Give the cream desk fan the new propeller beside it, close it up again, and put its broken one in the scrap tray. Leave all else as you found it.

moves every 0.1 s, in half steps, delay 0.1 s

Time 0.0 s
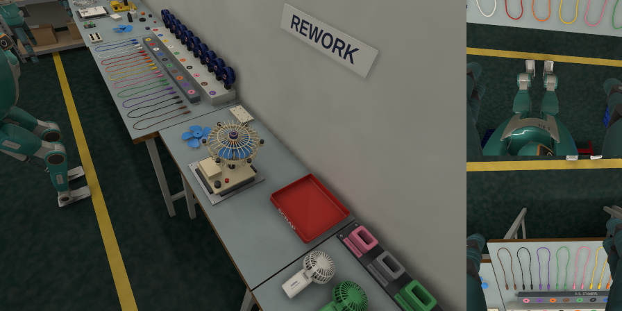C549 R330608461500600500445500584126t500425646i512574647m488574647e316577393 L323604551501600499555499416126t500575645i512426647m488426647e267559599

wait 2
B500498500
B501496500
B502494500
B502492500
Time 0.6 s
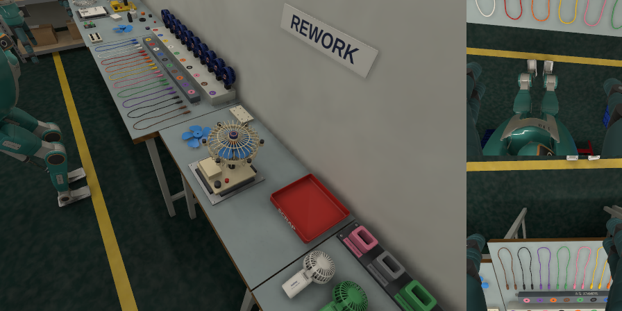C549 R330608461501600500445500584126t500425646i512574647m488574647e317577392 L324604550501600499555499416126t500575645i512426647m488426647e267559598

B502490500
B503488500
B503486499
B503484499
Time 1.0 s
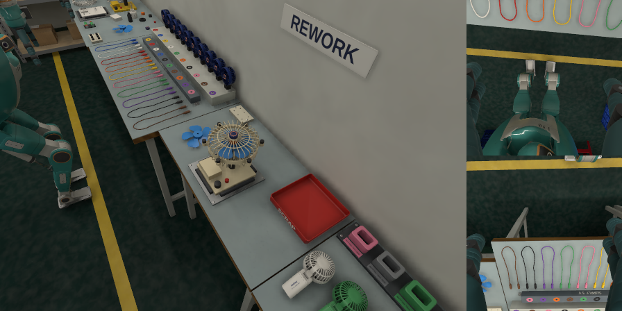C549 R335608457500600500445500584126t500425646i512574647m488574647e321577388 L328604546501600499555499416126t500575645i512426647m488426647e272559594

B504483500
B505481500
B505479500
B505478499
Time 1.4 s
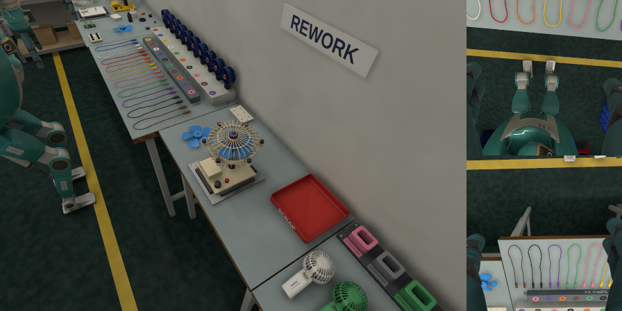C549 R341608451500600500445500584126t500425646i512574647m488574647e327577382 L334604540501600499555499416126t500575645i512426647m488426647e278559588

B505476499
B506474499
B506473500
B507471500
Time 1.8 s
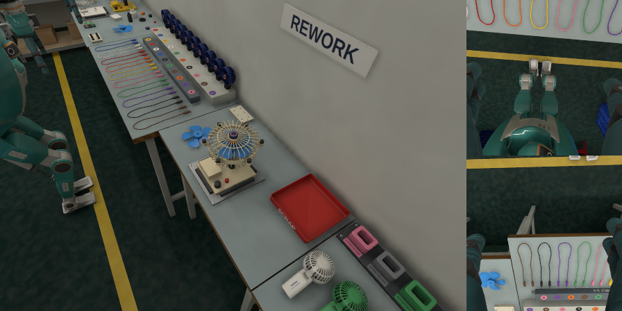C549 R347608443501600500446500584126t500425646i512574647m488574647e333577376 L341604533501600499554499416126t500575645i512426647m488426647e284559582

B507470500
B507469499
B507468499
B508466499
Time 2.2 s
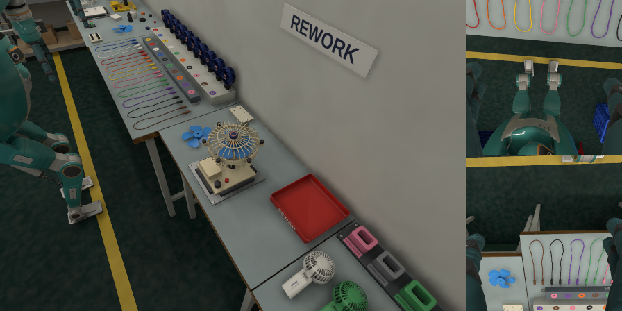C549 R357608434500600500446500584126t500425646i512574647m488574647e342577367 L351604523501600499554499416126t500575645i512426647m488426647e294559573

B508465499
B508464499
B509463500
B509463500
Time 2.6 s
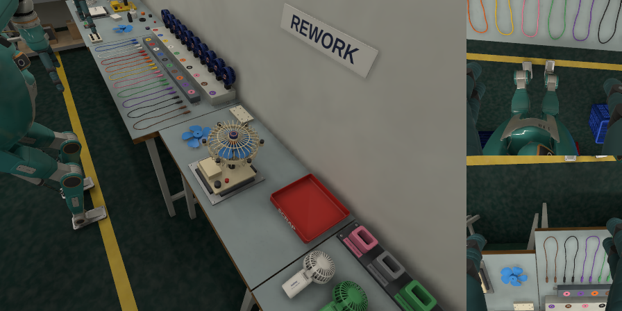C549 R369608422500600500446500584126t500425646i512574647m488574647e353577356 L363604512501600499554499416126t500575645i512426647m488426647e305559562

B509462499
B509461499
B509461499
B509461499
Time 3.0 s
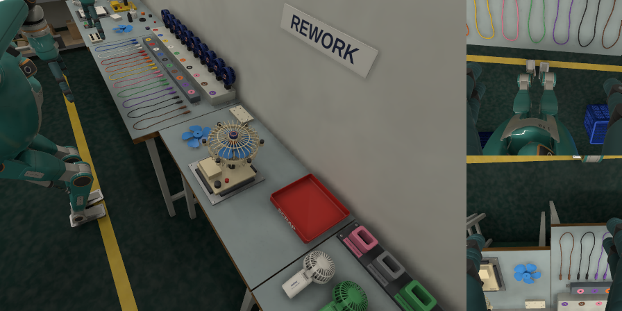C549 R381608410500600500446500584126t500425646i512574647m488574647e365577344 L375604499501600499554499416126t500575645i512426647m488426647e318559550

B509460499
B509459499
B509459499
B509459499
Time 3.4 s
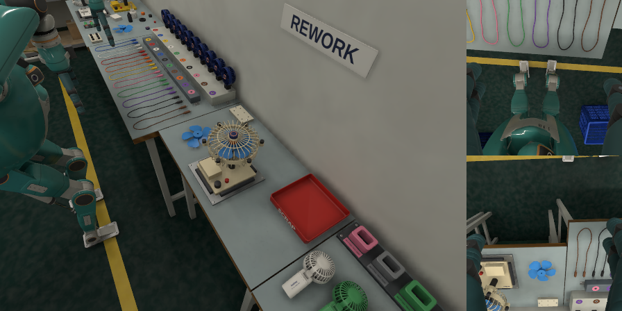C549 R394608397500600500446500584126t500425646i512574647m488574647e378577331 L388604486500600499554499416126t500575645i512426647m488426647e331559537

B509459500
B510460500
B510460499
B509460499
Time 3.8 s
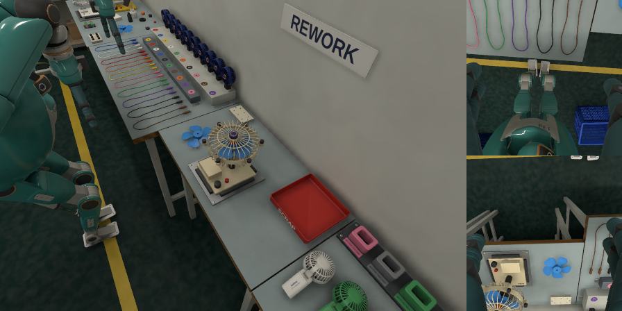C549 R406608384500600500446500584126t500425646i512574647m488574647e390577318 L401604473501600500554499416126t500575645i512426647m488426647e344559524

B509461499
B509461499
B509462499
B508462499
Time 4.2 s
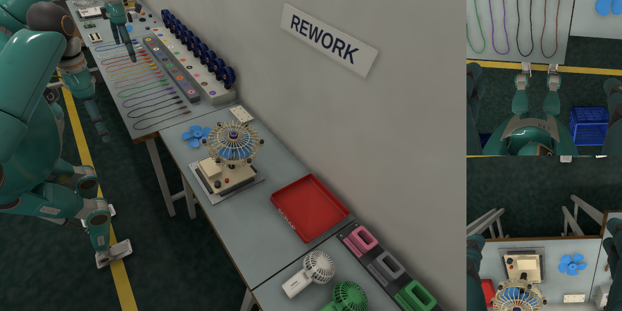C549 R420608370500600500447500585126t500425646i512574647m488574647e406577302 L415604459501600500553499415126t500575645i512426647m488426647e360559508

B508463499
B508464500
B508465500
B508466499
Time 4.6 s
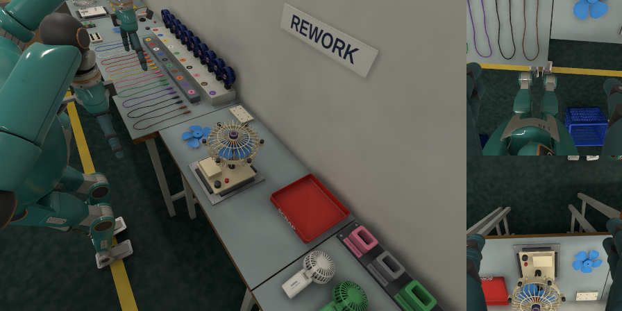C549 R430608359500600500447500585126t500425646i512574647m488574647e414577293 L425604448500600500553499415126t500575645i512426647m488426647e369559499

B508467499
B507469499
B507470499
B507471500
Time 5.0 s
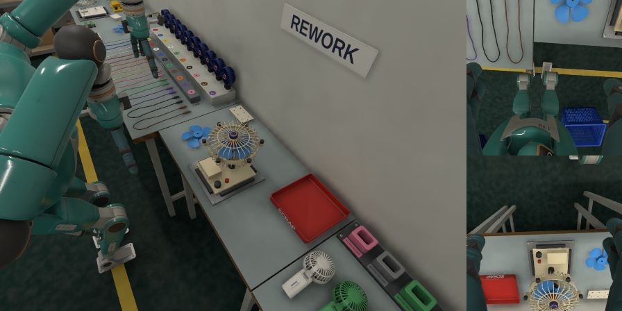C549 R441608349500600500447500585126t500425646i512574647m488574647e424577282 L436604438500600500553499415126t500575645i512426647m488426647e379559489

B507472500
B506474499
B505475499
B505477500
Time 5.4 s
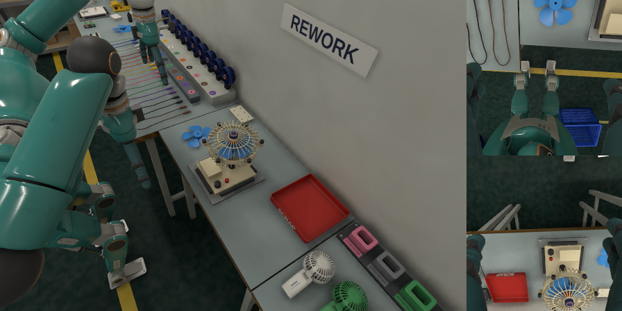C549 R449608340500600500447500585126t500425646i512574647m488574647e433577273 L445604429500600500553499415126t500575645i512426647m488426647e389559480

B505479500
B505481500
B504482499
B503484499
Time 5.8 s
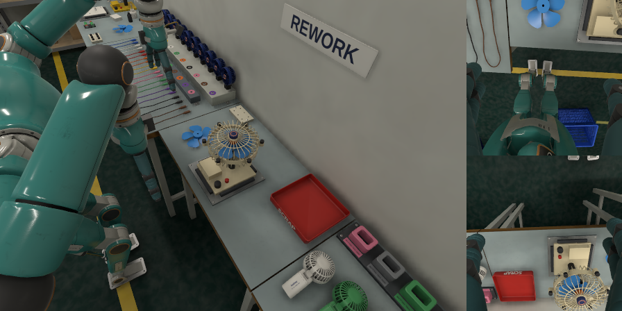C549 R456608333500600500447500585126t500425646i512574647m488574647e440577266 L451604423500600500553499415126t500575645i512426647m488426647e395559473

B503486500
B503488500
B503489500
B502491500
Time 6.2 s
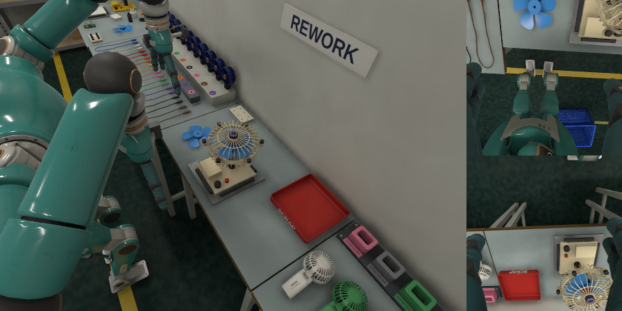C549 R460608329500600500447500585126t500425646i512574647m488574647e444577261 L456604418500600500553499415126t500575645i512426647m488426647e400559468

B501494500
B501496500
B501497500
hold
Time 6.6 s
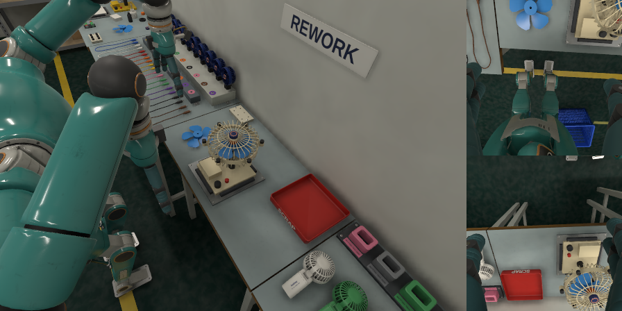C549 R462608327500600500447500585126t500425646i512574647m488574647e447577259 L457604416501600500553499415126t500575645i512426647m488426647e402559466

B503496500
B508490500
B513483500
B517477500
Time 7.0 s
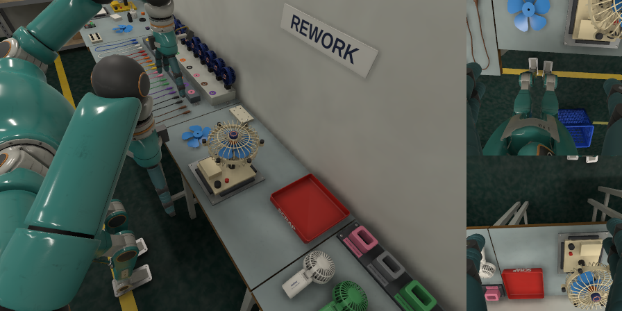C549 R464608326501600500447500585126t500425646i512574647m488574647e449577258 L460604415501600499553499415126t500575645i512426647m488426647e405559465

B520472500
B523469500
B525467501
B526466501
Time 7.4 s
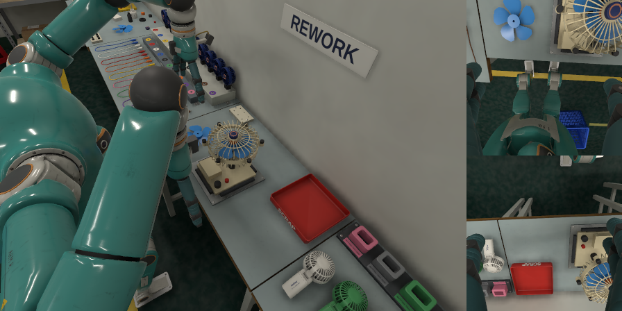C549 R479608320501600500447500585126t500425646i512574647m488574647e462577253 L475604409501600499553499415126t500575645i512426647m488426647e418559459

B526465500
B526466500
B524468500
B521472500
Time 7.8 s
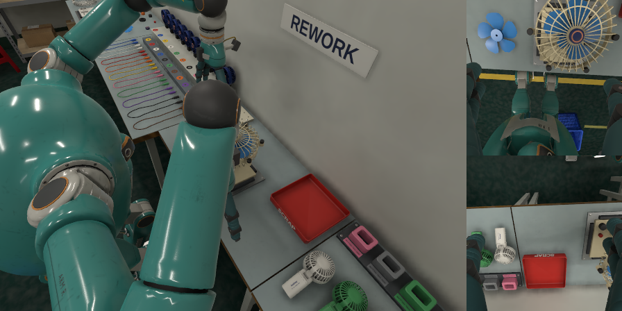C549 R497608313500600500447500585126t500425646i512574647m488574647e480577246 L493604402500600500553499415126t500575645i512426647m488426647e435559453

B518476500
B515480501
B511486501
B506492500
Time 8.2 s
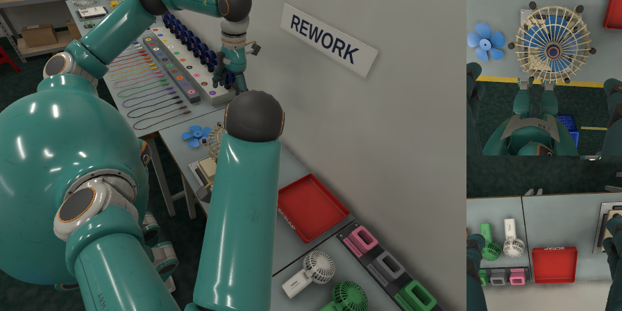C549 R509608308500600500447500585126t500425646i512574647m488574647e493577241 L504604398500600500553499415126t500575645i512426647m488426647e448559448

hold
hold
hold
hold
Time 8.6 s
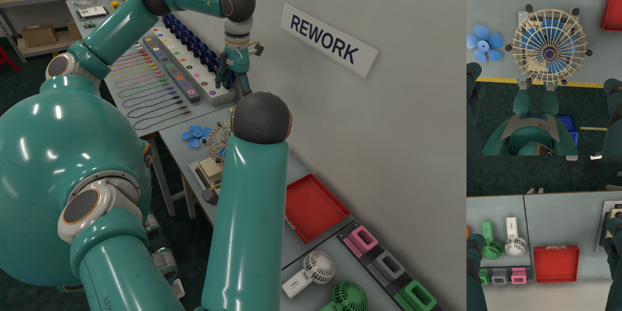C549 R510608308500600500447500585126t500425646i512574647m488574647e495577240 L505604397501600500553499415126t500575645i512426647m488426647e450559447

hold
hold
L498500496498500501500
L495502491496500502500
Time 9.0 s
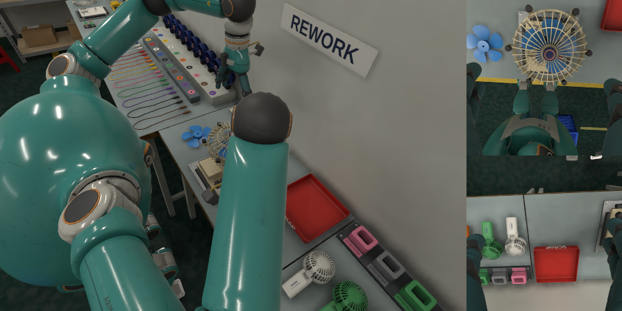C549 R510608308500600500447500585126t500425646i512574647m488574647e495577240 L506604397500600499553499415126t500575645i512426647m488426647e450559447

L492504481492500502500e498498501
L489506474490500503500e496494500
L483506468487500505500e497494499
L479508459483498507500e499496498
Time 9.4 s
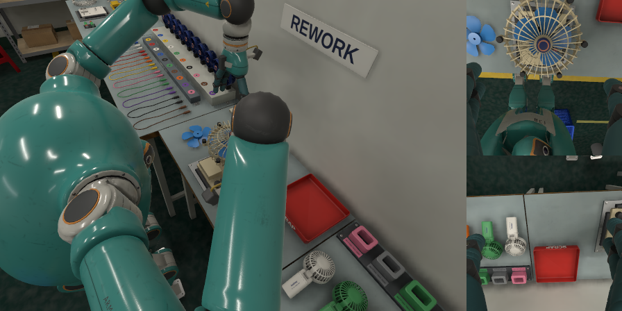C549 R510608308500600500447500585126t500425646i512574647m488574647e495577240 L503605391498600492553494415126t500575645i512426647m488426647e450558447

L475508452480496508500e497494499
L471508445477496512500e497496499
L466504439473494514500e496492497
L461502435473492517500e496494500
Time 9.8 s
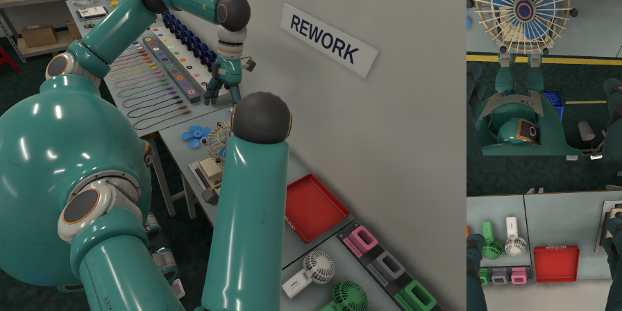C549 R510608308500600500447500585126t500425646i512574647m488574647e495577240 L498607381491597478556486418126t500575645i512426647m488426647e449557446

L459496431469488518500e494492501
L457496427468484521500e492492502
L457492427467480524500e492492502
L457484427466476529500e492492502
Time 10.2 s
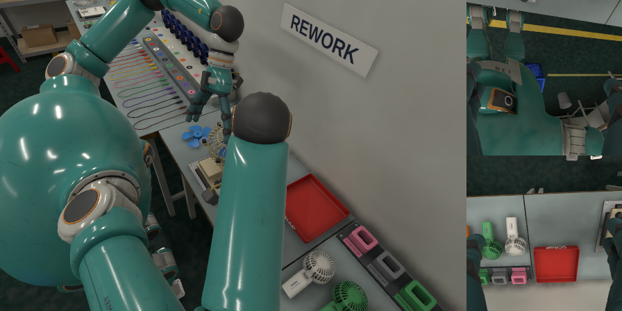C549 R510608308500600500447500585126t500425646i512574647m488574647e495577240 L488606365482587455567477429126t500575645i512426647m488426647e448556446

L459480427465472532500e492492502
L466478430467468536500e492492502
L475474434469462539500e491490500
L485474438470456543500e491490500
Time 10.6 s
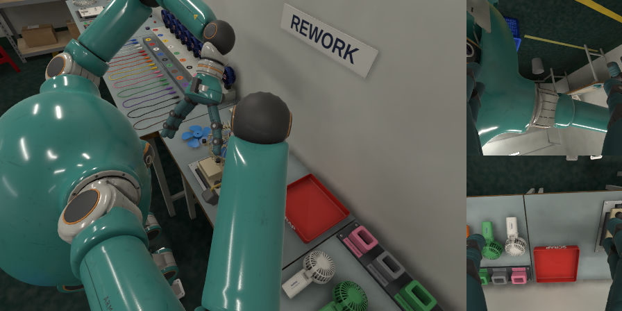C549 R510608308500600500447500585126t500425646i512574647m488574647e495577240 L480601349475567430586481452126t500575645i512426647m488426647e446553446

L496476446474452545500e491490500
L506480456478448548500e491490500
L518490466480444551500e488490504
L529500478483440554500e489490501
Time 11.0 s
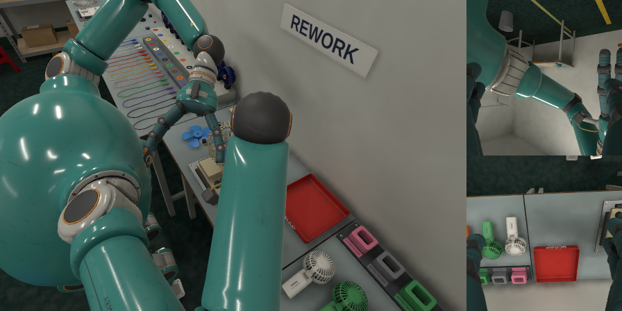C549 R510608308500600500447500585126t500425646i512574647m488574647e495577240 L480596337486545412599509489126t500575645i512426647m488426647e444551446

L540512490489434556500e489490501
L550522501492430554500e490492503
L561526513495428550500e494496501
L573524523496428545500e496498502
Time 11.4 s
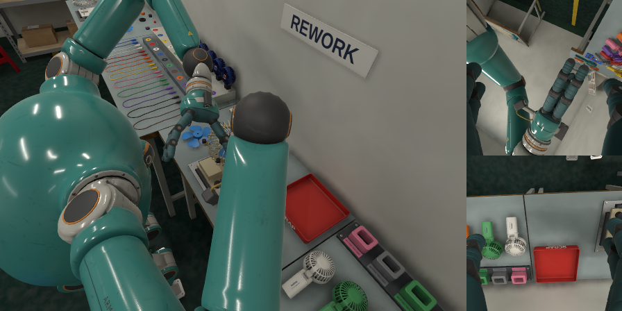C549 R510608308500600500447500585126t500425646i512574647m488574647e495577240 L493600337520538410576551539126t500575645i512426647m488426647e442548446

L577516527498430535500
L573508532501434529500
L567504537504440525500e507508501
L554504539506444524500e512516505
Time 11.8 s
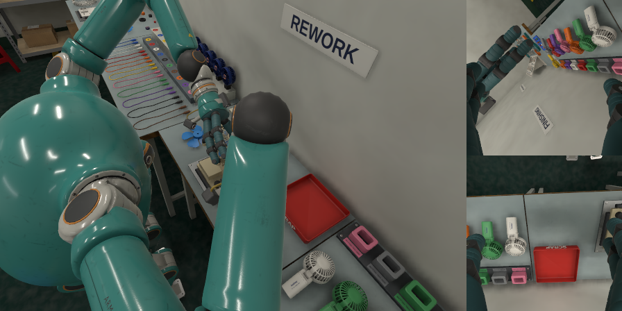C549 R510608308500600500447500585126t500425646i512574647m488574647e495577240 L508602343549545425540564565126t500575645i512426647m488426647e442549446

L537512544508448528500e513518507
L522516550510452531500e509514504
L507522548510458533500e509514504
L491526548511462535500e508512503
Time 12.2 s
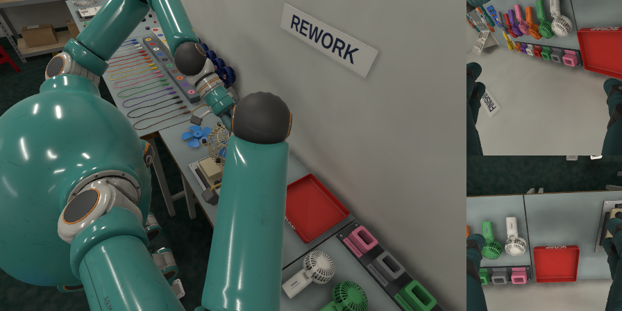C549 R510608308500600500447500585126t500425646i512574647m488574647e495577240 L515606354560562449499564577126t500575645i512426647m488426647e444552447

L478524545514466536500e508512503
L467522544515470537500e508512503
L458520540515476537500e507510501
L451514537516480535500e505508502
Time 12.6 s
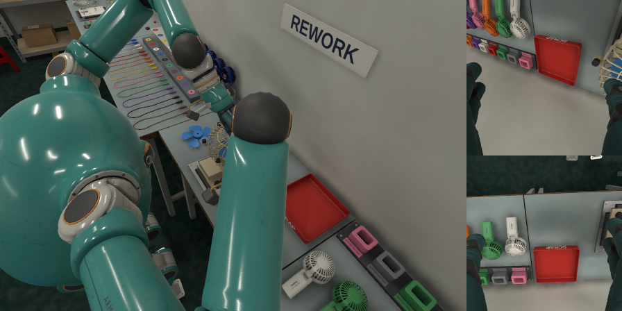C549 R510608308500600500447500585126t500425646i512574647m488574647e495577240 L508611364551581470464551578126t500575645i512426647m488426647e446555448

L446514535516484535500e507510501
L445508533516488535500e507510501
L446504531515490533500e507510501
L447500528513494529500e505510502
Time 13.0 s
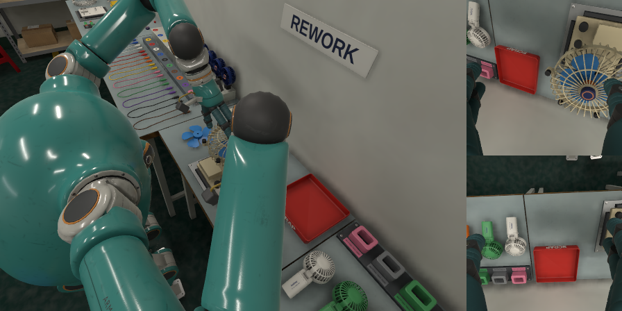C549 R510608308500600500447500585126t500425646i512574647m488574647e495577240 L496614372530594485444530577126t500575645i512426647m488426647e447557449

L449496524514496527500e504506500
L455496521512496523500e504506500
L460494519511498521500e504506500
L466494518508500519500e502506504
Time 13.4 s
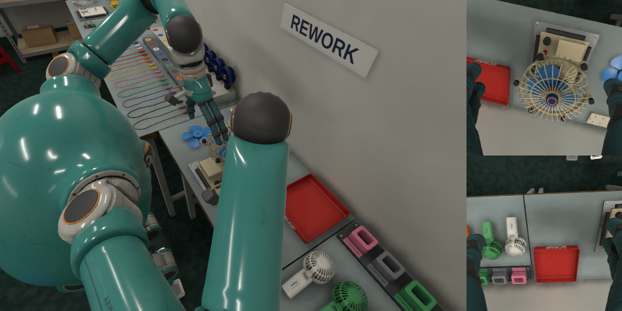C549 R510608308500600500447500585126t500425646i512574647m488574647e495577240 L485613377512599494438512577126t500575645i512426647m488426647e448559449

L472494515506500515500e504504498
L477494512506500512500e501502502
L483496507505500509500e504502498
L491496505503500505500e502502499
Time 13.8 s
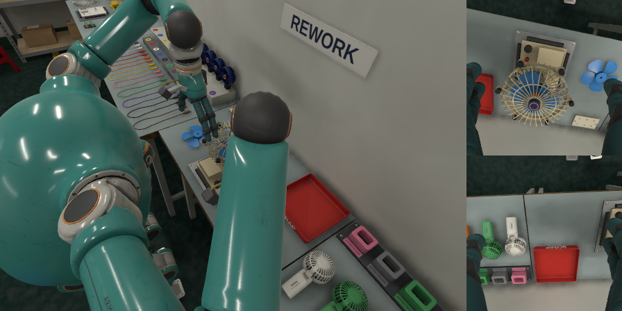C549 R510608308500600500447500585126t500425646i512574647m488574647e495577240 L479612380502600499437502578126t500575645i512426647m488426647e449560450

L496498502
hold
hold
L500500500
hold
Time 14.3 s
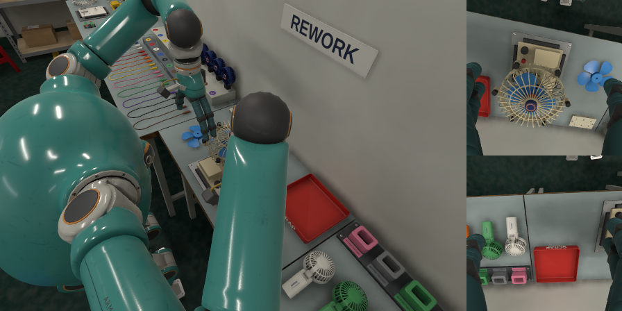C549 R510608308500600500447500585126t500425646i512574647m488574647e495577240 L478611380500600500437500578126t500575645i512426647m488426647e449560449

hold
R497502504501498502500
R493504508505494504500
R489506513506490508500
R485506515507486510500
R482508521511484512500
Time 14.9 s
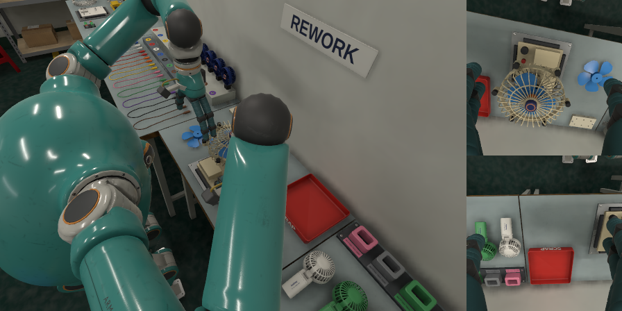C549 R509609309497600503444496583126t500425646i512574647m488574647e495577240 L478611380500600500437500578126t500575645i512426647m488426647e449560449

R477510525515480515500
R471508531518478518500
R468506535524476519500e504512498
R464504539527474522500
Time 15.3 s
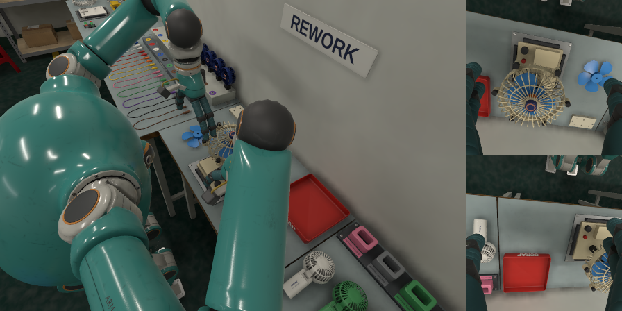C549 R503610315485598511434482572126t500425646i512574647m488574647e495578240 L478611380500600500437500578126t500575645i512426647m488426647e449560449

R461500543530474523500
R461496545533474524500
R460490548539474523500e504514498
R459484551544476524500e504518498
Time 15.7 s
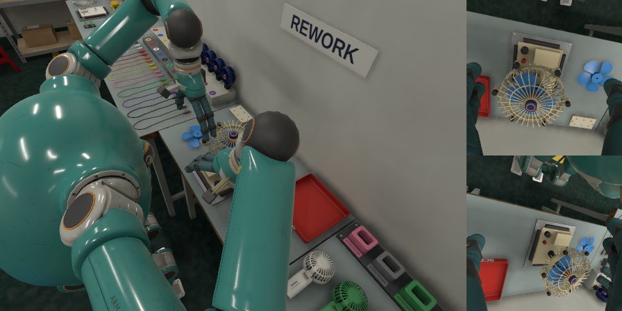C549 R494610325465590527426456551126t500425646i512574647m488574647e496579240 L478611380500600500437500578126t500575645i512426647m488426647e449560449

R463476553547480525500e504514498
R468468555549484524500e504512498
R473460557552488522500e505516497
R482456557557492522500
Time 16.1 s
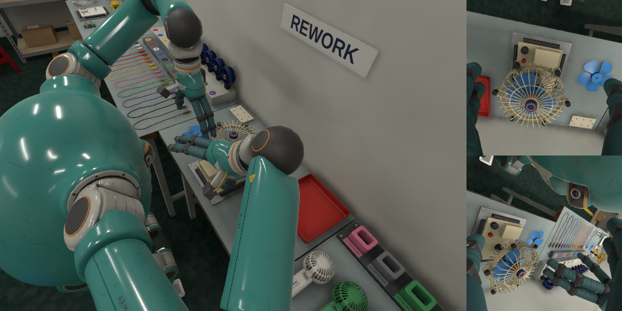C549 R486605337445568548431431520126t500425646i512574647m488574647e497582239 L478611380500600500437500578126t500575645i512426647m488426647e449560449

R496450556559500521500
R509450556556508520500e506518499
R523448556554516517500e508518503
R539452554551522516500e510520502
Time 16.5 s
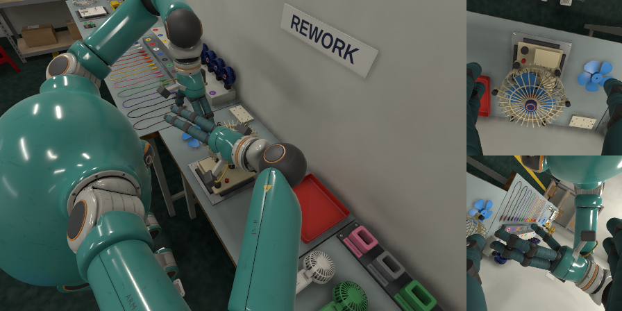C549 R485592352436529572444419483126t500425646i512574647m488574647e499586240 L478611380500600500437500578126t500575645i512426647m488426647e449560449

R556460552548530513500e510520502
R575466549544540511500e508518503
R594474546538550507500e507520501
R612476541530558498500
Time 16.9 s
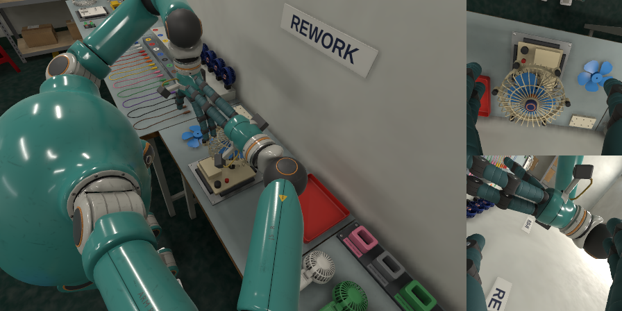C549 R496583362452499588446421470126t500425646i512574647m488574647e500589240 L478611380500600500437500578126t500575645i512426647m488426647e449560449

R621478529523562488500
R623482519513562482500e511522503
R620488509505560479500e512518505
R616498502495558478500e514516509
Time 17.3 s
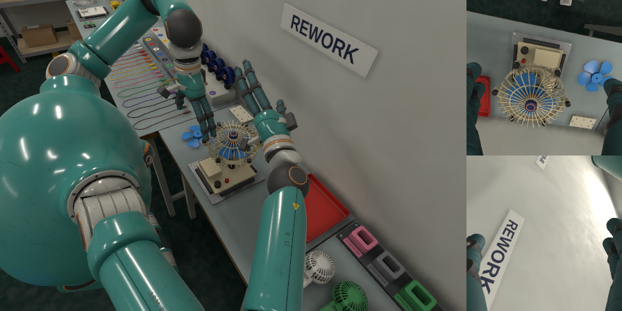C549 R523578369492484598430430483126t500425646i512574647m488574647e503593241 L478611380500600500437500578126t500575645i512426647m488426647e449560449

R606512496484554479500
R594526494475546482500e517520511
R582534493468538483500e518514513
R566546492460530485500e519514515
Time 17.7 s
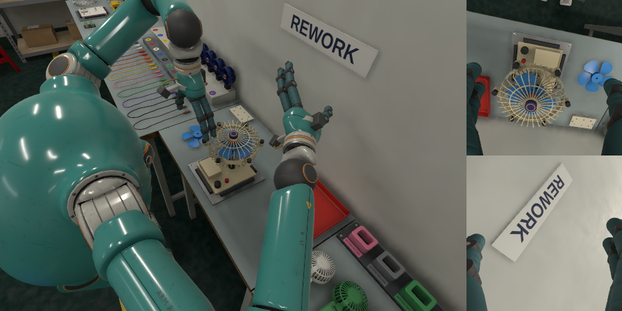C549 R547580369529492595421442519126t500425646i512574647m488574647e506596243 L478611380500600500437500578126t500575645i512426647m488426647e449560449

R550556492456522489500e519514515
R533560494450514490500e521508518
R520562494448504491500e521504518
R505564493447494494500e519504519
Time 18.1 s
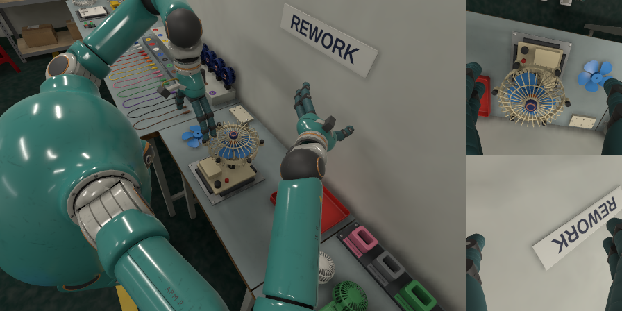C549 R559595367545523586421465551126t500425646i512574647m488574647e511599248 L478612380500600500437500578126t500575645i512426647m488426647e449560449

R489560492447486494500e518496522
R478558493447480494500e518498518
R470552491450474495500e518496522
R462548488453468497500e516498518
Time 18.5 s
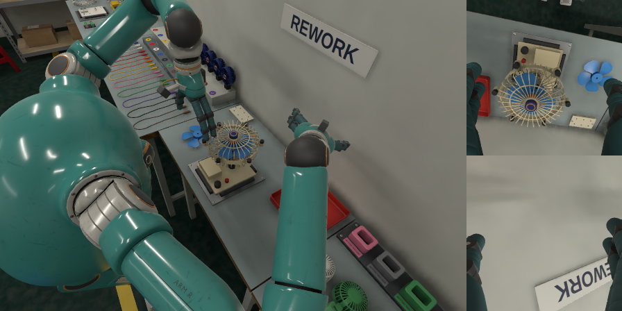C549 R557607366539549578415486551126t500425646i512574647m488574647e514599251 L478611380500600500437500578126t500575645i512426647m488426647e449560449

R457538487458464497500e516492521
R454540486459462499500e517500520
R455522483465460498500e514494518
R454524481469460501500e512492519
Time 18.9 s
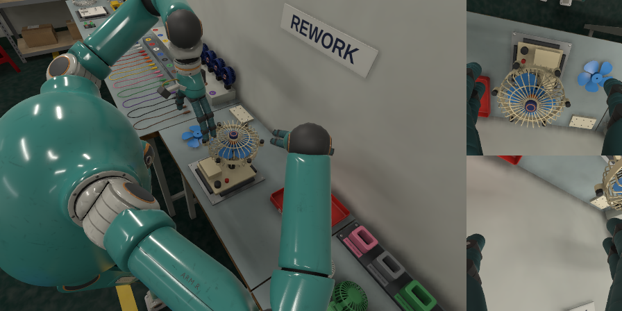C549 R548616363522572566404502529126t500425646i512574647m488574647e518598255 L478611380500600500437500578126t500575645i512426647m488426647e449560449

R456518480471460501500e512490519
R458508481475462500500e513492520
R460510480477464503500e512494519
R466502482481466503500e508492511
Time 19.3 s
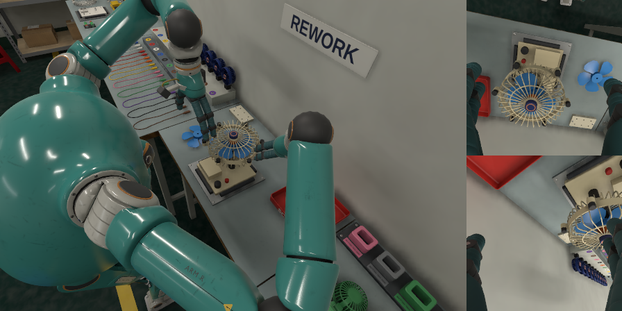C549 R536621357502586550400505495126t500425646i512574647m488574647e521596260 L478612380500600500437500578126t500575645i512426647m488426647e449560449

R468502483485468501500e507496510
R474504484488472502500e506500508
R479498486490478503500e505494509
R483498489492482502500e504494507
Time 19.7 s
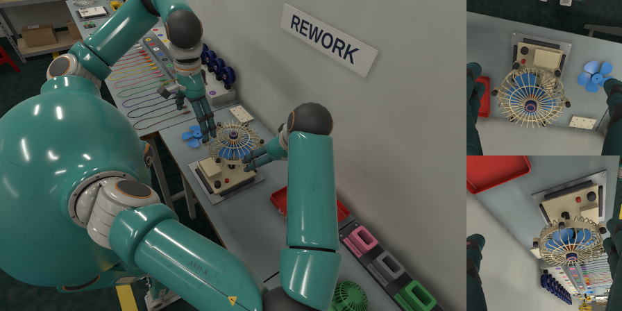C549 R530621353491591540404502473126t500425646i512574647m488574647e522594262 L478611380500600500437500578126t500575645i512426647m488426647e449560449

R487500493494488501500e504496507
R493500495496492502500
hold
hold
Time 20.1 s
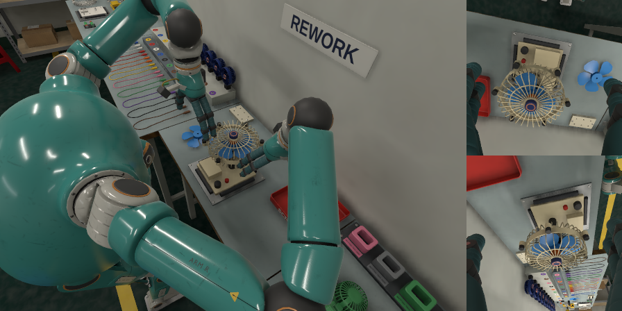C549 R527621352487593535407500465126t500425646i512574647m488574647e522594262 L478611380500600500437500578126t500575645i512426647m488426647e449560449

hold
R504518500505500502500t500505500i500495500m500495500 L504504498500518500500t500495500i500505500m500505500
R508538498513498504500t500512500i500488500m500488500 L511510494498538501500t500488500i500512500m500512500
R511558499520498508500 L519518492496556502500t500488500i500512500m500512500
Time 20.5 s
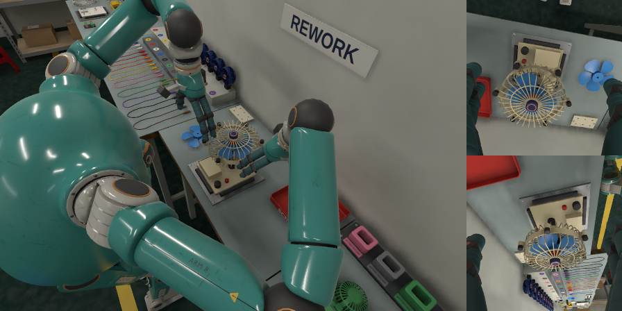C549 R527623352486592537407500464126t500426646i512573647m488573647e522595261 L478612380500600500441500581126t500574646i512427647m488427647e449560449

R513570502525498509500t500510499i500489499m500489499 L520522492496570502500t500490500i500511500m500511500
R511578508528498510500t500507500i500489500m500489500 L522524491496576500500t500493500i500511500m500511500
R506578512528498510500t500506500i500489500m500489500e483526475 L522524491496578500500t500494500i500511500m500511500e526536493
R503576519525496509500t500506500i500488500m500488500e491540487 L523524492496578500500t500495500i500511500m500511500e524532490
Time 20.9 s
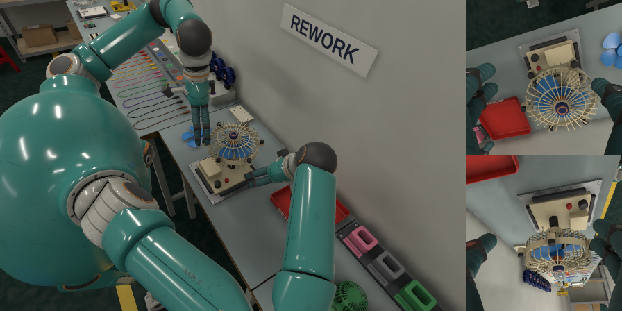C549 R529637353479583552407500462101t500440646i512558647m488558647e516598253 L482616378498600497486502599101t500560646i512442647m488442647e455569448

R502574521523496510500t500506500i500489500m500489500e498558496 L522524491496578502500t500494500i500511500m500511500
R498572526523496510500t500507500i500488500m500488500e499570503 L524522490496578500500t500493500i500511500m500511500
R495572530523498509500t500508500i500488500m500488500 L524526490496578500500t500492500i500511500m500511500
R494558528517498507500t500509500i500488500m500488500 L522524491496580500500t500491500i500512500m500512500
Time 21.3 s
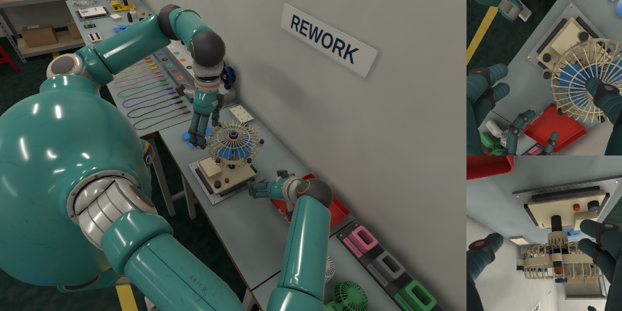C549 R529653358471570565409500459080t500447646i512544647m488544647e515610252 L487621376494600496543506590081t500553646i512455647m488455647e460577446

R495540521512498505500t500509500i500488500m500488500 L522524491496580500500t500491500i500512500m500512500
R497522511t500509500i500488500m500488500 L522524491496578500500t500491500i500512500m500512500
Rt500509500i500488500m500488500 L519524490498578501500t500491500i500512500m500512500e511500478
Rt500511500i500487500m500487500 L518524491498578501500t500489500i500513500m500513500e509496479
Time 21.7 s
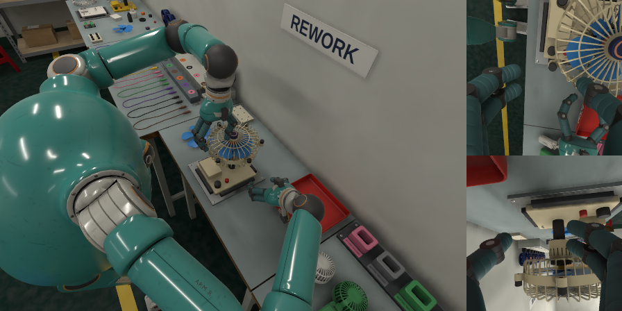C549 R529662363467562571409500458056t500457646i512530647m488530647e515621254 L492627374491600497586509550057t500543646i512469647m488469647e464585442

Rt500512500i500487500m500487500 L516524492497576499500t500488500i500506500m500506500e510510484
Rt500512500i500494500m500494500 L509524495497562499500t500487499i500506499m500506499e510518485
Rt500513500i500495500m500495500 L504518500500544500500t500487499e504514495
Rt500513500 L502510499500524500500t500495499i500505499m500505499
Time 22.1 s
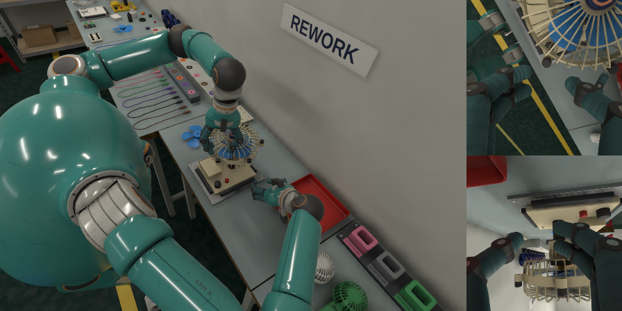C549 R528662363467562571409500458029t500470646i512517647m488517647e515621254 L495632373489599501599511498033t500530646i512479647m488479647e466586438

Rt500505499i500495499m500495499 Lt500482494i500516495m500516495
Rt500518492i500485494m500485494 L500500500t500497500i500501500m500501500
Rt500504499i500497499m500497499 Lt500484495i500510497m500510497
R498502501t500513496i500492497m500492497 Lt500504503i500493503m500493503
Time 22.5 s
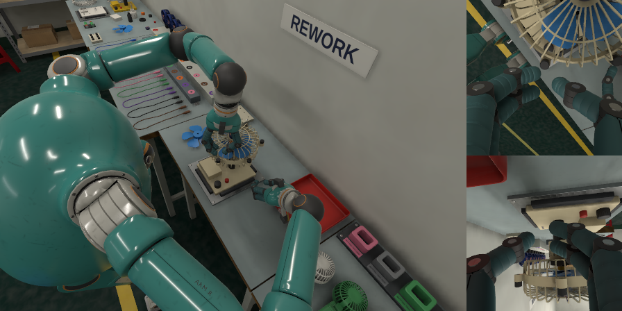C549 R528662363467562571409500458011t500483644i512511646m488511646e515621254 L495633373489599502599511488008t500515643i512489644m488489644e467587437

R494508510t500497504i500501503m500501503 Li500494502m500494502
R487516523t500499502
R480524535t500499503i500500502m500500502
R477528542t500503501i500497500m500497500e511524526
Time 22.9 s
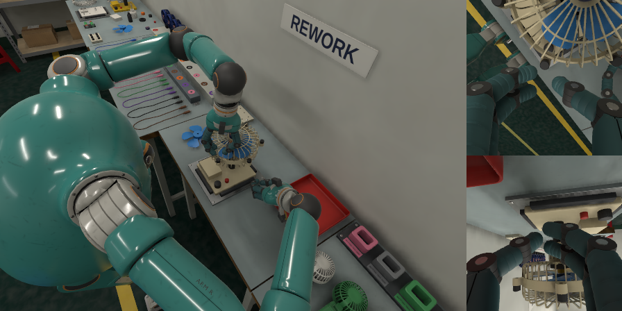C549 R527664365467562571409500458001t500489644i512507646m488507646e515623255 L495633373489599502599511488017t500518645i512484646m488484646e467587437

R477526542i500497500m500497500e511522526
R477522539t500505500e511522526
R477520537t500509496i500493497m500493497e509522525
R478516536t500525485i500481489m500481489e509520525
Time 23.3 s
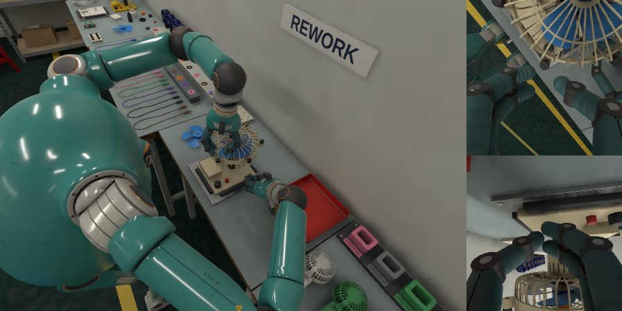C549 R522670374467562571409500458000t500492645i512505646m488505646e518629261 L495633373489599502599511488019t500519646i512482647m488482647e467587437

R478512536t500536472i500469480m500469480e509518525
R479516533t500530477i500474484m500474484e506520524
R487514523t500521484i500481489m500481489e503514514
R494516510t500506496i500495498m500495498
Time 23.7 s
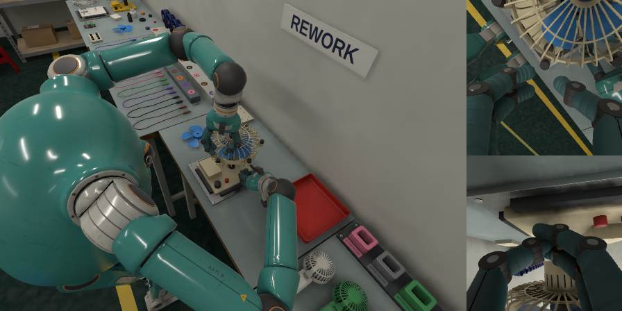C549 R517673382467562571409500458000t500508637i512491640m488491640e520634268 L495633373489599502599511488019t500519646i512482647m488482647e467587437

R499518503t500501500i500501502m500501502
R501516502t500490506i500509506m500509506
R500516500t500487507i500513507m500512506
hold
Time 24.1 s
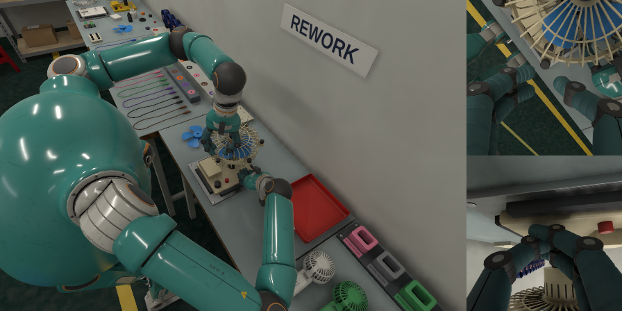C549 R517675383468562572409501458000t500506638i512492641m488494643e520635268 L495633373490599502599511488019t500519646i512482647m488482647e467587437

Rt500488506
R497518499t500491504i500510505m500508503
hold
Rt500487505i500513506m500511504
Rt500487506i500513507
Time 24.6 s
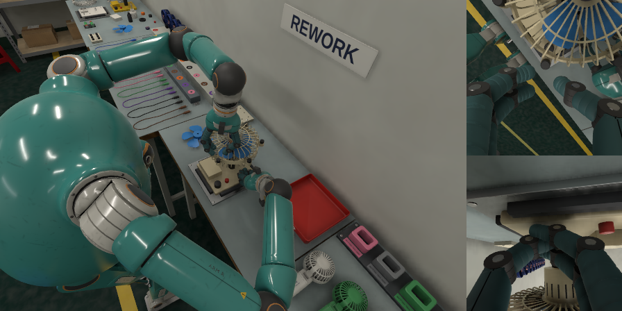C549 R517675383468562572409501459000t500505638i512493640m488495643e520635268 L495633373489599502599511488019t500519646i512482647m488482647e467587437

Rt500487506
Rt500487506i500514507m500512505
hold
Rt500486506 L503510501
Rm500513505 L502524499
L502536499
Rt500486506 L503544501
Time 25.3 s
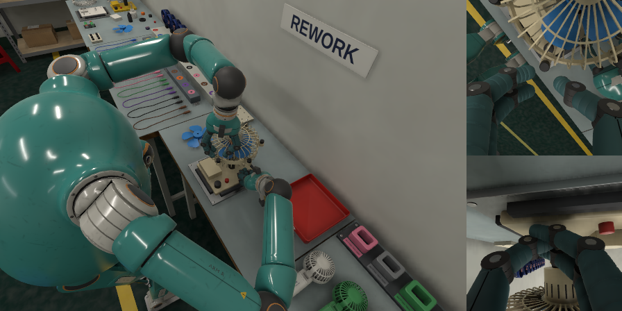C549 R517675383468562572409501459000t500505638i512493640m488495643e520635268 L495637372489599502599511488019t500519646i512482647m488482647e467589437

L503544501
L502534499t500499500i500501500m500501500
Rt500485506 L500520500t500495500i500505500m500505500
hold
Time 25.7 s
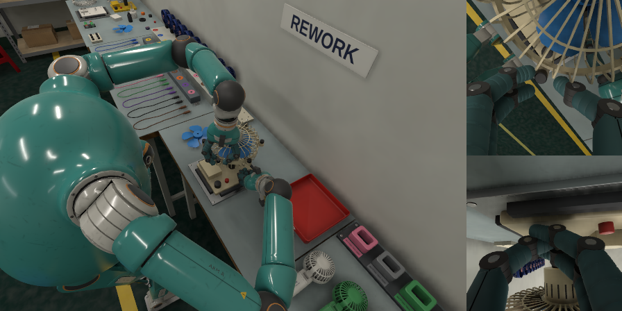C549 R517675383468562572409501458000t500504637i512493640m488495643e520635268 L495645372489599502599511488018t500518646i512483647m488483647e467594438

Lt500495500i500505500m500505500
Rt500485506i500515508 Lt500495500i500500499m500505500
Lt500495500i500499500m500505500
Rt500485506m500514506 Lt500497500m500505500
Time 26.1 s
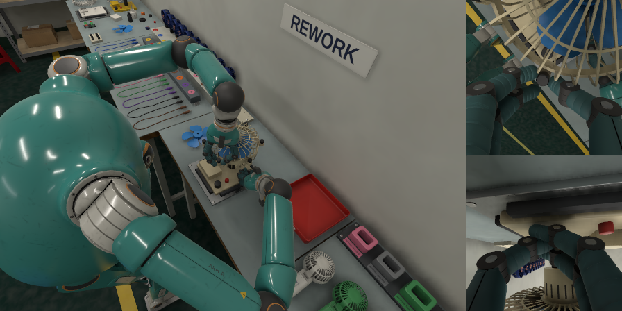C549 R517675383468562572409501458000t500503637i512493640m488494643e520635268 L495645372489599502599511488008t500512646i512485647m488489647e467594438

Rt500486505i500514507m500513506 Lt500501500m500505500
Lt500498499i500502499m500501499
Rt500487504i500513507m500513506 Lt500485493i500511495m500509495
Rt500488505m500513506 Lt500474485i500520491m500517490
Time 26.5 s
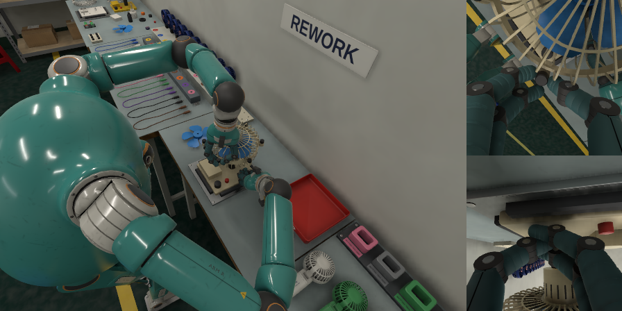C549 R516675383468562572409501458000t500502636i512492640m488492642e520635268 L495645372490599502599511488005t500511646i512485647m488493646e467594438

Lt500469480i500526488m500522488
Lt500472482i500527487m500516491
L500498500497516499500t500474483
L499496498497540499500i500528486
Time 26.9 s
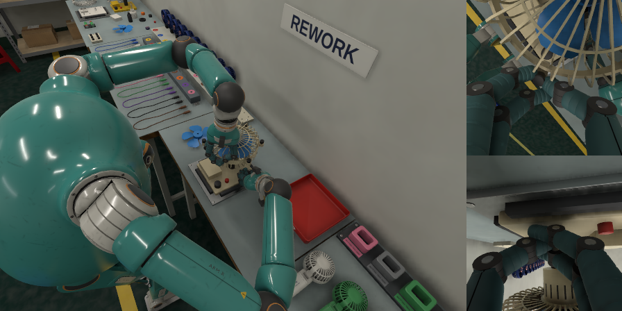C549 R516675383468562572409501458000t500502636i512492640m488492642e520635268 L495645373490599502599511487000t500506644i512485646m488502642e467594438

Rt500488505 L498494496500556500500e503492492
L496492497502562499500
Ri500514508 L499492498500530500500
L503492501500478500500
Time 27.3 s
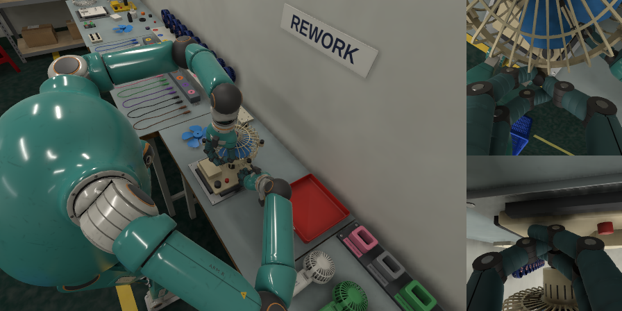C549 R516675383468562572409501458000t500502636i512492639m488492642e519635268 L494645372491599505586510450000t500506644i512485646m488502642e468594437

L505490502500446500500
Rt500489505 L505490502498436501500
L503490501498468501500
L500490500500522500500
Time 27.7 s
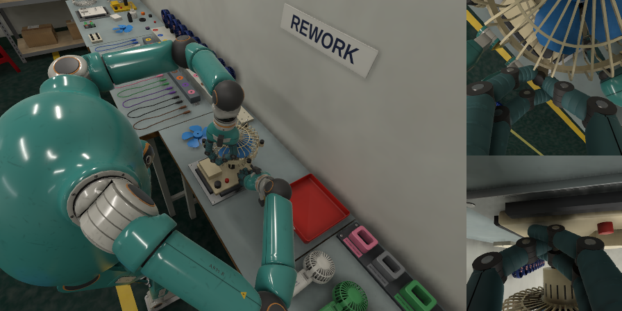C549 R516675383468562572409501458000t500502636i512492640m488492642e519635268 L495644373490599501598510483000t500506644i512485646m488502642e467594438

L498490496502556499500e503488489
L498494496502564499500e503488489
L500500500501530502500
L505498504501478502500
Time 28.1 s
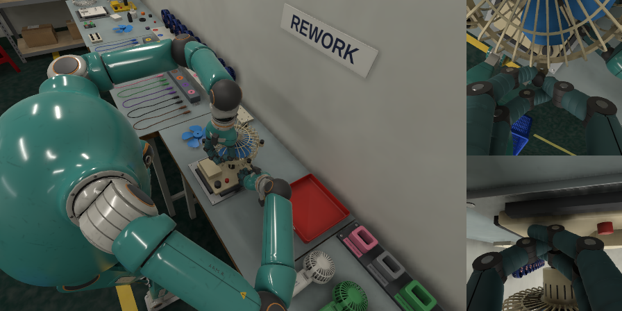C549 R516675383468562572409501458000t500502636i512492640m488492642e519635268 L494642372491600505586510450000t500506643i512485646m488502642e468592437

L505498504500462500500
L504500503500478500500
hold
Lt500475484i500529485
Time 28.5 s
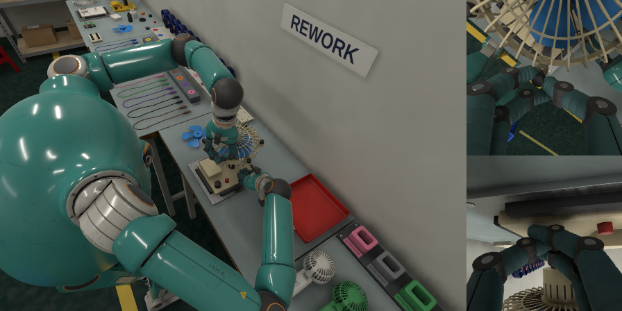C549 R516675383468562572409501458000t500502636i512492640m488492642e519635268 L495642372490599504594510467000t500506643i512485646m488502642e468592437

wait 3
Rm500514507
L503502501
hold
hold
L501498502t500476485
L501484502t500480489i500525488m500509495
L502466504t500483491i500522490m500507496
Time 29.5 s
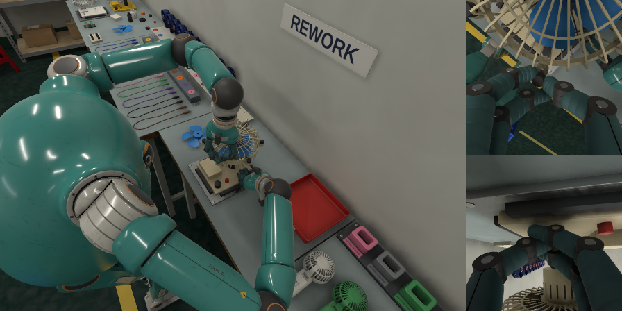C549 R516675383468562572409501458000t500502636i512492640m488492642e519635268 L495642372490599504594510467000t500506643i512485646m488502642e468592437

L504444507t500485493i500520491m500505498e491446500
L507432517500494500500t500486493i500519491m500504498e485432506
L515450551500468500500t500487494m500504498e475456534
Rt500489504 L523480587499440503500t500488494i500519492m500503498e466486561
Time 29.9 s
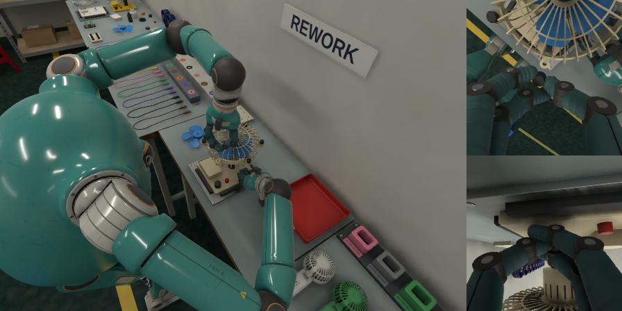C549 R516675383468562572409501458000t500502636i512491640m488492642e519635268 L496629375491600503595510471000t500507644i512485646m488501642e466582437

L528496610499428503500i500518492
L529500616500426500500m500503499
Rt500489505 L530502618500424500500t500489495i500517493
L530502618500424500500m500503499
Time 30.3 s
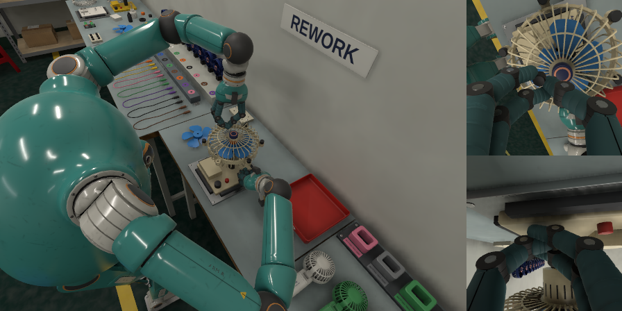C549 R516675383468562572409501458000t500501636i512491640m488492642e519635268 L501628398490599497597510524000t500507645i512485646m488501643e457581452

L529504616501424502500e459498546
L530506613501424502500e459500542
L528516610500426500500e465506536
L527530608500428500500t500493497i500514495m500499500e468514533
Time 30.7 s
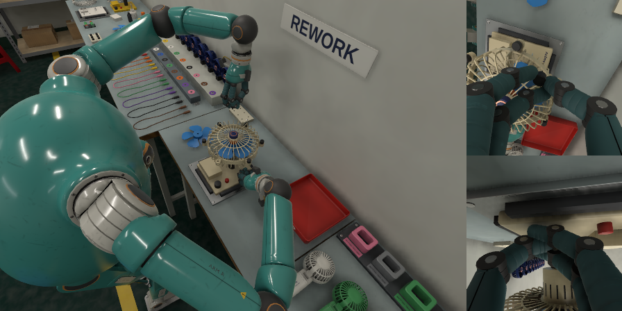C549 R516675383468562572409501458000t500502636i512491640m488492642e520635268 L508630426493599491562511578000t500507645i512485646m488501643e446583465

L526544606500430500500t500497499i500510496m500497501e474518527
L525560604501432502500
Rt500489505 L523570601501434502500m500498501
L522576594500434500500t500494498
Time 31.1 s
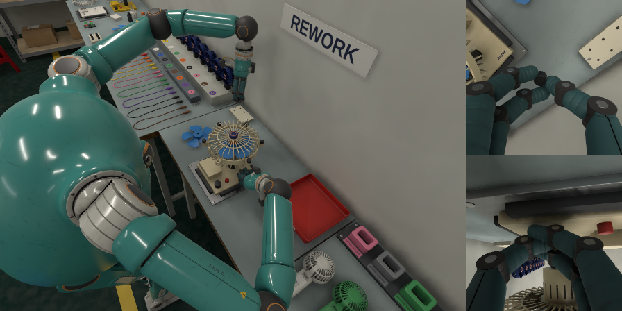C549 R516675383468562572409501458000t500502636i512491640m488492643e519635268 L512639446497599489521511597000t500509646i512486646m488499644e442586469

L520580586500434500500t500495498i500509497
Rm500514505 L518582578501438502500t500494497
L516580557501460502500
Rt500486506i500517508m500516506 L515578537500484500500t500492497i500511496m500501500
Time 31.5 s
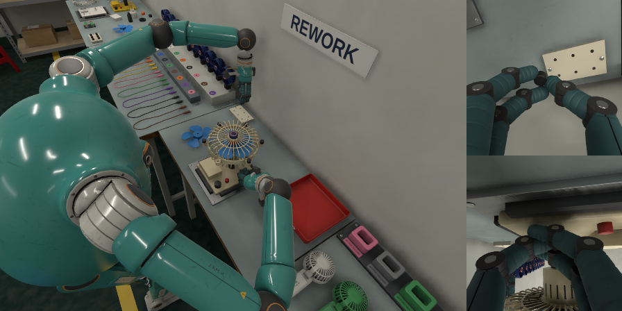C549 R516675383468562572409501458000t500502636i512491640m488492642e519635268 L516657464501599489475511596000t500509646i512485646m488498644e441596472

Rm500516507 L511564517t500494497i500510496m500500501
L506544508502500499500t500495498i500509497m500499500
L504522503m500499500
hold
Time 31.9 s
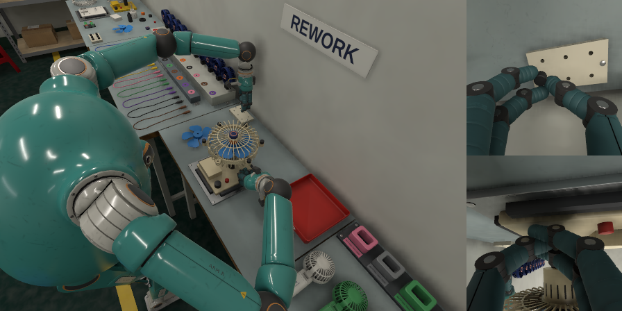C549 R516675383468562572409501458000t500502636i512492640m488493642e520635268 L518668467502599489471511595000t500509645i512485646m488498644e443603470

Ri500516508
Rt500487505m500515506
Ri500515508m500514506
Rt500488505
Rt500489505i500514507m500514506 L502504499
L503516496502500499500
L502532495505498497500
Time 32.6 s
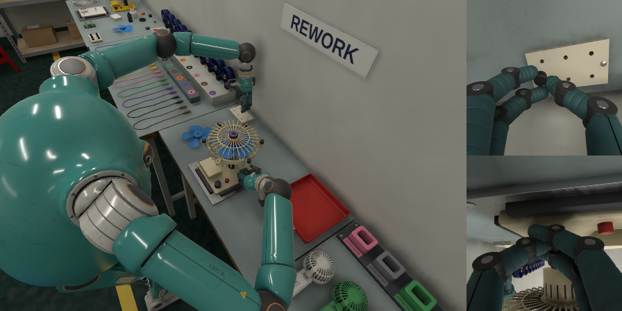C549 R516675383468562572409501458000t500502636i512492640m488492641e519635268 L518669467502599489471511595000t500509645i512485646m488498644e443604470

Ri500514508 L501538493505498497500
L501536493505500497500
Rm500514507 L500532496
L502524499
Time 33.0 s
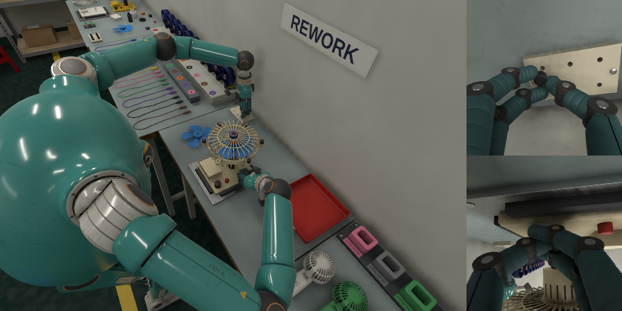C549 R516675383468562572409501458000t500502636i512492639m488492641e519635268 L518676466504600493471508595000t500509645i512485646m488498644e442607471

L503512501
hold
Lt500494497i500511496m500501499
Lt500492497i500512496m500502499
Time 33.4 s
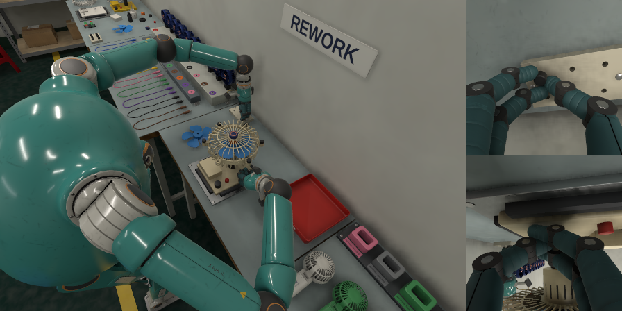C549 R516675383468562572409501458000t500502636i512492640m488492642e519635268 L518678466504600494471507595000t500509645i512485646m488498644e442608471

Lt500493497i500509496
Lt500498499i500503499m500500501
L502506499t500501500i500499500m500498501
Lt500503500i500498500m500497500
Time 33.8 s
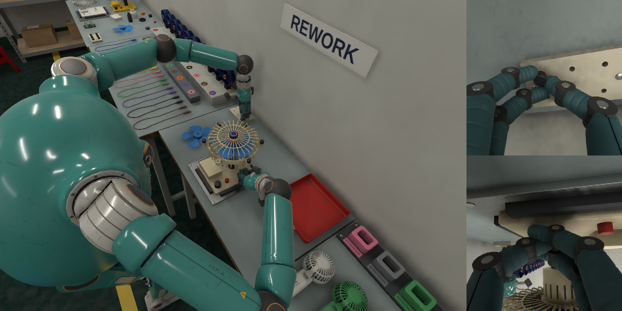C549 R516675383468562572409501458000t500502636i512492640m488492642e519635268 L518678466504600494471507595000t500508645i512485646m488498644e442608471

Lt500504500i500497500m500496500
Lt500505500i500496499m500495500
Lt500511501i500493500m500489502
Lt500513501i500495500m500489502
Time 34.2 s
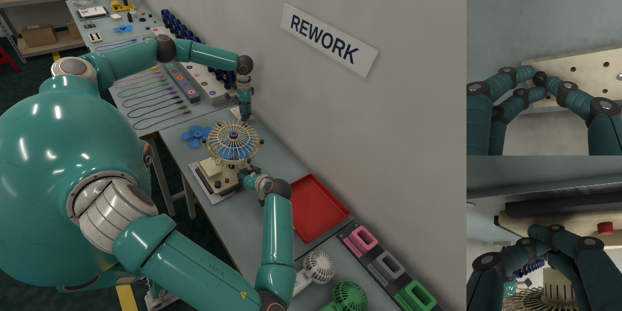C549 R516675383468562572409501458000t500502636i512492640m488492642e519635268 L518679466504600494471507595005t500510644i512482646m488495644e442608471

Lt500513502i500499501m500491502
Rt500489504 Lt500510502i500504500m500494501
Lt500510502i500503500m500495501
hold
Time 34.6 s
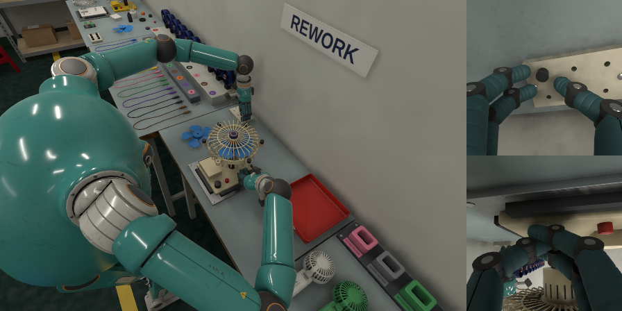C549 R516675383468562572409501458000t500502636i512492640m488492642e519635268 L518678466504600494471507595021t500519644i512478647m488484646e442608471

Rt500489505 L499502503t500503502i500502500m500499500
L499490503t500498500i500503499m500504499
L501470502t500490498i500507498m500508498
Ri500515508 L503440496498504501500t500484494i500511496m500512496e501464502
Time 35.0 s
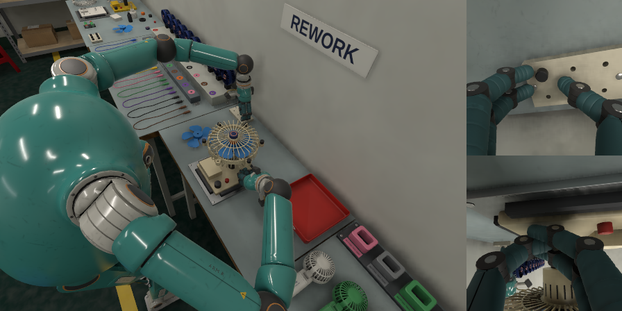C549 R516675383468562572409501458000t500501636i512491640m488492642e519635268 L518678466504600494471507595024t500523646i512481646m488482646e442608471

Rt500489505 L502418487496512502500t500485494i500511496m500510496e500452500
L503404471496520502500t500504502i500496502m500494502
L503398458495526503500
L504404439496528502500
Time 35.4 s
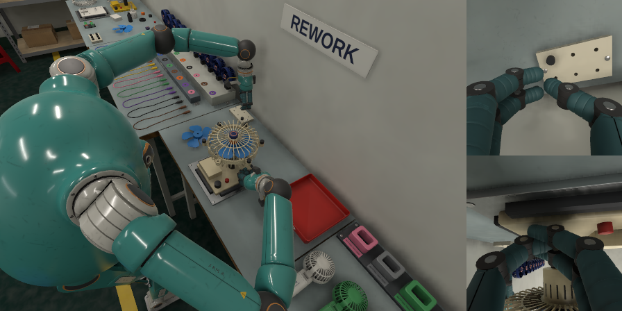C549 R516675383468562572409501458000t500502636i512491640m488492642e519635268 L518661462503600492479509597001t500509641i512491643m488492643e442599471

L504416421496530502500
L504426408498530501500t500502501e519458476
Rt500489506 L504434401500530500500
Rt500489505 L504446396500528500500
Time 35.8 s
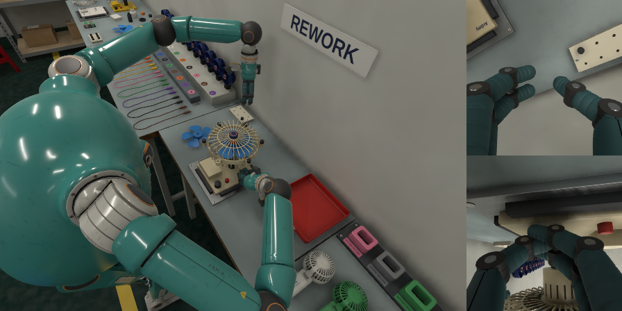C549 R516675383468562572409501458000t500502636i512492640m488492642e519635268 L518641446500599489501511599019t500518645i512483647m488482647e445590467

Rt500489505 L506458391498528501500
Rt500486506i500517508m500516506 L506470386498528501500
L504482383500528500500e541484449
L506492382500528500500e544484441
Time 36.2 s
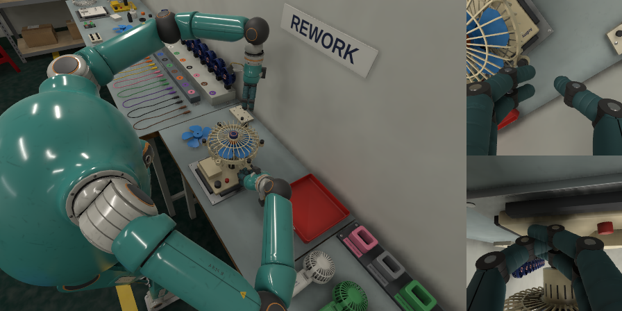C549 R516675383468562572409501458000t500502636i512492640m488493642e519635268 L519631422498599490522511597019t500519646i512483647m488482647e453585459

L506498382500528500500
L505500380498528501500
Rt500487506i500516508m500515507 L504502383498528501500
Ri500515508m500514507 L504502392500526500500
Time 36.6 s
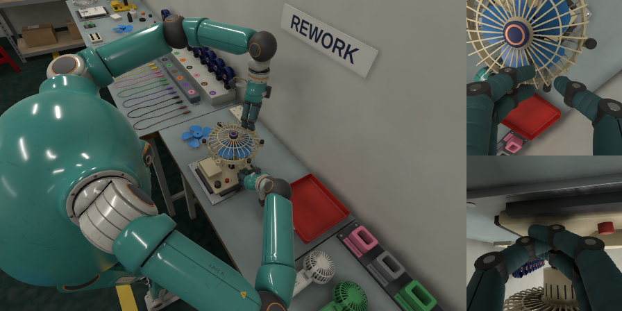C549 R516675383468562572409501458000t500502636i512492640m488493642e519635268 L520630396496599490542510590020t500519646i512483647m488482647e462583445

Rt500488505m500514506 L506504409500522500500
L504512439499518498500e519500454
Ri500514508m500514506 L503518467499512498500e509502477
Rt500489505m500514506 L502514490
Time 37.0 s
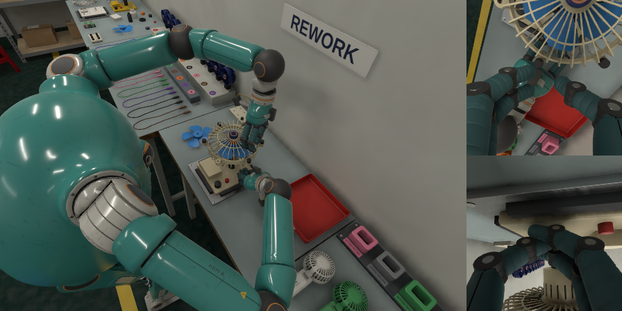C549 R516675383468562572409501458000t500502636i512492640m488492642e519635268 L520632375494599492558510581020t500519646i512483647m488482647e469583430

L502506499
hold
hold
L502516499498502501500
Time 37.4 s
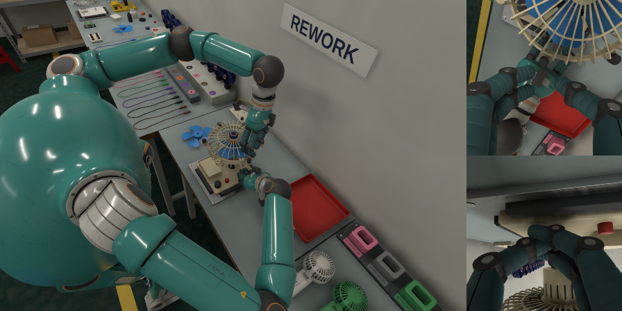C549 R516675383468562572409501458000t500502636i512492640m488492642e519635268 L520633375494599491559510580020t500519646i512483647m488482647e469584430

L500534500
L500546500501502502500
L499550498501502502500
L499544498
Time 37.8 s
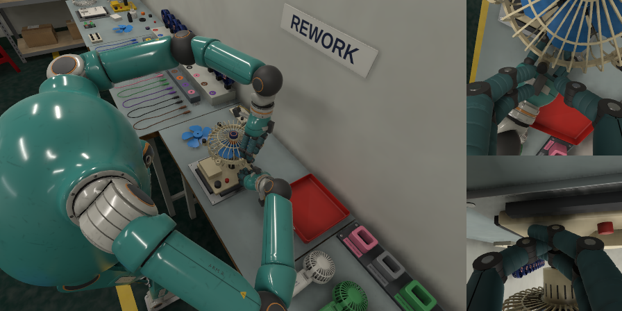C549 R516675383468562572409501458000t500502636i512492640m488492642e519635268 L520642374493599492560511579020t500519646i512483647m488482647e470589430

L501530502t500495500i500504500m500504500
L501514502i500505500m500505500
Lt500494500i500505500m500505500
Lt500494500i500506500m500505500
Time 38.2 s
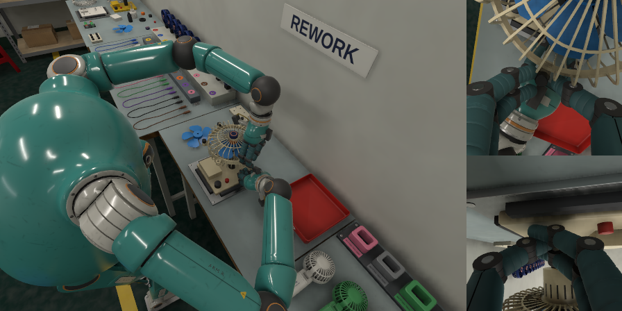C549 R516675383468562572409501458000t500502636i512492640m488492642e519635268 L520645374493599491560511579013t500515646i512485647m488486647e470591431

Lt500495500i500500499m500505500
Lm500505500
L503502501t500500499i500499499m500506499
Lm500506500
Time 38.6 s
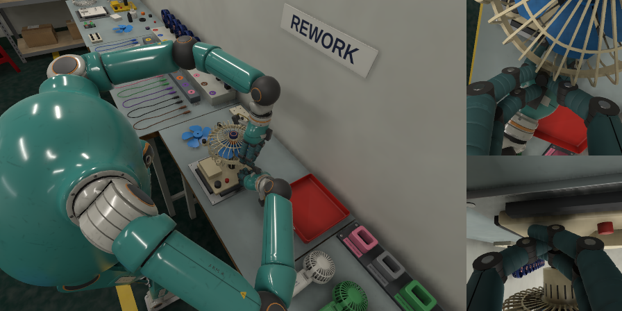C549 R516675383468562572409501458000t500502636i512492640m488492642e519635268 L520645374493599491560511579006t500511646i512485647m488491647e470591431

Lt500487494i500510496m500508496
Lt500475487i500519492m500515491
L503500501500504500500t500468480i500526488m500520487
L502498499500526500500t500472482i500527487
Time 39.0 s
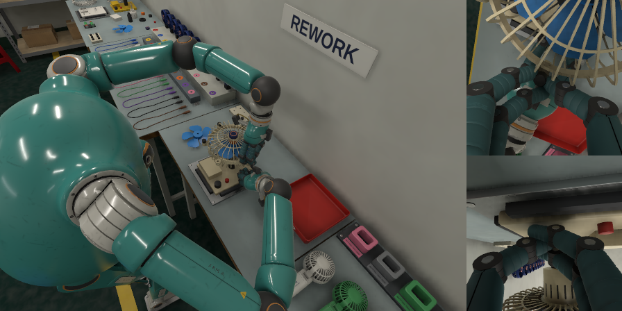C549 R516675383468562572409501458000t500502636i512492640m488492642e519635268 L520646374493599491561511579000t500507644i512485646m488500643e470591431

L503496496500548500500i500528486m500514492e505494484
L502494495500560500500t500474483i500529485
Rt500489504 L500492496500556500500
L502492499500510500500
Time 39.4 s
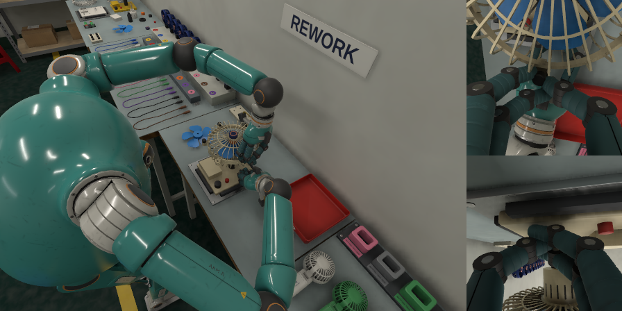C549 R516675383468562572409501458000t500502636i512492640m488492642e520635268 L520645374490599494584511553000t500506644i512485647m488502642e470591428

Rm500514507 L504492503500462500500
L503490505500440500500e491488518
Rt500489505 L502490504500444500500e492484515
L503492501500488500500
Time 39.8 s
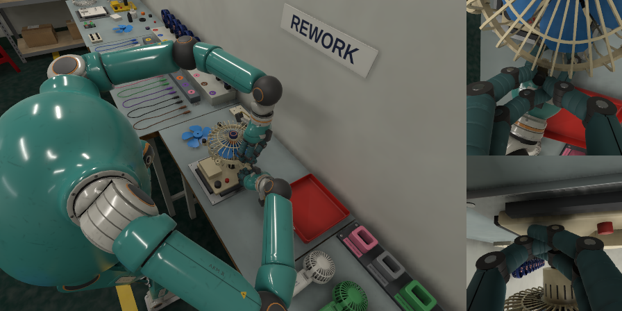C549 R516675383468562572409501458000t500501636i512491640m488492642e520635268 L520644374493599492568511572000t500506644i512485647m488502642e470590430

L502498499500538500500
L501500497500560500500
Rm500514506 L501500497500556500500
L500500500500512500500
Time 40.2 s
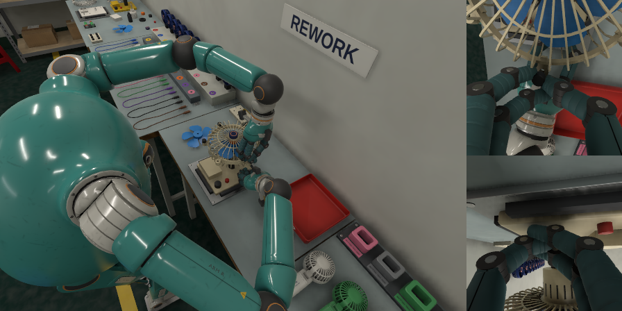C549 R516675383468562572409501458000t500501636i512491640m488492642e519635268 L520643373491599494584511553000t500506643i512485647m488502642e470590428

L502498504501466502500t500475484
Rt500490506 L503498505499466503500
L504500503498486501500
hold
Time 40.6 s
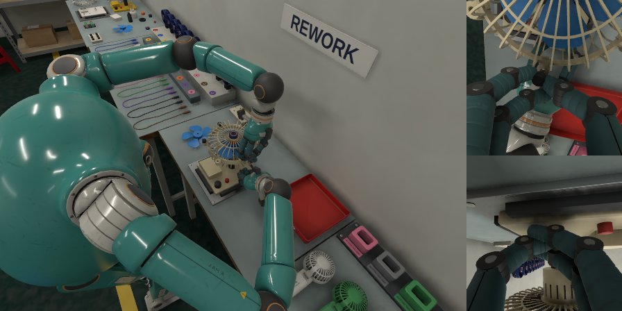C549 R516675383468562572409501458000t500502637i512491640m488493643e519635268 L520642374491599493577511563000t500506644i512485647m488502642e470590429

hold
Rm500513505
Rt500486506i500517508m500516506 Lt500476485i500528486
L501490502t500480489i500525489m500509495e499486498
L501472502t500483491i500522490m500507496
L502450504t500485493i500520491m500505498
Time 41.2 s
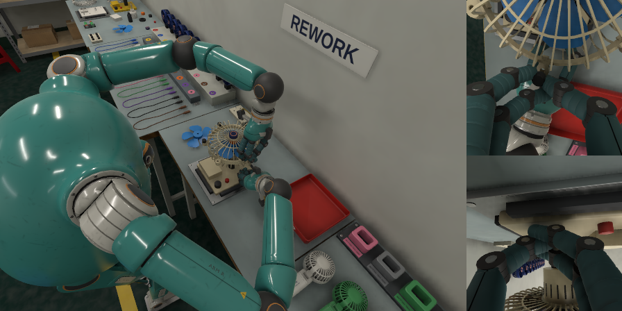C549 R517675383468562572409501458000t500502637i512492640m488493643e519635268 L520642374491599493577511563000t500506644i512485647m488502642e470589429

R499516498 L500432509t500486494i500519492m500504498
L499444541500486500500t500487494i500520491m500504498
Ri500516508m500515506 L498470582500468500500t500488494i500519492m500503498
Rt500486505 L495492611501458502500e466492581
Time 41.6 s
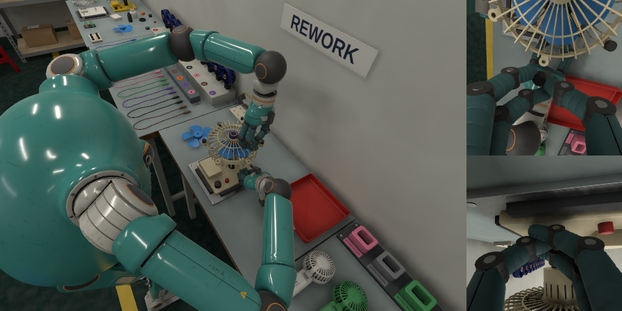C549 R516675383468562572409501458000t500502637i512492640m488493642e519635268 L520629377492599493574511566000t500507645i512485647m488501643e468583431

Rt500487505i500515508m500514506 L493500621501456502500t500488494i500518492e457494586
Rt500488505m500514506 L493502621500456500500t500489494e453500583
Ri500514507m500514506 L494502623500456500500e453502574
Rt500489505 L494506623501454502500e451504566
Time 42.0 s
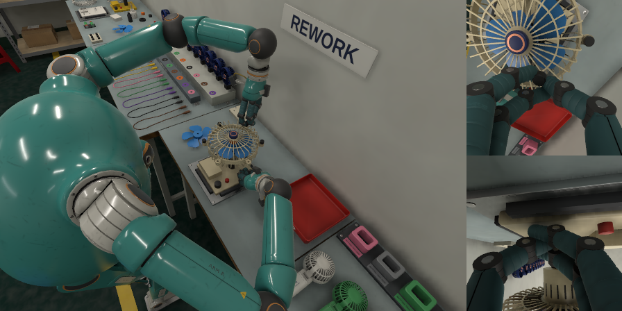C549 R516675383468562572409501458000t500502636i512492640m488492642e519635268 L518628403495599490549511587000t500507645i512485647m488501643e459582449

L493514621501454502500e453510561
Ri500514508 L493526616501458502500e454514554
L492538615501462502500e455518548
Rt500488505 L494548609500466500500e457520543
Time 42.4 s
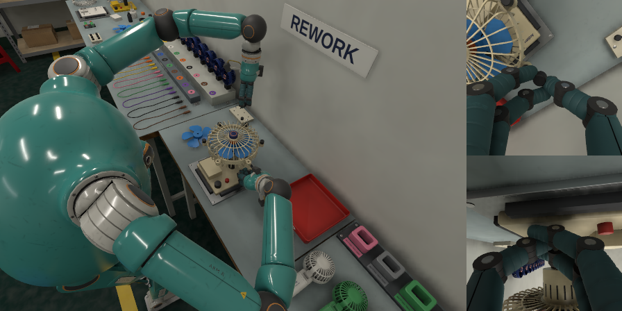C549 R516675383468562572409501458000t500502636i512492639m488492641e520635268 L516631429497599489517511598000t500507645i512485647m488501643e449584463

L492564606501470502500
L493566603501470502500t500489495m500502499
L493570599500470500500
L493572594500470500500
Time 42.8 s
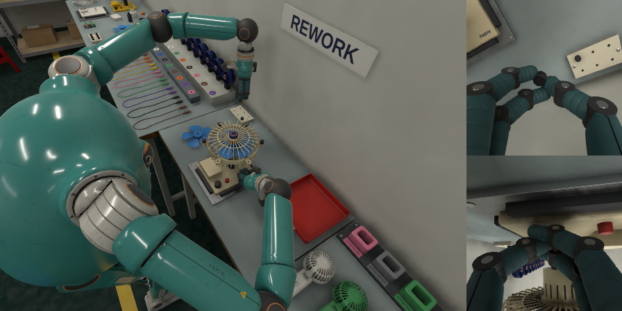C549 R516675383468562572409501458000t500502636i512492640m488492641e519635268 L514643452499599489493511599000t500507645i512485647m488501643e441590471

Rm500514507 L495574589501470502500
L498576569501478502500
L503576544500490500500e498532501
L506566524
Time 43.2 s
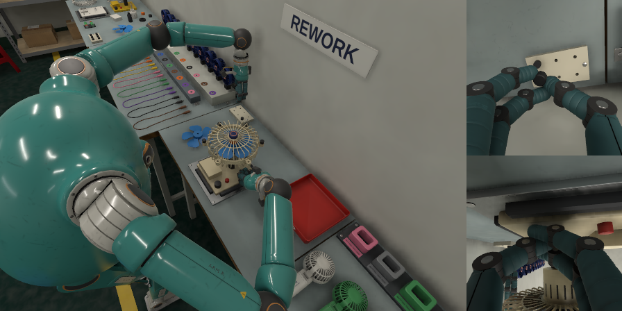C549 R516675383468562572409501458000t500502636i512492640m488492641e519635268 L513659470501599489472511596000t500507645i512485646m488501643e438599474

L507548510
L504530503
hold
hold
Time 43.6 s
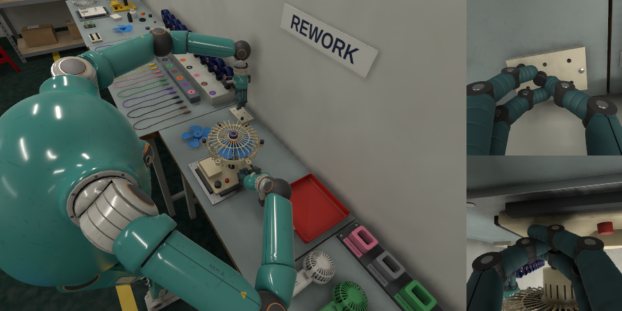C549 R516675383468562572409501458000t500502636i512491640m488492642e520635268 L513670474501599489472511595000t500508645i512485646m488501643e439604473

hold
L503514501499498498500
L503528501498498496500
L502534499498500496500
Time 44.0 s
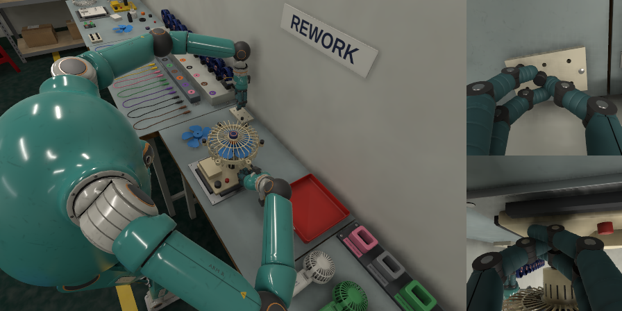C549 R516675383468562572409501458000t500502636i512491640m488492642e520635268 L513672474502599489471512595000t500508645i512485646m488501643e438606474

L502530499498500496500
L502526499
L503520501
hold
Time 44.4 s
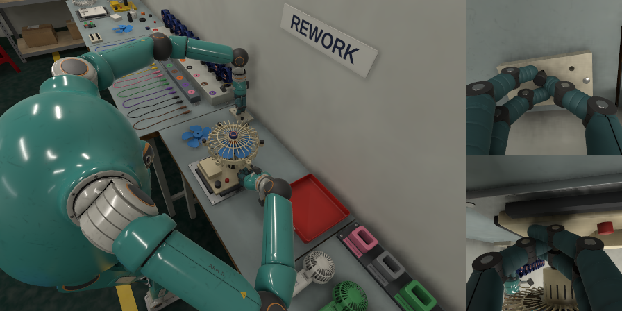C549 R516675383468562572409501458000t500502636i512491640m488492642e520635268 L513678473504599488471513595000t500508645i512485646m488501643e438608474

Rt500489504
hold
hold
Lt500495498i500509497m500501500
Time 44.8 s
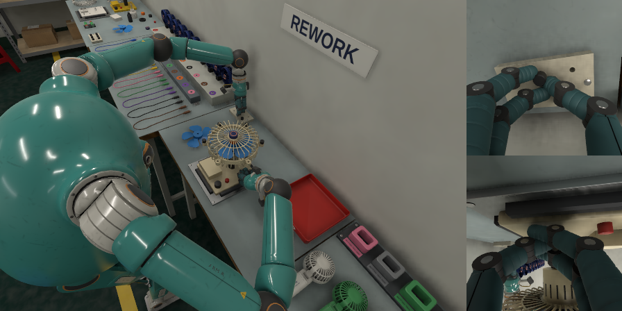C549 R516675383468562572409501458000t500501636i512491639m488492642e520635268 L514679473504599488471513595000t500507645i512485646m488501643e438609474

Lt500499500i500501500m500501500
Rt500489505 Lt500502500i500499500m500499500
Ri500515508 Lt500503500i500498500m500497500
Lt500505500i500497499m500496500
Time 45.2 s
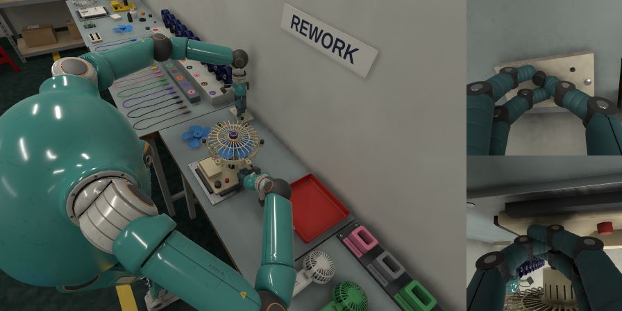C549 R516675383468562572409501458000t500501636i512491639m488492642e519635268 L514678473504599488471513595000t500508645i512482647m488500643e438609474

Lt500510500i500494499m500488501
Rt500490505 Lt500512501i500494499m500487502
Rm500514506 Lt500513502i500497500m500488503
Lt500511502i500502500m500492502
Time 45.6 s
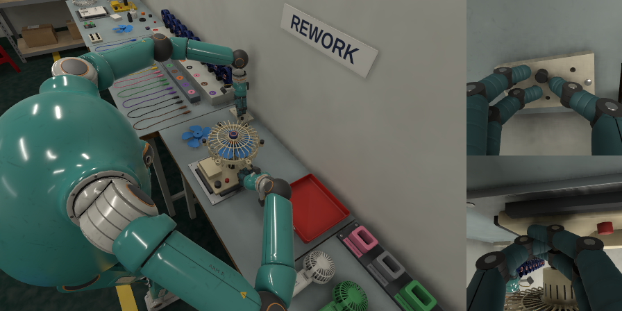C549 R516675383468562572409501458000t500501636i512491639m488492642e520635268 L514679473504599488471513595015t500515644i512477646m488489644e438609474

Lt500510503i500505501m500495502
Rt500489505 L501506502t500510502i500503500m500496501
Lm500497501
L499498503t500503501i500501499m500501500
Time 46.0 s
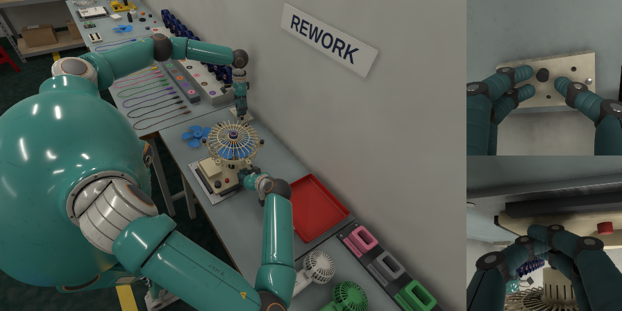C549 R516675383468562572409501458000t500502636i512491640m488493642e520635268 L514678473504599488471513595022t500520644i512480647m488482646e438608474

Rt500486506i500517508m500516506 L499484503t500495499i500505498m500505498
L504458498t500487496i500509497m500510497
L505430488t500483494i500511496m500511496e497458504
L508412476503498501500t500502502i500498502m500496502
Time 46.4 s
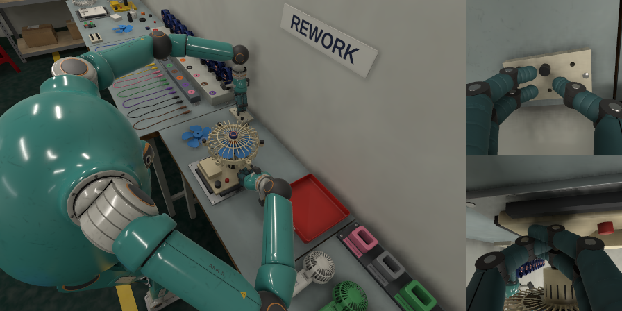C549 R516675383468562572409501458000t500502636i512492640m488493642e520635268 L514669472504599488471513595006t500512642i512488644m488490644e437604474

L509402461504496503500i500494503
Rt500487506i500516508m500515507 L514404445m500491503
L518416427501496502500
Rt500488505i500515508m500514506 L521430410e527458474
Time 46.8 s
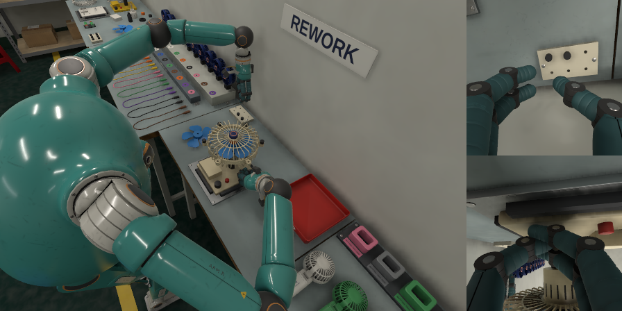C549 R516675383468562572409501458000t500502637i512492640m488493642e520635268 L516651463504599490469511594018t500518645i512483647m488483647e438596473

L524440399498496501500
Ri500514508 L525448397
Rm500514506 L525452397501498502500
L526456394500496500500
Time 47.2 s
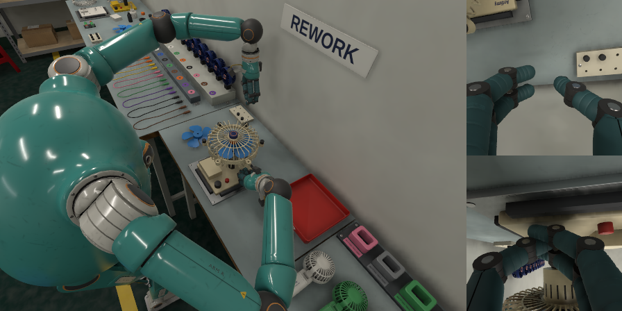C549 R516675383468562572409501458000t500502636i512492639m488492641e519635268 L521638441504599490466511594020t500519646i512482647m488482647e445588467

Rt500489505 L527464391498496501500e545476447
L527476389498496501500e545478440
L529486388e545486436
L527494393500498500500e541492436
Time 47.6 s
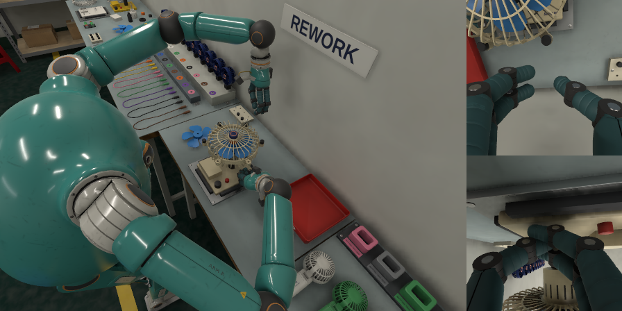C549 R516675383468562572409501458000t500502636i512492640m488492641e520635268 L526631417504599490463510592020t500519646i512482647m488482647e455583455

L521504403500496500500e538500439
L517506425e527500452
L513516455e515506472
L508518480e509506486
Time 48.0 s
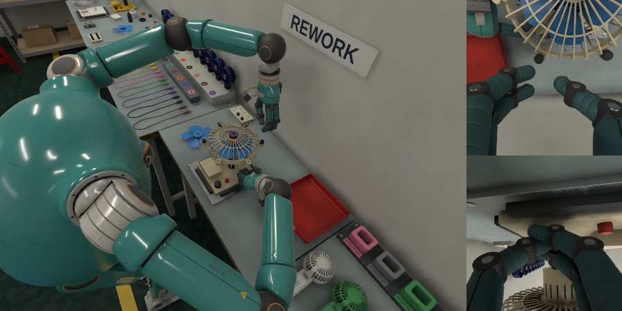C549 R516675383468562572409501458000t500502636i512492640m488492641e520635268 L530631398504600491462510592020t500519646i512482647m488482647e464582442

L504512495498500501500
hold
Rm500514507
hold
L501510502
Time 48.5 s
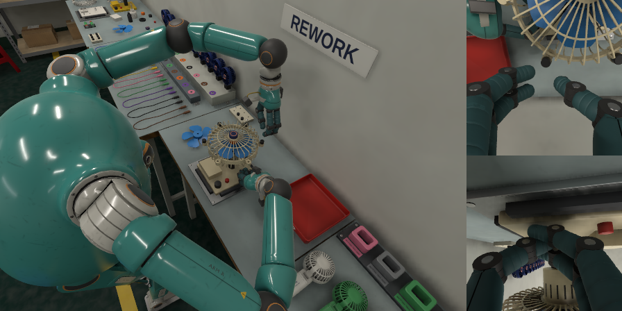C549 R516675383468562572409501458000t500502636i512492640m488492641e520635268 L531633397504599490462511592020t500519646i512482647m488482647e465583440

L499524503
L498538501
L498548501
L501546502
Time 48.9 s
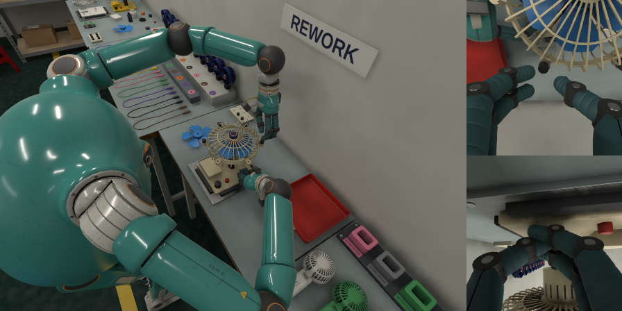C549 R516675383468562572409501458000t500502636i512492640m488492642e520635268 L530639397504599490462510592020t500519646i512482647m488482647e465585441

L501536502
L502520499t500495500i500505500m500506500
L502510499
Lt500495500i500505500
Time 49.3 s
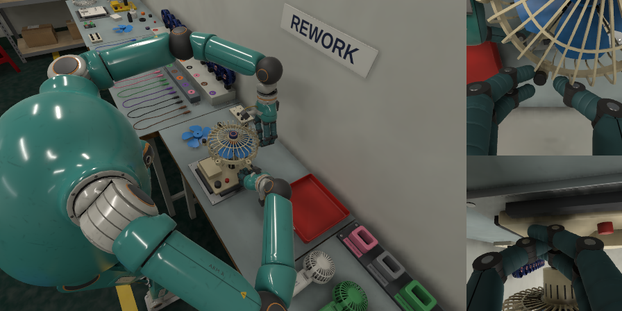C549 R516675383468562572409501458000t500502636i512492640m488492642e520635268 L530645397504599490462510592016t500517646i512484647m488484647e465590442

Lt500495500i500500499m500506500
Lt500495500i500499500m500506500
Lt500495500m500506500
Rt500489504 Lt500495500m500506500
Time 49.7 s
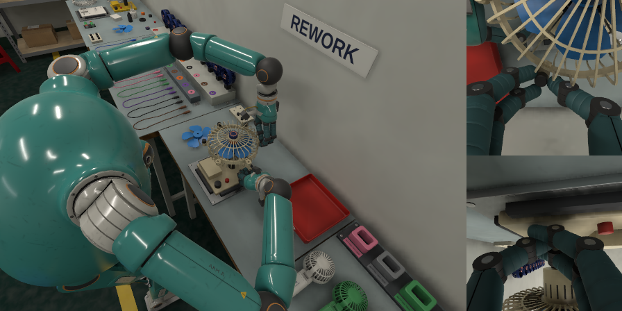C549 R516675383468562572409501458000t500502636i512492640m488492642e520635268 L530645397504599490462510592006t500511646i512484647m488491647e465590442

Lt500494498i500506498m500505498
Lt500483491i500516494m500513493
Lt500474483i500525488m500520488
L503500501500514500500t500472480i500527486m500519488
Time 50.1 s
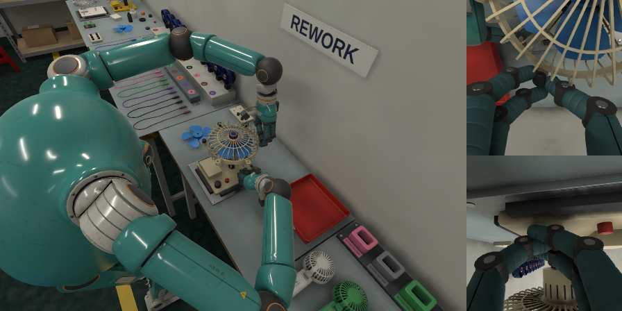C549 R516675383468562572409501458000t500501636i512491640m488492642e520635268 L530646397504599490462510592000t500507645i512484647m488499644e465590442

Rt500489505 L504496500500538500500t500473482i500529486m500517490
L506494499500556500500e506498486
L508492498501562497500
L504492500t500474483
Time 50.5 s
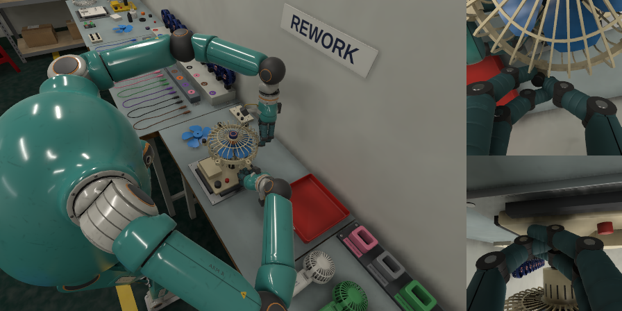C549 R516675383468562572409501458000t500501636i512491640m488492642e519635268 L531645396500599490497510599000t500506644i512485647m488503642e466590440

L501492502500484500500i500529485
L499490503498448501500
Rt500489505 L497490504498436501500
Rm500514506 L499490503500464500500
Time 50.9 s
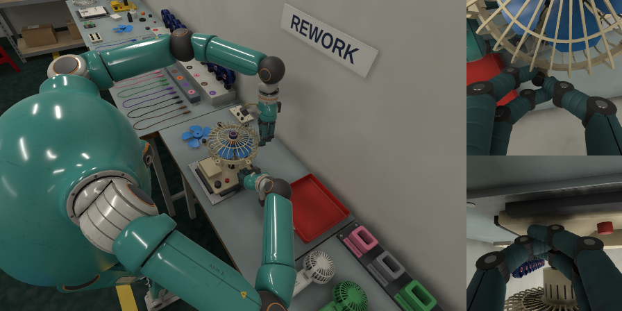C549 R516675383468562572409501458000t500502636i512491640m488492642e519635268 L530645397502599490477510597000t500506644i512485647m488503642e465590441

L504490500500516500500e500492496
L506490499500552500500e508494485
L505492497500562500500e506502486
Rt500486506i500517508m500516506 L502502499t500477486i500528486m500513493e506502490
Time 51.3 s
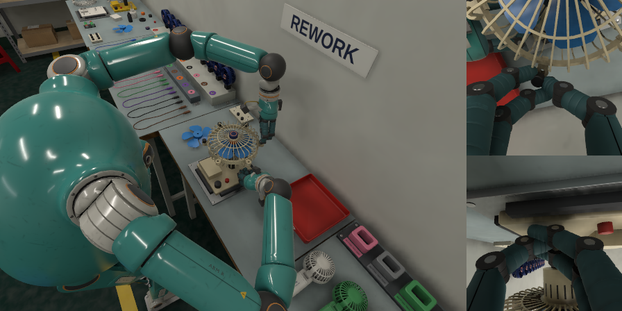C549 R516675383468562572409501458000t500502636i512491640m488493642e520635268 L531642396501599490491510599000t500505643i512485647m488503642e466589441

L499502503500484500500t500483491i500524489m500508496
L497498504500462500500t500488495i500519492m500504498
Rm500516507 Lt500486493i500520491m500506497
L501502502500494500500t500490495i500516493m500503498
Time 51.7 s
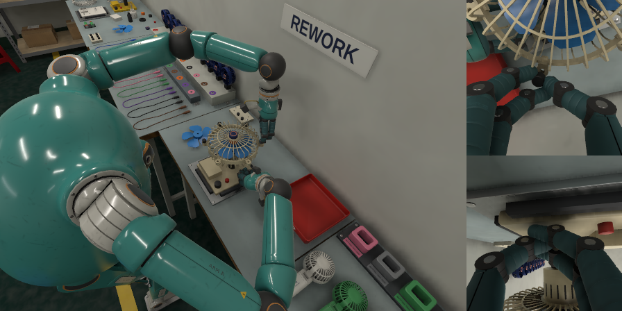C549 R516675383468562572409501458000t500502637i512492640m488493642e519635268 L531642397502599490484510598000t500507644i512485647m488502643e465588441

Rt500487506i500516508m500515506
hold
Rt500488505i500515508m500514506
R500508496 L502492499t500492496i500515494m500502499
R499496494 L502476499t500493497i500513495m500501500
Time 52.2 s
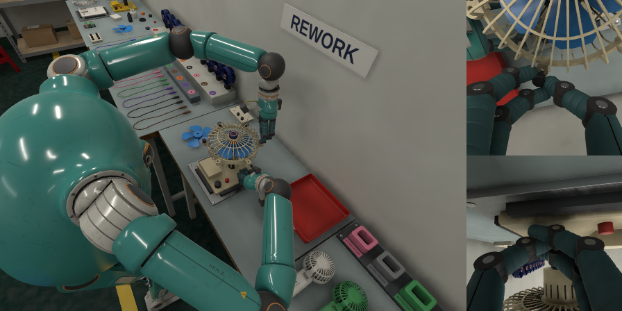C549 R516675383468562572409501458000t500502637i512492640m488493642e519635268 L531642397503599490484510598000t500507645i512485647m488501643e465588441

R505486484i500514507m500514506 L501454502t500494498i500512495m500500501
R516478467501500502500 L498434505t500495498m500499500
R527476452 L491438530501496502500i500511496
R532478445t500488505 L481466571501486502500i500510496m500499500e470476545
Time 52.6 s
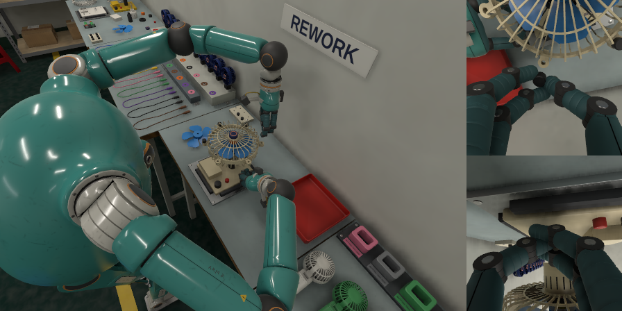C549 R518672379467562571409500458000t500502636i512493641m488492641e519632265 L531633397502599490484511598000t500508645i512485647m488500644e465584440

R536472440 L474490602498480501500t500495498
R540464434e484454456 L470502615498480501500
R540452434t500489505e483450459 L470514615500482500500
R536440438500498500500e484450465 L469524613500488500500
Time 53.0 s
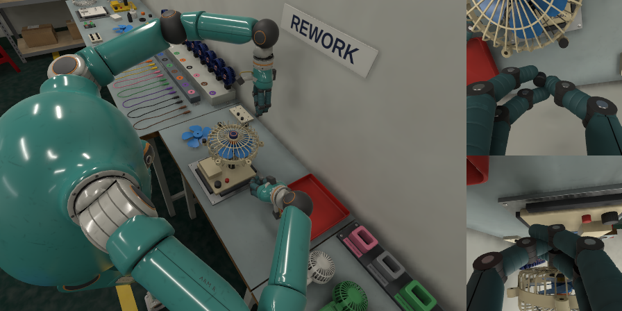C549 R526666366467562572409500458000t500502636i512493641m488492641e515624256 L526628417503599490472511595000t500508645i512485647m488500644e456581453

R528422454503494501500e494448480 L470536611501494502500
R517402473504488503500e503454494 L471546608
R510392485505484504500i500513507e512476510 L471552603500502500500
R506396495505486504500e512498514 L471554601500504500500
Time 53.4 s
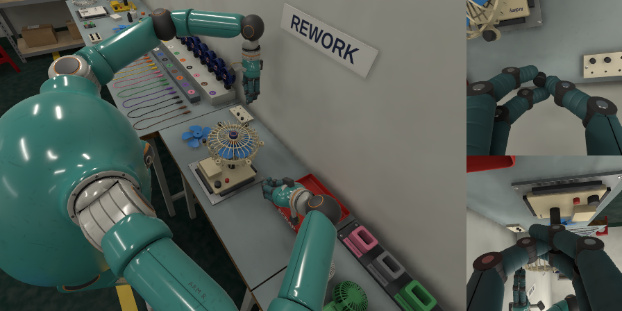C549 R532649356464561571411500454000t500502636i512493641m488492641e514613251 L519636441503599490466510593000t500508645i512485647m488500644e445586467

R504416498504488503500e515506519 L472558603501504502500
R502442499503492501500e515510519 L472558603501504502500
R502468499501496502500e509514513 L472562598500504500500t500496498
R500488500501498502500t500489504 L474566593500504500500
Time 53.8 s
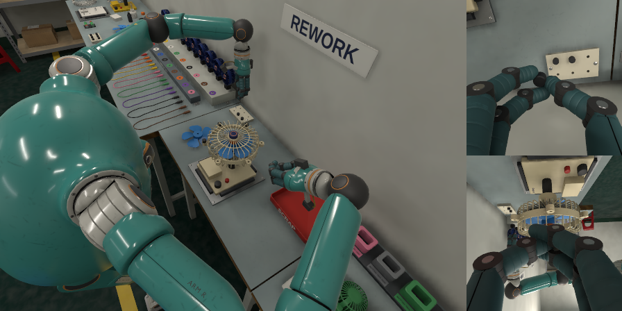C549 R533630355457558569415500447000t500502637i512492641m488492641e517613254 L513648463502599490469511594000t500508645i512485647m488500644e436592474

L481566576i500509496
L491574552500502500500
Rm500514507 L499566528
L502552512
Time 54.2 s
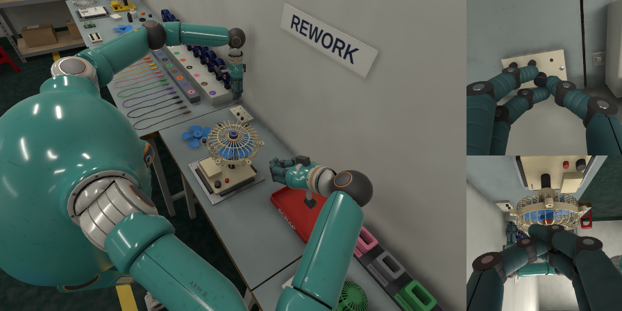C549 R532628355456558569416500446000t500502636i512492641m488492641e517614255 L508665480502599489471512595000t500509645i512486646m488500644e433602477

L504530503
L502512499
hold
hold
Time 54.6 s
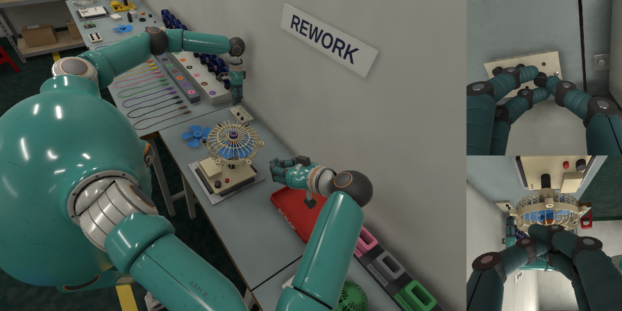C549 R533629355456558569416500446000t500502636i512492641m488492641e517614255 L509670481502599489471511595000t500509645i512486646m488500644e434604476

hold
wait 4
Rm500514507 L499512498503500501500
L498526496506500499500e498502501
L500534496508500498500
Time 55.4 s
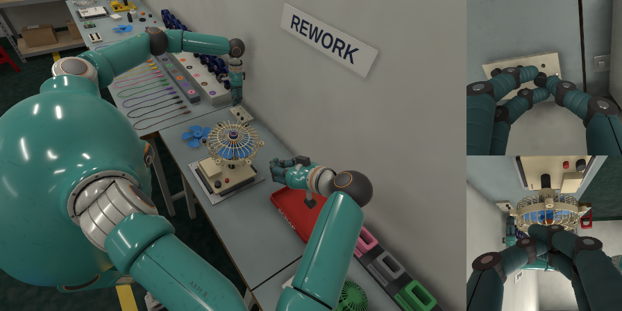C549 R532629355456558569416500446000t500502636i512492641m488492642e517614255 L509672481502600490471510595000t500509645i512486646m488500644e434604476

L501530497
L499526498502500499500
Rt500489504i500514507 L500518500
L500510500
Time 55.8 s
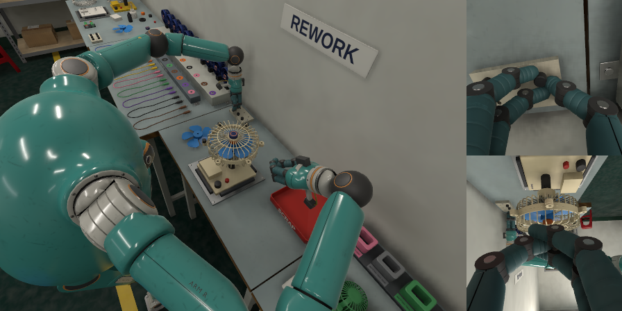C549 R533629355456558569416500446000t500501636i512492642m488492642e517614255 L509678481503600494471507596000t500509645i512486646m488500644e433606476

hold
Ri500514506 Lt500493498i500510497
Lt500492497i500511496m500502499
Lt500490496i500512495m500503499
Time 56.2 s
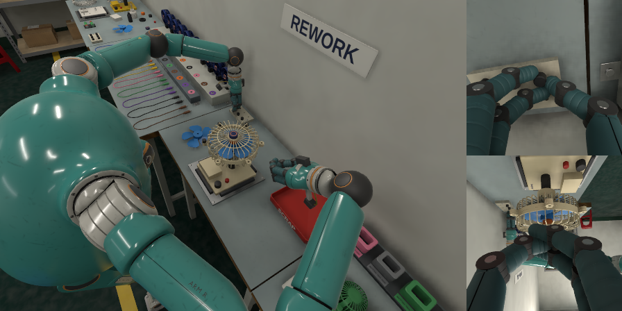C549 R532629355456558569416500446000t500501636i512492642m488492642e517614255 L509678481503600494471507595000t500508645i512485646m488500644e433607476

Li500513495
Rt500490505 L501504497500500500500t500496498i500506498m500501499
Lt500501500i500499500m500499500
Lt500502500i500498500m500497500
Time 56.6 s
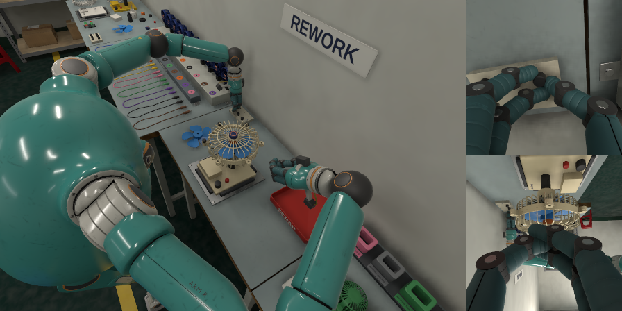C549 R532629355456558569416500446000t500501637i512492642m488492642e517614255 L509678481503600494471506595000t500508645i512485647m488500644e433607476

Rt500489504m500514505 Lt500503500i500497500m500496500
Lt500505500i500497499m500495500
Rt500486505i500516506m500516506 Lt500511501i500493500m500487502
Ri500516507 Lt500512501i500494500m500487502
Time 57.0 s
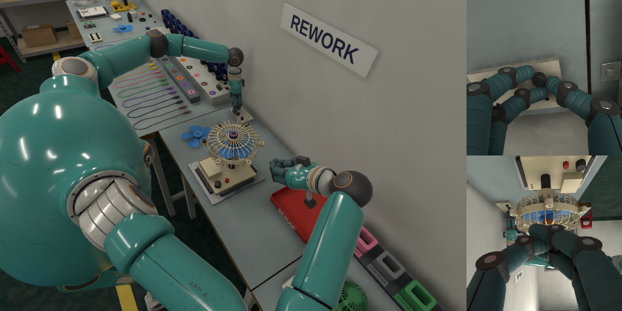C549 R532629355456558569416500446000t500502636i512492642m488493642e517614255 L509679480503600494471506596007t500511644i512480646m488494644e433607476

Lt500512501i500498500m500489502
Ri500516507 Lt500510502i500503500
Lt500510502m500495501
hold
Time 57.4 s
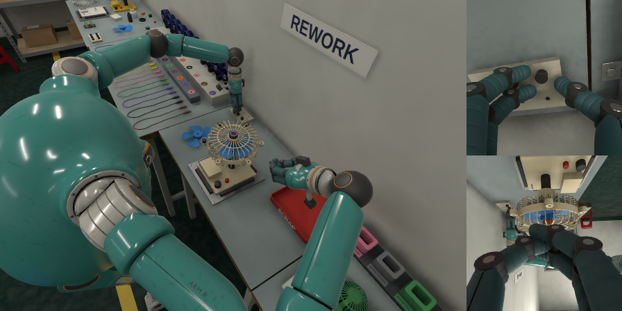C549 R532629355456558569416500446000t500502636i512493642m488493642e517614255 L509678480504600494471506596022t500521645i512479647m488483646e433607476

Lt500505501m500499501
Rt500487505i500515506m500515506 L500490500t500497499i500502500m500501500
Rt500488505 L500474500t500488497i500506498m500506498
R494498510i500514506m500514506 L502448495500494500500t500483494i500510496m500511496
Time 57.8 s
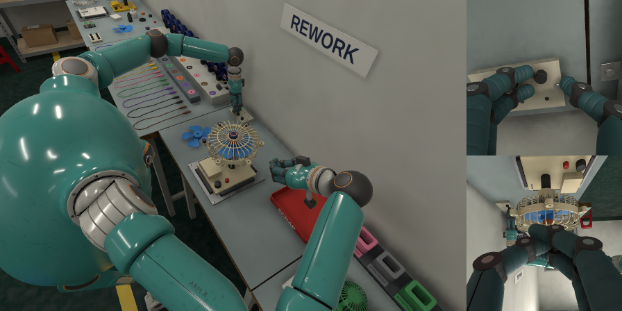C549 R533629355456558569416500446000t500502636i512492641m488492641e517614255 L509677480503600494471507595025t500524645i512481646m488482646e433607477

R483498524t500489504 L502428487498486501500t500500501i500500501m500499501
R470498545 L503412476496474500500t500503501i500498501m500497501e495454503
R458498563 L504404460494462501500t500505503i500495502m500493502e494446501
R450496573 L508406442496456500500t500501501
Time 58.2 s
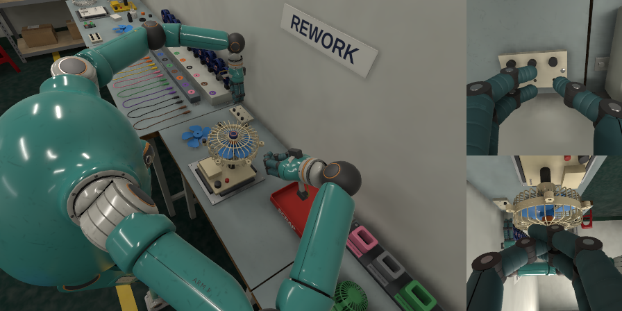C549 R528628362456558569416500446000t500502636i512492641m488492641e519615258 L509661476504600493457508590017t500519644i512484646m488485646e432599477

R446496578 L511418422496452500500
R446494578e528508553 L511430409497452499500
R446496578e528504558 L511442400498454501500
R453498570 L511448397498454501500
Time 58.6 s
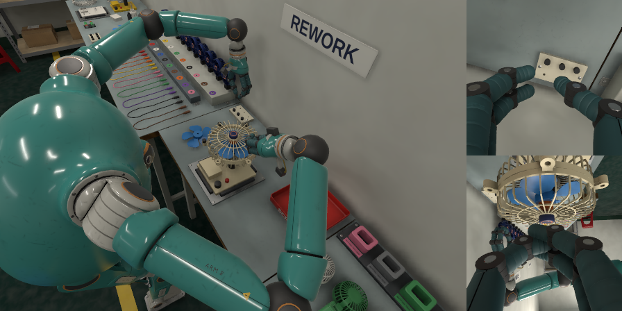C549 R515627381456558569416500446000t500501636i512492641m488492641e526618271 L512642456508599494426510567020t500519645i512482646m488482646e434588475

R461506559t500489505 L512452394498454501500
R470512547 L514454393498452501500
R477520537 L513460392498452501500e542466460
R483524527 L511472397500456500500e542466455
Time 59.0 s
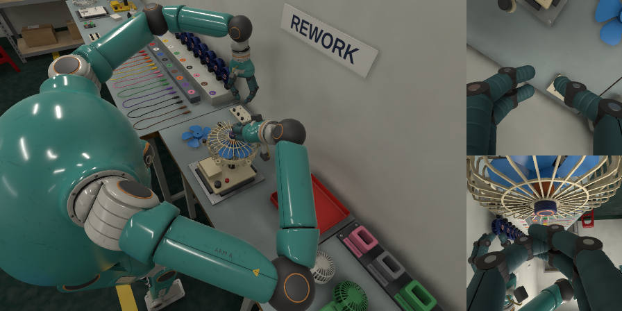C549 R508629391456558569416500446000t500501636i512492641m488492641e529620280 L514633436509600496409510541020t500519645i512482646m488482646e440583470

R488524520 L510488407500462500500
R495518512 L509502432498470501500
R497522504 L506520463498478501500
R500516500 L503514485499488498500
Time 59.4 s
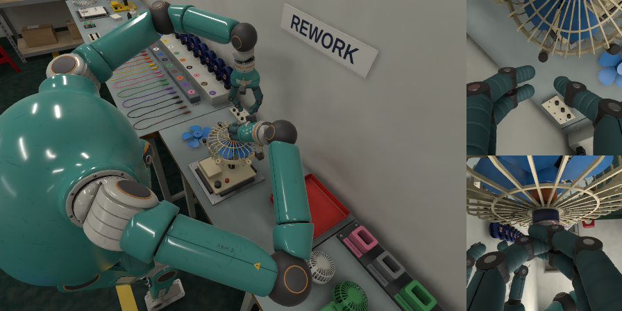C549 R506633395456557569416500446000t500502636i512492641m488492642e529623283 L516632418509600499402509516020t500519645i512482646m488482646e448578461

hold
Rt500486506i500517508m500516507
hold
hold
hold
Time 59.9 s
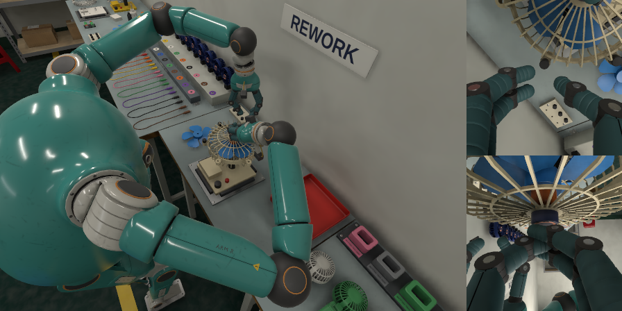C549 R506633395456557570416501446000t500501637i512491640m488493642e529624283 L516633417510599499401510513020t500519645i512482646m488482646e449579461

Rt500487506
Ri500516508 L504500503
Rt500488505m500515506
hold
Ri500515507m500514506
Rt500489504
L500506500
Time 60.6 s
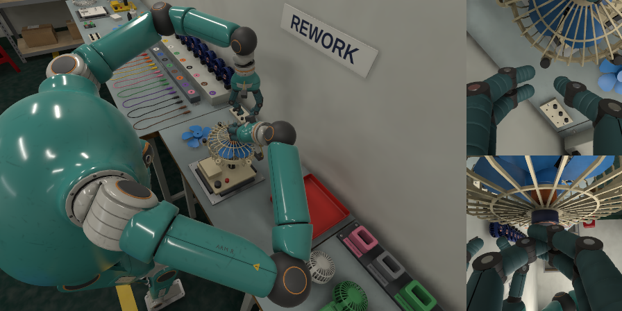C549 R506633395456557570416501446000t500502637i512491640m488492641e529624283 L517633417510599499401510513020t500519645i512482646m488482646e449579461

Rt500489505 L500518500
L501534502
Rt500489505i500515508 L501544502
L503546501
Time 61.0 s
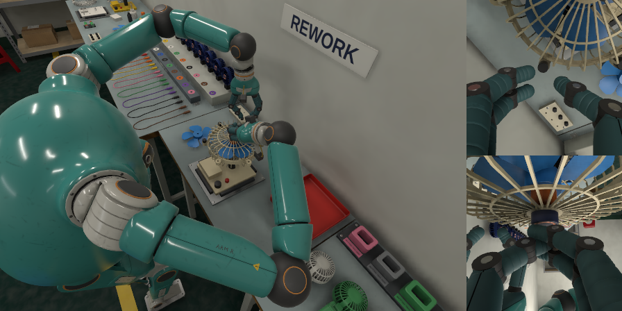C549 R505633395456557570416501446000t500501636i512491640m488492641e529624283 L516638417510599499401510513020t500519645i512482646m488482646e449581461

L502538499
L500526500t500496500i500504500m500504500e501506502
L501514502
Lt500496500i500499500
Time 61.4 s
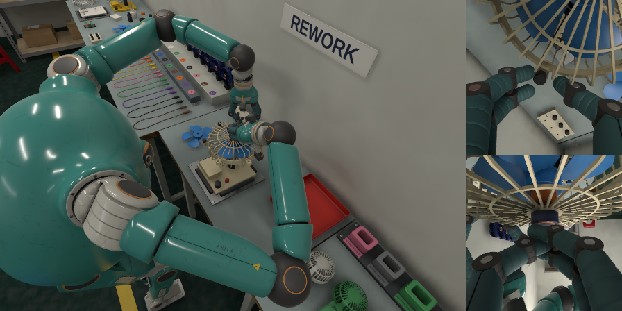C549 R505633395456557570416501446000t500501636i512491640m488492641e529624283 L516645417510599499401510513017t500517645i512483646m488483646e450585462

Rm500514507 Lt500496500i500499500m500504500
Lt500496500m500504500
Lt500496500m500504500
Lt500496500m500504500
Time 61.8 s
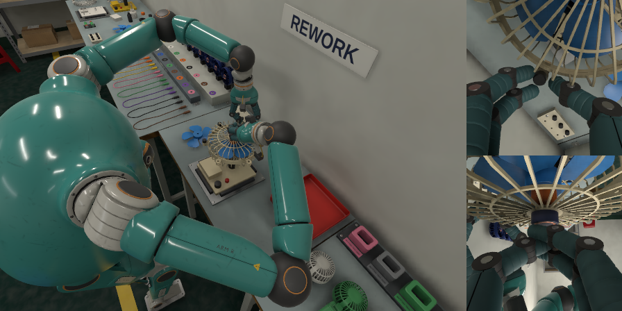C549 R505633395456557570416501446000t500501636i512491640m488492641e530624283 L517645417510599499401510513010t500513645i512482647m488488646e450585462

Lt500496500m500504500
Lt500496500m500504500
Lt500496500m500504500
Lt500501500m500504500
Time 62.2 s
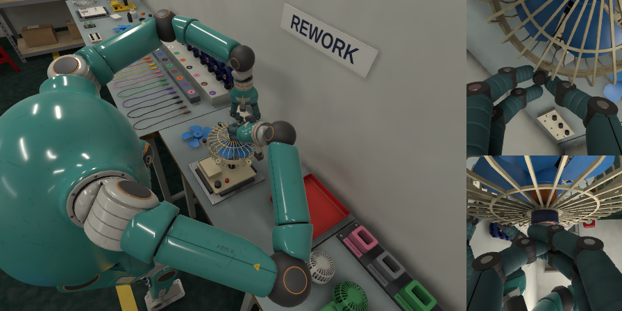C549 R505633395456557570416501446000t500501636i512491640m488492641e530624283 L516645417510599499401510513004t500509646i512482647m488492646e450585462

Lt500492496i500508497m500505497
Lt500480489i500518494m500513493
Lt500471480i500525488m500520487
L503498501500506500500t500472481i500526488m500518489
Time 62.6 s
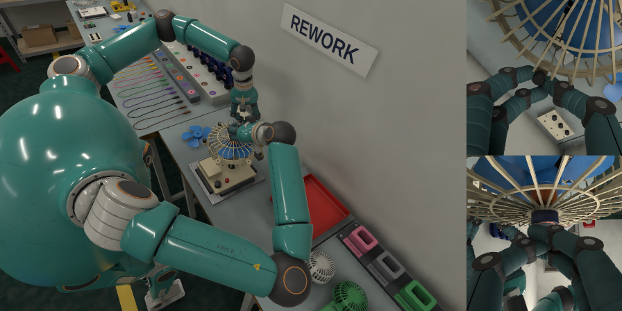C549 R506633395456557570416501446000t500501636i512491640m488492641e530624283 L516646417510599499401510513000t500505644i512483646m488499643e450585462

L504496500500530500500i500527487
L505494502500552500500t500475483m500515492
L506492503500562500500
L504492503500548500500
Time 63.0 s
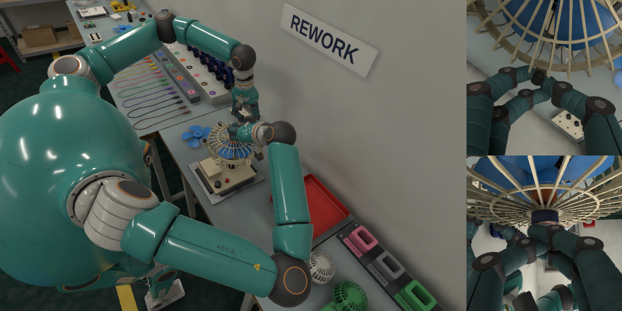C549 R506633395456557570416501446000t500501636i512491640m488492641e529624283 L517645418509600496408510539000t500504643i512483646m488501642e450586462

L502492499500500500500
L499490498498456501500e496484500
L496490497499438498500e496476497
Rt500490505 L497490499499450498500
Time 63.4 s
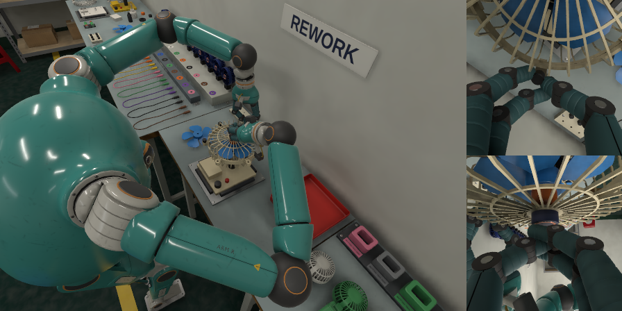C549 R506633395456557570416501446000t500501636i512492640m488492641e530624283 L517645417509600497406510531000t500504643i512483646m488501642e450586462

L501488502500500500500
L504490503500544500500
L505490502499562498500
L502498504498548501500
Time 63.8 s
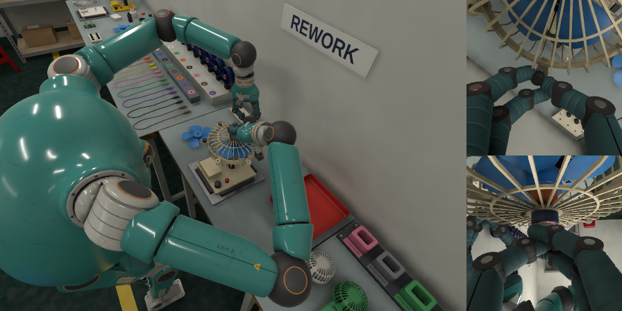C549 R506633395456557570416501446000t500502636i512491640m488492641e529624283 L517643417510599496408511538000t500504643i512483646m488501642e450585462

L500502500499500503500
L496500497501464502500t500476484i500528486
L496500497500470500500
hold
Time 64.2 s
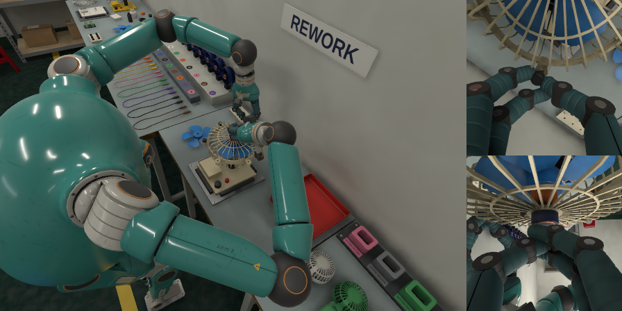C549 R506633395456557570416501446000t500502637i512491640m488492641e529624283 L517642417510599496407510536000t500504643i512483646m488501642e450585462

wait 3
Rt500489504
L500502500
hold
hold
Rt500490505i500515508 L500486500t500478487i500526488m500513493e500482496
L501468502t500482490i500523490m500510495e501474493
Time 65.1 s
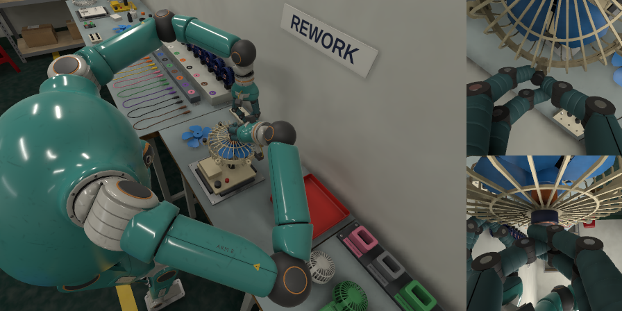C549 R506633395456557570416501446000t500501636i512491640m488491641e529624283 L517642417510599496407511534000t500504643i512483646m488501642e450585462

L504444503t500484492i500521491m500508496
L503436514t500486493i500519492m500507496
L509454547t500487493m500506497
Rt500490504 L512488579501504502500t500487493m500505497
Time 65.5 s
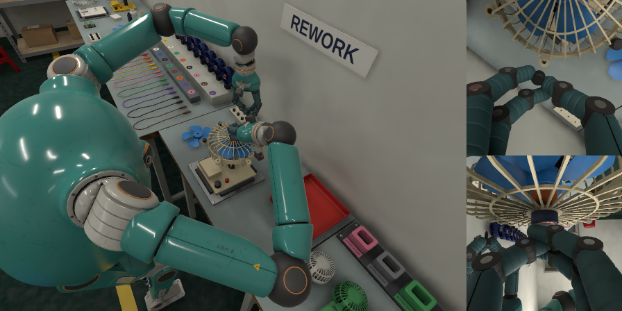C549 R506633395456557570416501446000t500501636i512491640m488492641e530624283 L517630420510599496407511535000t500505644i512483646m488501643e448579462

L513520595503522501500t500488494i500518493
L512540593502542499500i500517493
L512558593501556497500t500489495m500505498
L513566595503562496500e488538520
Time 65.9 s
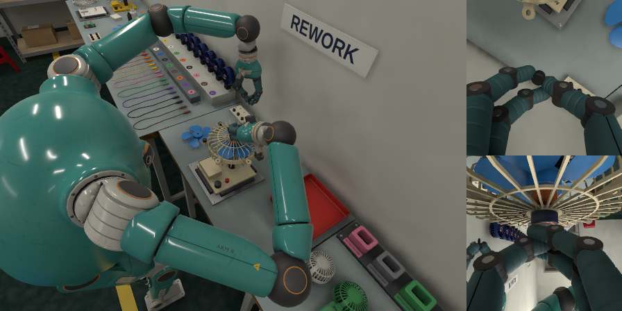C549 R506633395456557570416501446000t500501636i512491640m488492642e530624283 L519634437509600495414510549000t500505644i512483646m488500643e445583466

Rt500489505 L512570595504564498500m500504498
L512570593504564498500
L512574584504564498500
L512576575504560495500
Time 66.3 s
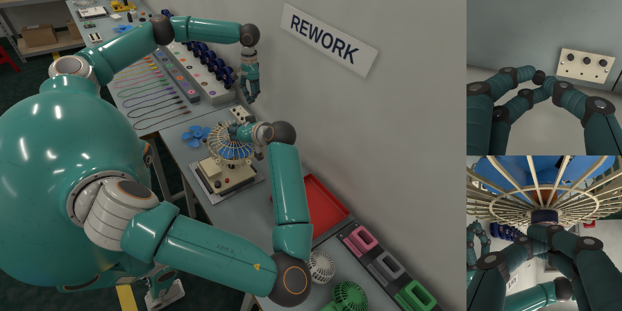C549 R506633395456557570416501446000t500501636i512491640m488492642e529624283 L522649457507599492445510583000t500506645i512483646m488500644e443593469

L510576553503538496500
L509572534502514499500
L508558516
L506542508i500516494
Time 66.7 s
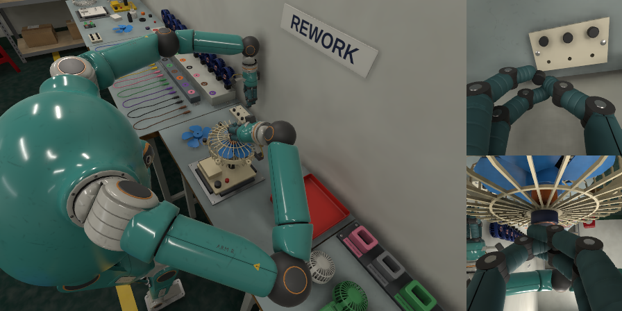C549 R506633395456557570416501446000t500501636i512491640m488492642e530624283 L523665469506599491471510595000t500506645i512483646m488500643e446602468

L504522503
hold
Rt500489505
hold
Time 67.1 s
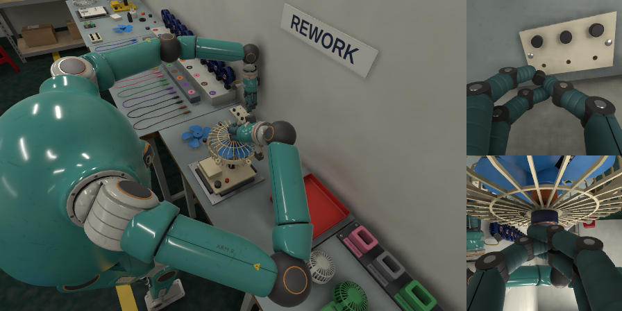C549 R506633395456557570416501446000t500501637i512491640m488492642e530624283 L524670470506599492471510595000t500506645i512483646m488500643e447606467

Rt500486506i500517509m500516507
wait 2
Ri500517508
Rt500487506
Rm500515506
Rt500488505i500516508
hold
Rt500489505i500515508m500514506
Rt500489505i500515507 L501504502
L503516501503500501500
L505528502e509506491
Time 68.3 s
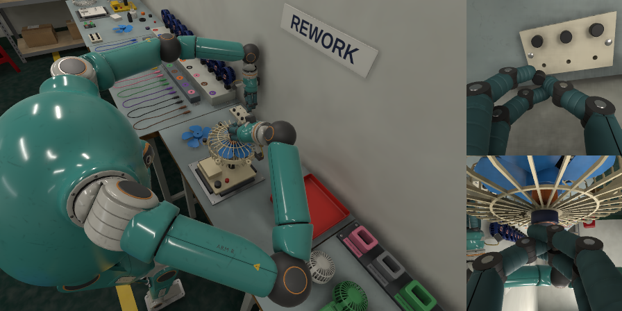C549 R506633395456557570416501446000t500501637i512491640m488492642e530624283 L524670470506599492471510595000t500506645i512483646m488500643e447606467

L505532502504500503500e512508489
Ri500515508 L505528502
L503526501
L501518502
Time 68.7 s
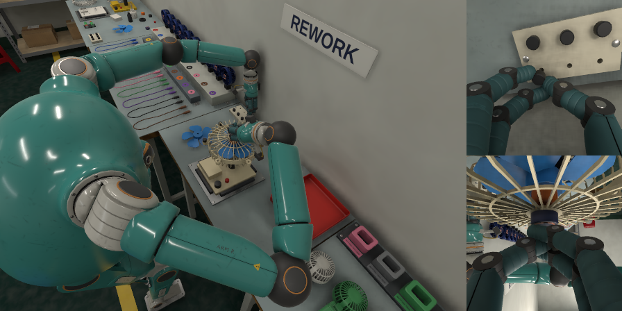C549 R506633395456557570416501446000t500501637i512491639m488492642e530624283 L525677471505600494471507596000t500506645i512483646m488500643e449608465

Rt500489504 L501512502
hold
hold
hold
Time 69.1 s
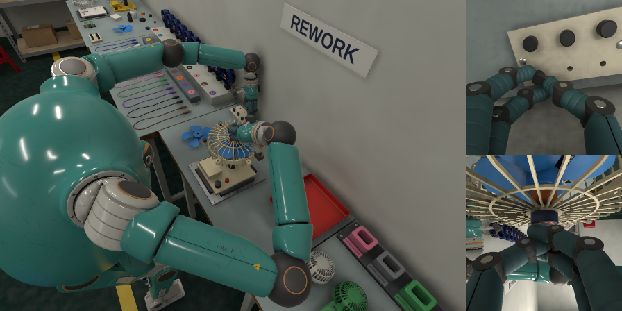C549 R506633395456557570416501446000t500501636i512491639m488492641e530624283 L525679471505600494471507596000t500506644i512483646m488500643e449609464

L501504497t500492497i500512496m500503499
Lt500498499i500504499m500501500
Lt500501500i500499500m500499500
Lt500502500i500498500m500498500
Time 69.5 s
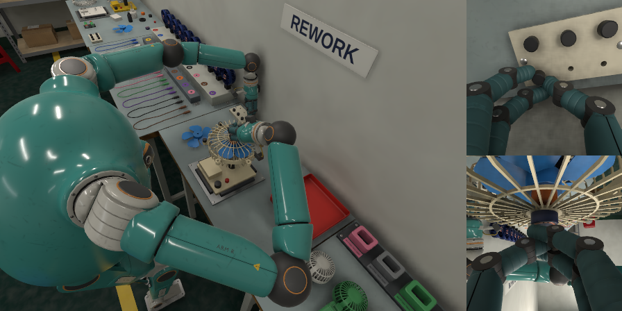C549 R506633395456557570416501446000t500501636i512491639m488492641e530624283 L525678471505600494471507596000t500507645i512482647m488499644e449609464

L502504499t500503500i500497500m500496500
Lt500506500i500496499m500494500
Lt500515501i500491500m500485502
Lt500517501i500493500m500485502
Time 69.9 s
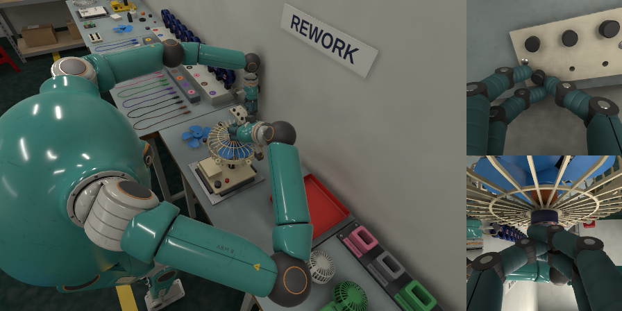C549 R506633395456557570416501446000t500501636i512491639m488492641e530624283 L525679470505600494471507596005t500509644i512478646m488495644e449609464

Lt500517501i500497500m500488502
Lt500514501i500503500m500493501
Li500506500
Lt500507502i500506500m500498501
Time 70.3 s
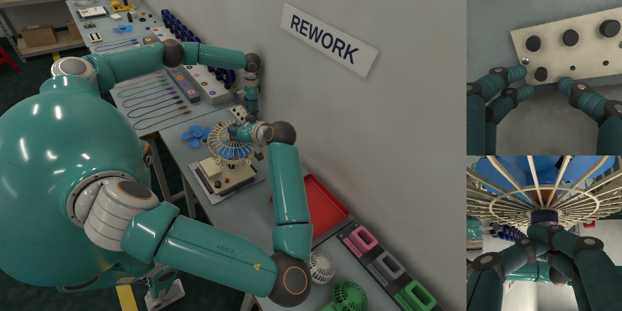C549 R506633395456557570416501446000t500501636i512491639m488492641e530624283 L525678470505600494471507596029t500524644i512475647m488482646e449609464

Lt500504502
Lt500503502
Lt500502502
Lt500501502
Lt500500502
L498508501500500500500t500500502
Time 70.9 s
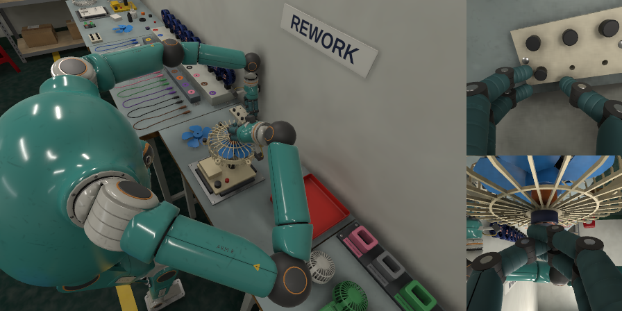C549 R506633395456557570416501446000t500501636i512491639m488492641e530624283 L525678470505600495471507596028t500525646i512480647m488480647e449609464

Lt500499501
L500506500t500496500i500502500m500502500
L500492500t500494498i500503499m500504499
L499472498498496501500t500489496i500508498m500508498
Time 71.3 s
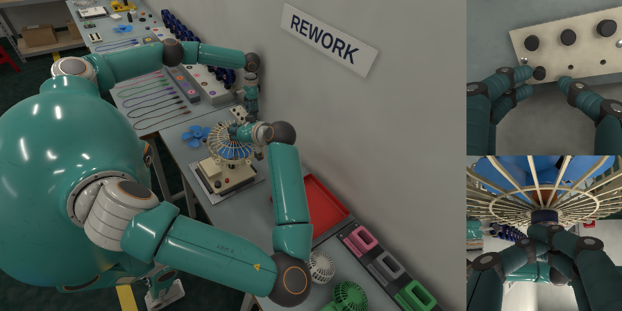C549 R506633395456557570416501446000t500501636i512491639m488492641e530624283 L525678471505600495471506596025t500523646i512480646m488481647e449608465

L497442495497482499500t500484494i500512496m500512496
L493422486496466500500t500501501i500499501m500498501
L485410476494446501500e475446522
L481410467494432501500m500493502e471442522
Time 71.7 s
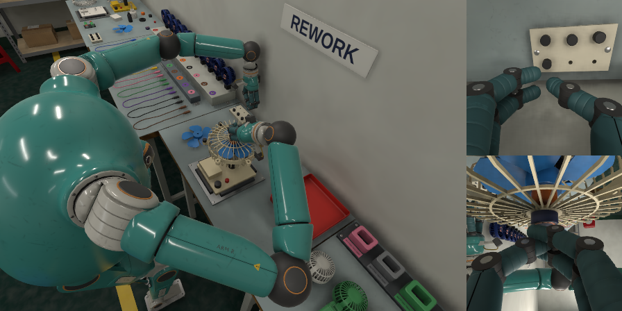C549 R506633395456557570416501446000t500501636i512491639m488492641e530624283 L524664468506600494454508588009t500513643i512487645m488487645e447603467

L473420458494428501500e465448523
L470434448496428500500
L464444440496426502500
L459450431496424502500
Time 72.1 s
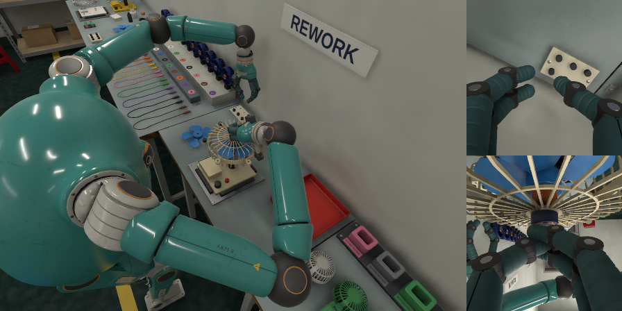C549 R506633395456557570416501446000t500501636i512491639m488492641e530624283 L518648458510599496415510552019t500519646i512482647m488482646e439591472

L457454426498424501500
L455454422498424501500e482456500
L456458424498424501500e490454494
L457464426498424501500e497460490
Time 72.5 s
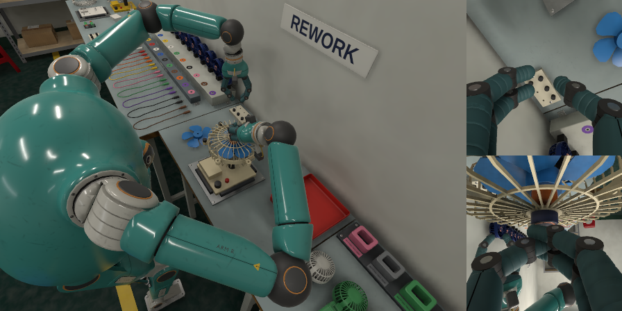C549 R506633395456557570416501446000t500501636i512491639m488492641e529624283 L508637442511599501401511499019t500519646i512482647m488482646e434583474

L456472424496428502500e504466487
L455476422496430502500
L454488420498430501500
L455500427498432501500
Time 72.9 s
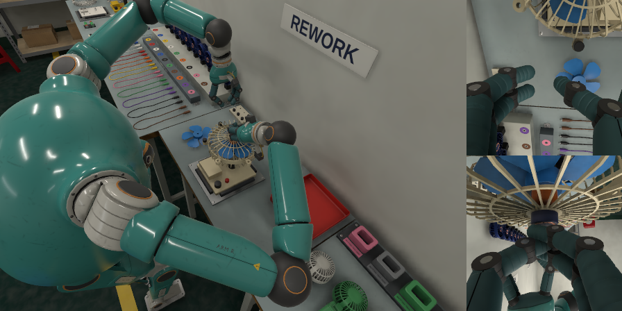C549 R506633395456557570416501446000t500501636i512491639m488492641e529624283 L498631425509599506415511448019t500519646i512482647m488482646e435575471

Rt500490504 L469512449498446501500
L485518472498462501500
L495514491498480501500
Rt500490505
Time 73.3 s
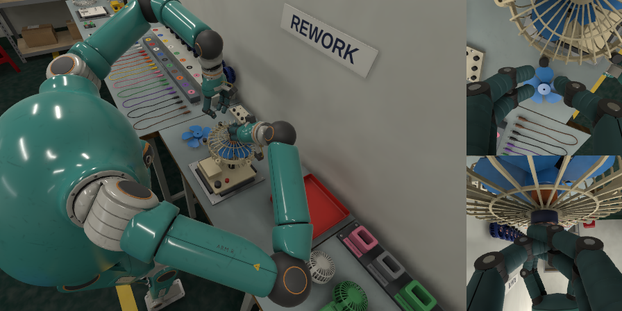C549 R506633395456557570416501446000t500501636i512491639m488492642e529624283 L492633415507599509439511422020t500519646i512482647m488482646e439572467

hold
hold
hold
L502502499
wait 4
Rt500489505
L503506501
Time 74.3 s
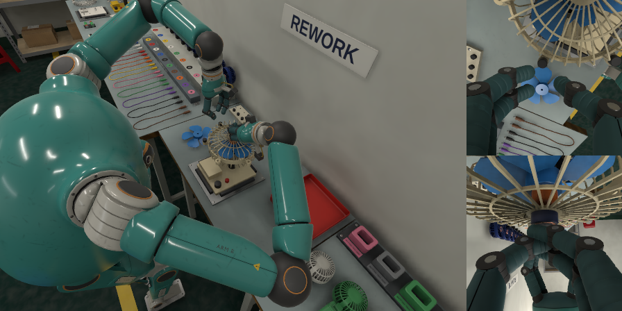C549 R506633395456557570416501446000t500502637i512491639m488492642e529624283 L492634415507599508440511421020t500519646i512482647m488482646e439572467

L504518503
Rt500486506i500517509m500516507 L504534503501502502500
L504544503501504502500e507514501
L504546503500504500500
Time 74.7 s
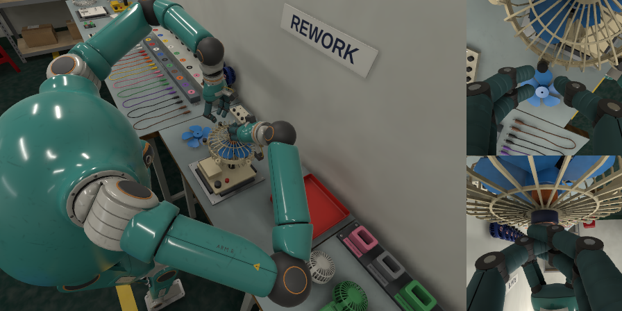C549 R506633395456557570416501446000t500501637i512491640m488493642e529624283 L492639416506599509439511422020t500519646i512482647m488482646e440574467

Ri500517508 L501536502
L501524502t500495500i500505500m500505500
hold
Rt500487505i500516508m500515506 L502504499t500494500i500505500
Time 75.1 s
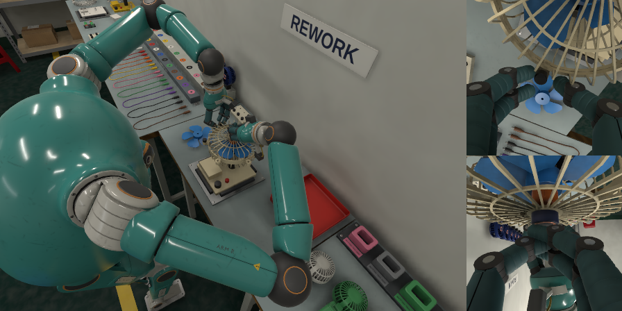C549 R506633395456557570416501446000t500501637i512491640m488493642e530624283 L493645416506599509438511423014t500516646i512484647m488485647e441578468

Rt500488505 Lt500495500i500500499m500505500
Ri500515508m500514506 L500502500t500495500m500505500
Rt500489504i500515507 Lt500495500m500505500
Lt500495500m500505500
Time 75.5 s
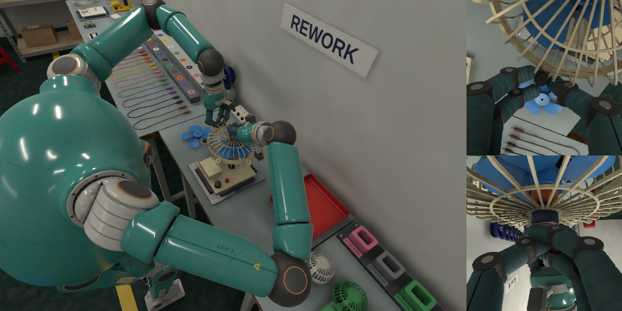C549 R506633395456557570416501446000t500501637i512491640m488492642e530624283 L493646416507599508438511423007t500511646i512484646m488490647e441578468

L501500502t500499500i500500501m500505500
Rt500489505i500515508 Lt500496498i500502499m500502499
Lt500484492i500513496m500510495
Lt500473483i500522490m500518489
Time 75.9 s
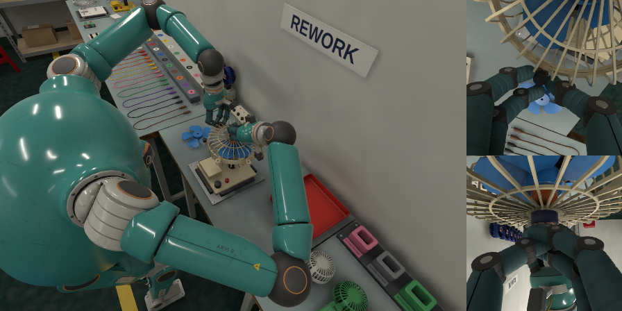C549 R506633395456557570416501446000t500501636i512491639m488492641e530624283 L492646416507599508438511423002t500509646i512483647m488494646e441578468

Lt500470480i500526488m500520488
L501498502500510500500t500473481i500527487
L502496504500532500500t500474482
L503494505500552500500t500474483i500528487
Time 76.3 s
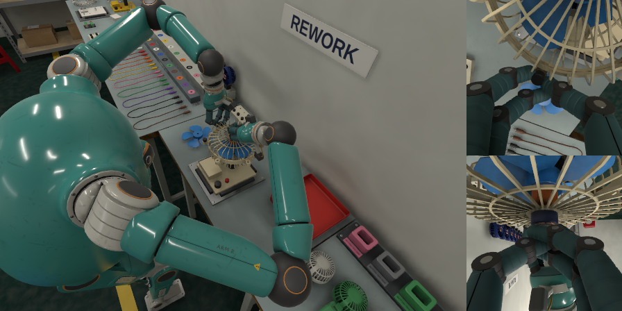C549 R506633395456557570416501446000t500501636i512491639m488492641e530624283 L493646416507599508433511427000t500504644i512483646m488501642e441578468

L503492505500562500500
L502492504500544500500
L500492500499494498500
L500490496499454498500e504482491
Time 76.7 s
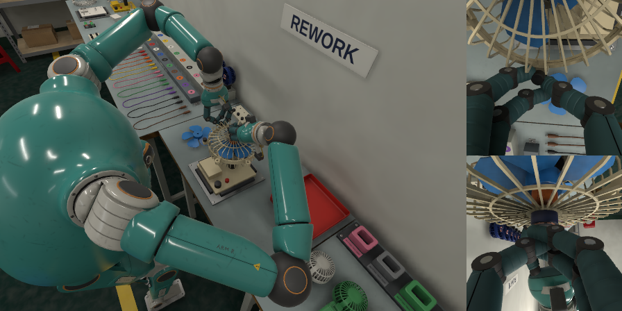C549 R506633395456557570416501446000t500501636i512491639m488492641e530624283 L493645417509599505413510452000t500504644i512483647m488501642e439580470

Rt500490505e499498498 L502490495500438500500
L501492497500454500500
L501492502500504500500i500529486
L498500505501548502500
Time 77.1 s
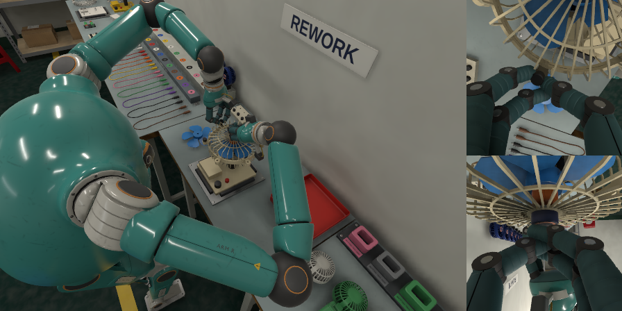C549 R506633395456557570416501446000t500501636i512491639m488492641e530623283 L493643416507599508433511426000t500504644i512483647m488501642e440576468

L500498504500564500500
L502498504500544500500
Rt500489504 L502498499500494500500
L500498496500464500500
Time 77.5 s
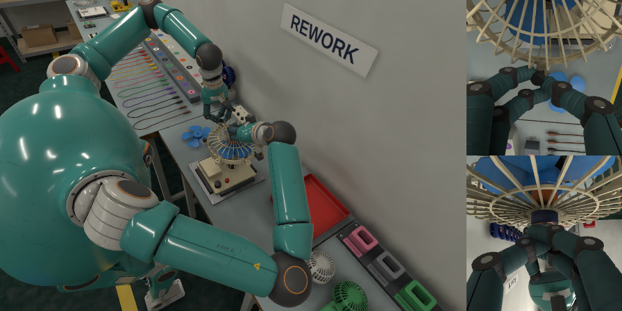C549 R506633395456557570416501446000t500501636i512491639m488492641e530623283 L493643417509599505413510452000t500504644i512483647m488501642e438578470

L501498497500472500500t500475484i500529485
hold
hold
Rt500490505 L502482499
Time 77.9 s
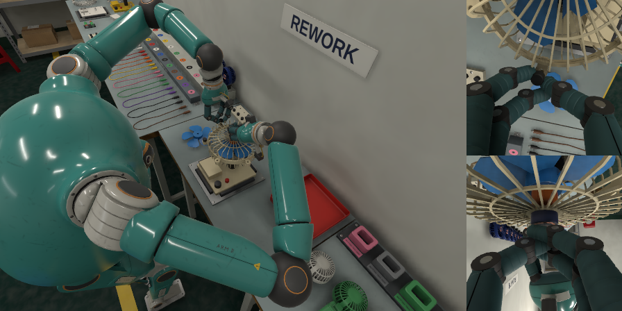C549 R506633395456557570416501446000t500501636i512491639m488491641e530623283 L493642417508599507422511438000t500504644i512483647m488501642e439577469

L503462501t500479488i500525488m500511494
L504440507500502500500t500483491i500522490m500509496
L508434520500508500500t500485492i500520491m500507497
L526456554500524500500t500486493i500519492m500506497e475490513
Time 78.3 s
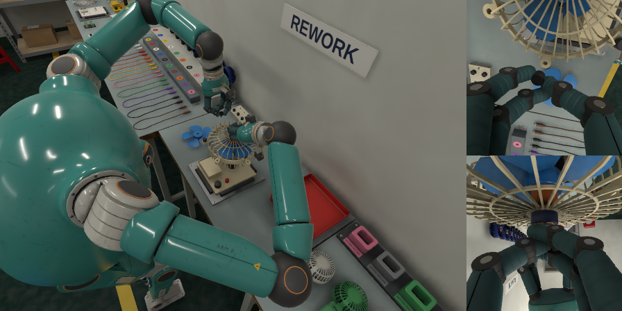C549 R506633395456557570416501446000t500501636i512491639m488492641e530623283 L493633417509599507421511440000t500505644i512483647m488501643e438574468

L541488587500542500500t500487494e473508521
L541514591501552502500m500505497e479524525
L534526577503556501500t500488494i500518492
L532532569504566498500t500487494
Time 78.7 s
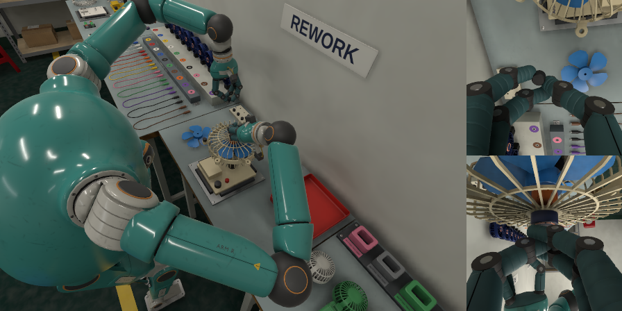C549 R506633395456557570416501446000t500501636i512491639m488492641e530623283 L501631434509600503406510467000t500506645i512483647m488500643e433575472

L531536567504576498500m500505498
L530542570502578499500t500488494
L531546572502578499500
L534548573504580498500e505532504
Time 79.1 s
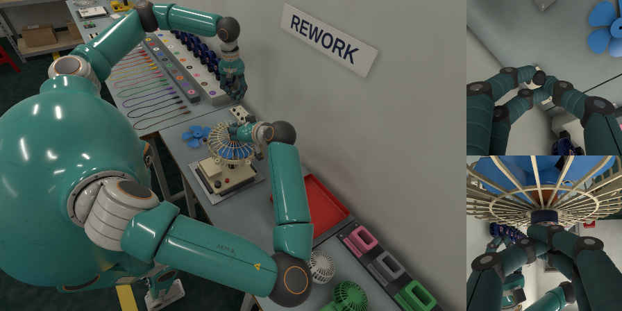C549 R506633395456557570416501446000t500501636i512491639m488492641e530623283 L507639449510599499403510521000t500506645i512484646m488500644e431583476

L534548573504580498500e509530500
L533548571504578498500e518532495
L533550571504580498500
L530550566504580498500
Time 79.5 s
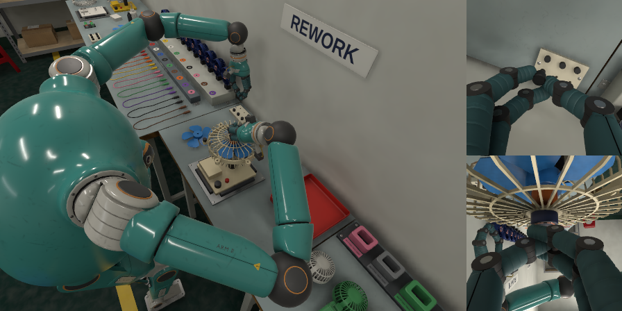C549 R506633395456557570416501446000t500501636i512491639m488492641e530623283 L514650465509599494431510572000t500506645i512484646m488500644e433591476

L528554558504574498500i500517493
L524562546504552498500
L520570535502526499500
L513562520
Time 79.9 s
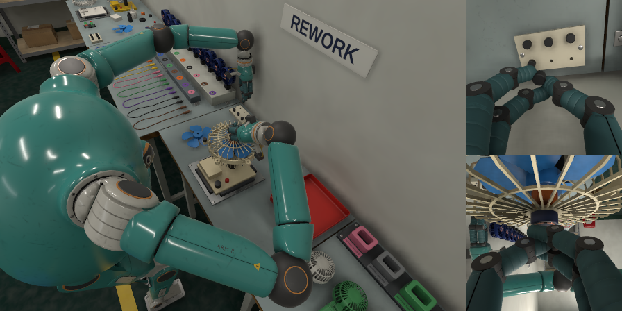C549 R506633395456557570416501446000t500501636i512491639m488492641e530623283 L519662476506599491470510595000t500506645i512484646m488500644e441599472

L507544510502502499500
L504522503
L502508499
hold
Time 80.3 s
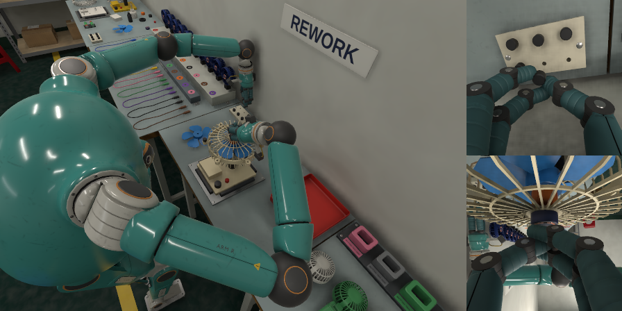C549 R506633395456557570416501446000t500501636i512491639m488492641e530623283 L520670478506599492472510595000t500506645i512484646m488500644e443605470

hold
L502514504
L504528503
Rt500490504 L503534501501500502500
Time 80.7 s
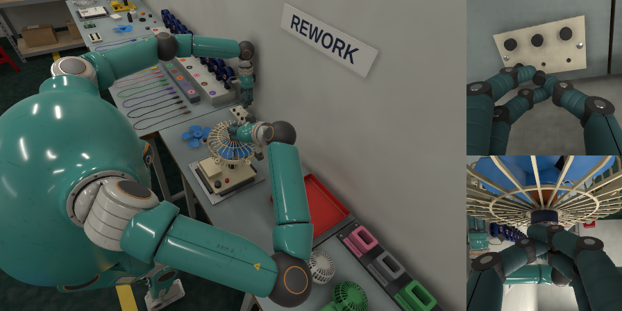C549 R506633395456557570416501446000t500501636i512491639m488492641e530623283 L520672478506599492472510595000t500506645i512484646m488500644e443606470

L502530504e508508494
L501526502
L503520501
hold
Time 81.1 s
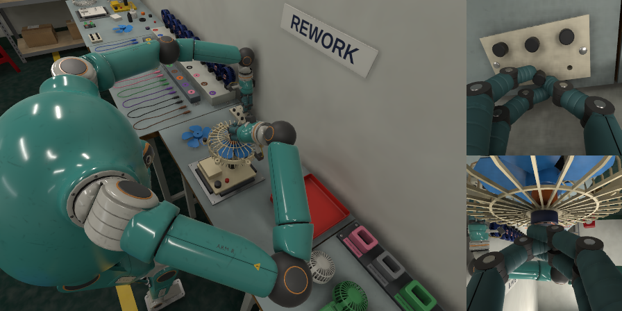C549 R506633395456557570416501446000t500501636i512491639m488492642e530623283 L521678478506600492472509595000t500506645i512484646m488500644e445608468

hold
L500506500
hold
Lt500489495m500504498
Rt500489505 Lt500492496i500513495m500503498
L502506499t500497499i500505499m500501500
Lt500501500i500499500m500499500
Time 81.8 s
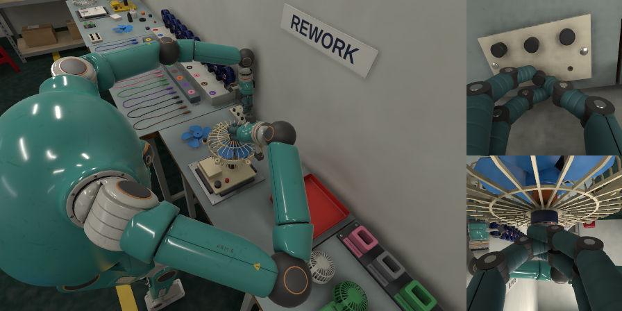C549 R506633395456557570416501446000t500501636i512491639m488492642e530623283 L521678478506600493472509595000t500506645i512484646m488500644e445609468

L502506499t500502500i500498500m500498500
Lt500504500i500498499m500497500
Lt500505500i500497499m500495500
Lt500515501i500491500m500485502
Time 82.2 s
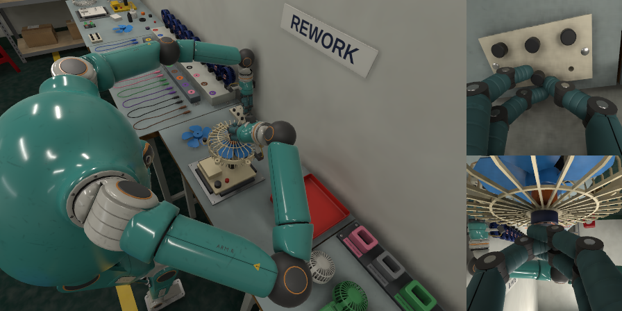C549 R506633395456557570416501446000t500501636i512491639m488492642e530623283 L521679478506600493472509595002t500508644i512480646m488497644e445609468

Rt500486506i500518509m500516507 Lt500518501i500491500m500484502
Lt500519501i500495500m500487502
Lt500515502i500501500
L499502503t500505502i500504500m500498501
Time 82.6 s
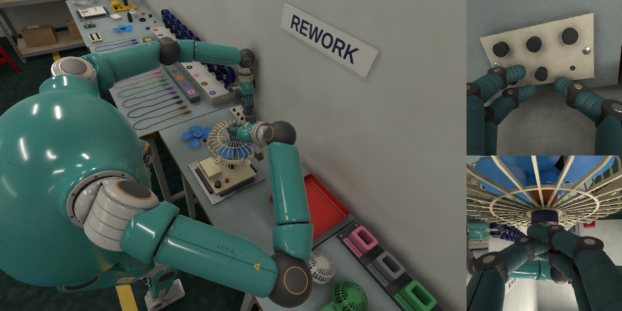C549 R506633395456557570416501446000t500501637i512491639m488492642e530623283 L521678478506600492472509595028t500522644i512473646m488482646e445609468

Rt500487505i500517508 L499488503t500500502i500504500
Rt500488505i500516508m500515506 L498468501498496501500i500505500
L498442492498480501500t500496500i500504500
Rt500489505i500515508m500514506 L493424483498462501500t500496500i500504500
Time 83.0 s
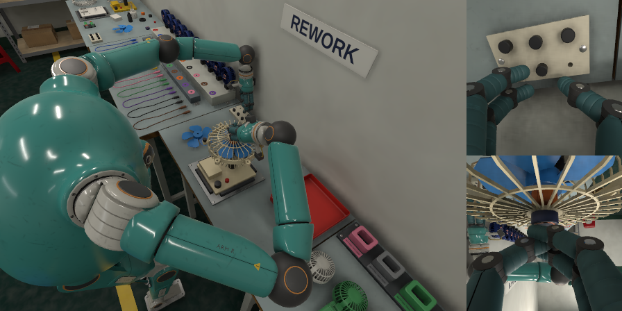C549 R506633395456557570416501446000t500501637i512491639m488492642e530623283 L521673478506600492469509594026t500523645i512477646m488482646e445607469

L488416477496442502500t500499500i500501500m500501500e474448520
L485416467495430503500t500494498i500504499m500505499e474446518
L479426457495424503500t500498500i500501500m500501500e471450518
L475438448496422502500t500492497i500506498m500505498
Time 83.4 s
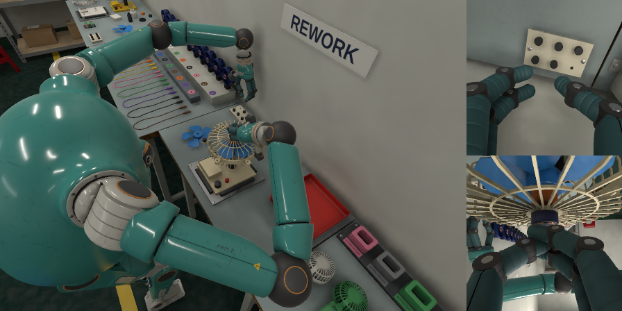C549 R506633395456557570416501446000t500501637i512491639m488492642e530623283 L518656471508599494431510571019t500518645i512481646m488484646e439597473

L473444440496422502500t500502501i500501501m500498501
L468454431496422502500
L465458426498422501500t500504502
L464460422498422501500m500498500e490464498
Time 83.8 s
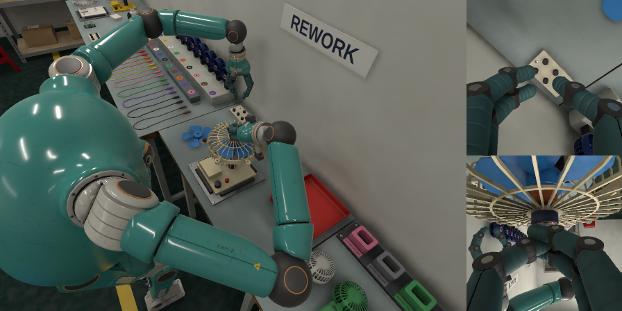C549 R506633395456557570416501446000t500501637i512491639m488492642e530623283 L511644457510599498403511521018t500518645i512482647m488483647e433588476

L465462421498422501500e500460491
L465464421498420501500e504458487
L463466420496420502500
L462468418496422502500
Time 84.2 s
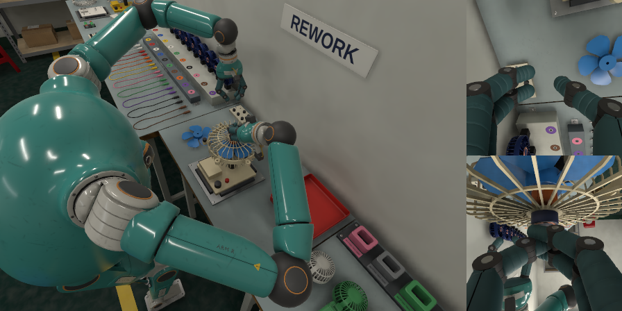C549 R506633395456557570416501446000t500501637i512491639m488492642e530624283 L503635440510599504407511464020t500519646i512482647m488482646e432580474

L464478417499422503500
L464486419499422503500
Rt500489504 L465494421498422501500e528470467
L462498418498422501500e527468465
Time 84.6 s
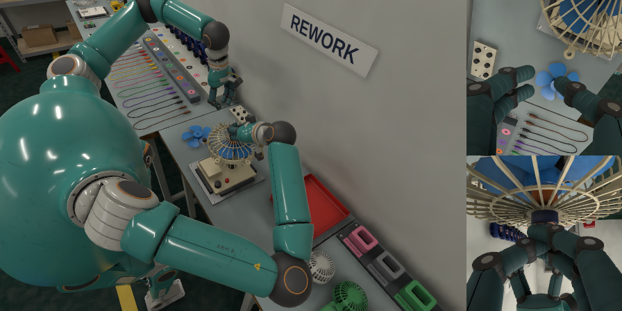C549 R506633395456557570416501446000t500501637i512491639m488492642e530623283 L495631423506599509443511419020t500519646i512482647m488482646e436573469

L461500417498422501500e530470462
L463500416498422501500e535472455
L464500417498422501500e533470451
L465504426499426503500e529470451
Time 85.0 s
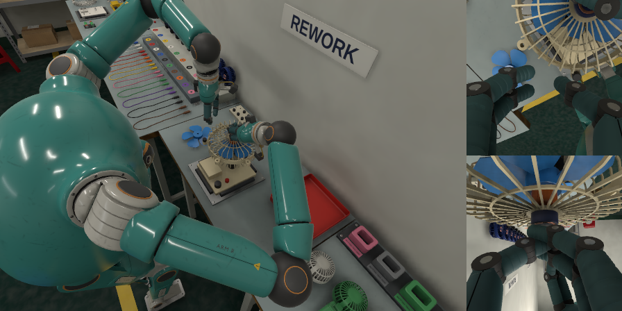C549 R506633395456557570416501446000t500501636i512491639m488492641e530623283 L486630404501599511496511401020t500519646i512482647m488482646e443566461

L477512447499442503500e517474464
L489516470500462500500e493434452
L496514488500476500500e479422452
Le484456474
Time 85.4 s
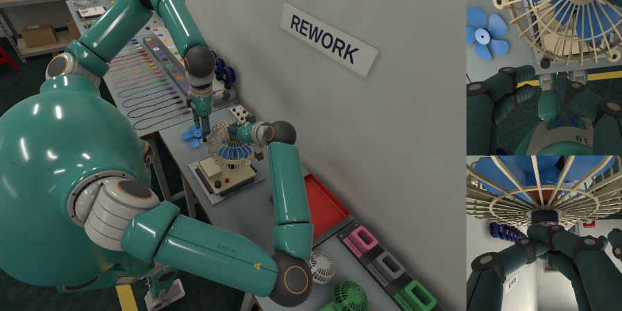C549 R506633395456557570416501446000t500501636i512491639m488492641e530623283 L481633394496599511535511407020t500519646i512482647m488482646e444552448

L501502502
hold
hold
hold
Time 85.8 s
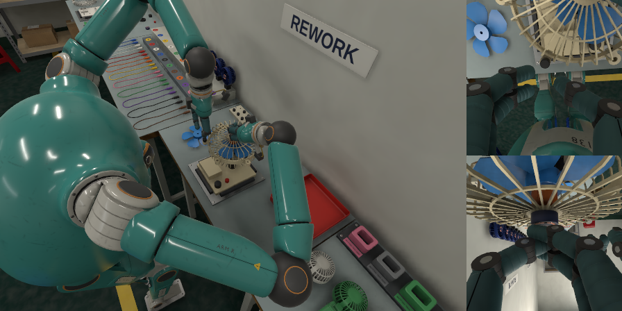C549 R506633395456557570416501446000t500501636i512491639m488492641e530624283 L481633394496599510536511407020t500519646i512482647m488482646e444551447

L500516500
L500532500e506500495
L501544502499502498500e507496487
L503548501e508494485
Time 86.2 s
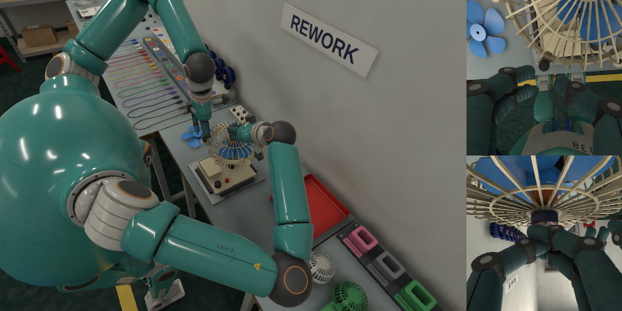C549 R506633395456557570416501446000t500501636i512491639m488492641e530623283 L481639394496599510535511407020t500519646i512482647m488482646e445551446

L500542500e510498484
Rt500490505 L500528500t500495500i500505500m500504500e506496486
L501514502i500506500m500505500e503496492
Lt500495500i500503500
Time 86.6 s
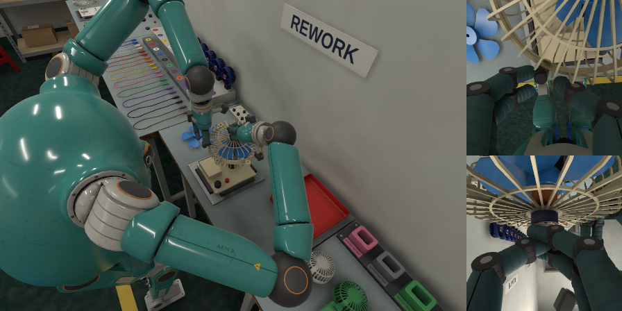C549 R506633395456557570416501446000t500501636i512491639m488492641e530624283 L481645394497599510535510407016t500517646i512483647m488483646e447551443

L502502499t500495500i500499499m500505500
Lt500495500i500499499m500505500
Lt500495500m500505500
Lt500495500m500505500
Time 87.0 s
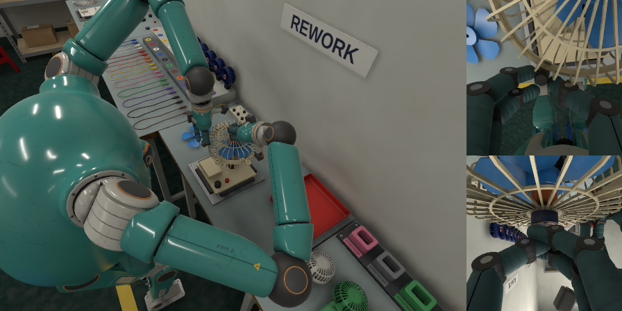C549 R506633395456557570416501446000t500501636i512491639m488492641e530623283 L481646394497599510535510407008t500511646i512483647m488489647e447551442

Lt500495500m500505500
Lt500500499m500505500
Lt500488494i500510497m500508496
Lt500477486i500520492m500515491
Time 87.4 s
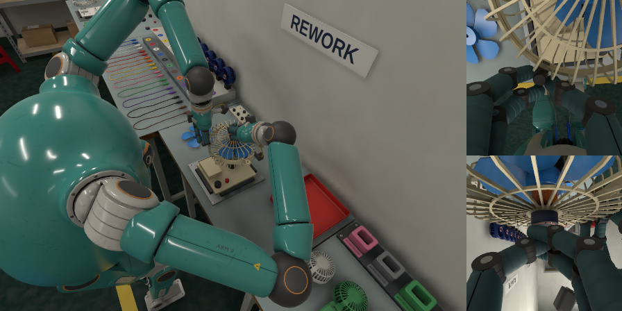C549 R506633395456557570416501446000t500501636i512491639m488492641e530623283 L481646394497599510535510407001t500508645i512483647m488496646e447551442

Lt500469480i500527488m500520487
L501500502498504501500t500472481i500527487
L499498503500526500500i500528487m500516491
L499496503500548500500t500474482
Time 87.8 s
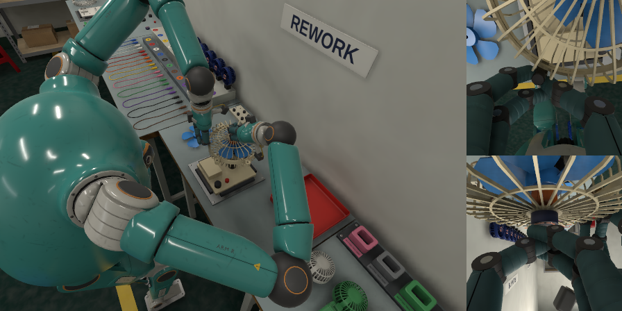C549 R506633395456557570416501446000t500501636i512491639m488492641e530623283 L481646394497600509532510406000t500504644i512483647m488501642e447551443

L496494502500560500500
L497492504500556500500i500529486
L501492502500510500500e494494501
L505492497500462500500e497484486
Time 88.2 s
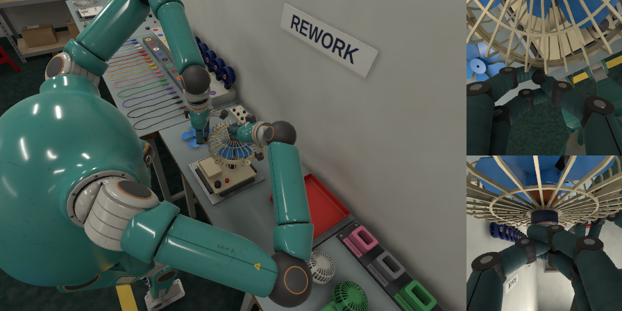C549 R506633395456557570416501446000t500501636i512491639m488492641e530623283 L481645395500599510495510401000t500504644i512483647m488501643e446553446

L506490495500440500500
L505490497500444500500
L502490499500488500500
L498490501499538498500e492496506
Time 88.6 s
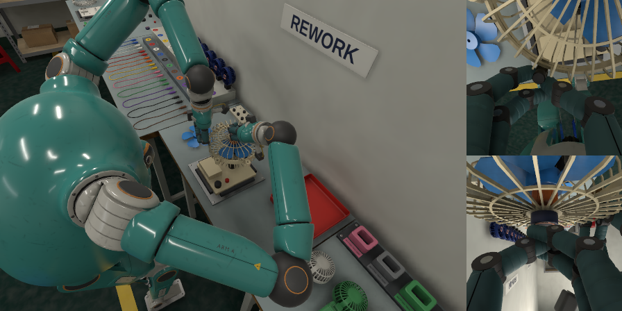C549 R506633395456557570416501446000t500501637i512491639m488492641e530623283 L481645394497599509531510405000t500504644i512483647m488501643e446551443

L496490502501562497500
L496490502501556497500
L500490500500510500500
L504490498500466500500
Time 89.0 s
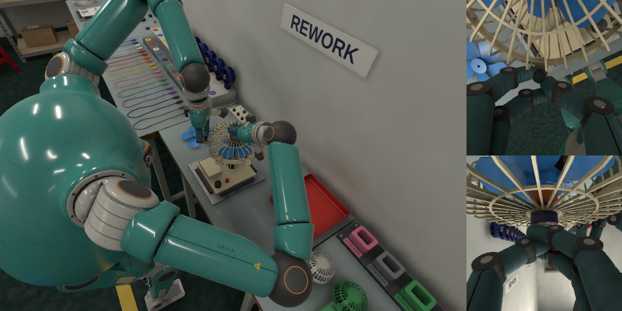C549 R506633395456557570416501446000t500501637i512491639m488492641e530623283 L481644395501600510495510401000t500504644i512483647m488501643e445551445

L503490496500466500500t500475483i500529485
L500500500t500477486i500528486m500513492
Lt500483491i500523489m500509495
Lt500488495i500519492m500505498
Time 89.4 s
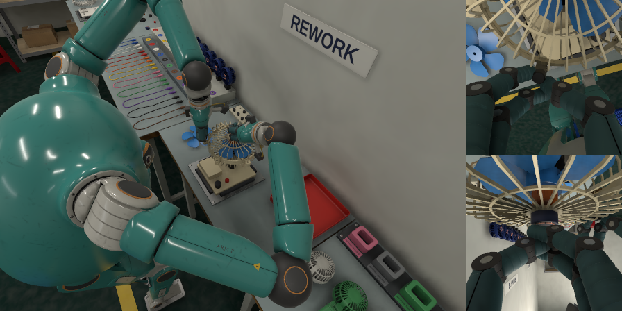C549 R506633395456557570416501446000t500501637i512491639m488492641e530623283 L481642394499600510513510401000t500504643i512483647m488501643e445550445

Lt500491496i500516493m500502499
hold
L501492502t500491496i500514494m500502499
L501474502t500493497i500513495m500501499
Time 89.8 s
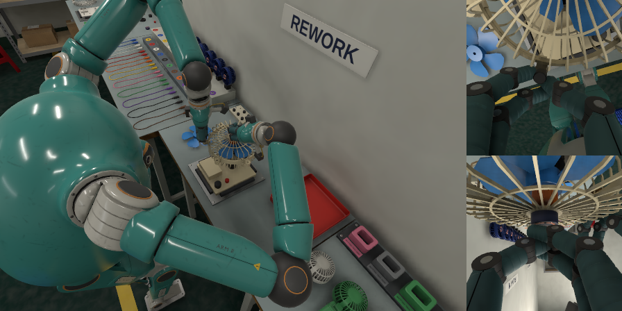C549 R506633395456557570416501446000t500501637i512491639m488492641e530623283 L481642394499600510513510401000t500506645i512484647m488500644e445550445

L502452504t500494498i500512496
L505434509500502500500t500495498i500511496m500499500
L514440531500520500500
L526466563502550499500i500510496e470510543
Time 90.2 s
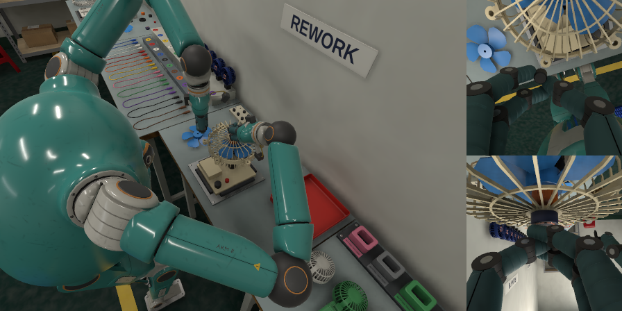C549 R506633395456557570416501446000t500501637i512491639m488492641e530623283 L482631396500600510510509401000t500506645i512484647m488499644e441547446

R502504499 L535490588502570499500t500495498e469526557
R502488499 L538500598502576499500e468538564
R502478499490510503500t500485506i500520509m500519508 L539504599502578499500t500493497i500512496m500502500e469544561
R499478498479528504500t500464509i500540511m500539511 L538506598502580499500t500491496i500513495m500503499e470542554
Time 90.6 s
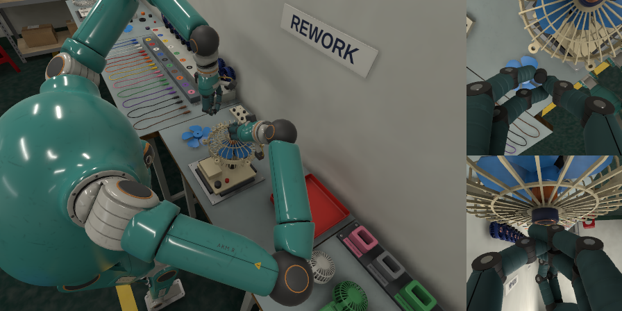C549 R506632395457558569415500447000t500501637i512492641m488492641e530623283 L489629415505599509461510409000t500506645i512484647m488498644e434552458

R496490497470542507500t500443508i500561510m500556511 L535514592502578499500t500490495i500514494m500504498e475544547
R497492499466550509500t500436506i500567508m500564509 L531520585502578499500t500489495i500515494m500504498e477540539
R497498499464552510500t500445502i500555503 L530528579502578499500t500487493i500516493m500505497e482542534
R498496501463554511500t500478497i500524496m500528495 L528530576502578499500t500489495i500515494m500504498e484542531
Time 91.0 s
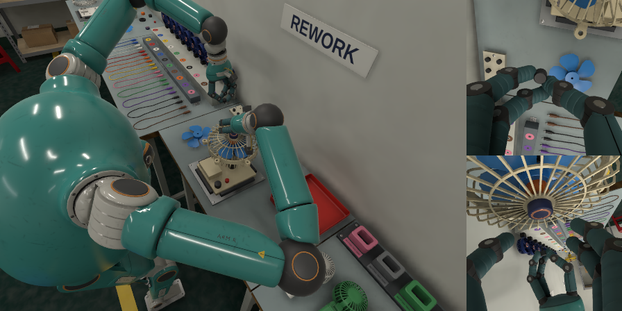C549 R506630394475572565403487478077t500449645i512546652m488542653e532612285 L496632434509599505417510445000t500506645i512484646m488499644e428562468

R496498502463552511500t500494499i500509497 L527536574502578499500t500491496i500514495m500502499e489542526
R496496502463552508500t500500501i500503498m500506497 L527536574501580497500t500490495i500515494m500503498e493540522
R496498502463552508500t500502501 L526538572501578497500t500488494i500516493m500505498e497544520
R499498503463552511500t500502501m500500499 L528538571502578499500e505542513
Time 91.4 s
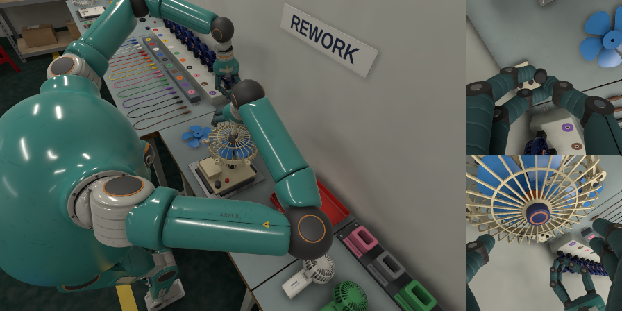C549 R506629394493587550404480521105t500437644i512559648m488559648e535601296 L502639450511599499401511500000t500506645i512484646m488499643e426571474

R499500503463552511500i500500499 L526542572504578498500e515540508
R499498503463552508500i500499499 L528538571504580498500
R499500503463552508500t500501500m500499499 L526540572504578498500
R499500503464552510500t500501501 L528540571504578495500
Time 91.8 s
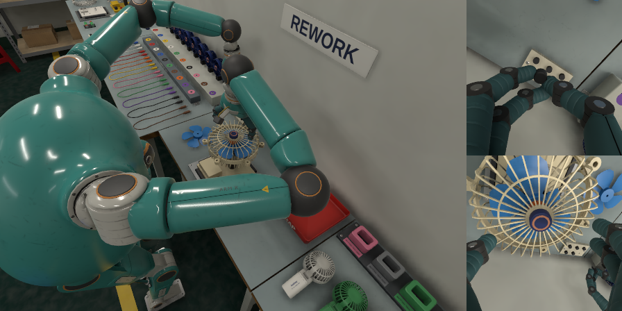C549 R506629394502597525422486561103t500439644i512559647m488559647e535593312 L508648466509599494417511555000t500506645i512484646m488500644e428580476

R499500503466548509500 L526542567504578495500
R499500503471540506500t500501501e487478545 L524544559505580497500e536538486
R501500502482526505500 L522552550505564497500
Rt500501500e497486506 L519562540504538498500
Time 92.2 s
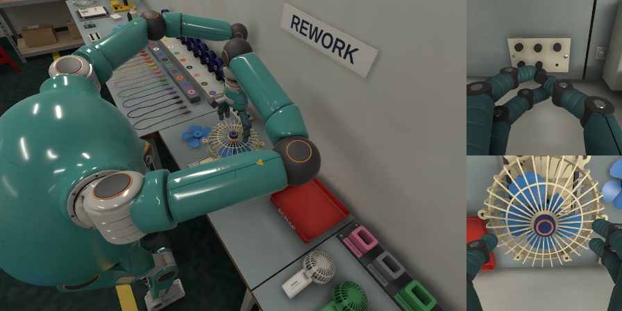C549 R506629394501600501447499585101t500440645i512558647m488558647e532588325 L514657480507599491461511591000t500506645i512484646m488500644e435590475

L514566527502516499500t500490495i500515494m500503498
L511550512t500495498i500511496m500499500
L506530503t500496499i500510497m500498501
L501514502
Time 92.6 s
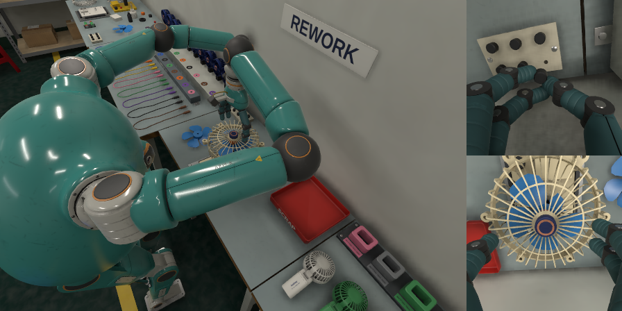C549 R506629394500600500449500586100t500441645i512558647m488558647e532586326 L516670485507599491472510595000t500507646i512484646m488499644e441600472

Lt500495498i500509497
hold
hold
hold
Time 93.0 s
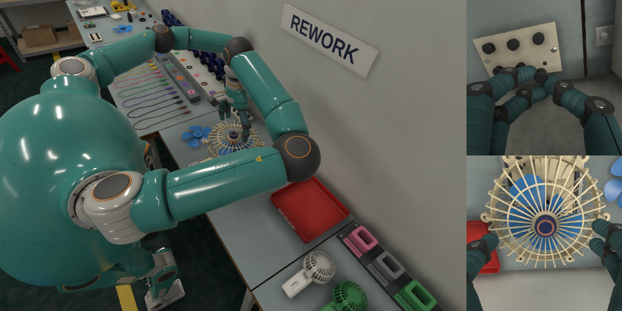C549 R506629394500600500449500586100t500441645i512558647m488558647e532586326 L516670485507599491472510595000t500507646i512484647m488498644e441600472

hold
Rt500497500i500502500m500502500
Rt500492501i500507501m500508501
Rt500487501i500513501m500513501
Rt500487500i500513500m500513500
Rm500508499
hold
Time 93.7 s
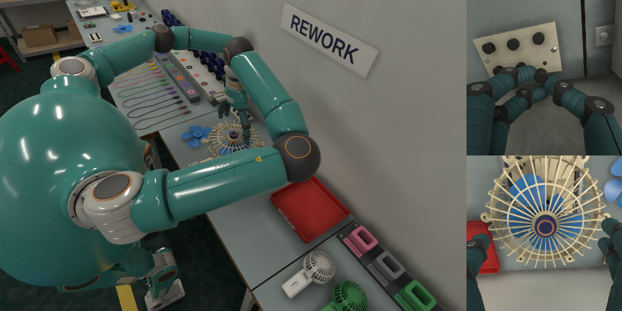C549 R506629394500600500449500586126t500427646i512572647m488572647e532587326 L516670485507599491472510595000t500507646i512484647m488498644e441600472

hold
hold
Rt500504500i500496500m500496500 L502514499504500503500
Rt500512500i500488500m500488500 L504526500510500506500
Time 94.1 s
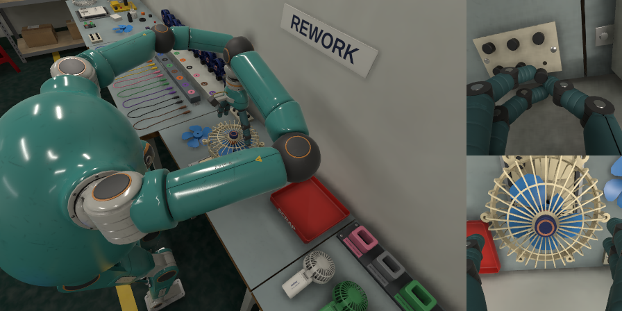C549 R506629394500600500449500586126t500425646i512574647m488574647e532586326 L516670485507599492471510595000t500507646i512484647m488498644e441600472

Rm500488500 L506532499513500507500
Rt500510499i500490499m500489499 L506528499512500505500
Rt500507499i500490499m500489499 L502526499
Rt500506500i500489500m500488500 L500518500
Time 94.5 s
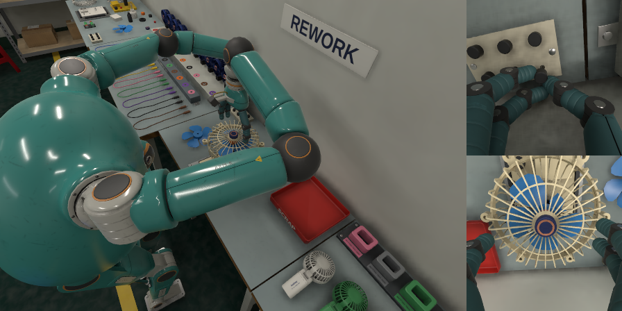C549 R506629394500600500449500586107t500437646i512561647m488561647e532587326 L517676485502600499471501596000t500507646i512484647m488498644e444602469

Rt500506500i500488500m500487500 L498510501
Rt500506500i500488498m500487496 L500504500
Rt500508500i500488494m500488492 Lt500494497i500511496m500501499
R500502500t500508500i500487488m500487485 Lt500492496i500512495m500502499
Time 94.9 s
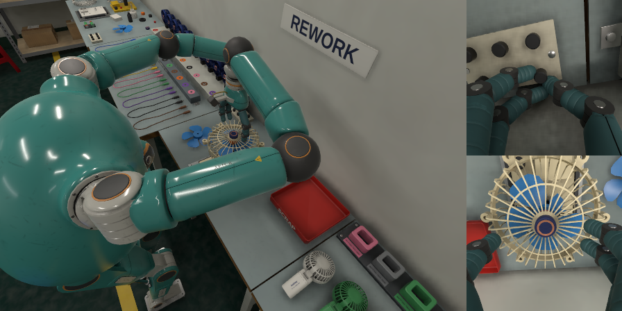C549 R506629394500600500449500586082t500445645i512546646m488543644e532587326 L517678485502600500471500596000t500507646i512484647m488498644e445604469

Rt500509499i500487486m500488488 Lt500491496i500513495m500504499
Rt500509496i500489490m500489492 Lt500489495i500514494m500504498
Rt500510492i500491495m500497497 Lt500488494i500516493m500505497
Rt500510488i500497498m500496499 Lt500487494m500505497
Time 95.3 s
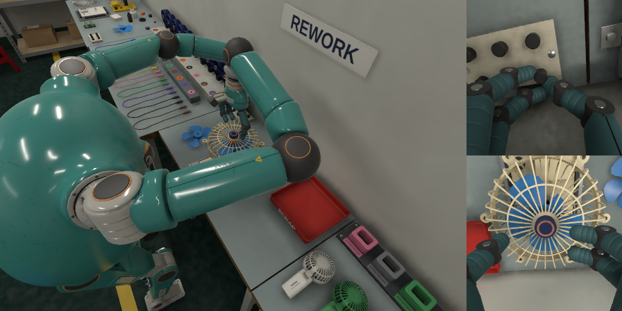C549 R506630394500600500449500586059t500455644i512531632m488530632e532587326 L517678485502600500471500596000t500506645i512484646m488499644e445604469

Rt500512488i500496500m500497500
Rt500510492i500498500 Lt500492497i500510497m500503499
Rt500508496i500498500 L501502497t500499500i500502500m500501500
Rt500498503m500499500 Lt500501500i500499500m500499500
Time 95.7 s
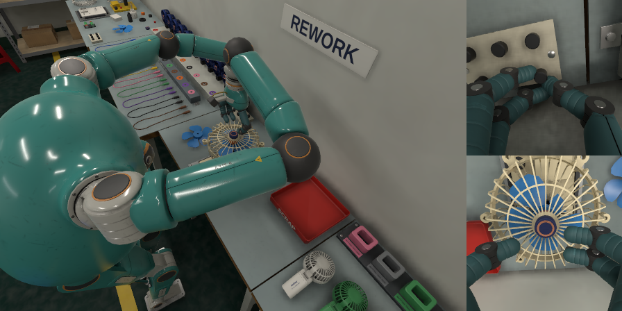C549 R506630394500600500449500586040t500469631i512526631m488526631e532587326 L517678485502600500471500596000t500506645i512484646m488500643e445604469

Rt500498503i500496499m500496499 L501504497t500503500i500498500m500497500
Rt500502499i500499500m500499500 Lt500504500i500497500m500496500e503494496
Rt500505497 Lt500509500i500494500m500490501
Ri500502500m500502500 Lt500515500i500488500m500485502
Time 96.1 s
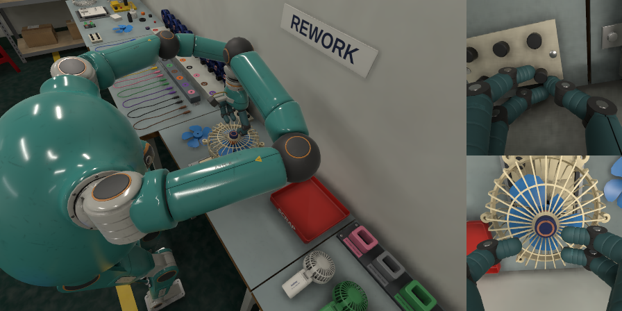C549 R506630394500600500449500586037t500470632i512523631m488523630e532586326 L517678485502600500471501596001t500509645i512482646m488498644e445603468

Lt500515500i500487500m500486502
Ri500501500m500501500 Lt500514500i500488500m500490502
Lt500510500i500491500
L500496500t500499501i500505501m500499501
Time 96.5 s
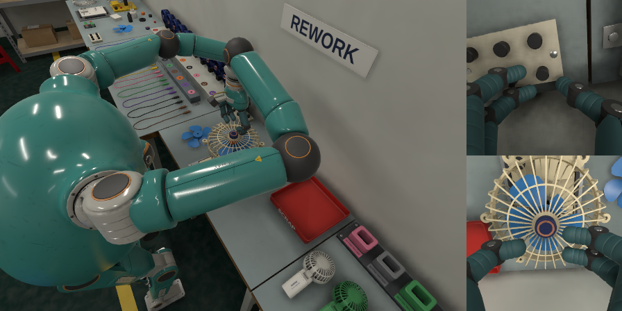C549 R506630394500600500449500586034t500474630i512525631m488525630e532586326 L517679485502600500471501596029t500524645i512472646m488483646e445603468

L499482498t500497501i500510501
L498464496500498500500t500500501i500504500m500492500
L490444489500496500500
L480432474500494500500t500503500i500497500
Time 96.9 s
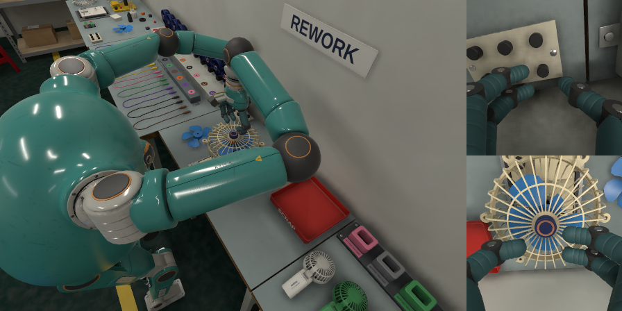C549 R506630394500600500449500586034t500474630i512525631m488525630e532586326 L517675484502600500471501596028t500524646i512477647m488481647e444601469

L467424459500490500500m500497500
L457420448499486503500e453436522
L452418444499486503500
L453418441499486503500
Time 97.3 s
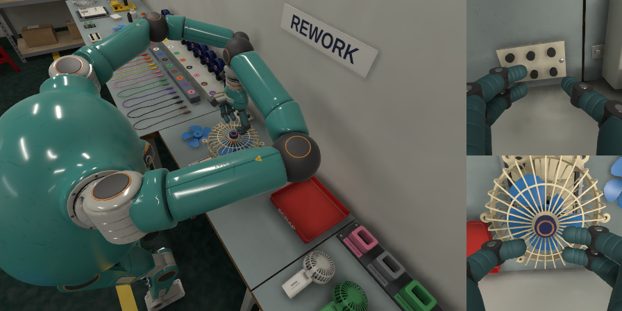C549 R506630394500600500449500586034t500474630i512525631m488525630e532586326 L511659476502600501464500593036t500527646i512474647m488474646e436589474

L453418441497486504500
L455422444497486504500
Re500500500 L462432452499486503500e470456500
L468444460499490503500
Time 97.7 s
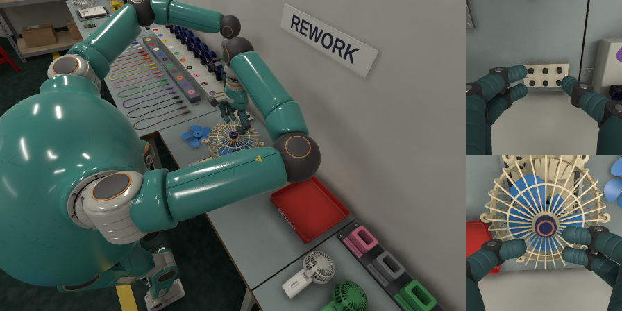C549 R506630394500600500449500586034t500474630i512525631m488525630e532586326 L500641464501600500454500589036t500527646i512474647m488474646e426578477

L478460471498494501500
R500500500 L487476484498496501500
L495490494
hold
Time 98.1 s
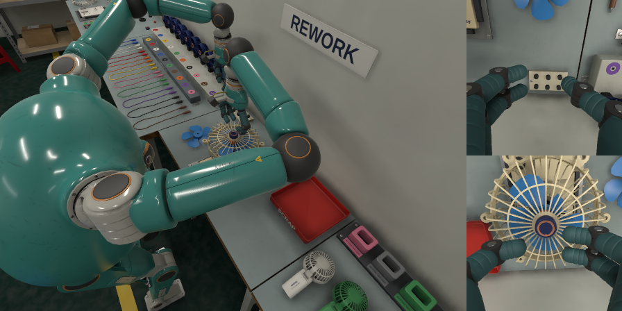C549 R506630394500600500449500586034t500474630i512525631m488525630e532586326 L495632457500600500449500586036t500527646i512474647m488474646e423572476

hold
R500518500
R501536502499502498500
R501544502
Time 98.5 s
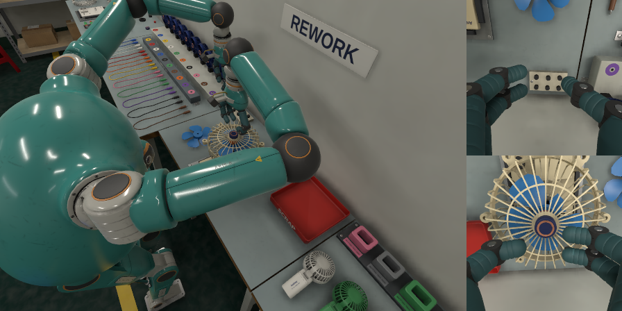C549 R506631394500600500449500586034t500474630i512525631m488525630e532587325 L495632457500600500449500586036t500527646i512474647m488474646e423572476

R501542502
R501536502
R500528500
R500516500
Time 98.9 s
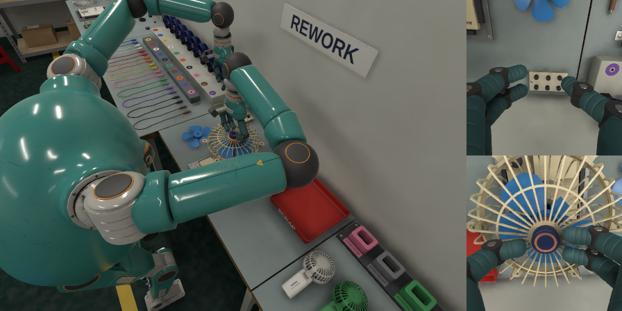C549 R506640394501600499449501586034t500474630i512525631m488525630e533592326 L495632457500600500449500586036t500527646i512474647m488474646e423572476

hold
hold
Rt500505501i500496501m500496501
hold
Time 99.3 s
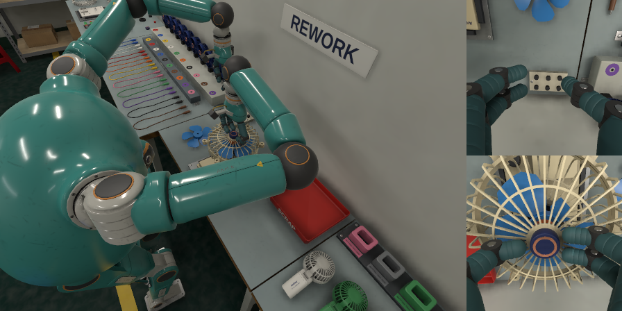C549 R506641394501600500449500586034t500474629i512525630m488525630e533593326 L495632457500600500449500586036t500527646i512474647m488474646e423572476

Rt500504500i500496501m500496501
Rt500503500i500495500m500495500
Rt500497500i500495500m500495500
hold
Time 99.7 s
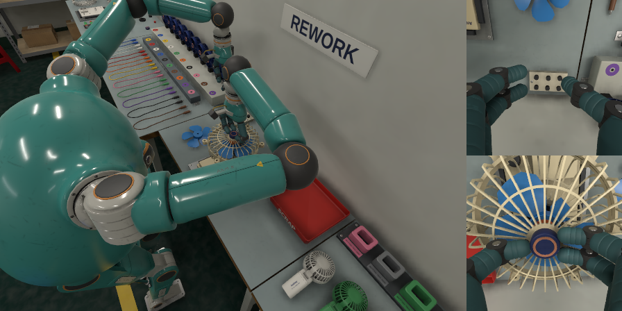C549 R506641394501600500449500586024t500479629i512520630m488519630e533593326 L495632457500600500449500586036t500527646i512474647m488474646e423572476

Ri500501501m500496501
Rm500496501
Rm500496501
Rt500504500i500499500m500499500
Rt500509497i500494498m500496498
Rt500513495i500490496m500493496
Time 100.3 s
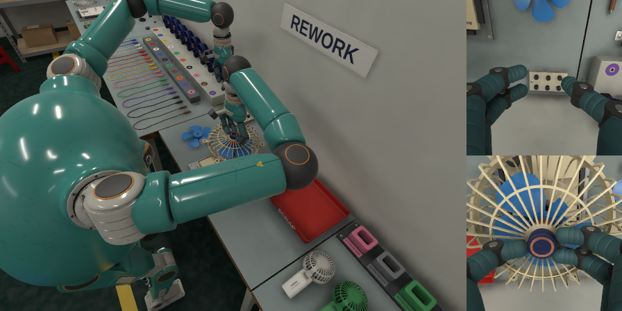C549 R506641395501600500449500586024t500476629i512519630m488515630e533593326 L495632457500600500449500586036t500527646i512474647m488474646e423572476

Rt500513494i500490496m500491495
Ri500489496m500489496
hold
Rm500489495
Rt500513494
R501498497
R502484499
R501464502t500511495i500490496m500491496
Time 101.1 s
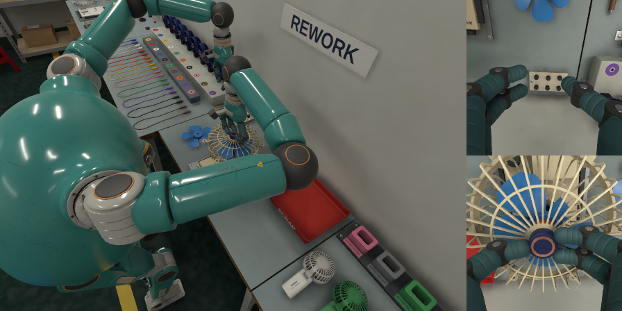C549 R506641394500600500449500586021t500479629i512517630m488515630e533593325 L495632457500600500449500586036t500527646i512474647m488474646e423572476

R500448500t500508496i500492496m500492496
R504446482
R517456450
R526472421t500510495i500491495m500491495
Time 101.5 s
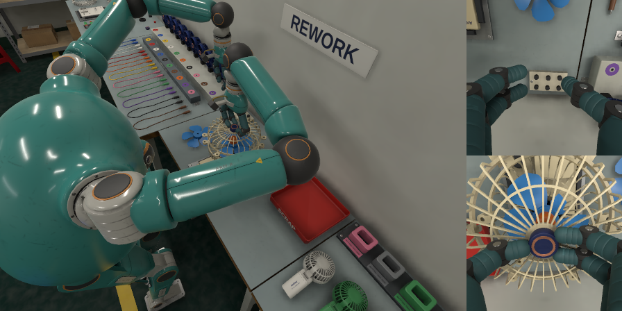C549 R506632393501600500449500586021t500479629i512517631m488516631e532588325 L495632457500600500449500586036t500527646i512474647m488474646e423572476

R531488405t500511495i500490495m500490495
R532498397t500510495e503496390
R534500396t500508497i500492496m500492496e495496383
R532500397t500510496i500491495m500491495e486498383
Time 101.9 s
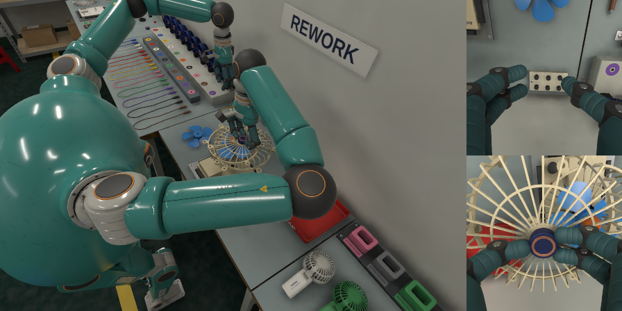C549 R513628373501600500449500586021t500479629i512517631m488516631e534586304 L495632457500600500449500586036t500527646i512474647m488474646e423572476

R532500397t500509496e476496386
R533504399i500492496m500492496e466490387
R533510399
R528532415 L501498493500508500500
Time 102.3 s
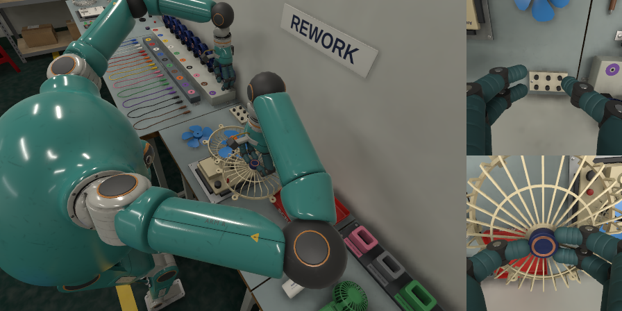C549 R520628351501600500449500586021t500479629i512517631m488515631e529585279 L495632457500600500449500586036t500527646i512474647m488474646e423572476

R519566442 L503496480500522500500
R513594468 L507494467500542500500
R505604488i500491495m500491495 L510492454500560500500
R501606497t500510496i500490495m500490495 L510490445500570500500e522492486
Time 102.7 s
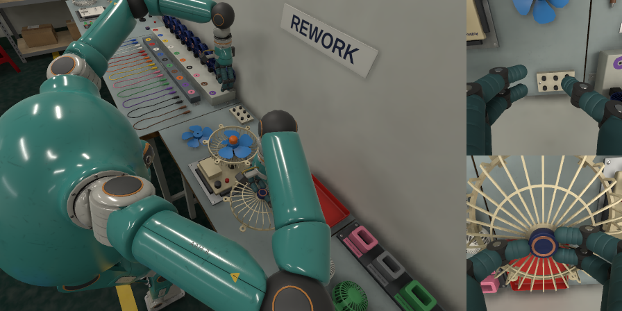C549 R524641337500600500449501586021t500479629i512517631m488515631e522587263 L496631453500600500464500593036t500527646i512474647m488474646e424572476

R500608500t500511494i500489494m500489494 L511488443500572500500
R500598500t500512494 L511488443502572499500
R499584498 L511494443500574500500
R500562500 L511494443500574500500
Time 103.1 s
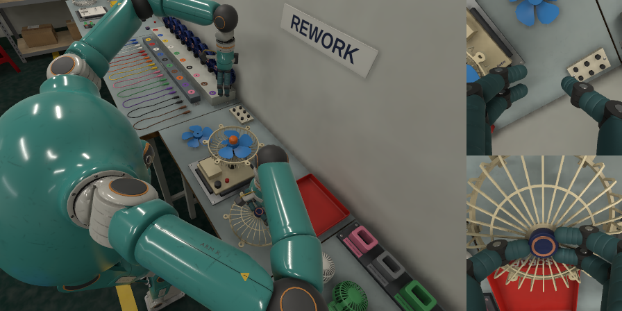C549 R525664337500600499449501586021t500479629i512517631m488515631e523595264 L498628441500600500517500599036t500527646i512474647m488474646e430571472

R500542500 L509494443500574500500e532498479
R500530500t500510495m500490494e503506505 L510496441500574500500e530496475
R501526497t500508497i500491496m500492496e502504504 L510498436500574500500
R503516501 L513500434499572498500
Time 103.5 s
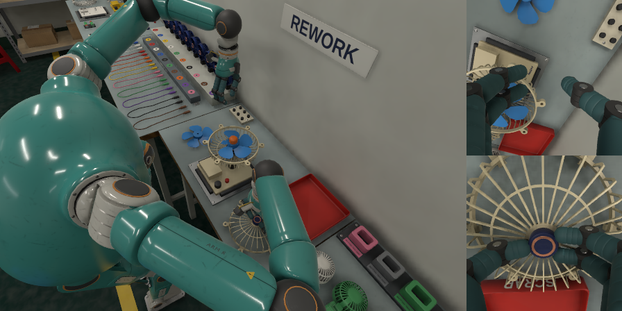C549 R524675337500600499449501586021t500479629i512517631m488515631e524600265 L500627428499600500567500574036t500527646i512474647m488474646e437572468

R500508500 L512504433500572500500
Rt500509496i500492496 L511506431500574500500
Rt500510495i500491495m500491495 L513510430500574500500e542510464
Rt500511495i500490495 L513512430500572500500e540510463
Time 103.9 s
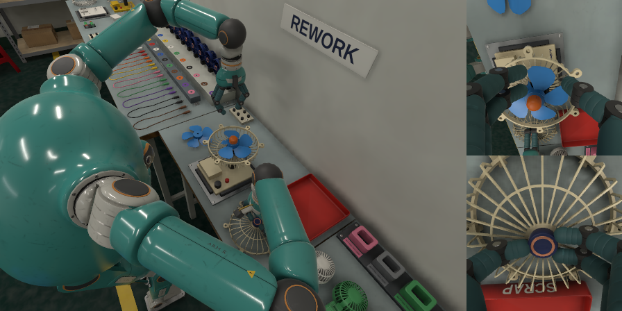C549 R525677337501600500449500586021t500478630i512517630m488515631e524601265 L503628411500600500598500520036t500527646i512474647m488474646e448574459

Rt500513494i500489494m500490494 L513510430499572498500e539512462
L511510440499564498500e533510464
L508508455500548500500
Rt500509496i500492496m500492496 L504508473500530500500
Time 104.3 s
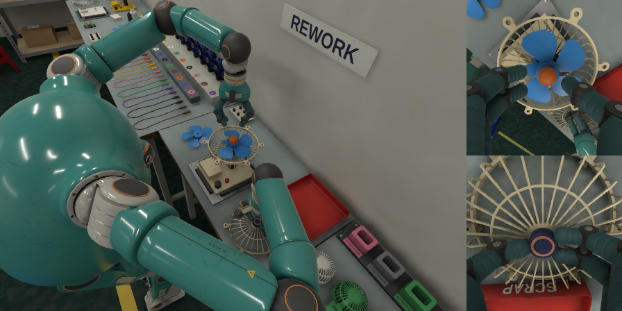C549 R525677337501600500449500586021t500479629i512517630m488515630e524600265 L506630399500600500597500475036t500527646i512474647m488474646e454576453

Rt500510496i500491496 L502500487
Rt500511495i500490495m500491495
Rt500512494i500489494m500490494
hold
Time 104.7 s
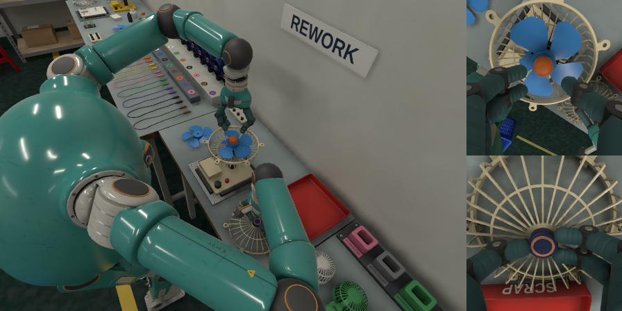C549 R525677337501600500449500586021t500478629i512517630m488515630e524600265 L506631395500600500593500462036t500527646i512474647m488474646e457577451

Rt500506497i500494497m500495497 L500510500t500496499i500502500m500502500
Rt500500501i500499500m500499500 L500524500t500488496i500508498m500508498
Rt500498500i500501500m500502500 L499538498t500494498i500504499m500503499
Rt500497500i500503500m500503500 L499542498t500488496i500510497m500510497
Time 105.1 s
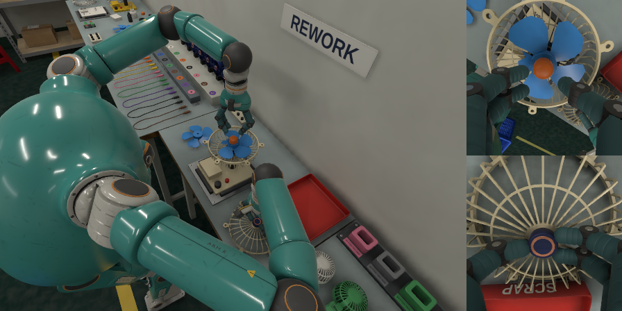C549 R525677337501600500450500586022t500478630i512518630m488515630e524600265 L506635395500600500593500463023t500519643i512479646m488479645e457579451

Rt500496500i500504500m500504500 L500540500498502501500t500505502i500498501m500498501
Rt500492501i500509500m500512500 L500532500
Rt500488501i500513500m500516500 L500522500500500500500t500501503i500501502m500501502
Rt500488501i500514500m500516500 Lt500497501m500503501
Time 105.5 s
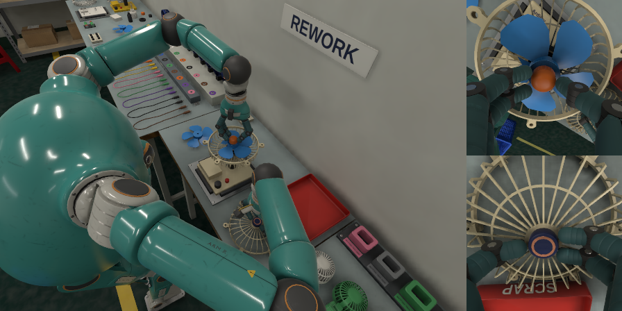C549 R525677337501600500449500586037t500471629i512525630m488525630e524600265 L506642395500600500593500462026t500522645i512478646m488479646e458584452

Rt500490501i500511500m500513500 L500502500
Rt500497500i500505500m500505500 Lt500501500i500505500m500505500
Rt500504502i500496500m500496500 Li500501500m500505500
Rt500513499i500488498m500488498 Lt500498499i500502499m500501499
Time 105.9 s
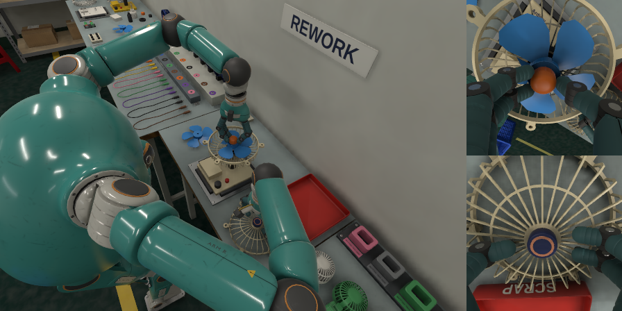C549 R525677337501600500449500586054t500464629i512534630m488535630e524600265 L506643395500600500593500462022t500521646i512482647m488482647e458584452

Rt500519496i500483496m500483496 Lt500479492i500513495m500512495
Rt500517494i500485495m500484495 Lt500466482i500524489m500522489
R500492500t500494501i500506502m500505502 Lt500470485i500523490m500521491
R500476500t500488503i500511504 Lt500468482i500526488m500524489
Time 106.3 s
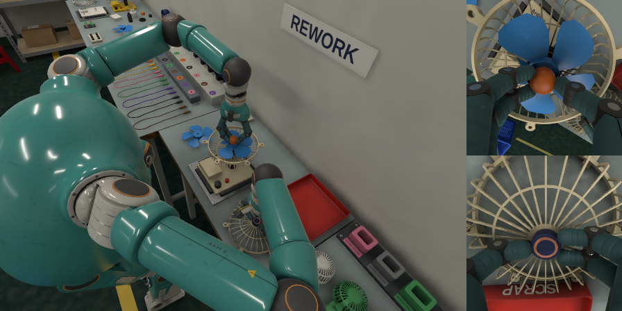C549 R525677337500600500450500586023t500480627i512520627m488519626e524601265 L506643395500600500593500462017t500518645i512483646m488484646e458584452

R500456504t500486503i500512504m500512504 Lt500468481i500527487m500525488
R502440508t500495501i500505502m500505502 Lt500467481i500528487
R507424514i500501500 Lt500463477i500531484m500528486
R512410528 Lt500460473i500534482m500532483
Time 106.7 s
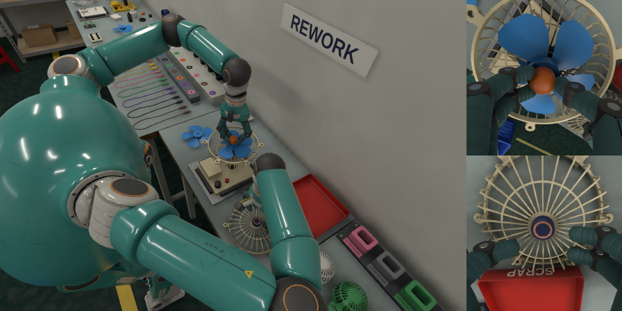C549 R525667338501600500449500586046t500467630i512531631m488530631e524597264 L506643395500600500593500462017t500517645i512483646m488484646e458584452

R517400536t500501500 Lt500459470i500536480m500533481
R517396541i500499500 Lt500459471
R516398539
R516408535
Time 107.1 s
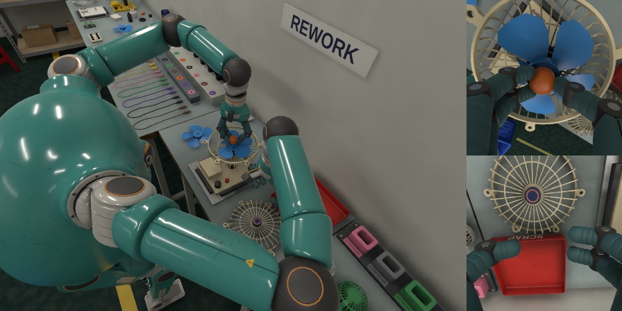C549 R529645346501600500449501586045t500468630i512530631m488530631e527592270 L506643395500600500593500462016t500517644i512483646m488484646e458584452

R513428529e511476535
R508450520
R504472512
R502490504
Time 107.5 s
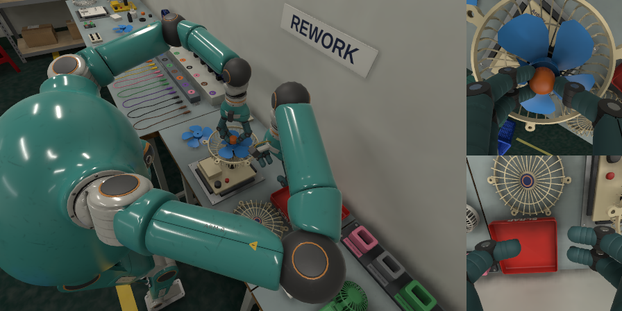C549 R531630351501600500449501586044t500469630i512530631m488530631e529587278 L506643395500600500593500462016t500517644i512483646m488484646e458584452

hold
R500500500
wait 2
L500498500500486500500e499490498
L500498500500472500500
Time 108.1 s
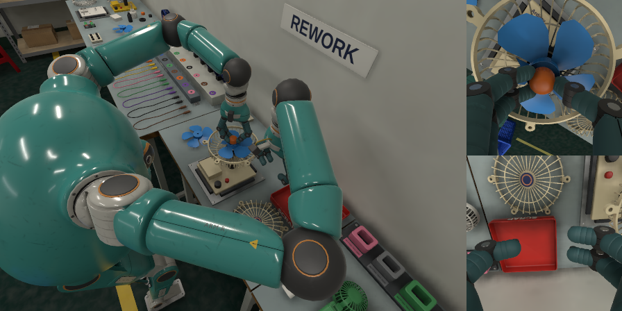C549 R531630351501600500449501586044t500469630i512530631m488530631e529587279 L506643395500600500593500463016t500517644i512483646m488484646e458583452

L498498501500468500500
L499498503500466500500
L499498503500466500500
L498498501500466500500
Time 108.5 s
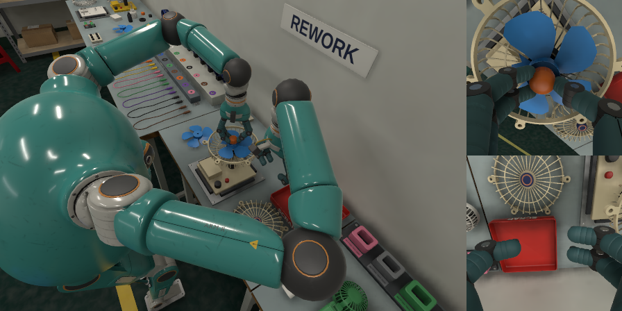C549 R531630351501600500449501586044t500469630i512530631m488530631e529587279 L506643395499600500599501483016t500517644i512483646m488484646e458582452

L498498501500464500500
L498498501500466500500
L498498501500480500500
hold
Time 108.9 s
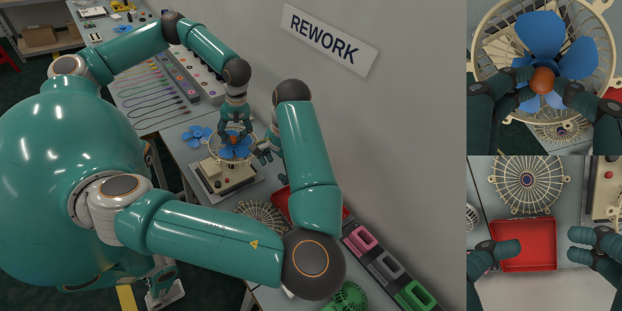C549 R531630351501600500449501586044t500469630i512530631m488530631e529587279 L506643395500600500600500508016t500517644i512483646m488485645e458582452

hold
L498498501498456501500t500461474i500534481m500531483e496486500
L498498501498414501500t500465479i500530484m500527486
L498498501500398500500t500470484i500526488m500523490
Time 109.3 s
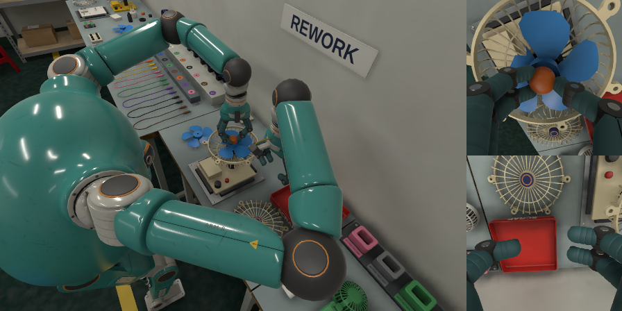C549 R531630351501600500449501586044t500469630i512530631m488530631e529587279 L506643395499600500597501523016t500517644i512483646m488485645e457581451

L498498501500398500500t500475488i500522490m500518492e496482497
L496498502501396502500t500478490i500520492m500516494
L496498502499396503500t500479491i500519492m500515494e495478496
L497498499498398501500t500480492m500514495
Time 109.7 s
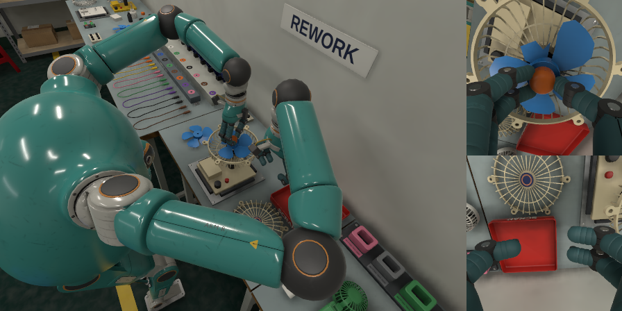C549 R531630351501600500449501586044t500469630i512530631m488530631e529587279 L506643395500600500546500589017t500518645i512482646m488484646e456576451

L497498499500398500500t500481492i500518493m500513495
L497500499501396502500t500482492i500517493e497484495
L497500499499396503500m500512495
L496500497498398501500t500482493i500516494e495478496
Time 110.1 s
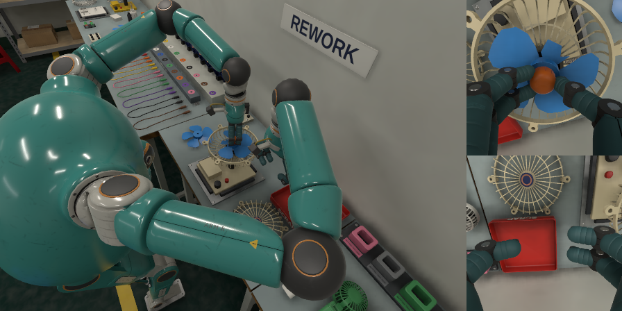C549 R531630351501600500449501586044t500469630i512530631m488530631e529587279 L506643395500600500480500598017t500518645i512483646m488484646e456573450

L496500497500398500500
L498500496500398500500t500483493m500512496e496476488
L498500496498398501500
L498498496498398501500e494476489
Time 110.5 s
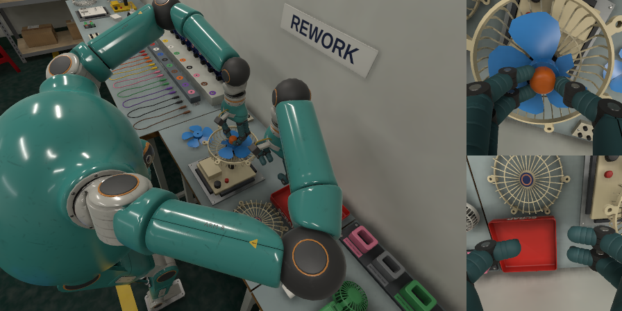C549 R531630352501600500449501586044t500469630i512530631m488530631e529587279 L506643395500600500418500557017t500518645i512482646m488484646e455569448

L499500498501398502500
L501500497501396502500
L501500497500396500500e498476483
L501500497500398500500
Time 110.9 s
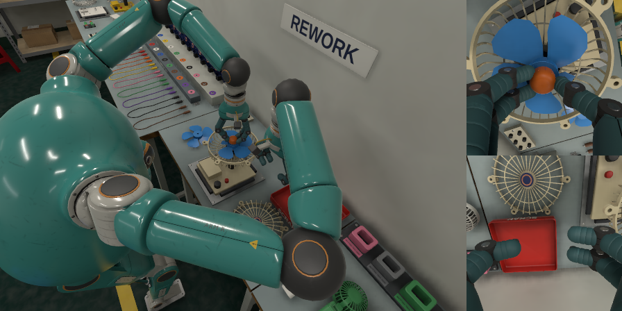C549 R531630351501600500449501586044t500469630i512530631m488530631e529587279 L505643395499600500404499474017t500518645i512483646m488484646e454563445

L501500497500398500500e495474482
L502500499498398501500e493470479
L502500499500398500500
L502500499500396500500
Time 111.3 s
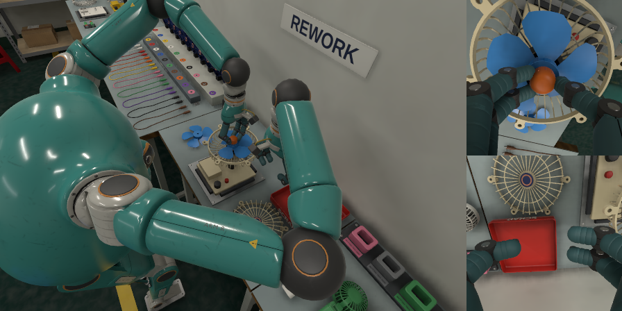C549 R531630351501600499449501586044t500469630i512530631m488530631e529587279 L505643395499600500441499419017t500518645i512482646m488484646e453558441

L502500499500404500500t500487496i500512496m500509497
L503500501500440500500t500496499i500504499m500503499
L503500501500476500500t500501500i500499500m500499500
Lt500502500i500498500m500498500
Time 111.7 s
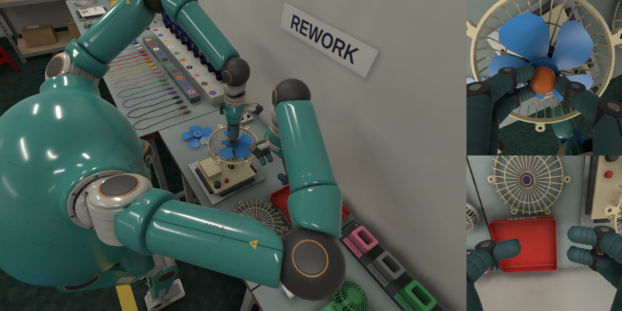C549 R531630351501600500449501586044t500469630i512530631m488530631e529587279 L506642394500600500502500400019t500519646i512482647m488484646e452554438

Lt500503500i500497500m500497500
Li500497500m500497500
L500500500
hold
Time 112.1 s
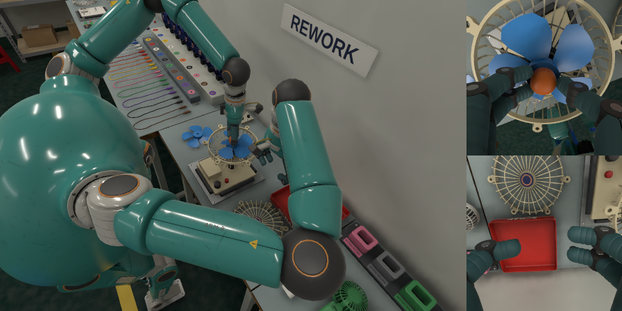C549 R531630351501600500449501586044t500469630i512530631m488530631e529587279 L506643395500600500503500400025t500522646i512479647m488481646e452554438

Lm500498500
Lt500501500m500498500
L497500499
hold
Lm500499500
hold
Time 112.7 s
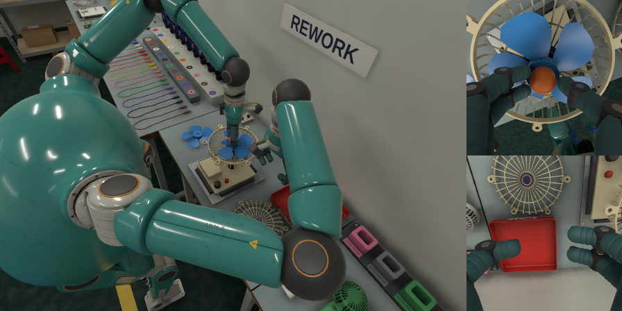C549 R531630351501600500449501586044t500469630i512530631m488530631e529587279 L505643394500600500503500400028t500523646i512478647m488478647e452554438

hold
L500498500500544500500e503508505
L500498500500588500500
L498500501500604500500e506528524
L498500501500604500500
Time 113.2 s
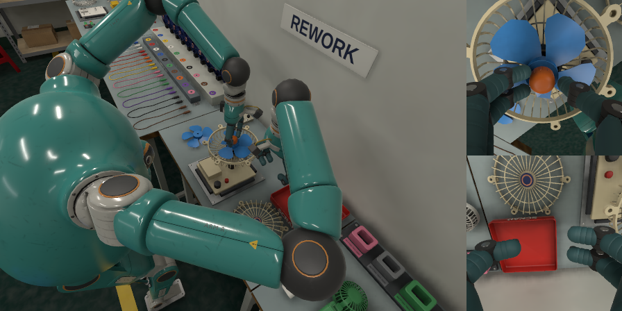C549 R531630351501600500449501586044t500469630i512530631m488530631e529587279 L505642394500600500462500407028t500523646i512478647m488477647e453556440

L498500501499604498500e503522519
L501500502499604498500
L501500502501606497500
L501502502502606499500e506524512
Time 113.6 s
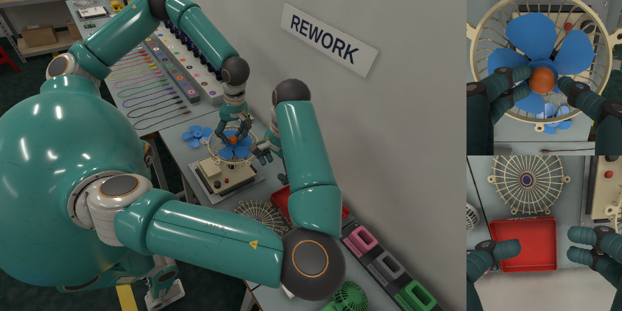C549 R531630351501600500449501586044t500469630i512530631m488530631e529587279 L505642395500600500408500461028t500523646i512478647m488477647e454562444

L498502501500604500500
L500500500500604500500e504522512
L501500502500606500500
L501498502499606498500e505520509
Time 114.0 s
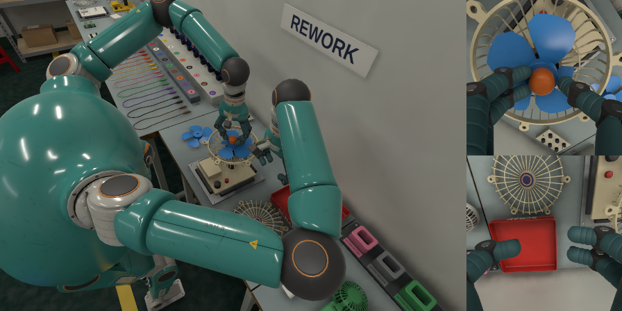C549 R531630351501600499449501586044t500469630i512530631m488530631e529587279 L505643395500600500408500538028t500523646i512478647m488477647e455567447

L501498502499604498500
L500500500499604498500
L500504500500606500500e505522506
L503500501502606499500
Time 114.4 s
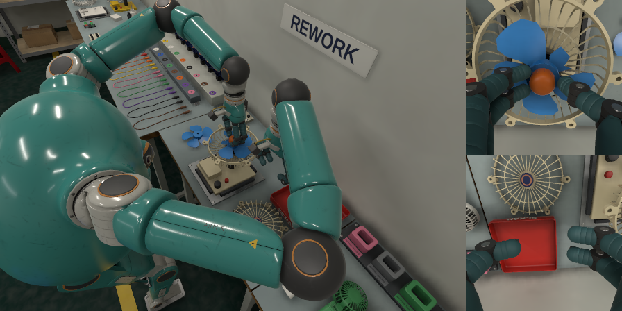C549 R531630351501600500449501586044t500469630i512530631m488530631e529587279 L505642395500600499462501593028t500523646i512478647m488477647e455572450

L502500499501604497500
L502500499499604498500e503516505
L500500500500604500500
L500500500502604499500
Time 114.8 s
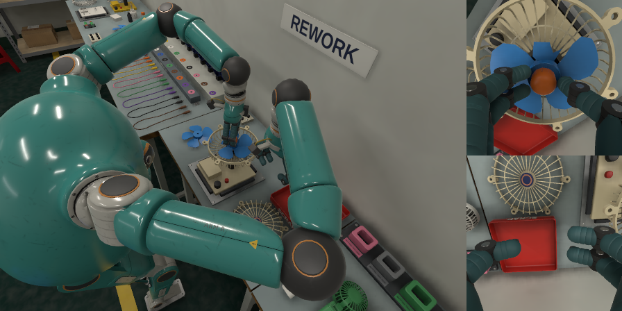C549 R531630351501600500449501586044t500469630i512530631m488530631e529587279 L506642395500600499539501592028t500523646i512478647m488477647e456576451

L502500499501606497500e504516503
L502500499499606498500
L501500497500604500500e503512501
L499502498502604499500t500499500i500501500
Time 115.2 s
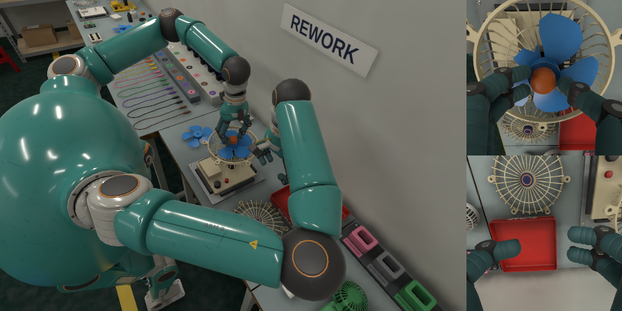C549 R531630351501600500449501586044t500469630i512530631m488530631e529587279 L506642395500600499593501537028t500523646i512478647m488477647e457580452

L499498498501606497500m500502500
L500502500500598500500e503512501
L502500499500562500500
L500500500
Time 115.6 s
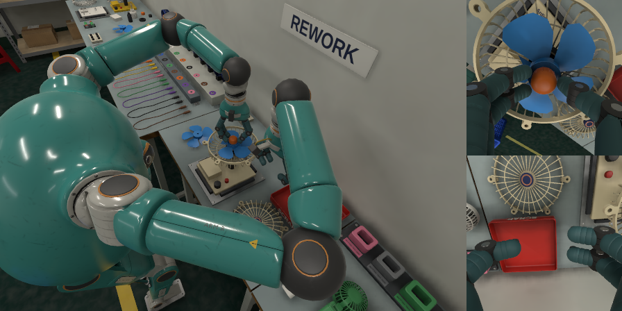C549 R531630351501600500449501586044t500469630i512530631m488530631e529587279 L506642395500600500594500466026t500522646i512479647m488479647e458583452

hold
L500500500500500500500
L500500500
Lt500496500i500505500m500504500
Lt500495500i500506500m500505500
Lt500495500m500505500
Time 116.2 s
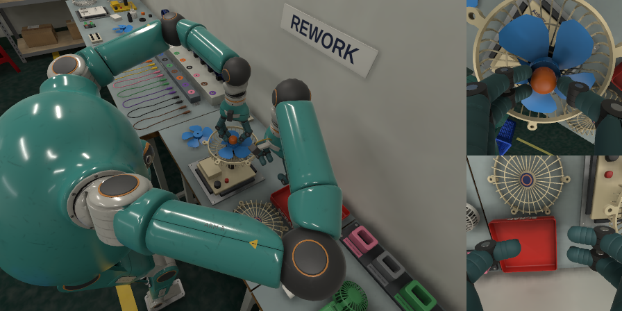C549 R531630351501600500449501586044t500469630i512530631m488530631e529587279 L506642395500600500592500462025t500522646i512480647m488480647e458583452

Lt500500499i500501500m500502500
Lt500492497i500506498m500505498
Lt500485494i500511495m500510496
L500500500500492500500t500480492i500515494m500513495
L500500500500456500500
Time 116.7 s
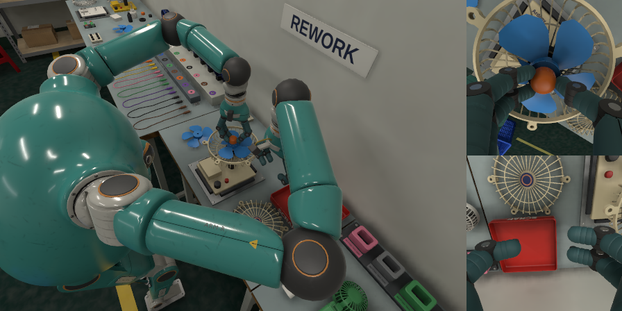C549 R531630351501600500449501586044t500469630i512530631m488530631e529587279 L506642395500600500593500463019t500519645i512483647m488483646e458583452

L501498502500418500500m500513495
L499498503500400500500e496480497
L499500503499396503500
L498500501499394503500
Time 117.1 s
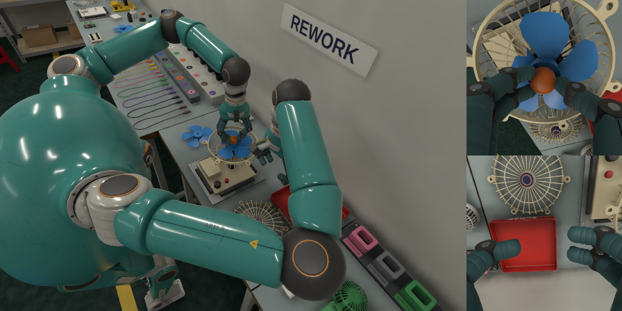C549 R531630351501600500449501586044t500469630i512530631m488530631e529587279 L506642395500600500598500522018t500519645i512483647m488484646e457581452

L498498501500394500500e496482497
L498498501500394500500
L498498501501396502500e495482498
L498498501499396503500
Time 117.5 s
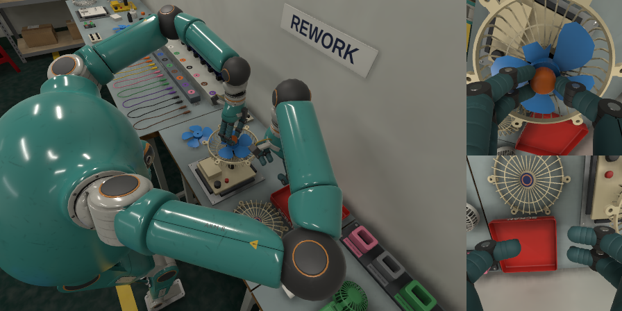C549 R531630351501600500449501586044t500469630i512530631m488530631e529587279 L506642395500600500545500589018t500519645i512483647m488484646e456577451

L497500499498394501500e495480496
L497500499500394500500
L497498499501394502500e496478493
L497500499499396503500
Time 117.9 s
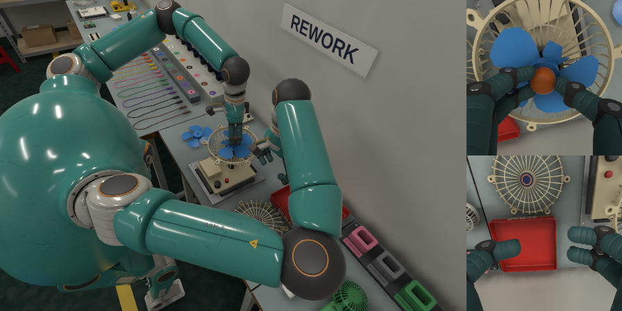C549 R531630351501600500449501586044t500469630i512530631m488530631e529587279 L506642395500600500477500597018t500519645i512483647m488484646e456574450

L497500499498396501500e497480495
L497498499500396500500
L498500496501394502500e497474486
L498500496499394503500
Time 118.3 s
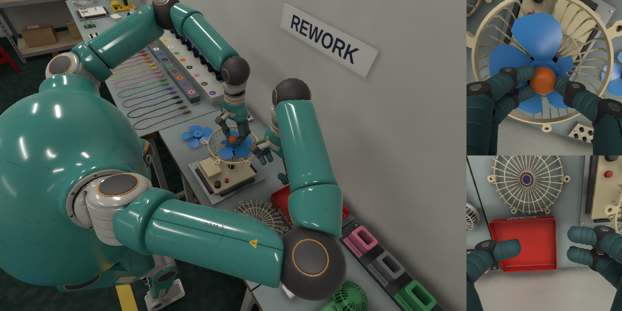C549 R531630351501600500449501586044t500469630i512530631m488530631e529587279 L505642395500600500415500553018t500518645i512483647m488484646e455569449

L498498496498396501500e496478488
L499500498500396500500
L499500498500396500500e495472482
L498498496500394500500
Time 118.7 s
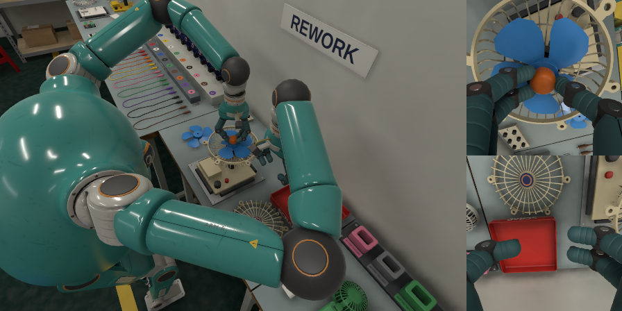C549 R531630351501600499449501586044t500469630i512530631m488530631e529587279 L505642395500600500403500477018t500518645i512483647m488484646e454565446

L499500498501394502500
L501500497499394503500e496474479
L501500497498396501500
L499500498500396500500
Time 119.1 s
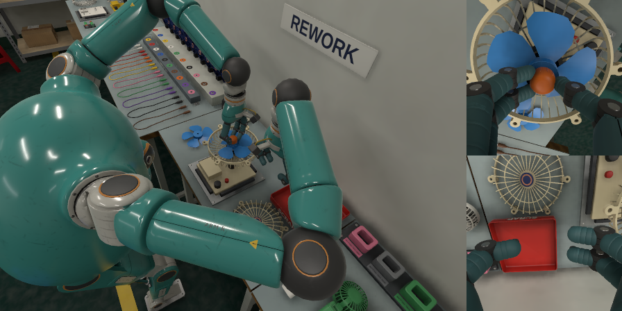C549 R531630351501600500449501586044t500469630i512530631m488530631e529587279 L505642395500600500448500414018t500518645i512483647m488484646e453559442

L500500500501402502500t500487495i500511496m500510497e493474479
L500500500501438502500t500495499i500504499m500503499
L499500498500476500500t500501500i500499500m500499500
L500500500t500502500i500498500m500498500
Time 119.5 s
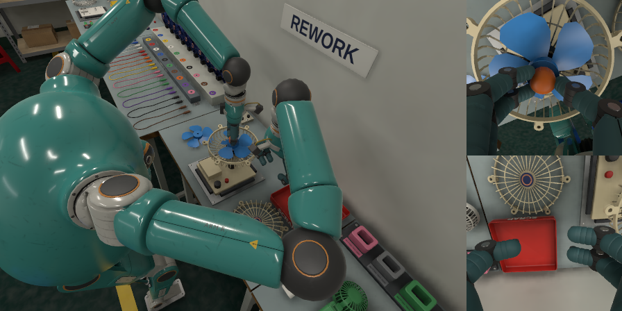C549 R531630351501600500449501586044t500469630i512530631m488530631e529587279 L506642394500600500503500400020t500519646i512482647m488482646e452554438

Lt500503500i500497500m500497500
Lt500503500
Li500498500
Li500498500m500498500
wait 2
Lm500499500
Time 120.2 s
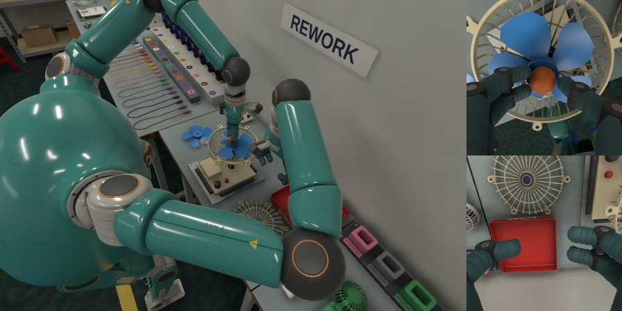C549 R531630351501600500449501586044t500469630i512530631m488530631e529587279 L506642394500600500503500400028t500523646i512477647m488478646e452554438

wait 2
L500500500500544500500t500501500
L500500500500588500500e507522517
L501500502499604498500
L500500500499604498500
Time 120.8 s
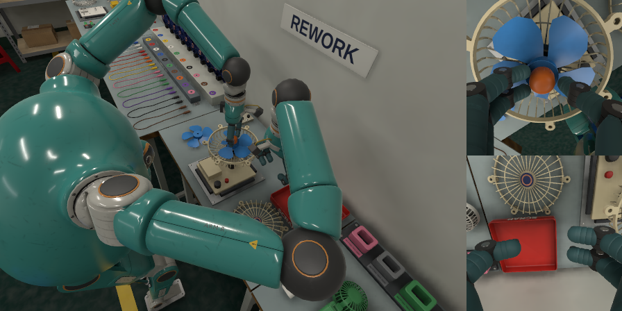C549 R531630351501600500449501586044t500469630i512530631m488530631e529587279 L506642395499600500462500407029t500524646i512477647m488478647e453558441

L498500501502604499500e504526521
L499500503502604499500
L500500500499604498500e503520514
L500500500499606498500
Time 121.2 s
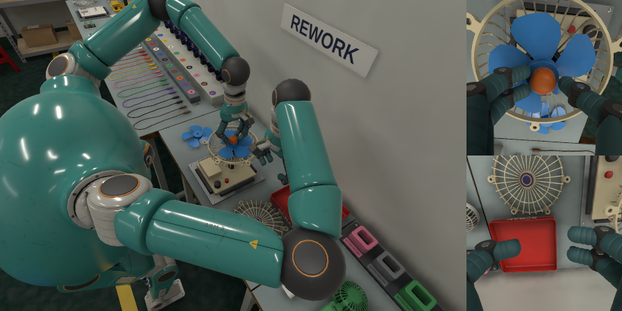C549 R531630351501600500449501586044t500469630i512530631m488530631e529587279 L505642395500600500412500452029t500524646i512477647m488478647e454562445

L498500501500606500500
L499502503500606500500e503524514
L501500502500604500500
L503498501501604497500
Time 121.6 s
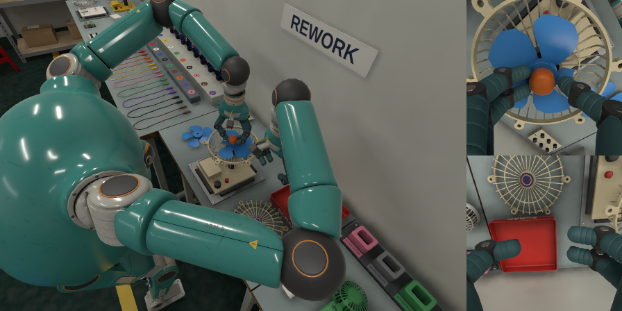C549 R531630351501600500449501586044t500469630i512530631m488530631e530587279 L505642395500600500404500529029t500524646i512477647m488478647e455567448

L503498501499606498500e505518506
L501502502500606500500
L500502500502606499500
L500504500502604499500e502518508
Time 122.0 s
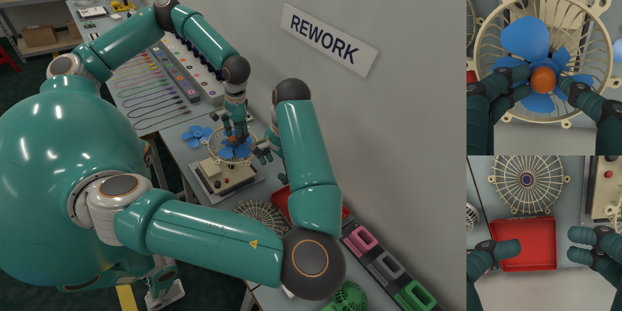C549 R531629351501600500449501586044t500469630i512530631m488530631e529587279 L506642395500600500454500589029t500524646i512477647m488478647e455572450

L502498499499604498500
L502498499500604500500
L503498501500606500500e504516503
L500500500499606498500
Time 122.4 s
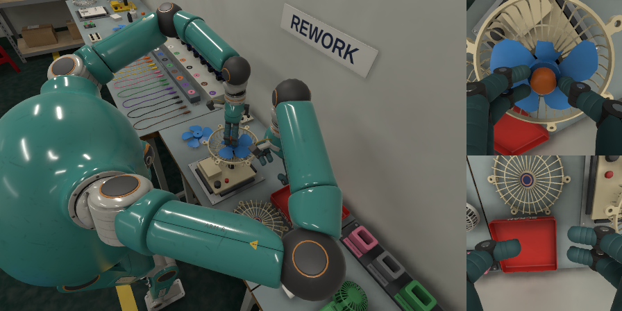C549 R531630351501600500449501586044t500469630i512530631m488530631e530587279 L506642395500600500530500595029t500524646i512477647m488478647e456577451

L501500497499604498500
L500504500502604499500e504512500
L502500499501606497500
L499500498499606498500t500499500i500502500
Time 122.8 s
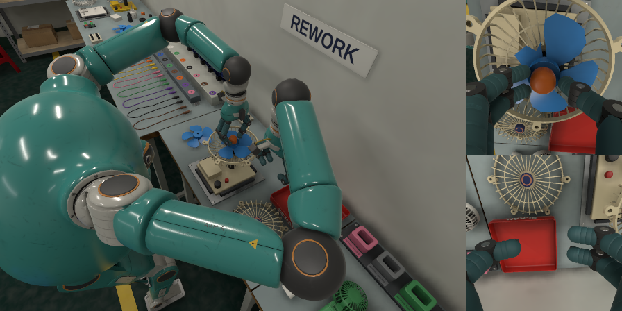C549 R531630351501600500449501586044t500469630i512530631m488530631e529587279 L506642395500600500589501546029t500524646i512477647m488478647e457580452

L499500498500604500500t500495498i500505498m500503499e503514501
L500500500502598499500t500499500i500501500m500501500
L502498499501562497500t500499500
L500502500500522500500t500501501
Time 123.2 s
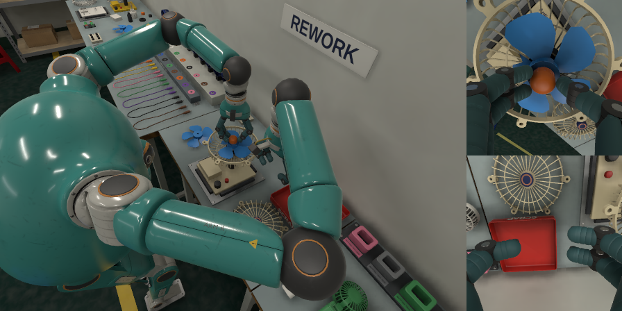C549 R531630351501600500449501586044t500469630i512530631m488530631e529587279 L506642395500600500596500471024t500521645i512480646m488479646e458583452

L500500500
hold
Lt500496500i500505500m500504500
Lt500495500i500506500m500505500
Lt500495500
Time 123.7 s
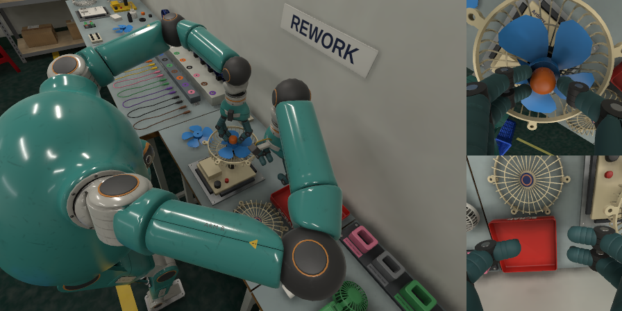C549 R531630351501600500449501586044t500469630i512530631m488530631e529587279 L506642395500600500592500462025t500522646i512479647m488479646e458583452

Lt500499500i500502500m500501500
Lt500492497i500506497m500505498
Lt500485494i500512495m500510496
L500500500500492500500t500481492i500515494m500514495
L500500500500456500500t500482492
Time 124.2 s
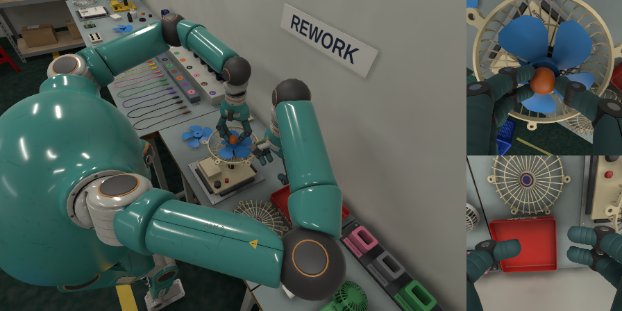C549 R531630351501600500449501586044t500469630i512530631m488530631e529587279 L506642395500600500593500463019t500519645i512483647m488482646e458583452

L500500500500418500500t500482492i500515494e497486499
L501498502500400500500
L499498503499394503500e498484496
L498500501498394501500
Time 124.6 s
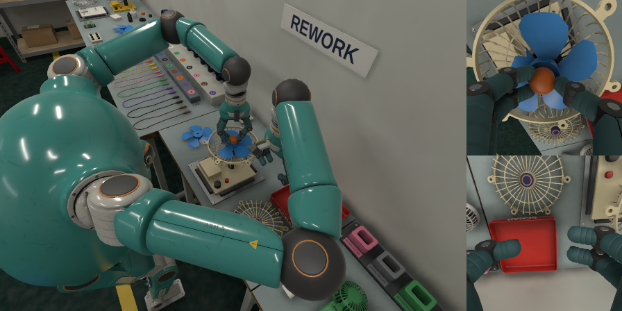C549 R531630351501600500449501586044t500469630i512530631m488530631e529587279 L506642395500600500595501532018t500518645i512483647m488483646e457581452

L498500501500396500500e496482497
L498498501501396502500
L500498500499394503500e497480495
L500500500498394501500
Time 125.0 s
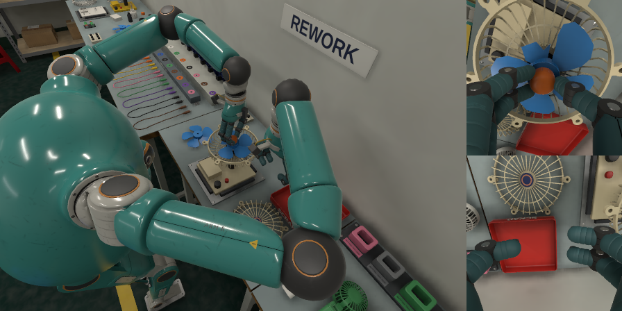C549 R531630351501600500449501586044t500469630i512530631m488530631e529587279 L506642395500600500553500585018t500518645i512483646m488483646e457578451

L497500499500394500500
L497498499501396502500e496478493
L499500498501396502500
L499500498500394500500
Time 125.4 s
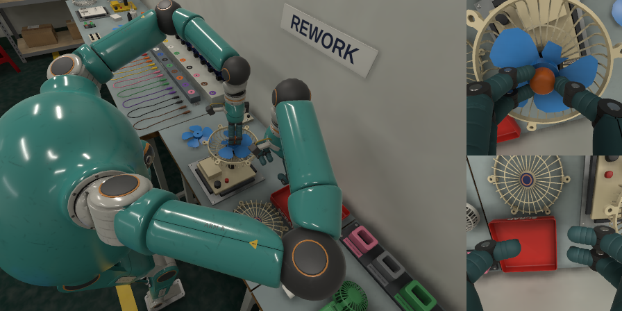C549 R531630351501600500449501586044t500469630i512530631m488530631e529587279 L506642395500600500478500597018t500518645i512483646m488483646e456574450

L499500498498394501500e495480496
L499500498498396501500
L499500498501396502500e498478488
L499500498501394502500
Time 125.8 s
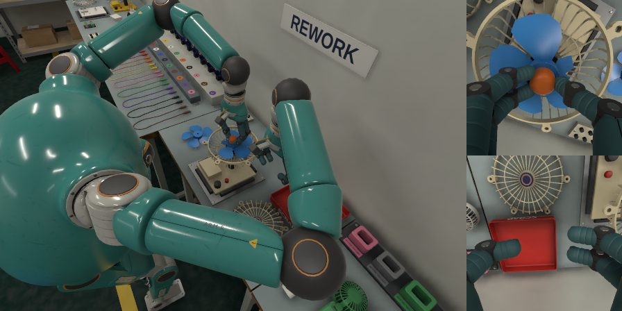C549 R531630352501600500449501586044t500469630i512530631m488530631e529587279 L505642395500600500415500553018t500518645i512483646m488483646e455570449

L499500498500394500500e495474487
L500500500500396500500
L500500500498396501500e495476487
L501500497498396501500
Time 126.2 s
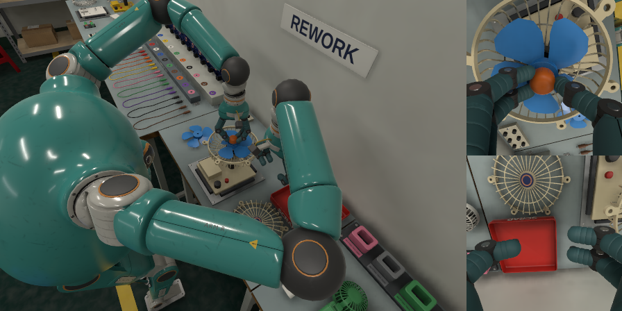C549 R531630351501600500449501586044t500469630i512530631m488530631e529587279 L505642395500600500403500477018t500518645i512483646m488483646e454565446

L501500497501394502500
L502500499501394502500e496474479
L500500500500394500500
L500500500500396500500e493472479
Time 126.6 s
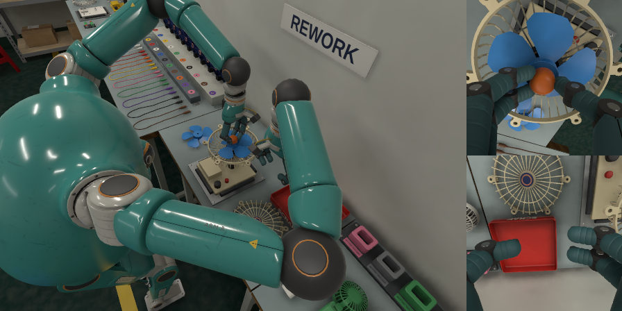C549 R531630351501600499449501586044t500469630i512530631m488530631e529587279 L506642395500600500448500415018t500518645i512483646m488483646e453559442

L502500499498404501500t500487495i500511497m500510497
L502500499498438501500t500495498i500504499m500503499
L500500500500476500500t500501500i500499500m500499500
L500500500500494500500t500502500i500498500m500498500
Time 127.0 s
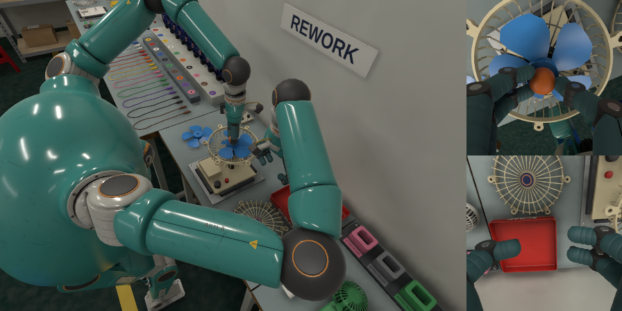C549 R531630351501600500449501586044t500469630i512530631m488530631e529587279 L506642394500600500502500400019t500519645i512482647m488482646e452555439

Lt500503500i500497500m500497500
Li500497500m500497500
Lt500502500
L500500500500508500500m500499500
L500500500500544500500t500501500e503508505
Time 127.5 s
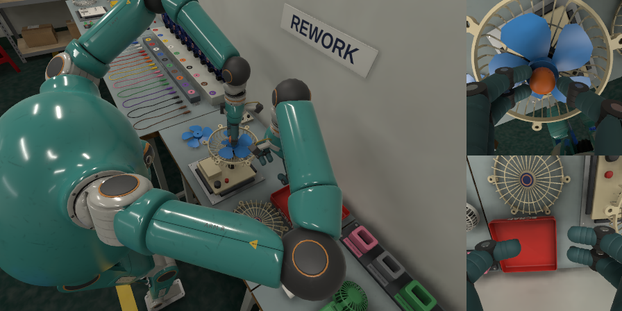C549 R531630351501600500449501586044t500469630i512530631m488530631e529587279 L506642394500600500503500400027t500522645i512478647m488478646e452555439

L498500501500584500500m500499500
L498500501502602499500t500501500i500499500
L498500501499604498500e504524521
L500500500499604498500
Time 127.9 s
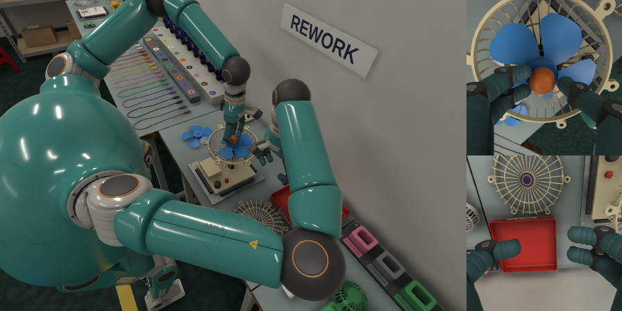C549 R531630351501600500449501586044t500469630i512530631m488530631e529587279 L505642395500600500453500412028t500523645i512478647m488478646e453559442

L500500500500606500500
L499500503500606500500e504524516
L501500502499604498500
L500500500499604498500
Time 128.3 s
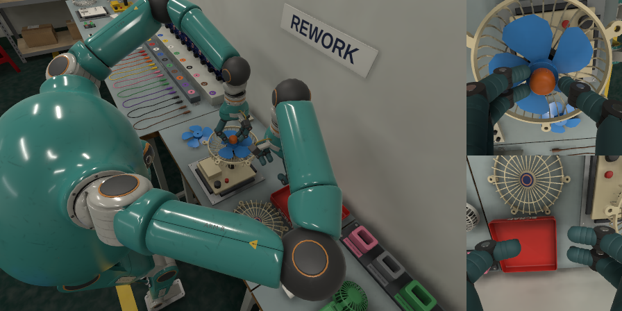C549 R531630351501600500449501586044t500469630i512530631m488530631e529587279 L505642395499600500404499471029t500524645i512477647m488477647e454564446

L501500502502606499500e504522512
L501500502502606499500
L500500500500604500500e503520510
L501502502499604498500
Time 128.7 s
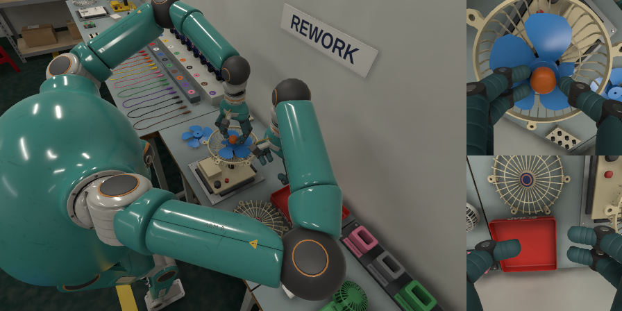C549 R531630351501600500449501586044t500469630i512530631m488530631e529587279 L505642395500600500417500556029t500524645i512477647m488477647e455570449

L501500502499604498500e502516508
L501500502500606500500
L502500499502606499500
L502500499501606497500e505520504
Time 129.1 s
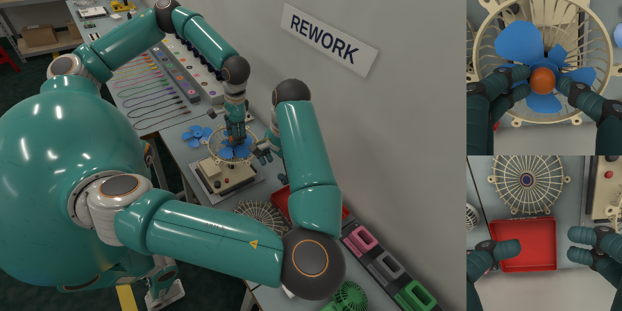C549 R531630351501600500449501586044t500469630i512530631m488530631e529587279 L506642395499600500471500596029t500524645i512477647m488477647e456573450

L500500500499604498500
L500500500500604500500e502512504
L502502499500604500500
L504498498502606499500
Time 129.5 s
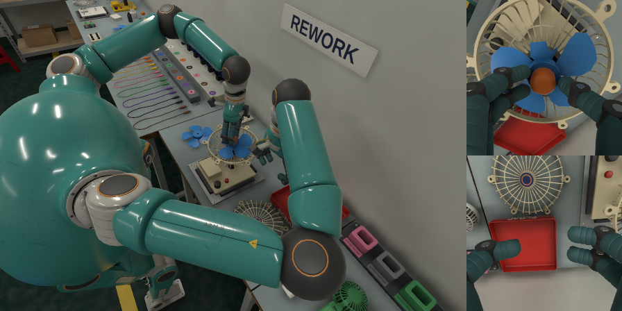C549 R531630351501600500449501586044t500469630i512530631m488530631e529587279 L506642395500600500548501588029t500524645i512477647m488477647e456577451

L502498499501606497500e503510501
L499502498499604498500
L499500498500604500500t500499500i500501500
L499500498502606499500t500495499i500505499m500504499e503512501
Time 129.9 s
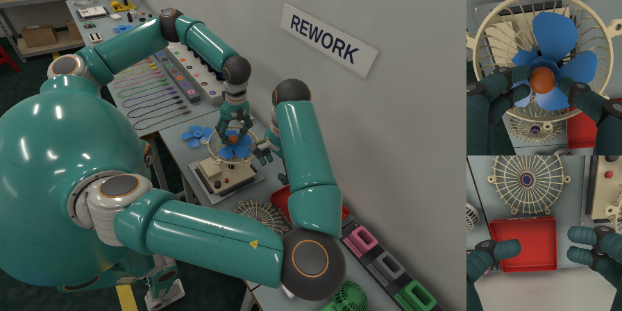C549 R531630351501600500449501586044t500469630i512530631m488530631e529587279 L506642395500600500596500528029t500524645i512477647m488477647e457581452

L500500500501598497500t500499500i500501500m500501500
L500500500500562500500t500494498i500506498m500505499
Lt500501500i500499500m500500501
hold
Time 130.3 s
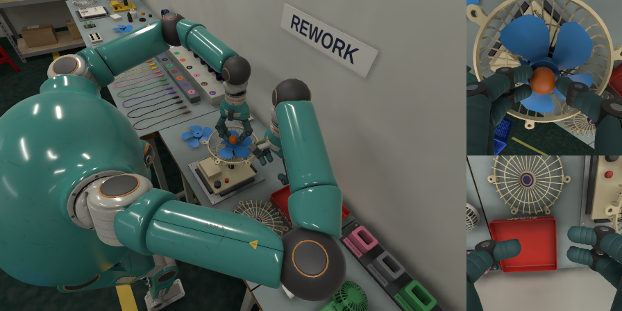C549 R531630351501600500449501586044t500469630i512530631m488530631e529587279 L506642395500600500593500463024t500521645i512480646m488479646e458583452

Lt500502501
Lt500498501i500503500m500504500
Lt500496500i500504500m500506499
Lt500495500i500505500m500506500
Lt500499500i500501500m500501500
Lt500493497i500505498m500506498
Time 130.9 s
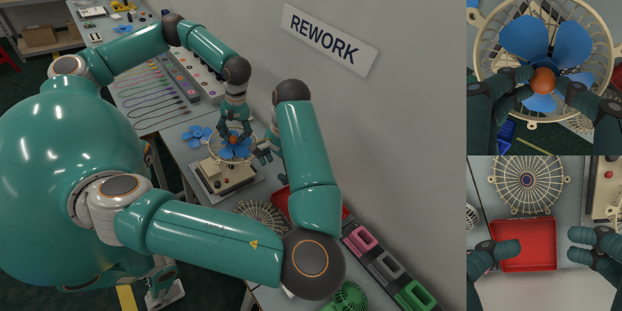C549 R531630351501600500449501586044t500469630i512530631m488530631e529587279 L506642395499600500593501462021t500520646i512482647m488482647e458584452

Lt500486494i500510496m500511495
L500500500500494500500t500481492i500514495m500515494
L500500500500456500500i500513495
L501498502500416500500i500513495e497488499
L501498502500400500500
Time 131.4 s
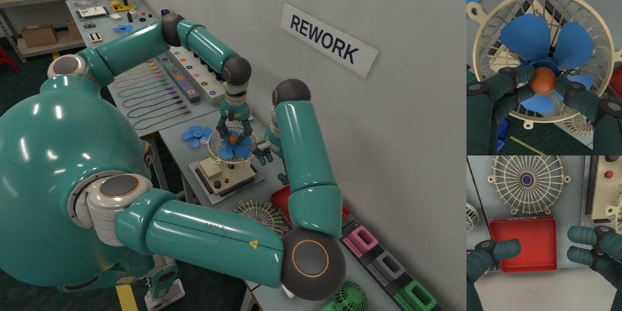C549 R531630351501600500449501586044t500469630i512530631m488530631e529587279 L506642395500600500599500484018t500518645i512483646m488483646e458583452

L500498500500396500500e498484496
L498498501498394501500
L498500501498394501500e496482497
L498498501501394502500
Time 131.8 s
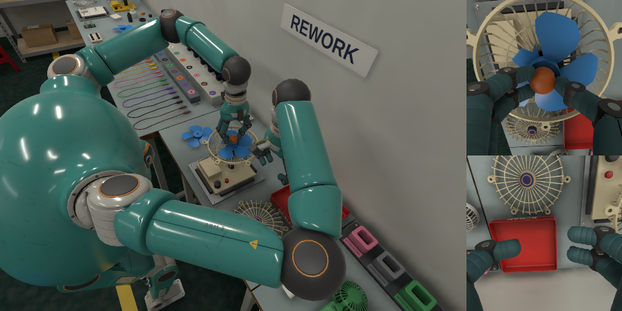C549 R531630351501600500449501586044t500469630i512530631m488530631e529587279 L506642395500600500587500550018t500518645i512483646m488483646e457580452

L498498501501396502500e497480495
L500500500498396501500
L498498501498394501500e495478496
L498498501501394502500
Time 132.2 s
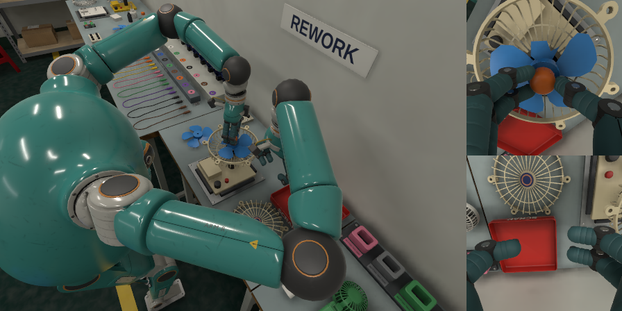C549 R531630351501600500449501586044t500469630i512530631m488530631e529587279 L506642395500600500526500597018t500518645i512483646m488483646e456577451

L499498498501396502500
L499500498500396500500e498480492
L497500499500394500500
L499500498498394501500e494476492
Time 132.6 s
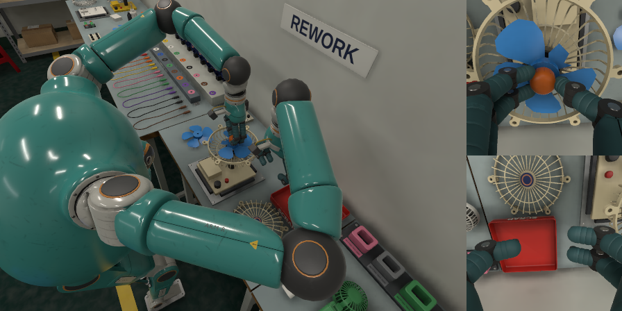C549 R531630351501600500449501586044t500469630i512530631m488530631e529587279 L506642395500600500450500587018t500518645i512483646m488483646e456572450

L499500498498396501500
L499498498501396502500
L499498498501396502500e494476489
L499500498498396501500
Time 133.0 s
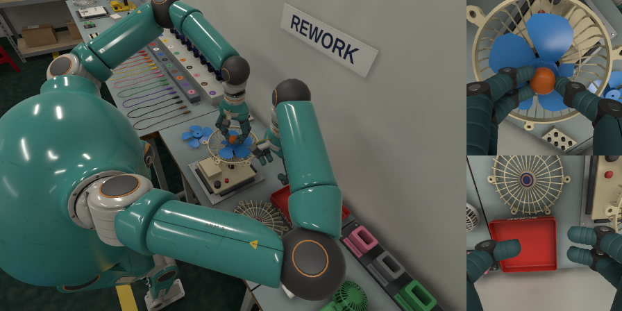C549 R531630351501600500449501586044t500469630i512530631m488530631e529587279 L505642395499600500401499516018t500518645i512483646m488483646e455566447

L501500497500394500500
L501500497501394502500e495472482
L502500499500396500500
L502500499500396500500
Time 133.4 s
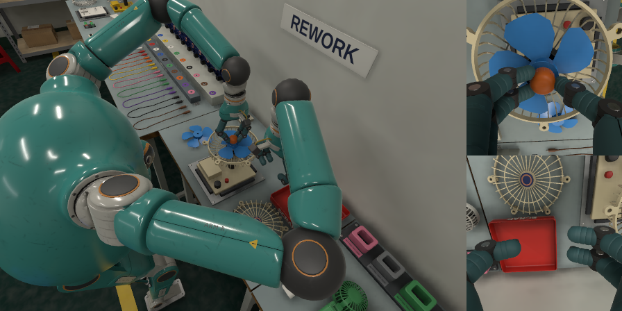C549 R531630351501600500449501586044t500469630i512530631m488530631e529587279 L505642395499600500414500449018t500518645i512483646m488483646e454562444

L500500500498394501500e496474479
L502500499501394502500
L502500499501402502500t500487495i500510497m500510497
L500500500500438500500t500495499i500503499m500504499
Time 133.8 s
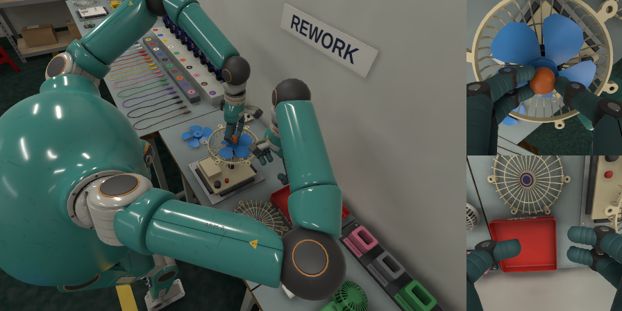C549 R531630351501600500449501586044t500469630i512530631m488530631e529587279 L506642394500600500475500403018t500518645i512483646m488483646e453557440

L500500500500476500500t500501500i500499500m500499500
Lt500502500i500498500m500498500
Lt500503500i500497500m500497500
hold
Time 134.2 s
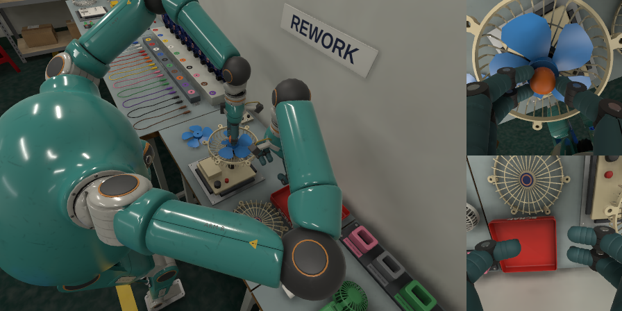C549 R531630351501600500449501586044t500469630i512530631m488530631e529587279 L506642394500600500503500400022t500520645i512481646m488481647e453555439

hold
L500500500499544498500m500498500e500508509
L498500501499588498500t500501500i500499500
L498500501500604500500e505526522
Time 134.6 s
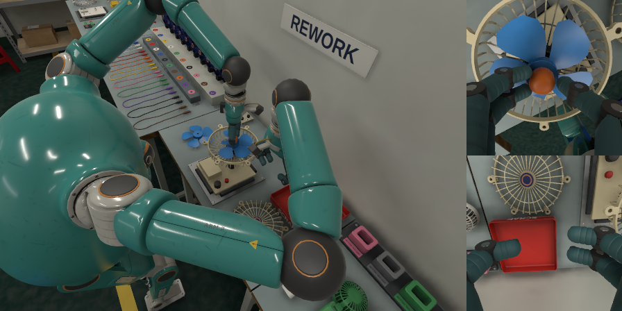C549 R531630351501600500449501586044t500469630i512530631m488530631e529587279 L506642394500600500471500404026t500522646i512479646m488478647e453557441

L501498502500604500500t500501500
L501500502499606498500i500499500e507526517
L498502501499604498500
L498500501501604497500
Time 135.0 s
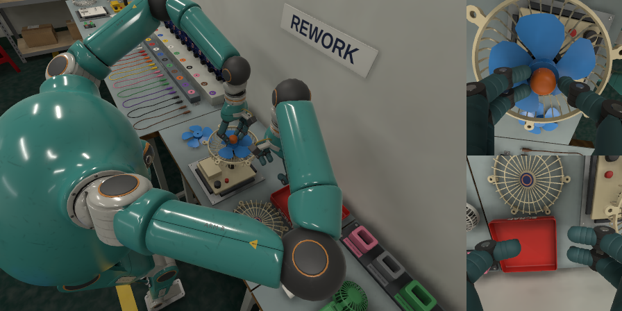C549 R531630351501600500449501586044t500469630i512530631m488530631e529587279 L506642395500600500417499444028t500523646i512478646m488478647e454562444

L501500502502606499500e506522511
L501500502500606500500
L500500500500604500500e505520509
L501500502499604498500
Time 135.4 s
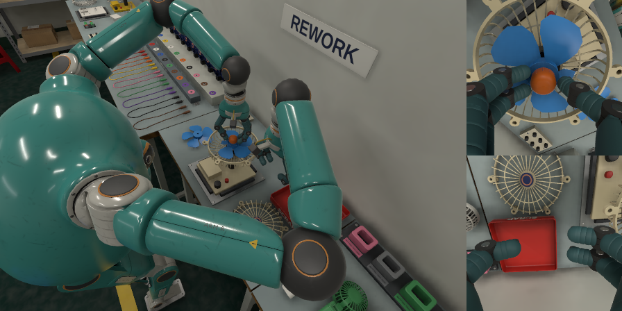C549 R531630351501600500449501586044t500469630i512530631m488530631e529587279 L505642395500600500402500520028t500523646i512478646m488478647e455567447

L501500502499606498500
L499502503500606500500e505520506
L500500500502606499500
L502498499501604497500
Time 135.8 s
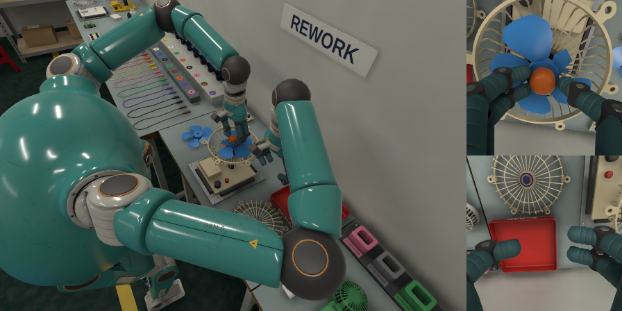C549 R531630351501600499449501586044t500469630i512530631m488530631e529587279 L506642395499600500445500584028t500523646i512478646m488478647e455572450

L502498499499604498500e503516505
L501500502500606500500
L502500499500606500500
L502502499502604499500e504516503
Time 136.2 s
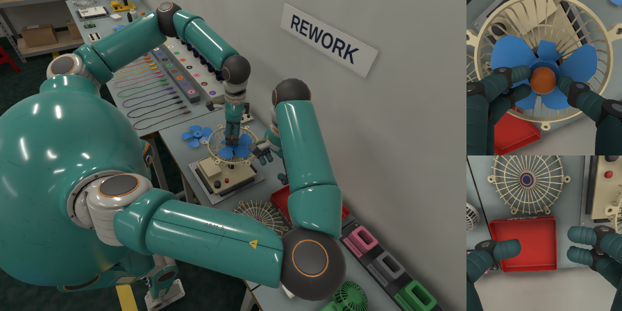C549 R531630351501600500449501586044t500469630i512530631m488530631e529587279 L506642395500600500521501598028t500523646i512478646m488478647e456576451

L502500499501604497500
L500500500499606498500
L499502498500606500500e502514504
L501500497502606499500
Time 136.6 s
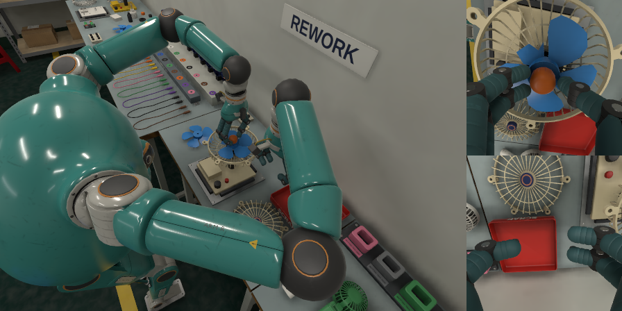C549 R531630351501600500449501586044t500469630i512530631m488530631e529587279 L506642395500600499584501555028t500523646i512478646m488478647e457580452

L501500497502604499500t500499500m500501500
L500500500499606498500t500496499i500503499m500504499e503510501
L500500500499598498500t500499500i500500501m500501500
L500500500500560500500i500501500
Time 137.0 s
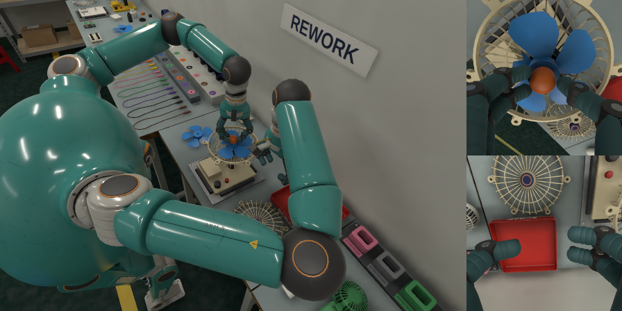C549 R531630351501600500449501586044t500469630i512530631m488530631e529587279 L506642395500600500596500471024t500521645i512479646m488480646e458583452

L500500500500522500500
Li500501500
L500500500
Lt500496500i500504500m500504500
Lt500495500i500505500m500505500
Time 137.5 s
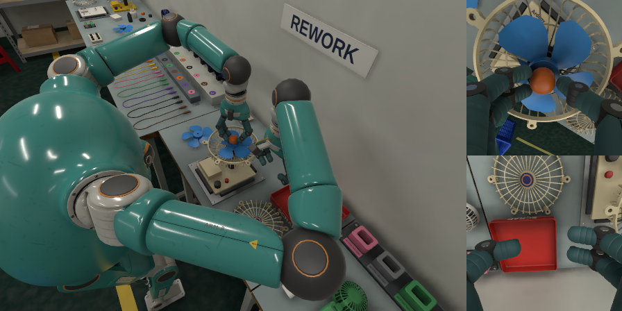C549 R531630351501600500449501586044t500469630i512530631m488530631e529587279 L506642395500600500593500462025t500522645i512479647m488479647e458584452

Lt500495500i500505500m500505500
Lt500499500i500501500m500501500
Lt500492497i500505498m500506498
Lt500485494i500510496m500511496
L500500500500494500500t500481492i500514495m500515494
L500500500500456500500
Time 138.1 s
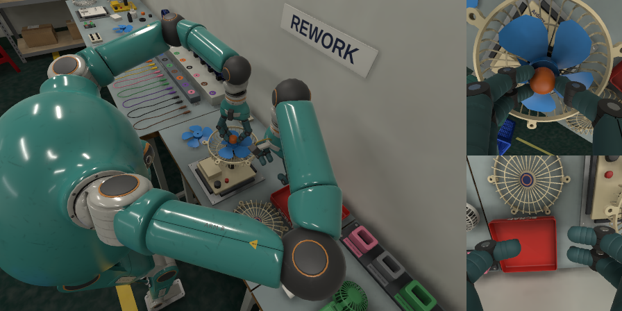C549 R531630351501600500449501586044t500469630i512530631m488530631e529587279 L506642395500600500593500462019t500519646i512482647m488482647e458584452

L500500500501416502500t500482492i500514495m500515494
L501498502501398502500e496482497
L499498503500396500500
L498498501500396500500
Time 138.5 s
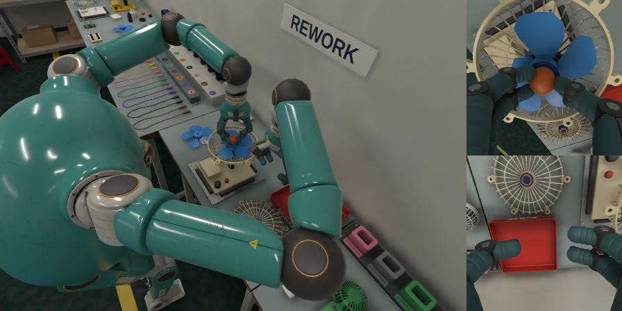C549 R531630351501600500449501586044t500469630i512530631m488530631e529587279 L506642395500600500599500513018t500518645i512482646m488483646e458582452

L498500501498394501500e498484496
L498500501498394501500
L498498501499394503500e497480495
L500498500501394502500
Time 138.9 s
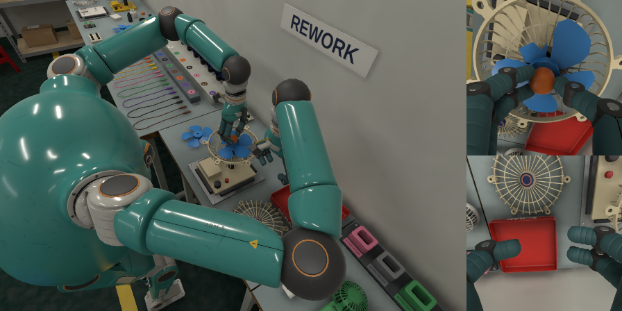C549 R531630351501600500449501586044t500469630i512530631m488530631e529587279 L506642395500600500561500579018t500518645i512482646m488483646e457579452

L499498498500396500500
L497498499500396500500e497482495
L497498499498394501500
L499498498498394501500e496476493
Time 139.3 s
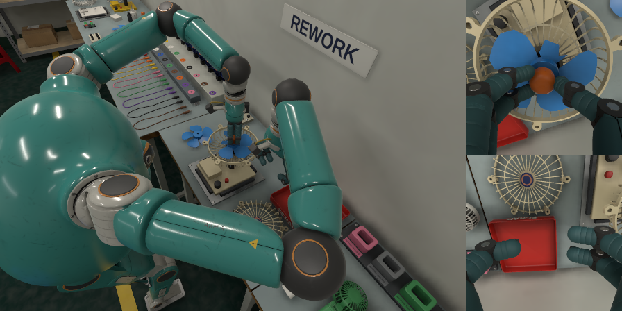C549 R531630352501600500449501586044t500469630i512530631m488530631e529587279 L506642395500600500487500599018t500518645i512482646m488483646e456575451

L499498498499396503500
L499498498501394502500
L499498498500394500500e494476492
L499500498500396500500
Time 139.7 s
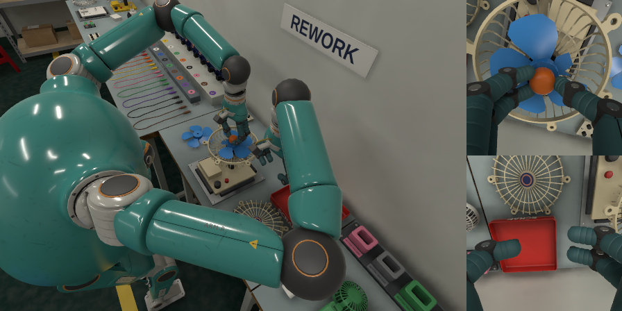C549 R531630351501600500449501586044t500469630i512530631m488530631e529587279 L505642395499600500420500560018t500518645i512482646m488483646e455571449

L499498498500396500500
L502498499501394502500e497476486
L502500499499394503500
L501500497498394501500e496474484
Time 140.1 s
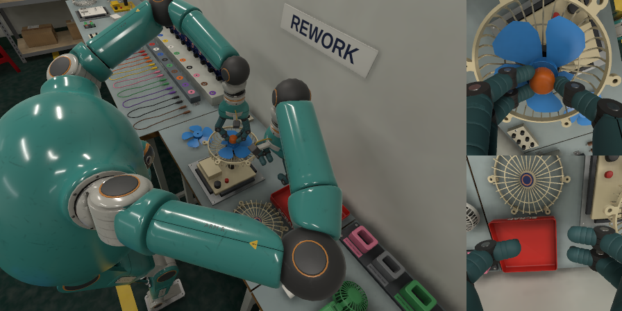C549 R531630351501600500449501586044t500469630i512530631m488530631e529587279 L505642395499600500403499476018t500518645i512482646m488483646e454564446

L500498500500394500500
L500498500501396502500e494472480
L502500499501396502500
L502498499500394500500
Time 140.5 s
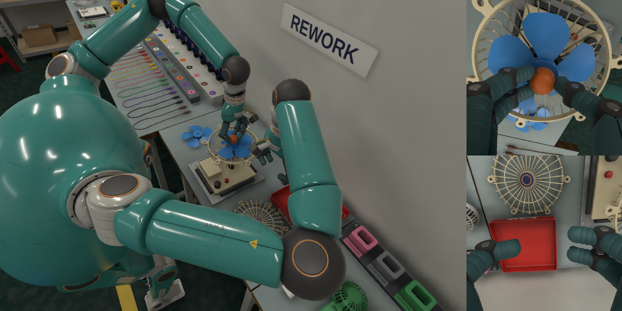C549 R531630351501600500449501586044t500469630i512530631m488530631e529587279 L505642395499600500440499420018t500518645i512482646m488483646e453560443

L500498500500402500500e493472479
L500500500500440500500
L500500500500478500500
hold
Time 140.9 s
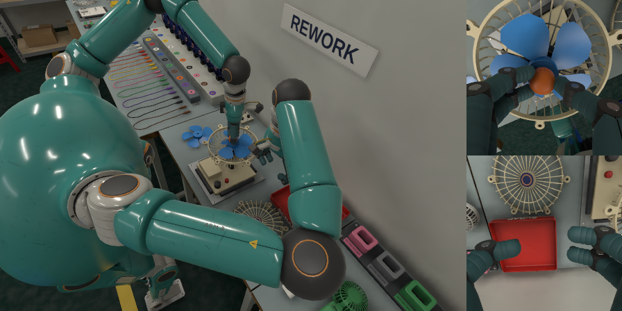C549 R531630351501600500449501586044t500469630i512530631m488530631e529587279 L506641394500600500501500400018t500518645i512482646m488483646e452555439

hold
L500496500
L500492500
hold
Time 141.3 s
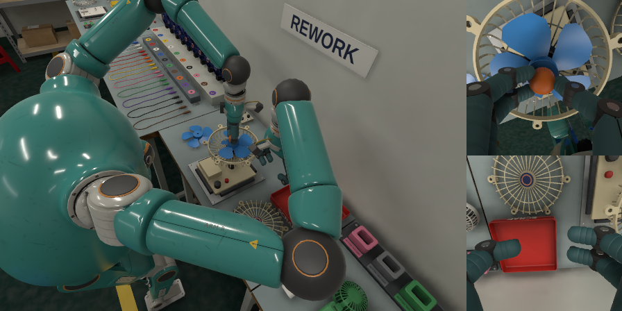C549 R531630351501600500449501586044t500469630i512530631m488530631e529587279 L506641394500600500503500400018t500518645i512482646m488483646e452555439

hold
hold
L500486500
L500468500
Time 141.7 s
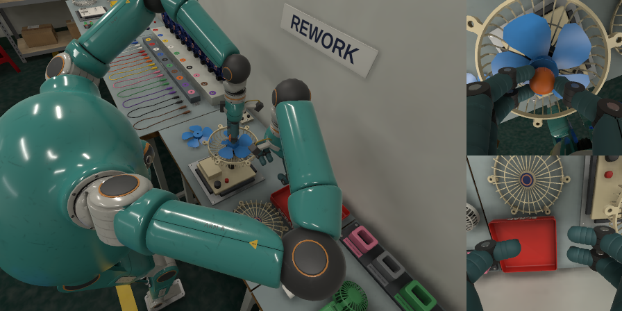C549 R531630351501600500449501586044t500469630i512530631m488530631e529587279 L506640394500600500503500400018t500518645i512482646m488483646e452554439

L499448503
L497438511500504500500
L485444537500526500500
L473460564500550500500e455492553
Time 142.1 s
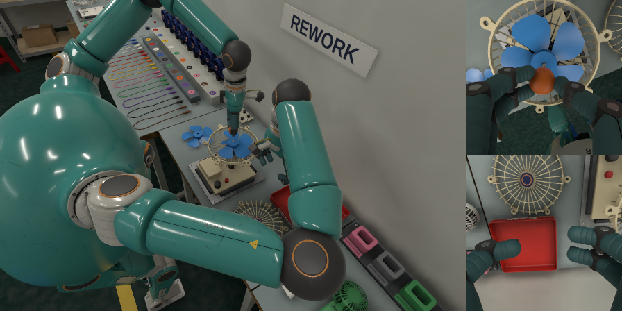C549 R531630351501600500449501586044t500469630i512530631m488530631e529587279 L505629396500600500499500400018t500518645i512482646m488483646e447551443

L464474587500564500500
L459480598502572499500i500515494m500514495
L457484604502576499500
L457484604500576500500e431522570
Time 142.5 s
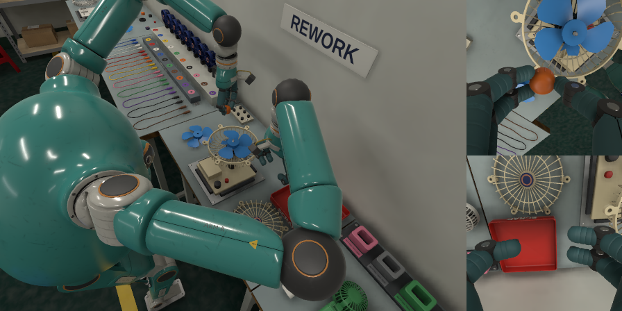C549 R531630351501600500449501586044t500469630i512530631m488530631e529587279 L497623415501600500452500412018t500518645i512482646m488483646e433553459

L456486602501576502500e430520559
R499500503t500501500i500499500m500499500 L456490602503576501500e430522552
R492502515 L459490603502576499500
R481504533 L456492602500578500500
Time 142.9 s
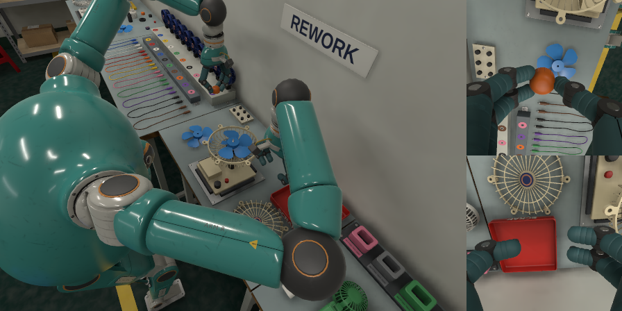C549 R531630352501600500449501586044t500469630i512530631m488530631e529587279 L488620435500600500416500446018t500518645i512482646m488483646e422557469

R467506553 L455494605501578502500
R458508571 L457496604503576501500e436526529
R454510580 L459498603502576499500e440522523
R451510582 L457500604502576499500e444522518
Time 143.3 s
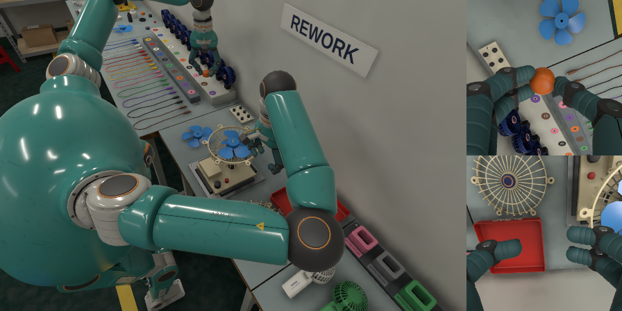C549 R525631362501600499449501586043t500469630i512529631m488529631e533589290 L479619458500600500400500500018t500518645i512482646m488483646e407564477

R449512583 L458500597500572500500e451522514
R451512582 L464502587501564502500e463520511
R454508580 L475498565502550499500e473510505
R456510575 L483500541502534499500
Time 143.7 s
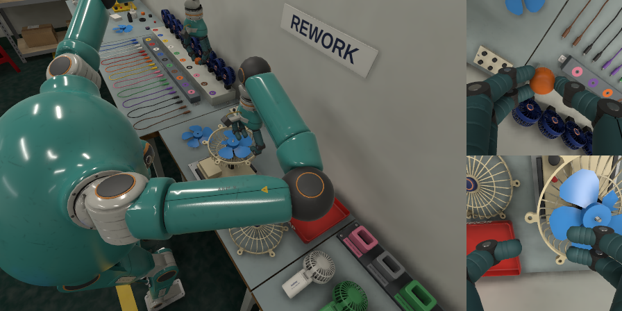C549 R514634381501600499449501586043t500469630i512529631m488529631e535590311 L470619479500600499414500550018t500518645i512482646m488483646e396568481

R465508559 L491500521
R477504539 L497500506501504502500
R490502519
hold
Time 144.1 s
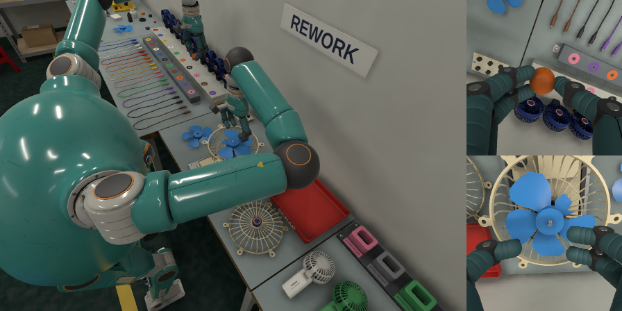C549 R506635394501600499450501586043t500469630i512529631m488529631e533591326 L467619485500600499422500563018t500518645i512482646m488483646e393569481

hold
hold
R499512498e502500495
R499528498500498500500
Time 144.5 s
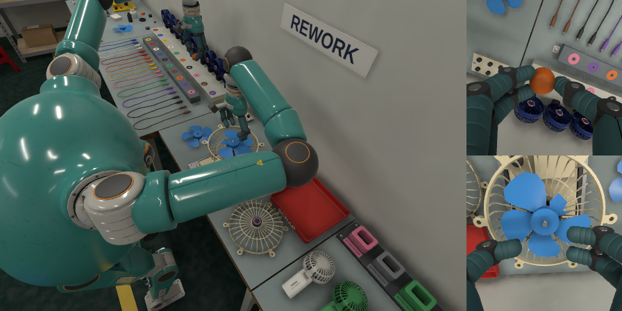C549 R506635394501600500449501586043t500469630i512529631m488529631e533591326 L467619484499600500422500563018t500518645i512482646m488483646e394569481

R499542498501498502500
R497548499
R499544498
R499534498
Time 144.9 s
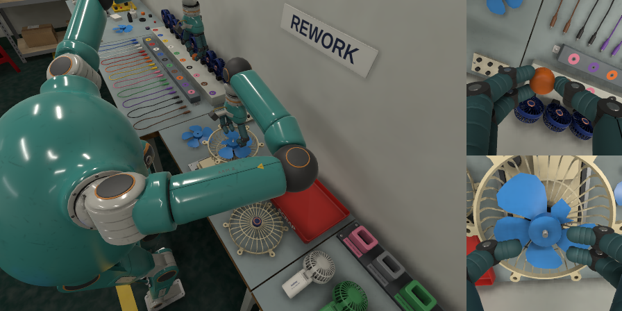C549 R506643394500600500449500586043t500469630i512529631m488529631e533595325 L467619484499600500422500563018t500518645i512482646m488483646e394569481

R499526498
R500520500
R500512500
hold
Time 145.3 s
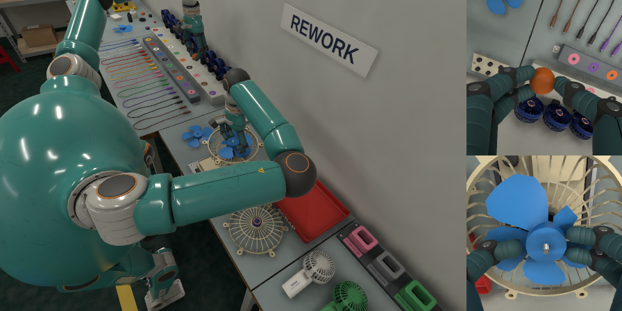C549 R506649394500600500449500586043t500469629i512529630m488529631e534598325 L467619484499600500422500563018t500518645i512482646m488483646e394569481

hold
Rt500505500i500496500m500496500
Ri500495500m500495500
hold
Rt500503501i500496501m500495501
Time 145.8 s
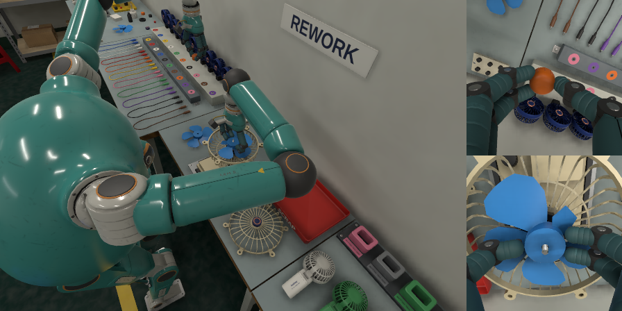C549 R505649394500600501449499586036t500473629i512525630m488526630e534599325 L467619484499600500422500563018t500518645i512482646m488483646e394569481

R500506500t500498501i500496501m500496501
Ri500500501m500500501
Rt500503498i500498499m500498499
Rt500509496i500495497m500495497
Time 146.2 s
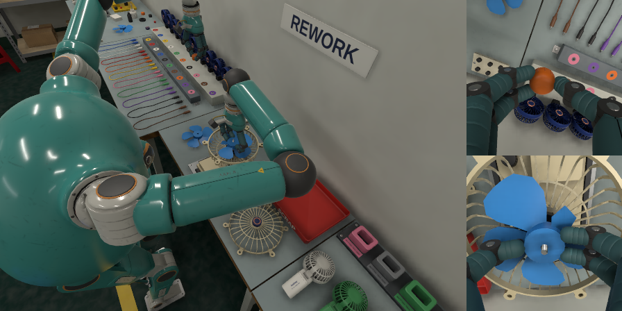C549 R505649394500600501449499586033t500472629i512523630m488523630e534599325 L467619484499600500422500563018t500518645i512482646m488483646e394569481

Rt500513494i500491496m500491496
Rt500511496i500492497
Rt500512496i500490497m500490497
hold
hold
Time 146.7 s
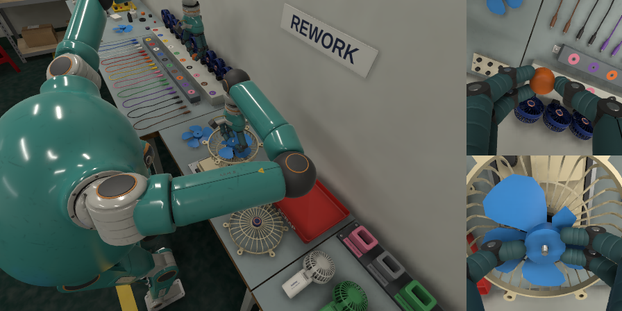C549 R505650394500600501449499586031t500474628i512522630m488523630e534599325 L467619484499600500422500563018t500518645i512482646m488483646e394569481

R500488500
R500472500
R500454500
R504448495
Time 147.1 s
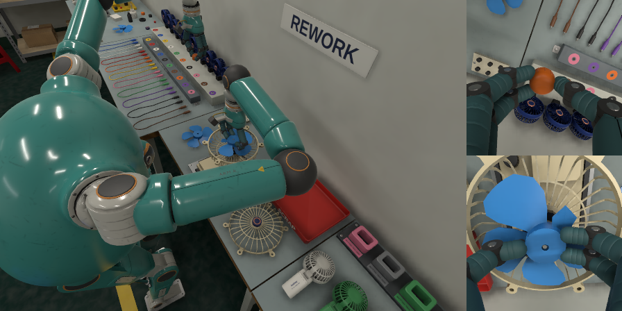C549 R505644394500600500449500586031t500475628i512522630m488523630e533596325 L468619484499600500422500563018t500518645i512482646m488483646e394569481

R533458481
R566472463
R591488445e510490425
R605496438e507494415
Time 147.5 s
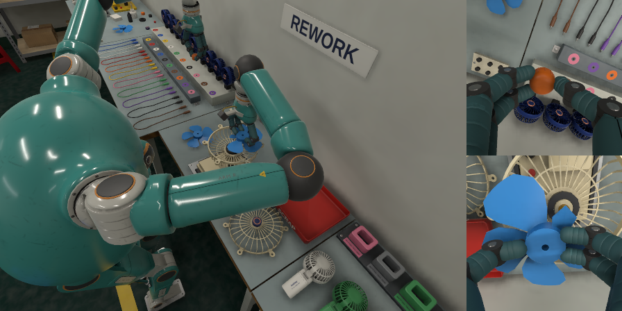C549 R518638387500600500449500586031t500475628i512523630m488523630e535592315 L467619484499600500422500563018t500518645i512482646m488483646e394569481

R609500436e503500424
R611500435e500500430
R611504435e497502438
R609506436e495502448
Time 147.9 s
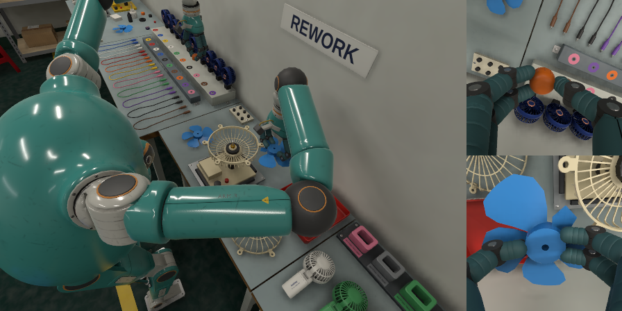C549 R539638374499600500449499586031t500475628i512522630m488523630e535592303 L467619484499600500422500563018t500518645i512482646m488483646e394569481

R602518440
R593538445i500489495m500489495
R576556456
R560568464
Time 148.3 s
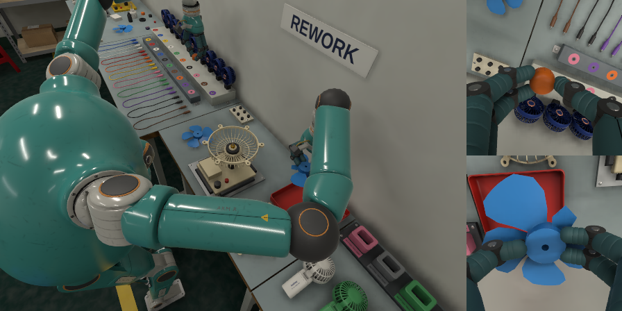C549 R562645361499600500449499586031t500475628i512522630m488523630e534596292 L467619484499600500422500563018t500518645i512482646m488483646e393569481

R551576469
R543574475
R531560482499498498500
R520542487
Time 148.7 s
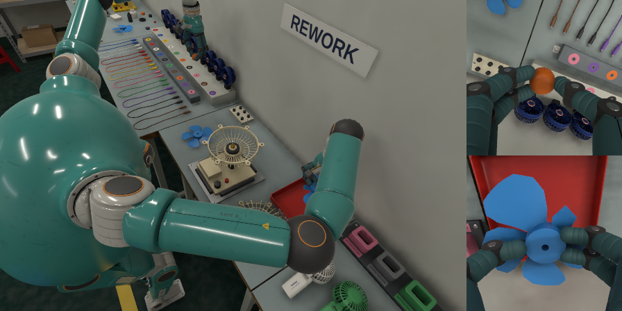C549 R571659356499600500449499586031t500475629i512522630m488523630e534601291 L467619484499600500422500563018t500518645i512482646m488483646e393569481

R511522494
hold
hold
hold
hold
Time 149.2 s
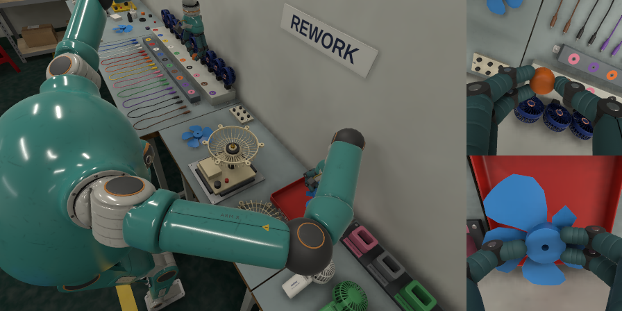C549 R573663355500600500448500585031t500475629i512522630m488523630e534604291 L467619484499600500422500563018t500518645i512482646m488483646e393569481

R486506494e497494486
R468516487e494496471
R450528481e490502460
R436538477e487506453
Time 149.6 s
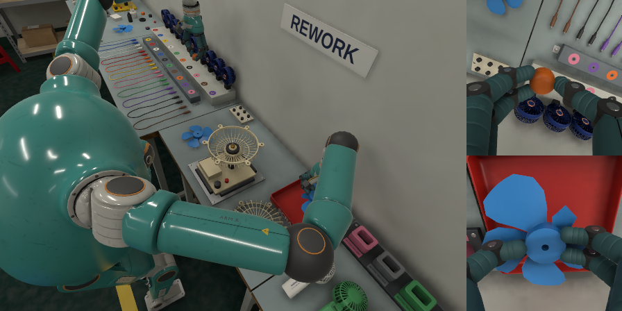C549 R567667352500600500448500585031t500475629i512522630m488523630e533604286 L467619484499600500422500563018t500518645i512482646m488483646e394569481

R442546476e488510459
R457554482e491514471
R477554491
R492544497
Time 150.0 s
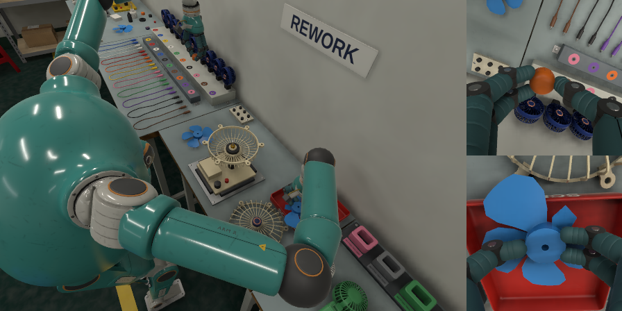C549 R557677349500600500448500585031t500474629i512522629m488522630e531606280 L467619484499600500422500563018t500518645i512482646m488483646e394570481

R499536498
R499536498
R500538496t500514494i500492499m500491497
R500536496
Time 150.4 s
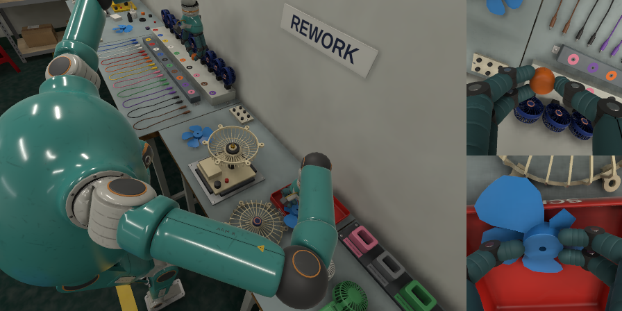C549 R557679349501600501448500586031t500473628i512521626m488521629e531607280 L467619484500600500422500563018t500518645i512482646m488483646e394569481

hold
hold
R499520498
R500504500
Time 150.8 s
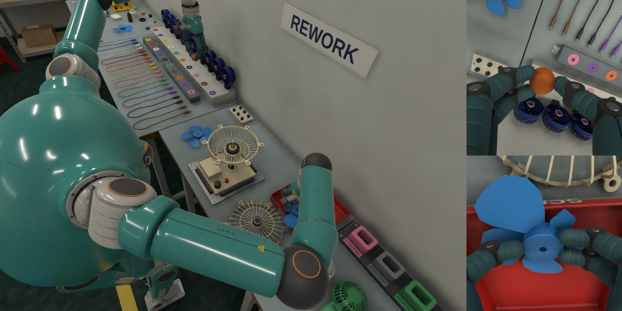C549 R557679349500600501448499586031t500473628i512521626m488521629e531608280 L467619484499600500422500563018t500518645i512482646m488483646e394570481

R506484503
R515466510
R537468523i500490497m500489495
R558488533
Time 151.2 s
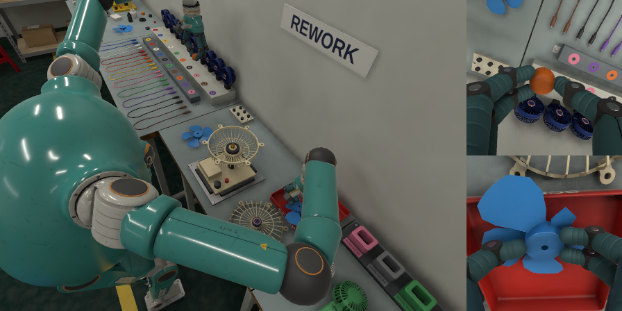C549 R559674350500600500448500585031t500474629i512522629m488522631e532607281 L467619484499600500422500563018t500518645i512482646m488483646e394570481

R558512533
R544528524
R524534512
R509532504
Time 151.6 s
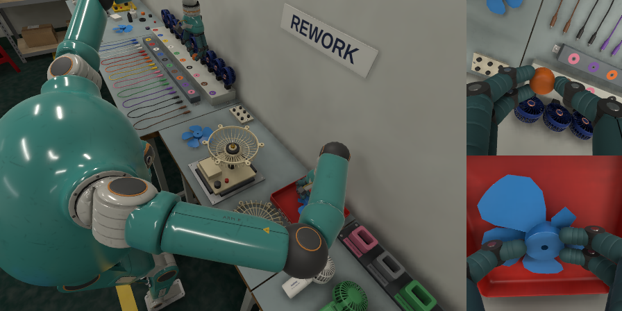C549 R570678356499600500448500585031t500474629i512522629m488522631e534610291 L468619484499600500422500563018t500518645i512482646m488483646e394569481

R500528500e499506503
R499524498
R500514500
hold
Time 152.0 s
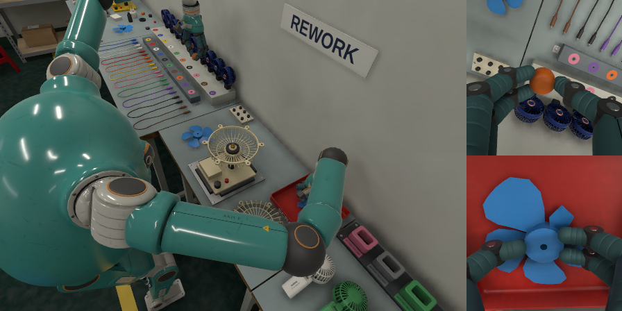C549 R571682356500600500448500585030t500474629i512521630m488522630e534612292 L467619484499600500422500563018t500518645i512482646m488483646e394569481

hold
Ri500490495m500490497
Rt500510496i500492496m500492498
Rt500503499i500497499m500497499
Rt500499500i500501500m500501500
Rt500498500i500502500m500502500
Rt500496500i500504500m500504500
Rt500496500i500505500m500505500
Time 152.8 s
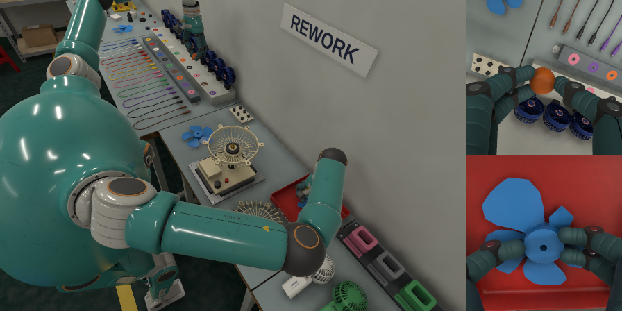C549 R571683356500600500448500585033t500472629i512521629m488523630e534612293 L467619484499600500422500563018t500518645i512482646m488483646e394569481

Rt500492501i500509501m500509501
Ri500508501m500510501
Rt500494502i500507501m500509501
Ri500505501m500507501
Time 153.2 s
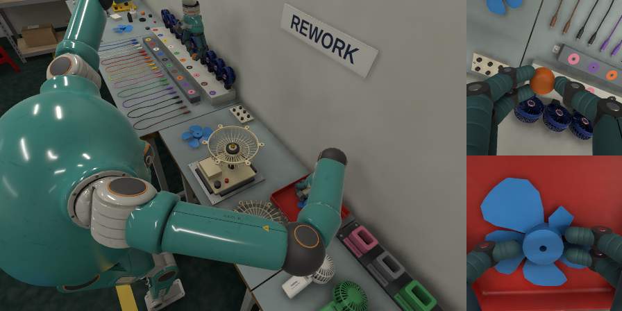C549 R571683357500600500448500585047t500466629i512529630m488531630e534612293 L467619484499600500422500563018t500518645i512482646m488483646e394569481

R500500500i500504501
R499486498i500503501m500503501
R500466500t500499501m500501501
R497438504t500502499i500499500m500497500
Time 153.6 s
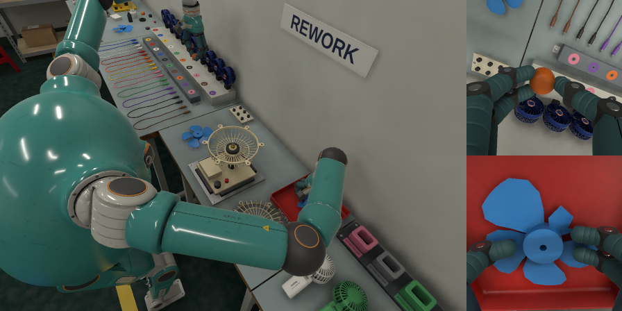C549 R571682356500600500448500585054t500464630i512533631m488536631e534611292 L467619484499600500422500563018t500518645i512482646m488483646e394569481

R492416506t500503499m500496500
R484400513500496500500t500503499
R472392524500492500500
R454396538500492500500e502452517
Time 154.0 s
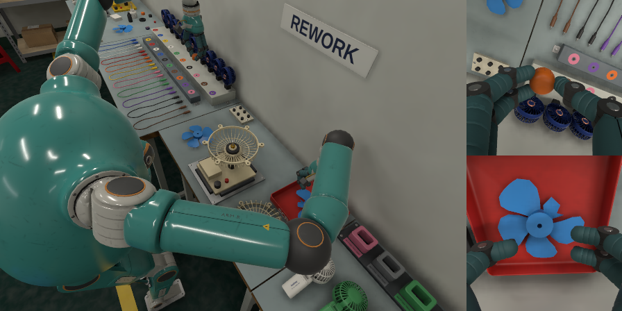C549 R569664358500600500447500585050t500466630i512533631m488533631e534604292 L467619484499600500422500563018t500518645i512482646m488483646e394569481

R438406550501492502500m500499500e502456526
R428420560499490503500e503466539
R422430566498490501500
R415440571500492500500
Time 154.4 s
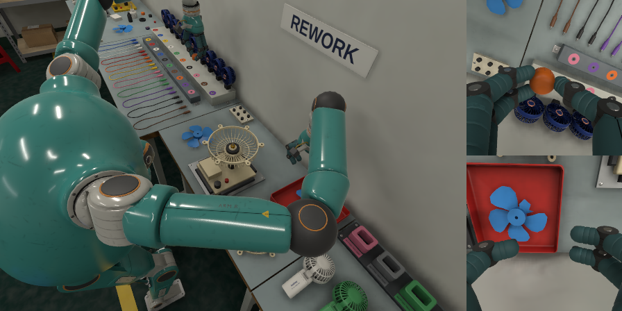C549 R556644368500600500441500581049t500467630i512533631m488532631e535595297 L467619484499600500422500563018t500518645i512482646m488483646e394569481

R409454572500492500500
R407470576501490502500
R406484579501490502500e494490575
R404494580500492500500e489490583
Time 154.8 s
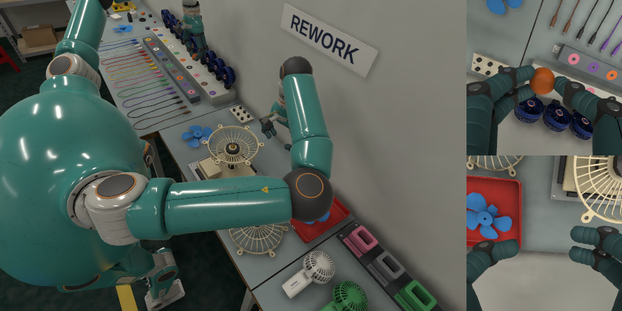C549 R537633384500600500436500577049t500467630i512533631m488532631e535592311 L467619484499600500422500563018t500518645i512482646m488483646e394569481

R401498579500492500500e484492585
R401500579501490502500
R404502580501490502500
R404502580500492500500
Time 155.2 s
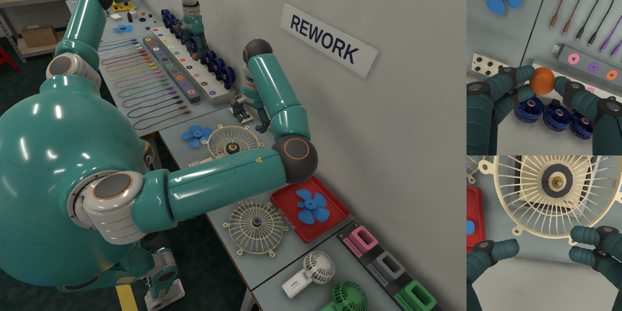C549 R516632401500600500431500572049t500467630i512533631m488532631e531590330 L467619484499600500422500563018t500518645i512482646m488483646e394569481

R402502581500492500500
R403506578500490500500e448494590
R405518577503490501500t500503500i500496500m500497500e444498583
R413542571503490501500i500497499m500497499
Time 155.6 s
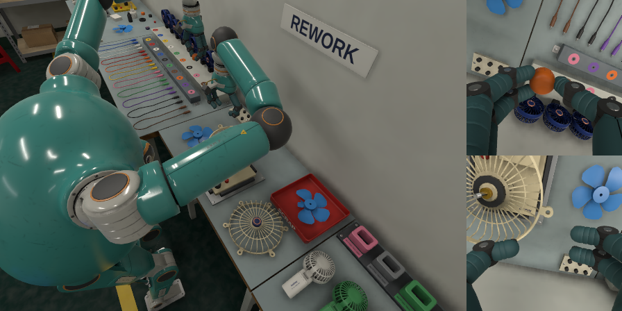C549 R494633418500600499426501567049t500467630i512533631m488532631e522589351 L467619484499600500422500563018t500518645i512482646m488483646e394569481

R426568561500490500500t500502500i500497500m500497500
R442594549500490500500t500501500
R454606538503490501500
R463604528503492501500
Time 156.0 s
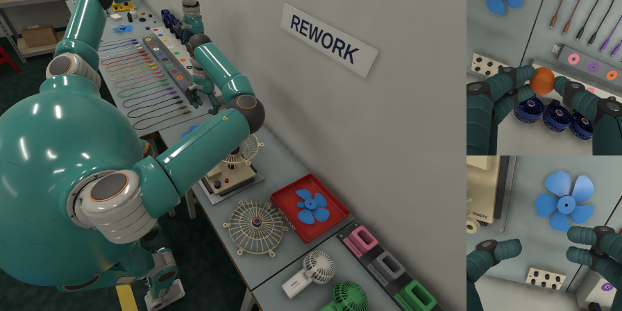C549 R478647432500600499421501561043t500469630i512529631m488529631e510596365 L467619484499600500422500563018t500518645i512482646m488483646e394569481

R470592525502492499500e472544524
R478568518502494499500
R486544512
R494522505500498500500
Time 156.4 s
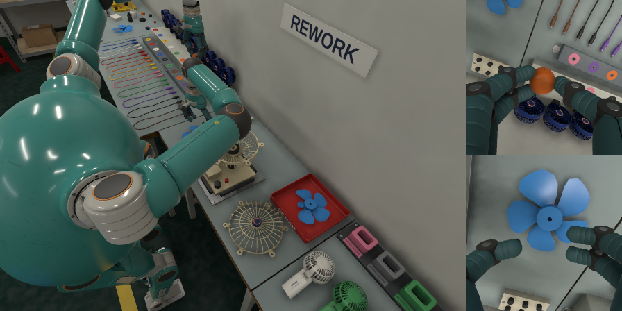C549 R471667437500600500418500557042t500470630i512529631m488529631e504606370 L467619484499600500422500563018t500518645i512482646m488483646e394569481

hold
hold
hold
R500514500
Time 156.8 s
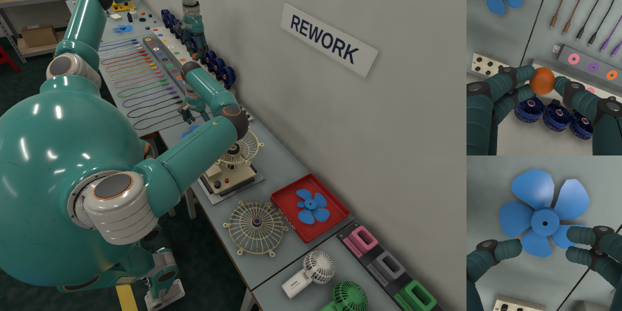C549 R470670438500600500417500556042t500470630i512529631m488529631e503608371 L467619484499600500422500563018t500518645i512482646m488483646e394569481

R500528500
R500542500
R500548500501500502500
R499544498
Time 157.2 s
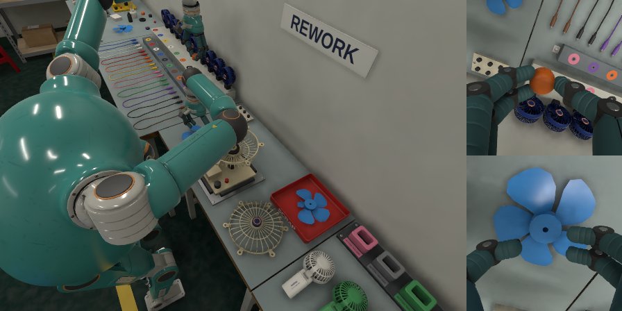C549 R470676438500600500417500556042t500470630i512529631m488529631e502611371 L467619484499600500422500563018t500518645i512482646m488483646e394569481

R500534500
R500526500
R500522500
R500514500
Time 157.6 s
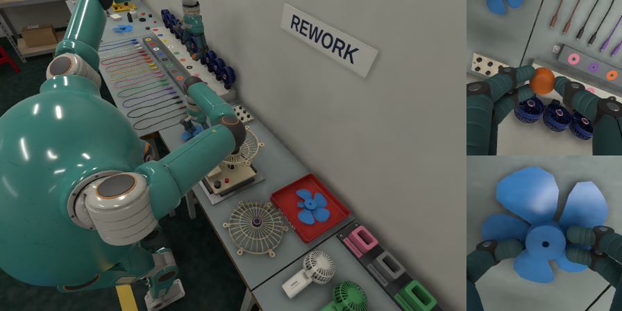C549 R470684438499600500417500556042t500470630i512529631m488529631e502616371 L467619484499600500422500563018t500518645i512482646m488483646e394569481

hold
Rt500505500i500495500m500495500 Lt500483493i500516493
hold
hold
Rt500498501i500501501m500496501
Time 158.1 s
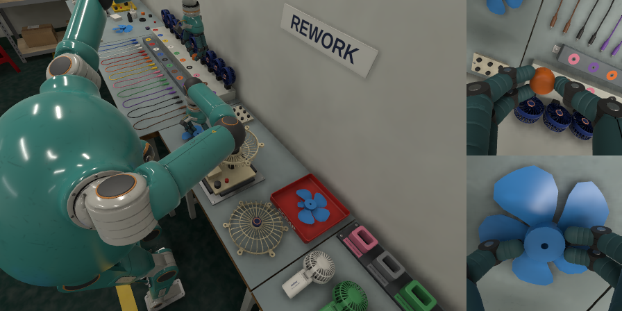C549 R470684438499600500417499556037t500472629i512526630m488526630e501616371 L467619484499600500422500563018t500518645i512483646m488483646e394569481

Rm500496501
Rm500496501
Rt500504499i500497499m500498499
Rt500509497i500493498m500495498
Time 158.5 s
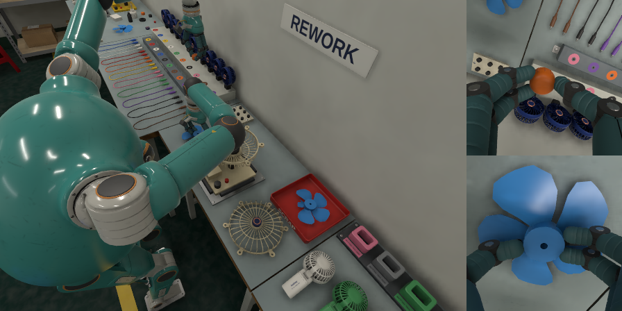C549 R470684438499600500417499556035t500472629i512526630m488522630e501616371 L467619484499600500422500563018t500518645i512483646m488483646e394569481

Rt500513494i500490496m500492496
Rt500512496i500492498m500491497
Rt500512496i500491498m500489497
hold
Ri500491497m500489496
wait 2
R502490499
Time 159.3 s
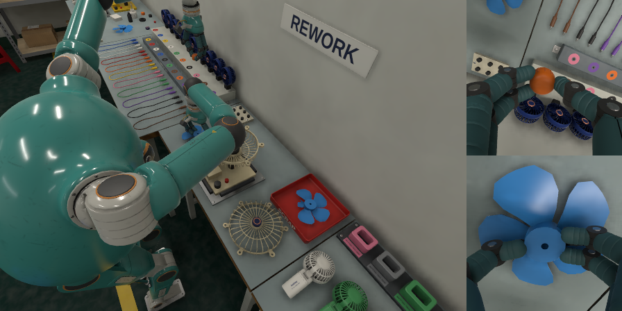C549 R470684438499600501417499556031t500475628i512523630m488522630e501616371 L467619484499600500422500563018t500518645i512483646m488483646e394569481

R502472499
R501450502500502500500t500510496i500492497m500490496e505466502
R498436501500506500500t500508497i500494498m500492497
R498414501500510500500
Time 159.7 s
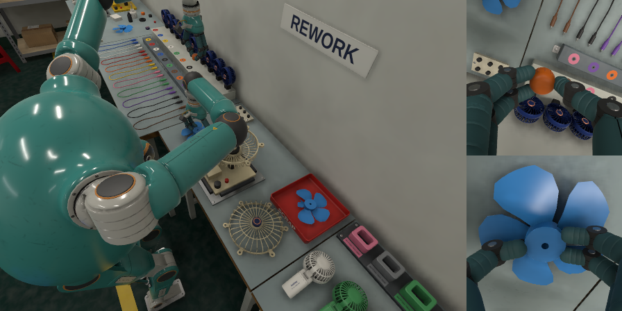C549 R470676438499600500418499557031t500475629i512523630m488522630e502613371 L467619484499600500422500563018t500518645i512483646m488483646e394569481

R500398500500512500500
R502386499500514500500
R503384496500516500500e502432499
R514388484500518500500e512432489
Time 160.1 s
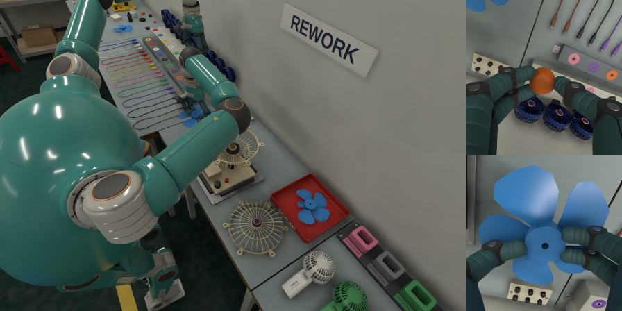C549 R470654438500600501424499565031t500475629i512523630m488522630e504602371 L467619484499600500422500563018t500518645i512483646m488483646e393569481

R527402465498518501500
R551438437498518501500i500493498m500491497
R567472417498516501500t500510496i500492497m500490496
R575496406498516501500t500509497i500493497m500491496
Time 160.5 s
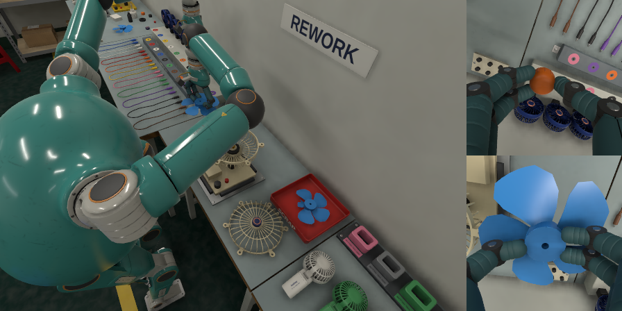C549 R478636428500600501433499574031t500475629i512523630m488522630e510590364 L467619484499600500422500563018t500518645i512483646m488483646e394569481

R575500406500516500500i500492497m500490496e570504405
R573502407500514500500t500511495i500491496m500489495e560502403
R571502411498514501500t500512495e551506403
R561508423498514501500t500513495i500489496m500487495e538508417
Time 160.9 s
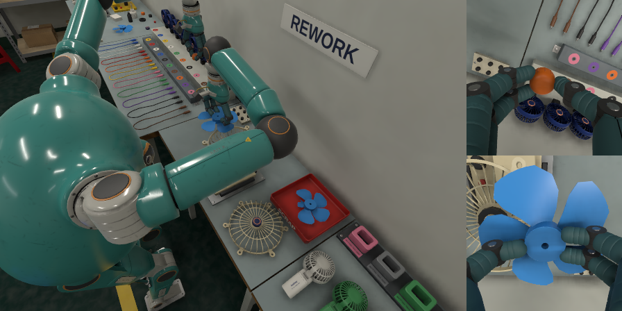C549 R495636408500600501442499582031t500475629i512523630m488522630e526591344 L467619484499600500422500563018t500518645i512483646m488483646e393569481

R551508437498510501500t500511496i500490496m500488495
R538508455497508499500t500510497i500491497m500489496
R526508468t500509497i500492497m500490496
R514504484500502500500
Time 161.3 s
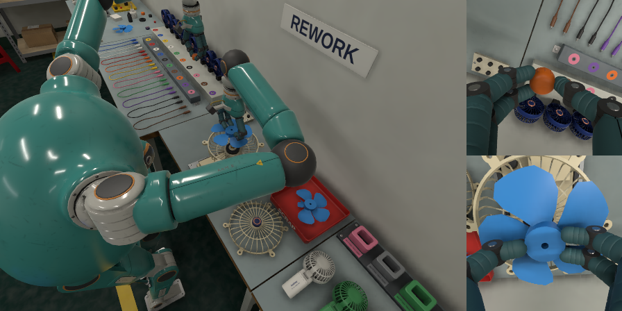C549 R505638395500600500448500586031t500475629i512523631m488522631e532593328 L467619484499600500422500563018t500518645i512483646m488483646e393569481

R504502495
hold
hold
hold
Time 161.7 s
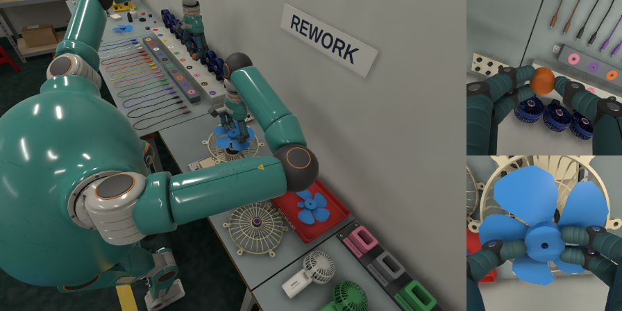C549 R506639394500600501449499586031t500475629i512523631m488522631e533594325 L467619484499600500422500563018t500518645i512483646m488483646e394569481

hold
R499510503497500499500
R499522503
R498524501
R500520500
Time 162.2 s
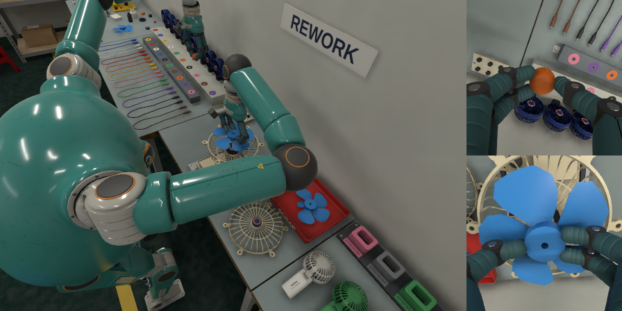C549 R506641394500600499449501586031t500475629i512523631m488522631e533595326 L467619484499600500422500563018t500518645i512483646m488483646e394569481

R500512500
hold
hold
R500510500
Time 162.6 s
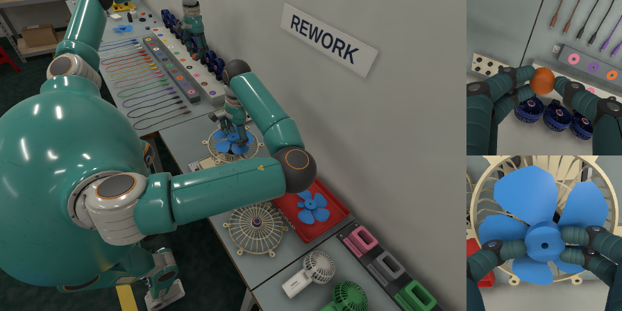C549 R506644394500600499449500586031t500475629i512523631m488522631e533596326 L467619484499600500422500563018t500518645i512483646m488483646e394569481

R500522500
R500526500
R500524500
R499516498
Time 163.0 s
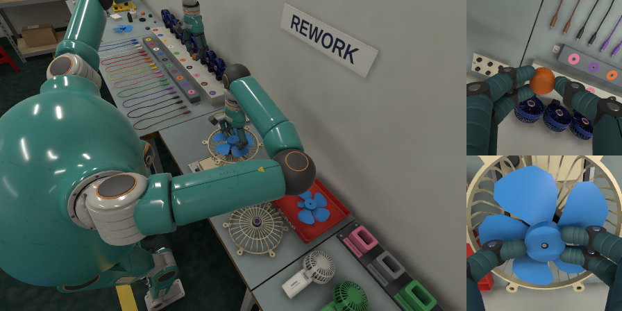C549 R506647394500600499449500586031t500475629i512523631m488522631e533598326 L467619484499600500422500563018t500518645i512483646m488483646e394569481

hold
hold
Rt500507498i500494498m500493497 Li500515495
Rt500502499i500498499m500497499
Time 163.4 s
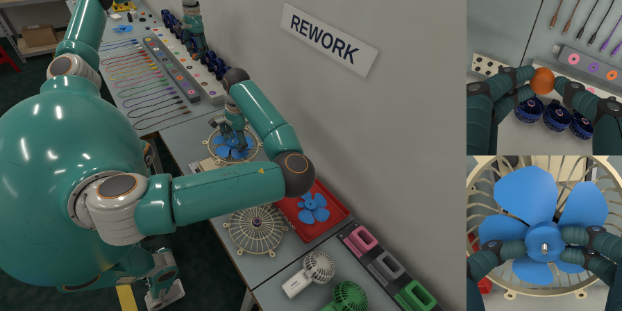C549 R505649394500600500449500586031t500475629i512523631m488522631e533600326 L467619484499600500422500563018t500518645i512483646m488483646e394569481

Rt500499500i500501500m500501500
Rt500498500i500502500m500502500
Rt500497500i500504500m500504500
Rt500496500i500505500m500504500
Rt500493501i500507500m500510500
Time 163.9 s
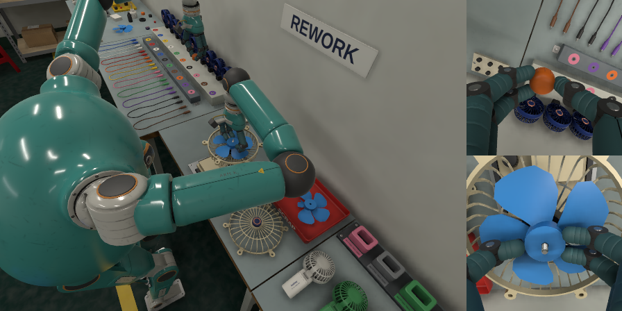C549 R505649394500600500449500586036t500472630i512525631m488524631e533600326 L467619484499600500422500563018t500518645i512482646m488483646e394569481

Rt500496500m500507500
Rt500497500m500506500
hold
Rm500501500
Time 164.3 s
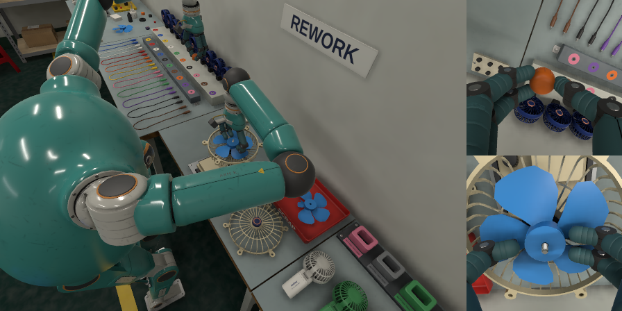C549 R505649394500600500449500586048t500467630i512531631m488532631e533600326 L467619484499600500422500563018t500518645i512482646m488483646e394569481

hold
R500498500m500499500
R501486502
R502470499
R506456490t500501500
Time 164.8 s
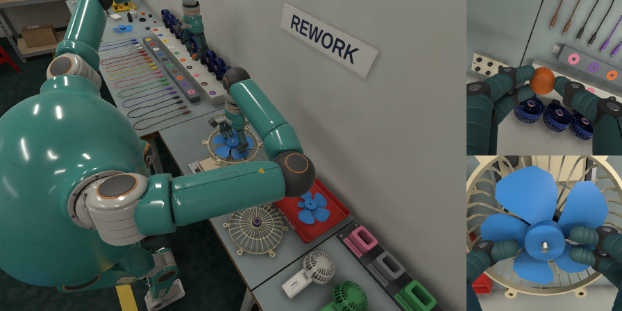C549 R506648394500600499449500586049t500466630i512532631m488532631e533599326 L467619484499600500422500563018t500518645i512482646m488483646e394569481

R515448476 L501500497
R529456451 L508500485500490500500
R544470425e510480416 L515500468500478500500
R555480410e507482397 L523500445500460500500
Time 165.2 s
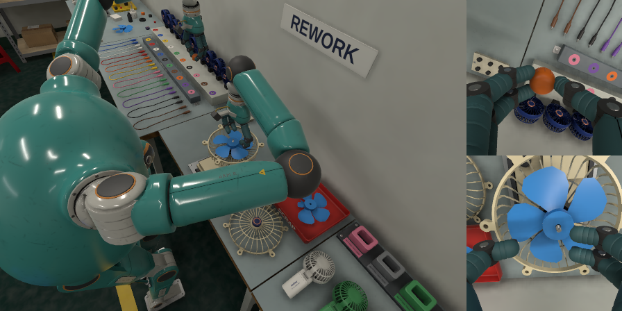C549 R509638389500600500449500586048t500467630i512532631m488532631e534594320 L468619483499600500420500561018t500518645i512482646m488483646e394569481

R556480408 L533498424500446500500
R555482406 L539500410500436500500
R556480408 L540500404500430500500
R549482418 L541500402500428500500e556472477
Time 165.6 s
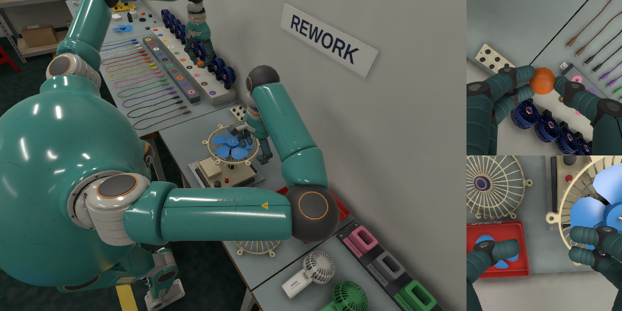C549 R521634369500600500449500586048t500467630i512532631m488532631e534591297 L475619468499600500404499527018t500518645i512482646m488483646e401566479

R543484430500500500500 L542502399497426499500e559468471
R530488450 L543504401497426499500
R519494467 L541506402498426501500
R510498485 L541508402500426500500
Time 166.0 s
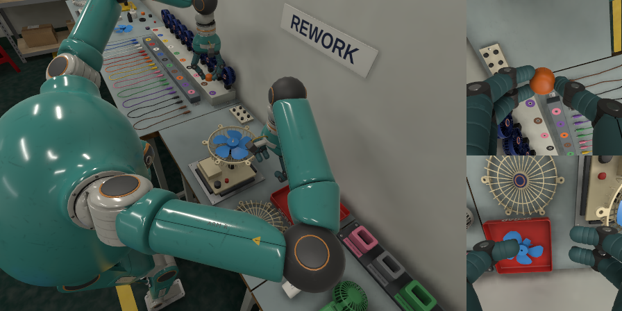C549 R530630353500600500449500586048t500467630i512532631m488532631e530589280 L484619446500600500404500473018t500518645i512482646m488483646e414560474

L541510402500426500500e567472451
L541512402497426499500e565470443
R500500500 L541514402497426499500
L540516404500426500500
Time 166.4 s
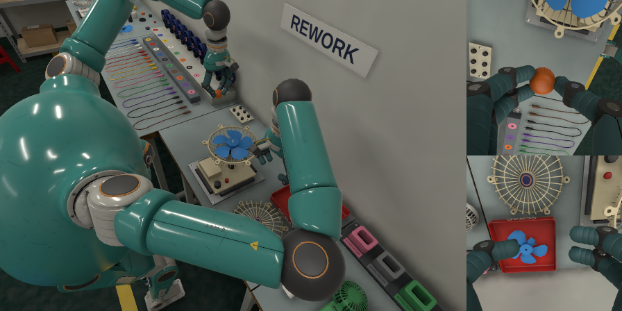C549 R531630351500600500449500586048t500467630i512532631m488532631e530588279 L494622422500600500437500422018t500518645i512482646m488483646e433553459

L542514403500428500500
L539514410500432500500e554484427
L533514422500440500500e544486429
L526510441499456498500
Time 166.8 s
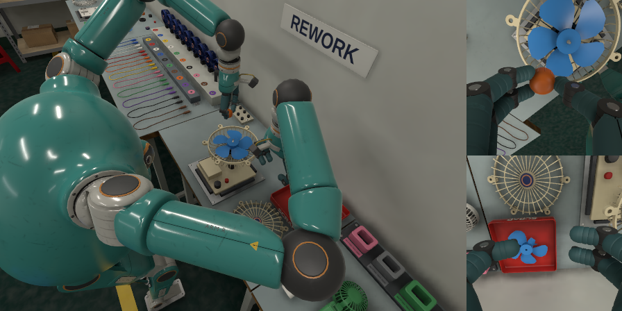C549 R531630351500600500449500586048t500467630i512532631m488532631e530588279 L502625404499600500479500402018t500518645i512482646m488483646e443551447

L515506460499470498500
L507502483500484500500
hold
L500500500497500499500
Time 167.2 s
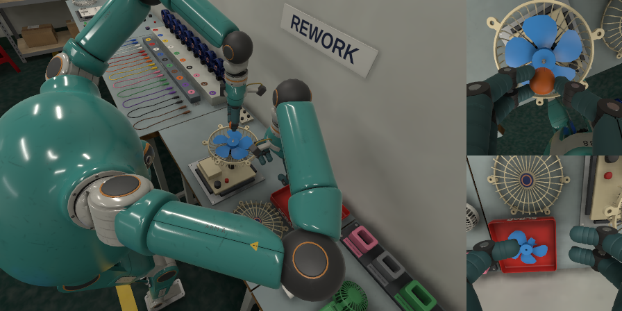C549 R531630351500600500449500586048t500467630i512532631m488532631e530588279 L506626395500600500503501400018t500518645i512482646m488483646e448550439

hold
hold
L500514500
L500528500
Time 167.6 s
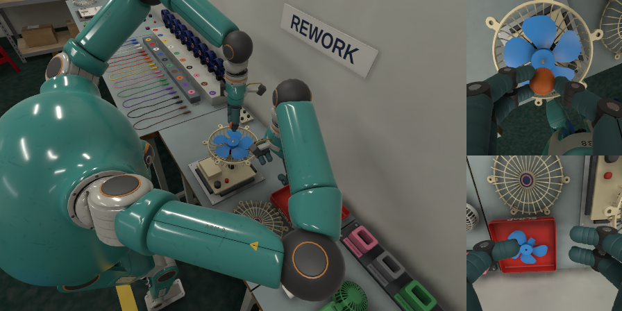C549 R531630351500600500449500586048t500467630i512532631m488532631e530588279 L506626394500600499503499400018t500518645i512482646m488483646e448550439

L500540500
L500546500502500499500
L498544501
L500534500
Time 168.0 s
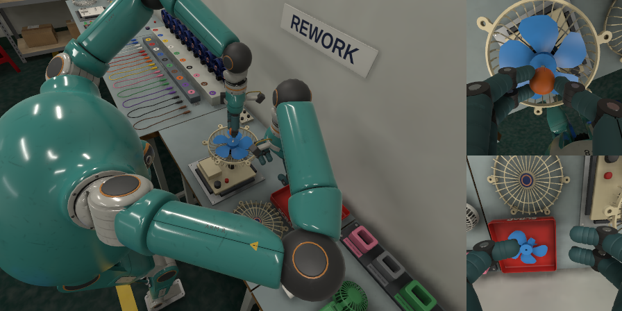C549 R531630351500600500449500586048t500467630i512532631m488532631e530588279 L506636394500600500503500400018t500518645i512482646m488483646e451554440

L500526500e507506496
L500520500e504502495
L500516500
L498516501
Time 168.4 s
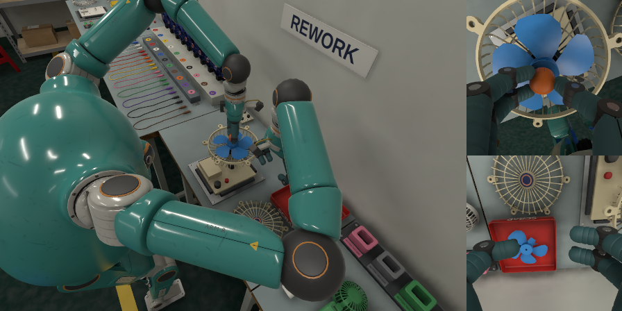C549 R531630351500600500449500586048t500467630i512532631m488532631e530588279 L506641394500600500503500400018t500518645i512482646m488483646e452555439

L500510500
hold
L498506501501502502500
hold
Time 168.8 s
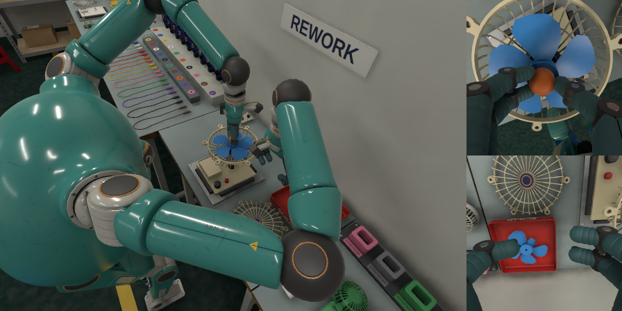C549 R531630351500600500449500586048t500467630i512532631m488532631e530588279 L506642394501600500503500400018t500518645i512482646m488483646e453555439

hold
L499504503500544500500
L497504504500586500500e506524520
L497504504500604500500
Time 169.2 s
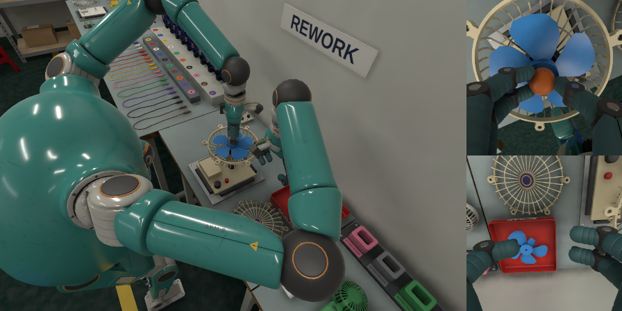C549 R531630351500600500449500586048t500467630i512532631m488532631e530588279 L506642394501600500481500402018t500518645i512482646m488483646e453558441

L499504503501606502500
L499504503503606501500e507528517
L499502503502606499500e503520514
L499502503500606500500
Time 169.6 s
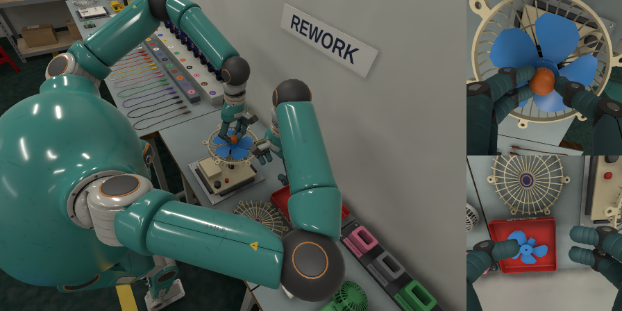C549 R531630351500600500449500586048t500467630i512532631m488532631e530588279 L505642395500600501417501444018t500518645i512482646m488483646e454563445

L499504503500606500500e505524513
L499504503500606500500
L499502503500606500500i500516494m500513496
L501502502500606500500e505522509
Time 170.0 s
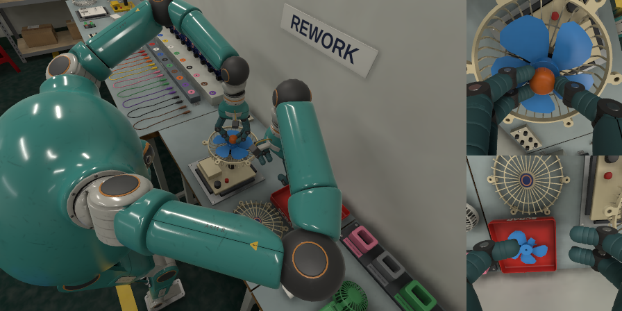C549 R531630351500600500449500586048t500467630i512532631m488532631e530588279 L505642395500600500400500509018t500518645i512482646m488483646e455567448

L501502502502606499500
L501502502502606499500
L501502502500606500500e504520507
L501502502500606500500
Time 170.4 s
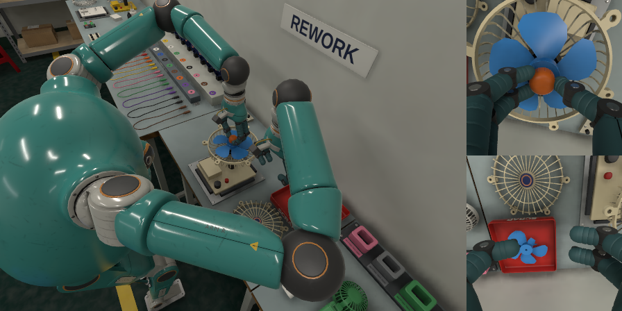C549 R531630351500600500449500586048t500467630i512532631m488532631e530589279 L505642395500600500437500577018t500518645i512482646m488483647e455572450

L501502502502606499500
L500502500502604499500e505520504
L502502499500604500500e504516503
L500504500500604500500
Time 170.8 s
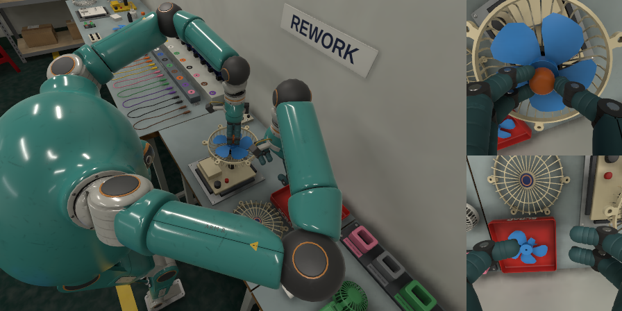C549 R531630351500600500449500586048t500467630i512532631m488532631e530588279 L506642395500600501510499599018t500518645i512482646m488483647e456576451

L500502500500606500500e504516503
L500502500500606500500
L500502500500606500500e502514504
L500502500502606499500
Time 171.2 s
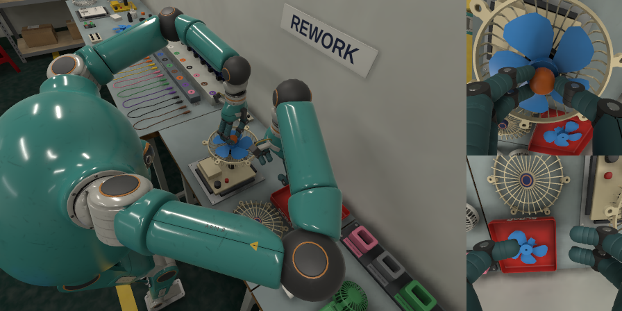C549 R531630351500600500449500586048t500467630i512532631m488532631e530588279 L506642395500600500577500563018t500518645i512483646m488483647e457580452

L499502498502606499500
L499502498500604500500e503512501
L498502501500598500500t500487495i500512496m500510497
L498502501500564500500t500495499i500504499m500503499
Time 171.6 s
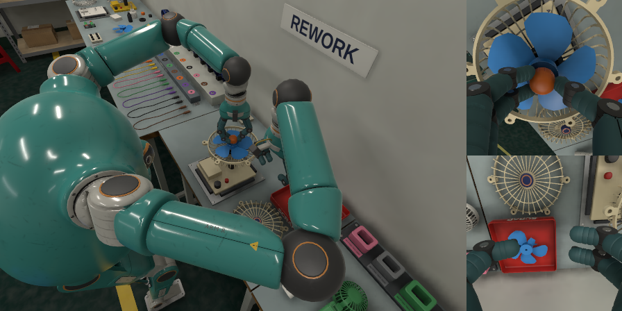C549 R531630351500600500449500586048t500467630i512532631m488532631e530588279 L506642395500600500599500490018t500518645i512483646m488483647e458583452

L498502501500524500500t500501500i500499500m500499500
Lt500502500i500498500m500497500
Lt500503500i500497500m500496500
L501502502i500496500m500496500
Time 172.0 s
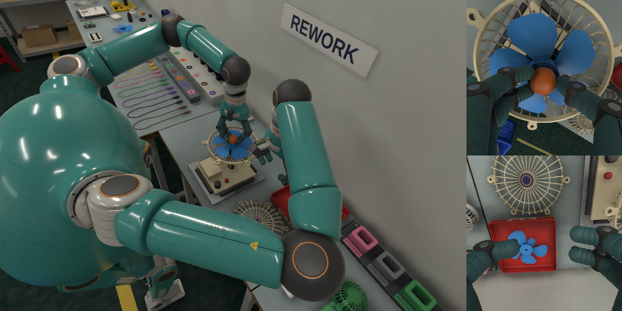C549 R531630351500600500449500586048t500467630i512532631m488532631e530588279 L506642395500600500592500462022t500521646i512481646m488482647e458584452

Lt500502499i500498500
L500500500500492500500i500499500
L500498500500456500500m500499500
L500496500500418500500i500499500e498482496
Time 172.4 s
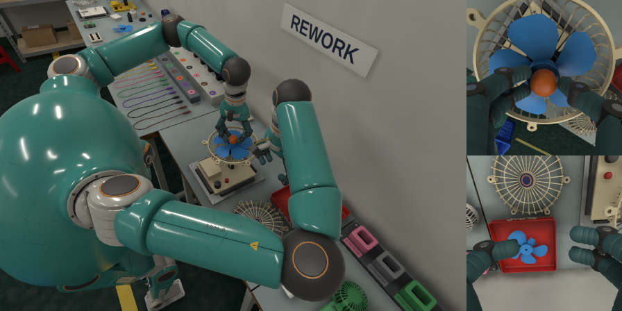C549 R531630351500600500449500586048t500467630i512532631m488532631e530588279 L506643395500600500593500464027t500523645i512479646m488478647e458584452

L501496502500400500500t500500501
L501498502500396500500
L500500500498394501500e496482497
L498500501498394501500
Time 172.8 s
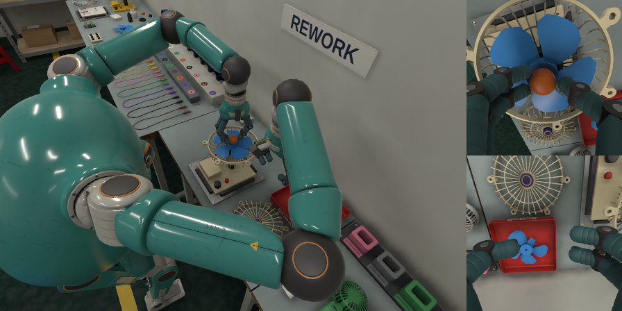C549 R531630351500600500449500586048t500467630i512532631m488532631e530588279 L506642395500600500591500540028t500523646i512478646m488477647e457580452

L498500501501394502500
L498502501501396502500
L500500500500396500500e495482498
L500500500500394500500
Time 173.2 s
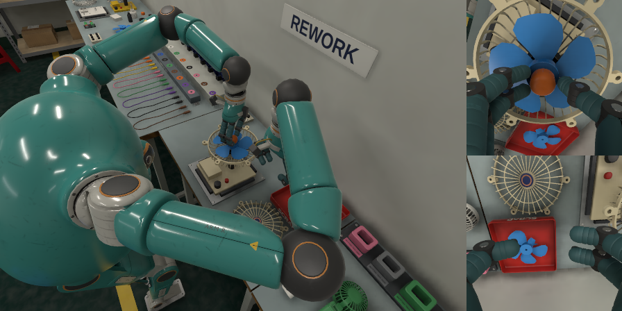C549 R531630351500600500449500586048t500467630i512532631m488532631e530588279 L506642395500600501535500594028t500523646i512478646m488477647e456577451

L498500501500394500500e495480496
L498500501498394501500
L500498500498396501500e494478497
L499502498500396500500
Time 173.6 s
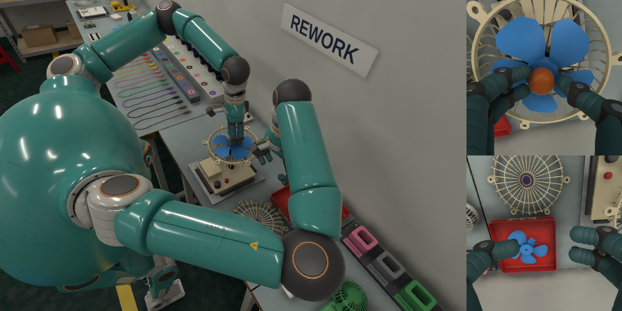C549 R531630351500600500449500586048t500467630i512532631m488532631e530588279 L506642395500600500467500595028t500523646i512478646m488477647e456574450

L499500498500396500500
L497500499500394500500e495478491
L500500500500394500500
L499500498498394501500e496476488
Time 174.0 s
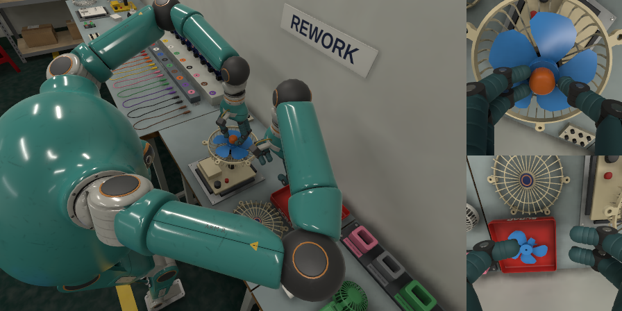C549 R531630351500600500449500586048t500467630i512532631m488532631e530588279 L505642395500600501406500534028t500523646i512478646m488477647e455568448

L499500498498396501500
L499500498500396500500
L502502499501394502500e496476484
L502498499500396500500
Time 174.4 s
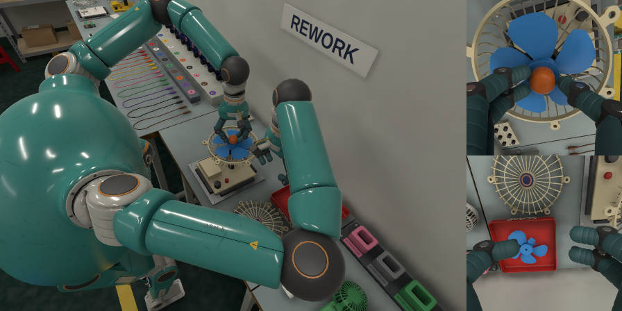C549 R531630351500600500449500586048t500467630i512532631m488532631e529588279 L505642395500600500406500467028t500523646i512478646m488477647e454565446

L501498497500396500500
L499498498500396500500t500499499m500502499e494472480
L500502500500394500500t500499500i500501500
L502500499500402500500m500501500
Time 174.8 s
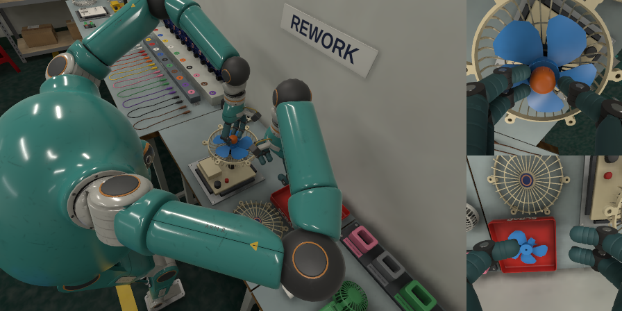C549 R531630351500600500449500586048t500467630i512532631m488532631e530588279 L505642395500600501457500410028t500523646i512478646m488478647e453559442

L502500499498440501500
L501500502500478500500i500501500e497492495
hold
hold
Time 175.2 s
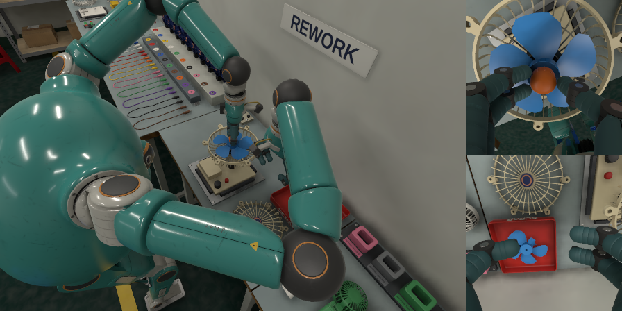C549 R531630351500600500449500586048t500467630i512532631m488532631e530588279 L506642395500600500503500400026t500522646i512479646m488479647e453556439

hold
hold
Lt500494500i500504500m500505500
hold
Lt500499500i500505500m500506500
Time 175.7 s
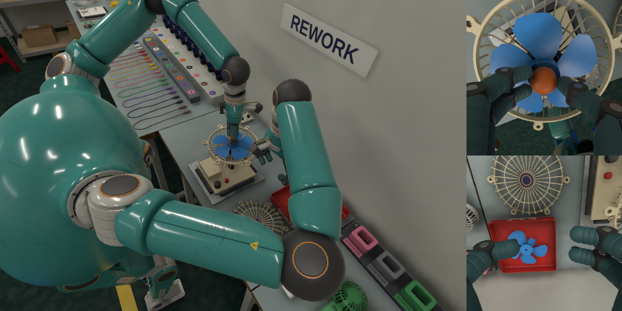C549 R531630351500600500449500586048t500467630i512532631m488532631e530588279 L506642395500600500503500400023t500521646i512480646m488481647e453556440

Li500499500m500506500
Lt500493498i500503499m500503499
Lt500485495i500507497m500507497
Lt500483494i500510497m500508496
Lt500484494i500510497m500510496
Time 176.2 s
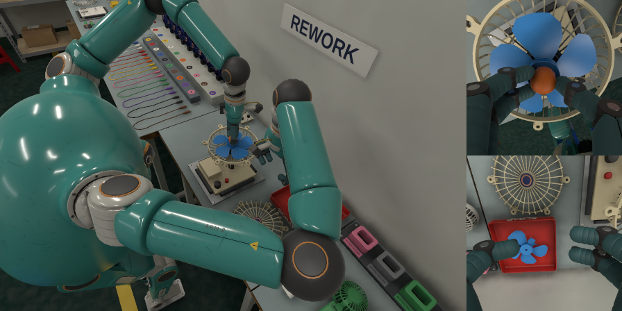C549 R531630351500600500449500586048t500467630i512532631m488532631e530588279 L506642395500600500503500400019t500519646i512482646m488483647e453556440

L500500500500524500500t500486494m500509496
L500500500500566500500
L499498503500594500500e502518517
L499498503500602500500
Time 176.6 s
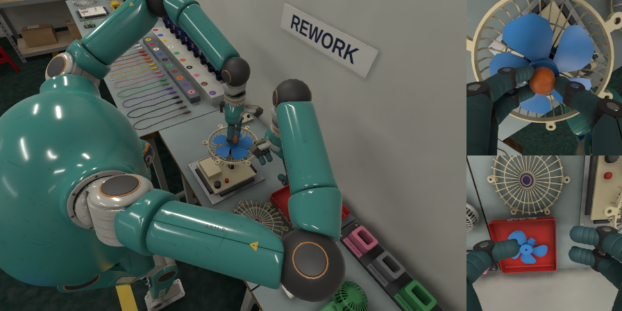C549 R531630351500600500449500586048t500467630i512532631m488532631e530588279 L505642395500600500471500404018t500518645i512482646m488483646e453558441

L498498501500604500500
L500498500500606500500t500486495m500510497e504528521
L501500502499606498500i500511496
L500498500500604500500e504520512
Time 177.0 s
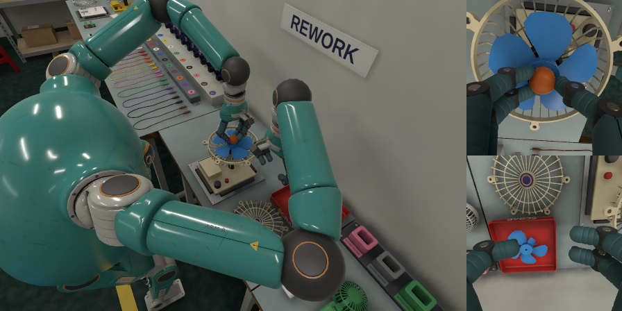C549 R531630351500600500449500586048t500467630i512532631m488532631e530588279 L505642395500600500412500453018t500518645i512482646m488483646e454563445

L500498500500604500500
L500500500500606500500e503518510
L500498500500606500500
L500498500500606500500
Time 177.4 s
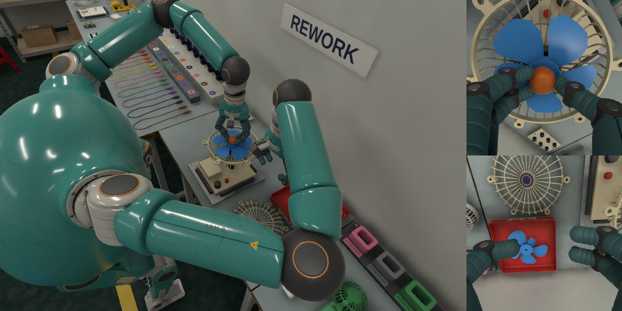C549 R531630351500600500449500586048t500467630i512532631m488532631e530588279 L505642395500600500404500529018t500518646i512482646m488483647e455568448

L500500500500606500500e503520510
L500498500499604498500t500485494i500512496m500511496
L500498500499604498500
L500498500502606499500t500484494e501514506
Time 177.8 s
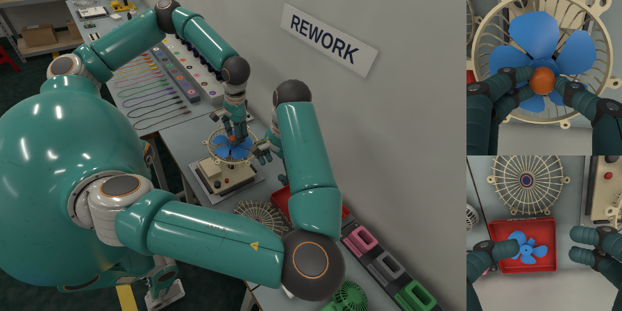C549 R531630351500600500449500586048t500467630i512532631m488532631e530588279 L506642395500600500462500592018t500518646i512482646m488483647e456574451

L500498500502606499500t500483493i500513495m500512495
L500498500500604500500i500514495m500513495
L500498500500604500500t500482492m500514495e502512504
L500498500500606500500
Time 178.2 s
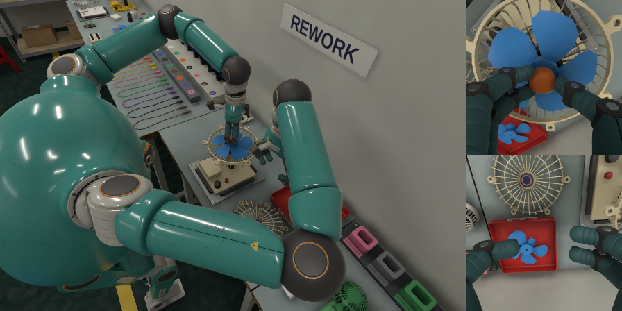C549 R531630351500600500449500586048t500467630i512532631m488532631e530588279 L506642395500600500538500592018t500518646i512482646m488484647e457578451

L499498498502606499500
L499498498502604499500e502514504
L498498501500606500500
L498498501500606500500e500512504
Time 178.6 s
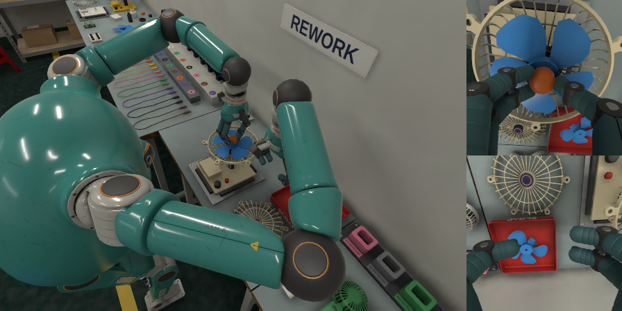C549 R531630351500600500449500586048t500467630i512532631m488532631e530588279 L506642395500600500588500547018t500518645i512482646m488484647e457580452

L500498500500604500500
L499498498502606499500
L498498501500582500500t500491497i500508498m500507498e501508502
L498498501500540500500t500499500i500501500m500501500
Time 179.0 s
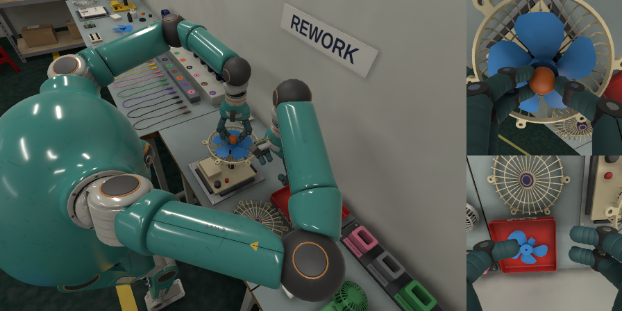C549 R531630351500600500449500586048t500467630i512532631m488532631e530588279 L506642395500600501596500472018t500518645i512482646m488484647e458584452

L499498503500512500500t500501500i500498500m500498500
Lt500502500i500497500m500497500
Lt500503499i500496499m500496499
Li500497500m500496500
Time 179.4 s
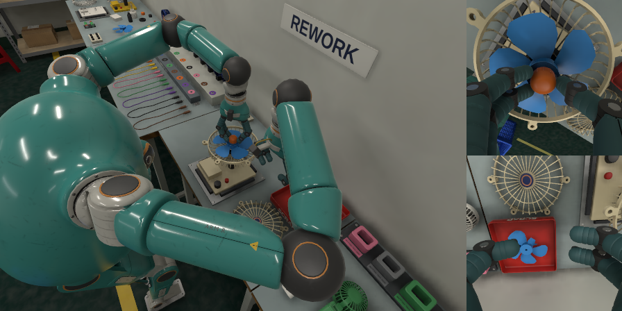C549 R531630351500600500449500586048t500467630i512532631m488532631e530588279 L506642395500600500592500462023t500521646i512480647m488481647e458584452

Lt500502499i500499500
L500500500500476500500
L500500500500434500500t500501500
L500500500500406500500e496484500
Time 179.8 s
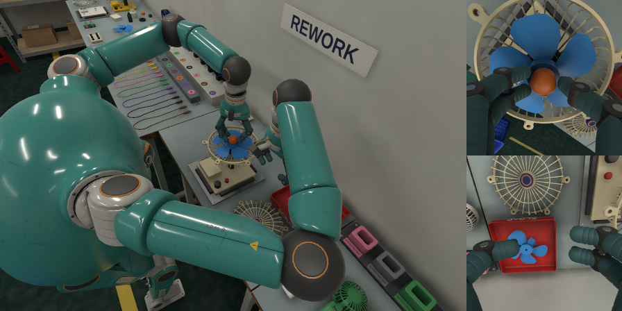C549 R531630351500600500449500586048t500467630i512532631m488532631e530588279 L506642395500600500597500475028t500523645i512478646m488478647e458584452

L500500500500398500500
L500500500500394500500
L500500500500394500500e496482497
L498500501500396500500
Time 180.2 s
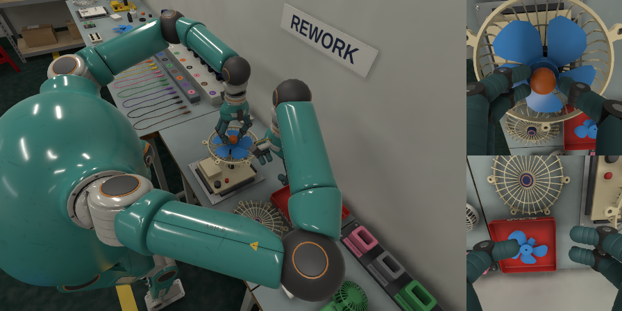C549 R531630351500600500449500586048t500467630i512532631m488532631e530588279 L506642395500600501587500550028t500523645i512478646m488478647e457581452

L498500501498396501500
L498500501498394501500e496484497
L500500500500394500500
L500500500500396500500e497482495
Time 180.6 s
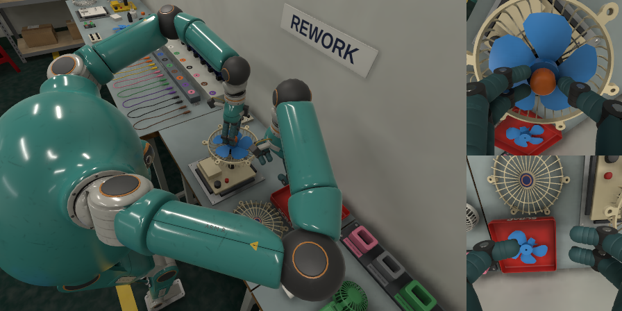C549 R531630351500600500449500586048t500467630i512532631m488532631e530588279 L506642395500600500526500597028t500523645i512478646m488478647e456578451

L497502499498396501500
L498500501498394501500e495480496
L500498500500394500500
L500498500501394502500
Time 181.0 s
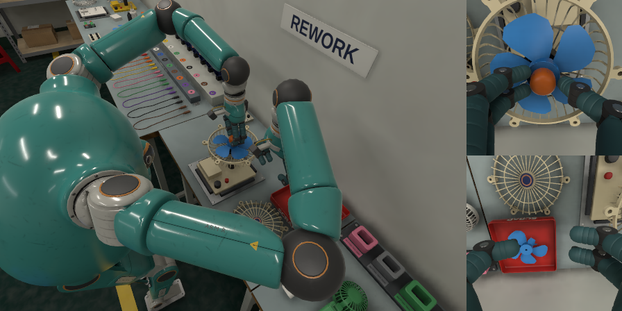C549 R531630351500600500449500586048t500467630i512532631m488532631e530588279 L505642395500600500450500586028t500523645i512478646m488478647e456574450

L499500498500396500500e498478492
L499502498500396500500
L499500498498396501500e494476489
L499502498498394501500
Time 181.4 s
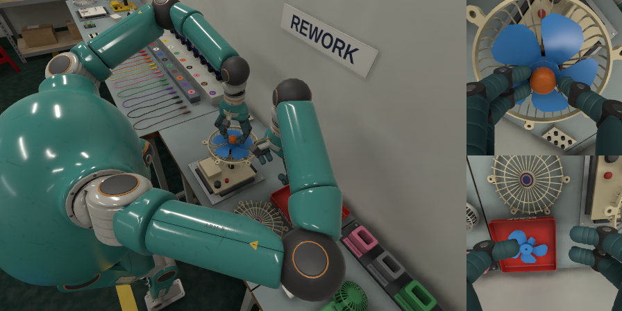C549 R531630351500600500449500586048t500467630i512532631m488532631e530588279 L505642395500600500401500516028t500523645i512478646m488478647e455568448

L500498500500394500500
L502494499500396500500e494470485
L500502500500396500500
L501500497500394500500
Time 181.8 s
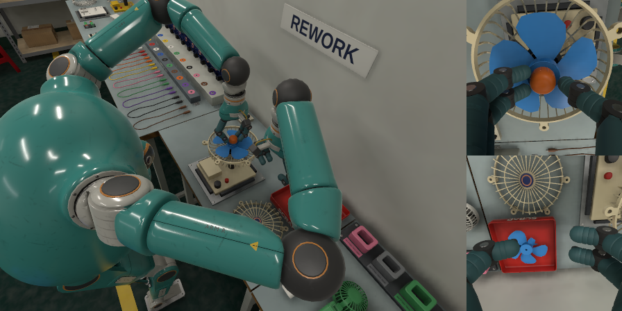C549 R531630351500600500449500586048t500467630i512532631m488532631e530589279 L505642395500600500414500449028t500523645i512478646m488478647e454564446

L499504498499394503500e498480483
L502498499500396500500t500498500i500501500m500503499
L500500500500396500500t500493498i500505499m500506498e495472478
L500500500500418500500t500498499i500502499m500503499
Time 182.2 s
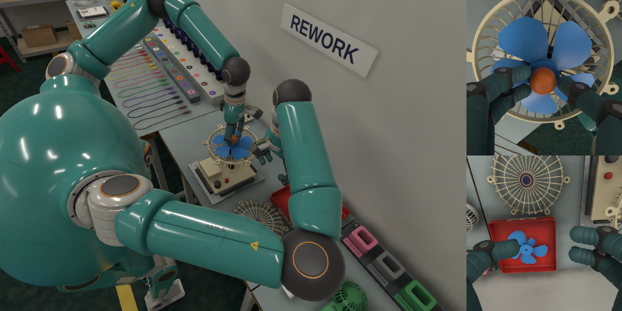C549 R531630351500600500449500586048t500467630i512532631m488532631e530588279 L506642395500600500476500403026t500523645i512478646m488479647e453559442

L502500499500460500500t500501500i500500501m500499500
Lt500502501i500499501m500497501
L500500500m500498501
hold
Lt500496500i500506500m500505500
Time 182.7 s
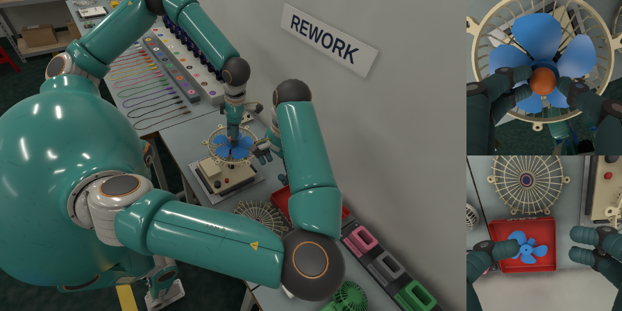C549 R531630351500600500449500586048t500467630i512532631m488532631e530588279 L506642395500600500503500400026t500522645i512479647m488479647e453556440

Lt500495500
Li500506500m500505500
Lt500499500i500502499m500501500
Lt500493497i500507497m500505498
Lt500486494i500512495m500510496
Lt500481492i500516494m500514494
Lm500513495
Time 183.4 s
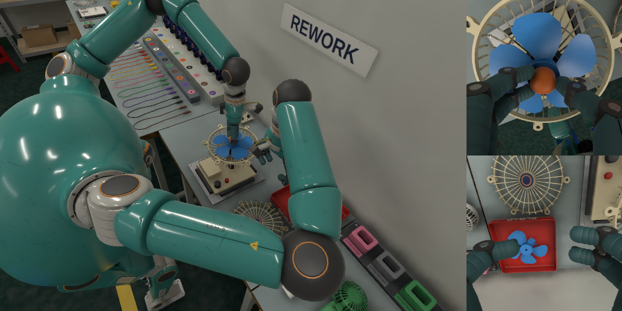C549 R531630351500600500449500586048t500467630i512532631m488532631e530588279 L506642395500600500503500400019t500519645i512482647m488483646e453556440

L500500500500524500500
L500498500500564500500
L498498501500594500500e503522519
L498498501500604500500
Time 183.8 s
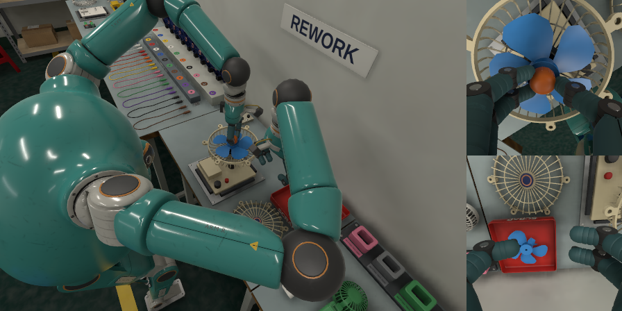C549 R531630351500600500449500586048t500467630i512532631m488532631e530588279 L505642395500600500472500404018t500518645i512482647m488484646e453558441

L500498500500604500500e503524519
L500498500499604498500
L500498500499606498500e505522513
L498500501500606500500
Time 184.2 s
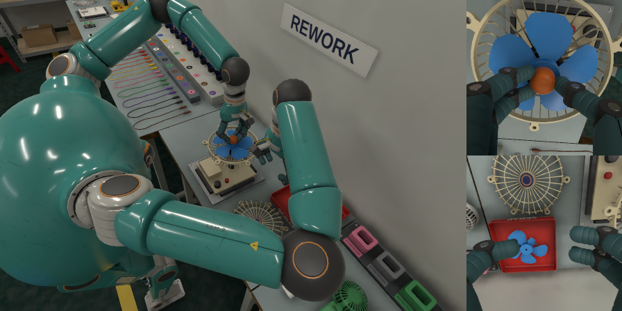C549 R531630351500600500449500586048t500467630i512532631m488532631e530588279 L505642395500600500412500452018t500518645i512482647m488484646e454564446

L500498500500606500500
L501498502500604500500e503520510
L501498502502604499500
L498498501502606499500
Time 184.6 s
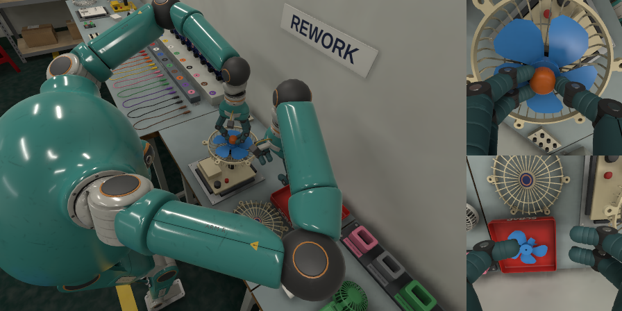C549 R531630351500600500449500586048t500467630i512532631m488532631e530588279 L505642395500600500404500529018t500518645i512482647m488484646e455569448

L498498501500606500500e502514508
L501498502500604500500
L500498500500604500500
L500498500500606500500e503516505
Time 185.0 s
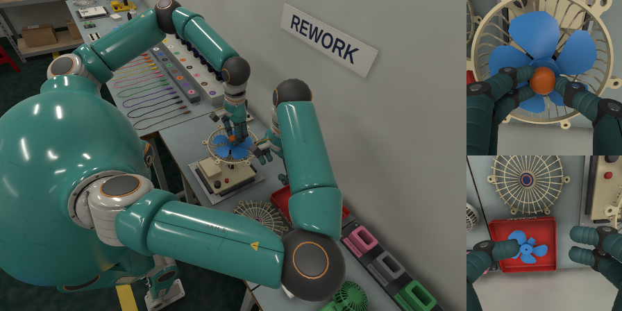C549 R531630351500600500449500586048t500467630i512532631m488532631e530588279 L506642395500600500453499588018t500518645i512482647m488484646e456573450

L500498500500606500500
L500498500500606500500
L500498500499604498500e501516506
L500498500499604498500
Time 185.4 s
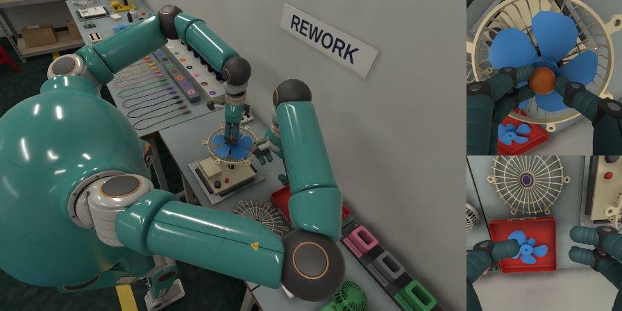C549 R531630351500600500449500586048t500467630i512532631m488532631e530589279 L506642395499600500529500596018t500518645i512482647m488484646e457578451

L500498500502606499500
L500498500502606499500e503512501
L500498500500604500500
L500498500500604500500
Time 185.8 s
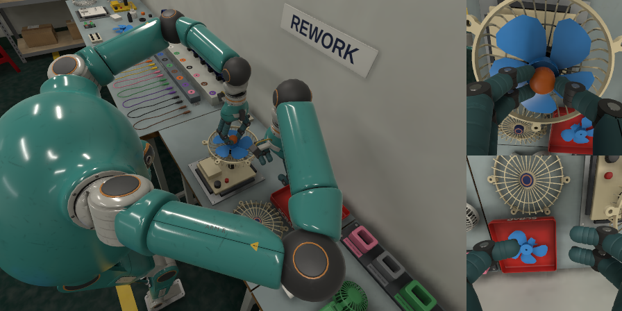C549 R531630351500600500449500586048t500467630i512532631m488532631e530588279 L506642395500600500593500538018t500518645i512482647m488484646e457582452

L500498500500606500500e503512501
L498498501501606497500
L498498501501582497500t500491497i500508497m500507498
L500498500500540500500t500499500i500500501m500500501
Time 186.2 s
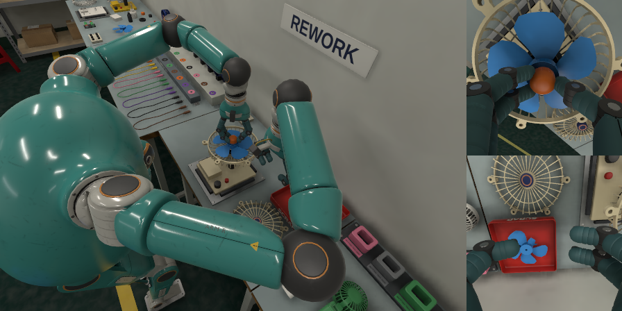C549 R531630351500600500449500586048t500467630i512532631m488532631e530588279 L506643395500600500596500472018t500518645i512482647m488484646e458584452

L501498502500512500500t500501500i500498500m500498500
L501498502500502500500t500502500i500497500m500497500
Lt500503499i500497499m500497499
L500500500
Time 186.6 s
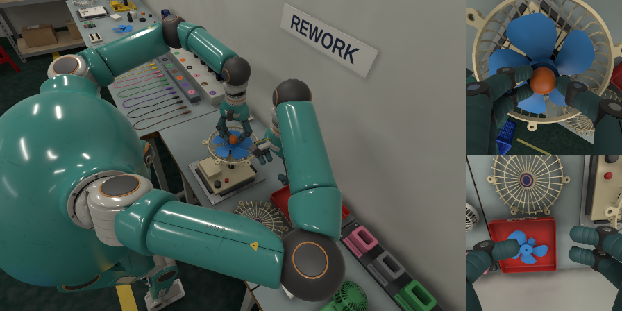C549 R531630351500600500449500586048t500467630i512532631m488532631e530588279 L506642395500600500592500462023t500521646i512480647m488481647e458585452

hold
Lm500499500
Li500499500m500499500
L499500498t500501501
Lm500499500
hold
Lm500499500
hold
L500500500500492500500e499492498
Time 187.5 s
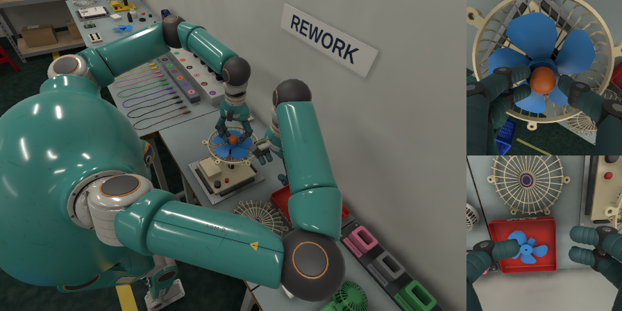C549 R531630351500600500449500586048t500467630i512532631m488532631e530588279 L506642395500600500592500462029t500524646i512477647m488478646e458585452

L500500500500456500500e497488499
L501500502500418500500
L499502503500400500500e497486499
L499500503500396500500
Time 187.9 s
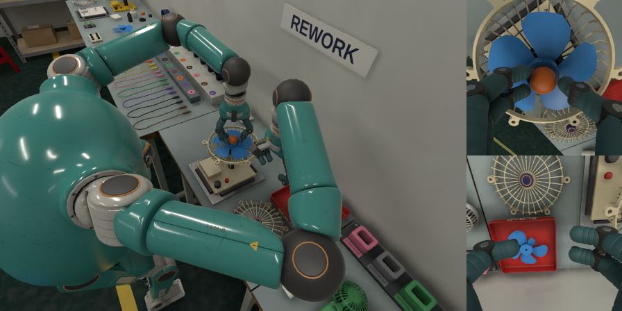C549 R531630351500600500449500586048t500467630i512532631m488532631e530588279 L506642395500600500600500502029t500524646i512477647m488478646e458583452

L498500501498394501500
L500500500498394501500e496482497
L500500500500394500500
L500498500500396500500
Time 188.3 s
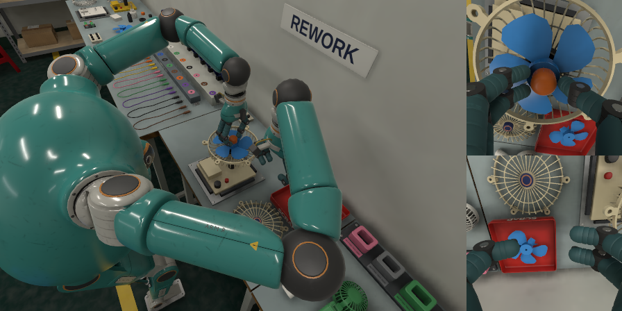C549 R531630351500600500449500586048t500467630i512532631m488532631e530588279 L506642395500600500568500573029t500524646i512477647m488478646e457580452

L497500499498396501500
L498500501498394501500e496484497
L498500501501394502500
L500500500500396500500e496476493
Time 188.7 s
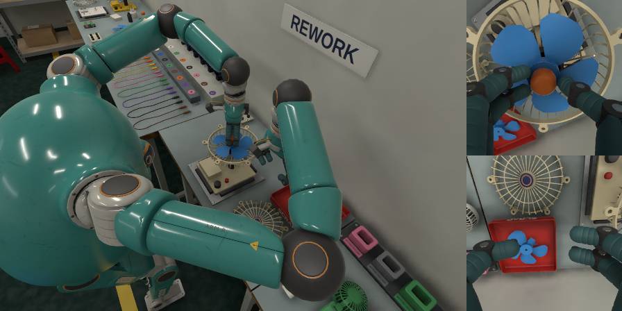C549 R531630351500600500449500586048t500467630i512532631m488532631e530588279 L506642395500600500496500600029t500524646i512477647m488478646e456577451

L499500498500396500500
L497500499498396501500
L499498498498396501500e497482495
L500500500500394500500
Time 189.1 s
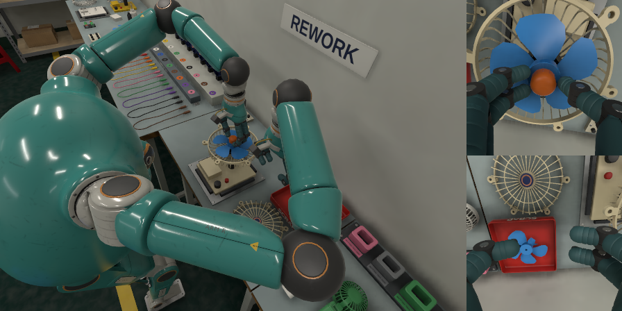C549 R531630351500600500449500586048t500467630i512532631m488532631e530589279 L505642395500600500427500568029t500524646i512477647m488478646e456573450

L499500498500394500500e494474489
L499504498500394500500
L500500500500396500500
L500498500498396501500e494476489
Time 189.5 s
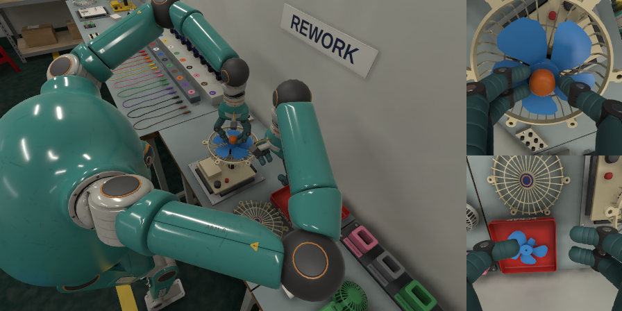C549 R531630351500600500449500586048t500467630i512532631m488532631e530589279 L505643395500600501400500496029t500524646i512477647m488478646e455568448

L499500498498394501500
L501500497500394500500
L502500499501394502500e497474481
L502500499500396500500t500499500i500501500
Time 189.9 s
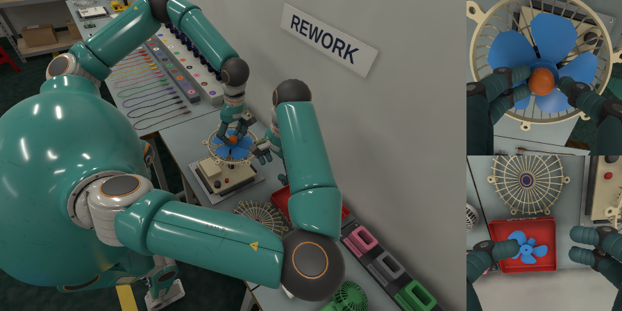C549 R531630351500600500449500586048t500467630i512532631m488532631e530588279 L505643394500600500433500426029t500524646i512477647m488478646e454563445

L502500499500396500500t500495499i500504499m500503500
L500502500498402501500t500499500i500502500m500501500e493476483
L501498502500438500500i500501500
L500498500500478500500
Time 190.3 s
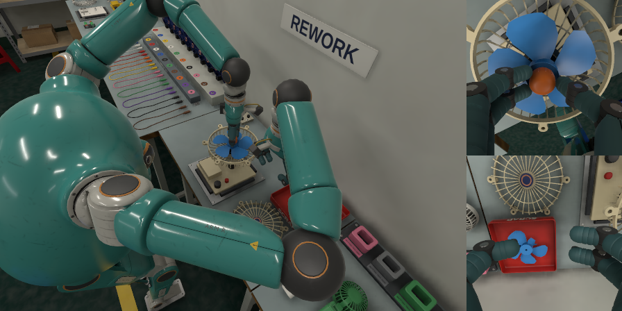C549 R531630351500600500449500586048t500467630i512532631m488532631e530588279 L506643395500600500499500400025t500521645i512479646m488479646e453558441

hold
hold
Lt500496500i500504500m500503500
Lt500495500i500505500m500504500
Lt500495500i500505500m500504500
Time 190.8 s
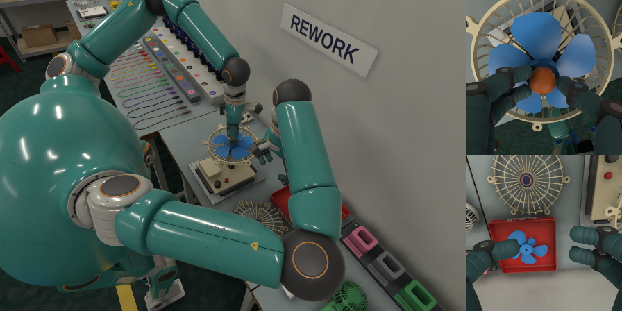C549 R531630351500600500449500586048t500467630i512532631m488532631e530588279 L506642394500600500503500400023t500521646i512480647m488480646e453557440

Lt500500499i500500499m500504501
Lt500496499i500504499m500502500
Lt500489496i500509497m500507498
Lt500482493i500514495m500511495
Lt500481492i500516494m500513494
L500500500500508500500
L500500500502544499500
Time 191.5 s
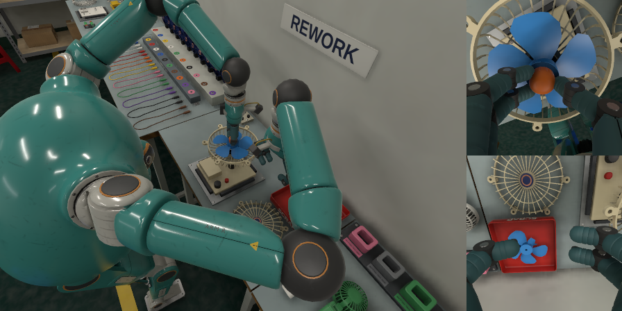C549 R531630351500600500449500586048t500467630i512532631m488532631e530588279 L506643394500600500503500400018t500518645i512482647m488483646e453557440

L500498500502582499500
L498498501500600500500e503522519
L498498501500604500500
L500498500500606500500
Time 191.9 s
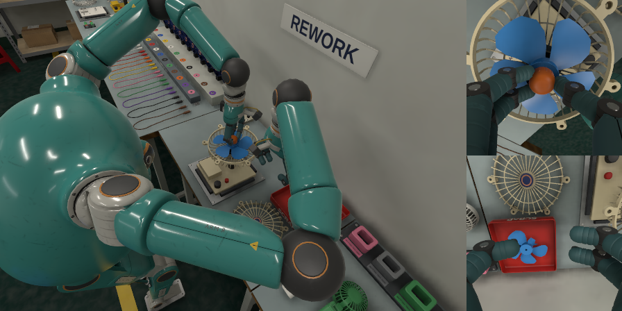C549 R531630351500600500449500586048t500467630i512532631m488532631e530588279 L505643395500600500445500416017t500518645i512482647m488483646e454562444

L500498500500606500500e503522514
L500498500500606500500
L500498500499606498500
L500498500499604498500e500518513
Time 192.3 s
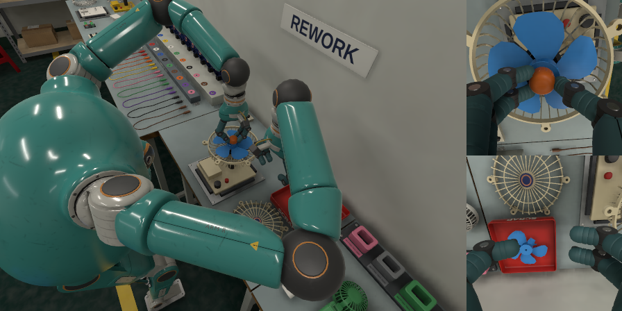C549 R531630351500600500449500586048t500467630i512532631m488532631e530589279 L505643395499600500404500471017t500517645i512482646m488483646e455566447

L500498500502604499500
L500498500502606499500
L500498500500606500500e502516508
L500498500500604500500
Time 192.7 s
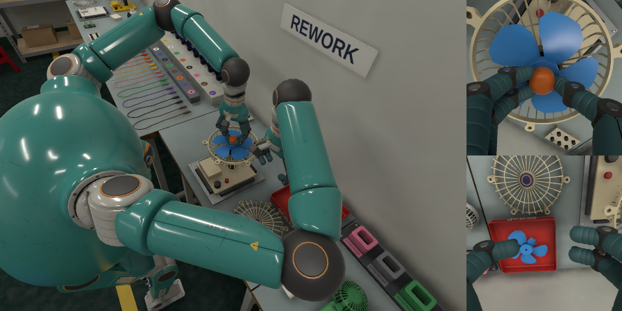C549 R531630351500600500449500586048t500467630i512532631m488532631e530589279 L505643395500600501412500547018t500517645i512482647m488483646e456571449

L499498498500604500500
L500498500500606500500e504522507
L500498500500606500500
L499498498500606500500e502512504
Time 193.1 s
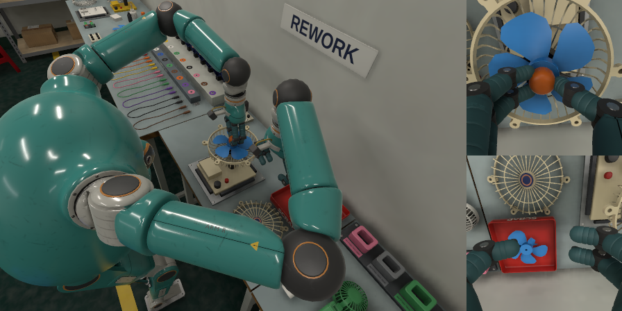C549 R531630351500600500449500586048t500467630i512532631m488532631e530589279 L506643395500600501471499596018t500517645i512482647m488483646e456575451

L499498498499606498500
L499498498499604498500
L499498498500604500500e502514504
L499498498500606500500
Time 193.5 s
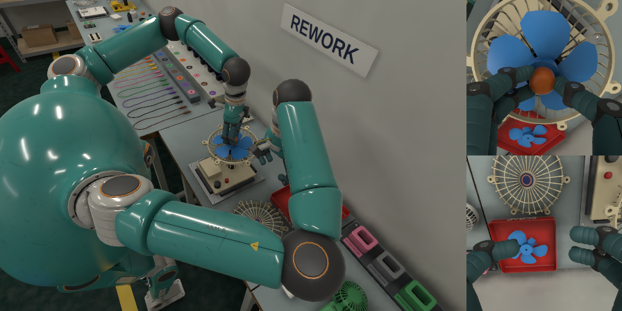C549 R531630351500600500449500586048t500467630i512532631m488532631e530588279 L506643395500600500547500588018t500518645i512482647m488483646e457579452

L497498499502606499500
L497498499502606499500e503512501
L497498499500606500500
L497498499500604500500e501508502
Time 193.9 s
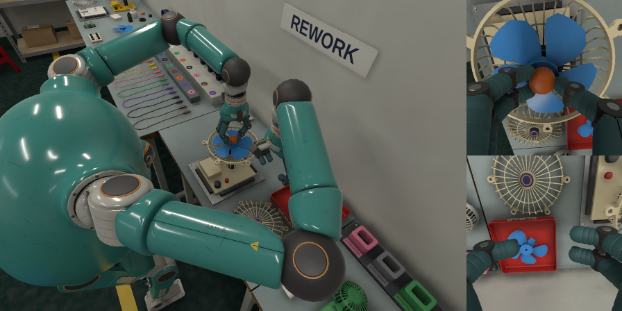C549 R531630351500600500449500586048t500467630i512532631m488532631e530588279 L506643395500600500596500528018t500518645i512482646m488483646e458583452

L497498499500598500500t500486495i500512496m500509497
L498498501501562502500t500495499i500504499m500503499
L498498501500524500500t500501500i500499500m500499500
Lt500502500i500498500m500498500
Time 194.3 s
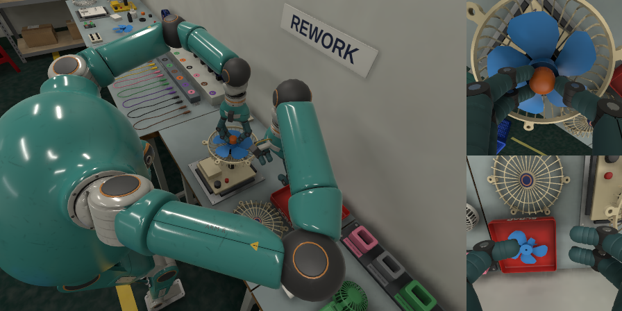C549 R531630351500600500449500586048t500467630i512532631m488532631e530588279 L506643395500600500593500464018t500518645i512482647m488483646e458585452

Lt500503500i500497500m500497500
Li500497500m500497500
Lt500501499
L500500500501492502500
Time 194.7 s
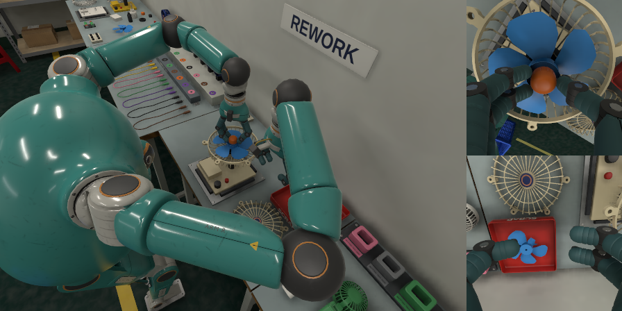C549 R531630351500600500449500586048t500467630i512532631m488532631e530588279 L506643395500600500592500462026t500522646i512478647m488480646e458585452

L501500502501456502500
L501500502500418500500e500486496
L501500502500400500500
L500500500500396500500t500501501m500499500
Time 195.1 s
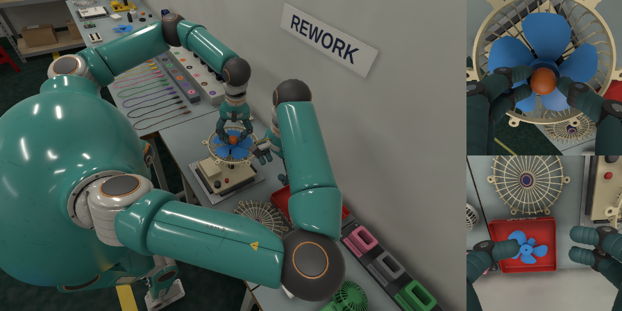C549 R531630351500600500449500586048t500467630i512532631m488532631e530588279 L506642395500600500600500503026t500522645i512478647m488479646e458584452

L500500500500394500500e498484496
L498498501500394500500
L498500501500396500500t500501500m500499500
L498502501498396501500e498486496
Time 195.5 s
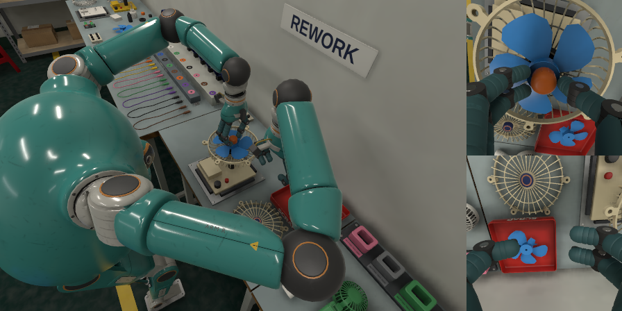C549 R531630351500600500449500586048t500467630i512532631m488532631e530588279 L506643395500600501561499579028t500523646i512478647m488478646e457580452

L500500500498394501500
L500498500500394500500e495478496
L498500501500396500500
L497500499500396500500
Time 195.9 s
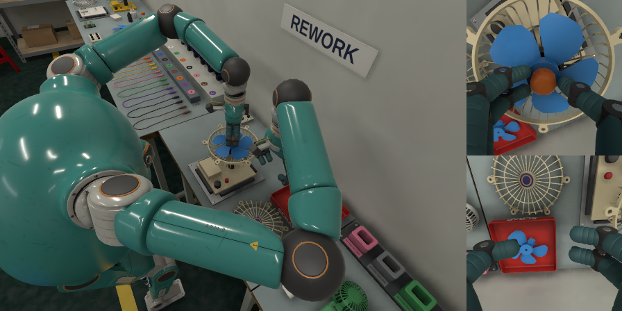C549 R531630351500600500449500586048t500467630i512532631m488532631e530588279 L506643395500600501497499600029t500524646i512478647m488478646e456577451

L497502499498394501500e495480496
L499500498498394501500
L500498500500396500500
L500500500500396500500e498480492
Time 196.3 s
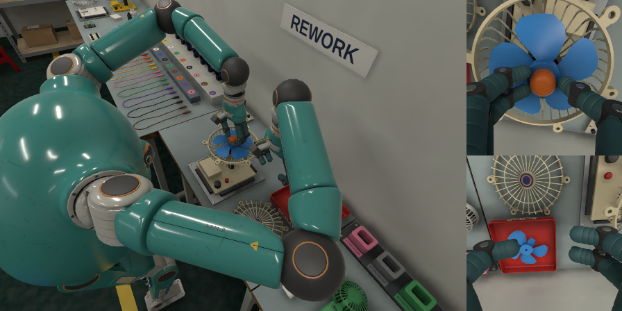C549 R531630351500600500449500586048t500467630i512532631m488532631e530588279 L505643395500600500420500561029t500524646i512478647m488478646e456572450

L499500498498394501500
L499500498498394501500e498478488
L499502498501394502500
L501498497500396500500e497476486
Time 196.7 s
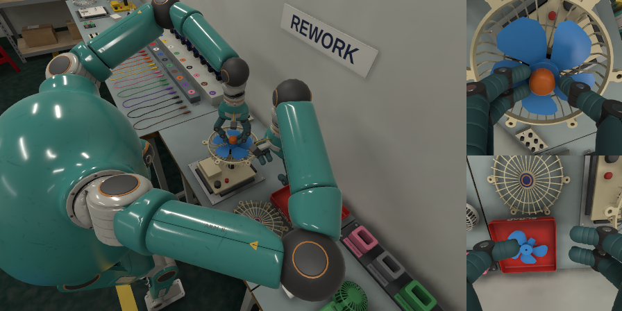C549 R531630351500600500449500586048t500467630i512532631m488532631e530588279 L505643395500600500400500496029t500524646i512478647m488478646e455569448

L502500499500396500500
L500500500500394500500e495476487
L500498500500394500500
L499500498498396501500t500499500i500501500e494470480
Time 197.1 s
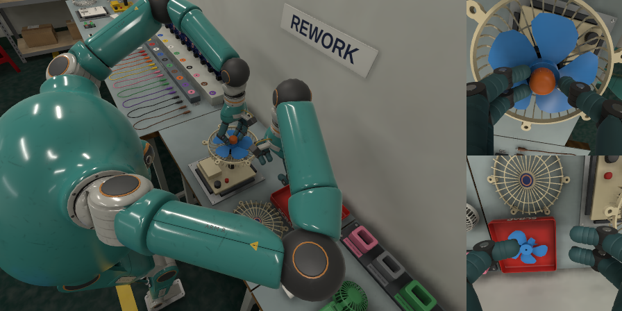C549 R531630351500600500449500586048t500467630i512532631m488532631e530588279 L505642395500600501441501420029t500524646i512478647m488478646e454562444

L502502499498396501500t500495499i500504499m500503500
L502500499500402500500t500499500i500501500m500500501
L500500500500438500500m500501500
L500498500500478500500t500501500
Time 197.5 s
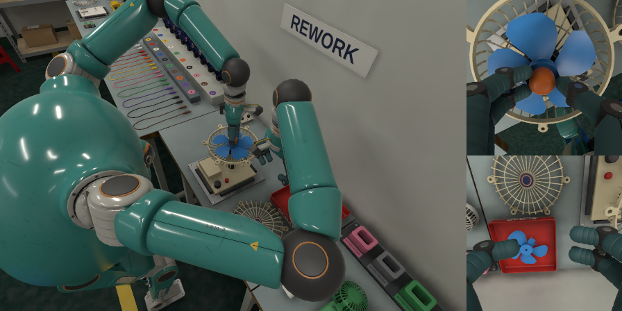C549 R531630351500600500449500586048t500467630i512532631m488532631e530588279 L506643394500600500499500400025t500521645i512479647m488479647e453558441

hold
L500500500
Lt500496500i500505500m500504500
Li500506500m500505500
Lt500495500
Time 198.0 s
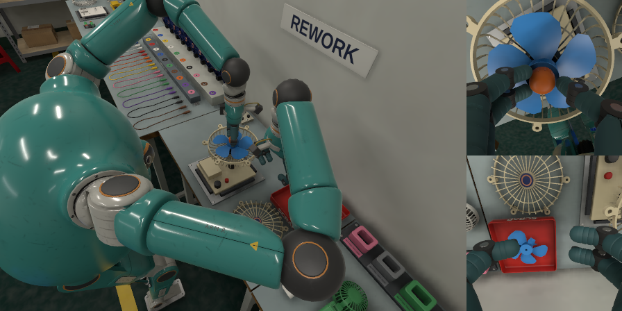C549 R531630351500600500449500586048t500467630i512532631m488532631e530588279 L506643394500600500503500400023t500521645i512480647m488481646e453558441

Lt500501500i500500499m500502500
Lt500493497i500506497m500504498
Lt500486495i500512496m500509497
L500500500500508500500t500481492i500516494m500513495
L500500500500544500500
L500500500500584500500i500516494m500513495e503518514
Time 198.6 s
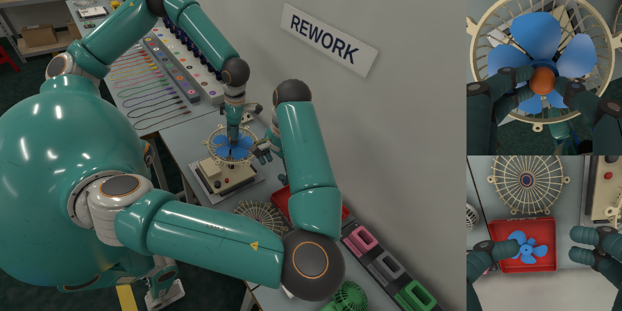C549 R531630351500600500449500586048t500467630i512532631m488532631e530588279 L505643394500600500501500400018t500518645i512482647m488483646e453558441

L500498500500602500500
L500498500500606500500
L500498500499606498500e503520514
L500498500499606498500
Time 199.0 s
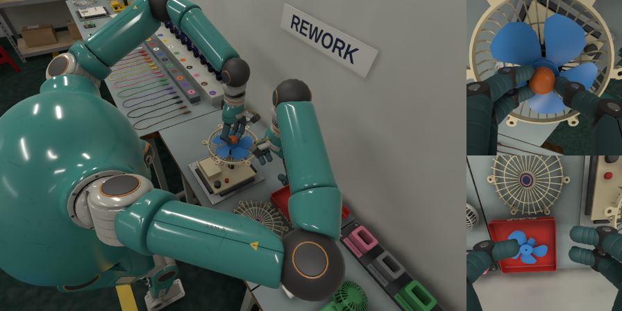C549 R531630351500600500449500586048t500467630i512532631m488532631e530588279 L505643395499600500436500423018t500518645i512482647m488483646e454563445

L500498500502606499500
L500498500500606500500
L500498500500606500500e505520509
L500498500500606500500
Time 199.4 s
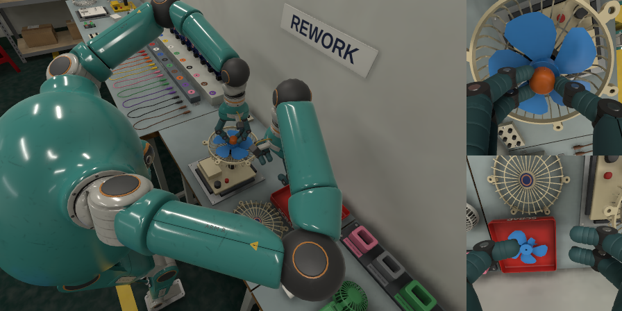C549 R531630351500600500449500586048t500467630i512532631m488532631e530588279 L505643395500600500400500491018t500518645i512482647m488483646e455568448

L500500500500608500500
L500500500500608500500e502516508
L500498500499606498500
L499498498500606500500
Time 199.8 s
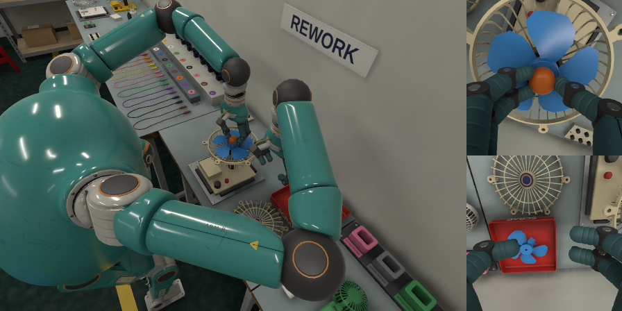C549 R531630351500600500449500586048t500467630i512532631m488532631e530588279 L506643395500600500424500565018t500518645i512482647m488483646e456573450

L499498498502606499500e503518505
L500498500502606499500
L499498498500606500500e502512504
L500500500500606500500
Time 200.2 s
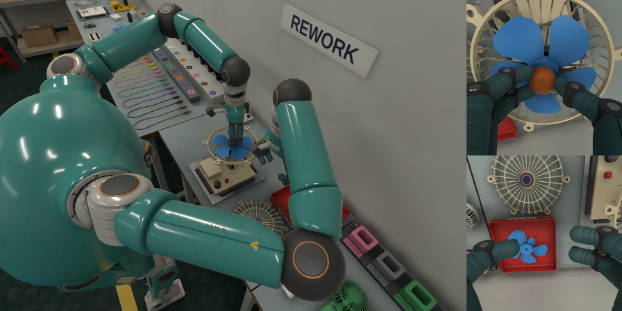C549 R531630351500600500449500586048t500467630i512532631m488532631e530588279 L506643395500600501494499600018t500518645i512482647m488483646e457577451

L499498498500606500500
L497498499500606500500e502514504
L497498499500608500500
L497498499502600499500
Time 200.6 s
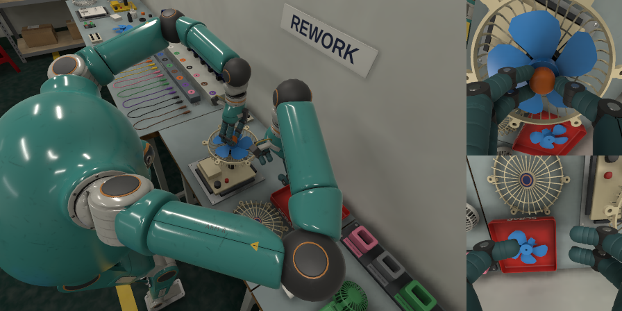C549 R531630351500600500449500586048t500467630i512532631m488532631e530588279 L506643395500600500567500574018t500518645i512482647m488484646e457581452

L497498499500562500500e502504499
L498498501500522500500
L498498501
hold
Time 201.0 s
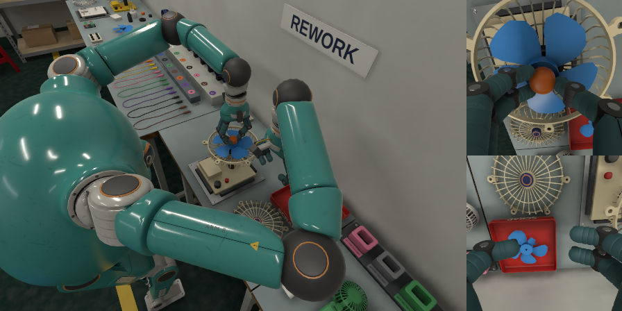C549 R531630351500600500449500586048t500467630i512532631m488532631e530588279 L506643395500600500594500535018t500518645i512482646m488484646e458582452

L498498501500502500500t500480491i500518493m500515494
L498498501500516500500t500472486i500524490m500521491
L498498501500532500500t500471484i500525489m500522490
L498498501500540500500
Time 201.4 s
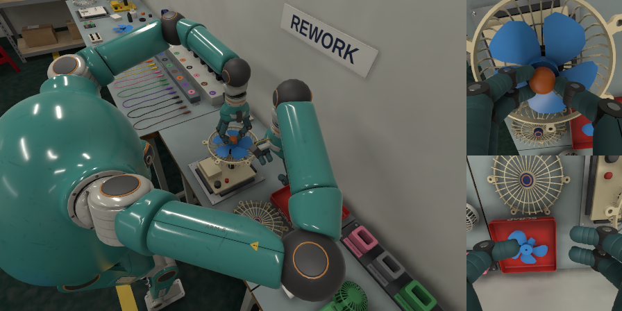C549 R531630351500600500449500586048t500467630i512532631m488532631e530588279 L506643395500600500595500530017t500518645i512482646m488484646e458582452

L498498501500540500500i500525489
L498498501500540500500
L500498500500542500500
L500498500500542500500e500500500
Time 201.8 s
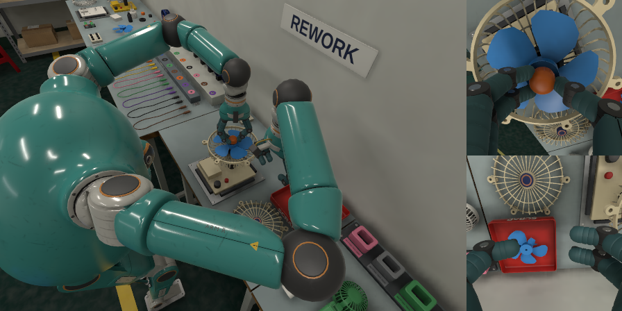C549 R531630351500600500449500586048t500467630i512532631m488532631e530588279 L506643395500600500600500501017t500517645i512482646m488485646e458584452

L498498501500538500500
L498498501500524500500
hold
hold
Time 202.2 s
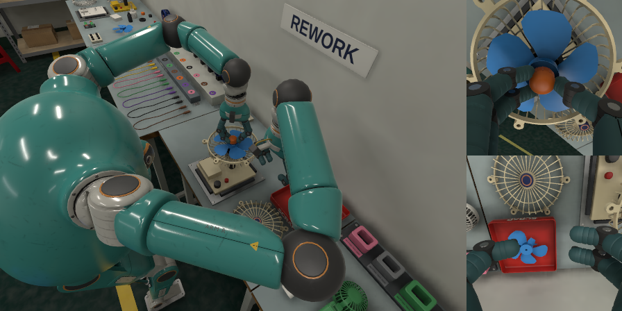C549 R531630351500600500449500586048t500467630i512532631m488532631e530588279 L506643395500600500597500477017t500517644i512482646m488485646e458585452

L498498501500520500500
L500498500500534500500
L501498502500526500500
Li500527488m500518491
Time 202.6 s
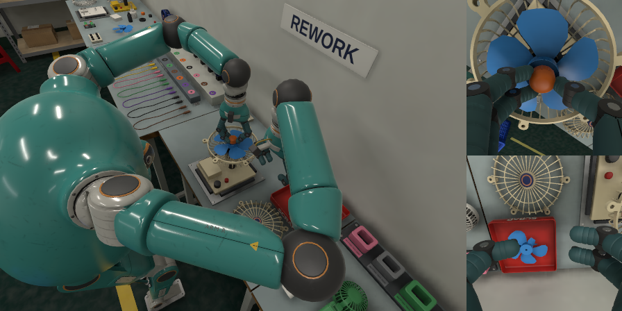C549 R531630351500600500449500586048t500467630i512532631m488532631e530588279 L506643394500600500593500464016t500517644i512481647m488487646e458585452

hold
hold
Lt500485494i500515495m500509496
Lt500499500i500501500m500501500
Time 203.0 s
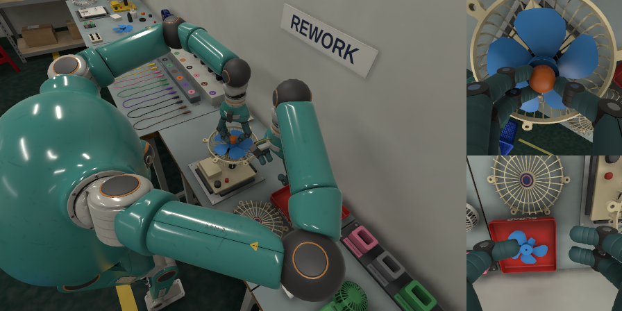C549 R531630351500600500449500586048t500467630i512532631m488532631e530588279 L506643394500600500592501460016t500517644i512481647m488487645e458585452

Lt500501500i500499500m500499500
Lt500502500i500498500m500497500
Lt500503499i500497499m500496499
Lt500503499i500497499
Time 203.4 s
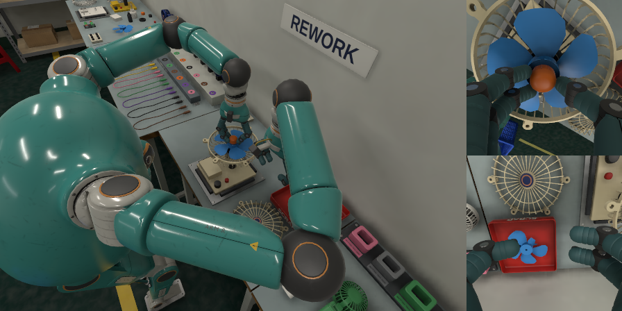C549 R531630351500600500449500586048t500467630i512532631m488532631e530588279 L506643394500600500592500460022t500520645i512479647m488484646e458585452

Li500498500m500498500
Lm500498500
L500490500t500499500m500499500
L500474500
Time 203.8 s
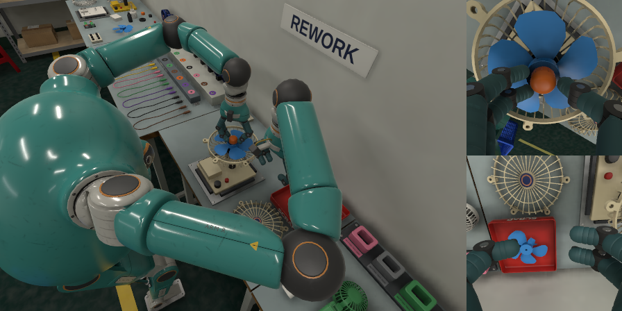C549 R531630351500600500449500586048t500467630i512532631m488532631e530588279 L506643395500600500592500460027t500523644i512476647m488481646e458585452

L500456509500494500500t500500501m500497501e492474502
L503444523500482500500t500502501e484466508
L505452549500464500500m500496501e476470519
L509474577500442500500e465484536
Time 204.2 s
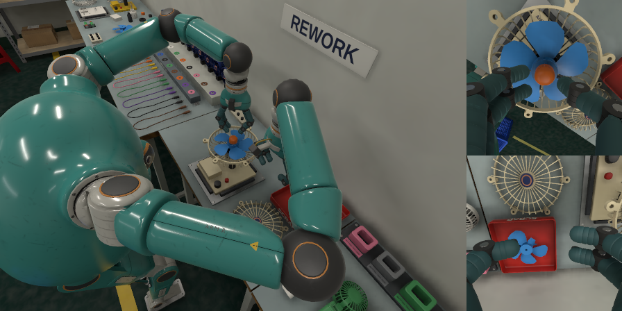C549 R531630351500600500449500586048t500467630i512532631m488532631e530588279 L507632400500600500596500474029t500523645i512476647m488478646e455579454

L510494596500428500500e463496542
L513498602500424500500t500501500e461496541
R497506495t500504500i500495500m500495500 L513502602500422500500t500496500i500505500m500505500
R493516486 L511508598500422500500
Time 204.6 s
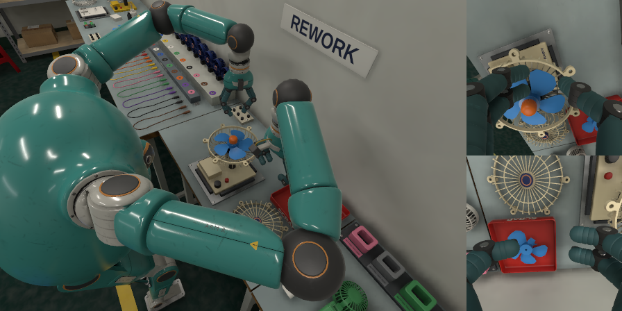C549 R531630351500600500449500586048t500467630i512532631m488532631e530588279 L509631419500600500598500522030t500524645i512476647m488477647e449578461

R487532471i500495500m500495500 L510516596500424500500i500505500
R479552457t500503499i500499499m500499499 L510524596500424500500t500497499i500504499m500503499e471508526
R476572449t500507498i500496499m500496499 L509534595501424497500t500489496i500510497m500509497e476512524
R478590450t500502499i500498499m500498499 L509540590500424496500t500497499i500503499m500503499e476518524
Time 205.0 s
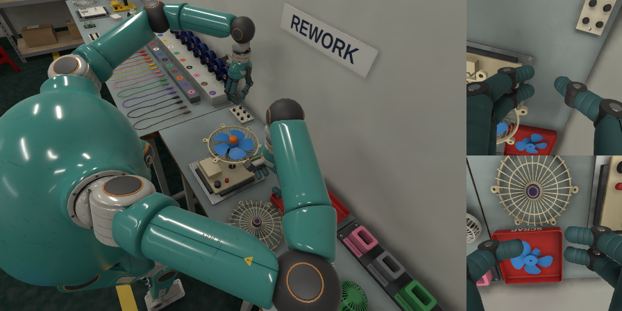C549 R527642343500600500449500586037t500473629i512527630m488527630e525590268 L511636443501600500564500577016t500517644i512484646m488484646e440581469

R485596463t500505499i500495499m500495499 L509544590500424496500t500493498i500506498m500506498e479518520
R492596480t500499501i500500501m500500501 L510548592499422498500t500505503i500495502m500496502e483520516
R496578493t500502500i500497500m500497500 L509548590499422498500
R498554496t500498501i500501501m500501501 L509550590501424497500m500495502
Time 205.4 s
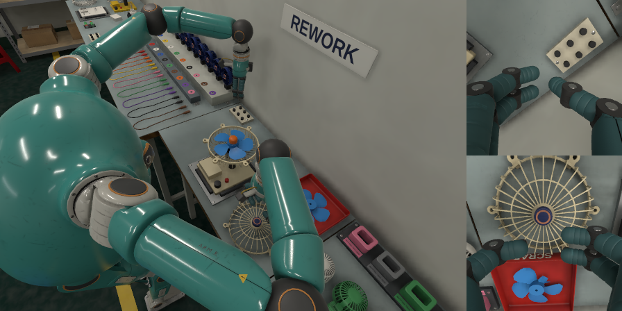C549 R525659337500600500449500586032t500475629i512524630m488524630e523593263 L513645460503600500517499598012t500515644i512485646m488486645e438584472

R499530498 L508548588501424497500t500503501
R500512500 L509550581500424496500
L509556570500438496500
L510566553501458497500e513530495
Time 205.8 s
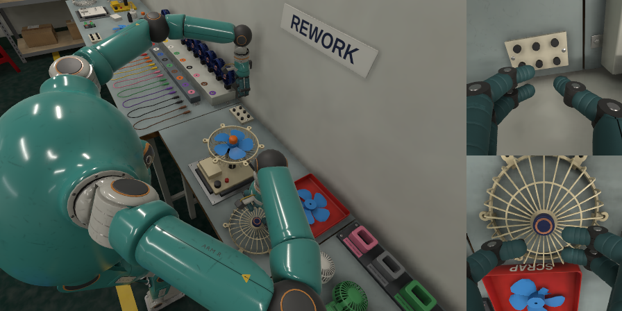C549 R525665337500600500449500586033t500474629i512524631m488524631e523597263 L515656479504600502462500592019t500519646i512482647m488482647e437591473

L509564534500478500500
L506548515
L505530504
L503514501
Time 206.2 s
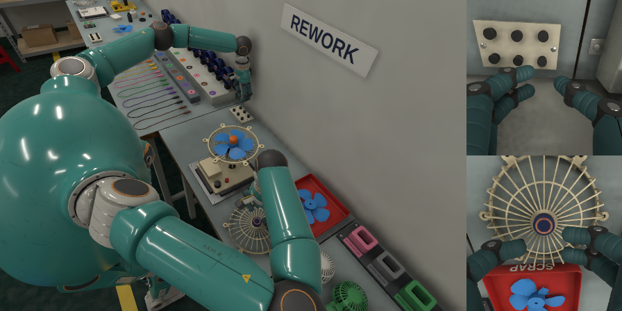C549 R525665337500600500449500586034t500474629i512525631m488524631e523597263 L516668485504600503449500586020t500519646i512482647m488482647e440597472

hold
hold
hold
R500512500
R499524498
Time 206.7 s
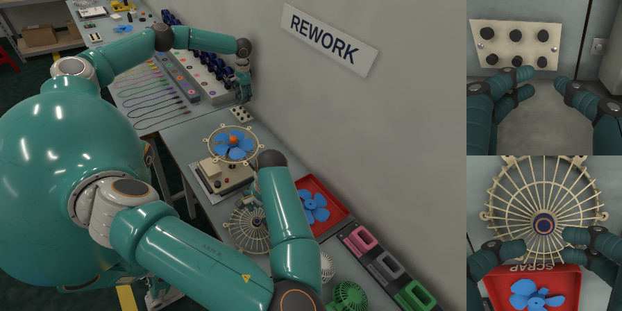C549 R525665337500600500449500586034t500474629i512525631m488524631e523597263 L516669485504600503449500586020t500519646i512482647m488482647e441599472

R499534498
R501540497
R501536497
R499528498e502506504
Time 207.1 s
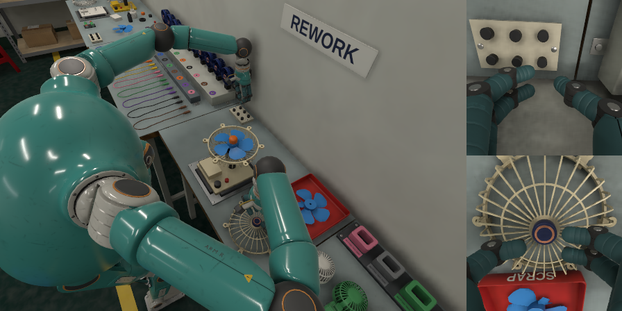C549 R525672337500600500449500586034t500474629i512525631m488524631e524600263 L516669485504600503449500586020t500519646i512482647m488482647e441599472

R500522500
R500518500
R500512500
hold
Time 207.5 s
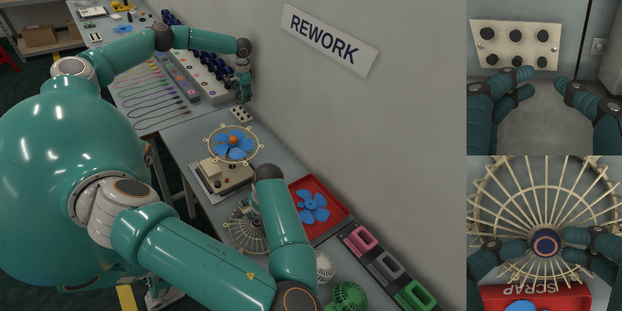C549 R525677337500600500449500586033t500474629i512524630m488524630e524601264 L516669485504600503449500586020t500519646i512482647m488482647e441599472

Rt500506500i500496500m500496500
hold
Ri500496501m500496501 L500500500
Ri500496501m500496501
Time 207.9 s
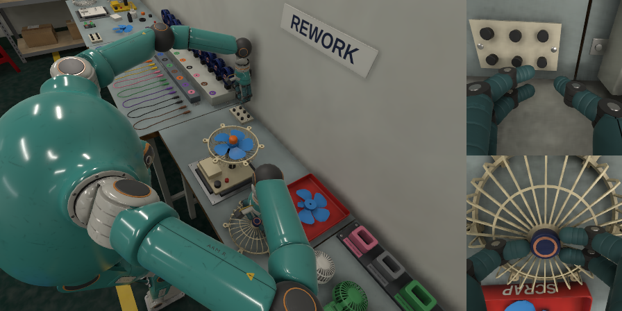C549 R525677337500600500449500586025t500479629i512521630m488521630e524601264 L516669485504600503449500586020t500519646i512482647m488482647e441599472

Rt500497501i500496501m500496501
Ri500500501m500496501
Rm500495500
Rm500495500
Rt500503499i500498499m500499499
Rt500508497i500494498m500495498
Rt500513495i500490496m500491496
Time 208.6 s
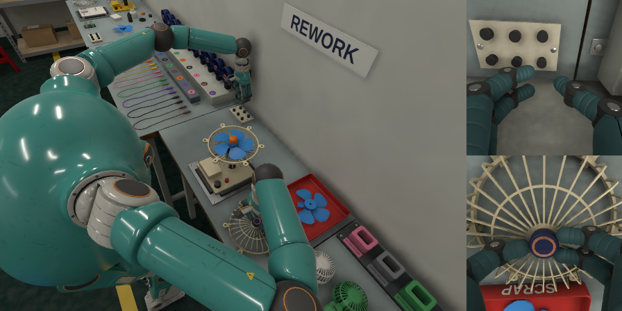C549 R525677337500600500449500586023t500478629i512519630m488517630e524601264 L516669485504600503449500586020t500519646i512482647m488482647e441599472

Rt500512495i500490496m500490496
Rt500512495i500489496m500489496
Rm500489495
hold
Ri500489495
hold
R501496497
R499482498
R501460502t500510495i500490496m500490496
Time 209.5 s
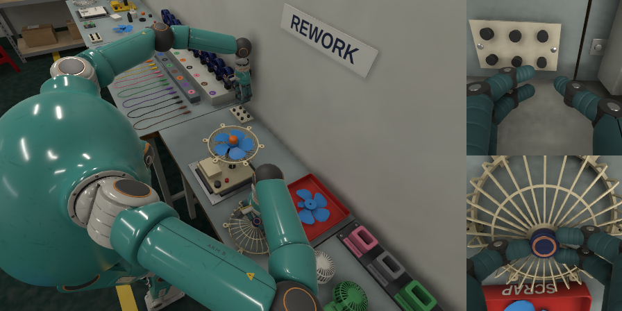C549 R525677337500600500449500586021t500480629i512518630m488517630e524601264 L516669485504600503449500586020t500519646i512482647m488482647e441599472

R501444502t500508496i500492496m500492496
R501428502
R501414502i500491496
R498404501t500510495i500490495m500490495
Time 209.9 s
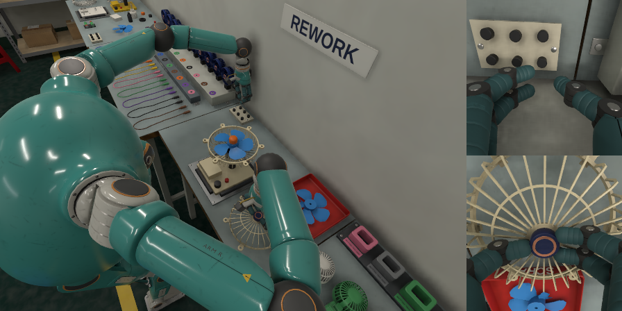C549 R525663337500600500449500586021t500480629i512518631m488516631e523594263 L516669485504600503449500586020t500519646i512482647m488482647e441598472

R498402501t500511495i500489495
R501402502t500512494m500489494
R500402504e497464506
R494412519i500489494e509474522
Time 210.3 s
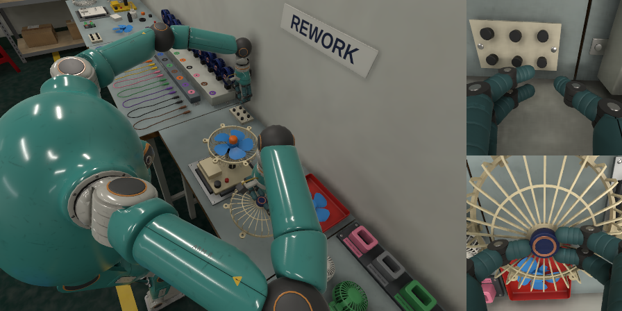C549 R525644337500600500449500586021t500480629i512518631m488516631e522589263 L516669485504600503449500586020t500519646i512482647m488482647e441598472

R487426540
R480452560
R475480577
R472496585
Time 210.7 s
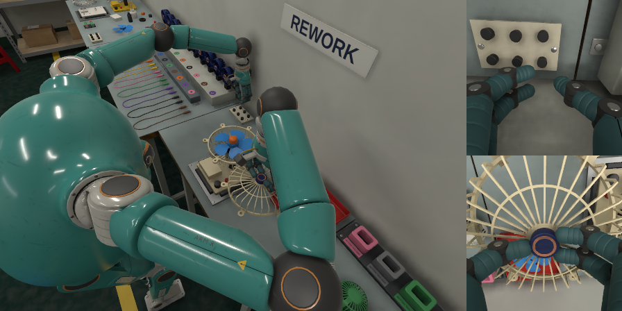C549 R522628345500600500449500586021t500480629i512518631m488516631e526586272 L516669485504600503449500586020t500519646i512482647m488482647e441598472

R472502585
R472502585t500510495i500490495m500490495
R470502586t500508497i500492496m500492496
R471502583e508500593
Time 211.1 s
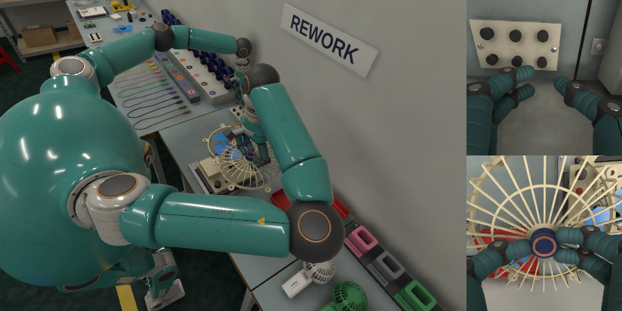C549 R516628363500600499449501586021t500480629i512518631m488516631e533588293 L516669485504600503449500586020t500519646i512482647m488482647e441598472

R471502583e501490588
R471502583t500508496e494478582
R473502582e488476581
R476500571i500491496e487486570
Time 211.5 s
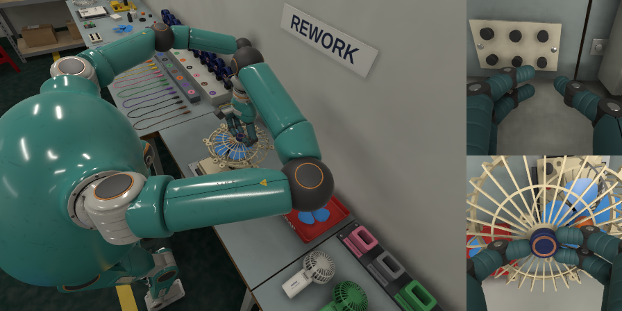C549 R510628382500600499449501586021t500480629i512518631m488516631e534586313 L516669485504600503449500586020t500519646i512482647m488482647e441598472

R482502552i500492496e489496553
R490500532
hold
hold
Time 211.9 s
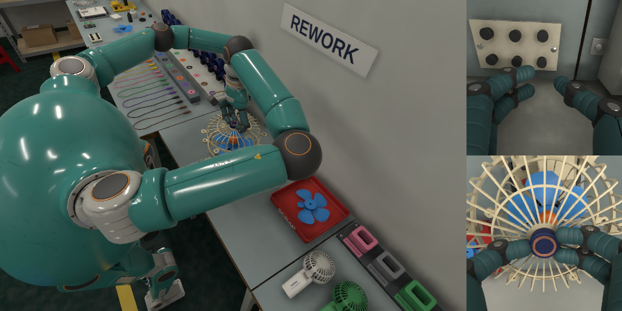C549 R506629394500600499449501586021t500480629i512518631m488516631e532584326 L516669485504600503449500586020t500519646i512482647m488482647e441598472

hold
R500500500
hold
R500506500
R501520502503504501500
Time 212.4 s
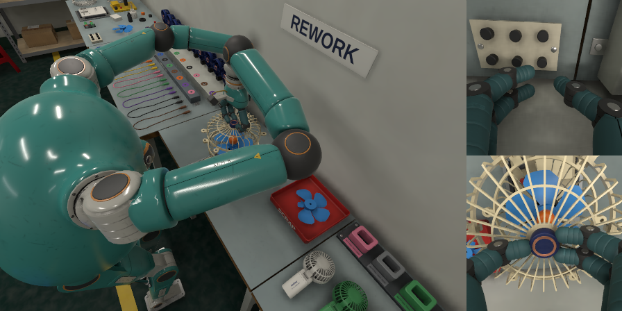C549 R506629394500600500449500586021t500480629i512518631m488516631e532584325 L516669485504600503449500586020t500519646i512482647m488482647e441598472

R503532501504506503500
R504540500504506503500
R503538501504504503500
R500532500
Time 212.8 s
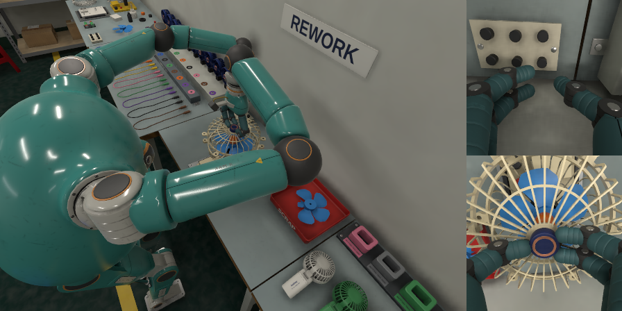C549 R506635394499600502452498588021t500480629i512518631m488516631e533588324 L516669485504600503449500586020t500519646i512482647m488482647e441598472

R500524500
R500520500
R500512500
R500506500
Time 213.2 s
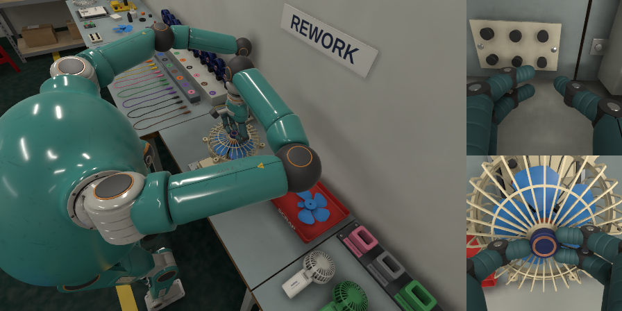C549 R506641394498600503453497588021t500480629i512518631m488516631e533591323 L516669485504600503449500586020t500519646i512482647m488482647e441598472

Ri500491495m500491495
Rt500509496i500490495m500490495
Rt500511495i500489494m500489494
Rt500505498i500494497m500494497 L500508500
Rt500500501i500499500m500500501 L500520500
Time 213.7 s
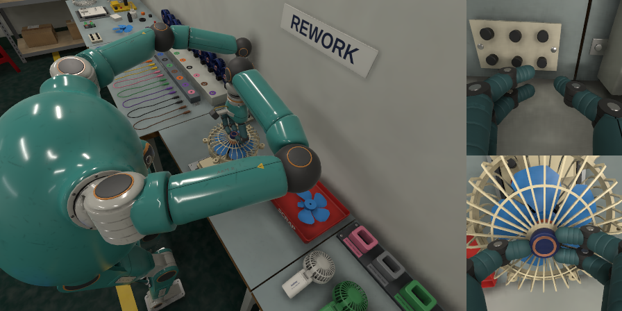C549 R506641394498600503453497588021t500480629i512518631m488516631e533592323 L516669485504600503449500586020t500519646i512482647m488482647e441598472

Rt500498500i500502500m500502500 L498532501
Rt500497500i500503500m500503500 L498538501
Rt500496500i500504500m500505500 L500536500
Rt500492501i500508500m500511500 L500528500
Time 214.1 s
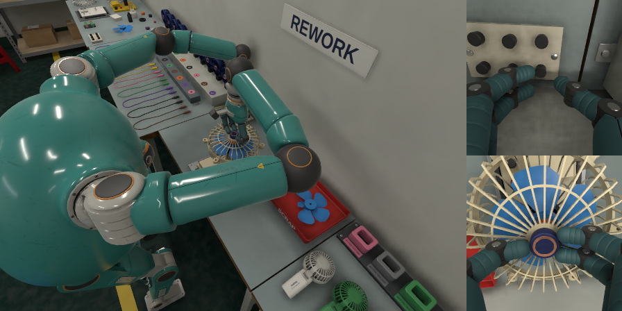C549 R506641394498600503452497588024t500478628i512520631m488518631e533592323 L516676485504600503449500586020t500519646i512482647m488482647e441602472

R500502500t500488501i500512500m500515500 L501516502t500494500i500506500m500505500
Rt500487502i500512500m500514500
Rt500489501i500506500m500507500 Lt500494500i500505500m500505500
Rt500496502i500501500m500500499 L498506501500498500500t500500499i500506500m500505500
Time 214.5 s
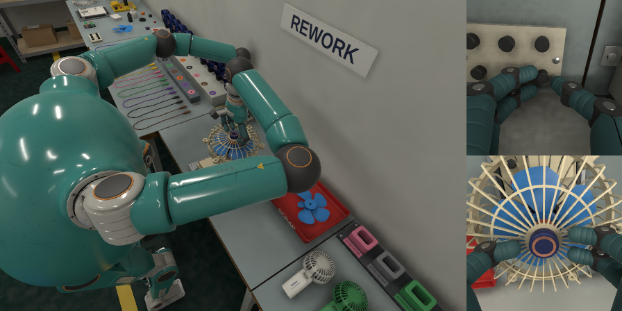C549 R506641394498600503452497588047t500468628i512532631m488532631e533592323 L516678485504600503449500586011t500514646i512486647m488486647e441604471

Rt500502503i500495499m500495499 Li500501500m500505500
Rt500510501i500491498m500491498 Lt500502500m500505500
Rt500516497i500486495m500487496 Lm500506500
Rt500516494i500489496m500488496 Lm500505500
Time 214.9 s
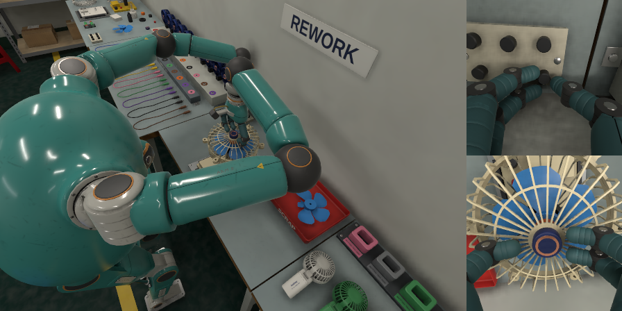C549 R506641394498600503453497588039t500471629i512527629m488527629e533592323 L516678485505600502448500586009t500515645i512487646m488491647e441604471

Rt500495501i500506502m500505502 Lt500491497i500507498m500506497
Rt500489503 Lt500482491i500515494m500512493
Rt500486504i500511504 Lt500476487i500520491m500516490
Rt500490502i500504501 Lt500480489i500521491
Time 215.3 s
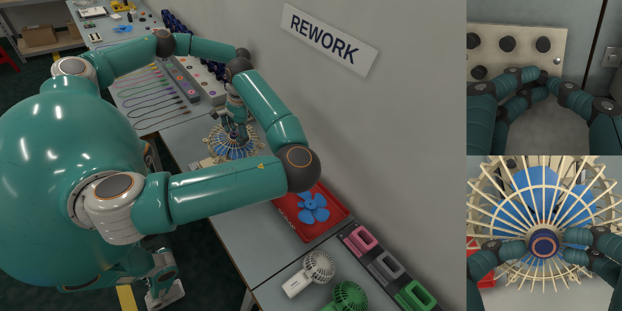C549 R506641394498600503452497588038t500473628i512528630m488527630e533592323 L516678485505600502448500586000t500510643i512487646m488500643e441604471

R502492499 Li500523490m500510495
R502476499t500495502
R506462490502490499500t500500501 Lm500508496
R514456470507472496500t500503500
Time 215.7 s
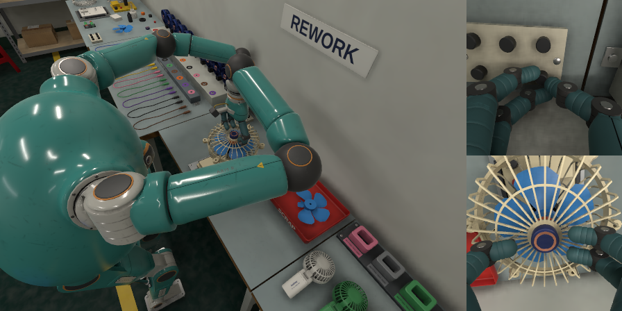C549 R506638394498600503452497587049t500464630i512530631m488530630e533591323 L516678485505600502448500586000t500509643i512488646m488503642e441604471

R524464447513454495500t500504499
R533480426517438493500t500503499
R538490417519428490500e500504371
R539492414519424490500
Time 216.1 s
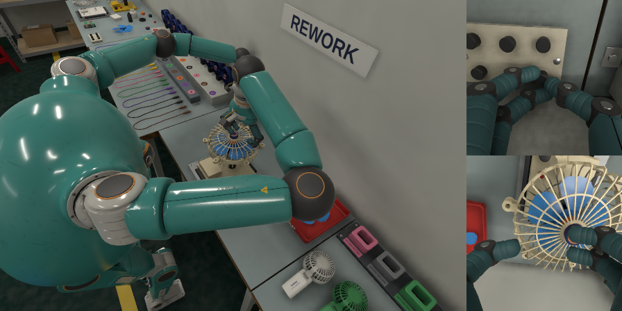C549 R512631381500599513422492562045t500468630i512530631m488530630e535589308 L516678485505600502448501586000t500509643i512488646m488503642e441604471

R540492416520424492500
R541492415520424492500
R540492416519424490500
R538492417519426490500
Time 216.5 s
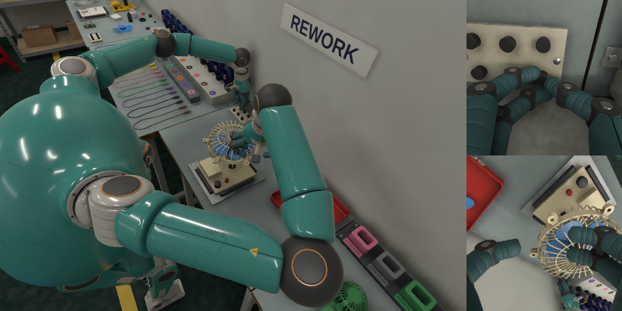C549 R521629363495596528401492509044t500468629i512530631m488530630e530590278 L516678485505600502448500586000t500509643i512488646m488503642e441604471

R534494428518436491500 Lt500482491i500523489m500508495
R527494448511452492500
R517496468506470495500
R508498489504486498500
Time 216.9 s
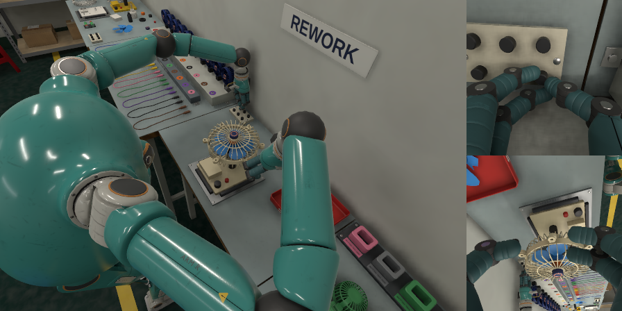C549 R527628349488593535406500467044t500468629i512530631m488530630e518587258 L516678485505600502448500586000t500509643i512488646m488503642e441604471

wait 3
Li500524488
hold
R498502501
hold
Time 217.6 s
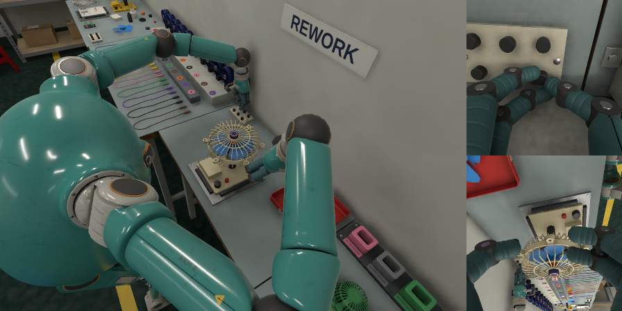C549 R527628349487593535407500464044t500468629i512530631m488530630e517586257 L516678485505600502448500586000t500509643i512488646m488503642e441604471

hold
hold
R504518503505500502500t500506500i500495500m500495500 L499490503
R507536505512498505500 L499474503502502499500
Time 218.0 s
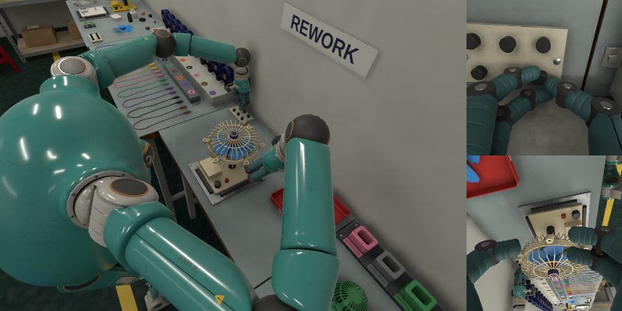C549 R527628349487592536407500464044t500469629i512530631m488530630e517586257 L516678485504600502448500586000t500509643i512488646m488503642e441604471

R511552508521496509500i500495500m500495500 L500450496500510500500t500485492i500523489m500507496
R511564512528496510500t500503500i500495500m500495500e483500480 L497432486499522503500t500488495i500520491m500504498
R508570516531498511500t500502500i500495500m500495500e490508485 L494414471500538504500t500494498i500516493m500500501e495448503
R508570519528498510500t500502500i500495500m500495500 L491402457499550507500t500496499i500514494m500499501e495442498
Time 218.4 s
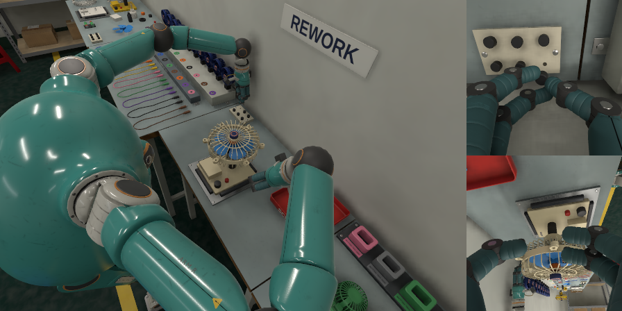C549 R529640351479584550408500461032t500475630i512524631m488523630e514587253 L515667483504600502459500591000t500510644i512488646m488503642e440599472

R504568525523496510500t500503500i500495500m500495500 L487404437499558507500t500495498e490446498
R500566530521496509500t500503500i500495500m500495500 L483416421498562505500t500491496i500515494m500502499
R494564537520498508500t500504500i500495500m500495500 L479428409499562503500t500487494i500517492m500504497
R491560539520498508500t500504500i500495500m500495500 L478440398498560501500t500485493i500518492m500506497
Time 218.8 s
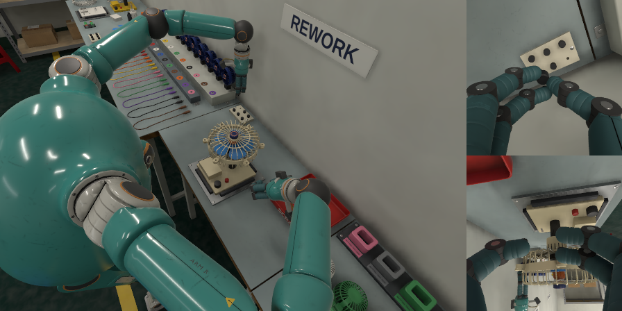C549 R529655358471572563409500459023t500478630i512518631m488518630e516595253 L512647468501600500502499600000t500511645i512489646m488502643e438587473

R488556542517498507500t500504500i500495500m500495500 L478446394500560500500t500483491i500520490m500507496
R485552544514498506500t500504500i500495500m500495500 L478450394501558502500t500481490i500522489m500508495e507470487
R480546544509498504500t500504500i500495500m500495500 L477452392499558503500t500482491m500507496e511470483
R476540544t500504500i500495500m500495500 L476460390498560501500t500482491m500507496e517474480
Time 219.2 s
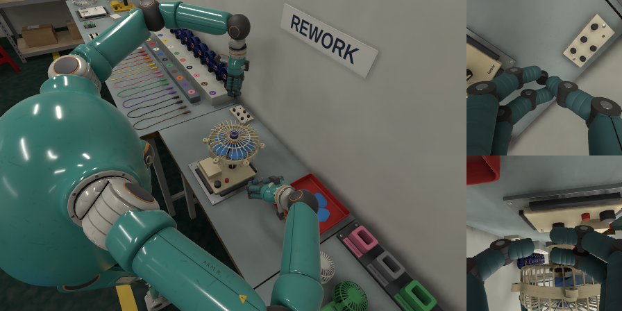C549 R526666367466562571410500457013t500482630i512513631m488512630e520609258 L508635445500600501546499589000t500510644i512489646m488504642e437581471

R476530544t500505500i500495500m500495500e516524530 L475468387498560501500t500487494i500518491m500503498e522478477
R473528543t500505500i500495500m500495500e516520530 L475480384500558500500t500493497i500514494m500498501e530486471
R476522540t500505499i500495500m500496500e515518528 L476488381500558500500t500494498i500513495e537490467
R477520537t500505499m500497500e512518528 L475498382498558501500e543496462
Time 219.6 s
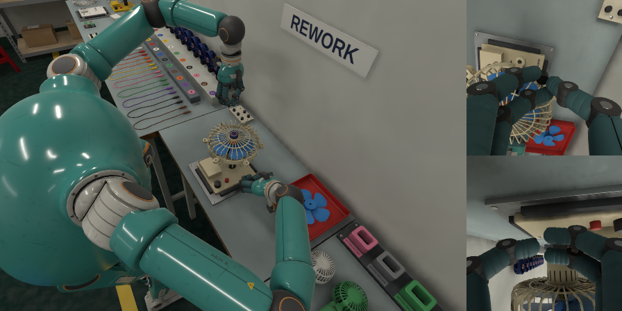C549 R520674378466561571410500457001t500488630i512506631m488506631e524617266 L502629417501600501583499556000t500511645i512489646m488502643e444575464

R477514537t500505500e512516528 L476500381498560501500t500493497e544496454
R478512536t500504500e510514528 L476500381500558500500
R483518527t500500499i500499499m500499499e508514523 L475502384500558500500
R491514518t500505496i500495497m500495497 L477498388498556501500
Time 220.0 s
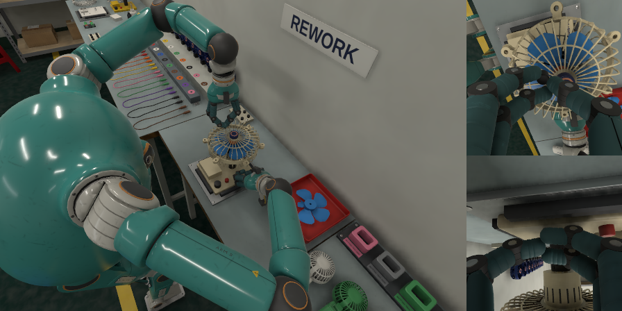C549 R516676385466561571410500457000t500493630i512504631m488504631e526620271 L497629394501600501598499519000t500511645i512489646m488502643e451574456

R494520505t500510492i500491494m500491494 L479508405499550503500
R500522500t500514490i500489494m500488492 L483512425500544504500
R504522498t500509495i500493498m500493496 L493522456501532511500
Rt500503498i500496501m500496498 L501530484502522517500
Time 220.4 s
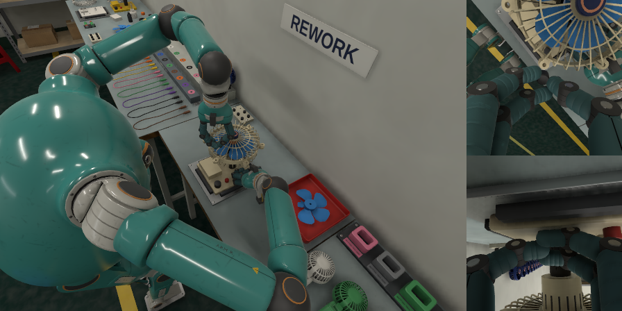C549 R514677386466561572410500457000t500497626i512501626m488501628e526622273 L492630375498600501599502483000t500511645i512489646m488502643e461575443

Rt500499501i500500503m500500501 L504520495
Rt500496502i500502504m500502501 L504506500500504504500
Ri500502504m500502501
R503522496500500500500i500502504
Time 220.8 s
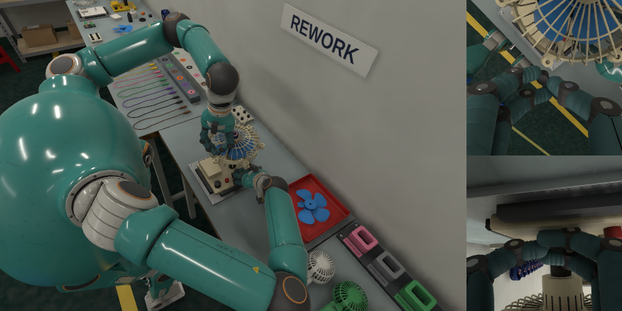C549 R515677387466561571410500457000t500494627i512502626m488502629e526622273 L492634374491600503597510476000t500511645i512489646m488502643e464578439

hold
hold
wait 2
L504500503
L506500503
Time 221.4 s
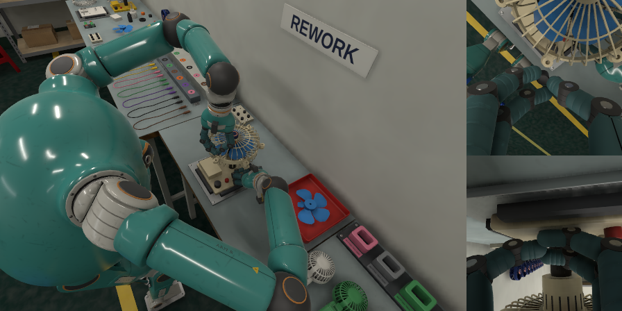C549 R515677387467561572410501457000t500493627i512502626m488503629e526621273 L492634374491600503597509476000t500511645i512489646m488502643e464578439

hold
Rm500499500
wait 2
L501516502492496493500
L502530504484494486500
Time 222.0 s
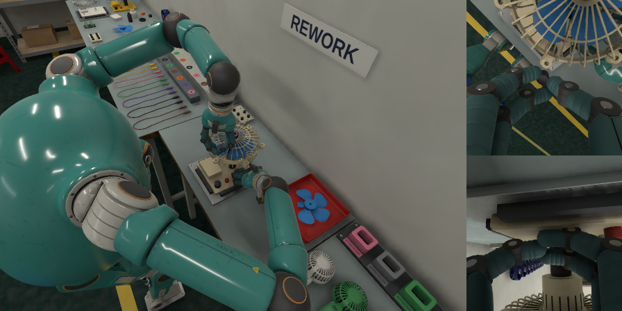C549 R515677386467561572410501457000t500493627i512502626m488502630e526622273 L493634374492600502597509476000t500511645i512489646m488502643e463579441

L501534506482494482500
Ri500501504 L500532504483494484500
L499528503e489518526
L500522500496504497500e497508508
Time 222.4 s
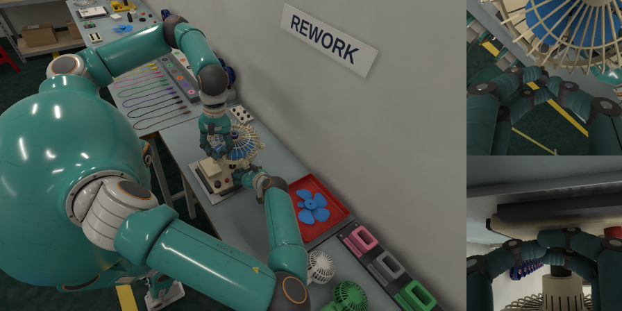C549 R514677387467561572410501457000t500493627i512502626m488502630e526621273 L493640374503599490598495480000t500511645i512489646m488502643e460584448

Rt500500501 L502514499500528500500e501508502
L503512501500552500500t500489495i500515493m500503499e503516501
L503512501500564500500t500487494i500517492m500505498e505518497
L503514501501556502500t500485493i500519491m500506497
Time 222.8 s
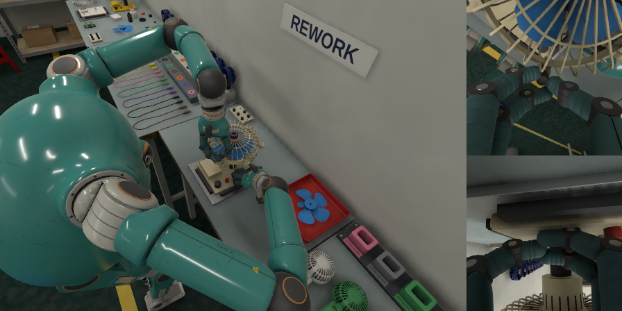C549 R514677386467561572410501457000t500493627i512502626m488502630e526622273 L492643374502599488592493462000t500511645i512489646m488502643e460586449

L504514500501512502500t500483492i500521490m500507496
L505512502500464500500t500480490i500523489m500508495
L506514503500440500500m500509495
L504514503499444503500i500523489
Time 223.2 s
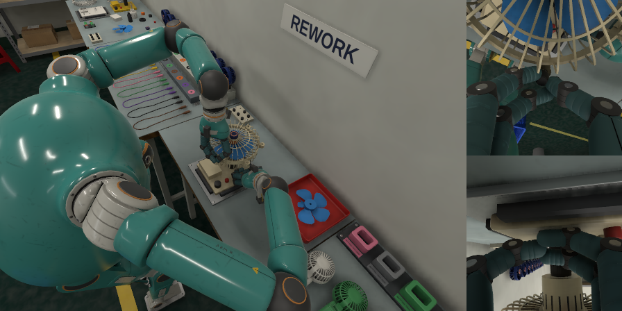C549 R514677386467561572410501457000t500493627i512502626m488502630e526622273 L492644374502599488591493458000t500510644i512489645m488504642e460587449

L503512501499488503500t500480490e500500500
L501512502501536502500e502506499
L501514502501560502500
L501514502501558502500
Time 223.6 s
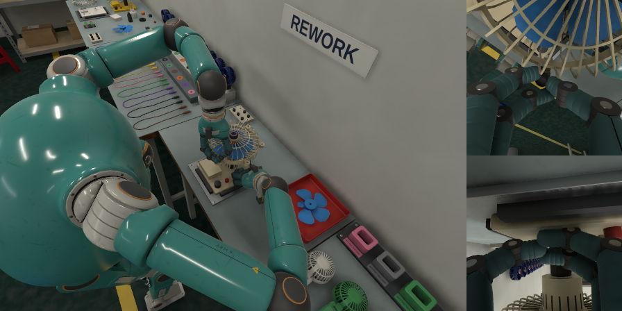C549 R514677386467561572410501457000t500493627i512502626m488502630e526622273 L492644374502599488590493457000t500510644i512489645m488505642e461588449

L503512501501512502500
L504512503501464502500
L504512503501440502500e496490505
L504512503499444503500e496488502
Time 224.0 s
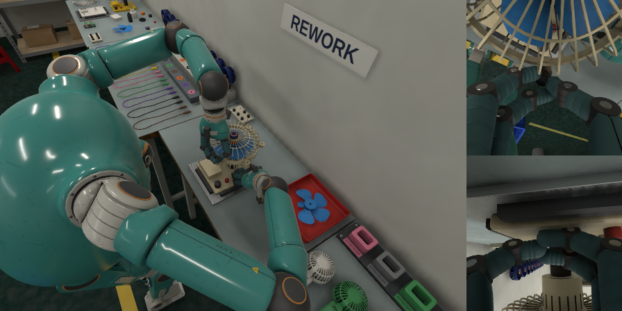C549 R514677386467561572410501457000t500493627i512502626m488502630e526622273 L492644374502599488591493458000t500510644i512489645m488505642e460587449

L504512503499488503500
L501512502501532502500
L501512502501534502500
hold
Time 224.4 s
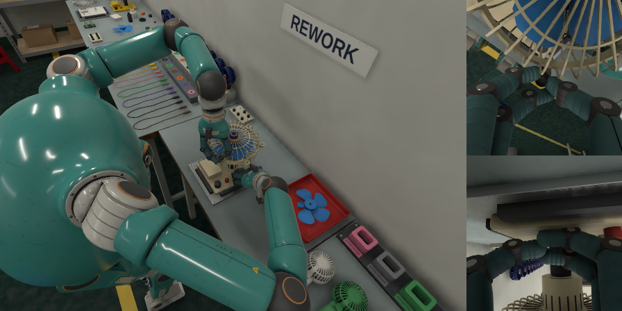C549 R514677386467561572409501457000t500493627i512502626m488502630e526622273 L492644374502599488591493460000t500510644i512489645m488505642e460587449

hold
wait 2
L503512501501500502500
L503512501501490502500
L503514501501486502500
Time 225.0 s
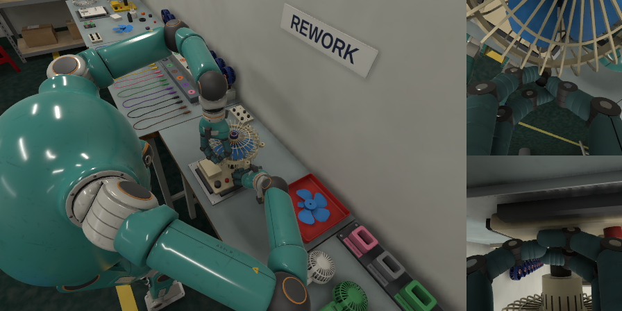C549 R514677386467561572410501457000t500493627i512502626m488502630e526622273 L492644374502599488591493459000t500510644i512489645m488505642e460587449

L501514502501508502500
L501512502501530502500
L502512504501516502500
L502514504499494503500
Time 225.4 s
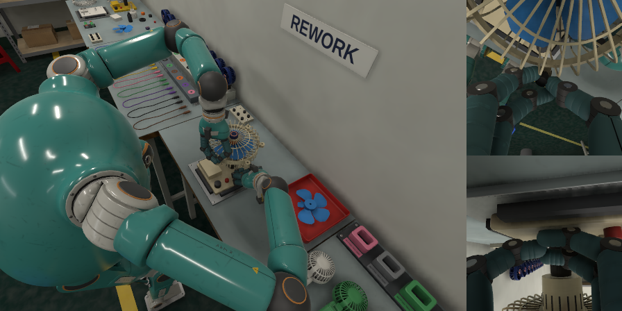C549 R514677386467561572409501457000t500493627i512502626m488502630e526622273 L492644374501599488588493452000t500510644i512489645m488505642e461588449

L504514503499488503500
hold
hold
hold
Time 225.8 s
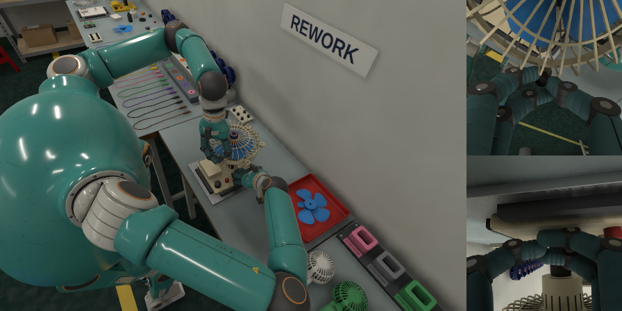C549 R515677386467561572410501457000t500493627i512502626m488502630e526622273 L493644374502599487590493458000t500510644i512489645m488505642e460588449

hold
hold
L501514502501490502500
L501516502501484502500
L501516502501508502500
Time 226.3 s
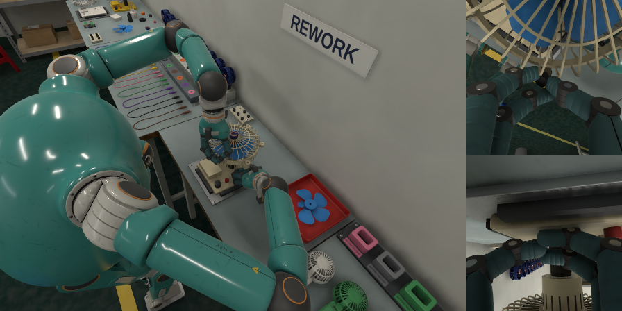C549 R515677386467561572410501457000t500493627i512502626m488502630e526622273 L493644374503599488593493463000t500510644i512489645m488505642e460588449

L501514502502530504500e504506495
L502514504502516504500
L502514504501492502500
hold
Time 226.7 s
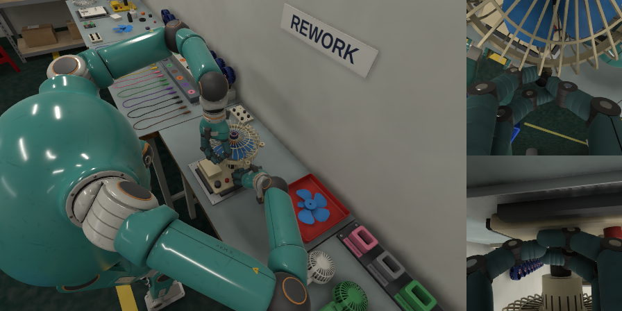C549 R515677386467561572409501457000t500493628i512502626m488502630e527622273 L492644374502599488589493456000t500510644i512489645m488505642e461587449

L502514504501496502500
hold
hold
L503514501
L503514501499498503500
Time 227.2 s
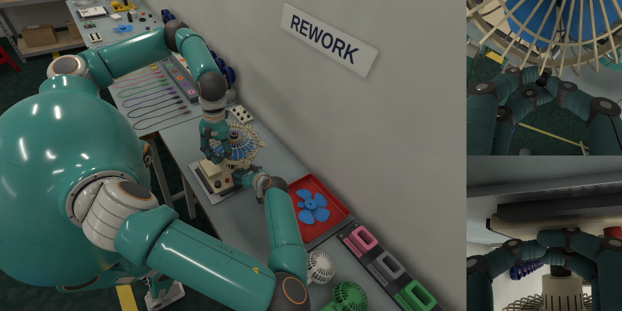C549 R515677386467561572409501457000t500493628i512502626m488502630e527622273 L493645374502599488590493457000t500509644i512489645m488505642e461587449

L503516501499490503500
L501516502501486502500
L501516502502508504500
L501516502502530504500
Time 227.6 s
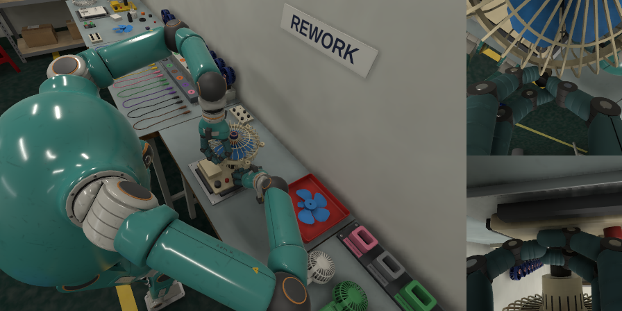C549 R515677386467561572410501457000t500493628i512502626m488502630e526622273 L493645374503599488592493462000t500509644i512489645m488505642e460587449

L501516502501516502500
L502516504501492502500
L502516504499488503500
hold
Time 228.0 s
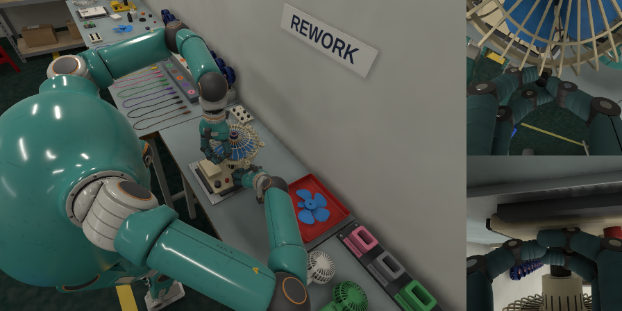C549 R515677386467561572409501457000t500493628i512502626m488502630e527622273 L493645374502599488590493456000t500509644i512489645m488505642e461588449

hold
hold
L503516501501498502500
L503518501501490502500
L503518501501486502500
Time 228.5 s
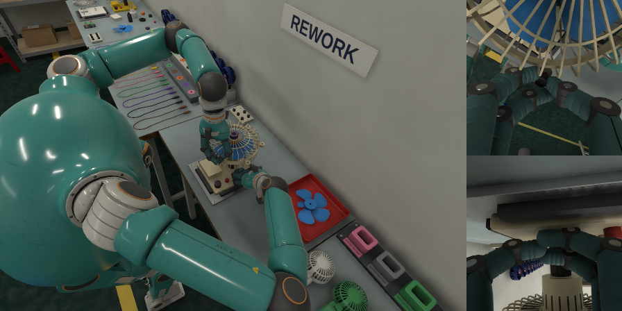C549 R515677386467561572410501457000t500493628i512502626m488502630e527622273 L493645374502599488591493459000t500509644i512489645m488505642e461588449

L501518502502508504500t500478488i500521492e502504499
L501518502502530504500e504508495
L501518502501516502500e502508499
L501518502499492503500t500480489i500522490
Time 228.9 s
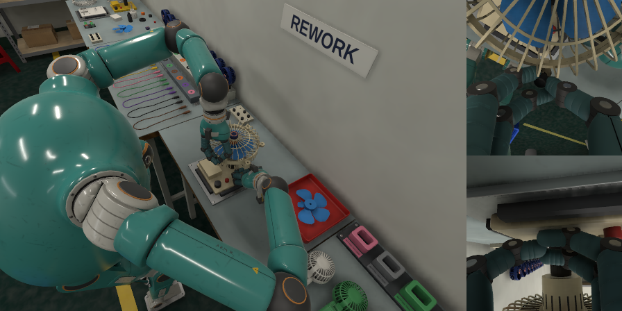C549 R515677386467561572409501457000t500493628i512502626m488502630e527622273 L493645374501599488587493452000t500508643i512488646m488505642e461588449

L502516504499488503500
hold
L501516502
hold
hold
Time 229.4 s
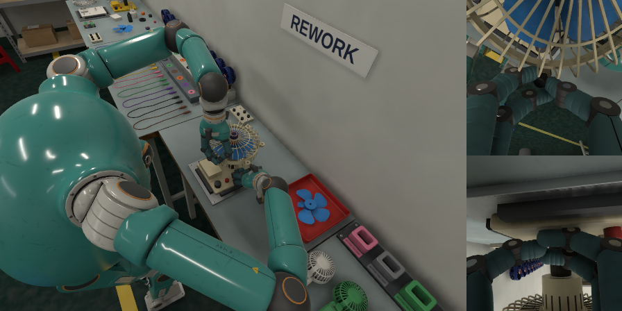C549 R515677386467561572410501457000t500493628i512502626m488502630e526622273 L493645374502599488590493457000t500508643i512488646m488505642e461588449

hold
L501516502501498502500
L501518502501490502500
L501520502502486504500
L501518502500508504500
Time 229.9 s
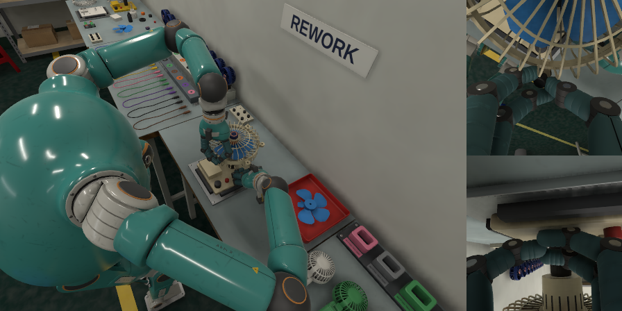C549 R515677386467561572410501457000t500493628i512502626m488502630e526622273 L493645374503599488592493462000t500508643i512488646m488505642e461587449

L499518503499530503500
L499518503501516502500
L501518502501492502500
hold
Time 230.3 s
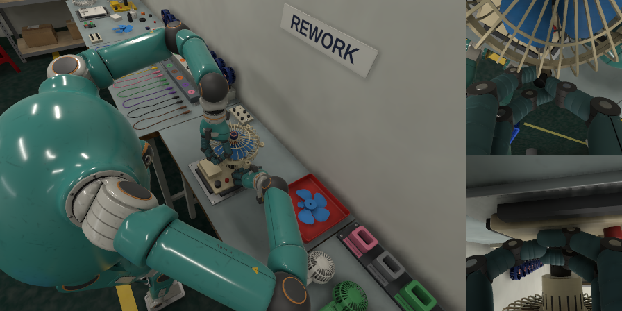C549 R515677386467561572410501457000t500493628i512502626m488502630e526622273 L493645374502599488589493454000t500508643i512488646m488505642e461588449

L501518502501496502500
hold
hold
hold
L501518502499498503500
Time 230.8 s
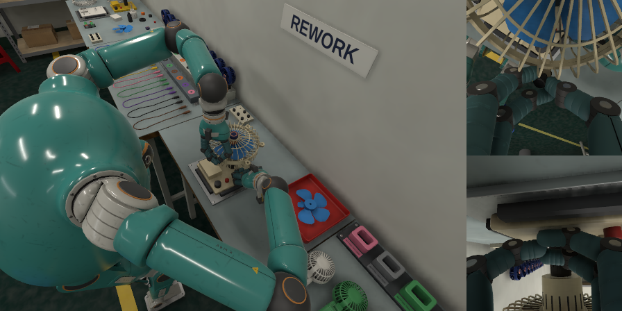C549 R515677386467561572410501457000t500493628i512502626m488502630e526622273 L493645373502599488590493457000t500508643i512488646m488505642e461588449

L501520502499490503500
L501520502500486504500
L501520502502508504500
L501520502501530502500e504508498
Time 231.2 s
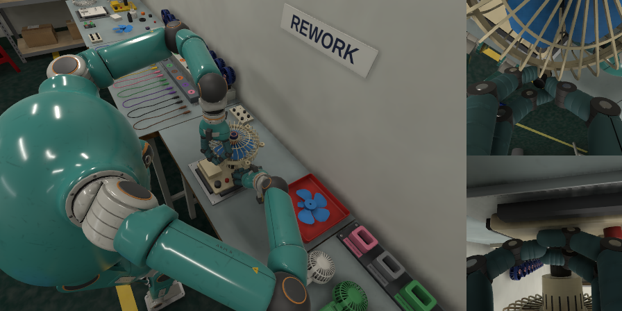C549 R515677386467561572410501457000t500493628i512502626m488502630e526622273 L493645374503599488592493462000t500508643i512488646m488505642e461588449

L501520502501516502500
L501516502501492502500
L501518502499490503500
L501518502499496503500
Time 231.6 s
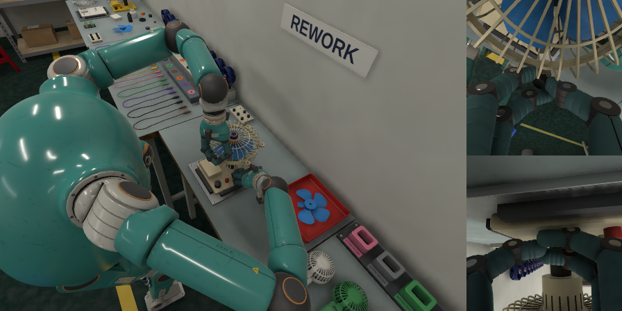C549 R515677386467561572409501457000t500493628i512502626m488502630e527622273 L493646373502599488590493457000t500508643i512488646m488505641e461588449

hold
hold
L501516502501486502500
L501514502501472502500
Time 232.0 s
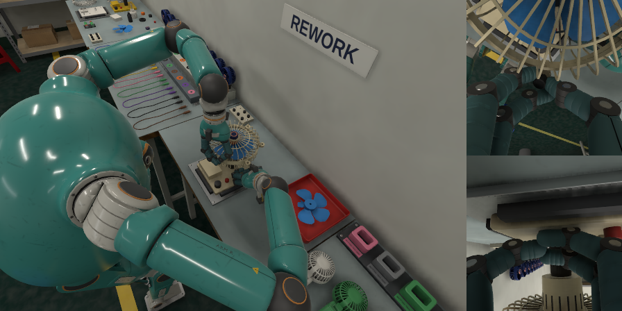C549 R515677386467561572409501457000t500493628i512502626m488502630e527622273 L493646374502599488591493459000t500508643i512488646m488505641e461588449

L501512502499468503500
L501510502499476503500
L501510502499508503500
L500512500501544502500
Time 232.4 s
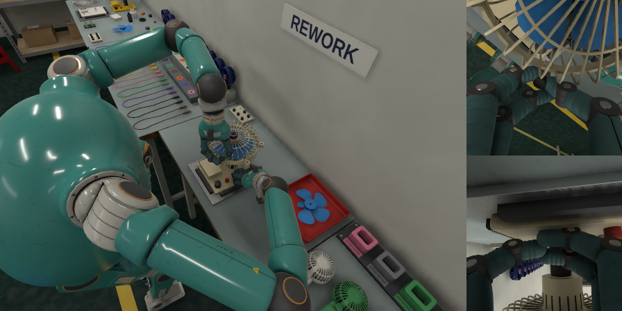C549 R515677386467561572409501457000t500493628i512502626m488502630e527622273 L493645374504599489597493475000t500508643i512488646m488505641e461587449

L498512501500562500500e504512495
L498512501500556500500
L501512502501512502500
L505512502499464503500
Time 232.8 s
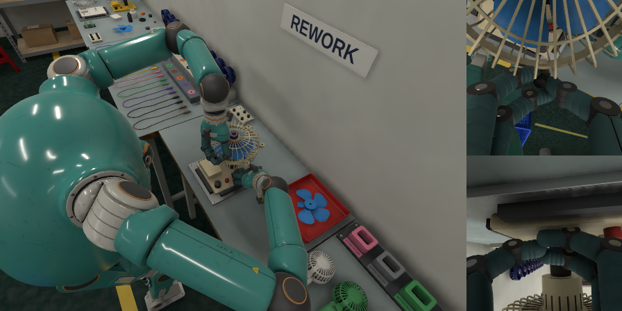C549 R515677386467561572409501457000t500493628i512502626m488502630e527622273 L492646374500599488583494445000t500509643i512488646m488505641e461588448

L505512502498442501500
L503512501498446501500
L500512500501490502500
L500512500501538502500e503506496
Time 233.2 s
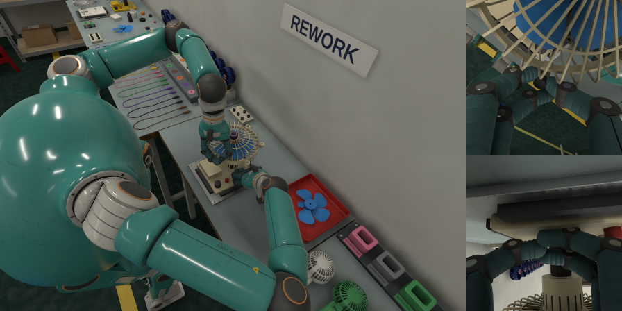C549 R515677386467561572409501457000t500493628i512502626m488502630e527622273 L493646374504599488596493474000t500509643i512488646m488505641e461588449

L500512500501560502500
L500512500500556500500
L501512502498512501500
L504512503499470503500
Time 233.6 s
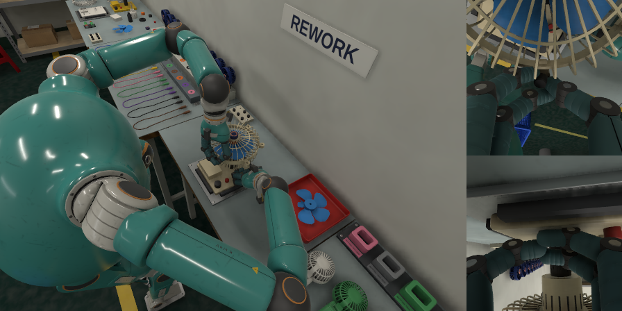C549 R515677386467561572409501457000t500493628i512501626m488502630e526622273 L492646374500599488582494443000t500509644i512487646m488505641e461589448

L503514501499470503500
L503512501500488500500
Lt500479488i500522491
hold
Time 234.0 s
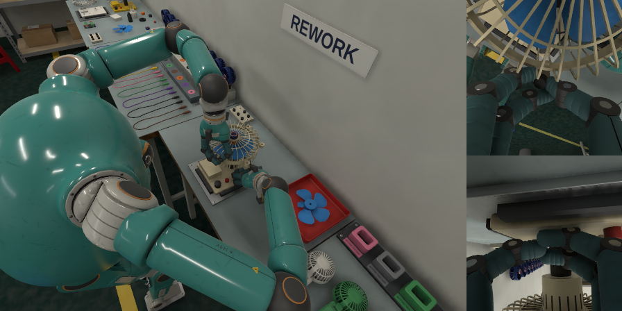C549 R515677386467561572410501457000t500493628i512502626m488502630e526622273 L493646374502599488590493458000t500509643i512488646m488505641e461588449

hold
L503508501
L501502502t500484492i500517494m500505497
Lt500494497i500506498m500502499
Lt500501500i500499500m500499500
L502504499t500502500i500498500m500498500
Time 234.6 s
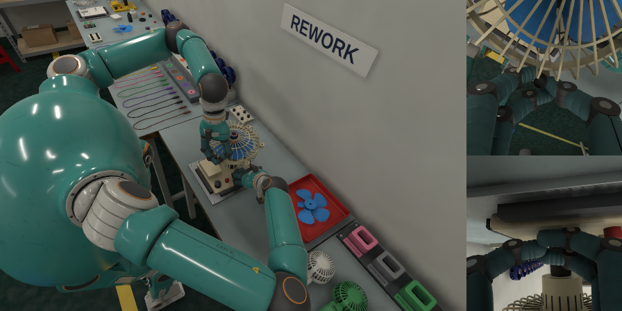C549 R515677386467561572410501457000t500493628i512502626m488502630e526621273 L493645374502599488590494457000t500510644i512487647m488505642e461588449

Lt500503500i500497500m500497500
Lt500503500i500496500m500495501
Lt500505501i500493500m500483504
Lt500505501m500482504
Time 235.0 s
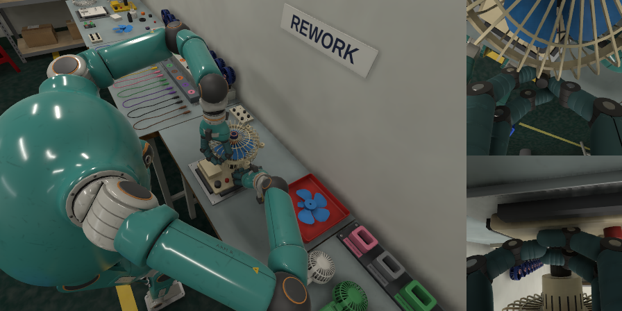C549 R515677386467561572410501457000t500493628i512502626m488502630e526621273 L493646374501599488590494457003t500513644i512484647m488501642e461588449

Lt500504501i500498500m500485503
Lt500503501i500502500m500491502
Lt500503500i500501500m500494501
Lt500503500m500496501
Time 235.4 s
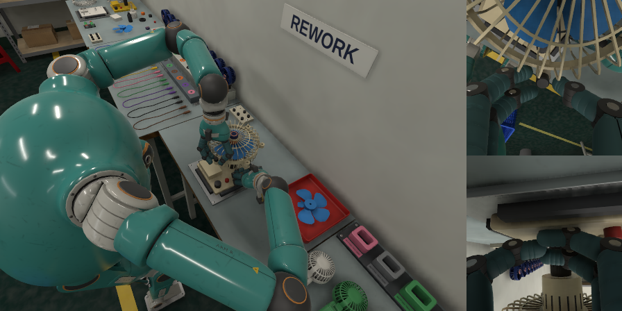C549 R515677386467561572410501457000t500493628i512502626m488502630e526621273 L493646374501599488590494457018t500518645i512480647m488485646e461588449

L503500501t500502500
L503488501
L503472501t500502500i500498500m500497500
L504454503e495468498
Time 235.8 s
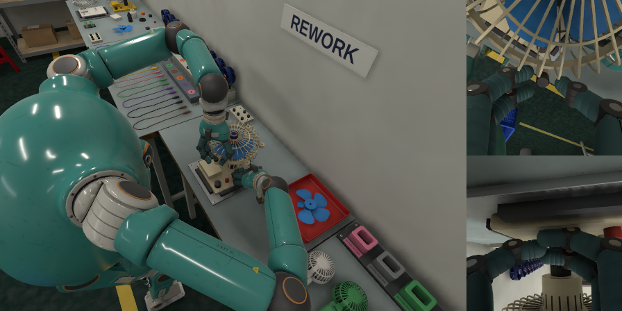C549 R515677386467561572410501457000t500493628i512502626m488502630e526621273 L493644374501599488590494457022t500520645i512481647m488481646e461587449

L502442504501500502500e495460494
L503446501505494506500e501462484
L504460498512488510500
L505482497519480515500
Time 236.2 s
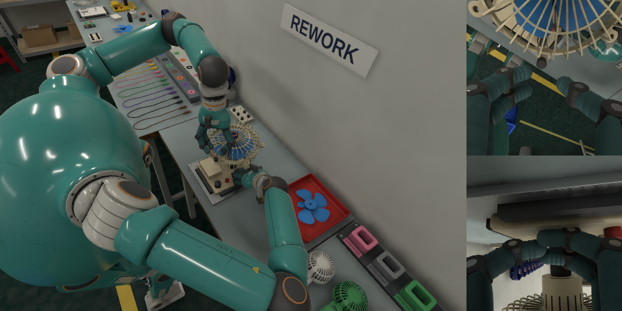C549 R515677386467561572409501457000t500493628i512502626m488502630e526622273 L493633374500599490591496459025t500522645i512479647m488479646e460580447

L508500498523478517500
L506510499515496512500
L504512500506516503500
L503508501500516500500
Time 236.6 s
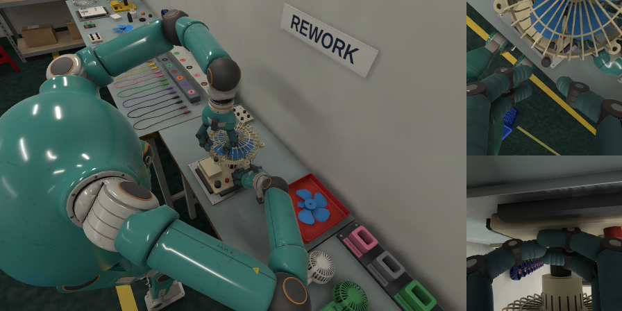C549 R515677386467561572409501457000t500493628i512502626m488502630e527622273 L493632373490599503594510467026t500522645i512479647m488479646e464577438

L503504501
hold
hold
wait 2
L501518502
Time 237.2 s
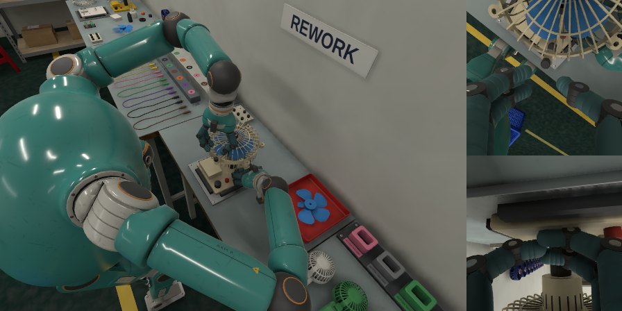C549 R515677386467561572409501457000t500493628i512502626m488502630e527622273 L493632373491599504592510462026t500522645i512479647m488479646e464578438

L501534502
L500544500e504518503
L500546500e504518500
L500540500e504518500
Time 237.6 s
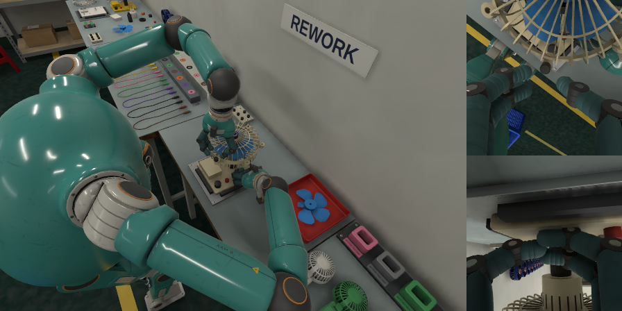C549 R515677386467561572409501457000t500493628i512502626m488502630e527622273 L493638373491599504592510462026t500522645i512479647m488479646e465580438

L503530501
L503514501
L503504501
hold
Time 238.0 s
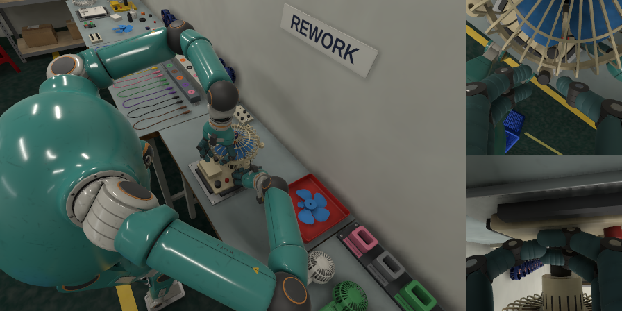C549 R515677386467561572409501457000t500493628i512502626m488502630e526622273 L492644373491599504592510462026t500522645i512479647m488479646e465583439

hold
L507500501
L510502502t500496500i500504500m500504500
Li500505500
Lt500496500i500505500m500505500
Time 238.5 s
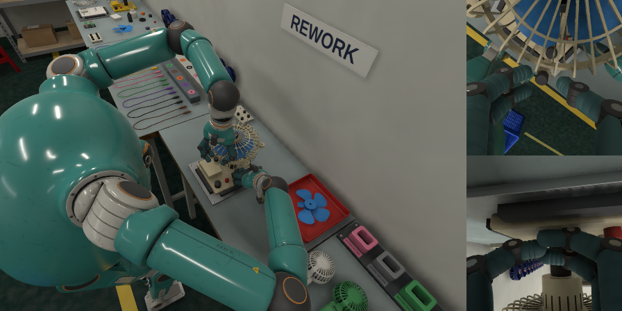C549 R515677386467561572409501457000t500493628i512502626m488502630e526622273 L493644373491600504592510462025t500521645i512480647m488479646e466584438

Lt500496500i500505500m500505500
Lt500496500i500505500m500505500
Lt500496500i500505500m500505500
Lt500496500i500506500m500505500
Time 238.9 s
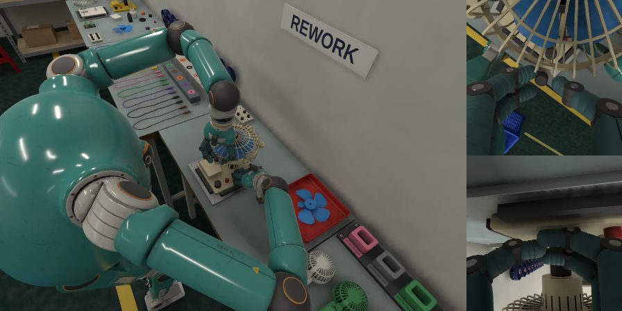C549 R515677386467561572409501457000t500493628i512502626m488502630e526622273 L493644373491599504592510462014t500516645i512485647m488485646e466584438

Lt500496500i500501499m500505500
Lt500496500i500500499m500505500
Lt500501500m500505500
Lm500505500
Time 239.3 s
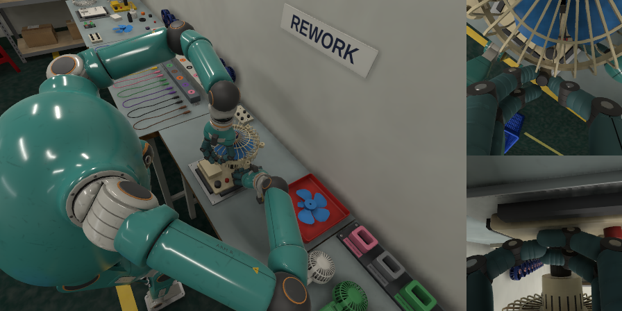C549 R515677386467561572409501457000t500493628i512502626m488502630e526622273 L493644373491600504592510462006t500512645i512485647m488491647e466584438

Lt500497499i500505499m500502499
Lt500489496i500509497m500505497
Lt500484493i500513495m500508495
L503500501t500485493i500514494m500508495
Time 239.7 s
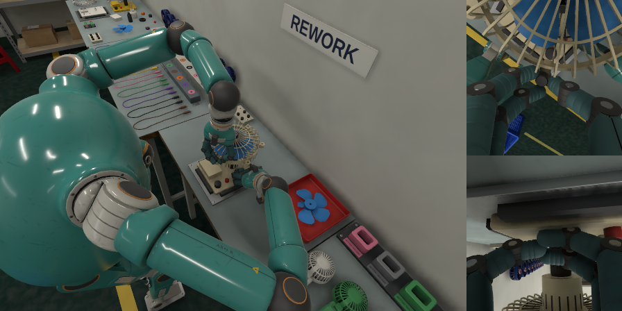C549 R515677386467561572409501457000t500493628i512502626m488502630e526622273 L493644373491600504592510462003t500511645i512486647m488495646e466584438

L503498501t500491496i500511496m500503499
L502494499t500496498i500508497m500498501
L502490499
L502486499t500494497i500510496m500499500
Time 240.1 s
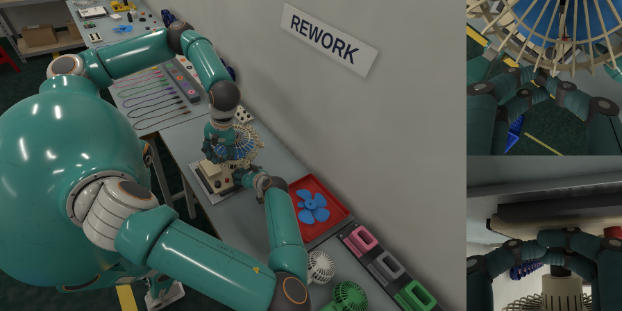C549 R515677386467561572409501457000t500493628i512502626m488502630e526622273 L493644374491599504592510462000t500509645i512486647m488499644e466584438

L503484501t500492497i500511496m500502500
L503486501t500492497m500502499
L504488503t500496498i500504498
L504490503t500494497i500503499m500504498
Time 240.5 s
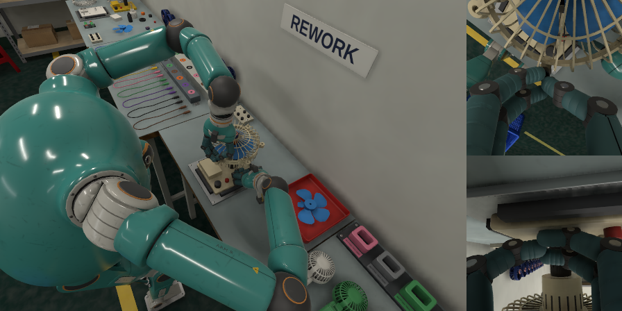C549 R515677386467561572409501457000t500493628i512502626m488502630e526622273 L493641373491600504592510462000t500505643i512494644m488497644e465582438

L503494501t500493497i500503499m500505498
Lt500493497i500504499m500506498
Lt500492497i500504499
L503502501t500492496i500505498m500507497
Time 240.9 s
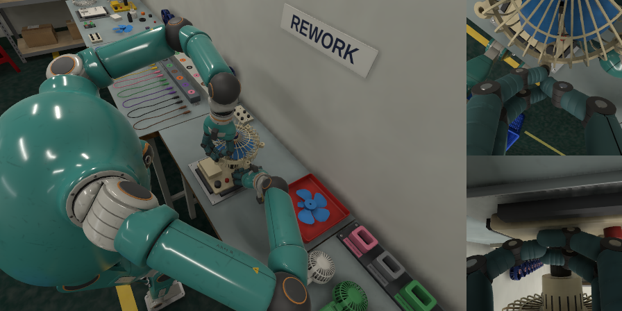C549 R515677386467561572409501457000t500493628i512502626m488502630e526622273 L493639373491600504592510462000t500504643i512495644m488497645e465581438

Lt500493497i500504499m500506498
Lt500499500i500499501m500501500
Lt500502501i500497501m500499501
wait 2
R503502501500500500500 Lm500501500
hold
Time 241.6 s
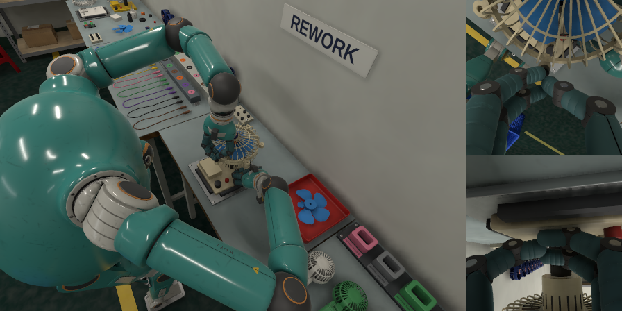C549 R515677386467561572409501457000t500493628i512502626m488502630e526622273 L493639373491600504592510462000t500506644i512493645m488496646e465581438

hold
Lt500499500
hold
L500502500500502500500t500499500i500500501m500499500
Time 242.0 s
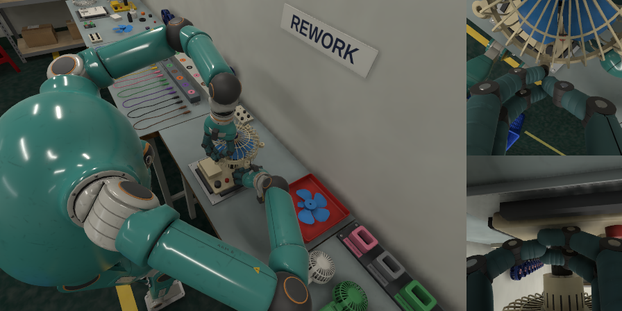C549 R515677387467562572409501458000t500493628i512502628m488502630e527621273 L494639373491599504592510462000t500506644i512493645m488497646e465581438

L500502500500504500500t500505501i500496501m500495501
L499502498500506500500t500511501i500491501m500488501
Lt500514501i500489501m500486501
hold
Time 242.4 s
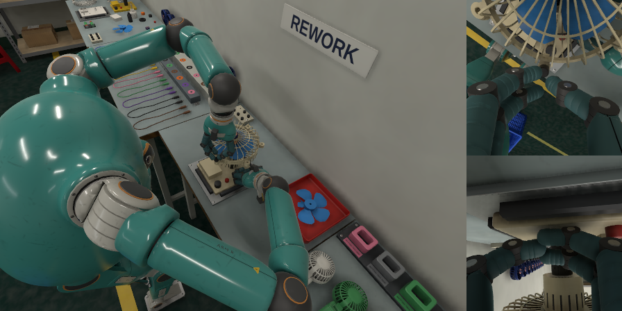C549 R515677387467561572409501458000t500493628i512502628m488502630e527621273 L493639373491600504591510459006t500512645i512488646m488490646e465581438

hold
Lm500497500
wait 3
L500500500
hold
hold
L500510500501502502500
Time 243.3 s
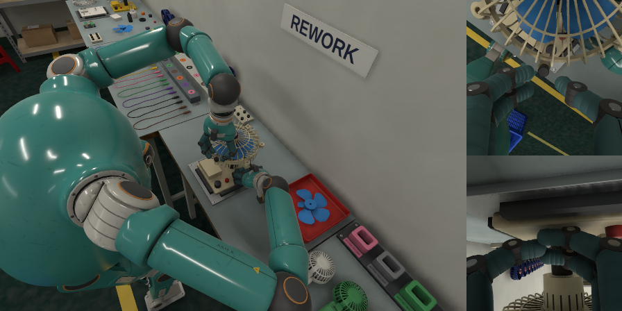C549 R515677387467561572409501458000t500493628i512502628m488502630e526621273 L493639373491599504591510459022t500520646i512481647m488481647e465581438

L503518501
L503520501
L500516500
L500510500
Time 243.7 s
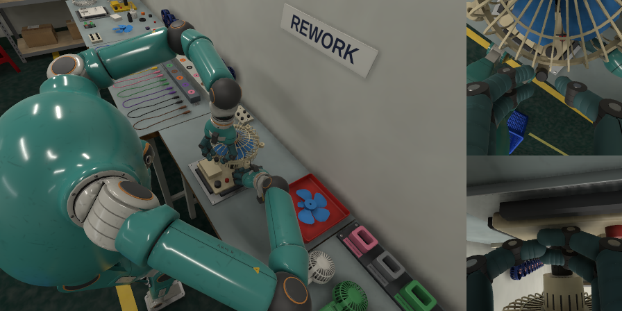C549 R515677387467561572409501458000t500493628i512502628m488502630e526621273 L494643373490599505590511459022t500520646i512481647m488481647e466583437

hold
hold
Lt500496500i500504500m500505500
Lt500495500i500505500
Lt500495500i500505500m500505500
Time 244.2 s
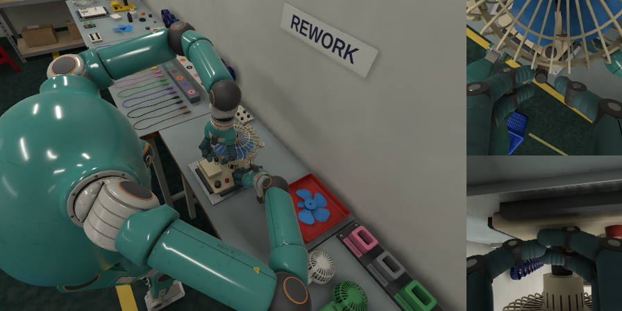C549 R515677387467561572409501458000t500493628i512502628m488502630e526621273 L494643373490599505590511458018t500519646i512483647m488483647e466584438

Lt500495500i500505500m500506500
Lt500495500i500506500m500505500
Lt500495500i500501500m500506500
Lt500495500m500506500
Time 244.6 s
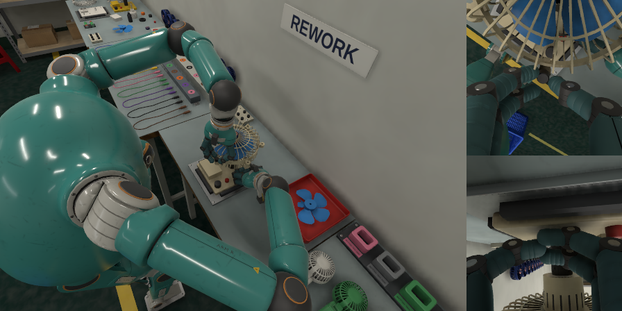C549 R515677387467561572409501458000t500493628i512502628m488502630e526621273 L493643373490599505590511458007t500513646i512487647m488489647e466584438

Lt500500499i500499499m500506500
Lt500495498i500507498m500503499
L500502500t500486493i500516494m500509495
Lt500477488i500522491m500515491
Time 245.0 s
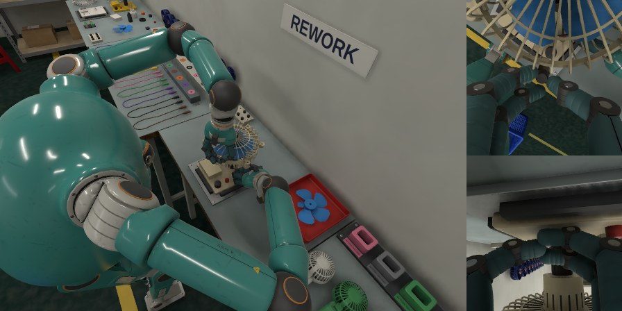C549 R515677387467561572409501458000t500493628i512502628m488502630e526621273 L494643373490599505590511459003t500511645i512486647m488495646e466584438

Lt500476486i500523489m500515491
Lt500483491i500520492m500508496
Lt500490495i500516494m500501499
Lt500492497i500514495m500499501
hold
Lm500501500
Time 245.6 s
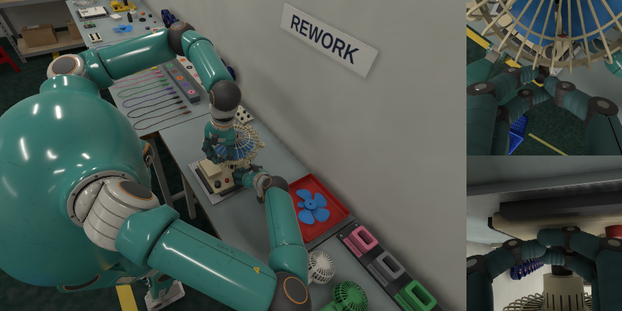C549 R515677387467561572409501458000t500493628i512502628m488502630e526621273 L494643373490599505590511459000t500508645i512486647m488500644e466584437

L500500500500498500500
L503502501500486500500
L503502501500472500500
L501502502500468500500
L501504502500476500500
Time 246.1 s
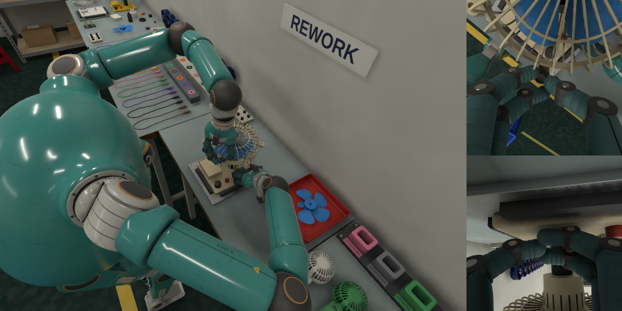C549 R515677387467561572409501458000t500493628i512502628m488502630e526621273 L494643373490599504594511468000t500508645i512486647m488500644e466584438

L500506500500508500500e501498497
L496506497500544500500t500488494i500516493m500503498e503502494
L495508498500562500500t500486492i500518492m500505497
L495510498500558500500t500484491i500520491m500507496
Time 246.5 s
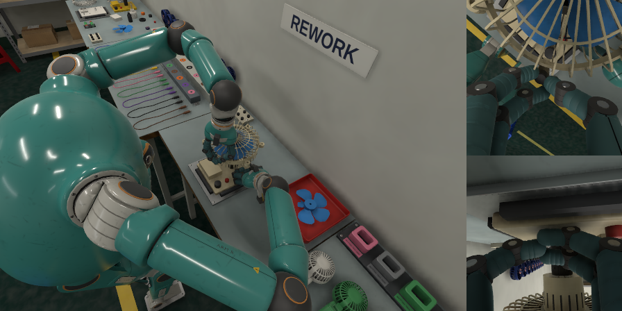C549 R515677387467561572409501458000t500493628i512502628m488502630e527621273 L494644373490599504593511464000t500508645i512486647m488500644e466583438

L500510500500514500500t500482490i500522490m500508496
L503510501498464501500t500481489i500525489m500510495e499502503
L505512502499440503500t500480488i500526488e497498506
L504512503499446503500t500480489m500509495e497498506
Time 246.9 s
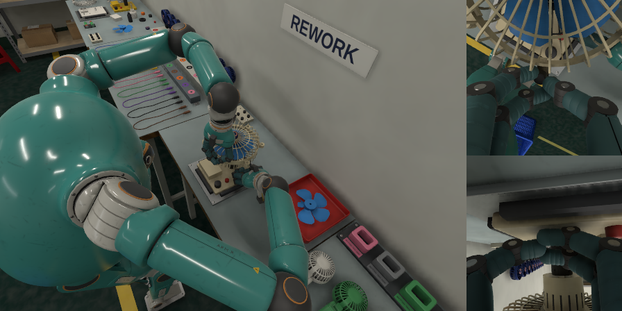C549 R515677387467561572409501458000t500493628i512502628m488502630e527621273 L493644373491599505589511455000t500507644i512486647m488501642e466584437

L500512500500490500500
L496510497500538500500
L494510497500562500500
L495512498500556500500
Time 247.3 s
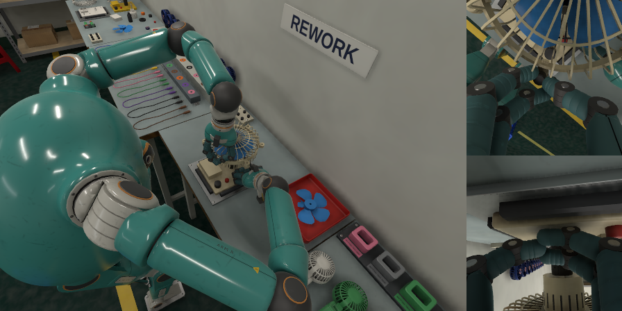C549 R515677387467561572409501458000t500493628i512502628m488502630e526621273 L494645373490599504592511463000t500507643i512486647m488502642e466584437

L497512499498512501500
L503510501498466501500e498500505
L505510502498442501500e497496506
L503510501500444500500
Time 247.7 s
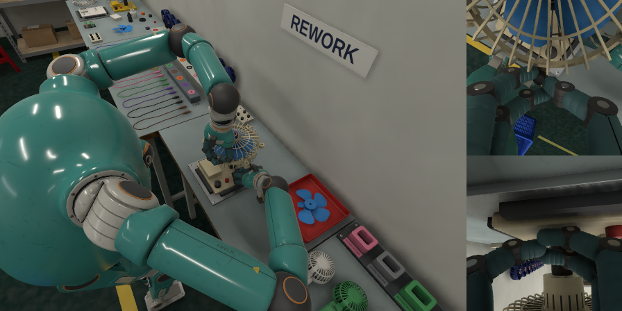C549 R515677387467561572409501458000t500493628i512502628m488502630e527622273 L493645373490599505589511455000t500506643i512486647m488502642e466585437

L500510500500490500500
L496510497498534501500
L496510497498534501500
hold
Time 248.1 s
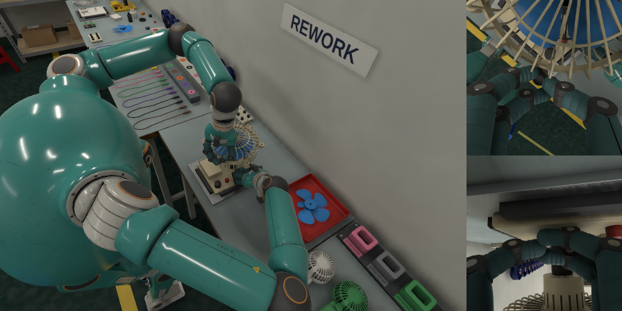C549 R515677387467561572409501458000t500493628i512502628m488502630e526621273 L494645373490599504593511465000t500507643i512486647m488502642e466585438

hold
L499510498500488500500
L500512500500474500500
L502512499498470501500t500481490i500527487
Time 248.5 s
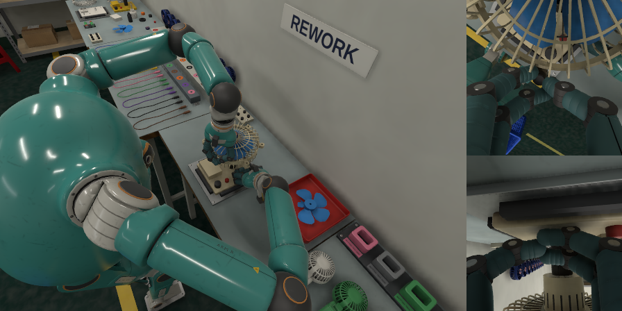C549 R515677387467561572409501458000t500493628i512502628m488502630e526621273 L494645373490599504592511463000t500506643i512486647m488502642e466585438

L500512500498476501500e499500503
L497512499500508500500
L496512497500544500500
L495512496500562500500
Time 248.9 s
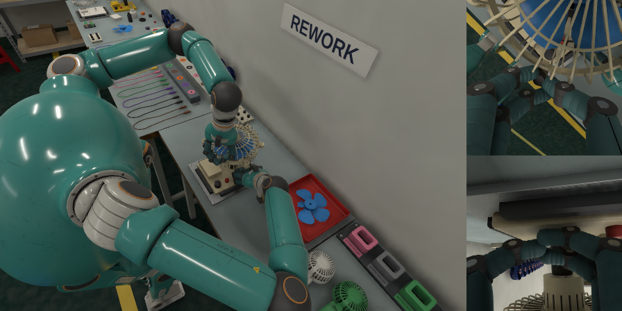C549 R515677387467561572409501458000t500493628i512502628m488502630e527621273 L494645373490599503596511474000t500507644i512486647m488502642e466584438

L495512498500558500500
L497512499498514501500e502506499
L503514501498466501500t500481490i500526488e499500503
L505514502498442501500e498502505
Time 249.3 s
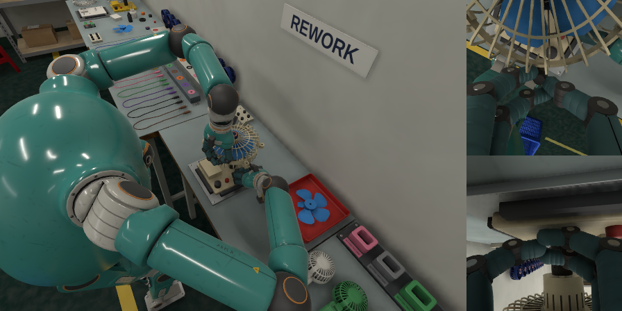C549 R515677387467561572409501458000t500493628i512502628m488502630e527622273 L493645373491599506584511447000t500507644i512486647m488502642e467585437

L503512501498444501500e497504508
L500512500500490500500i500527487e501508502
L496512497500538500500e503506496
L494512497498560501500
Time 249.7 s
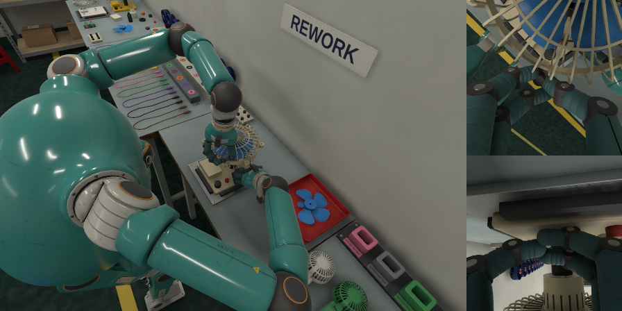C549 R515677387467561572409501458000t500493628i512502628m488502630e527622273 L494645373490599503596511473000t500507644i512486646m488502642e466585438

L495512498498558501500
L499514498500514500500
L503514501500470500500i500526488
L503512501498468501500
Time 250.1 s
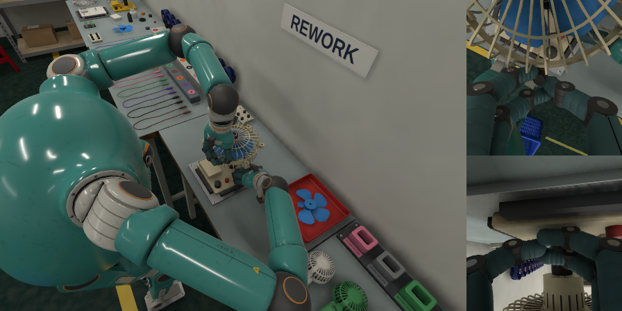C549 R515677387467561572409501458000t500493628i512501628m488502630e527621273 L493645373491599506584511447000t500507644i512486646m488502642e467585437

hold
hold
L499508498
L500504500t500486493i500520492m500507496
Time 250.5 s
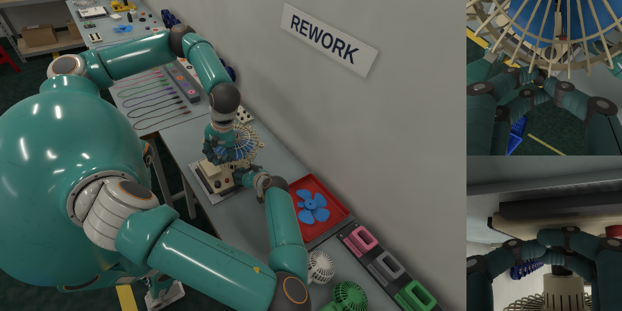C549 R515677387467561572409501458000t500493628i512502628m488502630e527621273 L494645373490599505591511459000t500507644i512486646m488502642e466585438

L499502498t500495498i500507498m500502499
L499504498t500501500i500499500m500499500
Lt500502500i500498500m500498500
Lt500503500i500497500m500497500
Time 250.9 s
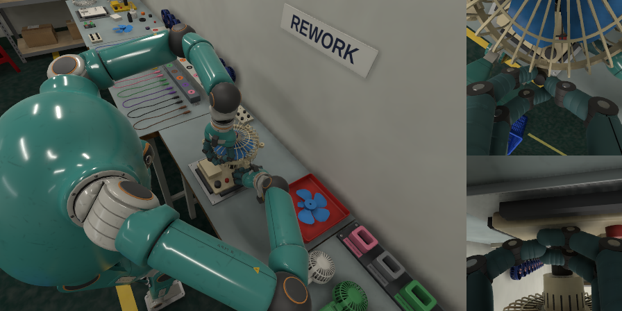C549 R515677387467561572409501458000t500493628i512502628m488502630e527621273 L494645373490599504591511459000t500509644i512485647m488501643e466585438

Lt500504500i500496500m500496500
Lt500507501i500494500m500486503
Lt500507501m500485504
Lt500506501i500499500m500487503
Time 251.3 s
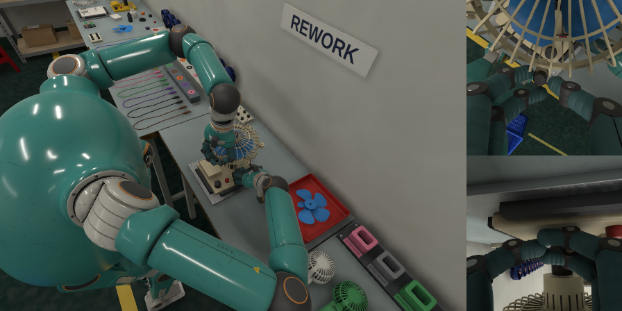C549 R515677387467561572409501458000t500493628i512502628m488502630e527621273 L493646373490599504590511459010t500514645i512480647m488493644e466586438

Li500503500m500492502
Lt500503500i500503500m500494501
hold
L500498500t500503500i500499500m500496500
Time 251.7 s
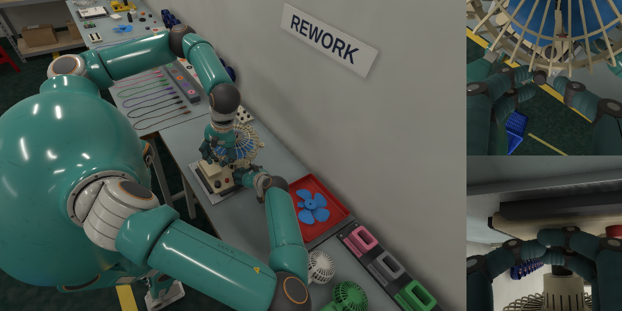C549 R515677387467561572409501458000t500493628i512502628m488502630e527621273 L493646373490599504590511459020t500519645i512481647m488482646e466586438

L500484500
L501466502t500502500e495472498
L501446502
L501436502
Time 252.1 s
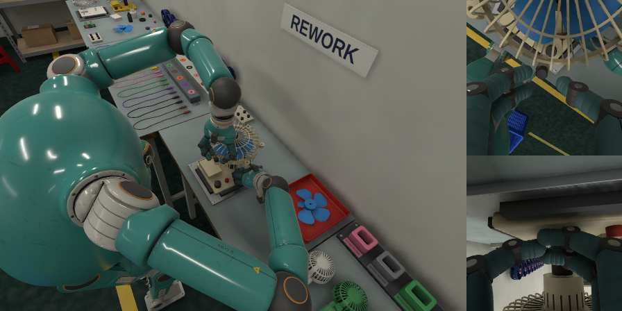C549 R515677387467561572409501458000t500493628i512502629m488502630e527621273 L493638373490599504590511459025t500522645i512480647m488479646e465581437

L501456502500494500500
L501482502501490502500
L501498502501492502500
hold
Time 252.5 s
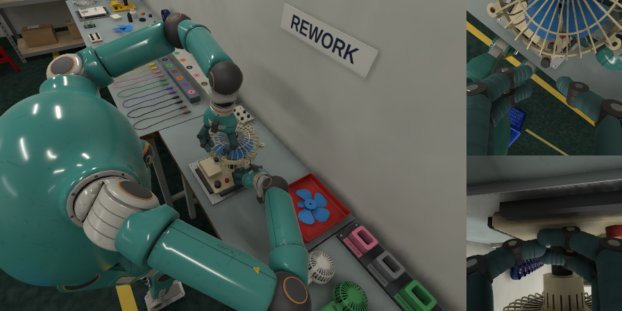C549 R515677387467561572409501458000t500493628i512502628m488502630e526621273 L493632373490599504592511463025t500522645i512479647m488479646e465578437

hold
hold
L500516500500502500500t500498499i500503499m500501499
L500532500499506498500t500491497i500507498m500506498
L500542500499508498500t500497499i500503499m500502500
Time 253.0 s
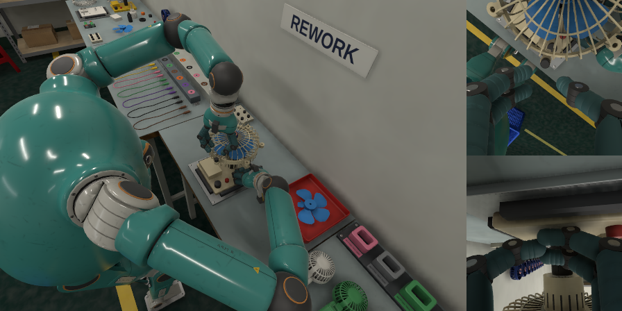C549 R515677387467561572409501458000t500493628i512502628m488502630e526621273 L493634373490599504592511463025t500522645i512480647m488479646e465579437

L502542499500508500500t500490497i500507498m500507498
L502536499t500504502i500497501m500498501
L500526500t500504502m500498501
L500512500
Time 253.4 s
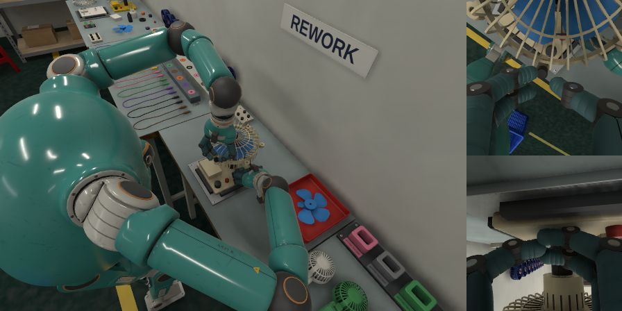C549 R515677387467561572409501458000t500493628i512502628m488502630e526621273 L494643373490599504590511458014t500516644i512484646m488484645e466585438

hold
hold
Lt500495500i500504500m500504500
hold
Lt500495500i500505500m500504500
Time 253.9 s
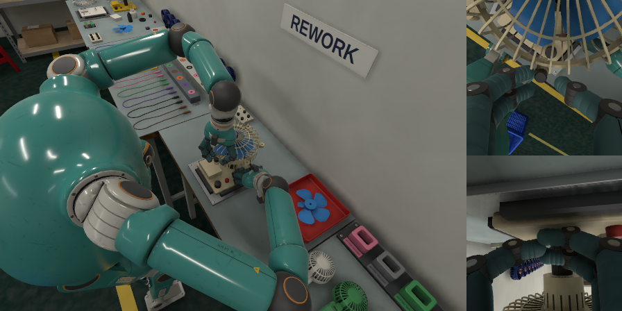C549 R515677387467561572409501458000t500493628i512502628m488502630e526621273 L493644373490599504590511458018t500518645i512483646m488483646e466585438

Lt500495500i500502500m500504500
Lt500495500i500499500m500504500
Lt500495500i500499500m500504500
Lt500495500m500504500
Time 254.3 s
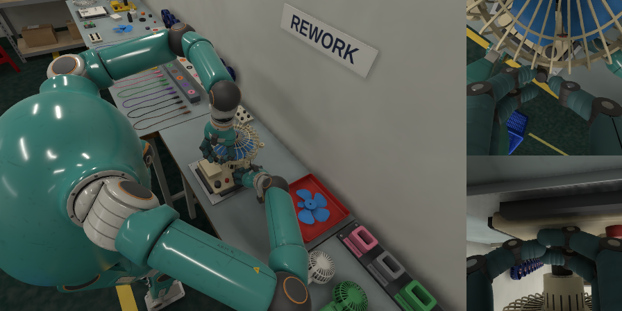C549 R515677387467561572409501458000t500493628i512502628m488502630e526621273 L493644373490599504590511458010t500512645i512484647m488487646e466585438

Lt500495500m500504500
Lt500499500m500504500
L500502500t500501500m500504501
Lm500505500
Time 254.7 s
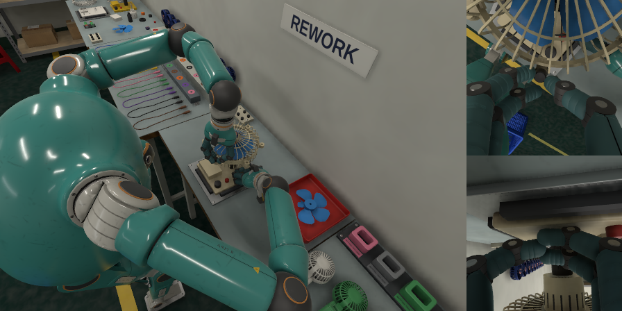C549 R515677387467561572409501458000t500493628i512502628m488502630e526621273 L494644373490599504590511458004t500508646i512483647m488491646e466585438

Lt500493497i500505498m500503498
Lt500483492i500512496m500509495
Lt500476486i500519492m500514491
Lt500476486i500522491m500515492
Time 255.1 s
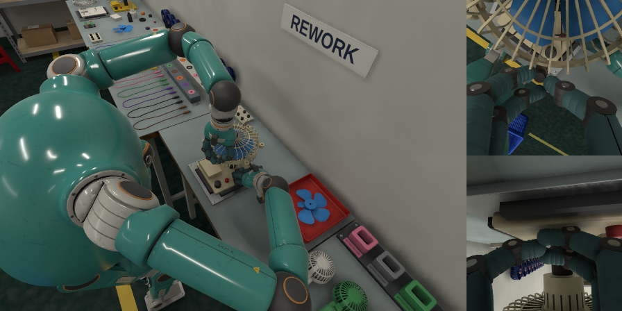C549 R515677387467561572409501458000t500493628i512502628m488502630e526621273 L494644373490599504590511458000t500507645i512483647m488496645e466585438

Lt500478487i500523490m500513493
Lt500484491i500521491m500510495
Li500515494m500509496
Lt500485491m500510495
L500504500t500488493i500513495m500508496e498494501
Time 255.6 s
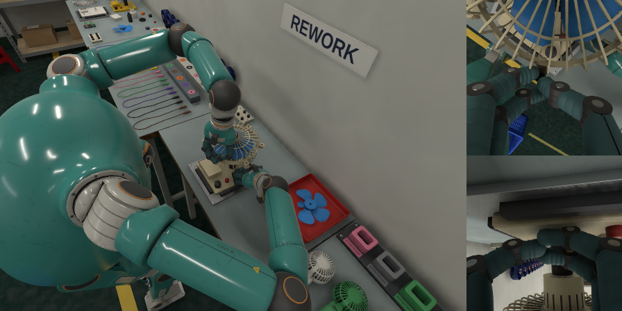C549 R515677387467561572409501458000t500493628i512502628m488502630e526621273 L493643373490599504590511458000t500501642i512486646m488498644e466585438

L500500500t500500498i500506497m500498499
Lt500514502i500498500m500487502
L500504500t500518503i500494501m500484503
L500506500i500492502
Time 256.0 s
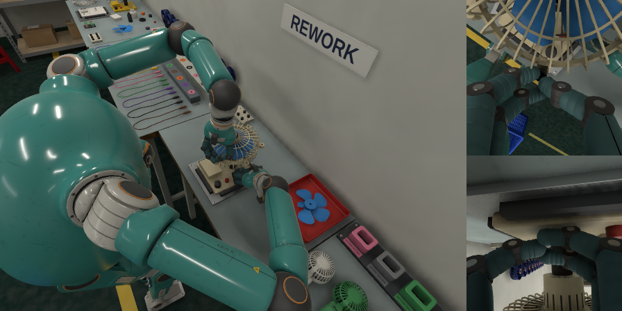C549 R515677387467561572409501458000t500493628i512502628m488502630e526621273 L493643373490599504590511458000t500504642i512488645m488495644e466584438

Lt500510502i500492502
Lt500504500
Lt500501500i500499500
Li500501500
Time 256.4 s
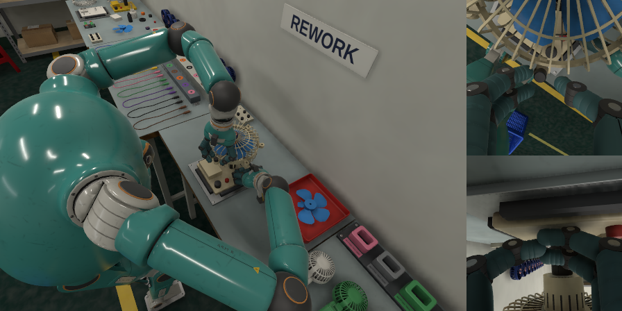C549 R515677387467561572409501458000t500493628i512502628m488502630e526621273 L493644373490599504590511458023t500520645i512479647m488481647e466584438

L501502502
L501504502501502497500
L499504503t500496500i500506500m500505500
L498502501500500500500
L500502500t500495500i500506500m500506500
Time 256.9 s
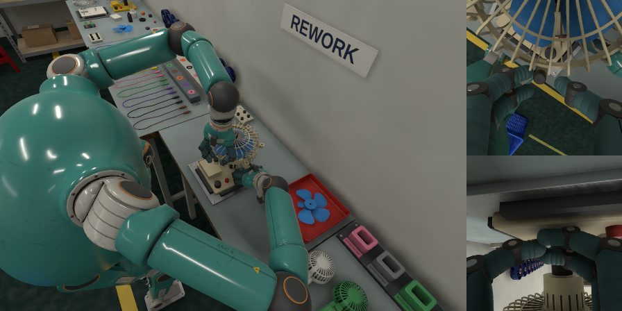C549 R515677387467561572409501458000t500493628i512502628m488502630e526621273 L493644373492600505590510458018t500518645i512482647m488483647e466584438

Lt500496501i500506500m500506500
Lt500496500i500501499m500506499
Lt500495500i500500499m500506500
Lt500494500m500505500
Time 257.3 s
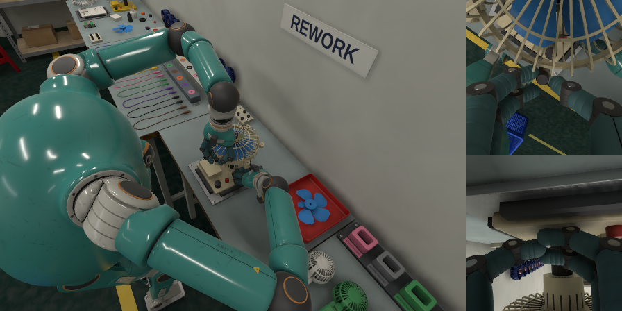C549 R515677387467561572409501458000t500493628i512502628m488502630e526621273 L493645373491599505590510458009t500514646i512486647m488489647e466584438

Lt500495500m500505500
Lt500496498i500505498m500503498
Lt500488493i500514495m500509495
Lt500479487i500521491m500515491
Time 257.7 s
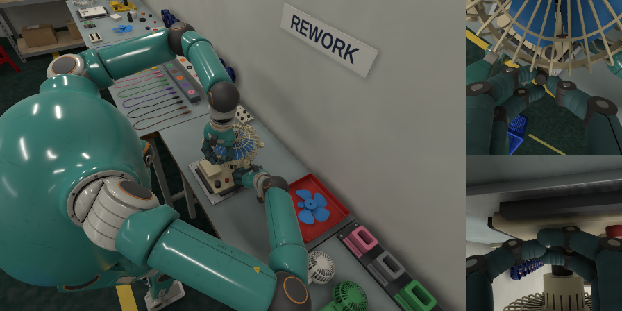C549 R515677387467561572409501458000t500493628i512502628m488502630e526621273 L493645373491600505590510458003t500510646i512484647m488495646e466584438

Lt500478486i500522490m500515492
Lt500484491i500518493m500508496
Lt500490496i500514495m500501500
L500498500t500493497i500512496m500499501
hold
Lt500491496m500501500
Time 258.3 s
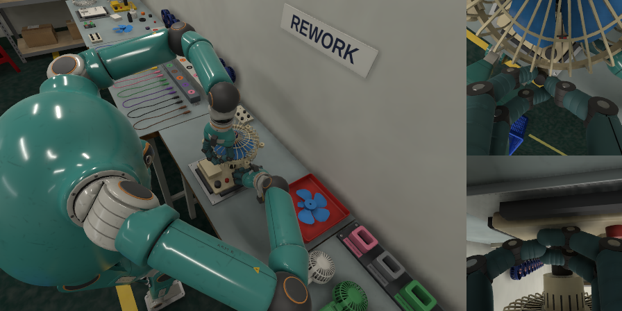C549 R515677387467561572409501458000t500493628i512502628m488502630e526621273 L493645373491599505590510458000t500508645i512485647m488500643e466584438

hold
hold
L500498500
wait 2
L500500500500486500500
L503500501500472500500
L503500501500468500500
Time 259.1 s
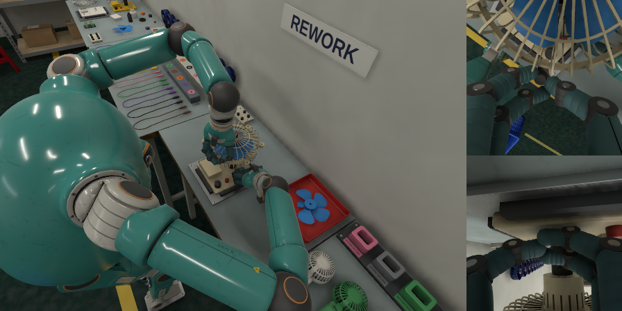C549 R515677387467561572409501458000t500493628i512502628m488502630e526621273 L493645373491600504593510464000t500509645i512486647m488500644e466584438

L503502501500474500500
L500502500500508500500
L497504499500546500500e503502494
L496504497500562500500
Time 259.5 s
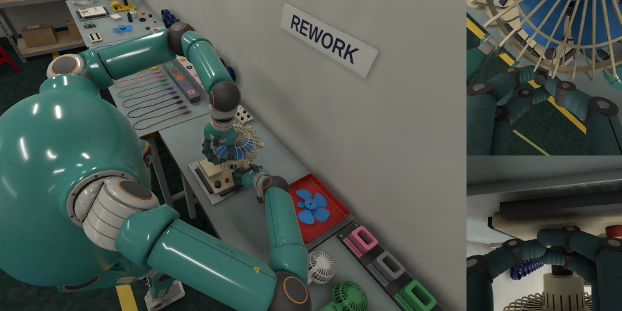C549 R515677387467561572409501458000t500493628i512502628m488502630e526621273 L493645373491600504594510468000t500508645i512486647m488500644e466585439

L496504497500556500500
L500506500500512500500t500488494i500515494m500504498
L504506503500464500500t500486493i500517493m500506497
L505508502500440500500t500484492i500519492m500507496e497496506
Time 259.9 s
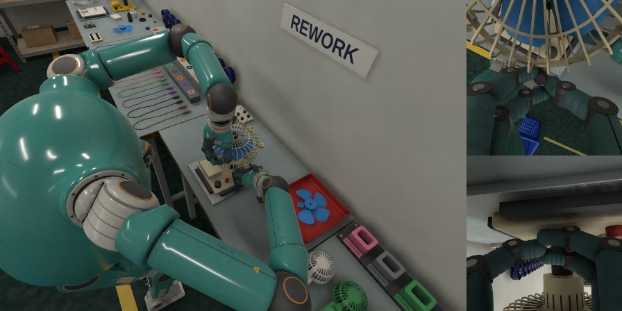C549 R515677387467561572409501458000t500493628i512502628m488502630e527621273 L493645373491600505588510453000t500508644i512486646m488501643e466585438

L504508503500442500500t500482490i500521491m500509495e497496506
L501508502500486500500t500480488i500522490m500510494e499500503
L497508499498536501500t500479488i500523490m500510494e503506496
L495508498500560500500e505510493
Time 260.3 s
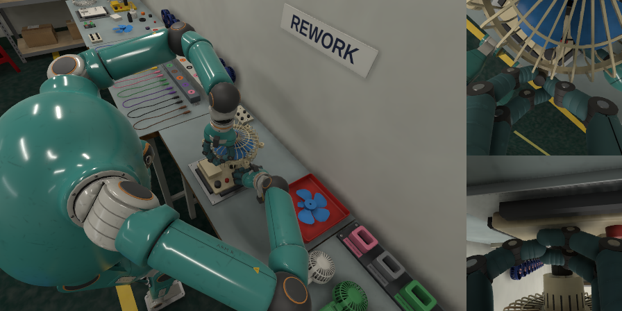C549 R515677387467561572409501458000t500493628i512502628m488502630e527622273 L493646373491600504594510467000t500507644i512486646m488502642e466584438

L496510500500556500500e503506496
L500510500500512500500e502506499
L504510503500464500500e499504503
L504510503498440501500e497504508
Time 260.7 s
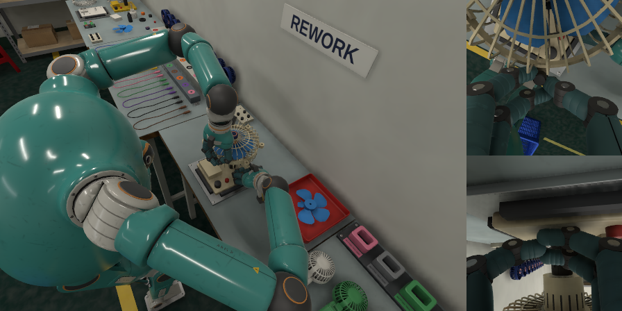C549 R515677387467561572409501458000t500493628i512502628m488502630e526621273 L493646373492600506585510448000t500507644i512485646m488502642e466585437

L504510503498442501500e497502508
L500510500498488501500e501506502
L497510499500532500500e503506496
L497510499500532500500
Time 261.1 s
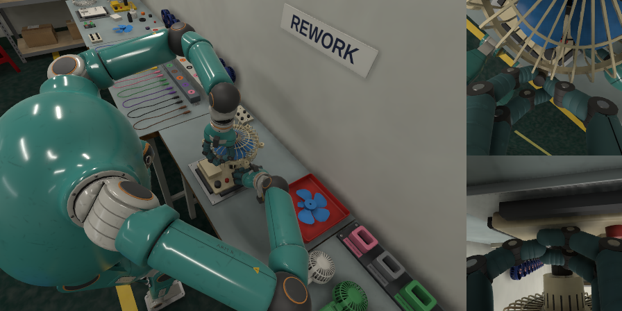C549 R515677387467561572409501458000t500493628i512502628m488502630e527622273 L493646373491600504594510467000t500507644i512486646m488502642e466585438

Lt500480489i500524489
hold
hold
L500504500
L500500500t500485492i500519492m500507496
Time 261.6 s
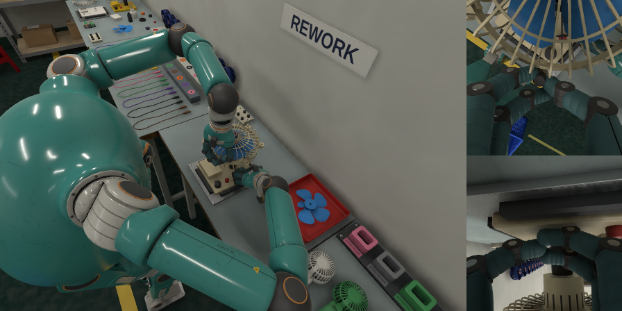C549 R515677387467561572409501458000t500493628i512502628m488502630e527622273 L493646373491600505590510458000t500507644i512486646m488502642e466585438

Lt500495498i500507498m500502499
L498502501t500501500i500499500m500499500
Lt500502500i500498500m500498500
L500502500t500503500i500497500m500497500
Lt500503500i500496500m500496500
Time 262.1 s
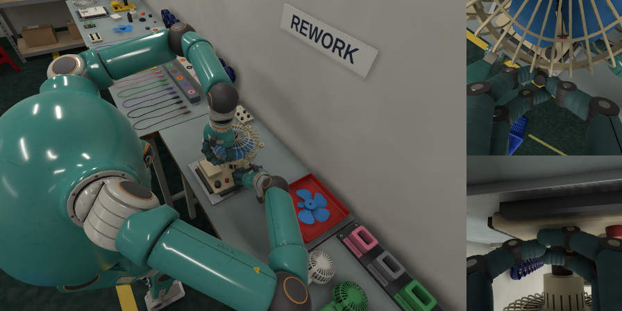C549 R515677387467561572409501458000t500493628i512502628m488502630e527621273 L493645373491600504590510458000t500510644i512483646m488501642e466585438

Lt500507501i500494500m500486503
Lt500507501m500485503
Lt500506501i500499500m500487503
Li500504500m500492502
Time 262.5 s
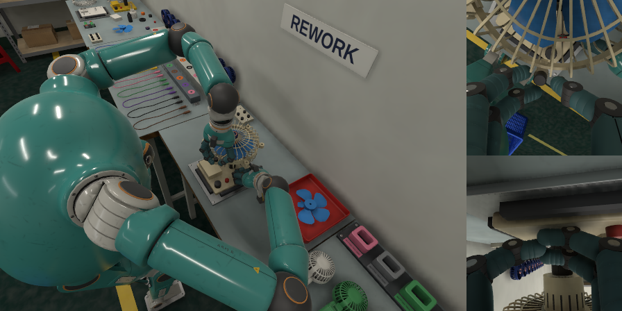C549 R515677387467561572409501458000t500493628i512502628m488502630e527621273 L493646373491600504590510458016t500516645i512478647m488488645e466585438

Lt500504500i500502500m500494501
hold
hold
Lm500498500
L500498500m500499500
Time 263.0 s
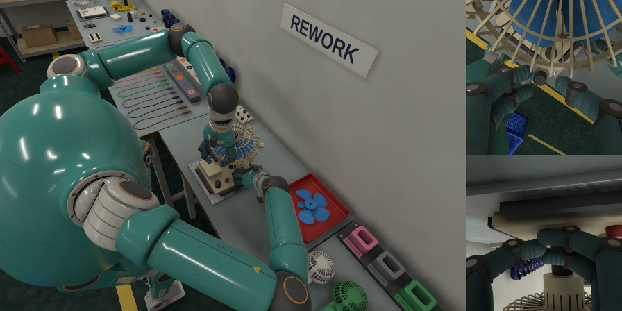C549 R515677387467561572409501458000t500493628i512502628m488502630e527621273 L493646373491600504590510458023t500521645i512480647m488481646e466585438

L500484500t500494498i500504499m500504499
L501466502t500498500i500502500m500502500
L502444504t500492497i500507498m500506498
L503430510500496500500t500501501i500500501m500499501
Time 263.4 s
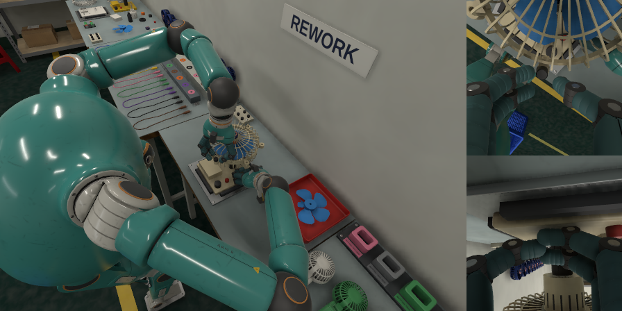C549 R515677387467561572409501458000t500493628i512502628m488502630e527621273 L493638373491600504590510458017t500517644i512483646m488483646e465581438

L510444540502474499500t500502501m500499501e477464525
Ri500501501 L520470573501450497500e469478548
L526488597500434496500i500499500e461490563
L527498608502428495500e455498569
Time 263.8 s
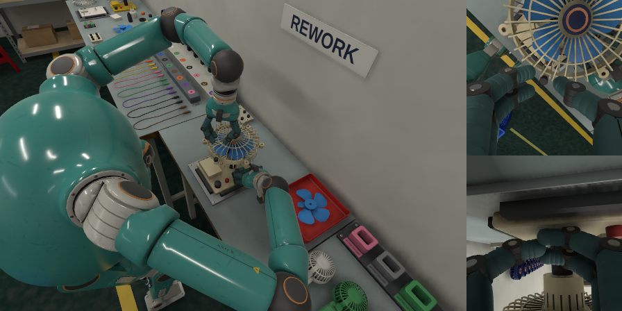C549 R515677387467561572409501458000t500493628i512502628m488502630e526621273 L496630384492600503598508482019t500519645i512482647m488482647e461576444

L528500610502426495500e454498563
L531500610502426495500e453496556
L531502610502426495500e455496548
L529504611502426495500
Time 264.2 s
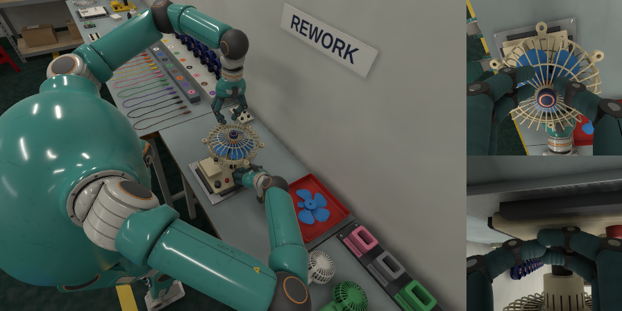C549 R515677387467561572409501458000t500493628i512502628m488502630e527622273 L503630411496600500590504544019t500519645i512482647m488482647e449576460

L529508607502428495500
R499504498 L528518605502426495500
L528526605502426495500
L525538604500426496500e478514523
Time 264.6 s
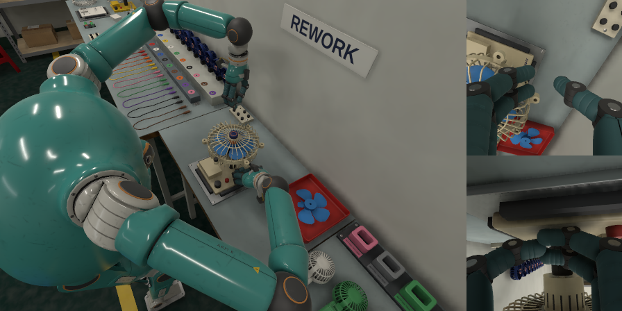C549 R515677387467561572409501458000t500493628i512502628m488502630e526621273 L508632432500600500558500581019t500519645i512482647m488482647e443577466

L526548601500426496500
L525556600500426496500
L525560600501426497500
L524560598501428497500
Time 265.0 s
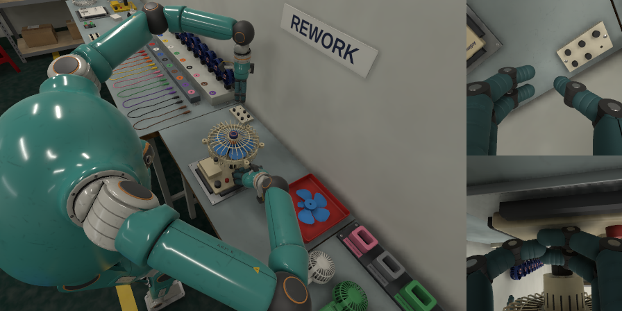C549 R515677387467561572409501458000t500493628i512502628m488502630e526621273 L514643454503600500505500600019t500519645i512482647m488482647e439583470

L524562593500428496500e510532502
L522566585500430496500e514532497
L518568565501452497500
L515568542501476497500
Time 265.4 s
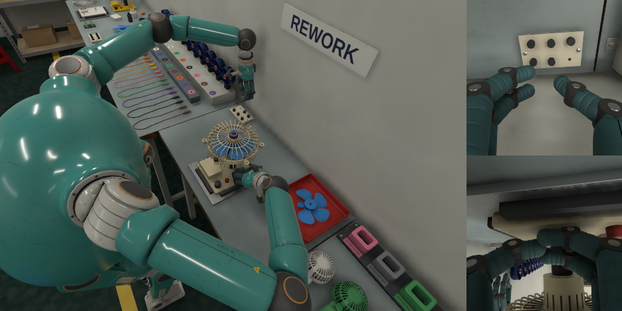C549 R515677387467561572409501458000t500493628i512502628m488502630e527621273 L519657473504600502455500589019t500519645i512482647m488482647e441590471

L511558521
L506542508502498499500
L505522502
hold
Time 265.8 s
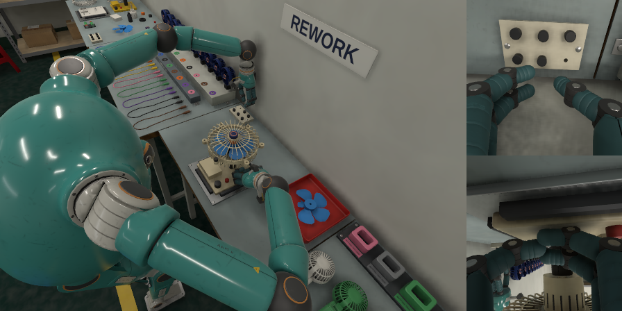C549 R515677387467561572409501458000t500493628i512502628m488502630e527621273 L521668478505600503449500586019t500519645i512482647m488482647e444598469

L500500500
hold
L500502500
L500512500
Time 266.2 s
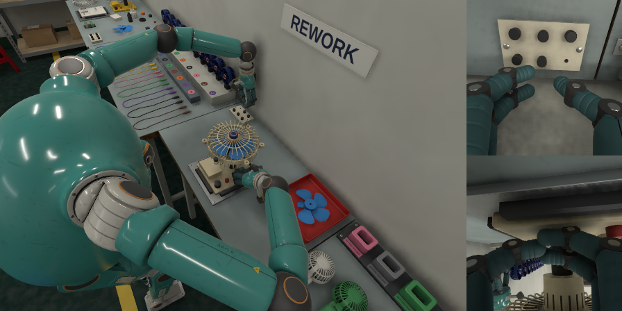C549 R515677387467561572409501458000t500493628i512502628m488502630e527621273 L521669478505600503449500586019t500519645i512482647m488482647e444598469

L498526501498500501500
L497536499
L497538499
L500532500
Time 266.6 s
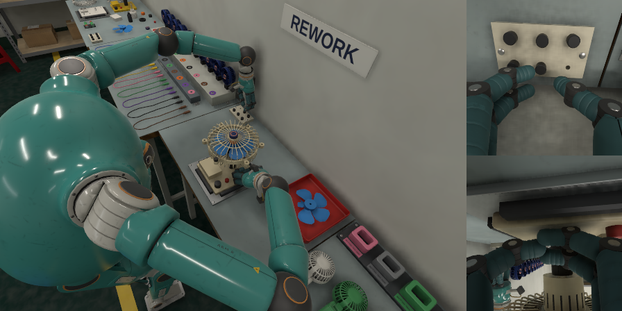C549 R515677387467561572409501458000t500493628i512502628m488502630e527622273 L520675478505600502449500586019t500519645i512482647m488482647e445601469

L500524500
hold
L500504500
Lt500495500i500504500m500505500
hold
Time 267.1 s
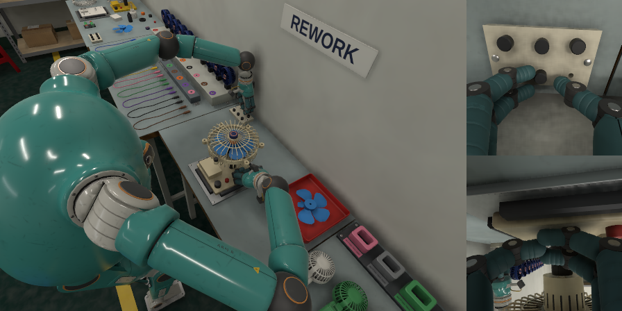C549 R515677387467561572409501458000t500493628i512502628m488502630e527622273 L520678478505600502449500586019t500519645i512483646m488482647e445604469

Li500504500m500505500
Lt500495500i500504500m500505500
Lt500495500i500504500m500505500
Li500501500m500505500
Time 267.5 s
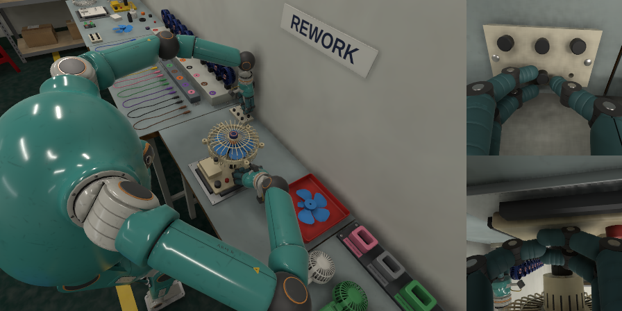C549 R515677387467561572409501458000t500493628i512502628m488502630e527622273 L520678478505600502449501586010t500514645i512486646m488488647e445604469

Lt500501500i500499500m500506500
Lt500501500m500505500
Lt500491496i500508497m500506497
Lt500481491i500515494m500512493
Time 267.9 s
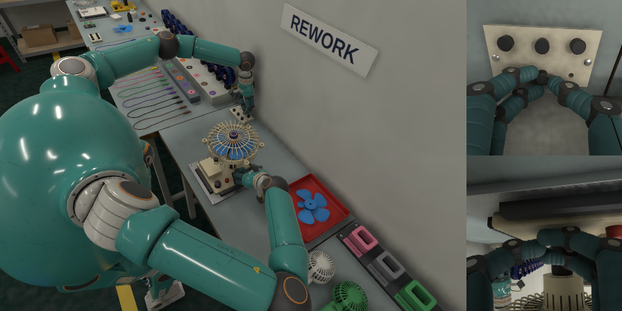C549 R515677387467561572409501458000t500493628i512502628m488502630e527622273 L520678478505600502449501586005t500512645i512486646m488494647e445604469

Lt500475486i500521491m500516490
Lt500478488i500522491
Li500522490m500510494
Lt500481489i500523490m500509495
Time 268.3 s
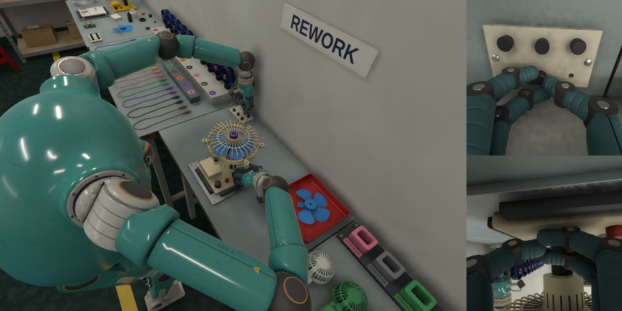C549 R515677387467561572409501458000t500493628i512502628m488502630e527622273 L520678478505600502449501586000t500507643i512486646m488501642e445604469

hold
hold
L501488502
L500470500e503476501
L502446495501506502500t500483491i500522490m500508496
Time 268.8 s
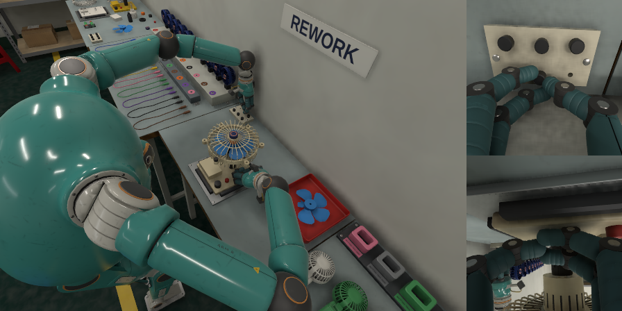C549 R515677387467561572409501458000t500493628i512502628m488502630e527621273 L520676478505600502449500586000t500507643i512486646m488501642e445602469

L501428484499514503500t500489495i500517493m500503499
L500410470498522505500t500495498i500513495m500499500
L500396457497530506500t500494498
L498400436497536506500
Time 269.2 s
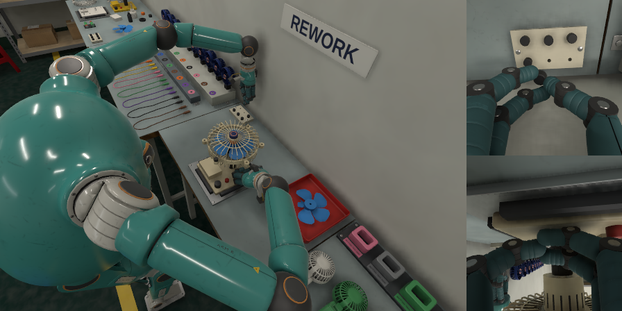C549 R515677387467561572409501458000t500493628i512502628m488502630e526621273 L520660473502600501460500592000t500508644i512486646m488500643e445595469

L498412418497536504500t500491496i500514495m500502499e502448487
L499426403501536502500t500492496i500513495e507450483
L498434393501536502500m500501500e511458478
L498442388498536501500m500501500e518468475
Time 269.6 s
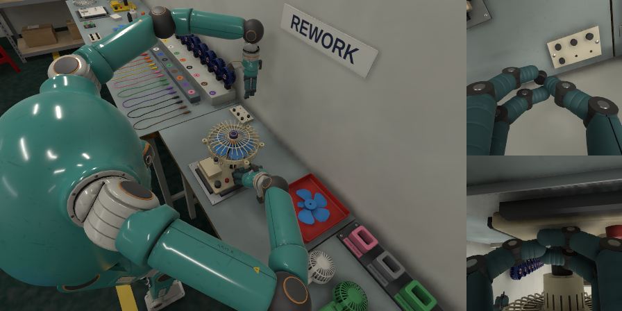C549 R515677387467561572409501458000t500493628i512502628m488502630e527622273 L520641454500600500487500599000t500508644i512486647m488499643e445584466

L500444387498534501500t500493497e520470469
L497456386500534500500e524472465
L498466384500536500500
L498480379498536501500
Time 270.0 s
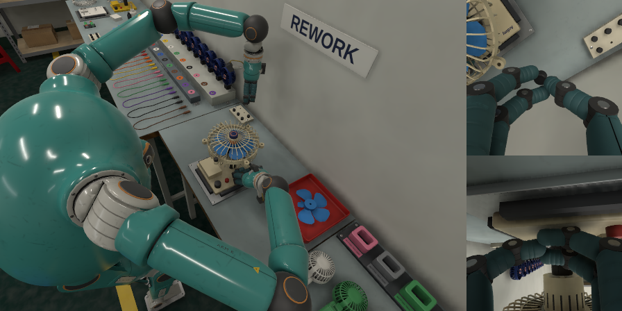C549 R515677387467561572409501457000t500493628i512502628m488502630e526621273 L519630429500600500513500599000t500508644i512486647m488499643e450577459

L499492377498534501500
L499496377500534500500e537488442
L498498375500534500500
L498500375498534501500
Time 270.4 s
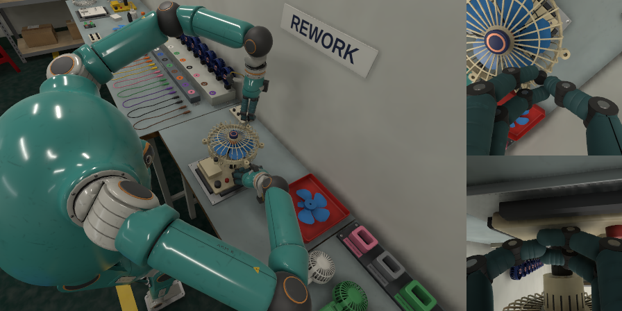C549 R515677387467561572409501458000t500493628i512502628m488502630e526621273 L519628403500600501539500592000t500508644i512486647m488499643e457574448

L499498381497534499500
L498506397497532499500
L500512419496526502500e524504442
L502522452492520506500
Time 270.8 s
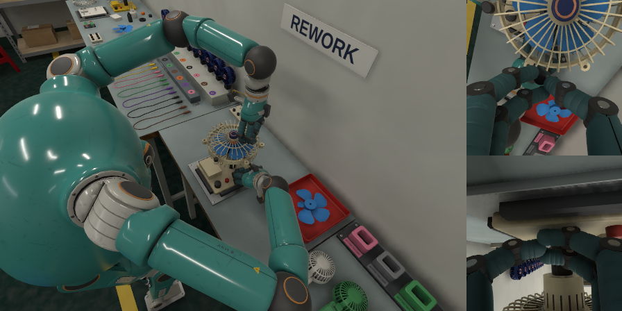C549 R515677387467561572409501458000t500493628i512502628m488502630e527622273 L518629378499600499560501580000t500508644i512486647m488499643e465575433

L501528481487514509500
L501522497489506508500
hold
hold
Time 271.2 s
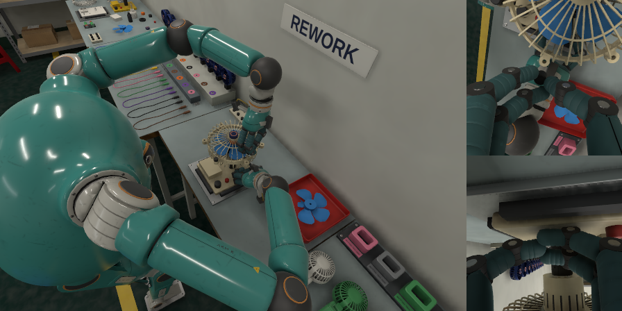C549 R515677387467561572409501458000t500493628i512502628m488502630e526621273 L518633374494600493566510574000t500508644i512486647m488499643e468579429

L499516503495498498500
L498532505489498497500
L498538505489498497500i500514494
L497536504490498498500
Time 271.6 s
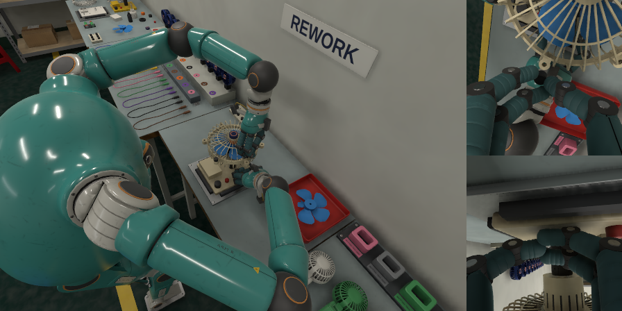C549 R515677387467561572409501458000t500493628i512502628m488502630e526621273 L518637374495599488566513574000t500508644i512486647m488499643e467582433

L498530501495498498500
L500522500497502499500
L502516499500526500500
L504512498500552500500t500492497i500515494m500503499e509510482
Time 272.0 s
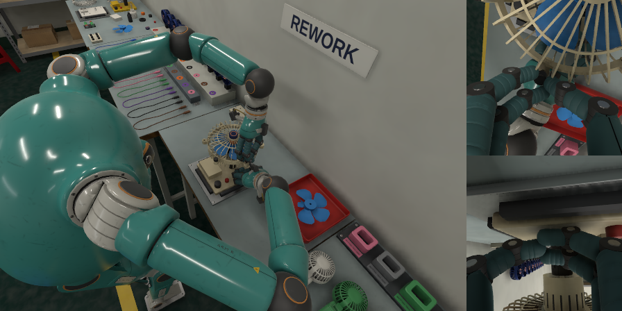C549 R515677387467561572409501458000t500493628i512502628m488502630e526621273 L518643374495599484571515569000t500508644i512486646m488499643e467587436

L503512496500564500500t500489495i500517493m500505498e510508477
L501510497502556499500t500487494i500519492m500506497
L501512502502512499500t500485493i500521491m500508496
L499512507501464502500t500483491i500523489m500509495
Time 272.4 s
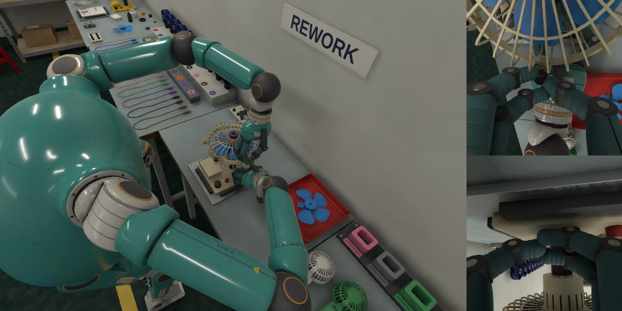C549 R515677387467561572409501458000t500493628i512502628m488502630e526621273 L518644373490599487590514541000t500508644i512486646m488501643e469588432

L498512510501440502500t500481489i500525488m500510494
L499512507500444500500
L499512503500488500500t500481490e498498505
L501512497500536500500
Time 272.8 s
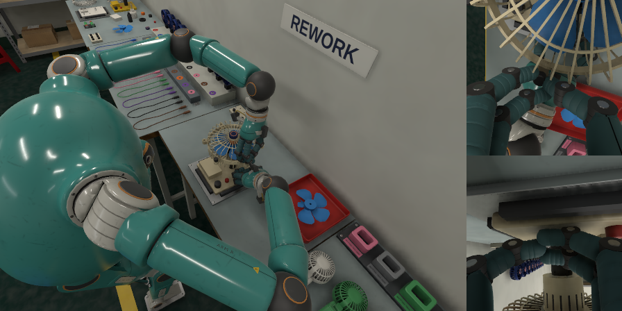C549 R515677387467561572409501458000t500493628i512502628m488502630e526621273 L518644374496599484570515570000t500507644i512486646m488502642e468588436

L503512496502560499500
L501512497502558499500
L501512502501514502500
L501512506501464502500i500524489e494498514
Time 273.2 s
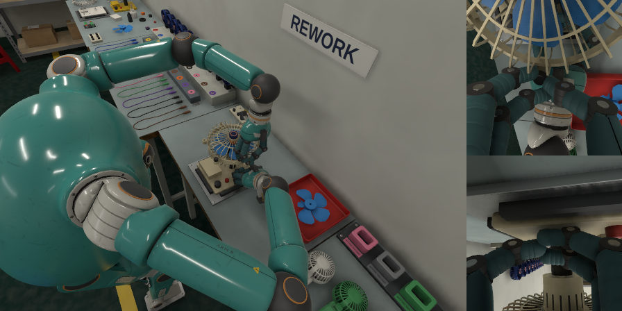C549 R515677387467561572409501458000t500493628i512502628m488502630e526621273 L518644373490599487590514541000t500507644i512486646m488502642e469589432

L497512508500440500500e491492525
L497510506500444500500i500525488e491494523
L501508502500488500500e498502505
L502508499500532500500e507506487
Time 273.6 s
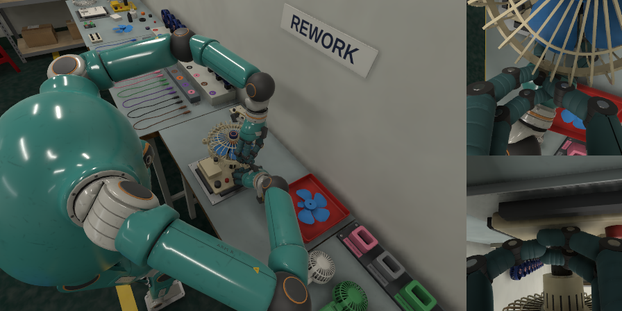C549 R515677387467561572409501458000t500493628i512502628m488502630e527622273 L518645374495599484572515568000t500507644i512486646m488502642e468588436

L502508499500534500500e507508487
hold
hold
hold
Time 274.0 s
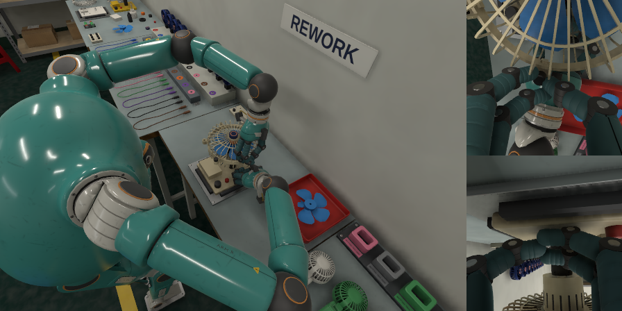C549 R515677387467561572409501458000t500493628i512502628m488502630e527621273 L518645373493599485581515557000t500507644i512486646m488502642e468588434

L499508503500486500500
L499510503501474502500
L499510503501468502500
L499512503500474500500
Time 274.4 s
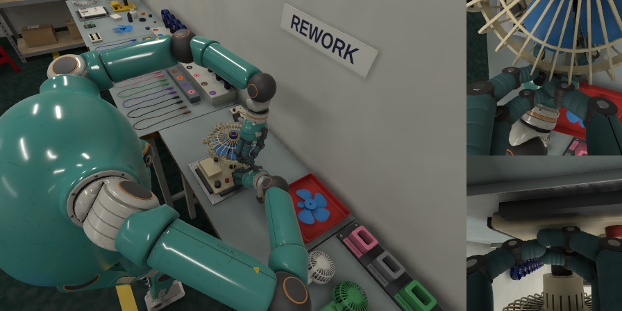C549 R515677387467561572409501458000t500493628i512502628m488502630e527621273 L518645374494599484573515566000t500507644i512486646m488502642e468588435

L501512502502508499500
L502512499502544499500
L501512497500562500500e509510479
L501512497501556502500t500483491i500526487
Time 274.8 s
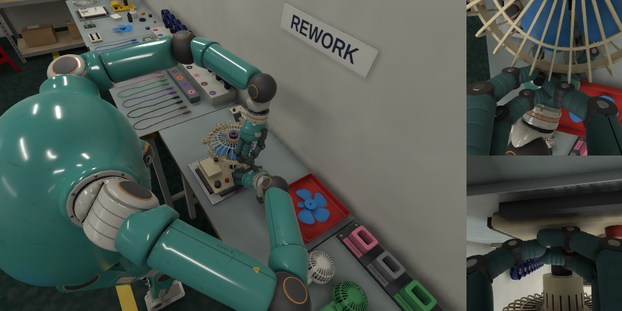C549 R515677387467561572409501458000t500493628i512502628m488502630e526621273 L518645373492599485585515551000t500507644i512486646m488502642e469589434

L501514502503512501500
L499514507502464499500i500525488
L497512508500442500500
L498512505498446501500i500526488e491496523
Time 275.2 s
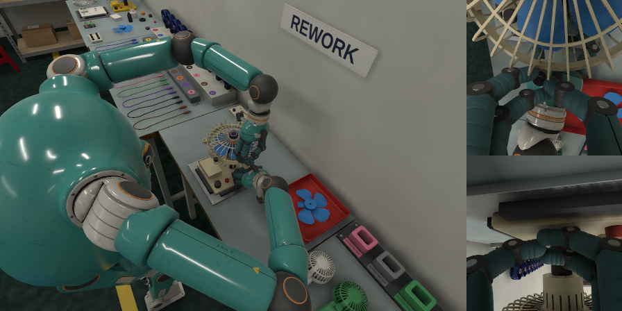C549 R515677387467561572409501458000t500493628i512502628m488502630e526621273 L518645374494599485577514562000t500507644i512486645m488502642e468589435

L501512502500488500500e498500505
L502512499503536501500e506508486
L502514499503560501500e510512477
L502514499500556500500
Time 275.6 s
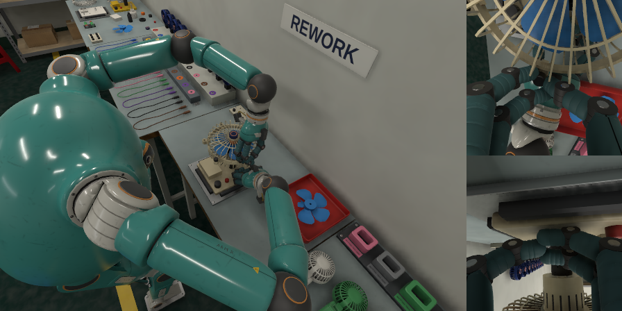C549 R515677387467561572409501458000t500493628i512502628m488502630e527621273 L518645373493599486582514556000t500507644i512486646m488502642e468588434

L501512502500512500500
L501512506501470502500
L501512506500470500500
L500512504500488500500
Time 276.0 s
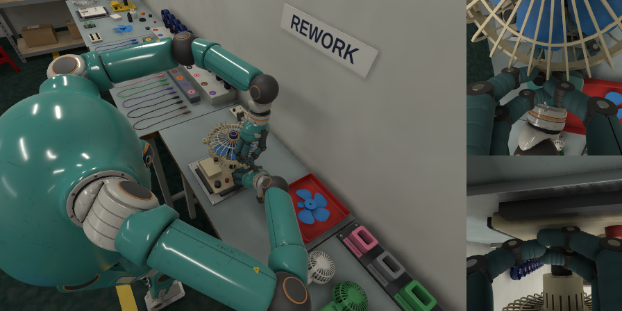C549 R515677387467561572409501458000t500493628i512502628m488502630e526621273 L518645373492599485583515554000t500507644i512486646m488502642e469589433

hold
hold
L501506502
L501502502t500487494i500520491m500507496
L501502502t500495498i500507498m500502499
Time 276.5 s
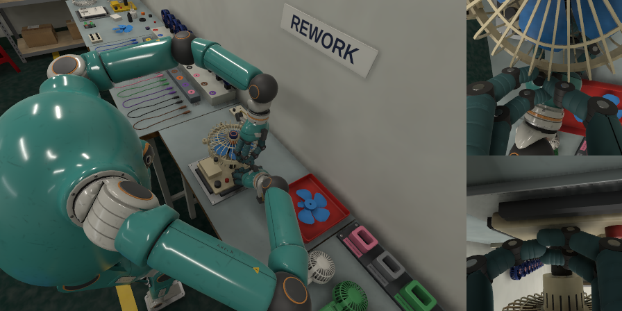C549 R515677387467561572409501458000t500493628i512502628m488502630e527621273 L518645373492599485581515556000t500507644i512486646m488502642e468589434

Lt500501500i500499500m500499500
Lt500502500i500498500m500498500
Lt500503500i500497500m500497500
Lt500504500i500496500m500496500
Lt500508500i500493500m500487502
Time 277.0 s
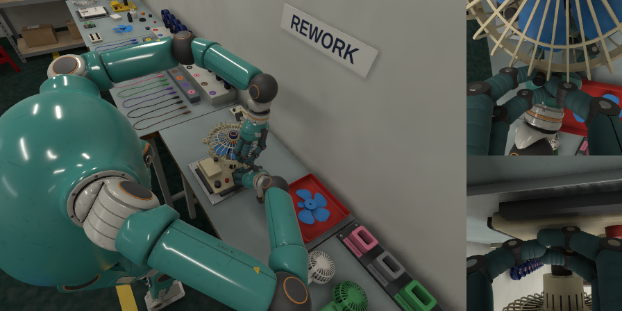C549 R515677387467561572409501458000t500493628i512502628m488502630e527621273 L518645374492599485581515556001t500510644i512483646m488500642e468589434

Lt500507501i500492501m500486504
Lt500506501i500493501m500487503
Li500495501m500492502
Lt500504500i500499500m500494501
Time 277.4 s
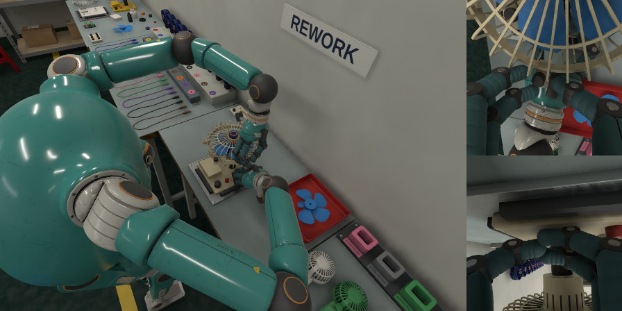C549 R515677387467561572409501458000t500493628i512502628m488502630e526621273 L518646374492599485581515556019t500517645i512475647m488486646e468589434

L500500500i500503500
L500498500t500501501i500505500m500499501
L500484500t500499501i500505500
L500466500t500501500i500502500m500500501
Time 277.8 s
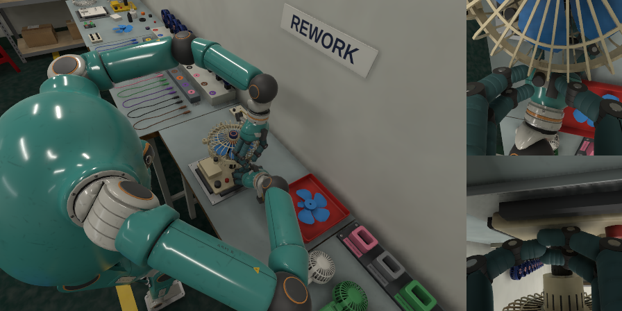C549 R515677387467561572409501458000t500493628i512502628m488502630e526621273 L518645374492599485581515556023t500520646i512478647m488482647e468589434

L501446502t500494498i500505499m500504499e495466496
L501432511502496499500t500499500i500503500m500500499e494456497
L503444544504480500500e485464519
L505470579507462501500m500498500e474476545
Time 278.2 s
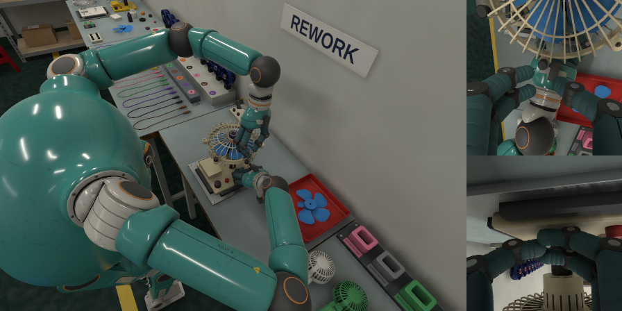C549 R515677387467561572409501458000t500493628i512502628m488502630e527621273 L518633375493599486580514559018t500517645i512482647m488483646e467583434

L507490605509450500500t500501500e468484560
L508496613509446500500e464488562
L508500615510446502500e465492554
L509500617512446501500e468492546
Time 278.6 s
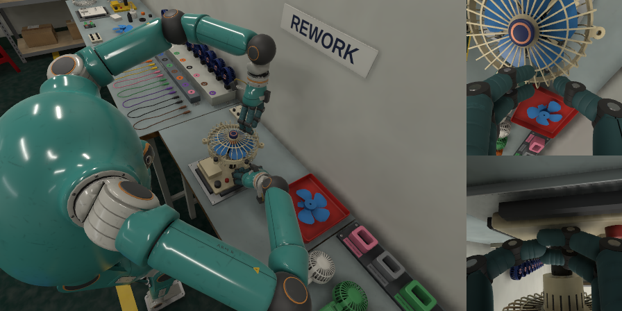C549 R515677387467561572409501458000t500493628i512502628m488502630e527621273 L520630401498600492548508587019t500519645i512482647m488482646e459578448

L508508618512444501500e469498544
L508512615511444499500e472498537
L508526613509448500500e473504535
L507536612506452499500
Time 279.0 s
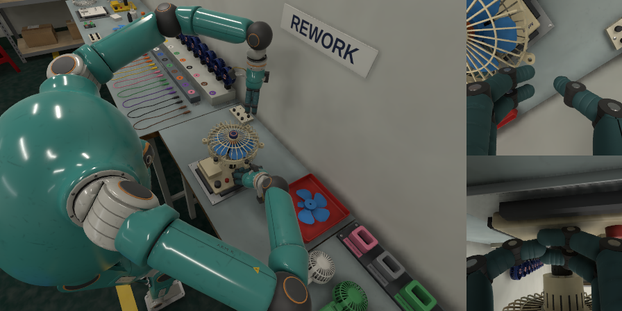C549 R515677387467561572409501457000t500493628i512502628m488502630e526621273 L521632424500600498513502599020t500519645i512482647m488482646e454578455

L507548607503454496500
L505558604503456496500
L505562599501458497500
L504564597501460497500
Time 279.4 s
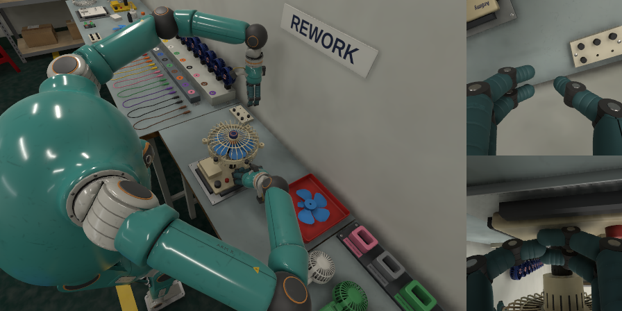C549 R515677387467561572409501458000t500493628i512502628m488502630e526621273 L522643447502600501479499598020t500519645i512482647m488482646e449583462

L504568595502460495500e490532519
L506570585502460495500
L507570562501474497500
L507570539502488499500
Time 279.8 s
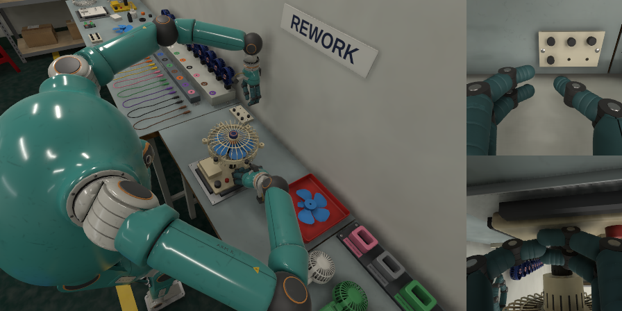C549 R515677387467561572409501458000t500493628i512502628m488502630e526621273 L523658467504600502451500587020t500519645i512482647m488482646e446591466

L507558521
L505540509
L504520500
hold
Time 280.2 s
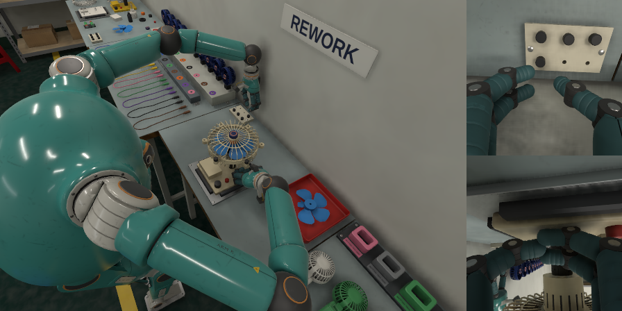C549 R515677387467561572409501458000t500493628i512502628m488502630e526621273 L524669471504600503449500586020t500519645i512482647m488482646e448598466

L500500500
hold
L500502500
L500514500
L500526500498500501500
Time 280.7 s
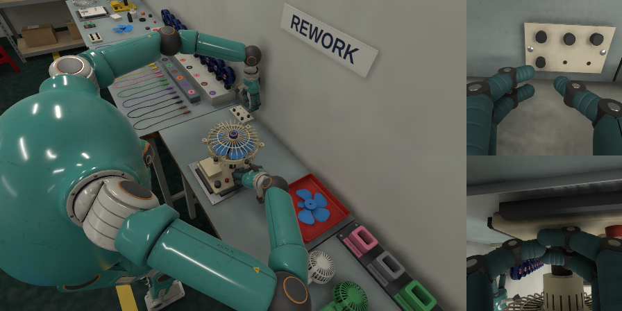C549 R515677387467561572409501458000t500493628i512502628m488502630e526621273 L525669471505600503449500586020t500519645i512482647m488482646e448599466

L500534500
L501536497
L499532498e502510499
L500522500
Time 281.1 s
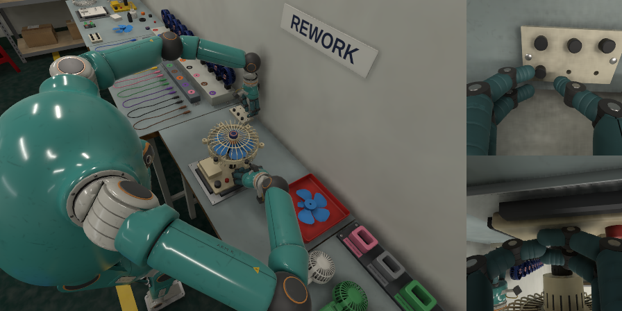C549 R515677387467561572409501458000t500493628i512502628m488502630e526621273 L524677470504600502449500586020t500519645i512482647m488482646e449603465

L501512502
hold
hold
Lt500496500i500504500m500503500
Lt500495500m500504500
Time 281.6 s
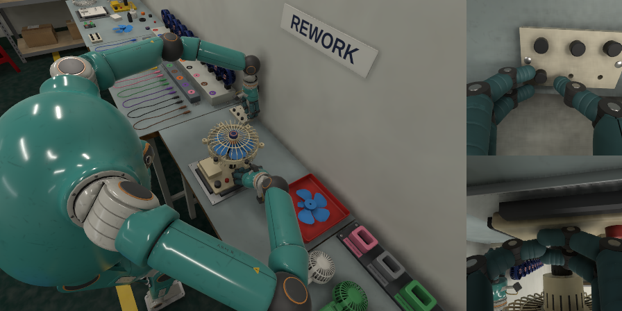C549 R515677387467561572409501458000t500493628i512502628m488502630e527622273 L525678470504600502449500586019t500519645i512483646m488482646e449603465

Li500505500m500504500
Lt500495500i500505500m500504500
L498504501500500500500t500495500m500504500
L498504501t500495500i500499500m500504500
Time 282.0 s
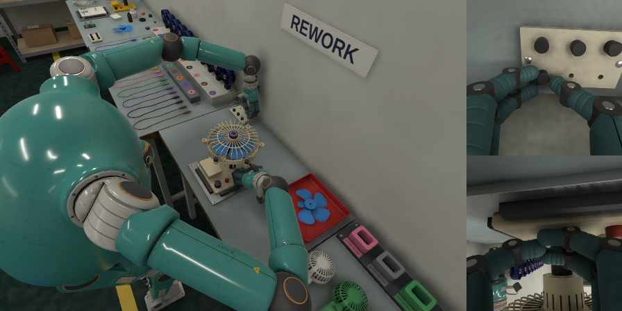C549 R515677387467561572409501458000t500493628i512502628m488502630e527622273 L525678470505600502449500586009t500513645i512486647m488487646e449603465

Lt500501500m500504500
Lm500504500
Lt500502500m500505500
Lm500505500
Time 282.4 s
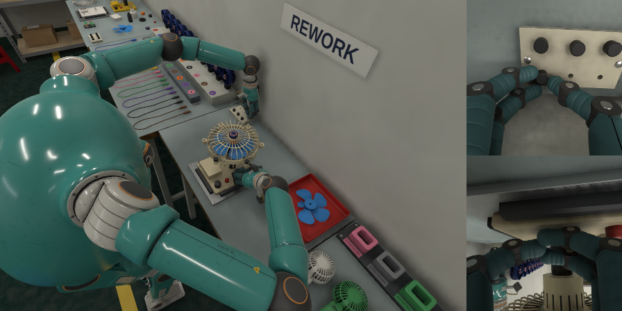C549 R515677387467561572409501458000t500493628i512502628m488502630e527622273 L525678470505600502449500586007t500512645i512486646m488491646e449603465

Lt500499500m500500499
Lt500490496i500507498m500506497
Lt500481490i500514494m500512493
Lt500476486i500520491m500517491
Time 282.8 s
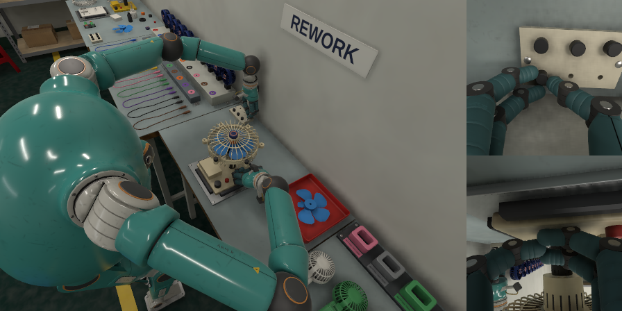C549 R515677387467561572409501458000t500493628i512502628m488502630e527622273 L525678470505600502449500586001t500509644i512486646m488496645e449603465

Lt500480489i500521491m500513493
Lt500482490i500522490
hold
hold
L500488500
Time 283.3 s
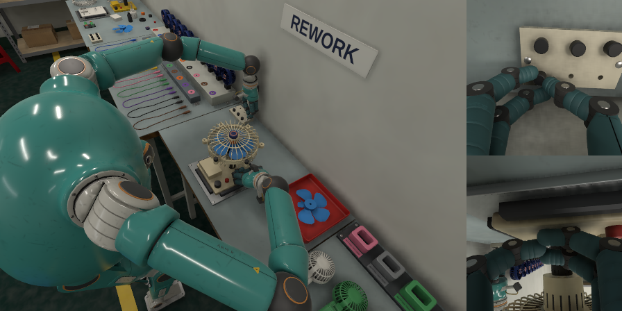C549 R515677387467561572409501458000t500493628i512502628m488502630e527622273 L525678470505600502449500586000t500507643i512486646m488501642e449603465

L500470500
L502446495t500485492i500520491m500508496
L502430486499502503500t500490496i500516494m500503499
L504410473497506506500t500496499i500512496m500499501
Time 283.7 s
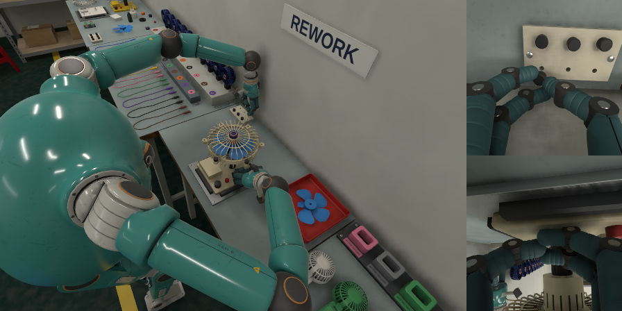C549 R515677387467561572409501458000t500493628i512502628m488502630e527621273 L525672470505600502449500586000t500507643i512486646m488501642e448600466

L504398460497508506500e508444485
L506400438497508504500t500494498e510442481
L506410420497508504500t500492497m500502499e515450476
L508426403497508504500e518458470
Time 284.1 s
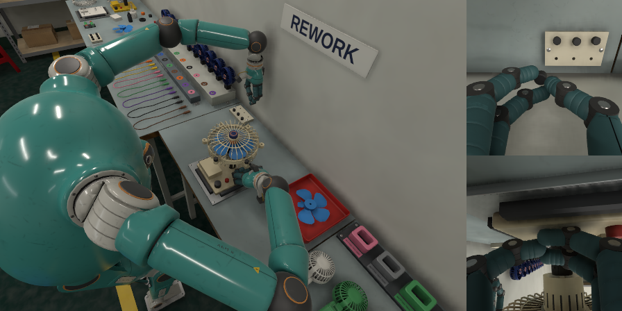C549 R515677387467561572409501457000t500493628i512502628m488502630e526621273 L525651461502600500453500588000t500509644i512486646m488500644e450589463

L509436396499508503500
L510440393500508500500
L510444391500508500500
L510454386500508500500i500513495e529472448
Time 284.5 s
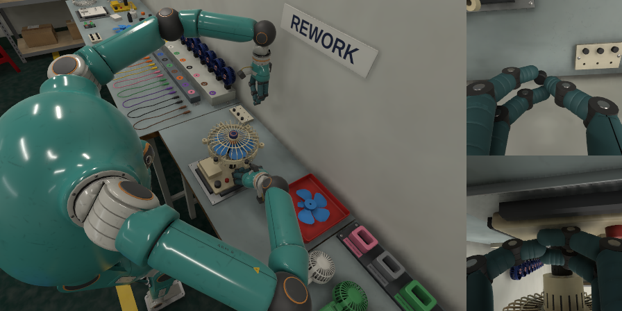C549 R515677387467561572409501458000t500493628i512502628m488502630e527621273 L527636439500600500459500591000t500508644i512486646m488500644e454581456

L510466382500508500500e530472441
L509480380498508501500
L511490383498506501500
L509504401498506501500
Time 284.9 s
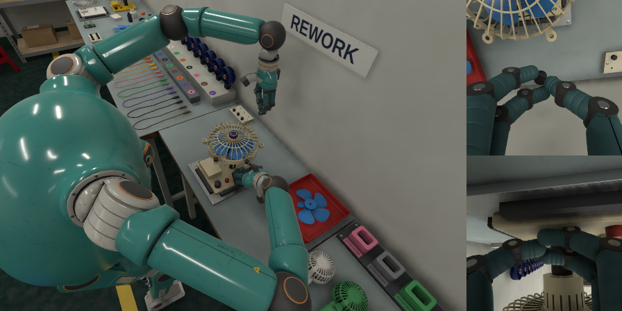C549 R515677387467561572409501457000t500493628i512502628m488502630e527621273 L529628413500600500464500593000t500508644i512486646m488500644e461575443

L506510420496506497500
L504520453488504495500
L501528481483502493500
L499522498487502496500t500491496i500514494m500503499e494508523
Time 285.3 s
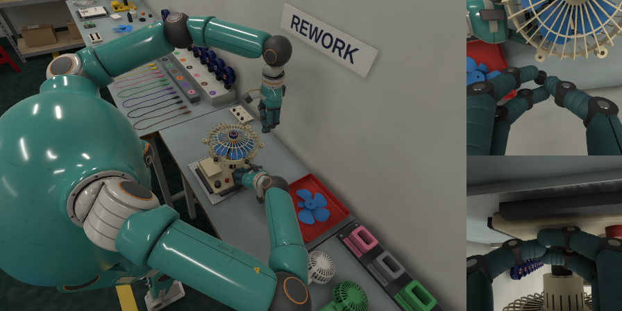C549 R515677387467561572409501458000t500493628i512502628m488502630e527621273 L531630395502600496468504595000t500508644i512486646m488500644e465577435

Lt500493497i500513495m500502499e497498508
hold
Lm500502499
L501500502
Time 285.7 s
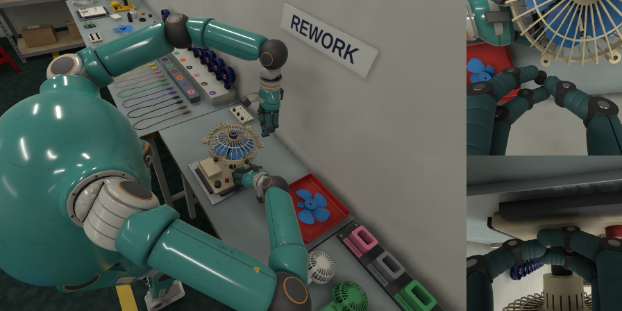C549 R515677387467561572409501458000t500493628i512502628m488502630e527621273 L531633395503599491469510595000t500508645i512486646m488500644e464579438

hold
L501502502
hold
L501502502
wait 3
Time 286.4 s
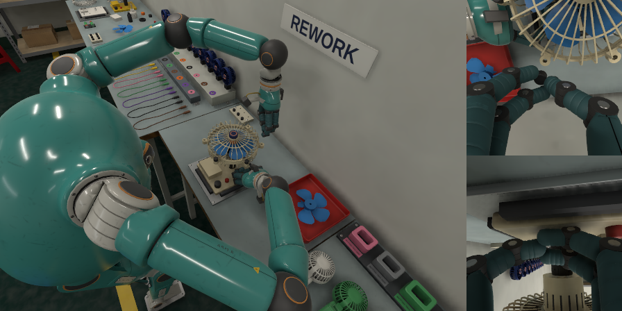C549 R515677387467561572409501458000t500493628i512502628m488502630e527621273 L531633395503599490469510595000t500508645i512486646m488500644e464579439

L500516500503498501500
L499532498504498500500
L496538497506498499500
L496536497505498497500
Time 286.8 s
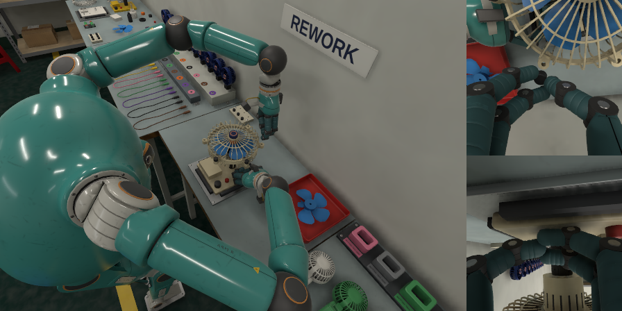C549 R515677387467561572409501458000t500493628i512502628m488502630e527621273 L530638395504600494468507594000t500508645i512486646m488500644e465581439

L499530498
L500524500500504500500
L503516501500528500500
L504512500500552500500t500492497i500515494m500503499
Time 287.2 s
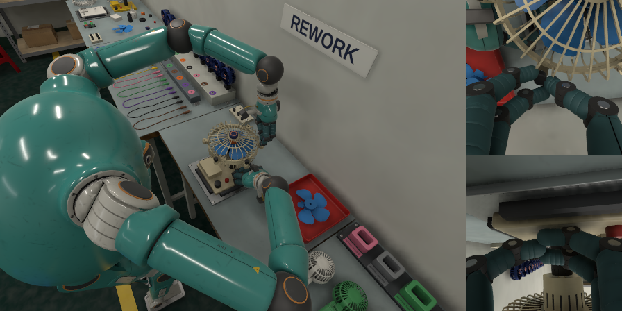C549 R515677387467561572409501458000t500493628i512502628m488502630e527621273 L530643395504600494471507595000t500508644i512486646m488500644e465583439

L504512500500562500500t500489496i500517493m500505498e507510492
L504514500501556502500t500487494i500519492m500507497
L501512502503512501500t500484492i500521490m500508495
L496514502500464500500t500482490i500523489m500510494
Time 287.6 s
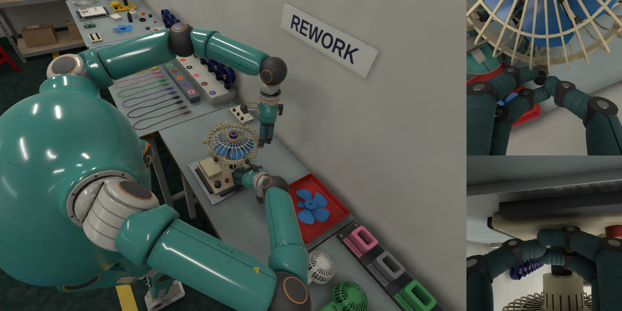C549 R515677387467561572409501458000t500493628i512502628m488502630e526621273 L531644394502600493508507599000t500508644i512486646m488501643e466585438

L496514505500442500500t500480489i500524488m500511493
L497514504501444502500i500524489
L500514500501488502500t500481490
L503514501500536500500m500510495e504504495
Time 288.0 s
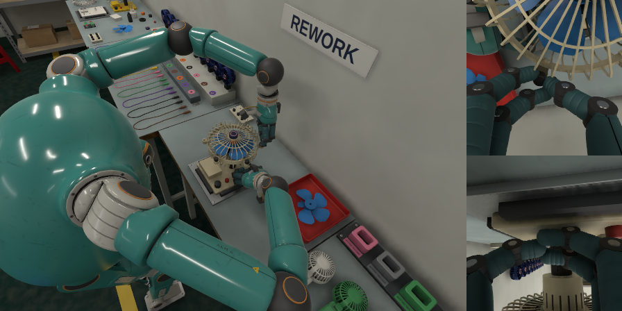C549 R515677387467561572409501458000t500493628i512502628m488502630e526621273 L530644395504600494474507596000t500507644i512486646m488502642e465584439

L504516500500560500500e507510492
L504514500502558499500
L501514502503512501500
L497514504501464502500
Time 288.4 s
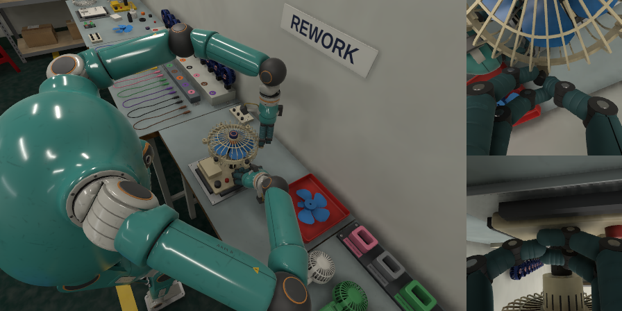C549 R515677387467561572409501458000t500493628i512502628m488502630e526621273 L531644394502600493509507599000t500507644i512486646m488503643e466585438

L496514505501442502500
L496514505501444502500
L499514503501488502500e500498500
L503514501500532500500
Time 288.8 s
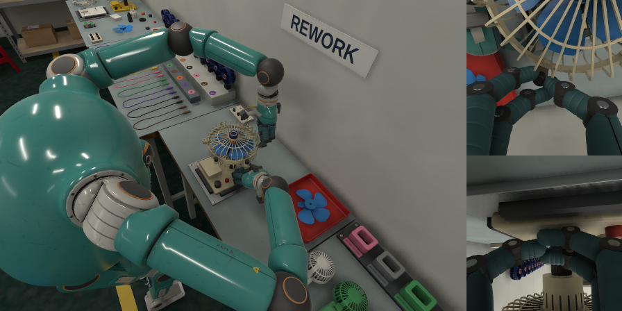C549 R515677387467561572409501458000t500493628i512502628m488502630e526621273 L530644395504600494474507596000t500507644i512486646m488503643e465584439

L503514501500532500500
hold
L501514502503504501500
hold
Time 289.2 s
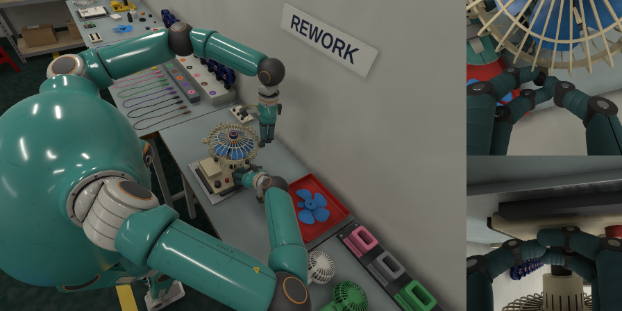C549 R515677387467561572409501458000t500493628i512501628m488502630e526622273 L531644395503600493491507599000t500507644i512486646m488503643e466585439

hold
L499512503
L496512502500498500500
L496512502500488500500
L497514504501484502500
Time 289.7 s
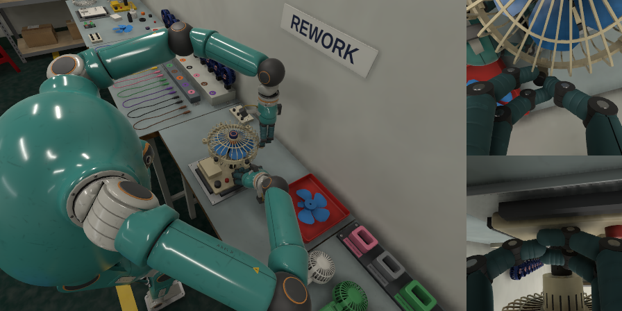C549 R515677387467561572409501458000t500493628i512502628m488502630e526622273 L531644395504600494491507599000t500507644i512486646m488503643e466584439

L499514503501508502500
L501514502501532502500
L501514502501518502500
L498514501501492502500
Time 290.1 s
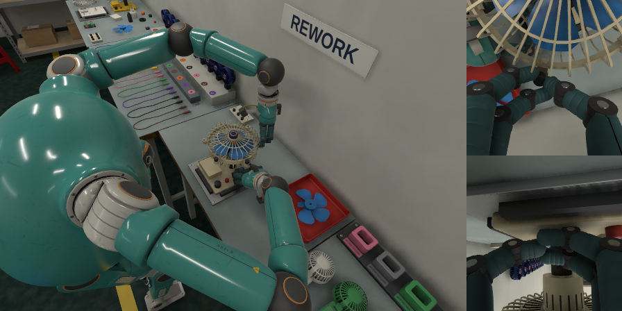C549 R515677387467561572409501458000t500493628i512502628m488502630e526621273 L531644395503600493496507600000t500507644i512486646m488503643e466585439

L496514502501488502500
hold
L499514503
hold
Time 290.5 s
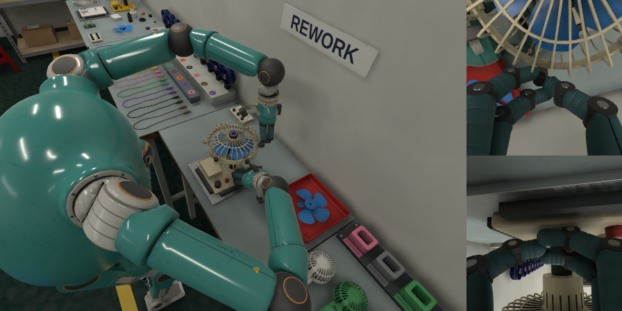C549 R515677387467561572409501458000t500493628i512502628m488502630e526621273 L531644395503600493491507599000t500507644i512486646m488503643e466585439

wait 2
L496514502500498500500
L496514502500488500500
L496516502501484502500
L498516501501508502500e503502496
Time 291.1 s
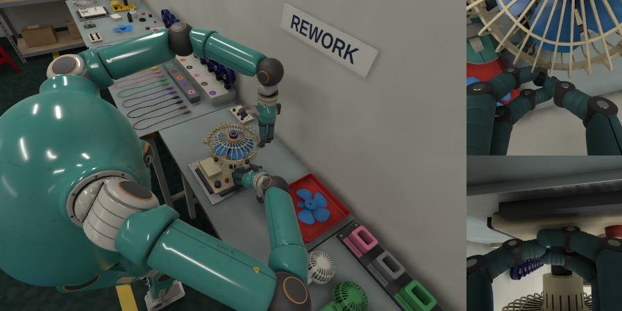C549 R515677387467561572409501458000t500493628i512502628m488502630e527621273 L530644395504600493485507599000t500507644i512486646m488503643e465585440

L501516502501532502500
L501514502501518502500
L496514502501492502500t500482490i500525488
L496512502503488501500
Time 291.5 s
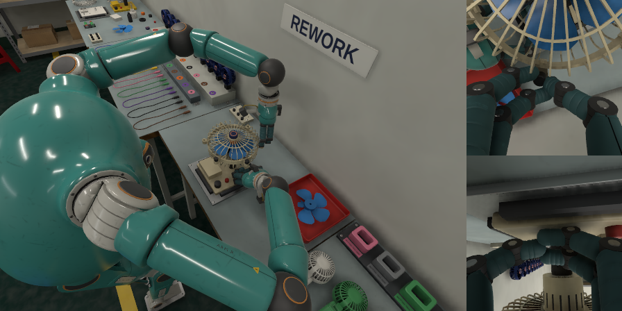C549 R515677387467561572409501457000t500493628i512502628m488502630e526621273 L531645395503600493495507600000t500507644i512486646m488503643e466585439

hold
hold
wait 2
L497514504500498500500
L496514502500490500500
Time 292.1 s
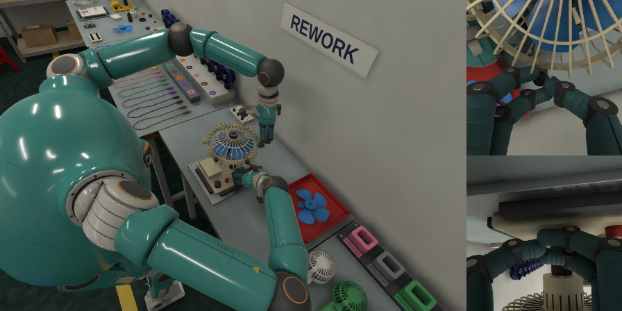C549 R515677387467561572409501457000t500493628i512502628m488502630e526621273 L530645395503600494491506599000t500507644i512487645m488503643e466585439

L496516502501486502500
L499516503501508502500
L501514502501530502500
L499514503501516502500
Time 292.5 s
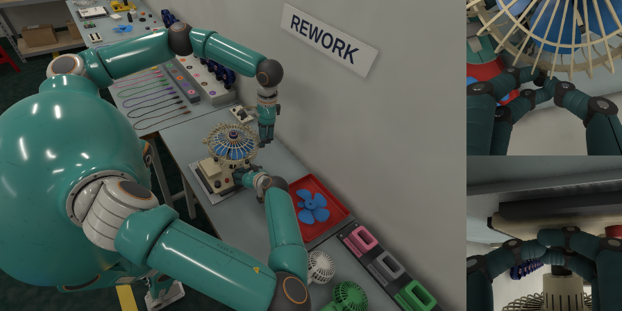C549 R515677387467561572409501457000t500493628i512502628m488502630e526621273 L530645395504600493489507599000t500507644i512487645m488503643e465585440

L496514502501492502500
L496512502501488502500
hold
hold
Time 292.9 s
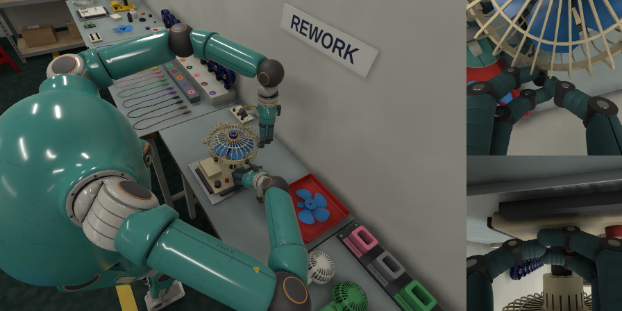C549 R515677387467561572409501457000t500493628i512502628m488502630e526621273 L530645395503600493491507599000t500507644i512487645m488503643e466586439

L496512502501486502500e500494500
L496512502501474502500
L496512502501468502500
L496510502501474502500
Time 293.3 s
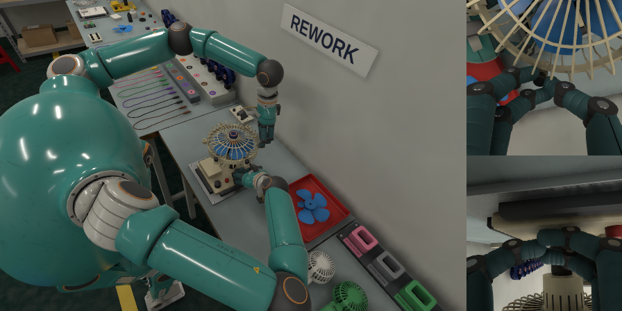C549 R515677387467561572409501458000t500493628i512502628m488502630e527622273 L530645395504600494481507598000t500507644i512487645m488503643e465584439

L498510501500508500500
L501512502502544499500
L503512501503562501500
L503512501501558502500
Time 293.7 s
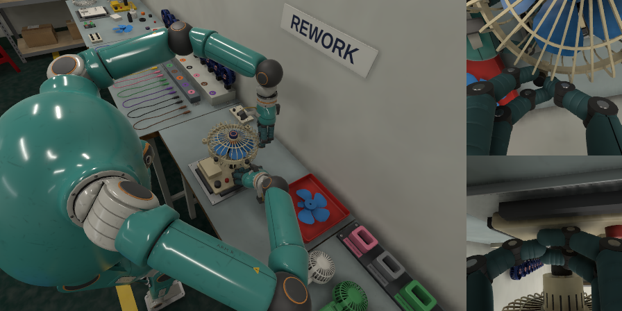C549 R515677387467561572409501458000t500493628i512502628m488502630e527621273 L530645395504600493486507599000t500507644i512486646m488503643e465585440

L499512503501512502500e503502496
L496512505501464502500e496490505
L494512505501442502500
L495512503501446502500
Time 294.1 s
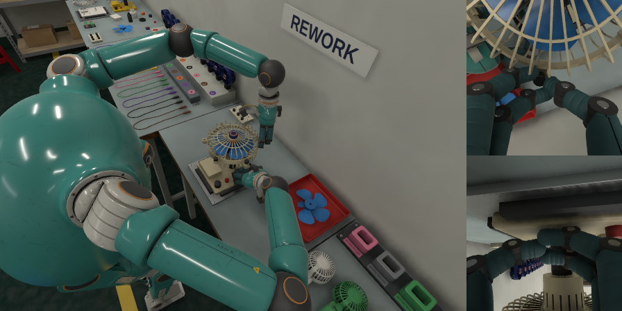C549 R515677387467561572409501458000t500493628i512502628m488502630e527622273 L530645395503600493490507599000t500507644i512486645m488503643e465584439

L498512501500488500500
L501512502500536500500
L504512503503560501500
L504512503503558501500
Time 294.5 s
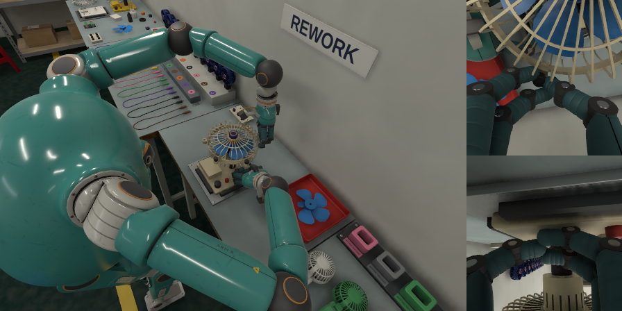C549 R515677387467561572409501458000t500493628i512502628m488502630e527622273 L530645395503600493492507599000t500507644i512486645m488503643e466586439

L499512503501514502500
L496512505501468502500e497494504
L496512505500468500500
L497512504500488500500
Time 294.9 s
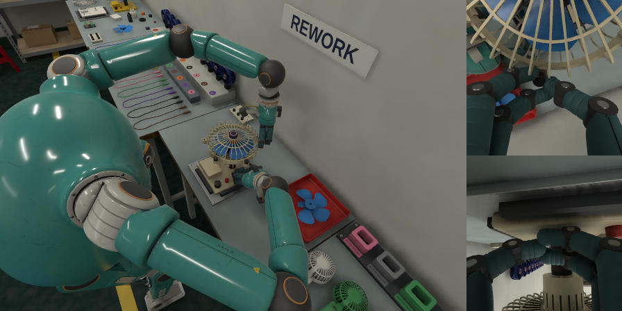C549 R515677387467561572409501458000t500493628i512502628m488502630e527621273 L530645395503600493493507600000t500507644i512486645m488503643e466585439

hold
hold
L497512504501486502500
L497512504501472502500
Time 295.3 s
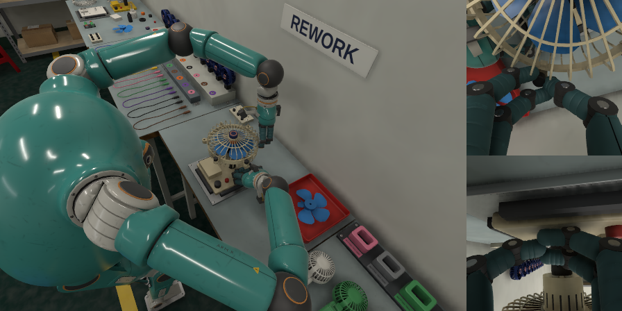C549 R515677387467561572409501458000t500493628i512502628m488502630e526621273 L530645395504600493490507599000t500507644i512487645m488503643e465585440

L496510502501468502500
L496510502503474501500
L501510502503508501500
L504512503501544502500
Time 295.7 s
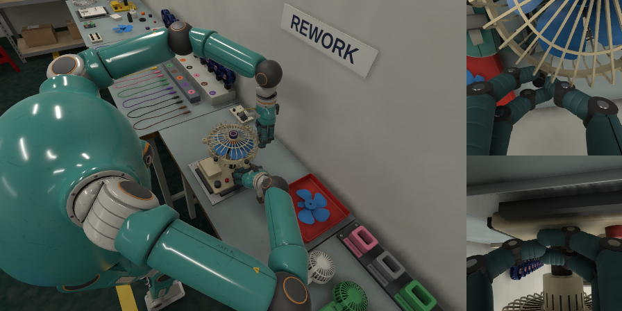C549 R515677387467561572409501458000t500493628i512502628m488502630e527621273 L530645395505600494472507596000t500507644i512487645m488503643e465584440

L504512503500562500500e504510495
L503512501500556500500
L499512503503512501500
L496512505503466501500t500483491i500525488
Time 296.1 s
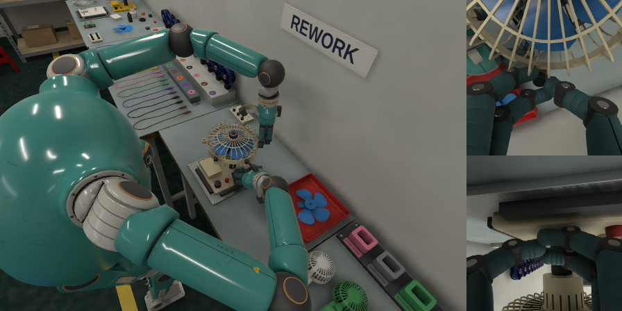C549 R515677387467561572409501458000t500493628i512502628m488502630e526621273 L531645394502600492507507599000t500507644i512486645m488503643e466586439

L494512505501442502500
L496512505501444502500
L499512503500488500500
L502512504500538500500e502506499
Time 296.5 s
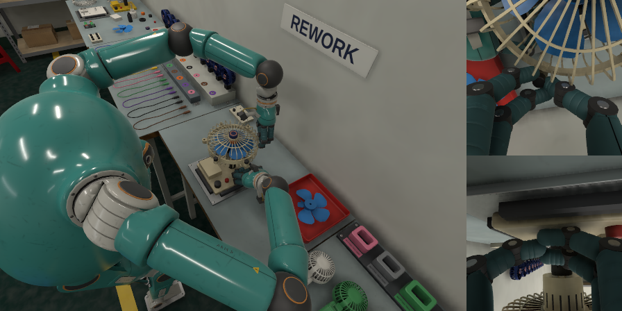C549 R515677387467561572409501458000t500493628i512502628m488502630e526621273 L530646395504600494474507596000t500507644i512487645m488503643e465585440

L504512503502560499500e504508495
L503512501503556501500e503510494
L499512503501512502500e502506499
L496514505501470502500
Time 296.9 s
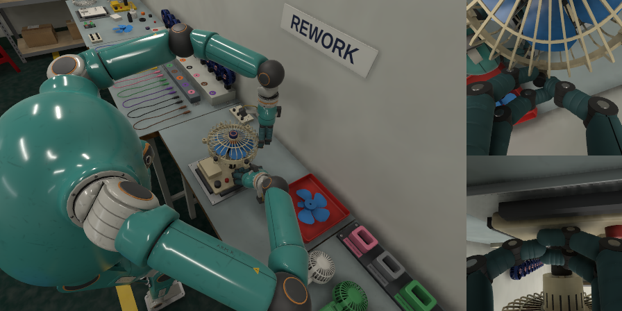C549 R515677387467561572409501458000t500493628i512502628m488502630e527622273 L531645394502600493508507599000t500507644i512486645m488503642e466586439

L497512506501470502500
hold
hold
L499506503
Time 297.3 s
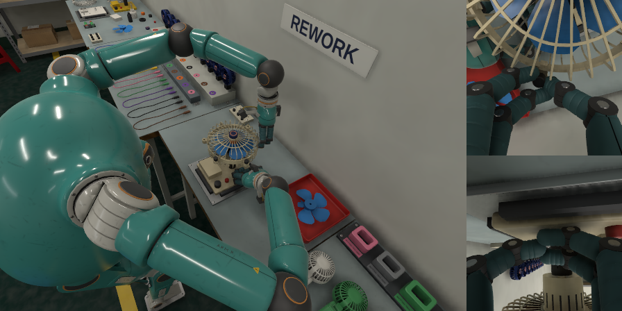C549 R515677387467561572409501458000t500493628i512502628m488502630e527622273 L530646395503600493491507599000t500507644i512487645m488503642e466585439

L499502503t500487494i500518492m500507496
L499502503502500499500t500495498i500507498m500502499
Lt500501500i500499500m500499500
Lt500502500i500498500m500498500
Lt500503500i500497500m500497500
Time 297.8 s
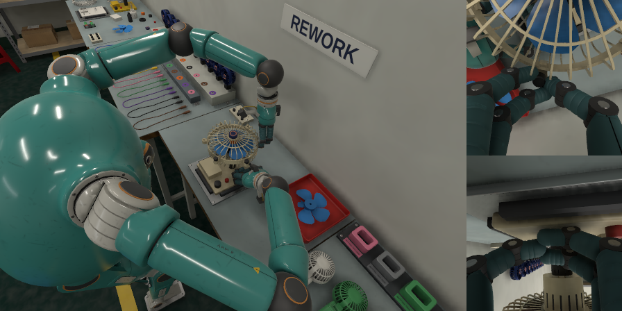C549 R515677387467561572409501458000t500493628i512502628m488502630e527622273 L530645395503600494492506599000t500509644i512485645m488502643e465585439

Lt500504500i500496500m500496500
Lt500507500i500492501m500485502
Lt500507501i500490502m500484504
Lt500506501i500490502m500484504
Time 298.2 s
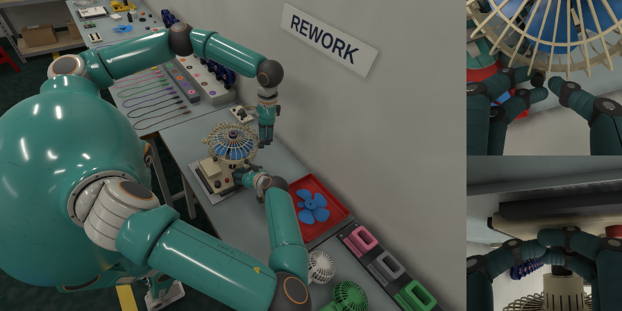C549 R515677387467561572409501458000t500493628i512502628m488502630e527621273 L530646395503600494492506599010t500514644i512480645m488494644e465585440

Li500492501m500491502
Lt500504500i500498500m500494500
Li500503500m500497500
L500498500t500501500m500499500
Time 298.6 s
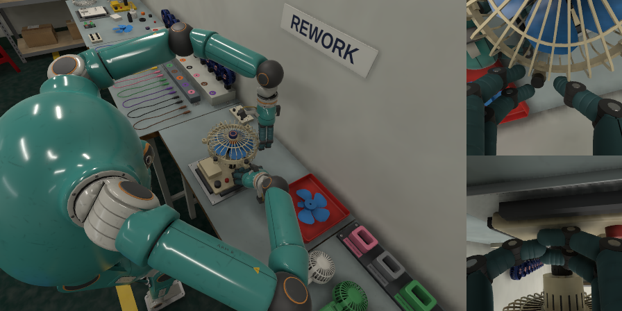C549 R515677387467561572409501458000t500493628i512502628m488502630e527621273 L530646395503600494492506599025t500519645i512472647m488482646e465585440

L500484500t500499500i500505500
L500466500i500505500m500501500
L501442502i500505500
L499430512501498502500i500501500m500500501
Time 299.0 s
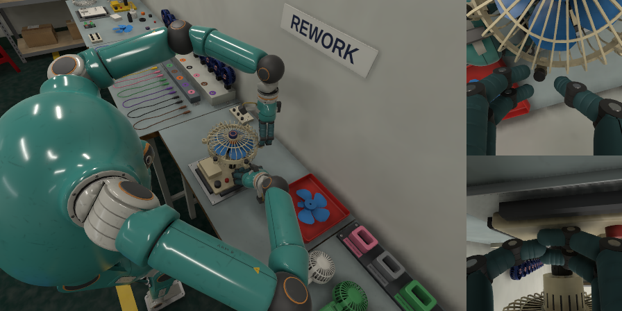C549 R515677387467561572409501458000t500493628i512502628m488502630e527621273 L530641395503600494492506599022t500519645i512478647m488481646e465583439

L489446544502488504500t500494498i500504498m500504499e481468519
L481470580504478503500t500488496i500509497m500510497e470476545
L474490606505472504500t500501501i500502500m500501500e462488561
L472502614505470504500t500505502m500497501e458492563
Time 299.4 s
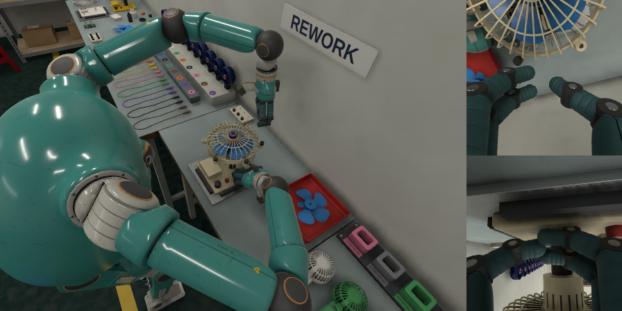C549 R515677387467561572409501458000t500493628i512502628m488502630e527621273 L527630407502600496480504598009t500512643i512484645m488487645e461577444

L472516614506470503500
L471522612506474503500i500499501
L470532611503482501500
L472542610502488499500e451520557
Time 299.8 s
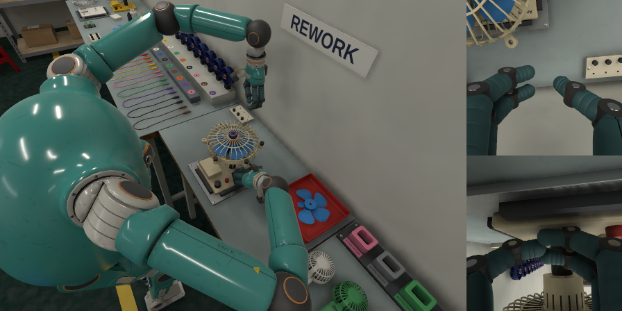C549 R515677387467561572409501458000t500493628i512502628m488502630e526621273 L521634432500600500461500592019t500519645i512482647m488483646e452577457

L471550608504492498500e450518551
L471554603503492496500
L471556601501492497500
L472558603501492497500
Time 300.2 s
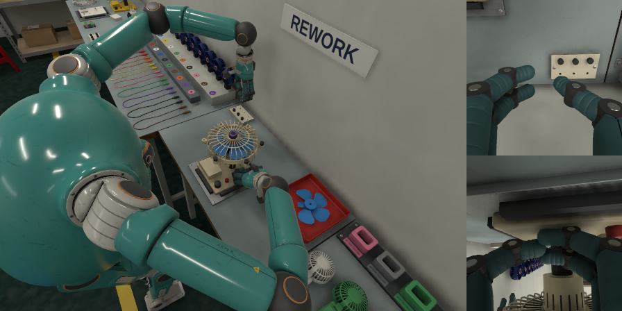C549 R515677387467561572409501457000t500493628i512502628m488502630e526621273 L514645455502600501454500589019t500519645i512482647m488482646e441582469

L473558600503492496500
L475560594504492498500e466526525
L485566571502494499500e482526514
L495568546e497532506
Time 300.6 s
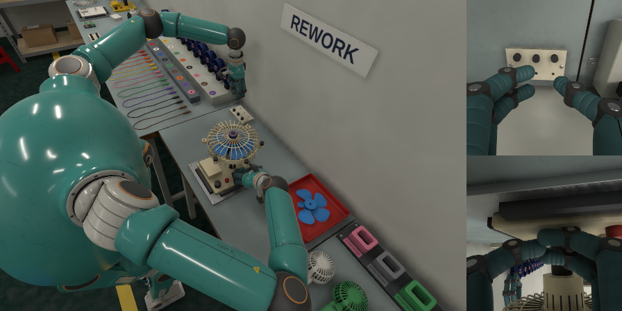C549 R515677387467561572409501458000t500493628i512502628m488502630e526621273 L508658476504600503449500586019t500519645i512482647m488482646e432589476

L500558522e503528501
L502542508
L503520501
L502508499
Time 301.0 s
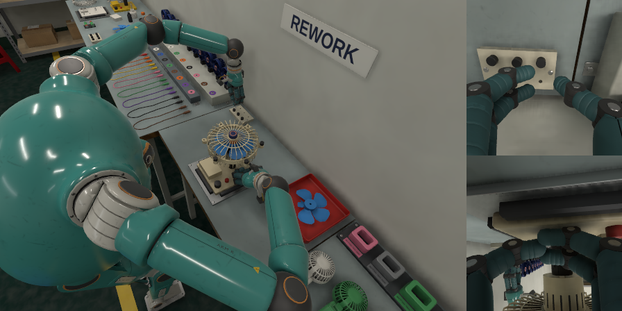C549 R515677387467561572409501458000t500493628i512502628m488502630e526621273 L508669481504600503449500586019t500519645i512482647m488482646e432595477

hold
L500500500
hold
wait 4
L500512500
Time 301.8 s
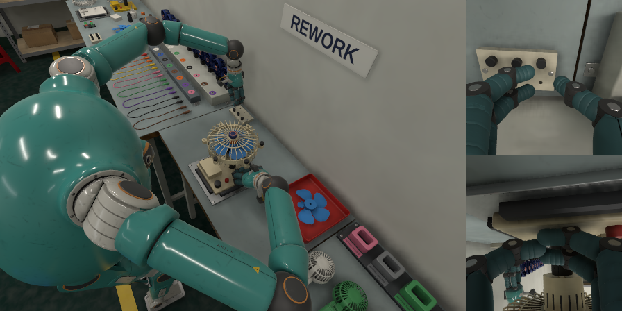C549 R515677387467561572409501458000t500493628i512502628m488502630e526621273 L508669481504600503449500586019t500519645i512482647m488482646e433595477

L500526500
L500536500
L503538501499498498500
L501532502
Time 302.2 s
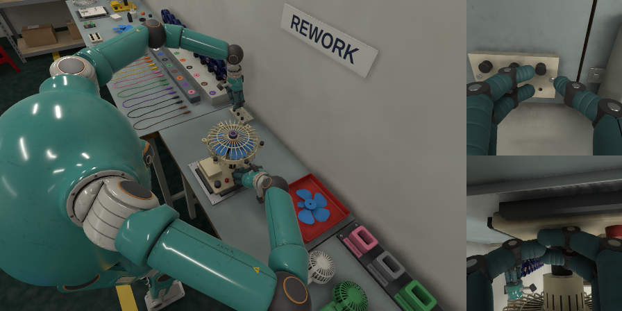C549 R515677387467561572409501458000t500493628i512502628m488502630e526621273 L508676481504600503448500586019t500519645i512482647m488482646e433599477

L500522500
L502512499
hold
hold
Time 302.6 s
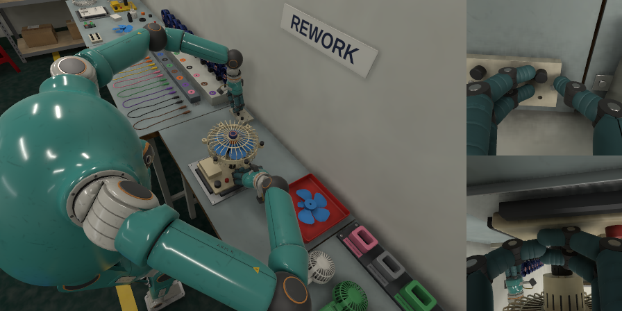C549 R515677387467561572409501458000t500493628i512502628m488502630e526621273 L509678481505600502448501585019t500519645i512483646m488482646e434601476

Lt500496500i500503500m500504500
Lt500495500i500504500m500505500
Lt500495500i500504500
Lt500500499i500504500m500505500
Lt500500499i500499500m500505500
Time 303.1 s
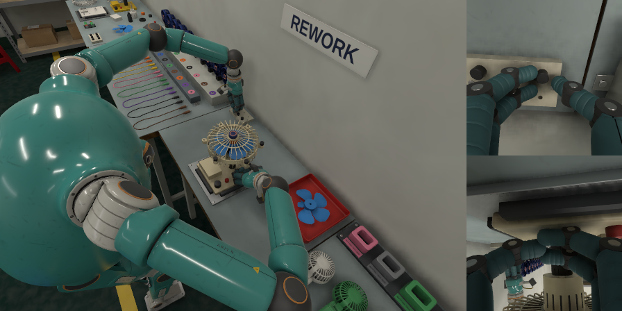C549 R515677387467561572409501458000t500493628i512502628m488502630e526621273 L509678481505600502448501585013t500516646i512485646m488486646e434601476

Li500499500m500505500
Lm500505500
Lt500501500m500505500
Lt500500501m500500499
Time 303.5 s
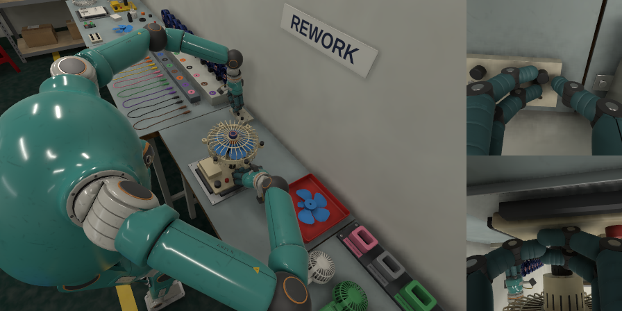C549 R515677387467561572409501458000t500493628i512502628m488502630e526621273 L509679481505600502448501585011t500516645i512485646m488491647e434601476

Lt500495498i500503499m500503498
Lt500494498i500504499
Lt500493497i500505499m500504499
Lt500492497i500505499m500503499
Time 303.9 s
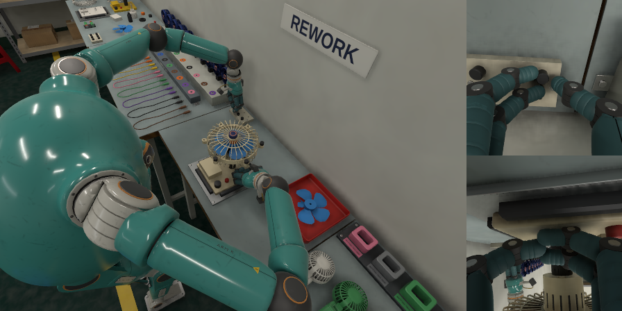C549 R515677387467561572409501458000t500493628i512502628m488502630e526621273 L508679481505600502448500585008t500516645i512486646m488495645e434601476

Li500505499m500503499
Lt500491497i500506499m500503499
Lt500490496i500506498m500503499
Lt500489496i500507498
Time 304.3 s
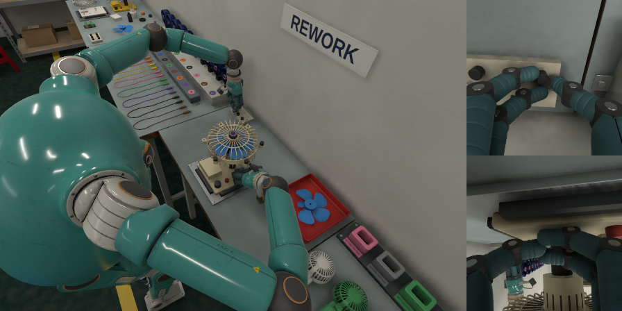C549 R515677387467561572409501458000t500493628i512502628m488502630e526621273 L508679481505600502448500585006t500515645i512487646m488498644e434601476

Lt500489495
Lt500488495i500508498m500502499
Lt500492496i500505498m500498500
Lt500498499i500499500m500489502
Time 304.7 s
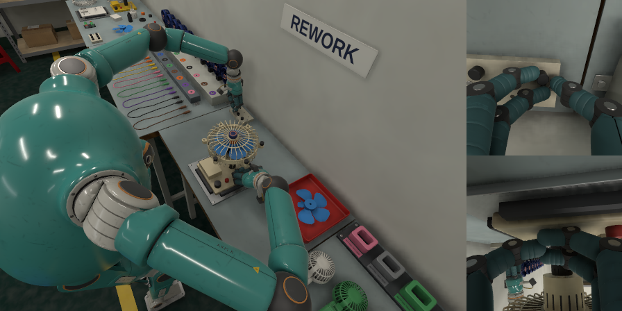C549 R515677387467561572409501458000t500493628i512502628m488502630e526621273 L508679481505600503448500585004t500515645i512487645m488500643e433601476

Lt500503500i500495501m500483503
Lt500504501m500484503
Lt500504501i500495502
Li500495502
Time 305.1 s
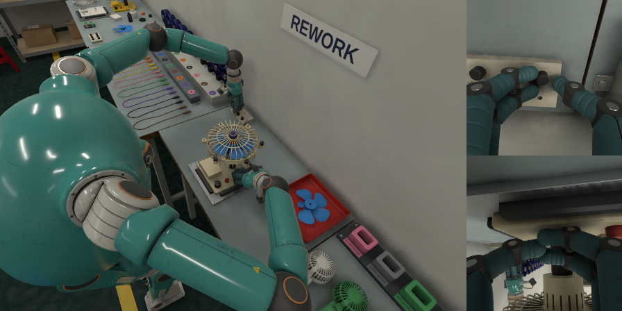C549 R515677387467561572409501458000t500493628i512502628m488502630e526621273 L509679481505600502448500585016t500518645i512485646m488485646e434601476

Lt500501500i500494502
hold
L500496500i500494502
L500490500
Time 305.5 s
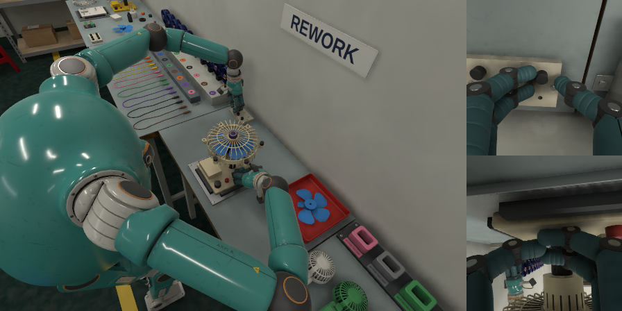C549 R515677387467561572409501458000t500493628i512502628m488502630e526621273 L508678481505600502448500585019t500519646i512483646m488482647e434601476

L501474502i500498500
L501462502i500502499
L500460500
L500468500
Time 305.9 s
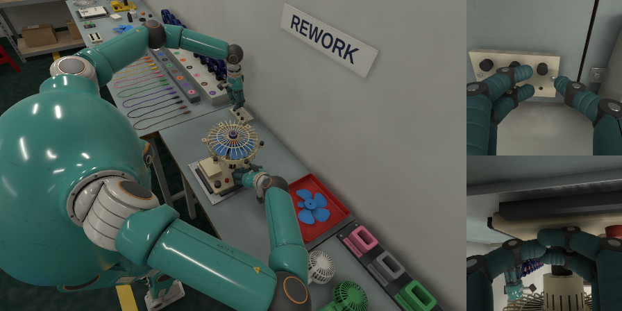C549 R515677387467561572409501458000t500493628i512502628m488502630e526621273 L509672481505600502448500585021t500519646i512480647m488482647e433598477

L501482502e502484499
Li500501500
hold
hold
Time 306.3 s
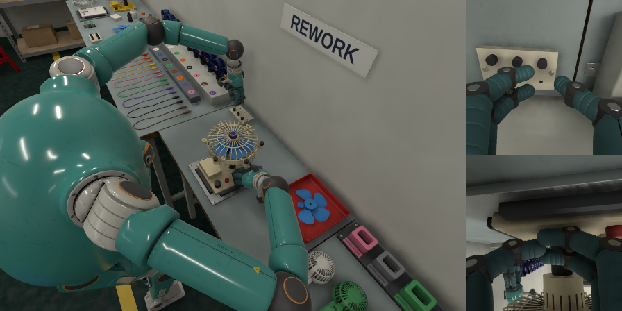C549 R515677387467561572409501458000t500493628i512502628m488502630e527621273 L509669481505600502448500585020t500519646i512481647m488482647e433595477

L500514500
L501528502500502500500
L501538502
L501538502
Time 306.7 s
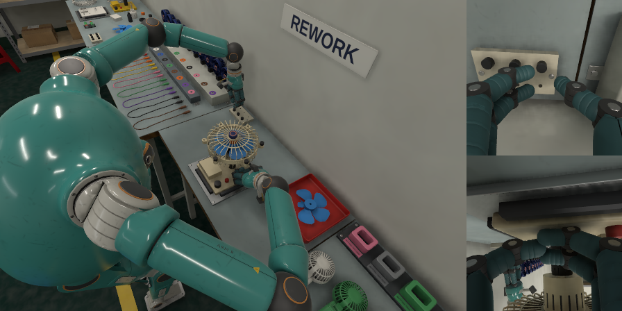C549 R515677387467561572409501458000t500493628i512502628m488502630e527621273 L509673481505600502449500586020t500519646i512482647m488482647e433597477

L501532502
L500522500502500499500
L500512500
hold
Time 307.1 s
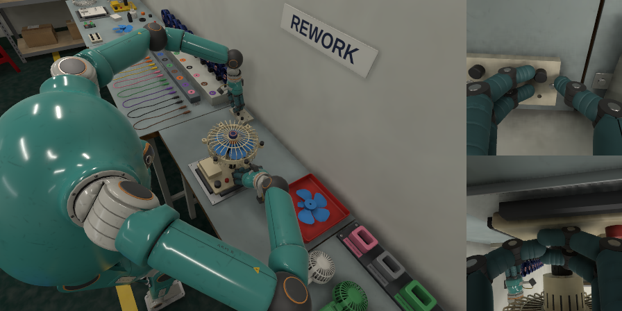C549 R515677387467561572409501458000t500493628i512502628m488502630e527621273 L509678481505600503449500586020t500519646i512483646m488482647e434600476

hold
Lt500495500i500504500m500504500
Lm500505500
Lt500495500i500504500m500505500
Lt500495500i500504500m500505500
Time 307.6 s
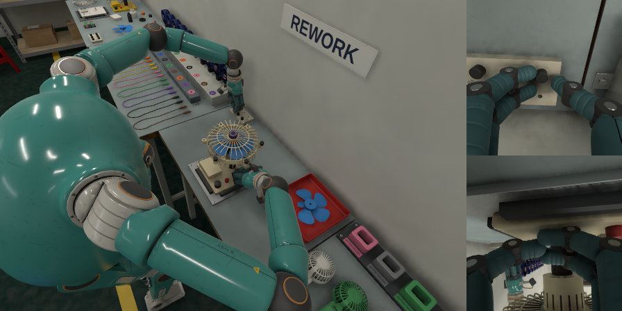C549 R515677387467561572409501458000t500493628i512502628m488502630e527621273 L509678481505600503449500586014t500516646i512484646m488485647e434601477

Lt500500499i500499500m500505500
Lt500500499m500505500
Lm500505500
Lm500505500
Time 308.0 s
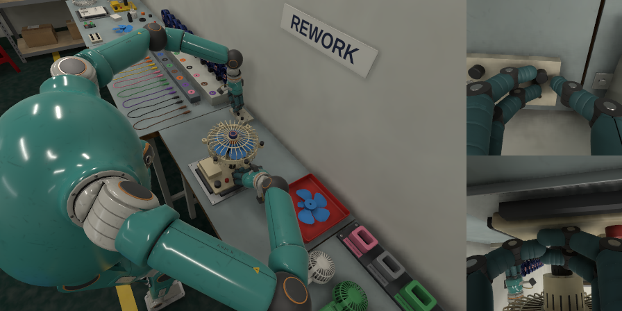C549 R515677387467561572409501458000t500493628i512502628m488502630e527621273 L509679481505600503449500586010t500515645i512484646m488491647e434601477

Lt500496499i500502500m500503499
Lt500486494i500509497m500509495
Lt500477489i500516494m500515492
Lt500475486i500518492m500515491
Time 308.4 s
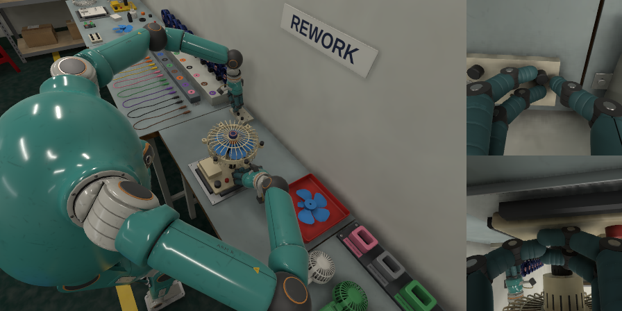C549 R515677387467561572409501458000t500493628i512502628m488502630e527621273 L508679481505600503449500586000t500511644i512487645m488500643e433601477

Lt500479488i500517493m500511494
Lt500485492i500519492
Lt500484491i500517493
hold
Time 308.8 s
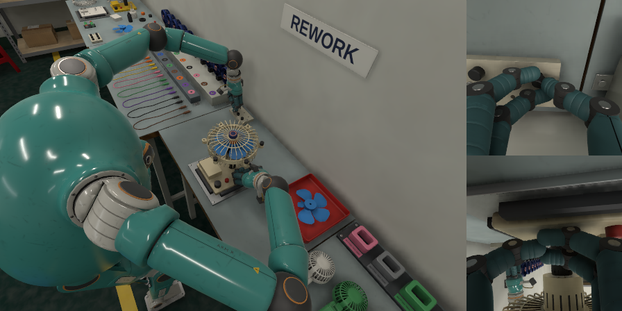C549 R515677387467561572409501458000t500493628i512502628m488502630e527621273 L508679481505600503449500586000t500505641i512488644m488503641e433601477

Li500516494
L502502504t500485492m500508496
L502492504t500491495i500510496m500502499
L504482503t500504501i500501500m500489503
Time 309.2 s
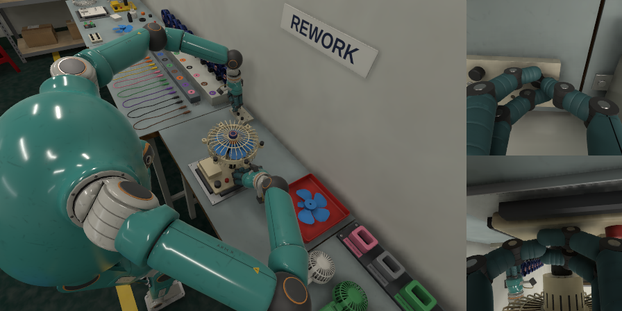C549 R515677387467561572409501458000t500493628i512502628m488502630e527621273 L508678481505600503449500586000t500505641i512489645m488503642e433601477

L503468501t500513504i500493502m500481505
L502464499t500515504i500489503m500482504
L501466497
L499476498
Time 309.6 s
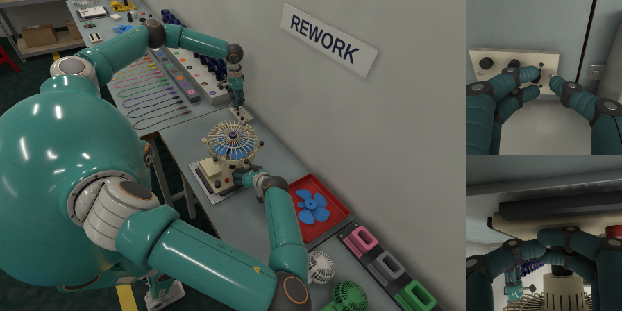C549 R515677387467561572409501458000t500493628i512502628m488502630e527621273 L509672481505600503449500586014t500516645i512484646m488486646e433598477

L499488498
hold
L500500500
hold
L502500499500498500500
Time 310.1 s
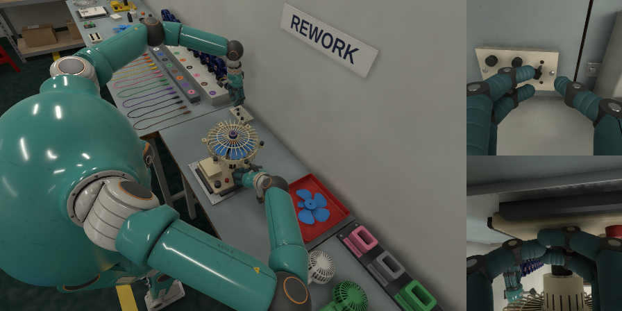C549 R515677387467561572409501458000t500493628i512502628m488502630e527621273 L509669481505600503449500586020t500519645i512482646m488482646e432596477

L505500493500486500500
L508500485498470501500e516492492
L512500476499452503500
L515498472498440501500
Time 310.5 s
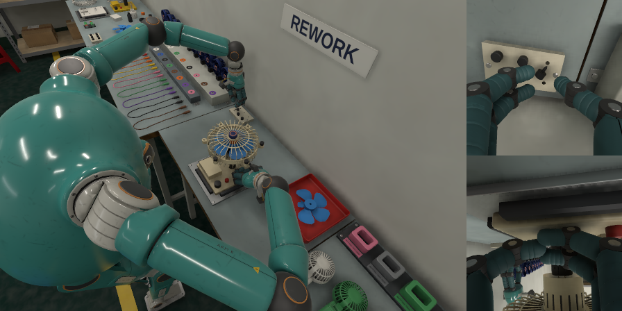C549 R515677387467561572409501458000t500493628i512502628m488502630e526621273 L510669477504600504431500573020t500519645i512482646m488482646e435595475

L512500476500446500500
L510500484500460500500
L504500491500480500500
L503500496500494500500
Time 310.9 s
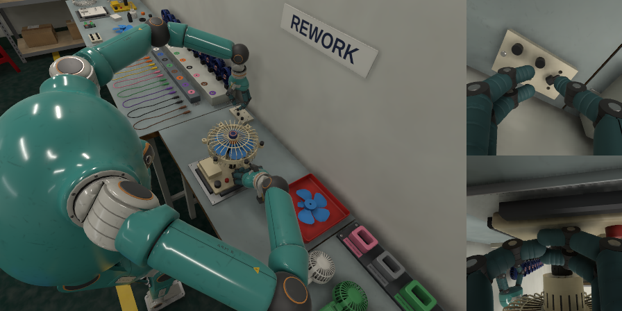C549 R515677387467561572409501458000t500493628i512502628m488502630e526621273 L512669474502600505413500550020t500519645i512482646m488482646e437595474

hold
hold
L500514500
L498528501
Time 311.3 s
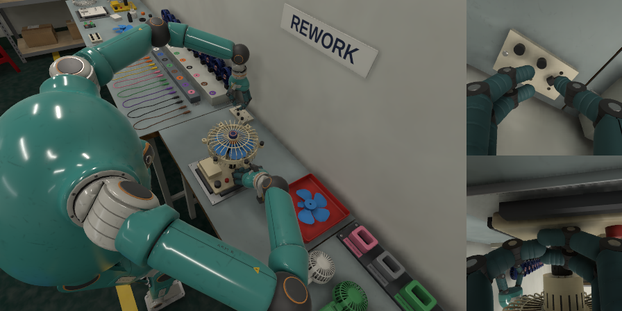C549 R515677387467561572409501458000t500493628i512502628m488502630e526621273 L512669473503600505413500549020t500519645i512482646m488482646e438595474

L499538503498500501500
L501536502
L500532500
L500522500e504504498
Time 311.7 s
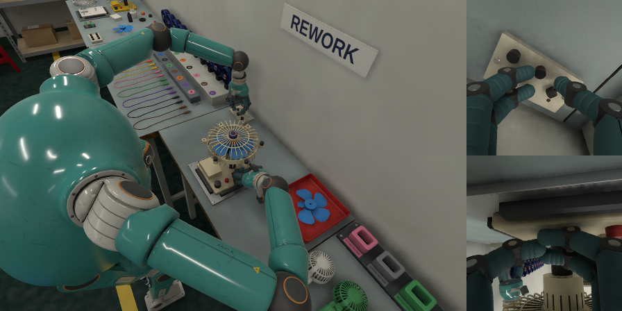C549 R515677387467561572409501458000t500493628i512502628m488502630e526621273 L512677474502600504413500549020t500519645i512482646m488482646e438599473

L500512500
hold
hold
Lt500496500i500504500m500504500
hold
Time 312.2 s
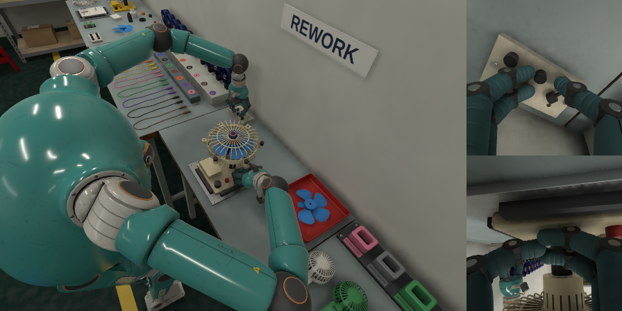C549 R515677387467561572409501458000t500493628i512502628m488502630e527621273 L512678474502600504413500549019t500519645i512483646m488483646e439600473

Lm500504500
Lt500496500i500504500m500505500
Lt500496500i500499500
Lm500505500
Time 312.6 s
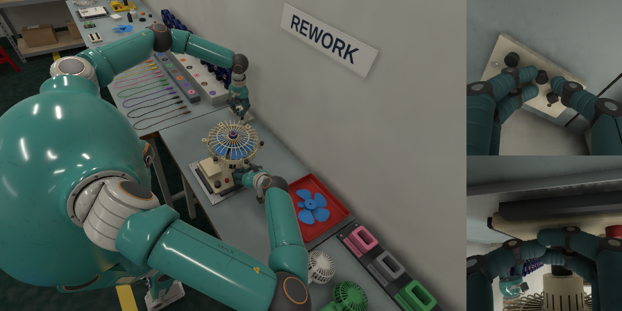C549 R515677387467561572409501458000t500493628i512502628m488502630e527622273 L512678473502600504413500549011t500515645i512485646m488488646e439600473

Lt500496500m500505500
Lt500496501m500505500
Li500499501m500505500
Lt500496500i500499501
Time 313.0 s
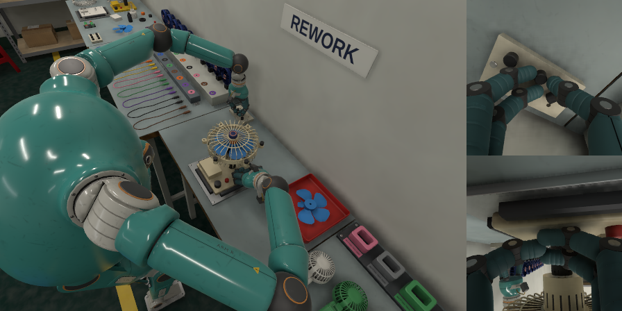C549 R515677387467561572409501458000t500493628i512502628m488502630e527622273 L512678474502600504413500549005t500511645i512484646m488493647e439600473

Lt500496498i500502499m500503499
Lt500487493i500510496m500509495
Lt500479488i500518493m500515491
Lt500478487i500520492m500516491
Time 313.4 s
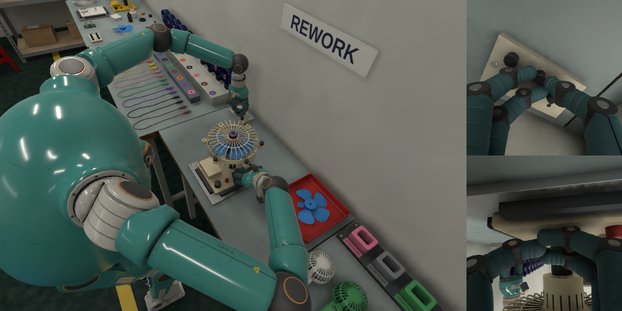C549 R515677387467561572409501458000t500493628i512502628m488502630e527622273 L512679474502600504413500549000t500507644i512484646m488498645e439600473

hold
Li500521491
Lt500481489
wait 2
L500490500
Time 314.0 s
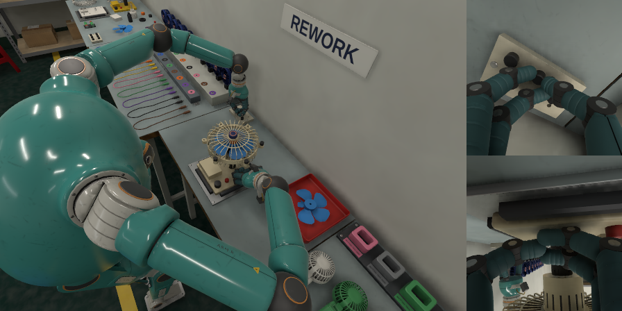C549 R515677387467561572409501458000t500493628i512502628m488502630e527621273 L512679474502600504413500549000t500505643i512484646m488501643e439600473

L500472500
L503450496500498500500t500483491i500519493m500510495
L501434488498496501500t500489495i500515495m500506497
L504414478495492503500t500495498i500511497m500502500
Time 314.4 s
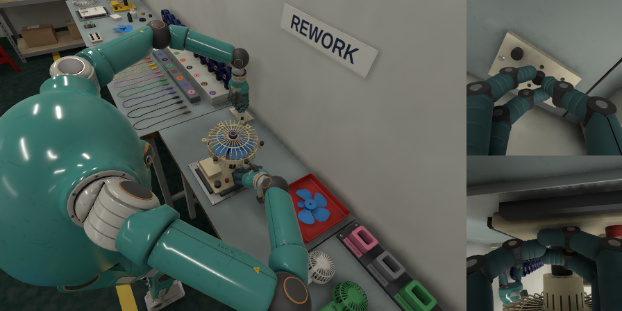C549 R515677387467561572409501458000t500493628i512502628m488502630e527621273 L512671473502600504412500548000t500505643i512484646m488501644e438597474

L505402466493490504500m500502499e506450490
L507402444495488503500t500493497i500511496m500503499
L508408428497488504500t500492496m500504498
L511422413499488503500
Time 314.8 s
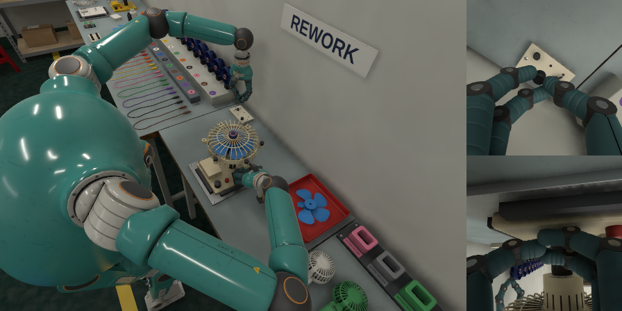C549 R515677387467561572409501458000t500493628i512502628m488502630e527622273 L513650463500600500409500541000t500507644i512484646m488500644e439587472

L511432404498488501500
L511438400498488501500e524462467
L511442397500488500500e529460460
L512450394500488500500e533464456
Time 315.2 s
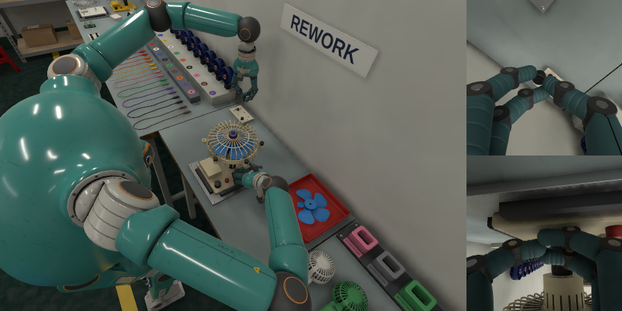C549 R515677387467561572409501457000t500493628i512502628m488502630e527621273 L516635442500600500405500532000t500507644i512484646m488500644e443578466

L511462395498488501500e534470453
L508486408498488501500
L509502427498490496500
L505524457497494490500
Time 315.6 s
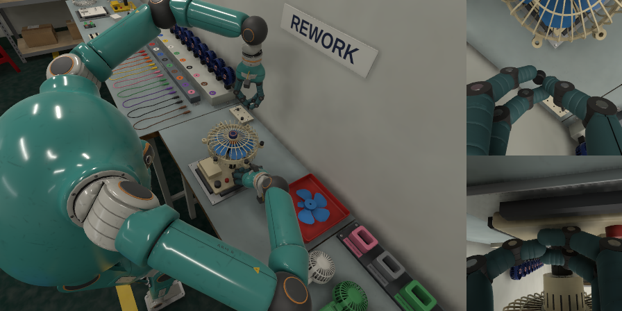C549 R515677387467561572409501457000t500493628i512502628m488502630e526621273 L518630419501600500403501523000t500507644i512484646m488500644e452572455

L500526482495496482500
L498518496495498487500
L500506500
hold
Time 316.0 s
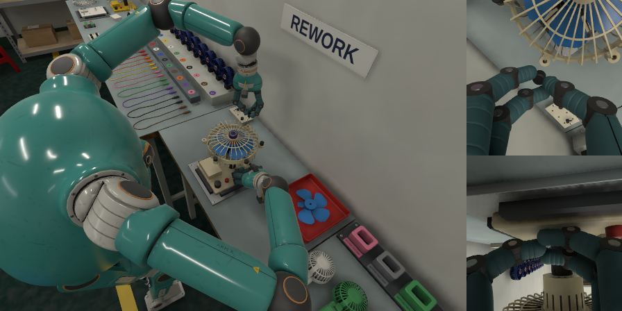C549 R515677387467561572409501458000t500493628i512502628m488502630e526621273 L518633417509600498403509521000t500507644i512484646m488500644e449574458

hold
L497516499505500497500
L496532497508498494500t500493497i500512495
L496540497510496493500
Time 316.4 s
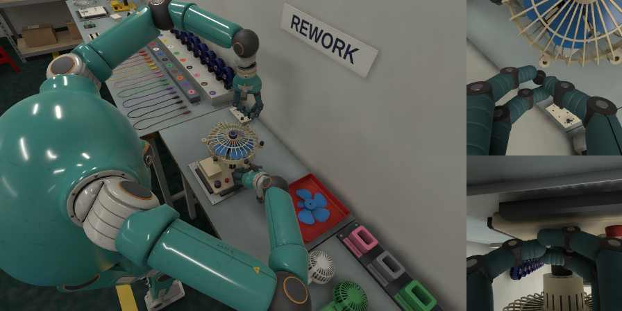C549 R515677387467561572409501458000t500493628i512502628m488502630e526621273 L518636416511599501403511521000t500507644i512484646m488500644e449574458

L495538498511496494500
L496530497
L500522500502504499500
L504516503500528500500e497506506
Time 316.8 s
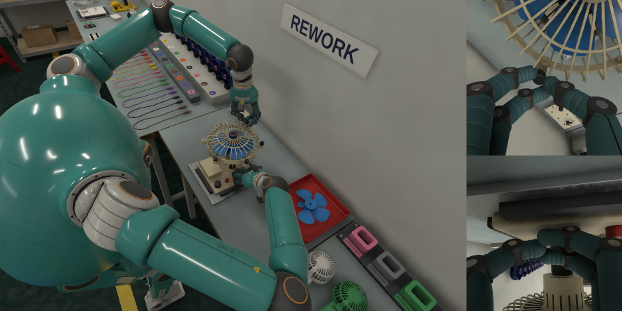C549 R515677387467561572409501458000t500493628i512502628m488502630e527621273 L517642416514599506403513520000t500507644i512485646m488500644e450576458

L503512505500552500500t500491496i500512495m500505497
L503510505500562500500t500488495i500514495m500507497
L503512505500556500500t500486493i500516493m500509495
L500512500500512500500t500484492i500519493m500510495
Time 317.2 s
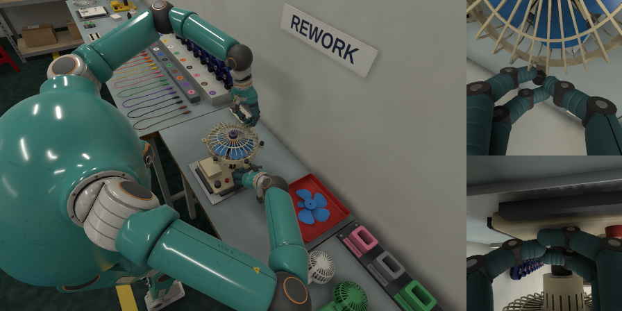C549 R515677387467561572409501458000t500493628i512502628m488502630e527622273 L518644417516599499419514557000t500506644i512484646m488500644e449579461

L496512497501464502500t500483490i500521491m500512493
L494514497499442503500t500481489i500523490m500513492e510490485
L496514497499446503500e511486483
L500512500501488502500e504500495
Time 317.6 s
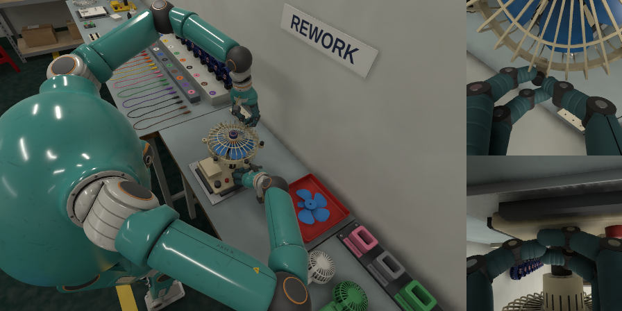C549 R515677387467561572409501458000t500493628i512502628m488502630e527622273 L518644416516599504405514528000t500505643i512484645m488502643e450576459

L502512504501536502500m500512493e497514508
L501514506501560502500e495516512
L501514506501556502500
L499514503501512502500
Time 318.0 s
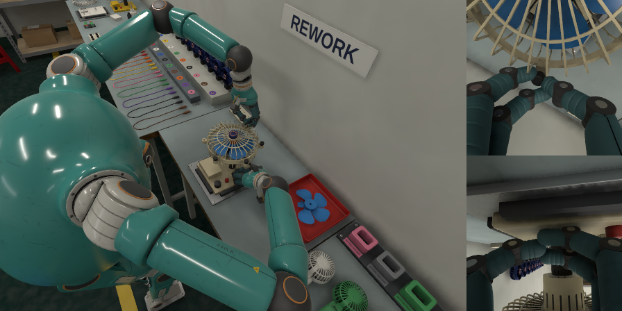C549 R515677387467561572410501457000t500493628i512502628m488502630e526621273 L518644417516599500417514553000t500505643i512484645m488502643e449578461

L496514497501464502500
L494514497502442504500
L496512497500446504500
L499508503501488502500
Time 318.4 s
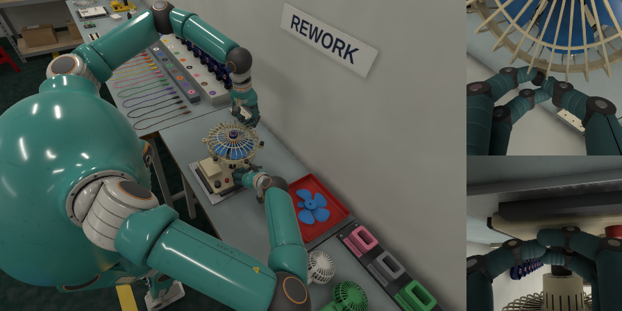C549 R515677387467561572409501458000t500493628i512502628m488502630e526621273 L518645416515599504406513532000t500505643i512484645m488502643e449578460

L500508504500532500500e495504507
L500508504500532500500
L500508504501514502500
hold
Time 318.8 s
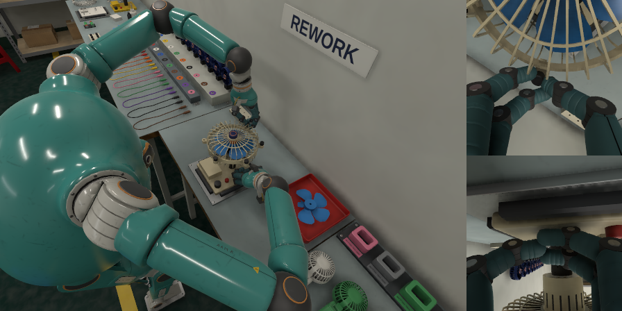C549 R515677387467561572410501457000t500493628i512502628m488502630e526621273 L518645417516599502410514542000t500505643i512484645m488502643e449578460

hold
L498510501501486502500
L497510499501472502500
L497512499501468502500
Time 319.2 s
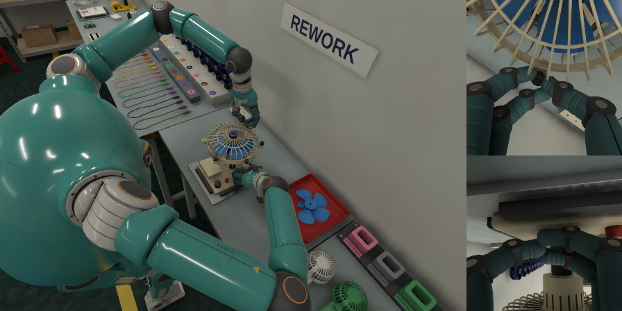C549 R515677387467561572410501457000t500493628i512502628m488502630e526621273 L518645417516599503408514537000t500505643i512484645m488502643e449578460

L498512501501474502500t500482490i500524489
L499512503501508502500
L502514504501544502500
L503514505501560502500e493514513
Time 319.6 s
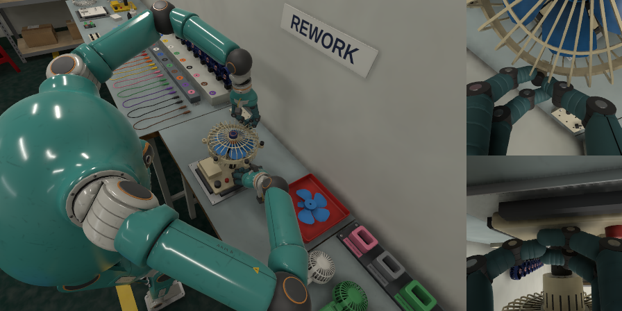C549 R515677387467561572409501457000t500493628i512502628m488502630e526621273 L518645416516599504407514534000t500505643i512484645m488502643e450578459

L501512506501556502500e494510510
L499514503501512502500
L496514497499464503500t500483491i500524490
L494514497499442503500i500525489
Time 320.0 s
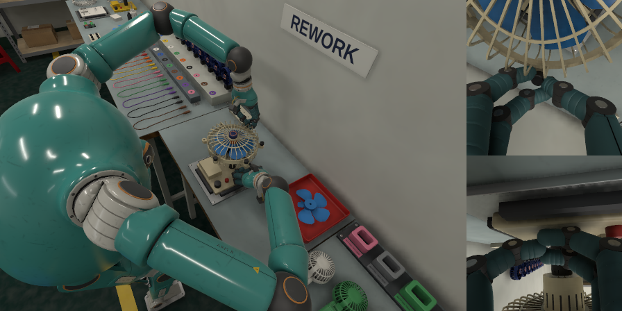C549 R515677387467561572409501457000t500493628i512502628m488502630e526621273 L518646417516599500415514551000t500505643i512484645m488502643e449579461

L496514497501446502500
L498514501502490504500
L500512504501536502500e497506506
L501512506501560502500e491512514
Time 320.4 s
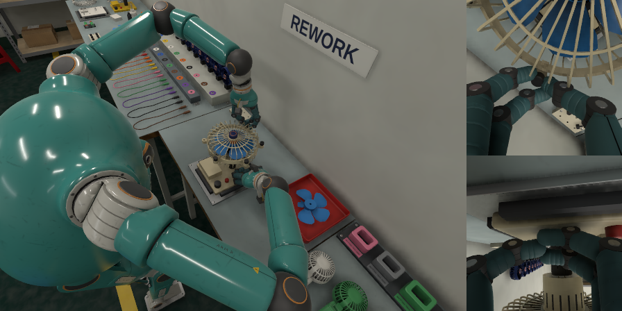C549 R515677387467561572409501457000t500493628i512502628m488502630e526621273 L518646416516599503407514534000t500505643i512484645m488502643e450578459

L501512506501556502500e496512509
L499514503501512502500e499506503
L496514500501470502500i500524490
L495514498502468504500i500525489
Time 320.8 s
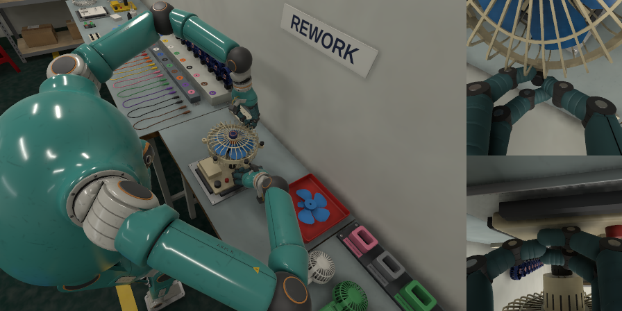C549 R515677387467561572409501457000t500493628i512502628m488502630e526621273 L518646417517599500416514552000t500505644i512484645m488502643e449579461

hold
hold
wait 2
L499508503
L499504503t500487494i500518493m500509495
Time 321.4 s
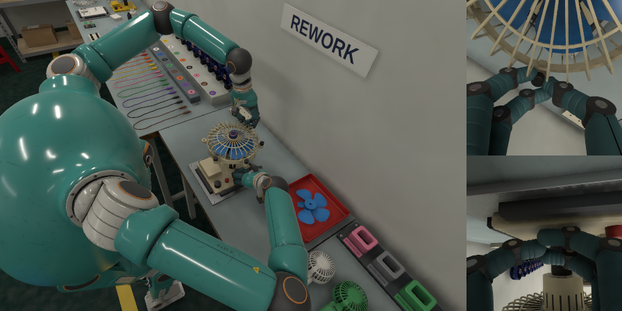C549 R515677387467561572409501457000t500493628i512502628m488502630e526621273 L518646417516599502411514543000t500505644i512484645m488502643e449578460

L499504503t500495498i500507498m500503498
Lt500501500i500499500m500499500
Lt500502500i500498500m500498500
Lt500503500i500497500m500497500
Lt500504500i500496500m500496500
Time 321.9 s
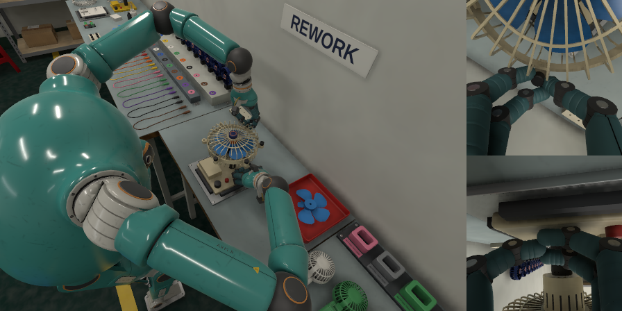C549 R515677387467561572409501457000t500493628i512502628m488502630e526621273 L518646417516599502411513543000t500507644i512483645m488500644e449578460

L501502502500500500500t500509501i500493501m500486502
Lt500509501i500492501m500486502
L500500500t500507501i500494501m500488502
Li500500501m500493502
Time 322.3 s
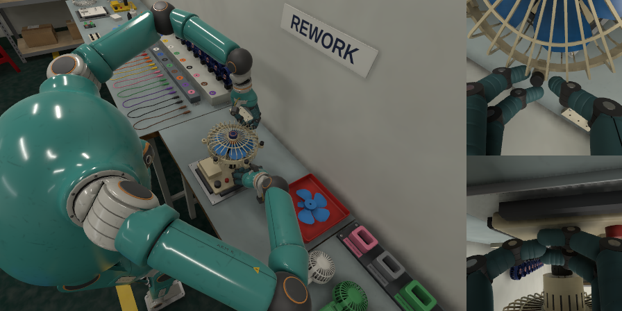C549 R515677387467561572409501457000t500493628i512502628m488502630e526621273 L518646417515599502411513543017t500516645i512475646m488488645e449578460

Lt500504500m500495501
Lt500503500i500505500m500496501
L500498500t500501500m500499500
L500482500i500505500
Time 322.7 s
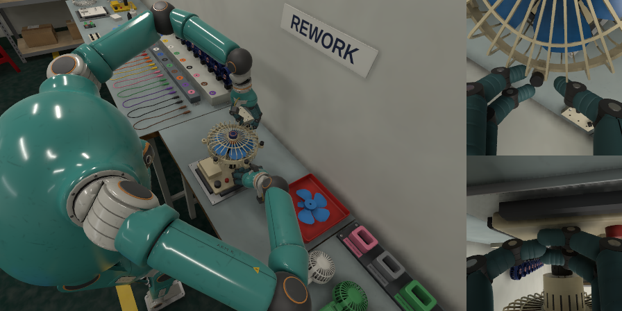C549 R515677387467561572409501457000t500493628i512502628m488502630e526621273 L518646417515599502411513543023t500520645i512476647m488482647e449578460

L501462502t500498499i500502499m500502499
L502440504t500491497i500507498m500508498
L502430512499500503500t500498500i500502500m500502500
L502452546498496514500t500493498i500506499m500505499e495482498
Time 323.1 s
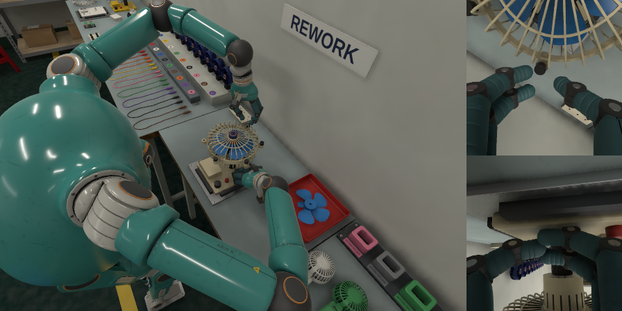C549 R515677387467561572409501457000t500493628i512502628m488502630e526621273 L518638417516599502411513543018t500517644i512481646m488484646e448575460

L502486582497496524500t500505502i500499501m500496501e497504504
L502526603499514521500i500499501e495524516
L500554608501536511500t500505502
L495572607504548503500
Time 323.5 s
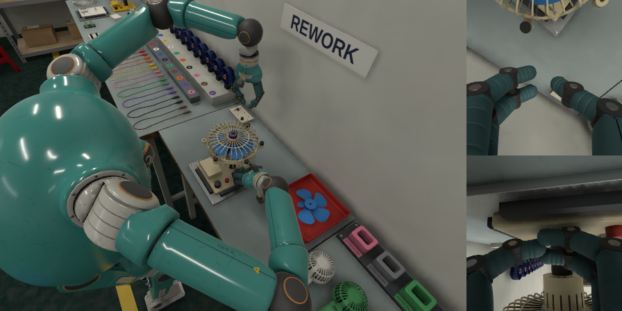C549 R515677387467561572409501458000t500493628i512502628m488502630e527622273 L518635435502600501413501549018t500518645i512482646m488484646e446578463

L497574601505552497500
L497580598505552497500
L498582591505550497500e479542525
L500582570503538496500e486538516
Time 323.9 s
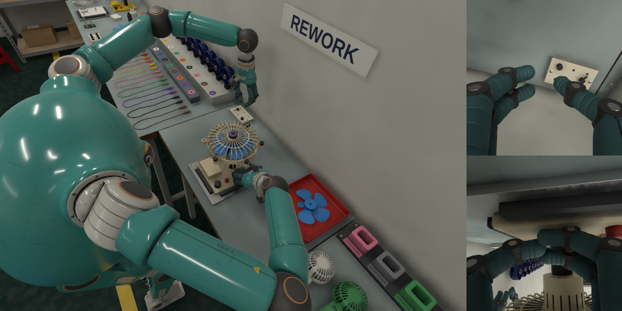C549 R515677387467561572409501458000t500493628i512502628m488502630e527621273 L517652457503600502437500577019t500519646i512482647m488483646e441588470

L504578546501522497500
L505568522
L506546508502502499500
L503522501
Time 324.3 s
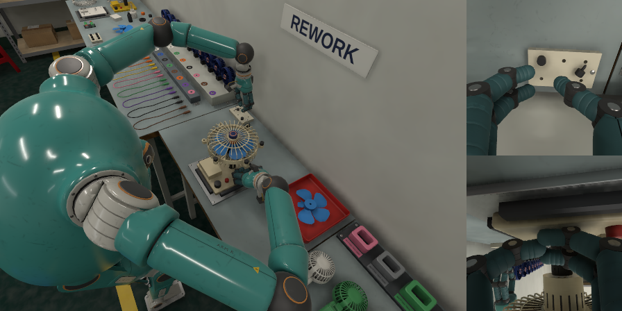C549 R515677387467561572409501458000t500493628i512502628m488502630e526621273 L517666466504600502449500586019t500519646i512482647m488483646e441595471

L500508500
hold
hold
L501512497
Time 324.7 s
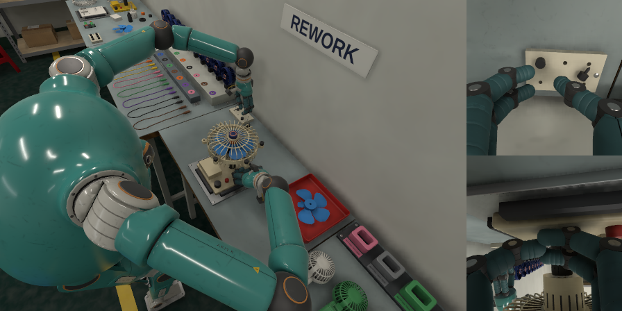C549 R515677387467561572409501458000t500493628i512502628m488502630e526621273 L517669466505600503449500586019t500519646i512482647m488483646e441596471

L501526497
L499534498
L500534500
L500530500
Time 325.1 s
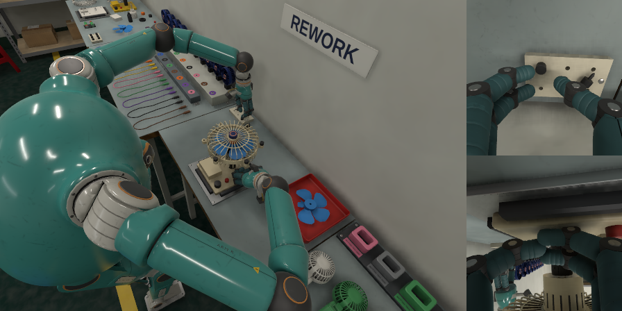C549 R515677387467561572409501458000t500493628i512502628m488502630e526621273 L517674466504600503449500586019t500519646i512482647m488483646e442599471

L500522500
L502512499
hold
hold
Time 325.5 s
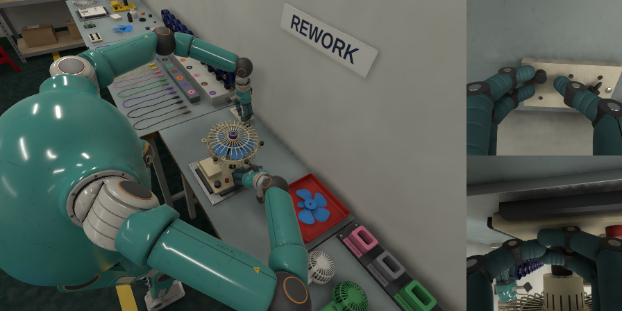C549 R515677387467561572409501457000t500493628i512502628m488502630e526621273 L517678466505600503449500586019t500519646i512482646m488483646e442601471

Lt500496500i500504500m500504500
Lt500495500
Lt500495500i500505500m500504500
Lt500495500i500505500m500505500
Lt500495500
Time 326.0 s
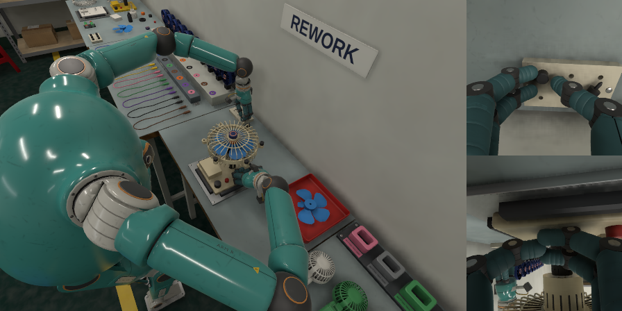C549 R515677387467561572409501458000t500493628i512502628m488502630e526621273 L517678466505600503449500586012t500515646i512486646m488486646e442601470

Lt500495500i500502500m500505500
Lt500500499i500499500m500505500
Lt500501499m500505500
Lm500505500
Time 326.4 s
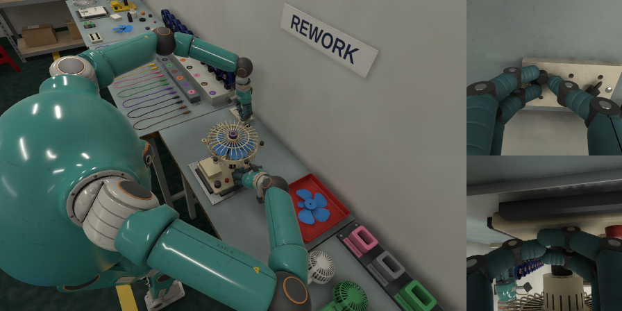C549 R515677387467561572409501457000t500493628i512502628m488502630e526621273 L517678466505600503449500586006t500512646i512487647m488491647e442601470

Lt500493498i500504499m500503499
Lt500483493i500511496m500509495
Lt500475487i500518492m500515491
Lt500477487i500521490m500514491
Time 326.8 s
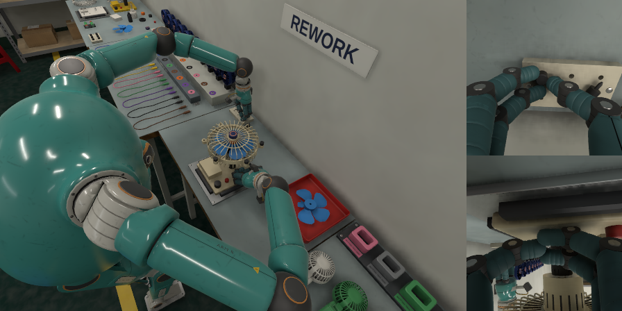C549 R515677387467561572409501458000t500493628i512502628m488502630e526621273 L517678466505600503449500586001t500510644i512487646m488496645e442601470

Lt500479488i500522490m500511494
Lt500480489i500523490
hold
hold
L500488500
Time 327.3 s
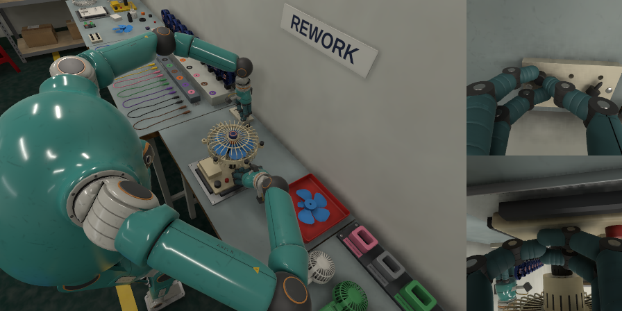C549 R515677387467561572409501457000t500493628i512502628m488502630e526621273 L517678466505600503449500586000t500507643i512486646m488501642e442601470

L500470500498498501500
L498444496498482501500t500483491i500522490m500508496e496464502
L494428489499462503500t500489495i500518492m500503498e497452499
L491414482496442505500t500495498i500514494m500499500e493448499
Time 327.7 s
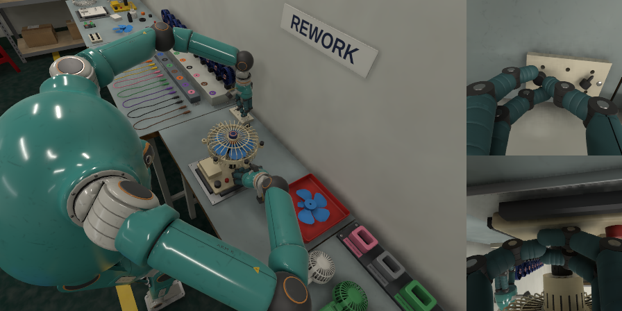C549 R515677387467561572409501458000t500493628i512502628m488502630e526621273 L517670465504600502441500581000t500507643i512486647m488501643e442598471

L486410473494428505500
L481414465496424505500i500514495
L479422455497424504500t500491496i500514494m500502499
L472434442496422502500t500489495i500516493m500504498
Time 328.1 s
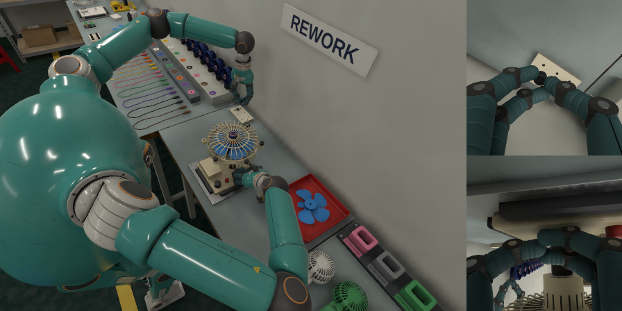C549 R515677387467561572409501457000t500493628i512502628m488502630e527621273 L513651458501600501408500540000t500508644i512486647m488499643e440587471

L468440438498422501500t500486493i500518492m500506497e483450498
L464442431498420501500t500484492i500520491m500508496e484448495
L462446427498420501500t500482491i500522490m500509496e487454493
L462454427499422503500t500480489i500524488m500510494e487456489
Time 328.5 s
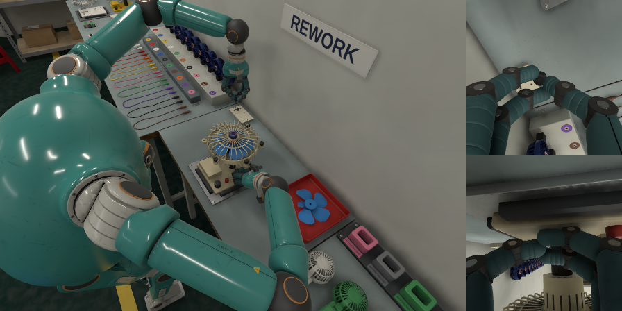C549 R515677387467561572409501458000t500493628i512502628m488502630e527622273 L506638444501600500402501482000t500507644i512486647m488501643e436576470

L463456429498422501500
L460470424498422501500i500525488
L459474418498424501500m500509495
L455486413499424503500e505462475
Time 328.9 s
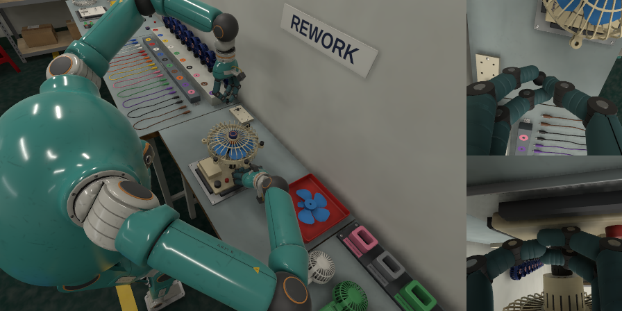C549 R515677387467561572409501457000t500493628i512502628m488502630e527621273 L497629428501600500427501431000t500507644i512486647m488502642e434567468

L454494411498422501500e504460473
L454500411498420501500e508462469
L455502413498420501500e512460462
L457506419499422503500e514462459
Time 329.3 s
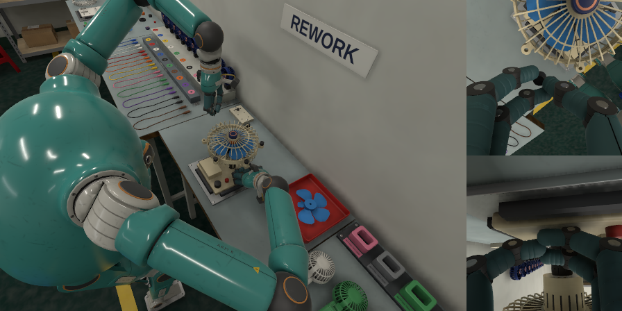C549 R515677387467561572409501457000t500493628i512502628m488502630e527621273 L487628408500600500477500403000t500507644i512486647m488502642e435558462

L463510429501426502500e518464452
L478522453510442502500
L492528480515460503500
L499520494511480503500t500483491i500524488m500507496
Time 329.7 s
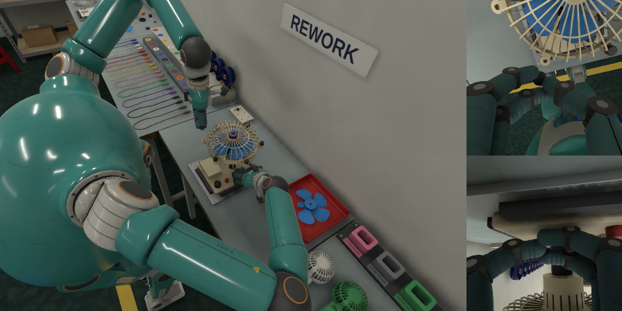C549 R515677387467561572409501458000t500493628i512502628m488502630e527621273 L481631396499600506525506403000t500507644i512486647m488502642e439551452

Lt500489495i500520491m500503498
Lt500495498i500515494m500499501
L501500502500500500500
L500504500
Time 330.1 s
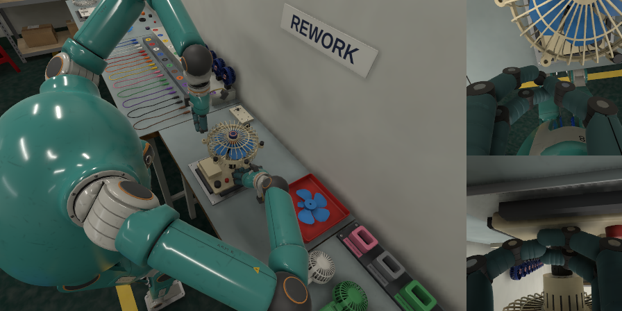C549 R515677387467561572409501457000t500493628i512502628m488502630e527621273 L480633395497600509530509405000t500508645i512486647m488501643e442550448

L502518499502498504500t500492497
L504532498503496505500
L506538499504494507500
L506538499503496505500
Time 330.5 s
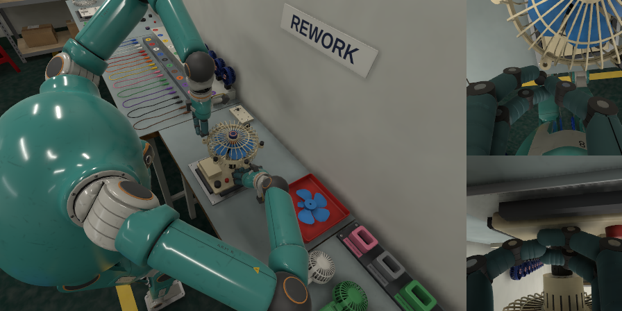C549 R515677387467561572409501458000t500493628i512502628m488502630e527621273 L481639395494599511533512406000t500509645i512487646m488500643e446553446

L502530499502498504500
L498522501501504502500
L498516501500526500500
L496514500498552501500t500490495i500516493m500503498
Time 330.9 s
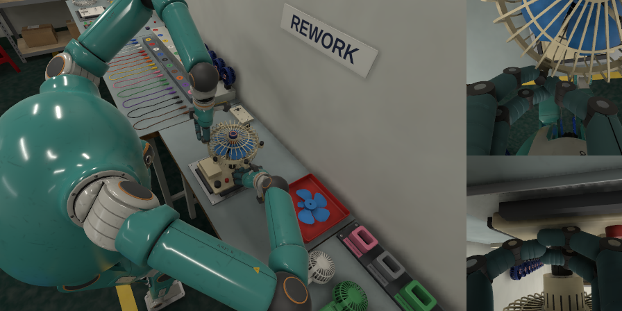C549 R515677387467561572409501458000t500493628i512502628m488502630e527621273 L481643395493599512526514404000t500509645i512487646m488500643e448555446

L494512501498564501500t500487493i500518492m500505497e500508509
L495512503500556500500t500485492i500520491m500507496
L498512501500512500500t500483491i500522490m500508496
L502512499498464501500t500482490i500525488m500509495
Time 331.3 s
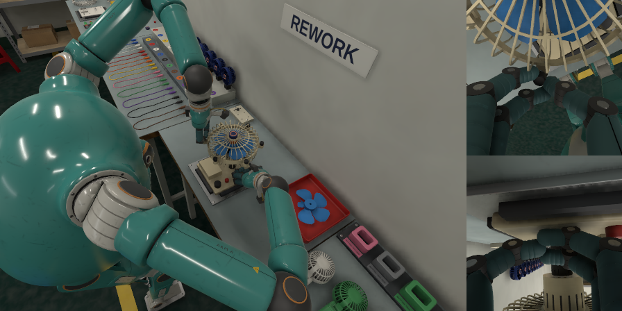C549 R515677387467561572409501457000t500493628i512502628m488502630e526621273 L480644395498599514493514401000t500507644i512486646m488501642e448556447

L504514500499440503500t500481490m500509495
L503514501499444503500m500509495
L498512501499490503500
L495512503499538503500
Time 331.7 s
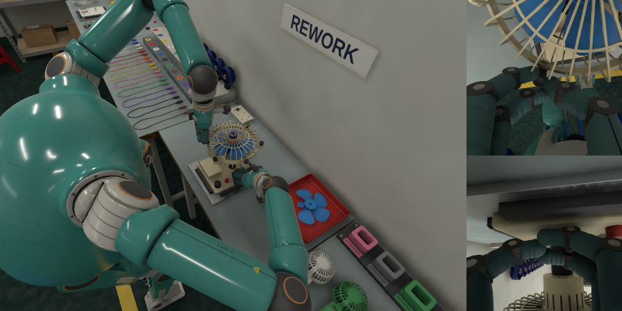C549 R515677387467561572409501458000t500493628i512502628m488502630e526621273 L481644395493599512527513405000t500507644i512487645m488503642e449556446

L493514504500560500500e502512508
L495514503500556500500e499506507
L498512501499512503500i500523490
L502510499499464503500
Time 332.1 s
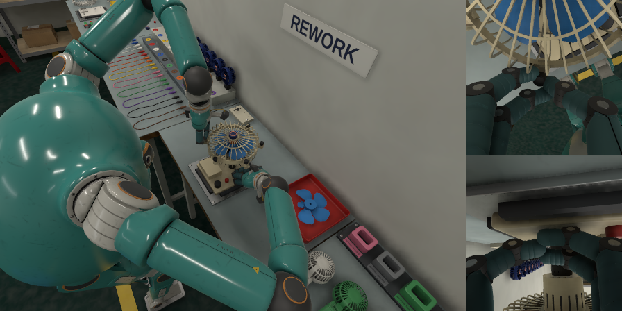C549 R515677387467561572409501458000t500493628i512502628m488502630e527622273 L480645395498599514493514401000t500507644i512487645m488503642e448557447

L504512498499442503500
L503510501499444503500i500525488
L498510501498488501500i500524489
L496510500498532501500
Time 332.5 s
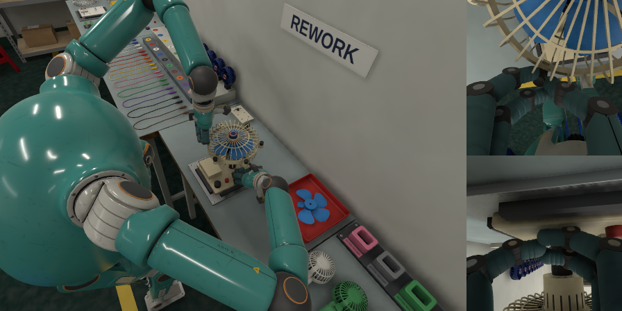C549 R515677387467561572409501458000t500493628i512502628m488502630e527621273 L481645395494599512525513404000t500507644i512487645m488503642e449556446

L496510502501534502500
hold
L498510501498504501500
hold
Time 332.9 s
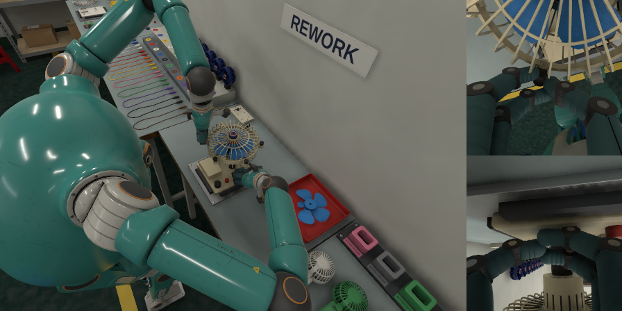C549 R515677387467561572409501458000t500493628i512502628m488502630e527621273 L481645395495599513510514402000t500507644i512487645m488503642e449557446

hold
L500510500499486503500e503498494
L502512499499472503500
L503512501499468503500
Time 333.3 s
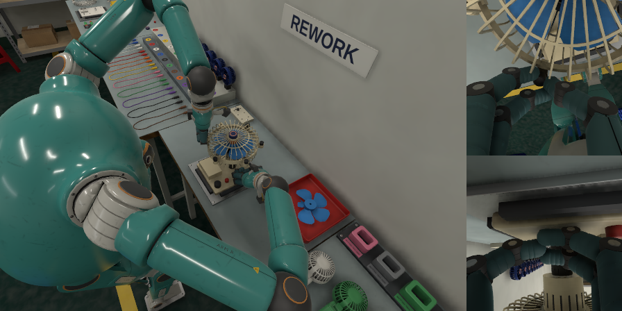C549 R515677387467561572409501457000t500493628i512502628m488502630e526621273 L481645395494599512517513402000t500507644i512487645m488503642e449556446

L501512502498476501500
L498514501500510500500
L496514502500544500500
L496514502499562503500
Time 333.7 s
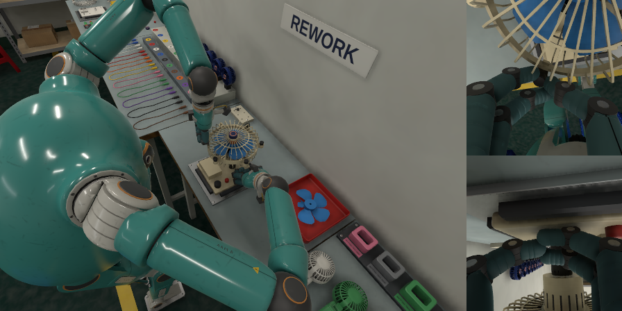C549 R515677387467561572409501457000t500493628i512502628m488502630e526621273 L481645395495599513515514402000t500507644i512487645m488503642e449556446

L496514502499556503500
L500514500498512501500t500478486i500521492
L504514500498464501500e503500494
L504514500499442503500e504496491
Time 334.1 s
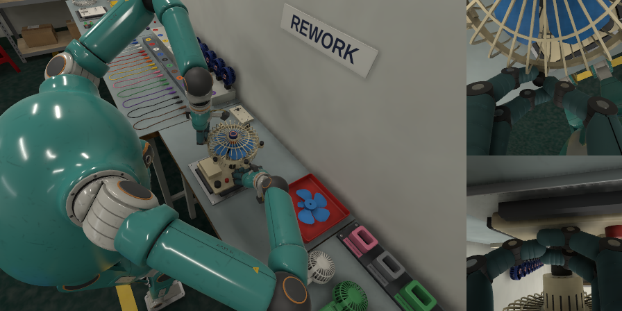C549 R515677387467561572409501457000t500493628i512501628m488502630e527622273 L481645395496599513506514401000t500506643i512486646m488503642e449557446

L503512501499446503500t500480488e505500493
L499512503499490503500e503504501
L495512503498536501500t500481489i500524490
L494512501498560501500
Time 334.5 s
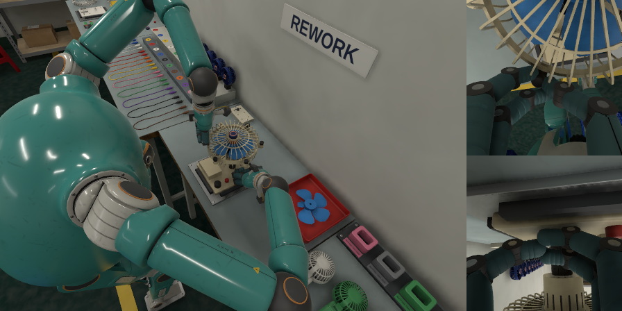C549 R515677387467561572409501458000t500493628i512502628m488502630e527621273 L481646395494599513520514403000t500506643i512486646m488503642e449556445

L495512503499556503500
L498512501499512503500
L502512499498470501500
L502512499498470501500
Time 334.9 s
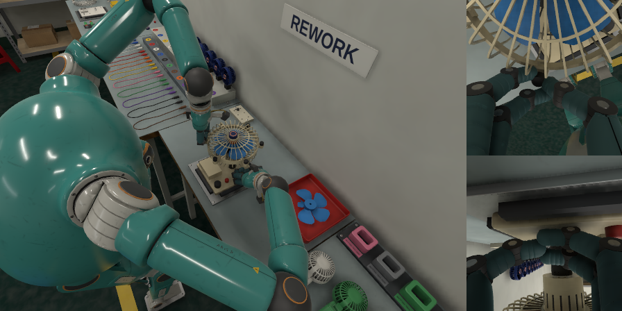C549 R515677387467561572409501458000t500493628i512502628m488502630e527622273 L481645395497599514500514401000t500506643i512485646m488503642e449558447

L500512500499488503500
hold
hold
L498506501
L498504501t500486493i500519493m500506497
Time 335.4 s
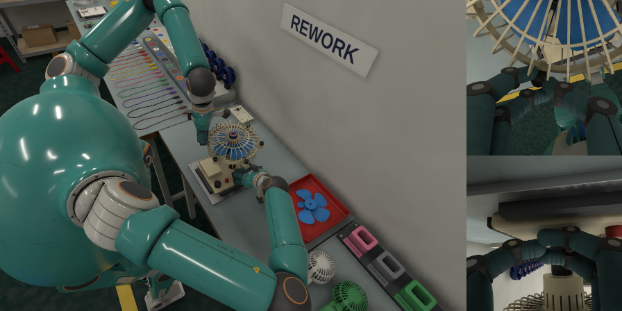C549 R515677387467561572409501458000t500493628i512502628m488502630e527622273 L481645395495599513510514401000t500506643i512485646m488503642e449557446

L498504501t500495498i500507498m500502499
Lt500501500i500499500m500499500
Lt500502500i500498500m500498500
Lt500503500i500497500m500497500
Lt500503499i500496500m500496500
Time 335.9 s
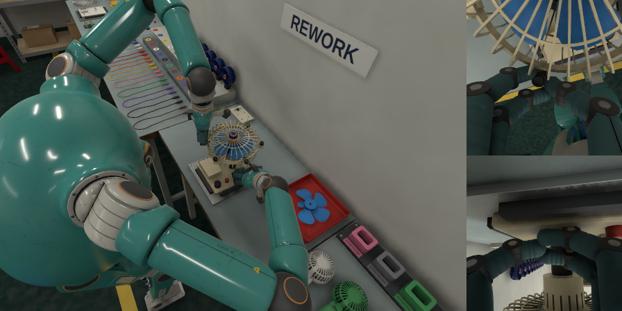C549 R515677387467561572409501458000t500493628i512502628m488502630e527622273 L481646395495599513510513401000t500508644i512483646m488501642e449557447

Lt500507501i500494500m500486503
Lt500508502i500494500m500485504
Lt500507502i500498500m500486504
Li500502500
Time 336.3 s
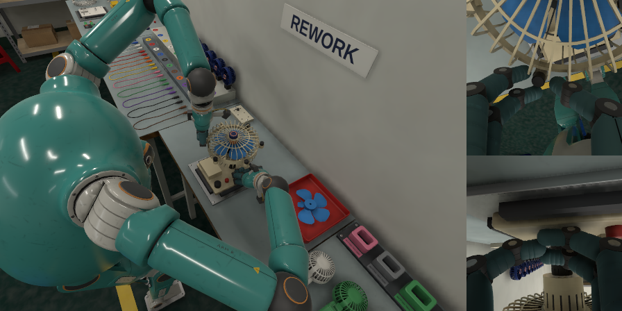C549 R515677387467561572409501458000t500493628i512502628m488502630e527621273 L481646395495599513510513401015t500515645i512477646m488489645e449558447

L501500502t500504500m500494501
Lt500503500i500503500
L500498500t500501500i500503500m500499500
L500484500
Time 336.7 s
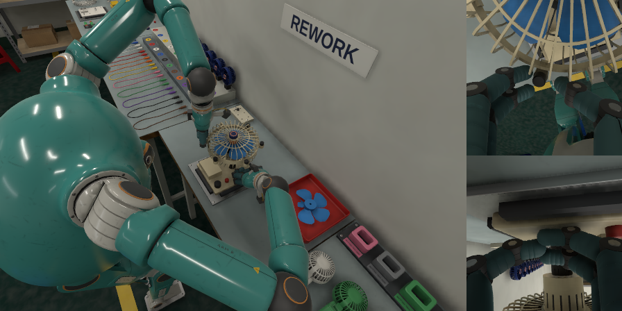C549 R515677387467561572409501458000t500493628i512502628m488502630e527621273 L481646395495599513510513401022t500520645i512480646m488482646e449558447

R500502500 L501464502e486480498
R499492498 L504442503e476470501
R498480496i500501502m500501500 L506428511500504500500e471472509
R508474485t500494505i500509507m500509506 L515446542496530500500e465496536
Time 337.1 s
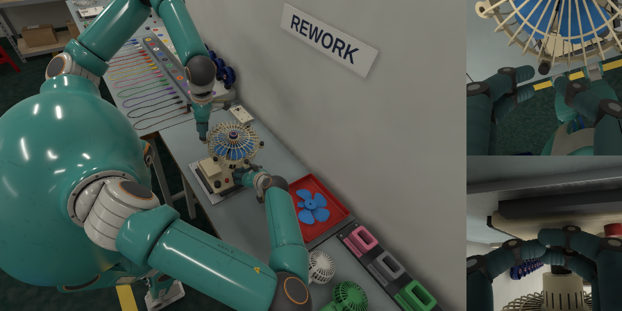C549 R515676386467561572410501457000t500493628i512502629m488502630e527621273 L481636396495599513509513401020t500519645i512482646m488482646e446554447

R519476467t500477513i500523512m500522510 L527474574491556500500e461522563
R526480455t500467515i500533513m500537514 L536494594489570501500e461540572
R532476449t500471510i500532509m500533510 L539498601489576501500e459544569
R535472441i500522505 L539506599489576501500e464550562
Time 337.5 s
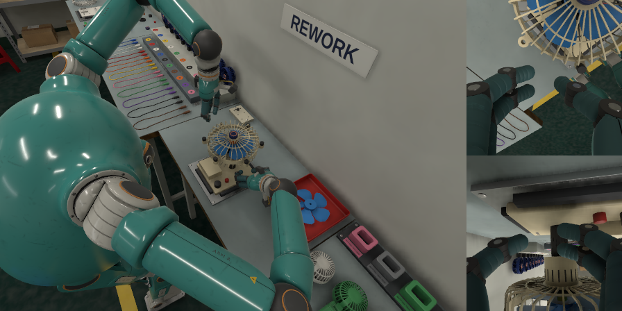C549 R519671379467562572409501458042t500469642i512527642m488528642e525616267 L487630412498600507468506405020t500519645i512482646m488482646e438557458

R537466438 L537510596488576499500e471548549
R538458435 L535518592493578499500e478540536
R535450437498500501500t500498499 L532524587497578499500
R524436447489502497500e477448469 L531528581500578500500
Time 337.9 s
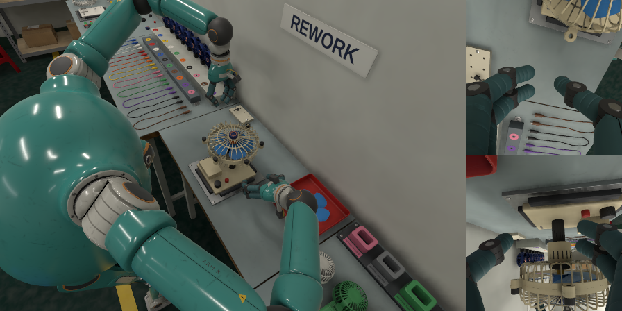C549 R527662365467562572409501458068t500457644i512543645m488543645e520608257 L495633433500600500422500438020t500519645i512482646m488482646e431567470

R510426459480502492500t500499500 L529536577500578500500
R499416469474504489500 L528538576502578499500
R494404476470504486500 L526538576501580497500e503530510
R491404478468504487500 L526540576500580496500
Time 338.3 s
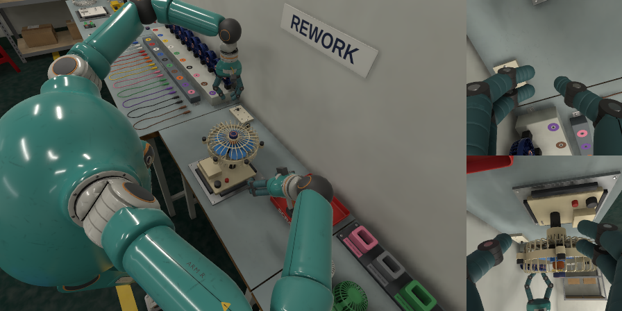C549 R529645356473574562408501460070t500456644i512543645m488543645e515595252 L501641450499600500400499491020t500519645i512482646m488482646e431576474

R492404480468504487500 L526540576501578493500
R490410481469504489500 L527540574500576491500
R491416482472504490500 L527538574499578489500
R494438488480502492500 L525542570499578489500e503536505
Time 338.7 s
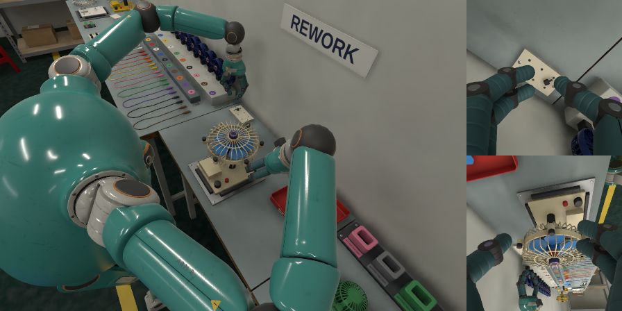C549 R527623350485590541407501463070t500456644i512543645m488543645e516587256 L508650468504600497416505554020t500519645i512482646m488482646e431586476

R495460491487502496500 L524546564499574489500e507534501
R497482495 L520554551500554491500
R499496498497500499500 L517562536500532496500
L512556523501514497500
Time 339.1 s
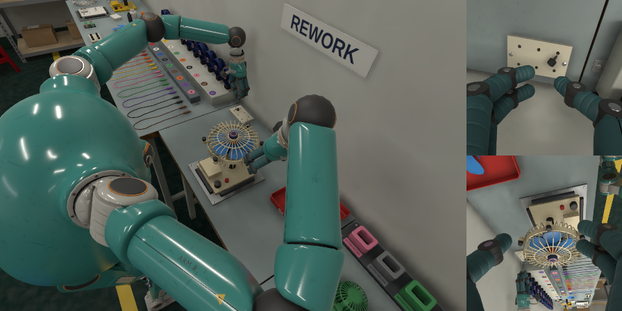C549 R526618349487592536407501464070t500456644i512543645m488543645e518586258 L512660479508599493442510581020t500519645i512482646m488482646e433592476

L507542510
L504522503
L502506499
hold
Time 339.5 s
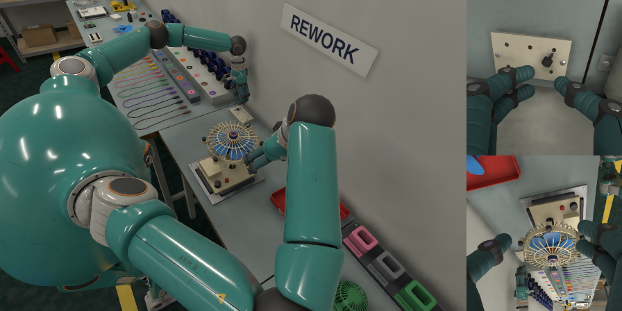C549 R526618349487593535407501464070t500456644i512543645m488543645e518586259 L514668481508599493446511583020t500519645i512482646m488482646e435598475

hold
L500514500
L499528498500502500500
L501536497500504500500
L501534497
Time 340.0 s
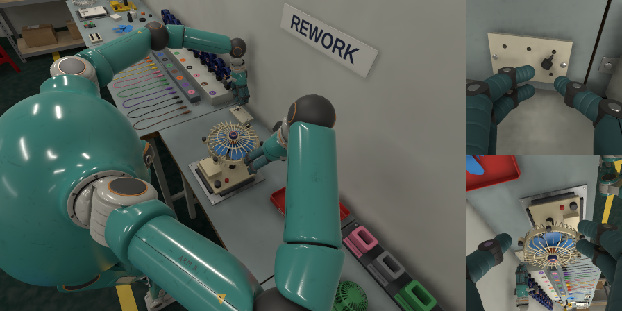C549 R526618349487593536407501464070t500456644i512543645m488543645e518586259 L513671481508599493446510584020t500519645i512482646m488482646e435600475

L501528497
L500522500
L501518502
L500518500
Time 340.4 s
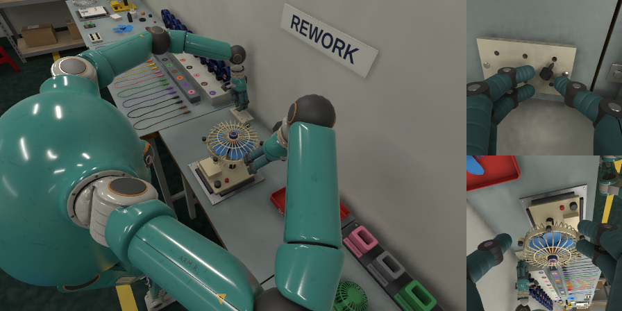C549 R526618349487593536407501464070t500456644i512543645m488543645e518586259 L514677480508599493447511584020t500519645i512482646m488482646e436603475

hold
hold
R501500502 Lt500497501i500504500m500504500
L499508498
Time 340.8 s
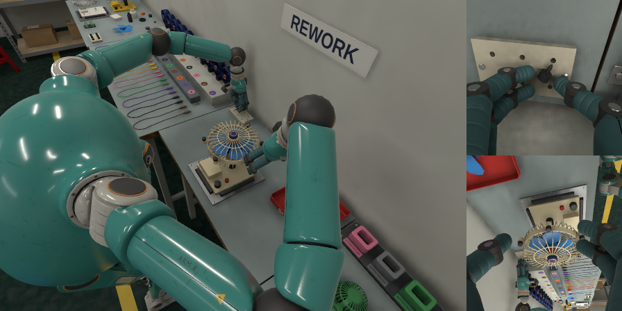C549 R526618349487593536407501464070t500456644i512543645m488543645e518586259 L514678481508599493447510584018t500518645i512482646m488483646e436604475

Li500504500m500504500
Lt500496500i500504500m500504500
Lt500496500i500504500m500504500
Lt500496500i500504500m500504500
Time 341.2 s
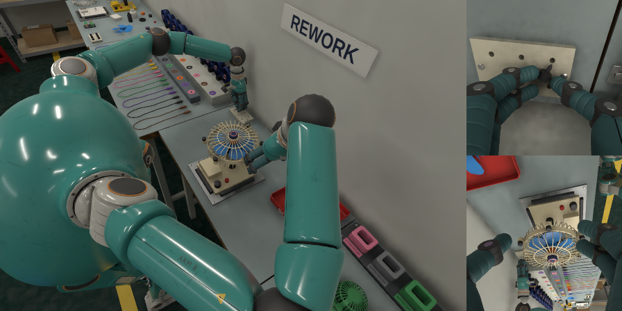C549 R526618349487593536407501464070t500456644i512543645m488543645e518586259 L514678481508599494447510584010t500514645i512487646m488487646e436604475

L501508497t500497501i500505500m500505500
Lt500502501i500499500m500505500
Lm500505500
Lt500499500i500502499m500500499
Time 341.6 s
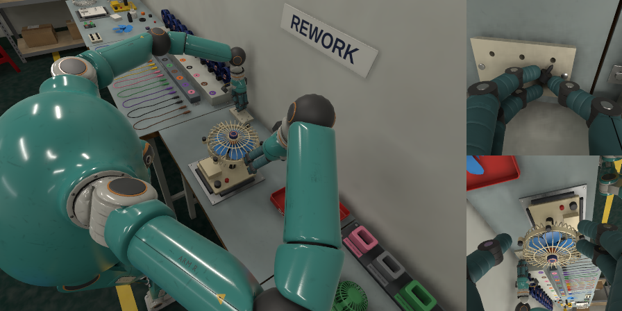C549 R526618349487593536407501464070t500456644i512543645m488543645e518586259 L514678481509599493447510584005t500513645i512487647m488492647e436604475

Lt500496499i500506499m500501499
Lt500495499m500501499
L499506498e502494499
L499500498i500505498
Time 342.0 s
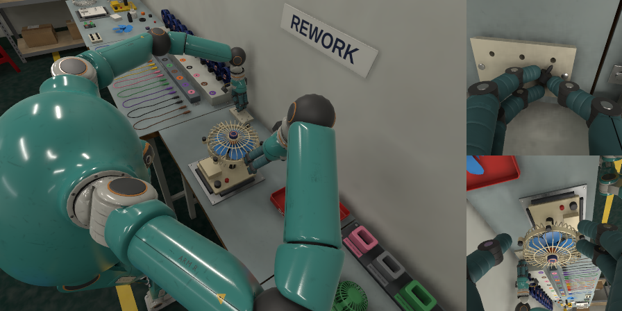C549 R526618349487593536407501464070t500456644i512543645m488543645e518586259 L514678481509599493447510584003t500511645i512488647m488494645e437603475

L499496498
L500492500
L500488500
L500488500
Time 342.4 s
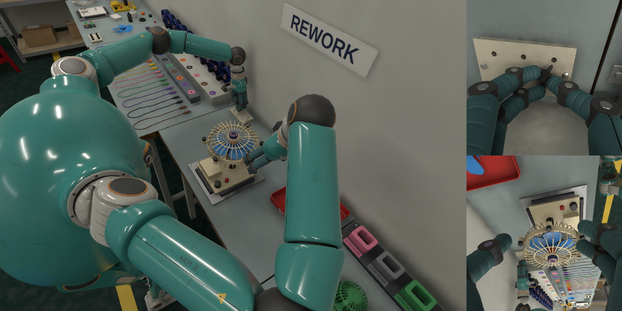C549 R526618349487593535407501464070t500456644i512543645m488543645e518586259 L514677480508599493447510584003t500511645i512488647m488494645e436603475

L500492500
L500496500
hold
hold
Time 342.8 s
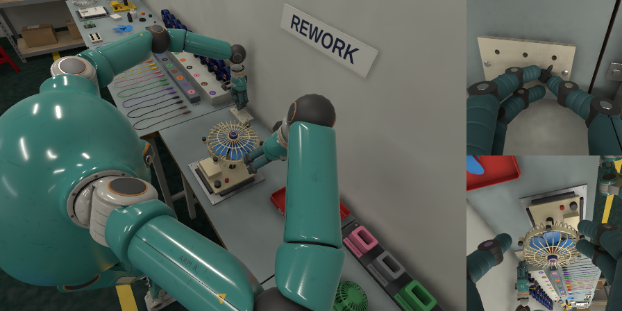C549 R526618349487593536407501464070t500456644i512543645m488543645e518586259 L514676480508599493447511584003t500511645i512488647m488494645e436602475

L499488498
L498478492
L488480472500502500500
L478490453499502503500
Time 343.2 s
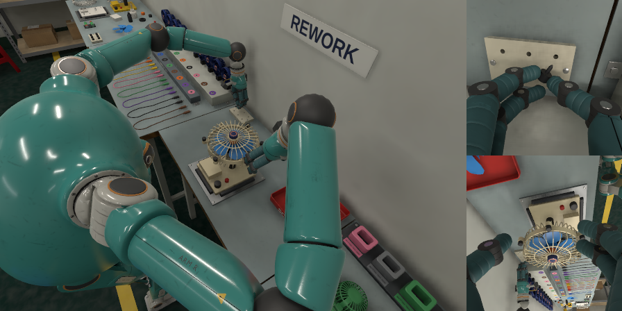C549 R526618349487593536407501464070t500456644i512543645m488543645e518586259 L513673479509599493447510584003t500511645i512488647m488494645e435600475

L469494442
L467498436499502503500
L466500434e481484510
L467502434498502501500e488486506
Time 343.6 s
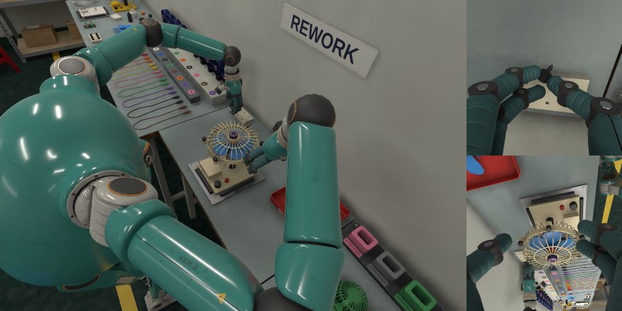C549 R526618349487593536407501464070t500456644i512543645m488543645e518586259 L506672464507600493448510585003t500511645i512488647m488494645e429596479

L467502434496502502500e485488506
L469502437
L474520450497502504500
L483536468
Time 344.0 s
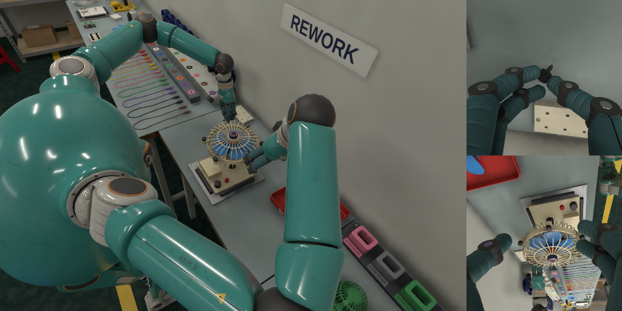C549 R526618349487593536407501464070t500456644i512543645m488543645e518586259 L500672452506599492449510585003t500511645i512488647m488494645e427595479

L492538484
L497530495500500500500
L500520500
L500516500
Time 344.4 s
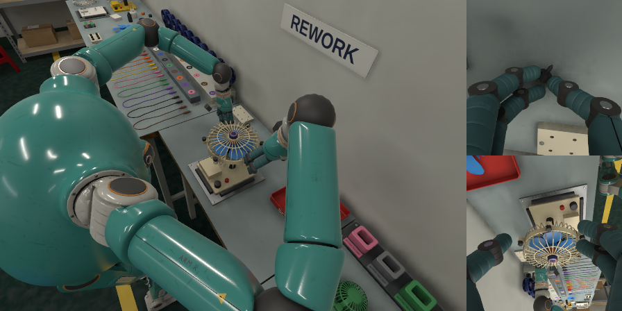C549 R526618349487593535407501464070t500456644i512543645m488543645e518586259 L498680449505599491449510586003t500511645i512488647m488494645e428598479

L500514500
L501512502t500498499i500504498
L501506502t500499500i500501500
Lt500501500i500499500m500499500
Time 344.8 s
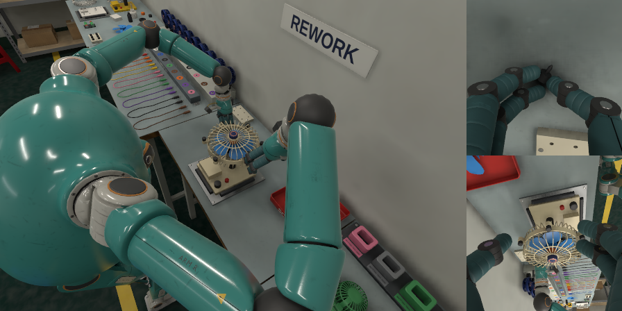C549 R526618349487593536407501464070t500456644i512543645m488543645e518586259 L498682449505599491449510586003t500511645i512488647m488494645e429600479

L500504500t500503500i500498500m500497500
Lt500505500i500497500m500496500
Lt500506501i500496500m500495500
Lt500513501i500491499m500488501
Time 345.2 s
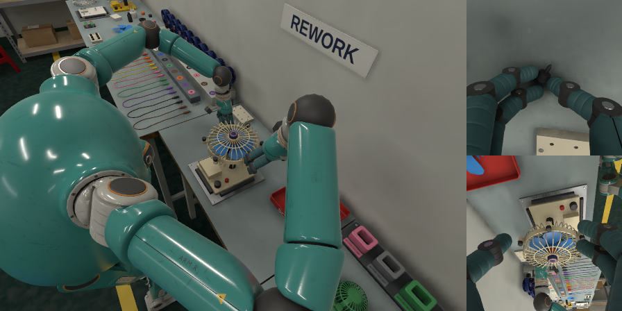C549 R526618349487593536407501464070t500456644i512543645m488543645e518586259 L498682449505599491449510586006t500512644i512485647m488492645e429600479

Lt500514501i500494499m500489501
Lt500515502m500491501
Lt500512502i500499500
L498502501t500510502
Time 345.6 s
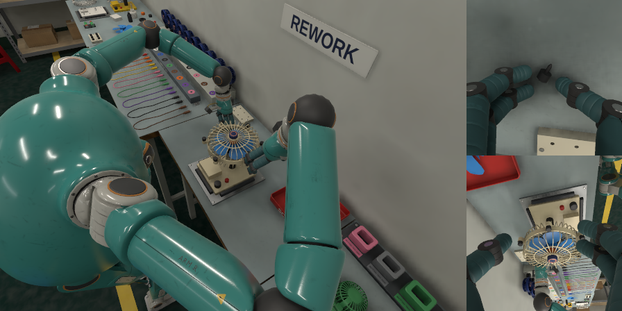C549 R526618349487593536407501464070t500456644i512543645m488543645e518586259 L498682449505599491449510586025t500522644i512479646m488480646e429600479

L499492503m500499500
L499478503t500507502m500499500
L500464500t500499501
L500460500t500494500
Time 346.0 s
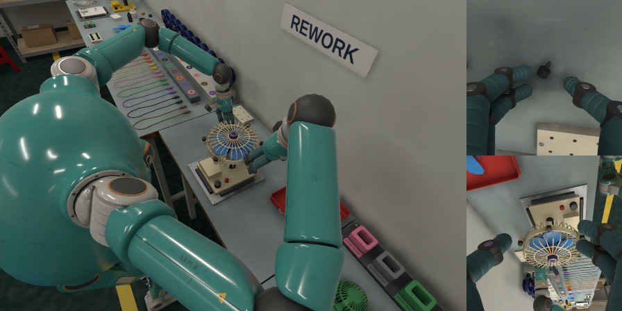C549 R526618349487593535407501464070t500456644i512543645m488543645e518586259 L498679449505599491449510586034t500530646i512479647m488479646e428599479

L500464500t500493499
L500470500t500495499
L500482500e497482499
Le504492498
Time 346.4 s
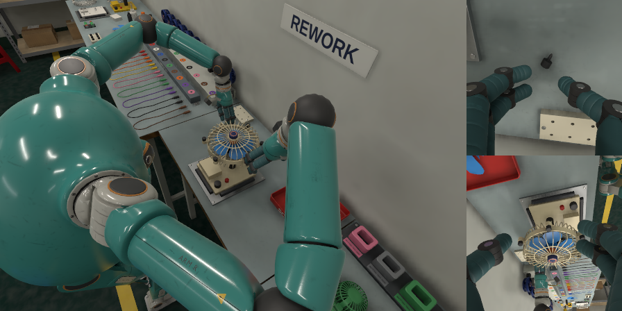C549 R526618349487593536407501464070t500456644i512543645m488543645e518586259 L498671449505599491449510586027t500523645i512479647m488479647e427595480

Lt500499500
hold
L500498500500498500500
L499500498500484500500
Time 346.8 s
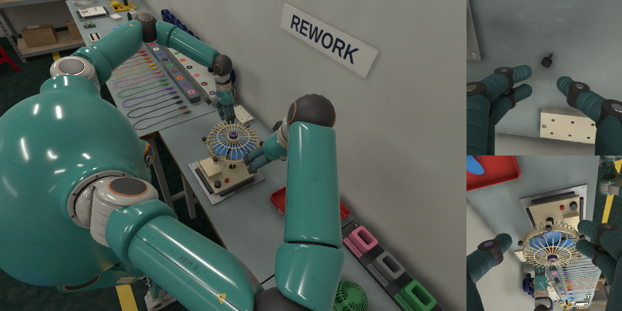C549 R526618349487593536407501464070t500456644i512543645m488543645e518586259 L498671449505599491449510586026t500522645i512479647m488479647e427594479

L499502498500468500500
L499502498500450500500
L499500498500436500500e496488500
L501500497500430500500
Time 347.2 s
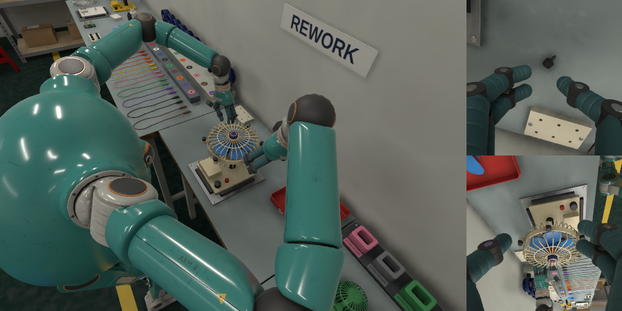C549 R526618349487593536407501464070t500456644i512543645m488543645e518586259 L498671449507600493427510567026t500522645i512479647m488479647e427594480

L501498497498428501500
L500502496498426501500
L501500497500426500500
L501500497500428500500e507490496
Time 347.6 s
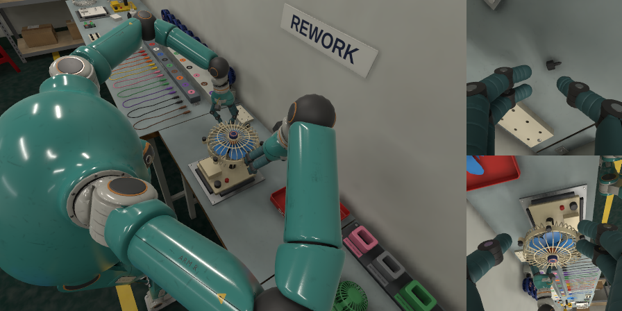C549 R526618349487593535407501464070t500456644i512543645m488543645e518586259 L498671448510599498402510520026t500522645i512479647m488479647e427592479

L500498496500426500500
L500498496500426500500
L501498497498426501500
L501502497498426501500e512498494
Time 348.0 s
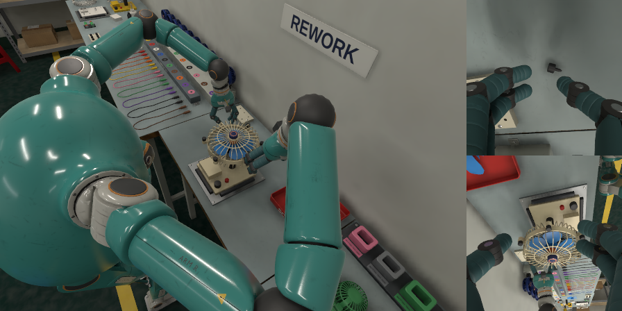C549 R526618349487593536407501464070t500456644i512543645m488543645e518586259 L498671448509599504409510459026t500522645i512479647m488479647e429591478

L501502497500428500500
L501500497500428500500
L501498497500430500500e515492490
L501500497500444500500
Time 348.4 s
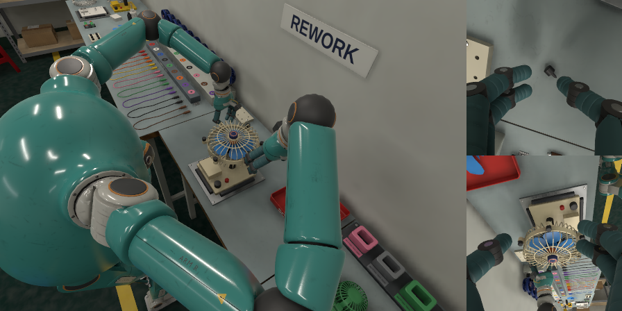C549 R526618349487593536407501464070t500456644i512543645m488543645e518586259 L498671447506599508438510422026t500522645i512479647m488479647e431591477

L502500499500460500500
L500504500500478500500
L500500500
hold
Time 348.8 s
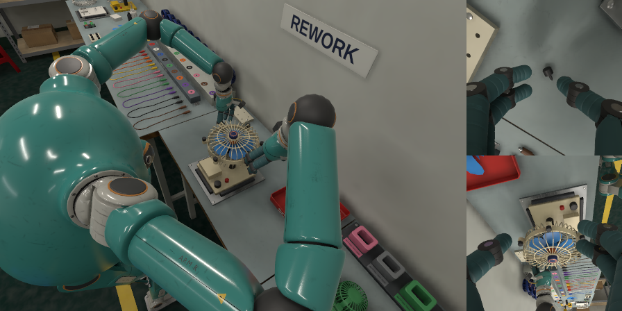C549 R526618349487593535407501464070t500456644i512543645m488543645e518586259 L499671447504599510460511409026t500522645i512479647m488479647e433590476

hold
L500514500
L500528500498502501500
L502536499
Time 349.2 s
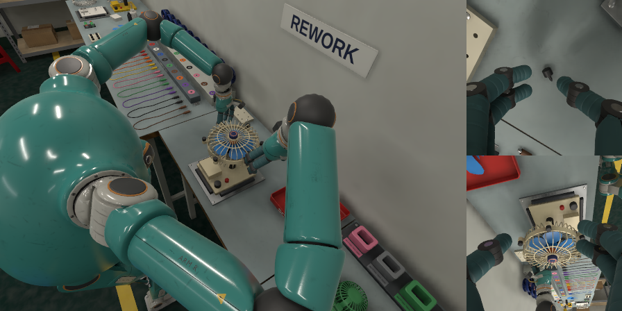C549 R526618349487593536407501464070t500456644i512543645m488543645e518586259 L498673447504599510459511409026t500522645i512479647m488479647e433591476

L502536499
L500530500
L500522500
L500518500
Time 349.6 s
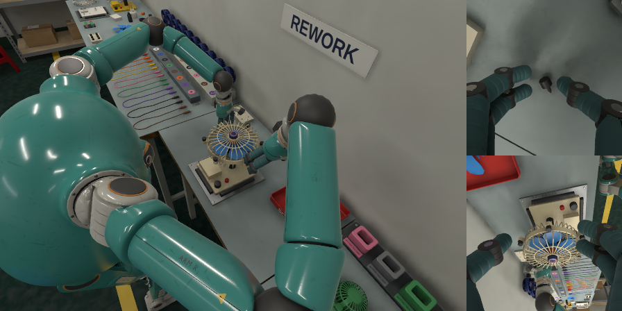C549 R526618349487593536407501464070t500456644i512543645m488543645e518586259 L499680447504599509459510409026t500522645i512479647m488479647e435595475

L500516500
L500510500
hold
hold
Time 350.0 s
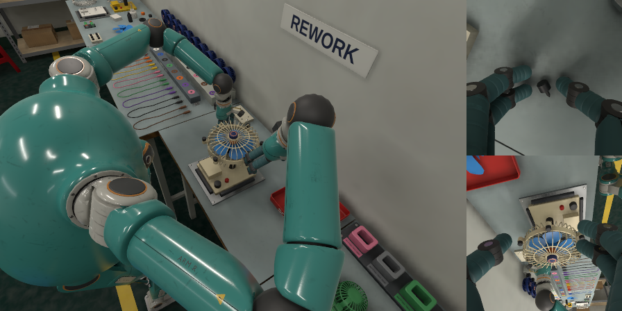C549 R526618349487593536407501464070t500456644i512543645m488543645e518586259 L498682447504600509459510409025t500521645i512479647m488479647e435596475

Lt500498501i500504500m500504500
Lt500497501i500505500m500505500
Li500505500
Lt500496500i500505500m500505500
Lt500496500i500505500m500505500
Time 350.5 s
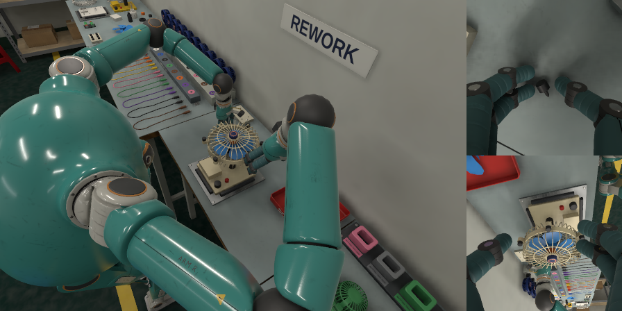C549 R526618349487593536407501464070t500456644i512543645m488543645e518586259 L498682447504600508459509409019t500520645i512483647m488483647e435596475

L502510504502500499500t500496500i500505500m500505500
Lt500496500i500505500m500505500
L500508504t500496501i500505500m500505500
Li500505500m500505500
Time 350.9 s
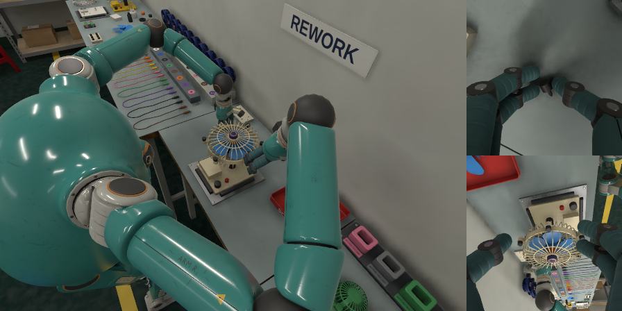C549 R526618349487593536407501464070t500456644i512543645m488543645e518586259 L499682446504600508458509410011t500517645i512488647m488488647e435597475

Lt500496500i500505500m500505500
Lt500499500i500503500m500501500
Lt500496498i500502499m500503498
Lt500495498m500504498
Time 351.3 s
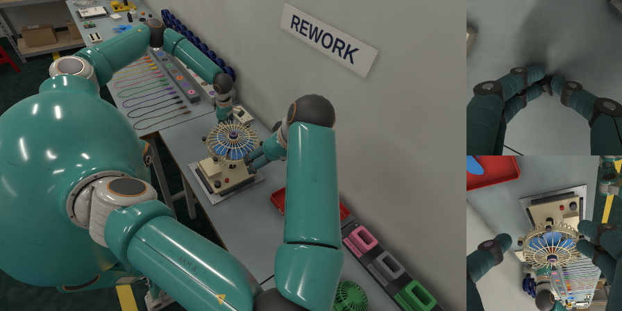C549 R526618349487593536407501464070t500456644i512543645m488543645e518586259 L499682446504600508458509410007t500516646i512493647m488491648e435596475

L500506504t500494498i500502499m500505498
L500500504
L500496504t500496499
L499492503m500506498
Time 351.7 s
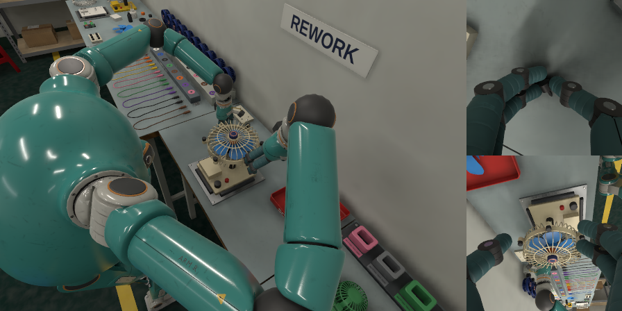C549 R526618349487593536407501464070t500456644i512543645m488543645e518586259 L499682447504600509459510409004t500514645i512495646m488490647e435596476

L500492500
hold
hold
hold
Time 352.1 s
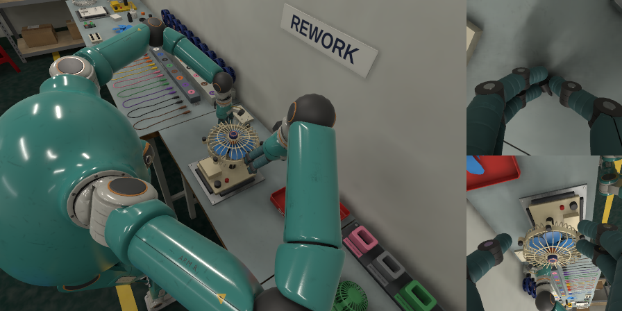C549 R526618349487593536407501464070t500456644i512543645m488543645e518586259 L499681447504599509459510410004t500514645i512495646m488490647e435596476

L500496500t500494498i500502499m500509496
L500492500t500493498i500503499
L500490500
L500490500i500502499m500510496
L500490500
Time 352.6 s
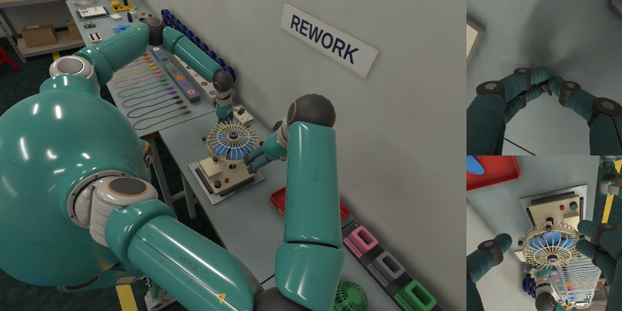C549 R526618349487593536407501464070t500456644i512543645m488543645e518586259 L499679447504599509459510410002t500513645i512498645m488491647e434595476

L500488500
L500484500e501482497
L500480500e499480498
L500478500e495490503
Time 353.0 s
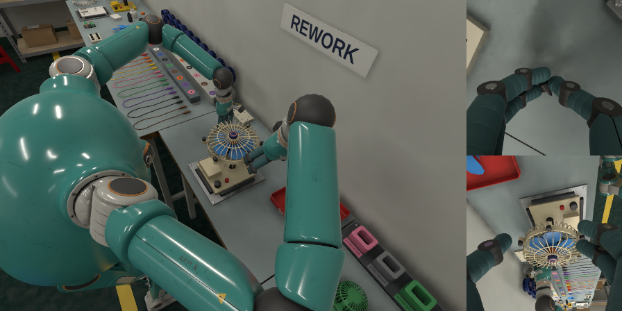C549 R526618349487593536407501464070t500456644i512543645m488543645e518586259 L499676447504599509459510410001t500513645i512499644m488491647e434592475

L497480499e495492503
L500486500
hold
hold
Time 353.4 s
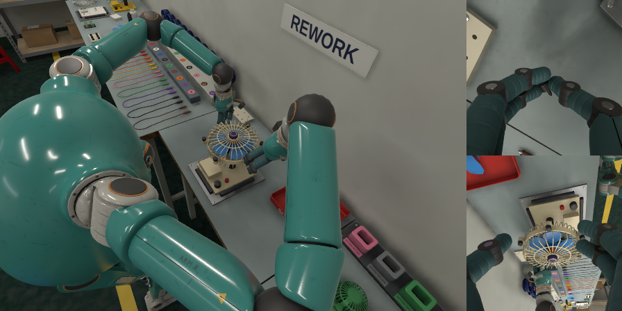C549 R526618349487593536407501464070t500456644i512543645m488543645e518586259 L499672447504599509459510410001t500513645i512499644m488491647e433590476

hold
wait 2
L500502500
hold
hold
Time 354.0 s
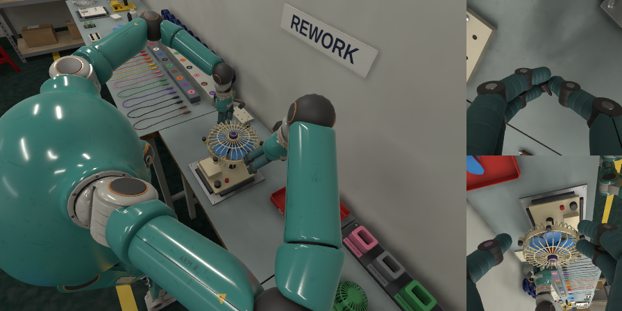C549 R526618349487593536407501464070t500456644i512543645m488543645e518586259 L499672447504599509459510410001t500513645i512499644m488491647e434591476

hold
L500482500
L500460500
L500428500
L497406499500502500500
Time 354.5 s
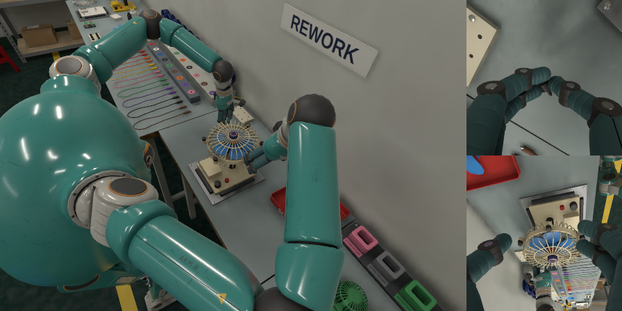C549 R526618349487593536407501464070t500456644i512543645m488543645e518586259 L499668447504599509459510410001t500513645i512499644m488491647e433589476

L487398489498514501500e480446497
L474402475497530504500
L458414459495550507500
L445434447491566509500
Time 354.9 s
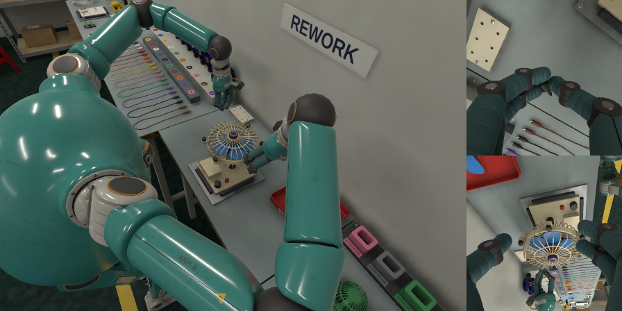C549 R526618349487593536407501464070t500456644i512543645m488543645e518585258 L496647444505600507449509415001t500513645i512499644m488491647e428578476

L450448452492564506500
L463466463490554503500
L480484479484534490500
L490496494477516478500
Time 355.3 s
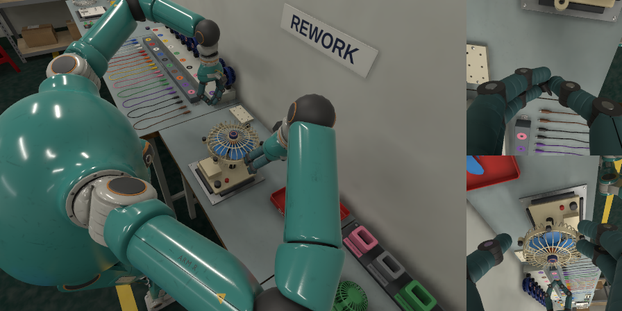C549 R526618349487593536407501464070t500456644i512543645m488543645e518586259 L486635434502600500416502446001t500513645i512499644m488491647e423575477

L494500501474508475500
L496500500473508474500
L497502499473508474500
L498502501473508474500m500511495
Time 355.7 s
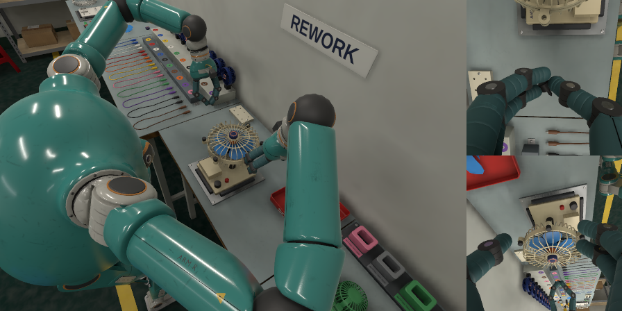C549 R526618349487593536407501464070t500456644i512543645m488543645e518586258 L484635433519596481412508454001t500513645i512499644m488491647e409579483

L496504502473508474500
L496504502473508474500e436514507
L498504501473508474500
L499506498473508474500
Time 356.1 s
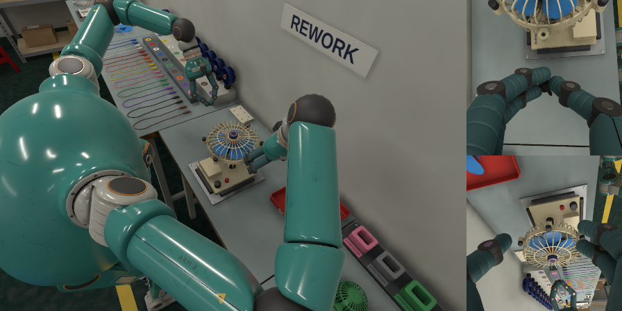C549 R526618349487593535407501464070t500456644i512543645m488543645e518586259 L484635433537583458412517457001t500513645i512499644m488491647e392584486

L500506500473508474500
L499508503474508473500
L499506503474508473500
L500506500473510474500
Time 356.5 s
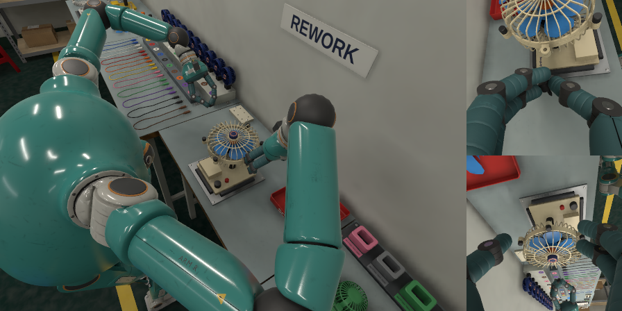C549 R526618349487593536407501464070t500456644i512543645m488543645e518586259 L484636432547566442413525458001t500513645i512499644m488491647e385588486

L502508499474510473500
L502508499474508473500e486552503
Re498494501 L501508497473508474500e490570503
L501508497472508472500e489584501
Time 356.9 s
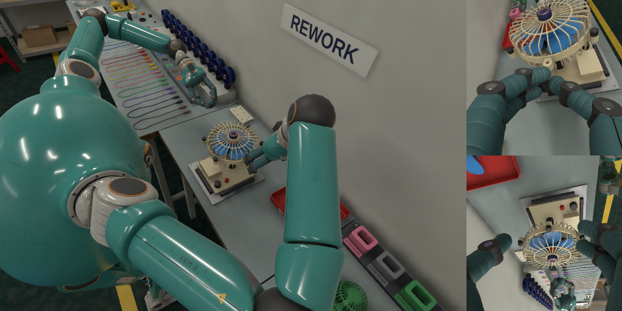C549 R526618349487593535407501464070t500456644i512543645m488543645e518586259 L485637432555540427417535457001t500513645i512499644m488491647e380600487

L504506498474508471500e491598496
L503508496474508473500e496612488
L503508496474508473500e500612482
L503510494476508476500e506604477
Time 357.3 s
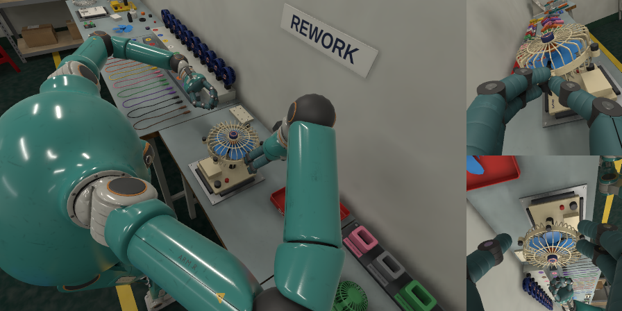C549 R526618349487593536407501464070t500456644i512543645m488543645e518585258 L485637431556516418422542455001t500513645i512499644m488491647e379617486

L513506482485504485500e514576479
L522504468e521550484
L524504460e526538489
L523500461e526534489
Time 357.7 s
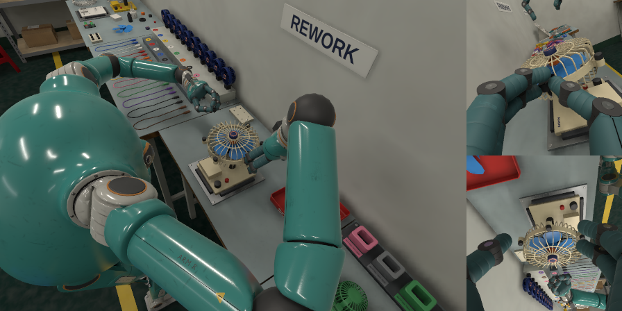C549 R526618349487593536407501464070t500456644i512543645m488543645e518585258 L488639427554500416425546452001t500513645i512499644m488491647e382634481

L521498467e523530488
L518498470e521526489
L511500483
hold
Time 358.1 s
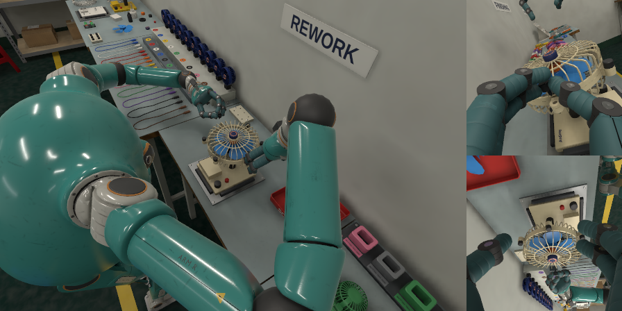C549 R526618349487593536407501464070t500456644i512543645m488543645e518585259 L493639419554500416425546452001t500513645i512499644m488491647e387641479

hold
hold
L500508500498500496500
L502514499495500491500e499538480
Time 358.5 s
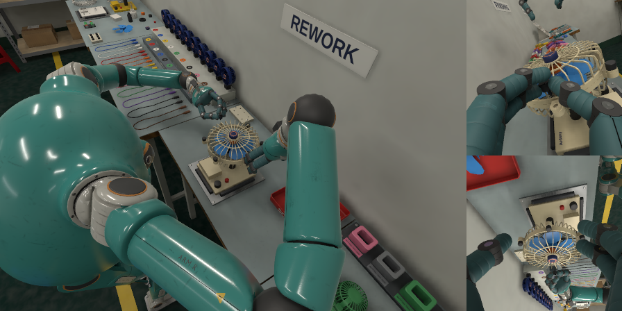C549 R526618349487593536407501464070t500456644i512543645m488543645e518585259 L493639419554500416425546452001t500513645i512499644m488491647e387641479

L502516499494500489500e499548473
L500514500496500488500e499542473
L500512500497500490500e499538473
L502514499497500490500e500536475
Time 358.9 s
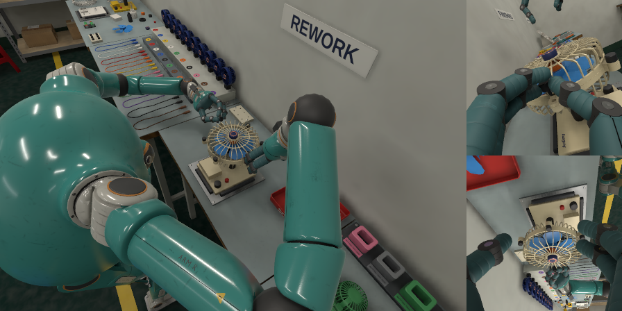C549 R526618349487593536407501464070t500456644i512543645m488543645e518585258 L493642419554493416429550451001t500513645i512499644m488491647e387649474

Le501522484
L500504500
hold
hold
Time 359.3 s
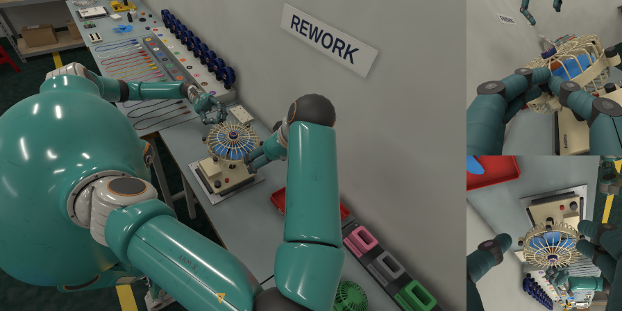C549 R526618349487593536407501464070t500456644i512543645m488543645e518585258 L493643418553490416431552450001t500513645i512499644m488491647e387654470

L500502500
L500504500e499510494
hold
hold
hold
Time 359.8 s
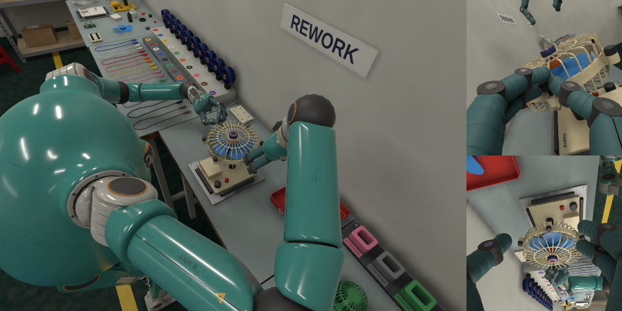C549 R526618349487593535407501464070t500456644i512543645m488543645e518585259 L493644418553490416431552450001t500513645i512499644m488491647e387656469

hold
L500502500
L500504500
L500504500
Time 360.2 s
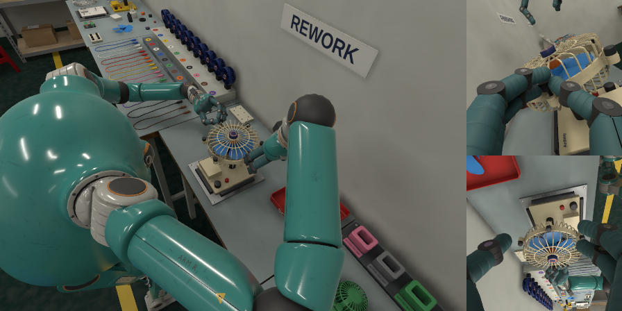C549 R526618349487593536407501464070t500456644i512543645m488543645e518585259 L493644418553490416431552450001t500513645i512499644m488491647e387656469

L500504500
L500506500t500495499m500512495
hold
L500506500
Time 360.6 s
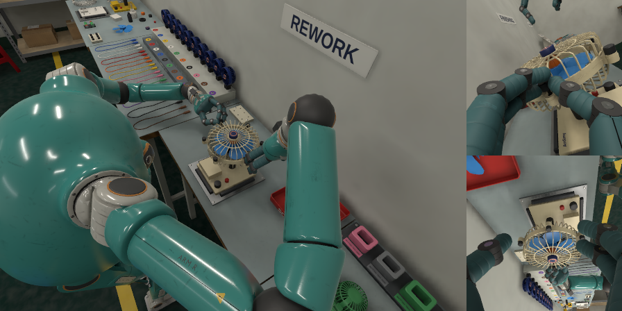C549 R526618349487593536407501464070t500456644i512543645m488543645e518585259 L493644418553490416431552450001t500513645i512499644m488491647e387656469

L499506498
L499506498
hold
L502506499
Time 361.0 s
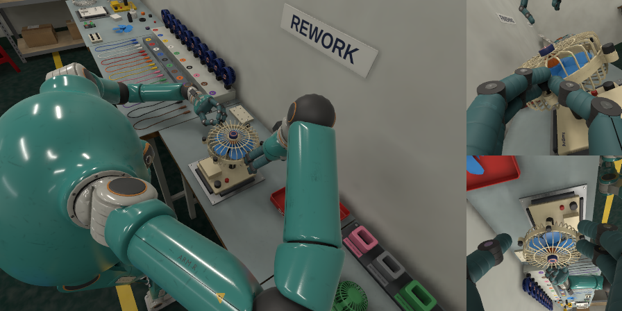C549 R526618349487593535407501464070t500456644i512543645m488543645e518585259 L493645418553490416431552450001t500513646i512499644m488491647e387656469

hold
L504508500
hold
L502508499
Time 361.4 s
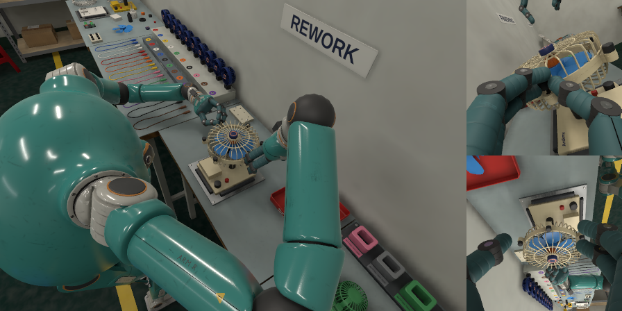C549 R526618349487593536407501464070t500456644i512543645m488543645e518585259 L493645418553490416431552450001t500512646i512499644m488491647e387657469

hold
L499506498
L499506498
hold
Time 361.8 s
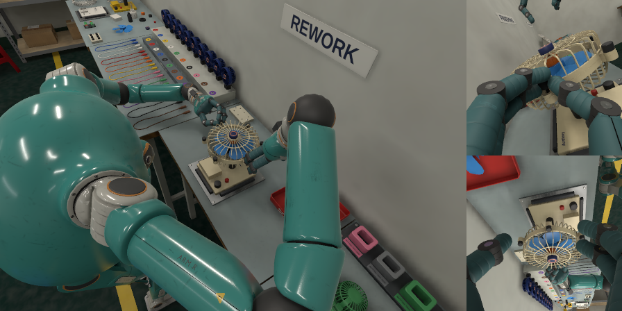C549 R526618349487593535407501464070t500456644i512543645m488543645e518585258 L493645418553490416431552450001t500512646i512499644m488491647e387657469

L503506501
hold
L504506500
hold
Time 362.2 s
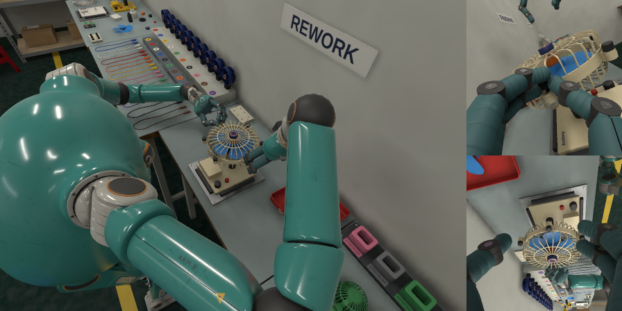C549 R526618349487593536407501464070t500456644i512543645m488543645e518585259 L493646418553490416431552450001t500512646i512499644m488491647e387657469

L500506500
hold
hold
L502506499
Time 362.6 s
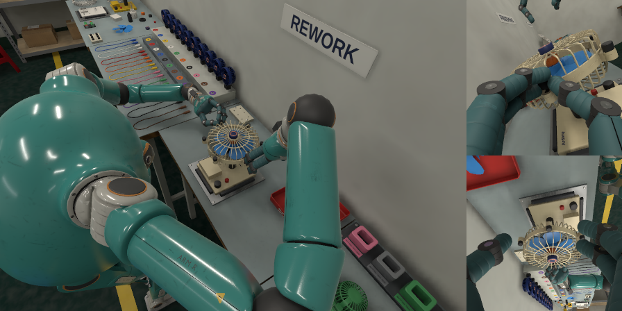C549 R526618349487593536407501464070t500456644i512543645m488543645e518585259 L493646418553490416431552450001t500512646i512499644m488491647e387657469

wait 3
Lt500497498m500509496
Lt500499500m500503499
Lt500501500i500499500m500499500
Lt500502500i500497500m500498500
L500504500t500504500i500496500m500497500
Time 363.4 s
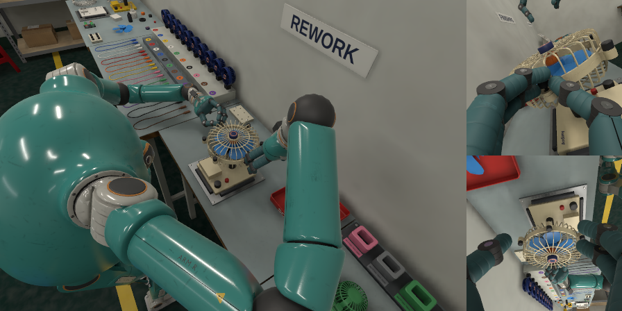C549 R526618349487593535407501464070t500456644i512543645m488543645e518585258 L493646418553490416431552450003t500513646i512498644m488489647e387657468

Lt500505500i500495500m500496499
Lt500509500i500483502m500490499
Lt500506500i500480502m500490499
Li500481502m500494500
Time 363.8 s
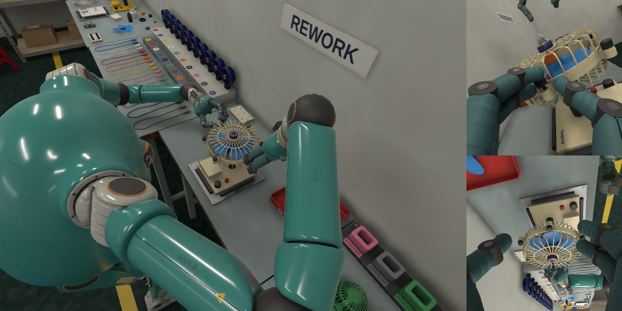C549 R526618349487593536407501464070t500456644i512543645m488543645e518585258 L493647418553490416431552450018t500520646i512488645m488482647e387657468

Li500493501
L498500501i500500501
L493496513i500503500m500501500
L484492526e484500499
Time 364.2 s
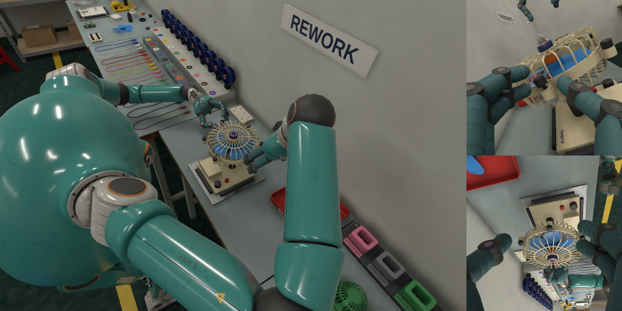C549 R526618349487593536407501464070t500456644i512543645m488543645e518585258 L493646419553490416431552450027t500522646i512477647m488478647e387657468

L477490534e479504495
L475490538t500497500i500504500m500503500
L479488533505498504500t500496499i500502500
L485486524511496512500t500497500i500503500
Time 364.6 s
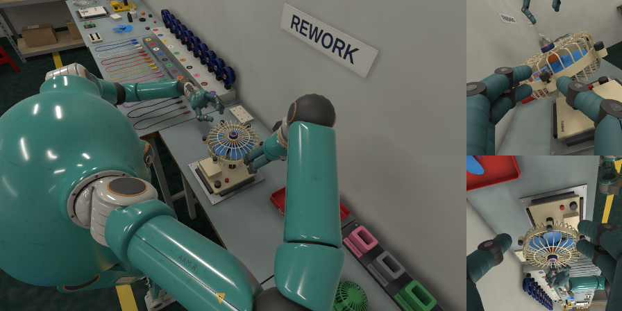C549 R526618349487593536407501464070t500456644i512543645m488543645e518585258 L488644426554491416431552450024t500521646i512480647m488480647e383657468

L490488512516494518500t500497499m500502499
L494492505522492525500t500500501m500501500
L496494502525492525500t500501500
L497492504525492525500t500501500
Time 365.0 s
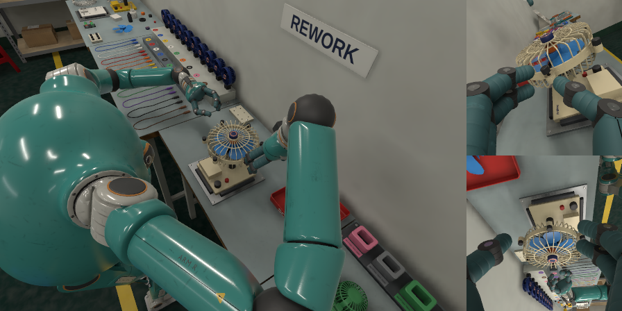C549 R526618349487593536407501464070t500456644i512543645m488543645e518585258 L486643429558511419425548453019t500519646i512482646m488482646e378646475

L497492504523492526500
L498490501524492528500
L497492499526492527500
L498492501525492525500
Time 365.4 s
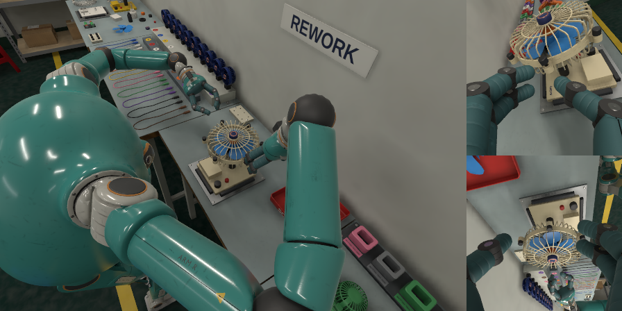C549 R526618349487593535407501464070t500456644i512543645m488543645e518585259 L486641430557537427419540457020t500519645i512482646m488482647e378627483

L498492501523492526500
L498492501524492528500
L498492501526492527500
L499494503525490525500
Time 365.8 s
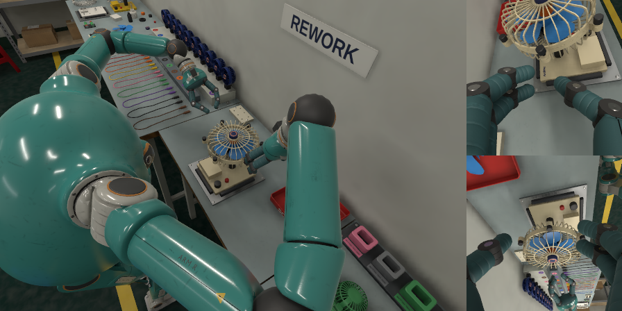C549 R526618349487593535407501464070t500456644i512543645m488543645e518585259 L485640430552561440415531458020t500519645i512482646m488482647e383611487

L501494502523490526500
L500492500524492528500
L500492500526492527500
L501492502525490525500
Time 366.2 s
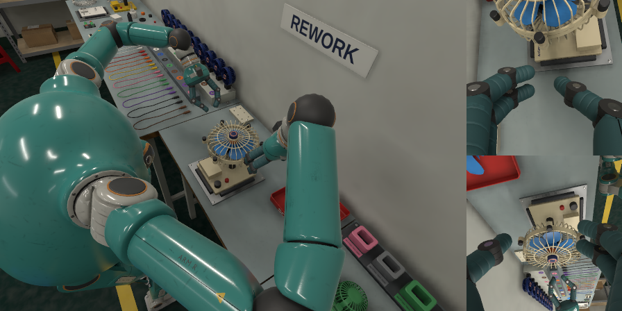C549 R526618349487593535407501464070t500456644i512543645m488543645e518585259 L485639431541580456412522457020t500519645i512482646m488482647e392604488

L500492500523490526500
L500494500524492528500
L502494499526492527500
L502494499525492525500e568470483
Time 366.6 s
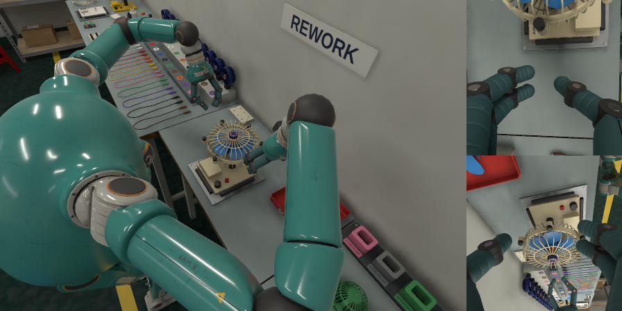C549 R526618349487593535407501464070t500456644i512543645m488543645e518585259 L485638432526593474412512454020t500519645i512482646m488482647e406600486

L500494500523492526500
L501494502523492526500
L500498500522492525500
L502496499520494521500
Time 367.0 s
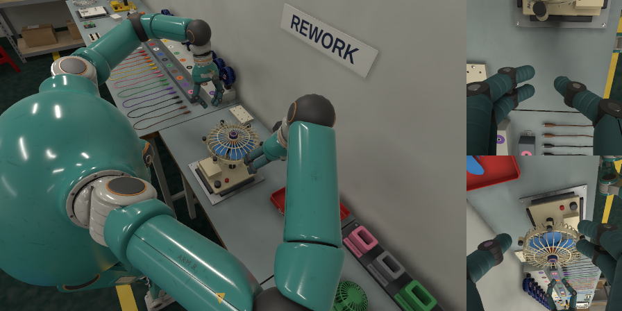C549 R526618349487593535407501464070t500456644i512543645m488543645e518585258 L484637432508599492413503450020t500519645i512482646m488482647e420595482

L500498500514496513500
L500498500
hold
hold
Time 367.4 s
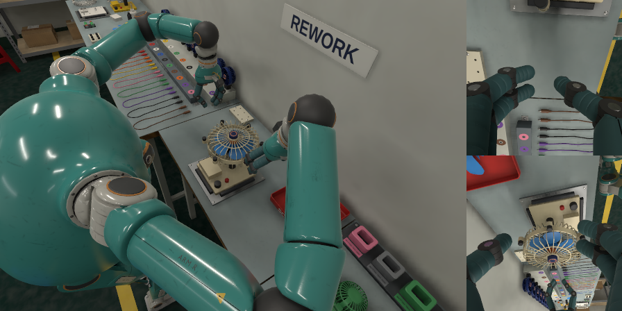C549 R526618349487593535407501464070t500456644i512543645m488543645e518585258 L484636433500600501415500448020t500519645i512482646m488482647e428593479

R503518501505500502500t500503496i500496494m500496494 L504494491500498496500t500503500i500497500m500497500
R506536503512498505500t500505493i500495493m500495493 L509486482504496491500
R508554507517496507500i500496493m500495493 L516478467508492489500
R510566511523496509500t500504494i500496493m500496493 L525478453508488489500
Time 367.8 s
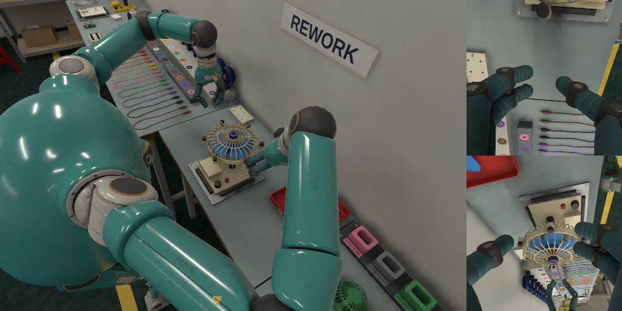C549 R527623350484590541407501463061t500460639i512538640m488538639e516585256 L486634430504600503416505446024t500522645i512480646m488480647e429592478

R509572513523498510500i500496493m500496493 L530486446505488493500
R508572516523498510500t500502497i500495493m500496494 L529498447501488497500
R504572521523498509500t500502498i500495496m500495497 L523506461500490500500
R501570524522498507500t500502496i500495498m500495498 L513510477500494500500
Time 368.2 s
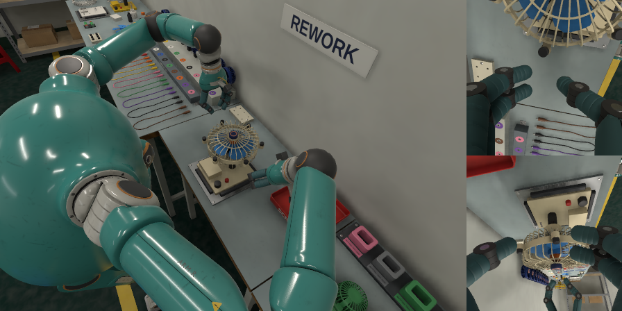C549 R528638354477580555408500461052t500464634i512533632m488533632e514588252 L492632419508599507421510439026t500522645i512479646m488479647e439589472

R497568529520496508500t500503495i500496499 L506508490
R496568531518496509500t500504497i500495500m500494500e516548510
R495566534518498509500t500504499i500495500m500495500 Le497500504
R494562535517498507500t500504500i500495500m500495500
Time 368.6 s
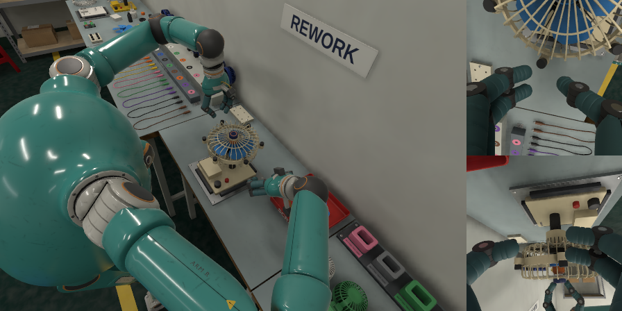C549 R527655361469568567409500458041t500468629i512527631m488526631e517601255 L493634417507599507422510438026t500522645i512479646m488479647e442591470

R494546528513498504500i500495500m500495500
R494540519509498504500t500506500i500495500m500495500
R499518512505500502500i500495500m500495500
Rt500505500i500495500m500495500
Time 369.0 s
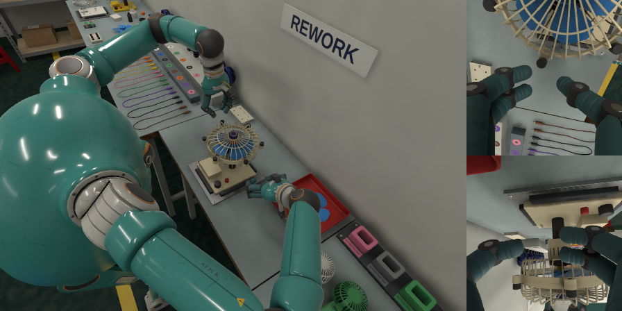C549 R527662366467562571410500457032t500472630i512522631m488521631e519609257 L493633417508599507422510438026t500522645i512479646m488479647e442590470

Rt500504500i500495500m500495500
Rt500504500i500495500m500495500
Rt500504500i500495500m500495500
Rt500505500i500495500m500495500
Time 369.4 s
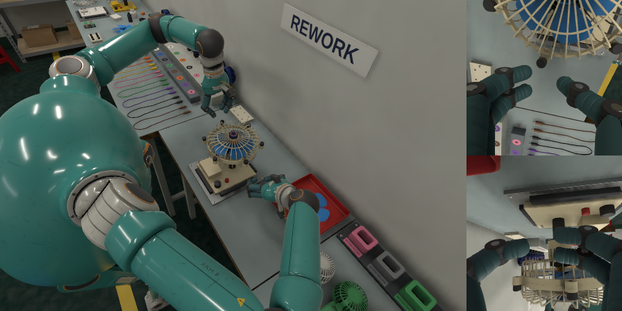C549 R527663366467562571409501458021t500478630i512516631m488516631e519610257 L493633417508599507422510438026t500522645i512479646m488479647e442590470

Rt500505500i500495500m500495500
Rt500505500i500495500m500495500
Rt500505500i500495500m500495500
Rt500505500i500495500m500495500
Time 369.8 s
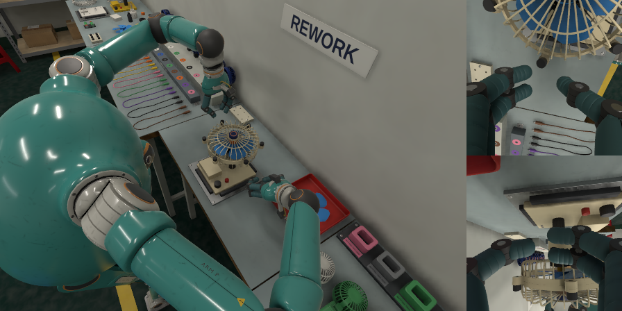C549 R527662366467562571409501458010t500483630i512510631m488510631e519610257 L493633417508599507422510438026t500522645i512479646m488479647e442590470

Rt500505500i500495500m500495500
Rt500505500i500496500
R496504505t500505500
R490510516t500505500
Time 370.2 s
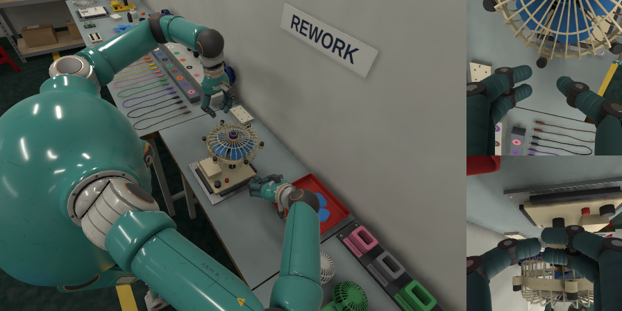C549 R527663366467562571409501458000t500489630i512505631m488505631e519610257 L493633417508599507422510438026t500522645i512479646m488479647e442590470

R484520529t500505499
R477526539t500503497i500497498m500496498
R474528541t500508494i500493496m500492496
R476524540t500512491i500489493m500489493
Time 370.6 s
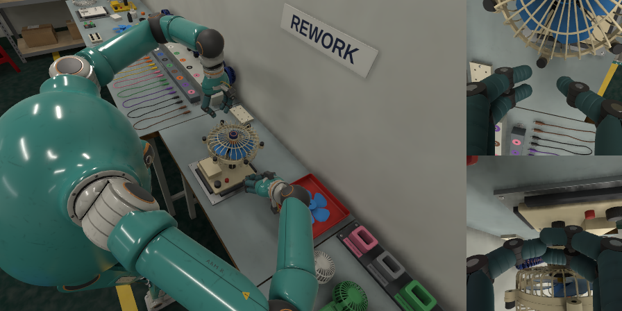C549 R522667373467562571410500457000t500493629i512504630m488503630e521614260 L493633417508599507422510438026t500522645i512479646m488479647e442590470

R477522537t500509494i500492495m500493495
R479516538t500503499i500498499m500498499e513516529
R478514536t500499501i500501501m500501501e513512529
R480514535t500497501i500502501m500502501e512512528
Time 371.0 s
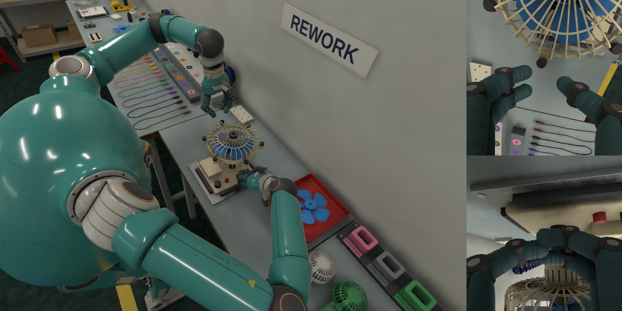C549 R518671381467562571409501457000t500496628i512502629m488502629e524619267 L493633417508599507422511438026t500522645i512479646m488479647e442590470

R483516527m500502500
R490516516t500499500m500501500
R495516507
R498518501t500501500i500499500m500499500
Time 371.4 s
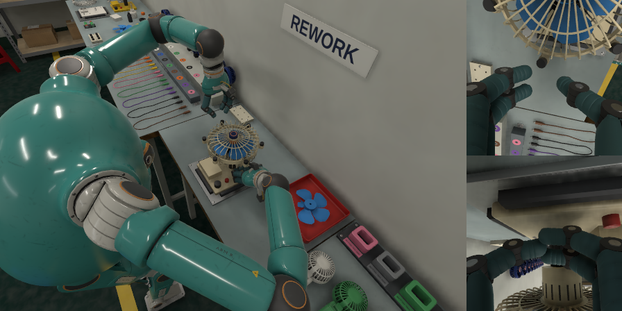C549 R514675387467562571409501458000t500493628i512503630m488503630e526623272 L493633417508599507422510438026t500522645i512479646m488479647e442590470

R500514500
hold
hold
L504514503
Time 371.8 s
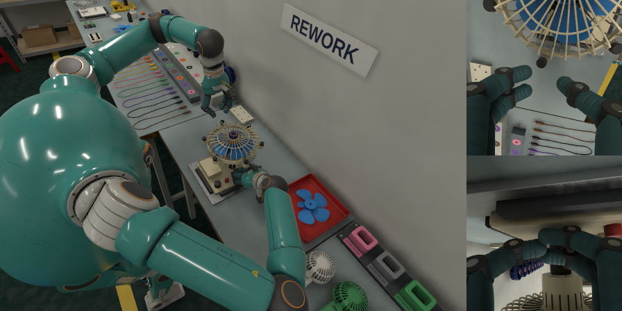C549 R514677387467562571409501458000t500494628i512503630m488503630e526624273 L493633417508599507422510438026t500522645i512479646m488479647e442590470

L506530503
L507540505
L507540505
L505534502
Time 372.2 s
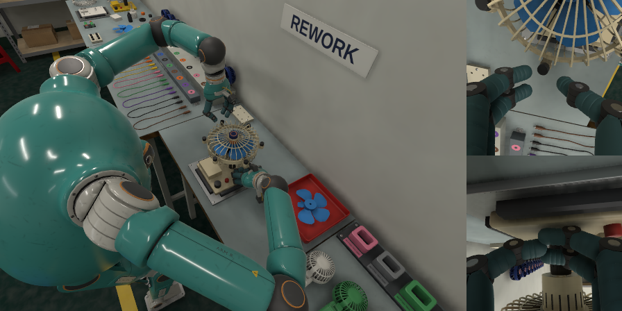C549 R514677387467562571409500458000t500494628i512503630m488503630e526624273 L494641418508599507422510438026t500522645i512479646m488479647e442594470

L503524501
L500512500
L500504500
hold
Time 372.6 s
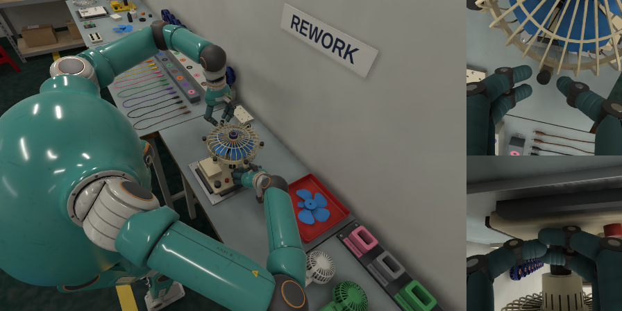C549 R514677387467562571409501458000t500494628i512503630m488503630e526624273 L495644418508599507422510438026t500522645i512479646m488479647e442596471

hold
L498500496
L495500496t500496500i500504500m500504500
L496500497t500495500i500505500m500505500
Lm500505500
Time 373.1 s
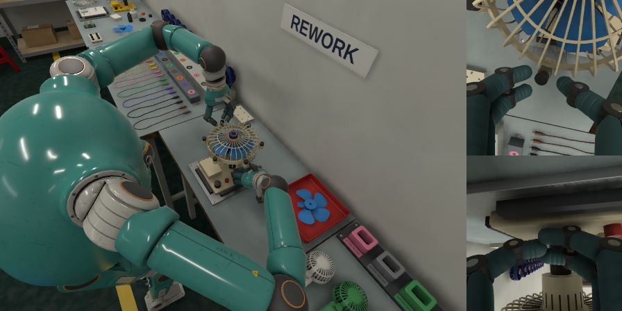C549 R514677387467562571409501458000t500494628i512503630m488503630e526624273 L494644417508599507422510438025t500522645i512479646m488480647e442596470

Lt500495500i500505500m500505500
Lt500495500i500505500m500505500
Lt500495500i500501500m500505500
Lt500495500i500499500m500505500
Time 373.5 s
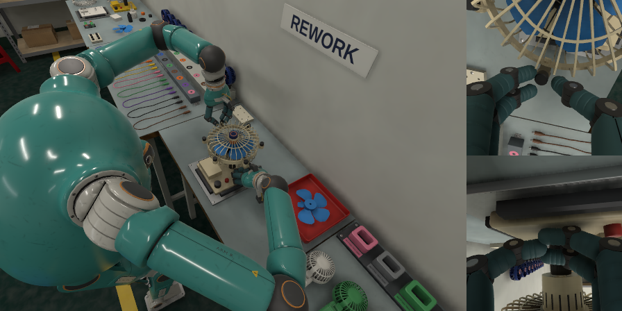C549 R514677387467562571409500458000t500494628i512503630m488503630e526624273 L494644417508599507422511438013t500515645i512485647m488486647e442596471

Lt500495500m500505500
Lt500495500m500505500
Lt500501500m500505500
Lt500497499i500504499m500502499
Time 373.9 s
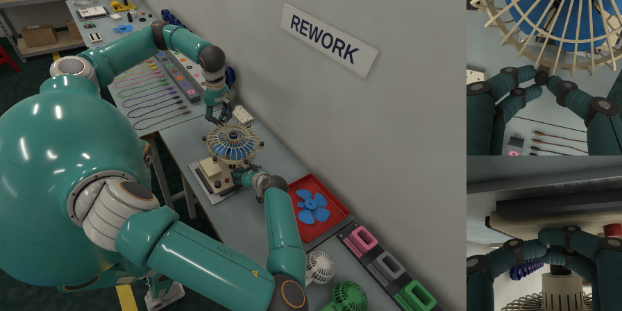C549 R514677387467562571409501458000t500494628i512503630m488503630e526624273 L494644417508599507422510438005t500510646i512483647m488492647e442596471

Lt500493496i500508497m500504497
Lt500491496i500508497m500504497
L500498500t500491496i500508497m500504498
L499494498m500503499
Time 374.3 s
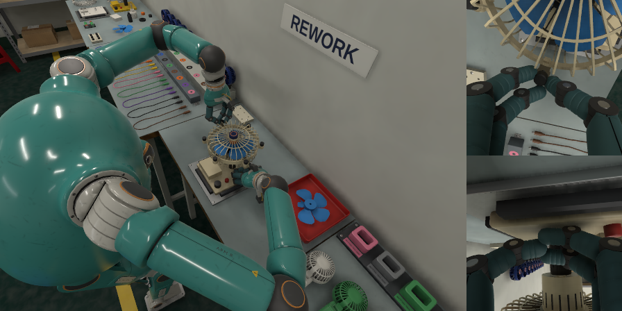C549 R514677387467562571409500458000t500494628i512503630m488503630e526624273 L494644417508599507422510438001t500508645i512485647m488496644e442596471

L499490498i500509497
L500486500t500491496i500510497m500503499
L500486500t500490495i500511496
R500502500 L500486500m500504499
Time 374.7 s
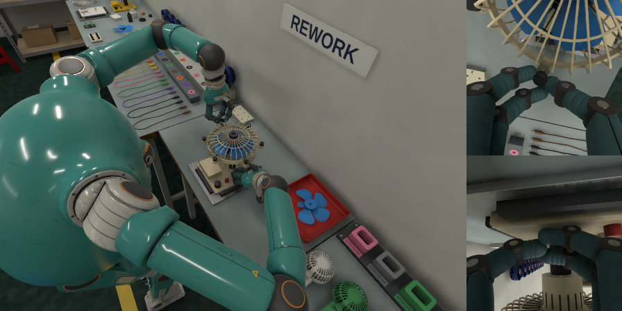C549 R514677387467562571409501458000t500494628i512503630m488503630e526624273 L494642417508599507422510438000t500508644i512484647m488498644e442595470

L500488500i500512496
L501488502m500504498
Li500513495
Lt500490495
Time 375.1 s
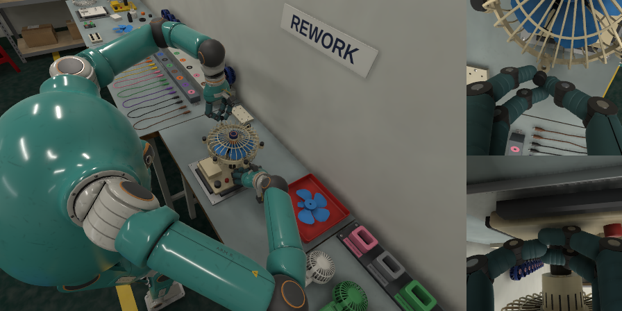C549 R514677387467562571409501458000t500494628i512503630m488503630e526624273 L494639417508599507422511438000t500507644i512484647m488499644e442593470

L500500500t500489495
Li500514495m500504498
L500498500
L500484500t500488495
L501468502m500505498
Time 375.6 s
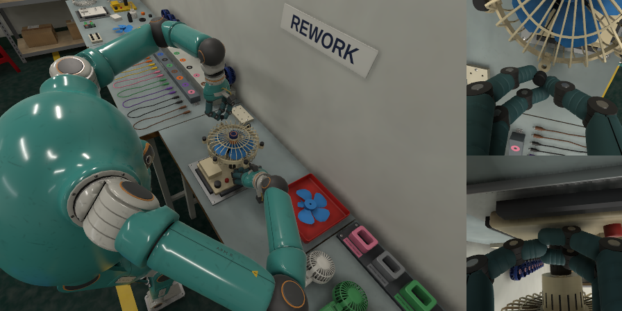C549 R514677387467562571409500458000t500494628i512502630m488503630e526624273 L494639417508599507422510438000t500507644i512484647m488499644e442593470

L506452512500508500500t500488494i500515494
L515448528500522500500
L527470556499542498500
L536500578500558500500
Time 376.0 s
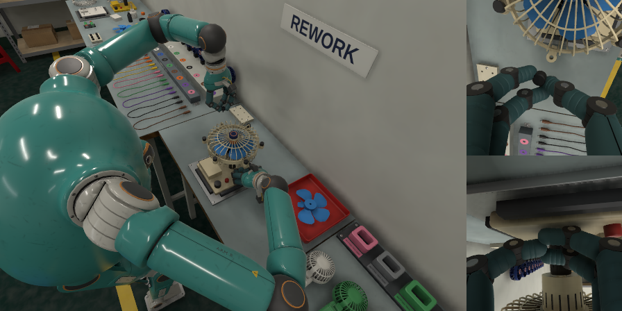C549 R514677387467562571409501458000t500494628i512502630m488503630e526624273 L495630420508599506418510444000t500507645i512484647m488499644e441589470

L536520578500562500500e473516521
L531528563501564497500
L526532554501568497500
L524536551500572500500
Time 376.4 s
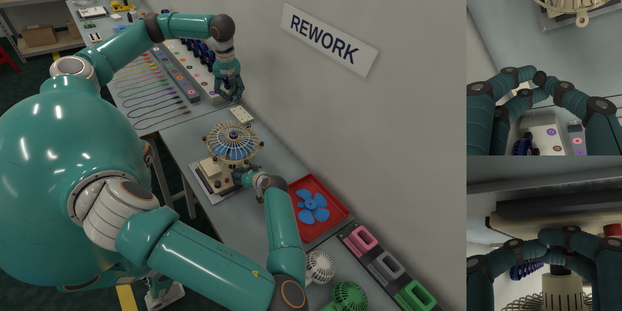C549 R514677387467562571409500458000t500494628i512502630m488503630e526624272 L503632436510599501402510485000t500507644i512484647m488499644e436592475

L523542553502574499500
L525546552502574499500
L526546554500574500500
L526548554500574500500
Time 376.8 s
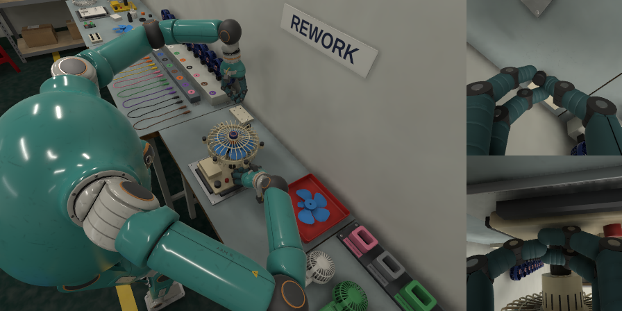C549 R514677387467562571409501458000t500494628i512502630m488503630e526624272 L508641447509599495408510538000t500507644i512484647m488499644e434599476

L524548555501574497500e509518495
L524548551501574497500e515514490
L524550546502574499500
L520554539502568499500i500516493m500505497
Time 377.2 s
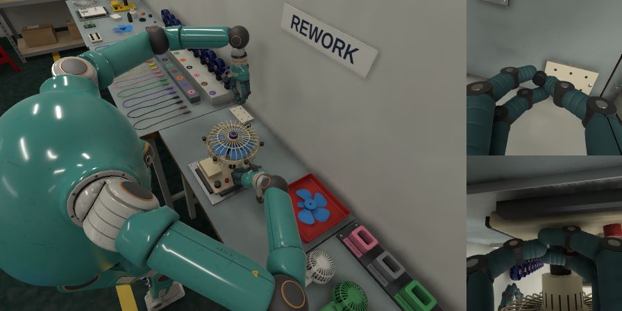C549 R514677387467562571409501458000t500494628i512502630m488503630e526623273 L514653460505599489447511584000t500507644i512484647m488499644e438604474

L517562532502544499500
L516566526
L512558514
L505540506
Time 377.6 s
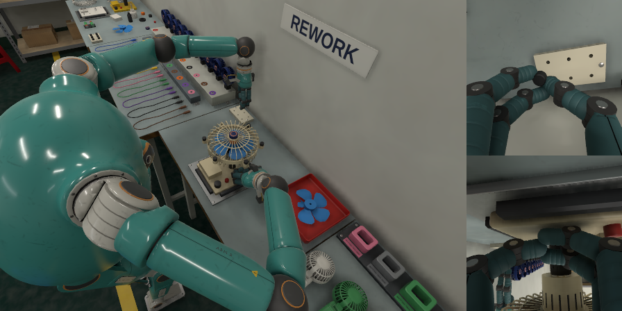C549 R514677387467562571409500458000t500494628i512502630m488503630e526624273 L517665466502599489471511595000t500507645i512485646m488500644e441609471

L503520501
hold
hold
hold
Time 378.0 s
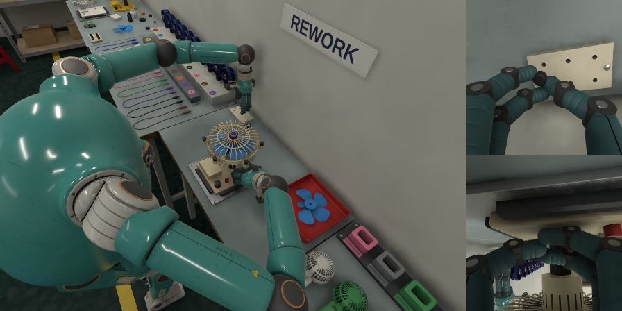C549 R514677387467562571409500458000t500494628i512502630m488503630e526624273 L518670466502599489471511595000t500507645i512485646m488500643e442612470

hold
hold
hold
L500498500
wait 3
L503514501497500499500
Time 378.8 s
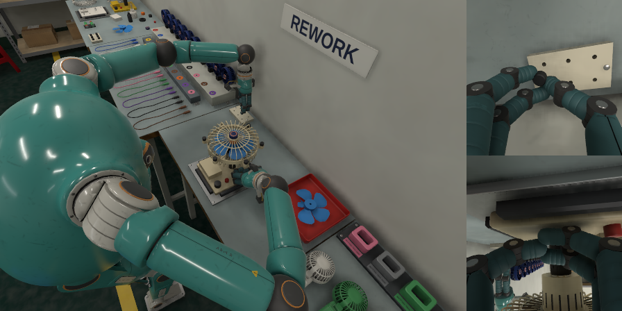C549 R514677387467562571409500458000t500494628i512502630m488503630e526624273 L518670466502599489471511595000t500507645i512485646m488500643e441612470

L503528501492500497500
L500536500491500496500
L500534500494500497500
L500528500
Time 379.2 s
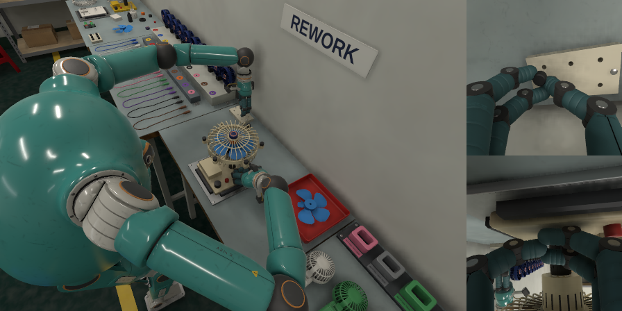C549 R514677387467562571409500458000t500494628i512502630m488503630e526624273 L518675466504599485471515594000t500507645i512485646m488500643e441615470

L502520499
L500512500
hold
L500504500
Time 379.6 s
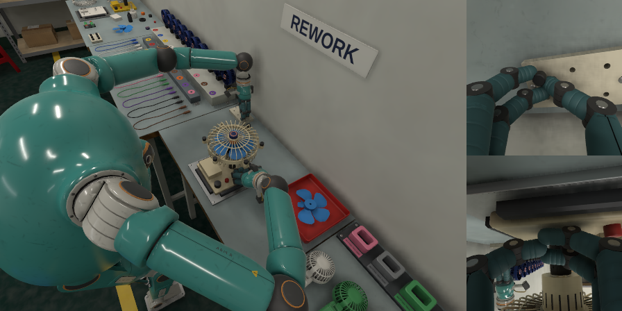C549 R514677387467562571409501458000t500494628i512502630m488503630e526624273 L518679466505599484471517594000t500507644i512484646m488499644e441617470

hold
Lt500492496i500513495m500504498
Lt500497499i500504499m500501500
Lt500501500i500499500m500499500
Lt500502500i500498500m500498500
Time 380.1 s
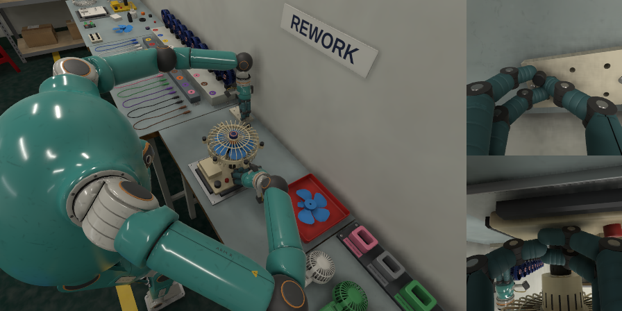C549 R514677387467562571409500458000t500494628i512502630m488503630e526624273 L518679466505599484471517594000t500507644i512484647m488499644e441617470

Lt500504500i500498500m500497500
Lt500505500i500497499m500496500
Lt500512501i500494499m500488501
Lt500514502m500488502
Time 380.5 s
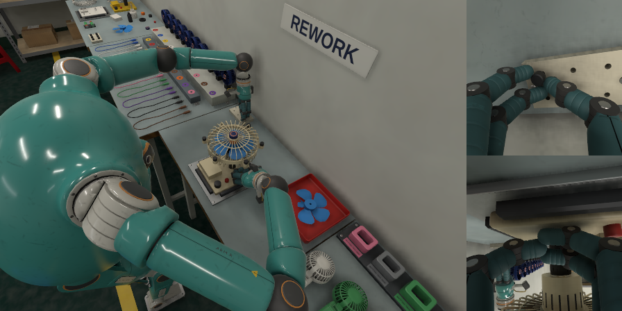C549 R514677387467562571409500458000t500494628i512502630m488503630e526624273 L518679466505599484471517594003t500508643i512480647m488496644e441617470

Lt500515503i500498500m500489502
Lt500513503i500503500
Lt500513503m500495501
Lt500512503i500504500
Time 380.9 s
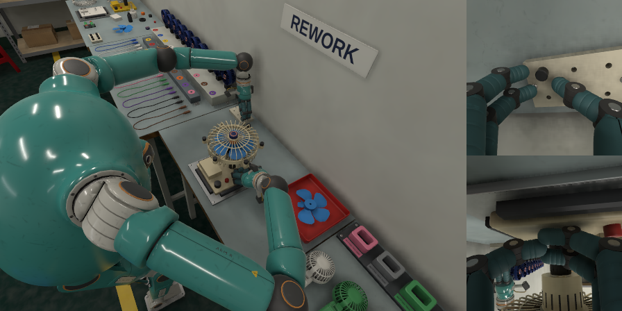C549 R514677387467562571409501458000t500494628i512502630m488503630e526624273 L518678466505599484471517594019t500517644i512477646m488484646e441617470

L499506503t500512503
L499496503t500511503
L497484504t500504503i500502501m500500501
L499468503500498500500t500498500i500501500m500501500
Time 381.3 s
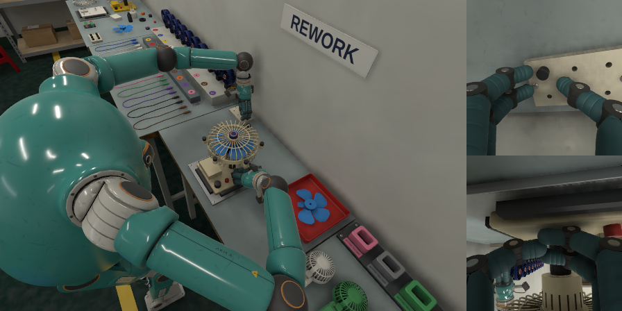C549 R514677387467562571409500458000t500494628i512502629m488503630e526624273 L518677466504599484471517594029t500527646i512480646m488481646e441616470

L500458500504492500500t500488497i500504499m500505499e496472509
L499468498514480502500t500483494i500510496m500511496
L498482496522470502500t500498500i500501500m500501500
L498490496520470503500t500497499i500503499m500502499
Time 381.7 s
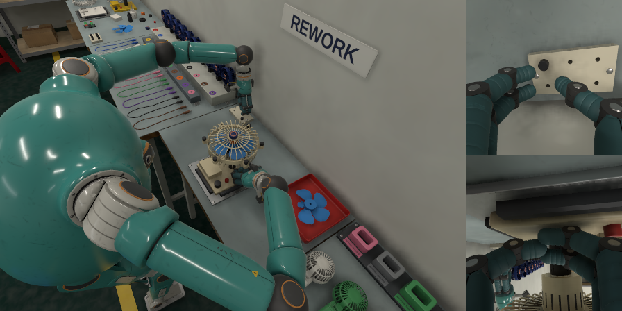C549 R514677387467562571409500458000t500494628i512502630m488503630e526624273 L518670466505600492461510592010t500514643i512486645m488488645e440611472

L497492499515476503500t500505503i500495502m500494502
L499496498510488502500
hold
L500502500500500500500
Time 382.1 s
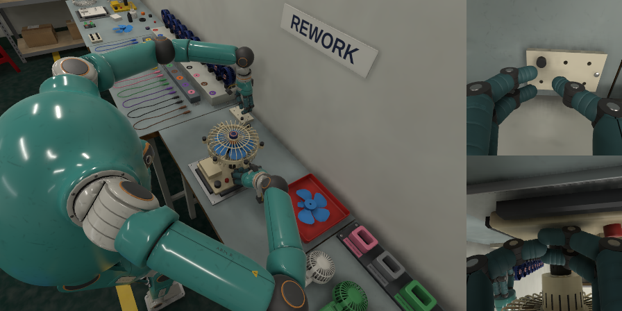C549 R514677387467562571409500458000t500494628i512502630m488503630e526624273 L517669466504600502449500586017t500518645i512484646m488484646e440610472

hold
hold
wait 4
L498516501
L498528501
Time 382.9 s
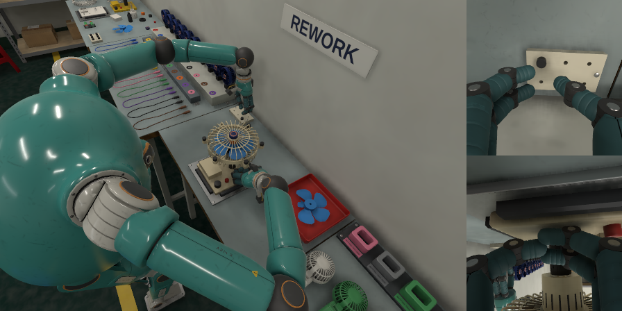C549 R514677387467562571409500458000t500494628i512502630m488503630e526624273 L517669466504600502449500586019t500519646i512482646m488482646e440611472

L499536498
L502536499
L500532500
L500522500
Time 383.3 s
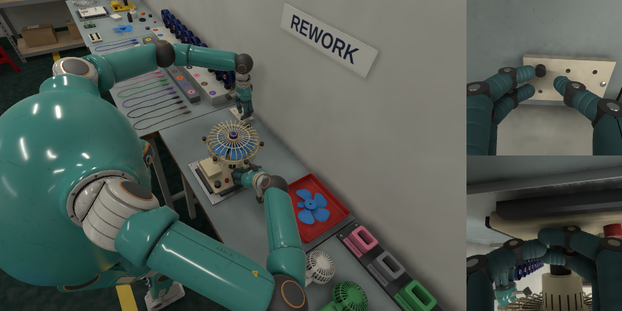C549 R514677387467562571409500458000t500494628i512502630m488503630e526624273 L517676466504600502449500586019t500519646i512482646m488482646e440614471

L500510500
hold
hold
Lt500496500i500503500m500504500
Lt500495500i500504500m500505500
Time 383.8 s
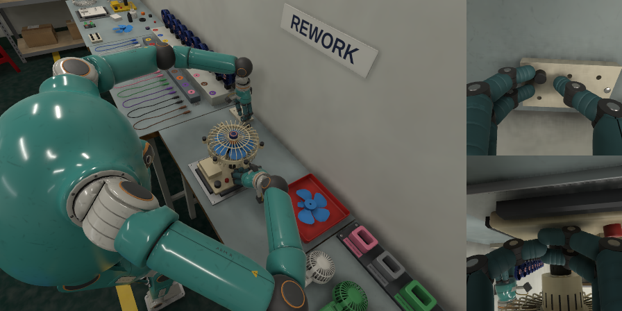C549 R514677387467562571409501458000t500494628i512502630m488503630e526624273 L517679466504600503449500586019t500519646i512482646m488482646e440615471

Lt500495500i500504500
Lt500495500i500504500m500505500
Lt500495500i500501500m500505500
Lt500495500i500499500m500505500
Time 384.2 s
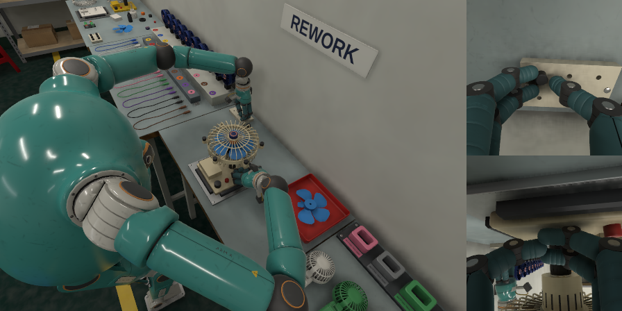C549 R514677387467562571409501458000t500494628i512502630m488503630e526624273 L517679466504600503449500586009t500513646i512486646m488488647e440615471

Lt500495500m500505500
Lt500500499m500505500
Lt500496498i500503499m500503499
Lt500487493i500512496m500509495
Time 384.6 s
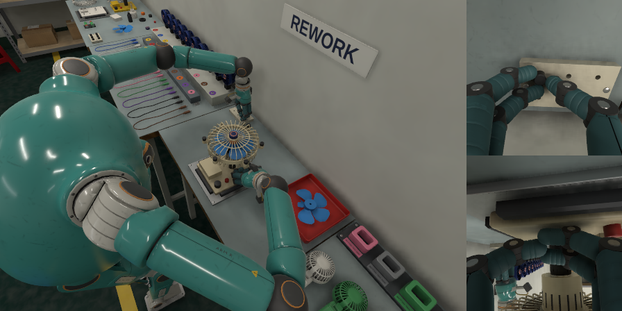C549 R514677387467562571409501458000t500494628i512502630m488503630e526624273 L517679466504600503449500586004t500511645i512484646m488493647e440615471

Lt500478488i500518493m500515492
L500504500t500477487i500520491m500515491
Lt500480489i500521491
Lm500510494
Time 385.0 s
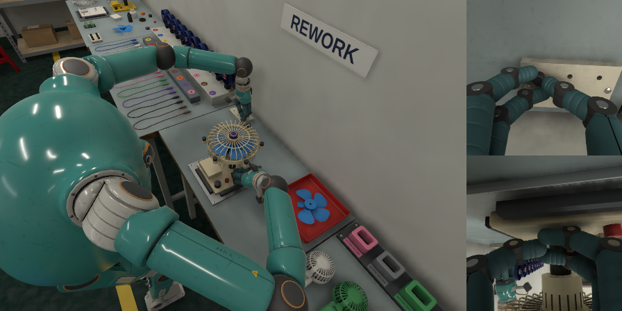C549 R514677387467562571409501458000t500494628i512502630m488503630e526624273 L517679466504600502449500586000t500506643i512485646m488500643e440615471

Li500522491
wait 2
L500488500
L499470498500498500500
L500446496500486500500t500484492i500521491m500508496
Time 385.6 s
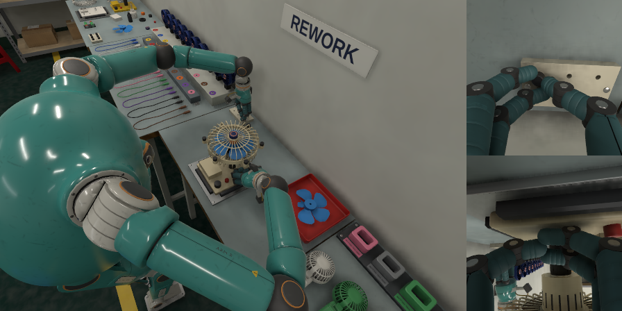C549 R514677387467562571409500458000t500494628i512502629m488503630e526624273 L517677466504600502449500586000t500505643i512485646m488500643e440615471

L494430489499470503500t500490495i500517493m500504498e503460505
L492410480496448505500t500495498i500513495m500500501
L486398469494432505500
L479402455496426505500m500501499
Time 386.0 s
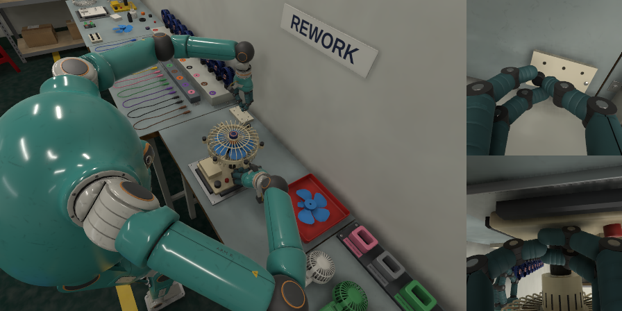C549 R514677387467562571409500458000t500494628i512502630m488503630e526624272 L515660463502600501426501567000t500507644i512485647m488499644e440607472

L472416442496426502500t500492496i500514494m500503498
L467424432496424502500t500489495i500516493m500505497e493464504
L463430420496422502500t500487494i500518493m500507497
L460436415498422501500t500484492i500520492m500509496e498450496
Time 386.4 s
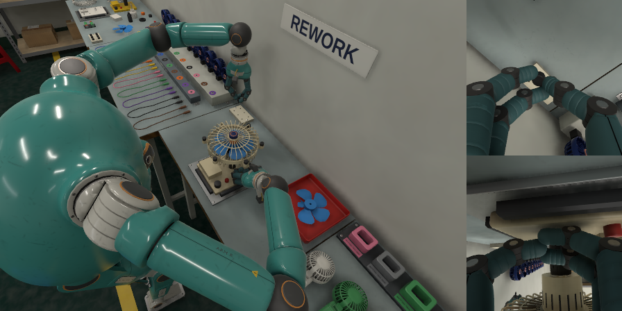C549 R514677387467562571409501458000t500494629i512502630m488503630e526624272 L508639447501600500401501510000t500506644i512485646m488500643e439597473

L460444415498424501500t500482490i500522490m500510495e500450496
L458452416498428501500t500480489i500524489m500511494e506458490
R500502500 L458470416497432504500e511474487
L462484418498434501500i500524488m500511494
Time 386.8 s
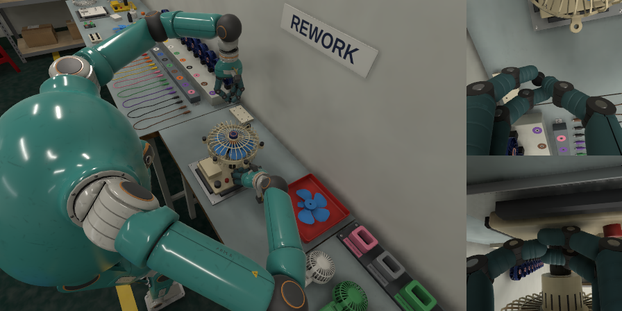C549 R514677387467562571409501458000t500494629i512502630m488503630e526623272 L499629428501600501409501458000t500505644i512485647m488501643e440588471

L465508426499438498500
L477522451505452493500t500483491i500523489m500509495
L491528478510466488500t500485492i500521490m500507496
L497520495507482492500t500491496i500516493m500503498
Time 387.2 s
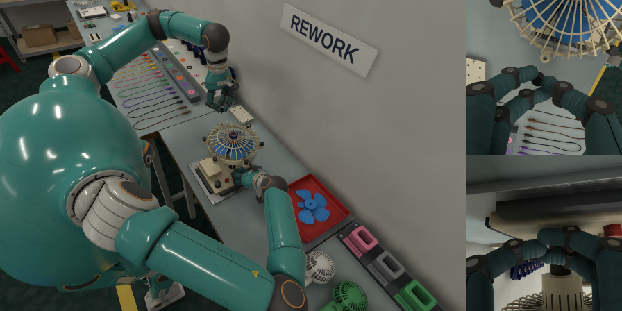C549 R514677387467562571409500458000t500494629i512502629m488503630e526624273 L494632417504600504429506430000t500506644i512485647m488501643e442587470

Lt500494498i500514494m500501500
hold
L502500499
L502502499
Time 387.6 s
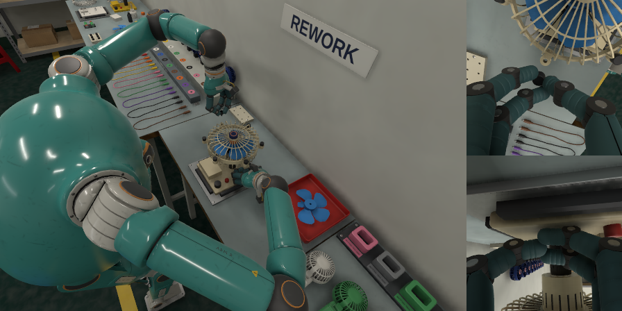C549 R514677387467562571409500458000t500494629i512502629m488503630e526624273 L494633417506600507433509427000t500507645i512486646m488500644e442587470

L503514496499500503500
L504528495500500504500
L503536494501500506500
L502536495501500506500
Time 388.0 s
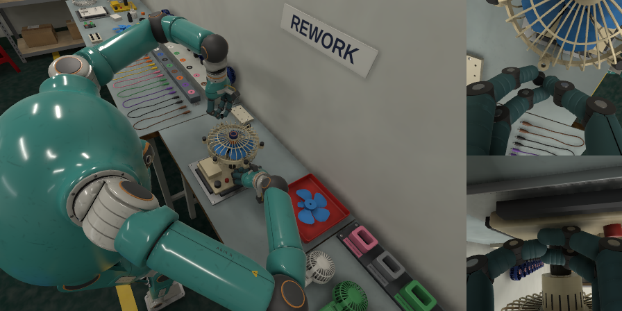C549 R514677387467562571409500458000t500494629i512502629m488503630e526624273 L494637416504600507432508427000t500507645i512486646m488500644e443589469

L501530497500500504500
L500522500499504503500
L501514502500528500500
L499512503500552500500t500489495i500515494m500504498
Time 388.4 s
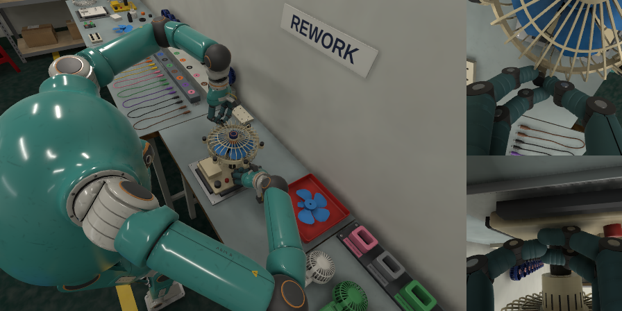C549 R514677387467562571409501458000t500494629i512502629m488503630e526624273 L494643416501600507430506429000t500507645i512486646m488500644e445592468

L498512505500564500500t500487493i500517493m500506497
L499512503500558500500t500485492i500519492m500507496e491504509
L501512497500512500500t500483491i500521491m500509495
L501512493498464501500t500481490i500524489m500511494
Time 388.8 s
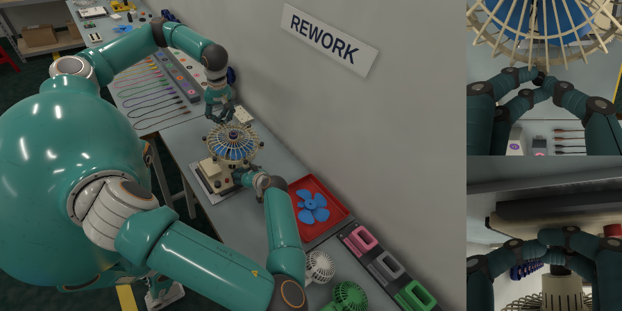C549 R514677387467562571409500458000t500494629i512502629m488503630e526624272 L494644417505600506408507460000t500506644i512485646m488501644e443593470

L503512492499442503500t500481489m500511493
L502512495499444503500i500524489
L501512497501490502500m500510494
L499512503501538502500
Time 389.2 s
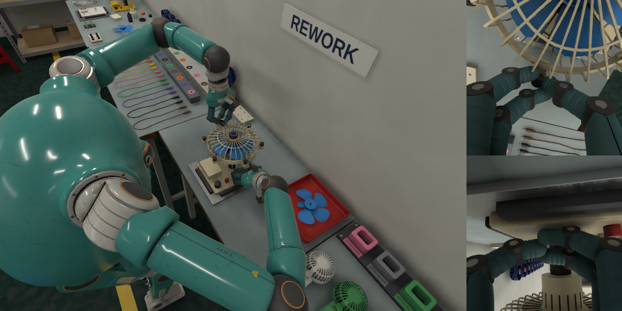C549 R514677387467562571409501458000t500494629i512502629m488503630e526624272 L494644416503600507428506431000t500506644i512487645m488502642e444593469

L497512504501560502500
L499512503500556500500
L499512498498514501500e498502501
L499512494499466503500e506498495
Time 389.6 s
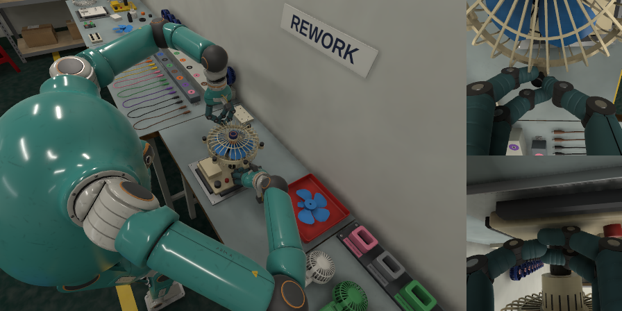C549 R514677387467562571409501458000t500494629i512502629m488503630e526624272 L494644417505600506409507460000t500505644i512486645m488502643e443594470

L501512493499442503500e512500489
L501512493499446503500e510502493
L501512497499488503500
L498512501501532502500
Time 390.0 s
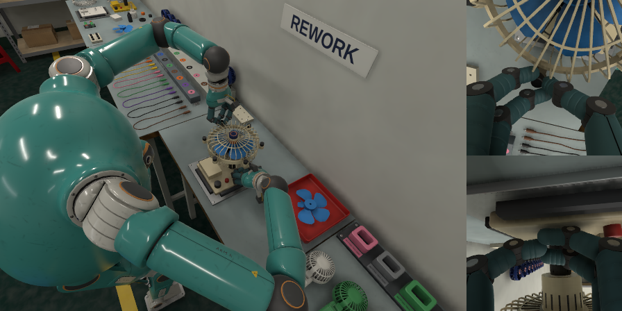C549 R514677387467562571409501458000t500494629i512502629m488503630e526624273 L494644416503600507427507431000t500505644i512487645m488502642e444593469

L498512501501534502500
hold
hold
L500510496
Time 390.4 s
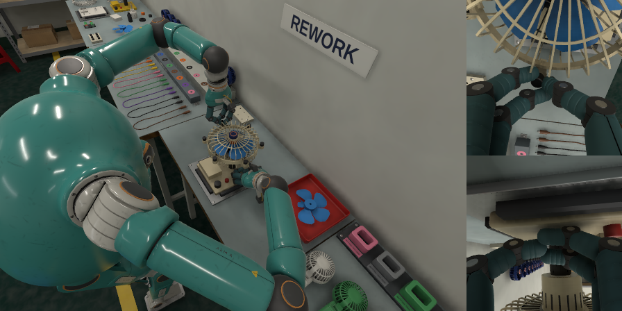C549 R514677387467562571409501458000t500494629i512502629m488503630e526624272 L494644417504600507417507445000t500505644i512486645m488502642e444593469

L502510495
L502512495498492501500
L502512495498486501500
L500512496499508503500
L498512496499532503500
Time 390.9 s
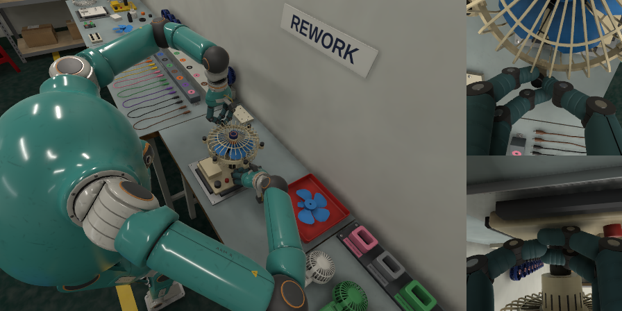C549 R514677387467562571409501458000t500494629i512502629m488503630e526624272 L494644416504600507420507440000t500505644i512487645m488502642e444593469

L500512496498518501500
L502512495498494501500
L501512493499490503500
hold
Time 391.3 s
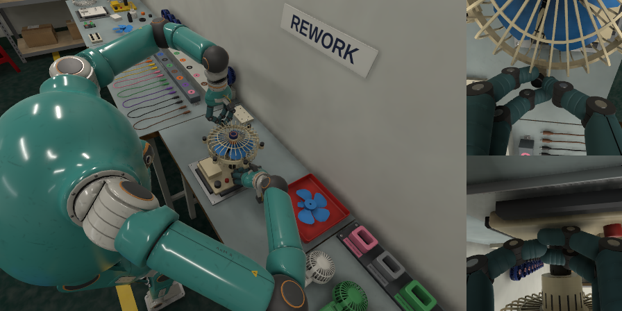C549 R514677387467562571409501458000t500494629i512502629m488503630e526624272 L494644417504600506416507447000t500505644i512486645m488502642e443594469

hold
hold
L502514490500500500500
L502514490500490500500
L503516492499486503500t500479487i500520492
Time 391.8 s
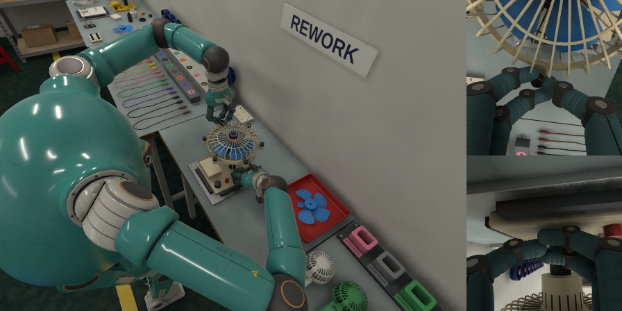C549 R514677387467562571409501458000t500494629i512502629m488503630e526624272 L494644416504600507417507444000t500505644i512486645m488502642e444594469

L502516495499510503500
L500514496499532503500
L499514494498518501500
L501514493498494501500
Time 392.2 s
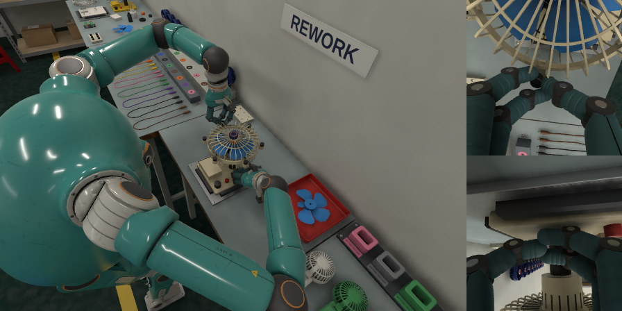C549 R514677387467562571409501458000t500494629i512502629m488503630e526624272 L494644416504600507414507449000t500505643i512485645m488502642e444594469

L501514493499490503500
hold
hold
L501514493
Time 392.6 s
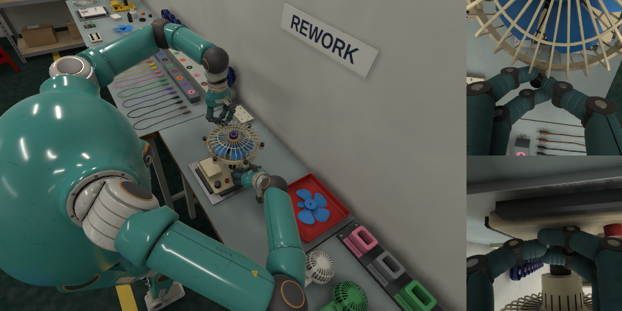C549 R514677387467562571409501458000t500494629i512502629m488503630e526624272 L494645416504600507417507444000t500504643i512485645m488502642e444594469

hold
L503516492499492503500
L503518492499486503500
L501516493499508503500e502502499
L499516494499532503500e496502505
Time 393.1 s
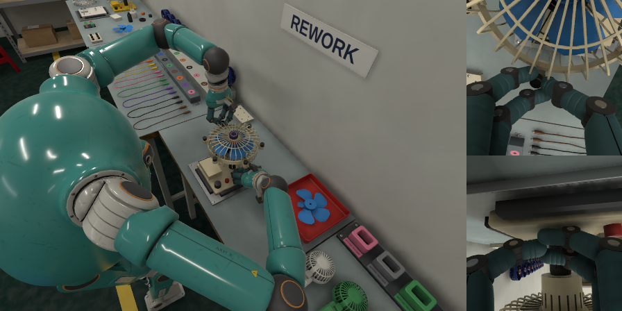C549 R514677387467562571409501458000t500494629i512502629m488503630e526624272 L494645416504600507419507442000t500504643i512485645m488502642e444594469

L499516494499520503500
L500516491497496504500
L500514491497490504500
hold
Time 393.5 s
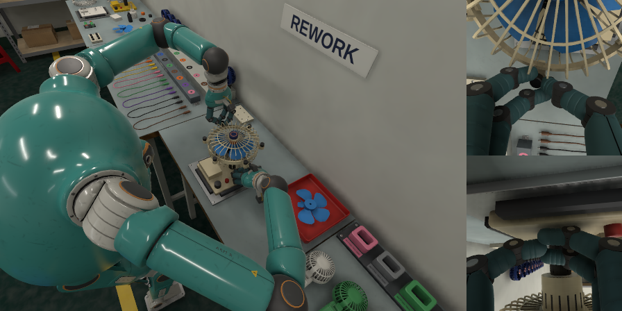C549 R514677387467562571409501458000t500494629i512502629m488503630e526624272 L494645416504600506417507445000t500504643i512485645m488502642e444593469

hold
L501516493
L501516493499500503500
L500516491499490503500
L502518490499484503500
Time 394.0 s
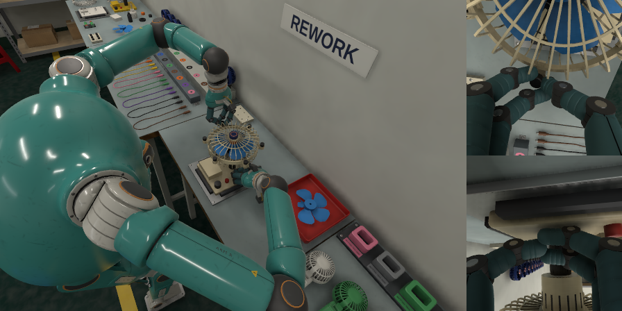C549 R514677387467562571409501458000t500494629i512502629m488503630e526624272 L494645416504600507418507443000t500504643i512485645m488502642e444593469

L501518493499512503500
L498518496499538503500
L499518494497510504500
L502516490498474505500
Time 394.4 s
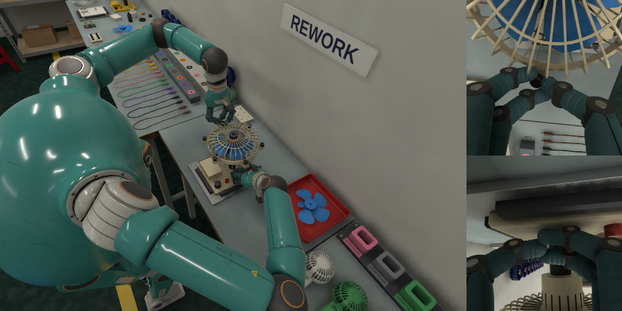C549 R514677387467562571409501458000t500494629i512502629m488503630e526624272 L494645416505600506416508447000t500504643i512485645m488502642e444594469

L500516491500496504500
L497516495499534503500
L499516494499522503500
L500516491498494505500
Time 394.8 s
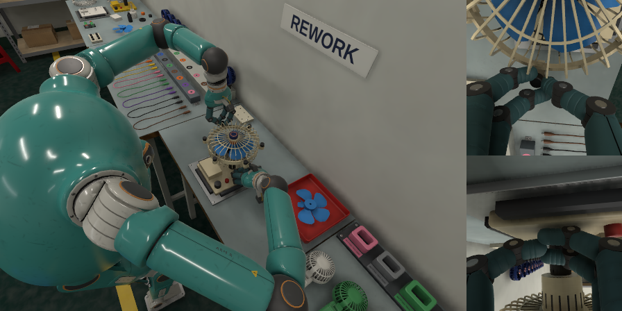C549 R514677387467562571409501458000t500494629i512502629m488503630e526624272 L494645416505600506414508450000t500504643i512485645m488502642e444594469

L500516491498488505500
hold
hold
hold
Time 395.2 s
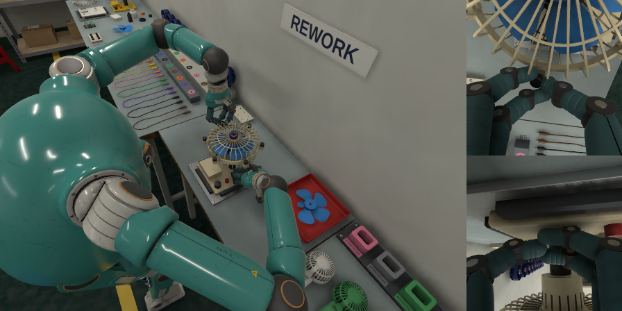C549 R514677387467562571409501458000t500494629i512502630m488503630e526624272 L494645416504600506417507445000t500504643i512485645m488502642e444594469

L500512496
L499508498
L501504502
L500500504t500484491i500516495m500507496
Lt500494498i500506499m500503499
Lt500501500i500499500m500499500
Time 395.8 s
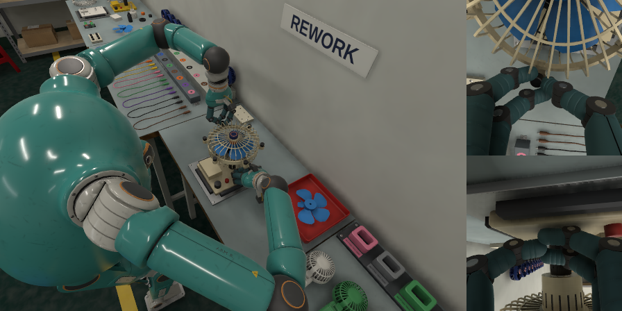C549 R514677387467562571409501458000t500494629i512502630m488503630e526624272 L494645416503600506417506445000t500505643i512485646m488502642e444594469

Lt500502500i500498500m500498500
L501502502t500502499i500497500m500497500
Lt500503499i500496500m500496500
Lt500509501i500491501m500486503
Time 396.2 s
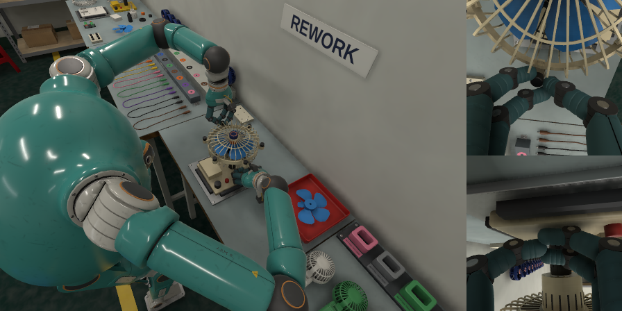C549 R514677387467562571409501458000t500494629i512502630m488503630e526624272 L494645416503600506416506445000t500507644i512484646m488500642e444594469

Lt500510502i500489501m500484504
Lt500508502i500492501m500486503
Lt500505501i500499500m500492502
Lt500504500i500503500m500494501
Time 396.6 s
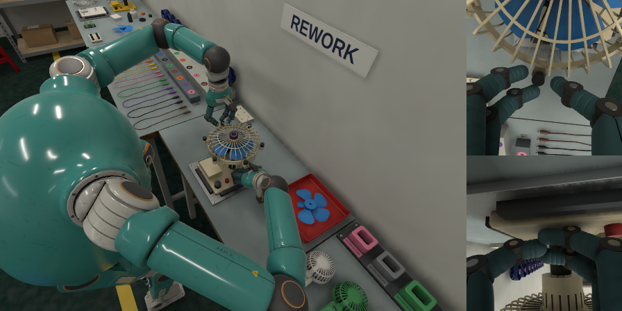C549 R514677387467562571409501458000t500494629i512502630m488503630e526624272 L494645417503600506416505445020t500517645i512474646m488485646e444594469

Lt500503500i500506500
L500500500i500503500m500498500
L501496502500502496500i500504500
L502494504501504493500t500496499i500501499m500503499
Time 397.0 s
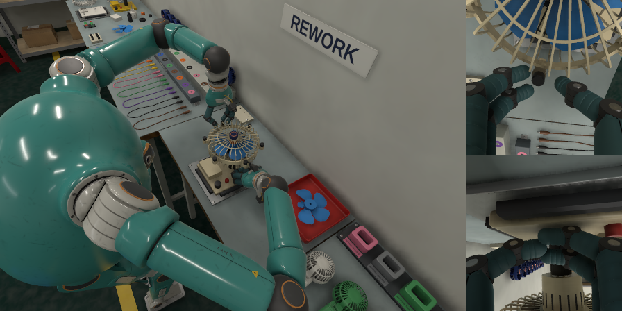C549 R514677387467562571409501458000t500494629i512502630m488503630e526624272 L494645417503600506416505445023t500520645i512478646m488481646e444594469

L503492505500504491500t500500501i500503500m500500501
L501492506498502492500t500496499i500503499m500503499
L500496504t500502501i500501501m500499501
Lm500499500
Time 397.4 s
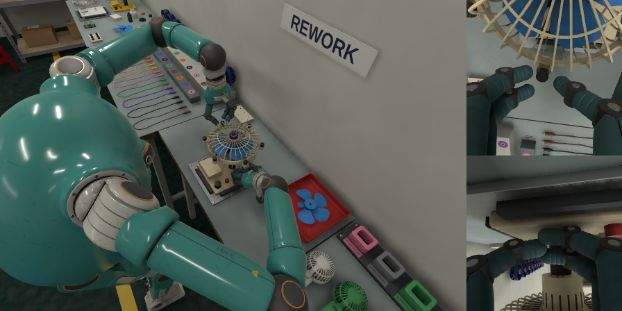C549 R514677387467562571409501458000t500494629i512502630m488503630e526624272 L495643418509599506416510447020t500519645i512481646m488482647e441593471

hold
Lt500501500
hold
L501504497500502500500
L500506496t500495500i500505500m500504500
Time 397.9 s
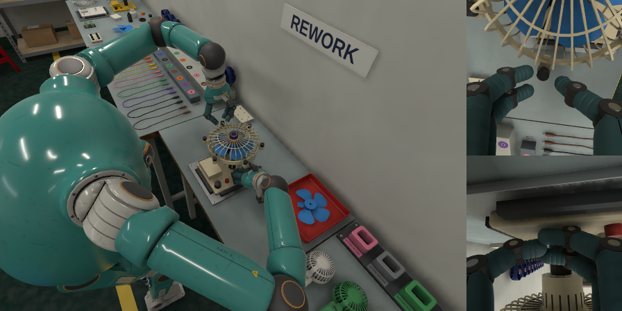C549 R514677387467562571409501458000t500494629i512502630m488503630e526624272 L495643418509599505416511447022t500520646i512481647m488481647e441593471

L498506496i500506500m500505500
Lt500495500i500506500m500505500
Lt500495500i500506500m500505500
L500500500501500502500t500495500i500501499m500505500
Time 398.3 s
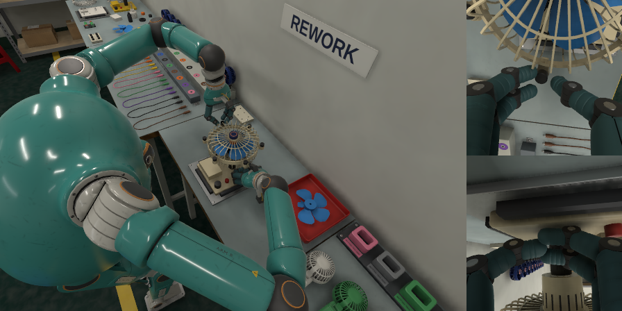C549 R514677387467562571409501458000t500494629i512502630m488503630e526624272 L495644417509599505415511448011t500514646i512486647m488486647e441594471

Lt500495500m500505500
Lt500499500m500505500
Lm500505500
Lm500505500
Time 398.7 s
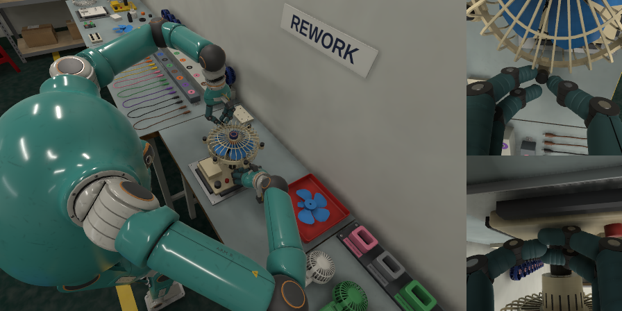C549 R514677387467562571409501458000t500494629i512502630m488503630e526624272 L495644417508599506415510448006t500512646i512485647m488491647e442594471

Lt500490496i500507498m500506497
Lt500480490i500515494m500512493
Lt500474485i500521491m500516490
Lt500477487m500513493
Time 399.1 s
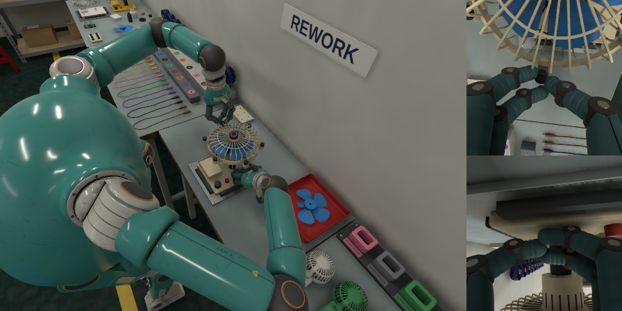C549 R514677387467562571409501458000t500494629i512502630m488503630e526624272 L495644417508599506415510448000t500508644i512485646m488499643e442594471

Li500522490
Lt500479488i500523490
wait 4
L502498499
hold
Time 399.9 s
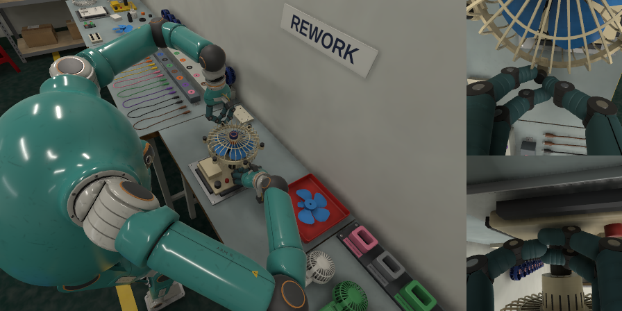C549 R514677387467562571409500458000t500494629i512502630m488503630e526624272 L495644417508599506415510448000t500507644i512485647m488501642e442594471

L500498500
hold
hold
L500498500500486500500i500524489
L499500498500472500500e503490496
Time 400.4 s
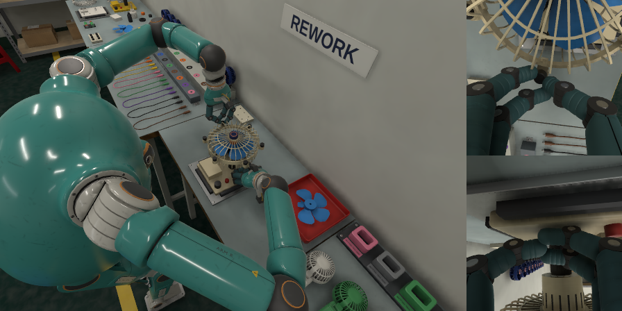C549 R514677387467562571409500458000t500494629i512502630m488503630e526624272 L495644417508599506415510448000t500507644i512485647m488501642e442594471

L501500497500468500500
L500500500500474500500
L499502503500508500500
L500504504500546500500t500480489
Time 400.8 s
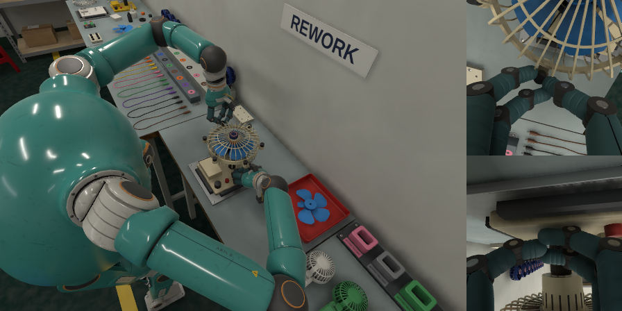C549 R514677387467562571409501458000t500494629i512502630m488503630e526624273 L495644417507599507427510432000t500507644i512485647m488501642e443593470

L500504504500562500500
L500506504500556500500
L500508500500512500500
L500508496500464500500
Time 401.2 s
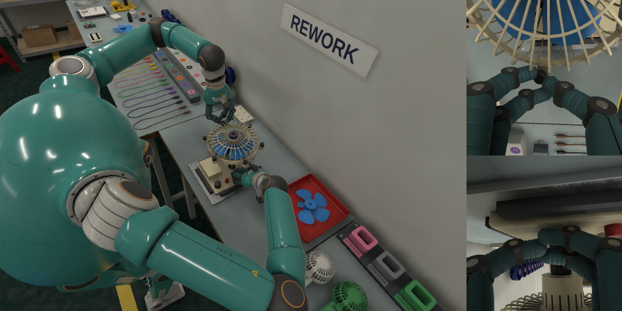C549 R514677387467562571409501458000t500494629i512502630m488503630e526624273 L495644418510599504408510463000t500506644i512485647m488501642e440594472

L499508494500440500500
L500510496499442503500
L500510500499486503500e504498498
L500510504501536502500i500525488e492500506
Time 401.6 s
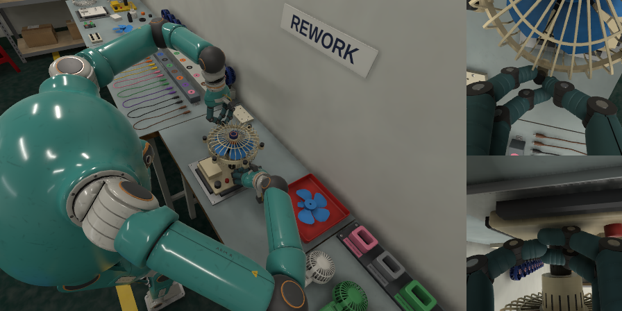C549 R514677387467562571409501458000t500494629i512502629m488503630e526624273 L495645417508599507425511434000t500506644i512485647m488501642e442594470

L499510507500560500500e489506508
L500510504500556500500
L500510500501510502500
L498510496501462502500
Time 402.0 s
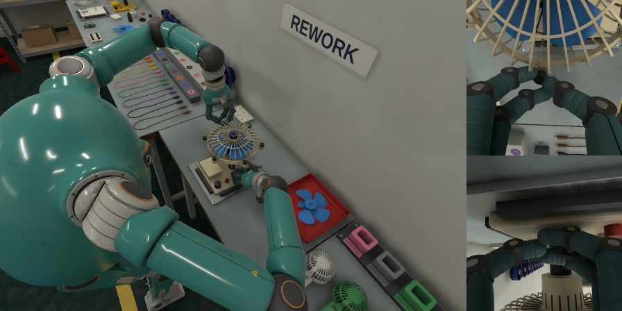C549 R514677387467562571409500458000t500494629i512502629m488503630e526624272 L495645418510599504408511463000t500506644i512485646m488501642e440594472

L499510494499440503500
L498510496499444503500
L498510501501486502500
L500508504501530502500
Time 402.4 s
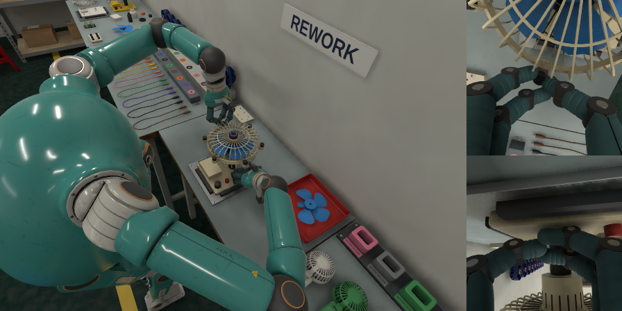C549 R514677387467562571409501458000t500494629i512502629m488503630e526624272 L495645417508599507424511435000t500506644i512485646m488501642e442594470

L500508504501532502500
hold
Lt500481490
hold
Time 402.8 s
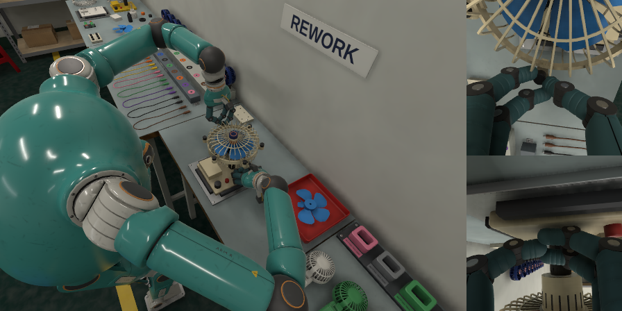C549 R514677387467562571409501458000t500494629i512502629m488503630e526624272 L495645417510599506415511448000t500507644i512485646m488502642e441594471

L498510501499498503500
L499510498499486503500
L499510498498474501500
L499510498501468502500
L497510499501472502500
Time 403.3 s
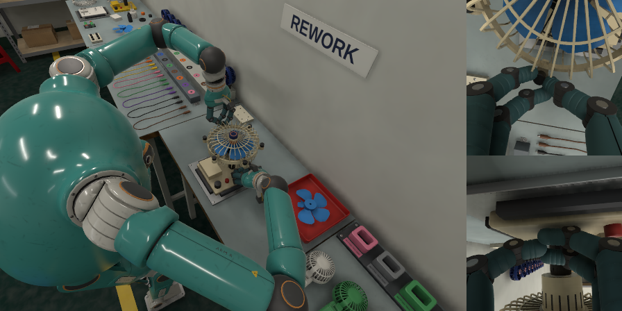C549 R514677387467562571409501458000t500494629i512502629m488503630e526624272 L495645417509599506420511440000t500507644i512485646m488502642e442595471

L498510501501506502500e498498501
L498510505499544503500e490500507
L499510507499560503500
L500512504500554500500
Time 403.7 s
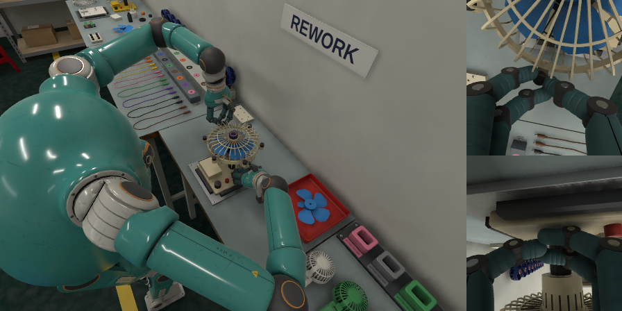C549 R514677387467562571409501458000t500494629i512502629m488503630e526624273 L495645417509599506417511445000t500507644i512485646m488502642e441594471

L500512500500512500500
L498510496499464503500
L497512495500440504500
L498512496501442502500
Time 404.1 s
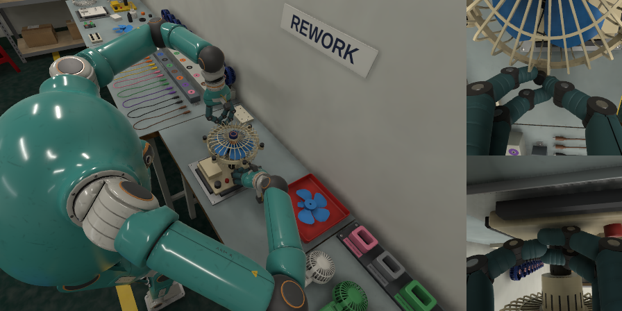C549 R514677387467562571409501458000t500494629i512502629m488503630e526624272 L495645417510599505413511453000t500507644i512485646m488502642e441594471

L498512501501488502500
L498510505501536502500
L499510507501558502500
L500512504501556502500e489502508
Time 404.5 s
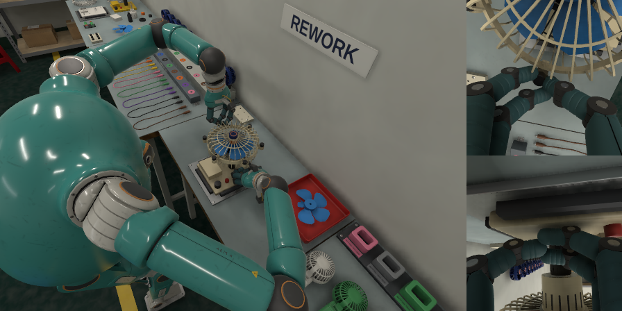C549 R514677387467562571409501458000t500494629i512502630m488503630e526624273 L495645417509599506418511445000t500507644i512486646m488502642e442595471

L498512501499512503500
L496510497499468503500
L498512496499466503500
hold
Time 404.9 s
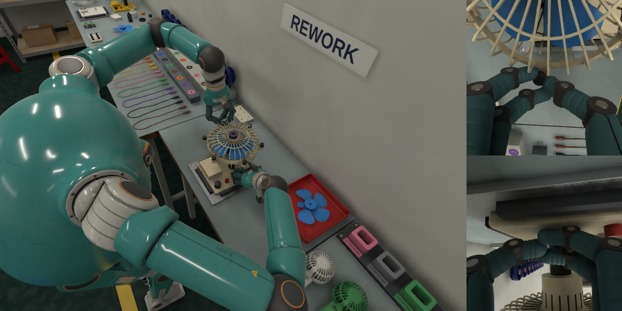C549 R514677387467562571409501458000t500494629i512502629m488503630e526624273 L495645417510599505412511454000t500507644i512485646m488502642e441594471

L498510501
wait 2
L498506501
L498502501t500486493i500519491m500507496
L499502503t500495498i500507498m500502499
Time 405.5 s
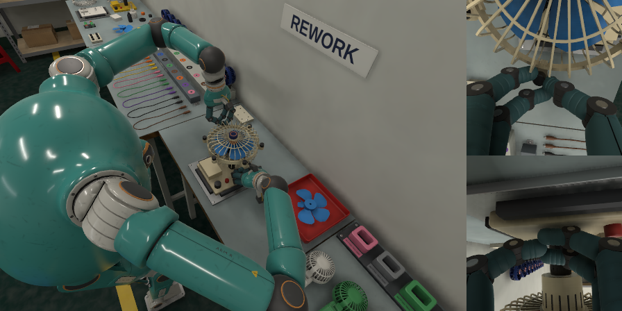C549 R514677387467562571409500458000t500494629i512502629m488503630e526624273 L495645417509599505415511449000t500507644i512485646m488502642e441594471

Lt500501500i500499500m500499500
Lt500502500i500498500m500498500
Lt500503500i500497500m500497500
Lt500504500i500496500m500496500
Lt500508500i500493500m500487502
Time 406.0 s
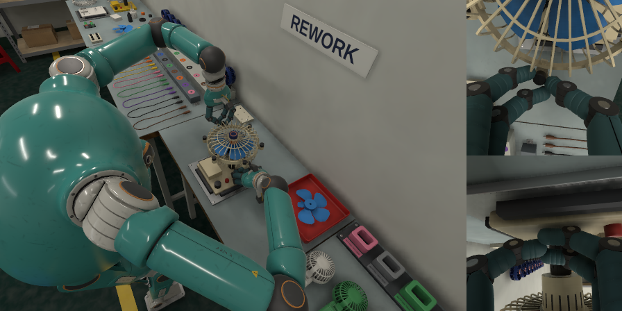C549 R514677387467562571409500458000t500494629i512502630m488503630e526624273 L495645417509599505415510448002t500510645i512482646m488499643e441594471

Lt500508500m500486503
Li500497500m500488503
Li500502500m500492502
Lt500503501m500494502
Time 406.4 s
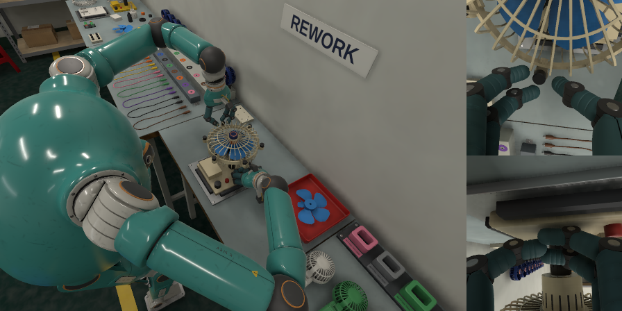C549 R514677387467562571409500458000t500494629i512502630m488503630e526624272 L495645418509599505415510448019t500518645i512476646m488487645e441594471

Li500504501m500496501
L502498499t500506501i500498501m500493501
L502484499t500514500i500489500m500486500
R500500500 L500466500t500521500i500480500m500479500
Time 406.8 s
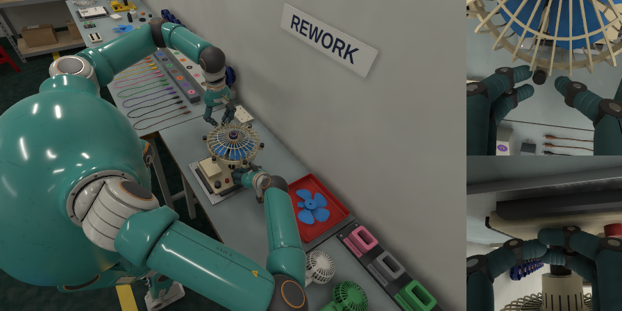C549 R514677387467562571409500458000t500494629i512502630m488503630e526624272 L495645417509599505415510448024t500521646i512479647m488481647e441594471

R501490497 L499444498t500526500i500474500m500474500
R505478493i500501500 L497430495500504500500t500527500i500472500m500472500
R511472483t500494505i500509506m500508506 L490434476501524502500t500527499i500472499m500471499
R518476470t500477513i500522510m500524512 L481446456502548504500t500526499i500473499m500473499
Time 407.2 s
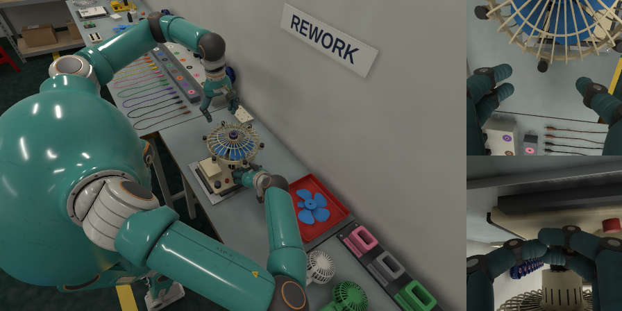C549 R515675386467562571409501458000t500494629i512503630m488503630e525622272 L495634417509599505414510449077t500548646i512454647m488454648e441588470

R527478457t500466515i500536514m500533512 L476458441503564505500
R531476448t500483507i500501497m500502497 L472464433501570506500e525472471
R535472441t500507492i500496491m500496490 L470466430501574506500t500503500e520456469
R537466438t500506487i500498489m500499490 L470464430501574506500e524464465
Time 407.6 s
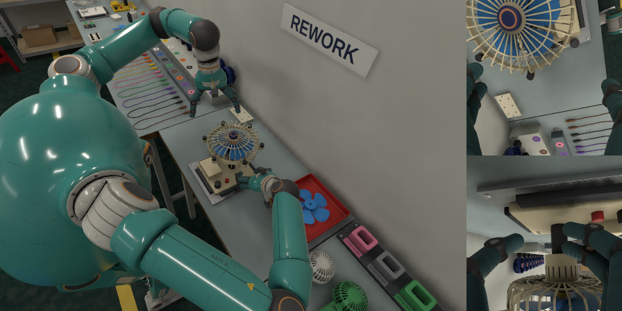C549 R520669377467562571409501458043t500467643i512527642m488527641e523617264 L490624405507600503401507490126t500573645i512427646m488427646e446583465

R538458435t500494491i500516498m500515498 L470464430501572506500e530470457
R536452436t500485502i500525512m500524512 L473468431501572506500e523462458
R526440446492500497500t500477513i500523514m500523514e479446468 L474468433501572506500e524462456
R513424457482502491500t500475512i500528511m500528511e483434480 L473466435500568504500
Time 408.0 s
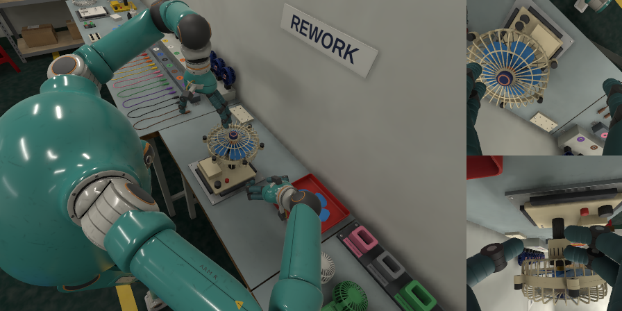C549 R528661363467562571409500458046t500468633i512532636m488531636e518608255 L483616390503600501411503545126t500574645i512427646m488427646e451574456

R501416468474504489500t500469507i500523504m500523504e485426490 L478476450500554504500e519482463
R495406473468504487500t500473502i500525501m500525501e492454497 L485482467499536503500e504470473
R492402477468504487500i500517500m500517500e494446505 L493490483499518503500e498476488
R489410479468506490500
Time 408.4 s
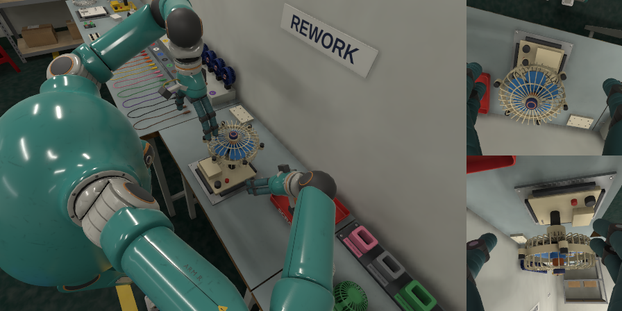C549 R530642355475576560408501460112t500434646i512563647m488563647e514594252 L478610378501600500436500577126t500574645i512427646m488427646e455568448

R491404482470506486500 L500498500
R489418483472504490500
R493436486478502493500
R494458489486500494500
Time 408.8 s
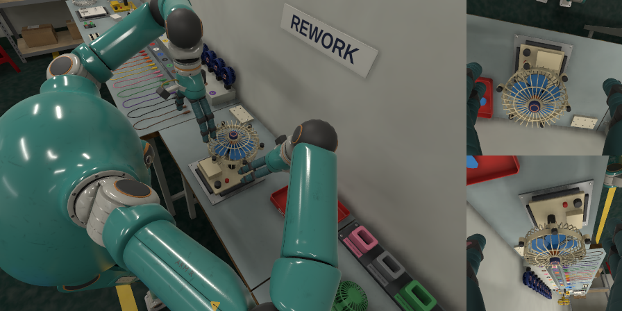C549 R527623350484590542407501464126t500426645i512573647m488573647e516587255 L478610378499600500438499578126t500574645i512427646m488427646e455567447

R497480495492500497500
hold
hold
hold
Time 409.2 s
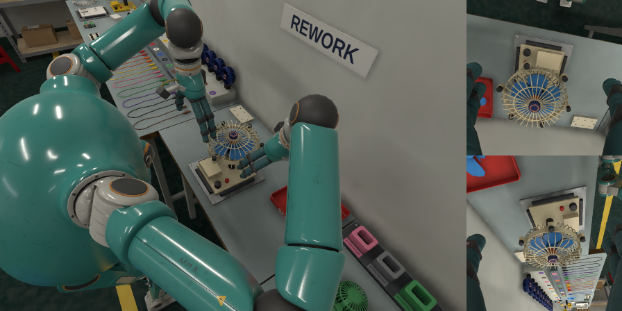C549 R527617348487593535407500464126t500426645i512573647m488573647e518587258 L478610378499600500437500578126t500574645i512427646m488427646e455567447

hold
hold
R501502502
hold
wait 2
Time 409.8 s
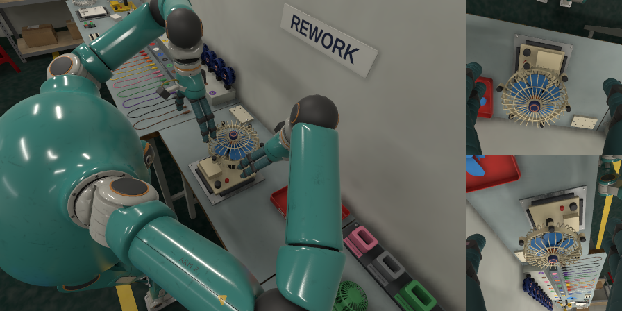C549 R527618348487593535407500464126t500426645i512573647m488573647e519587259 L478610378499600500437500578126t500574645i512427646m488427646e455567447

hold
hold
hold
hold
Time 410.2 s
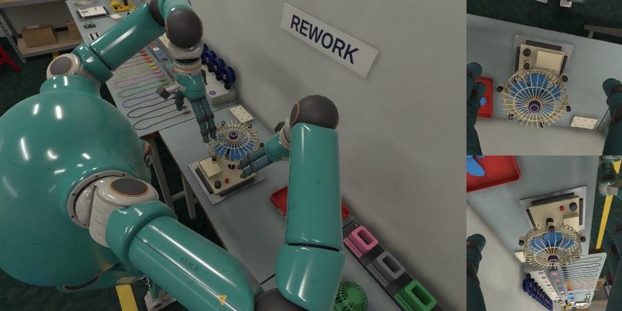C549 R527618348487593535407500464126t500426645i512573647m488573647e519587259 L478610378499600500437500578126t500574645i512427646m488427646e455567447

hold
hold
hold
hold
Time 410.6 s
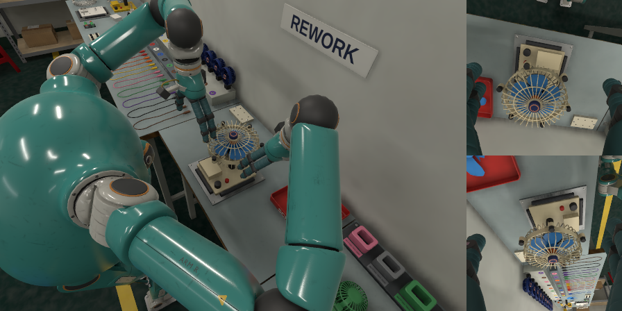C549 R527618348487593535407500464126t500426645i512573647m488573647e519587259 L478610378499600500437500578126t500574645i512427646m488427646e455567447

done
